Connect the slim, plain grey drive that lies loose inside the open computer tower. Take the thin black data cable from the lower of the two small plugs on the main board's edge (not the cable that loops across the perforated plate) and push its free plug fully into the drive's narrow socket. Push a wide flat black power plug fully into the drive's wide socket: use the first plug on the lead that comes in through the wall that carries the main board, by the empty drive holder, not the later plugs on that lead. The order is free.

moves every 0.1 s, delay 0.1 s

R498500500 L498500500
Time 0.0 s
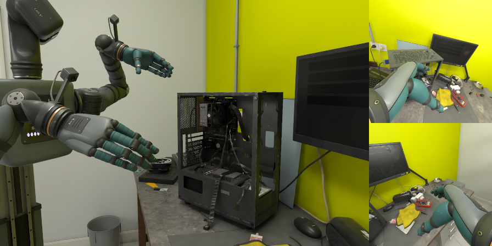C507 R473530373561565544570481431096t515488623i521606624m504606625r487607622l472604602e390553339 L475482463548562438416511446096t515512623i521394624m504394625r487393622l472396602e428497532

Lm500502500
Li498500500m500519499r500511501l500502501
L498499499i496500500m500544485r500542494l502524507
R499499499 Li495500500m501555462r502563467l506554496
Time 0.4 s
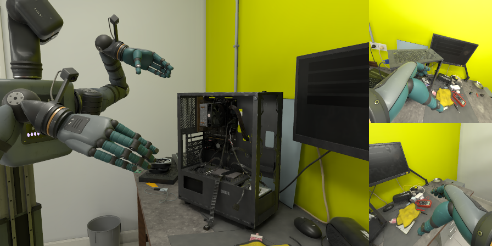C507 R473530373561566544570481431096t515488623i521606624m504606625r487607622l472604602e390553339 L475482463547562438416510446096t515512623i520394624m504406625r487400622l472398603e428497532

Lm502541456r503551448l507561468
Li498500500m502517469l505539455
Ll501511465
Lm500501494l500500486
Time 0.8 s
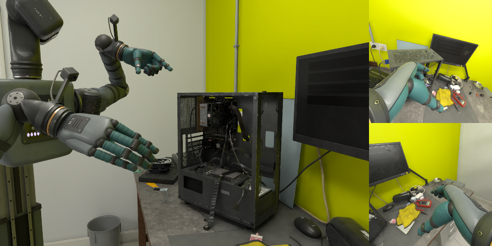C507 R473530373561566544570481431096t515488623i521606624m504606625r487607622l472604602e390553339 L475482463548562438416510446071t515512623i516395624m506456580r490461572l479463570e428497532

Lm500500496r500499495l501500495
Rt507504501i500503499m500501500 Lm500500497l501499496
Rt537527501i501509496m500509499r500504499 Lr500500498l501500498
Rt558557487i503525486m500522495r499513495l497504497 Lr500500499l500499499
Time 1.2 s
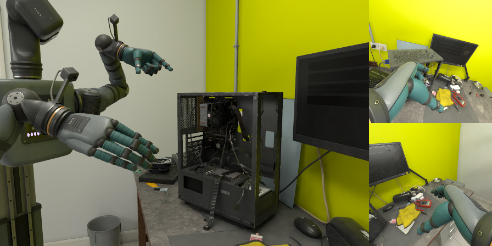C507 R473530373561566544570481431096t520491624i521607624m504607625r487607622l472604602e390553339 L475482463548562438416510446072t515512623i515395624m506456575r490460567l479461560e428497532

Rt550582467i505530479m500539482r497528485l494509493
Rt510587453i505528478m500535479r496531480l490516486
Rt485561464i503516485r496521484l491516485
Ri501505495l494508492
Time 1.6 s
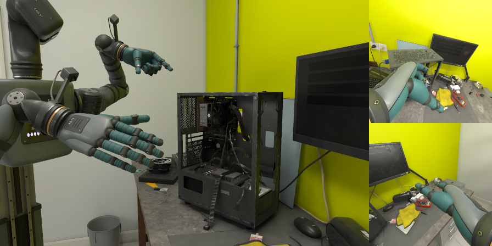C507 R473530373561566544570481431045t575583587i526638603m504648607r484638605l465614595e390553339 L475482463548562438416510446072t515512623i515395624m506456575r490460566l479461560e428497532

Rt489510495i500501499m501500501r499502498
Rt494498506i501490509m501475517r500489509l499499501
Rt491489513i502484513m501418516r503442521l503475513
Rt483483516i502473518m501394475r507402494l512434505
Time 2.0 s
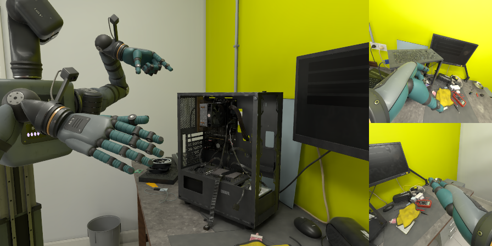C507 R473530373561566544570481431022t558599580i527636605m505636616r483635607l461617592e390553339 L475482463548562438416510446072t515512623i515395624m506456575r490460566l479461560e428497532

Rt477481514m501423445r507413451l516423471
Rt482488506i501487507m501470450r505456440l510449452
Rt491494501i500494503m500496479l507485462
Rm500500493
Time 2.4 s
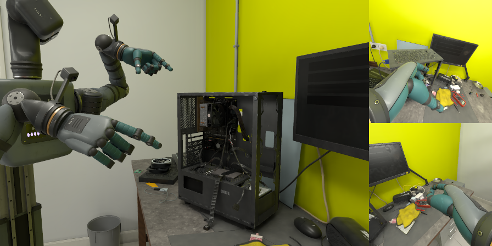C507 R473530373561566544570481431000t534580596i529612620m506540571r490537565l477536564e390553339 L475482463548562438416510446072t515512623i515395624m506456575r490460566l479461560e428497532

Rt500498500m500500494r500500496l501501495
R498503500t500498500r500500498l501500498 L499502500
R498509500m500500498l500500498e499510500 L499509500e501510500
R499517500l500500498e500518500 L498517499e500518500
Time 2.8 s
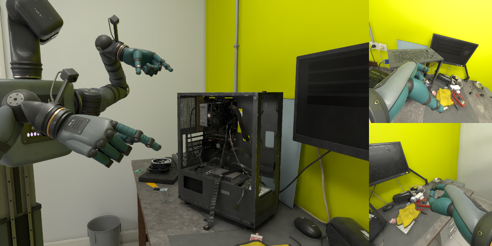C507 R473531373561566544570481431000t533578595i529610621m506540564r490538559l478537556e390553339 L475483463548562438416510446072t515512623i515394624m506456575r490460566l479461560e429497532

R499523499e499522500 L498523499e502523500
R499524499l500501499e497523501 L498524500e503525500
R498522500e498522501 L498522500e502523500
R498520500e500520500 L498520500e500520500
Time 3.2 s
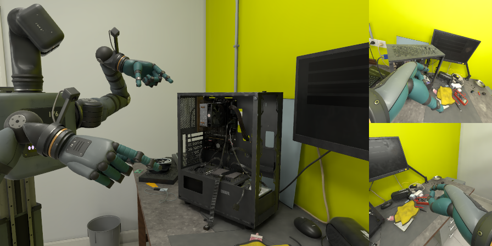C507 R473542373561566544570481431000t533578595i529610621m506540564r490538559l478537554e389562339 L475493463548562438416510446072t515512623i515394624m506456575r490460566l479461560e429507532

R498517500e502519499 L498517500e498517500
R499510499e506514499 L498510500e496511500
hold
hold
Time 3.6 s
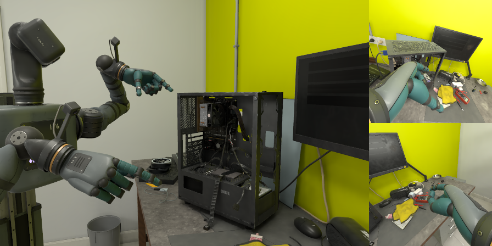C507 R473548373561565544570481431000t533578595i529610621m506540564r490538559l478538554e390570339 L475500463548562438416511446072t515512623i515394624m506456575r490460566l479461560e428515532

hold
hold
hold
L499500499
L502500499501500500500
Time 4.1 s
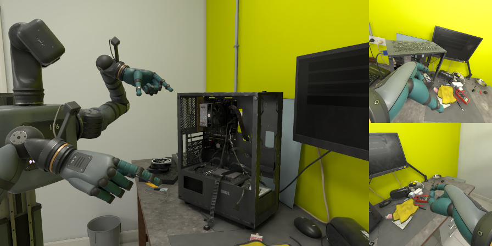C507 R473548373561566544570481431000t533578595i529610621m506540564r490538559l478538554e390570339 L475500463548562438416511446072t515512623i515394624m506456575r490460566l479461560e428515532

L508500499502501499500
L515500499504501499500e514501498
L522502499506501499500e521502496
L530505498507501499500e524503494
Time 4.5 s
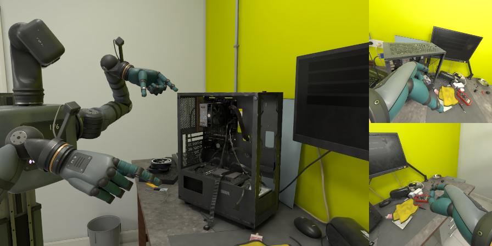C507 R473548373561566544570481431000t533578595i529610621m506540564r490538559l478538554e390570339 L480500463547565440416514448072t515512623i515394624m506456575r490460566l479461560e431514531

L536508498509501499500e526505493
L540514497511501499500e529508491
L544521497512501500500e531513489
L547528497514500500500e531516487
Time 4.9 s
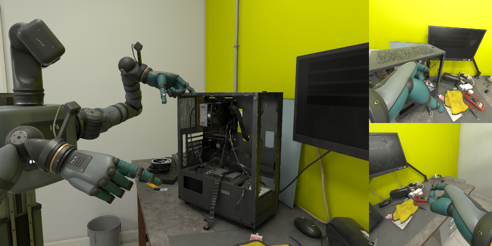C507 R473548373561566544570481431000t533578595i529610621m506540564r490538559l478538554e390570339 L498506462546573449415521453072t515512623i515394624m506456575r490460566l479461560e443517528

L547537497517500501500e530520485
L544545496518500501500e528524483
L540551496519500502500e525529482
L535556497521500503500e522533482
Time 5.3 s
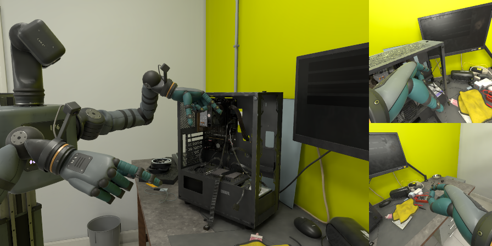C507 R473548373561566544570481431000t533578595i529610621m506540564r490538559l478538554e390571339 L519524461544584469413530460072t515512623i515394624m506456575r490460566l479461560e456525521

L528559498521500503500e516534483
L520559498521501503500e512534482
L513556498520502503500e507533484
L507552498519502503500e504531485
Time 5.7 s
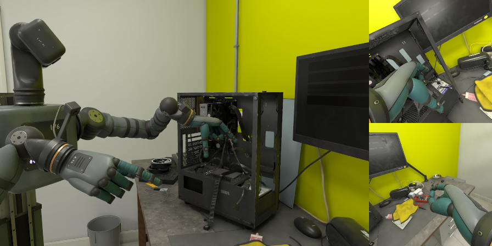C507 R473548373561566544570481431000t533578595i529610621m506540564r490538559l478538554e390570339 L531550461539592497411537472072t515512623i515394624m506456575r490460566l479461560e463539513

L502546498517502503500e501527488
L499538499514502503500e500523488
L498529499511502502500e499518491
L498519499507501502500e499513494
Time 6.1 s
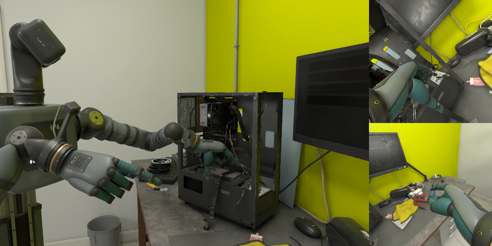C507 R473548373561566544570481431000t533578595i529610621m506540564r490538559l478538554e390570339 L532571461535592519409538486072t515512623i515394624m506456575r490460566l479461560e463553508

L497510499504501501500e499507496
hold
hold
L499499500
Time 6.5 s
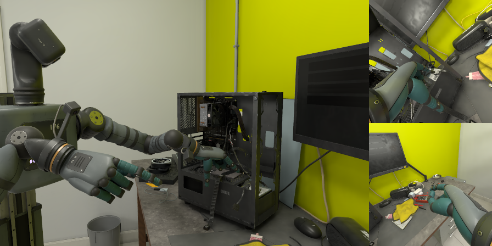C507 R473548373561566544570481431000t533578595i529610621m506540564r490538559l478538554e390570339 L531573461534591522408537488072t515512623i515394624m506456575r490460566l479461560e463554507

hold
hold
L498498500
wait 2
L499500500
L502503501501498502500t500494501i500505501
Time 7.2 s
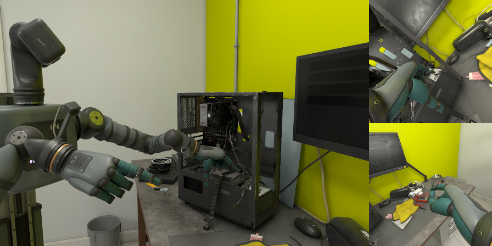C507 R473548373561566544570481431000t533578595i529610621m506540564r490538559l478538554e390570339 L531573461534591522408537488072t515512623i515394624m506456575r490460566l479461560e463554507

L504506503501496505500t500489501i500511501
L506507503501495506500t500488501i500512501
L506508503502495505500t500489499i500513495
L505507502502496505500t500491494i500506497
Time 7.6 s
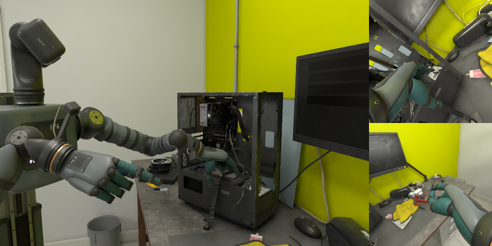C507 R473548373561566544570481431000t533578595i529610621m506540564r490538559l478538554e390570339 L533576462527593525407532483056t515502624i516405625m506456575r490460566l479461560e465556504

L505507502502496505500t500494495i500505493
L504508502501497503500t500495497i500502500
L503508502t500491502i500511497m500500498r500500498l500500498
L502508502500500500500t499499497i499501498m500500499r499500500l500500499
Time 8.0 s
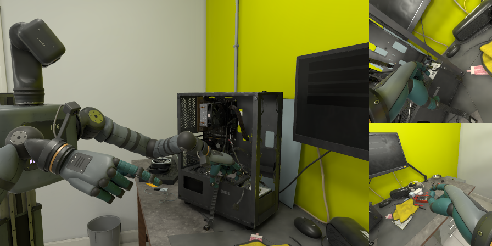C507 R473548373561566544570481431000t533578595i529610621m506540564r490538559l478538554e390570339 L536580464519594529406526479041t515491620i515414620m506456575r490460566l479461560e467557499

L501508502t500496498i500503499r500500499
L500510501t500494497i500504500m500500497r500500497l500500498
L499512501t500503499i500497500m500500501r500500501l500500501
L499512500t499506499
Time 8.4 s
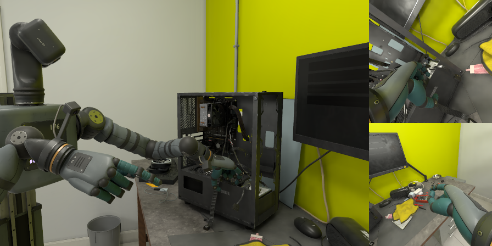C507 R473548373561566544570481431000t533578595i529610621m506540564r490538559l478538554e390570339 L537585464519594529406526479031t515484618i515421619m506456572r490460564l479461558e465559500

L499511500i500494499r500500502
L498507500t500503499
hold
hold
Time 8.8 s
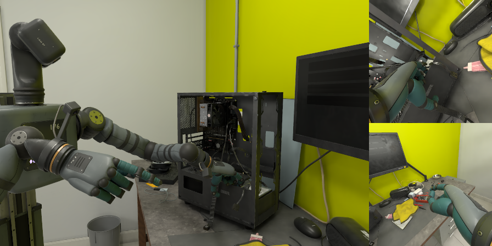C507 R473548373561566544570481431000t533578595i529610621m506540564r490538559l478538554e390570339 L537589465519594529406526479041t514492617i515415618m506456574r490460566l478461560e465560500

hold
L496499497
L492499494
L488499492500502500500
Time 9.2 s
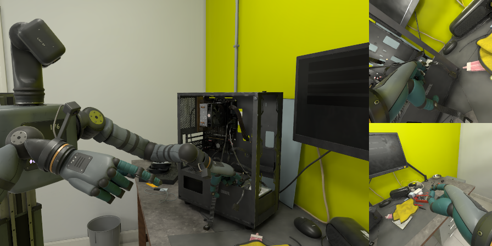C507 R473548373561566544570481431000t533578595i529610621m506540564r490538559l478538554e390570339 L536589464519594529406526479042t515492617i515414618m506456574r490460566l478461560e465560500

L485499491500504500500i500502500
L482499490500505500500i501507500
L479498488500506500500i502511500
L478497487500506500500i503515500
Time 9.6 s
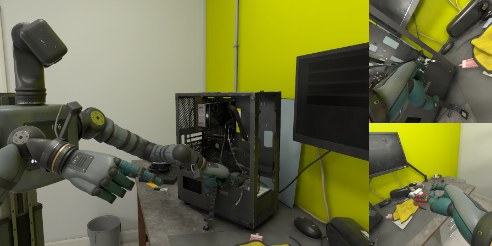C507 R473548374561566544570481431000t533578595i529610621m506540564r490538559l478538554e390570339 L531589462520594528405526483046t515492617i513405618m506456574r490460566l478461560e463560501

L479498485500507500500i503516499
L480498484500508499500i504517499
L480498484500508499500i504518498
L480499485500507500500i504517498
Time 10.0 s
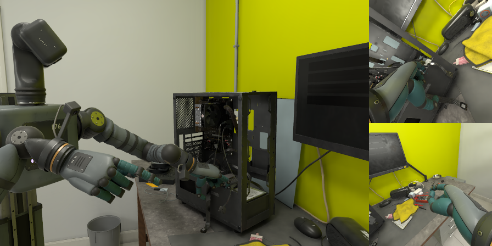C507 R473548373561566544570481431000t533578595i529610621m506540564r490538559l478538554e389570339 L524589458523594527404526490044t515492617i513410618m506456574r490460566l478461560e462561503

L479500486500507501500i505516498
R499500500 L479500486500508500500i505516498e498497505
L479500486500508500500i505517498
L478499486500508501500i505517498
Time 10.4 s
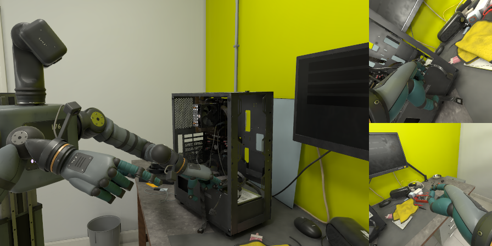C507 R473548373561566544570481431000t533578595i529610621m506540564r490538559l478538554e389570339 L517588455525593525404527496043t515492617i514412618m506456574r490460566l478461560e460560505

L478500485500508501500i505517498
L478500485500508500500i505517497
L478500486500508500500i504517497
L478500486500508501500
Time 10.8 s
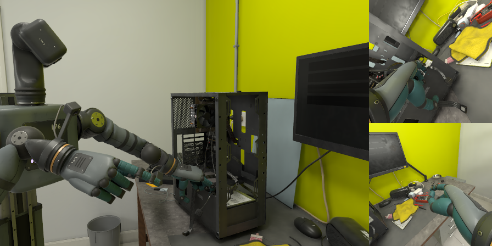C507 R473548373561566544570481431000t533578595i529610621m506540564r490538559l478538554e389570339 L510588451527593523404527504042t515492617i515414618m506456574r490460566l478461560e459561506

R497499499 L478500486500508501500
L478500486500508501500
L478500487500508500500
L478500487500508500500i503515498
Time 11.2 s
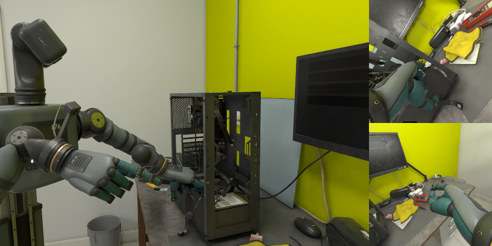C507 R473548373561566544570481431000t533578595i529610621m506540564r490538559l478538554e389570339 L503588447528594521404526512041t515492617i515415618m506456574r490460566l478461560e459562506

L478500488500507501500
L484500490
hold
L494501495500503500500i503513498
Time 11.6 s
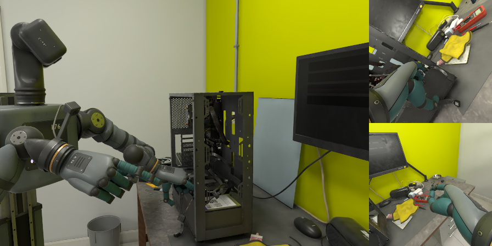C507 R473548373561566544570481431000t533578595i529610621m506540564r490538559l478538554e389570339 L498588445529594520405526516041t515492617i515416618m506456574r490460566l478461560e458563505

hold
L494500496
Li503513498
Li503512498
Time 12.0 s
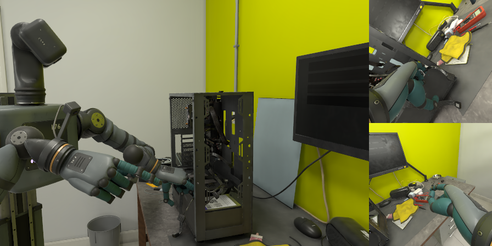C507 R473548373561566544570481431000t533578595i529610621m506540564r490538559l478538554e389570339 L498588445530594519405527517041t515492617i515416618m506456574r490460566l478461560e458563505

hold
hold
L493500493
L492500489i503511498
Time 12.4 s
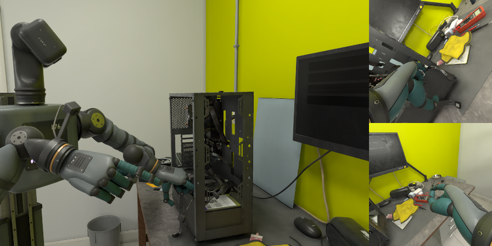C507 R473548373561566544570481431000t533578595i529610621m506540564r490538559l478538554e389570339 L498588445530594519405527517041t515492617i515416618m506456574r490460566l478461560e458563505

L491500487
R498500499 L490500486
L490500484i504512499
L490500482
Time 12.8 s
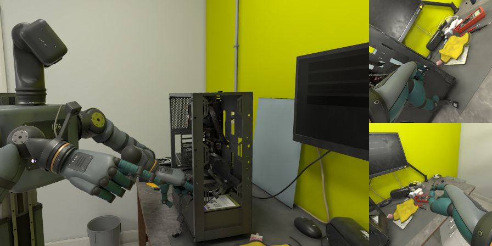C507 R473548374561566544570481431000t533578595i529610621m506540564r490538559l478538554e389570339 L496588442529594519405527515042t515492617i514415618m506456574r490460566l478461560e458567501

L491500482i505512499
L492500483
L492500485i506512498
L493500488
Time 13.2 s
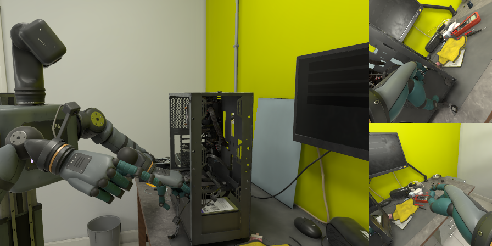C507 R473548373561566544570481431000t533578595i529610621m506540564r490538559l478538554e389570339 L494588437530594518405527516041t515492617i515416618m506456574r490460566l478461560e459570496

L494500491
Li504510498
L495500493
hold
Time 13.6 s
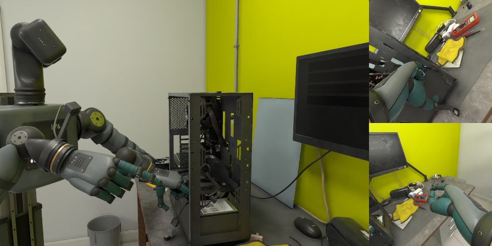C507 R473548373561566544570481431000t533578595i529610621m506540564r490538559l478538554e389570339 L494588437530594518405527516041t515492617i516416618m506456574r490460566l478461560e459570495

Li504509498
R500504497491495500500 L496498496501503503500
R502511494478489500500 L498496500501503505500
R503515493471486500500 L498493501502503505500
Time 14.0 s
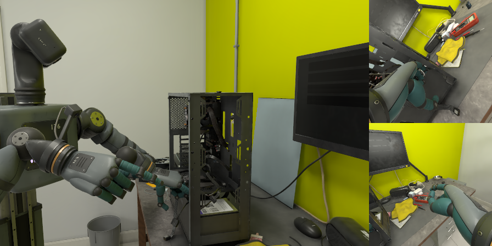C507 R474550373559570540574475437000t533578595i529610621m506540564r490538559l478538554e389570338 L494588437528594518404525516041t515492617i517416618m506456574r490460566l478461560e459570495

R502515494469485500500 L497490501502503505500i502508499e508492500
R503513496470485499500 L496486496502504504500i501507499e521476500
R503510497472485498500 L495486496502503503500e532454504
R504509496472485497500 L495488501502500504500t500497500i499503499e526454505
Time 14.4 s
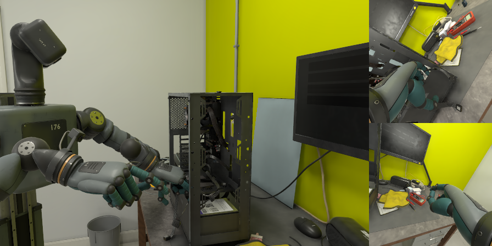C507 R476557370552584517584453473000t533578595i529610621m506540564r490538559l478538554e385565332 L494585438522596520403518519041t515492617i517416618m506456574r490460566l478461560e464565496

R504511495471485497500 L494491503503499506500t500494500i499505499m500500498r500499498l501500498e514472502
R505510497470485496500 L494495505503499507500t500493499i498503499m500500497r500500497l501500497e507484501
R506507502470484495500 L494497507502498507500m500500497r500500497e505486503
R507506503470484495500 L495498508501498507500t501496499i500503499m500500497r500500497l500500498e503486503
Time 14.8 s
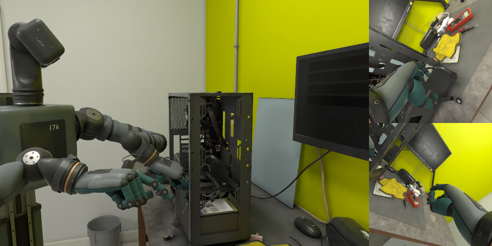C507 R478561367555583490583447516000t533578595i529610621m506540564r490538559l478538554e383560329 L491581439513596523402509518032t515486616i516421617m506456572r490460564l479461558e471551498

R507506502471484494500 L496498507501497506500t500501494i500499493m500500503r500500503l500500502e502490503
R506505502471484493500 L496499506501497505500t500501493i500499493e501494502
R505504505471485492500 L498499506501497504500t500501493i500499493e501493503
R505502507471484492500 L499499507500497503500t501498496i501502497l500500501e499494505
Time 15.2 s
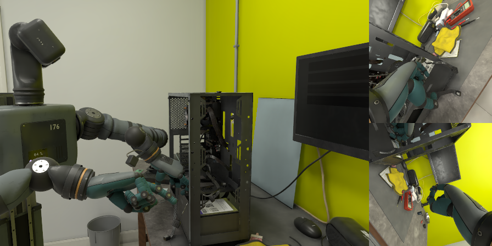C507 R482563367567568470570458558000t533578595i529610621m506540564r490538559l478538554e383556327 L489581443503597525401500513031t515485610i516422610m506456574r490460566l479461559e472546499

R506502508471484492500 L499500507500497503500t501497497i501504498e499494505
R505502509472484491500 L499500507500497503500t501496499e499493505
R503502513472484490500 L500499507500497503500t501496499
R502501514472484489500 L500500507500497502500t500494499i500506499m500500498r500500498l500500499
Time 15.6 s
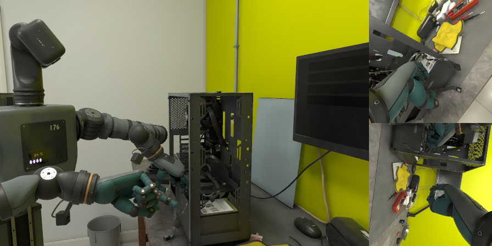C507 R486563371582543463548483586000t533578595i529610621m506540564r490538559l478538554e384552326 L489581446498597525400495509026t516481607i517425607m506456575r490460566l479461560e472543502

R502500515472483489500 L499500505500497501500t500499500i500502500m500501500r500500499l501500500
R501501515472484488500 L499500504500497501500t500498500i500504500r499500500
R499502518473484487500 L500500503i500502501m500500501r500500501l500500501
R497502521474483487500 L500500503500498500500t500498500i500504500
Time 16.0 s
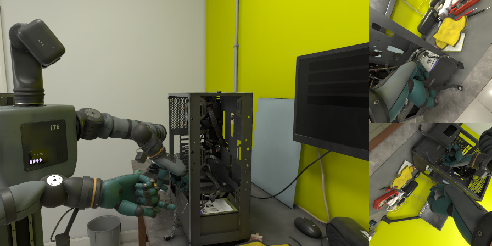C507 R487563379595513473525518595000t533578595i529610621m506540564r490538559l478538554e387549325 L490581448494597525400493504020t516478606i517429607m506457574r490460566l479461559e471542504

R497501521474483487500 L500500504500497500500t500496500
R495502521474484486500 L500500504t501496500i501503500
R493503523474484485500 L500500503500498500500i500502500
R491504525475483484500 L499500503500498500500t501497500i501503500
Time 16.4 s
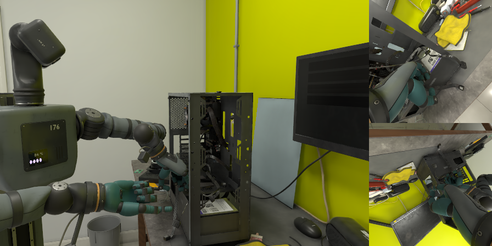C507 R486563389599486498509552585000t533578595i529610621m506540564r490538559l478538554e390546325 L490582450493597524400493501014t517474606i517433608m506456575r490460566l478461560e470541505

R491504525475483484500 L500500504500498500500i500502500
R490506525475484484500 L500500504500498500500t500497500i500503500
R488507526476483483500 L500500504499497500500t500497500
R486509526477483482500 L499500503499497500500t500497500i500504500
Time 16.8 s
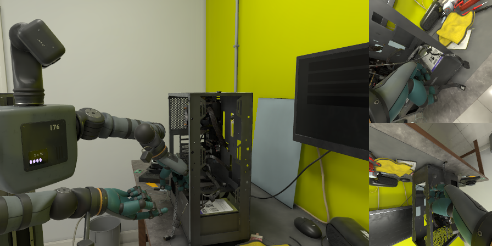C507 R481565404587467537507582557000t533578595i529610621m506540564r490538559l478538554e395543326 L491582451492597523400492497009t518470606i518436608m506456575r490460566l478461560e469541506

R485509526477483482500 L499500503500498500500t500497500
R489506520482487486500 Lt500498498i501504498m500500499r500500499l500500499
R495502509 L499499501500499500500t500501500i500501500m500500499r499500500
R498500501498499499500 Lt500500499i500502499r500500499
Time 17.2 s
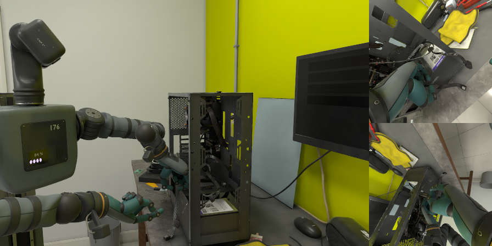C507 R477568413571464560516592537000t533578595i529610621m506540564r490538559l478538554e399542328 L491582452491597523400492495004t518468605i518440607m506456574r490460566l478461559e469540507

R498499499 L499499500t501496498i501505498m500500498r500499498l501500498
Lt500499500i500501500m500500501r500500501l501500500
L501492496500504500500t500501501i500499501m500500501r500500501
L504478490499512498500i499497502
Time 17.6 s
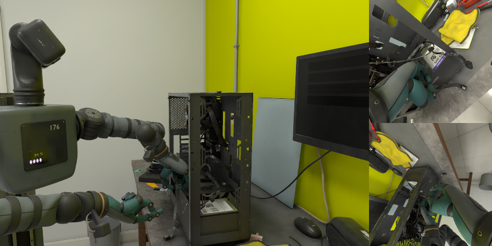C507 R477567413571464560516592536000t533578595i529610621m506540564r490538559l478538554e399541327 L491582452491597523400492495002t518466605i519442606m506457573r490460565l479461559e469540507

L508467487500516497500i500497501l500500501
L511462487503516495500
L519466490505514494500i500498500
R499500500 L528474496508511493500
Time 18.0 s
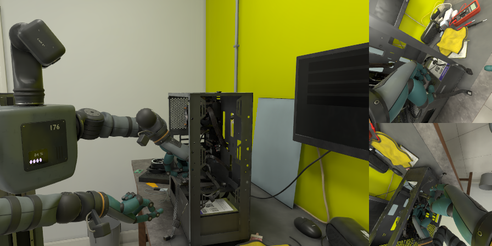C507 R477567413571464560516592536000t533578595i529610621m506540564r490538559l478538554e399541327 L496567447502596526402498518005t518468606i518438608m506457574r490460566l479461560e471537505

L535484502509508492500
L537494507509504493500
L534500509507501494500
L529503509504500495500
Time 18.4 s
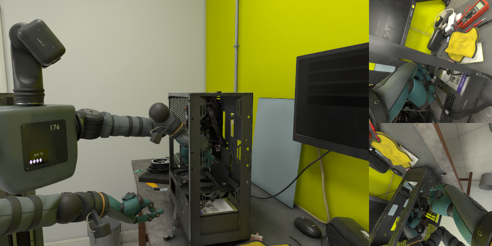C507 R477568413571464560515592536000t533578595i529610621m506540564r490538559l478538554e399541328 L513562449514591538404504527006t518468606i518438608m506457574r490460566l479461560e473536502

L521506508502499497500t500502500i500499500
L512511507
L505514505499499499500t500503500i499497500
L501515504499498499500
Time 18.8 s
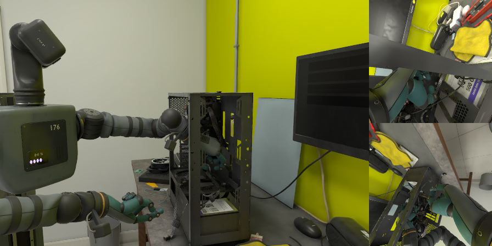C507 R477568413571464560515592536000t533578595i529610621m506540564r490538559l478538554e399541327 L522566452517590540404506526008t518470606i518436608m506457574r490460566l479461560e472537503

L499512503t499505501i499495500
L498508502499500500500
L498505501499500500500t499505500i499495500
L498504501t500506500i500495500
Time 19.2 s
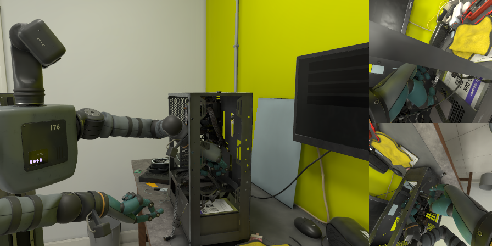C507 R477567413571464560516592536000t533578595i529610621m506540564r490538559l478538554e399541327 L522570453517590539403507525015t517474607i517432608m506457574r490460566l479461560e471538505

Lt500506500i500496500
L498501500t500508500i500495500
L498501500i499496500
L498501500t499508500i499495500
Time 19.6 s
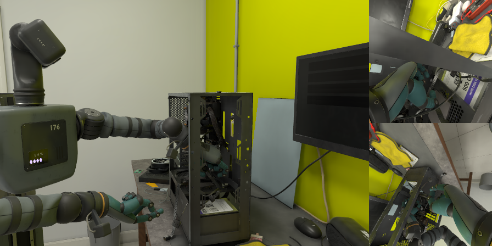C507 R477568413571464560515592536000t533578595i529610621m506540564r490538559l478538554e399541327 L522571454516590539403507525026t516482606i517426608m506457574r490460566l479461560e471538505

L498501500
hold
hold
hold
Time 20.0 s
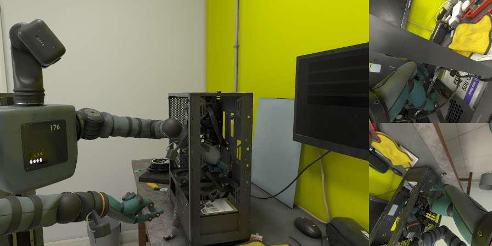C507 R477568413571464560515592536000t533578595i529610621m506540564r490538559l478538554e399541327 L522572454516590539403507525033t515487608i516422608m506457574r490460566l479461560e470538505

Lt501500499
Lt501500498
hold
L498500499t501500498
hold
Lt501500499
L498499500
Lt499504502i499497504
L499499497500503500500t499505503
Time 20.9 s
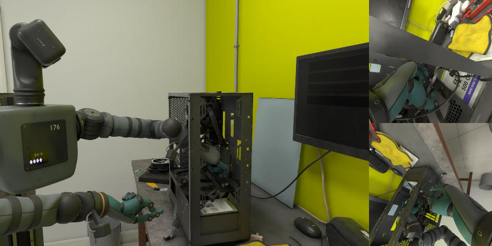C507 R477568413571464560515592536000t533578595i529610621m506540564r490538559l478538554e399541327 L521572454516591539403507525031t516485607i516422608m506457574r490460566l479461560e470538505

L500499494500505501500t499505504
L501499494501506501500t500506507i500496506
L501499494501506500500i500498503
L501500496500506500500t500507509i500495509
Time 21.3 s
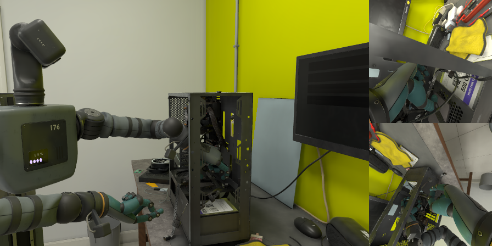C507 R477568413571464560515592536000t533578595i529610621m506540564r490538559l478538554e399541327 L522572452518590539406505532040t515492614i515416615m506457574r490460566l479461560e471538505

L502502498500505501500t500502505i500499503
L502503499500505501500t501501506i501497508
L502504498501505501500t503499505i500497505
L501506499501503502500t501499504i500496505
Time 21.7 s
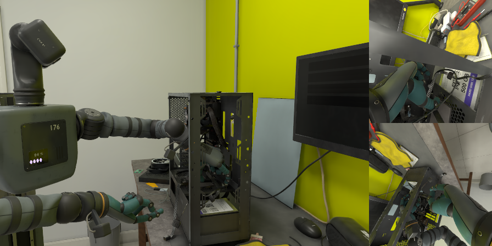C507 R477568413571464560515592536000t533578595i529610621m506540564r490538559l478538554e399541327 L524573450520590538409503541047t516496623i515411624m506457574r490460566l479461560e470538506

L500509499501501503500t502501502i500498501
L500511500501500503500t501502500
L500510500501500502500t500502500
L499505500501500501500t498501500
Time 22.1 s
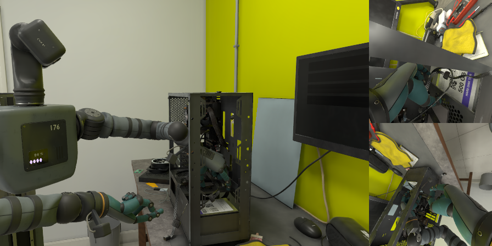C507 R477568413571464560515592536000t533578595i529610621m506540564r490538559l478538554e399541327 L524578450516591539409499542049t517497624i515409625m506457574r490460566l479461560e470539505

hold
hold
L494500498500498502500e503498496
L489501497500495504500
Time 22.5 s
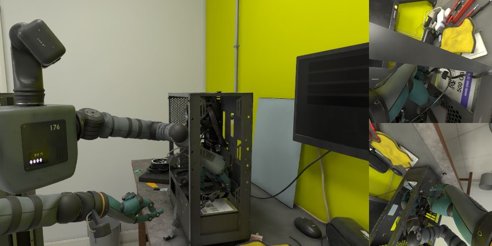C507 R477568413571464560515592536000t533578595i529610621m506540564r490538559l478538554e399541327 L524578451515591539409497541049t515497625i515409625m506457574r490460566l479461560e471539505

L488501497500495504500
L487500497499495503500
L487499498498495501500
L487499498498495501500
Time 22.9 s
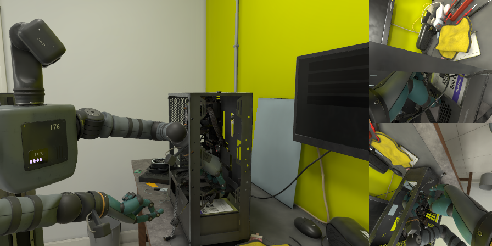C507 R477568413571464560515592536000t533578595i529610621m506540564r490538559l478538554e399541328 L519579449507592539406493534049t515497625i515409625m506456574r490460566l479461560e472539503

L487499498498494501500
L486500497498495501500
L486500498498495501500
L487499498498495500500
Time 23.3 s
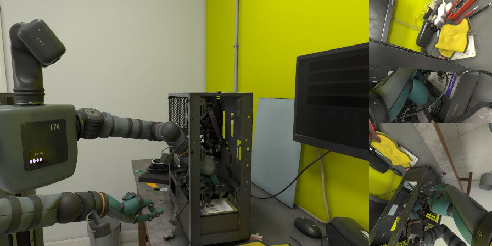C507 R477568413571464560515592536000t533578595i529610621m506540564r490538559l478538554e399541328 L513579449502593536404493526049t515497625i515409625m506456574r490460566l479461560e472540503

L492499499498497500500
hold
hold
hold
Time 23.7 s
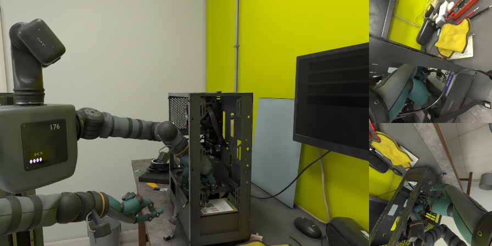C507 R477568413571464560515592536000t533578595i529610621m506540564r490538559l478538554e399541328 L511579448501594535403493523049t515497625i515409625m506456574r490460566l479461560e472540503

L494500499498498500500t500500499i500502499
L490501498495496500500t500497496i500504495
L488502499494495501500t501495499i500504501
L488503499495495501500t501488500i500511501m500500498r500500498l500500498
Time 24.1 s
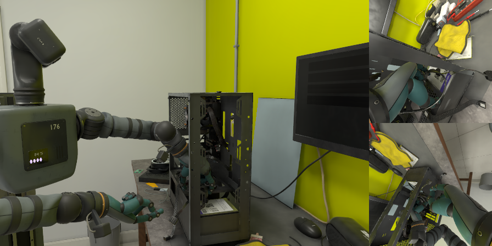C507 R477568413571464560516592536000t533578595i529610621m506540564r490538559l478538554e399541328 L508580448499596529402493519044t514494622i515413623m506456574r490460566l479461560e471540505

L489502499495495501500t502479499i501521499m500500497r500500497
L490502499495495501500t503472495i503528493m500500497l501500497
L493501500497497500500t503478495i503521494m500500497r500500497l501499497
Lt503485496i501510497m500500497r500500497
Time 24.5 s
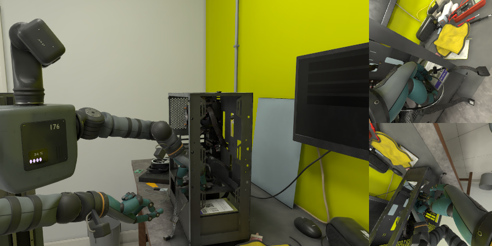C507 R477567413571464560516592536000t533578595i529610621m506540564r490538559l478538554e399541328 L504580447495597522401492513014t515475621i517437620m506456571r490460563l479461557e469540506

Lt502492498i500500501m500500497r500500497l501500498
Lt500502501i499496502m500500497r500500497l500500498
Lt497531504i497470503m500500499r500500499l500500499
Lt498528500i498475498m500500507r500500506l500501505
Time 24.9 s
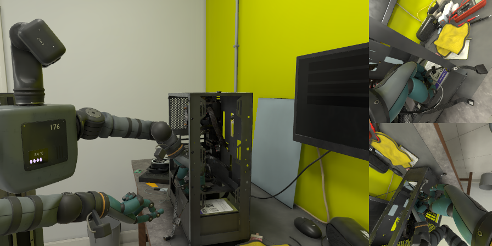C507 R477568413571464560515592536000t533578595i529610621m506540564r490538559l478538554e399541328 L504581447496597522401493513003t517465619i517439621m506456567r490460560l479460554e469540506

Lt499518502i499486501m500500506r500500506l500501505
L500499500500500499500t501494501i501511498m500500502r500499502l500500502
L500497499t502477496i503523493m500500497r500500497l501499498
L499498499t501478494i502521491r500500497
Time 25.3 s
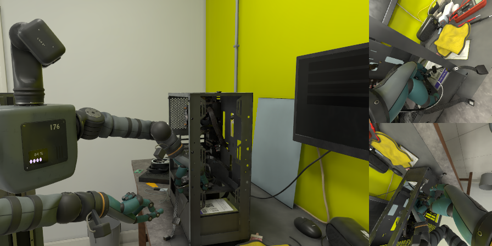C507 R477568413571464560515592536000t533578595i529610621m506540564r490538559l478538554e399541328 L504580447496597522401493513027t516483622i516425621m506456572r490460564l479461558e469540506

Lt501487495i501510495m500500497r500500497l501499498
Lt501490493i502509491m500500497r500500497l500500498
Lt500495491i501507494m500500502r499499504l500501504
Lt499501492i500501494m500500506r500500505
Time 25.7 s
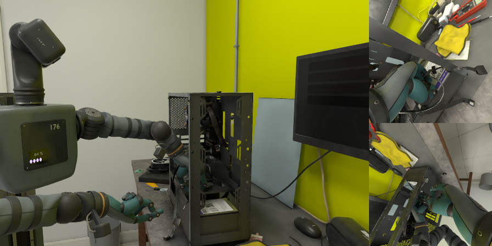C507 R477568413571464560515592536000t533578595i529610621m506540564r490538559l478538554e399541328 L504580447496597522401493513000t518462614i519444609m506456568r491460560l479460555e469540506

Lt499510495i499490497r500499504
Lt500515499i498483498m500500503r500500502l500500501
Lt500517499i497477498m500500502
Lt499515503i496474502
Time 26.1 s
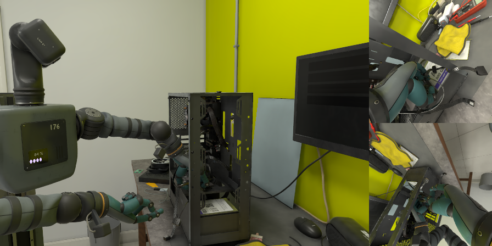C507 R477568413571464560515592536000t533578595i529610621m506540564r490538559l478538554e399541328 L504580447496597522401493513013t517472608i518433605m507457574r490460566l479461560e469540506

Lt497516509i497476509m499500501
Li498489510
Li500501509
Li501507505m500500499
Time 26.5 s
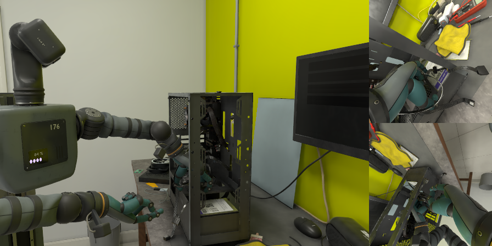C507 R477568413571464560515592536000t533578595i529610621m506540564r490538559l478538554e399541328 L504580447496597522401493513043t514490616i514407615m506457575r490460566l479461560e469540506

Lt501501500i501506502
hold
hold
hold
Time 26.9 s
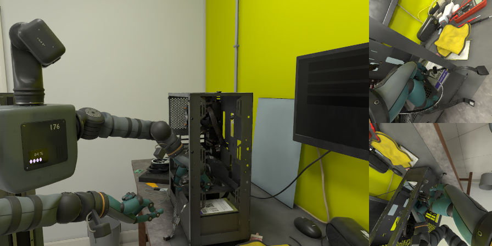C507 R477568413571464560515592536000t533578595i529610621m506540564r490538559l478538554e399541328 L504580447496597522401493513041t515492616i515414618m506457574r490460566l479461560e469540506

L504499501498499499500
L509499503496497498500
L510499504496497498500
L509499503496498498500t500497496i500503496
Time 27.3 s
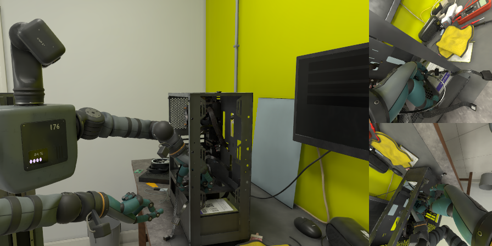C507 R477568413571464560515592536000t533578595i529610621m506540564r490538559l478538554e399541328 L508580448498598518401496510041t515492616i515414618m506457574r490460566l479461560e468539508

L507500503496498499500t500496500i500504500r500500499
L504501504497499499500t500498497i500502497
L503501504498500499500t500499500i500501500
L503501503498500499500t500496499i501504499m500500498r500500499l500499499
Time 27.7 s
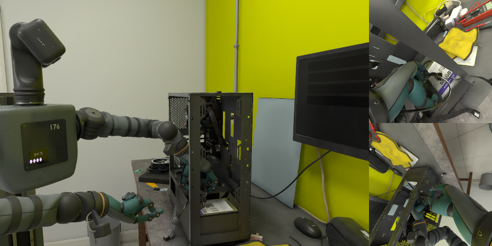C507 R477568413571464560515592536000t533578595i529610621m506540564r490538559l478538554e399541328 L511581449499599513400498509036t515488614i515418615m506457574r490460565l479461560e466538510

L503501504498500499500t500494499i501506499m501500497r500500497l501500497
L503501504498500498500t500497499i500503499m501500497l501500497
L504501504497500498500t501499493i500500493m500500502r500500502l500500501
L504501505497500499500i500499493
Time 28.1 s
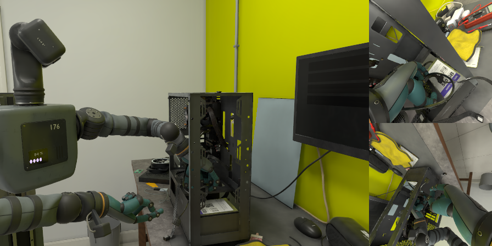C507 R477568413571464560515592536000t533578595i529610621m506540564r490538559l478538554e399541328 L513581451500600510400499509029t515484613i516422614m507457571r490460563l479461557e465537512

L505502506498499500500t500500495i500501495
L506502507498499500500t500497498i500503498
L506501507497499500500t500498499i500501499
L506500507497499499500t501495499i501504499m500500497r500500497l500500498
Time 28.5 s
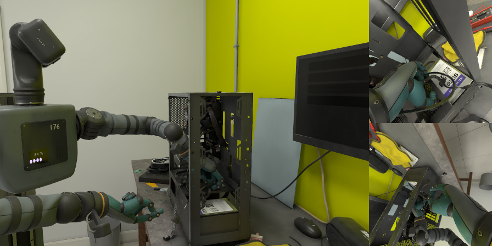C507 R477568413571464560515592536000t533578595i529610621m506540564r490538559l478538554e399541328 L516583454500600505400500508027t516482606i516424607m506457574r490460566l479461559e462535515

L506499507t501495499i501505499l501500497
L505498507499500498500m500500497r500500497
L503499504t500502501i500500501m500500502r500500502l500500502
Lt500501500i500501500m500500502r500500502l500500502
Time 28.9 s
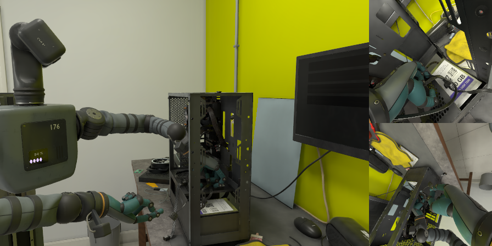C507 R477568413571464560515592536000t533578595i529610621m506540564r490538559l478538554e399541328 L519582457502600503400502507020t517478606i517428606m506457571r490460563l479461557e461533517

Lt500501501i500499501m500500503r500500502l500500502
Lr500500501l500500501
hold
hold
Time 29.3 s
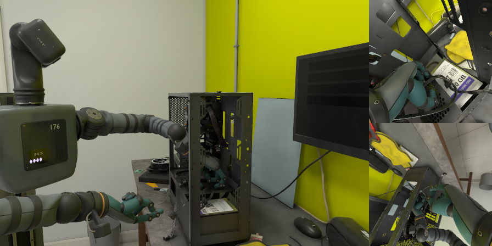C507 R477568413571464560515592536000t533578595i529610621m506540564r490538559l478538554e399541328 L519582456502600503400502507022t517479607i517427608m506457574r490460566l479461559e461533517

hold
hold
L496498497t500501500
L492497495
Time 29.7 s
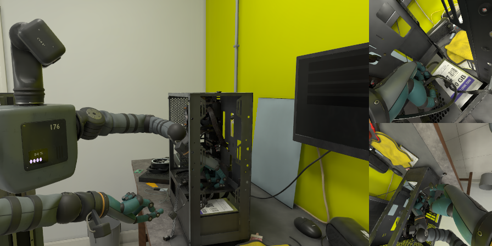C507 R477568413571464560515592536000t533578595i529610621m506540564r490538559l478538554e399541328 L519582456502600504400502507022t517479607i517427608m506457574r490460566l478461560e461533517

L490497494
L490498495500499500500
L489499496
L489499496500499500500
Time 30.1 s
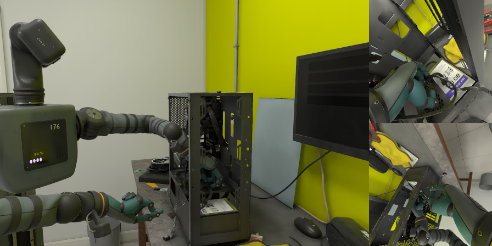C507 R477568413571464560516592536000t533578595i529610621m506540564r490538559l478538554e399541328 L515582454502600503400502506023t517480607i517427608m506457574r490460566l478461560e461534516

L489499496
L489500496500499500500
L488500496500498500500
L489500496
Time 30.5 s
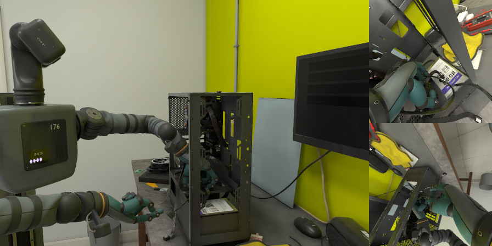C507 R477568413571464560516592536000t533578595i529610621m506540564r490538559l478538554e399541328 L511582453502600504400502505023t517480607i517427608m506457574r490460566l478461560e461534516

L493499498
hold
hold
hold
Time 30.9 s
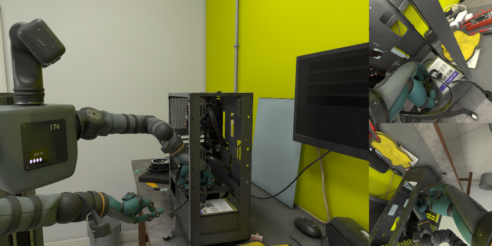C507 R477568413571464560515592536000t533578595i529610621m506540564r490538559l478538554e399541328 L509582452502600504400502504023t517480607i517427608m506457574r490460566l478461560e461534516

L498495500
L498491499
L498490499m501500500
L498490499
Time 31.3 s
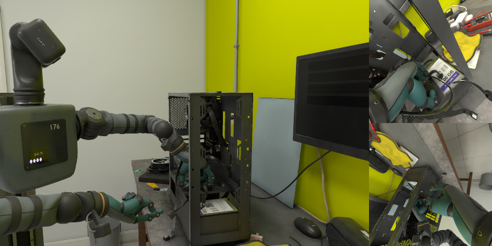C507 R477568413571464560516592536000t533578595i529610621m506540564r490538559l478538554e399541328 L509579452502600503400502504023t517480607i517427608m506457574r490460566l478461560e462534516

L497490499
L496491498m499500500
L495491497m499500500
L495492497
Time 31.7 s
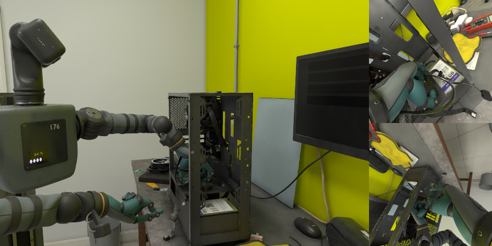C507 R477568413571464560516592536000t533578595i529610621m506540564r490538559l478538554e399541328 L508575451502600504400502504023t517480607i517427608m506457574r490460566l478461560e462533515

L497495498
hold
hold
L498499500
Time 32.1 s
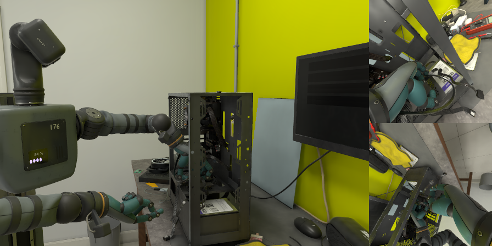C507 R477568413571464560515592536000t533578595i529610621m506540564r490538559l478538554e399541328 L507574451502600504400502504023t517480607i517427608m506457574r490460566l478461560e463533515

hold
hold
L500495500
L501491500500500501500
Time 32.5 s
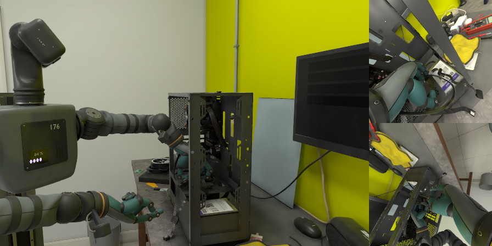C507 R477568413571464560515592536000t533578595i529610621m506540564r490538559l478538554e399541328 L507573451502600504400502504023t517480607i517427608m506457574r490460566l478461560e462533515

L500490500
L500491500
L501490500500500500500
L500491500500500501500
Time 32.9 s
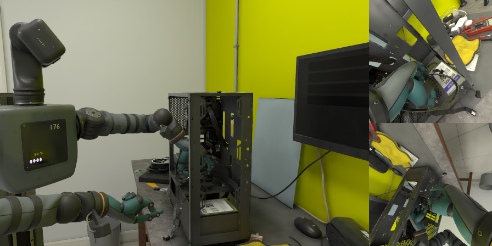C507 R477568413571464560516592536000t533578595i529610621m506540564r490538559l478538554e399541328 L508569451501600503400501504023t517480607i517427608m506457574r490460566l478461560e463533515

L499495500
L499498500
hold
hold
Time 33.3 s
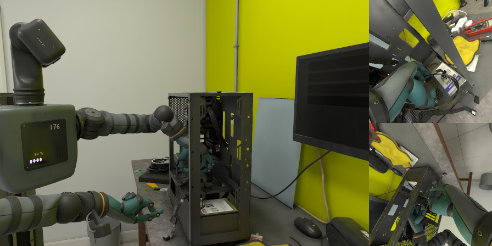C507 R477568413571464560515592536000t533578595i529610621m506540564r490538559l478538554e399541328 L508568451500600504400500504023t517480607i517427608m506457574r490460566l478461560e464533514

hold
hold
hold
hold
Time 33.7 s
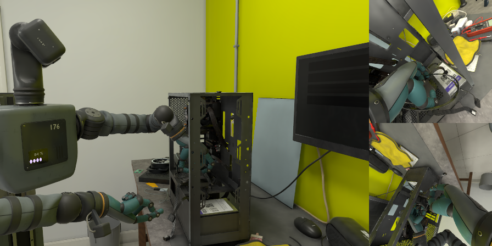C507 R477568413571464560515592536000t533578595i529610621m506540564r490538559l478538554e399541328 L508568451500600504400500504023t517480607i517427608m506457574r490460566l478461560e464533514

hold
hold
hold
hold
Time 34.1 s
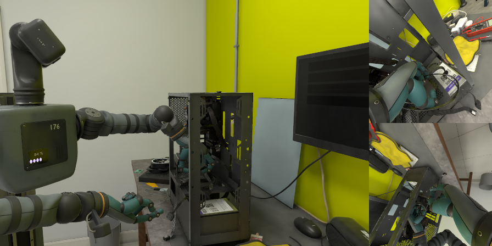C507 R477568413571464560515592536000t533578595i529610621m506540564r490538559l478538554e399541328 L508568451500600504400500504023t517480607i517427608m506457574r490460566l478461560e464533514

hold
hold
hold
L491501495499499501500
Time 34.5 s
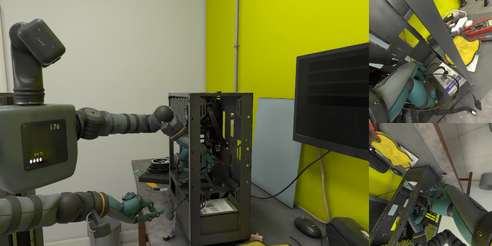C507 R477568413571464560515592536000t533578595i529610621m506540564r490538559l478538554e399541328 L508568451500600504400500504023t517480607i517427608m506457574r490460566l478461560e464533514

L484504491497497503500
L484507490497497504500
L487509491497497505500
L492514494496497506500
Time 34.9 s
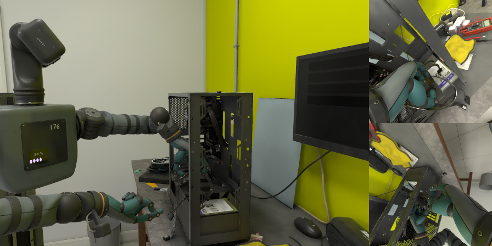C507 R477567413571464560516592536000t533578595i529610621m506540564r490538559l478538554e399541328 L503570448495600500400495500023t517480607i517427608m506457574r490460566l478461560e465534513

L496519497495497507500
L499521499495497507500
L500520499495496506500
L501515501496497504500
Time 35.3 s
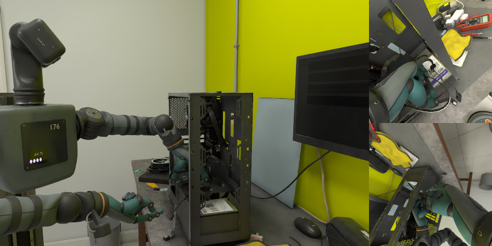C507 R477568413571464560515592536000t533578595i529610621m506540564r490538559l478538554e399541328 L501580446483598491402483496023t517480607i517427608m506457574r490460566l478461560e464536513

L502510502498499503500t499501500i499498500
L502506502499500502500
L502503501499500501500t499502500i499498500
Lt500503500i500497500
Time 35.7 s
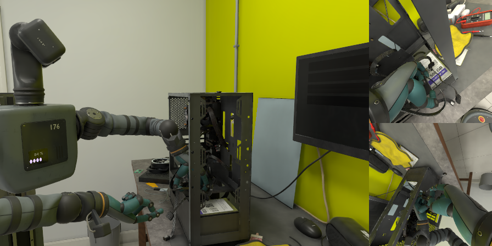C507 R477567413571464560516592536000t533578595i529610621m506540564r490538559l478538554e399541328 L503583447480597489402479495024t516480607i516425608m506457574r490460566l478461560e463536514

L499499500t500503500
L498498500t499505503i499495503
Lt500502501i500498500
L499498499t499505506i499495506
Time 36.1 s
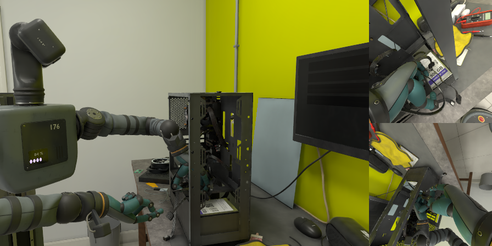C507 R477568413571464560516592536000t533578595i529610621m506540564r490538559l478538554e399541328 L503583447480597488402479495032t515485609i516421610m506457574r490460566l478461560e463536514

L499498499
L499498500
Lt500502503i500498503
Lt500503504i500497504
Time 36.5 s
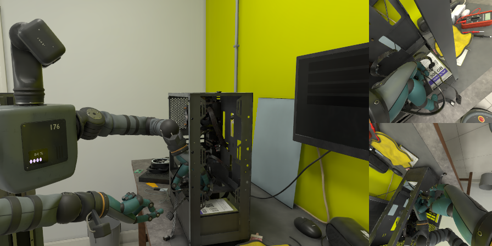C507 R477568413571464560515592536000t533578595i529610621m506540564r490538559l478538554e399541328 L503582447480597488402479495037t515489613i515417615m506457574r490460566l478461560e463536514

hold
L498498499i500499502
Lt500502503i500499503
Lt500503505i500497505
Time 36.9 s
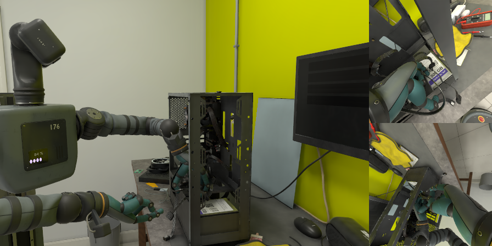C507 R477568413571464560515592536000t533578595i529610621m506540564r490538559l478538554e399541328 L503582447480597488402479495042t515492618i515414619m506457574r490460566l478461560e463536514

L499498500t500502503i500498503
L499497500502501499500t500503504i500497504
L499496500505501497500
L499495500509501494500i500499502
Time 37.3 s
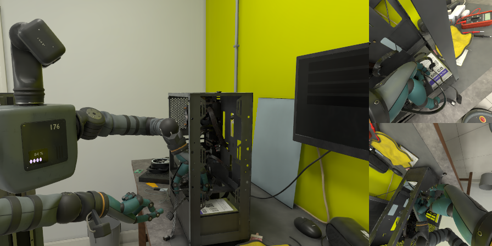C507 R477568413571464560516592536000t533578595i529610621m506540564r490538559l478538554e399541328 L503581447481598491402481495047t515495622i515410624m506457574r490460566l478461560e463536514

L499493501513502492500t501501502
L499493501514502492500t501501501e513505484
L499494502513501494500t500500501
L499496502508500497500t499500500
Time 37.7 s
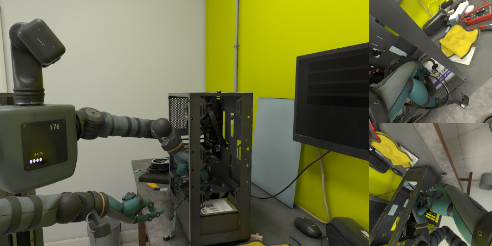C507 R477568413571464560515592536000t533578595i529610621m506540564r490538559l478538554e399541328 L504578448493599511400494495049t516497625i515410625m506457574r490460566l478461560e469539507

L498498500
L498499500
hold
hold
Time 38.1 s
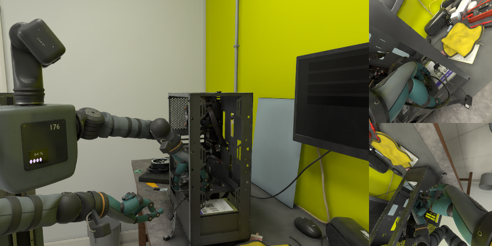C507 R477568413571464560516592536000t533578595i529610621m506540564r490538559l478538554e399541328 L503578448494599514400494495049t515497625i515410625m506457574r490460566l478461560e469539506

L497500497
L495500495
L494500494
L494500494t500501500i500499501
L495500494
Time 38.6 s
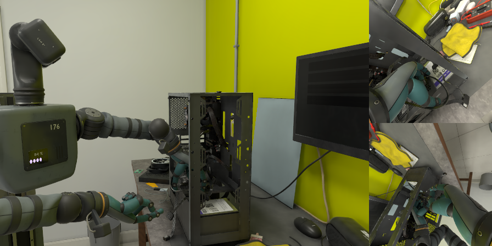C507 R477568413571464560516592536000t533578595i529610621m506540564r490538559l478538554e399541328 L502578447494599514400494495049t515497625i515410625m506457574r490460566l478461560e470540505

L496500495t500503500i500497500
L498500499499498499500
L500499503498497499500t500505500i500495500
L502498505498496500500
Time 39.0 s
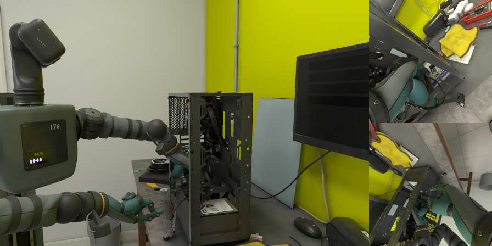C507 R477568413571464560515592536000t533578595i529610621m506540564r490538559l478538554e399541328 L501579445494599513400495494053t515499625i515407626m506457574r490460566l478461560e471541504

L502498505498496500500t500503500
L501499504499497500500t500504500i500497500
L501499504499497500500t500504500i500496500
L501499504500496500500t501505499i501495499
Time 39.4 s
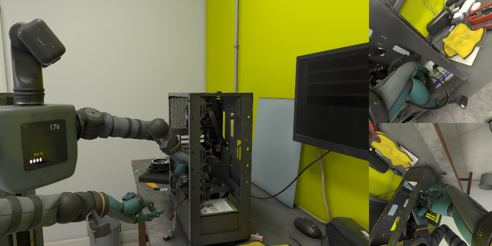C507 R477568413571464560515592536000t533578595i529610621m506540564r490538559l478538554e399541328 L502578447493599510401494488062t514505625i515401626m506457574r490460566l478461560e470540506

L501499504500496500500
L501499504500497499500t500505498i500495498
L501499505500497499500t500504499
L500499503500498500500i500497499
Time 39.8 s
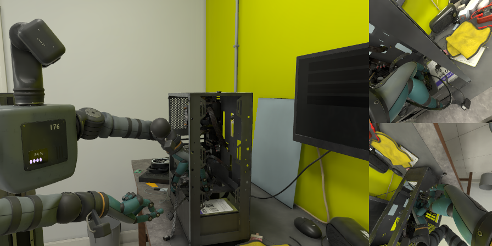C507 R477568413571464560515592536000t533578595i529610621m506540564r490538559l478538554e399541328 L503578449493599509402495483067t515509624i515397625m506457574r490460566l478461560e469540506

hold
hold
hold
hold
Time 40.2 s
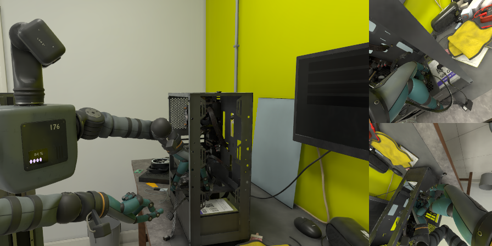C507 R477568413571464560515592536000t533578595i529610621m506540564r490538559l478538554e399541328 L504578450493599509402494481072t515512623i515395624m506457574r490460566l478461560e469539506

L498499497500499500500
L498499495500497499500
L498500495500496499500
L498500495500496499500
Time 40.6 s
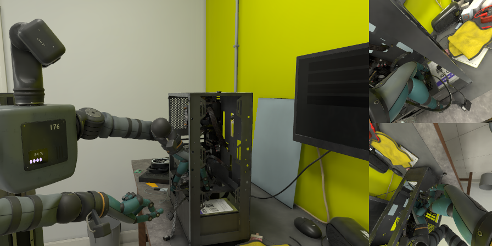C507 R477568413571464560515592536000t533578595i529610621m506540564r490538559l478538554e399541328 L504578449493599509402495478072t515512623i515394624m506457574r490460566l478461560e471541504

L497500495501497499500
L497500495501497499500
L497500495500497500500
L498499496500497500500e504499495
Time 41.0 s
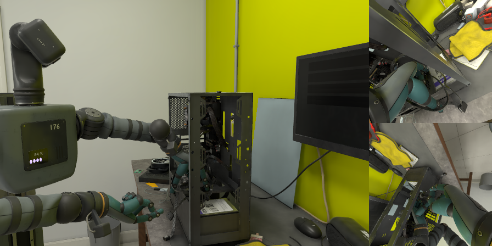C507 R477568413571464560515592536000t533578595i529610621m506540564r490538559l478538554e399541328 L503578447494599509403496474072t515512623i515394624m506457574r490460566l478461560e472542501

hold
hold
hold
L496500499499501499500
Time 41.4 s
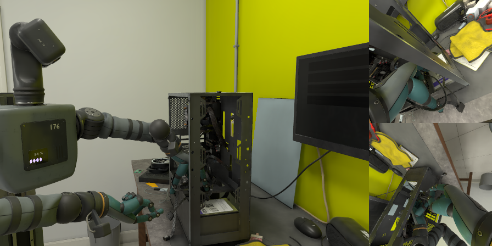C507 R477568413571464560516592536000t533578595i529610621m506540564r490538559l478538554e399541328 L503578446493599509404496472072t515512623i515394624m506457574r490460566l478461560e473542500

L494501498497503499500
L493500497496505499500
L493500498497505499500
L493500498497504499500
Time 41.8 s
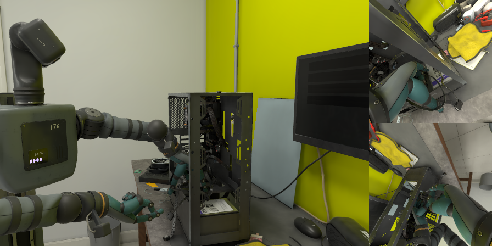C507 R477568413571464560515592536000t533578595i529610621m506540564r490538559l478538554e399541328 L501578445495600505403496476072t515512623i515394624m506457574r490460566l478461560e472541502

L493500498497504499500
L493500498497504499500
L493500498497504499500
L496500499498503500500
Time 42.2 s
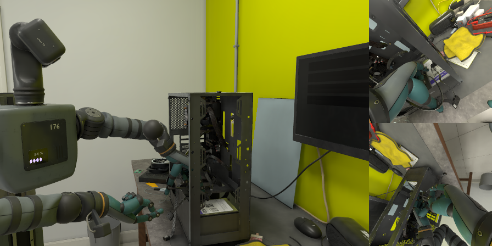C507 R477568413571464560515592536000t533578595i529610621m506540564r490538559l478538554e399541328 L499579444496600501402496482072t515512623i515394624m506457574r490460566l478461560e470540506

L498500499499501500500
hold
hold
L501499503
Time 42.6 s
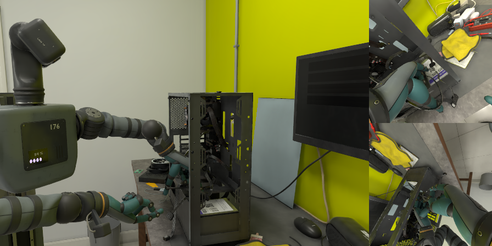C507 R477568413571464560515592536000t533578595i529610621m506540564r490538559l478538554e399541328 L498579444496600499401496485072t515512623i515394624m506457574r490460566l478461560e469540507

L503499507500500499500
L505499509
L505499508500500499500
L504499507
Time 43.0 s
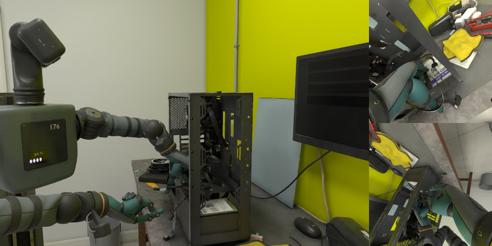C507 R477568413571464560515592536000t533578595i529610621m506540564r490538559l478538554e399541328 L500579446497600499401497485072t515512623i515394624m506457574r490460566l478461560e467538510

L504499507501500499500
L503500507500500498500
L502500508
L502500507500500499500
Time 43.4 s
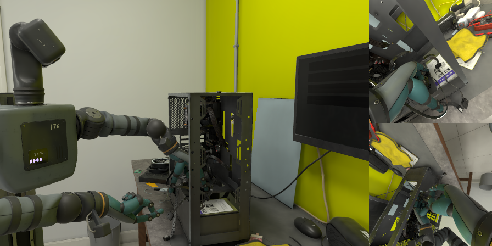C507 R477568413571464560515592536000t533578595i529610621m506540564r490538559l478538554e399541328 L502579450498600499401498485072t515512623i515394624m506457574r490460566l478461560e465536512

L502500506501500499500
L501500504
hold
L498499500
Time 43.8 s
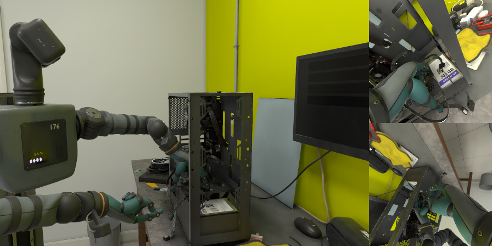C507 R477568413571464560515592536000t533578595i529610621m506540564r490538559l478538554e399541328 L504579452500600500401500485072t515512623i515394624m506457574r490460566l478461560e463535515

hold
hold
hold
L503499501498498499500
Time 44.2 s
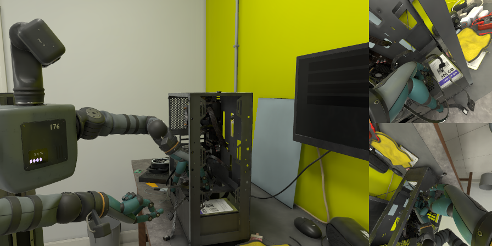C507 R477568413571464560515592536000t533578595i529610621m506540564r490538559l478538554e399541328 L504579452500600500401500485072t515512623i515394624m506457574r490460566l478461560e463535515

L507499502496496499500t500498501i500502501
L507500504496494499500t500496501i500505501m500500499r500500499l500500499
L505500505497494499500t500493502i500507502m500500497r500500497l501500497
L503499504498496500500t500497501i499504501m501500500r499500500l501500500
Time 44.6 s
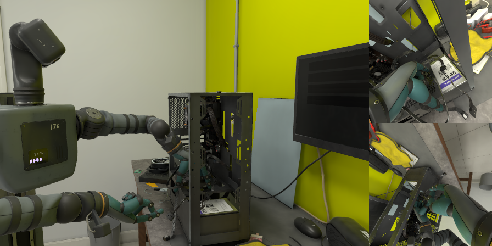C507 R477568413571464560515592536000t533578595i529610621m506540564r490538559l478538554e399541328 L506579453501600496402500479069t515511623i516397625m506456574r490460566l478461559e462534515

L502499502499498500500t500497500m500500501r500500501l500500501
L501499500t500499500i500504501m500500501
L501499500500499500500t500495501i500507501m500500497r500499498l500500498
L501499500499499500500t500493501i500509501r500500497
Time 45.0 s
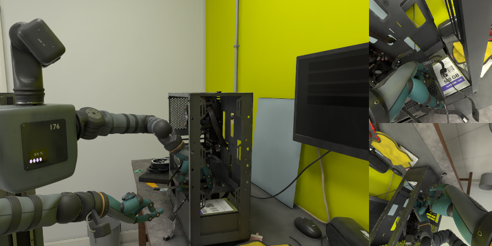C507 R477568413571464560516592536000t533578595i529610621m506540564r490538559l478538554e399541328 L508579454501600494403500476061t515505625i515401626m506457574r490460566l478461559e462534516

L501499500499499499500t500496501i500505500m500500497r500500497
L501499501499499499500t500496501i500504500m500500497r500500497l501499498
Lt500499500m500500497r500500497l501499498
L500499500499499500500t500496500i500503500m500500497r500500497l501499498
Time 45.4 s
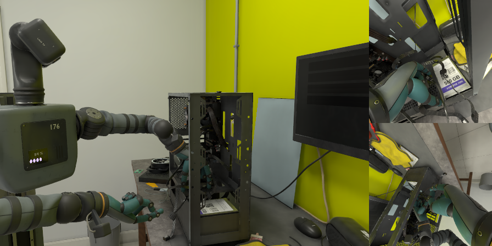C507 R477568413571464560515592536000t533578595i529610621m506540564r490538559l478538554e399541328 L509579454502600493403500474052t515500626i515410627m506456570r490460562l479461557e462534516

L501499500t500499500i500501500m500500497r500500497l500500498
L501499500t500498500i500502500m500500497l500500498
L500500500499500499500i500501500r500499498l500500498
L500501500t500497500i500502500m500499498l500499498
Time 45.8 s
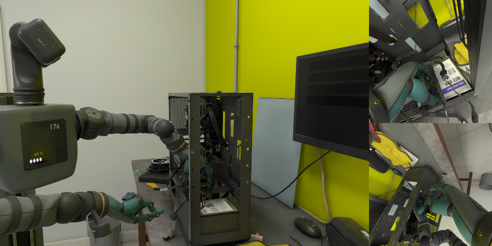C507 R477568413571464560515592536000t533578595i529610621m506540564r490538559l478538554e399541328 L510579454502600492404500473048t515497626i515412627m506456566r490460559l479460554e462534516

L500503500t500506498i500496499m500500509r500500508l500501507
L501503500500499500500t500501499i500499496
L500505500t500497496i499499495
L500505500499499499500t500491490i499503492
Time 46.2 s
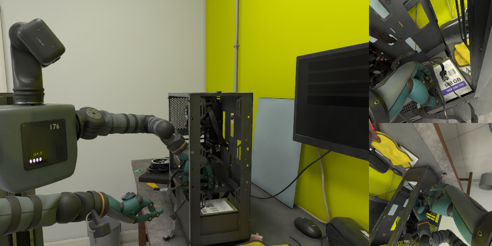C507 R477567413571464560516592536000t533578595i529610621m506540564r490538559l478538554e399541328 L511579454503600491404500472050t515499625i516412625m506457572r490460564l479461558e462534516

L500506500t501489488i500504492
L501506500t500494494i500504492
L500503500t500495492i500504492
L499502500499500498500t500496497i500502499r500500499l500500499
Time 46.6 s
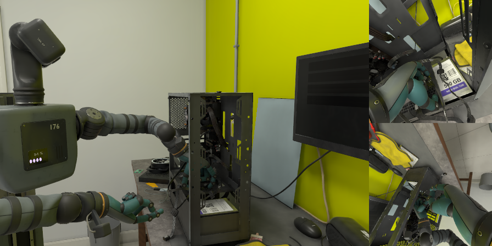C507 R477568413571464560515592536000t533578595i529610621m506540564r490538559l478538554e399541328 L512582454503599490404500472038t515490614i515417615m506456574r490460566l479461560e462534516

L500503500t500493496i500504500m500500497r500500497l500500497
L501502500t501494498i501505500l501500497
L500502500m500500497r500500497
L500502500499500500500m500500497r500500497l501499497
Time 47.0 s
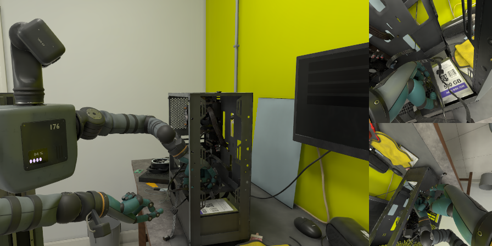C507 R477567413571464560516592536000t533578595i529610621m506540564r490538559l478538554e399541328 L512583455505599489404502472029t515483610i515422612m506456572r490460564l479461558e461534516

Lt500501500i500500501m500500497
L500501501t500499499i500501499m500500497r500500497l500500498
L500501501500500499500t500500499i500499499m500500497r500500497l500500498
L500501501t500499499i500500499m500500497l500500498
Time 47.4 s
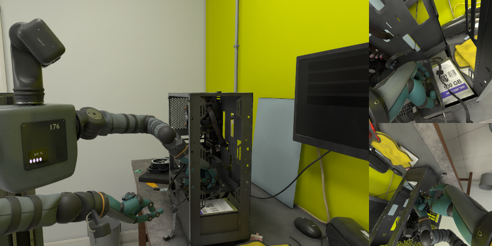C507 R477567413571464560516592536000t533578595i529610621m506540564r490538559l478538554e399541328 L513583455505599488404502472026t516482609i516425611m506456568r491460561l479460555e461534517

L500500500499501500500t500497498i500502497m500500497r499499498l500499498
L501500500i500502496m500500497r499499498l500499498
Lt501495498i501505496m500499498
L500499500500500499500t501495499i501504499m500499498r500499498l500499499
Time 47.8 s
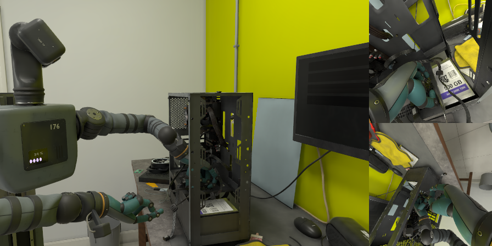C507 R477568413571464560515592536000t533578595i529610621m506540564r490538559l478538554e399541328 L514584455505599487404502472022t516479607i516427608m506456565r490459558l479459552e460534517

Ll500499499
Lt500497499i500502500r500499499
Lt501497500i500502500r500499499
Li500502500
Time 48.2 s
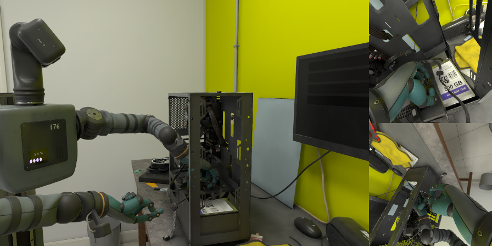C507 R477567413571464560516592536000t533578595i529610621m506540564r490538559l478538554e399541328 L514583455506599488404502473016t517474605i517431606m506455563r490458556l478458551e460534517

Lt500497500i500503500r500499500
Lt500503501i500499501m500501505r500501505l501502504
Lm500501512r500502510l501503509
Lt500504501r500502509
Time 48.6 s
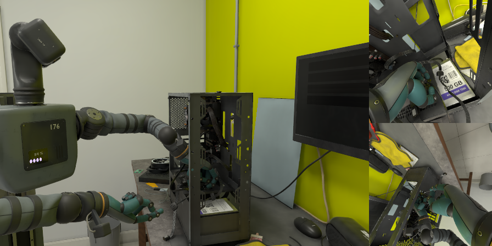C507 R477567413571464560516592536000t533578595i529610621m506540564r490538559l478538554e399541328 L514583455506599488404502472013t517472606i517433607m506456564r490458557l478459552e460534517

Lt500503501
Lt500501500i499499501
hold
L498499499t500499500
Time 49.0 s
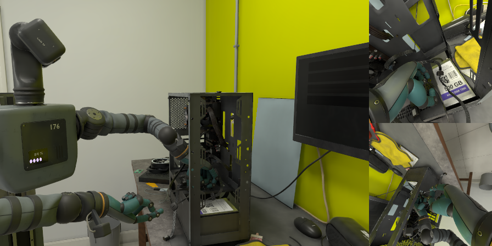C507 R477568413571464560515592536000t533578595i529610621m506540564r490538559l478538554e399541328 L514583455506599488404502472017t517476607i517431608m506456574r490460566l479461560e460534517

L497499497501500500500
L497499494
L497499493501499500500
L497499494501499500500
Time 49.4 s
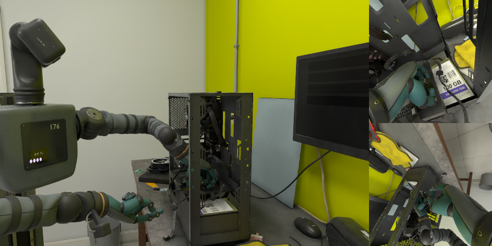C507 R477568413571464560515592536000t533578595i529610621m506540564r490538559l478538554e399541328 L513583454506599488404503472017t517475607i517430608m506456574r490460566l479461560e461535516

L496499494501500500500i500501499
L496499494502500500500
L497500496505502501500
L498500498507504502500
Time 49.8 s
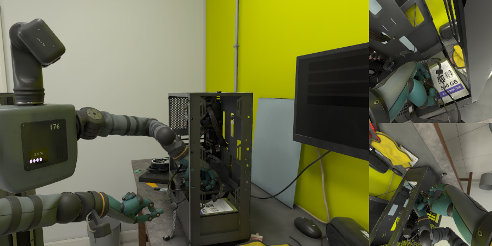C507 R477568413571464560515592536000t533578595i529610621m506540564r490538559l478538554e399541328 L512583451506599491404503472016t517475607i517431608m506456574r490460566l479461560e464537513

L498499499508506502500
L498499500510506502500
L498499500510506501500
L498499500510506501500
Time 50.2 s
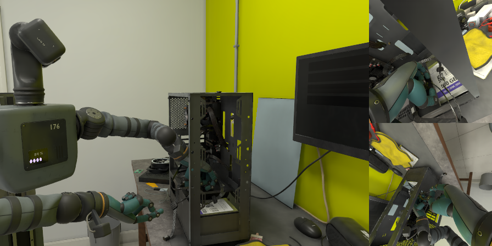C507 R477568413571464560515592536000t533578595i529610621m506540564r490538559l478538554e399541328 L512583452502600503402503480016t517475607i517431608m506456574r490460566l479461560e466539510

L498499501511505502500
L499499501511504502500
L500499500511504501500
L499499500511504501500
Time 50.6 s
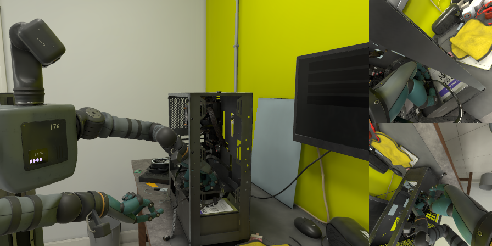C507 R477568413571464560515592536000t533578595i529610621m506540564r490538559l478538554e399541328 L512583453501598519401503488016t517475607i517431608m506456574r490460566l479461560e469541506

L499499501511504501500
L499499501510504501500
hold
hold
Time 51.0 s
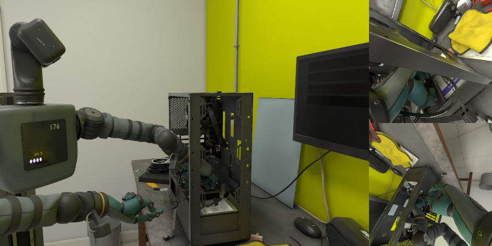C507 R477568413571464560515592536000t533578595i529610621m506540564r490538559l478538554e399541328 L512583454501594535400503495016t517475607i517431608m506456574r490460566l479461560e472543501

hold
L501500501t500503500i500497500
L502500502
L503500502501499500500t499505500i499495500
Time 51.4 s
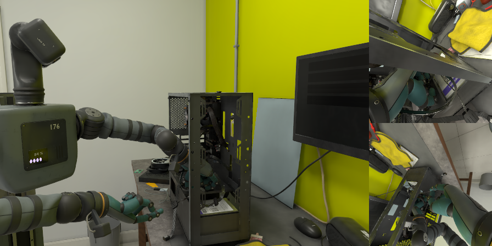C507 R477567413571464560516592536000t533578595i529610621m506540564r490538559l478538554e399541328 L513583454501593536400503495018t517476607i517430608m506456574r490460566l479461560e472543501

L503500503501498500500t500502500i500498500
L501499504500498500500t499505500i499495500
L500499505499498500500t500502500i500498500
L499498505500499501500t499506502i499494502
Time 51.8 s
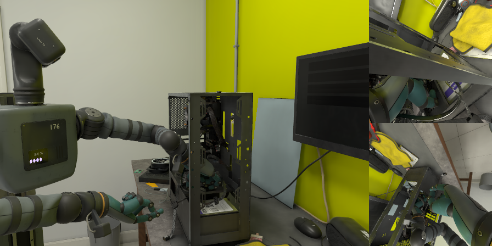C507 R477568413571464560515592536000t533578595i529610621m506540564r490538559l478538554e399541328 L514583455500593536400503493024t517480607i517426608m506456574r490460566l479461560e472543501

L498497506t500503500i500497500
L497496506t499506505i499494505
L496496505
L496497505
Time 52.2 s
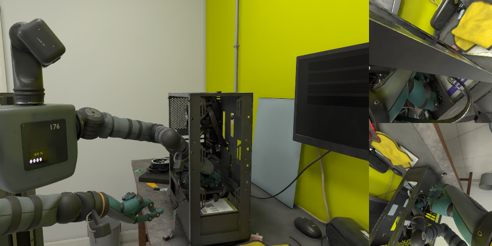C507 R477568413571464560515592536000t533578595i529610621m506540564r490538559l478538554e399541328 L514582458499593536400502492032t516485608i516421609m506456574r490460566l479461560e471541503

L496499505
L497500503
hold
hold
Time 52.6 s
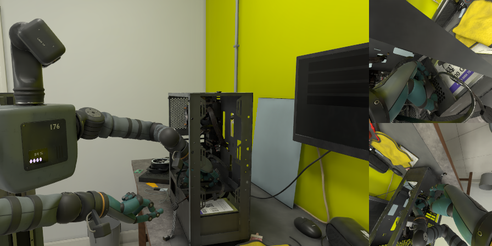C507 R477568413571464560516592536000t533578595i529610621m506540564r490538559l478538554e399541328 L513582460499593536400502492036t515488612i515418613m506456574r490460566l479461560e470540505

Lt500501500
hold
hold
L499499500
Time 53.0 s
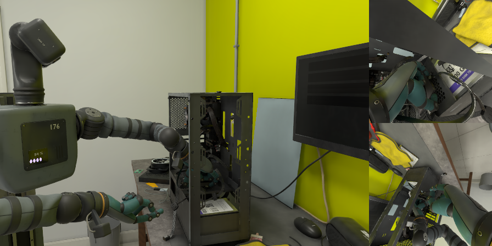C507 R477568413571464560515592536000t533578595i529610621m506540564r490538559l478538554e399541328 L513582460499593536400502492037t515489612i515418613m506456574r490460566l479461560e470540505

Lt500499498i500501498
L500500497500500501500t500496500i500503500m500500499l500500499
L500500495499500502500t500495499i500505499m500500497r500500497l500500498
L499500495t500499498i500501498m499500500r500500501l500500501
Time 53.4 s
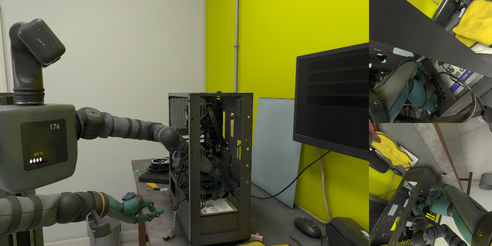C507 R477568413571464560516592536000t533578595i529610621m506540564r490538559l478538554e399541328 L513582460498593536400501492035t515488611i515419612m506456574r490460566l479461560e470541505

L497501497498502500500t500501500i500500499m500500501r500500501l500500501
L496501498498503499500t500498500i500502500m500500499r500500499l500499499
L496501498498503499500t501497497i501503497m500500501r500500501l501500500
L496501498497503500500t501497496r500500501
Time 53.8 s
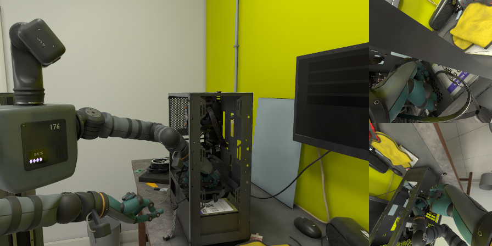C507 R477568413571464560515592536000t533578595i529610621m506540564r490538559l478538554e399541328 L513582458498594534400500494032t515485611i515421611m506456574r490460566l479461559e470541505

L497500498497503500500r500500501l500500501
L498499498498503500500t500498498i500503499
L498499498498503500500t500499499i500501499
L498500498498502500500t500497499i500504499m500500498r500500499l500500499
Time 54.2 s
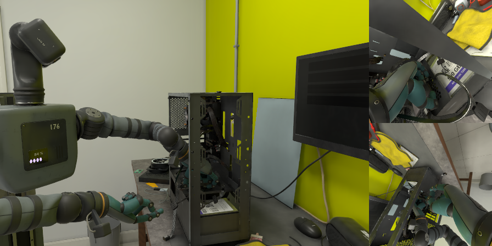C507 R477568413571464560515592536000t533578595i529610621m506540564r490538559l478538554e399541328 L512583457500595530400500500026t516481606i516425608m506456575r490460566l479461560e468540508

L500500499498502500500t501497500i501504500m500500499r499500500l501500500
L501499500498503500500t501496501i501504501r500500501
L501499500498503500500i501504501m500500501r500500501l500500501
Lt500498500i500504500
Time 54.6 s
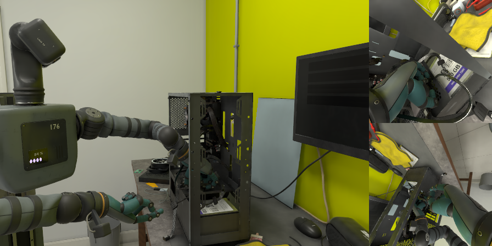C507 R477568413571464560515592536000t533578595i529610621m506540564r490538559l478538554e399541328 L512583457501596527400500503021t517479606i517429608m506456573r490460566l479461559e467539509

L499500500499500500500t500497500
Lt501497500
L499499500t500500499i500502500r500500499l500500499
Lt500498499i501504499m500500498r500500498l501500498
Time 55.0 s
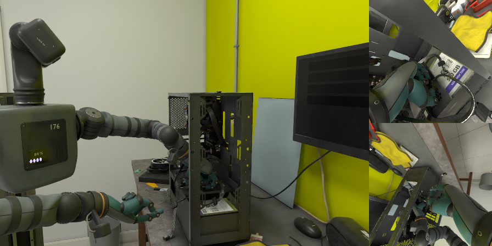C507 R477568413571464560515592536000t533578595i529610621m506540564r490538559l478538554e399541328 L513583457501597526400500504016t517475607i517433608m506456574r490460566l478461560e467538510

Lt500497499i501506498m500500497r500500497l501500497
Lm500500497r500500497
Lt500500501i499497501m500500502r500500502l500500502
Li499495502m500500502r500500502l500500502
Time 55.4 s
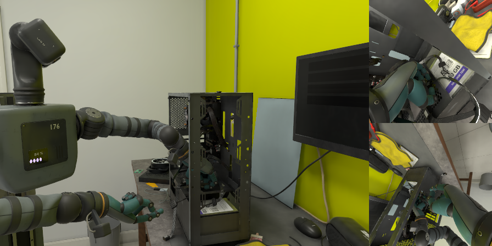C507 R477568413571464560515592536000t533578595i529610621m506540564r490538559l478538554e399541328 L513583457501597526400500504010t517472606i518438606m506456571r490460564l479461557e467538510

Lm500500502r500500502
Lm500500501
hold
Lt500502500i500498500
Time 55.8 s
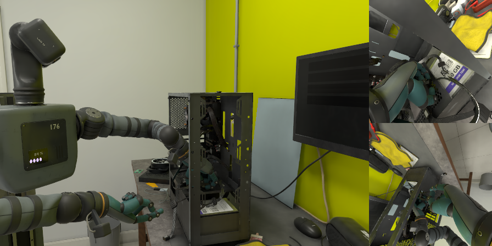C507 R477568413571464560515592536000t533578595i529610621m506540564r490538559l478538554e399541328 L513583457501597526400500504013t517473607i517433608m506457574r490460566l479461559e467538510

L501499502498498499500
L503499505496496499500t500500499i500500499
L501500504497497500500t500499500
L499501501498499500500
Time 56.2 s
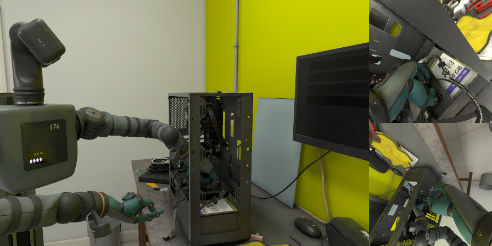C507 R477568413571464560515592536000t533578595i529610621m506540564r490538559l478538554e399541328 L514583457501597523400500501016t517475606i517431608m506457574r490460566l479461559e466538511

hold
hold
Lt500499500i500502500
Lt500496500i500505500
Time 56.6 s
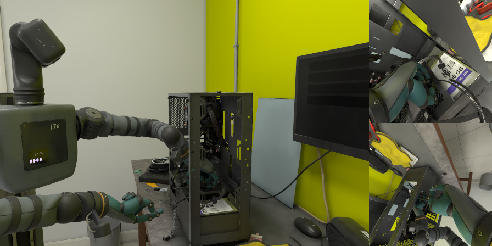C507 R477568413571464560516592536000t533578595i529610621m506540564r490538559l478538554e399541328 L514583458500598521400500500014t517474606i517432607m506457574r490460566l479461559e465538511

hold
Lt500496500i500505500
Li501505500
Lt500498500i501505500
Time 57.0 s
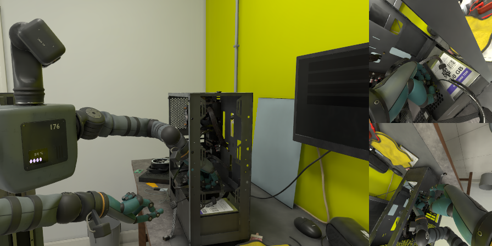C507 R477568413571464560515592536000t533578595i529610621m506540564r490538559l478538554e399541328 L514583458500598521400500500008t517470607i518436608m506457574r490460566l479461559e465538511

Lt500498500i501505500
Lt500497500i499500500
Lt500498498i500503498
Lt501494496i501507496m500500497r500500497l500500498
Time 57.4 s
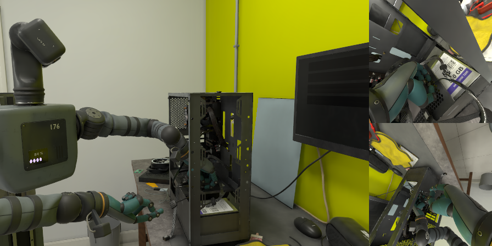C507 R477568413571464560516592536000t533578595i529610621m506540564r490538559l478538554e399541328 L514583458500598521400500500004t517468607i518440608m506457574r490460566l479461559e465538511

Lt501492496i502511495
Lm500500497r500500497l501500497
Lt500491496m500500497r500500497
Li502510495m500500497r500500497l501499498
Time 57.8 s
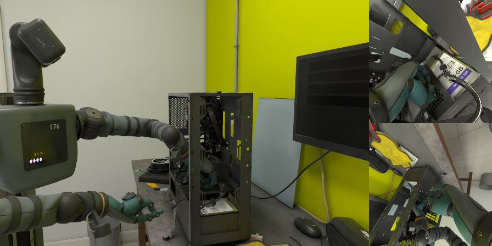C507 R477568413571464560516592536000t533578595i529610621m506540564r490538559l478538554e399541328 L514583458500598521400500500003t518467606i518441608m506457571r490460563l479461557e465538511

Lm500500497r500500497l500500498
Lm500500497r500500497l500500498
R498499501
R496495510 L498500501m500500497r500499498l500499498
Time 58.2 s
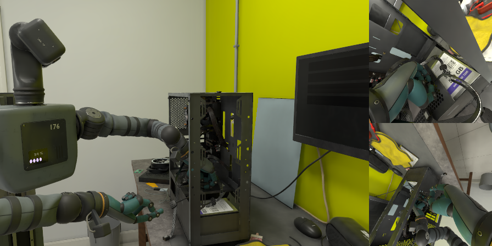C507 R477568413571464560516592536000t533578595i529610621m506540564r490538559l478538554e399541328 L514583458500598521400500500003t518467606i518441608m506457567r490460560l479460554e465537511

R493491523 L496499502
R491488530 L495499503
R491487531 L495499502499499500500i502511494m500499498r499499499l500499499
R491488530 L495499501
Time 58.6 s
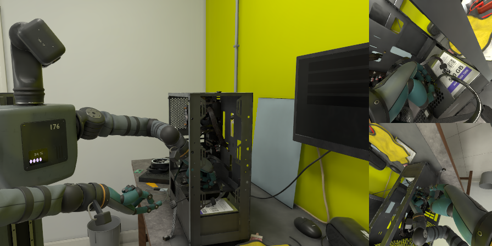C507 R475564422571464560516592536000t533578595i529610621m506540564r490538559l478538554e406538331 L513583458500598521400500500003t518467606i518441608m506457564r490459558l479459552e465537512

R491488529 L494499501500499500500
R493489530 L494499501500498499500t500490495r500499499l500499499
R495490531 L494499501500498499500
R497491532 L495500501
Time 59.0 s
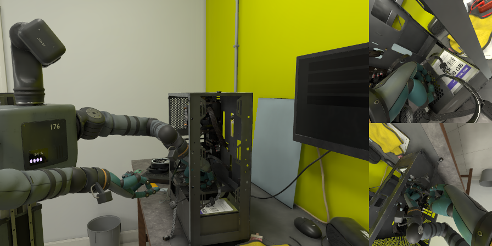C507 R472559435571464560516592536000t533578595i529610621m506540564r490538559l478538554e417535339 L511583459500598521400500498003t518467606i518441609m506456563r490458557l478458552e464536513

R498493532 L495500501500498500500
R500494529 L495499499500497499500
R502495527 L496499498500496499500
R507498522 L499499496500494499500
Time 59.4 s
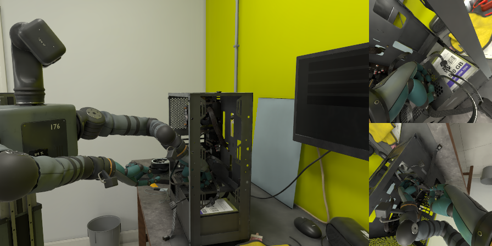C507 R473556451571464560516592536000t533578595i529610621m506540564r490538559l478538554e428533354 L509583459500598521400501494003t518467606i518441609m506456563r490458556l478458551e465537513

R512500517e508504518 L500499495501492499500
R514501515e505511515 L500499496501490499500
R513501514e503514512 L500500498500489499500
R508501509 L500499500500492499500
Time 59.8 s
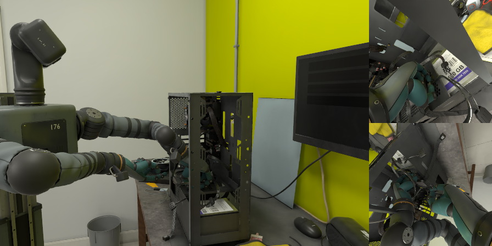C507 R478556458571464560516592536000t533578595i529610621m506540564r490538559l478538554e431536360 L510583458498598521401502483003t518467606i518441609m506456563r490458556l478458551e467540509

hold
hold
R498499499
hold
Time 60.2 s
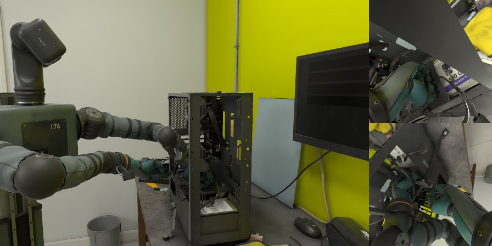C507 R480556461571464560516592536000t533578595i529610621m506540564r490538559l478538554e431538362 L510583458497598521403502476003t518467606i518441609m506456563r490458556l478458551e468541507

hold
hold
R497499499
hold
hold
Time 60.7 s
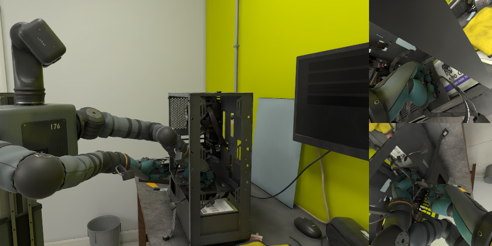C507 R480556461571464560515592536000t533578595i529610621m506540564r490538559l478538554e431538362 L510583458497598521403502476003t518467606i518441609m506456563r490458556l478458551e468541507

R499500500
hold
R503501503
R513504510e502511511
R522506516499500501500e502519518
R525507517e502518521
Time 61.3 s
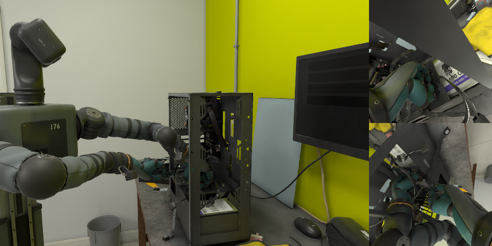C507 R484558464571464560515592536000t533578595i529610621m506540564r490538559l478538554e432542366 L510583458497598521403502476003t518467606i518441609m506456563r490458556l478458551e468541507

R523506516e502514522
R519505513e501511519
R516505510e500509517
R514504508e500508515 L498500499
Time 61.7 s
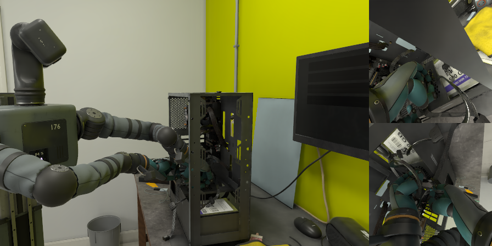C507 R494560470572465560515592536000t533578595i529610621m506540564r490538559l478538554e432547373 L510583458497598521403502476003t518467606i518441609m506456563r490458556l478458551e468541507

R510504507e500507513
R504505503e499507509
R500504500e498506504
Re499504502
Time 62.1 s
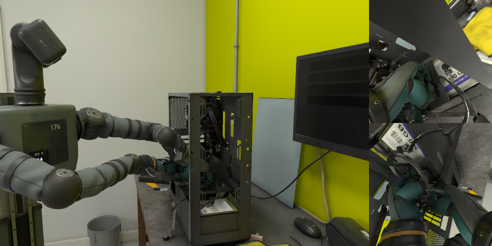C507 R499562473572465561515592536000t533578595i529610621m506540564r490538559l478538554e432551378 L510583458497598521403502476003t518467606i518441609m506456563r490458556l478458551e469541507

hold
R498500500
hold
hold
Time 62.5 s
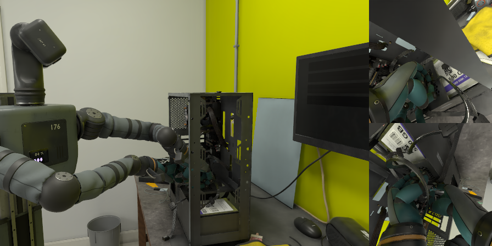C507 R499563473572465561515592536000t533578595i529610621m506540564r490538559l478538554e432552378 L510583458497598521403502476003t518467606i518441609m506456563r490458556l478458551e469541507

R498503499
R498507499
R499508499
R499508500
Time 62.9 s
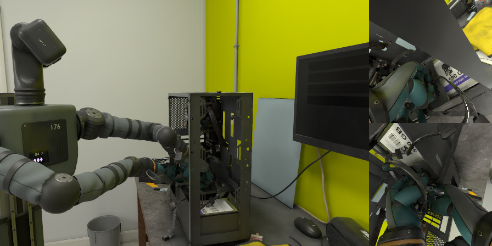C507 R499565473572465561515592536000t533578595i528608622m506540564r490538559l478538554e431553378 L510583458497598521403502476003t518467606i518441609m506456563r490458556l478458551e469541507

R499508500
R499507499i501505498
hold
Ri501507497
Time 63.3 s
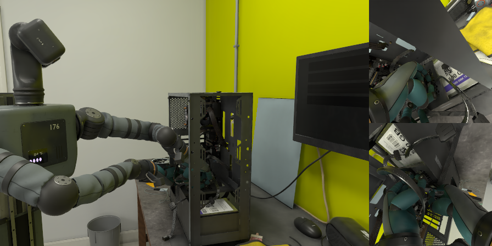C507 R499566473571465561515592536000t533578595i528602624m506540564r490538559l478538554e431554378 L510583458497598521403502476003t518467606i518441609m506456563r490458556l478458551e468541507

Ri501509497
Ri501510496
Ri501511496
R499507499i502512495
Ri502513495
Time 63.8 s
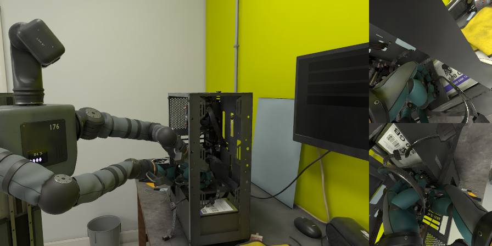C507 R499566473571465561515592535000t533578595i528602624m506540564r490538559l478538554e431553378 L510583458497598521403502476003t518467606i518441609m506456563r490458556l478458551e468541507

Ri502514494
Ri502515494
Ri502516493
Ri502517493
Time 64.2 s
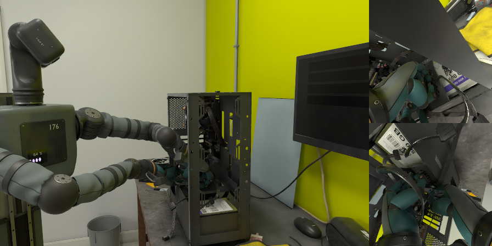C507 R499566473571465561515592535000t533578595i528603624m506540564r490538559l478538554e431553379 L510583458497598521403502476003t518467606i518441609m506456563r490458556l478458551e468541507

Ri502517492
Ri502518492
Ri502519491
Ri502520490
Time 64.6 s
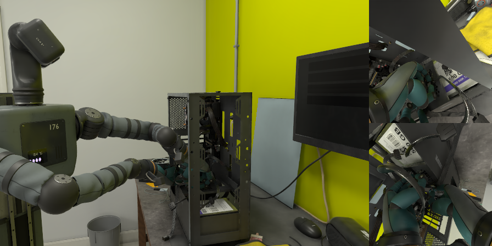C507 R499566473571465561515592535000t533578595i528604624m506540564r490538559l478538554e431553379 L510583458497598521403502476003t518467606i518441609m506456563r490458556l478458551e468541507

R500507498i502521490
Ri502522489
Ri503522488
R499499500500500500500i503523488
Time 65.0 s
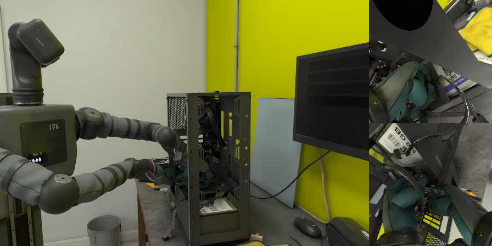C507 R499565473571465561515592535000t533578595i528605623m506540564r490538559l478538554e431553379 L510583458497598521403502476003t518467606i518441609m506456563r490458556l478458551e468541507

R500498499501501500500i503524488e498505500
R501500499502501500500i502521489e495511501
R505503500i502518489e497508505
R507505503i502515490e499503508
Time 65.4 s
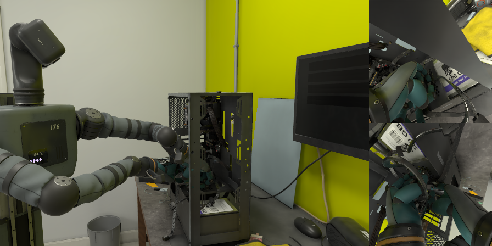C507 R500563473571463560516592537000t533578595i529616619m506540564r490538559l478538554e431554379 L510583458497598521403502476003t518467606i518441609m506456563r490458556l478458551e468541507

R505506502e500501506
Re499502502
Ri502514492
Ri502513492
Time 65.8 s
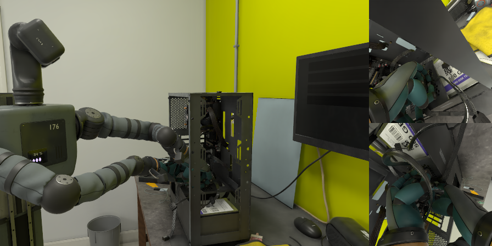C507 R501563474571463560516592537000t533578595i529615619m506540564r490538559l478538554e431554381 L510583458497598521403502476003t518467606i518441609m506456563r490458556l478458551e468541507

hold
Ri502511493
R500505498
Ri503511494 L499499500500500499500
hold
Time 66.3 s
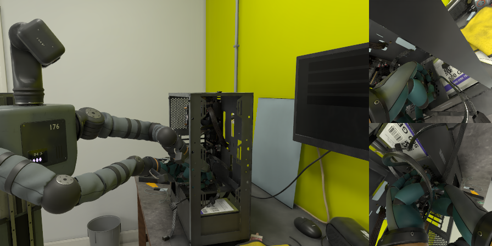C507 R501563474571464560516592537000t533578595i529614619m506540564r490538559l478538554e431554381 L510583458497598521403502476003t518467606i518441609m506456563r490458556l478458551e468541507

Ri502511495
Ri502510495
Ri501507496
hold
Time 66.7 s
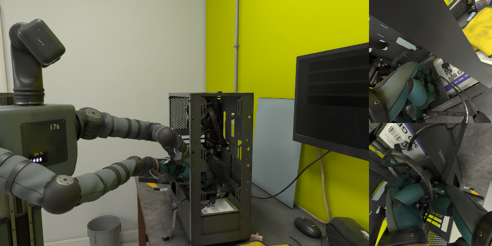C507 R501563474571463560516592537000t533578595i530615620m506540564r490538559l478538554e431555381 L510583458497598521403503476003t518467606i518441609m506456563r490458556l478458551e468541507

R500505498i501506497
R500507498500501501500i502506497
R500507498i502506498
Ri502507497
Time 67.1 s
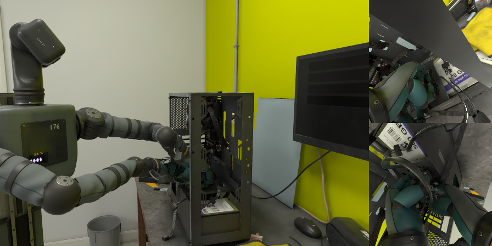C507 R502564474571464560516592537000t533578595i529611621m506540564r490538559l478538554e430555381 L510583458497598521403503476003t518467606i518441609m506456563r490458556l478458551e468541507

R500505498
R500505498i502507496
R500505498
R500506498i502510495e501498501
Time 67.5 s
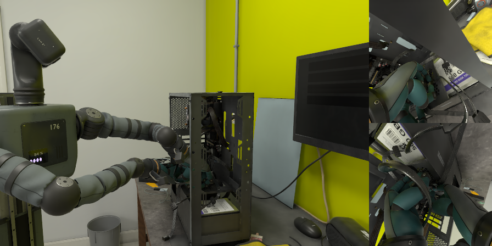C507 R502565474571464560515592537000t533578595i528607623m506540564r490538559l478538554e430556381 L510583458497598521403503476003t518467606i518441609m506456563r490458556l478458551e468541507

Ri502512495
Ri502513494
Ri503514494
hold
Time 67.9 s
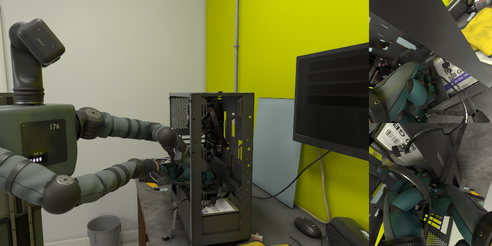C507 R502565474571464560516592537000t533578595i528606623m506540564r490538559l478538554e431555381 L510583458497598521403503476003t518467606i518441609m506456563r490458556l478458551e468541507

Ri503515493
R500506498i502515493
Ri502516493
R500507498i502517492
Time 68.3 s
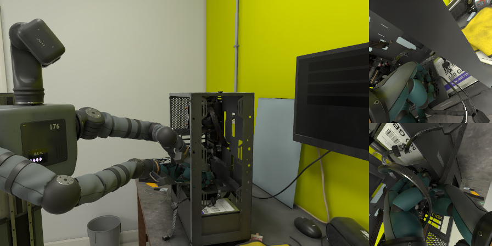C507 R502565474571463560516591537000t533578595i529606623m506540564r490538559l478538554e431555381 L510583458497598521403502476003t518467606i518441609m506456563r490458556l478458551e468541507

hold
Ri502516492
hold
Ri503518491
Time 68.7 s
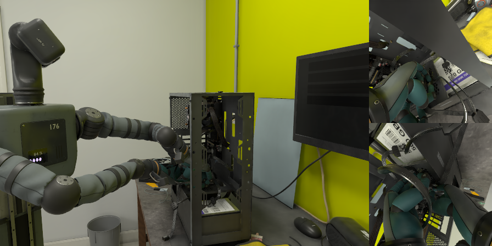C507 R502565474571463560516591537000t533578595i528606623m506540564r490538559l478538554e431555381 L510583458497598521403502476003t518467606i518441609m506456563r490458556l478458551e468541507

hold
Ri503519490
Ri503520490
Ri502521489
hold
R499507498i502521489
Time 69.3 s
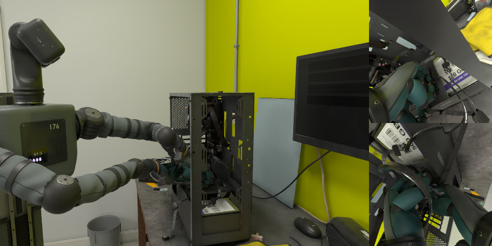C507 R502565474571463560516591537000t533578595i529607622m506540564r490538559l478538554e431555382 L510583458497598521403502476003t518467606i518441609m506456563r490458556l478458551e468541507

hold
Ri502521489
Ri502521489
R499507497i502522488
hold
Ri502522488
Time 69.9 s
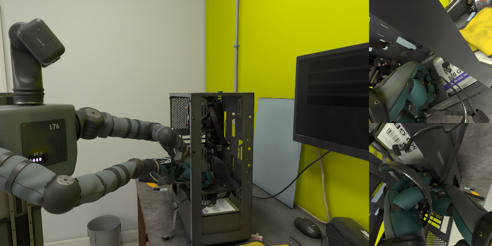C507 R502565475571463560516591537000t533578595i529608622m506540564r490538559l478538554e431555382 L510583458497598521403502476003t518467606i518441609m506456563r490458556l478458551e468541507

hold
hold
Ri503521488
R499507498
hold
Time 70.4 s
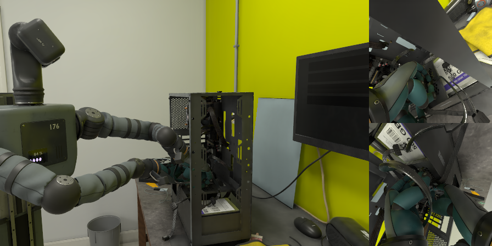C507 R502564474571463560517591537000t533578595i528610621m506540564r490538559l478538554e431555381 L510583458498598521403503476003t518467606i518441609m506456563r490458556l478458551e468541507

hold
L501500501500501499500
R499508497 L503500502500503499500
L504500503501504499500
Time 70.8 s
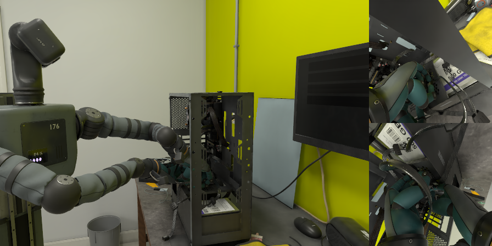C507 R502564475571463560516591537000t533578595i529610621m506540564r490538559l478538554e431555382 L510583458498598521403503477003t518467606i518441609m506456563r490458556l478458551e468541507

L503499503500503499500
L501499503
L500499504
Ri502520489
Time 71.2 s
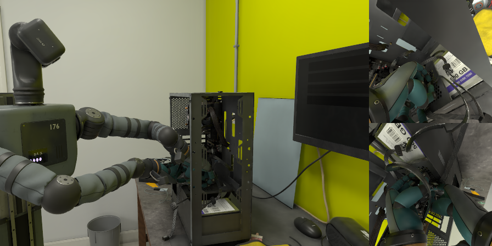C507 R502564474571463560517591537000t533578595i529610621m506540564r490538559l478538554e431555381 L512583460500598521402504481003t518467606i518441609m506456563r490458556l478458551e467539509

hold
hold
hold
R499508497 L499500500
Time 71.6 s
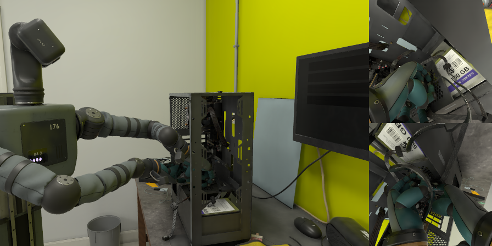C507 R502564474571462560517591538000t533578595i529612621m506540564r490538559l478538554e431555381 L512583460500598521402504481003t518467606i518441609m506456563r490458556l478458551e467539510

hold
L499500502
L498500503
L498500504
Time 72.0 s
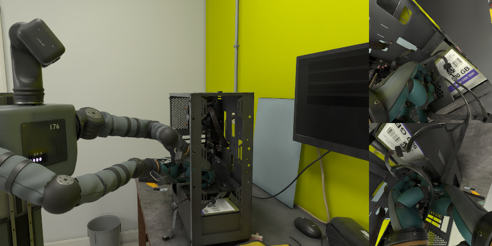C507 R502564474571462560517591538000t533578595i529612621m506540564r490538559l478538554e431555381 L512583461500598521402504481003t518466606i518441609m506456563r490458556l478458551e466539510

Ri503518489 L498499503
hold
Ri504517490
Ri504517490
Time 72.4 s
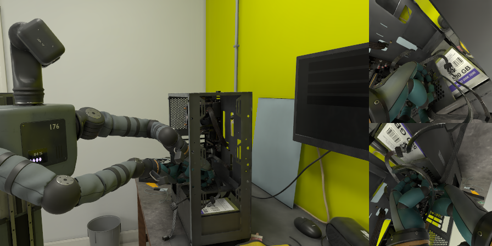C507 R502564474571463560516591538000t533578595i528611621m506540564r490538559l478538554e431555381 L512583461500598521402504481003t518466606i518441609m506456563r490458556l478458551e466538511

Ri504516491
hold
hold
Ri504516491
hold
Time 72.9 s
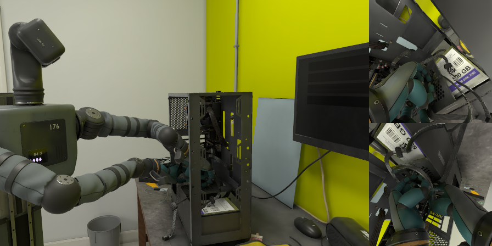C507 R502564474571463560516591538000t533578595i529611621m506540564r490538559l478538554e431555381 L512583461500598521402504481003t518466606i518441609m506456563r490458556l478458551e466538511

Ri504516491
hold
Ri504515491
L499500502
L499500503
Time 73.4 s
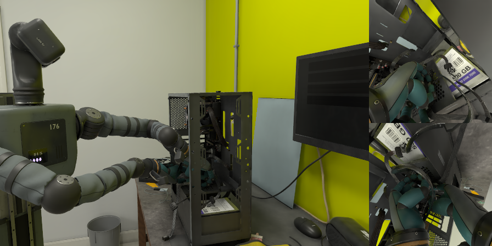C507 R502564475571463560516591538000t533578595i529610621m506540564r490538559l478538554e431555381 L512583461500598521402504481003t518466606i518441609m506456563r490458556l478458551e466538511

Ri503516492
Ri503515492 L498500503
hold
Ri504515492
Ri504515493
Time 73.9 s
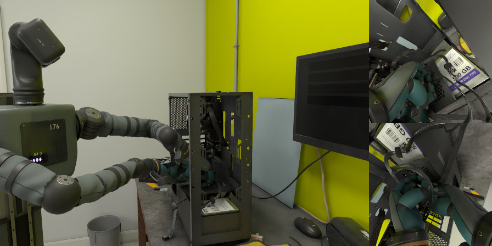C507 R502564475571463560516591538000t533578595i528608621m506540564r490538559l478538554e431555381 L512583462500598521402504482003t518466606i518441609m506456563r490458556l478458551e465538511

R500507497
L499500501
Ri504516493 L499500500
L499499499
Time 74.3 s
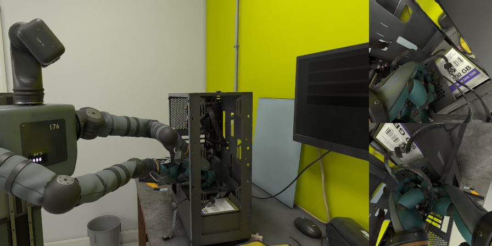C507 R502565475571463560516591538000t533578595i529609621m506540564r490538559l478538554e431555382 L512583462500598521402504481003t518466606i518441609m506456563r490458556l478458551e465538511

R500507497i504517491 L499499498
Ri503515492 L499499497
Ri503515492 L499499496
Ri502516491
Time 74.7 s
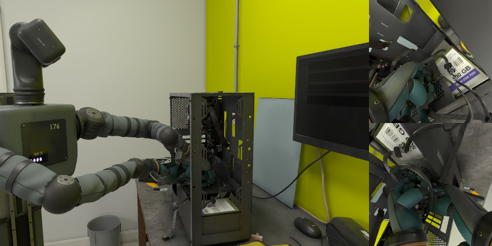C507 R502565475571463560516591537000t533578595i530609622m506540564r490538559l478538554e431555382 L512583461500598521402504481003t518466606i518441609m506456563r490458556l478458551e466539510

Ri502515492
R499507497i502516491
Ri502518490
Ri502518490
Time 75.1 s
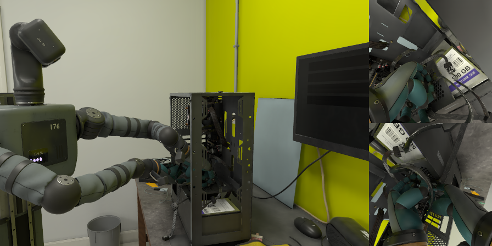C507 R502565475571463560516591537000t533578595i530608622m506540564r490538559l478538554e431555381 L512583461500598521402504481003t518466606i518441609m506456563r490458556l478458551e466539510

Ri501519490
Ri501520490
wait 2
R499508498i501520489
hold
R499507498
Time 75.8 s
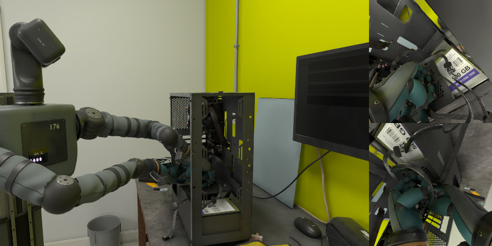C507 R502565474571463560517591537000t533578595i529609622m506540564r490538559l478538554e431555381 L512583461500598521402504481003t518466606i518441609m506456563r490458556l478458551e466539510

hold
Ri502520489 L499499498
hold
hold
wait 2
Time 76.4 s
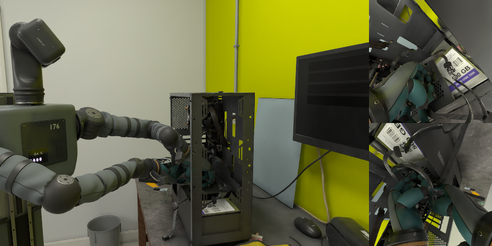C507 R502564474571463560517591537000t533578595i529609622m506540564r490538559l478538554e431555381 L512583461500598521402504481003t518466606i518441609m506456563r490458556l478458551e466539510

hold
hold
hold
hold
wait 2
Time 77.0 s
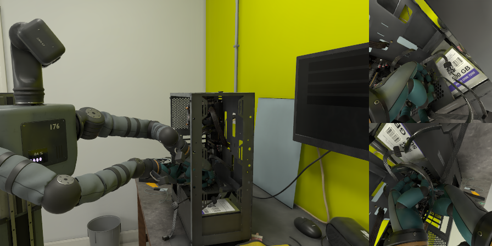C507 R502564474571463560517591537000t533578595i529609622m506540564r490538559l478538554e431555381 L512583461500598521402504481003t517466606i518441609m506456563r490458556l478458551e466539510

Ri502520488
hold
Ri502521488
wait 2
Ri502520489
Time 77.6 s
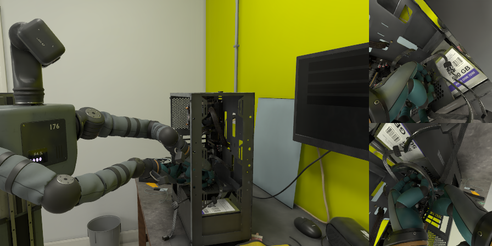C507 R502564475571463560516591537000t533578595i529610621m506540564r490538559l478538554e431554381 L512583461500598521402504481003t517466606i518441609m506456563r490458556l478458551e466539510

R499507497
Ri502519490
hold
hold
hold
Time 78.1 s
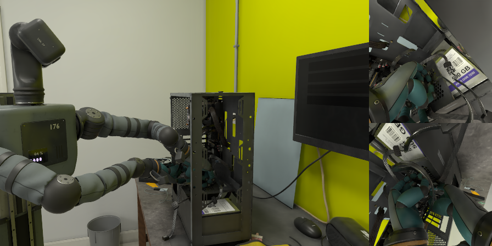C507 R502564474571463560517591537000t533578595i529611621m506540564r490538559l478538554e431554381 L512583461500598521402504481003t517466606i518441609m506456563r490458556l478458551e466539510

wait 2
Ri502518491
hold
Ri501517491
Ri502518489
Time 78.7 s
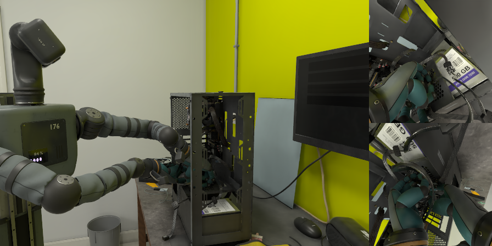C507 R502564474571463560517591537000t533578595i529612621m506540564r490538559l478538554e431555381 L512583461500598521402504481003t517466606i518441609m506456563r490458556l478458551e466539510

Ri502518490
hold
R499508498
Ri501516490
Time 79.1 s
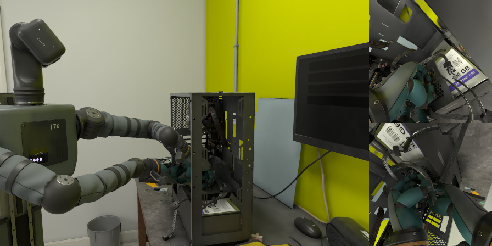C507 R502564474571463560517591537000t533578595i529612622m506540564r490538559l478538554e431555381 L512583461500598521402504481003t517466606i518441609m506456563r490458556l478458551e466539510

Lm500499500r500499499
Ri501516490 L498499500t501492496i502509495m500500501r500500501l501501501
Ri502517489 L497499501t501495498i501505497m500501506r500502503l501502503
R498507498 L498498502t500504500i499495499m500502508r500502505l501502505
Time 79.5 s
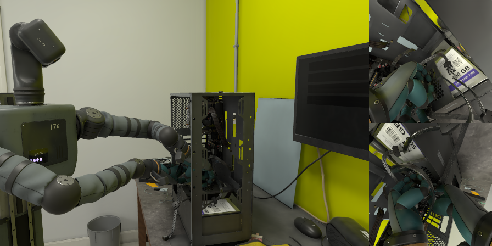C507 R502565474571463560517591537000t533578595i528611622m506540564r490538559l478538554e431555381 L512583461500598521402504481003t518466606i518441609m506455564r490458557l478458552e466539510

Ri502517489 L498497501i500497499m500500506r500501508l501502507
R499508498i502517488 L499491500501502500500t500506502i499493499m500500503l500501505
Ri502516489 L501485499500504500500t500504501i500497500m500500502r500500504l500501504
Ri502516489 L502480499499506500500t500505500i499494500m500500504r500500502
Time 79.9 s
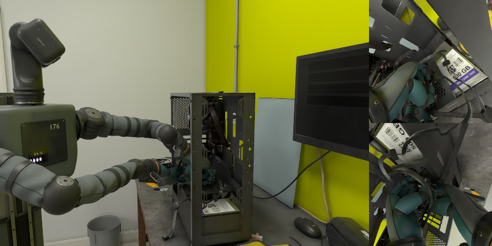C507 R502565474571462560517591537000t533578595i528608622m506540564r490538559l478538554e430555382 L512580461500598521401504484010t518471607i518436608m506456571r490460565l479461559e466538510

R499508498i502516490 L503477499499509500500t500503499i500499500
Ri502513491 L504475500498511500500t499505500i499494500
Ri502514491 L504475501497511499500t499506500i499492500
R500509496i502515492 L503483501498508499500i499491500
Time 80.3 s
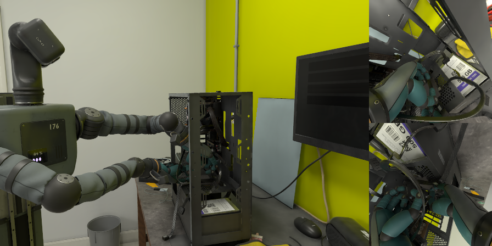C507 R502564475571463560516591537000t533578595i529609620m506540564r490538559l478538554e431554382 L514570460503598519400503497017t517476607i517431608m506456574r490460566l479461560e465534513

R499509496i502516492
R499509496i502514493 L500498500i499497499
R499508496i502514493
R499507496
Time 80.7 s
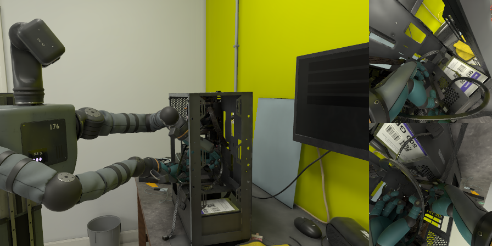C507 R502564475571463560516592537000t533578595i528610619m506540564r490538559l478538554e431553382 L515567461504598518400504502025t517480607i516424607m506456574r490460566l479461560e463532515

Ri502513494 Li500501500
hold
Li500502501
Ri503513495
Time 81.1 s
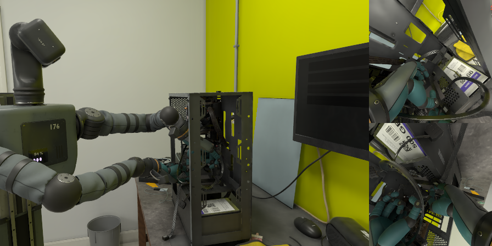C507 R502564475571463560516591537000t533578595i528611620m506540564r490538559l478538554e431554381 L515567461504598518400504502025t517480607i516425607m506456574r490460566l479461560e463532515

Ri503512495 Li500501500
R499507497i503510496 Li500501500
Ri503512494
R499506497
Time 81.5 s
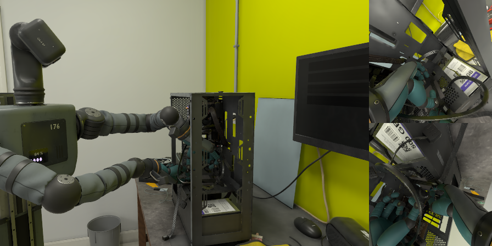C507 R502564475571463560516591537000t533578595i529609621m506540564r490538559l478538554e431554381 L515567461504598518400504502024t517480607i516426608m506456574r490460566l479461560e463532515

R499507497i502513494
hold
hold
R500507497i503514494
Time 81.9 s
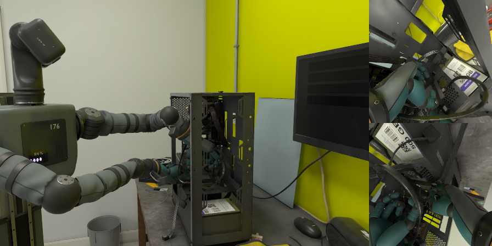C507 R502565475571463560516591537000t533578595i529609622m506540564r490538559l478538554e431555381 L515567461504598518400504502024t517480607i516427608m506456574r490460566l479461560e463532515

Ri503515493
R499507497
R499507497i502513493
Ri502514493
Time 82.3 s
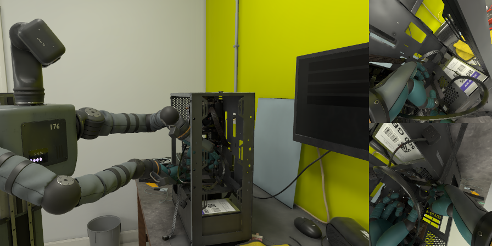C507 R502565475571463560516591538000t533578595i529607623m506540564r490538559l478538554e430555381 L515567461504598517400504502024t517480607i516427608m506456574r490460566l479461560e463532515

R499507497i503516492 Li500500499
Ri503517492
hold
hold
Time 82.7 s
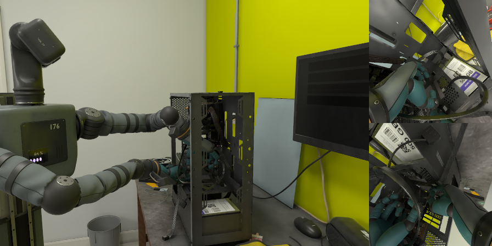C507 R502565475571463560516591537000t533578595i528607623m506540564r490538559l478538554e430555381 L515567461504598518400504502023t517480607i517427607m506456574r490460566l479461560e463532515

R500507497i503519490 L497500490499499497500
Ri503520489 L494499481498498494500i500499501
L493499478498498493500
R499508497 L495499479498498493500
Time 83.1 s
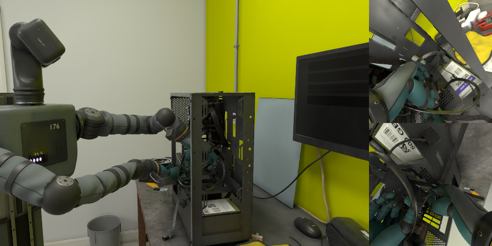C507 R502565474571463560516591538000t533578595i528607623m506540564r490538559l478538554e430555381 L513567455509598516400509500024t517480607i517427607m506456574r490460566l479461560e465534512

Ri503518490 L497499487
L498499496
Ri503519489
R500509497i503520489 Li499500500
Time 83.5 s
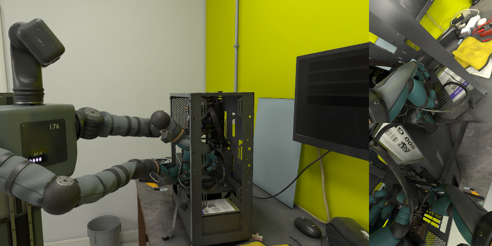C507 R502565475571463560516591538000t533578595i529608622m506540564r490538559l478538554e430555382 L513567451514598514401514499024t517480607i517426608m506456574r490460566l479461560e468537508

hold
R501509496i503518490
R500508496i503519490 L500500500
L500500500
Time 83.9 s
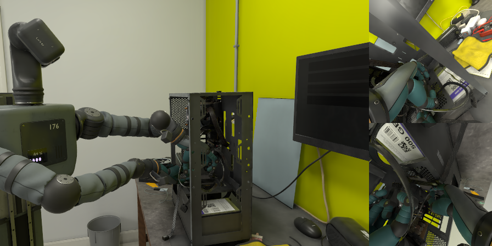C507 R502565475571463560516591537000t533578595i528609621m506540564r490538559l478538554e431554382 L513567451513598514401514499024t517480607i516426608m506456574r490460566l479461560e468537508

L500500500
R500508497
Ri504519490
hold
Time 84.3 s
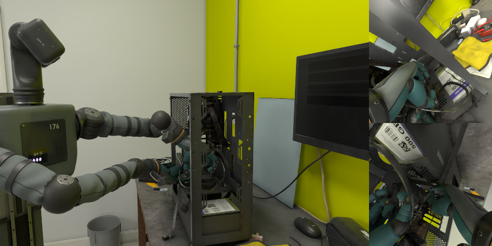C507 R502565475571463560516591537000t533578595i529609621m506540564r490538559l478538554e431555382 L513567451513598514401514499024t517480607i516426608m506456574r490460566l479461560e468537508

R499508497 Li500501499
hold
hold
hold
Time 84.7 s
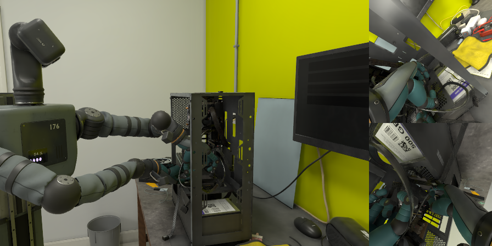C507 R502565475571463560516591537000t533578595i529609621m506540564r490538559l478538554e431555382 L513567451513598514401514499023t517480607i517427607m506456574r490460566l479461560e468537508

Ri502519490 L503505501500500501500
L506511502500500502500
Ri502519489 L506513502500500502500
L505512502500500502500i500499501
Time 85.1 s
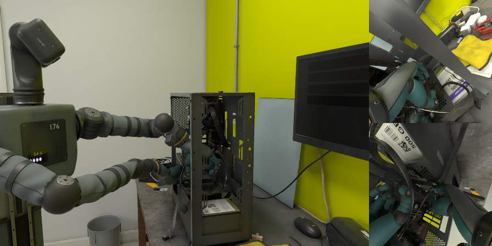C507 R502565475571462560517591538000t533578595i529609622m506540564r490538559l478538554e431555382 L515571451511598514401511499023t517480607i517427607m506456574r490460566l479461560e468538509

L502513501500500502500
L500513500500500502500
Ri503518490 L500512500i499500500
Ri503518491 L500512500500500501500
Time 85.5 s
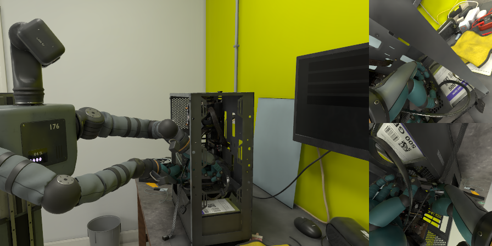C507 R502564475571463560516591537000t533578595i529610621m506540564r490538559l478538554e431555382 L516576452508599515400508499024t517480607i517426608m506456574r490460566l479461560e467539509

L499507500
Li500500499
R499507497i502519490 Li500500499
Li500499500
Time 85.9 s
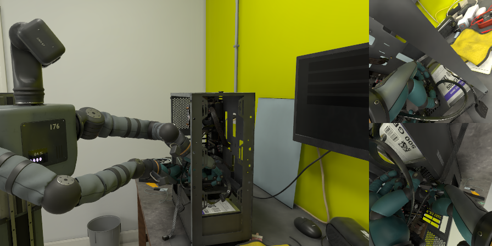C507 R502565475571463560517591537000t533578595i529610622m506540564r490538559l478538554e431555382 L516579452507599515400507499024t517480607i517427607m506456574r490460566l479461560e467540509

R499508497i502520489 Li500500501
Ri502520488
hold
Ri502519489 L498499499
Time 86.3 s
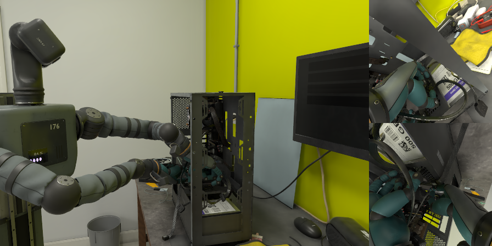C507 R502565475571462560517591538000t533578595i529610622m506540564r490538559l478538554e430555382 L516579452507599515400507499024t517480607i516427608m506456574r490460566l479461560e467540509

Ri502519488
hold
hold
hold
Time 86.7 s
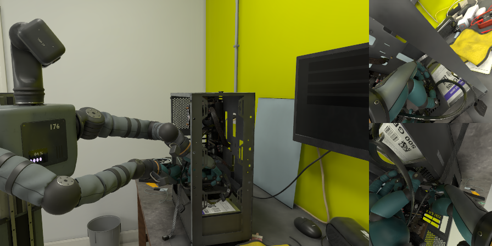C507 R502565475571462560517591538000t533578595i529610622m506540564r490538559l478538554e430555382 L516579452507599515400508499024t517480607i517427608m506456574r490460566l479461560e467540509

R498508497i502519487
Ri502518488
Ri502517489
R499508497i502516489
Ri501515490
R499508497i501514490
R499508497i501513490
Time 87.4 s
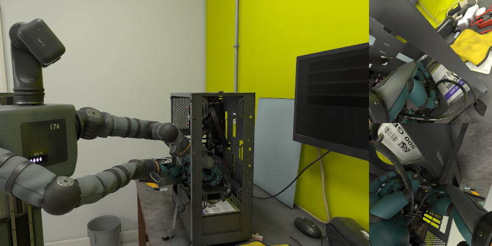C507 R502565475571462560517591538000t533578595i528607623m506540564r490538559l478538554e430556382 L516579452507599515400507499024t517480607i517427608m506456574r490460566l479461560e467540509

Ri502514490
R499510497i502513491
R499511496i502514491
R499510496i503516491 L500500500
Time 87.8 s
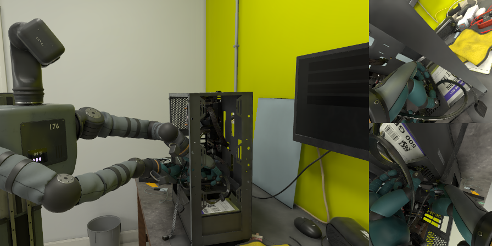C507 R502564475571463560516591537000t533578595i528607621m506540564r490538559l478538554e431554382 L516579452507599515400508499024t517480607i517427608m506456574r490460566l479461560e467540509

R499510495i503518491
R499509495i502515493
Ri503517491
R498508495i502512494
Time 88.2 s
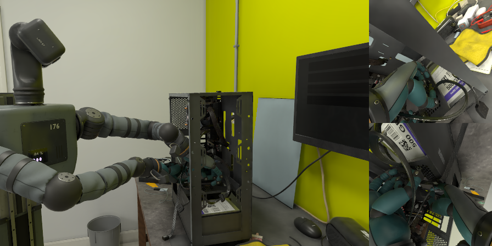C507 R502564475571463560516592537000t533578595i528610620m506540564r490538559l478538554e431553382 L516579452507599515400507499024t517480607i517427608m506456574r490460566l479461560e467540509

Ri503516492 L497499499
L493498498
Ri503515492 L489497497500500499500
Ri503514493 L488496496501500498500
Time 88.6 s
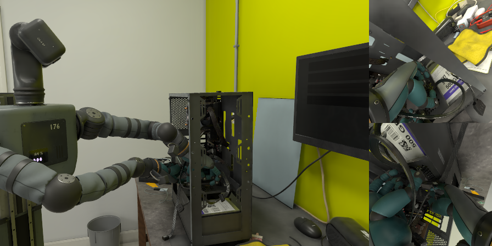C507 R502564475571463560516591538000t533578595i528611619m506540564r490538559l478538554e431554381 L514578451507599514400508499024t517480607i517427608m506456574r490460566l479461560e467540509

L488497496
L488497496501500499500
Ri503513494 L489497497
R500508496i503512494 L493498498500500499500
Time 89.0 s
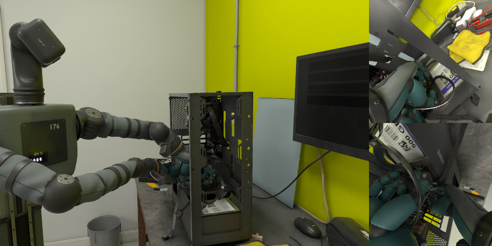C507 R502564475571463560516591538000t533578595i528611620m506540564r490538559l478538554e431554381 L509577450510598516401510499024t517480607i517427608m506456574r490460566l479461560e468540508

Ri503512495
Ri503511495
R499508497i503510496
R499507497
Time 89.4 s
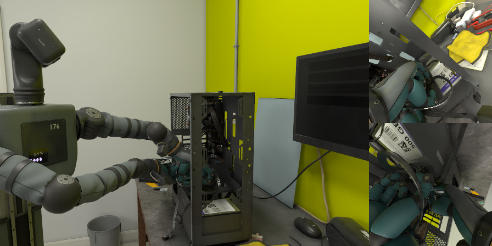C507 R502565475571463560516591538000t533578595i529609622m506540564r490538559l478538554e431555381 L509577450510598516401510499023t517480607i517427608m506456574r490460566l479461560e468540508

R499507497 Lt500499500
Ri503513494
R499507497
hold
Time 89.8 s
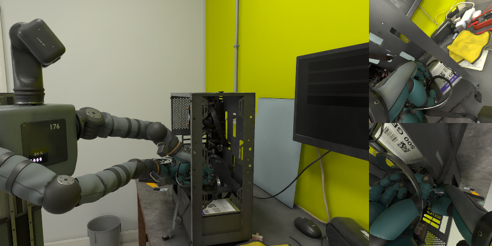C507 R502565475571463560516591537000t533578595i529607623m506540564r490538559l478538554e431555381 L509577450510598516401510499023t517479607i517427608m506456574r490460566l479461560e468540508

hold
hold
R500507497
Ri502514493 Lt500500499
hold
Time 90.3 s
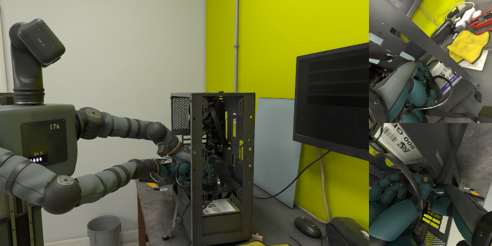C507 R502565475571463560516591537000t533578595i529607623m506540564r490538559l478538554e431555382 L509577450510598516401510499023t517479607i517427608m506456574r490460566l479461560e468540508

R499507497i502515492 Lt500501500
Ri502516492
Ri503516491
Ri503516491
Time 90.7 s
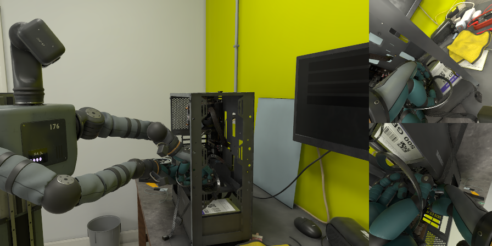C507 R502565475571463560516591537000t533578595i528608622m506540564r490538559l478538554e431555382 L509577450510598516401510499023t517480606i517427608m506456574r490460566l479461560e468540508

Ri503517491
R500508496i503515492 Lt500499500i500501500
R499504495 L499500499499499501500
R498499494499501502500 L498499499498498502500t500498500i500502500
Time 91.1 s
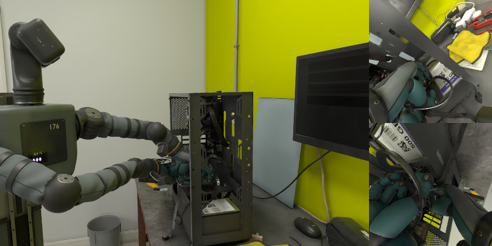C507 R502565475571463560516591537000t533578595i529609621m506540564r490538559l478538554e431554382 L509577450510598516401511499023t517480606i517427608m506456574r490460566l479461560e468540508

R496495493i503515493 L497498500498497503500i500502499m500500499l500500499
R492492492499501501500i503515492 L496498500498497503500i500501500m500500499
R485490490 L496498499497497502500i500501500
R478489487i500502499 L496498500497496502500t500497499i500504499m500500498r500500498l500499499
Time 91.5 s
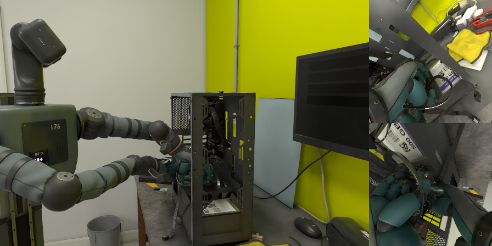C507 R500563473572465560514592536000t533578595i531622615m506540564r490538559l478538554e432552379 L508577450505599513400506495020t517478606i517429607m506456574r490460566l479461559e468540508

R475492485i499495504 L496499500498497503500t500497500i500502500m500500501r500501500l500500501
R475495484i498489507 L496499500498497503500t500498500i500502500m500500501r499500500l501500500
R475497484i498490505e491509482 L497499500498497503500t500501501r500500501l500500501
R475498485i498490504 L497499500498497503500t500501500
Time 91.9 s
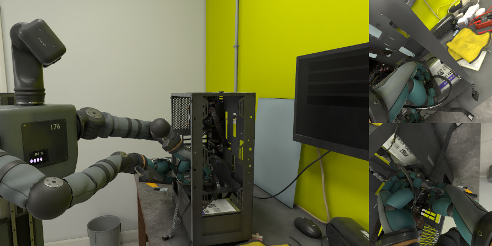C507 R491559467572466560514592536000t533578595i531620617m506540564r490538559l478538554e429553370 L507577450500600509401501490016t517475606i517432608m506456574r490460566l479461560e468540508

R483499490i499494503 L497499500498498502500t501498499i501503499m500500499r500500499l500500499
R493500496 L498499500499499500500t501499500i500501500m500500501r500500501l501500500
R498500500 Lt500498500i500502500m500500499r500500499l501500499
Ri500499500 Lt500499501i499499501m500500501r500500501l500500501
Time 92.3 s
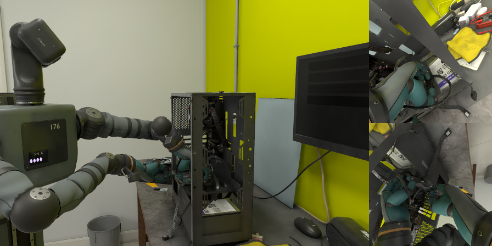C507 R484559462572466560514592536000t533578595i529611621m506540564r490538559l478538554e426555364 L506576450497600507401498487014t517474606i518434607m506456574r490460565l479461559e468540508

Li500499500
hold
hold
L498500499
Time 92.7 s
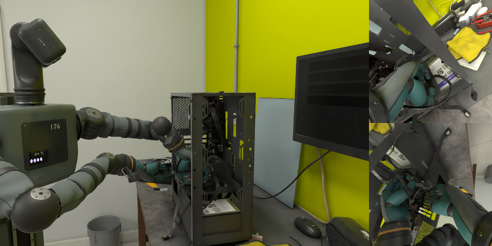C507 R484559463572465560514592536000t533578595i529610621m506540564r490538559l478538554e426555365 L506576450497600507401498487014t517473607i517433608m506456575r490460566l478461560e468540508

hold
hold
L498499502494497500500t501501499
L498499504488494500500
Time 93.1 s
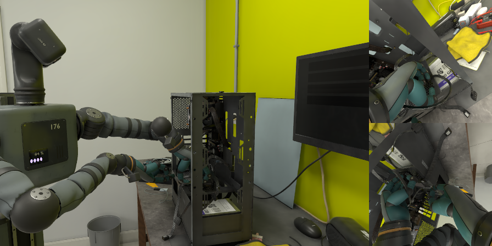C507 R484559463572465560514592536000t533578595i529610621m506540564r490538559l478538554e426555365 L506577450497600507401498487014t517473607i517433607m506456575r490460566l478461560e468540508

L498499505486493499500
L498499505486493499500
L498499504487492499500
L498499503489491500500
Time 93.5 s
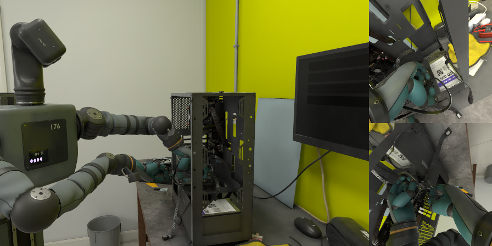C507 R484559463572465560514592536000t533578595i529610621m506540564r490538559l478538554e426555365 L506576451498599487403495478014t518474606i517433607m506456575r490460566l478461560e462534516

L499500503491489501500
L499500503493487501500
L500500503494486501500
L500500502495486501500t499500500i499499500
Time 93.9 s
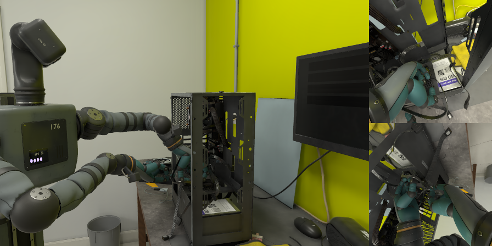C507 R484559463572465560514592536000t533578595i529610621m506540564r490538559l478538554e426555365 L506576452500596473408489463015t518474606i517433607m506456575r490460566l478461560e459531519

L500500502496485501500
L501500503498484500500t499501500i500499500
L501500503500485500500t500501501i500499500
L502500502500485500500t500503501i500498500e510509490
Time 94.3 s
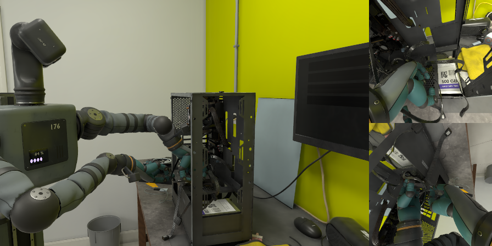C507 R484559463572465560514592536000t533578595i529610621m506540564r490538559l478538554e426555365 L507577453505595468419485444015t517474606i517432608m506456575r490460566l478461560e460533517

L503500503499484500500
L503500504499484500500t500503500i500498500
L504500504499485499500t499503500i499496500
L505501505499485499500i499497500
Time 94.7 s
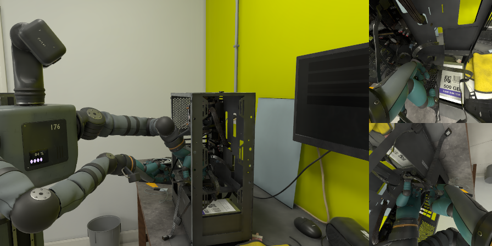C507 R484559463572465560514592536000t533578595i529610621m506540564r490538559l478538554e427555365 L509577455511594469434484426019t517477607i517430608m506456575r490460566l478461560e464537513

L506501506499485499500t499505500i499495500
L506501505499486499500
L503500503499491499500
hold
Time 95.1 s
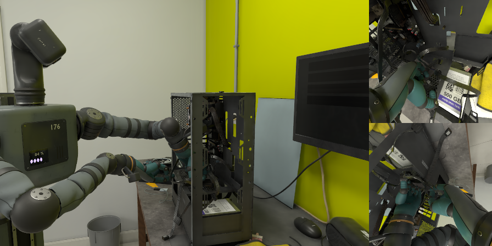C507 R484559463572465560514592536000t533578595i529610621m506540564r490538559l478538554e427555365 L513577457518594471452483414026t516482607i516424608m506456575r490460566l478461560e467540510

hold
hold
L502498503500494499500
L505497506500489498500
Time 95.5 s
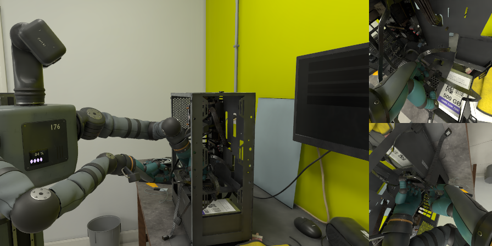C507 R484559463572465560514592536000t533578595i529610621m506540564r490538559l478538554e427555365 L513577458520594471456483412028t516483607i516424608m506456575r490460566l478461560e467540509

L507499506500489496500
L508501505500490496500
L509502504501491496500
L508501503501492496500
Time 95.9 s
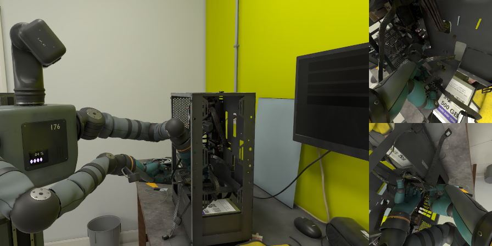C507 R484559463572465560514592536000t533578595i529610621m506540564r490538559l478538554e427555365 L517577460527593475469484406028t516483607i516424608m506456575r490460566l478461560e468542507

L504500502501495497500
hold
hold
L502501500501499497500
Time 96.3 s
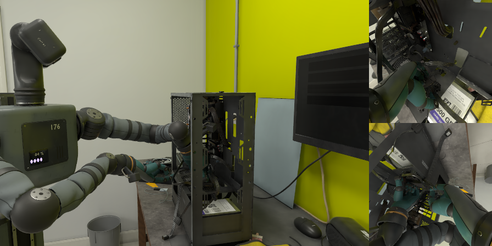C507 R484559462572465560514592536000t533578595i529610621m506540564r490538559l478538554e427555365 L520578461533592478475486404028t516483607i516424608m506456575r490460566l478461560e469543505

L506502501501498495500
L507503501502498495500
L507503501502498496500
L506504500502498496500
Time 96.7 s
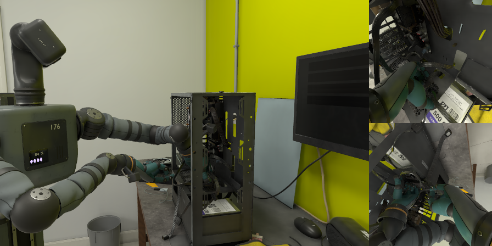C507 R484559463572465560514592536000t533578595i529610621m506540564r490538559l478538554e427555365 L523578462538590481477489403028t516483607i516424608m506456575r490460566l478461560e469544504

L505504499502499496500
hold
hold
hold
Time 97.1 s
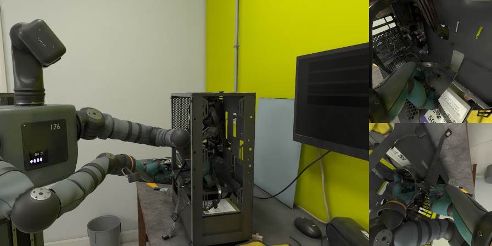C507 R484559463572465560514592536000t533578595i529610621m506540564r490538559l478538554e427555365 L525580462543589484478493403028t516483607i516424608m506456575r490460566l478461560e470545503

L499500500
hold
hold
hold
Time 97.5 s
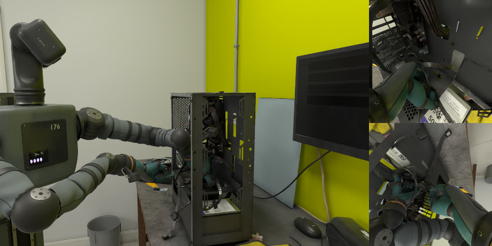C507 R484559463572465560514592536000t533578595i529610621m506540564r490538559l478538554e427555365 L525580462543589484478493403028t516483607i516424608m506456575r490460566l478461560e470545503

L499500497499497499500t500498500
L499500494497494498500t500497499i500503499m500500499r500500499l501500499
L499500492495493498500t500498500i500502500e504502493
L499501492495493498500e504501493
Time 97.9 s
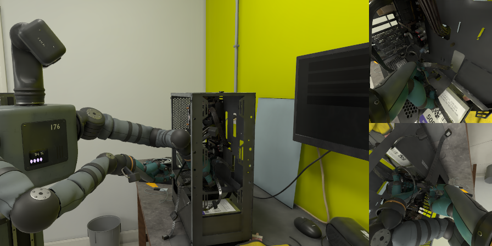C507 R484559463572465560514592536000t533578595i529610621m506540564r490538559l478538554e427555365 L525580461545588484483491402026t516481606i516424607m506456574r490460566l479461560e471546502

L499501493495493499500t501497500i501504499m500500498r500499498l500500498e504500494
L499501493495493499500i500502500m500500501r500500501l500500501e504500494
L498501494t500499500m500500501r500500501l500500501e503499496
Lt500498499i500505499m500500498r500500498l500499498
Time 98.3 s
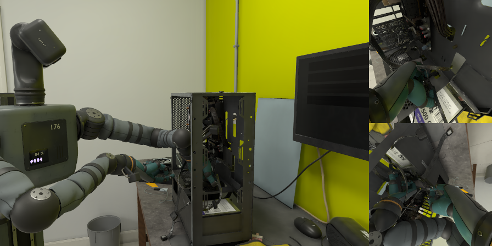C507 R484559463572465560514592536000t533578595i529610621m506540564r490538559l478538554e427555364 L526580458549585482494483402023t517478606i517424607m506456574r490460565l479461559e472546499

Ll501500497
Lm500500497r500500497l501500497
Lt500502501i499500500m500500503r500500503l500501502
R498499499 Lt501500501i500502500m500500502r500500502l500500502
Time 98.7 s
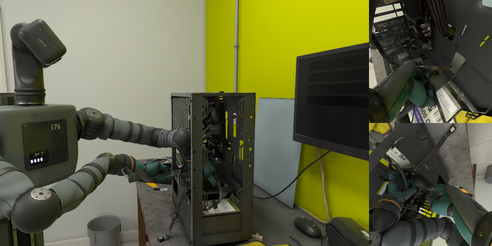C507 R484559463572465560514592536000t533578595i529610621m506540564r490538559l478538554e427555364 L526580458549585482494483402021t516477605i517426607m506456571r490460563l479461557e472545499

R493502490500500499500 L497499499t500501501i499501500m500500503r500500503l500500503
R485505478 L495497499t500499500i500503500m500500499r499500500l500499500
R486509471500499499500 L494495500500501500500m500500499r499500500e500495502
R493512469 L495494501t500501500i500502500m499500500r500499500l501500500e500492504
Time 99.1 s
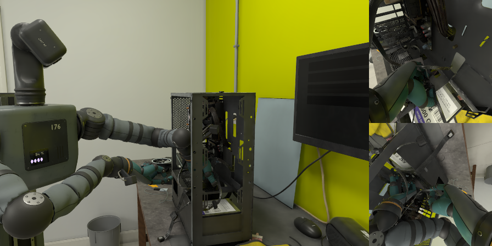C507 R481560458572465560515592536000t533578595i529610621m506540564r490538559l478538554e424557360 L525579458549585482494483402021t517477606i516426607m506456574r490460566l479461559e472545499

R501514470501500499500 L497496501500501500500t500502500i500499500m500500501r500500501l500501501
R506515471 L498498501
R509515473 Li500499500
R511513477 Lt500501500
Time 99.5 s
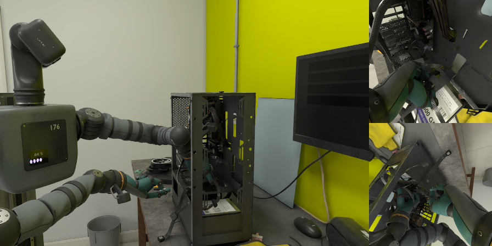C507 R481566444572464560516592537000t533578595i529610621m506540564r490538559l478538554e416558349 L524578458549585481493483402022t517479606i517427607m506456574r490460566l478461560e472543501

R513509487
R516505498 L499499500
R515503505
R512502507
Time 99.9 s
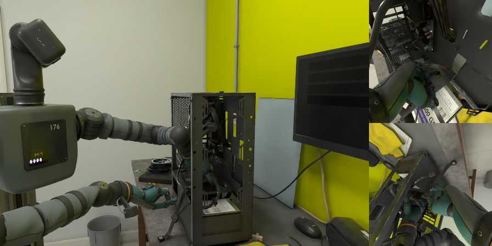C507 R487571438571464560516592537000t533578595i529610621m506540564r490538559l478538554e415557346 L524578458549585481493483402023t517479606i517427607m506456574r490460566l478461560e472543501

R506501509
R499500512
R496500513
R495500513
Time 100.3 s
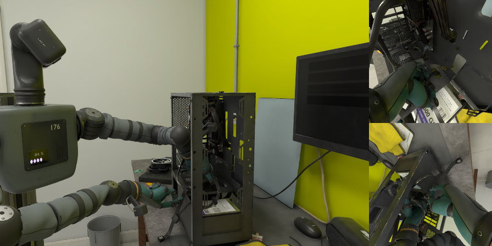C507 R491571443571464560516592537000t533578595i529610621m506540564r490538559l478538554e418558351 L524578458549585481493483402023t517479606i517427607m506456574r490460566l478461560e472543501

R495500514
R495499514
R495499514
R495500514
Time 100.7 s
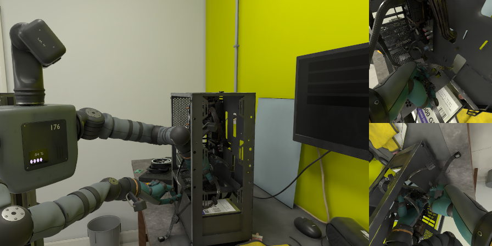C507 R489571449572464560516592537000t533578595i529610621m506540564r490538559l478538554e419560355 L524578458549585481493483402023t517479606i517427607m506456574r490460566l478461560e472543501

R495500513
R495499513
R496500509
hold
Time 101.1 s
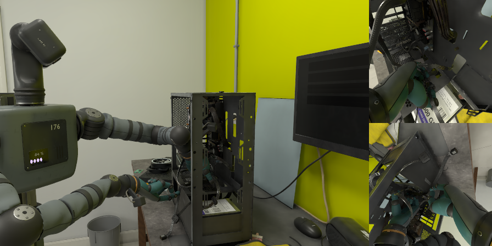C507 R488571456572464560516592537000t533578595i529610621m506540564r490538559l478538554e421562361 L524578458549585481493483402023t517479606i517427607m506456574r490460566l478461560e472543501

hold
R489496494 L500500500502502502500
R480492491e492502488 L502501502504504503500
R482485495e497497491 L502501502505504504500
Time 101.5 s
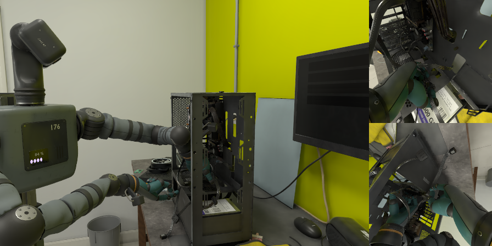C507 R485571455572464560516592536000t533578595i529610621m506540564r490538559l478538554e419563358 L525578458547587482491485402023t517479606i517427607m506456574r490460566l478461560e473543500

R488476501e506489498 L502502501505503504500
R493469507e513483502 L502503501503502502500
R495466509e515480506 L500503500502502500500
R495465510e515478507 L499503500
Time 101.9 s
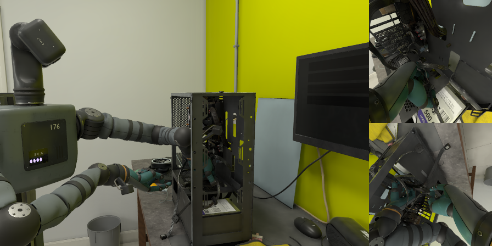C507 R480561455572464560516592536000t533578595i529610621m506540564r490538559l478538554e422558358 L526579459542589485487490401023t517479606i517427607m506456574r490460566l478461560e473543499

R495467509e513480507 L499504499501501500500
R497480505
hold
L499501499
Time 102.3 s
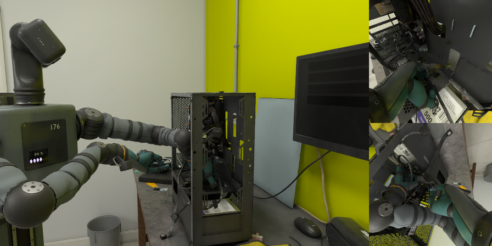C507 R479549459572464560515592536000t533578595i529610621m506540564r490538559l478538554e427550360 L526580459542590486486491401023t517479606i517427607m506456574r490460566l478461560e473543499

hold
hold
Li500500501
hold
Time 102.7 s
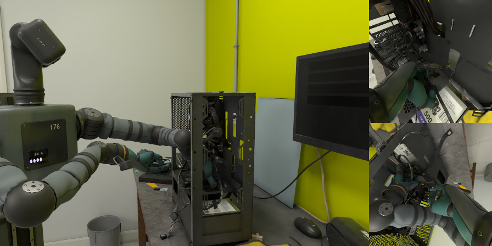C507 R479549459572464560516592537000t533578595i529610621m506540564r490538559l478538554e427551360 L526580459542590486486492401023t517479606i517427607m506456574r490460566l478461560e473543499

Lt500499500i499500501
L500502498501502501500i500501501
L501504497503505503500t500496499i500503499m500500499r500500498l501499498
L501504497503505503500t500499500i500501500m500500501r501500500l501500500
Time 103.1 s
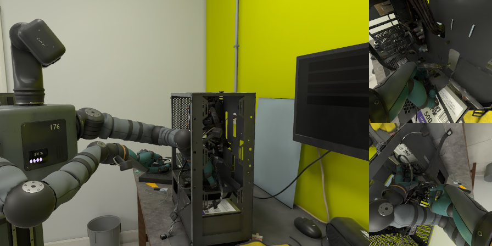C507 R479549459572464560516592537000t533578595i529610621m506540564r490538559l478538554e427551360 L526581459541590487484493401022t517479606i517428607m506456574r490460566l478461560e473543499

L501504498501503501500t500497500i500503500m500500499r500500498l501500499
Lt500502501i500499502m500500501r500500501l500500501
Lt500499500i500501501m500500499r500499500
Lt500501500i500499502m500500501r500500501
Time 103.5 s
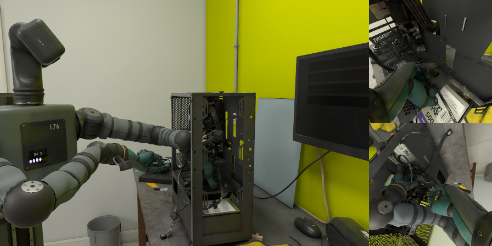C507 R479549459572464560516592537000t533578595i529610621m506540564r490538559l478538554e427551360 L526581459539591488481495402018t517476606i517430606m506456573r490460565l479461559e473543498

hold
R498499500 Li499498503
hold
hold
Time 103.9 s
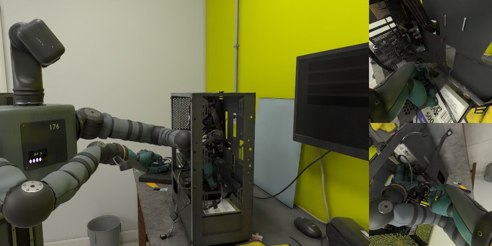C507 R479549459572464560516592537000t533578595i529610621m506540564r490538559l478538554e427551360 L526581459539591488481495402019t517477606i517430606m506456574r490460566l479461560e473543498

hold
Li499497502
Li499497503
hold
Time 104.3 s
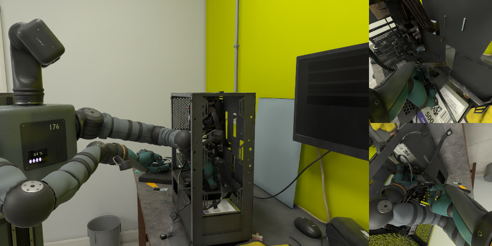C507 R479549459572464560516592537000t533578595i529610621m506540564r490538559l478538554e427550360 L526581459539591488481495402019t517477606i517430607m506456574r490460566l479461560e473543498

hold
hold
Li499497502
hold
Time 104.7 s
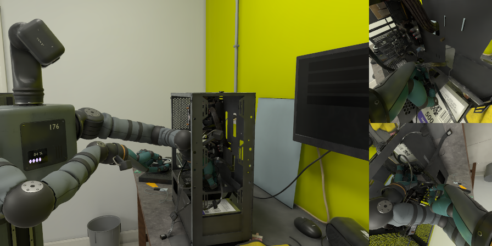C507 R479549459572464560516592537000t533578595i529610621m506540564r490538559l478538554e427550360 L526581459539591488481495402019t517477606i517430608m506456574r490460566l479461560e474543498

Li499496502
hold
hold
R499500500
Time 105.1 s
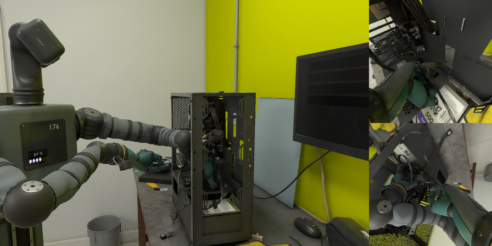C507 R479549459572464560516592537000t533578595i529610621m506540564r490538559l478538554e427550360 L526581459539591488481495402019t517477606i517429608m506456574r490460566l479461560e474543498

hold
hold
L500501499500501502500t500499500i499498501
L500500499500502504500i500499501
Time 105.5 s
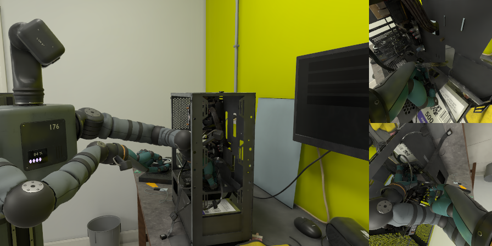C507 R479549459572464560516592537000t533578595i529610621m506540564r490538559l478538554e427551361 L526581459539591488481495402019t517477606i517429608m506456574r490460566l479461560e474543498

L501501497
L502502496
L501504496i500500501
L500506498
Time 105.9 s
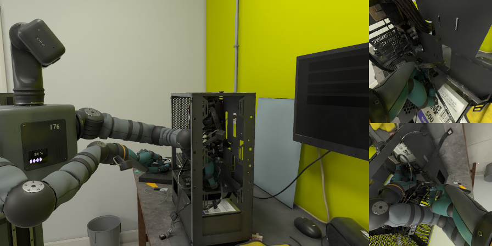C507 R479549459572464560516592537000t533578595i529610621m506540564r490538559l478538554e427551361 L527581458536593488480495402019t517477606i517429608m506456574r490460566l479461560e474543497

hold
hold
Li500500501
Li500500501
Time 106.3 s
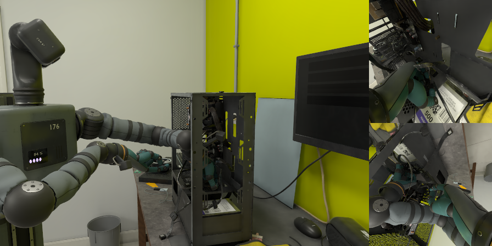C507 R479549459572464560516592537000t533578595i529610621m506540564r490538559l478538554e427551360 L527582458536592488480495402018t517476606i517429608m506456574r490460566l479461560e474544497

hold
Lt500498499i500503499m500500499r500500499l500500499
L499503499t500498500i500502500m499500500r500499500l501500500
Lt501496500i501505500m499500500r500500501
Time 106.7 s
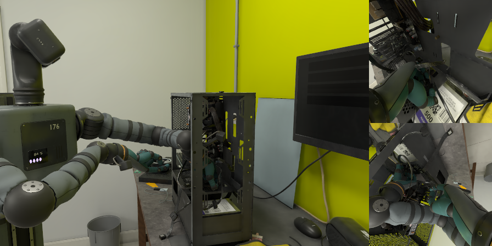C507 R479549459572464560516592537000t533578595i529610621m506540564r490538559l478538554e427551360 L527582458536592488480495402017t517475606i517431607m506456574r490460566l478461559e474544497

Lt500501501m500500501r500500501
Lm501500500
Lt500502500i500504501
Li500504501
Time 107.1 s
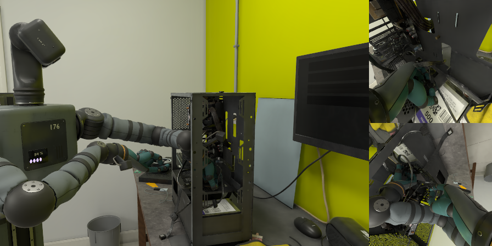C507 R479549459572464560516592537000t533578595i529610621m506540564r490538559l478538554e427551360 L527582458536592488480495402016t517476607i518433607m506457574r490460566l479461560e474544497

Li500504501
Lt500497499i500502499r500500499
Lt500498500i500500499
Lt500499500i500501500
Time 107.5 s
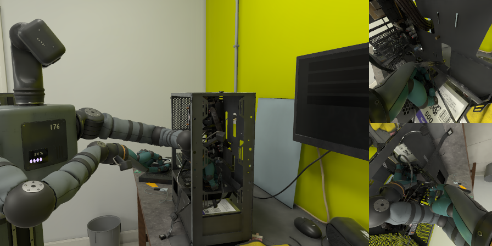C507 R479549459572464560516592537000t533578595i529610621m506540564r490538559l478538554e427551360 L527582458536592488480495402013t517474606i518435607m507457574r490460566l479461560e474544497

L498502498t500497499i501505499m500500499r500500499l500500499
Lm500500497r500500497l500500498
Ll500500497
Lt500498500i500505499m500500497r500500497
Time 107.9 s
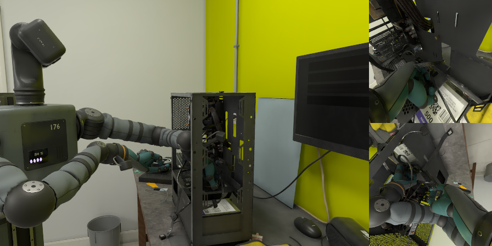C507 R479549459572464560516592537000t533578595i529610621m506540564r490538559l478538554e427551360 L527582458536592488480495402011t517472606i518436607m507456572r490460564l479461558e474544497

Lm500500497r500499498l500499498
hold
L498502498500500501500t500498499
hold
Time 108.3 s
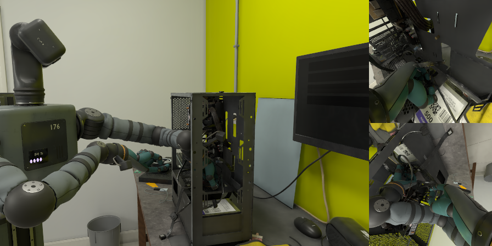C507 R479549459572464560516592537000t533578595i529610621m506540564r490538559l478538554e427551360 L527582458536592488480495402010t517471606i518436608m507456569r490459562l479460556e474544497

Lt500498499i501506498
hold
Lt500496499i501508498m500500499r500499498l500500499
hold
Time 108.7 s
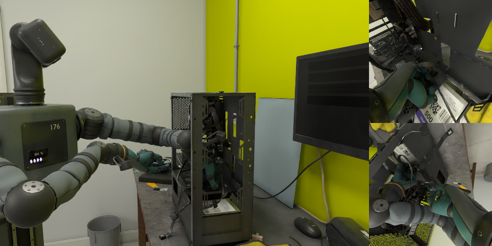C507 R479549459572464560516592537000t533578595i529610621m506540564r490538559l478538554e427551360 L527582458536593488480495402010t517471606i518436608m507456569r490459561l479460555e474544497

Lt500495498i501509497m500499498r500499498l500500498
L498498499t501494497i502510496m500499498r500500498
L499493499500502501500
L498490499499507503500t501492497i502510496m500500498r499499498l500499498
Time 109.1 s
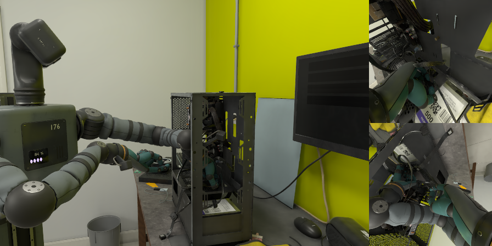C507 R479549459572464560516592537000t533578595i529610621m506540564r490538559l478538554e427551360 L527581458535593487479495402003t518467604i519443605m507455566r490458559l478460554e474543497

L496490500498511506500t501494499i501505499m500500498
L496492501498514506500t500495499i500504499m500500498r500499498
L497495500499513504500t499502503i499500504m500501509r500502509l501502507e496490510
L498498500500507502500t499500503i499501503
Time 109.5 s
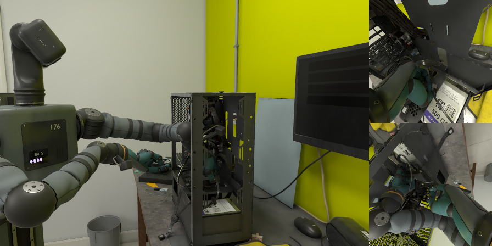C507 R479549459572464560516592537000t533578595i529610621m506540564r490538559l478538554e427551360 L526578458525595480463491407000t518462604i519448605m507456564r490457557l478459552e473541501

Lt499498502i500502502
Lt500496501i501504500r500500502l500500502
Lt500495500i501505499
Lt500495500
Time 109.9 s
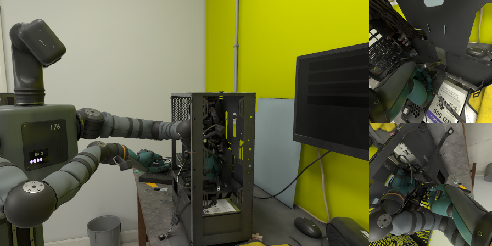C507 R479549459572464560516592537000t533578595i529610621m506540564r490538559l478538554e427551360 L526578458524595479460490409000t517461607i520449608m507457574r490459566l479461559e472539503

Lt500495499
Lt501496499i500501499
Lt501497498i500502498
Lt501495496i501504496m500500498r500500498l500500499
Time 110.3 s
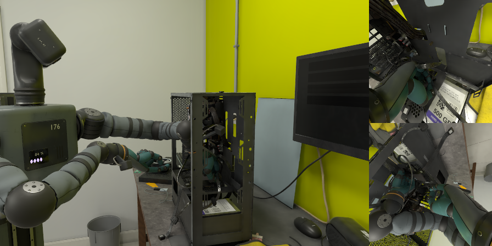C507 R479549459572464560516592537000t533578595i529610621m506540564r490538559l478538554e427551360 L525578458524595479460490409000t517460608i519449609m507457574r490459566l479461559e472539503

Lt501492494i501508494m500500497r500500497l501500497
Lt502491494i502508494r500500498l501500498
L498499502500496499500t501495496i499504496m500500499
L498499504501491498500t501498499i498500499m500500502r500500501l500500501
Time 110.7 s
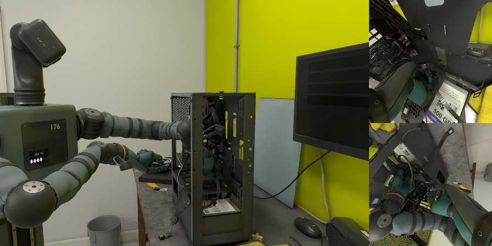C507 R479549459572464560516592537000t533578595i529610621m506540564r490538559l478538554e427551360 L525578458524595480461490408000t517459606i520449607m507457571r490460564l479461557e472539503

L498499506501488498500t501507501i499491501r500500502l500500502
L498500507501487498500t500504501i499495501m499500502
L498500508501487497500t500508502i498492501m499500502e503499496
L498499507501489497500t500510500i499490500e503495497
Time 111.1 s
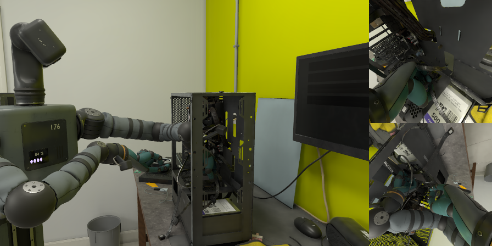C507 R479549459572464560516592537000t533578595i529610621m506540564r490538559l478538554e427551360 L525578461530594486478492403000t517463607i519443608m506457573r490460566l479461559e473540501

R498499500 L498499504500494499500t500511501i499489500e502493499
L499499501500498500500e501497499
L499499500t500503500
Lt500501499
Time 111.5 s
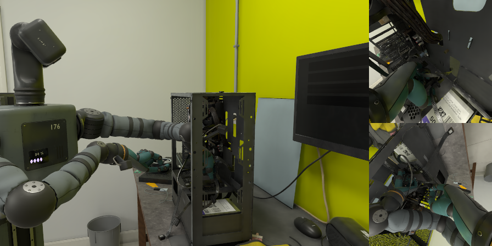C507 R479549459572464560516592537000t533578595i529610621m506540564r490538559l478538554e427551360 L526578463533594489486493401015t517474608i517432608m506457575r490460566l479461559e474538500

hold
hold
L501502499501497499500t499503500i499498500
L504505499502494498500t499505500i499496500e506500490
L506507500502493497500e506499490
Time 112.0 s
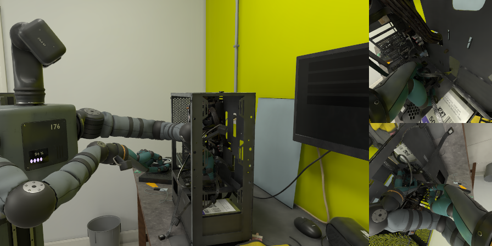C507 R479549459572464560516592537000t533578595i529610621m506540564r490538559l478538554e427551360 L526578463534594490488494401016t517475607i517431608m506457575r490460566l479461559e474538499

L507505501502494497500
L504503500
hold
L499500500500499500500
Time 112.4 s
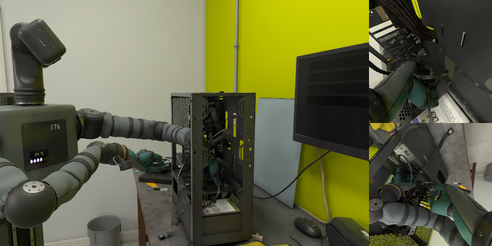C507 R479549459572464560516592537000t533578595i529610621m506540564r490538559l478538554e427551360 L529581463537593495496497400022t516479607i516427608m506457575r490460566l479461559e476538496

hold
hold
L500500499499497499500i500501500
L501500499497494498500t500497499i500503499m500500499r500500499
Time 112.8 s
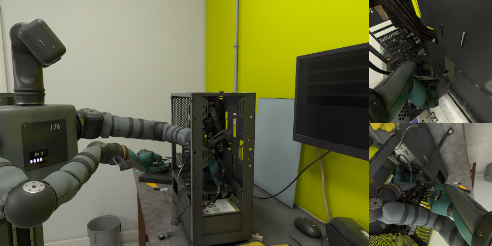C507 R479549459572464560516592537000t533578595i529610621m506540564r490538559l478538554e427551360 L529581463537593496497496400022t516479607i516427608m506457575r490460566l479461559e476539496

L500501499t500498500i500502500r500500501
L499503500i500502499r500501500
Lt501496500i501504499m501500497r500500498l500500498
Lt500501500i500501500m500500501r500500501l500500501
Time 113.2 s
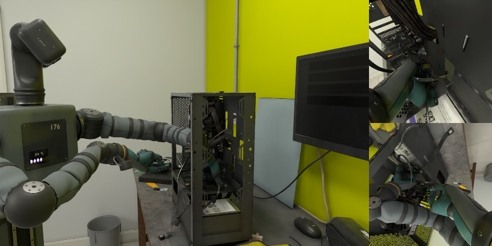C507 R479549459572464560516592537000t533578595i529610621m506540564r490538559l478538554e427551360 L530582463539592495502494400019t516477606i517430608m506457574r490460566l479461559e476539495

Lt500498499i500503499m500500499r500500499l500500499
Lt500499500i500501501m500500502r500500501l500500501
Lt501496500i501504500
Lt501496501i500504501r500500501
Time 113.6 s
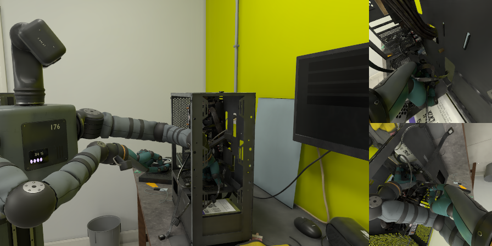C507 R479549459572464560516592537000t533578595i529610621m506540564r490538559l478538554e427551360 L530582463539592495502494400016t517475606i517433607m506457573r490460565l478461559e476539495

Lt501496500i501505500
Lt500502500i500505500
Li501505500
Li500503500
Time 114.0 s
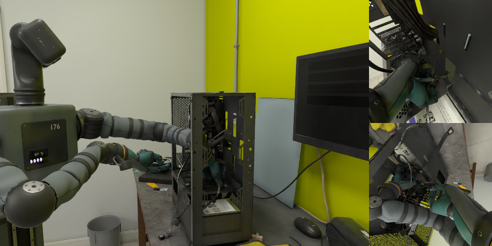C507 R479549459572464560516592537000t533578595i529610621m506540564r490538559l478538554e427551360 L530582464539592495502494400011t517473607i518436608m506457574r490460566l478461559e476539495

Lt500497499i500502498m500500499r500500499
Lt500494499i500504498m500500497r500500497l501500497
Li501504498
Lm500500497r500500497
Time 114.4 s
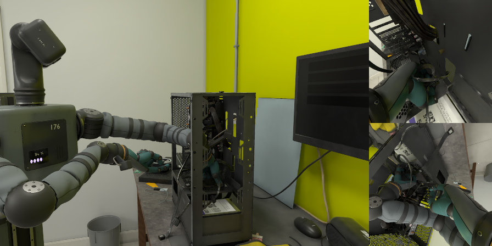C507 R479549459572464560516592537000t533578595i529610621m506540564r490538559l478538554e427551360 L530582464539592495502494400011t517473606i518437608m506457573r490460565l479461559e476539495

Lt501497499i501505498m500500497r500500497l501500498
Lt501497499m500500497r500500497l500500498
Lm500500497r500500497l500500498
Lt500497499i501506498m500500497l500499498
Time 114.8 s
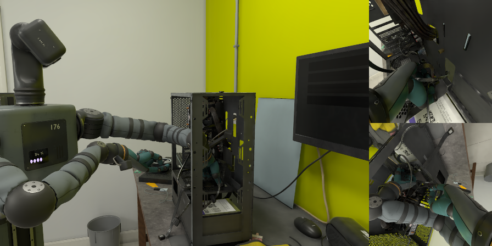C507 R479549459572464560516592537000t533578595i529610621m506540564r490538559l478538554e427551360 L530582463539592495502494400008t518470606i518437608m506457569r490460561l479461555e476539495

Lm500500497r500499498
Lm500499498l500499499
Lt500497499m500499498r500499499l500499499
Lt500498500i501505498r500499499l500499499
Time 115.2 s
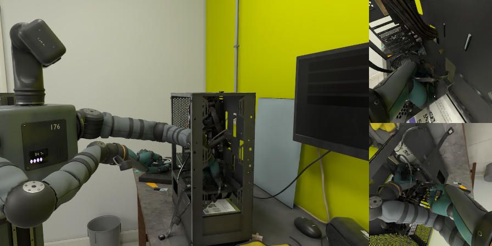C507 R479549459572464560516592537000t533578595i529610621m506540564r490538559l478538554e427551360 L530582464539592495502494400005t518468605i518439608m506456565r490459559l479460553e476539496

Lt500500502i500501500m500501509r500501508l500501507
Lt500497502
Lt500496501
Li500501499
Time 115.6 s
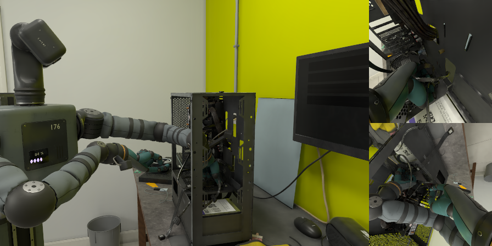C507 R479549459572464560516592537000t533578595i529610621m506540564r490538559l478538554e427551360 L530582464539592495502494400003t518466607i518438609m506457573r490460566l478461559e476539495

hold
Lt500498500
hold
hold
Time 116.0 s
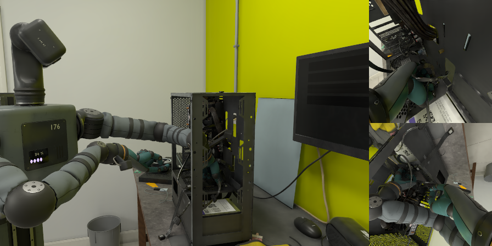C507 R479549459572464560516592537000t533578595i529610621m506540564r490538559l478538554e427551360 L530582464539592495502494400000t518462607i518438608m506457574r490460566l478460560e476539495

Lt500499500
Li500501499
hold
Lt500499500
Li500501500
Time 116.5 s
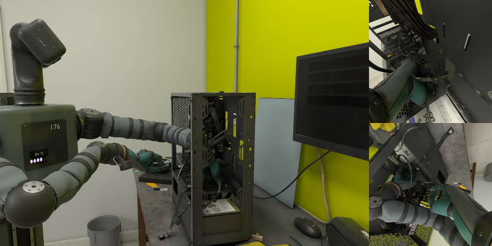C507 R479549459572464560516592537000t533578595i529610621m506540564r490538559l478538554e427551360 L530582463539592495502494400000t518462607i518437608m506457574r490460566l478460560e476539495

Lt500501499i501503499r500499499l500500499
Lt500499498i501506498m500500497r500500497l500500498
Lt500497500i501506500m500500501r499500500l501500500
Lt500499500i500501499m500500501r500500501
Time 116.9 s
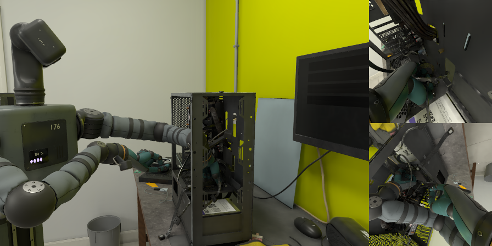C507 R479549459572464560516592537000t533578595i529610621m506540564r490538559l478538554e427551360 L530582464539592495502494400000t518461606i518438608m506457572r490460565l478460559e476539495

hold
Lt500498500i500499499
Lt500498500
L499499499500499500500t500497500
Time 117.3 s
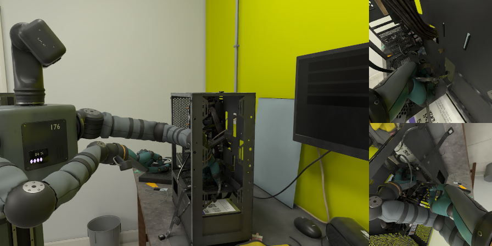C507 R479549459572464560516592537000t533578595i529610621m506540564r490538559l478538554e427551360 L530582463539592495502494400000t518459606i518437608m506457574r490460566l479461560e476539495

Lt500497500
hold
Lt500498500
Lt500497500
hold
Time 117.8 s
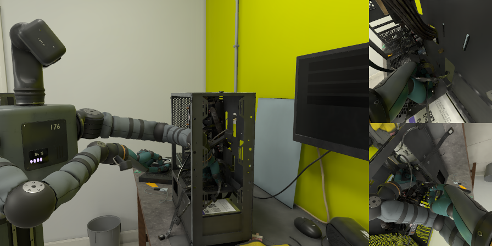C507 R479549459572464560516592537000t533578595i529610621m506540564r490538559l478538554e427551360 L530582463539592495503494400000t518456606i518437608m506457574r490460566l479460560e476539495

Lt500500499i500503499
Lt501498498i501506498m500500497r500500497l500500498
Lt500499500i501506499m500499500r499500500l500501500
Lt499502501i500501500m500500501
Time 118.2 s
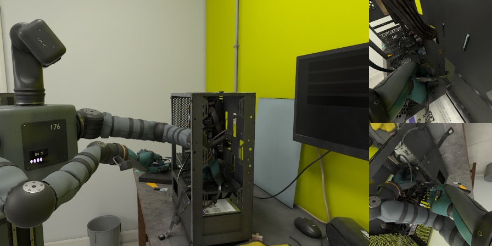C507 R479549459572464560516592537000t533578595i529610621m506540564r490538559l478538554e427551360 L530582463539592495503494400000t518454605i518438608m506457573r490460566l479460559e476539495

Lt500499500i501503498m500500501r500500501l500500501
L499500499t500498498i501505497m500500497r500500497l500500497
Lm500500497l501500497
Lm500500497r500500497l501500497
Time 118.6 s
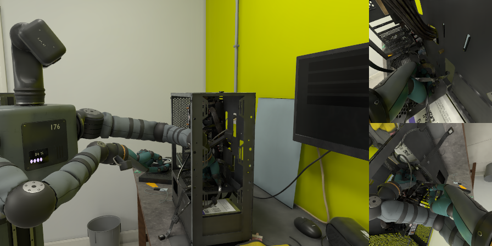C507 R479549459572464560516592537000t533578595i529610621m506540564r490538559l478538554e427551360 L530582463539592495503494400000t518454606i518438608m507456573r490460565l479461559e476539495

L498498499t500498499m500500498
L498495499500501500500t500503500i500503499m499500500r500499500l500499500
L498491499500502500500t500508501m500500503r500500502l500500502
L496486499500504500500t500517502i500496500m500501503r500499503e499491505
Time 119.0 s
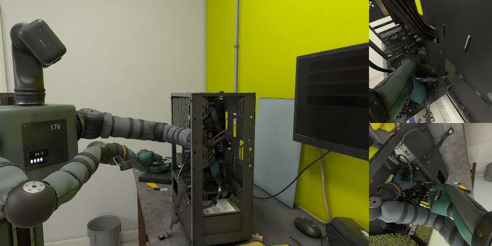C507 R479549459572464560516592537000t533578595i529610621m506540564r490538559l478538554e427551360 L530581464539592495502494400000t518454605i518439608m506456570r490460562l479461556e476539495

L494486498500506500500t500517502i499492500m500500502r500500502
L491489496500507500500m500500502r500500502l500500502
L489494494500507500500
L488498493500507501500t500502499
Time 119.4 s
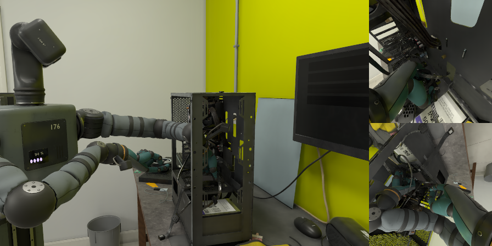C507 R479549459572464560516592537000t533578595i529610621m506540564r490538559l478538554e427551360 L528576462539592491494493400012t518472607i517433608m506457573r490460565l479461559e475536498

L488500494500506502500
L493500496
hold
hold
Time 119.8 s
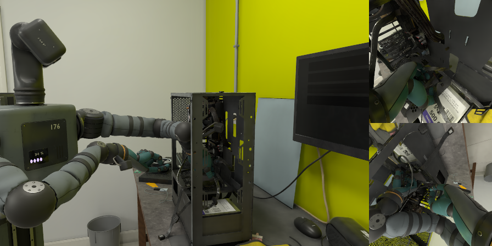C507 R479549459572464560516592537000t533578595i529610621m506540564r490538559l478538554e427551360 L524576460536592488486493401014t518474606i517432608m506457574r490460566l479461560e475536499

L502506498500504502500t499501500i500499500e501498499
L505512496501507504500t499505500i499495500
L507511497501504503500t499505500
L509508499500501502500
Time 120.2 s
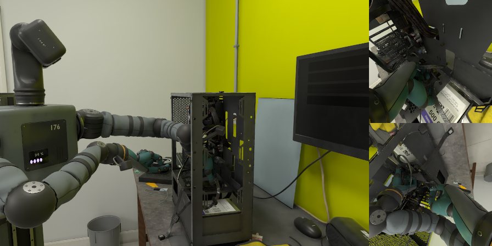C507 R479549459572464560516592537000t533578595i529610621m506540564r490538559l478538554e427551360 L525579459533594487481493402016t517475606i517431608m506457574r490460566l479461560e475536499

L510505501
L509503502
hold
L504502501500500500500i499496502
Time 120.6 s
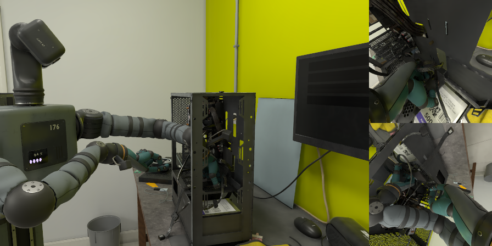C507 R479549459571464560516592537000t533578595i529610621m506540564r490538559l478538554e427551360 L529581459531594487480493402020t517479606i517430606m506457574r490460566l479461560e476536497

Li499495503
Li499493503
Li499492504
hold
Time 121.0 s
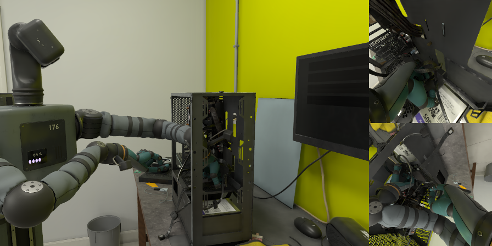C507 R479549459572464560516592537000t533578595i529610621m506540564r490538559l478538554e427551361 L529581459531594488481493402020t517479606i517431605m506457574r490460566l479461560e476536497

Li498491504
L501500501t500499500i499497503
L501496501t500497499i500501501m500500498r500500499l500500499
L498493499498502499500t500496500i500502501m500499500r499500500l501500500
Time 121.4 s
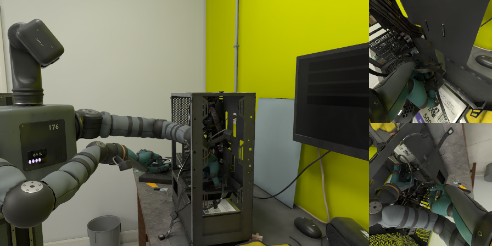C507 R479549459572464560516592537000t533578595i529610621m506540564r490538559l478538554e427551361 L529581459531594488481493402020t517479606i517429607m506457574r490460566l479461560e476536497

L492491496495504497500t501495500i501504500r499500500
L488492494494505496500t500500501i500501500m500500501r500500501
L491495496t500498499i500503499m500500499r500500499l500500499
Lt500499500i500501500m500501500r501500500l499500500
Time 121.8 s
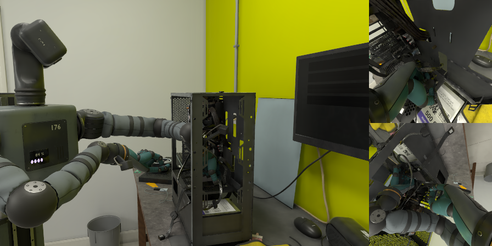C507 R479549459571464560516592537000t533578595i529610621m506540564r490538559l478538554e427551361 L528578458533592481476489404015t517474606i517432607m506456574r490460566l479461560e474535500

Lt500499500i500502500l500500499
Li500500501m500500501l500500501
Lt500499500i500501500l501500500
L498499500i500500501
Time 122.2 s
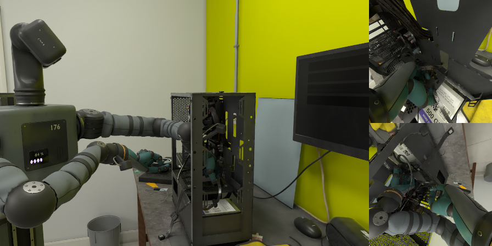C507 R479549459572464560516592537000t533578595i529610621m506540564r490538559l478538554e427551360 L527578457533592480475488404013t517473606i517434608m506457574r491460566l479461559e474535501

Li500499500
Li500499500
Li500501499
L495497500499499500500i500501500
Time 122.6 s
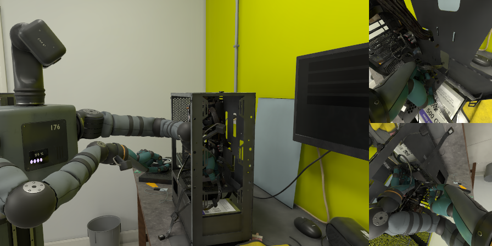C507 R479549459572464560516592537000t533578595i529610621m506540564r490538559l478538554e427551360 L527578457533592480475488404013t517472606i517433608m506457574r491460566l479461559e474535501

L489494500498498499500i500501500
L489489500497496499500
L494486500497493500500
L501487499496491499500
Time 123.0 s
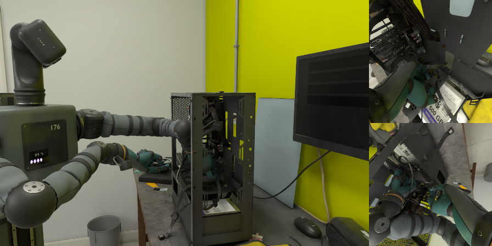C507 R479549459572464560516592537000t533578595i529610621m506540564r490538559l478538554e427551360 L524575457535591478478485403012t517472606i517434608m506457574r491460566l479461559e473535502

L507491498496489498500
L510496499497488498500
L511500499497489497500
L508504499498493498500
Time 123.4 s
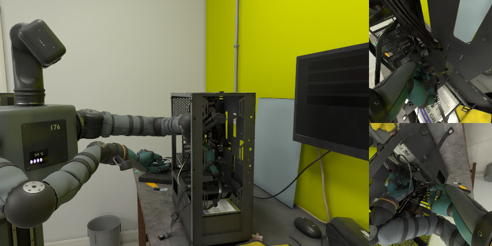C507 R479549459572464560516592537000t533578595i529610621m506540564r490538559l478538554e427551360 L527571457540589479494480402012t517472606i517434608m506457574r491460566l479461559e475534499

L503506499
L500505500
hold
Lt501499500
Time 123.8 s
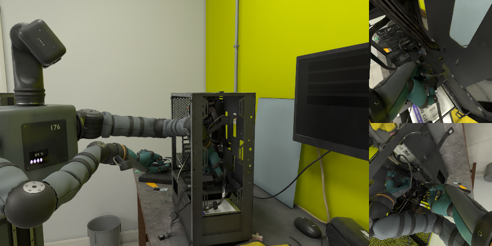C507 R479549459572464560516592537000t533578595i529610621m506540564r490538559l478538554e427551360 L530574457542588480500479402012t517472606i517434608m506457574r491460566l479461559e476536497

hold
hold
hold
L497499500501501500500t500501500
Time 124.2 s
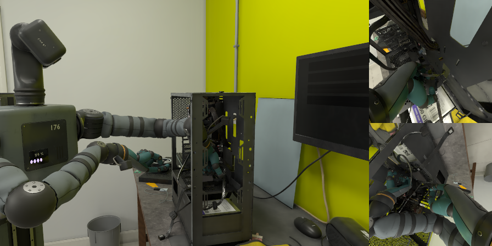C507 R479549459572464560516592537000t533578595i529610621m506540564r490538559l478538554e427551360 L530574457542588480500479402011t518472606i517434608m506457574r491460566l479461559e476536497

L487500502502505500500
L477501506504509499500
L474503510504510498500e487496521
L478504511504508498500e487494521
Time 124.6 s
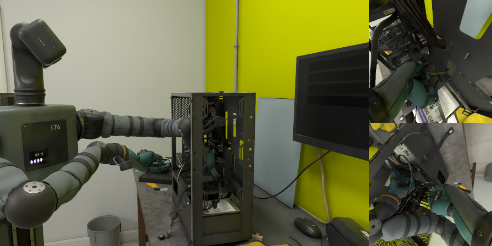C507 R479549459572464560516592537000t533578595i529610621m506540564r490538559l478538554e427551360 L525574458542589480492482402012t518472606i517434608m506457574r491460566l479461559e474535501

L487503507503505499500
hold
hold
hold
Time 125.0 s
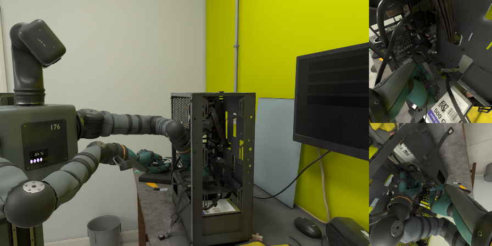C507 R479549459572464560516592537000t533578595i529610621m506540564r490538559l478538554e427551360 L520575462542589480484486402012t518472606i517434608m506457574r491460566l479461559e470534506

hold
hold
hold
L501490496498498500500
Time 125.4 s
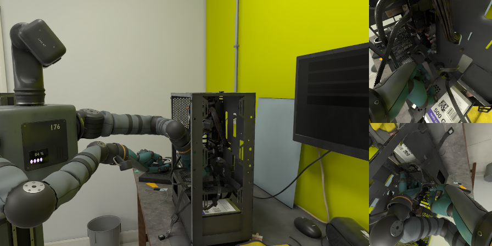C507 R479549459572464560516592537000t533578595i529610621m506540564r490538559l478538554e427551360 L520575462541589480484486402012t518472606i517434608m506457574r491460566l479461559e470534506

L505482492496496500500t500499500
L511485492495493500500
L516491493496492500500
L519498496498492500500
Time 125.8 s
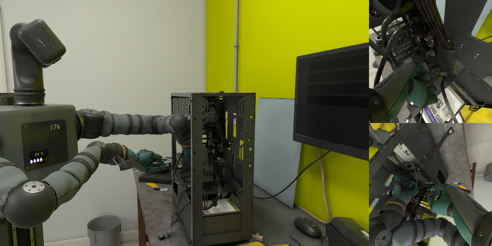C507 R479549459572464560516592537000t533578595i529610621m506540564r490538559l478538554e427551360 L523570459542588478490481402012t518472606i517434608m506457574r491460566l479461559e473533503

L520502499499493500500
L514506501
L506509501500499499500
L502510501
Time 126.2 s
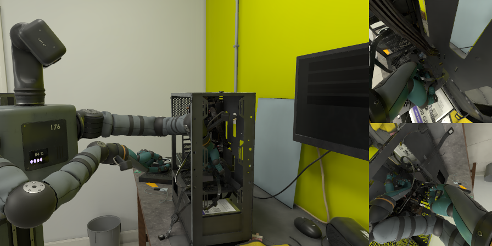C507 R479549459572464560516592537000t533578595i529610621m506540564r490538559l478538554e427551360 L531571458543588481499479402011t518472606i517434608m506457574r491460566l479461559e476534498

L500510500
hold
L498501500
hold
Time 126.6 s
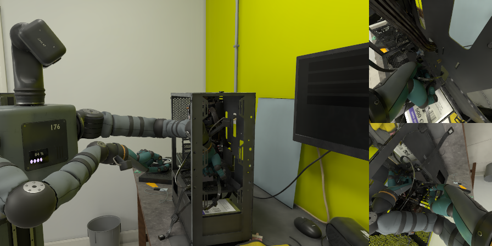C507 R479549459572464560516592537000t533578595i529610621m506540564r490538559l478538554e427551360 L532575458544588481500479402011t518472606i517434608m506457574r491460566l479461559e476536498

hold
L500504500500500499500t500498500i500503500
L501507500500500498500t500499500i500502500
L500505500t500496499i501504499m500500498r499500498l500500499
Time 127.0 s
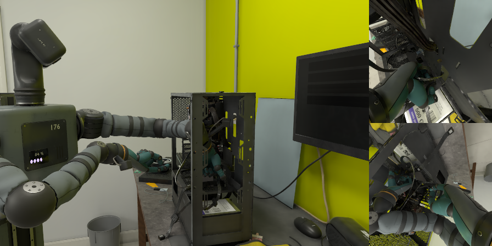C507 R479549459572464560516592537000t533578595i529610621m506540564r490538559l478538554e427551360 L532576458545587481499479402011t518471606i517434608m506457574r491460566l479461559e475536498

Lt500496500i501504500m499500500r499500500l500500501
Li501505500l500500501
Li500504501m500500501r500500501l500500501
Lt500498500i500505500
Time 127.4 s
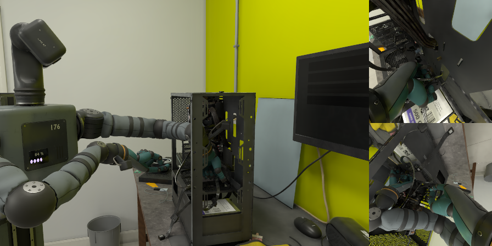C507 R479549459572464560516592537000t533578595i529610621m506540564r490538559l478538554e427551360 L533578459546587481499479402004t518467606i518439608m506457574r490460566l479461560e475536498

Lt500498500i500505500
Lt500497500i501505500
Lt500497500i501505500
Lt500497500i501505499
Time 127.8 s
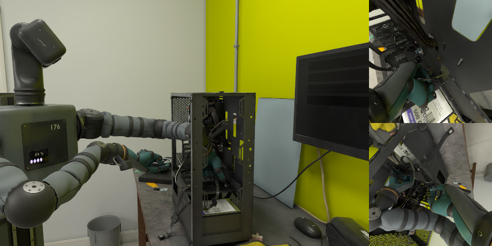C507 R479549459572464560516592537000t533578595i529610621m506540564r490538559l478538554e427551360 L533577459546587481499479402000t518464606i519445608m506457574r490460566l479461560e475536498

Lt500497500i501505499
Lt500497500i501505498
Lt500496500
Lt500495499i499501499
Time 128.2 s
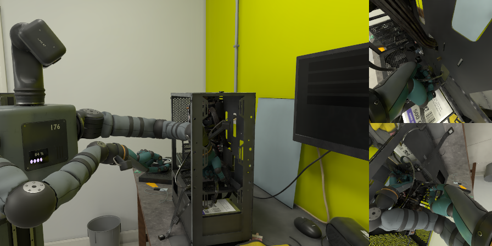C507 R479549459572464560516592537000t533578595i529610621m506540564r490538559l478538554e427551360 L533577459546587481499479402000t518463607i520449608m506457574r490460566l479461560e475536498

Lt500498498i500503498
Lt501495497i501506496m500500497r500500498l500500498
Lt501493496i502509495r500500497l501500497
Lm500500497
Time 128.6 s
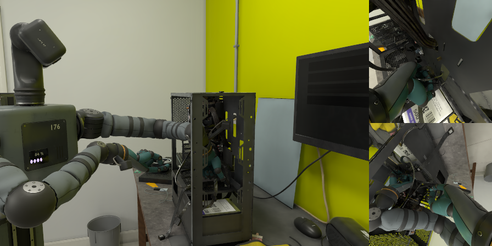C507 R479549459572464560516592537000t533578595i529610621m506540564r490538559l478538554e427551360 L533577459546587481499479402000t517461606i520449608m506457574r490460566l479461559e475536498

Lm500500497r500500497l501499497
Lm500500497r500500497
Lm500500497l500500498
L498499500m500500497r500500497l500500498
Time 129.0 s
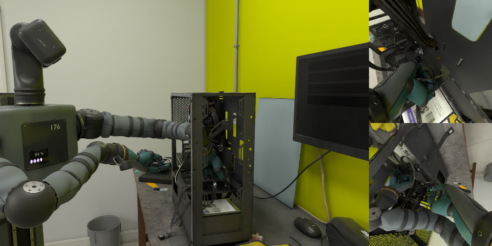C507 R479549459572464560516592537000t533578595i529610621m506540564r490538559l478538554e427551360 L533577459546587481499479402000t517461606i519451607m506456569r490460562l479460556e475536498

L494495501500501501500m500500497l500500498
L490491502500502502500m500500497r500499497l500499498
L487490504501503502500m500500497l500499498
L485492505501505504500m500499498r500499498
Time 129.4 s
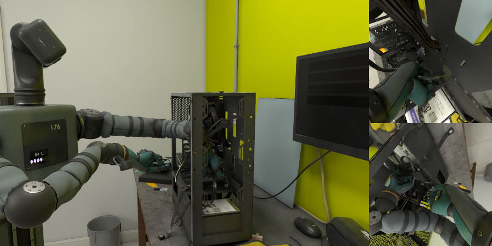C507 R479549459572464560516592537000t533578595i529610621m506540564r490538559l478538554e427551360 L531576459544588480498479402000t517461606i519451607m506456566r490460559l479460553e475536499

L484493507502507506500m500499498r500499499l500499499
L483495508503508506500m500499499r500499499l500499499
L482498510503508506500r500499499
L483501510504507506500r499499499
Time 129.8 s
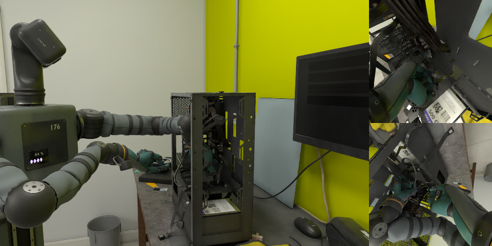C507 R479549459572464560516592537000t533578595i529610621m506540564r490538559l478538554e427551360 L523573463534592479489482402000t517461606i519451607m507455563r490459557l478458551e471533506

L489501506503504504500r499499499
L495500502r500499499
hold
Lr500499500
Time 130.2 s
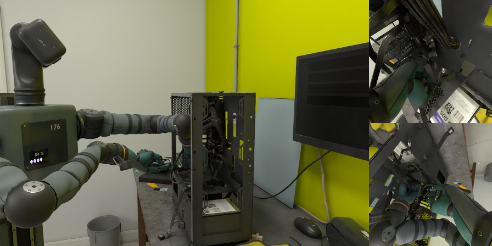C507 R479549459572464560516592537000t533578595i529610621m506540564r490538559l478538554e427551360 L519574465528594480484484403000t517461606i519451607m507455563r490458556l478458551e470533507

hold
hold
L495497492
L491495485500499499500e507495492
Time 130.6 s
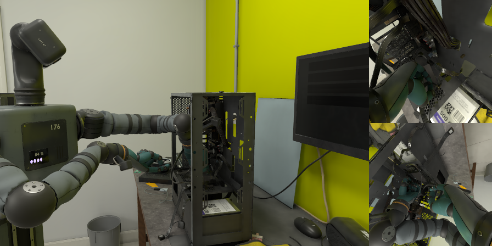C507 R479549459572464560516592537000t533578595i529610621m506540564r490538559l478538554e427551360 L519574465528594480484484402000t517461606i519451607m507455563r490457556l478458551e470533507

L489496483500498499500e508493490
L489498485499497498500e507491491
L492500490t501498498i501501498m500500502r500501502l500501501
Lt501506501i499490500m500500504r500501504l501501503
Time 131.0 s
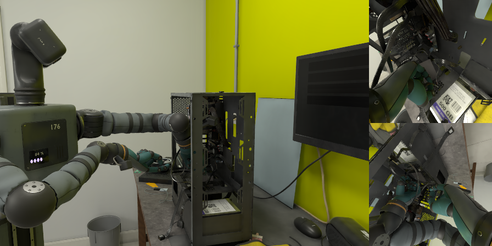C507 R479549459572464560516592537000t533578595i529610621m506540564r490538559l478538554e427551360 L516573459530593481487484402000t517461606i519451607m507455563r490457556l478458551e473530503

Lt500512500i498483500m500503509r500502508l501503506
Lt500513501i497483501m500502508r500501505l501502507
Lt499511501i498491501m500500507
Lt499504500r500500502
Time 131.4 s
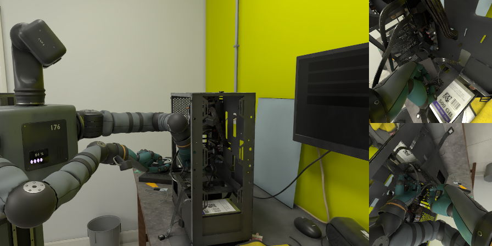C507 R479549459572464560516592537000t533578595i529610621m506540564r490538559l478538554e427551360 L515573458530593480487483402012t518473606i517434608m507458572r490459563l479461558e473530503

Ll500500501
Lt500498500r500500502
hold
Lt500499500r500501501
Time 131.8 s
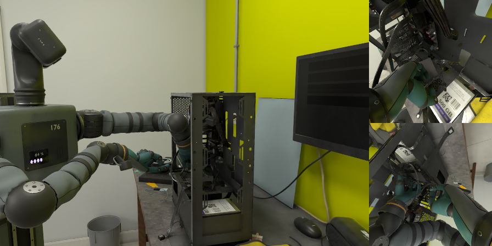C507 R479549459572464560516592537000t533578595i529610621m506540564r490538559l478538554e427551360 L515573458530593480487483402015t517475606i517433608m507456574r490459565l478461559e473530503

Lr500501501
hold
hold
hold
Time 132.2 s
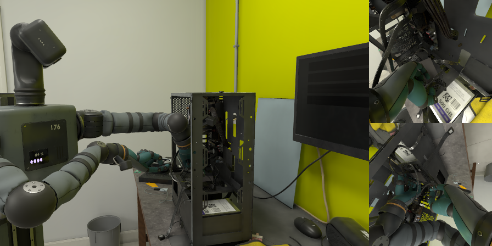C507 R479549459572464560516592537000t533578595i529610621m506540564r490538559l478538554e427551360 L515573458530593480487483402014t517474607i517433608m507456574r490460566l478461559e473530503

L501501502499503499500t500505500i500495500
L503503504498507498500
L505505503499507498500
L506506499499507498500
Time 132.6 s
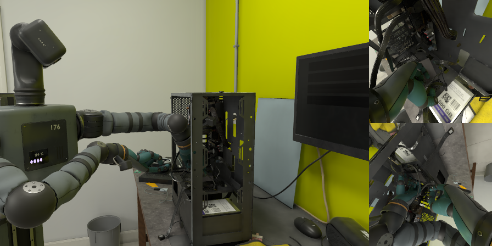C507 R479549459572464560516592537000t533578595i529610621m506540564r490538559l478538554e427551360 L516573459530593477482482403020t517477606i517429608m507456574r490460566l478461559e471530505

L507506496498506499500
L506506495498506499500
L504505494499505499500
L503504494499505500500
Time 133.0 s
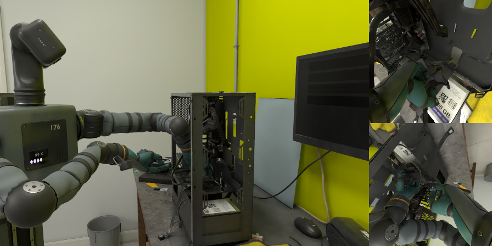C507 R479549459572464560516592537000t533578595i529610621m506540564r490538559l478538554e427551360 L520576457530591472472480406021t517478606i517428608m507456574r490460566l478461559e470530507

L503504493499506500500
L503504493499505500500
L501502496500503500500
hold
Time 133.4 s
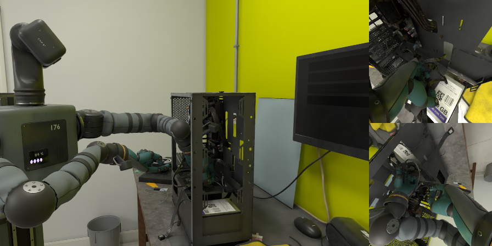C507 R479549459572464560516592537000t533578595i529610621m506540564r490538559l478538554e427551360 L522579454527591469465479409021t517478606i517428608m507456574r490460566l478461559e471531506

hold
hold
L498497501t500498500i500502500
L498495502t500499500i500502499
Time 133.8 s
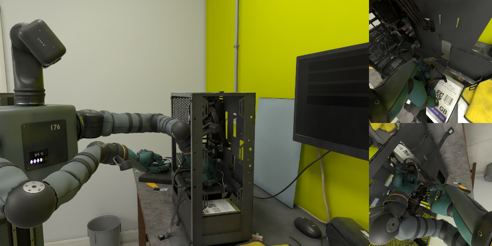C507 R479549459572464560516592537000t533578595i529610621m506540564r490538559l478538554e427551360 L522579454527591469464479409021t517478607i517428608m507456574r490460566l478461559e471531506

L498495501t500496499i500504498m500500498r500500499l501500499
L498496501t500496500i500505500m499500500r500499500l501500500
L496495501r500500501
L493494500t500498500i500504501m500500501r500500501l500500501
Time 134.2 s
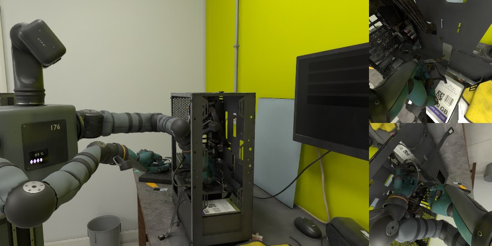C507 R479549459572464560516592537000t533578595i529610621m506540564r490538559l478538554e427551360 L521577455527591469464479409015t517474606i517432607m506456574r490460566l479461559e470531507

L491492500501500499500t500498500i501505500
L489492501502500499500t500498500i501505500
L486494500502500500500t500497500i500505500
L483497500502500500500t500497500i500505500
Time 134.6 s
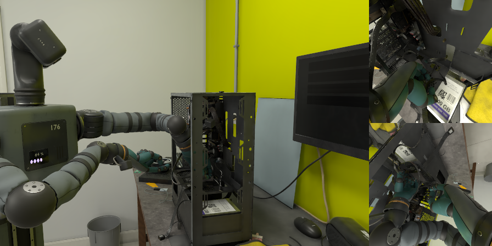C507 R479549459572464560516592537000t533578595i529610621m506540564r490538559l478538554e427551360 L518574456527591470464481409010t517472606i518437608m506456574r490460566l479461560e470530507

L482498500503500500500t500497500i500505500
L483499501t500497500i501505500
L484499502502500500500t500496500i501505500
L485500504502500500500t500496500i501505500
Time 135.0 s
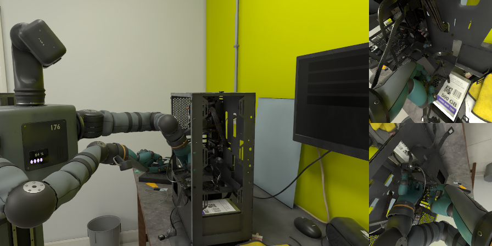C507 R479549459572464560516592537000t533578595i529610621m506540564r490538559l478538554e427551360 L511573456527592473464484408003t517468607i519443608m506456574r490460566l479461560e469530509

L487500505502500501500t500496500i500506499
L488500505t500496500i500506499
L492500502i501506498
L496500500t501495499
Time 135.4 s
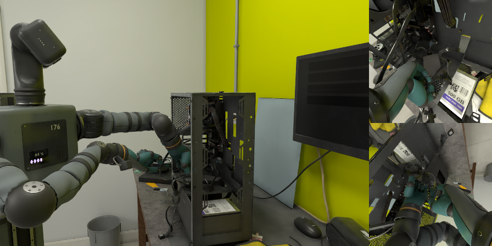C507 R479549459572464560516592537000t533578595i529610621m506540564r490538559l478538554e427551360 L506574458526593475464485408000t517465607i519447609m506456574r490460566l479461560e468530510

Lt501498498i501503498r500500499
Lt501494496i501506496m500500498r500500497l500499498
Lt502492495i502509494m500500497l501500497
Lm500500497r500500497l501500497
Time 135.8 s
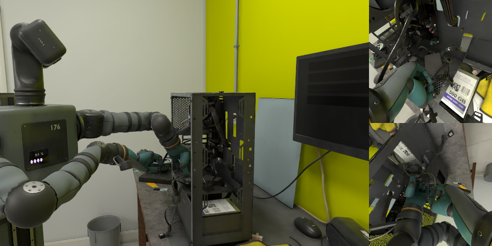C507 R479549459572464560516592537000t533578595i529610621m506540564r490538559l478538554e427551360 L506574459525594475464485408000t517465607i519449608m506456574r490460565l479461559e468530510

Li502507496m500500497r500500497l501500497
Lm500500497r500500497
Lm500500497r500500497l500500498
L498497500m500500497r500500497l500500498
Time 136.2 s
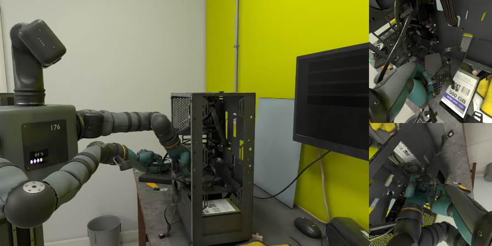C507 R479549459572464560516592537000t533578595i529610621m506540564r490538559l478538554e427551360 L506574459525594475464485408000t517464606i519450607m507456570r490460561l479461556e468530510

L497494499498499499500m500500497l500500498
L496491499496498498500m500500497r500499497l500499498
L496490499495498498500m500500497l500499498
L496490499496498499500m500500497
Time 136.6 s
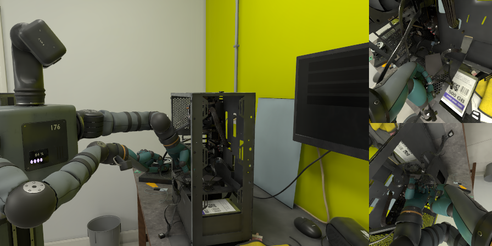C507 R479549459572464560516592537000t533578595i529610621m506540564r490538559l478538554e427551360 L505571458527592472466482408000t517464606i519450607m507456565r490460558l479460553e467529511

L496489499496498499500m500499498r499499499l500499499
L497491500496499498500
L497495500r499498499l500499499
hold
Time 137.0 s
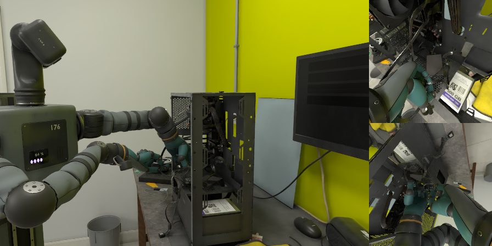C507 R479549459572464560516592537000t533578595i529610621m506540564r490538559l478538554e427551360 L504568458529590467467477408000t517464606i519450607m507455563r490459557l478459551e465528513

hold
hold
R495499497 L497499496499499501500
R491499494 L496499492497498502500
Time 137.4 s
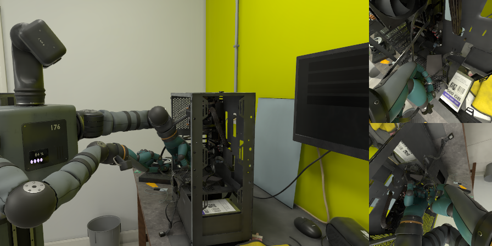C507 R479549459572464560516592537000t533578595i529610621m506540564r490538559l478538554e427551360 L504567458529590467467477408000t517464606i519450607m507455563r490457556l478459551e465528513

R489499492 L496499490496498501500
R489499492 L496499490497498501500
R490501494 L496500490497498501500
R491504494 L496500490497499501500
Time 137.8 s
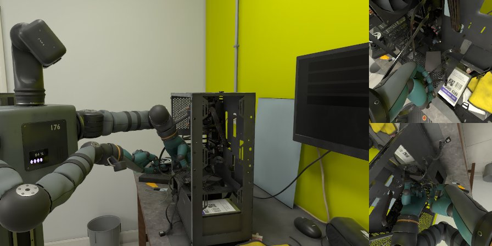C507 R475548456572464560516592537000t533578595i529610621m506540564r490538559l478538554e425551357 L503567454527589464471472409000t517464606i519450607m507455563r490457556l478459551e467528511

R491505495 L497499491497499501500
R490505495 L497499491497499500500
R490504494 L497499490497500500500e504497495
R490504494 L497500490497500501500
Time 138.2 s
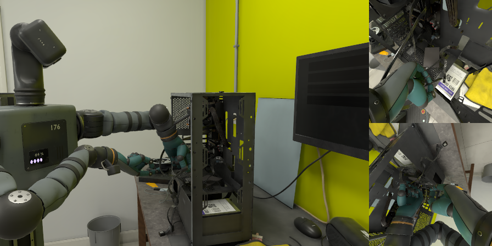C507 R471551454572464560516592537000t533578595i529610621m506540564r490538559l478538554e422554354 L502568449525588459473466410000t517464606i519450607m507455563r490457556l478459551e469528508

R491505494 L497499490497499500500
R491505495 L497500491498499500500
L497500494
R497500499 L498499498
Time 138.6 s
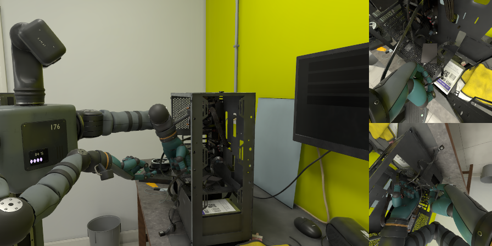C507 R468553451572464560516592537000t533578595i529610621m506540564r490538559l478538554e420556352 L502568445525586456474462411000t517464606i519450607m507455563r490457556l478459551e471528506

hold
hold
hold
hold
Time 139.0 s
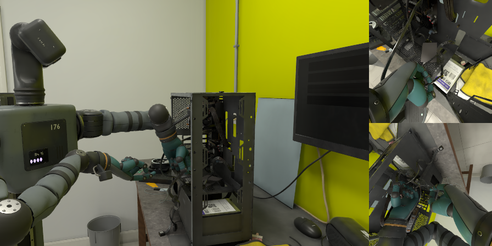C507 R468553451572464560516592537000t533578595i529610621m506540564r490538559l478538554e420556352 L502568445525586456474462411000t517464606i519450607m507455563r490457556l478459551e471528506

hold
hold
hold
hold
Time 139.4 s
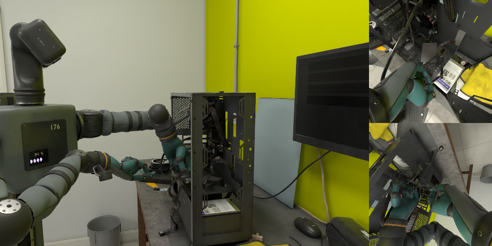C507 R468553451572464560516592537000t533578595i529610621m506540564r490538559l478538554e420556352 L502568445525586456474462411000t517464606i519450607m507455563r490457556l478459551e471528506

hold
hold
hold
hold
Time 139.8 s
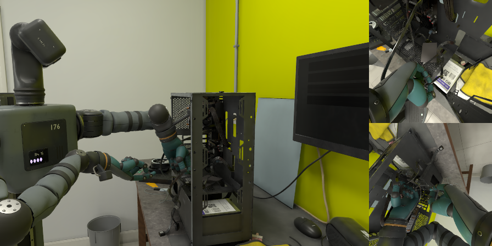C507 R468553451572464560516592537000t533578595i529610621m506540564r490538559l478538554e420556352 L502568445525586456474462411000t517464606i519450607m507455563r490457556l478459551e471528506

hold
hold
hold
hold
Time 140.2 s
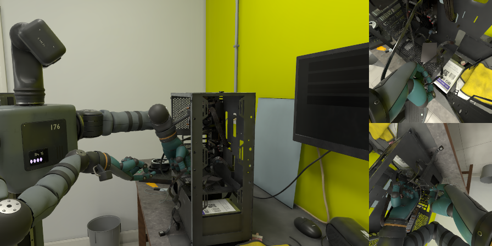C507 R468553451572464560516592537000t533578595i529610621m506540564r490538559l478538554e420556352 L502568445525586456474462411000t517464606i519450607m507455563r490457556l478459551e471528506

hold
hold
hold
hold
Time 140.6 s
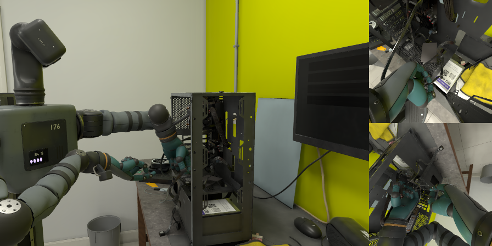C507 R468553451572464560516592537000t533578595i529610621m506540564r490538559l478538554e420556352 L502568445525586456474462411000t517464606i519450607m507455563r490457556l478459551e471528506

L499500499500501500500
L500500499t501496498i501503498m500500501r500500501l500500501
L500500499500501500500t501504500i499492500m500501505r500501502l501501503
Lt500509501i497482501m500501509r500502505l501502507
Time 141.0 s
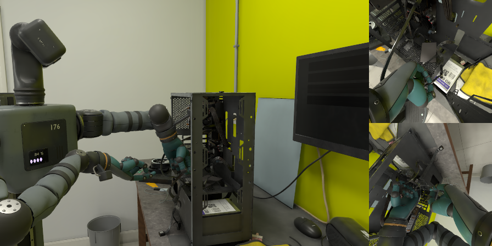C507 R468553451572464560516592537000t533578595i529610621m506540564r490538559l478538554e420556352 L502568445524586456473462411000t517464606i520450607m507455563r490457556l478458551e471528506

Lt500510500i497480501m499500507r500502508l501502505
Lt500510501i498484500m499500506
Lt500506500i499490499r500500504l500500502
Li500498500r500500502
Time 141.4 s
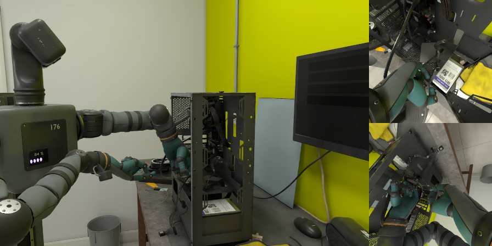C507 R468553451572464560516592537000t533578595i529610621m506540564r490538559l478538554e420556352 L502568445524586455472462412018t517475606i517428608m506456573r490460564l478461557e471528506

Li500502500l500500502
Li500504500
Ll501500501
hold
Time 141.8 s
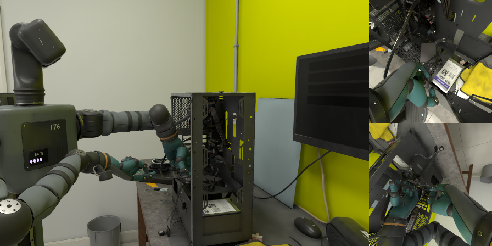C507 R468553451572464560516592537000t533578595i529610621m506540564r490538559l478538554e420556352 L502568445524586456472462412020t517477606i517429607m506456574r490460566l478461559e471528506

L499499500i500499500
L504499504503501498500i500499500
L511498508506503497500t500502500i500498500
L514498510508504496500i500499500
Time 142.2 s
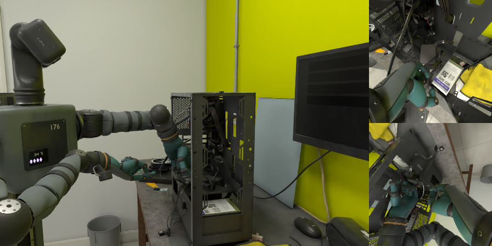C507 R468553451572464560516592537000t533578595i529610621m506540564r490538559l478538554e420556352 L504568446525587458470465411020t517477606i517428607m506456574r490460566l479461559e471528506

L514498511509504496500
L513500511508504496500
L511502510506503496500i500499500
L510504510505503496500
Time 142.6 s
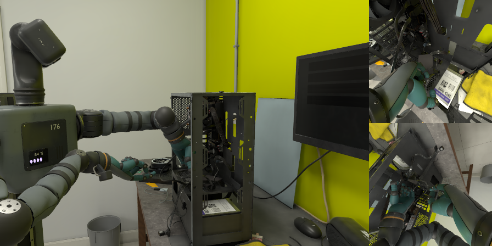C507 R468553451572464560516592537000t533578595i529610621m506540564r490538559l478538554e420556352 L511568451528590467463478410022t517479606i517428607m506456574r490460566l479461559e471528507

L509504510504503496500t499501500
L509504510504503496500
L508505509504502496500
L507507505503502497500
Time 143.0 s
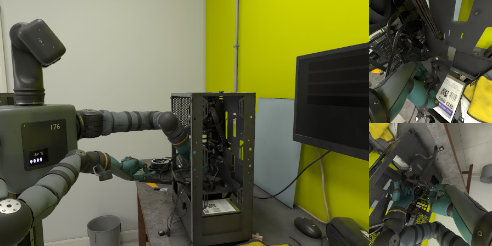C507 R468553451572464560516592537000t533578595i529610621m506540564r490538559l478538554e420556352 L516570456531590471458486410023t516480606i517427607m506456574r490460566l479461559e469529509

L505509502502502498500
L505509502501502498500
L505509502501501498500
L504509501501501498500
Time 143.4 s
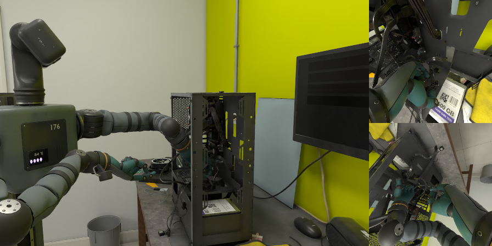C507 R468553451572464560516592537000t533578595i529610621m506540564r490538559l478538554e420556352 L519575458534590473455490411023t516480606i517427607m506456574r490460566l479461559e468530510

L504508500
L503507499501500499500
L503507498502500499500
hold
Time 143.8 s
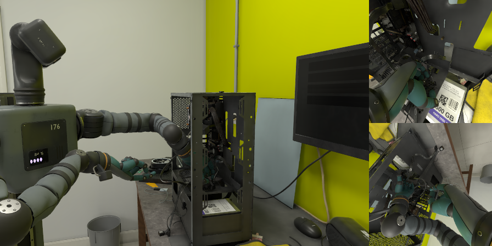C507 R468553451572464560516592537000t533578595i529610621m506540564r490538559l478538554e420556352 L521578458535590474454492411023t516480606i517427607m506456574r490460566l479461559e468531509

L499501499
hold
hold
L500501499499501499500t500499500i500501500
L501502498499502499500t500498500i500502500
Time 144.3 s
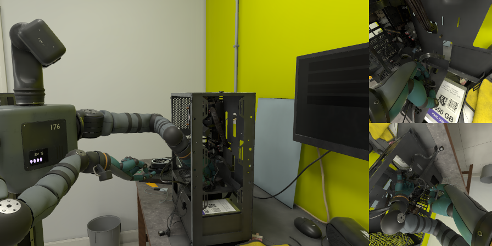C507 R468553451572464560516592537000t533578595i529610621m506540564r490538559l478538554e420556352 L522579457535590474454493411023t516480606i517427607m506456574r490460566l479461559e469532509

L500503498500503499500
L500503498500503498500t500498500i500502500
L501503498499502498500t500496499i500504499m500500498r500500498l500500498
L501503498499502499500t500501500i500501500m500500501r501500500l500501500
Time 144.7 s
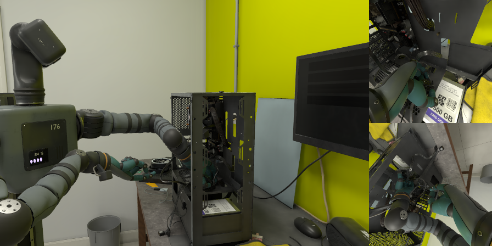C507 R468553451572464560516592537000t533578595i529610621m506540564r490538559l478538554e420556352 L523581456536589472450493413020t516478606i517429607m506456574r490460566l479461559e468532509

Lt500498500i500503500m501500500l500500499
Lt501500501i500499501m500500501r500500501l500500501
Lt500499500i500501500
Li500499500
hold
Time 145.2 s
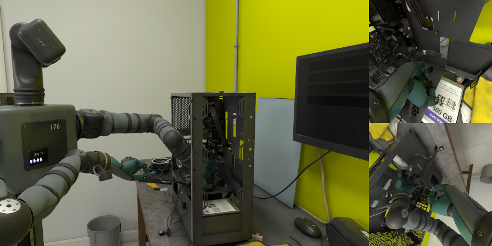C507 R468553451572464560516592537000t533578595i529610621m506540564r490538559l478538554e420556352 L523582456536589471449493414017t516476606i517431607m506456574r490460566l478461559e468532510

hold
Li500498501
L500500499
hold
L500500499
Li500499500
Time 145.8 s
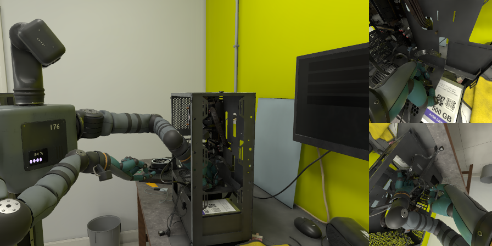C507 R468553451572464560516592537000t533578595i529610621m506540564r490538559l478538554e420556352 L523582456536589471449493414018t516476606i517430608m506456574r490460566l478461559e468532509

Lt500498500i500502500
Lt501498500
Lt501496500i500504500
L499500499t501496500i501505500
hold
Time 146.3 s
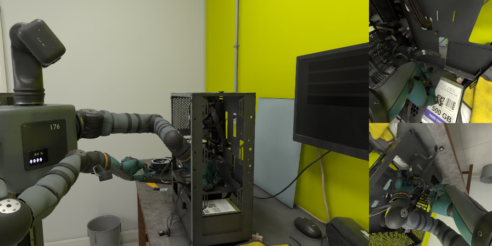C507 R468553451572464560516592537000t533578595i529610621m506540564r490538559l478538554e420556352 L524582456536589471449493414014t517473606i517432608m506456574r490460566l478461559e468532509

Li500505500
Lt500498500i500505500
hold
Lt500498500i501506499
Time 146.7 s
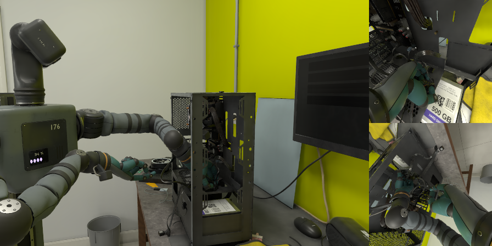C507 R468553451572464560516592537000t533578595i529610621m506540564r490538559l478538554e420556352 L524582456536589471449493414010t518470606i517435608m506456574r490460566l478461559e468532509

Lt500497500i501506499
Li501506499
Lt500497500i501506499
Lt500503500i500506499
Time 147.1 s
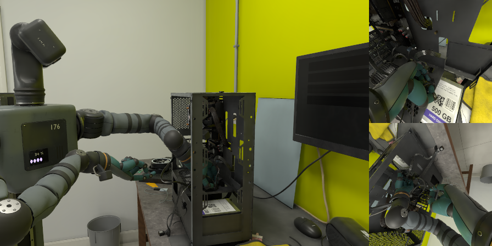C507 R468553451572464560516592537000t533578595i529610621m506540564r490538559l478538554e420556352 L524582456536589471449493414005t517467606i518439608m506456574r490460566l478461559e468532509

Li500505500
L499499500500500499500i500505500
L499499500i501505500
Li501505499
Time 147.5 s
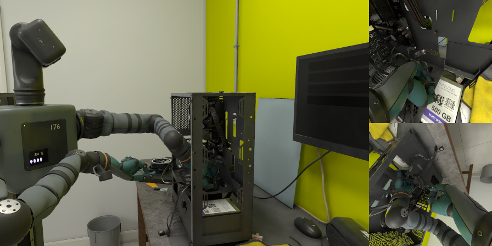C507 R468553451572464560516592537000t533578595i529610621m506540564r490538559l478538554e420556352 L524582456536589471449493414004t517470606i519445608m506456574r490460566l478461559e468532509

Li501505499
Li500505499
Lt500497499i500502499
Lt500498500i500502499
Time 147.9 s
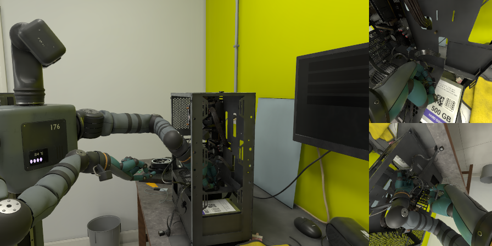C507 R468553451572464560516592537000t533578595i529610621m506540564r490538559l478538554e420556352 L524582456536589471449493414002t517470606i520451607m506456574r490460566l478461559e468532509

Lt500495500
Lt500496501
Lt500495500
Lt500495500
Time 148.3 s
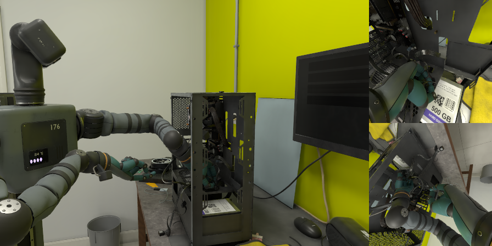C507 R468553451572464560516592537000t533578595i529610621m506540564r490538559l478538554e420556352 L524582456536589471449493414000t518466606i520452607m506456574r490460566l478461559e468532509

Lt500498499i500502499
Lt501495497i501505497m500500498r500500498l501500499
Lt501493496i502508495m500500497r500500497l501500497
Lt501492496m500500497r500500497
Lm500500497r500500497l501500497
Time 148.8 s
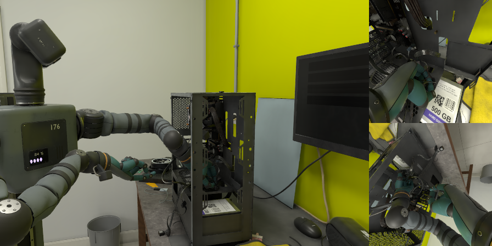C507 R468553451572464560516592537000t533578595i529610621m506540564r490538559l478538554e420556352 L524582456536589471449493414000t518463606i520453607m506456572r490460564l479461558e468532509

Ll500500498
Lt501495498i501503497
Lt500503500i499491500m500500502r500500502l500500502
Lt499510501i497479501m500501504l500500502
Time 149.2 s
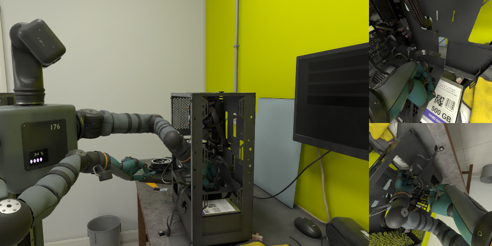C507 R468553451572464560516592537000t533578595i529610621m506540564r490538559l478538554e420556352 L524582456536589471449493414000t518463606i520452607m506456569r490460562l479461555e468532509

Lt499512500i497480501m500500505
Lt500511501i498486501m500500502r500500502l500500502
Lt500506500i499493500m500499501r500500502
Li499494500r500500503l500500502
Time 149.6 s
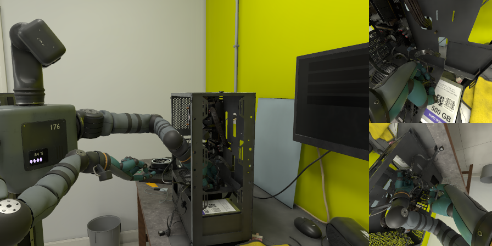C507 R468553451572464560516592537000t533578595i529610621m506540564r490538559l478538554e420556352 L524582456536589471449493414015t517475606i518433607m506457574r490460565l479461558e468532509

hold
Li499495501
hold
Li499497501r499499501
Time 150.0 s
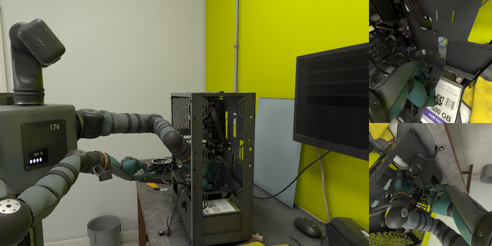C507 R468553451572464560516592537000t533578595i529610621m506540564r490538559l478538554e420556352 L524582455536589471449493414019t517477606i517430607m506456574r490460567l478461559e468532509

hold
Lr499499500
Li499498501
hold
hold
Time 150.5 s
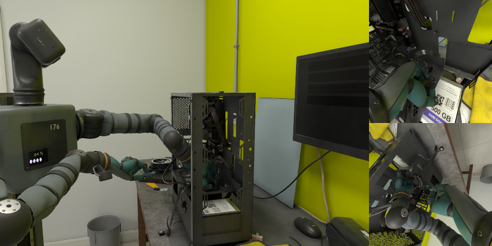C507 R468553451572464560516592537000t533578595i529610621m506540564r490538559l478538554e420556352 L524582456537589471449493414019t517477606i517429608m506456574r489459567l478461559e468532509

Lr501500500
hold
Lt500501500
R500502492499498500500 L498498502i499497501
R503505480499494501500 L496495503500499501500r500501499
R505506473498492502500 L495492503500498502500t500502500i499495500
R506506471498491502500 L494490502i500498499
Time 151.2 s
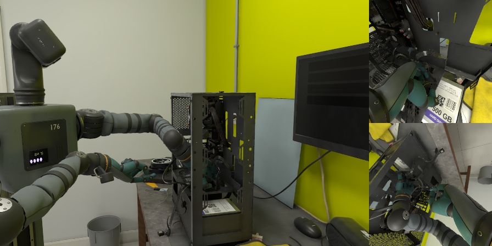C507 R469554448569465563513592536000t533578595i529610621m506540564r490538559l478538554e418552347 L523581457536589472450493414021t517477606i516427609m506456574r490459566l478461559e468532510

R507506473498491501500 L493489501501499502500i500501499
R509506475498492501500 L493489501501500503500
R513507478498492501500 L493489500500501504500
R518507480498491501500 L492488499500502504500
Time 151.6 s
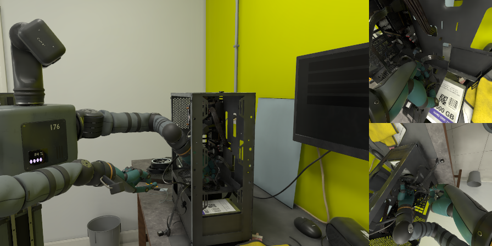C507 R473558435560469574505594535000t533578595i529610621m506540564r490538559l478538554e412534335 L520576457532591473451491413023t517479606i516426608m506456574r490460566l478461559e467530510

R520507482498491502500 L492488497500503504500
R521507482498492502500 L492488497500504505500
R519506487498492501500 L491488496500506505500
R517505494498493501500 L490490495501509505500i500501500
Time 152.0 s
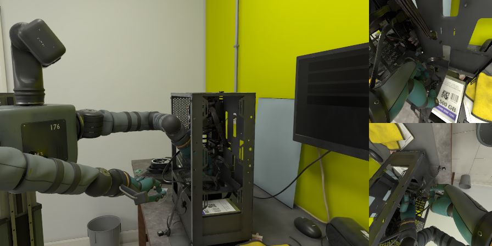C507 R481561428552473581499595533000t533578595i529610621m506540564r490538559l478538554e415521337 L518572457526592471448488415023t517479606i516427608m506456574r490460566l478461559e467529511

R516504502498494501500 L489492494501511506500
R515504506499494500500 L489493494500513506500
R510503506499496500500 L491495495499510504500
R503501503 L495497498500504502500
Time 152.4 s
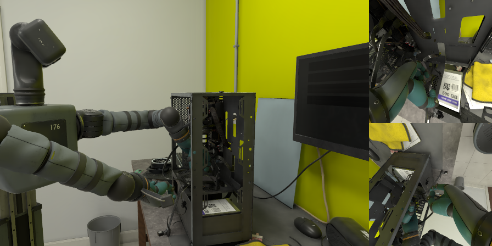C507 R489563428543475587495595530000t533578595i529610621m506540564r490538559l478538554e423517346 L513568454512594469435483426022t517479606i517428608m506456574r490460566l478461559e466528512

hold
hold
hold
hold
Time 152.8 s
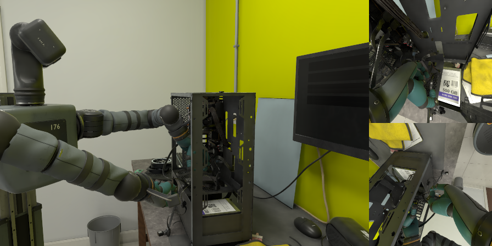C507 R490564428543476587495595529000t533578595i529610621m506540564r490538559l478538554e423516346 L512568454510594469434483427022t517479606i517428608m506456574r490460566l478461559e466528512

hold
R501500506499497494500
R503501512497494488500
R504502514496493486500
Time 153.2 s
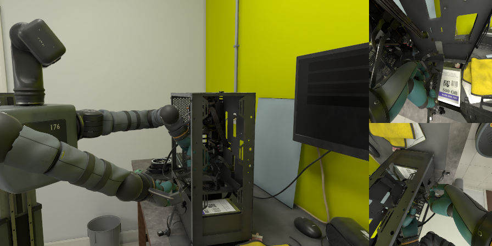C507 R491564430538474589500596528000t533578595i529610621m506540564r490538559l478538554e423517347 L512568454510594469434483427022t517479606i517428608m506456574r490460566l478461559e466528512

R504501514496494487500
R503500514498496491500
R503499513499498496500 L498499499
R503499512499499498500
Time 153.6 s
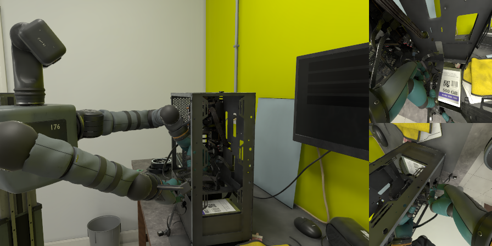C507 R493564437527473593513596524000t533578595i529610621m506540564r490538559l478538554e428522352 L512568454510594469434483427022t517479606i517428608m506456574r490460566l478461559e466528512

R503500512
R503500512500500498500
R503500512500499498500
R503500512500499498500
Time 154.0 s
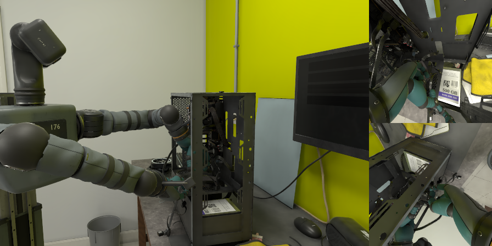C507 R495564442525473593515596523000t533578595i529610621m506540564r490538559l478538554e429523355 L512568454510594469434483427022t517479606i517428608m506456574r490460566l478461559e466528512

R504499513
R504499512500500498500
R503499511
R500497506501500499500
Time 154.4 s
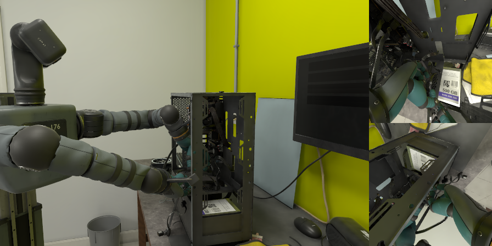C507 R497564448523473593518596523000t533578595i529610621m506540564r490538559l478538554e432525360 L512568454510594469434483427022t517479606i517428608m506456574r490460566l478461559e466528512

R498494500502500499500e500506498
R498491496503500498500e498507494
R497490495504500498500e497506493 Le501498500
R496491495505500499500e497508493
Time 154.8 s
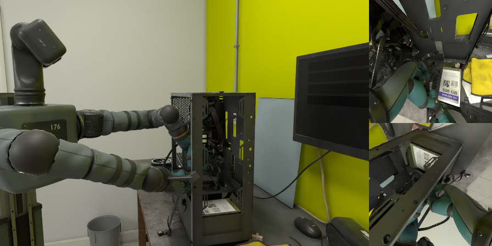C507 R497562448523469592520594527000t533578595i529610621m506540564r490538559l478538554e432526360 L512568453510594469434483427022t517479606i517428608m506456574r490460566l478461559e466528512

R496491494505500499500 Le500499501
R496491494506500499500
R496491494506501499500
hold
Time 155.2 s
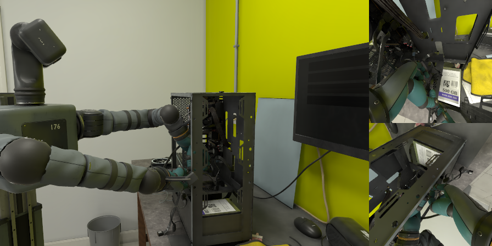C507 R496558446523461589521592534000t533578595i529610621m506540564r490538559l478538554e430529356 L512568454510594469434483427022t517479606i517428608m506456574r490460566l478461559e466527512

R498498498501500500500
hold
hold
L498499500500501500500
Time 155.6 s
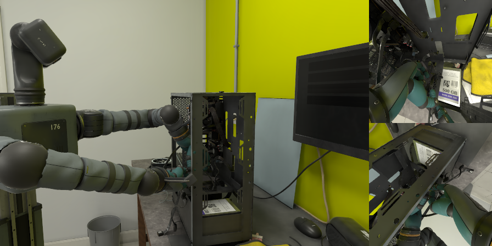C507 R496557445523460589521591536000t533578595i529610621m506540564r490538559l478538554e429530355 L512568454510594469434483427022t517479606i517428608m506456574r490460566l478461559e466527512

R496498497502499500500 L497495501500503500500
R494497493503498500500i499500500 L496491502500505500500
R493497492504498501500 L496489502500506500500
R493498492504498501500 L496490501500505500500
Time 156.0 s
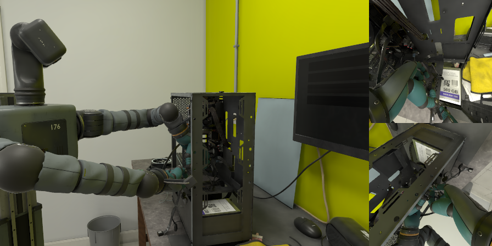C507 R495556443522457588520590539000t533578595i529610621m506540564r490538559l478538554e428531353 L511565454508594468430483431022t517479606i517428608m506456574r490460566l478461559e465527513

R493498492504497501500 L497494501500503500500
R493498492504497500500i500499501
R493497492504498500500 L498499500500501500500
R493497493504498501500
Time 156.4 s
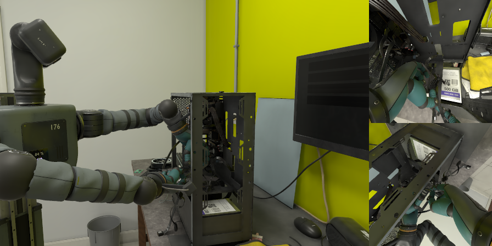C507 R492555439519451585517587546000t533578595i528610622m506540564r490538559l478538554e426534350 L511564455507594468427483434022t517479606i517428608m506456574r490460566l478461559e464526515

R494497492504495502500 L498498500500501500500
R495497491504493502500i500499500
R496497492503492502500 L498499500500501500500
R496497492503492502500 L498499500
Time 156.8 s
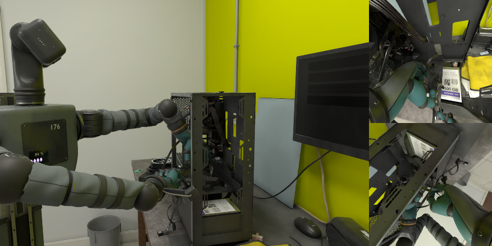C507 R490554436512447584510585552000t533578595i529609622m506540564r490538559l478538554e426535350 L510563455506594468426483435022t517479606i517428608m506456574r490460566l478461559e463526515

R495496492504492503500
R495496492504492503500 L498498499500501500500
R495496492504492502500
R495497492503492502500 L498498500500501500500
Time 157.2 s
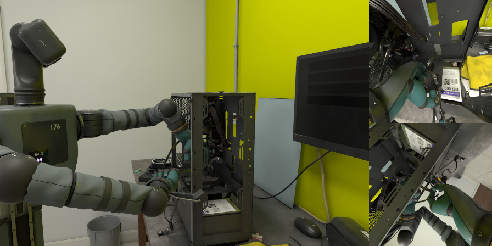C507 R489552432506443582501582557000t533578595i529609622m506540564r490538559l478538554e427535352 L510563455506594468426482435022t517479606i517428608m506456574r490460566l478461559e463526515

R496498495
Ri500500499
R498499499501500500500
hold
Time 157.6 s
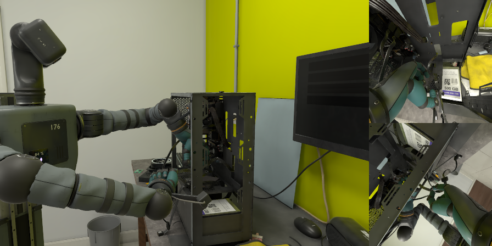C507 R488552431502442581496581558000t533578595i529609621m506540564r490538559l478538554e428536353 L510563455506594467425482436022t517479606i517428608m506456574r490460566l478461559e463526515

hold
Ri500500501
hold
hold
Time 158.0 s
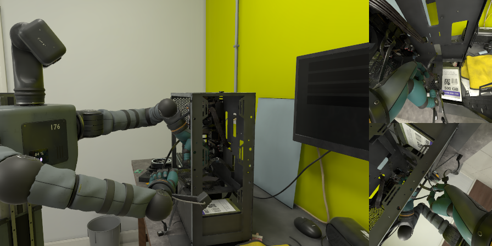C507 R488552431502441581496581559000t533578595i529611621m506540564r490538559l478538554e428536353 L510563455506594467425482436022t517479606i517428608m506456574r490460566l478461559e463526515

hold
hold
hold
Ri500499500
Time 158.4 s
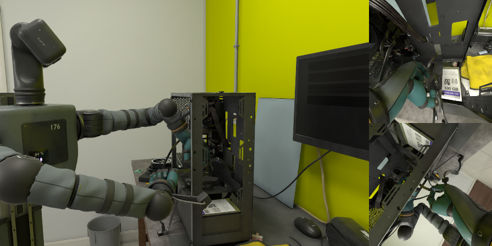C507 R488552431502441581496581559000t533578595i529610621m506540564r490538559l478538554e428536353 L510563455506594468425482436022t517479606i517428608m506456574r490460566l478461559e463526515

hold
hold
hold
hold
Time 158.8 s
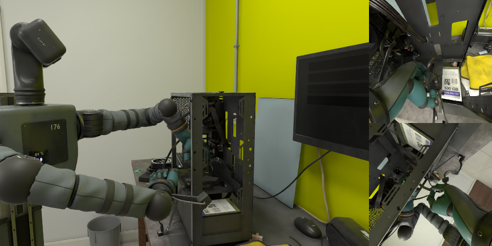C507 R488552431502441581496581559000t533578595i529610621m506540564r490538559l478538554e428536353 L510563455506594468425482436022t517479606i517428608m506456574r490460566l478461559e463526515

Ri499500500
hold
hold
Ri499499501
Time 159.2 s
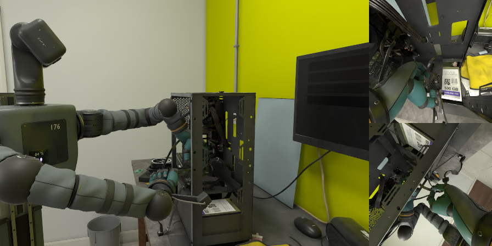C507 R488552431502441581496581559000t533578595i529610621m506540564r490538559l478538554e428536353 L510563455506594468425482436022t517479606i517428608m506456574r490460566l478461559e463526515

hold
L498500499499499499500
R499498498i500499500 L496501496494496498500
R500498496 L494501494490494497500
R500498495500501500500 L493501493489493497500
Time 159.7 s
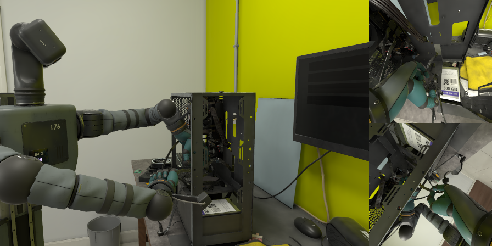C507 R488552430502441581496581559000t533578595i528609622m506540564r490538559l478538554e428536353 L510563454508593464427481435022t517479606i517428608m506456574r490460566l478461559e462526516

R499497495 L493502493489492497500
R500497494500501500500 L494504493489493497500
R500498495i501500500 L495505494490494497500
R500498495500501500500 L495506494490493496500
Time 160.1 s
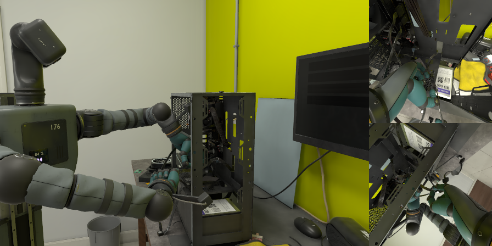C507 R489551428503441581497581559000t533578595i528609621m506540564r490538559l478538554e427536352 L508564450516585450433472431022t517479606i517428608m506456574r490460566l478461559e459526519

R500497495 L494506494490493496500
R500497495500501499500 L494506494490494497500
R500498495i499500500 L495505495491495498500
hold
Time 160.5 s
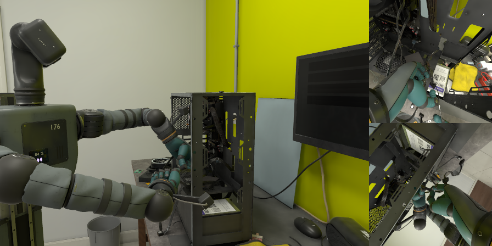C507 R490550426504441581498581559000t533578595i530610621m506540564r490538559l478538554e427535352 L506567447527574439439463429022t517479606i517428608m506456574r490460566l478461559e456526521

hold
Ri499500500
L499499500500500499500
hold
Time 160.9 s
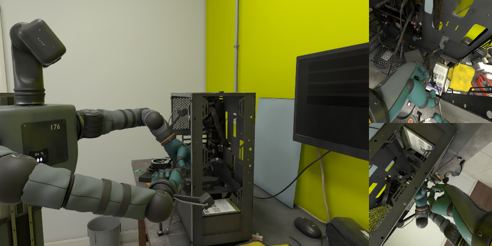C507 R490550426504441581498581559000t533578595i529610621m506540564r490538559l478538554e427535352 L506567447528573437440462430022t517479606i517428608m506456574r490460566l478461559e455526522

hold
hold
hold
Ri500499501
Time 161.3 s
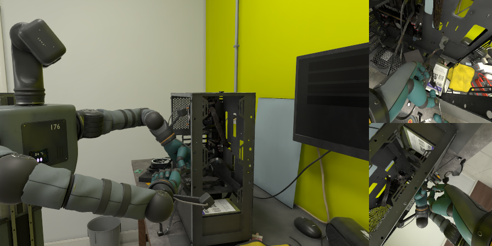C507 R490550426504441581498581559000t533578595i528610621m506540564r490538559l478538554e427535352 L506567447528573437440462430022t517479606i517428608m506456574r490460566l478461559e455526522

hold
hold
Ri500499500
hold
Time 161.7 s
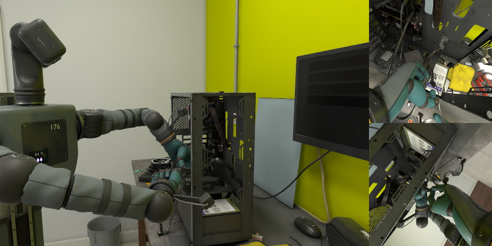C507 R490550426504441581498581559000t533578595i528610622m506540564r490538559l478538554e427535352 L506567447528573437440462430022t517479606i517428608m506456574r490460566l478461559e455526522

hold
hold
hold
hold
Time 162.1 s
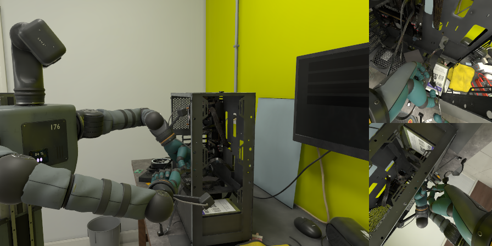C507 R490550426504441581498581559000t533578595i529610621m506540564r490538559l478538554e427535352 L506567447528573437440462430022t517479606i517428608m506456574r490460566l478461559e455526522

Ri501500500
hold
hold
L498504501502499499500
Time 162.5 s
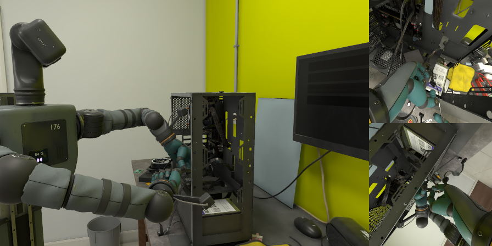C507 R490550426504441581498581559000t533578595i530610621m506540564r490538559l478538554e427535352 L506567447528573437440462430022t517479606i517428608m506456574r490460566l478461559e455526522

Ri499499500 L498508502504498499500
L498508501505496499500
L499508501505494498500
L500508500506492498500
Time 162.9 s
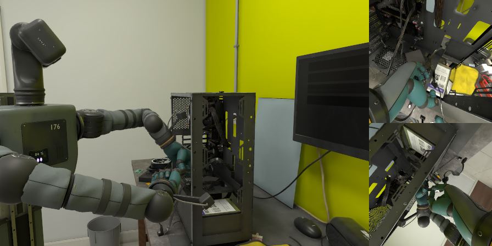C507 R490550426504441581498581559000t533578595i529609621m506540564r490538559l478538554e427535352 L506570448531575442442467426022t517479606i517428608m506456574r490460566l478461559e457527520

L500507499506491499500
Ri499500500 L500504498504494499500
hold
hold
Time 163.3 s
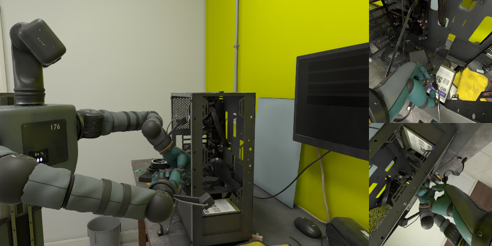C507 R490550425504441581498581559000t533578595i529610621m506540564r490538559l478538554e427535352 L507574448538579452450474418022t517479606i517428608m506456574r490460566l478461559e464530514

hold
hold
Ri500500501
L499501499500499501500
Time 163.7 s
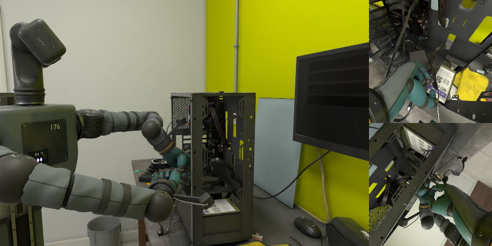C507 R490550426504441581498581559000t533578595i528610621m506540564r490538559l478538554e427535352 L507574448538579452450474418022t517479606i517428608m506456574r490460566l478461559e464530514

L500503497499496502500
Ri500499500 L500505496499494503500
L500505496499494504500
L500503496499494504500
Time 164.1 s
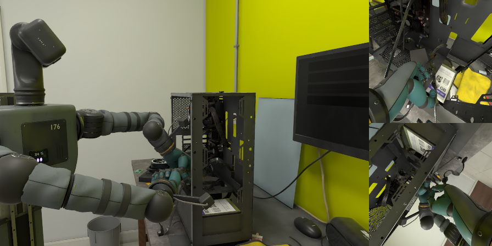C507 R490550426504441581498581559000t533578595i529610622m506540564r490538559l478538554e427535352 L508575447538580453455472415022t517479606i517428608m506456574r490460566l478461559e466530512

L500502497499494503500
L500501497500496502500
hold
hold
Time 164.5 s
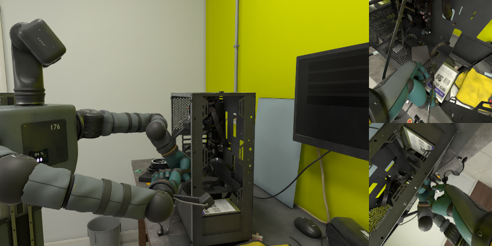C507 R490550426504441581498581559000t533578595i529610621m506540564r490538559l478538554e427535352 L508577445538581456463469412022t517479606i517428608m506456574r490460566l478461559e469531508

Ri500499500 L499499500
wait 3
L499500500
hold
L499499501
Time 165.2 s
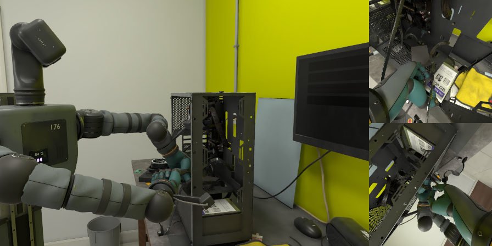C507 R490550426504441581498581559000t533578595i529610621m506540564r490538559l478538554e427535352 L508577446538581456463469412022t517479606i517428608m506456574r490460566l478461559e469531509

L499499500
hold
L499500499500499500500
L500502499500498501500t500499500
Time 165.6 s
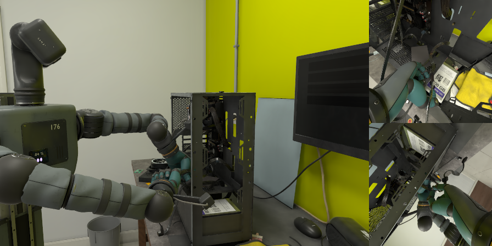C507 R490550426504441581498581559000t533578595i529610621m506540564r490538559l478538554e427535352 L509577446538581456463469412022t517479606i517428608m506456574r490460566l478461559e469531509

L502504498500498501500
L501503498500499501500
hold
hold
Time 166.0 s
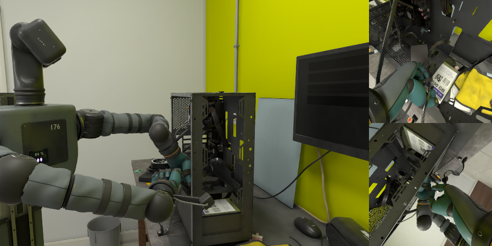C507 R490550426504441581498581559000t533578595i529610621m506540564r490538559l478538554e427535352 L510578445537582456466468411022t517478606i517428608m506456574r490460566l478461559e470532507

Ri500500501 Lt500498500i500502500
hold
Lt500496499i501504499m500500498r500499498l501500499
Ri500499500 Lt500499500i500501500m500501500r500499500l501500500
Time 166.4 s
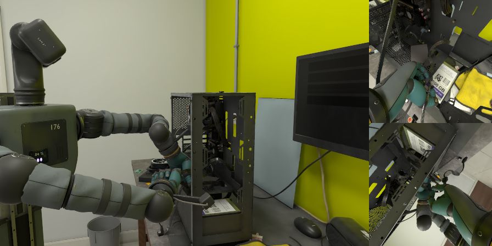C507 R490550426504441581498581559000t533578595i529610622m506540564r490538559l478538554e427535352 L509578445537582456466468411019t517477606i517429608m506456574r490460566l478461559e470532507

Lt500498499i501503499
Lt500501500i500500501m500500501r500500501l500500501
Lt499500500i500502500
Lt500500501i500499501
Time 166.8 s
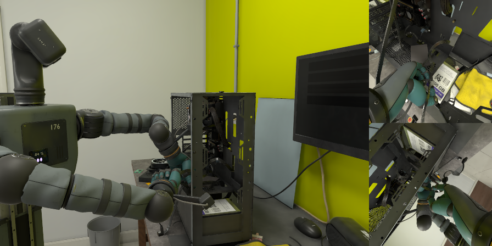C507 R490550426504441581498581559000t533578595i529610622m506540564r490538559l478538554e427535352 L510578445537582456466468411016t517475606i517431608m506457574r490459566l479461560e470532507

hold
Li500499500
hold
Lt500498500i500503500
Lt500498499i500503499l500500499
Lt500498500i500502500l500501500
Lt500499499i500502499l500500499
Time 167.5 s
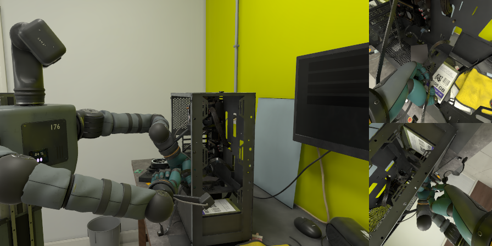C507 R490550426504441581498581559000t533578595i529610622m506540564r490538559l478538554e427535352 L510578445537582456466468411014t517473606i517433607m506456574r490460566l479461559e470532507

Lt500496499i500504499m500500498r500500498l500500498
Lt500501500i500501500m500500501r499500500l500499500
Ri499500499 Lt500501501i500499501m500500501r500500501l500500501
hold
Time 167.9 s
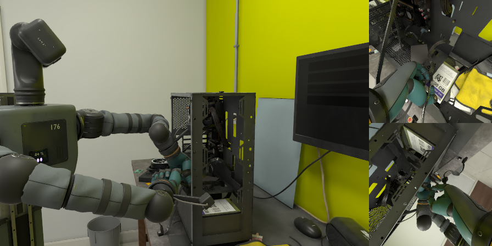C507 R490550426504441581498581559000t533578595i529610621m506540564r490538559l478538554e427535352 L510578445537582456466468411011t517472606i518435607m506457573r490460565l478461559e470532507

hold
hold
hold
Ri500499501
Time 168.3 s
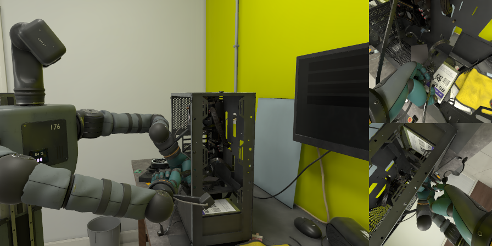C507 R490550426504441581498581559000t533578595i528610620m506540564r490538559l478538554e427535352 L510578445537582456466468411013t517473607i518434608m506456574r490460566l478461560e470532507

hold
L499499500500500498500
L500499499499501495500
L500499499498501495500
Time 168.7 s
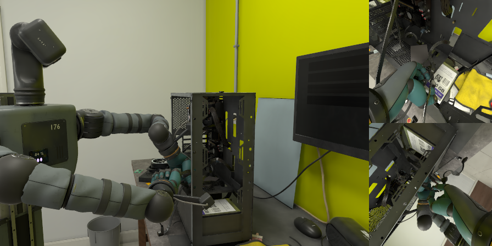C507 R490550426504441581498581559000t533578595i528610621m506540564r490538559l478538554e427535352 L510578445539581456465469412013t517473607i518434608m506456574r490460566l478461560e470532507

hold
hold
L499500500t500501500i500499500
Lt500503500i499496500
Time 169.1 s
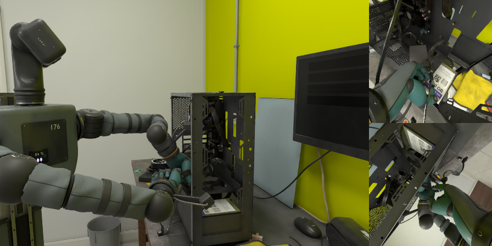C507 R490550426504441581498581559000t533578595i528610621m506540564r490538559l478538554e427535352 L510578445541579454463469412013t517473607i518434608m506456574r490460566l478461560e469532508

Ri501500501
hold
Lt500501500
L498501500503500500500e504498495
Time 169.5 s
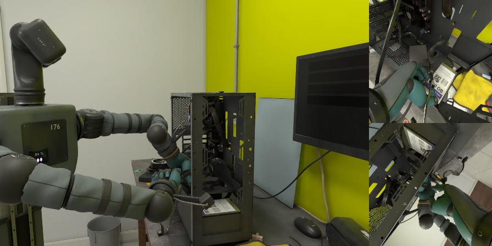C507 R490550426504441581498581559000t533578595i530610622m506540564r490538559l478538554e427535352 L510578445541579455464469412018t517476607i517430608m506456574r490460566l478461560e469532508

Ri499500500 L497504499507500499500
Ri499500499 L498503499506501499500
Ri499501499
Ri500499499 L498500500501500500500
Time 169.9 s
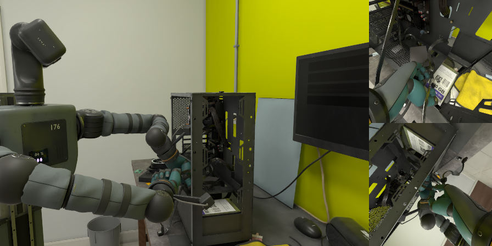C507 R490550425504441581498581559000t533578595i529610621m506540564r490538559l478538554e427535352 L510579445542582460463475411018t517476607i517430608m506456574r490460566l478461560e471532506

Ri500499500
Lr499500500
L499499499
hold
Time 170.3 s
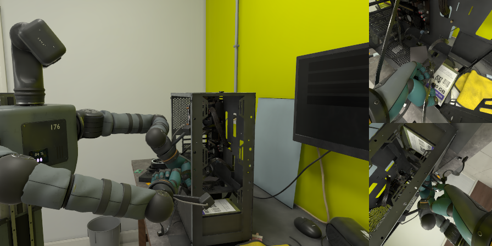C507 R490550426504441581498581559000t533578595i529610621m506540564r490538559l478538554e427535352 L510579445542582461463476410018t517476607i517430608m506456574r490460566l478461560e471532506

L499499498499500500500
L498499497497500501500
L499500497
Ri499499501 L501500497
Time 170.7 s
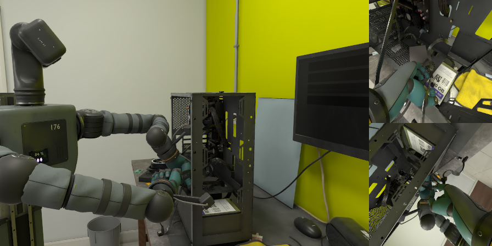C507 R490550426504441581498581559000t533578595i529610621m506540564r490538559l478538554e427535352 L510579444541581459463473411018t517476607i517430608m506456574r489460566l478461560e471532506

L502500497r501500500
hold
hold
hold
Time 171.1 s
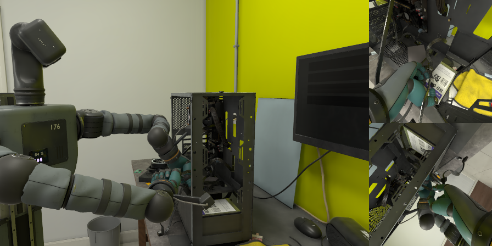C507 R490550426504441581498581559000t533578595i528610622m506540564r490538559l478538554e427535352 L511580444541581459463473411018t517476607i517430608m506456574r490460566l478461560e471532505

hold
Lt499504500i499496500
Lr500501500
hold
Ri500500499
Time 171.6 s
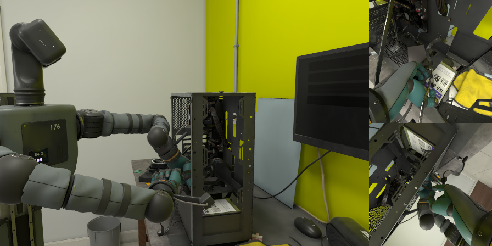C507 R490550426504441581498581559000t533578595i528610622m506540564r490538559l478538554e427535352 L511580444541581459463473411022t516479607i516427608m506456574r490460566l478461560e471532505

L499500500
L501499500500500499500r499500500
L502499500
Lr499499500
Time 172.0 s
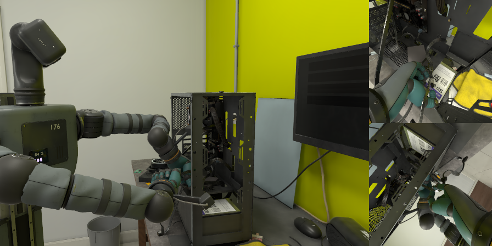C507 R490550426504441581498581559000t533578595i529610621m506540564r490538559l478538554e427535352 L511579444541581459463473411024t516480607i516426608m506456574r490461566l478461560e471532505

Ri500500501 L499500499r500499500
hold
hold
hold
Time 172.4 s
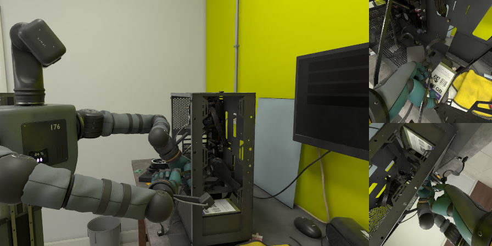C507 R490550426504441581498581559000t533578595i529610621m506540564r490538559l478538554e427535352 L512580444541581459463473411024t516480607i516426608m506456574r490460566l478461560e471533505

R498497499
R498496499
R498495499
R497495499
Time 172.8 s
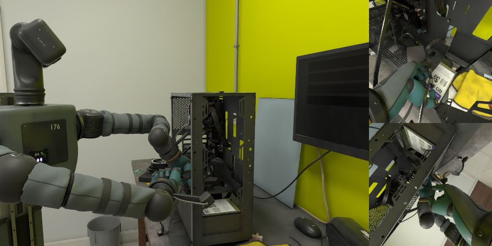C507 R490549425504441581498581559000t533578595i529610621m506540564r490538559l478538554e427535351 L512580444541581459463473411024t516480607i516426608m506456574r490460566l478461560e471533505

R497496499
R498496499i500499500
hold
Lr501499500
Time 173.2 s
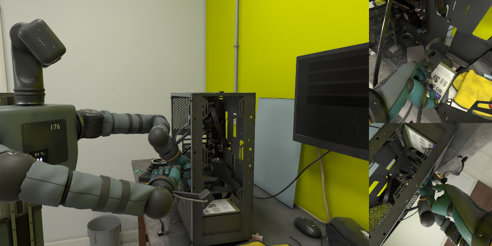C507 R490548425504441581498581559000t533578595i529610621m506540564r490538559l478538554e426534351 L512580444541581459463473411024t516480607i516426608m506456574r490460566l478461560e471533505

hold
hold
hold
L498497499498499501500
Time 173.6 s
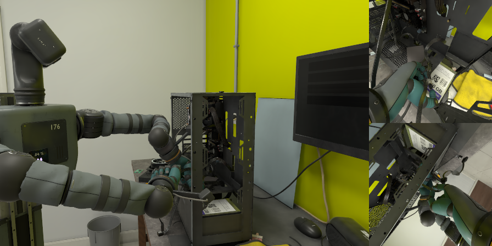C507 R490547425504441581498581559000t533578595i529610621m506540564r490538559l478538554e426534351 L512580444541581459463473411024t516480607i516426608m506456574r491459566l478461560e471533505

L497494498497499501500t501497500i501503500r499501500
Lt501495500i501506500
Lt500499500i500501499
Lt500497499i500503498m500500499r500500499l501500499
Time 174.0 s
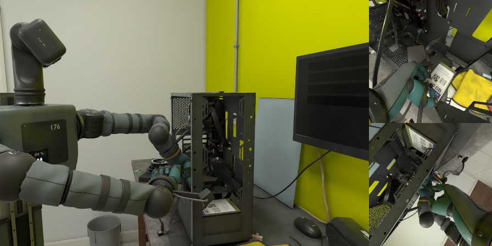C507 R490547425504441581498581559000t533578595i529610621m506540564r490538559l478538554e426534351 L511578443541581457464471411019t517477607i517430608m506456574r490460566l478461560e471532505

Lt500498500i500502500m501500500r501500500l501500500
Lt500500499i500503500m500500499r500500499
Lt500497499i501506499m500500497r500500498l500500498
Lt500501500i500501500m499500500r499500500l500500501
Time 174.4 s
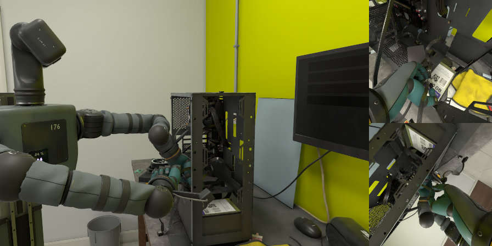C507 R490547425504441581498581559000t533578595i529610621m506540564r490538559l478538554e426534351 L511578443541580457464471411016t517476606i517432607m506456574r490460565l479461559e471532505

Lt500497500i500502499m500500501r500500499l500500499
Lt500500501i499497501r500500502l500500501
Lm500500501r500500501
hold
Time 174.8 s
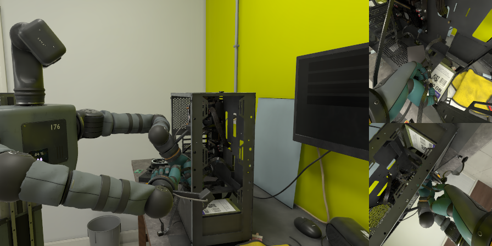C507 R490547425504441581498581559000t533578595i529610621m506540564r490538559l478538554e426534351 L511578443541581457464471411014t517474606i517433607m506456574r490460565l479461559e471532505

hold
Lt501495500i501505500
Lt501498499i501503499
Lt500499500i500502500
Li500501500
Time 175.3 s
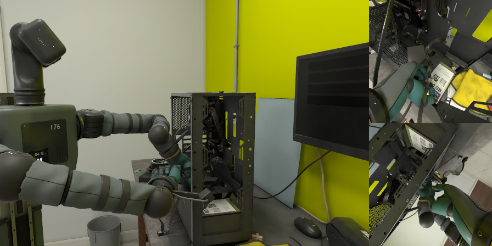C507 R490547425504441581498581559000t533578595i529610621m506540564r490538559l478538554e426534351 L511578443541581457464471411011t517472607i518434608m506457574r490460566l479461559e471532505

Lt500497499i500504499m500500499r500500499l500500499
Lt501494497i501507497m500500497r500500497l501500497
Lt501492497i501508497
Li501508497m500500497r500500497l501499497
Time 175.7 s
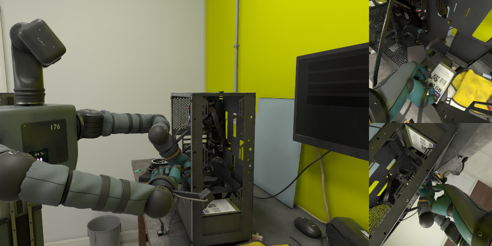C507 R490547425504441581498581559000t533578595i529610621m506540564r490538559l478538554e426534351 L511578443541581457464471411010t517471606i518436607m506457573r490460565l479461558e471532505

Lm500500497r500500497l501499497
Lm500500497
Lm500500497r500500497l500500498
L499497501500502501500m500500497r500499497l500500498
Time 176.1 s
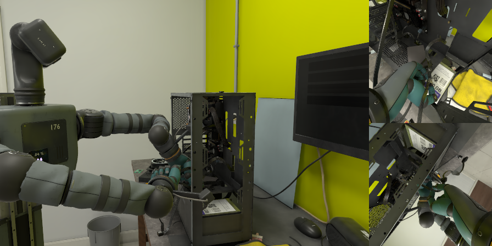C507 R490547425504441581498581559000t533578595i529610621m506540564r490538559l478538554e426534351 L511578443541581457464471411010t517471606i518436607m506457569r490460561l479460555e471532505

R499500499 L500493503501506502500t500494498i501507498m500500497l500500498
R499501498 L501490504501510502500m500500497r500499498l500499498
R499502498 L501491504502511502500r500499498
R499502498 L502493504502511502500t501495498i501506498m500499498
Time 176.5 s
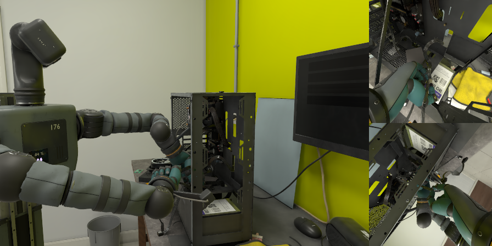C507 R490548425504441581498581559000t533578595i529610621m506540564r490538559l478538554e427534351 L512576445533582454456471415009t517471607i518436608m506456565r490459558l479459552e468530509

R500502498i500501500 L503495504503511502500r500499499l500499499
R500501498 L502496504504510502500t501496498i501505498r499498499
R499501499 L502497503504511502500r499499500
R499501498 L502497504503511502500i501504498m500500501l500500501
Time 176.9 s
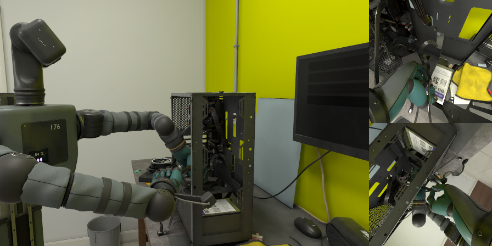C507 R491549424504441581498581559000t533578595i529611621m506540564r490538559l478538554e427535352 L513574446524585453445473421010t518471607i518436608m506456563r490458556l478458551e466529512

R500501498i500499500 L503497504503511502500t500497498m500500502r500500501
R500501498 L503497504504511502500r500500501l501501502
R499501498 L503497504504511502500r500500501
R499501498 L502497503504511502500t500496498
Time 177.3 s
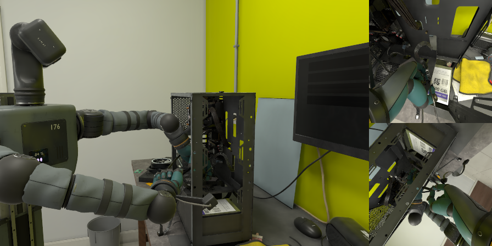C507 R492550423504441581498581559000t533578595i529610621m506540564r490538559l478538554e427536352 L514573448513588455433475431010t518471607i518436608m506456565r490458557l478459552e464528514

R499501498 L502497503504511502500
R499501499i499499500 L502497503502508502500l500500499
Li501505498m500500499r500500499
hold
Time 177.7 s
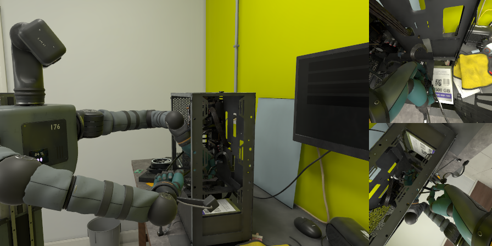C507 R492550423504441581498581559000t533578595i529609621m506540564r490538559l478538554e427536353 L515572449503591458423475441010t518471607i518436608m506455565r490458558l478459552e463528515

hold
hold
Ri499500501
R497499499
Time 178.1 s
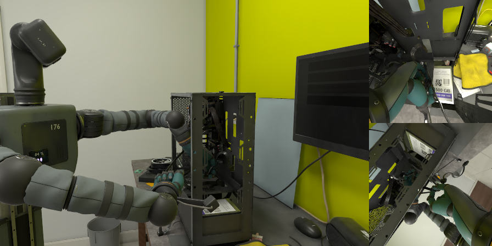C507 R492550423504441581498581559000t533578595i529609621m506540564r490538559l478538554e427536353 L515572449503591458423475441010t518471607i518436608m506456564r490458557l478459552e463528515

Ri499500501
hold
hold
hold
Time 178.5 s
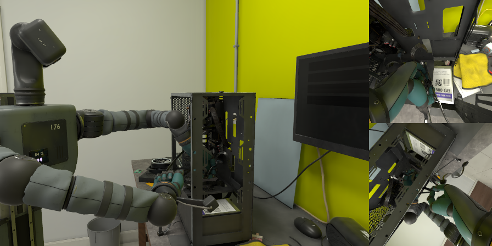C507 R492550423504441581498581559000t533578595i528610622m506540564r490538559l478538554e427536353 L515572449503591458423475441010t518471607i518436608m506456564r490458557l478459552e463528515

Ri500500499
hold
R498502500499501501500 L499499500501502500500t500494498i500506498
R498508500496501501500 L499499501502505500500t500492497i501508497l500499500
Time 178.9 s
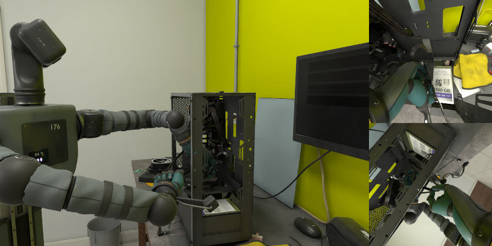C507 R492550423504441581498581559000t533578595i528610621m506540564r490538559l478538554e427536353 L515572449503591458423475441010t518471607i518436608m506456564r490458557l478459552e463528515

R497513501494501501500e503496503 L500499501503508500500m500500499r500499499
R497515502493502501500i501500500 L500499502503509500500t501491496i502509496l500499499
R498514502493502501500 L500500502503510501500
R498515501493501501500 L500500501503510501500
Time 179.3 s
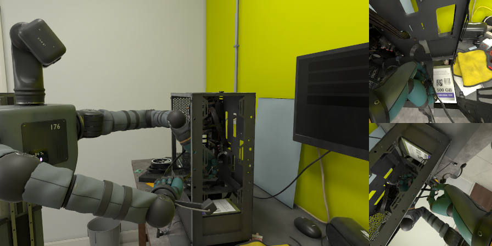C507 R492556424507447585498585553000t533578595i529610621m506540564r490538559l478538554e427535352 L516572450499592462417478448010t518471607i518436608m506455563r490457557l478458552e463528515

R497514500492502501500 L501499501503509500500
R496511495491504502500i499499500 L501499501503509500500
R496509491490505504500 L500499501503509501500
R496509490489505505500 L500499501503509501500
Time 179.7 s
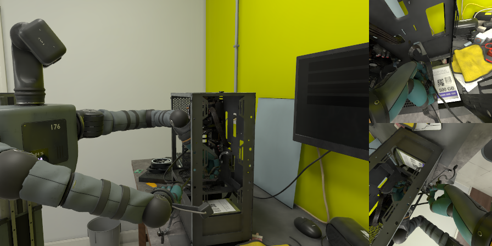C507 R492563423513460591497591541000t533578595i529609621m506540564r490538559l478538554e426531349 L516573451492594468410479461010t518471607i518436608m506456563r490457556l478458551e463528516

R497508491490504504500i500501500 L500499501503508500500
L499499501502505500500
R498500499499501500500
hold
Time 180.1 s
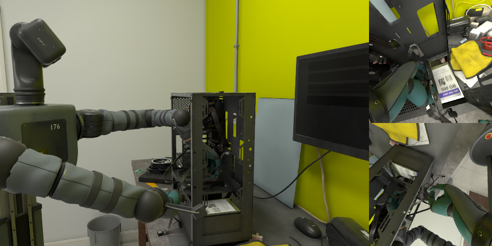C507 R491566420519470594494595531000t533578595i529610621m506540564r490538559l478538554e425527347 L517573452489595472407480469010t518471607i518436608m506456563r490457556l478458551e463528516

hold
hold
hold
R499500501
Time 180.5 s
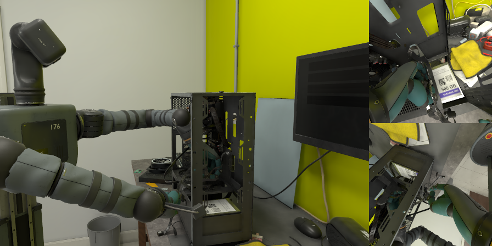C507 R491566420519470594495595531000t533578595i529610621m506540564r490538559l478538554e424527347 L517573452489595472407480469010t518471607i518436608m506456563r490457556l478458551e463528516

hold
hold
hold
hold
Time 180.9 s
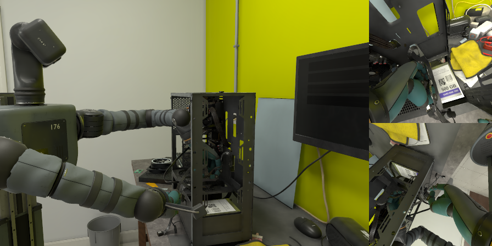C507 R491566421519470594495595531000t533578595i529610621m506540564r490538559l478538554e425527347 L517573452489595472407480469010t518471607i518436608m506456563r490457556l478458551e463528516

hold
hold
hold
hold
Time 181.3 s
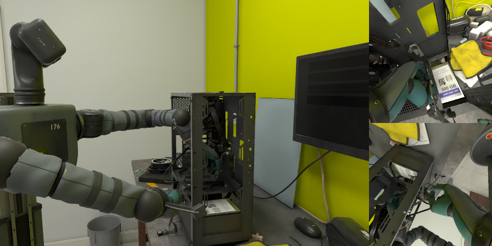C507 R491566421519470594495595531000t533578595i529610621m506540564r490538559l478538554e425527347 L517573452489595472407480469010t518471607i518436608m506456563r490457556l478458551e463528516

hold
R490488498501506500500 L502499499
R483478498503512500500 L505499500500499499500
R480476500503514500500 L505498500
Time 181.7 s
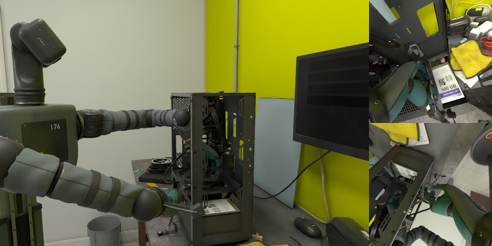C507 R490564421522470593496595532000t533578595i529610621m506540564r490538559l478538554e423526345 L517573452489595472407480469010t518471607i518436608m506456563r490457556l478458551e463528515

R481480505503514501500 L505498500500499499500
R483483510503515501500 L506499500500498498500
R484486514503516500500 L506499501
R484487516503516500500 L505499501500499499500
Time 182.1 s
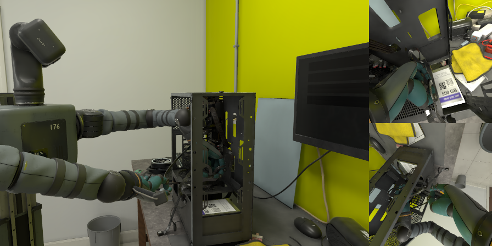C507 R483555422543466584503593536000t533578595i529610621m506540564r490538559l478538554e413522335 L520572452491595471408482467010t518471607i518436608m506456563r490457556l478458551e464528514

R485488514502515501500 L505499500499499498500
R490492507501509501500
L500499500
R499500500
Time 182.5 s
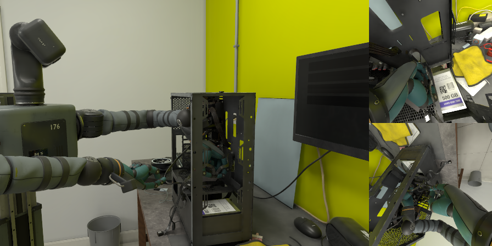C507 R479550428559464572510592538000t533578595i529610621m506540564r490538559l478538554e410527332 L523573452493595470408483466010t518471607i518436608m506456563r490457556l478458551e464528514

hold
hold
hold
hold
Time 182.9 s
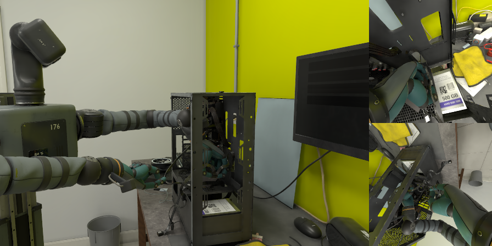C507 R479550428559464572510592538000t533578595i529610621m506540564r490538559l478538554e410528333 L523573452493595471408483466010t518471607i518436608m506456563r490457556l478458551e464528514

L496500500501505500500
L494500501502510501500
L493501501502512501500
L493501501501512500500
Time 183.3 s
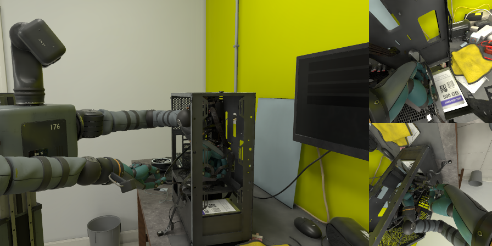C507 R479550428559464572510592538000t533578595i529610621m506540564r490538559l478538554e410528333 L522573453491596473405483472010t518471607i518436608m506456563r490457556l478458551e463528515

L493501501501512500500
L493501501501512500500
L493501500502512500500
L494502501503512500500
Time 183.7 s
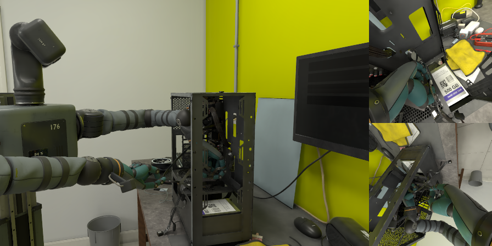C507 R479550428559464572510592538000t533578595i529610621m506540564r490538559l478538554e410528333 L519574453486596476402483490010t518471607i518436608m506456563r490457556l478458551e461528517

L495502501504511500500
L495501501505511499500
L495501500505511499500
L494501500505511499500
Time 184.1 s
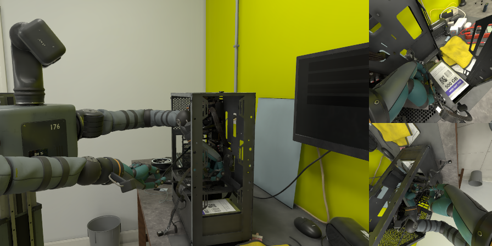C507 R479550428559464572510592538000t533578595i529610621m506540564r490538559l478538554e410528333 L517575454483598486402484508010t518471607i518436608m506456563r490457556l478458551e460528518

L494501500505511499500
L495502501506511499500
L495502500507510498500
L496502499508508497500
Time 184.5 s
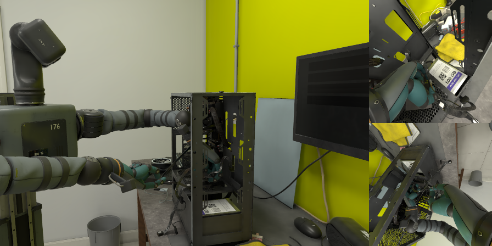C507 R479550428559464572510592538000t533578595i529610621m506540564r490538559l478538554e410528333 L515576455483599496403485521010t518471607i518436608m506456563r490457556l478458551e460528518

L496503499509506496500
L496503500510506496500
L497503499510506496500
L497503499510505497500
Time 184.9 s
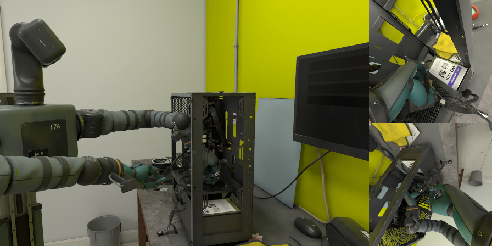C507 R479550428559464572510592538000t533578595i529610621m506540564r490538559l478538554e410528333 L515577456490599513406487530010t518471607i518436608m506456563r490457556l478458551e463528516

L497502499506503498500
hold
hold
hold
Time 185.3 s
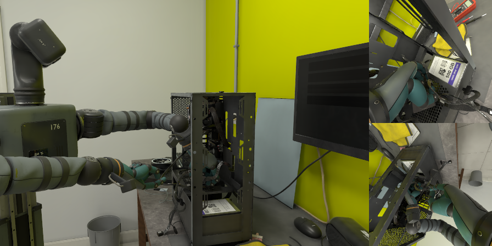C507 R479550428559464572510592538000t533578595i529610621m506540564r490538559l478538554e410528333 L514578456493598520406487533010t518471607i518436608m506456563r490457556l478458551e464529515

L499501500497497500500
L499503499494494501500
L499503499492492501500
L500503499492492500500
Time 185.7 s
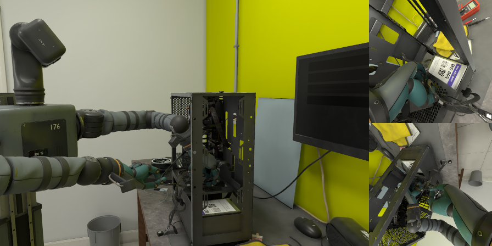C507 R479550428559464572510592538000t533578595i529610621m506540564r490538559l478538554e410528333 L514579456491599513405487527010t518471607i518436608m506456563r490457556l478458551e463529515

L499504499494494500500
L498505499497495500500
L499505499498495499500
L499505499498496499500
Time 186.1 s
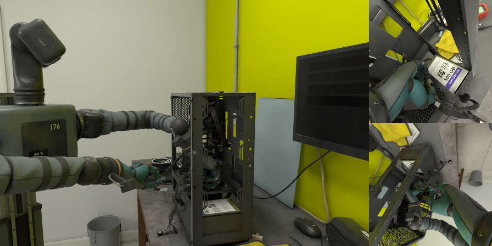C507 R479550428559464572510592538000t533578595i529610621m506540564r490538559l478538554e410528333 L514581455490599505402489519010t518471607i518436608m506456563r490457556l478458551e461529517

hold
hold
hold
hold
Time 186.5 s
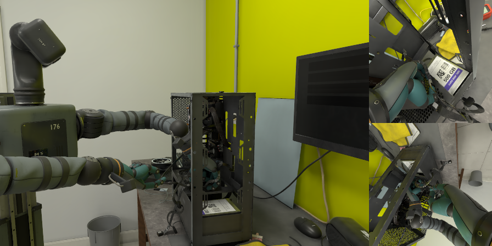C507 R479550428559464572510592538000t533578595i529610621m506540564r490538559l478538554e410528333 L515583455490599503402490516010t518471607i518436608m506456563r490457556l478458551e461529517

R505501506493500496500
R512503513486500493500
R515503516484499493500
R514503516485499493500
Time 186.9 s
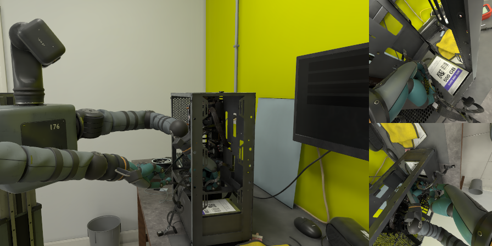C507 R483551432557470577516596525000t533578595i529610621m506540564r490538559l478538554e415523336 L515583455490599503402490516010t518471607i518436608m506456563r490457556l478458551e461529517

R513504515488500495500
R512506515492500497500e516493522
R512507514494500498500
R512507514495500498500
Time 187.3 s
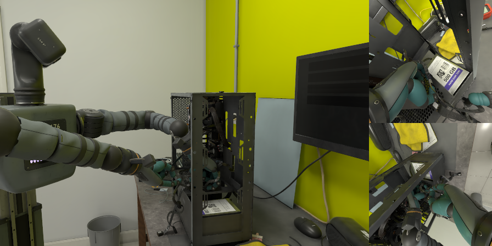C507 R489554439554480582522597510000t533578595i529610621m506540564r490538559l478538554e423515346 L515583455490599503402490516010t518471607i518436608m506456563r490457556l478458551e461529517

R511507514496499498500
R511507514496499498500
R511507514496500499500
R510506513496500499500
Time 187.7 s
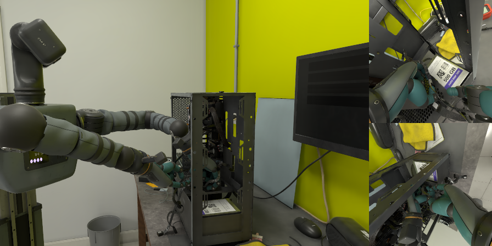C507 R495558446553484584525597503000t533578595i529610621m506540564r490538559l478538554e428515355 L515583455490599503402490516010t518471607i518436608m506456563r490457556l478458551e461529517

R508503510
R505501507e505505510
R504501506
R504501506
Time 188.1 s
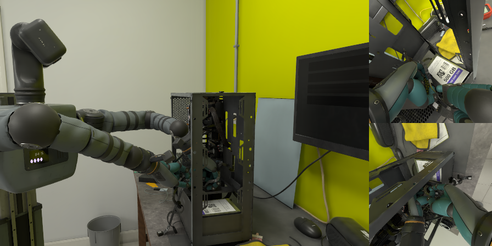C507 R499559450552486584525597501000t533578595i529610621m506540564r490538559l478538554e432515362 L515583455490599503402490516010t518471607i518436608m506456563r490457556l478458551e461529517

R504501506
R504501506
R504501505
R503500505e503505507
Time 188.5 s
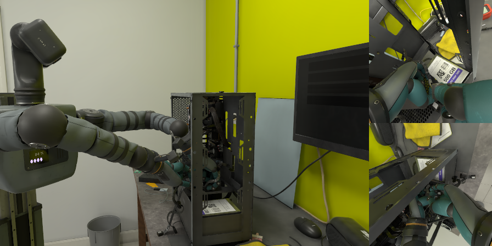C507 R502560453552486584525597501000t533578595i529610621m506540564r490538559l478538554e433516365 L515583455490599503402490516010t518471607i518436608m506456563r490457556l478458551e461529517

R501500503e502504505
Le502498499
hold
hold
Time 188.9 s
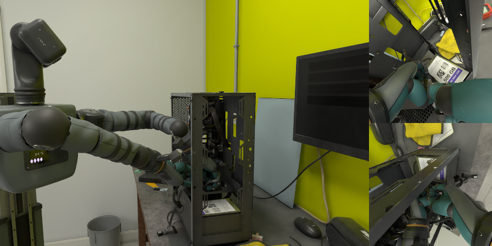C507 R503560454552486584525597501000t533578595i529610621m506540564r490538559l478538554e433517367 L515582455490599503402490516010t518471607i518436608m506456563r490457556l478458551e461529517

hold
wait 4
R500500500
R502501501
R503501502
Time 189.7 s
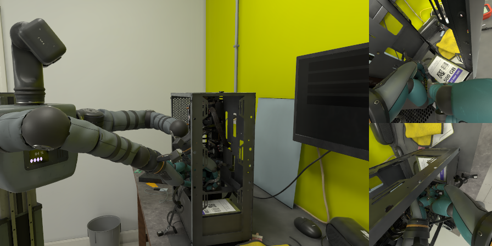C507 R503560454552486584525597501000t533578595i529610621m506540564r490538559l478538554e433517367 L515583455490599503402490516010t518471607i518436608m506456563r490457556l478458551e461528517

R503501502
R503501502
R503501501
R503501500e502505505
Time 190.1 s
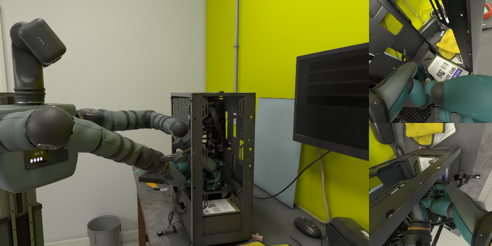C507 R505561455552486584525597501000t533578595i529610621m506540564r490538559l478538554e434517370 L515583455490599503402490516010t518471606i518436608m506456563r490457556l478458551e461528517

R503501500
hold
R500500500
hold
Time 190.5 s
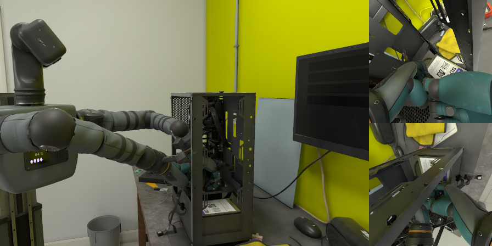C507 R507562455552486584525597501000t533578595i528609621m506540564r490538559l478538554e434518370 L515583455490599503402490516010t518470606i518436608m506456563r490457556l478458551e461529517

hold
R499500498m500500499
R498501497i501502500 Lt500493497i501509496m500499499
R498502497 Li501508496
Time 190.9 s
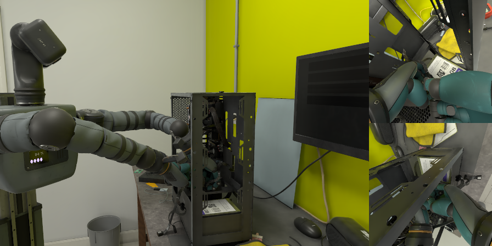C507 R506562455552486584525597500000t533578595i528609622m506540563r490538559l478538554e434518370 L515583455490599503402490516010t518470606i518436608m506455563r490457556l478458551e461529517

R499503497
R499503498i501502499m499501501e501507500
R499502498e501507500 Lt499494498i501508497
Ri501503499
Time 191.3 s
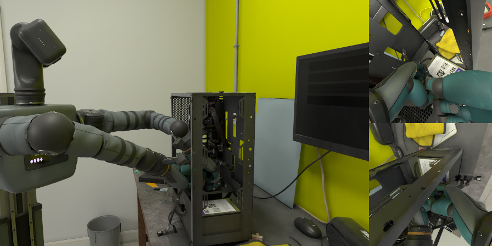C507 R506563454552486584525597501000t533578595i529607623m505540563r490538559l478538554e434519369 L515583455490599503402490516010t518470606i517435608m506455562r490457556l478458551e461529517

Ri501503498
R498501499
Ri501504498m501500500
Ri501506498
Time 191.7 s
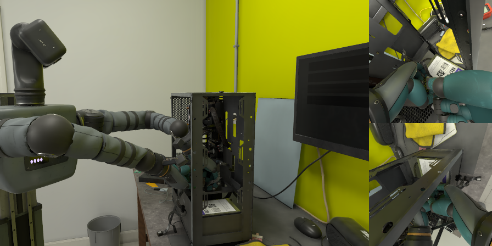C507 R506563454552486584525597501000t533578595i529606622m505541564r490538559l478538554e434520368 L515583455490599503402490516010t518470606i517435609m506455562r490457556l478458551e461529517

hold
Ri501507497m500499500
Ri501507497
Ri501507497
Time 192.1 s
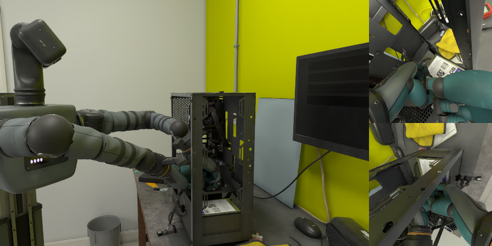C507 R506563454552486584525597501000t533578595i529608622m506540564r490538559l478538554e434521368 L515583455490599503402490516010t518470607i517435609m506455562r490457556l478458551e461529517

hold
Ri501507497m500500501
hold
Ri501507497
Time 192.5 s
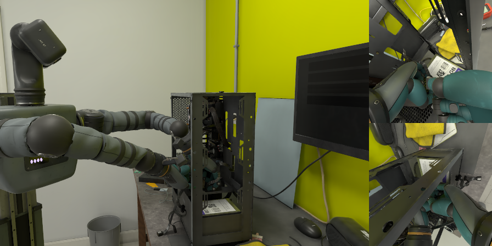C507 R506563454552486584525597501000t533578595i529608622m506540564r490538559l478538554e434521368 L515583455490599503402490516010t518470607i517435609m506455562r490457556l478458551e461529517

Rm500501500
Ri501507497
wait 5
Ri502507497
hold
hold
hold
Ri501508498m499500500
hold
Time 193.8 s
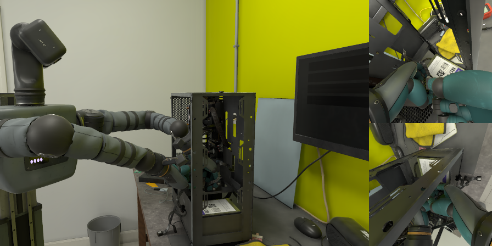C507 R506563454552485584525597501000t533578595i529609621m506541564r490538559l478538554e434521368 L515583455490599503402490516010t518470607i517435609m506455562r490457556l478458551e461529517

Ri501507497
Rm500499500
Ri501504498
Rt499501500
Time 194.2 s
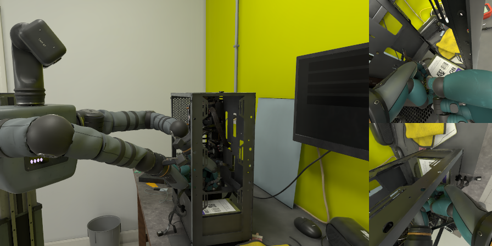C507 R507563454553486584525597501000t533578595i529612622m505540564r490538559l478538554e434521368 L515583455490599503402490516010t518470607i517436609m506455562r490457556l478458551e461529517

Ri500500499
Rm501500500
Ri500501498
Rt500500499i500506496m500501500
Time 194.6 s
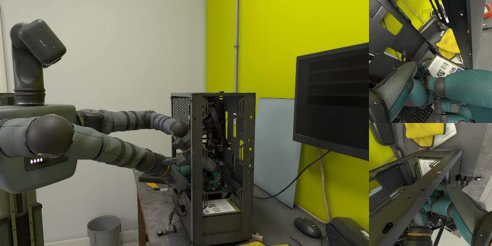C507 R507563454553486584525597501000t532578595i529610622m505540564r490538559l478538554e434521368 L515583455490599503402490516010t518470607i517436609m506455562r490457556l478458551e461529517

hold
Ri500505497
hold
hold
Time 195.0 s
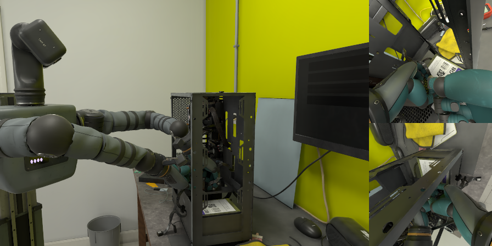C507 R507563454553486584525597500000t532578594i529611620m505540564r490538559l478538554e434521368 L515583455490599503402490516010t518470607i517436609m506455562r490457556l478458551e461529517

Ri500503499 Lt500495498i501507497
R499501499 Lt500496498i501506497m500501501
R499502499t500499501 Lm500501502r500500501l501501501
Ri500503499 Lt500497498i501505497r500501501
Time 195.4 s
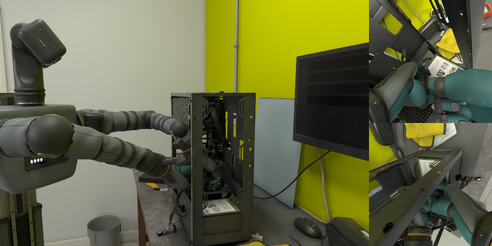C507 R507563454553486584525597500000t532578594i529610620m505540564r490538559l478538554e434521368 L515583455490599503402490516010t518470607i517436609m506455562r490457556l478458551e461529517

R498501500i500504499 Lm500500502r500501502l501501502
Lm500500502
Ri500504499 Li501505498m500500502r500500502l500500502
hold
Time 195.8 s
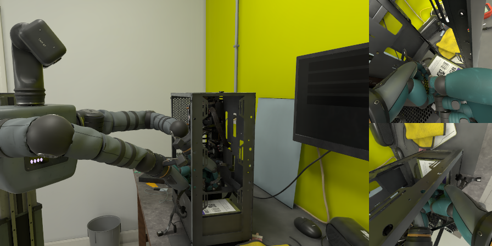C507 R507563454553486584525597500000t532578594i529610621m505540564r490538559l478538554e434521368 L515583455490599503402490516009t518470607i517436609m506455565r490458558l479459553e461529517

Rt501500501 Lm500500502
Ri500504499 Lr500501501
hold
R498501500501500500500i500505499m501500500e500504500 L498498499500499499500
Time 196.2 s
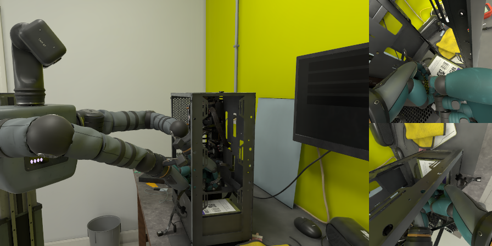C507 R507563454553486584525597500000t533578594i529610621m505540564r490538559l478538554e434521368 L515583455490599503402490516009t518470607i517436609m506456567r490458560l478459554e461529517

R499501499502500501500e501506501 L498498499500498498500
R499501499502500502500t500499501i500505498 L498499499499498498500
R499501499502500501500i500503498 L498499499499498498500m500501500l501501501
R499501500502500501500t499499500i500504498 L498499499500499498500
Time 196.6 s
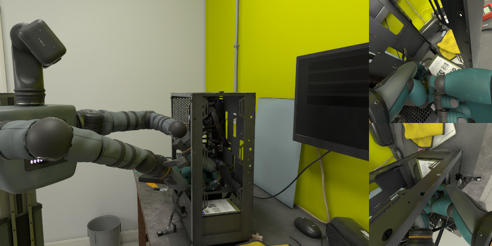C507 R507564453553486583524597502000t533578595i529611622m506540564r490538559l478538554e434522368 L515583455492600502401492514006t518468605i518438608m506456568r490459560l478459554e461529517

R499501500502500501500m499500500 L498499499500499498500
R499501500501500501500
Ri500505497
Ri501505497
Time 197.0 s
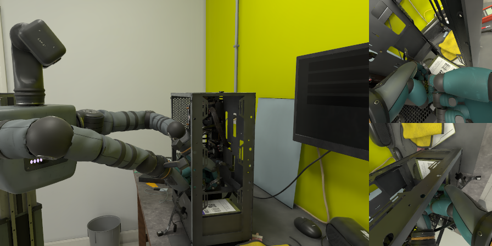C507 R507564453554485583522597503000t533578594i529610622m506540564r490538559l478538554e434521368 L515583455494600502401494512005t518467605i518438608m506456568r490459560l479460555e461529517

R498499500500500500500t500500501i501505497m500499500
Ri501504498
hold
hold
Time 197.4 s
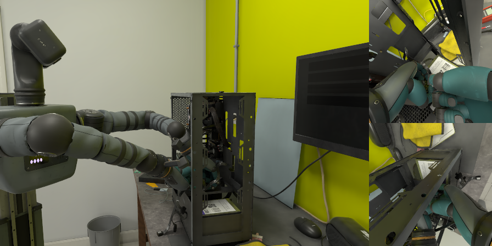C507 R508563453554486583522598503000t533578595i529610621m505540564r490538559l478538554e434520368 L515583455494600502401494512004t518467605i518439608m506457568r490459560l479460555e461529517

Rm500501500
hold
hold
Rt499500500
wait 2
Rm500500501
Ri501503499
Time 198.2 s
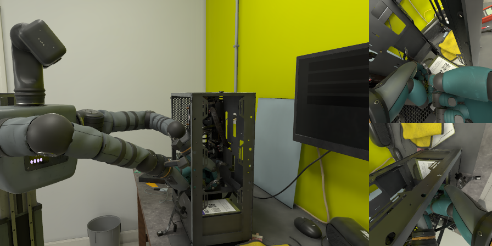C507 R508564453554486583522598503000t532578594i529610621m505540564r490538559l478538554e434520368 L515583455494600502401494512004t518467605i518439608m506457568r490459560l479460555e461529517

hold
hold
Rt500499501
hold
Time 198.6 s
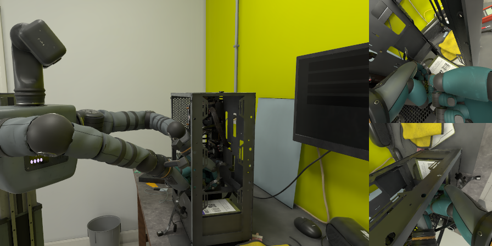C507 R508564453554486583522598503000t532578594i529610621m505540564r490538559l478538554e434520368 L515583455494600502401494512004t518467605i518439608m506457568r490459560l479460555e461529517

hold
hold
Rt501499501m500500499
hold
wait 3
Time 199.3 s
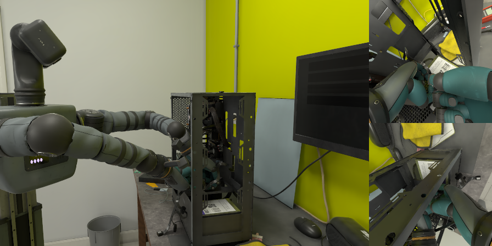C507 R508564453554486583522598503000t533578594i529610621m505540563r490538559l478538554e434520368 L515583455494600502401494512004t518467605i518439608m506457568r490459560l479460555e461529517

hold
Ri501502498m500500501
Rt500499501
hold
Ri501502499
hold
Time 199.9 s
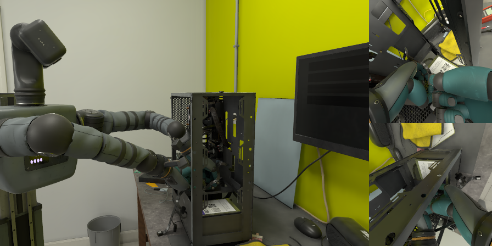C507 R508564453554486583522598503000t533578594i529609621m505540564r490538559l478538554e434520368 L515583455494600502401494512004t518467605i518439608m506457568r490459560l479460555e461529517

hold
Rt499499501i501502500
hold
hold
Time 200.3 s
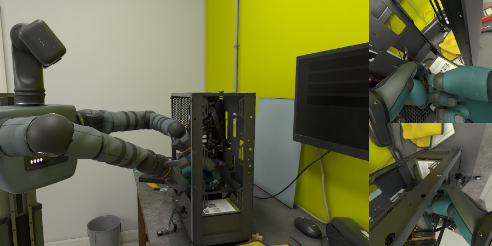C507 R508564453554486583522598503000t533578594i529608621m505540564r490538559l478538554e434520368 L515583455494600502401494512004t518467605i518439608m506457568r490459560l479460555e461529517

R498500500i501504499
hold
Ri501504499
Rr500501500
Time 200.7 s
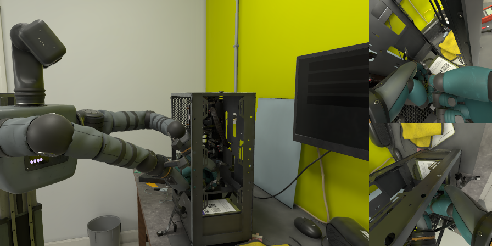C507 R508564453554486583522598503000t532578595i529610622m506540564r490538559l478538554e434520368 L515583455494600502401494512004t518467605i518439608m506457568r490459560l479460555e461529517

Ri500504498
Ri500505498m499501500 L499499500
Rt501500500 Lm500500501
R499502499502500501500 Li500501500m500500502r500500502l500500501
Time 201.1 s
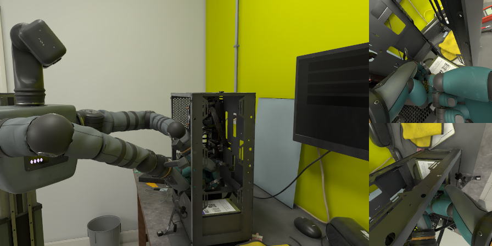C507 R508564453554486583522598503000t532578595i529610622m505540564r490538559l478538554e434520368 L515583455494600502401494512004t518467605i518439608m506457568r490459560l479460555e461529517

R500504499503500502500i501503498r500499500 Lt500503501i500498500m500500502r500501504l500500503
R501505499503499502500i500502498 Lt499509502i499491500m500500502r500501505
R501504499503499502500m501499500 Lt499511502i499489499m500500502r500501503l500500503
Rt499500501i500507497 Lt499511502i499490499m500500505r500500502
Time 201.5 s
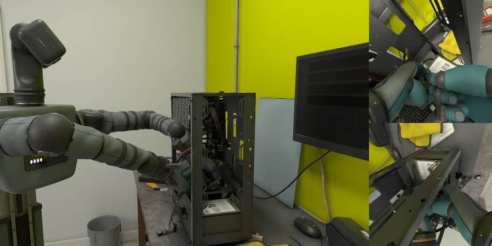C507 R508564453554484583520598506000t533578594i529607622m505541564r490538559l478538554e434520369 L515583455494600502401494512009t518470606i518436608m506457570r490460564l479460557e461529517

Lt499508500i499493499
Rt499500500 Ll500501501
Ri501508496 L498499499t500504499
Ri501509496l501500500
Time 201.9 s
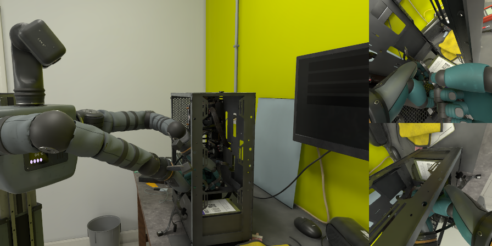C507 R509565453553483583519598507000t532578595i529607622m506540564r490538559l478538554e435519370 L515583455494600502401494512023t516480607i516425607m506457574r490460566l478460559e461529517

Lt501502500i500500501
Ri501510496 Lt502501500i500501501
Lt502500500
Ri501510496l500499500 Li500501500
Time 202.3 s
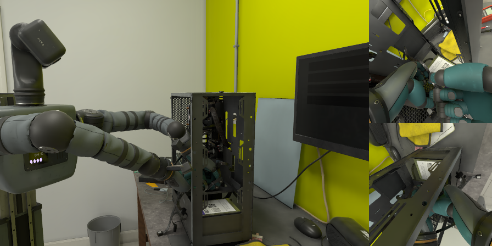C507 R509564453553483583519598507000t532578594i529608622m506540564r490538559l479538554e435519370 L515583455494600502401494512024t516480606i516426608m506457575r490460566l478461560e461529517

Li500501500
Rt501500500i500510496 Lt501500500i500501500
Li500501500
Ri500510496 L499498500499499500500
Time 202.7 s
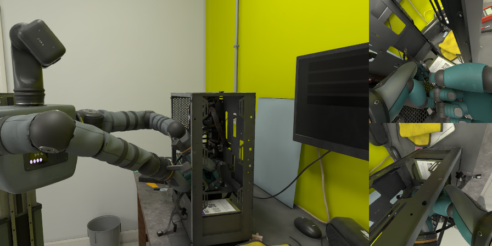C507 R509564453553483583519598507000t533578594i529608622m506540564r490537559l478537554e435519370 L515583455494600502401494512022t517479606i516427608m506457575r490460566l478461560e461529517

Ri500510496 L501495502497498502500i500501500
Ri501511496l500501500 L502492503496498503500
Rt499500501 L503490503495497503500t500499501
Ri501511495 L503491503495495502500t500497501i501503500
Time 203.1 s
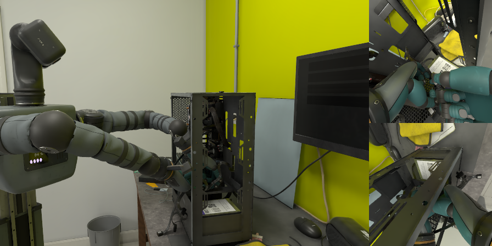C507 R509564453553483583519598508000t533578594i529609622m506540564r490537559l478537554e435519370 L515581455491600498401491511021t517479606i517429608m506457575r490460566l478461560e461529517

Ri500509495 L503494504497493503500t499499500i500502499m500500499
Ri500510494 L501497504498491504500i500501500m500499500
Ri501512494 L501498503498490503500t500496500i500504500m500499500
Rt500499500i501511494 L501498503498490503500t501492500m500500501
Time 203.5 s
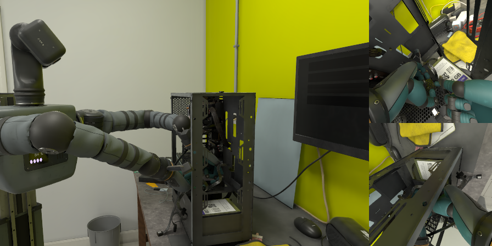C507 R509564453553483583519598508000t533579594i529609622m506540564r490537559l478538554e435519370 L517578456487599492401487501019t517478606i517431607m506456574r490460566l478461560e461528517

L502498503499490504500t501496500i501505500
L501498503499491503500t501497500i501504500
Rt499499501l501500500 L500499501499495502500t500499500
Ri500510495 Lt500498500i500502500m500500499
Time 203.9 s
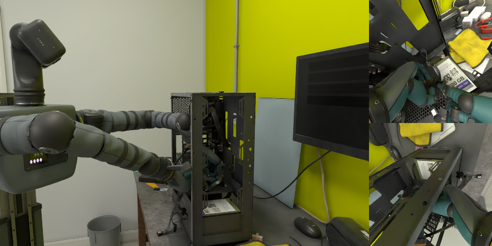C507 R509564453553483583519598508000t533578594i529609621m506540564r490537559l478538554e435519370 L518578458483598487403481485010t518472607i518436608m506456575r490460566l478461560e462529516

Rm500501500 Lt500497500
Ri500509496 Lt500500499i500502499r500500499
Lt500499499i500503499m500500497r500500497l501499498
Ri501509496l500499500 Lt500499500i500501500m500500501r499500500l501500500
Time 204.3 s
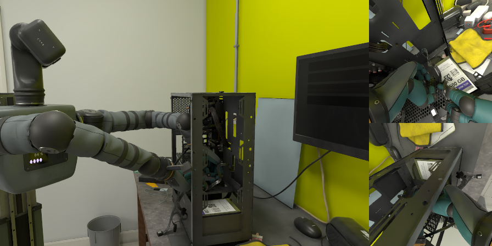C507 R509564453553483583519598508000t532578594i528609621m506541564r490537559l479538554e435519370 L518578458483598487403481485007t517470606i518438607m506457574r490460566l478461560e462529516

R498504501500501501500t500499502 L499499501501502499500t500499500m500500501r500500501
R498504502500502500500 L500499501502504498500t500496499i500503499m500500499r500499500l500500499
R498504502500502500500i501509496m499499500 L500500501503504497500t500499500i500501500m500500501r500500501l500500501
R499503502 L500500501503504497500t500498499i500503499m500500499r500500499l500500499
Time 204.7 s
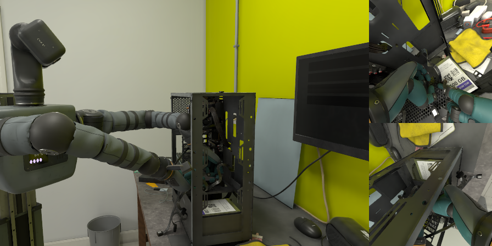C507 R509564453555483582520598507000t532578595i529608621m506541564r490537559l478537554e435521370 L518578458484598489402483488005t517468606i518439607m506457573r490460565l479461559e462529516

R499503502500502500500i500510497 L500500501503504498500t500499501i500500501m500500502r500500501l500500501
R499503503l500501500 L500500501503504498500t500499500i500501500m500500501
R499503503500502500500i501511496 L500500501503505497500t501497499i501503499m500500499r500500499l500500499
R499503503t500499500i501512495m501500500 L500500501502505497500t500501500i500501500m500499500r500500501l501500500
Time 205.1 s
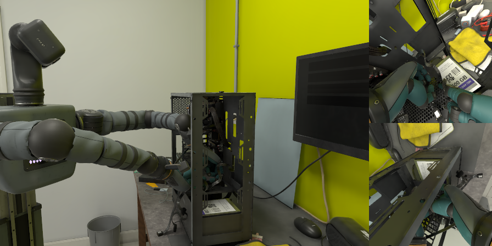C507 R509565453557484581520598506000t533578595i529609622m505540564r490537559l478537554e435523369 L518578459487599495401487493002t517466606i518441608m506457574r490460566l479461559e462529516

R499502503501502500500i501512494e501513499 L500500501502504498500t500498500i500502500r500500499
R500502503501502500500i501513493e499516498 L500500501503504498500t500500501i500500501m500500501r500500501l500500501
R500503502500502500500i500510495 L500500501503504497500t500499500i500501500
R500503501i500510494 L500499501503504497500t500497498i500504498m500500498r500500498l500500498
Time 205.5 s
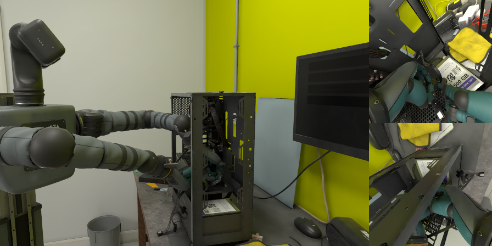C507 R509564455559484579520598505000t533578594i529610622m506540564r490537559l478538554e435528369 L519578460491600500400491500000t518465606i519443608m506456574r490460566l479461559e461529517

R499503502500502500500i501510493e499513500 L499499501503504498500t500501500i500501500m500500501r500500501l501500500
Rt500500501e499516500 L500500500503505498500t500498499i500502499m500500499r500500499l500500499
R500503502500502500500r500501500 L500500501503505497500t500500501i500499501m500500502r500500501l500500501
L500500501502504497500i500501500m500500501
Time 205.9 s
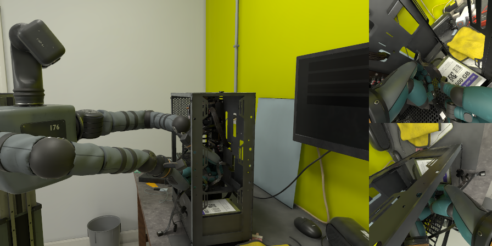C507 R509564456560484578521598504000t533577595i528609622m506540564r490537559l478538554e435532369 L520578460495600505400494505000t518464605i519444607m506457574r490460566l479461559e461529517

R500504500 L500500500501502499500t500497499i500503499m500500499r500500499l500500499
R501504499501501500500i502512494 L499500500t500499501i500499501m499500500r500500501l500500501
hold
Lm500500501r500500501
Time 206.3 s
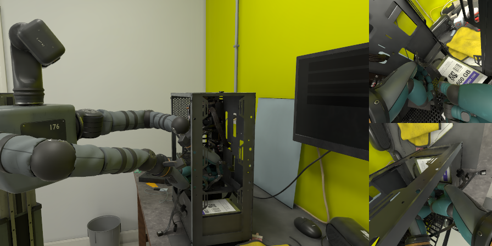C507 R510564457561484578521598504000t533578595i528610620m506540564r490538559l478538554e435533370 L520579461497600507400496509000t518462605i519446607m506457573r490460565l478461559e461529517

Rr499500500
Ri503511494
Ri503511495r499499500 Lt500503500i500498500
Ri503512495r500499500 L498500499500502502500
Rt499500500 L496501498500505504500
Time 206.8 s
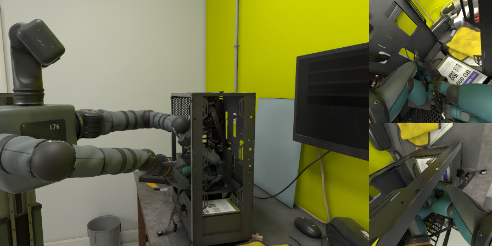C507 R509564457561484577521598504000t533578595i528611620m506540564r490538559l478538554e435533370 L520578461497600507400496509000t518463607i519443608m506457574r490460566l478461560e461529517

Ri503509496 L495501497500506504500t500503500i499496500
Ri503508496 L495501497500506505500t500502500i499497500
Ri503508496 L495501498500506505500t500505501i499495500
L495501498500505505500t500502500i500498500
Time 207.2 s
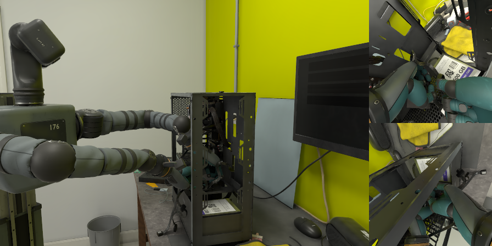C507 R509564457561484577521598504000t532578595i529611621m506540564r490537559l478538554e435533369 L518579460491599508402489517003t518466606i518439608m506457574r490460566l478461560e461529517

Ri503508496 L496500497500504504500t500503500i499496500
Rt500500499r500501500 L496500496500504503500i499497499
L497500496501503503500
R500503497500501499500i502507496 L497500496501503503500
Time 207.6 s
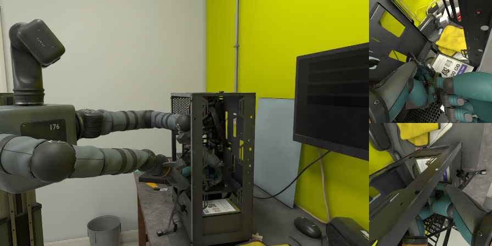C507 R510564457561484577520598504000t532578594i529611621m506540564r490538559l478538554e435533369 L516579459485598509405483524009t518470607i517435608m506457574r490460566l478461560e462529516

Rt501499501 L496500496501503502500
L496500495501503502500
R500502498i502508496r501500500 L496500495500502502500
Ri502508497 L497500497500502502500i500501501
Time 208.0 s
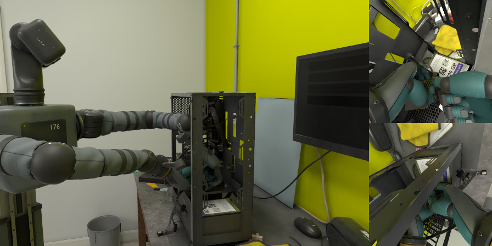C507 R510565456562484577521598504000t533578593i529609621m506540564r490538559l478538554e434534369 L515580457482598511406479527010t518470607i517434607m506457574r490460566l478461560e463529515

Rl500499500 L497500498
Rt499499502 L497501498
Li500501500
Rr499500500
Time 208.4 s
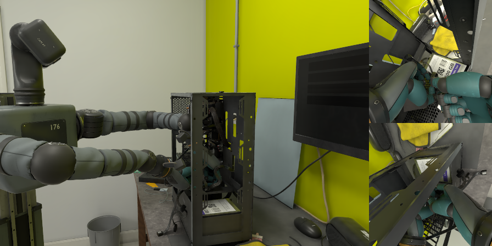C507 R510565456562484577521598504000t533578594i529611621m506540564r491538559l478537554e434534369 L515580456480597511407477529010t518470607i517434608m506457574r490460566l478461560e464529514

Li500501499
Li500501499
hold
Rl500501500 Li500501500
Rr500499500
Rl501501500
hold
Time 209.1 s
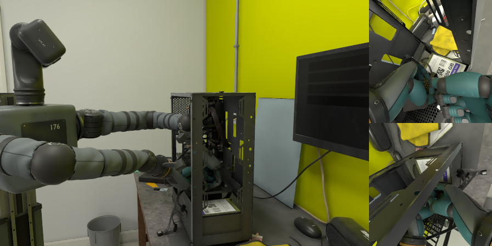C507 R510565456562484577521598504000t533578594i529611621m506540564r490537559l478538554e434534369 L515580456480597511407477529009t518470607i518436608m506457574r490460566l478461560e464529514

R500502498500499500500i501506497m500501500e500501501 L498500499
R500502498500497500500t499500501e501497502
R499502497500496500500r500501500e502493502 L497500499
R499502498500496500500t500500501l500499500e502491503
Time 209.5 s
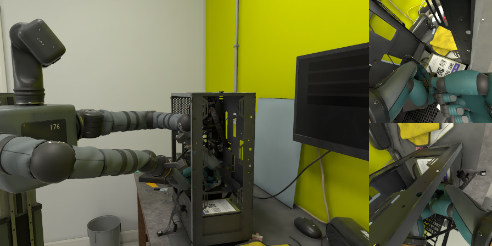C507 R510565456559484579521598505000t532578595i529610621m506541564r490537559l479538554e434533369 L514580456480597511407477529009t518470607i518436608m506457574r490460566l478461560e464529514

R498503499500496500500e502484505 L498499499
R498502498500496499500m500499500e503476509 L497499498e501501499
R499502498500496499500e502468516 Le502499500
R499502497500496500500e501463523 L498500499
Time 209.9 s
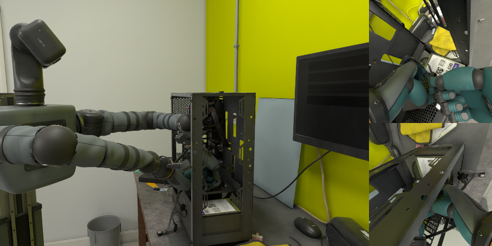C507 R509565456554484583521598506000t533578595i528610621m506540564r490538559l478537554e435526370 L514580456480597511407477529009t518470607i518435608m506457574r490460566l478461560e464529514

R499502496500496500500e500472522 L498501499
R498502497500497500500i503507497e499483517
R498501497500498500500t500499500e500493510 L498501499
Re500498505
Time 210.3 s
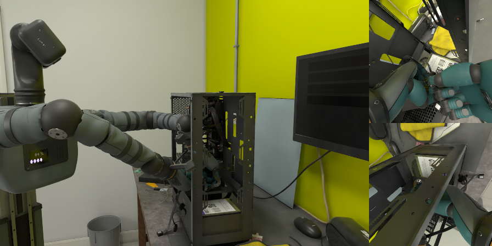C507 R509565456549483586520598507000t533578595i529610621m506540564r490538559l478537554e435513379 L514580456480597511407477529009t518470607i518436608m506457574r490460566l478461560e464529514

hold
hold
hold
Ri503505497
L498501500
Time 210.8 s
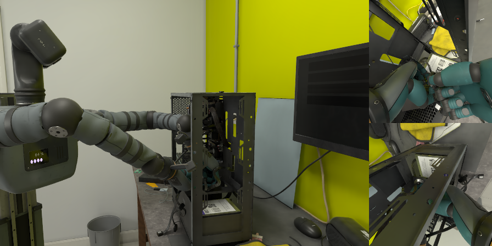C507 R509565456549483586520598508000t533578594i529611621m506540564r490538559l478537554e435513379 L514580456480597511407478529009t518470607i518436608m506457574r490460566l478461560e464529514

L498502500
hold
Rt500499502 L498502499
L498502499501501500500
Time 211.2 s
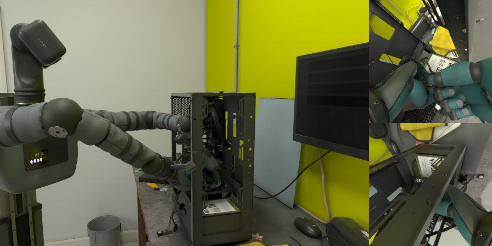C507 R509565456549483586520598508000t533578594i529610621m506540564r490538559l478537554e435513379 L514581456480597511407478529009t518470607i518436607m506457574r490460566l478461560e464529514

R499502498 Li500499501
L498502500501501500500
hold
L498502500501501500500
L498502500501502500500i499499502
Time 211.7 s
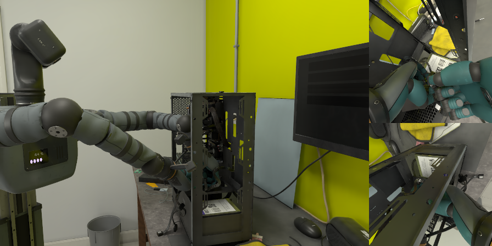C507 R509565456549483586520598508000t533578595i529609621m506540564r490538559l478537554e435513379 L514581456481597511407478530009t518470607i518436607m506457574r490460566l478461560e464529514

Ri502507497
Li499498502
L498502500501501500500
Re501505498
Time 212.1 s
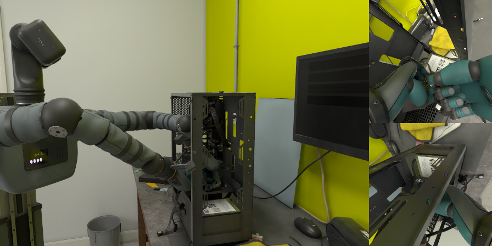C507 R509565456549483586520598508000t533578595i529610621m506540564r490538559l478537554e435513379 L514581456481597512407478531009t518470607i518436607m506457574r490460566l478461560e464529514

hold
L498502500501501500500
R498502499t499499501 L498502500501502500500i499497502
Re501506498
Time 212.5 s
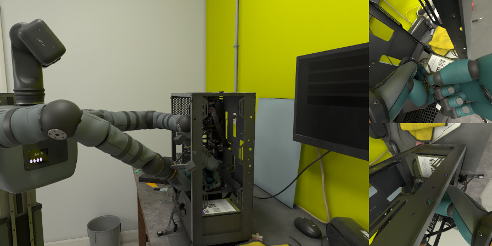C507 R509565456549483586520598508000t533578595i529610621m506540564r490538559l478537554e435514378 L514581456481597513408478532009t518470607i518436607m506457574r490460566l478461560e464529514

hold
hold
Rt500499501 L498502500501501500500
R498502499i501507497e500504499 L498502500501502500500
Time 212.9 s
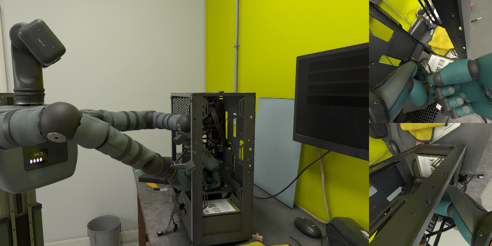C507 R509565456549483586520598507000t532578594i529610621m506540564r490538559l478537554e435515377 L514581456482597513408478533009t518470607i518436607m506457574r490460566l478461560e464529514

Re501506499 Li499497502
hold
R498502500 L498502500501501501500i499496502
hold
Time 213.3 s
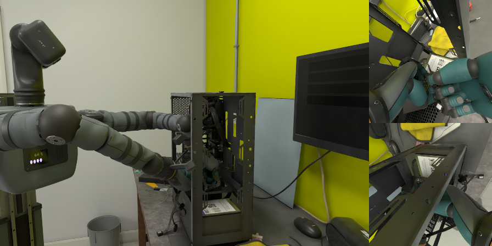C507 R509565456549483586520598507000t532578594i529610621m506540564r490538559l478537554e435516376 L514581456482597513408478534009t518470607i518436608m506457574r490460566l478461560e464529515

L499502500501502500500
R498502500i500506497e501505500
Re501506499
R498502500 L498502500501501500500
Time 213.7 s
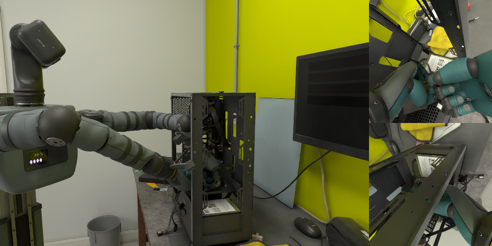C507 R509565456549484586521598507000t532578594i529610621m506540564r490538559l478537554e435517375 L514581456482597514409478535009t518470607i518436607m506457574r490460566l478461560e464529515

Ri500506497
Rt501500501 L499502500501501500500
R497501501
R497501501500500500500 L498502500501501500500
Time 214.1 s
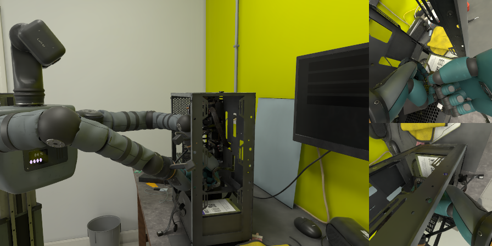C507 R509565457549484586521598507000t533578595i529610621m506540564r490538559l478537554e435517375 L514581456482597514409478536009t518470607i518436607m506457574r490460566l478461560e464529515

L498502500501502500500
R498502500 Li499495503
Rt499499500i499506498
R498502501e501505501 L499502500501501500500
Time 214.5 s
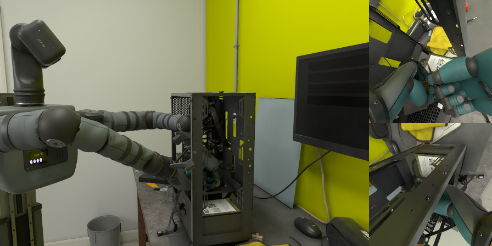C507 R509565457549484586521598506000t533578595i529610621m506540564r490538559l478537554e435517375 L514581456482597514410478537009t518470607i518436608m506457574r490460566l478461560e463529515

Re501506500
L499502500501501500500
R498501500
Ri500504498l500501500 L498502500501501500500
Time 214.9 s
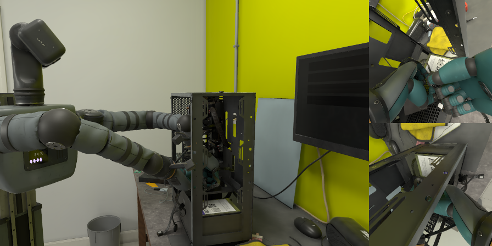C507 R509565457549484586521598506000t533578594i529612621m506540564r490538559l478537554e436518375 L514581456482597515410478538009t518470607i518436608m506457574r490460566l478461560e463529515

R498501501t499499501 L498502500501502500500
hold
Ri500503498
R498501501t500500501 L499503500501501500500
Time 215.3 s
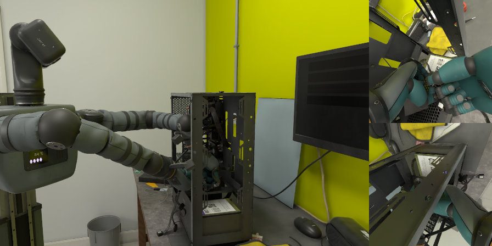C507 R509565457549484586521598506000t532577594i529611621m506540564r490538559l478538554e436518375 L514580457483597515411478539009t518470607i517435608m506457574r490460566l478461560e463529515

hold
R498501501i500504499l500499500 L499502500501502500500i499495502
R498501501i500503499r500499500
Ri500503499e501506500
R498500501 L498502500501501500500
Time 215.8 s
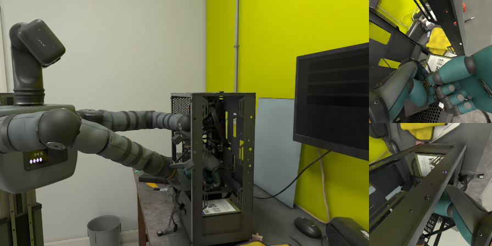C507 R509565457549484586521598506000t532578595i529611621m506540564r490538559l478537554e436518375 L514581457483597515411478540009t518470607i518436608m506457574r490460566l478461560e463529515

R498500501
L499502500501501500500
Ri501502499r499501500 L499502500502502500500
R498500502t501500501
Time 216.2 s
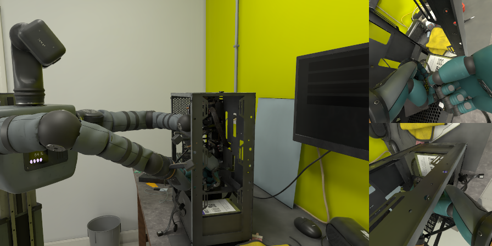C507 R509565458549484586521598506000t532578595i528611621m506540564r490537559l478537554e436519375 L514581457483597516411478541009t518470607i517435608m506457574r490460566l478461560e463529515

Ri501501499l501501500
Li499496502
Ri500501500 L498502499501502500500
Rt499500500
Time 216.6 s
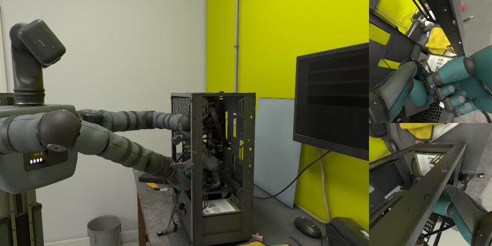C507 R508565458549484586520598506000t533578595i529610621m506540564r489538559l478538554e436519375 L514581457483597517412478542009t518470607i517435608m506457574r490460566l478461560e463529515

Rr501500500
hold
hold
hold
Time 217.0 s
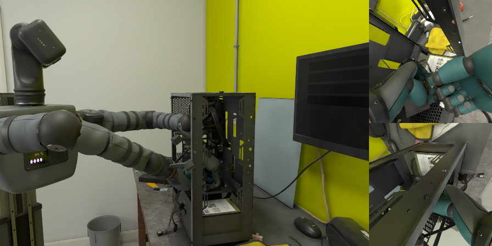C507 R508565458549484586520598506000t533578595i529611621m506540564r490538559l479538554e436519375 L514581457483597517412478543009t518470607i517435608m506457574r490460566l478461560e463529515

Ri501500500l500499500
Rt500499500
Li499497502
hold
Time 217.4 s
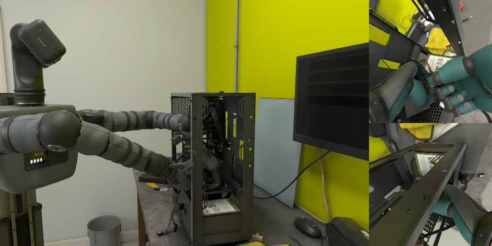C507 R508565458549484586520598507000t533578594i529611621m506540564r491538559l478537554e436519375 L514581457483597517412478543010t518470607i517435608m506457574r490460566l478461560e463529515

hold
R499498500500501501500r499499500
R499497500499502502500l499500500
R499497500499502502500t499500501 L498502500
R499497499499502502500i500500499l500501500
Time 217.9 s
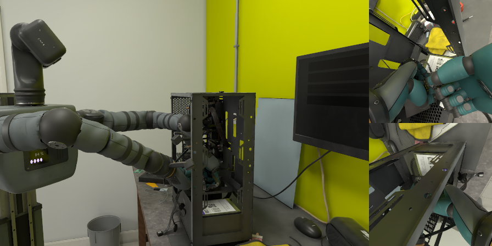C507 R509565458550486585519598506000t533578594i529611621m506540564r490537559l478537554e436517376 L514581457483597517412478543009t518470607i517435608m506457574r490460566l478461560e463529515

R499497497r500501500
R498498496500501501500i500500499l501500500
R499498496500502501500i500499500 L498502499
R499498496499502501500
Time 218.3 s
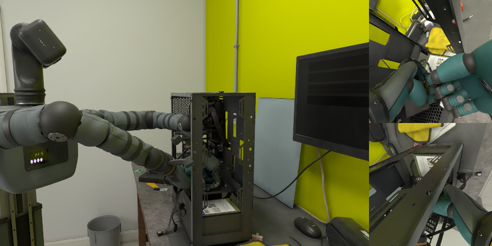C507 R509564457553488584516599504000t532578594i529610621m506540564r490538559l478538554e435514377 L514581457483597517412478543009t518470607i517435608m506457574r490460566l478461560e463529515

R498499496499502501500t501499501i500499501
R498499497499502501500i500499501
R499498497500502501500i500501500
R499499497500501501500 Li500498502
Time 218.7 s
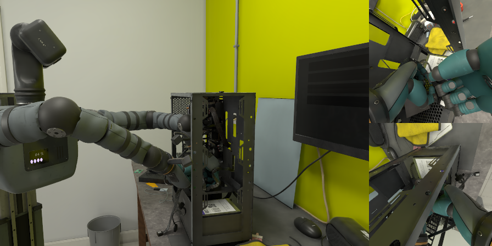C507 R509564456556490582514599503000t533578594i529608622m506540564r490538559l478537554e435512377 L514581457483597517412478543010t518470607i517435608m506457574r490460566l478461560e463529515

R499499496499501501500
R499500497499501501500i500501500
hold
R498501499 Li499498501
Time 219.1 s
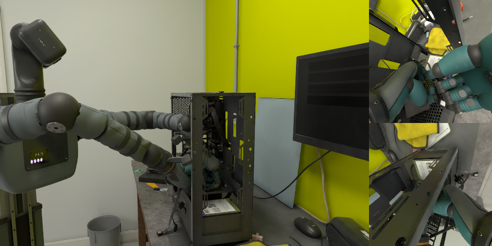C507 R510564454557492582513599501000t533578595i529610621m506540564r490538559l478537554e434510378 L514581457483597517412478543009t518470607i518435608m506457574r490460566l478461560e463529515

R498501499
R498501500
R498501500
R498502500
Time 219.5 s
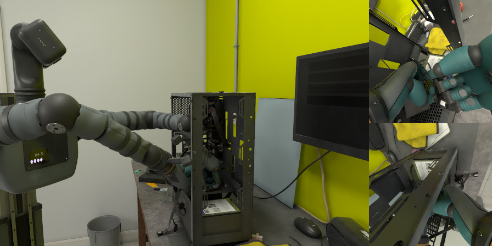C507 R510564454557492581513599501000t533578595i529609622m506540564r490538559l478537554e434511377 L514581457483597517412477543009t518470607i517435608m506457574r490460566l478461560e463529515

hold
R499502499i500502499
Ri500503499
Ri500504498
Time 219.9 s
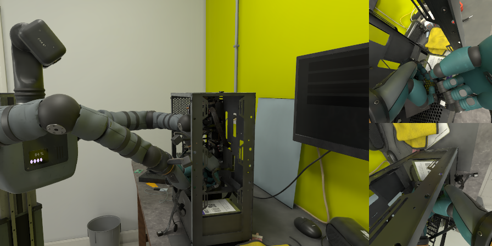C507 R510565454557492581513599501000t533578595i529607622m506540564r490538559l478537554e435511377 L514581457483597517412477543010t518470607i517435608m506457574r490460566l478461560e463529515

Ri500505498r501500500
Ri500506498
Ri500506498
Ri500507497
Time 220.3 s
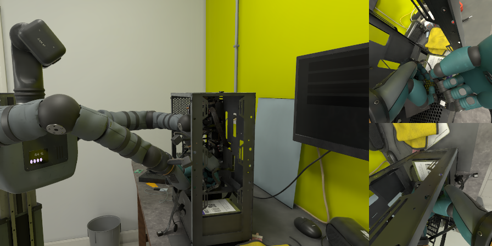C507 R510565454557492581513599501000t533578595i528607622m506540564r491538559l478537554e435511378 L514581457483597517412477543010t518470607i517435608m506457574r490460566l478461560e463529515

Li500499501
Ri501507497r499500500
Rt500500499i501508497
L498501500
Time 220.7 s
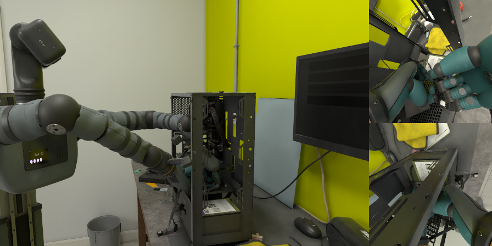C507 R510565454557492582513599501000t533578594i528608622m506540564r490538559l478537554e435511378 L514581457483597517412477543010t518470607i518435608m506457574r490460566l478461560e463529515

R498502500i501508496 L498500500500499500500
Rt500500501 L498498500500498500500
Ri501509496 L498497500501498499500
Ri500508497 L499497499500497499500i499500500
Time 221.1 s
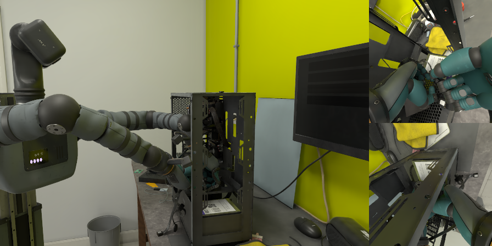C507 R510565454557492582513599501000t533578594i529607622m506540564r490538559l478537554e435511378 L514580457483597517412477541010t518470607i517434609m506457574r490460566l478461560e463529515

Rt499500501i500509497r500499499 L499497497499496499500
Ri500509496 L499498497499496499500i500501500
Ri501510496 L499499497499496500500
L498499497498495500500i500501499
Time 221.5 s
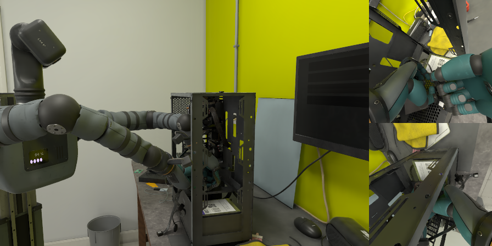C507 R510565454557492582513599501000t532578595i529608622m506540564r490537558l478537554e435511378 L514580456482597514409478535010t518470607i517435609m506457574r490460566l478461560e464529514

Ri501511495r500501500 L498499497498495499500i500501499
L498500498499496499500
Rt500499500 L498500498499496500500
L498500497499496500500
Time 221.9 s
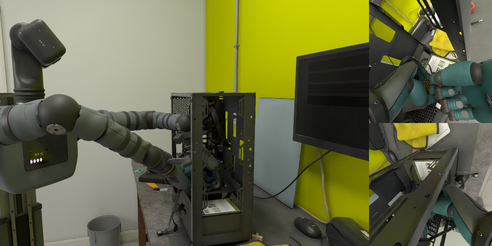C507 R510564454557491582513599501000t532578595i529609622m506540564r490538558l478537554e435511378 L514580455481598511407479530009t518470607i517435608m506457574r490460566l478461560e464529514

Rt501499500r500500501 L499500498499496500500
Ri501511495 L499501499
hold
L498501499
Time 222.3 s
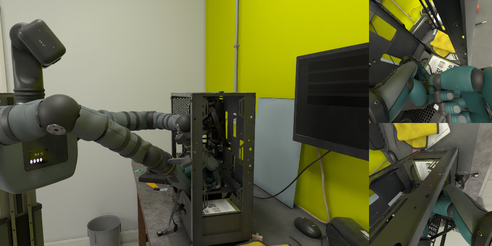C507 R510564454557491582513599501000t533578594i529609622m506540564r490538559l478537554e435511378 L514580454481598509406479526009t518470607i517435608m506457574r490460566l478461560e464529514

Rt500499501 L499502499
Ri500512495 L499503500
Rt500499502 L498503500
Li500499501
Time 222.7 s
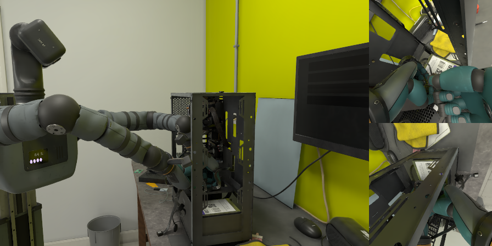C507 R510564454557491582513599501000t533578594i529609622m506540564r490538559l478537554e435511378 L514581454481598509406479526009t518470607i518436607m506457574r490460566l478461560e464529514

Rt499499502 L498503500
Ri501512494
Li500498502
Li499498502
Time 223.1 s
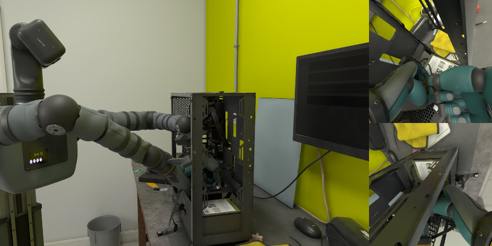C507 R510564454557491582513599501000t532578594i529609622m506540564r490538559l478537554e435511378 L514581454481598508405480526008t518470607i518437607m506457574r490460566l478461560e464529514

R498503500r500500499
Li499497503
hold
hold
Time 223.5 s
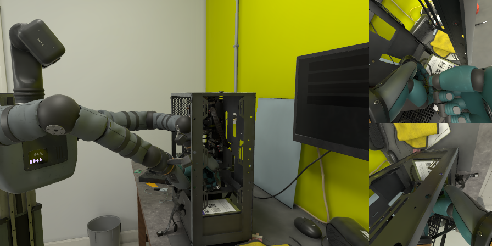C507 R510564454557491581513599501000t532578594i529609622m506540564r490538558l478537554e435511378 L514581454481598508405480526009t518470607i518436607m506457574r490460566l478461560e464529514

Li499497503
Ri501513493 Li499496503
hold
R498503500r499501500
Ri501513494
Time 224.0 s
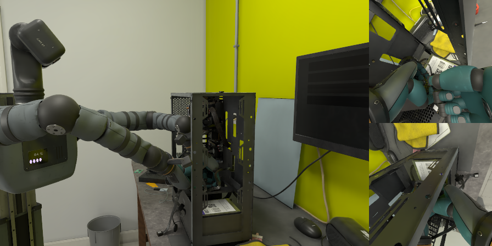C507 R510564454557491581513599501000t532578594i529609621m506540564r490538558l478537554e435511378 L514581454481598508405480526009t518470607i518436608m506457574r490460566l478461560e464529514

Ri501512495e501505499 Li499496502
Rt500499502m500501500r500500501
Ri501512495
Ri501513494 Li499496502
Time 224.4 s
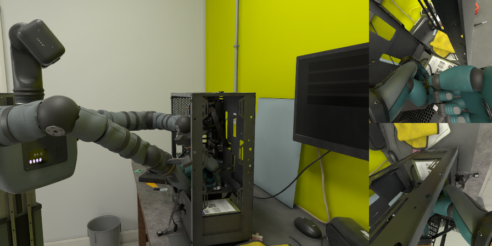C507 R510564454557491581513599501000t532578594i529609621m506540564r489538558l478537554e435512377 L514581454482598508406480526009t518470607i518436608m506457574r490460566l478461560e464529514

Ri501514494e501505498
Rt500498502
Rr500499500 L498503500
Ri501515492e501505498
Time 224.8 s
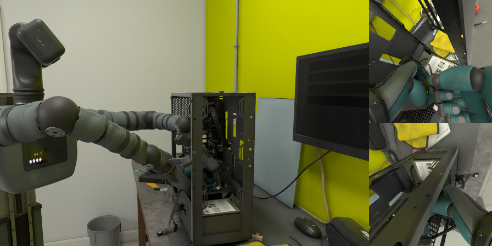C507 R510564454557491581513599501000t533579594i528610622m506541564r490538559l478537554e435512377 L514581454481598508406480526009t518470607i518436608m506457574r490460566l478461560e464529514

Ri502515492m500499500
Rr501500500
Ri502514493e501506498
Rt500498502 Li499496503
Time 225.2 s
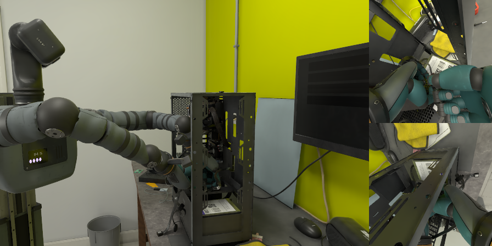C507 R510564454557491581513599502000t533579594i528610622m506540564r490537559l478537554e435513377 L514581454481598508405480526009t518470607i518436608m506457574r490460566l478461560e464529514

Ri502514492r500500499e501507497
Rt500497502
Re501510495
Ri502513493e501513493 Li499495502
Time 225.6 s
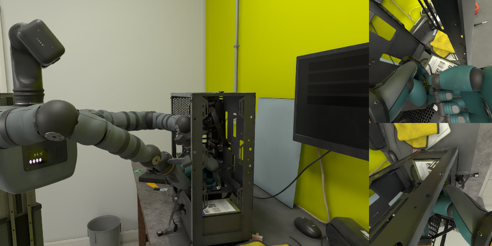C507 R510564454557491582513599502000t533578594i529610621m506540564r491537558l478537554e435515375 L514581454482598508405480526009t518470607i518436608m506457574r490460566l478461560e464529514

Ri501512494r499501500e501514493
Rm500501500e501518492
Re500524489
R498504501m500501501e500520493 L499503501
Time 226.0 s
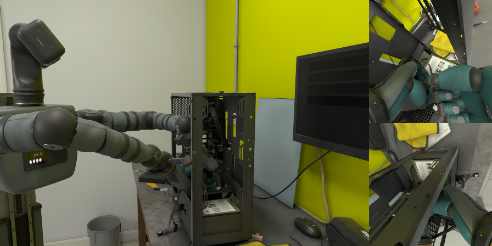C507 R510564454557491582513599501000t533578594i529609621m506540563r490538558l478537554e435519372 L514581454481598508406480526009t518470607i518435608m506457574r490460566l478461560e464530514

R498504502e501513499 L499502502501502500500
R499504504t500498503i501513495e501511502 L499502503501503500500
R499504504e501511502 L500503504501503501500
R499504504m499499500r500499500e501510501 L500503504501503501500
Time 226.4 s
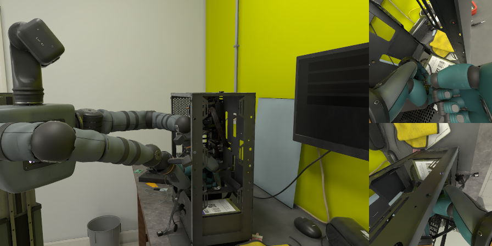C507 R510564455557491581513599501000t533578594i529610621m506541564r490538558l478537554e435524371 L514581454482598509406480528010t518470607i517435608m506457574r490460566l478461560e464529514

R499504504i500513494e501510503 L500503504i499496503
R499504505e500512501 L500503505502502500500
R499504505i500513493e501511503 L500503505502503500500
R500504505i500513493e501510504 L499503504501503501500
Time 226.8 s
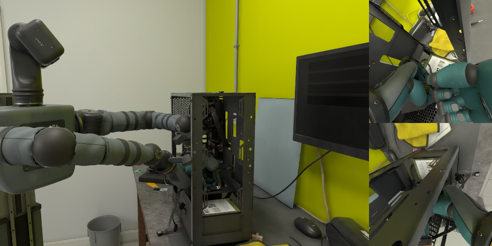C507 R510564456558492581513599501000t533578595i529612621m505540564r490537558l478537554e435527371 L514581455483598511407480532009t518470607i518435608m506457574r490460566l478461560e463530515

R500504505i500513493m501500500e501511504 L499504504501503501500
R499505505i500511494r500501500e499512501 L499504504
R499505504e499511501 L499503504502502501500
R499505503t500499502e499510501 L499503504502503501500
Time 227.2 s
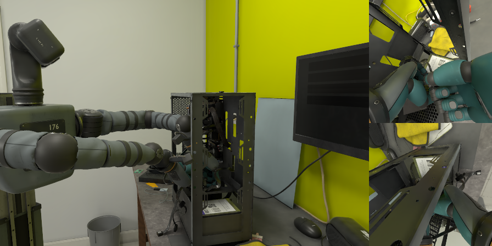C507 R511564458557492582513599501000t533578595i529614620m505540564r490537558l478537554e435530372 L514581457484598512409480535009t518470607i518435608m506457574r490460566l478461560e463529516

R499504502i501508495e499509501 L499502502501503500500i499498502
Ri501507496e501507503 Li500499501
Ri501505497r500499500 L498500500
Ri501504498 Li500501499
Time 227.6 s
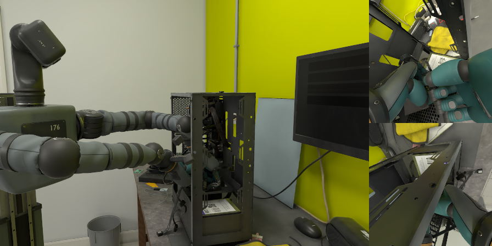C507 R511564460557492582513599501000t533577596i528616619m506540564r490538558l478537554e436532373 L515581458484598514410480538011t518470607i517432610m506457574r490460566l478461560e462529516

Rt499500500 Li500502499
Ri501503498 Li501502498
Rt500501499i502502499 L499500499500501500500i501503498
Ri502501499
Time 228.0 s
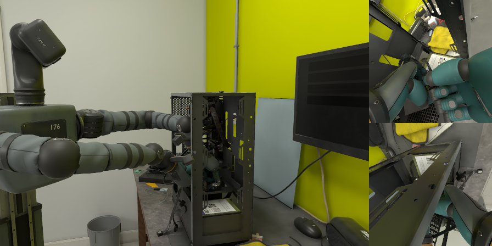C507 R511564459557491582513599502000t532577596i528614620m506540564r490537558l478537554e435533373 L515582458484598514410480538011t518470607i517433609m506457574r490460566l478461560e462529516

Ri502501499 Li500503499
Ri501501499
Ri501501499
hold
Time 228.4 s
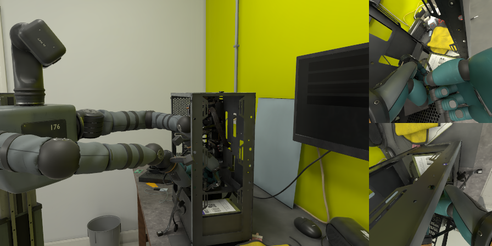C507 R511565459557492581512599502000t533578595i529611621m506540564r490537558l478537554e435533373 L515582458484598514410480539009t518470607i518436608m506457574r490460566l478461560e462529516

Ri501502499 L498499500
Ri501501500
R498502499500500499500i501503500e500509502 L498499500501501500500
Ri501502500e499513501
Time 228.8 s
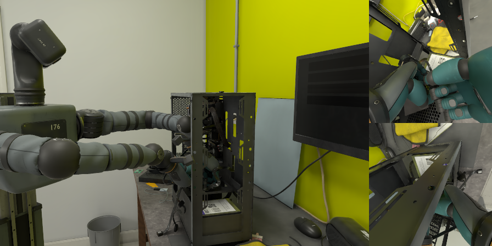C507 R511565459557492581512599502000t533578595i529610621m506540564r490537558l478537554e435533373 L515581458484598514410480539009t518470607i518436608m506457574r490460566l478461560e462529516

L499500499500501500500
R498500499501500499500r500501500e498509499 L499500500500501500500
R497500499e498510499 L499500500500501500500
R497500499500500499500t500500499e499509501 Li500499500
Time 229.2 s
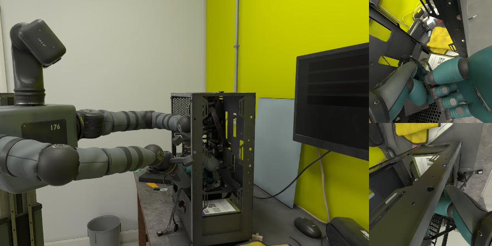C507 R511565459557491581513599502000t533578595i529611622m506540564r490537558l478537554e435537372 L515582458484598515411479540009t518470607i518436607m506457574r490460566l478461560e462529516

R498500499500500498500i501502499e499507501 L499499500501501500500
hold
L499500500500501500500
R498501500501499499500i501502498 L499500500500502500500
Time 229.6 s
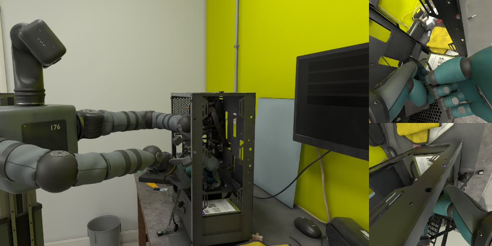C507 R511565459557490581515599502000t533578594i529611621m506540564r490538558l478537554e434539372 L515581458484597516411479541009t518470607i518435607m506457574r490460566l478461560e462529516

Rt500499501
R498500499i500502499
Ri500503499 L499500500500501500500
R498501499500500499500t499500501r500499500
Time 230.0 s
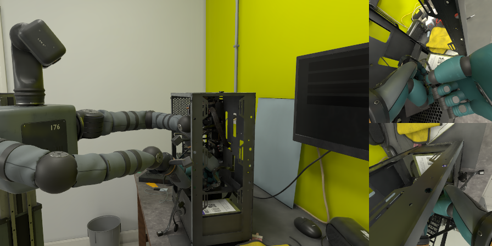C507 R510565459556489582516599503000t533578594i529609621m506540564r490538558l478537554e434539372 L515581458484597516412479542009t518470607i518435607m506457574r490460566l478461560e462529516

Ri500503499 L498499499501501500500i500500501
R497501499501500499500
R497500499501500499500t500500501 L499499499500501500500
L499500500500502500500
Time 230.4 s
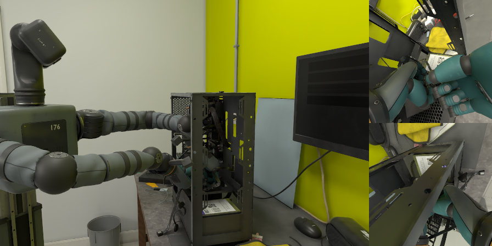C507 R510565459556488582517599503000t532578594i529609621m506540564r490537559l478537554e434540371 L515581458484597517412478543009t518470607i518435608m506457574r490460566l478461560e462529516

R498500500500500499500
R497500500r500501500 L498500500501501500500i499500500
R497500500501500499500
L498500499500501500500
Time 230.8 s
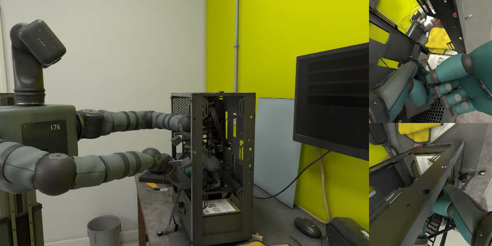C507 R510565459556487582518598504000t532578595i529610621m506540564r490538558l478537554e434540371 L515581459485597518413478545009t518470607i517435608m506457574r490460566l478461560e462529516

R498500499500499499500t501499501 L498500499500502500500
L499500500
R498500499501500499500r499500500 Li500501499
L498500500501501500500
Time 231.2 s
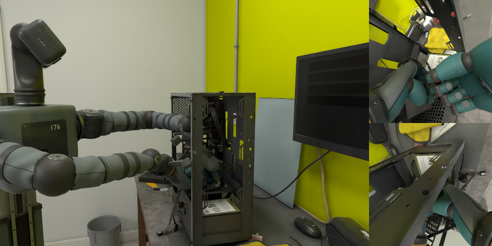C507 R510565459555486582519598504000t533578595i529610621m506540564r490538559l478537554e434540371 L515581459485597518414478546009t518470607i517435608m506457574r490460566l478461560e462529516

R497500500501500499500t500499500
L499499499500502499500
hold
R498500499500500499500t499500500 L498499500500501500500
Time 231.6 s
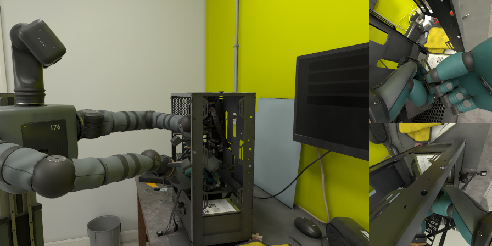C507 R510565459555485582520598505000t533578594i529610621m506540564r490538559l478537554e433541370 L515582459486597519415478547009t518470607i518436607m506457574r490460566l478461560e462529516

L498499500501501500500
R498500500501500499500t499500501r501500500 L499499500501501500500
hold
L499498499500502500500i499500500
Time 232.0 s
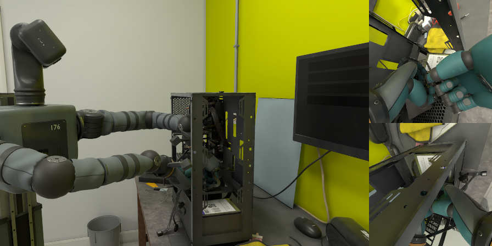C507 R510565459555484582521598505000t532578594i529610621m506540564r490538559l478537554e433541370 L515581459486597520415478548009t518470607i518436607m506457574r490460566l478461560e462529516

Ri501502499 L499497499501503501500
L499496499501503501500
L498496498501504500500
L497497496501503500500i499499501
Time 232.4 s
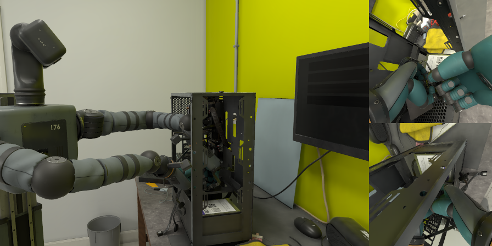C507 R510565459555484582521598505000t532578595i529610621m506540564r491538559l478537554e433542370 L515580459485597521417476551009t518470607i518436608m506457574r490460566l478461560e463529515

L497499495501503500500
R498500499i500502499r499499501 L497500495501503499500
Rt501500500 L496501496
L497502497i500500499
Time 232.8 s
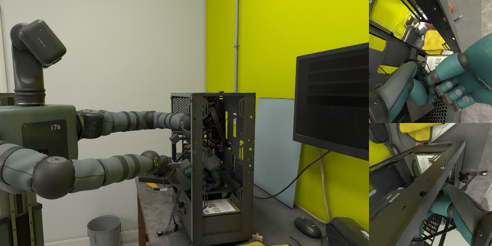C507 R510565459555484582521598505000t532578595i529610621m506540564r490538559l478537554e433542370 L515580457486596523419476554009t518470607i517435609m506457574r490460566l478461560e464529515

L498503498
L498504499
Rr500501499 L497504499
Rt499500501 L497504500501501500500
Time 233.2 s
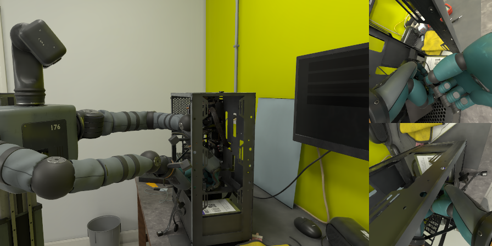C507 R510565459555484582521598505000t533578594i529609621m506540564r490537559l478537554e433542370 L515581457487597522419476554009t518470607i518436607m506457574r490460566l478461560e464529514

L497503500
Li499499502
hold
Rt500499501 Li499498502
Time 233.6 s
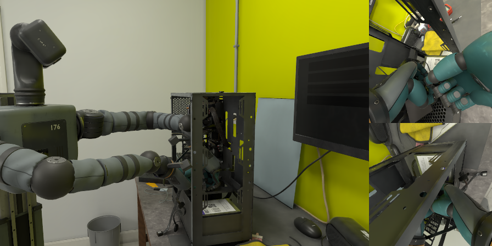C507 R510565458555484582521598505000t533579594i529609621m506540564r490538559l478537554e433542370 L515581457487597522419477554009t518470607i518436607m506457574r490460566l478461560e464529515

Li499498502
hold
Rt500498502
Ri501503499
L497505500
R498499500r501500500 Li499497503
R498498500500500500500 L496505500
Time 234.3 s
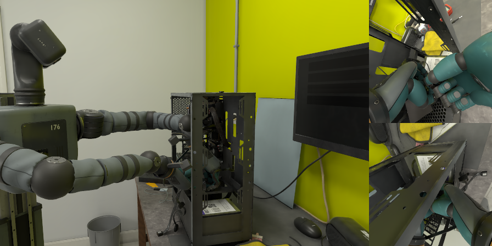C507 R510565459555484582521598505000t533578594i529610621m506540564r490538559l478537554e433542370 L515581457488597522419477554008t518470607i518437607m506457574r490460566l478461560e464529515

R498497500499501501500
R497495499 Li499496503
R497495499500501500500i500502499r499500500
R498496498500502501500i499500500 Li499495503
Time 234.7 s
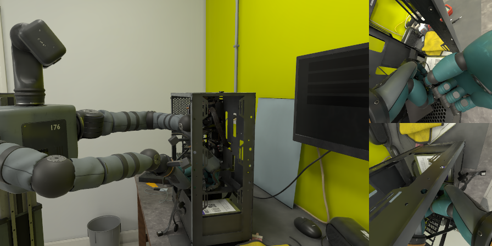C507 R510564458556485581520598504000t533578594i529612621m506540564r491538559l478537554e433541369 L515581457488597522419477554008t518470607i518437607m506457574r490460566l478461560e464529515

R498497498499503502500i499498501
R498497497499503502500
R497497497499503503500 Li498494504
R498497497499504503500t499499502
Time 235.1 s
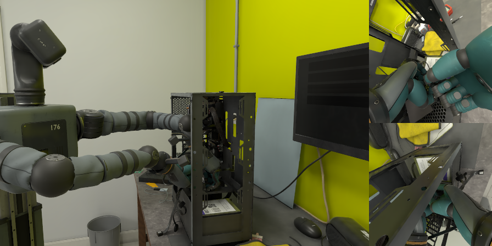C507 R510564457559488579517598502000t533578594i529611621m506540564r490538559l478537554e433540369 L515581457488597522419477554008t518470607i518437607m506457574r490460566l478461560e464529515

R498498497499504502500
R498499498500503502500 Li498494503
R499499497500502502500
R499499497t500499500
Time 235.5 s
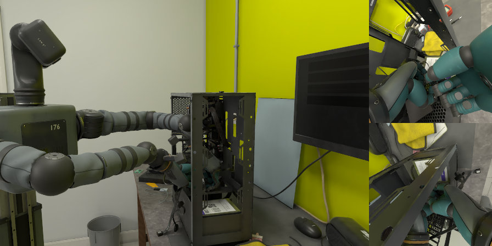C507 R510563456564491576513599500000t532578596i528610621m506540564r490538559l478537554e434540369 L515581456488597522419477554009t518470607i518436608m506457574r490460566l478461560e464529515

R499499497499501501500 Li498494503
R499500497t501500500
R499500498t501501499
R499501498
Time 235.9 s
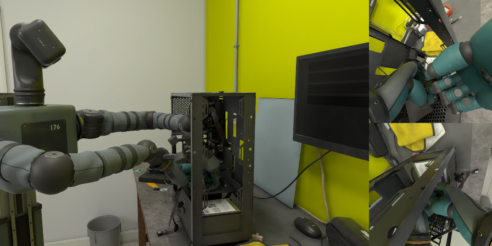C507 R510563455565493575511599499000t532577595i528610621m506540564r490538559l478537554e434539369 L515581456488597522419477555009t518470607i518436607m506457574r490460566l478461560e464529515

R499502499
R499502499
R499502500
R499502500
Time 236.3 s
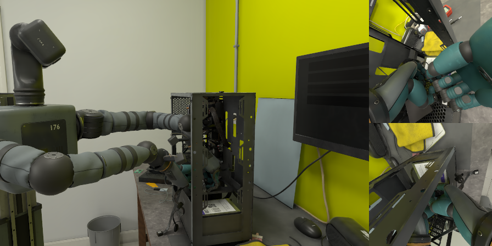C507 R510564454565493575511599499000t533578595i528610621m506540564r490538559l478537554e434539369 L515581456488597522419477555009t518470607i518435608m506457574r490460566l478461560e464529515

R498502500 Li498494504
R498502500
R499502500
hold
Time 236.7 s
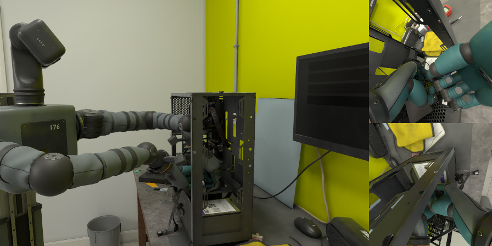C507 R510565454565493575512599499000t533578595i529608622m506540564r490538559l478537554e433540369 L515581456488597522419477555010t518470607i517435608m506457574r490460566l478461560e464529515

R499501500i501503498 Li499495503
hold
Ri501504498
Ri500505498
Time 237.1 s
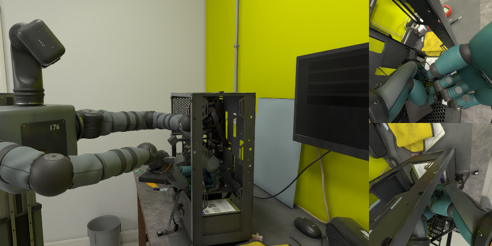C507 R510565454565493575511599499000t533578595i529607622m506540564r490538559l478537554e433540369 L515581456488597522419478555010t518470607i517435608m506457574r490460566l478461560e464529515

Ri500506498 Li499496503
hold
Ri500506498
Ri500506498r501500500
L497505501500495501500
R499502499 L497505501498489501500
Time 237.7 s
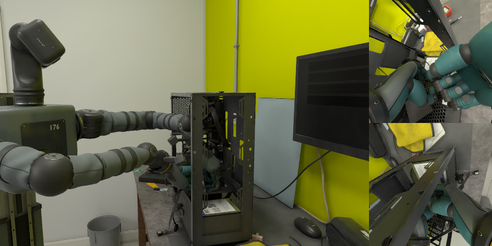C507 R510565454565493575512599499000t533578595i529608622m506540564r490538559l478537554e434540369 L515581456488597522419478555009t518470607i517435608m506457574r490460566l478461560e464529515

Ri500507498 L497504501497486501500
Rr499500500 L497503501497485501500
R499502500i501508497 L498502501498485501500i499496502
L499501502498487500500i499497502
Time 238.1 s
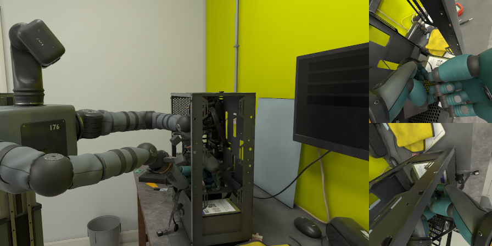C507 R510565454565493576512599499000t533578595i528608623m506540564r490538559l478537554e433540369 L514581455484598513410480538010t518470607i517435609m506457574r490460566l478461560e463529515

L499500503498489499500
L500498503499490499500t500499500i500500501
L501497503499491499500i500502499
L502497503498491498500i501504498
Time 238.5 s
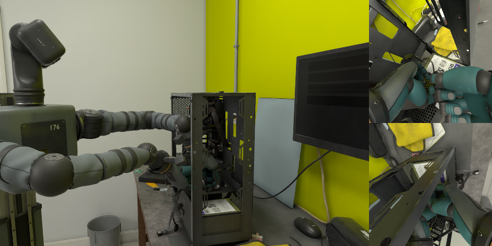C507 R510565455565493576512599499000t533578595i529607623m506540564r490538559l478537554e433540369 L514580456483598508405481525010t518470607i517433610m506457574r490460566l478461560e463529516

Ri500509496 L502498504497490498500t500499499i501504497l501500499
L503498504497489499500t500500499i501503499l501500500
Ri500509495r500500499 L503498504497489499500i500502499
Ri501510495 L503499504497489499500t500498499i500504499m500500498r500500498l500500499
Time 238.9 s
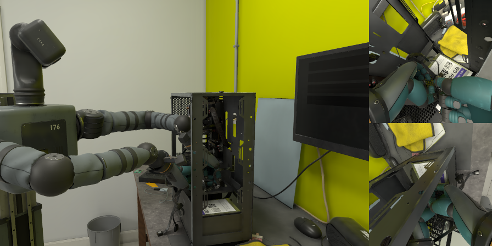C507 R510565455565493576512599499000t533578594i529608622m506540564r490538559l478537554e434540369 L516580458484599502402484511007t518469606i518437608m506457574r490460566l479461560e462529516

Ri501511495 L503499504497489499500t500498500i500501500m500499500r499500500l500500499
Ri501509496 L503499504497489499500i500502500r500500499
Ri501510496 L503499504497489499500t500500501i500500501r500500501l500500501
L503499504497490499500i500501500m500500501
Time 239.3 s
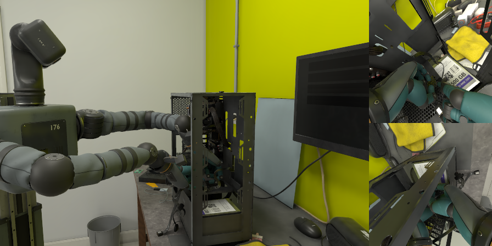C507 R510565455565493576512599499000t533578594i529608621m506540564r490538558l478537554e433540369 L518579459486599494401485492005t518467606i518440607m506456574r490460565l479461559e462529516

Ri501511495 L501499502498494499500t500499500i500499500
Rr500500501 Lt500499500
hold
Ri501510496
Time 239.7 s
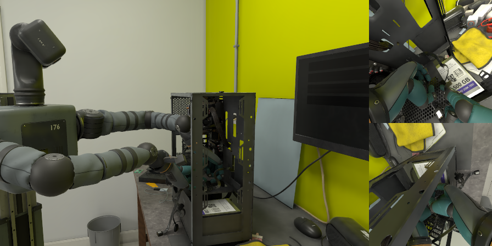C507 R510565455565493576512599499000t533578594i529608621m506540564r490538558l478537554e433540369 L519579460487599490402486485004t518467606i518439608m506456574r490460566l479461560e461529517

Rt499499501
hold
Ri501511496
Ri501511495 Lt500501500i500499500
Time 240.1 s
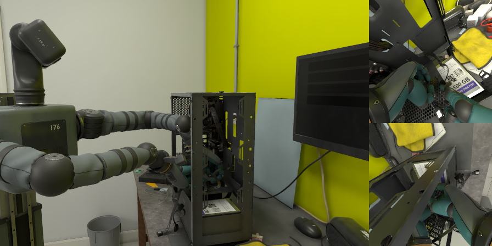C507 R510564455565493576512599499000t532578594i529609622m506540564r490538559l478537554e433540369 L519579460487599491402486485004t518467606i518439608m506456574r490460566l479461560e461529517

Ri501512495 L498500499501503500500
L495500496503510500500
L493500495503514500500t500502500i500499500
Ri501513494 L493500495503515500500t500501500
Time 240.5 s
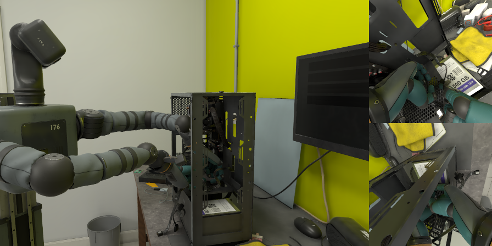C507 R510564455565492576512599499000t532578595i529609622m506540564r490538559l478537554e433540369 L518579459486599494401486492005t518467606i518438608m506456574r490460566l479461560e462529517

Rt501500500i501511494r500500499 L494500495504515501500t500503500i499498500
L494500494504515501500
L494500494503513500500
Ri501513494 L495500495502510500500
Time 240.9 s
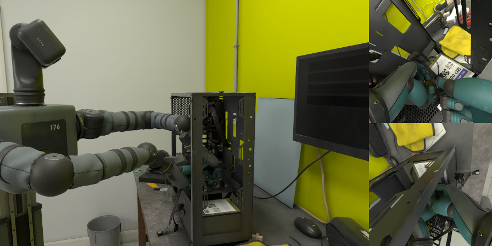C507 R510564455565492576512599499000t533578594i529609622m506540564r490538558l478537554e433540369 L516580458485599503402485514009t518470606i518436608m506456574r490460566l479461560e462529516

L496500495501508501500
L497501495501506501500
L497501496501505501500
Rr499501500 L498502497
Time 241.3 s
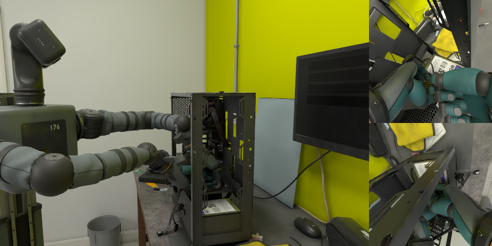C507 R510564455565492576512599500000t533578594i529610621m506540564r490538558l478537554e433540369 L514580456485599507405483526010t518471606i518436608m506456574r490460566l479461560e462529516

Rt499500501 L499502498500501500500
Rr500500501 L498502499
Rt499499501 L498502500
L499503500
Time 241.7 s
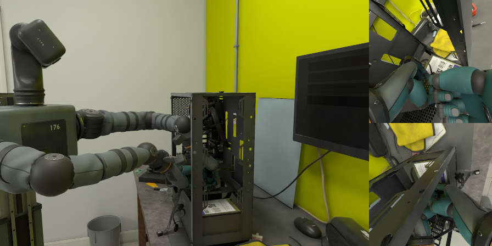C507 R510564455565492576512599500000t532579594i529610621m506540564r490538559l478537554e433540369 L514581455485598508406483529010t518471606i518436607m506456574r490460566l479461560e462530516

L499504500
L498503500i500498501
Rt500499501i501513494
hold
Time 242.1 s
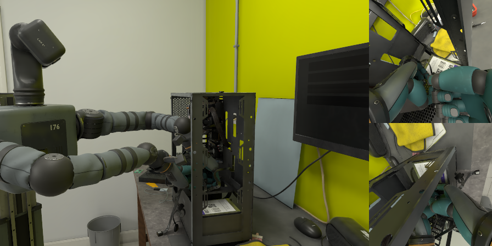C507 R510564455565492576512599500000t532578594i529610622m506540564r490538559l478537554e433540369 L514581455485599508406483529009t518471606i518437606m506456574r490460566l479461560e462530516

Li499497502
hold
Ri501513493r500500499 Li499497503
R499503498
R498500498
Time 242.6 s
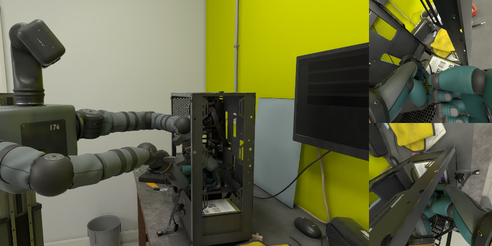C507 R510564455565492576512599500000t532578594i529610622m506540564r490538559l478537554e433540369 L514581455485599508406483529009t518471606i518437606m506456574r490460566l479461560e462530516

R498498498 Li499496503
R498498498t501499502
R496498497
R495500496500500500500i501510495 Li499496503
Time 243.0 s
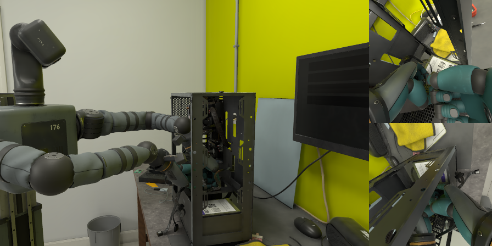C507 R510563455565492576512599500000t533578594i529613619m506540564r490538558l478537554e434539369 L514581455485599508406483529009t518471606i518436607m506456574r490460566l479461560e462530516

R494502495500500499500i501507497
R494503494500500499500t499500499i501505498 Li499496502
R494503494500499499500i501504498
R494502495500499498500i501505497
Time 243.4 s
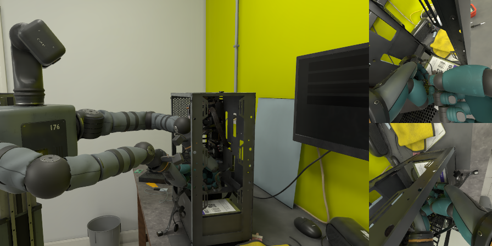C507 R508563454564491576514599500000t533577596i529616619m506540564r490538558l478537554e433540367 L514581455485599508406483529010t518471606i518436608m506456574r490460566l479461560e462530516

R494502496501499498500i500504498
R495503497
R497503497500499499500i499500500
R498502498i499495502
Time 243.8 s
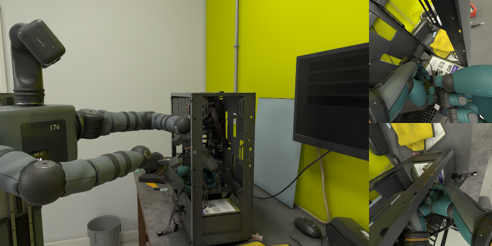C507 R506564452563488577516599502000t532578595i530618618m506540564r490538558l478537554e431542364 L514581455485599508406483529010t518471606i518436608m506456574r490460566l479461560e462530516

R497503498500499499500i499494503
R497503499500498498500i500495502
Ri500496502
hold
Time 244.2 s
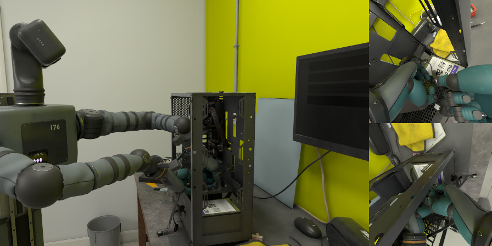C507 R506565452561487578518598502000t532578595i529612621m506540564r490538558l478537554e431543363 L514581455485599508406483529010t518471606i518436608m506456574r490460566l479461560e462530516

hold
L498502501
R500500500 L498501501
L499501502
R501499501 L500501502
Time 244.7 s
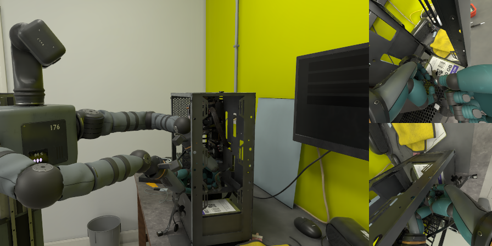C507 R506565452561487578518598502000t532578595i529610622m506540564r490538558l478537554e431543363 L514581455485599508406483529010t518471606i517435608m506456574r490460566l479461560e462530516

R501499502 L501501502i499497501
R501499503r500500501 L501501502
R501499503 L501501503
R501499502 Li500498501
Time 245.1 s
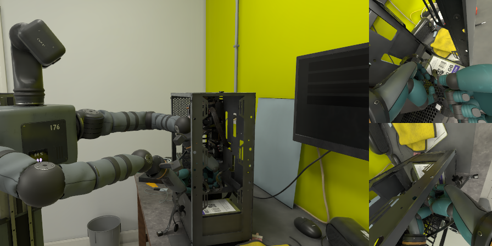C507 R507565452561487578518598502000t532578595i529610622m506540564r490538558l478537554e431542364 L515581455485599508406483529010t518471606i517434608m506456574r490460566l479461560e462530516

R502500502 L500501502
R502500502 L501501502i500499501
R502499503 L501502502
R501499503i501500499 L500502502i499500500
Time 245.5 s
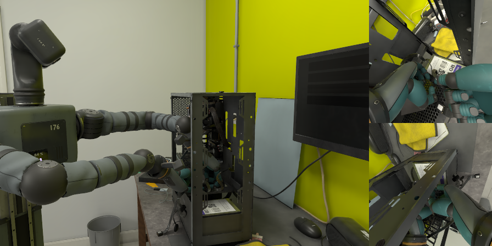C507 R508565453561488578518598501000t532578595i528610622m506540564r490538559l478537554e432542365 L516581456485599508406483529011t518471606i517434608m506456574r490460566l479461560e462530516

Li500501500
Rr500500499
Ri501498500 L498501501
Ri501500500
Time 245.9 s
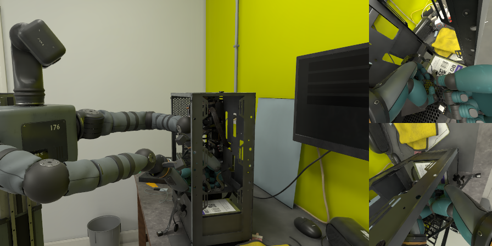C507 R509565454561488578518598501000t532578595i528610620m506540564r490538559l478537554e432542366 L516581456485599508406483529011t518471606i517434608m506456574r490460566l479461560e462530516

hold
Li500501500
R500500500i501500501
R500500501i501499501 L498501501501501500500
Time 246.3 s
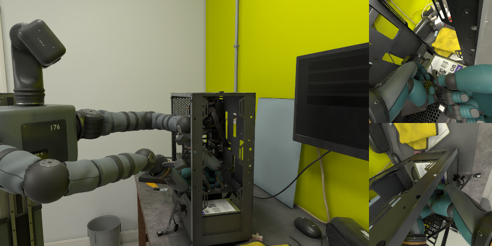C507 R509565454561488579518598501000t532578595i529611620m506540564r490538558l478537554e432542366 L516581457485598508406483529010t518471606i518435608m506456574r490460566l479461560e462530516

R499500502i501498501 L498501501501502500500
R499500502r499500501 L498501501500503500500
R500499503i500498501 L499501501500503500500i500500501
R500499503 L499501501501502500500
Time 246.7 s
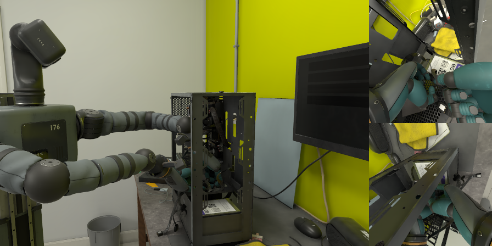C507 R509565454561488578518598501000t532578595i529610621m506540564r490538558l478537554e432542367 L516581457485599509407483531010t518471606i518436607m506456574r490460566l479461560e462530516

R500499503 L498501501501502500500
R499499503m500501500 L498501500501502500500i499500501
R499499504r500501500 L498501501501503500500
R499499504
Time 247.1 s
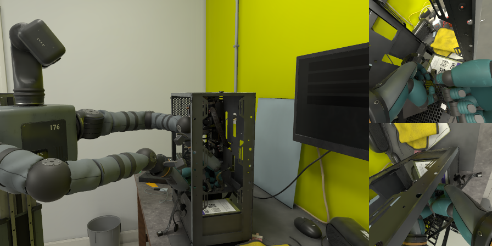C507 R509565455561488578518598501000t532578595i529610622m506540564r489538559l478537554e433542368 L516581457486599510407483534010t518471606i518436608m506456574r490460566l479461560e462530516

R500499504r501500500 L498501501500502501500
R500500503m499500500 L498501500501503501500
R499500503 L498501500501503500500i500499501
R499500503 L498501500501503500500
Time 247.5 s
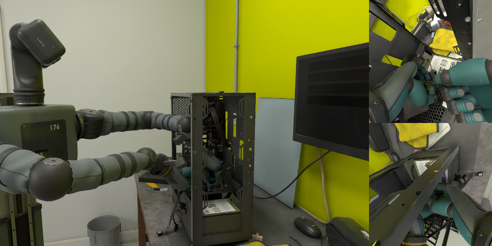C507 R509565456561488578518598501000t532578595i529610622m505541564r490538559l478537554e433542369 L517581458486598512409483538010t518471606i518436608m506456574r490460566l479461560e461529517

R499499504r500500499 L498501501
R499499504m500500501 L499501501501502500500
R500499504 L499501501501503500500i499499500
R499500502i500501499m501500501
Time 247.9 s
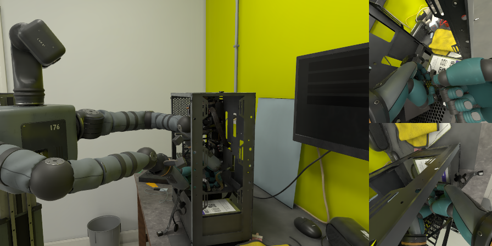C507 R509565457561488578518598501000t532578595i529609622m505540563r490538558l478537554e433542370 L517581458487598513410483541010t518471606i518436608m506456574r490460566l479461560e461529517

hold
Rt500501500 Li499498501
hold
hold
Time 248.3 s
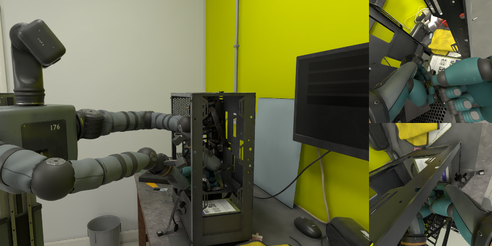C507 R509565458561487579518598502000t532578595i529610621m506540564r490538558l478537554e433542370 L517581458487598513411483542010t518471606i518436607m506456574r490460566l479461560e461529517

R498500497
R496500495
R495499494
R496499494 L498501500
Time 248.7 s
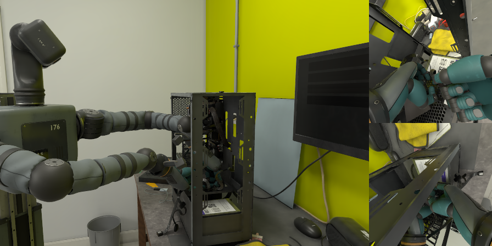C507 R509565456561487578518598502000t532579594i529610621m506540564r490538558l478537554e433543368 L517581458487598513411483542010t518471606i518436607m506456574r490460566l479461560e461529517

R498499494 Li499498502
R499499494
R500499493
R500500493e501495498
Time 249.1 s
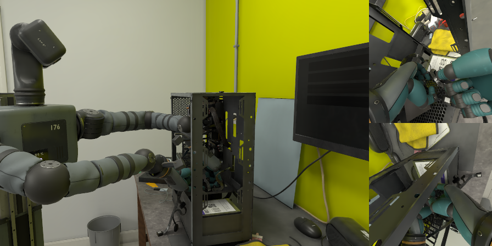C507 R508565454561487578519598502000t532579594i529610621m506540564r490538558l478537554e432542366 L517581458488598513411483542010t518471606i518436608m506456574r490460566l479461560e461529517

R501500495
R502500498
R502500499
R501500499
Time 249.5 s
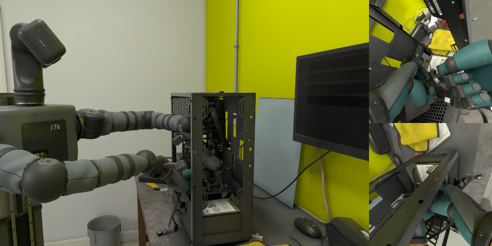C507 R510566452561487578519598502000t532579594i529610621m506540564r490538558l478537554e432541366 L517581458488598513411483542010t518471606i518436608m506456574r490460566l479461560e461529517

R500499500 Li499498501
R499499502
R498499503
R498500502
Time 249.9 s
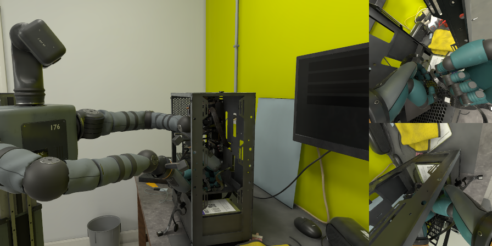C507 R511565452561487578519598502000t532579594i529610621m506540564r490538558l478537554e432541366 L517581458488598513411483542010t518471606i518436608m506456574r490460566l479461560e461529517

R497500502
R497500503i499500501
R497499504
R497499504
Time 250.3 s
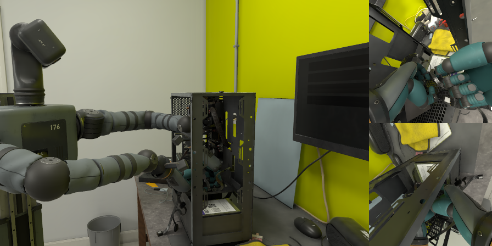C507 R510566453561488578519598501000t532579594i530610622m506540564r490538558l478537554e433541367 L517581458488598514411483542010t518471606i517435608m506456574r490460566l479461560e461529517

R497499505i499500500
R497500506i498500500
hold
R498499502i498501500
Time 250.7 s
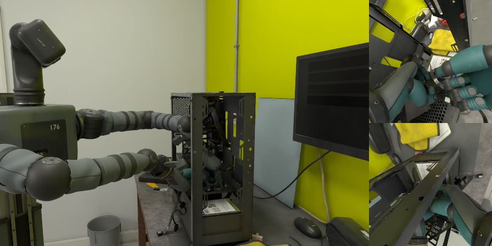C507 R510566454561488578518598501000t532579594i530610622m506540564r490538558l478537554e433541368 L517581458488598513411483542010t518471606i517435608m506456574r490460566l479461560e461529517

hold
Ri498499500
hold
Ri499499500
Ri499499500
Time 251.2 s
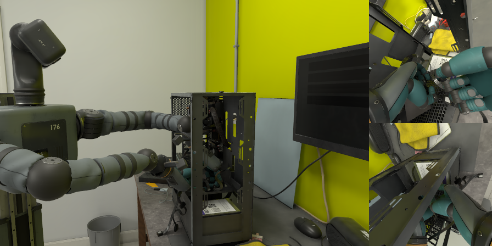C507 R510566454561488578518598501000t532579594i529611621m506540564r490538558l478537554e433541368 L517581459488598513411483542010t518471606i517435608m506456574r490460566l479461560e461529517

R498499500i499498500 L498502499
L498503500
R498497500
R498496500i500499501
R499495500i501500501
R499496501
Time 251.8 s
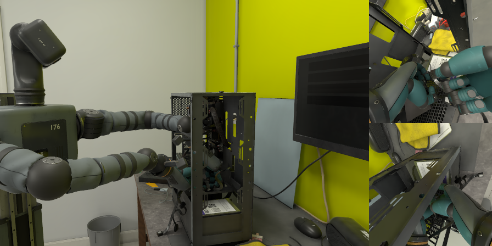C507 R510565455561487578519598502000t532579594i528610621m506540564r490538558l478537554e433541368 L517581459488598513411483542010t518471606i518436608m506456574r490460566l479461560e461529517

R500497502i501500500
R501499502
R501499502
R500500502
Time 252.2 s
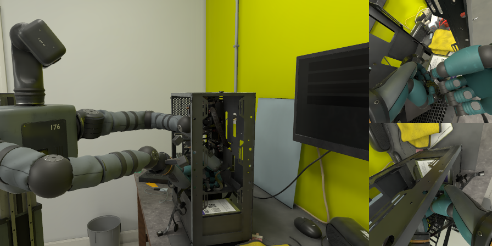C507 R511564455561487578519598502000t532579594i529610622m506540564r490538558l478537554e433540369 L517581459488598513411483542010t518471606i518436608m506456574r490460566l479461560e461529517

R500501501
R499503500
R498503500
R498503500
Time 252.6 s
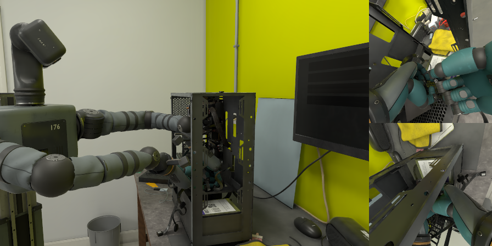C507 R511564456561487578519598502000t532579594i529610621m506540564r490538558l478537554e433540370 L517581458488598513411483542010t518471606i518436607m506456574r490460566l479461560e461529517

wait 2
Ri500502499 L498503500
Ri500503499
hold
R498500499
Ri500504498
R498501499
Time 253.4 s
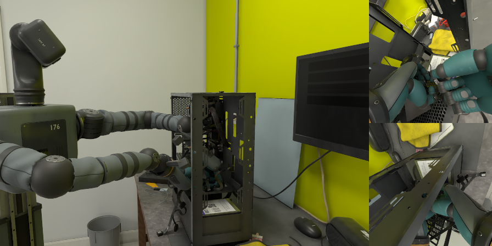C507 R511565456561487578519598502000t532579594i529608622m506540564r490538558l478537554e433541370 L517581458488598513411483542010t518471606i518436607m506456574r490460566l479461560e461529517

R498502500i499505498 Li499498502
Ri499505498 L498501500500499501500
L498499499500498501500
L498498499501498500500
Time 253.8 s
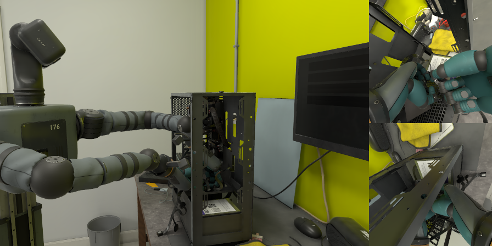C507 R511565456561487578519598502000t532579594i529607622m506540564r490538558l478537554e433541370 L517581458487598513410483541010t518471606i517435608m506456574r490460566l479461560e461529517

L499497499500497500500
L501497499499495500500
Ri500507498 L502498498499494500500i500501499
L502499497499494500500
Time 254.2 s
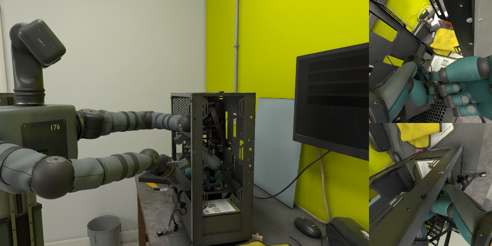C507 R511565456561487578519598502000t532579594i528607622m506540564r490538558l478537554e433541370 L517580458486598512408483536011t518471606i517434609m506456574r490460566l479461560e462529516

Ri500508497 L502499498499494500500
Ri500509496 L501501499500496500500i500501499
Ri500510496 L499503499
L498504500
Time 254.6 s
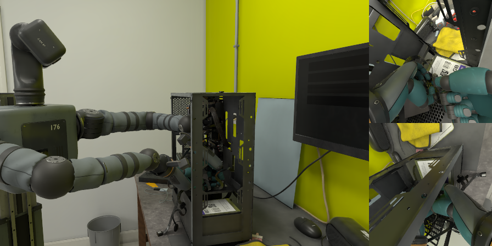C507 R511565456561487578519598502000t532579594i529608622m506540564r490538558l478537554e433541370 L518581457485598510406483529010t518471606i517435608m506456574r490460566l479461560e463530515

R498501499i499510496 L498504500
R498500499
R498499499i499510496 L498502500500500501500
R498497499
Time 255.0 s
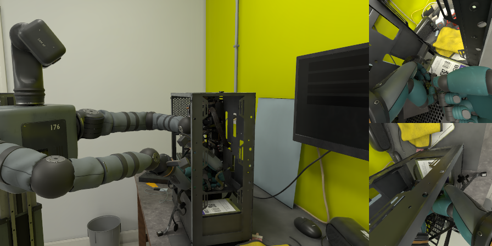C507 R511565456560487579519598502000t532579594i528610621m506540564r490538558l478537554e433541370 L518582457486599510406484529010t518471606i518436607m506456574r490460566l479461560e463530515

R498497499 Li500499502
R500498499i500508496
R501499498i501507496
R502500498i502506497
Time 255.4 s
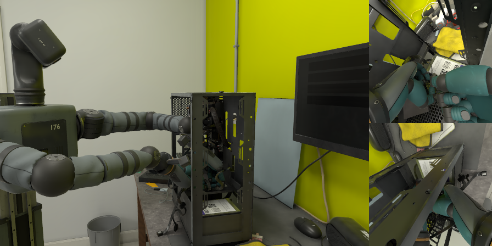C507 R512563456560487579519598502000t532579594i527614620m506540564r490538558l478537554e434540370 L518581457486599509406484529010t518471606i518436607m506456574r490460566l479461560e463530515

R502501498i502504498 Li499499502
R501502498i502502499
R500503499i503503499
R500504499i503502499 Li499498502
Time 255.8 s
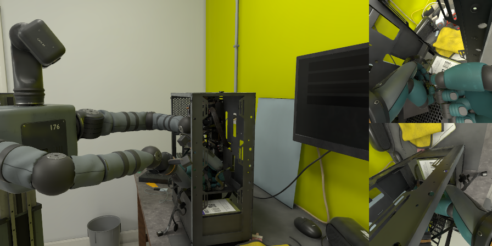C507 R513564456561487579519598502000t532579594i528613620m506540564r490538558l478537554e434540370 L518581457486599509406484529010t518471606i518436608m506456574r490460566l479461560e463530515

R500505499
R499505499i502503498
R499504499i502506497
R499503499
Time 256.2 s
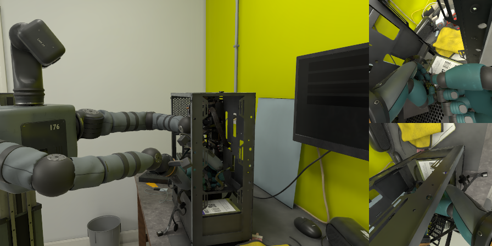C507 R513565456561487579519598502000t532579594i529607622m506540564r490538558l478537554e434541371 L518581457486599509406484529010t518471606i518436608m506456574r490460566l479461560e463530515

hold
Ri501509496
Ri501510496
Li499497501
Ri501511496
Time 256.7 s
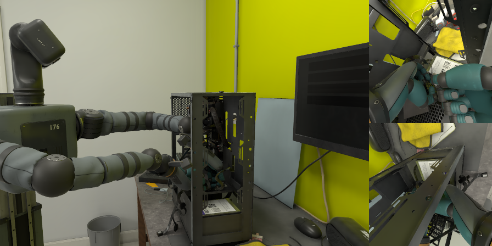C507 R513565456561487579519598502000t532579594i529607622m506540564r490538558l478537554e434541371 L518581457486599509406484529010t518471606i518436608m506456574r490460566l479461560e463530515

Ri501511495 Lt500499500
Ri501512495 L498501500501499500500
L499499500500497500500i500499501
R499503499i501512494 L499497501500496500500t500498500i500502500m500500499r500500499l500500499
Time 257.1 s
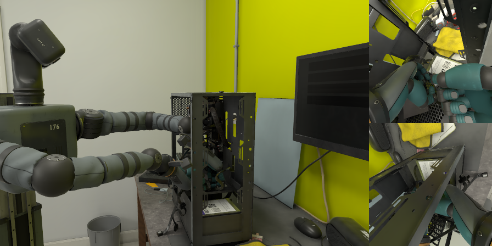C507 R513565456561487579519598502000t532579594i529607622m506540564r490538558l478537554e434541371 L518581457486599510405484528009t518470606i517435608m506456574r490460566l479461560e463530515

Ri501512494 L499496501500496499500t500496498i501505498m500500497r500500497l500500497
Ri501513494 L500496502498493497500t500494498i501507497l501500497
Ri501512495 L501497504497489496500t500501500i500500501m500501500r500500499l501500500
L501498505496487495500t500499502i500502502m500500503r500500502l500500502
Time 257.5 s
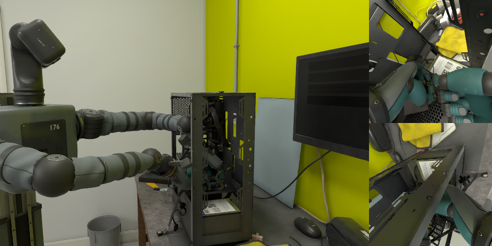C507 R513565456560487579519598502000t532579594i529607622m506540564r490538558l478537554e434541371 L519580458488599506403487519002t518466605i518440606m507456572r490460564l479461557e462530516

Ri501513495 L502498505496486495500i500502502
L501498505496485495500t500497501i501505500
Ri501514494 L501499505496485495500t500496500
Ri501514493 L501499503497490497500t500499499i500502499
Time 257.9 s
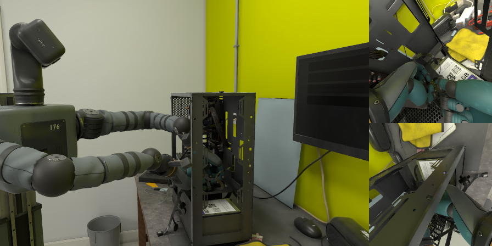C507 R513565456560487579519598502000t532579594i529608622m506540564r490538558l478537554e434541371 L520579460495600498400495498001t518465607i519443608m507456575r490460566l478461559e460529518

Ri501514493 Lt500502500i500501500
Ri501515493 Lt500501500
Ri501515493 Lt500498499i500503499m500500499
Lt500497500i499500500
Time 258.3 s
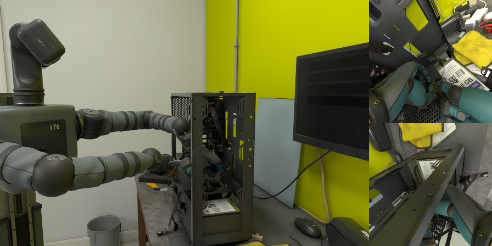C507 R513565456560487579519598502000t532579594i529609622m506540564r490538558l478537554e434541371 L520579461497600496400496492000t518465607i519444608m507456575r490460566l478461559e460529518

Lt500498499i500502499
Ri501515492 Lt500499500i500499500
Lm500500501
hold
L498501500502502498500
L498503499504505496500
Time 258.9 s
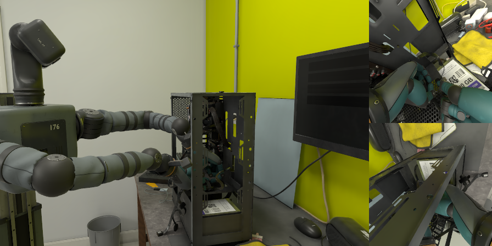C507 R513565456560487579519598502000t532579594i529609621m506540564r490538558l478537554e434541371 L521579461496600496400496492000t518462606i519444607m507456574r490460566l478461559e460529518

L497504498505507495500
L497505499505507496500
L498503501505508497500
L499501502504508498500
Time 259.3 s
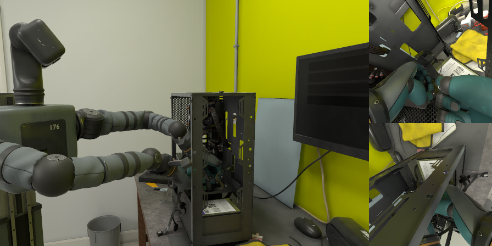C507 R513565456560486579519598502000t532579594i529609621m506540564r490538558l478537554e434541371 L520581461503600504400503502000t518462606i519444607m507456575r490460566l478461559e459529518

L499500502503508498500
L499500503504508499500
L500500504504508499500
L500500504504508499500
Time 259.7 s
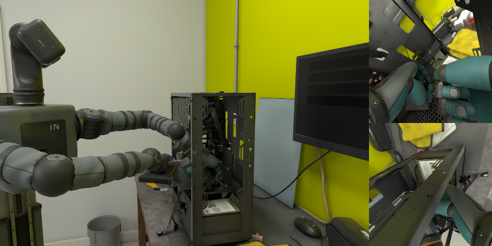C507 R513565456560486579519598502000t532579594i529609621m506540564r490538558l478537554e434541371 L520582462506599508401505514000t518462606i519444607m507456575r490460566l478461559e458529519

L499500503504507499500
L499500503503506499500
L499500504503506499500
L499500504503505499500
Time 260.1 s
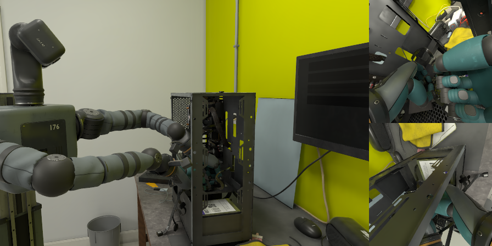C507 R513565456560486579519598502000t532579594i529609621m506540564r490538558l478537554e434541371 L521582463509599513403505525000t518462606i519444607m507456575r490460566l478461559e457528521

L499499504502505499500t499500501
L499499504502505499500
L499500504503505499500
L500500504503505499500
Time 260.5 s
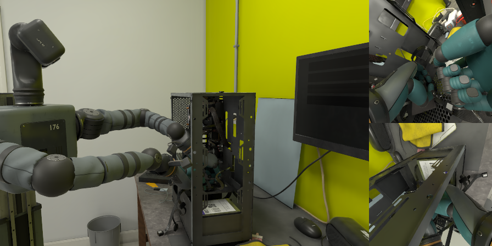C507 R513565456560486579520598502000t532579594i529609621m506540564r490538558l478537554e434541371 L520581465512598516406506533000t518463607i519444607m507456575r490460566l478461559e455527522

L500500503502504500500t498499500
hold
hold
Ri501516493
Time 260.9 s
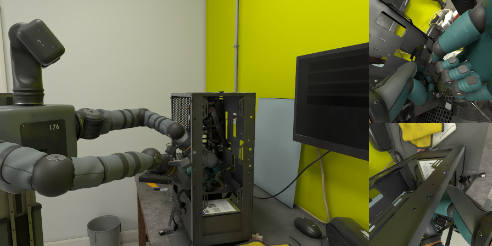C507 R513565456560486579520598502000t532579594i529609621m506540564r490538558l478537554e434541371 L521582466513597519408505538000t517463607i519444607m507456575r490460566l478461559e454527522

Lt499499499
hold
L500500501
hold
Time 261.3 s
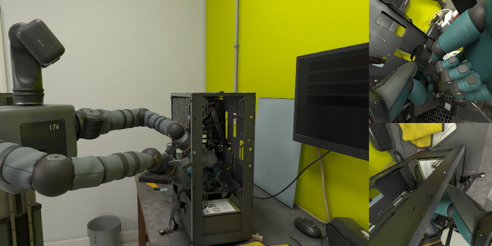C507 R513564456560486579520598502000t532579594i529610622m506540564r490538558l478537554e434541371 L521582467513597519408505538000t517463607i519444607m507456575r490460566l478461559e454527522

Ri501516491 L500500501
Ri501515492 L500501501
Ri501516491 L500502501
L500502501t500498499
Ri501515491 L500503501499499500500
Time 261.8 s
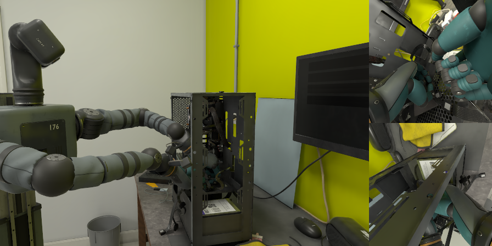C507 R513564456560486579520598502000t532579594i529611622m506540564r490538558l478537554e434541371 L521582467513597519408505538000t517463606i519444607m507456575r490460566l478461559e454527522

L500503500499498500500
L501503499499496500500
Ri500516490 L502503498498494500500
Ri500516490 L502502498497493501500t501498500i500499501
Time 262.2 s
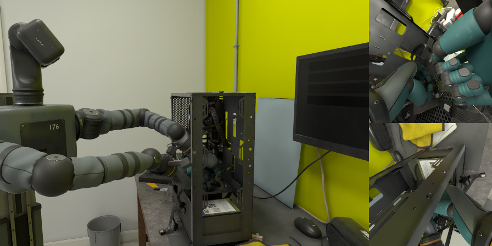C507 R513564456560486579520598502000t532579594i529611622m506540564r490538558l478537554e434541371 L521582466512598518406505532000t516463606i519444607m507456575r490460566l478461559e455528522

Ri500516490 L502502498497493501500
Ri500516489 L502503497498493500500
Ri500515489 L502503497498493500500t502497500i499499501
Ri500514490 L502503497497492501500t503497500
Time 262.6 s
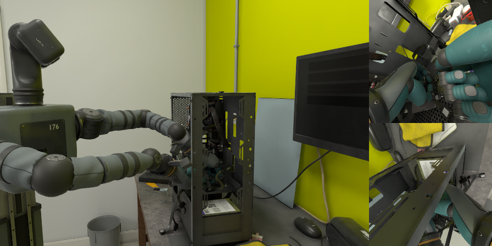C507 R513564456560486579520598502000t532579594i529610621m506540564r490538558l478537554e434541371 L522582466509598516403505522000t515463607i519444608m507456575r490460566l478461559e457529520

Ri500512492 L502503497497492501500
Ri500514492 L502503496498493501500t504496500
Ri500514493 L502502497498493501500
Ri500514494 L501502497497493501500t502499500i499498501
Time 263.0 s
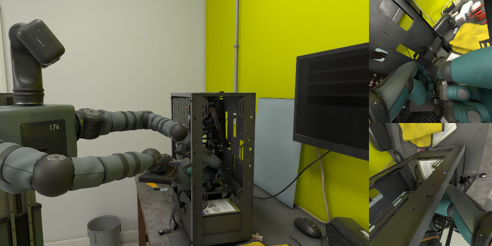C507 R513565456560486579520598502000t532579594i528608619m506540564r490538558l478537554e434541371 L523582464506599514401504511000t519460606i519444607m507456575r490460566l478461559e460530518

L500502497498493501500
L499501498499495501500t500502500
Ri501514495 L499501499t498502500i499498502
L499501499499499500500t498502500
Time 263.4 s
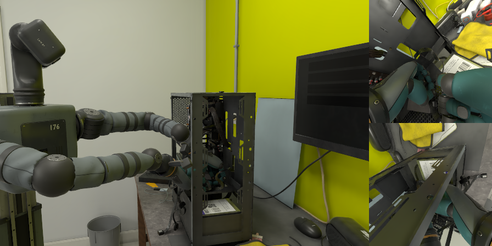C507 R513565456560486579520598502000t532579594i528608619m506540564r490538558l478537554e434541371 L523583464504599512400503504000t519460606i519444607m507456575r490460566l478461559e461531517

hold
Ri500514495 Li499498502
hold
Ri500514495 Lt500502500i499496502
L498500499501501501500t500503500i499495502
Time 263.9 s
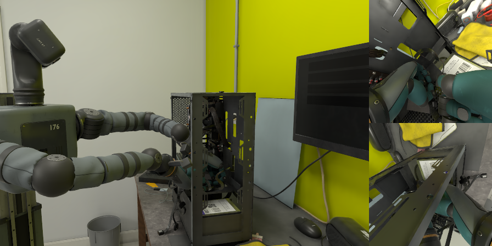C507 R513565456560486579520598502000t532579594i529609620m506540564r490538558l478537554e434541371 L523582464504599512400504504000t518462606i519444608m507456575r490460566l478461559e461531517

Ri500513495 L497498499502502502500t500502500
L497496499502503502500t500504500i499493501
L497495499502503502500t500501500i499496500
Ri501515494 L496495499502503502500t500504500i500497499
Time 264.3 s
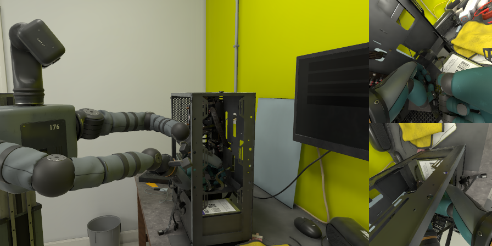C507 R513565456560486579519598502000t532579594i528609622m506540564r490538558l478537554e434541371 L522582464502599514400501507002t518465606i518439609m507456575r490460566l478461559e461531517

L496496499502503502500t500502500i500501499
Ri501515493 L496496500502504501500t500506501i500498499
Ri501511494 L497498501502505501500t500502500i500500499
Ri501511495 L497499501502505501500t499506501i499495500
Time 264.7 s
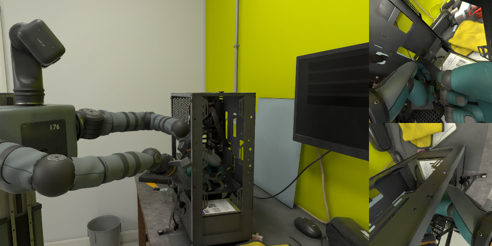C507 R513565456560486579520598502000t532579594i528610622m506540564r490538558l478537554e434541371 L521580464501598518401498513009t518470607i518436608m507456575r490460566l478461559e461530517

Ri501513493 L497499501502505501500t500502500i500499500
Ri501515493 L497498502501505501500t499506500i499494500
Ri501514493 L497498502501505501500t500502500i500499500
Ri501515492 L497499502502505500500t499506500i499494500
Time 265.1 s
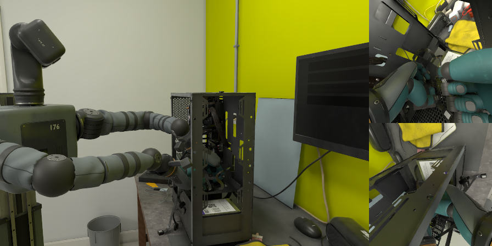C507 R513565456560487579519598502000t532579594i528609622m506540564r490538558l478537554e434541371 L520580465500598520402496520014t517473607i517433608m507456575r490460566l478461559e460530518

Ri501513493 L497499501502505500500t500502500i500499500
Ri501515492 L496499501502506501500t499506500i499494500
Ri501516491 L496499502501506501500t500503500i500499500
L497499502501505501500t499505500i499494500
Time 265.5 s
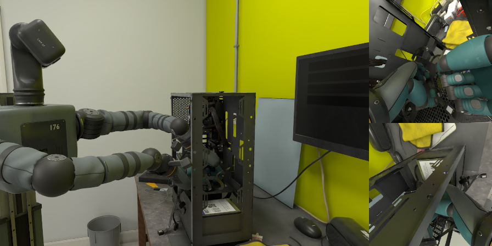C507 R513565456560487579519598502000t532579594i529609622m506540564r490538558l478537554e434541371 L519579465501597523404495528021t517478607i517429608m507456575r490460566l478461559e459529519

L497499502502505501500t500502501i500499500
Ri501515493 L497498501501505500500t499505502i499494502
L497497501500504499500t499503502i499497502
L497497502500503499500t499505504i499494504
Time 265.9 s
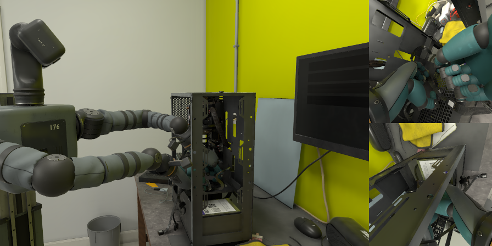C507 R513565456560486579520598502000t532579594i529609621m506540564r490538558l478537554e434541371 L518579466503597525407494535028t516483608i516424608m507456575r490460566l478461559e458528520

L497497502500503499500t499505506i499496504
L498497501500503499500t500506508i500493509
L498497501500503499500t500506509i500497507
Ri501514494 L497497502500503499500t500503505i500495507
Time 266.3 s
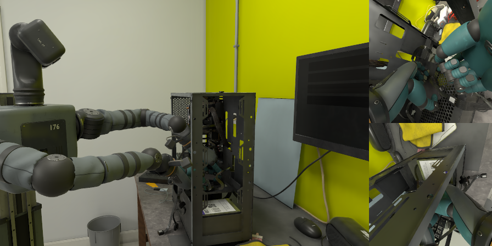C507 R513564456560486579520598502000t532579594i529609621m506540564r490538558l478537554e434541371 L518578467506597525408495540040t515491616i515415617m507456575r490460566l478461559e455527522

L497497502500504499500t500503505i500498505
Ri501515493 L497497501500504499500t500503504i500495506
Ri501516492 L497497502500503499500t500506504i500494504
L498499502499502499500t501505502
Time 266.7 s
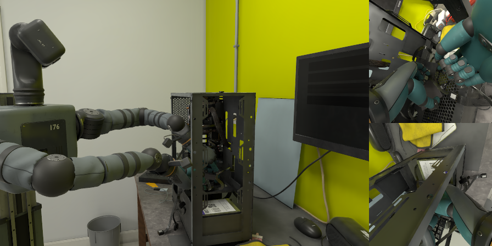C507 R513565456560486579520598502000t532579594i529609622m506540564r490538558l478537554e434541371 L517577468508597525410496544046t515495622i515411624m507456575r490460566l478461559e454526523

L499501500499501498500t502504501
L498502500499500498500t501502500
L498502500499500498500t499501500
L499502500
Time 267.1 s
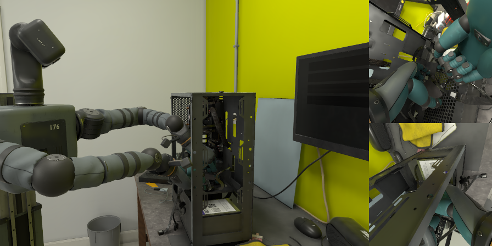C507 R513564456560486579520598502000t532579594i529610622m506540564r490538558l478537554e434541371 L517577468511597523411499546054t516500624i515406626m507456575r490460566l478461559e452525524

L499501500
L499500500499500500500
Li501500499
hold
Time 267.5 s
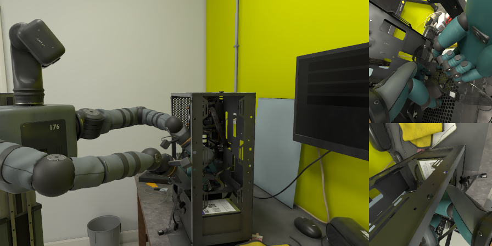C507 R513564456560486579520598502000t532579594i529610622m506540564r490538558l478537554e434541371 L517577468512597523411500546054t515500624i515406626m507456575r490460566l478461559e451525524

hold
L498500499500502499500
L498500499500504499500
L498500499499505499500
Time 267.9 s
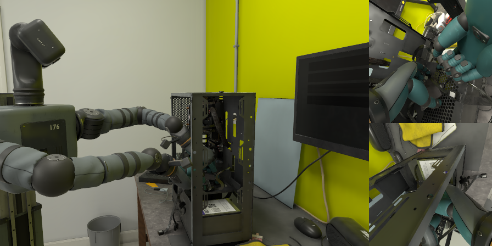C507 R513564456560486579520598502000t532579594i529610622m506540564r490538558l478537554e434541371 L517578468512597523412500547054t515500624i516406625m507456575r490460566l478461559e451525524

L498500499499504499500
L498501500
L499502500
L499503500
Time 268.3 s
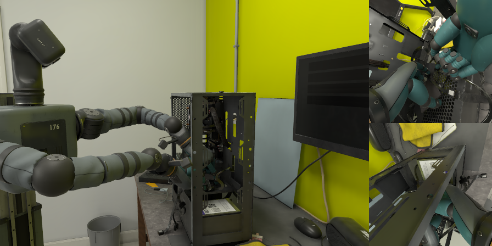C507 R513564456560486579520598502000t532579594i529610622m506540564r490538558l478537554e434541371 L516578468514597522414501552054t515500624i516406625m507456575r490460566l478461559e450525525

hold
L499501500499499499500
L500500500499498499500
L500500501500497500500
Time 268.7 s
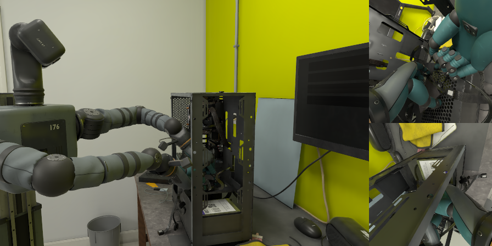C507 R513564456560486579520598502000t532579594i529610622m506540564r490538558l478537554e434541371 L517579468515597521414502551054t515500624i516406625m507456575r490460566l478461559e450525525

L500499501500497500500
L500499501500497500500
L500499500500497500500
L499500500i499500501
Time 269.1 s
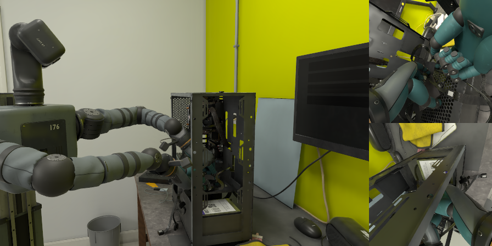C507 R513564456560486579520598502000t532579594i529610622m506540564r490538558l478537554e434541371 L517579469513597522412501547054t515500624i516406625m507456575r490460566l478461559e451525524

L499500500499499499500
hold
L499500501500500500500t500497500i499502500
Lt500496500i500502499
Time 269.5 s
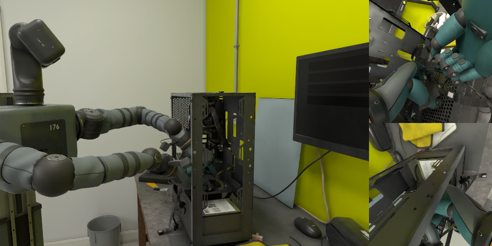C507 R513564456560486579520598502000t532579594i529610621m506540564r490538558l478537554e434541371 L517579468513597522411502546054t515500624i515407626m507456575r490460566l478461559e451525524

Li500503499
Lt500497500i500502500
Lt500491500i500508501m500500498r500500499l501500499
Lt501485498i501514501m500500497r500500497l501500497
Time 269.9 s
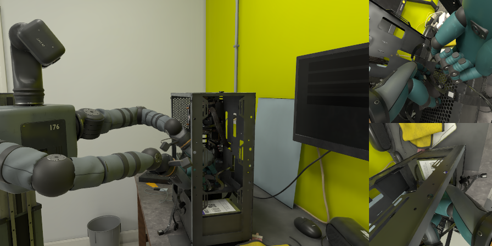C507 R513564456560486579520598502000t532579594i529610622m506540564r490538558l478537554e434541371 L517579469513597523411501546050t515497624i515408625m507456575r490460566l478461559e451525524

Lt501481498i501519500m500500497
Lm500500497r500500497l501500497
Lt500490499i500513500m500500497r500500497l501500498
Lt500496499i500506500m500500497l500500498
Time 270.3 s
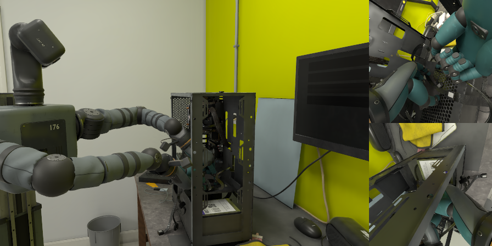C507 R513564456560486579520598502000t532579594i529610621m506540564r490538558l478537554e434541371 L517579469513597522411501546041t515490623i515412626m507456571r490460562l479461556e451525524

L499501500t500497499i500505500m500500497r500499498l500499499
hold
hold
hold
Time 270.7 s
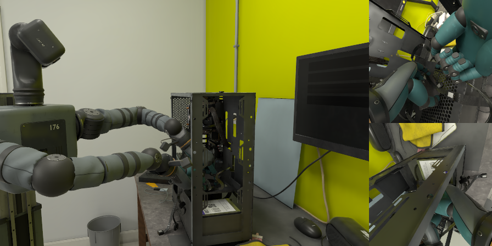C507 R513564456560486579520598502000t532579594i529610621m506540564r490538558l478537554e434541371 L517579469513597522411501546042t515491623i515411625m507456568r491459561l479460555e451525524

Lm500500501r500499501l500500501
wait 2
Ri501515491
L499500500499501499500t502497500
L499500501499502499500t500499500i500503500m500500502r499501501l500500501
Ri501517492 L499500501500502499500t500504501i500499500m500500504r499500502l500500502
Ri501518491 L499500500500501499500t500508502i500497500m500500506r500500502l500500503
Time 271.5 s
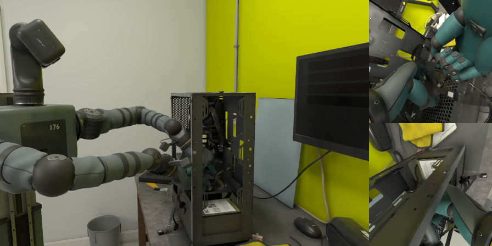C507 R513565456560486579520598502000t532579594i529609620m506540564r490538558l478537554e434541371 L517579469514597522412502547043t516491623i515411625m507456569r490459561l479460556e450525525

L499500501499501499500t500508501i499496500r500500502l500500502
Ri501517492 L499501501t500506501i499496500r500500502
L499501501499500498500t500504500r500500502l500501501
Lt501504500
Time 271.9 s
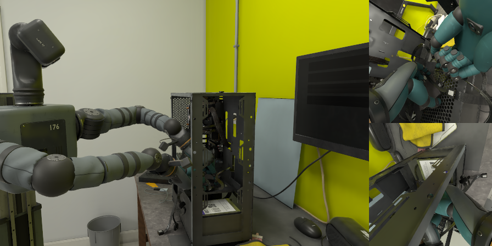C507 R513564456560486579520598502000t532579594i529611620m506540564r490538558l478537554e434541371 L517579469515597521413503548052t514499625i515408626m507456574r490459564l478460558e449524525

Ri501514493 Li500498500r500501501
Lt501500500i500501500r500501501l501500501
Lt501497499i500503499
Lt501496499
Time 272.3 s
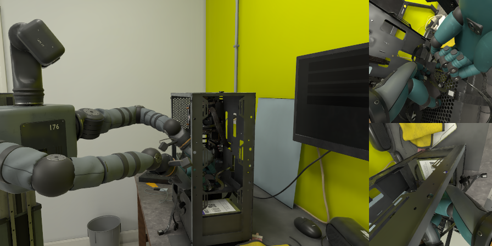C507 R513564456560486579520598502000t532579594i529610621m506540564r490538558l478537554e434541371 L517579469516596521412504548054t514500625i515406626m507456574r490460566l478461559e449524525

Ri501514493 Lt501495498i500505497
L499501500t501493500i500506500
Ri500514494 Lt501490501i500510500m500500498r500500498l500500498
Lt502486501i501514500m500500497r500500497l500500497
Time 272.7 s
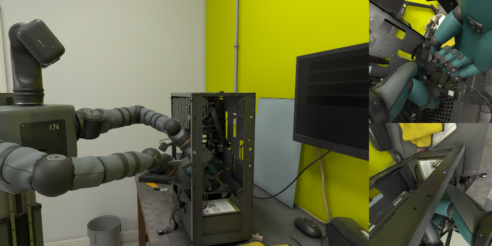C507 R513564456560486579520598502000t532579594i529609621m506540564r490538558l478537554e434541371 L517579469516596521412504548048t514497623i515410624m507456574r490460566l479461560e449524525

Ri500515493 Lt502488501i500511500m500500497r500500497l501500497
Lt502491500m500500497r500500497l501500497
Ri501516492 Lt502495500i500503500m500500497r500500497
Lm500500497r500499498l500499498
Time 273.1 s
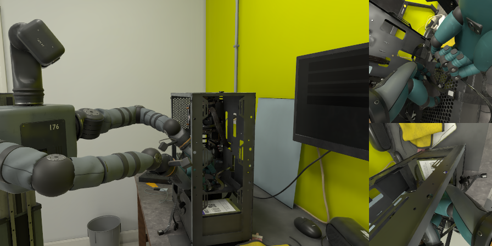C507 R513564456560486579520598502000t532579594i529610622m506540564r490538558l478537554e434541371 L517579469516596521412504548043t514494624i515416624m507456571r490460563l479461556e449524525

hold
hold
Ri500514492 Ll500500501
hold
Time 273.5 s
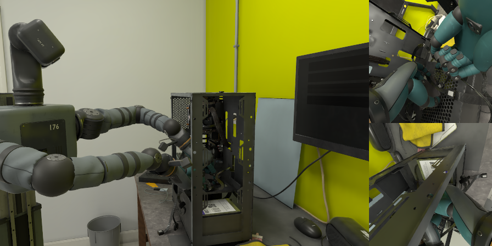C507 R513564456560486579520598502000t532579594i529611622m506540564r490538558l478537554e434541371 L517579469516596521412504548043t514494624i516415624m507456568r490459561l479460555e449524525

Ri500515491
Ri500516491 Lm500500501
Ri500515491
hold
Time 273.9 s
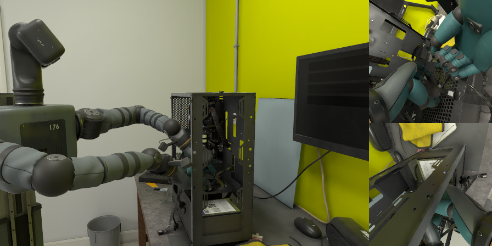C507 R513564456560486579520598502000t532579594i529610621m506540564r490538558l478537554e434541371 L517579469516596521412504548043t514494624i516415624m507456569r490459561l479460555e449524525

Ri500514493
Ri501518492
L499501499499498500500
Ri501516492 L499501498498496500500
Ri500515492 L500501497498495500500
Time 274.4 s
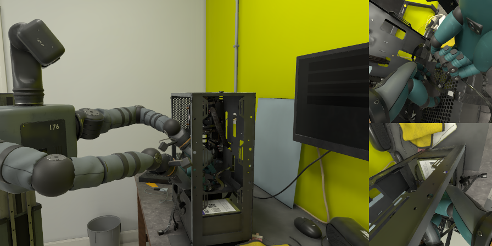C507 R513564456560486579520598502000t532579594i529611621m506540564r490538558l478537554e434541371 L517579469516597521412504547043t514494624i516415624m507456569r490459561l479460555e449524525

L499501496498495501500
Ri500514493 L499501496497494501500
L499501497497494501500
Ri500514494 L499501496498494501500
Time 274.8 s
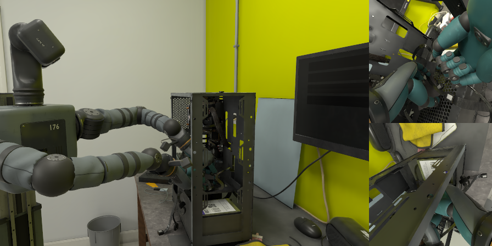C507 R513564456560486579520598502000t532579594i529610621m506540564r490538558l478537554e434541371 L517579468513597519408504540043t513494624i515415624m507456569r490459561l479460555e451525524

Ri500514494 L499501496498494501500
L499501497498495501500
Ri500515493 L499501497498495501500
hold
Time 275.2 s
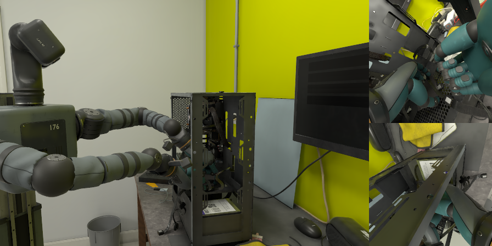C507 R513565456560486579520598502000t532579594i528609622m506540564r490538558l478537554e434541371 L517579467510598518405504532043t513494624i515415624m507456569r490459561l479460555e453526523

Ri501515492
Ri501513493
Ri501514492
Ri501515492
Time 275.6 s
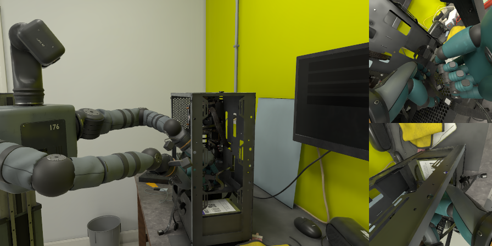C507 R513565456560486579520598502000t532579594i529609622m506540564r490538558l478537554e434541371 L517579466509598517405504529043t513493624i515415624m507456569r490459561l479460555e453526523

hold
Ri501516492
L499501499500501500500
L499500500501503500500
L498500501501504501500t502496500i500502500r500500501
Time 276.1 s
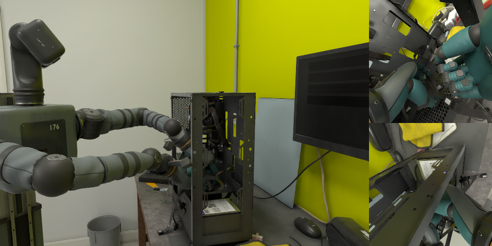C507 R513565456560486579520598502000t532579594i529609621m506540564r490538558l478537554e434541371 L517579466509598517405504531043t514493624i515415624m507456569r490459561l479460555e453526523

L498500501501505501500t501500501i500498501m500500503r500500502l500500502
L499499502501505500500t500507501i500492502m500500505r500499503
L499499502501506500500t500504500i500495501r500499503
L499499502502507500500t500508500i500490500r500500502l500500502
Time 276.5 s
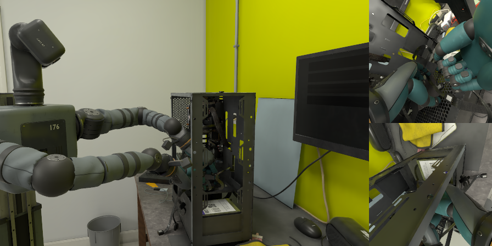C507 R513565456560486579520598502000t532579594i529609621m506540564r490538558l478537554e434541371 L517579467510598519408502539049t515497625i515410626m507456573r490459564l478460557e452526524

L500497502502507499500t500501500i500496500
L500497502502508499500t500505500i500493500r500501501
L499497502502508499500t500503500i500498500r500501501l501501501
L499498501502505499500
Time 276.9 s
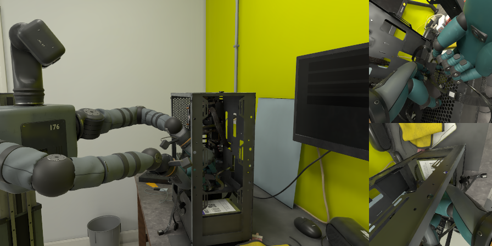C507 R513565456560486579520598502000t532579594i529609621m506540564r490538558l478537554e434541371 L517578468514597521413502550058t515502625i515402625m507456574r490460565l478460559e450524525

L499499500501502500500
L499499499
hold
hold
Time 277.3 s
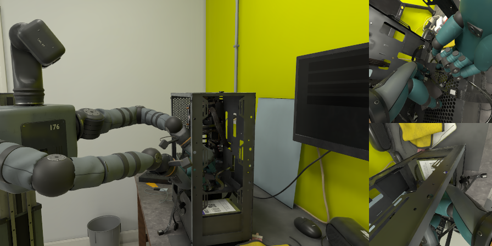C507 R513565456560486579520598502000t532579594i529609621m506540564r490538558l478537554e434541371 L517578469514597522414501551059t515504625i515403625m507456574r490460566l479461559e450525525

Ri500516492
Lt500502500i500498500
Lt500505499i500495499
Lt500507499i500493499
Lt500507499i500494499
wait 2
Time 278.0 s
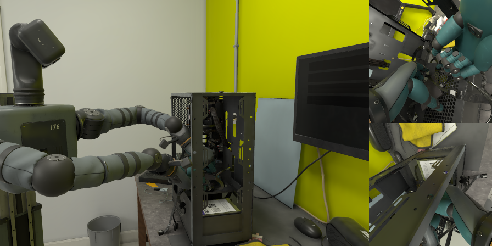C507 R513565456560486579520598502000t532579594i528609621m506540564r490538558l478537554e434541371 L517578468514597522414501551071t515512623i515395624m507456574r490460566l479461559e450525525

Ri501516493
hold
L499500500t500497501i500501500
hold
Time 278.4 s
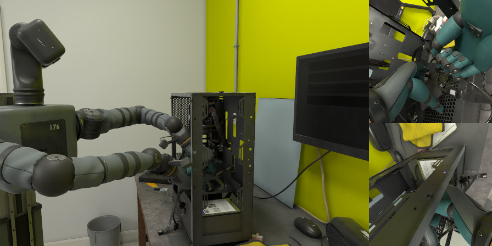C507 R513564456560486579520598502000t532579594i529611622m506540564r490538558l478537554e434541371 L517578468514597522414501551071t515513623i515396624m507456574r490460566l479461559e450525525

L499501500t500496501i500501500
L499501500500501500500t500492502i500504501m500500499r500500499l500500499
Ri501516491 Lt500495501i500500499m499500500r500500501l500501500
Ri501515492 Lt500495501i500501500r499500500l500500499
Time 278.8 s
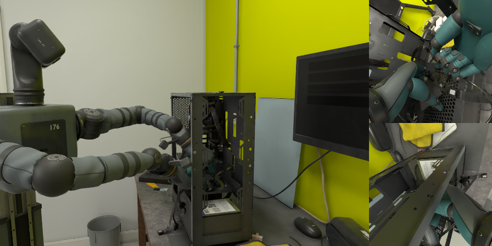C507 R513564456560486579520598502000t532579594i529611622m506540564r490538558l478537554e434541371 L517578469514597522414501552061t515506625i515405627m507456573r490460565l479461559e450525525

Ri501516491 L499500499t500502499i500494498m500500501r500500501l500500501
Ri501514492 Lt500500499i500497498
Ri501516491 L499501500t500499499i500496498
Ri501515491 Lt500496500
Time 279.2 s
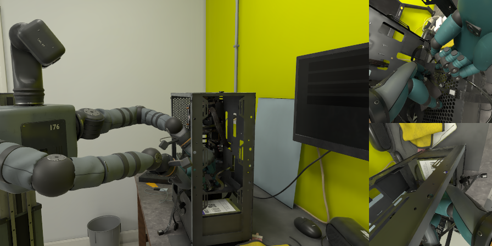C507 R513564456560486579520598502000t532579594i529610622m506540564r490538558l478537554e434541371 L517578468514597522414501552058t515504624i515406627m506456574r490460566l479461560e450525525

Lt500496500i500496498
Ri501516491 Li500496498
Ri501516491 Lt500499500i500493498
Lt500494501i500499500m500500499r500500499l500500499
Lt499500500i500496498m500501500r499500500
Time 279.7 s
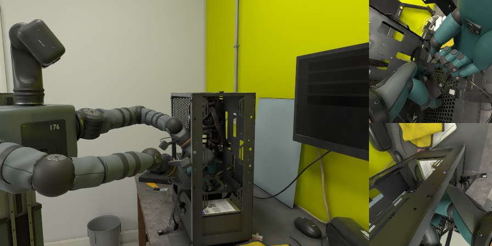C507 R513564456560486579520598502000t532579594i529610621m506540564r490538558l478537554e434541371 L517579469514597522414501552054t515500625i515406627m506456574r490460566l479461560e450525525

Ri501515492 Lt500501500
Ri501514493
hold
Ri501515493 Lm500499500l501500501
hold
Lt500496500i500496499l501500500
Lt500489501i500503501m500500497r500500497l500500498
Lt500483500i500511501
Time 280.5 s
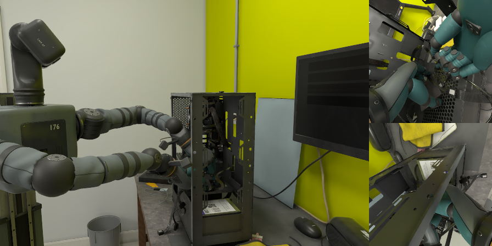C507 R513564456560486579520598502000t532579594i529609621m506540564r490538558l478537554e434541371 L517579469514597522414501552049t515496625i515407627m506456574r490460566l479461559e450525525

Lt500485500i500511501m500500497l501500497
Lt500493499i500505500m500500497r500500497
Lt500499499i500499499m500500497l501499497
Li500500499m500500497r500500497
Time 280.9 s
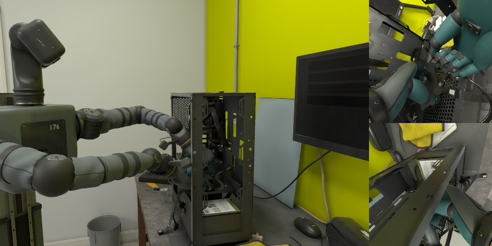C507 R513564456560486579520598502000t532579594i529609621m506540564r490538558l478537554e434541371 L517578469514597522414501552042t515490625i515410627m506456570r490460562l479461556e450525525

L499500500499501499500t500496500i500502499m500500497r500499498l500499498
L499500500499502499500t500496500m500500497r500499498l500499498
Ri500515494 L499501501499502499500t500497500i500501499m500500499
L500501501499501499500r500499500l501500500
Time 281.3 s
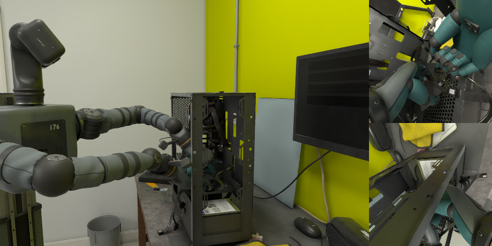C507 R513564456560486579520598502000t532579594i529610621m506540564r490538558l478537554e434541371 L517579469516597521415502553042t516491624i515410626m506456566r490459559l479459553e449524525

Lt499498500m500500502r500499501l500501502
Ri500516492 Lm500500503r500500502
Lt499494500i500503500m500500503r500500502l500501502
Lt499491500i500506501
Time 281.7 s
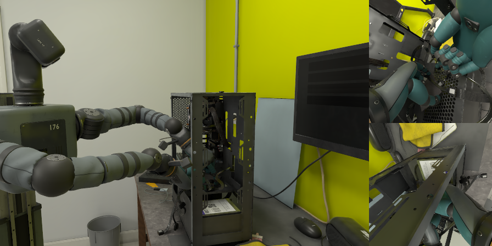C507 R513564456560486579520598502000t532579594i529611622m506540564r490538558l478537554e434541371 L517579469516597520415503553042t516491624i515411625m506456569r490459562l478460556e449524525

Ri500514493 Ll501500500
Li500506500
Ri500513493 Lm500500499r500500499
Ri500511494
Ri501515491
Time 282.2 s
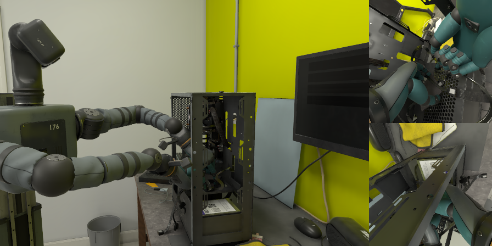C507 R513565456560486579520598502000t532579594i529610622m506540564r490538558l478537554e434541371 L517579469516597520416503553041t516490625i515412626m506456569r490459561l479460556e449524525

Ri500515492 Lt499491499i500505500
Ri501517491
hold
Lt500491499i501506500
hold
Lt499490500
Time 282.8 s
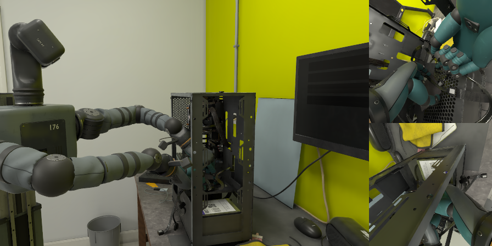C507 R513564456560486579520598502000t532579594i529610621m506540564r490538558l478537554e434541371 L517579469516597520416503553040t516489624i515413625m506456569r490459561l479460555e449524525

L499500500t499490500i500506500
hold
Lt499491499i500506500
Lt499491499
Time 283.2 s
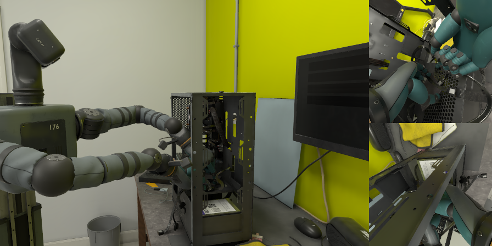C507 R513564456560486579520598502000t532579594i529610621m506540564r490538558l478537554e434541371 L517578469516597520415503553036t516487624i515415625m506456569r490459561l479460555e449524525

L500501500500500500500
Ri500516491 Lt499497500i501502500m500500501r500500501l500500501
L500502501500501500500t499506501i500496501m500500504r500500502l500500502
Lt499513500i500492500m500500505r500501505
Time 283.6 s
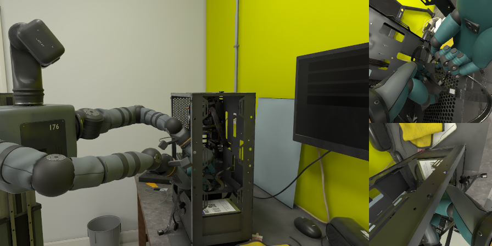C507 R513564456560486579520598502000t532579594i529610621m506540564r490538558l478537554e434541371 L517578469516597521416502553036t516487624i515415625m506456569r490459562l479460556e449524525

Lt499513500i500491500m500500504r500501503l500500502
Ri500517492 Li500491499r500500502l500500502
Lt500503500i500491499r500500501
Li501493499
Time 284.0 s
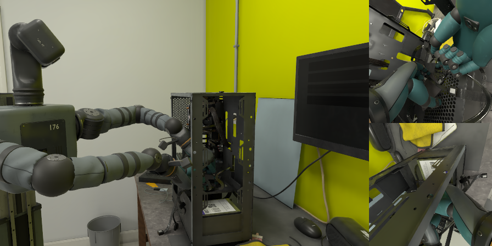C507 R513564456560486579520598502000t532579594i529610621m506540564r490538558l478537554e434541371 L517579469516597521416503554054t515500625i515407625m506456574r490460565l478460558e449524525

Ri500516492 Li501499500
Li500502501
Li500503501
Li500503500
L499500499i500502500
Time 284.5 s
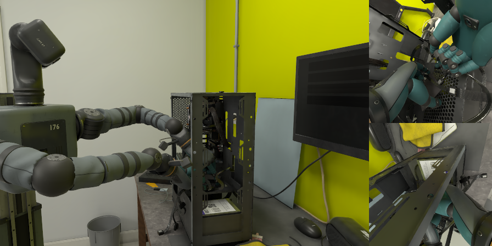C507 R513564456560486579520598502000t532579594i528610621m506540564r490538558l478537554e434541371 L517579469516597521416502554054t515500625i515406626m506456574r490460566l478460559e449524525

Ri501515492 L499501499
L499502500
hold
Ri501515493 L498502500
hold
Lt501499500
hold
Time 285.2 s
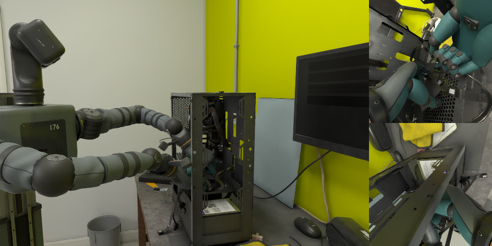C507 R513564456560486579520598502000t532579594i529610621m506540564r490538558l478537554e434541371 L517579469516597521416502554054t514500625i515406625m506456574r490460566l478460559e449524525

hold
hold
L499501500
Lt501499500
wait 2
L499501500500500500500t502499500i500501500
L500502500500500501500
L500502500500500501500
L500501499500500501500
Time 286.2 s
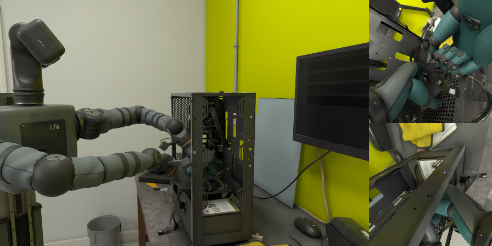C507 R513564456560486579520598502000t532579594i529610621m506540564r490538558l478537554e434541371 L518579469514597522416500554054t515500624i515406625m506456574r490460566l478460559e450525525

L500501499500500501500
L500501499501501501500i500501500
L500502500
L500502500500500501500t499500500
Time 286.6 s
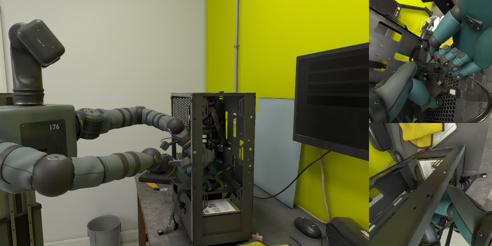C507 R513564456560486579520598502000t532579594i529610621m506540564r490538558l478537554e434541371 L518579468514596522416499554053t516500624i514407625m506456574r490460566l478460559e451525524

Li501499500
L499501500
hold
Li501498500
Ri500515492
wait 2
Lt500493500i501506500
Lt500489500i500511500
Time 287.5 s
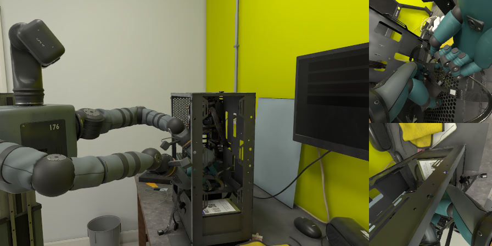C507 R513564456560486579520598502000t532579594i529609621m506540564r490538558l478537554e434541371 L518579468513597522416499554052t515498624i515407625m506456574r490460566l478460559e451525524

Lt500494501i500506501r500500499
Lt500490500i501512500m500500497r500500498l501500498
Lt501484499i502518500r500500497
Lt501483499i502519500m500500497r500500497l501500497
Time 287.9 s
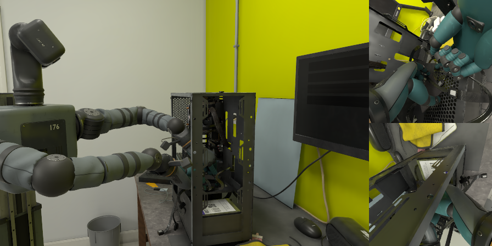C507 R513564456560486579520598502000t532579594i528609621m506540564r490538558l478537554e434541371 L518579468513597522416499554044t515493625i514411625m506456572r490460565l479460558e451525524

Lt501482498i502519499m500500497r500500497
Lt501483499i502520499m500500497r500500497l500500498
Lm500500497r500500497l500500498
Lt501483499m500500497r500500497l500500498
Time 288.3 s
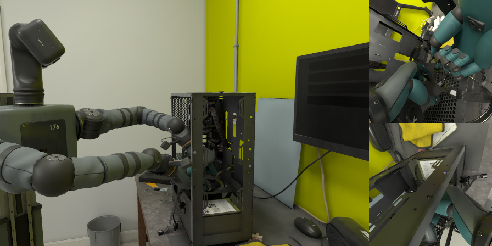C507 R513564456560486579520598502000t532579594i528609621m506540564r490538558l478537554e434541371 L518579468513597522416499554042t515492624i515412625m506456569r490460561l479460555e451525524

hold
L499501500m500500497r500499498l500499498
hold
hold
L498501500499497501500t500489500i501513500m500499499r499499499l500499499
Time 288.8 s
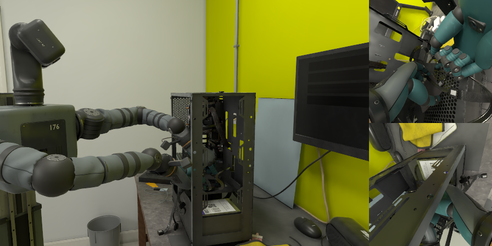C507 R513564456560486579520598502000t532579594i529609621m506540564r490538558l478537554e434541371 L518579468513597522416499554043t515492625i515412625m506456565r491460558l479459552e451525524

Ri501516493 L498501499498495501500t500493500i501509500m500500501r499498500l500500501
L497501498498494501500m500500503r499499502l500500502
Ri501516492 L497501498498493502500t501490500i500511500
Rt500499500 L497501498498493502500t502489500i501513500
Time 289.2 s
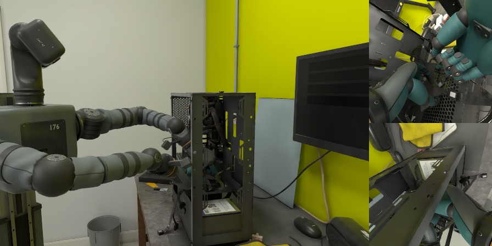C507 R513564456560486579520598502000t532579594i529611622m506540564r490538558l478537554e434541371 L518579468510597521412499547043t514492625i515412625m506456566r490458559l478459553e452526524

Ri501516491 L497501498498493501500
L497501498498493501500
L497501497498493501500t502493500i500509500
L497501497498493501500m500500501r500500501l501501501
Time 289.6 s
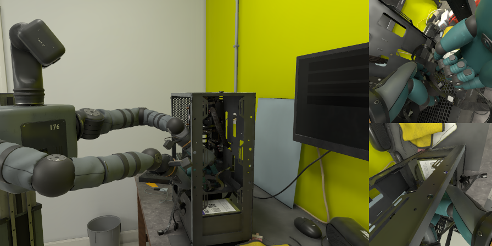C507 R513565456560486579520598502000t532578594i529610622m506540564r490538558l478537554e434541371 L517579467507598519408499539043t513492625i515412625m506456567r490458560l478459554e453526523

Ri501516490 L497501497498493501500
Rr500500501 L497501498498493501500
Ri501516490 L497501498498494501500m500500502r500500501l500500501
Ri501516490r499500501 L497501497498494500500
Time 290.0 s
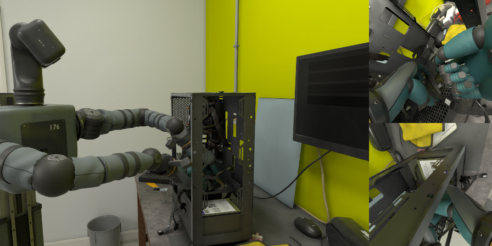C507 R513564456560486579520598502000t532578594i529611622m506540564r490538558l478537554e434541371 L517579466504598518404498529043t512491624i515412625m506456568r490459561l479460555e455527522

Ri501516489r499500500 L497501497498493500500
Ri501516489 L497501497497493501500
Ri501516489 L497500497497493501500
Ri501514490 L497501496498493500500
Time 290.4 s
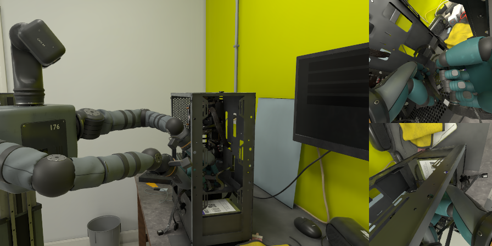C507 R513564456560486579520598502000t532578594i529610622m506540564r490538559l478537554e434541371 L516579466501599515402499519042t511491624i515412625m506456570r490459561l478460556e456528521

Ri500513490 L498501495498493500500
Ri500512490 L498501495498493500500
Rm500500499 L498501495498493500500
Ri501517490 L498501496
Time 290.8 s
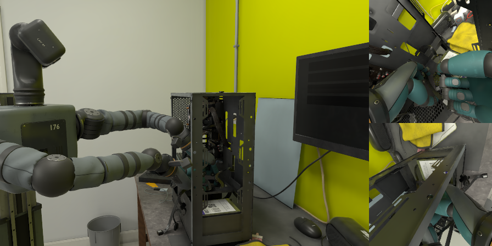C507 R513565456560486579520598502000t532578594i529608619m506540564r490538559l478537554e434541371 L516579464500599512400499509042t510491624i515412625m506456570r490459561l478460556e458529520

L498501497499499500500
Ri501513495m499500500
Rr501500500
Rt500501500i501513497
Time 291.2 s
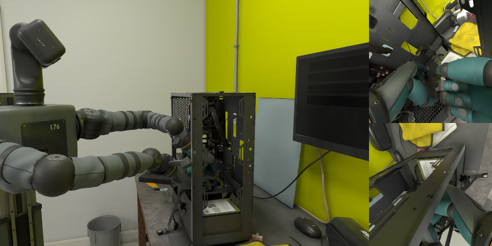C507 R513564456560486579520598502000t532578594i529609617m506540563r490538559l478537554e434541371 L516579464499599511400498505042t510491624i515412625m506456570r490459561l478460556e459529519

hold
Rm500500501r500500499
Ri501515494
Ri500513495m501500500
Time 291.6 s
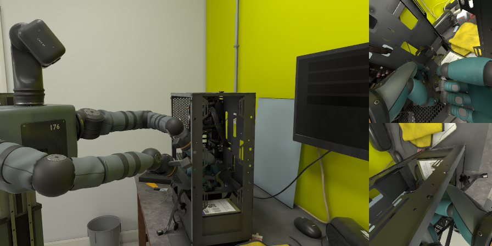C507 R513565456560486579520598502000t532578594i529609620m505540564r491538559l478537554e434541370 L516579464499599511400498505042t510491624i515412625m506456570r490459561l478460556e459529519

Rt501500500i500514494
Ri500514494 Lt505494500
Rr499501500 L499501500500503500500t505496500i501507500r500501501l501500501
Rt500499500i500514495 L499502502501507499500t505499500i501504500m500501502r500501503
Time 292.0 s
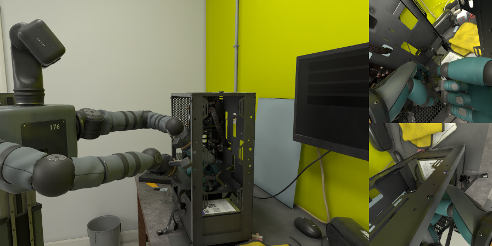C507 R513565456560486579520598502000t533578594i529609621m506540564r491538558l478537554e434541370 L516579464499599511400498505042t510491624i515412625m506456570r490459561l478460556e459529519

Ri500513495r499500501 L499502503501509498500t504505500i500498500m500501504r500501503l500500502
L499503503502510499500t502506500i500496500m500500504r500501503
Rr500500501 L500502503503510499500t501505500i500496500r500500502l500500502
L500502503503509499500i500495500
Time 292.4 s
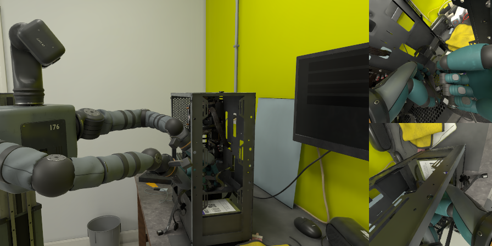C507 R513565456560486579520598502000t533578594i529609622m506540564r490538559l478537554e434541371 L516579465502599513402500519048t515497624i515412625m506457574r490460565l478460558e455527521

L500503503503509499500
L499503504503510499500t500500501l501501501
L499503504503507499500t499499500
L499503503501503500500i500501500
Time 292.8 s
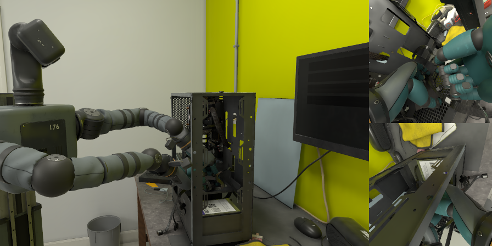C507 R513565456560486579520598502000t533578594i528609622m506540564r490538559l478537554e434541371 L517579466506598517405500531053t516500624i515407625m506456574r490460566l478460559e454526522

Ri501513493 Lt498497500
hold
Li500502500
Ri500514493 Lt498497500
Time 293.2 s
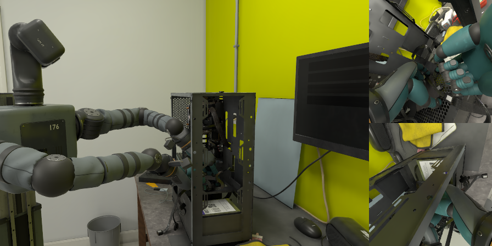C507 R513565456560486579520598502000t533578594i529609622m506540564r490538559l478537554e434541371 L517579466506598517406500533052t516499624i515407625m506456574r490460566l479461560e454526523

Li501502500
Ri500514493 L498502502501501499500t498496501i501502501
L498500503501502498500
L498500504501504498500
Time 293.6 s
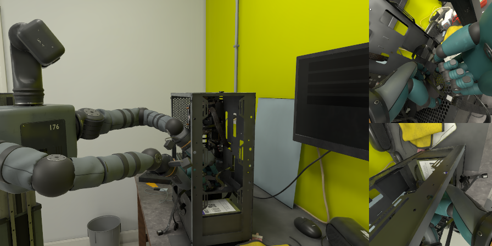C507 R513565456560486579520598502000t533578594i529609622m506540564r490538559l478537554e434541371 L517579467507598518406500534051t515498624i515408625m506456574r490460566l479461560e453526523

L499501504501506498500t499498500
L499501505501506498500
L500502505501506499500t500500499i499500500
L500503504501504499500t500499500i499501500
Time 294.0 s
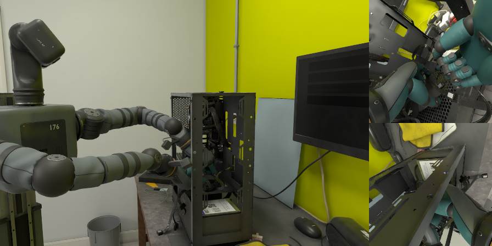C507 R513565456560486579520598502000t533578594i529609621m506540564r490538559l478537554e434541371 L516579468510598519408502540049t514496625i516409626m506456574r490460566l479461560e451525524

Lt501494500i500507500m500500498r500500499l500500499
Lt500501500i499500499m500500501r500500501l500501500
L500504502t500501500m500500501r500500501l500500501
Ll500500501
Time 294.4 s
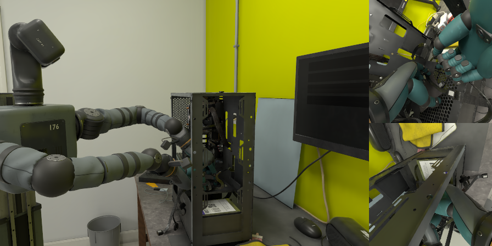C507 R513565456560486579520598502000t533578594i529609621m506540564r490538559l478537554e434541371 L517579469511598519410501543048t515496624i516411626m506456573r490460566l479461559e451524525

hold
Lt500498500i500502500r500500499
L499503503t500494500i500506500
L499502502
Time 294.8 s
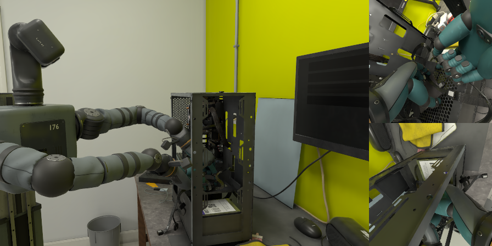C507 R513565456560486579520598502000t533578594i529609621m506540564r490538559l478537554e434541371 L517579468511598519410501543049t515497624i515411625m506456575r490460566l478461560e451525524

Lt500493500i500506500
L500501502i500506500
Ri500514494 Lm500500499l500500499
L499501501t500488500i500512500m500500497r500500498l501500498
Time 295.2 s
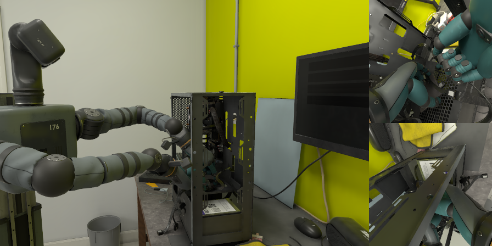C507 R513565456560486579520598502000t533578594i529609621m506540564r490538559l478537554e434541371 L517579469511598519410501543046t515495624i516413625m506456575r490460566l478461560e450524525

Lt501481500i501519499r500500497l501500497
Ri500515493 Lt501479499i501520498m500500497r500500497
L499502501t501482499i501518499m500500497r500500497l501500497
Lt501489500i500511500m500500497r500500497
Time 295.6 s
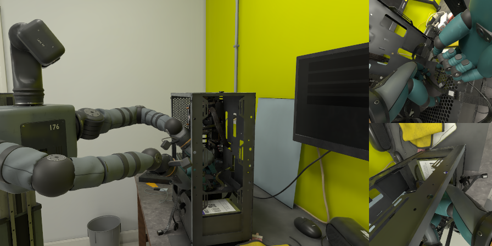C507 R513565456560486579520598502000t533578594i529609622m506540564r490538559l478537554e434541371 L517579469511597519410502543043t515493624i515415625m506456571r490460563l479461557e450524525

Lt501491500i500509500m500500497l500499498
Li500509500r500499499
hold
hold
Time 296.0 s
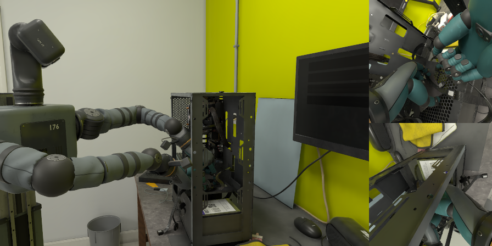C507 R513564456560486579520598502000t533578594i529610622m506540564r490538559l478537554e434541371 L517579469511597519410502543043t514494624i515414625m506456568r490459560l479460555e450524525

hold
L499501500499498500500
L499501499499495500500
L499500498499494500500
L499500498498494501500
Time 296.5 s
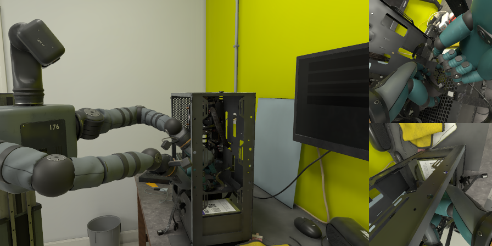C507 R513565456560486579520598502000t533578594i529610622m506540564r490538559l478537554e434541371 L517579469511598519409502540044t513494624i515414625m506456568r490459560l479460555e451525524

L499500498498495501500
Ri501515492 L498500498499495500500
L498500498499494500500
L498501498498494501500
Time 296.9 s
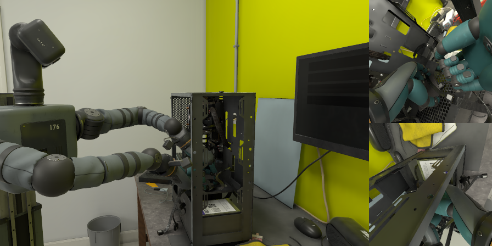C507 R513565456560486579520598502000t533578594i529609622m506540564r490538559l478537554e434541371 L516579468508598518405502532043t513493624i515414625m506456568r490459560l479460555e453526523

L498501497498494501500
Rr500500499 L498500497499495500500
hold
L498501499
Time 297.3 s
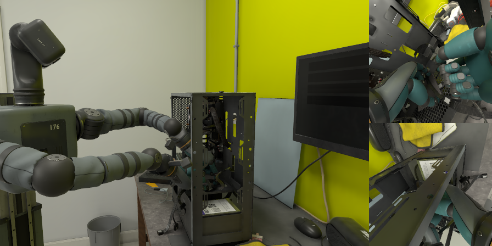C507 R513565456560486579520598502000t533578594i529609621m506540564r490538559l478537554e434541371 L516579467506598516403502525043t513493624i515414625m506456568r490459560l479460555e454526523

hold
Rr501499500
hold
hold
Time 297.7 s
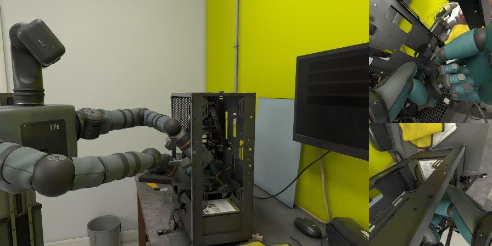C507 R513565456560486579520598502000t533578594i529609621m506540564r490538558l478537554e434541371 L516579467506598516403502524043t513493624i515414625m506456568r490459560l479460555e454527522

hold
Rr499501500 Lm500500501l500500501
Ri501516492 Lr500500501
hold
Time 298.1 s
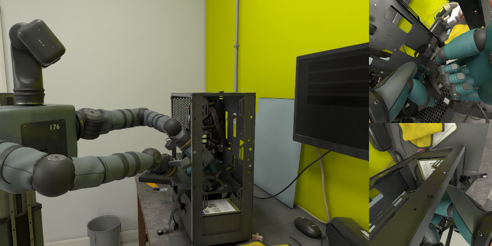C507 R513565456560486579520598502000t533578594i529609621m506540564r490538558l478537554e434541371 L516579467506598516403502524043t513493624i515414625m506456568r490459561l478460555e454527522

Lm500500501
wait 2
L499501498499498500500
L499501497499496500500
Ri500516492 L499501496499496500500
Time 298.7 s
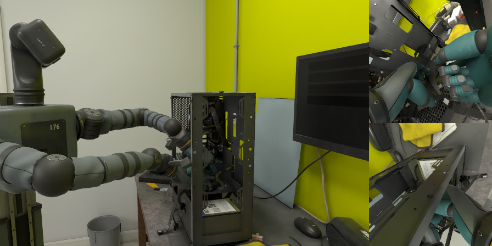C507 R513565456560486579520598502000t533578594i529610621m506540564r490538558l478537554e434541371 L516579466506599516403502522043t512493624i515414625m506456569r490459561l478460556e454527522

Rt499501500 L499501496499496500500
L499500496499496500500
L499500495499496500500
Rr500500501 L499501495499496500500
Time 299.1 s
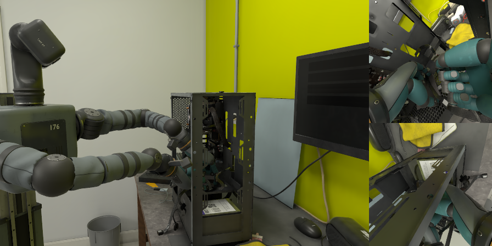C507 R513564456560486579520598502000t533578594i529610621m506540564r490538558l478537554e434541371 L516579465505599515401502516043t511493624i515414625m506456569r490459561l478460556e456528521

L499501496500496500500
hold
hold
Ri501517492
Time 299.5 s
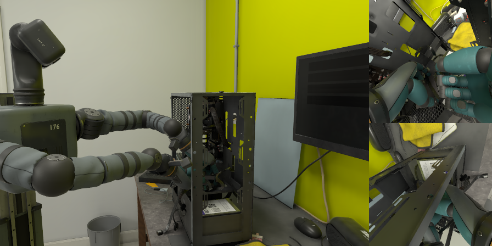C507 R513564456560486579520598502000t532578594i529610621m506540564r490538559l478537554e434541371 L516579464504599516401502512043t511493624i515414625m506456569r490459561l478460556e458529520

L499501498499500500500
Rt500499500r500500499
Ri500513493
Ri500512493
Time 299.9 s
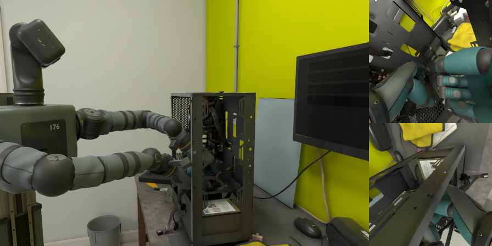C507 R513564456560486579520598502000t532578594i529611622m506540564r490538559l478537554e434541371 L516579464504599515401502512043t511493624i515414625m506456569r490459561l478460556e458529520

L499500498
Rt500500501i500516492 L498499498
Ri501517491
hold
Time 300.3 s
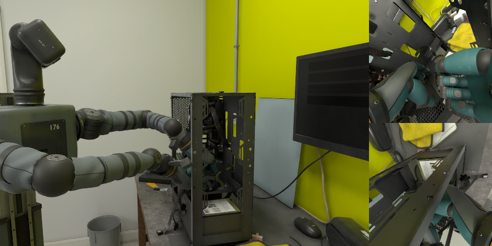C507 R513565456560486579520598502000t532578595i529610622m506540564r490538558l478537554e434541371 L516579464504599515401502512042t512492624i515415625m506456569r490459561l478460556e458529520

hold
Ri500514491
Ri501516490 L499501499
Rt501500500i501516490 L499501499
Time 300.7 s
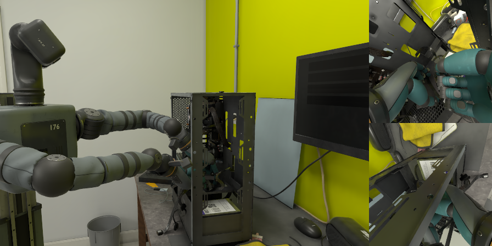C507 R513564456560486579520598502000t532578595i529610623m506540564r490538558l478537554e434541371 L516579464504599515401502512041t513492624i515416625m506456569r490459561l478460556e458529520

Ri501516489
hold
Ri500512491
Ri500515491 Lt503492500i501507500
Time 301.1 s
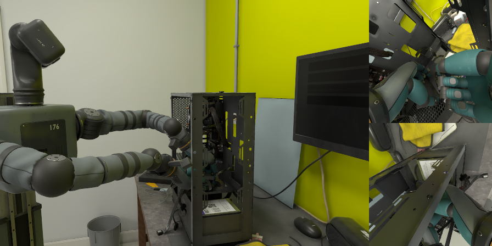C507 R513564456560486579520598502000t533578594i529609620m506540564r490538558l478537554e434541371 L516578464504599515401502512038t513491624i515419625m506456569r490459561l478460556e458529520

Rt499500500i500516491 Lt502490500i501508500
Ri501518491 Lt502489499i501509499m500500499r500499499
Ri500517492 Lt502488499i501511499l500500499
Lt502493500i501508499
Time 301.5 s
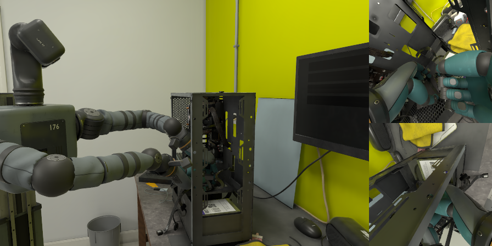C507 R513564456560486579520598502000t533578594i529609619m506540564r490538558l478537554e434541371 L516578464504599515401502512033t513486624i515421625m506456569r490459561l478460556e458529520

Ri500516493 Lt502491500i501509499
Li501510499
Rr500500501 L498504501499502501500t502494500i500507500m500500501r500500501l501500501
Ri501516494 L498505502497504502500t502498500i500502500m500500504r500500502
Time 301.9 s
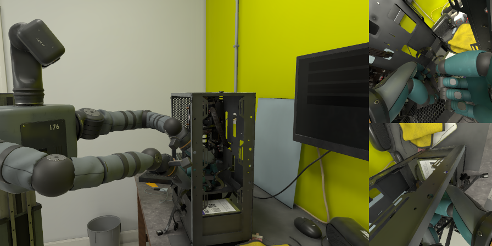C507 R513564456560486579520598502000t533578594i528610619m506540564r490538558l478537554e434541371 L516578464504599514401502512033t513486624i515421625m506456568r490459560l478460555e458529520

L498506503497504503500t502506500i501493500m500500506l500500503
Ri501515494 L499507504497504503500t501510500i501490500r500500502
Rr500500499 L499508504497504503500t501512500i501488500r499500502
Ri501515493 L499509505497504503500t500513500i501487500l500500502
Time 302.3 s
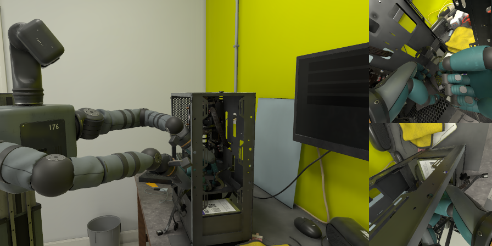C507 R513564456560486579520598502000t533578594i529610621m506540564r490538559l478537554e434541371 L516578465502600509402500518037t515490624i515419625m506456574r490459563l478460558e455527521

Lt500506500i501486500r500500502
Lt500499500i501485499
Ri500515492 L500508502i500486499r500501501l501501501
Ri500516492 Li500487498r500501501
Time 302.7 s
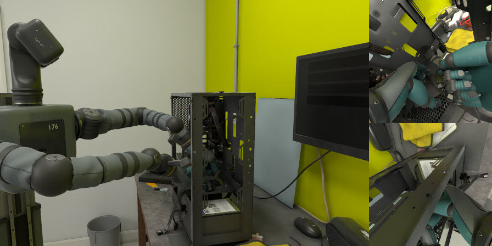C507 R512564456560486579520598502000t533578594i529611621m506540564r490538559l478537554e434541371 L516578465502600507402500521048t515497624i515413625m506456574r490459565l478460559e453526523

Li500488499
hold
hold
Ri499515491
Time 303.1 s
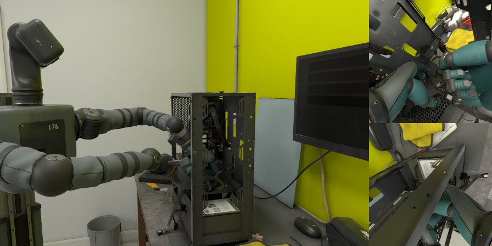C507 R512564456560486579520598502000t533578594i530611622m506540564r490538559l478537554e434541371 L516578465502600507402500521048t515496624i515410625m506456574r490460566l479461560e453526523

hold
Ri499516491
Ri499514493 Li500492499
Rt500499501
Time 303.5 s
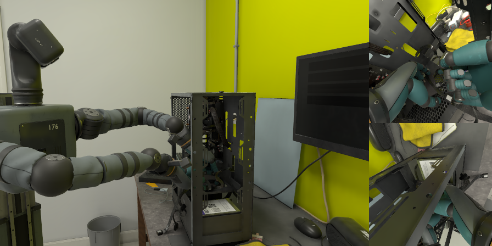C507 R512564456560486579520598502000t533578594i529611621m506540564r490538559l478537554e434541371 L516578465502600507402500521049t515496624i515409625m506456574r490460566l479461560e453526523

Li500493499
Ri500514493
L500505501
Ri500514493 L500504501
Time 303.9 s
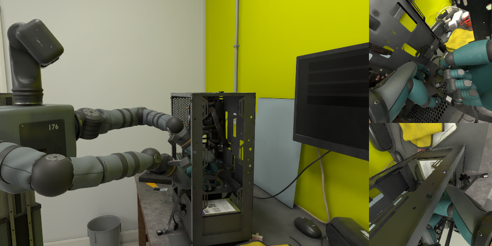C507 R512564456560486579520598502000t533578595i529610621m506540564r490538559l478537554e434541371 L516578465502600507402500521049t515496624i515408625m506456574r490460566l479461560e453526523

L501502501501501502500
Ri500514493 L501501501501503502500t500502500i501493499
Rt500501500 L503501501501504501500
L504501501502505501500t500503500i501493499
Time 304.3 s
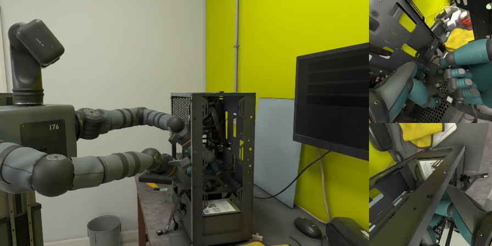C507 R513565456560486579520598502000t533578595i528609621m506540564r490538559l478537554e434541371 L517579466501600508403499524053t515497624i515402624m506456574r490460566l479461560e453526523

L503499500502506500500t500503500i500501500
L502498499501506500500i500504501
L501498500501504500500i500505501
Ri501515493
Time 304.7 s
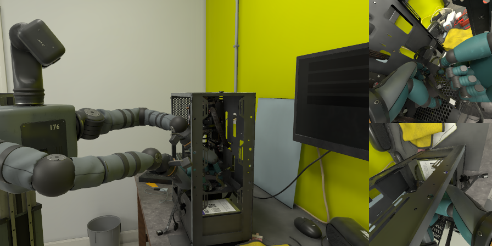C507 R513565456560486579520598502000t533578595i528609621m506540564r490538559l478537554e434541371 L518579466501599510405498531055t515500624i516404625m506456574r490460566l479461560e454526523

hold
hold
L500501501499502500500t500499500i500502500
Ri501515492 L502502502499505500500
L502502502499506500500t500494501i500506501m500500499r500500499l500500499
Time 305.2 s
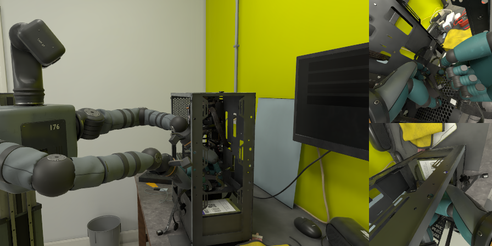C507 R513564456560486579520598502000t533578595i529610622m506540564r490538559l478537554e434541371 L519579466502600510406499534053t515500624i516407625m506456574r490460566l479461560e453526523

L501502502499505500500t500499500i500501500m500501500r500500501l500500499
L500501501499503500500i499500500l500499500
Ri500515492 Lm500500501r500500501l500500501
Li499499500
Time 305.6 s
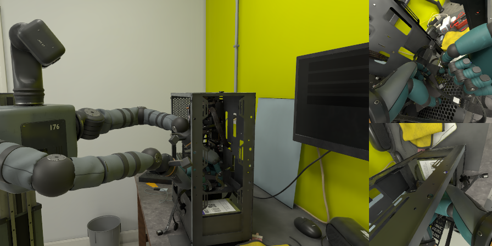C507 R513564456560486579520598502000t533578595i529610621m506540564r490538559l478537554e434541371 L520579467503600508408500539050t515498625i516409625m506457574r490460566l479461559e452525524

L499500500
Li500499500
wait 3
Lt500499500i500501500
Lt500487501i501512501m500500498r500500498l500500498
L499501499t501476499i502524499m500500497r500500497l501500497
Ri501515493 Lt501469497i502530497m500500497r500500497
Lt501476497i502523497m500500497r500500497l501499497
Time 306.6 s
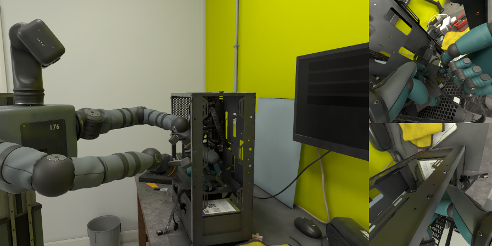C507 R513564456560486579520598502000t533578595i529610621m506540564r490538559l478537554e434541371 L520579467504600508408500539044t515494625i515414626m506456573r490460565l479461558e452525524

Lt501475497i502524497m500500497r500500497
L499502500500501501500t502471496i503527496m500500497r500500497l501500498
Lt502469495i503529495m500500497r500500497l500500498
Lm500500497l500500498
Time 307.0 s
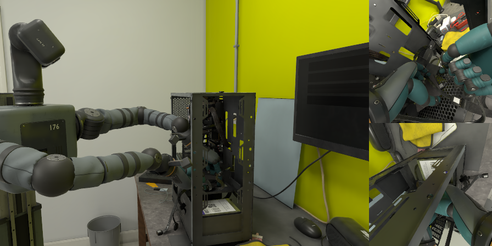C507 R513564456560486579520598502000t533578595i529610622m506540564r490538559l478537554e434541371 L520579467503600508408500539043t516493625i515414626m506456569r490460561l479460555e452525524

L498502500500500501500m500500497r500499497l500500498
hold
Lt501472496i502526496m500500497r500499498l500499498
Ri500515492 Lt500478498i501521498
Lt500485499i501515499m500499499r499499499
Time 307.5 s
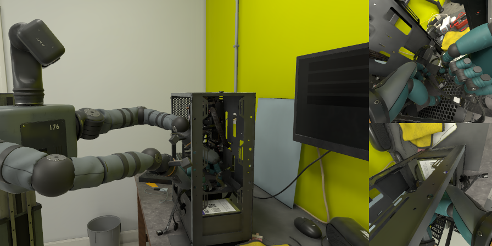C507 R513564456560486579520598502000t533578595i529610622m506540564r490538559l478537554e434541371 L520579467503600508408500539042t516492624i515414625m506456564r490459558l479460552e452525524

Lt500486499i501513499r499499500l500499500
Lt500485499i501515499m500500501
Lt500483499i501516499m500500501l500500501
L499502500500500502500t500482499i501517499
Lt501481499i502518499
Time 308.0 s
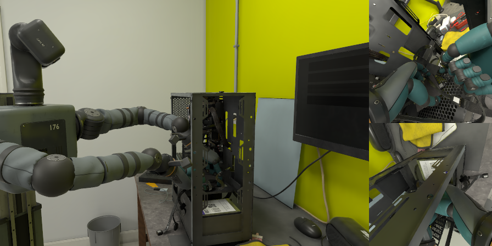C507 R513564456560486579520598502000t533578595i529610621m506540564r490538559l478537554e434541371 L520579467503600508408500539043t515493624i515414625m506456565r490458557l478459552e452525524

L499502500501500502500t501479499i502519499
Lt501478498i502521498r500500501
Lt501477498i502522498
Lt501481498i502518499m500500501
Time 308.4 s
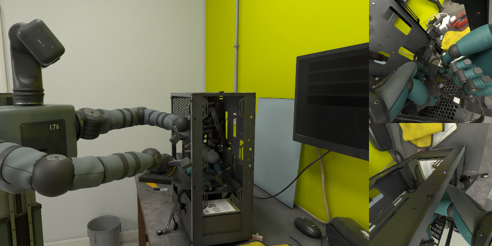C507 R513564456560486579520598502000t533578595i529610621m506540564r490538559l478537554e434541371 L520579467502600508408498539043t515493625i515414625m506456565r490458558l478459553e453526523

Lt500488499i501512500l501500501
L499503500500501501500t500491500i501509500m500501503r500501502l501501502
Lm500501503l501501502
hold
L498502500t500487500i501511500r500500501l500500501
hold
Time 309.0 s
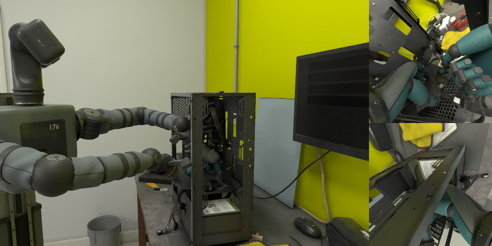C507 R513564456560486579520598502000t533578595i529610621m506540564r490538559l478537554e434541371 L520579467502600508408499539043t515493624i515414625m506457568r490459561l479460555e453526523

Lt500485499i501513500
R499505499500501503500 Lt500484499i501515499
R500504499500501505500 Lt501483499i502516499m500500499r500500499
R501504498501501506500 L499502500500500500500t501482499i502517499l501500499
R501504498501501505500
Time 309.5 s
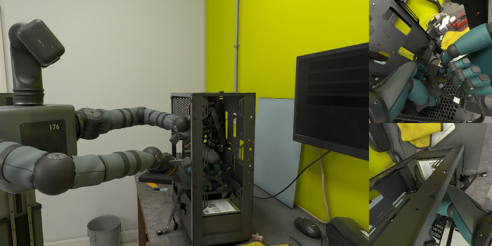C507 R514564456562488578516599503000t533578595i529610621m506540564r490538559l478537554e434540371 L520579467502600508408499539043t515493624i515414625m506457568r490459560l478460555e452526523

R500504499500500505500 L498502500500501500500t500489500i501510500
R500504499500500505500
L498502499500499500500t500487500i500512500m500500501r500500501l500500501
L497502499500497500500
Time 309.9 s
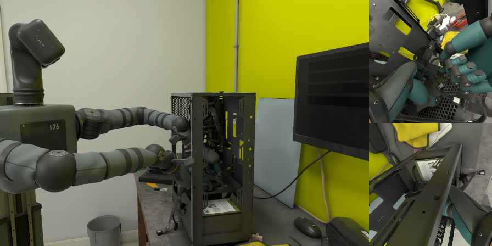C507 R514564456562490578511599504000t533578595i529610621m506540564r490538559l478537554e434539372 L520579467503600508408500539043t515493624i515414625m506457568r490459560l479460554e452525524

L496502499500496501500t501484499i501514499
L496502499500496501500t502484499i502516499r500500499
L495502499500496501500t503483499i502518499m500500499l500499499
Rt500499500 L495502498500496500500t503482499i501519499
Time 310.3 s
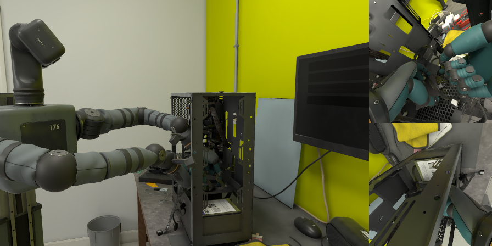C507 R514564456562490578511599504000t533579595i529610621m506540564r490538559l478537554e434539372 L519579467502600509406499533042t513491624i515413625m506457568r490459560l478460555e453526523

L495502497499496500500t503481499i501521499
L496502497499496501500
L496502497500496501500t504486499i501516499m500499499r500499499
L496502496500496501500t504493500i501510500m500499500r500499500
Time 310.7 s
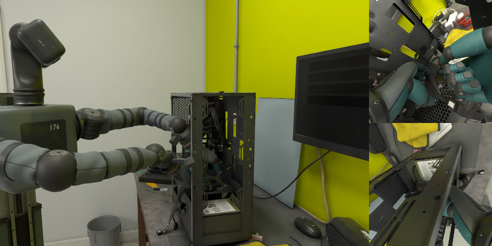C507 R514564456562490578511599504000t533578594i529610621m506540564r490538559l478537554e434539372 L518579466502600509404500527041t511491624i515413625m506456567r490459560l478459554e453526523

L496502496500496501500
L496502497500496500500m500500502r500501502l501501501
L496502496499496500500t504490500i501512500
L496502496499496500500t504489500i501513500
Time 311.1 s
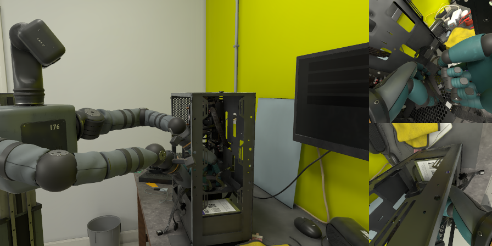C507 R514564456562490578511599504000t533578594i529610621m506540564r490538559l478537554e434539372 L518579465501600508402499521043t512492624i515412625m506456569r490459561l479460555e455527522

L496502496500496500500t504488500i501514500
L496502497500496501500t504486499i501515499r500500499
Lt504485499i501517499m500500499
L497502498
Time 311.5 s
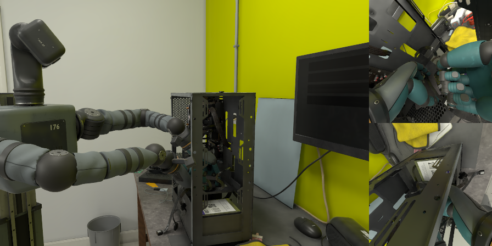C507 R514564456562490578511599504000t533578594i529610621m506540564r490538559l478537554e434539372 L517579464500600509401499516042t512491624i515413625m506456569r490459561l479460555e456528521

Ri501516493 Lt504483499i501519499r500499499l500499499
L497502498500500500500t504485499i501517499m500500499
Lt503491500i500511500
Rt501500500i501517491 Lt503492500i500510500m500500501r500500501l500500501
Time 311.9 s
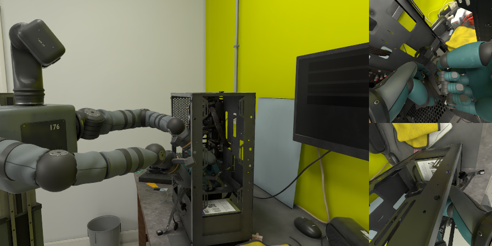C507 R514564456562490578511599504000t533578594i529611622m506540564r490538559l478537554e434539372 L517579464501600509401499516042t512491624i515413625m506456567r490458560l478459554e456528521

Ri501516491
Ri501515492
Lt503490500i501512500r500501501l501501501
Rt499500501 Lt503489500i501513500
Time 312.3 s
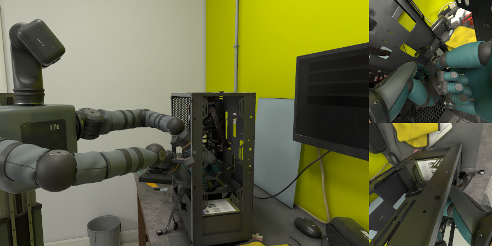C507 R514564456562490578511599504000t533578594i529611622m506540564r490538559l478537554e434539372 L517579464501600509401499516043t512492624i514412625m506456569r490458561l478460555e456528521

L498502498500498500500t504487500i502515500l501500500
L498502497500496500500t504486500i502516500r500500499
L497502496499495500500t504485499i501517499m500500499l500499499
L497502495499495500500t504483499i501518499
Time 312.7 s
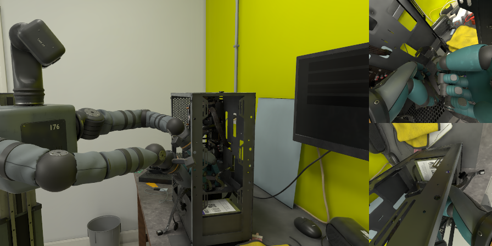C507 R514564456562490578511599504000t533578594i529611622m506540564r490538559l478537554e434539372 L517579464501600509401500512042t511492624i515413625m506456569r490459561l479460556e457528521

L497502496500496501500t504485499i501516499r500499499l500500499
Ri500515491 L497502496500496501500t504492500i501509500
Ri500515491 L497502496500495500500
Ri500514491 L497502496500495500500m500501501r500501501l500500501
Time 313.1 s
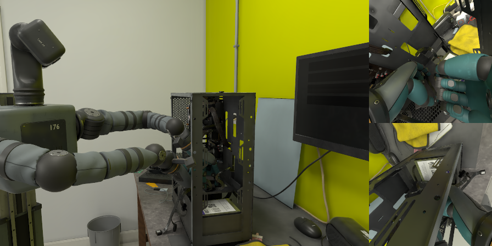C507 R514564456562490578511599504000t533578594i529610622m506540564r490538559l478537554e434539372 L516579463499600509400499505043t511492624i515413625m506456568r490458560l479460555e458529519

Ri501515490
Ri501516490 Lt504490500i500511500
Ri501516489 Lt504488500i500513500
Ri501515489m499500500
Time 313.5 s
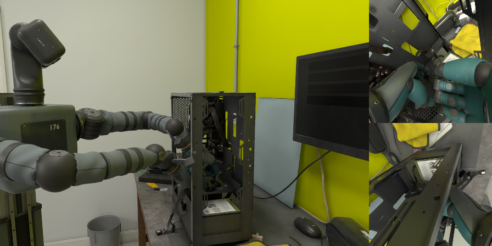C507 R514564456562490578511599504000t533578594i529610623m506540564r490538559l478537554e434539372 L516579462499600509400499501042t511492624i515413625m506457569r491459561l478460555e459530518

Ri500514490 Lt504486500i501515500r499499499
Ri500514491 Lt504491500i501510500
Ri500514493m500500501 Lt504492500r499500500
Rt500499500i501518490
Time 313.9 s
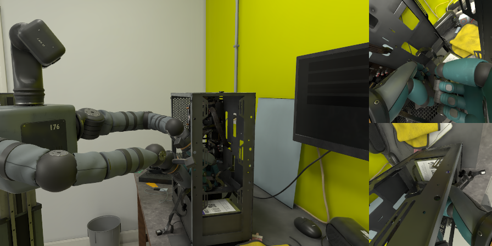C507 R514564456562490578511599504000t533578594i528609619m505540564r490538559l478537554e434539372 L516579462499600509400499501042t511492624i515413625m506457569r490459561l478460556e459530518

Ri501514494
Lt504489500i501512500r500500501
Ri501513495
Rm501500500 Lt504487500i501514500r501500500
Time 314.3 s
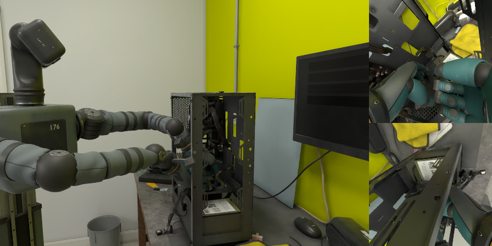C507 R514564456562490578511599504000t532578594i529609619m505540564r490538559l478537554e434539372 L516579462499600509400499501042t511492624i515413625m506457569r490459561l478460556e459530518

R498505499i501513495 Lt504486499i501515499l501500499
R499505499i501514495m501500499
R499505500t501500501i501514496m500500499 Lt504492500i501509500
R500505501i501517493
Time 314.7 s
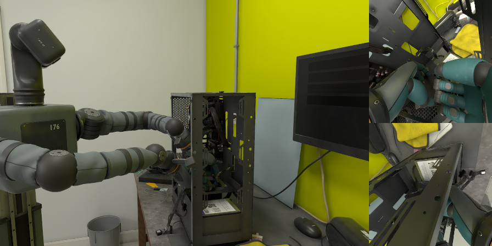C507 R514564456562490578511599504000t533578594i529609620m506540564r490538559l478537554e434539372 L516579462499600509400499501042t511492624i515413625m506457569r491459561l479460555e459530518

Ri501514494 L498502498m500500501l500500501
R500505502i501513494
R500505502
R500505502t499500500i502514494
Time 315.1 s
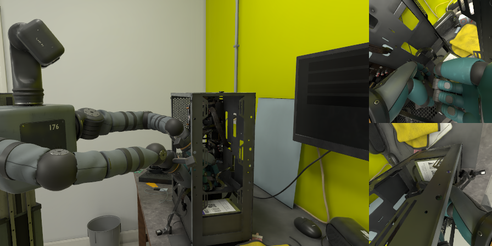C507 R515564456562491578511599503000t533578595i528609621m506540564r490538559l478537554e435539373 L516579462499600509400499501042t512492624i515413625m506457570r491459561l479460556e459530518

hold
Ri502514493m499500500
Ri502515492
hold
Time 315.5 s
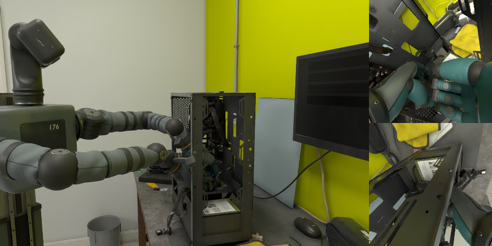C507 R515564456562491578510599503000t533578594i529609622m505540564r490538559l478537554e435539374 L516579462499600509400499501042t512492624i515413625m506457570r491459561l479460556e459530518

Ri501514493m500500501
Ri501515492
hold
hold
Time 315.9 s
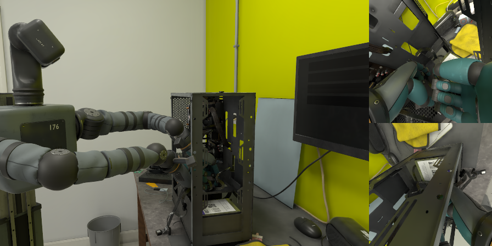C507 R515564456562491578510599503000t532578594i529609622m505540564r490538559l478537554e435539374 L516579462499600509400499501042t512492624i515413625m506457570r491459561l479460556e459530518

R499505500501500501500
R499504499502499501500
Rm501501500
R500505499501499502500
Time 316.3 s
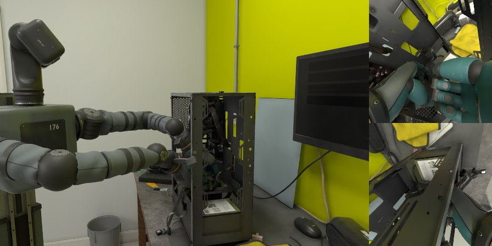C507 R515564456562490578510599504000t532578594i529610621m505540564r490538559l478537554e435539374 L516579462499600509400499501042t512492624i515413625m506457570r491459561l479460556e459530518

R500505499501498502500
hold
R499505499501499501500
Rt501500501m499499499
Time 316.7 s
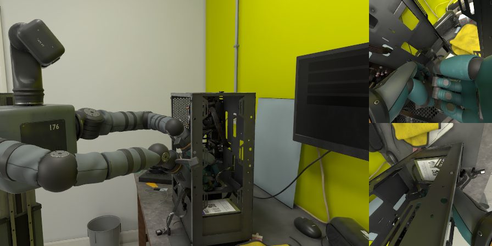C507 R515564456560490579509599505000t532578594i529610621m506541564r490538559l478537554e435540374 L516579462499600509400499501042t512492624i515413625m506457570r491459561l479460556e459530518

hold
hold
hold
hold
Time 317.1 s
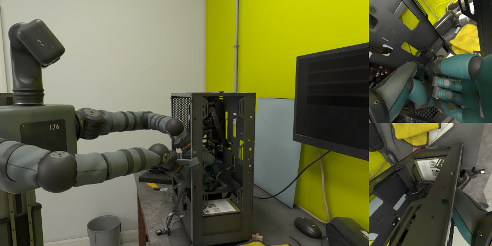C507 R515564456560490579508599506000t533578595i529610621m505540563r490538559l478537554e435540374 L516579462499600509400499501042t512492624i515413625m506457570r491459561l479460556e459530518

hold
Rt499500500m500500501
L499502498499499500500
L499502498499498500500
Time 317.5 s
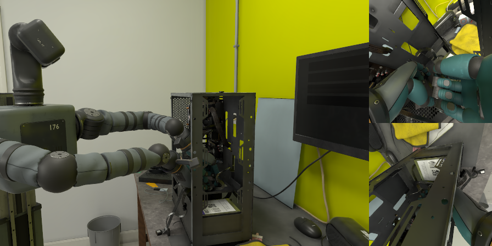C507 R515564456560490579508599506000t533578595i529610621m505540564r490538559l478537554e435540374 L516579462499600508400499501042t512492624i515413625m506457570r491459561l479460556e460530518

L500502497499497500500
Rm501500500 L500502497499497500500
L500502498499497500500
L500502498499497499500
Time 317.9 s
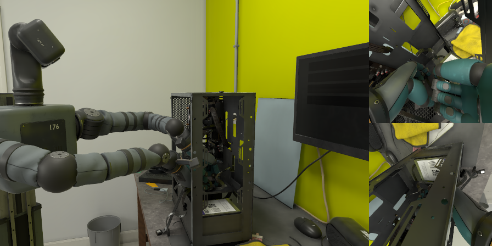C507 R515564456560490579508599506000t532578595i529610621m506540564r490538559l478537554e435540374 L517579462499600507400499497043t511493624i515413625m506457570r491459561l479460556e460530518

L500502498498497499500
Rm499500500 L500502498498498500500
Rt501500500 L500502498
L500502498500499500500t504488500i500510500
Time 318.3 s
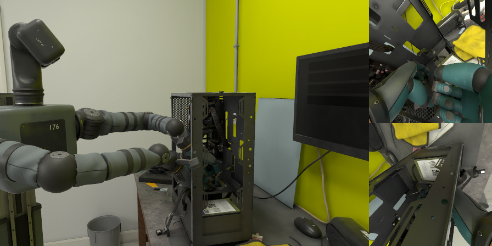C507 R515564456560490579508599506000t532578595i529610621m505540564r490538559l478537554e435540374 L517579461499600505400500494043t511494624i515414625m506457570r491459561l479460556e460531517

hold
Rt500499500 Lt504490500i500508500
hold
Rt500499500
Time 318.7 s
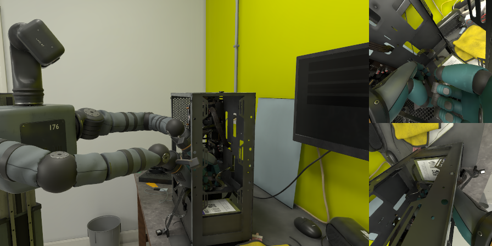C507 R515564456560490579508599506000t533578594i529610621m505540564r490538559l478537554e434540374 L517579461499600505400500493043t510494624i515415625m506457570r491459561l479460556e461531517

hold
L499502499499499500500
L499502499498498500500
Rt499500500i502515493 L499502499497497500500
L500502499497497499500
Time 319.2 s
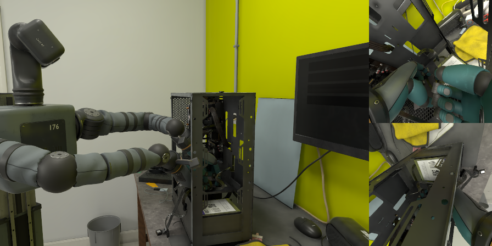C507 R515564456560490579508599506000t533578594i529610621m505540564r490538559l478537554e434540374 L517579461499600504400500492043t510494624i515415625m506457570r491459561l479460556e461531517

L500502499498497499500
Ri502515492 L500502499498497500500
Rt500500501 L500502499497497500500t505488501i501509500r499500501
Lt505486500i500510499
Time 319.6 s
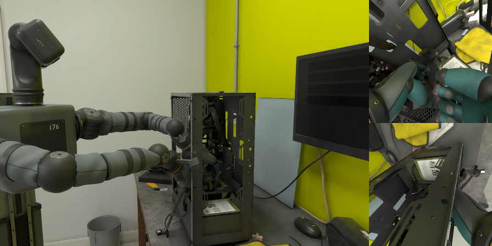C507 R515564456560490579508599506000t532578594i529610622m505540564r490538559l478537554e435540374 L518579461500600500401500487044t510495624i515415625m506457570r491459561l479460556e460531518

L499502499499499500500t505485500i501511499m500500499r499500500
L499502499499499500500t505484500i500512499l500500499
Rt501501500 Lt505483500i501513500r500499499
Lt505485500i500511500m500499499r500499499
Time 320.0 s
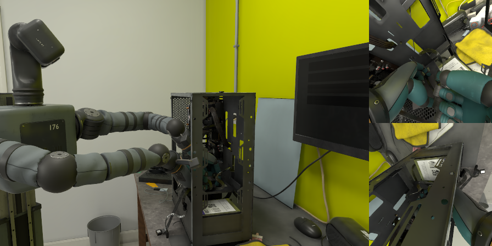C507 R515564456560490579508599506000t532578594i529610622m505540564r490538559l478537554e435540374 L518579461500600498401499486043t510494624i515416625m506457569r490459562l478460556e460530518

Lt505489500i500507500
Lm500500501l501500501
Lr500500501
Rt500499501 L499502498
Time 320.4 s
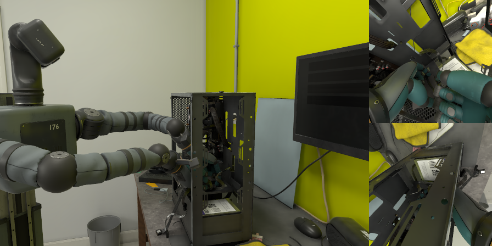C507 R515564456560490579508599506000t533579594i529610622m505540564r490538559l478537554e435540374 L518579461500600498401499486044t510494624i515415625m506456568r490459561l478460555e460530518

L500502497t505488501i500509500
L500502497499500499500t505487501i501510500
Ri501515492 Lt505485500i501511500m500500499r500500499l500500499
Rt499500500 L499502497499499500500t506483500i501512500
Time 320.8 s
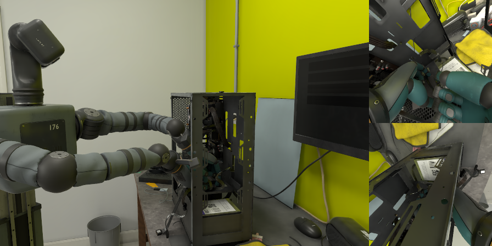C507 R515564456560490579508599506000t533578595i529610622m505540564r490538559l478537554e435540374 L518579461500600498401500486044t510495624i515416625m506457569r490459562l479460556e460531518

R499505500 L500502496t506482499i501513499
L500502495499500499500t506481499i501515499m500500499r500500499
Lt506486500i501511499
Rt500499500 L499503496498500500500t506489501i501507500
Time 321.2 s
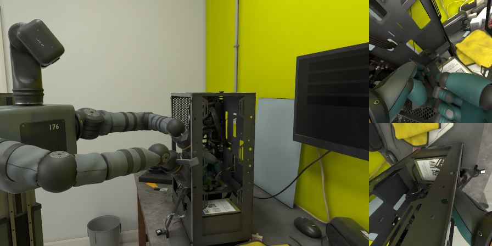C507 R515564456560490579508599506000t532578595i529610621m505540564r490538559l478537554e435540374 L518579460500600497401500485043t509494624i514416625m506456568r490459561l478460555e460531517

Ri501515493 L500503495m500500501r500500501
hold
Lt507487500i501508500l501501501
Ri501515492 Lt507486500i501510500
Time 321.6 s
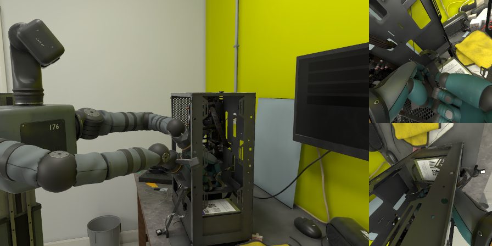C507 R515564456560490579508599506000t532578594i529610622m505540564r490538559l478537554e435540374 L518579460500600496401499484044t508495624i514416625m506457569r490459561l478460555e460531517

Lt507485500i502511500
Rm501500500
Rt501500500 Lt506489501i501507500
hold
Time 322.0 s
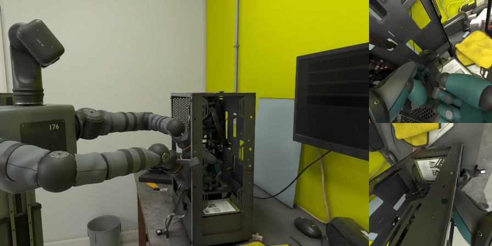C507 R515564456560490579508599506000t532578594i529610622m505540564r490538559l478537554e435540374 L518579460500600496401499484043t509495624i515416625m506456569r490459562l479461556e460531517

L499502496499501499500
Rt500500501 Lt507487500i502509500
Lt507486500i502510500
Lt507484500i502511500l500499499
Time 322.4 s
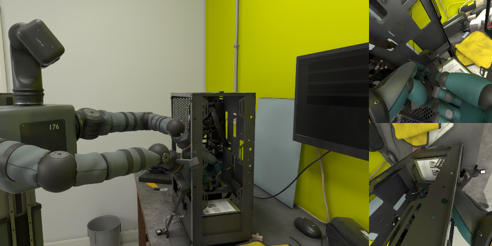C507 R515564456560490579508599506000t533578594i529610622m506540564r490538559l478537554e435540374 L518579460500600496401500485044t509495624i514416625m506456569r490459562l479461556e460531518

L500502495i501513499r500500499
L500502495499501500500t506482500i501514499m500500499
hold
Ri500515492m499500500 L500503495498501499500
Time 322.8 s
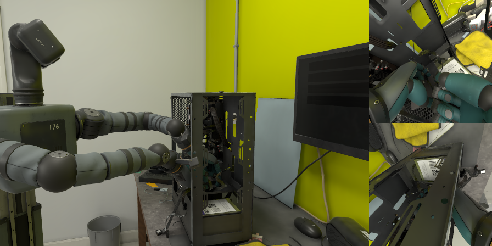C507 R515564456560490579508599506000t533578594i529610622m506540564r490538559l478537554e435540374 L518579460500600496401499485043t508494624i514416625m506456569r490459561l479460555e460531517

L500503494498502499500t507489500i502507500
hold
hold
Lt507486501i501509500m500500501
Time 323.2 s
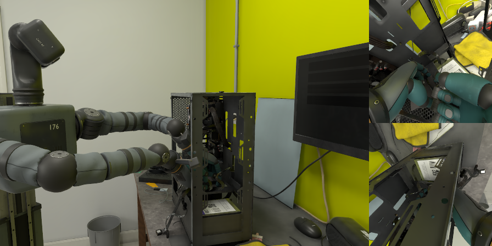C507 R515564456560490579509599506000t533578595i529610621m505540564r490538559l478537554e435540374 L518579460500600495401499486044t508495623i514416625m506456568r490459561l479460555e460531518

Lt507485501i501511500
Ri500514492 Lt507484500i501512499
Rt499500500 Lt507482500i502513499m500500499
Lt507481500i502514499
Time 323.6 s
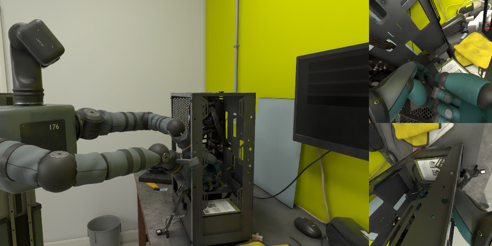C507 R515564456560490579509599506000t533578595i529610621m505540564r490538559l478537554e435540374 L518579459500600495401500486044t508495624i514416625m506456569r490459561l479460555e460531518

Ri501516493 Lt507480499i502515499r500500499l500500499
Ri501516492 Lt507479499i502516499
Ri501515493 Lt508478499i503518499m500499499r500499499
Ri500514493 Lt508482500i502514499
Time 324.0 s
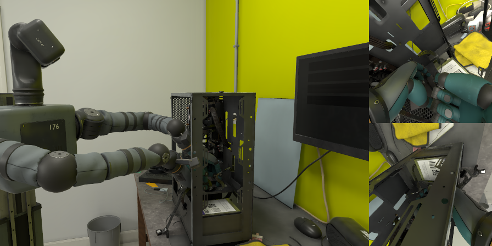C507 R515564456560490579509599506000t532578594i529610621m505540564r490538559l478537554e435540374 L518579459500600495401499486043t508494623i514416625m506457568r490459560l478460554e460531518

Ri500513494m501500500 Lt507488501i501507500
R499504500t501500500 Lt507489501m500501501r500501501l501500501
R499503499
R499502499 Lt507487500i501509500m500500502r500501502
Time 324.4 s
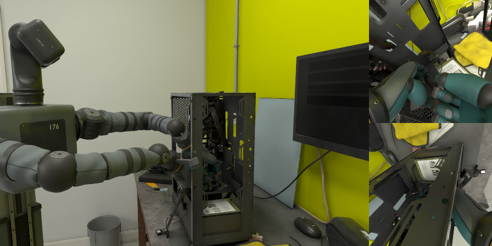C507 R516564456560490579509599506000t532578594i529610621m506540564r490538559l478537554e435540374 L518579459500600495401499486044t508495624i514416625m506456567r490458560l478460554e460531518

R498501499 Lt507485500i501510500m500500501r500500501
R498501499m499500500
R498501499t500499501 Lt507483500i502512499r500499499
R498500499 Lt507481500i502513499m500500499
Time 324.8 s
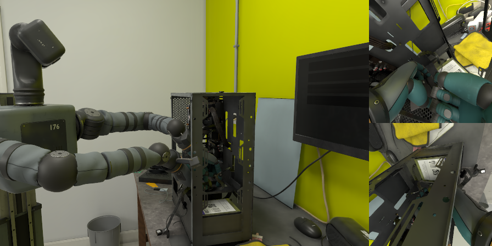C507 R516563456560490579508599506000t533578594i529612620m506540564r490538559l478537554e435540373 L518579459500600494401500487044t508495623i514416625m506456569r490459561l479460555e460531518

Ri500510495 Lt507480500i502514499l500500499
Lt507479500i502515499r500500499
Lt507478499i502517499m500500499
Ri500507497 Lt507477499r500500499
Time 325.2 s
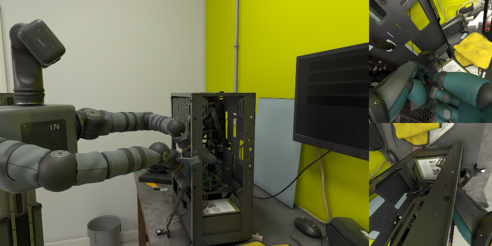C507 R516563456560490579508599506000t533578594i529614619m505540564r490538559l478537554e435539373 L518579459500600494401499487044t508495624i514417625m506456568r490458560l479460554e460531518

Lt508475499i502519498m500500498l500500499
Ri500505498
Rt499499501i500506497 Lt507481500i501513499
Lt507488501i501507500m500500501
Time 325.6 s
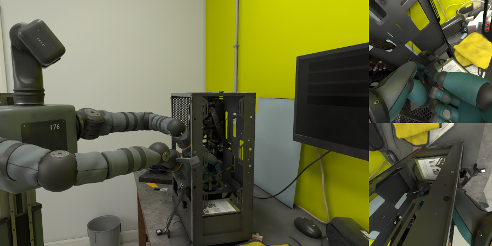C507 R516563456560490579508599506000t533578594i529614620m505540564r490538559l478537554e435539373 L518579459500600494401499487043t508495624i515417625m506456566r490459559l478460554e460531518

Ri500505497 Lt507489501i501506500m500500502r500500501l500500501
R498501499i500505498
R498499499i500504498m501500500 Lt507486500i501508500m500500502r500500502l501500502
R498498499 Lt507485500i501510500
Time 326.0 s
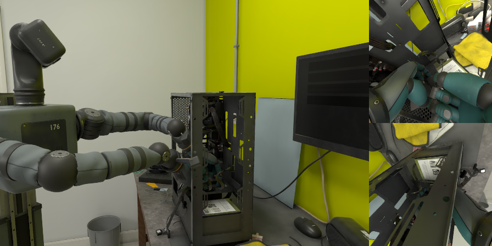C507 R516563456560490579508599506000t532578595i529614620m505540564r490538559l478537554e435539373 L518579459500600494401499487044t509495624i515416625m506456568r490459560l478460554e460531518

R498498498i500503498
R499498499t501500500 Lt506483500i501512499r500500499
R499497499i500500499 Lt506482500i501514499m500500499l500500499
R498497500i500499500m499500500 Lt505481500i501515499
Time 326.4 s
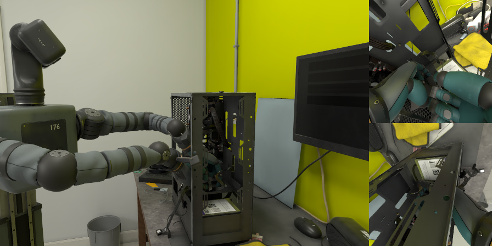C507 R516562455560491579508600506000t533578595i529616619m506540564r490538559l478537554e435539373 L519579459500600494401500487043t510494624i515416625m506456569r490459561l479460555e460531518

Ri500495502 Lt505480499i501516499
Ri500495502 Lt506478499i502517499m500500499r499500499l500500499
Li502519498
Lt506476498i502520498m500499498r500499499
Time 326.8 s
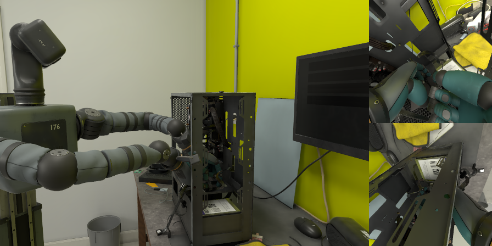C507 R516562455560491579508600506000t533578595i529612620m505540564r490538559l478537554e435539373 L519579459500600494401500487043t510494624i515416625m506456568r490459560l479460554e460531518

hold
Lt505474498i501522498r500499499l500499499
Lt505479499i501518499
Lt505485500i501511500
R497500499500501500500 Lt505490501i501507500m500501502r500501501l501501501
R495500498499502500500
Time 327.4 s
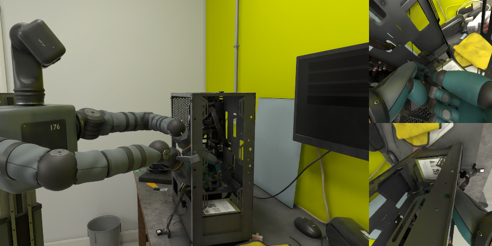C507 R516562455560490579508600506000t533578595i529610621m505540564r490538559l478537554e435539373 L518579459500600494401499487043t510494624i515415626m506455566r490458559l478459553e460531518

R495500497498502499500 Lt504488500i500509499m500501503r500501502l501501502
R495499496498502499500 Lt504486500i500510500
R496500497498502500500 Lt504485500i500511500m500500501l500500501
R496501498497501500500 Lt505484500i501513500
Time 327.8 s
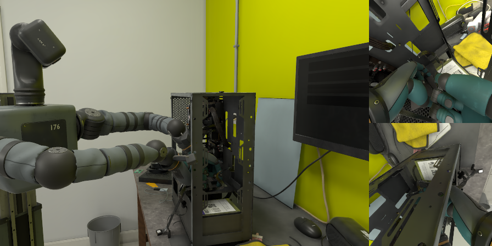C507 R514562455562492578509600504000t533578595i529610621m505540564r490538559l478537554e434537371 L519579459500600494401500487044t511494624i515415625m506457569r490459561l479460555e460531518

R497502499497501500500 Lt505483499i501514499m500500499
R497502499498501500500 Lt505482499i501515499r500500499l500500499
R497502499498500500500i499500501 Lt505480499i501516498
R498502498 Lt505479499i501517498m500499499
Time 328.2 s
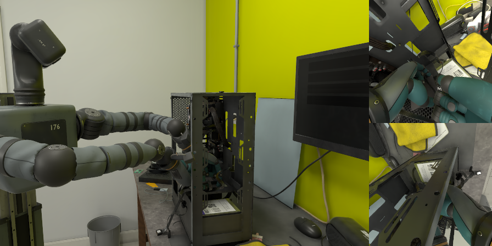C507 R514563454564495577508600500000t533578595i529610621m505540564r490538559l478537554e435536371 L519579459500600494401500487043t511494624i515415626m506457568r490459561l479460555e460531518

R498502498 Lt505478499i501518498r500499499l500499499
R498503498 Lt505477498i501519498m500500498
R499502499 Lt505476498i501521498r500499499
R499502499 Lt505478499i501518499m500500499
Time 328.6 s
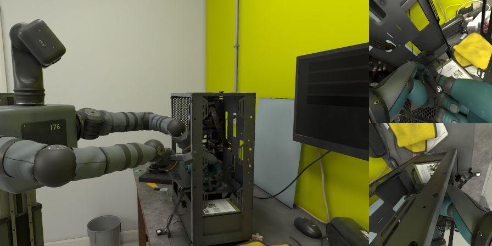C507 R513564454564496577508600499000t533578595i528610622m505540564r490538559l478537554e434536371 L519579459500600494401500487043t511494624i515416625m506456567r490458559l478459554e460531518

R499502499i501500500 Lt505485500i501512500
R499503499 Lt505490500i501507500m500500501r500501501l501501501
Ri501500499 Lm500500502r500501502
Ri501502499
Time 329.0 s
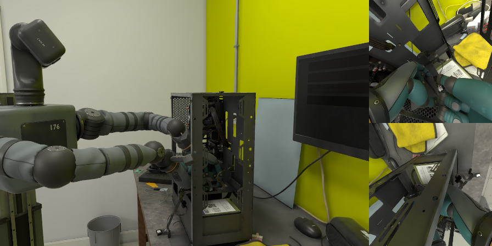C507 R513565453564496577508600499000t533578595i528607623m505540564r490538559l478537554e434536371 L518579459500600494401500487043t511494624i515415625m506456566r490458559l478459554e460531518

Lt505487500i501510499m500500502l500500501
R499500500500500500500i501505498 Lt505486500i501512499
Lt505484500i501513500
hold
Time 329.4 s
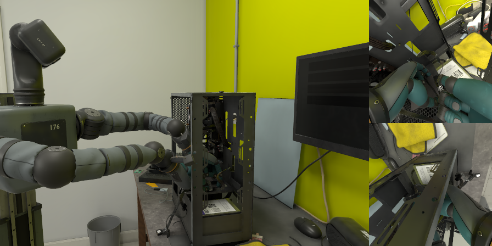C507 R514565453564496577508600498000t533578595i529607623m505540564r490538559l478537554e434537371 L518579459500600494401500487044t511494624i515415625m506456569r490459561l479460555e460531518

Ri501506497 Lt505482500i501515500m500500499r500500499l500500499
Ri501507497 Lt504481500i501516499
R498501498 Lt504480499i501517498m500500498
R498501497i500505498 Lt504478499i501519498r500500499
R499501497i500506498
R498501498 Lt505476498i502520498m500500499r500499499l501499499
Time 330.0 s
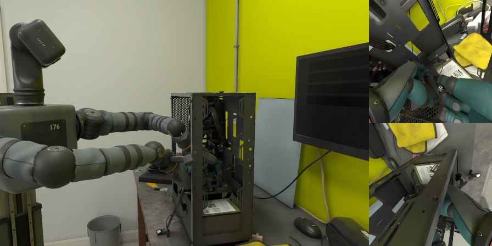C507 R514565453564496577508600498000t533578595i529609621m505540564r490538559l478537554e434537370 L519579459500600494401500487043t511494624i515416625m506456567r490459560l478460554e460531518

R498501498
R499502499i500504498 Lt505482499i501514499
R499502499 Lt504489500i500508500m500500501
Ri500504498 Lt504490500i500507500m500500502r500501502l500501502
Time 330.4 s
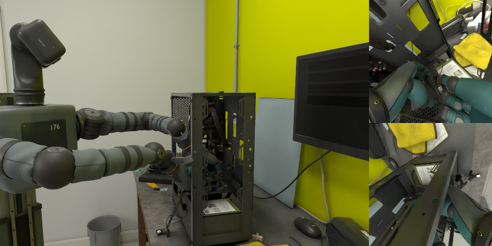C507 R514566453564496577508600498000t533578595i529610621m505540564r490538559l478537554e434537370 L518579459500600494401500487043t511494624i515416625m506456566r490458559l479459553e460531518

hold
Ri500504499 Lt504488500i500509500m500500502
Lt505486500i501511500
Ri500505499
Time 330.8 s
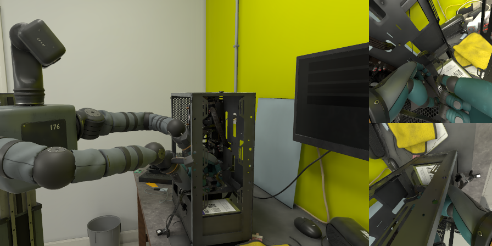C507 R514566453564496577508600498000t533578595i529609621m505540564r490538559l478537554e434537370 L518579459500600494401500487044t511494624i515415625m506456568r490459561l479460555e460531518

Lt504484500i501513499
Ri500505498 Lt504483500i501514499m500500499
Ri500503498 Lt504482500i501515499r499500499l500500499
Lt504480499i501516499m500500498
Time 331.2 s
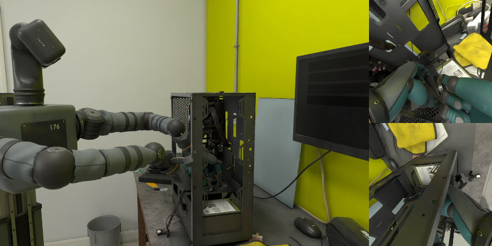C507 R514566453564496577508600498000t533578595i529610622m505540564r490538559l478537554e434537370 L518579459500600494401500487043t511494624i515415625m506456569r490459561l479460555e460531518

R499501500i501506497 Lt505479499i502517499l500499499
Ri501506497 Lt505478499i502519499r500499499
R499500500 Lt505477498i502520498m500500499
R500500501 Lt505479499i501518499r500499499l501500499
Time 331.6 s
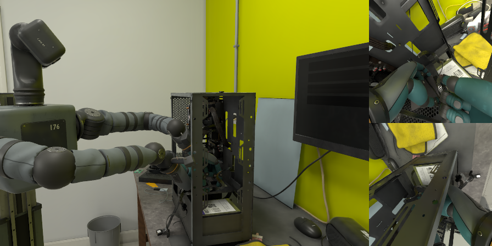C507 R514566453564496577508600498000t533578595i529609622m505540564r490538559l478537554e434537371 L518579459500600494401500487043t511494624i516415625m506456567r490459560l478459554e460531518

Lt504483499i500514499r500500499
R500500501 Lt504489500i500508500m500500501r500501500l501500500
R500501501500500500500 Lt504490500m500500502r500501502l500501501
R500501502
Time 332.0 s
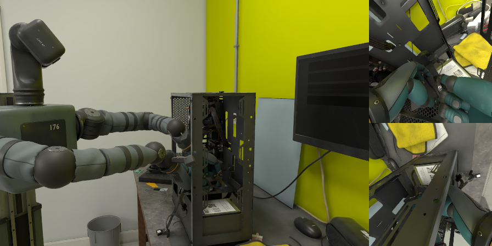C507 R514566453564497577508600498000t533578595i529610621m505540564r490538559l478537554e435537371 L518579459500600494401500487043t511494624i515415625m506456567r490458559l479459553e460531518

Lt504488500i501510499m500500502l500500502
R499501502 Lt504487500i501511499m500500501
R499501503i500505499 Lt504485500i501512500l501500500
Lt504484500i501513500m500500499
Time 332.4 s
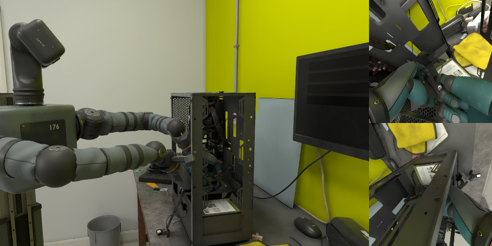C507 R514566453564497577507600498000t533578595i529610621m505540564r490538559l478537554e435536372 L518579459500600494401500487043t511494624i515415625m506456569r490459561l478460555e460531518

R499501503 Lt504483500i501515500r500500499
R500501504 Lt504482499i501516499
Ri499503498 Lt505481499i502517499m500500499
R499501504 Lt505479499i502518499r500499499l500499499
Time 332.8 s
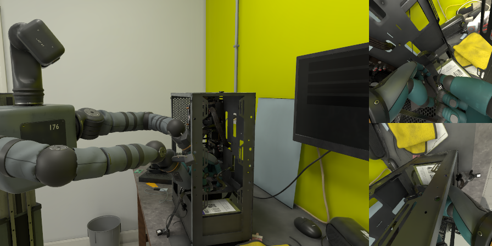C507 R515566454564498577507600497000t533578595i529610622m505540564r490538559l478537554e435536373 L518579459500600494401500487043t511493624i514415625m506456568r490459561l479460555e460531518

R499501505i499504498 Li502519498m500500499
Ri499505498 Lt505477498i502521498m500500499r500499499
hold
Lt504482499i501515499m500500499r500500499l500500499
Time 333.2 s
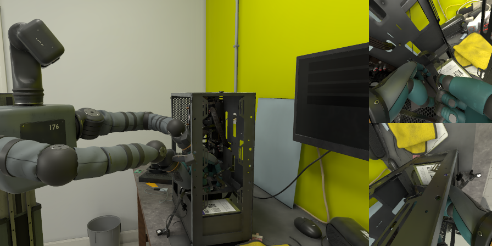C507 R515566454564498576507600497000t533578595i529610621m505540564r490538559l478537554e435536373 L518579459500600494401500487043t512493624i515415625m506456567r490458560l478459554e460531518

Lt504489500i501509500
Ri498505498 Lt504490500i501508500m500500502r500501501l500501501
hold
hold
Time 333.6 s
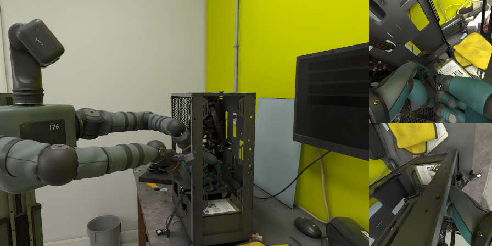C507 R515566454564498576507600496000t533578595i529610621m505540564r490538559l478537554e435536373 L518579459500600494401500487043t512494624i515414625m507456568r490459560l478460554e460531518

R498500504 Lt504487500i501511500m500500501r500500501l501500501
hold
R499499504i498504498 Lt503485500i501513500
Lt503484500i501514499m500500499
R498499504 Lt504482500i502516499r500500499l500500499
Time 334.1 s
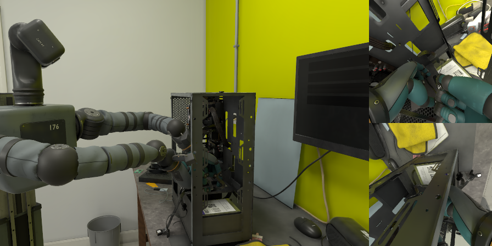C507 R515565454564498576507600496000t533578595i529611621m505540564r490538559l478537554e435536373 L518579459500600494401500487043t512494624i515414625m506456569r490459561l479460555e460531518

R498499505
Ri498502499 Lt504480499i502517499m500500499
R498500505 Lt504478498i501519498r500499499
R498500505
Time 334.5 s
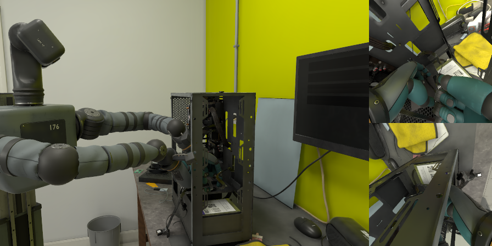C507 R515565454564498576507600496000t533578595i529612620m505540564r490538559l478537554e435536374 L519579459500600494401500486043t512494624i515415625m507456568r490459560l479460554e460531518

R498500506
Ri497501500 Lt504485500i502513500m500500499l500499499
Lt504491500i502508500m500500501l500499500
R499500505 Lr500501501l500500501
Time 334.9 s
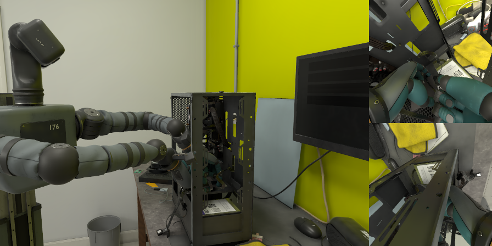C507 R515565455565498576507600496000t533578595i529612620m505540564r490538559l478537554e435536374 L518579459501600494401500487042t512493624i514415625m507456567r490458559l479460554e460531518

Ri497500501
Ri497500501 Lt503488500i501510500m500500502r500501502l501501502
Ri498499501 L498502497t503487500i501512500m500500501l501500501
Ri498501500
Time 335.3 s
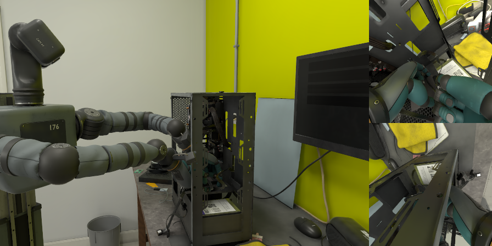C507 R515565454565499576507600496000t533578595i529611621m505540564r490538559l478537554e435536374 L519579459501600494401500486043t512493624i515414625m507456568r490459561l478460555e460531518

Lt504485500i502514500m500500499r500500499l500500499
Ri498502499 Lt504484499i502516499
R497499504i498501499 Lt504483499i502517499m500500499l500500499
R496499502 Lt504482499i502518499m500500499r499499499
R496499501i498500500 Lt504480499i502519499m500500499
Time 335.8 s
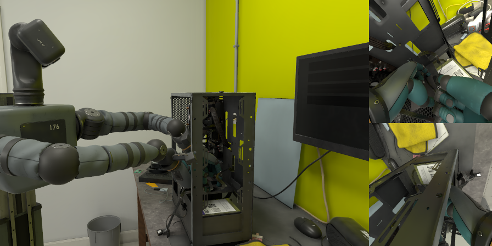C507 R515565455564498576507600496000t533578595i529612621m505540564r490538559l478537554e435536374 L519579459501600494401500486043t512493624i514414625m507456568r490459560l479460555e460531518

R496499499i497498500
R495499498 Lt504478498i502521498m500500499r500500499l500499499
R495498498 Lt504482499i502516499
R493497497 L498503498t503489500i501510500
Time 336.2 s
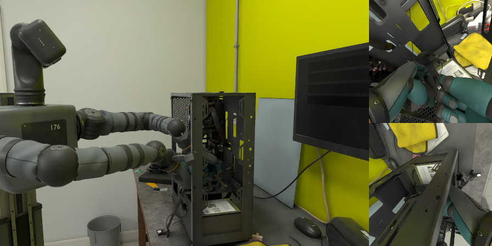C507 R514565454564497577508600497000t533578595i529610621m505540564r490538559l478537554e435536372 L519579459500600494401500487043t512493624i514415625m507456567r490459559l478459554e460531518

R492497497500500500500i498498501 Lt503490500i501508500m500500501r500500501l501501501
R491497496i499501500
R491496496499500500500 Li501509500m500500502r500500502l501501502
R490495496 Lt504486501i501510500
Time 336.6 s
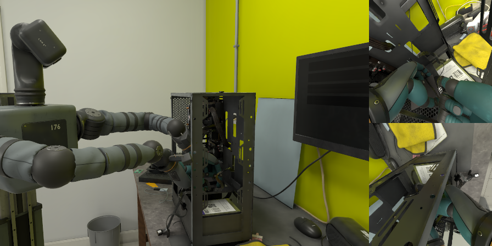C507 R512564453564496577509600497000t533578595i529609621m505540564r490538559l478537554e434536369 L518579459500600494401499487044t512495624i515416625m507456568r490459560l479460555e460531518

R490495497499500500500i498501500 Lt504488501i500507500
R491495496499500499500i500501500 Lt504487501i500509500m500500501
R489496496499499499500 Lt503486500i500510500
R488495495499499499500i501501500e497494490 L499503499t503484500i500511500
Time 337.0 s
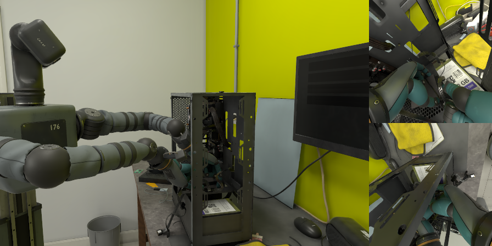C507 R508562451564497577510599496000t533578595i527610622m505540564r490538559l478537554e433535366 L518579459500600494401499487044t512495624i516416626m507456569r490459561l479460556e460531518

R488494495500499498500e497495490 Lt503483499i500512499m500500499r500500499l500500499
R488494496500499498500i501500500 Lt504482499i501514499
R487495495 Lt504481499i501515499
R486495494500499499500i501500500 Lt504480499i501516499m500500499r500500499
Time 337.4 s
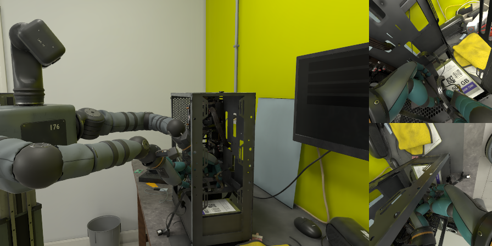C507 R503560449562496578512599496000t533578595i528610622m505540564r490538559l478537554e432533362 L518579458500600494401500487043t512494624i515416626m507456568r490459561l479460555e460531518

R485494492500498498500 Lt504479499i501517498l500499499
R485494490 Lt504477499i501518498m500500498
R484493490501498499500 Lt504476498i501520498r500499499
R483493490502498499500
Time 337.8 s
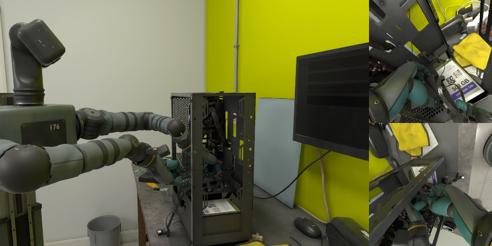C507 R497558446561495579514599496000t533578595i529610622m505540564r490538559l478537554e429533356 L518579458500600494401499487043t512494624i515416625m507456567r490459560l478459554e460531518

R483493489502498498500 Lt504474498i502522498m500499499r500499499l501500499
R483494485502499499500 Lt504475498i502521498r500500499
R483493481503499500500e486495479 Lt504481499i501515499
R483493479503499501500 Lt503487500i500508499m500500501
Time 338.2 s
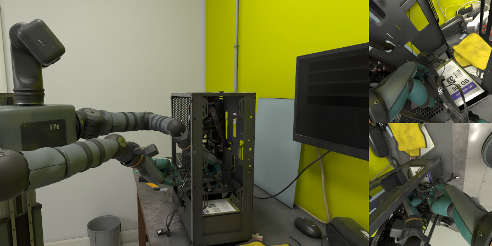C507 R490555440559492580515599499000t533578595i529610622m505540564r490538559l478537554e425533348 L518579459500600494401499487043t512494624i516416626m507455566r490458559l479459553e460531518

R484494478503499501500 Lt503489500i500507499m500501502r500501502l500501501
R486494479504500501500
R488494479505501501500 Lt503486500i500510500m500501502l500500502
R491495480505502502500 Lt503485500i500511500m500500501
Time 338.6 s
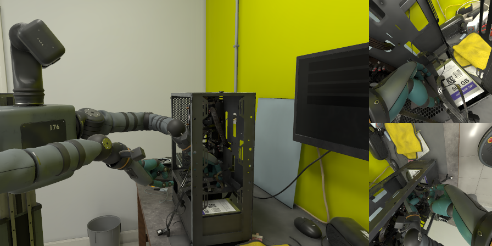C507 R483552430559488580513599505000t533578595i529610622m505540564r490538559l478537554e417531338 L518579458500600494401499487044t512495624i515415625m507456567r490459560l479460554e460531518

R493496480506503503500 Lt504484500i501513500
R494496480506504503500 Lt504482500
R495496479506504503500 Lt504481499i501515499m500500499l500500499
R495496480506504503500e483496488
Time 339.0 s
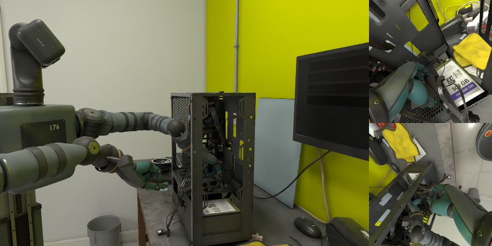C507 R481550421564484575510599513000t533578595i529610622m505540564r490538559l478537554e408532331 L518579458500600494401499487043t512494624i515415625m507456568r490459561l478460555e460531518

R495496480506504503500 Lt504479499i501517499r500499499
R494496480505504503500 Lt504478499i501518499m500500499
R494496481505503503500 Lt504477498i502520498r500499498l501500499
R497497488503502502500 Lt504475498i502521498m500499499
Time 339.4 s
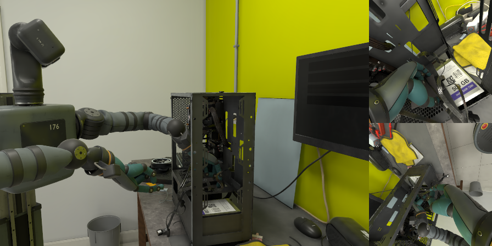C507 R479548412569481570506598521000t533578595i529610622m505540564r490538559l478537554e401531327 L518579458500600494401499487043t512494624i515416626m507456567r490458560l478460554e460531518

Lt504474498i502522497m500499499
R499500500 Lt504478499i501519498l500499499
Lt503484500i500513499
Lt503489500i500507500m500501501r500500501l500500501
Lt503489500m500501502r500501502l500501502
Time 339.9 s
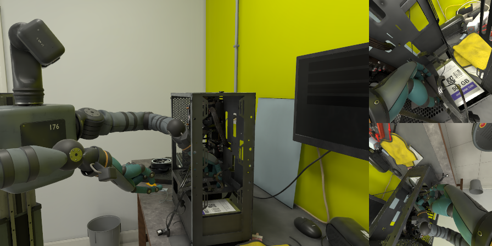C507 R478548410570481569505597522000t533578595i529610622m505540564r490538559l478537554e398531325 L518579458500600494401499487044t512495624i515416625m507455566r490458558l479459553e460531518

L498502500m500501503
Lt503491501i500505500m500500503r499500502l500500502
L498501501t503497501i500499500m500500505r499500503l500500502
L498500502t503501501i500496500m500500505r500500504
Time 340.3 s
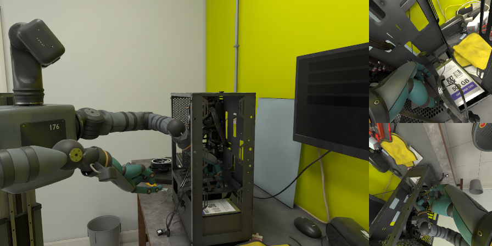C507 R479548410570481569505597522000t533578595i529610622m505540564r490538559l478537554e398531325 L518579459500600494401499487044t512495624i515415626m507456569r490459561l478460555e460530518

L498499502501501500500t502501500i499496500r500500502l500500502
L497498501t502501500r500500502
L497496500501501499500l500500502
L498495500501502499500
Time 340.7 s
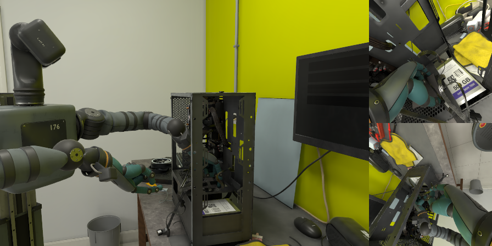C507 R479548410570481569505597522000t533578595i529610622m505540564r490538559l478537554e398531325 L518579460500600495401499488047t515496624i515411626m507457574r490459564l478460557e459530518

L498494500501502500500r500501502l501501502
L497494499502502501500t500495500i501504500r500501500l501501500
L497494498503502500500t500499500i501501500r500501501l501501501
L498493498503502500500t500496500i501504500
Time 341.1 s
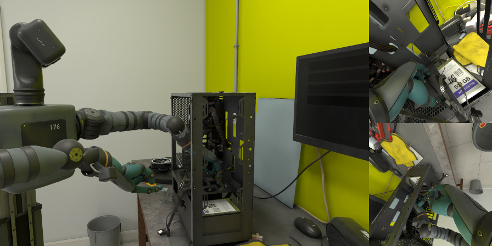C507 R479548410570481569505597522000t533578595i529610622m505540564r490538559l478537554e398531325 L518577460500600497400499491046t515495625i515411626m507456574r490460566l479461559e459530518

L498493498503502500500t499500500i500499500
L498493498503502500500i499500500
L498494498503502500500t500501500
hold
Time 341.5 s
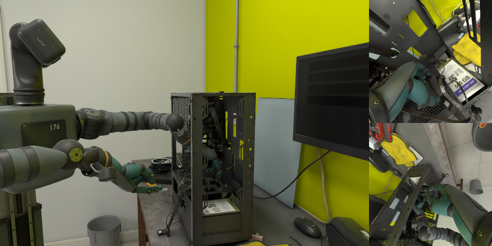C507 R479548410570481569505597522000t533578595i529610622m505540564r490538559l478537554e398531325 L517574459500600502400500494043t515493625i515413626m507456574r490460566l479461560e461530517

L498499500
hold
hold
hold
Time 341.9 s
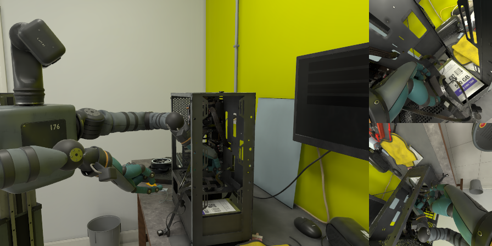C507 R479548410570481569505597522000t533578595i529610622m505540564r490538559l478537554e398531325 L517573459500600503400500495044t515494625i514413626m507456574r490460566l479461560e461530517

hold
hold
hold
hold
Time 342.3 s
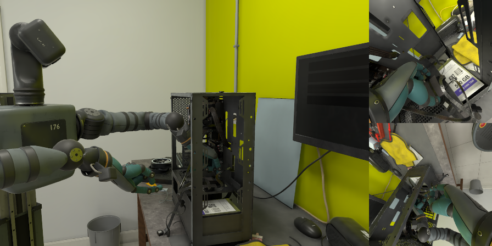C507 R479548410570481569505597522000t533578595i529610622m505540564r490538559l478537554e398531325 L517573459500600503400500495044t515494625i514413626m507456574r490460566l479461560e461530517

hold
hold
hold
hold
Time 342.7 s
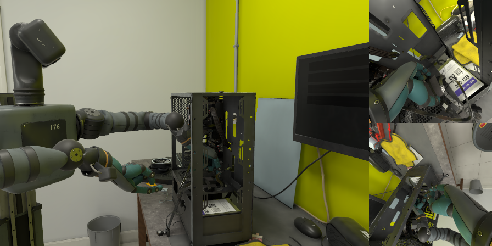C507 R479548410570481569505597522000t533578595i529610622m505540564r490538559l478537554e398531325 L517574459500600503400500495044t515494625i514413626m507456574r490460566l479461560e461530517

hold
hold
hold
hold
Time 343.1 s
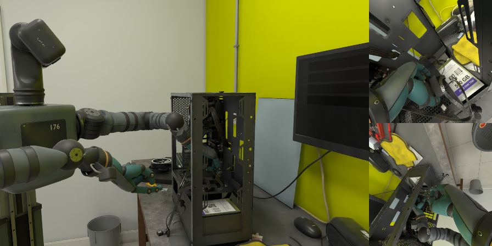C507 R479548410570481569505597522000t533578595i529610622m505540564r490538559l478537554e398531325 L517574459500600503400500495044t515494625i514413626m507456574r490460566l479461560e461530517

hold
hold
hold
hold
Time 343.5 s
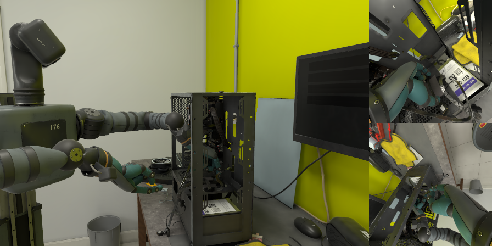C507 R479548410570481569505597522000t533578595i529610622m505540564r490538559l478537554e398531325 L517574459500600503400500495044t515494625i514413626m507456574r490460566l479461560e461530517

R498500499501501500500 L498499499500501500500
R496502491505505503500 L497495497501503500500t500499500i501501500
R494503483509510505500 L495491496503505500500t500492500i501508500m500500499r500500498l500500498
R492504480511512506500 L494489495503505500500t500496500i500504500m500500501r500499500l500499500
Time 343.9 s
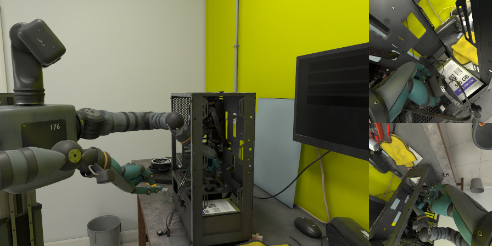C507 R478548408573480566504597525000t533578595i529610622m505540564r490538559l478537554e396532324 L517573459500600504400500497044t515493625i515413626m507456574r490460566l479461560e461530517

R492504480511513506500 L493489495503505500500t500497500i500503500m499500500l500499500
R493504481511513506500 L492490495503506500500t501488499i501512499m500500498r500500499l500500499
R494504481511513506500 L491492494503506500500t500497500i500505500m500500501r500501500l500501500
R494504480511513506500 L489493492502505500500t500497500m500500501
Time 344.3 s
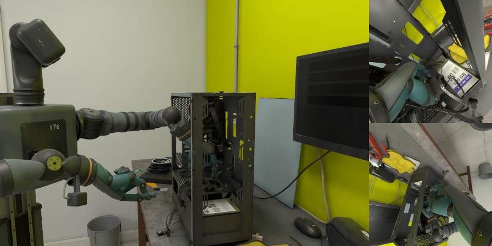C507 R476550399586478546502591541000t533578595i529610622m505540564r490538559l478537554e387539322 L514568457500600509400500505033t515486624i515421625m506456573r490459566l479460559e462530516

R493504480511512506500 L486494490502505500500t500498500i500503500m500500501r500500501
R493504480511512506500 L485494490503505499500t500499500i500502500
R494503480511513506500e485507499 L485494490502505499500t500498500i500504500
R494503481511513506500e487505500 L484497490500504500500t501489498i501511498m500500498r500499498l501499499
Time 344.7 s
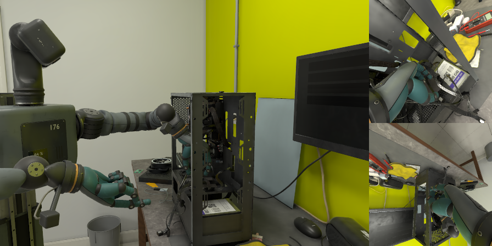C507 R474552389595480525503583555000t533578595i529610622m505540564r490538559l478537554e379544322 L509566453502599512401500513025t515482624i515426625m506457574r490460566l478461559e464530514

R494503481511513506500 L482500491499502501500t500496500i500503500m500500501r500499500l500499500
R494503481511513506500 L480502491498502501500t500495499i500504499m500500501
R495503480511513507500 L480502491t499502501i499498501r500500501l500500501
R495502480511512506500 L481501491498501501500t499500500i500501500
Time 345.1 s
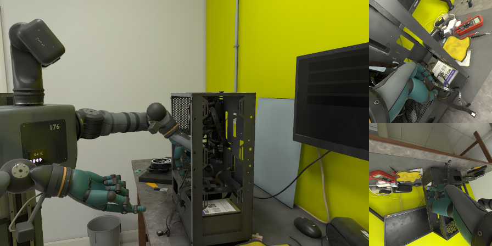C507 R472553380599487503508573568000t533578595i529610622m505540564r490538559l478537554e373547322 L502565449502599511402500518017t516476624i516432625m506457574r490459566l478461559e464531514

R495502482511511505500 L482501491498501501500t500494499i500507499m500500498r500500498l501500499
R496501489506508503500 L488501495t500498500i500501500m500499500r500501500l501500500
R498500496502503501500 Lt500501501i499497501m500500501
Lt500503501m500500501l500500501
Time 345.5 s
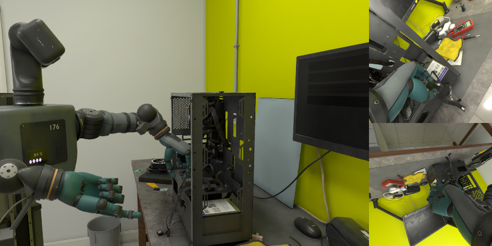C507 R470555371599496485514563576000t533578595i529610622m505540564r490538559l478537554e368548322 L495566446501600509402500519013t515473624i516434625m506456573r490460565l479461559e465531513

hold
hold
hold
R499500501
R499500502 L499499500
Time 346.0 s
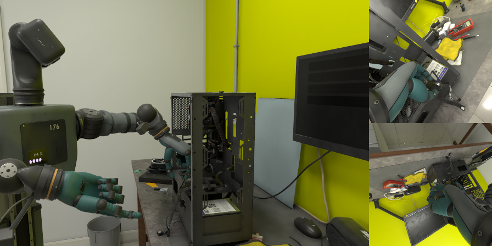C507 R470555371599496486514563576000t533578595i529610622m505540564r490538559l478537554e368548322 L495566446501600509402499519017t515476624i515431626m506457574r490460566l479461560e465531513

hold
hold
hold
R497499494502503500500 L493501497495506501500t500499500i500501500
R496498488504507500500 L488503495490512503500i500502500
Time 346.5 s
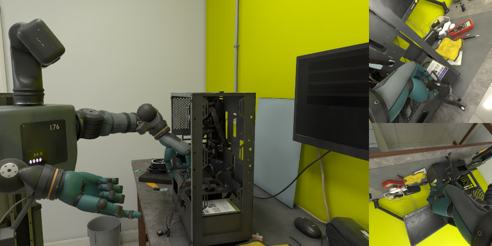C507 R470555372599496486514563576000t533578595i529610622m505540564r490538559l478537554e369548322 L495566446501600509402499519017t515476624i515431626m506457574r490460566l479461560e465531513

R496497487505508500500 L487503495489513503500
R496497487505507500500 L487503494490513503500i500502500
R497498486505508500500 L487504492490513503500t500498500
R497498486506508500500e495498500 L488505489491512503500t500497500i500502500
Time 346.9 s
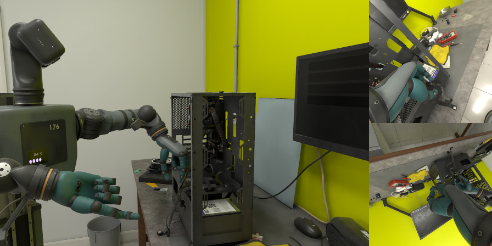C507 R469554366597497475522558579000t533578595i529610622m505540564r490538559l478537554e365549323 L489568443496600494407499537015t515475624i515432626m506457574r490460566l479461560e456526521

R496498487506508500500 L489508482494508501500t500496499i500506498l500500499
R496498487505508500500 L491512474497505499500t500498500i500502499l500501500
R497498486505507500500 L491514470499504498500
R497497486505507500500 L492514470500503497500i500499501e528520477
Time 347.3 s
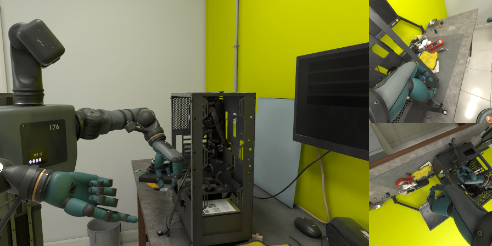C507 R468553360593500463532551580000t533578595i529610622m505540564r490538559l478537554e363549323 L485572434493599486413501550009t515471624i515437625m506457574r490460566l479461559e456528521

R496497487505508500500 L496515471499502494500t500497500i500502500e525519474
R496497487505508500500 L502516471498500491500t500499500i500501500l500499500
R496498487505508500500 L506519472497498489500
R496498487505508500500 L508519472497497487500i500499500
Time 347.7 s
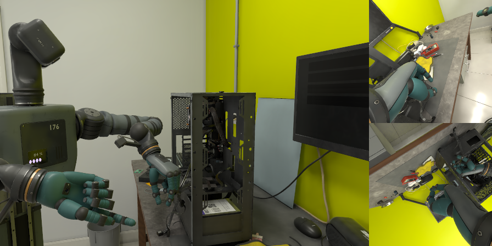C507 R466552353588504453541545580000t533578595i529610622m505540564r490538559l478537554e361548323 L484579421501599485415509552008t515470624i515437625m506457574r490460566l478461560e467537509

R497497488505507500500 L509519471497497486500
R497497487505507500500 L510519472496497486500
R497498487505508500500 L512519478496496487500
R496497487505508500500 L516519485496496487500
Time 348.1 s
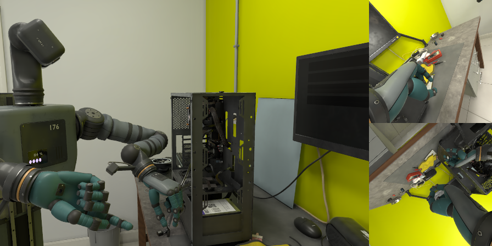C507 R465552346581509442551538577000t533578595i529610622m505540564r490538559l478537554e359548323 L490588407523595479417530547009t515470624i516436625m506457574r490460566l478461560e472553494

R497497487505508500500 L519519491495496486500
R497497487505508500500 L521520496495495486500e495515493
R497497488505508500500 L522520497495495486500e495514493
R497497487505508500500 L523520497495496486500e494515491
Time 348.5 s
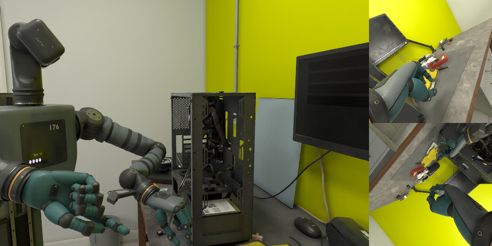C507 R463551339574514434560532573000t533578595i529610622m505540564r490538559l478537554e359548323 L499597402543587476422550538009t515470624i516436625m506457574r490460566l478461560e470560490

R497498487505507500500 L522520497495496486500e494517489
R497498488505507500500e501497499 L520519497496496487500e494516487
R498498493 L512511498498497492500
R499499498
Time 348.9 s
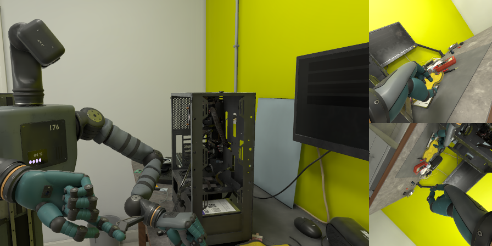C507 R462550334567519428567527569000t533578595i529610622m505540564r490538559l478537554e358547323 L509605401559576473430565531009t515470624i516436625m506457574r490460566l478461560e468566486

hold
hold
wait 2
L500500501
R500499501 L500500502
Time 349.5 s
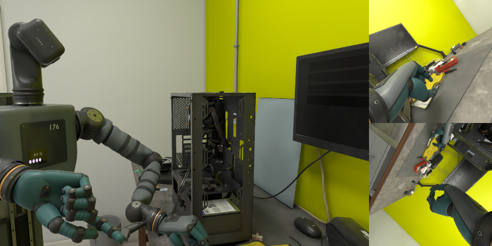C507 R462550333566519427568526569000t533578595i529610622m505540564r490538559l478537554e358547323 L510606400561575474432567530009t515470624i516436625m506457574r490460566l478461560e468566485

hold
L499499501
hold
R499500501500501500500
L500500502
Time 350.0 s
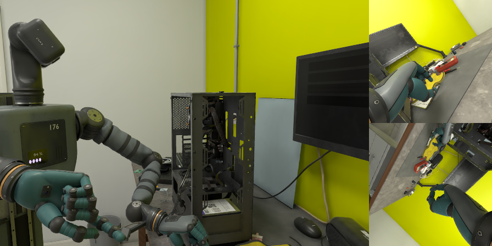C507 R463550333566519428568526569000t533578595i529610622m505540564r490538559l478537554e358547323 L510606401561575474432567530009t515470624i516436625m506457574r490460566l478461560e468566486

R499499501500500500500 L501500505
R499499501 L502499507
L502499508
L502500508
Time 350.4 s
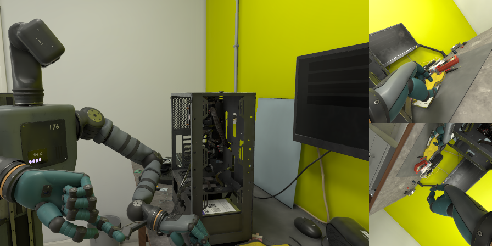C507 R462550333566519427568526568000t533578595i529610622m505540564r490538559l478537554e359547323 L510605402561575474432567530009t515470624i516436625m506457574r490460566l478461560e467566487

L503500507
L503499507
L503499508
L503499507
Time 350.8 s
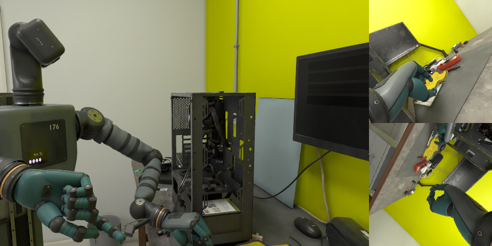C507 R462550333566519427568526568000t533578595i529610622m505540564r490538559l478537554e359547323 L512606406561575474431567530009t515470624i516436625m506457574r490460566l478461560e467564491

L505500507499499500500
L506500507500498500500
L507500509500498500500
L508499510499498500500
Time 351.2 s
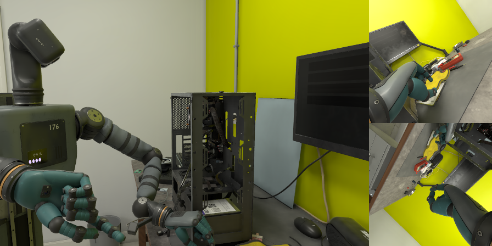C507 R462550333566519427568526568000t533578595i529610622m505540564r490538559l478537554e359547323 L514606408561575475431566529009t515470624i516436625m506457574r490460566l478461560e467564491

R500499503 L510500512499498500500
L511500515
L512500518498499501500
L512500519497499501500
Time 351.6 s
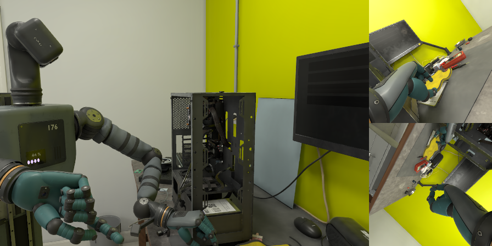C507 R462550332566519427568526568000t533578595i529610622m505540564r490538559l478537554e359548323 L516605408563575478431567528009t515470624i516436625m506457574r490460566l479461560e467564491

L511500516
L510499514497501501500
L511499512497500501500
L513500512497500500500e503493504
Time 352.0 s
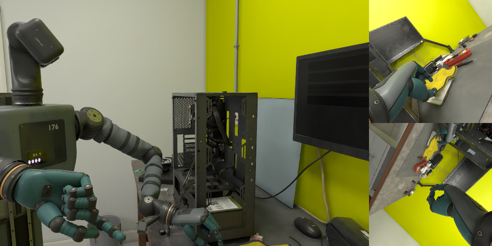C507 R462550333566519427568526568000t533578595i529610622m505540564r490538559l478537554e359548323 L519606413563575480430566525009t515470624i516436625m506457574r490460566l479461560e467562493

R500499502 L514500513497500500500
L516500515497499501500
L517500516497499501500
L516500514
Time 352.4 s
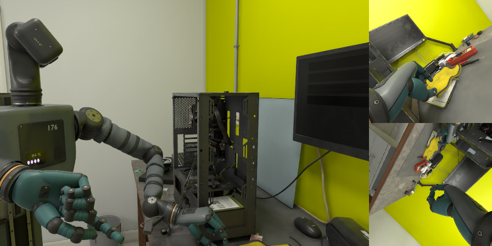C507 R462550333566519427568526568000t533578595i529610622m505540564r490538559l478537554e359548323 L524606415565574483429567523009t515470624i516436625m506457574r490460566l479461560e468562492

L515500513497501501500
R499500501 L515500513497500501500
L515500513497500501500
L515500513497500501500
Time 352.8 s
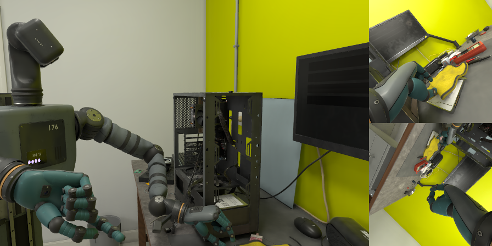C507 R462550333566519427568526568000t533578595i529610622m505540564r490538559l478537554e359548323 L529606418565574485428567520009t515470624i516436625m506457574r490460566l479461560e468561492

L515500513497500501500
L515500514497500501500
L515499514497500501500
L516499515497500501500
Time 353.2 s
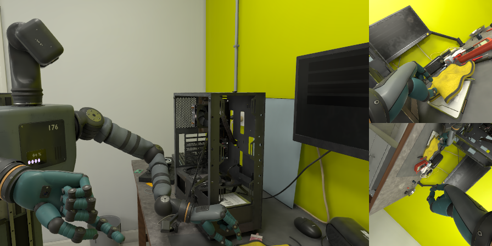C507 R462550333566519427568526568000t533578595i529610622m505540564r490538559l478537554e359548323 L534606420565575487427567517009t515470624i516436625m506457574r490460566l479461560e469561492

L517500516497500500500
L513500515
L507499513
L504499512
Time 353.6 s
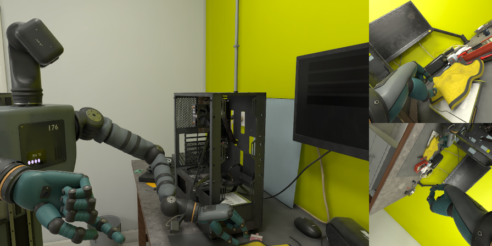C507 R462550333566519427568526568000t533578595i529610622m505540564r490538559l478537554e359548323 L539606422566574491427567515009t515470624i516436625m506457574r490460566l479460560e470561490

L502499510
hold
hold
L501499508497503500500
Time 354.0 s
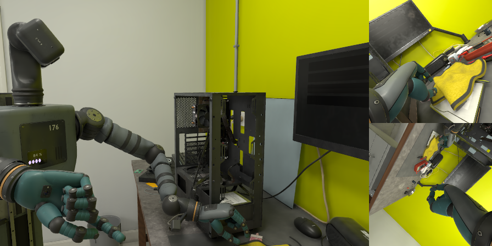C507 R462550333566519427568526568000t533578595i529610622m505540564r490538559l478537554e359548323 L539606422566575490427566514009t515470624i516436625m506457574r490460566l479460560e470560491

L504499509
L508498509497505500500
L511498509497506500500
L513497509497506500500
L512497508497506500500
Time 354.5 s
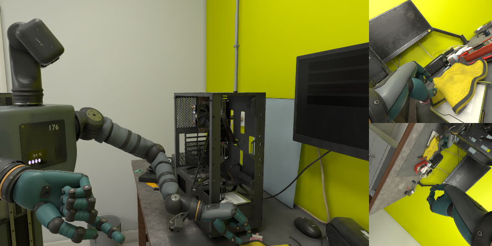C507 R462550333566519427568526568000t533578595i529610622m505540564r490538559l478537554e359547323 L542605422565575488427566516009t515470624i516436625m506457574r490460566l478461560e470559491

L515497509497506500500
L516497509497507500500e503490505
L516496509498507501500
L517497511
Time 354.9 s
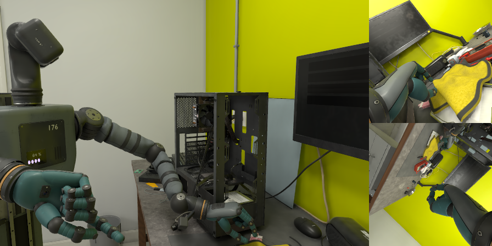C507 R462550333566519427568526568000t533578595i529610622m505540564r490538559l478537554e359548323 L546605422566574486428567518009t515470624i516436625m506457574r490460566l478461560e471559491

L517496513497504501500
L517496514497502501500
L517497515498502501500
L517497515498503502500
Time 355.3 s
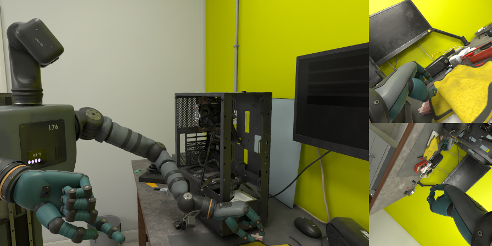C507 R462550333566519427568526568000t533578595i529610622m505540564r490538559l478537554e359548323 L551605423566574486428568517009t515470624i516436625m506457574r490460566l478461560e472558489

L517497515498502502500
L517496515498502501500
L517496515498502501500
L517497516498502502500
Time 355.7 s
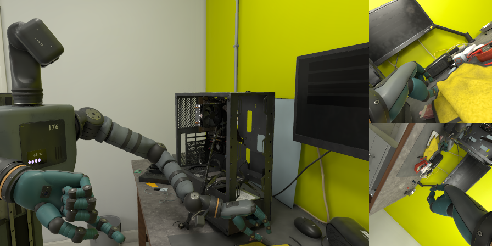C507 R462550333566519427568526568000t533578595i529610622m505540564r490538559l478537554e359548323 L558605426567574488428568515009t515470624i516436625m506457574r490460566l478461560e473558486

L516497515498502502500
L516496515
L517496515498502501500
L517496516
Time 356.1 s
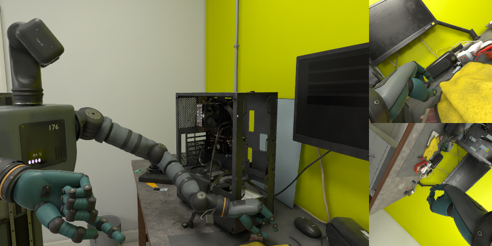C507 R462550333566519427568526568000t533578595i529610622m505540564r490538559l478537554e359547323 L563605428567574490427567513009t515470624i516436625m506457574r490460566l478461560e473558485

L516496515497502502500
L516496515498501502500
L515496515498502501500
L512496513498502501500
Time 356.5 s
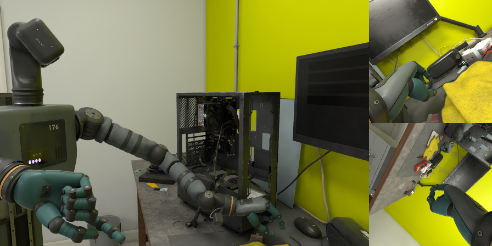C507 R462550333566519427568526568000t533578595i529610622m505540564r490538559l478537554e359547323 L569605431567574492427567510009t515470624i516436625m506457574r490460566l478461560e474559480

L508497511
hold
hold
hold
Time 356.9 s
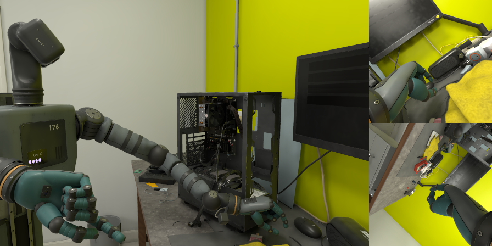C507 R462550333566519427568526568000t533578595i529610622m505540564r490538559l478537554e359547323 L572604432567574493427567509009t515470624i516436625m506457574r490460566l478461560e475559479

hold
hold
L502497508
L504497510
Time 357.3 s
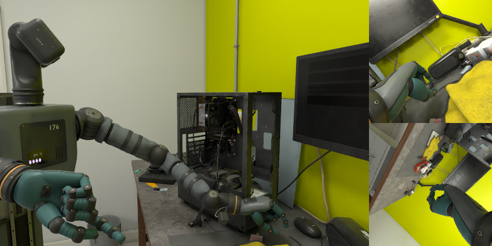C507 R462550333566519427568526568000t533578595i529610622m505540564r490538559l478537554e359547323 L572604432567574492427567509009t515470624i516436625m506457574r490460566l478461560e475559479

L507497511
L509497512
L510497513
L511497513
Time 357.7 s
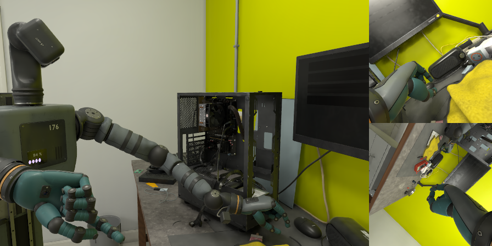C507 R462550333566519427568526568000t533578595i529610622m505540564r490538559l478537554e359547323 L574604433567574493427567510009t515470624i516436625m506457574r490460566l478461560e475559478

L511497512
L510497512
L510497512
L510497512
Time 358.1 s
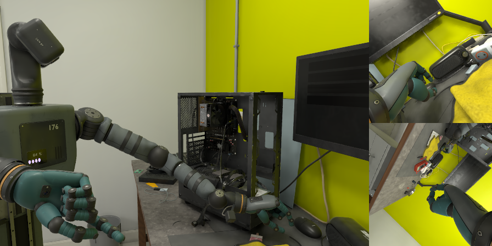C507 R462550333566519427568526568000t533578595i529610622m505540564r490538559l478537554e359547323 L578604435567574493427567509009t515470624i516436625m506457574r490460566l478461560e476559473

L508497512
L505497510
hold
hold
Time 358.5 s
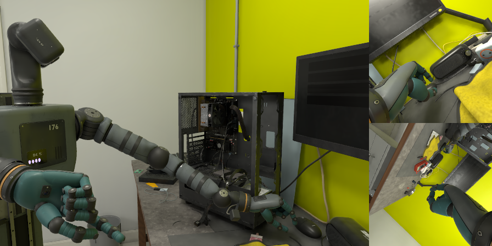C507 R462550333566519427568526568000t533578595i529610622m505540564r490538559l478537554e359547323 L581605437567574493427567509009t515470624i516436625m506457574r490460566l478461560e476558470

hold
hold
hold
hold
hold
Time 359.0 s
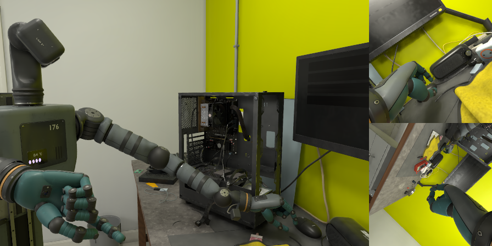C507 R462550333566519427568526568000t533578595i529610622m505540564r490538559l478537554e359547323 L581605437567574492426567510009t515470624i516436625m506457574r490460566l478461560e476558470

L498492499
L497488492
L496486486
L493488483
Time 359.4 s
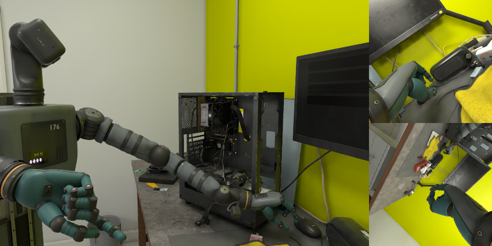C507 R463550334566519427568526568000t533578595i529610622m505540564r490538559l478537554e359547323 L581602435566574491426567510009t515470624i516436625m506457574r490460566l478461560e476557472

L484488485500502502500e502491515
L473487489500503503500
L463487495501503505500
R499499502 L456487498501503506500
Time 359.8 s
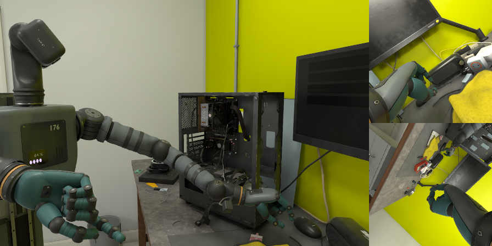C507 R462550333566519427568526568000t533578595i529610622m505540564r490538559l478537554e358547323 L572596429564576489425565512009t515470624i516436625m506457574r490460566l478461560e477554480

L453487498501503507500
L452488496501503507500
L453487496502504507500e494485522
L453487497502504507500e494486519
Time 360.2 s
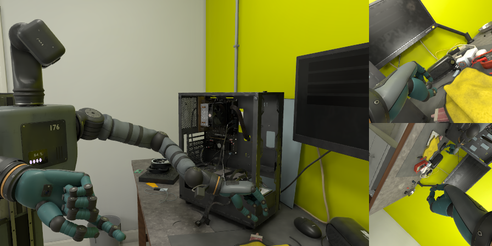C507 R462550334566519427568526568000t533578595i529610622m505540564r490538559l478537554e359548323 L551591428555582488419557517009t515470624i516436625m506457574r490460566l478461560e474548495

R499500500 L454489501501503507500e493487518
L455493506501502508500
L458498514502501509500
L460503522503500511500
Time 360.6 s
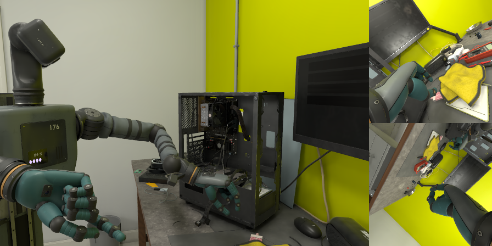C507 R462550334566519427568526568000t533578595i529610622m505540564r490538559l478537554e359547323 L531587430545588488414547522009t515470624i516436625m506457574r490460566l478461560e470542504

L460505526503500511500
L460505527503500511500
L461505527503500511500
L461506527502500511500
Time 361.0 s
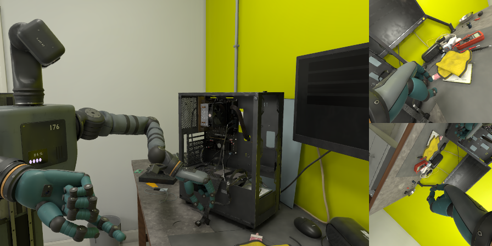C507 R462550334566519427568526568000t533578595i529610622m505540564r490538559l478537554e359548323 L513589441531595492408532524009t515470624i516436625m506457574r490460566l478461560e463536515

L466509526502500511500
L474512524502500510500
L480514523502500508500
L483516523502500507500
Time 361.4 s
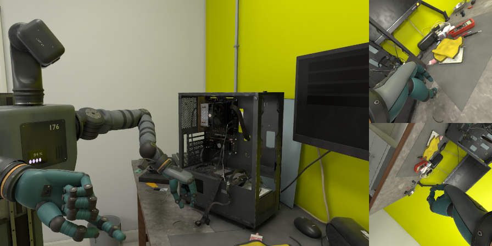C507 R462550334566519427568526568000t533578595i529610622m505540564r490538559l478537554e359548323 L498595454515599495404516525009t515470624i516436625m506457574r490460566l478461560e452527524

L484516523502500507500
L485516523502500507500
L484516523502500507500
L484515523502500507500e488494504
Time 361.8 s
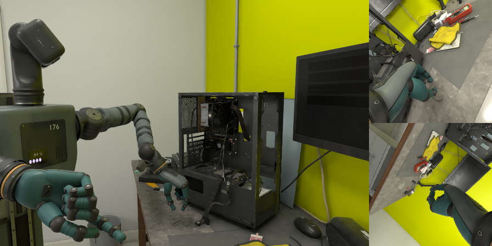C507 R463550334566519427568526568000t533578595i529610622m505540564r490538559l478537554e359548323 L492601463505600498403506525009t515470624i516436625m506457574r490460566l478461560e447523526

L490510516501500505500
L496503505
L498501500
hold
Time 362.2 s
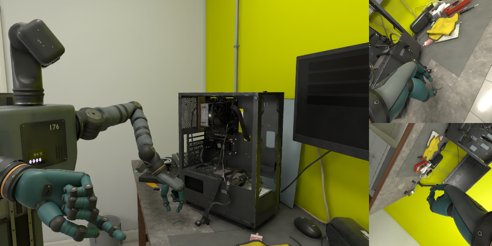C507 R463550334566519427568526568000t533578595i529610622m505540564r490538559l478537554e359548323 L489605468500600499403500525009t515470624i516436625m506457574r490460566l478461560e443520528

hold
L499499500t499503500i499496501
Lt499514502i498483502
Lt500527502i499471501
Lt501532500i500469499
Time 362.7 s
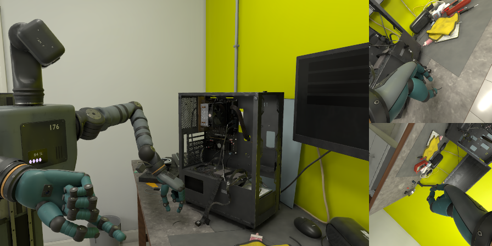C507 R463550334566519427568526568000t533578595i529610622m505540564r490538559l478537554e359548323 L489605468500600499403500525016t515474625i515430626m506457574r490460566l478461560e443520528

Lt500529497i501475497
Lt500517496
hold
hold
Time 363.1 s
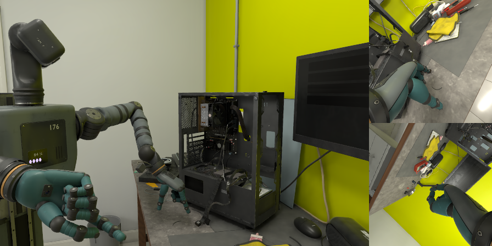C507 R463550334566519427568526568000t533578595i529610622m505540564r490538559l478537554e359548323 L489605468500600499403500525068t515509624i515397625m506457574r490460566l478461560e443520528

hold
Lt500490502i500505501
Lt500485501i500511501
Lt500484497i500512500
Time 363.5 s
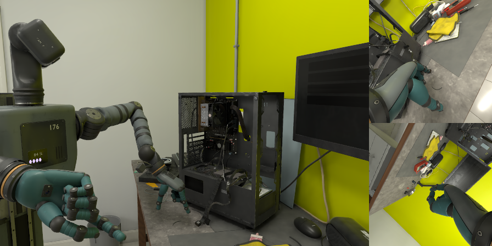C507 R463550334566519427568526568000t533578595i529610622m505540564r490538559l478537554e359548323 L489605468500600499403500525059t515503624i515403626m506457574r490460566l478461560e443520528

Lt500488492
Lt501488485i500508491
Lt501490486i501511483
Lt501489490i501510484
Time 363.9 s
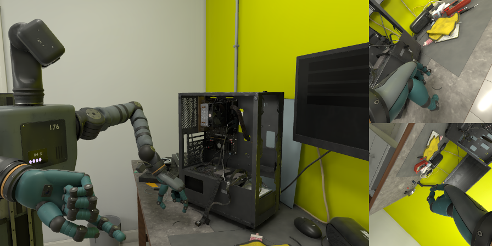C507 R463550334566519427568526568000t533578595i529610622m505540564r490538559l478537554e359548323 L489605468500600499403500525034t516486611i515418617m506457574r490460566l478461560e443520528

Lt501487496i501509491
Li501510497
Lt501490499i501511499
Lt501495500i501508500
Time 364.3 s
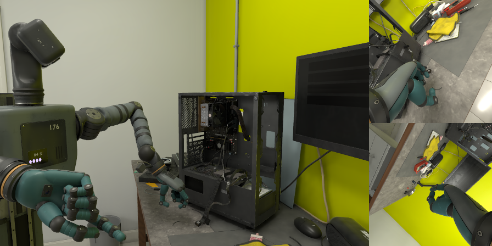C507 R463550334566519427568526568000t533578595i529610622m505540564r490538559l478537554e359548323 L489605468500600499403500525017t517474607i517429608m506457574r490460566l478461560e443520528

Li501505500
Lt500503500i501504500
Lt499502500
Lt500499500i500501500
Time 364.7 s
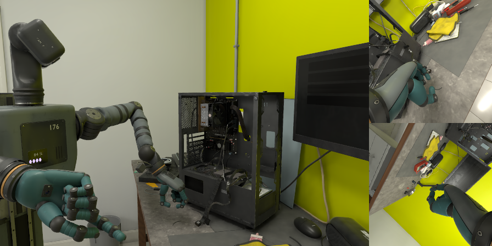C507 R463550334566519427568526568000t533578595i529610622m505540564r490538559l478537554e359548323 L489605468500600499403500525010t518472607i518436608m506457574r490460566l478461560e443520528

Lt500500499i500501499
Lt500496498i500504498m500500498r500499498l501500498
Lt500500499i499500500m499500500r500499500l501500500
L499502500500499500500t500497499i500502499m500500499r500500499l500500499
L499507501t500500501i500500501m500500501r500500501l500500501
L499511502500499500500i500501500
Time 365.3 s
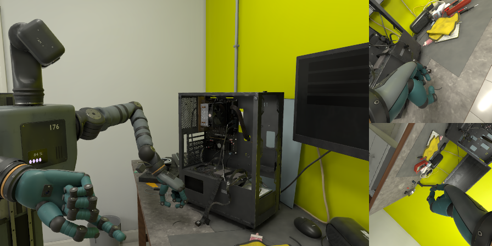C507 R463550334566519427568526568000t533578595i529610622m505540564r490538559l478537554e359548323 L489605468500600499403500525007t517470605i518438607m506457573r490460565l479461559e444521528

L499513502500498500500t501496499i501505499m500500499r500500499l500500499
L499512502500498500500t500499500i500500501m500500501r500500501l500501500
L499512502501498500500t500496499i500503499m500500499r500500499l500500499
L498512502500498500500t500501501i499497501m500500501r500500501l500500501
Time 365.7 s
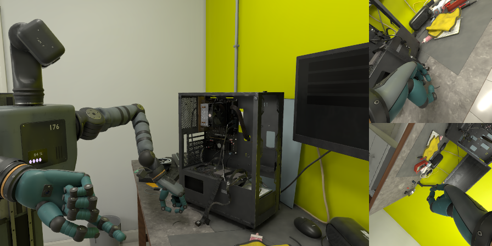C507 R463550334566519427568526568000t533578595i529610622m505540564r490538559l478537554e359548323 L489611469499600499403500523003t518467605i519441607m506457573r490460565l479461559e446523527

L498512502500498500500
L499512503500498499500
L499512502500498499500
L499510502
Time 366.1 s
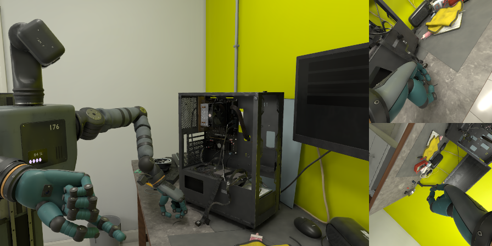C507 R463550334566519427568526568000t533578595i529610622m505540564r490538559l478537554e359548323 L489617470500600499402500519005t518468606i518438608m506457574r490460566l478461560e450526525

L499505500
L499501500
hold
hold
L499501500
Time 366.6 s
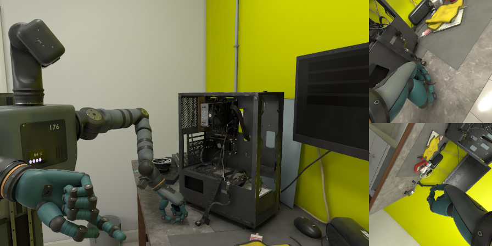C507 R463550334566519427568526568000t533578595i529610622m505540564r490538559l478537554e359548323 L489619471500600499402500519005t518468606i518438608m506457574r490460566l478461560e450527525

L499503500
L499504500
L499504500
hold
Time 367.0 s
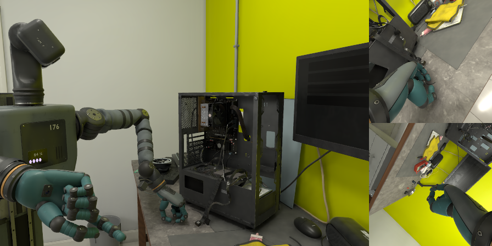C507 R463550334566519427568526568000t533578595i529610622m505540564r490538559l478537554e359548323 L489621471500600500402500519005t518468606i518438608m506457574r490460566l478461560e451528524

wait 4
L499500500
hold
hold
hold
Lt500495500i501505500
hold
hold
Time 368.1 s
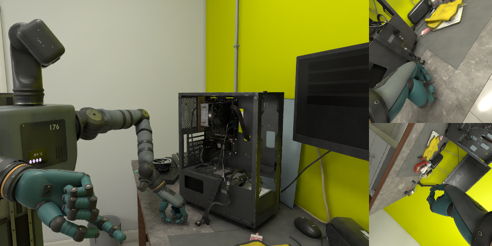C507 R463550334566519427568526568000t533578595i529610622m505540564r490538559l478537554e359548323 L489621471500600499402500518004t518467606i518439608m506457574r490460566l478461560e451528524

Li500505500
Li500505500
Lt500499500
Lt500498500i501503500
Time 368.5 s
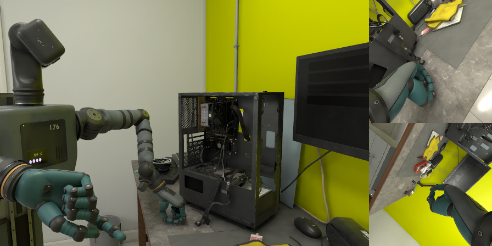C507 R463550334566519427568526568000t533578595i529610622m505540564r490538559l478537554e359548323 L489621471500600499402500519000t518463606i519446608m506457574r490460566l478461560e451528524

L499500500t500496500i500502500
hold
Lt500496500
L499500500t500499499i501503498r500500499l501500499
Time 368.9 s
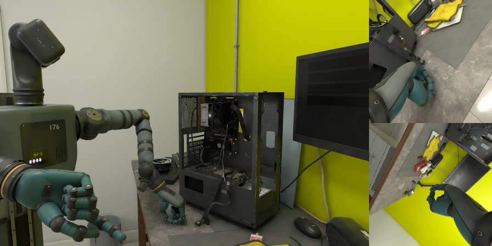C507 R463550334566519427568526568000t533578595i529610622m505540564r490538559l478537554e359548323 L489621471500600499402500519000t518459607i519448608m506457574r490460566l479461560e451528524

Lt500499498i501504498m500500498r500500497l501500498
Lt500499498m500500497l500500497
L499500500m500500497r500500497
Lm500500497r500499498l500500498
Lr500499498l500499498
Lm500499498
L499498500
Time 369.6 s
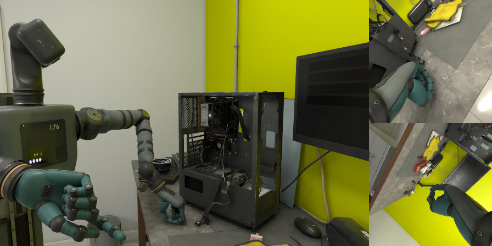C507 R463550334566519427568526568000t533578595i529610622m505540564r490538559l478537554e359548323 L489622471500600499402500519000t517460606i520449608m506457569r490459562l479460556e451529524

L499494500
L499491500
L499490500
L499491500
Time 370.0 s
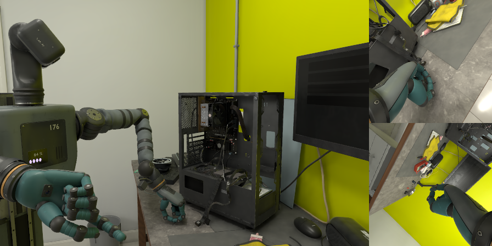C507 R463550334566519427568526568000t533578595i529610622m505540564r490538559l478537554e359548323 L488619471500600499402500518000t517460606i520449608m506456568r490459561l478460555e450527525

L499491500
L499491500i500502499
L499491500
L499490500
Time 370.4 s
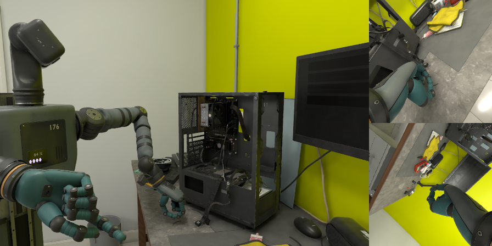C507 R463550334566519427568526568000t533578595i529610622m505540564r490538559l478537554e359548323 L489616471500600500402500519000t517460606i519449608m506456568r490459561l478460555e448525526

L499490500
L499493500
L499497500
hold
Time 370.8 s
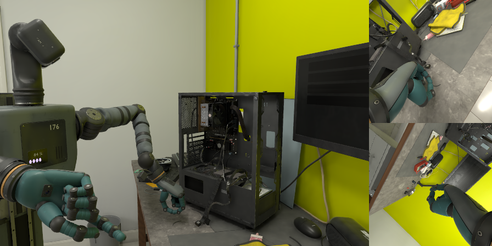C507 R462550334566519427568526568000t533578595i529610622m505540564r490538559l478537554e359548323 L488612471500600500402500519000t517460606i519449608m507456568r490459561l478460555e446523527

Li500501499
L499499500t500499499
L500499500500496500500
L501500500500489500500t500501500i500497500m500500502r500500502l500500501
L501501501500485500500t500504500i499494500m500501504r500501503l500500502
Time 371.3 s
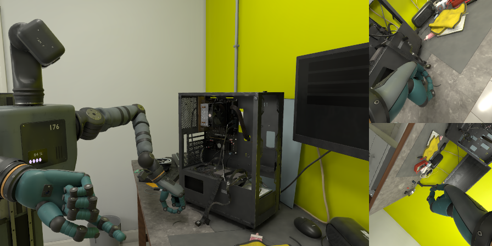C507 R463550334566519427568526568000t533578595i529610622m505540564r490538559l478537554e359548323 L489612471500600499401500516000t517461606i519449608m507456568r490459561l478460555e447523527

L501502502500483500500t500508500i498489500m500501505r500502503
L502502501501483500500t500504500i499494500r500500502l500500502
L502502501501483500500t500507501i499492500m500500502r500500502
L501501502500483500500
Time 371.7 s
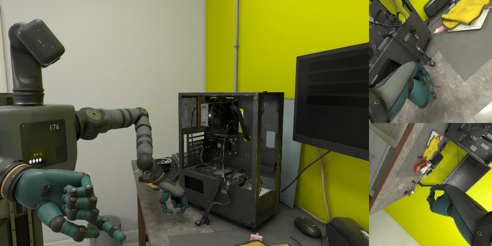C507 R463550334566519427568526568000t533578595i529610622m505540564r490538559l478537554e359548323 L490612471500600500401500488003t517467606i518439608m507457573r490460565l478460557e452529524

L501501502500483500500t500509500i499490500l501501502
L502502501500483500500t500504500i499496500
L502502501501483500500t499508501i499493500
L501502501501483500500t500504500i500497500
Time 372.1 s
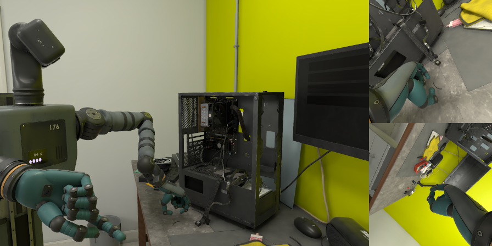C507 R463550334566519427568526568000t533578595i529610622m505540564r490538559l478537554e359548323 L491613472500600499407499462015t517474606i517431608m507457574r490460566l479461559e457533520

L501502501500483500500t498508500i499492500
L501504501500485500500t500503500i500497500
L500507501500487500500t499504500i499496500
L499510500500487500500t500503500i500497499
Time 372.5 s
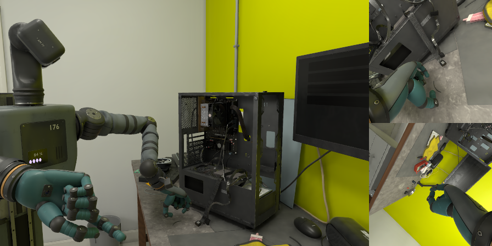C507 R463550334566519427568526568000t533578595i529610622m505540564r490538559l478537554e359548323 L492615472500600500418500443026t516481607i516425608m507457574r490460566l479461560e460536517

L499510500500488500500i500497500
L498508500500491500500
L498504500501495500500
L499501500
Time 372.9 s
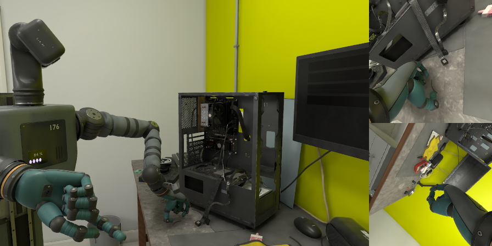C507 R463550334566519427568526568000t533578595i529610622m505540564r490538559l478537554e359548323 L492619472500600500429499429030t516484607i516422608m507457574r490460566l479461560e463541513

hold
hold
hold
L499502500
L499504500
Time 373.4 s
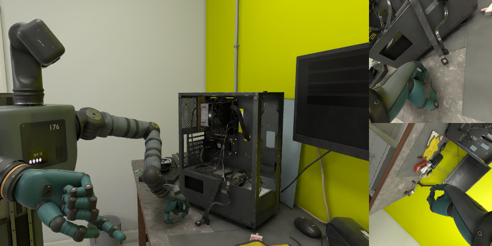C507 R462550334566519427568526568000t533578595i529610622m505540564r490538559l478537554e359548323 L492619472499600500430500428030t516484607i516422608m507457574r490460566l479461560e463541513

L498504499
L498502499
hold
hold
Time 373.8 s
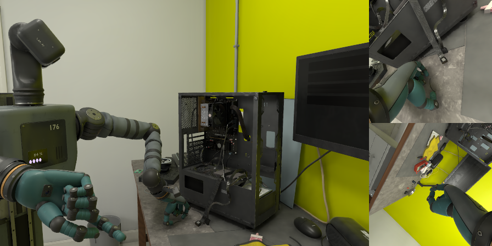C507 R463550334566519427568526568000t533578595i529610622m505540564r490538559l478537554e359548323 L492621472499600501430500428030t516484607i516422608m507457574r490460566l479461560e464542512

hold
L500500500
L500501500
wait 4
L499500500
L499501500
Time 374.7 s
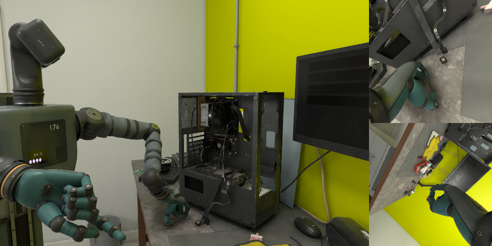C507 R463550334566519427568526568000t533578595i529610622m505540564r490538559l478537554e359548323 L492621472499600500430500428030t516484607i516422608m507457574r490460566l479461560e464542512

hold
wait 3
L499500500
L499501500
hold
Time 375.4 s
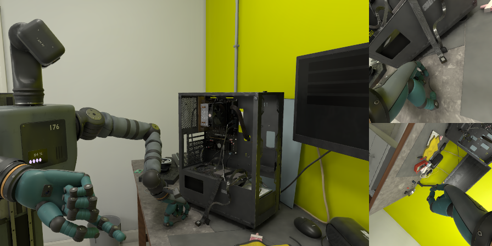C507 R463550334566519427568526568000t533578595i529610622m505540564r490538559l478537554e359548323 L492622472499600500430500428030t516484607i516422608m507457574r490460566l479461560e464543512

L499501500
hold
L499501500i499500500
hold
L499502500
hold
Li500501500
hold
Lt501501500
hold
Lt501502501
L499501501t501495500i500505501
hold
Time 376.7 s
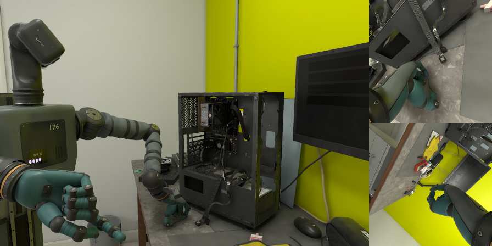C507 R462550334566519427568526568000t533578595i529610622m505540564r490538559l478537554e359548323 L492622472499600500430500428029t516484607i516422607m507457574r490460566l479461560e464543512

Li501505500
L498501500t501497499i501505500
hold
Lt500498500i500505500
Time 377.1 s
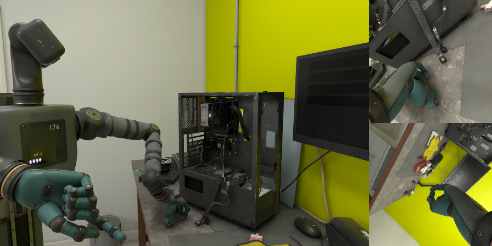C507 R463550334566519427568526568000t533578595i529610622m505540564r490538559l478537554e359548323 L492622472500600501430500428022t517479607i517428608m507457574r490460566l479461560e464543512

Lt500497500i500505500
hold
Lt500495499i500505500
L499502500
Li501505500
L498501499t501496500i501505500
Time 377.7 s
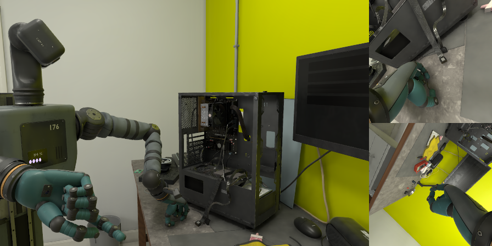C507 R462550334566519427568526568000t533578595i529610622m505540564r490538559l478537554e359548323 L492622472500600501430500428018t517477607i517431608m507457574r490460566l479461560e464543512

Li501505500
Lt500496500i500505500
Lt500498500i500505500
Lt500500499i501506500
Lt500501499
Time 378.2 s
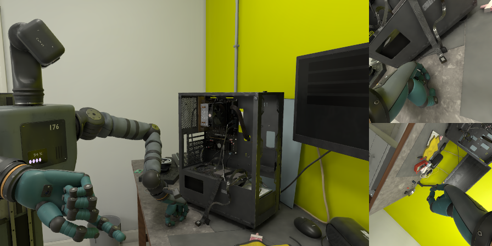C507 R462550334566519427568526568000t533578595i529610622m505540564r490538559l478537554e359548323 L492622472500600501430500428015t517476607i517434608m507457574r490460566l479461560e464543512

Li501506499
Li500506499
hold
Li501505500
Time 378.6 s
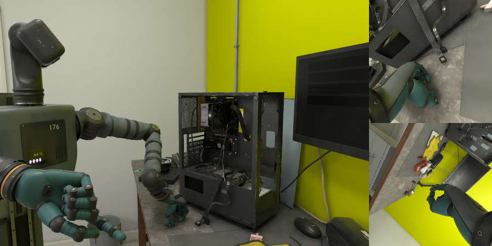C507 R463550334566519427568526568000t533578595i529610622m505540564r490538559l478537554e359548323 L492622472500600501430500428014t517477607i518439608m507457574r490460566l479461560e464543512

Li501505500
Li501505500
Li500505500
Li500506500
hold
Li501503499
Lt500496499i500503498l500500499
L498501500t500494498i501504497m500500497r500500497l500500497
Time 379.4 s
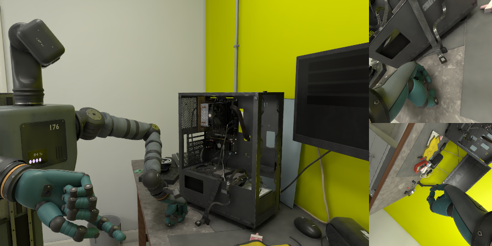C507 R462550334566519427568526568000t533578595i529610622m505540564r490538559l478537554e359548323 L492622472500600501430500428012t517477607i519444608m507457574r490460566l479461560e464543512

hold
Li501505498m500500497r500500497
L499501500t501497499m500500497r500500497l501500498
Lm500500497l501499498
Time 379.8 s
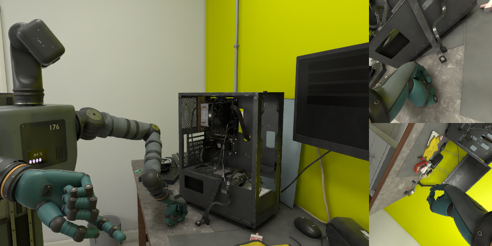C507 R463550334566519427568526568000t533578595i529610622m505540564r490538559l478537554e359548323 L492622472500600500430500428006t517473606i519446607m507457571r491460563l479461557e464543512

L499501500t500497499i500504499m500500497r500500497l500499498
Li501504499m500500497l500500498
Li501504499m500500497r499499498l500500498
Lt500498499i501504499l500499498
Lt500497499i500504499m500499498
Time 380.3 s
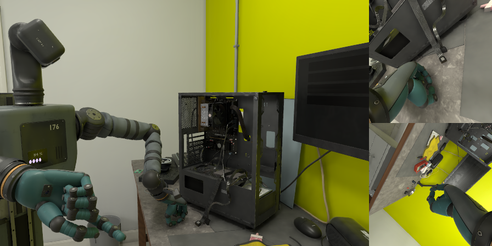C507 R462550334566519427568526568000t533578595i529610622m505540564r490538559l478537554e359548323 L492622472500600501430500428003t517471606i520448607m507457566r490460559l479460553e464543512

Lr500499499
L499500500i500504499r500499499
Lt501497499i501504499r500499499
Lr500499499
L499499500i501504498
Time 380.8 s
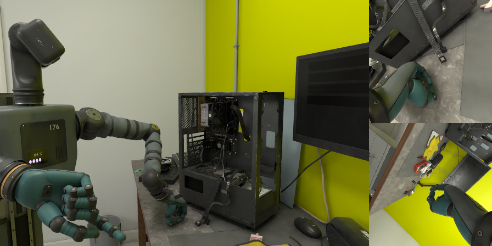C507 R463550334566519427568526568000t533578595i529610622m505540564r490538559l478537554e359548323 L492622472499600500430500428001t518468606i520450607m507456564r490459558l479459552e464543512

Lt500497499i501505498
L500498500
L499497501t500496498
L499496501t500496498i500504498
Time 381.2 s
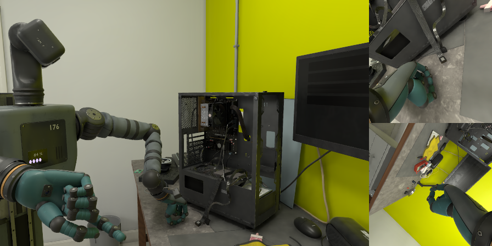C507 R463550334566519427568526568000t533578595i529610622m505540564r490538559l478537554e359548323 L492621472499600501430500428000t518467607i521452607m507456564r490458557l479459552e464543512

L499494500t500496498
L499493500t500496497i499503498
L499492500t500496498
L499492500
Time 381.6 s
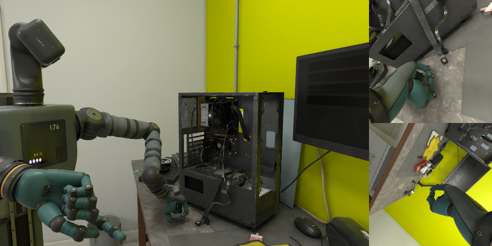C507 R463550334566519427568526568000t533578595i529610622m505540564r490538559l478537554e359548323 L492619472499600500430500428000t518465607i522454606m507456564r490458557l479459552e463542513

L499492500
L500492500
L500492500
L499493500
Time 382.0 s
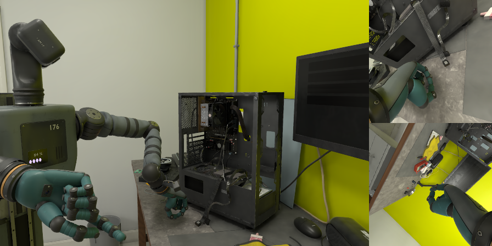C507 R463550334566519427568526568000t533578595i529610622m505540564r490538559l478537554e359548323 L492616472500600500430500428000t518465607i521453606m507456564r490458557l479459552e463540513

L499494500
hold
hold
hold
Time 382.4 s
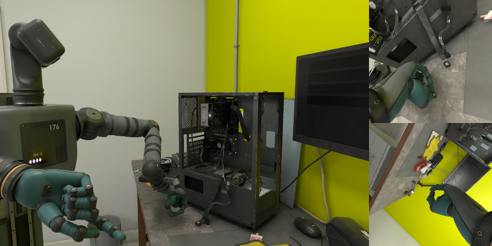C507 R463550334566519427568526568000t533578595i529610622m505540564r490538559l478537554e359548323 L492614472499600500430500428000t518465607i521453606m507456564r490458557l479459552e463539514

hold
hold
L498500500
hold
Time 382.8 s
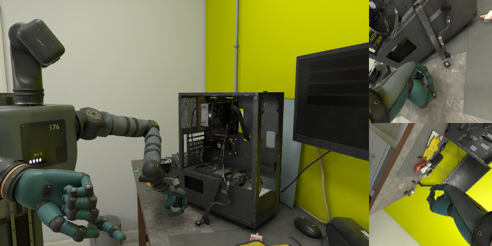C507 R463550334566519427568526568000t533578595i529610622m505540564r490538559l478537554e359548323 L492614472499600500430500428000t518465607i521453606m507456564r490458557l479459552e463539514

hold
hold
hold
hold
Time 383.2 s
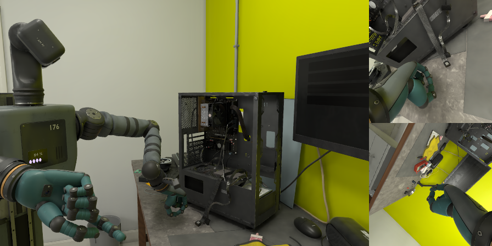C507 R463550334566519427568526568000t533578595i529610622m505540564r490538559l478537554e359548323 L491614472499600501430500428000t518465607i521453606m507456564r490458557l479459552e463539514

L504487504
L509475509
L510471511499501500500
L510472510
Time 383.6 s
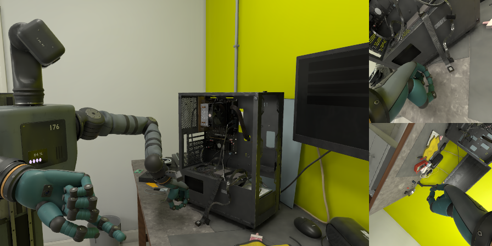C507 R463550334566519427568526568000t533578595i529610622m505540564r490538559l478537554e359548323 L494607474499600500430500429000t518465607i521453606m507456564r490458557l479459552e461536516

L510472510
L511472510
L511473508501500499500
L511475505502499498500
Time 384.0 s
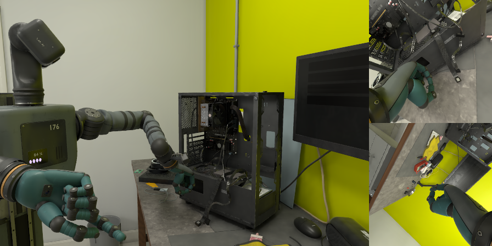C507 R463550334566519427568526568000t533578595i529610622m505540564r490538559l478537554e359548323 L500593479500600500429500429000t518465607i521453606m507456564r490458557l479459552e456529521

L512477503502498497500
L513478502502498497500
L513479502503498498500
L514481502503498497500
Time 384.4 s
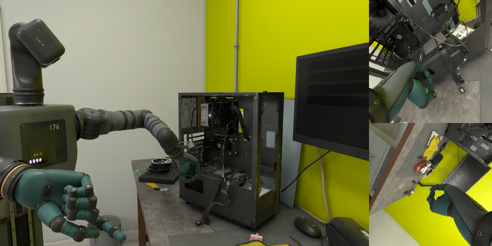C507 R463550334566519427568526568000t533578595i529610622m505540564r490538559l478537554e359548323 L506583480503600504432505427000t518465607i521453606m507456564r490458557l479459552e457529520

L516487502504498496500
L518494502505498496500
L519496502504498496500
L519496503504498496500
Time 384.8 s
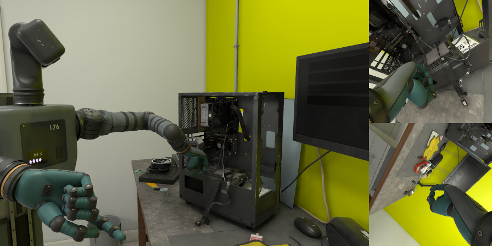C507 R463550334566519427568526568000t533578595i529610622m505540564r490538559l478537554e359548323 L515580481509599510434513426000t518465607i521453606m507456564r490458557l479459552e461531517

L517497504504498496500
L515499504503498497500
L512500505502498498500
L510501506502499498500
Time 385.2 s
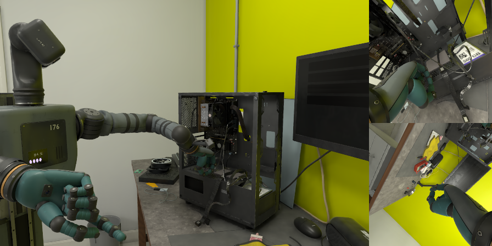C507 R463550334566519427568526568000t533578595i529610622m505540564r490538559l478537554e359548323 L523579483512598515438519424000t518465607i521453606m507456564r490458557l479459552e464533514

L509502507
L508502507501499499500
L506502506501499499500
L505502505501500499500
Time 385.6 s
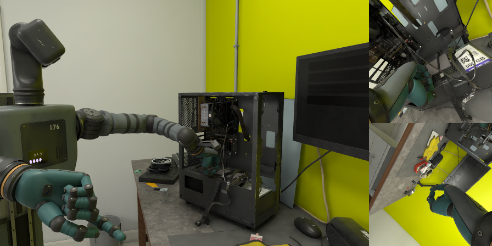C507 R463550334566519427568526568000t533578595i529610622m505540564r490538559l478537554e359548323 L526580486513598516439521424000t518465607i521453606m507456564r490458557l479459552e464533513

L504503504
L503503504
L502503504
L502502504
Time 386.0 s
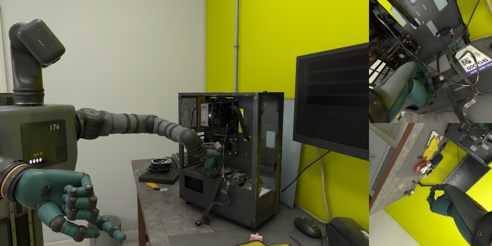C507 R463550334566519427568526568000t533578595i529610622m505540564r490538559l478537554e359548323 L529582488514598517438522424000t518465607i521453606m507456564r490458557l479459552e464534514

hold
L499500501
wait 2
Lt500496498
Li500500499m500500502r500500502l501500502
Lt500497499i499495501m500500506l501501504
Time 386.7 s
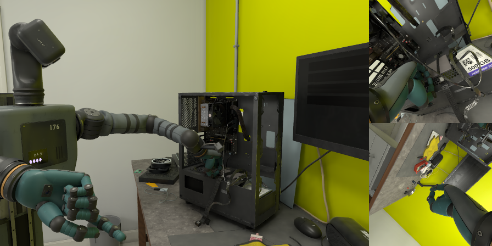C507 R463550334566519427568526568000t533578595i529610622m505540564r490538559l478537554e359548323 L529582489514598517439522424000t518465607i521453606m507456564r490458557l479459552e464534514

Lt499497500i498491502m500502508r500500505l501503504
Li498491502m499501508r500501503l500501505
Lr500501502l500501504
Lt500502500i499497500r500500502
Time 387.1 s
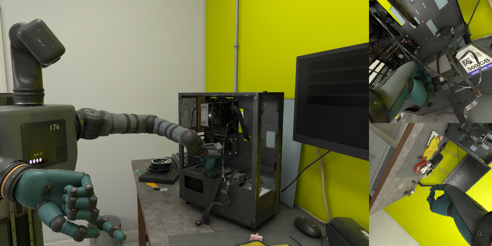C507 R463550334566519427568526568000t533578595i529610622m505540564r490538559l478537554e359548323 L529582489514598517438522424000t517462606i519444608m506457573r490459562l479461558e464534514

Li499498500r500500502
Lr500500502
Lr500500502
Lt501503500i500498500
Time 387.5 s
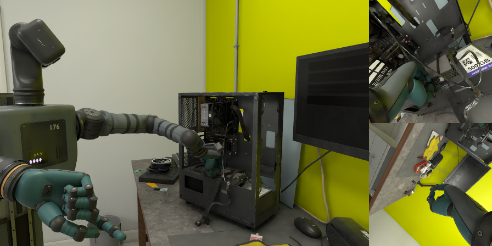C507 R463550334566519427568526568000t533578595i529610622m505540564r490538559l478537554e359548323 L529582489514598517439522424000t517464606i518442608m506457575r490459564l479461560e464534514

Lt500502500i500498500r500501501
Lt500502500r500501501
hold
Lt500502500i499497500
Lt500502500
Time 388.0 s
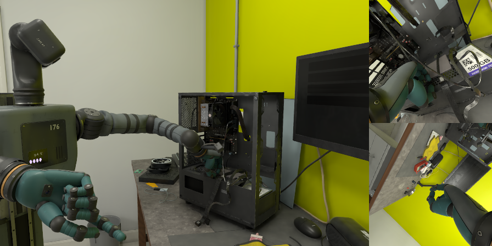C507 R463550334566519427568526568000t533578595i529610622m505540564r490538559l478537554e359548323 L529582489514598517439522424003t518466606i518440608m506457575r490460566l479461560e464534514

hold
hold
Lt500503500i500498500
hold
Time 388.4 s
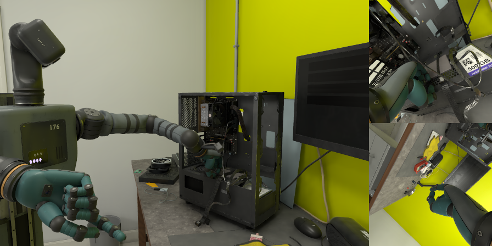C507 R463550334566519427568526568000t533578595i529610622m505540564r490538559l478537554e359548323 L529582489514598517439522424006t517468606i518437608m506457575r490460566l479461560e464534514

Li500498500
Lt500503501i500498500
Lt500502500
hold
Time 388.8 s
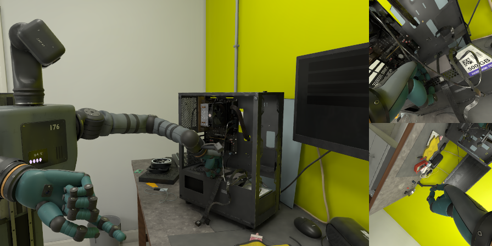C507 R463550334566519427568526568000t533578595i529610622m505540564r490538559l478537554e359548323 L529582489514598517439522424010t518471606i518435608m506457575r490460566l479461560e464534514

Lt499502500i499497500
hold
Lt500502500
Lt500501500
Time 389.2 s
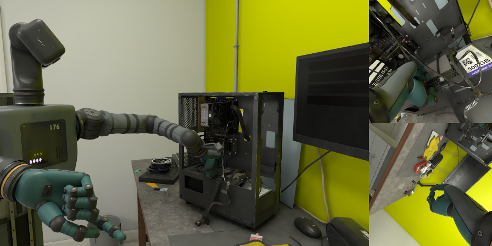C507 R463550334566519427568526568000t533578595i529610622m505540564r490538559l478537554e359548323 L529582489514598517439522424014t517474606i517432608m506457575r490460566l479461560e464534514

Lt500503500i500498500
Lt500502500
hold
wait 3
L497496497
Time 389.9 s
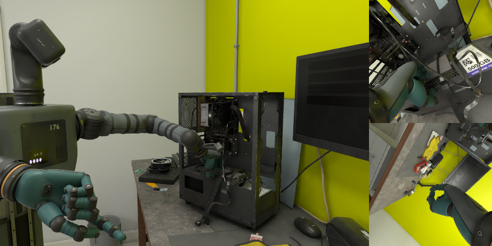C507 R463550334566519427568526568000t533578595i529610622m505540564r490538559l478537554e359548323 L529582489514598517439522424018t517476606i517430608m506457575r490460566l479461560e464534514

L494493494
L491492491500502500500
L487492489500504500500
L484492487499505501500
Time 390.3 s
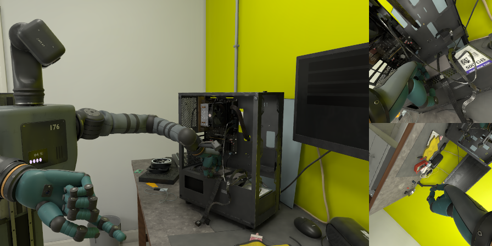C507 R463550334566519427568526568000t533578595i529610622m505540564r490538559l478537554e359548323 L526579485514598517436522426018t517476606i517430608m506457575r490460566l479461560e464533514

L482492484499507501500
L483493483500510500500
L485494483500513500500
L486496483500515500500
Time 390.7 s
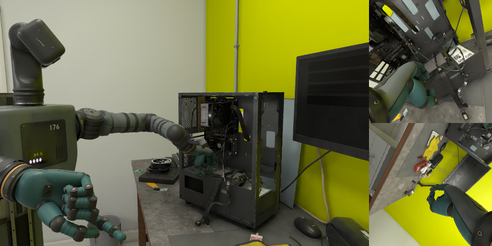C507 R463550334566519427568526568000t533578595i529610622m505540564r490538559l478537554e359548323 L519576478516598514426521436018t517476606i517430608m506457575r490460566l479461560e462532516

L486497483500516499500
L488497483500516499500
L490497483501516499500
L494497482501516497500
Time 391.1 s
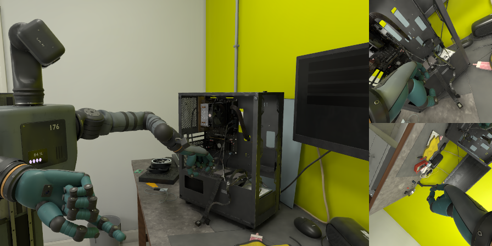C507 R462550334566519427568526568000t533578595i529610622m505540564r490538559l478537554e359548323 L515575471520597510414523454018t517476606i517430608m506457575r490460566l479461560e460530518

L497498480500516495500
L498498479500516495500
L498498480501516495500
L499499480501516494500
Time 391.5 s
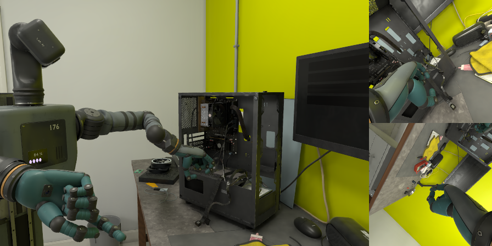C507 R463550334566519427568526568000t533578595i529610622m505540564r490538559l478537554e359548323 L514574462529596505407529477018t517476606i517430608m506457575r490460566l479461560e459530519

L499499480500516494500
L498498480500515495500
L498498480501515495500
L499499480501516495500
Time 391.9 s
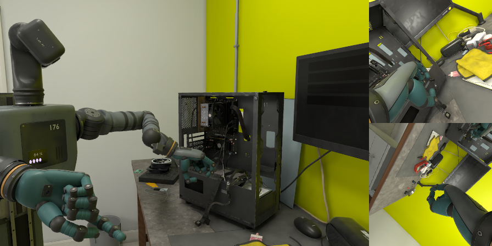C507 R463550334566519427568526568000t533578595i529610622m505540564r490538559l478537554e359548323 L514574453537593499407537499018t517476606i517430608m506457575r490460566l479461560e458530519

L499499482500515495500
L499499490500509497500
L499499497
L499499500
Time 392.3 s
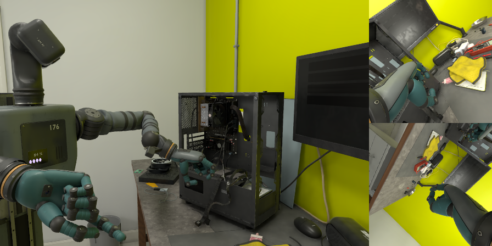C507 R463550334566519427568526568000t533578595i529610622m505540564r490538559l478537554e359548323 L514573446541591493411542516018t517476606i517430608m506457575r490460566l479461560e457530520

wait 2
Lt500502504i499496505m500500504r500500501
Lt501511513i500486514m499497520r499501514l500501504
Lt502523517i501473516m498475542r498489539l500499526
Lt498531512i503471509m499451543r495455553l497476546
Lt498524504i502484502m499443528r498433538l492441539
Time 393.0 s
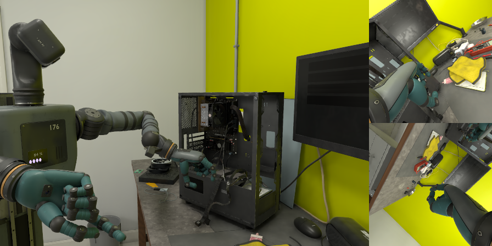C507 R463550334566519427568526568000t533578595i529610622m505540564r490538559l478537554e359548323 L514573446541591492411542516039t518487619i516413623m505453598r490461583l479464568e457530520

Li503494500m500461509r499450516l491437515
Lt499505499i503498500m500481501r501474500l496459496
Lr501491499l500487495
Lr500495499l501496498
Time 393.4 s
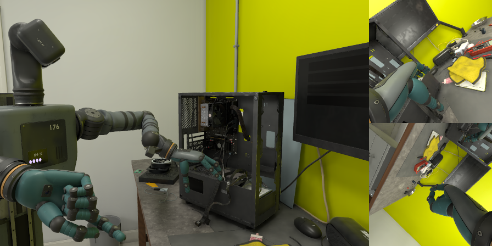C507 R463550334566519427568526568000t533578595i529610622m505540564r490538559l478537554e359548323 L514573446541591492411542516096t516511623i520395625m504396626r487398623l471400605e457530520

Rt500497504i499499500m500500501
Rt498480520i497498501m500497514r500498505l500499502 Ll500498499
Rt492452531i495497502m500516546r499502536l501496518
Rt486427525i494497502m499544557r497534560l499511545
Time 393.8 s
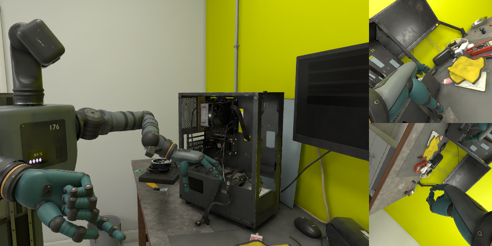C507 R463550334566519427568526568000t532567607i527609622m505537573r490536562l478536556e359548323 L514573446541591493411542516096t515512623i521395624m504394626r487393622l472396602e457530520

Rt487437511m499565543r498560554l494548550
Rt489455498m499551516r498565526l493569528
Rt494478495m500526501l497550505
Rt497489497m500510499r500517498l499521495
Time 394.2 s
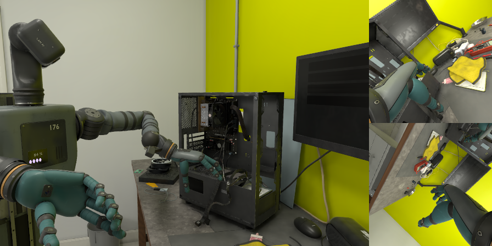C507 R463550334566519427568526568088t518498626i522606624m504596626r488589623l474578610e359548323 L514573446541591493411542516096t515512623i521395624m504394626r487393622l472396602e457530520

Rr500506499l500509495
hold
Rl499504498
Rl499502499
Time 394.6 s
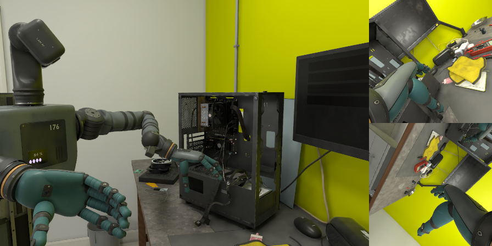C507 R463550334566519427568526568096t515487623i522606624m504606625r487606622l472604602e359548323 L514573446541591492411542516096t515512623i521395624m504394626r487393622l472396602e457530520

hold
hold
Rl501499501
Rl501500500
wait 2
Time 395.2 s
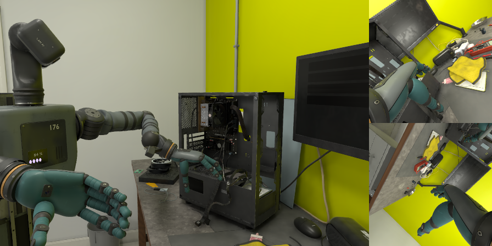C507 R463550334566519427568526568096t515487623i522606624m504606625r487607622l472605602e359548323 L514573446541591492411542516096t515512623i521395624m504394626r487393622l472396602e457530520

hold
Rl499502499
hold
hold
hold
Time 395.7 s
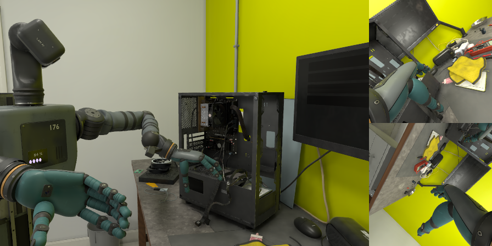C507 R463550334566519427568526568096t515487623i522606624m504606625r487607622l472603603e359548323 L514573446541591492411542516096t515512623i521395624m504394626r487393622l472396602e457530520

hold
hold
hold
hold
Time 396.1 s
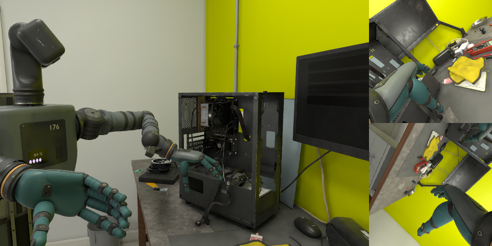C507 R463550334566519427568526568096t515487623i522606624m504606625r487607622l472604602e359548323 L514573446541591493411542516096t515512623i521395624m504394626r487393622l472396602e457530520

hold
hold
hold
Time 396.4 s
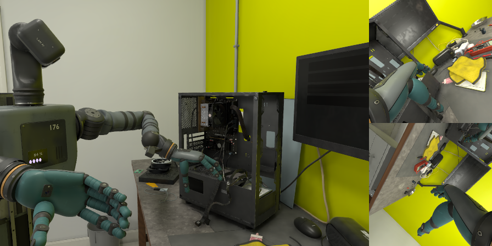C507 R463550334566519427568526568096t515487623i522606624m504606625r487607622l472604602e359548323 L514573446541591492411542516096t515512623i521395624m504394626r487393622l472396602e457530520

hold
hold
hold
hold
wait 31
done
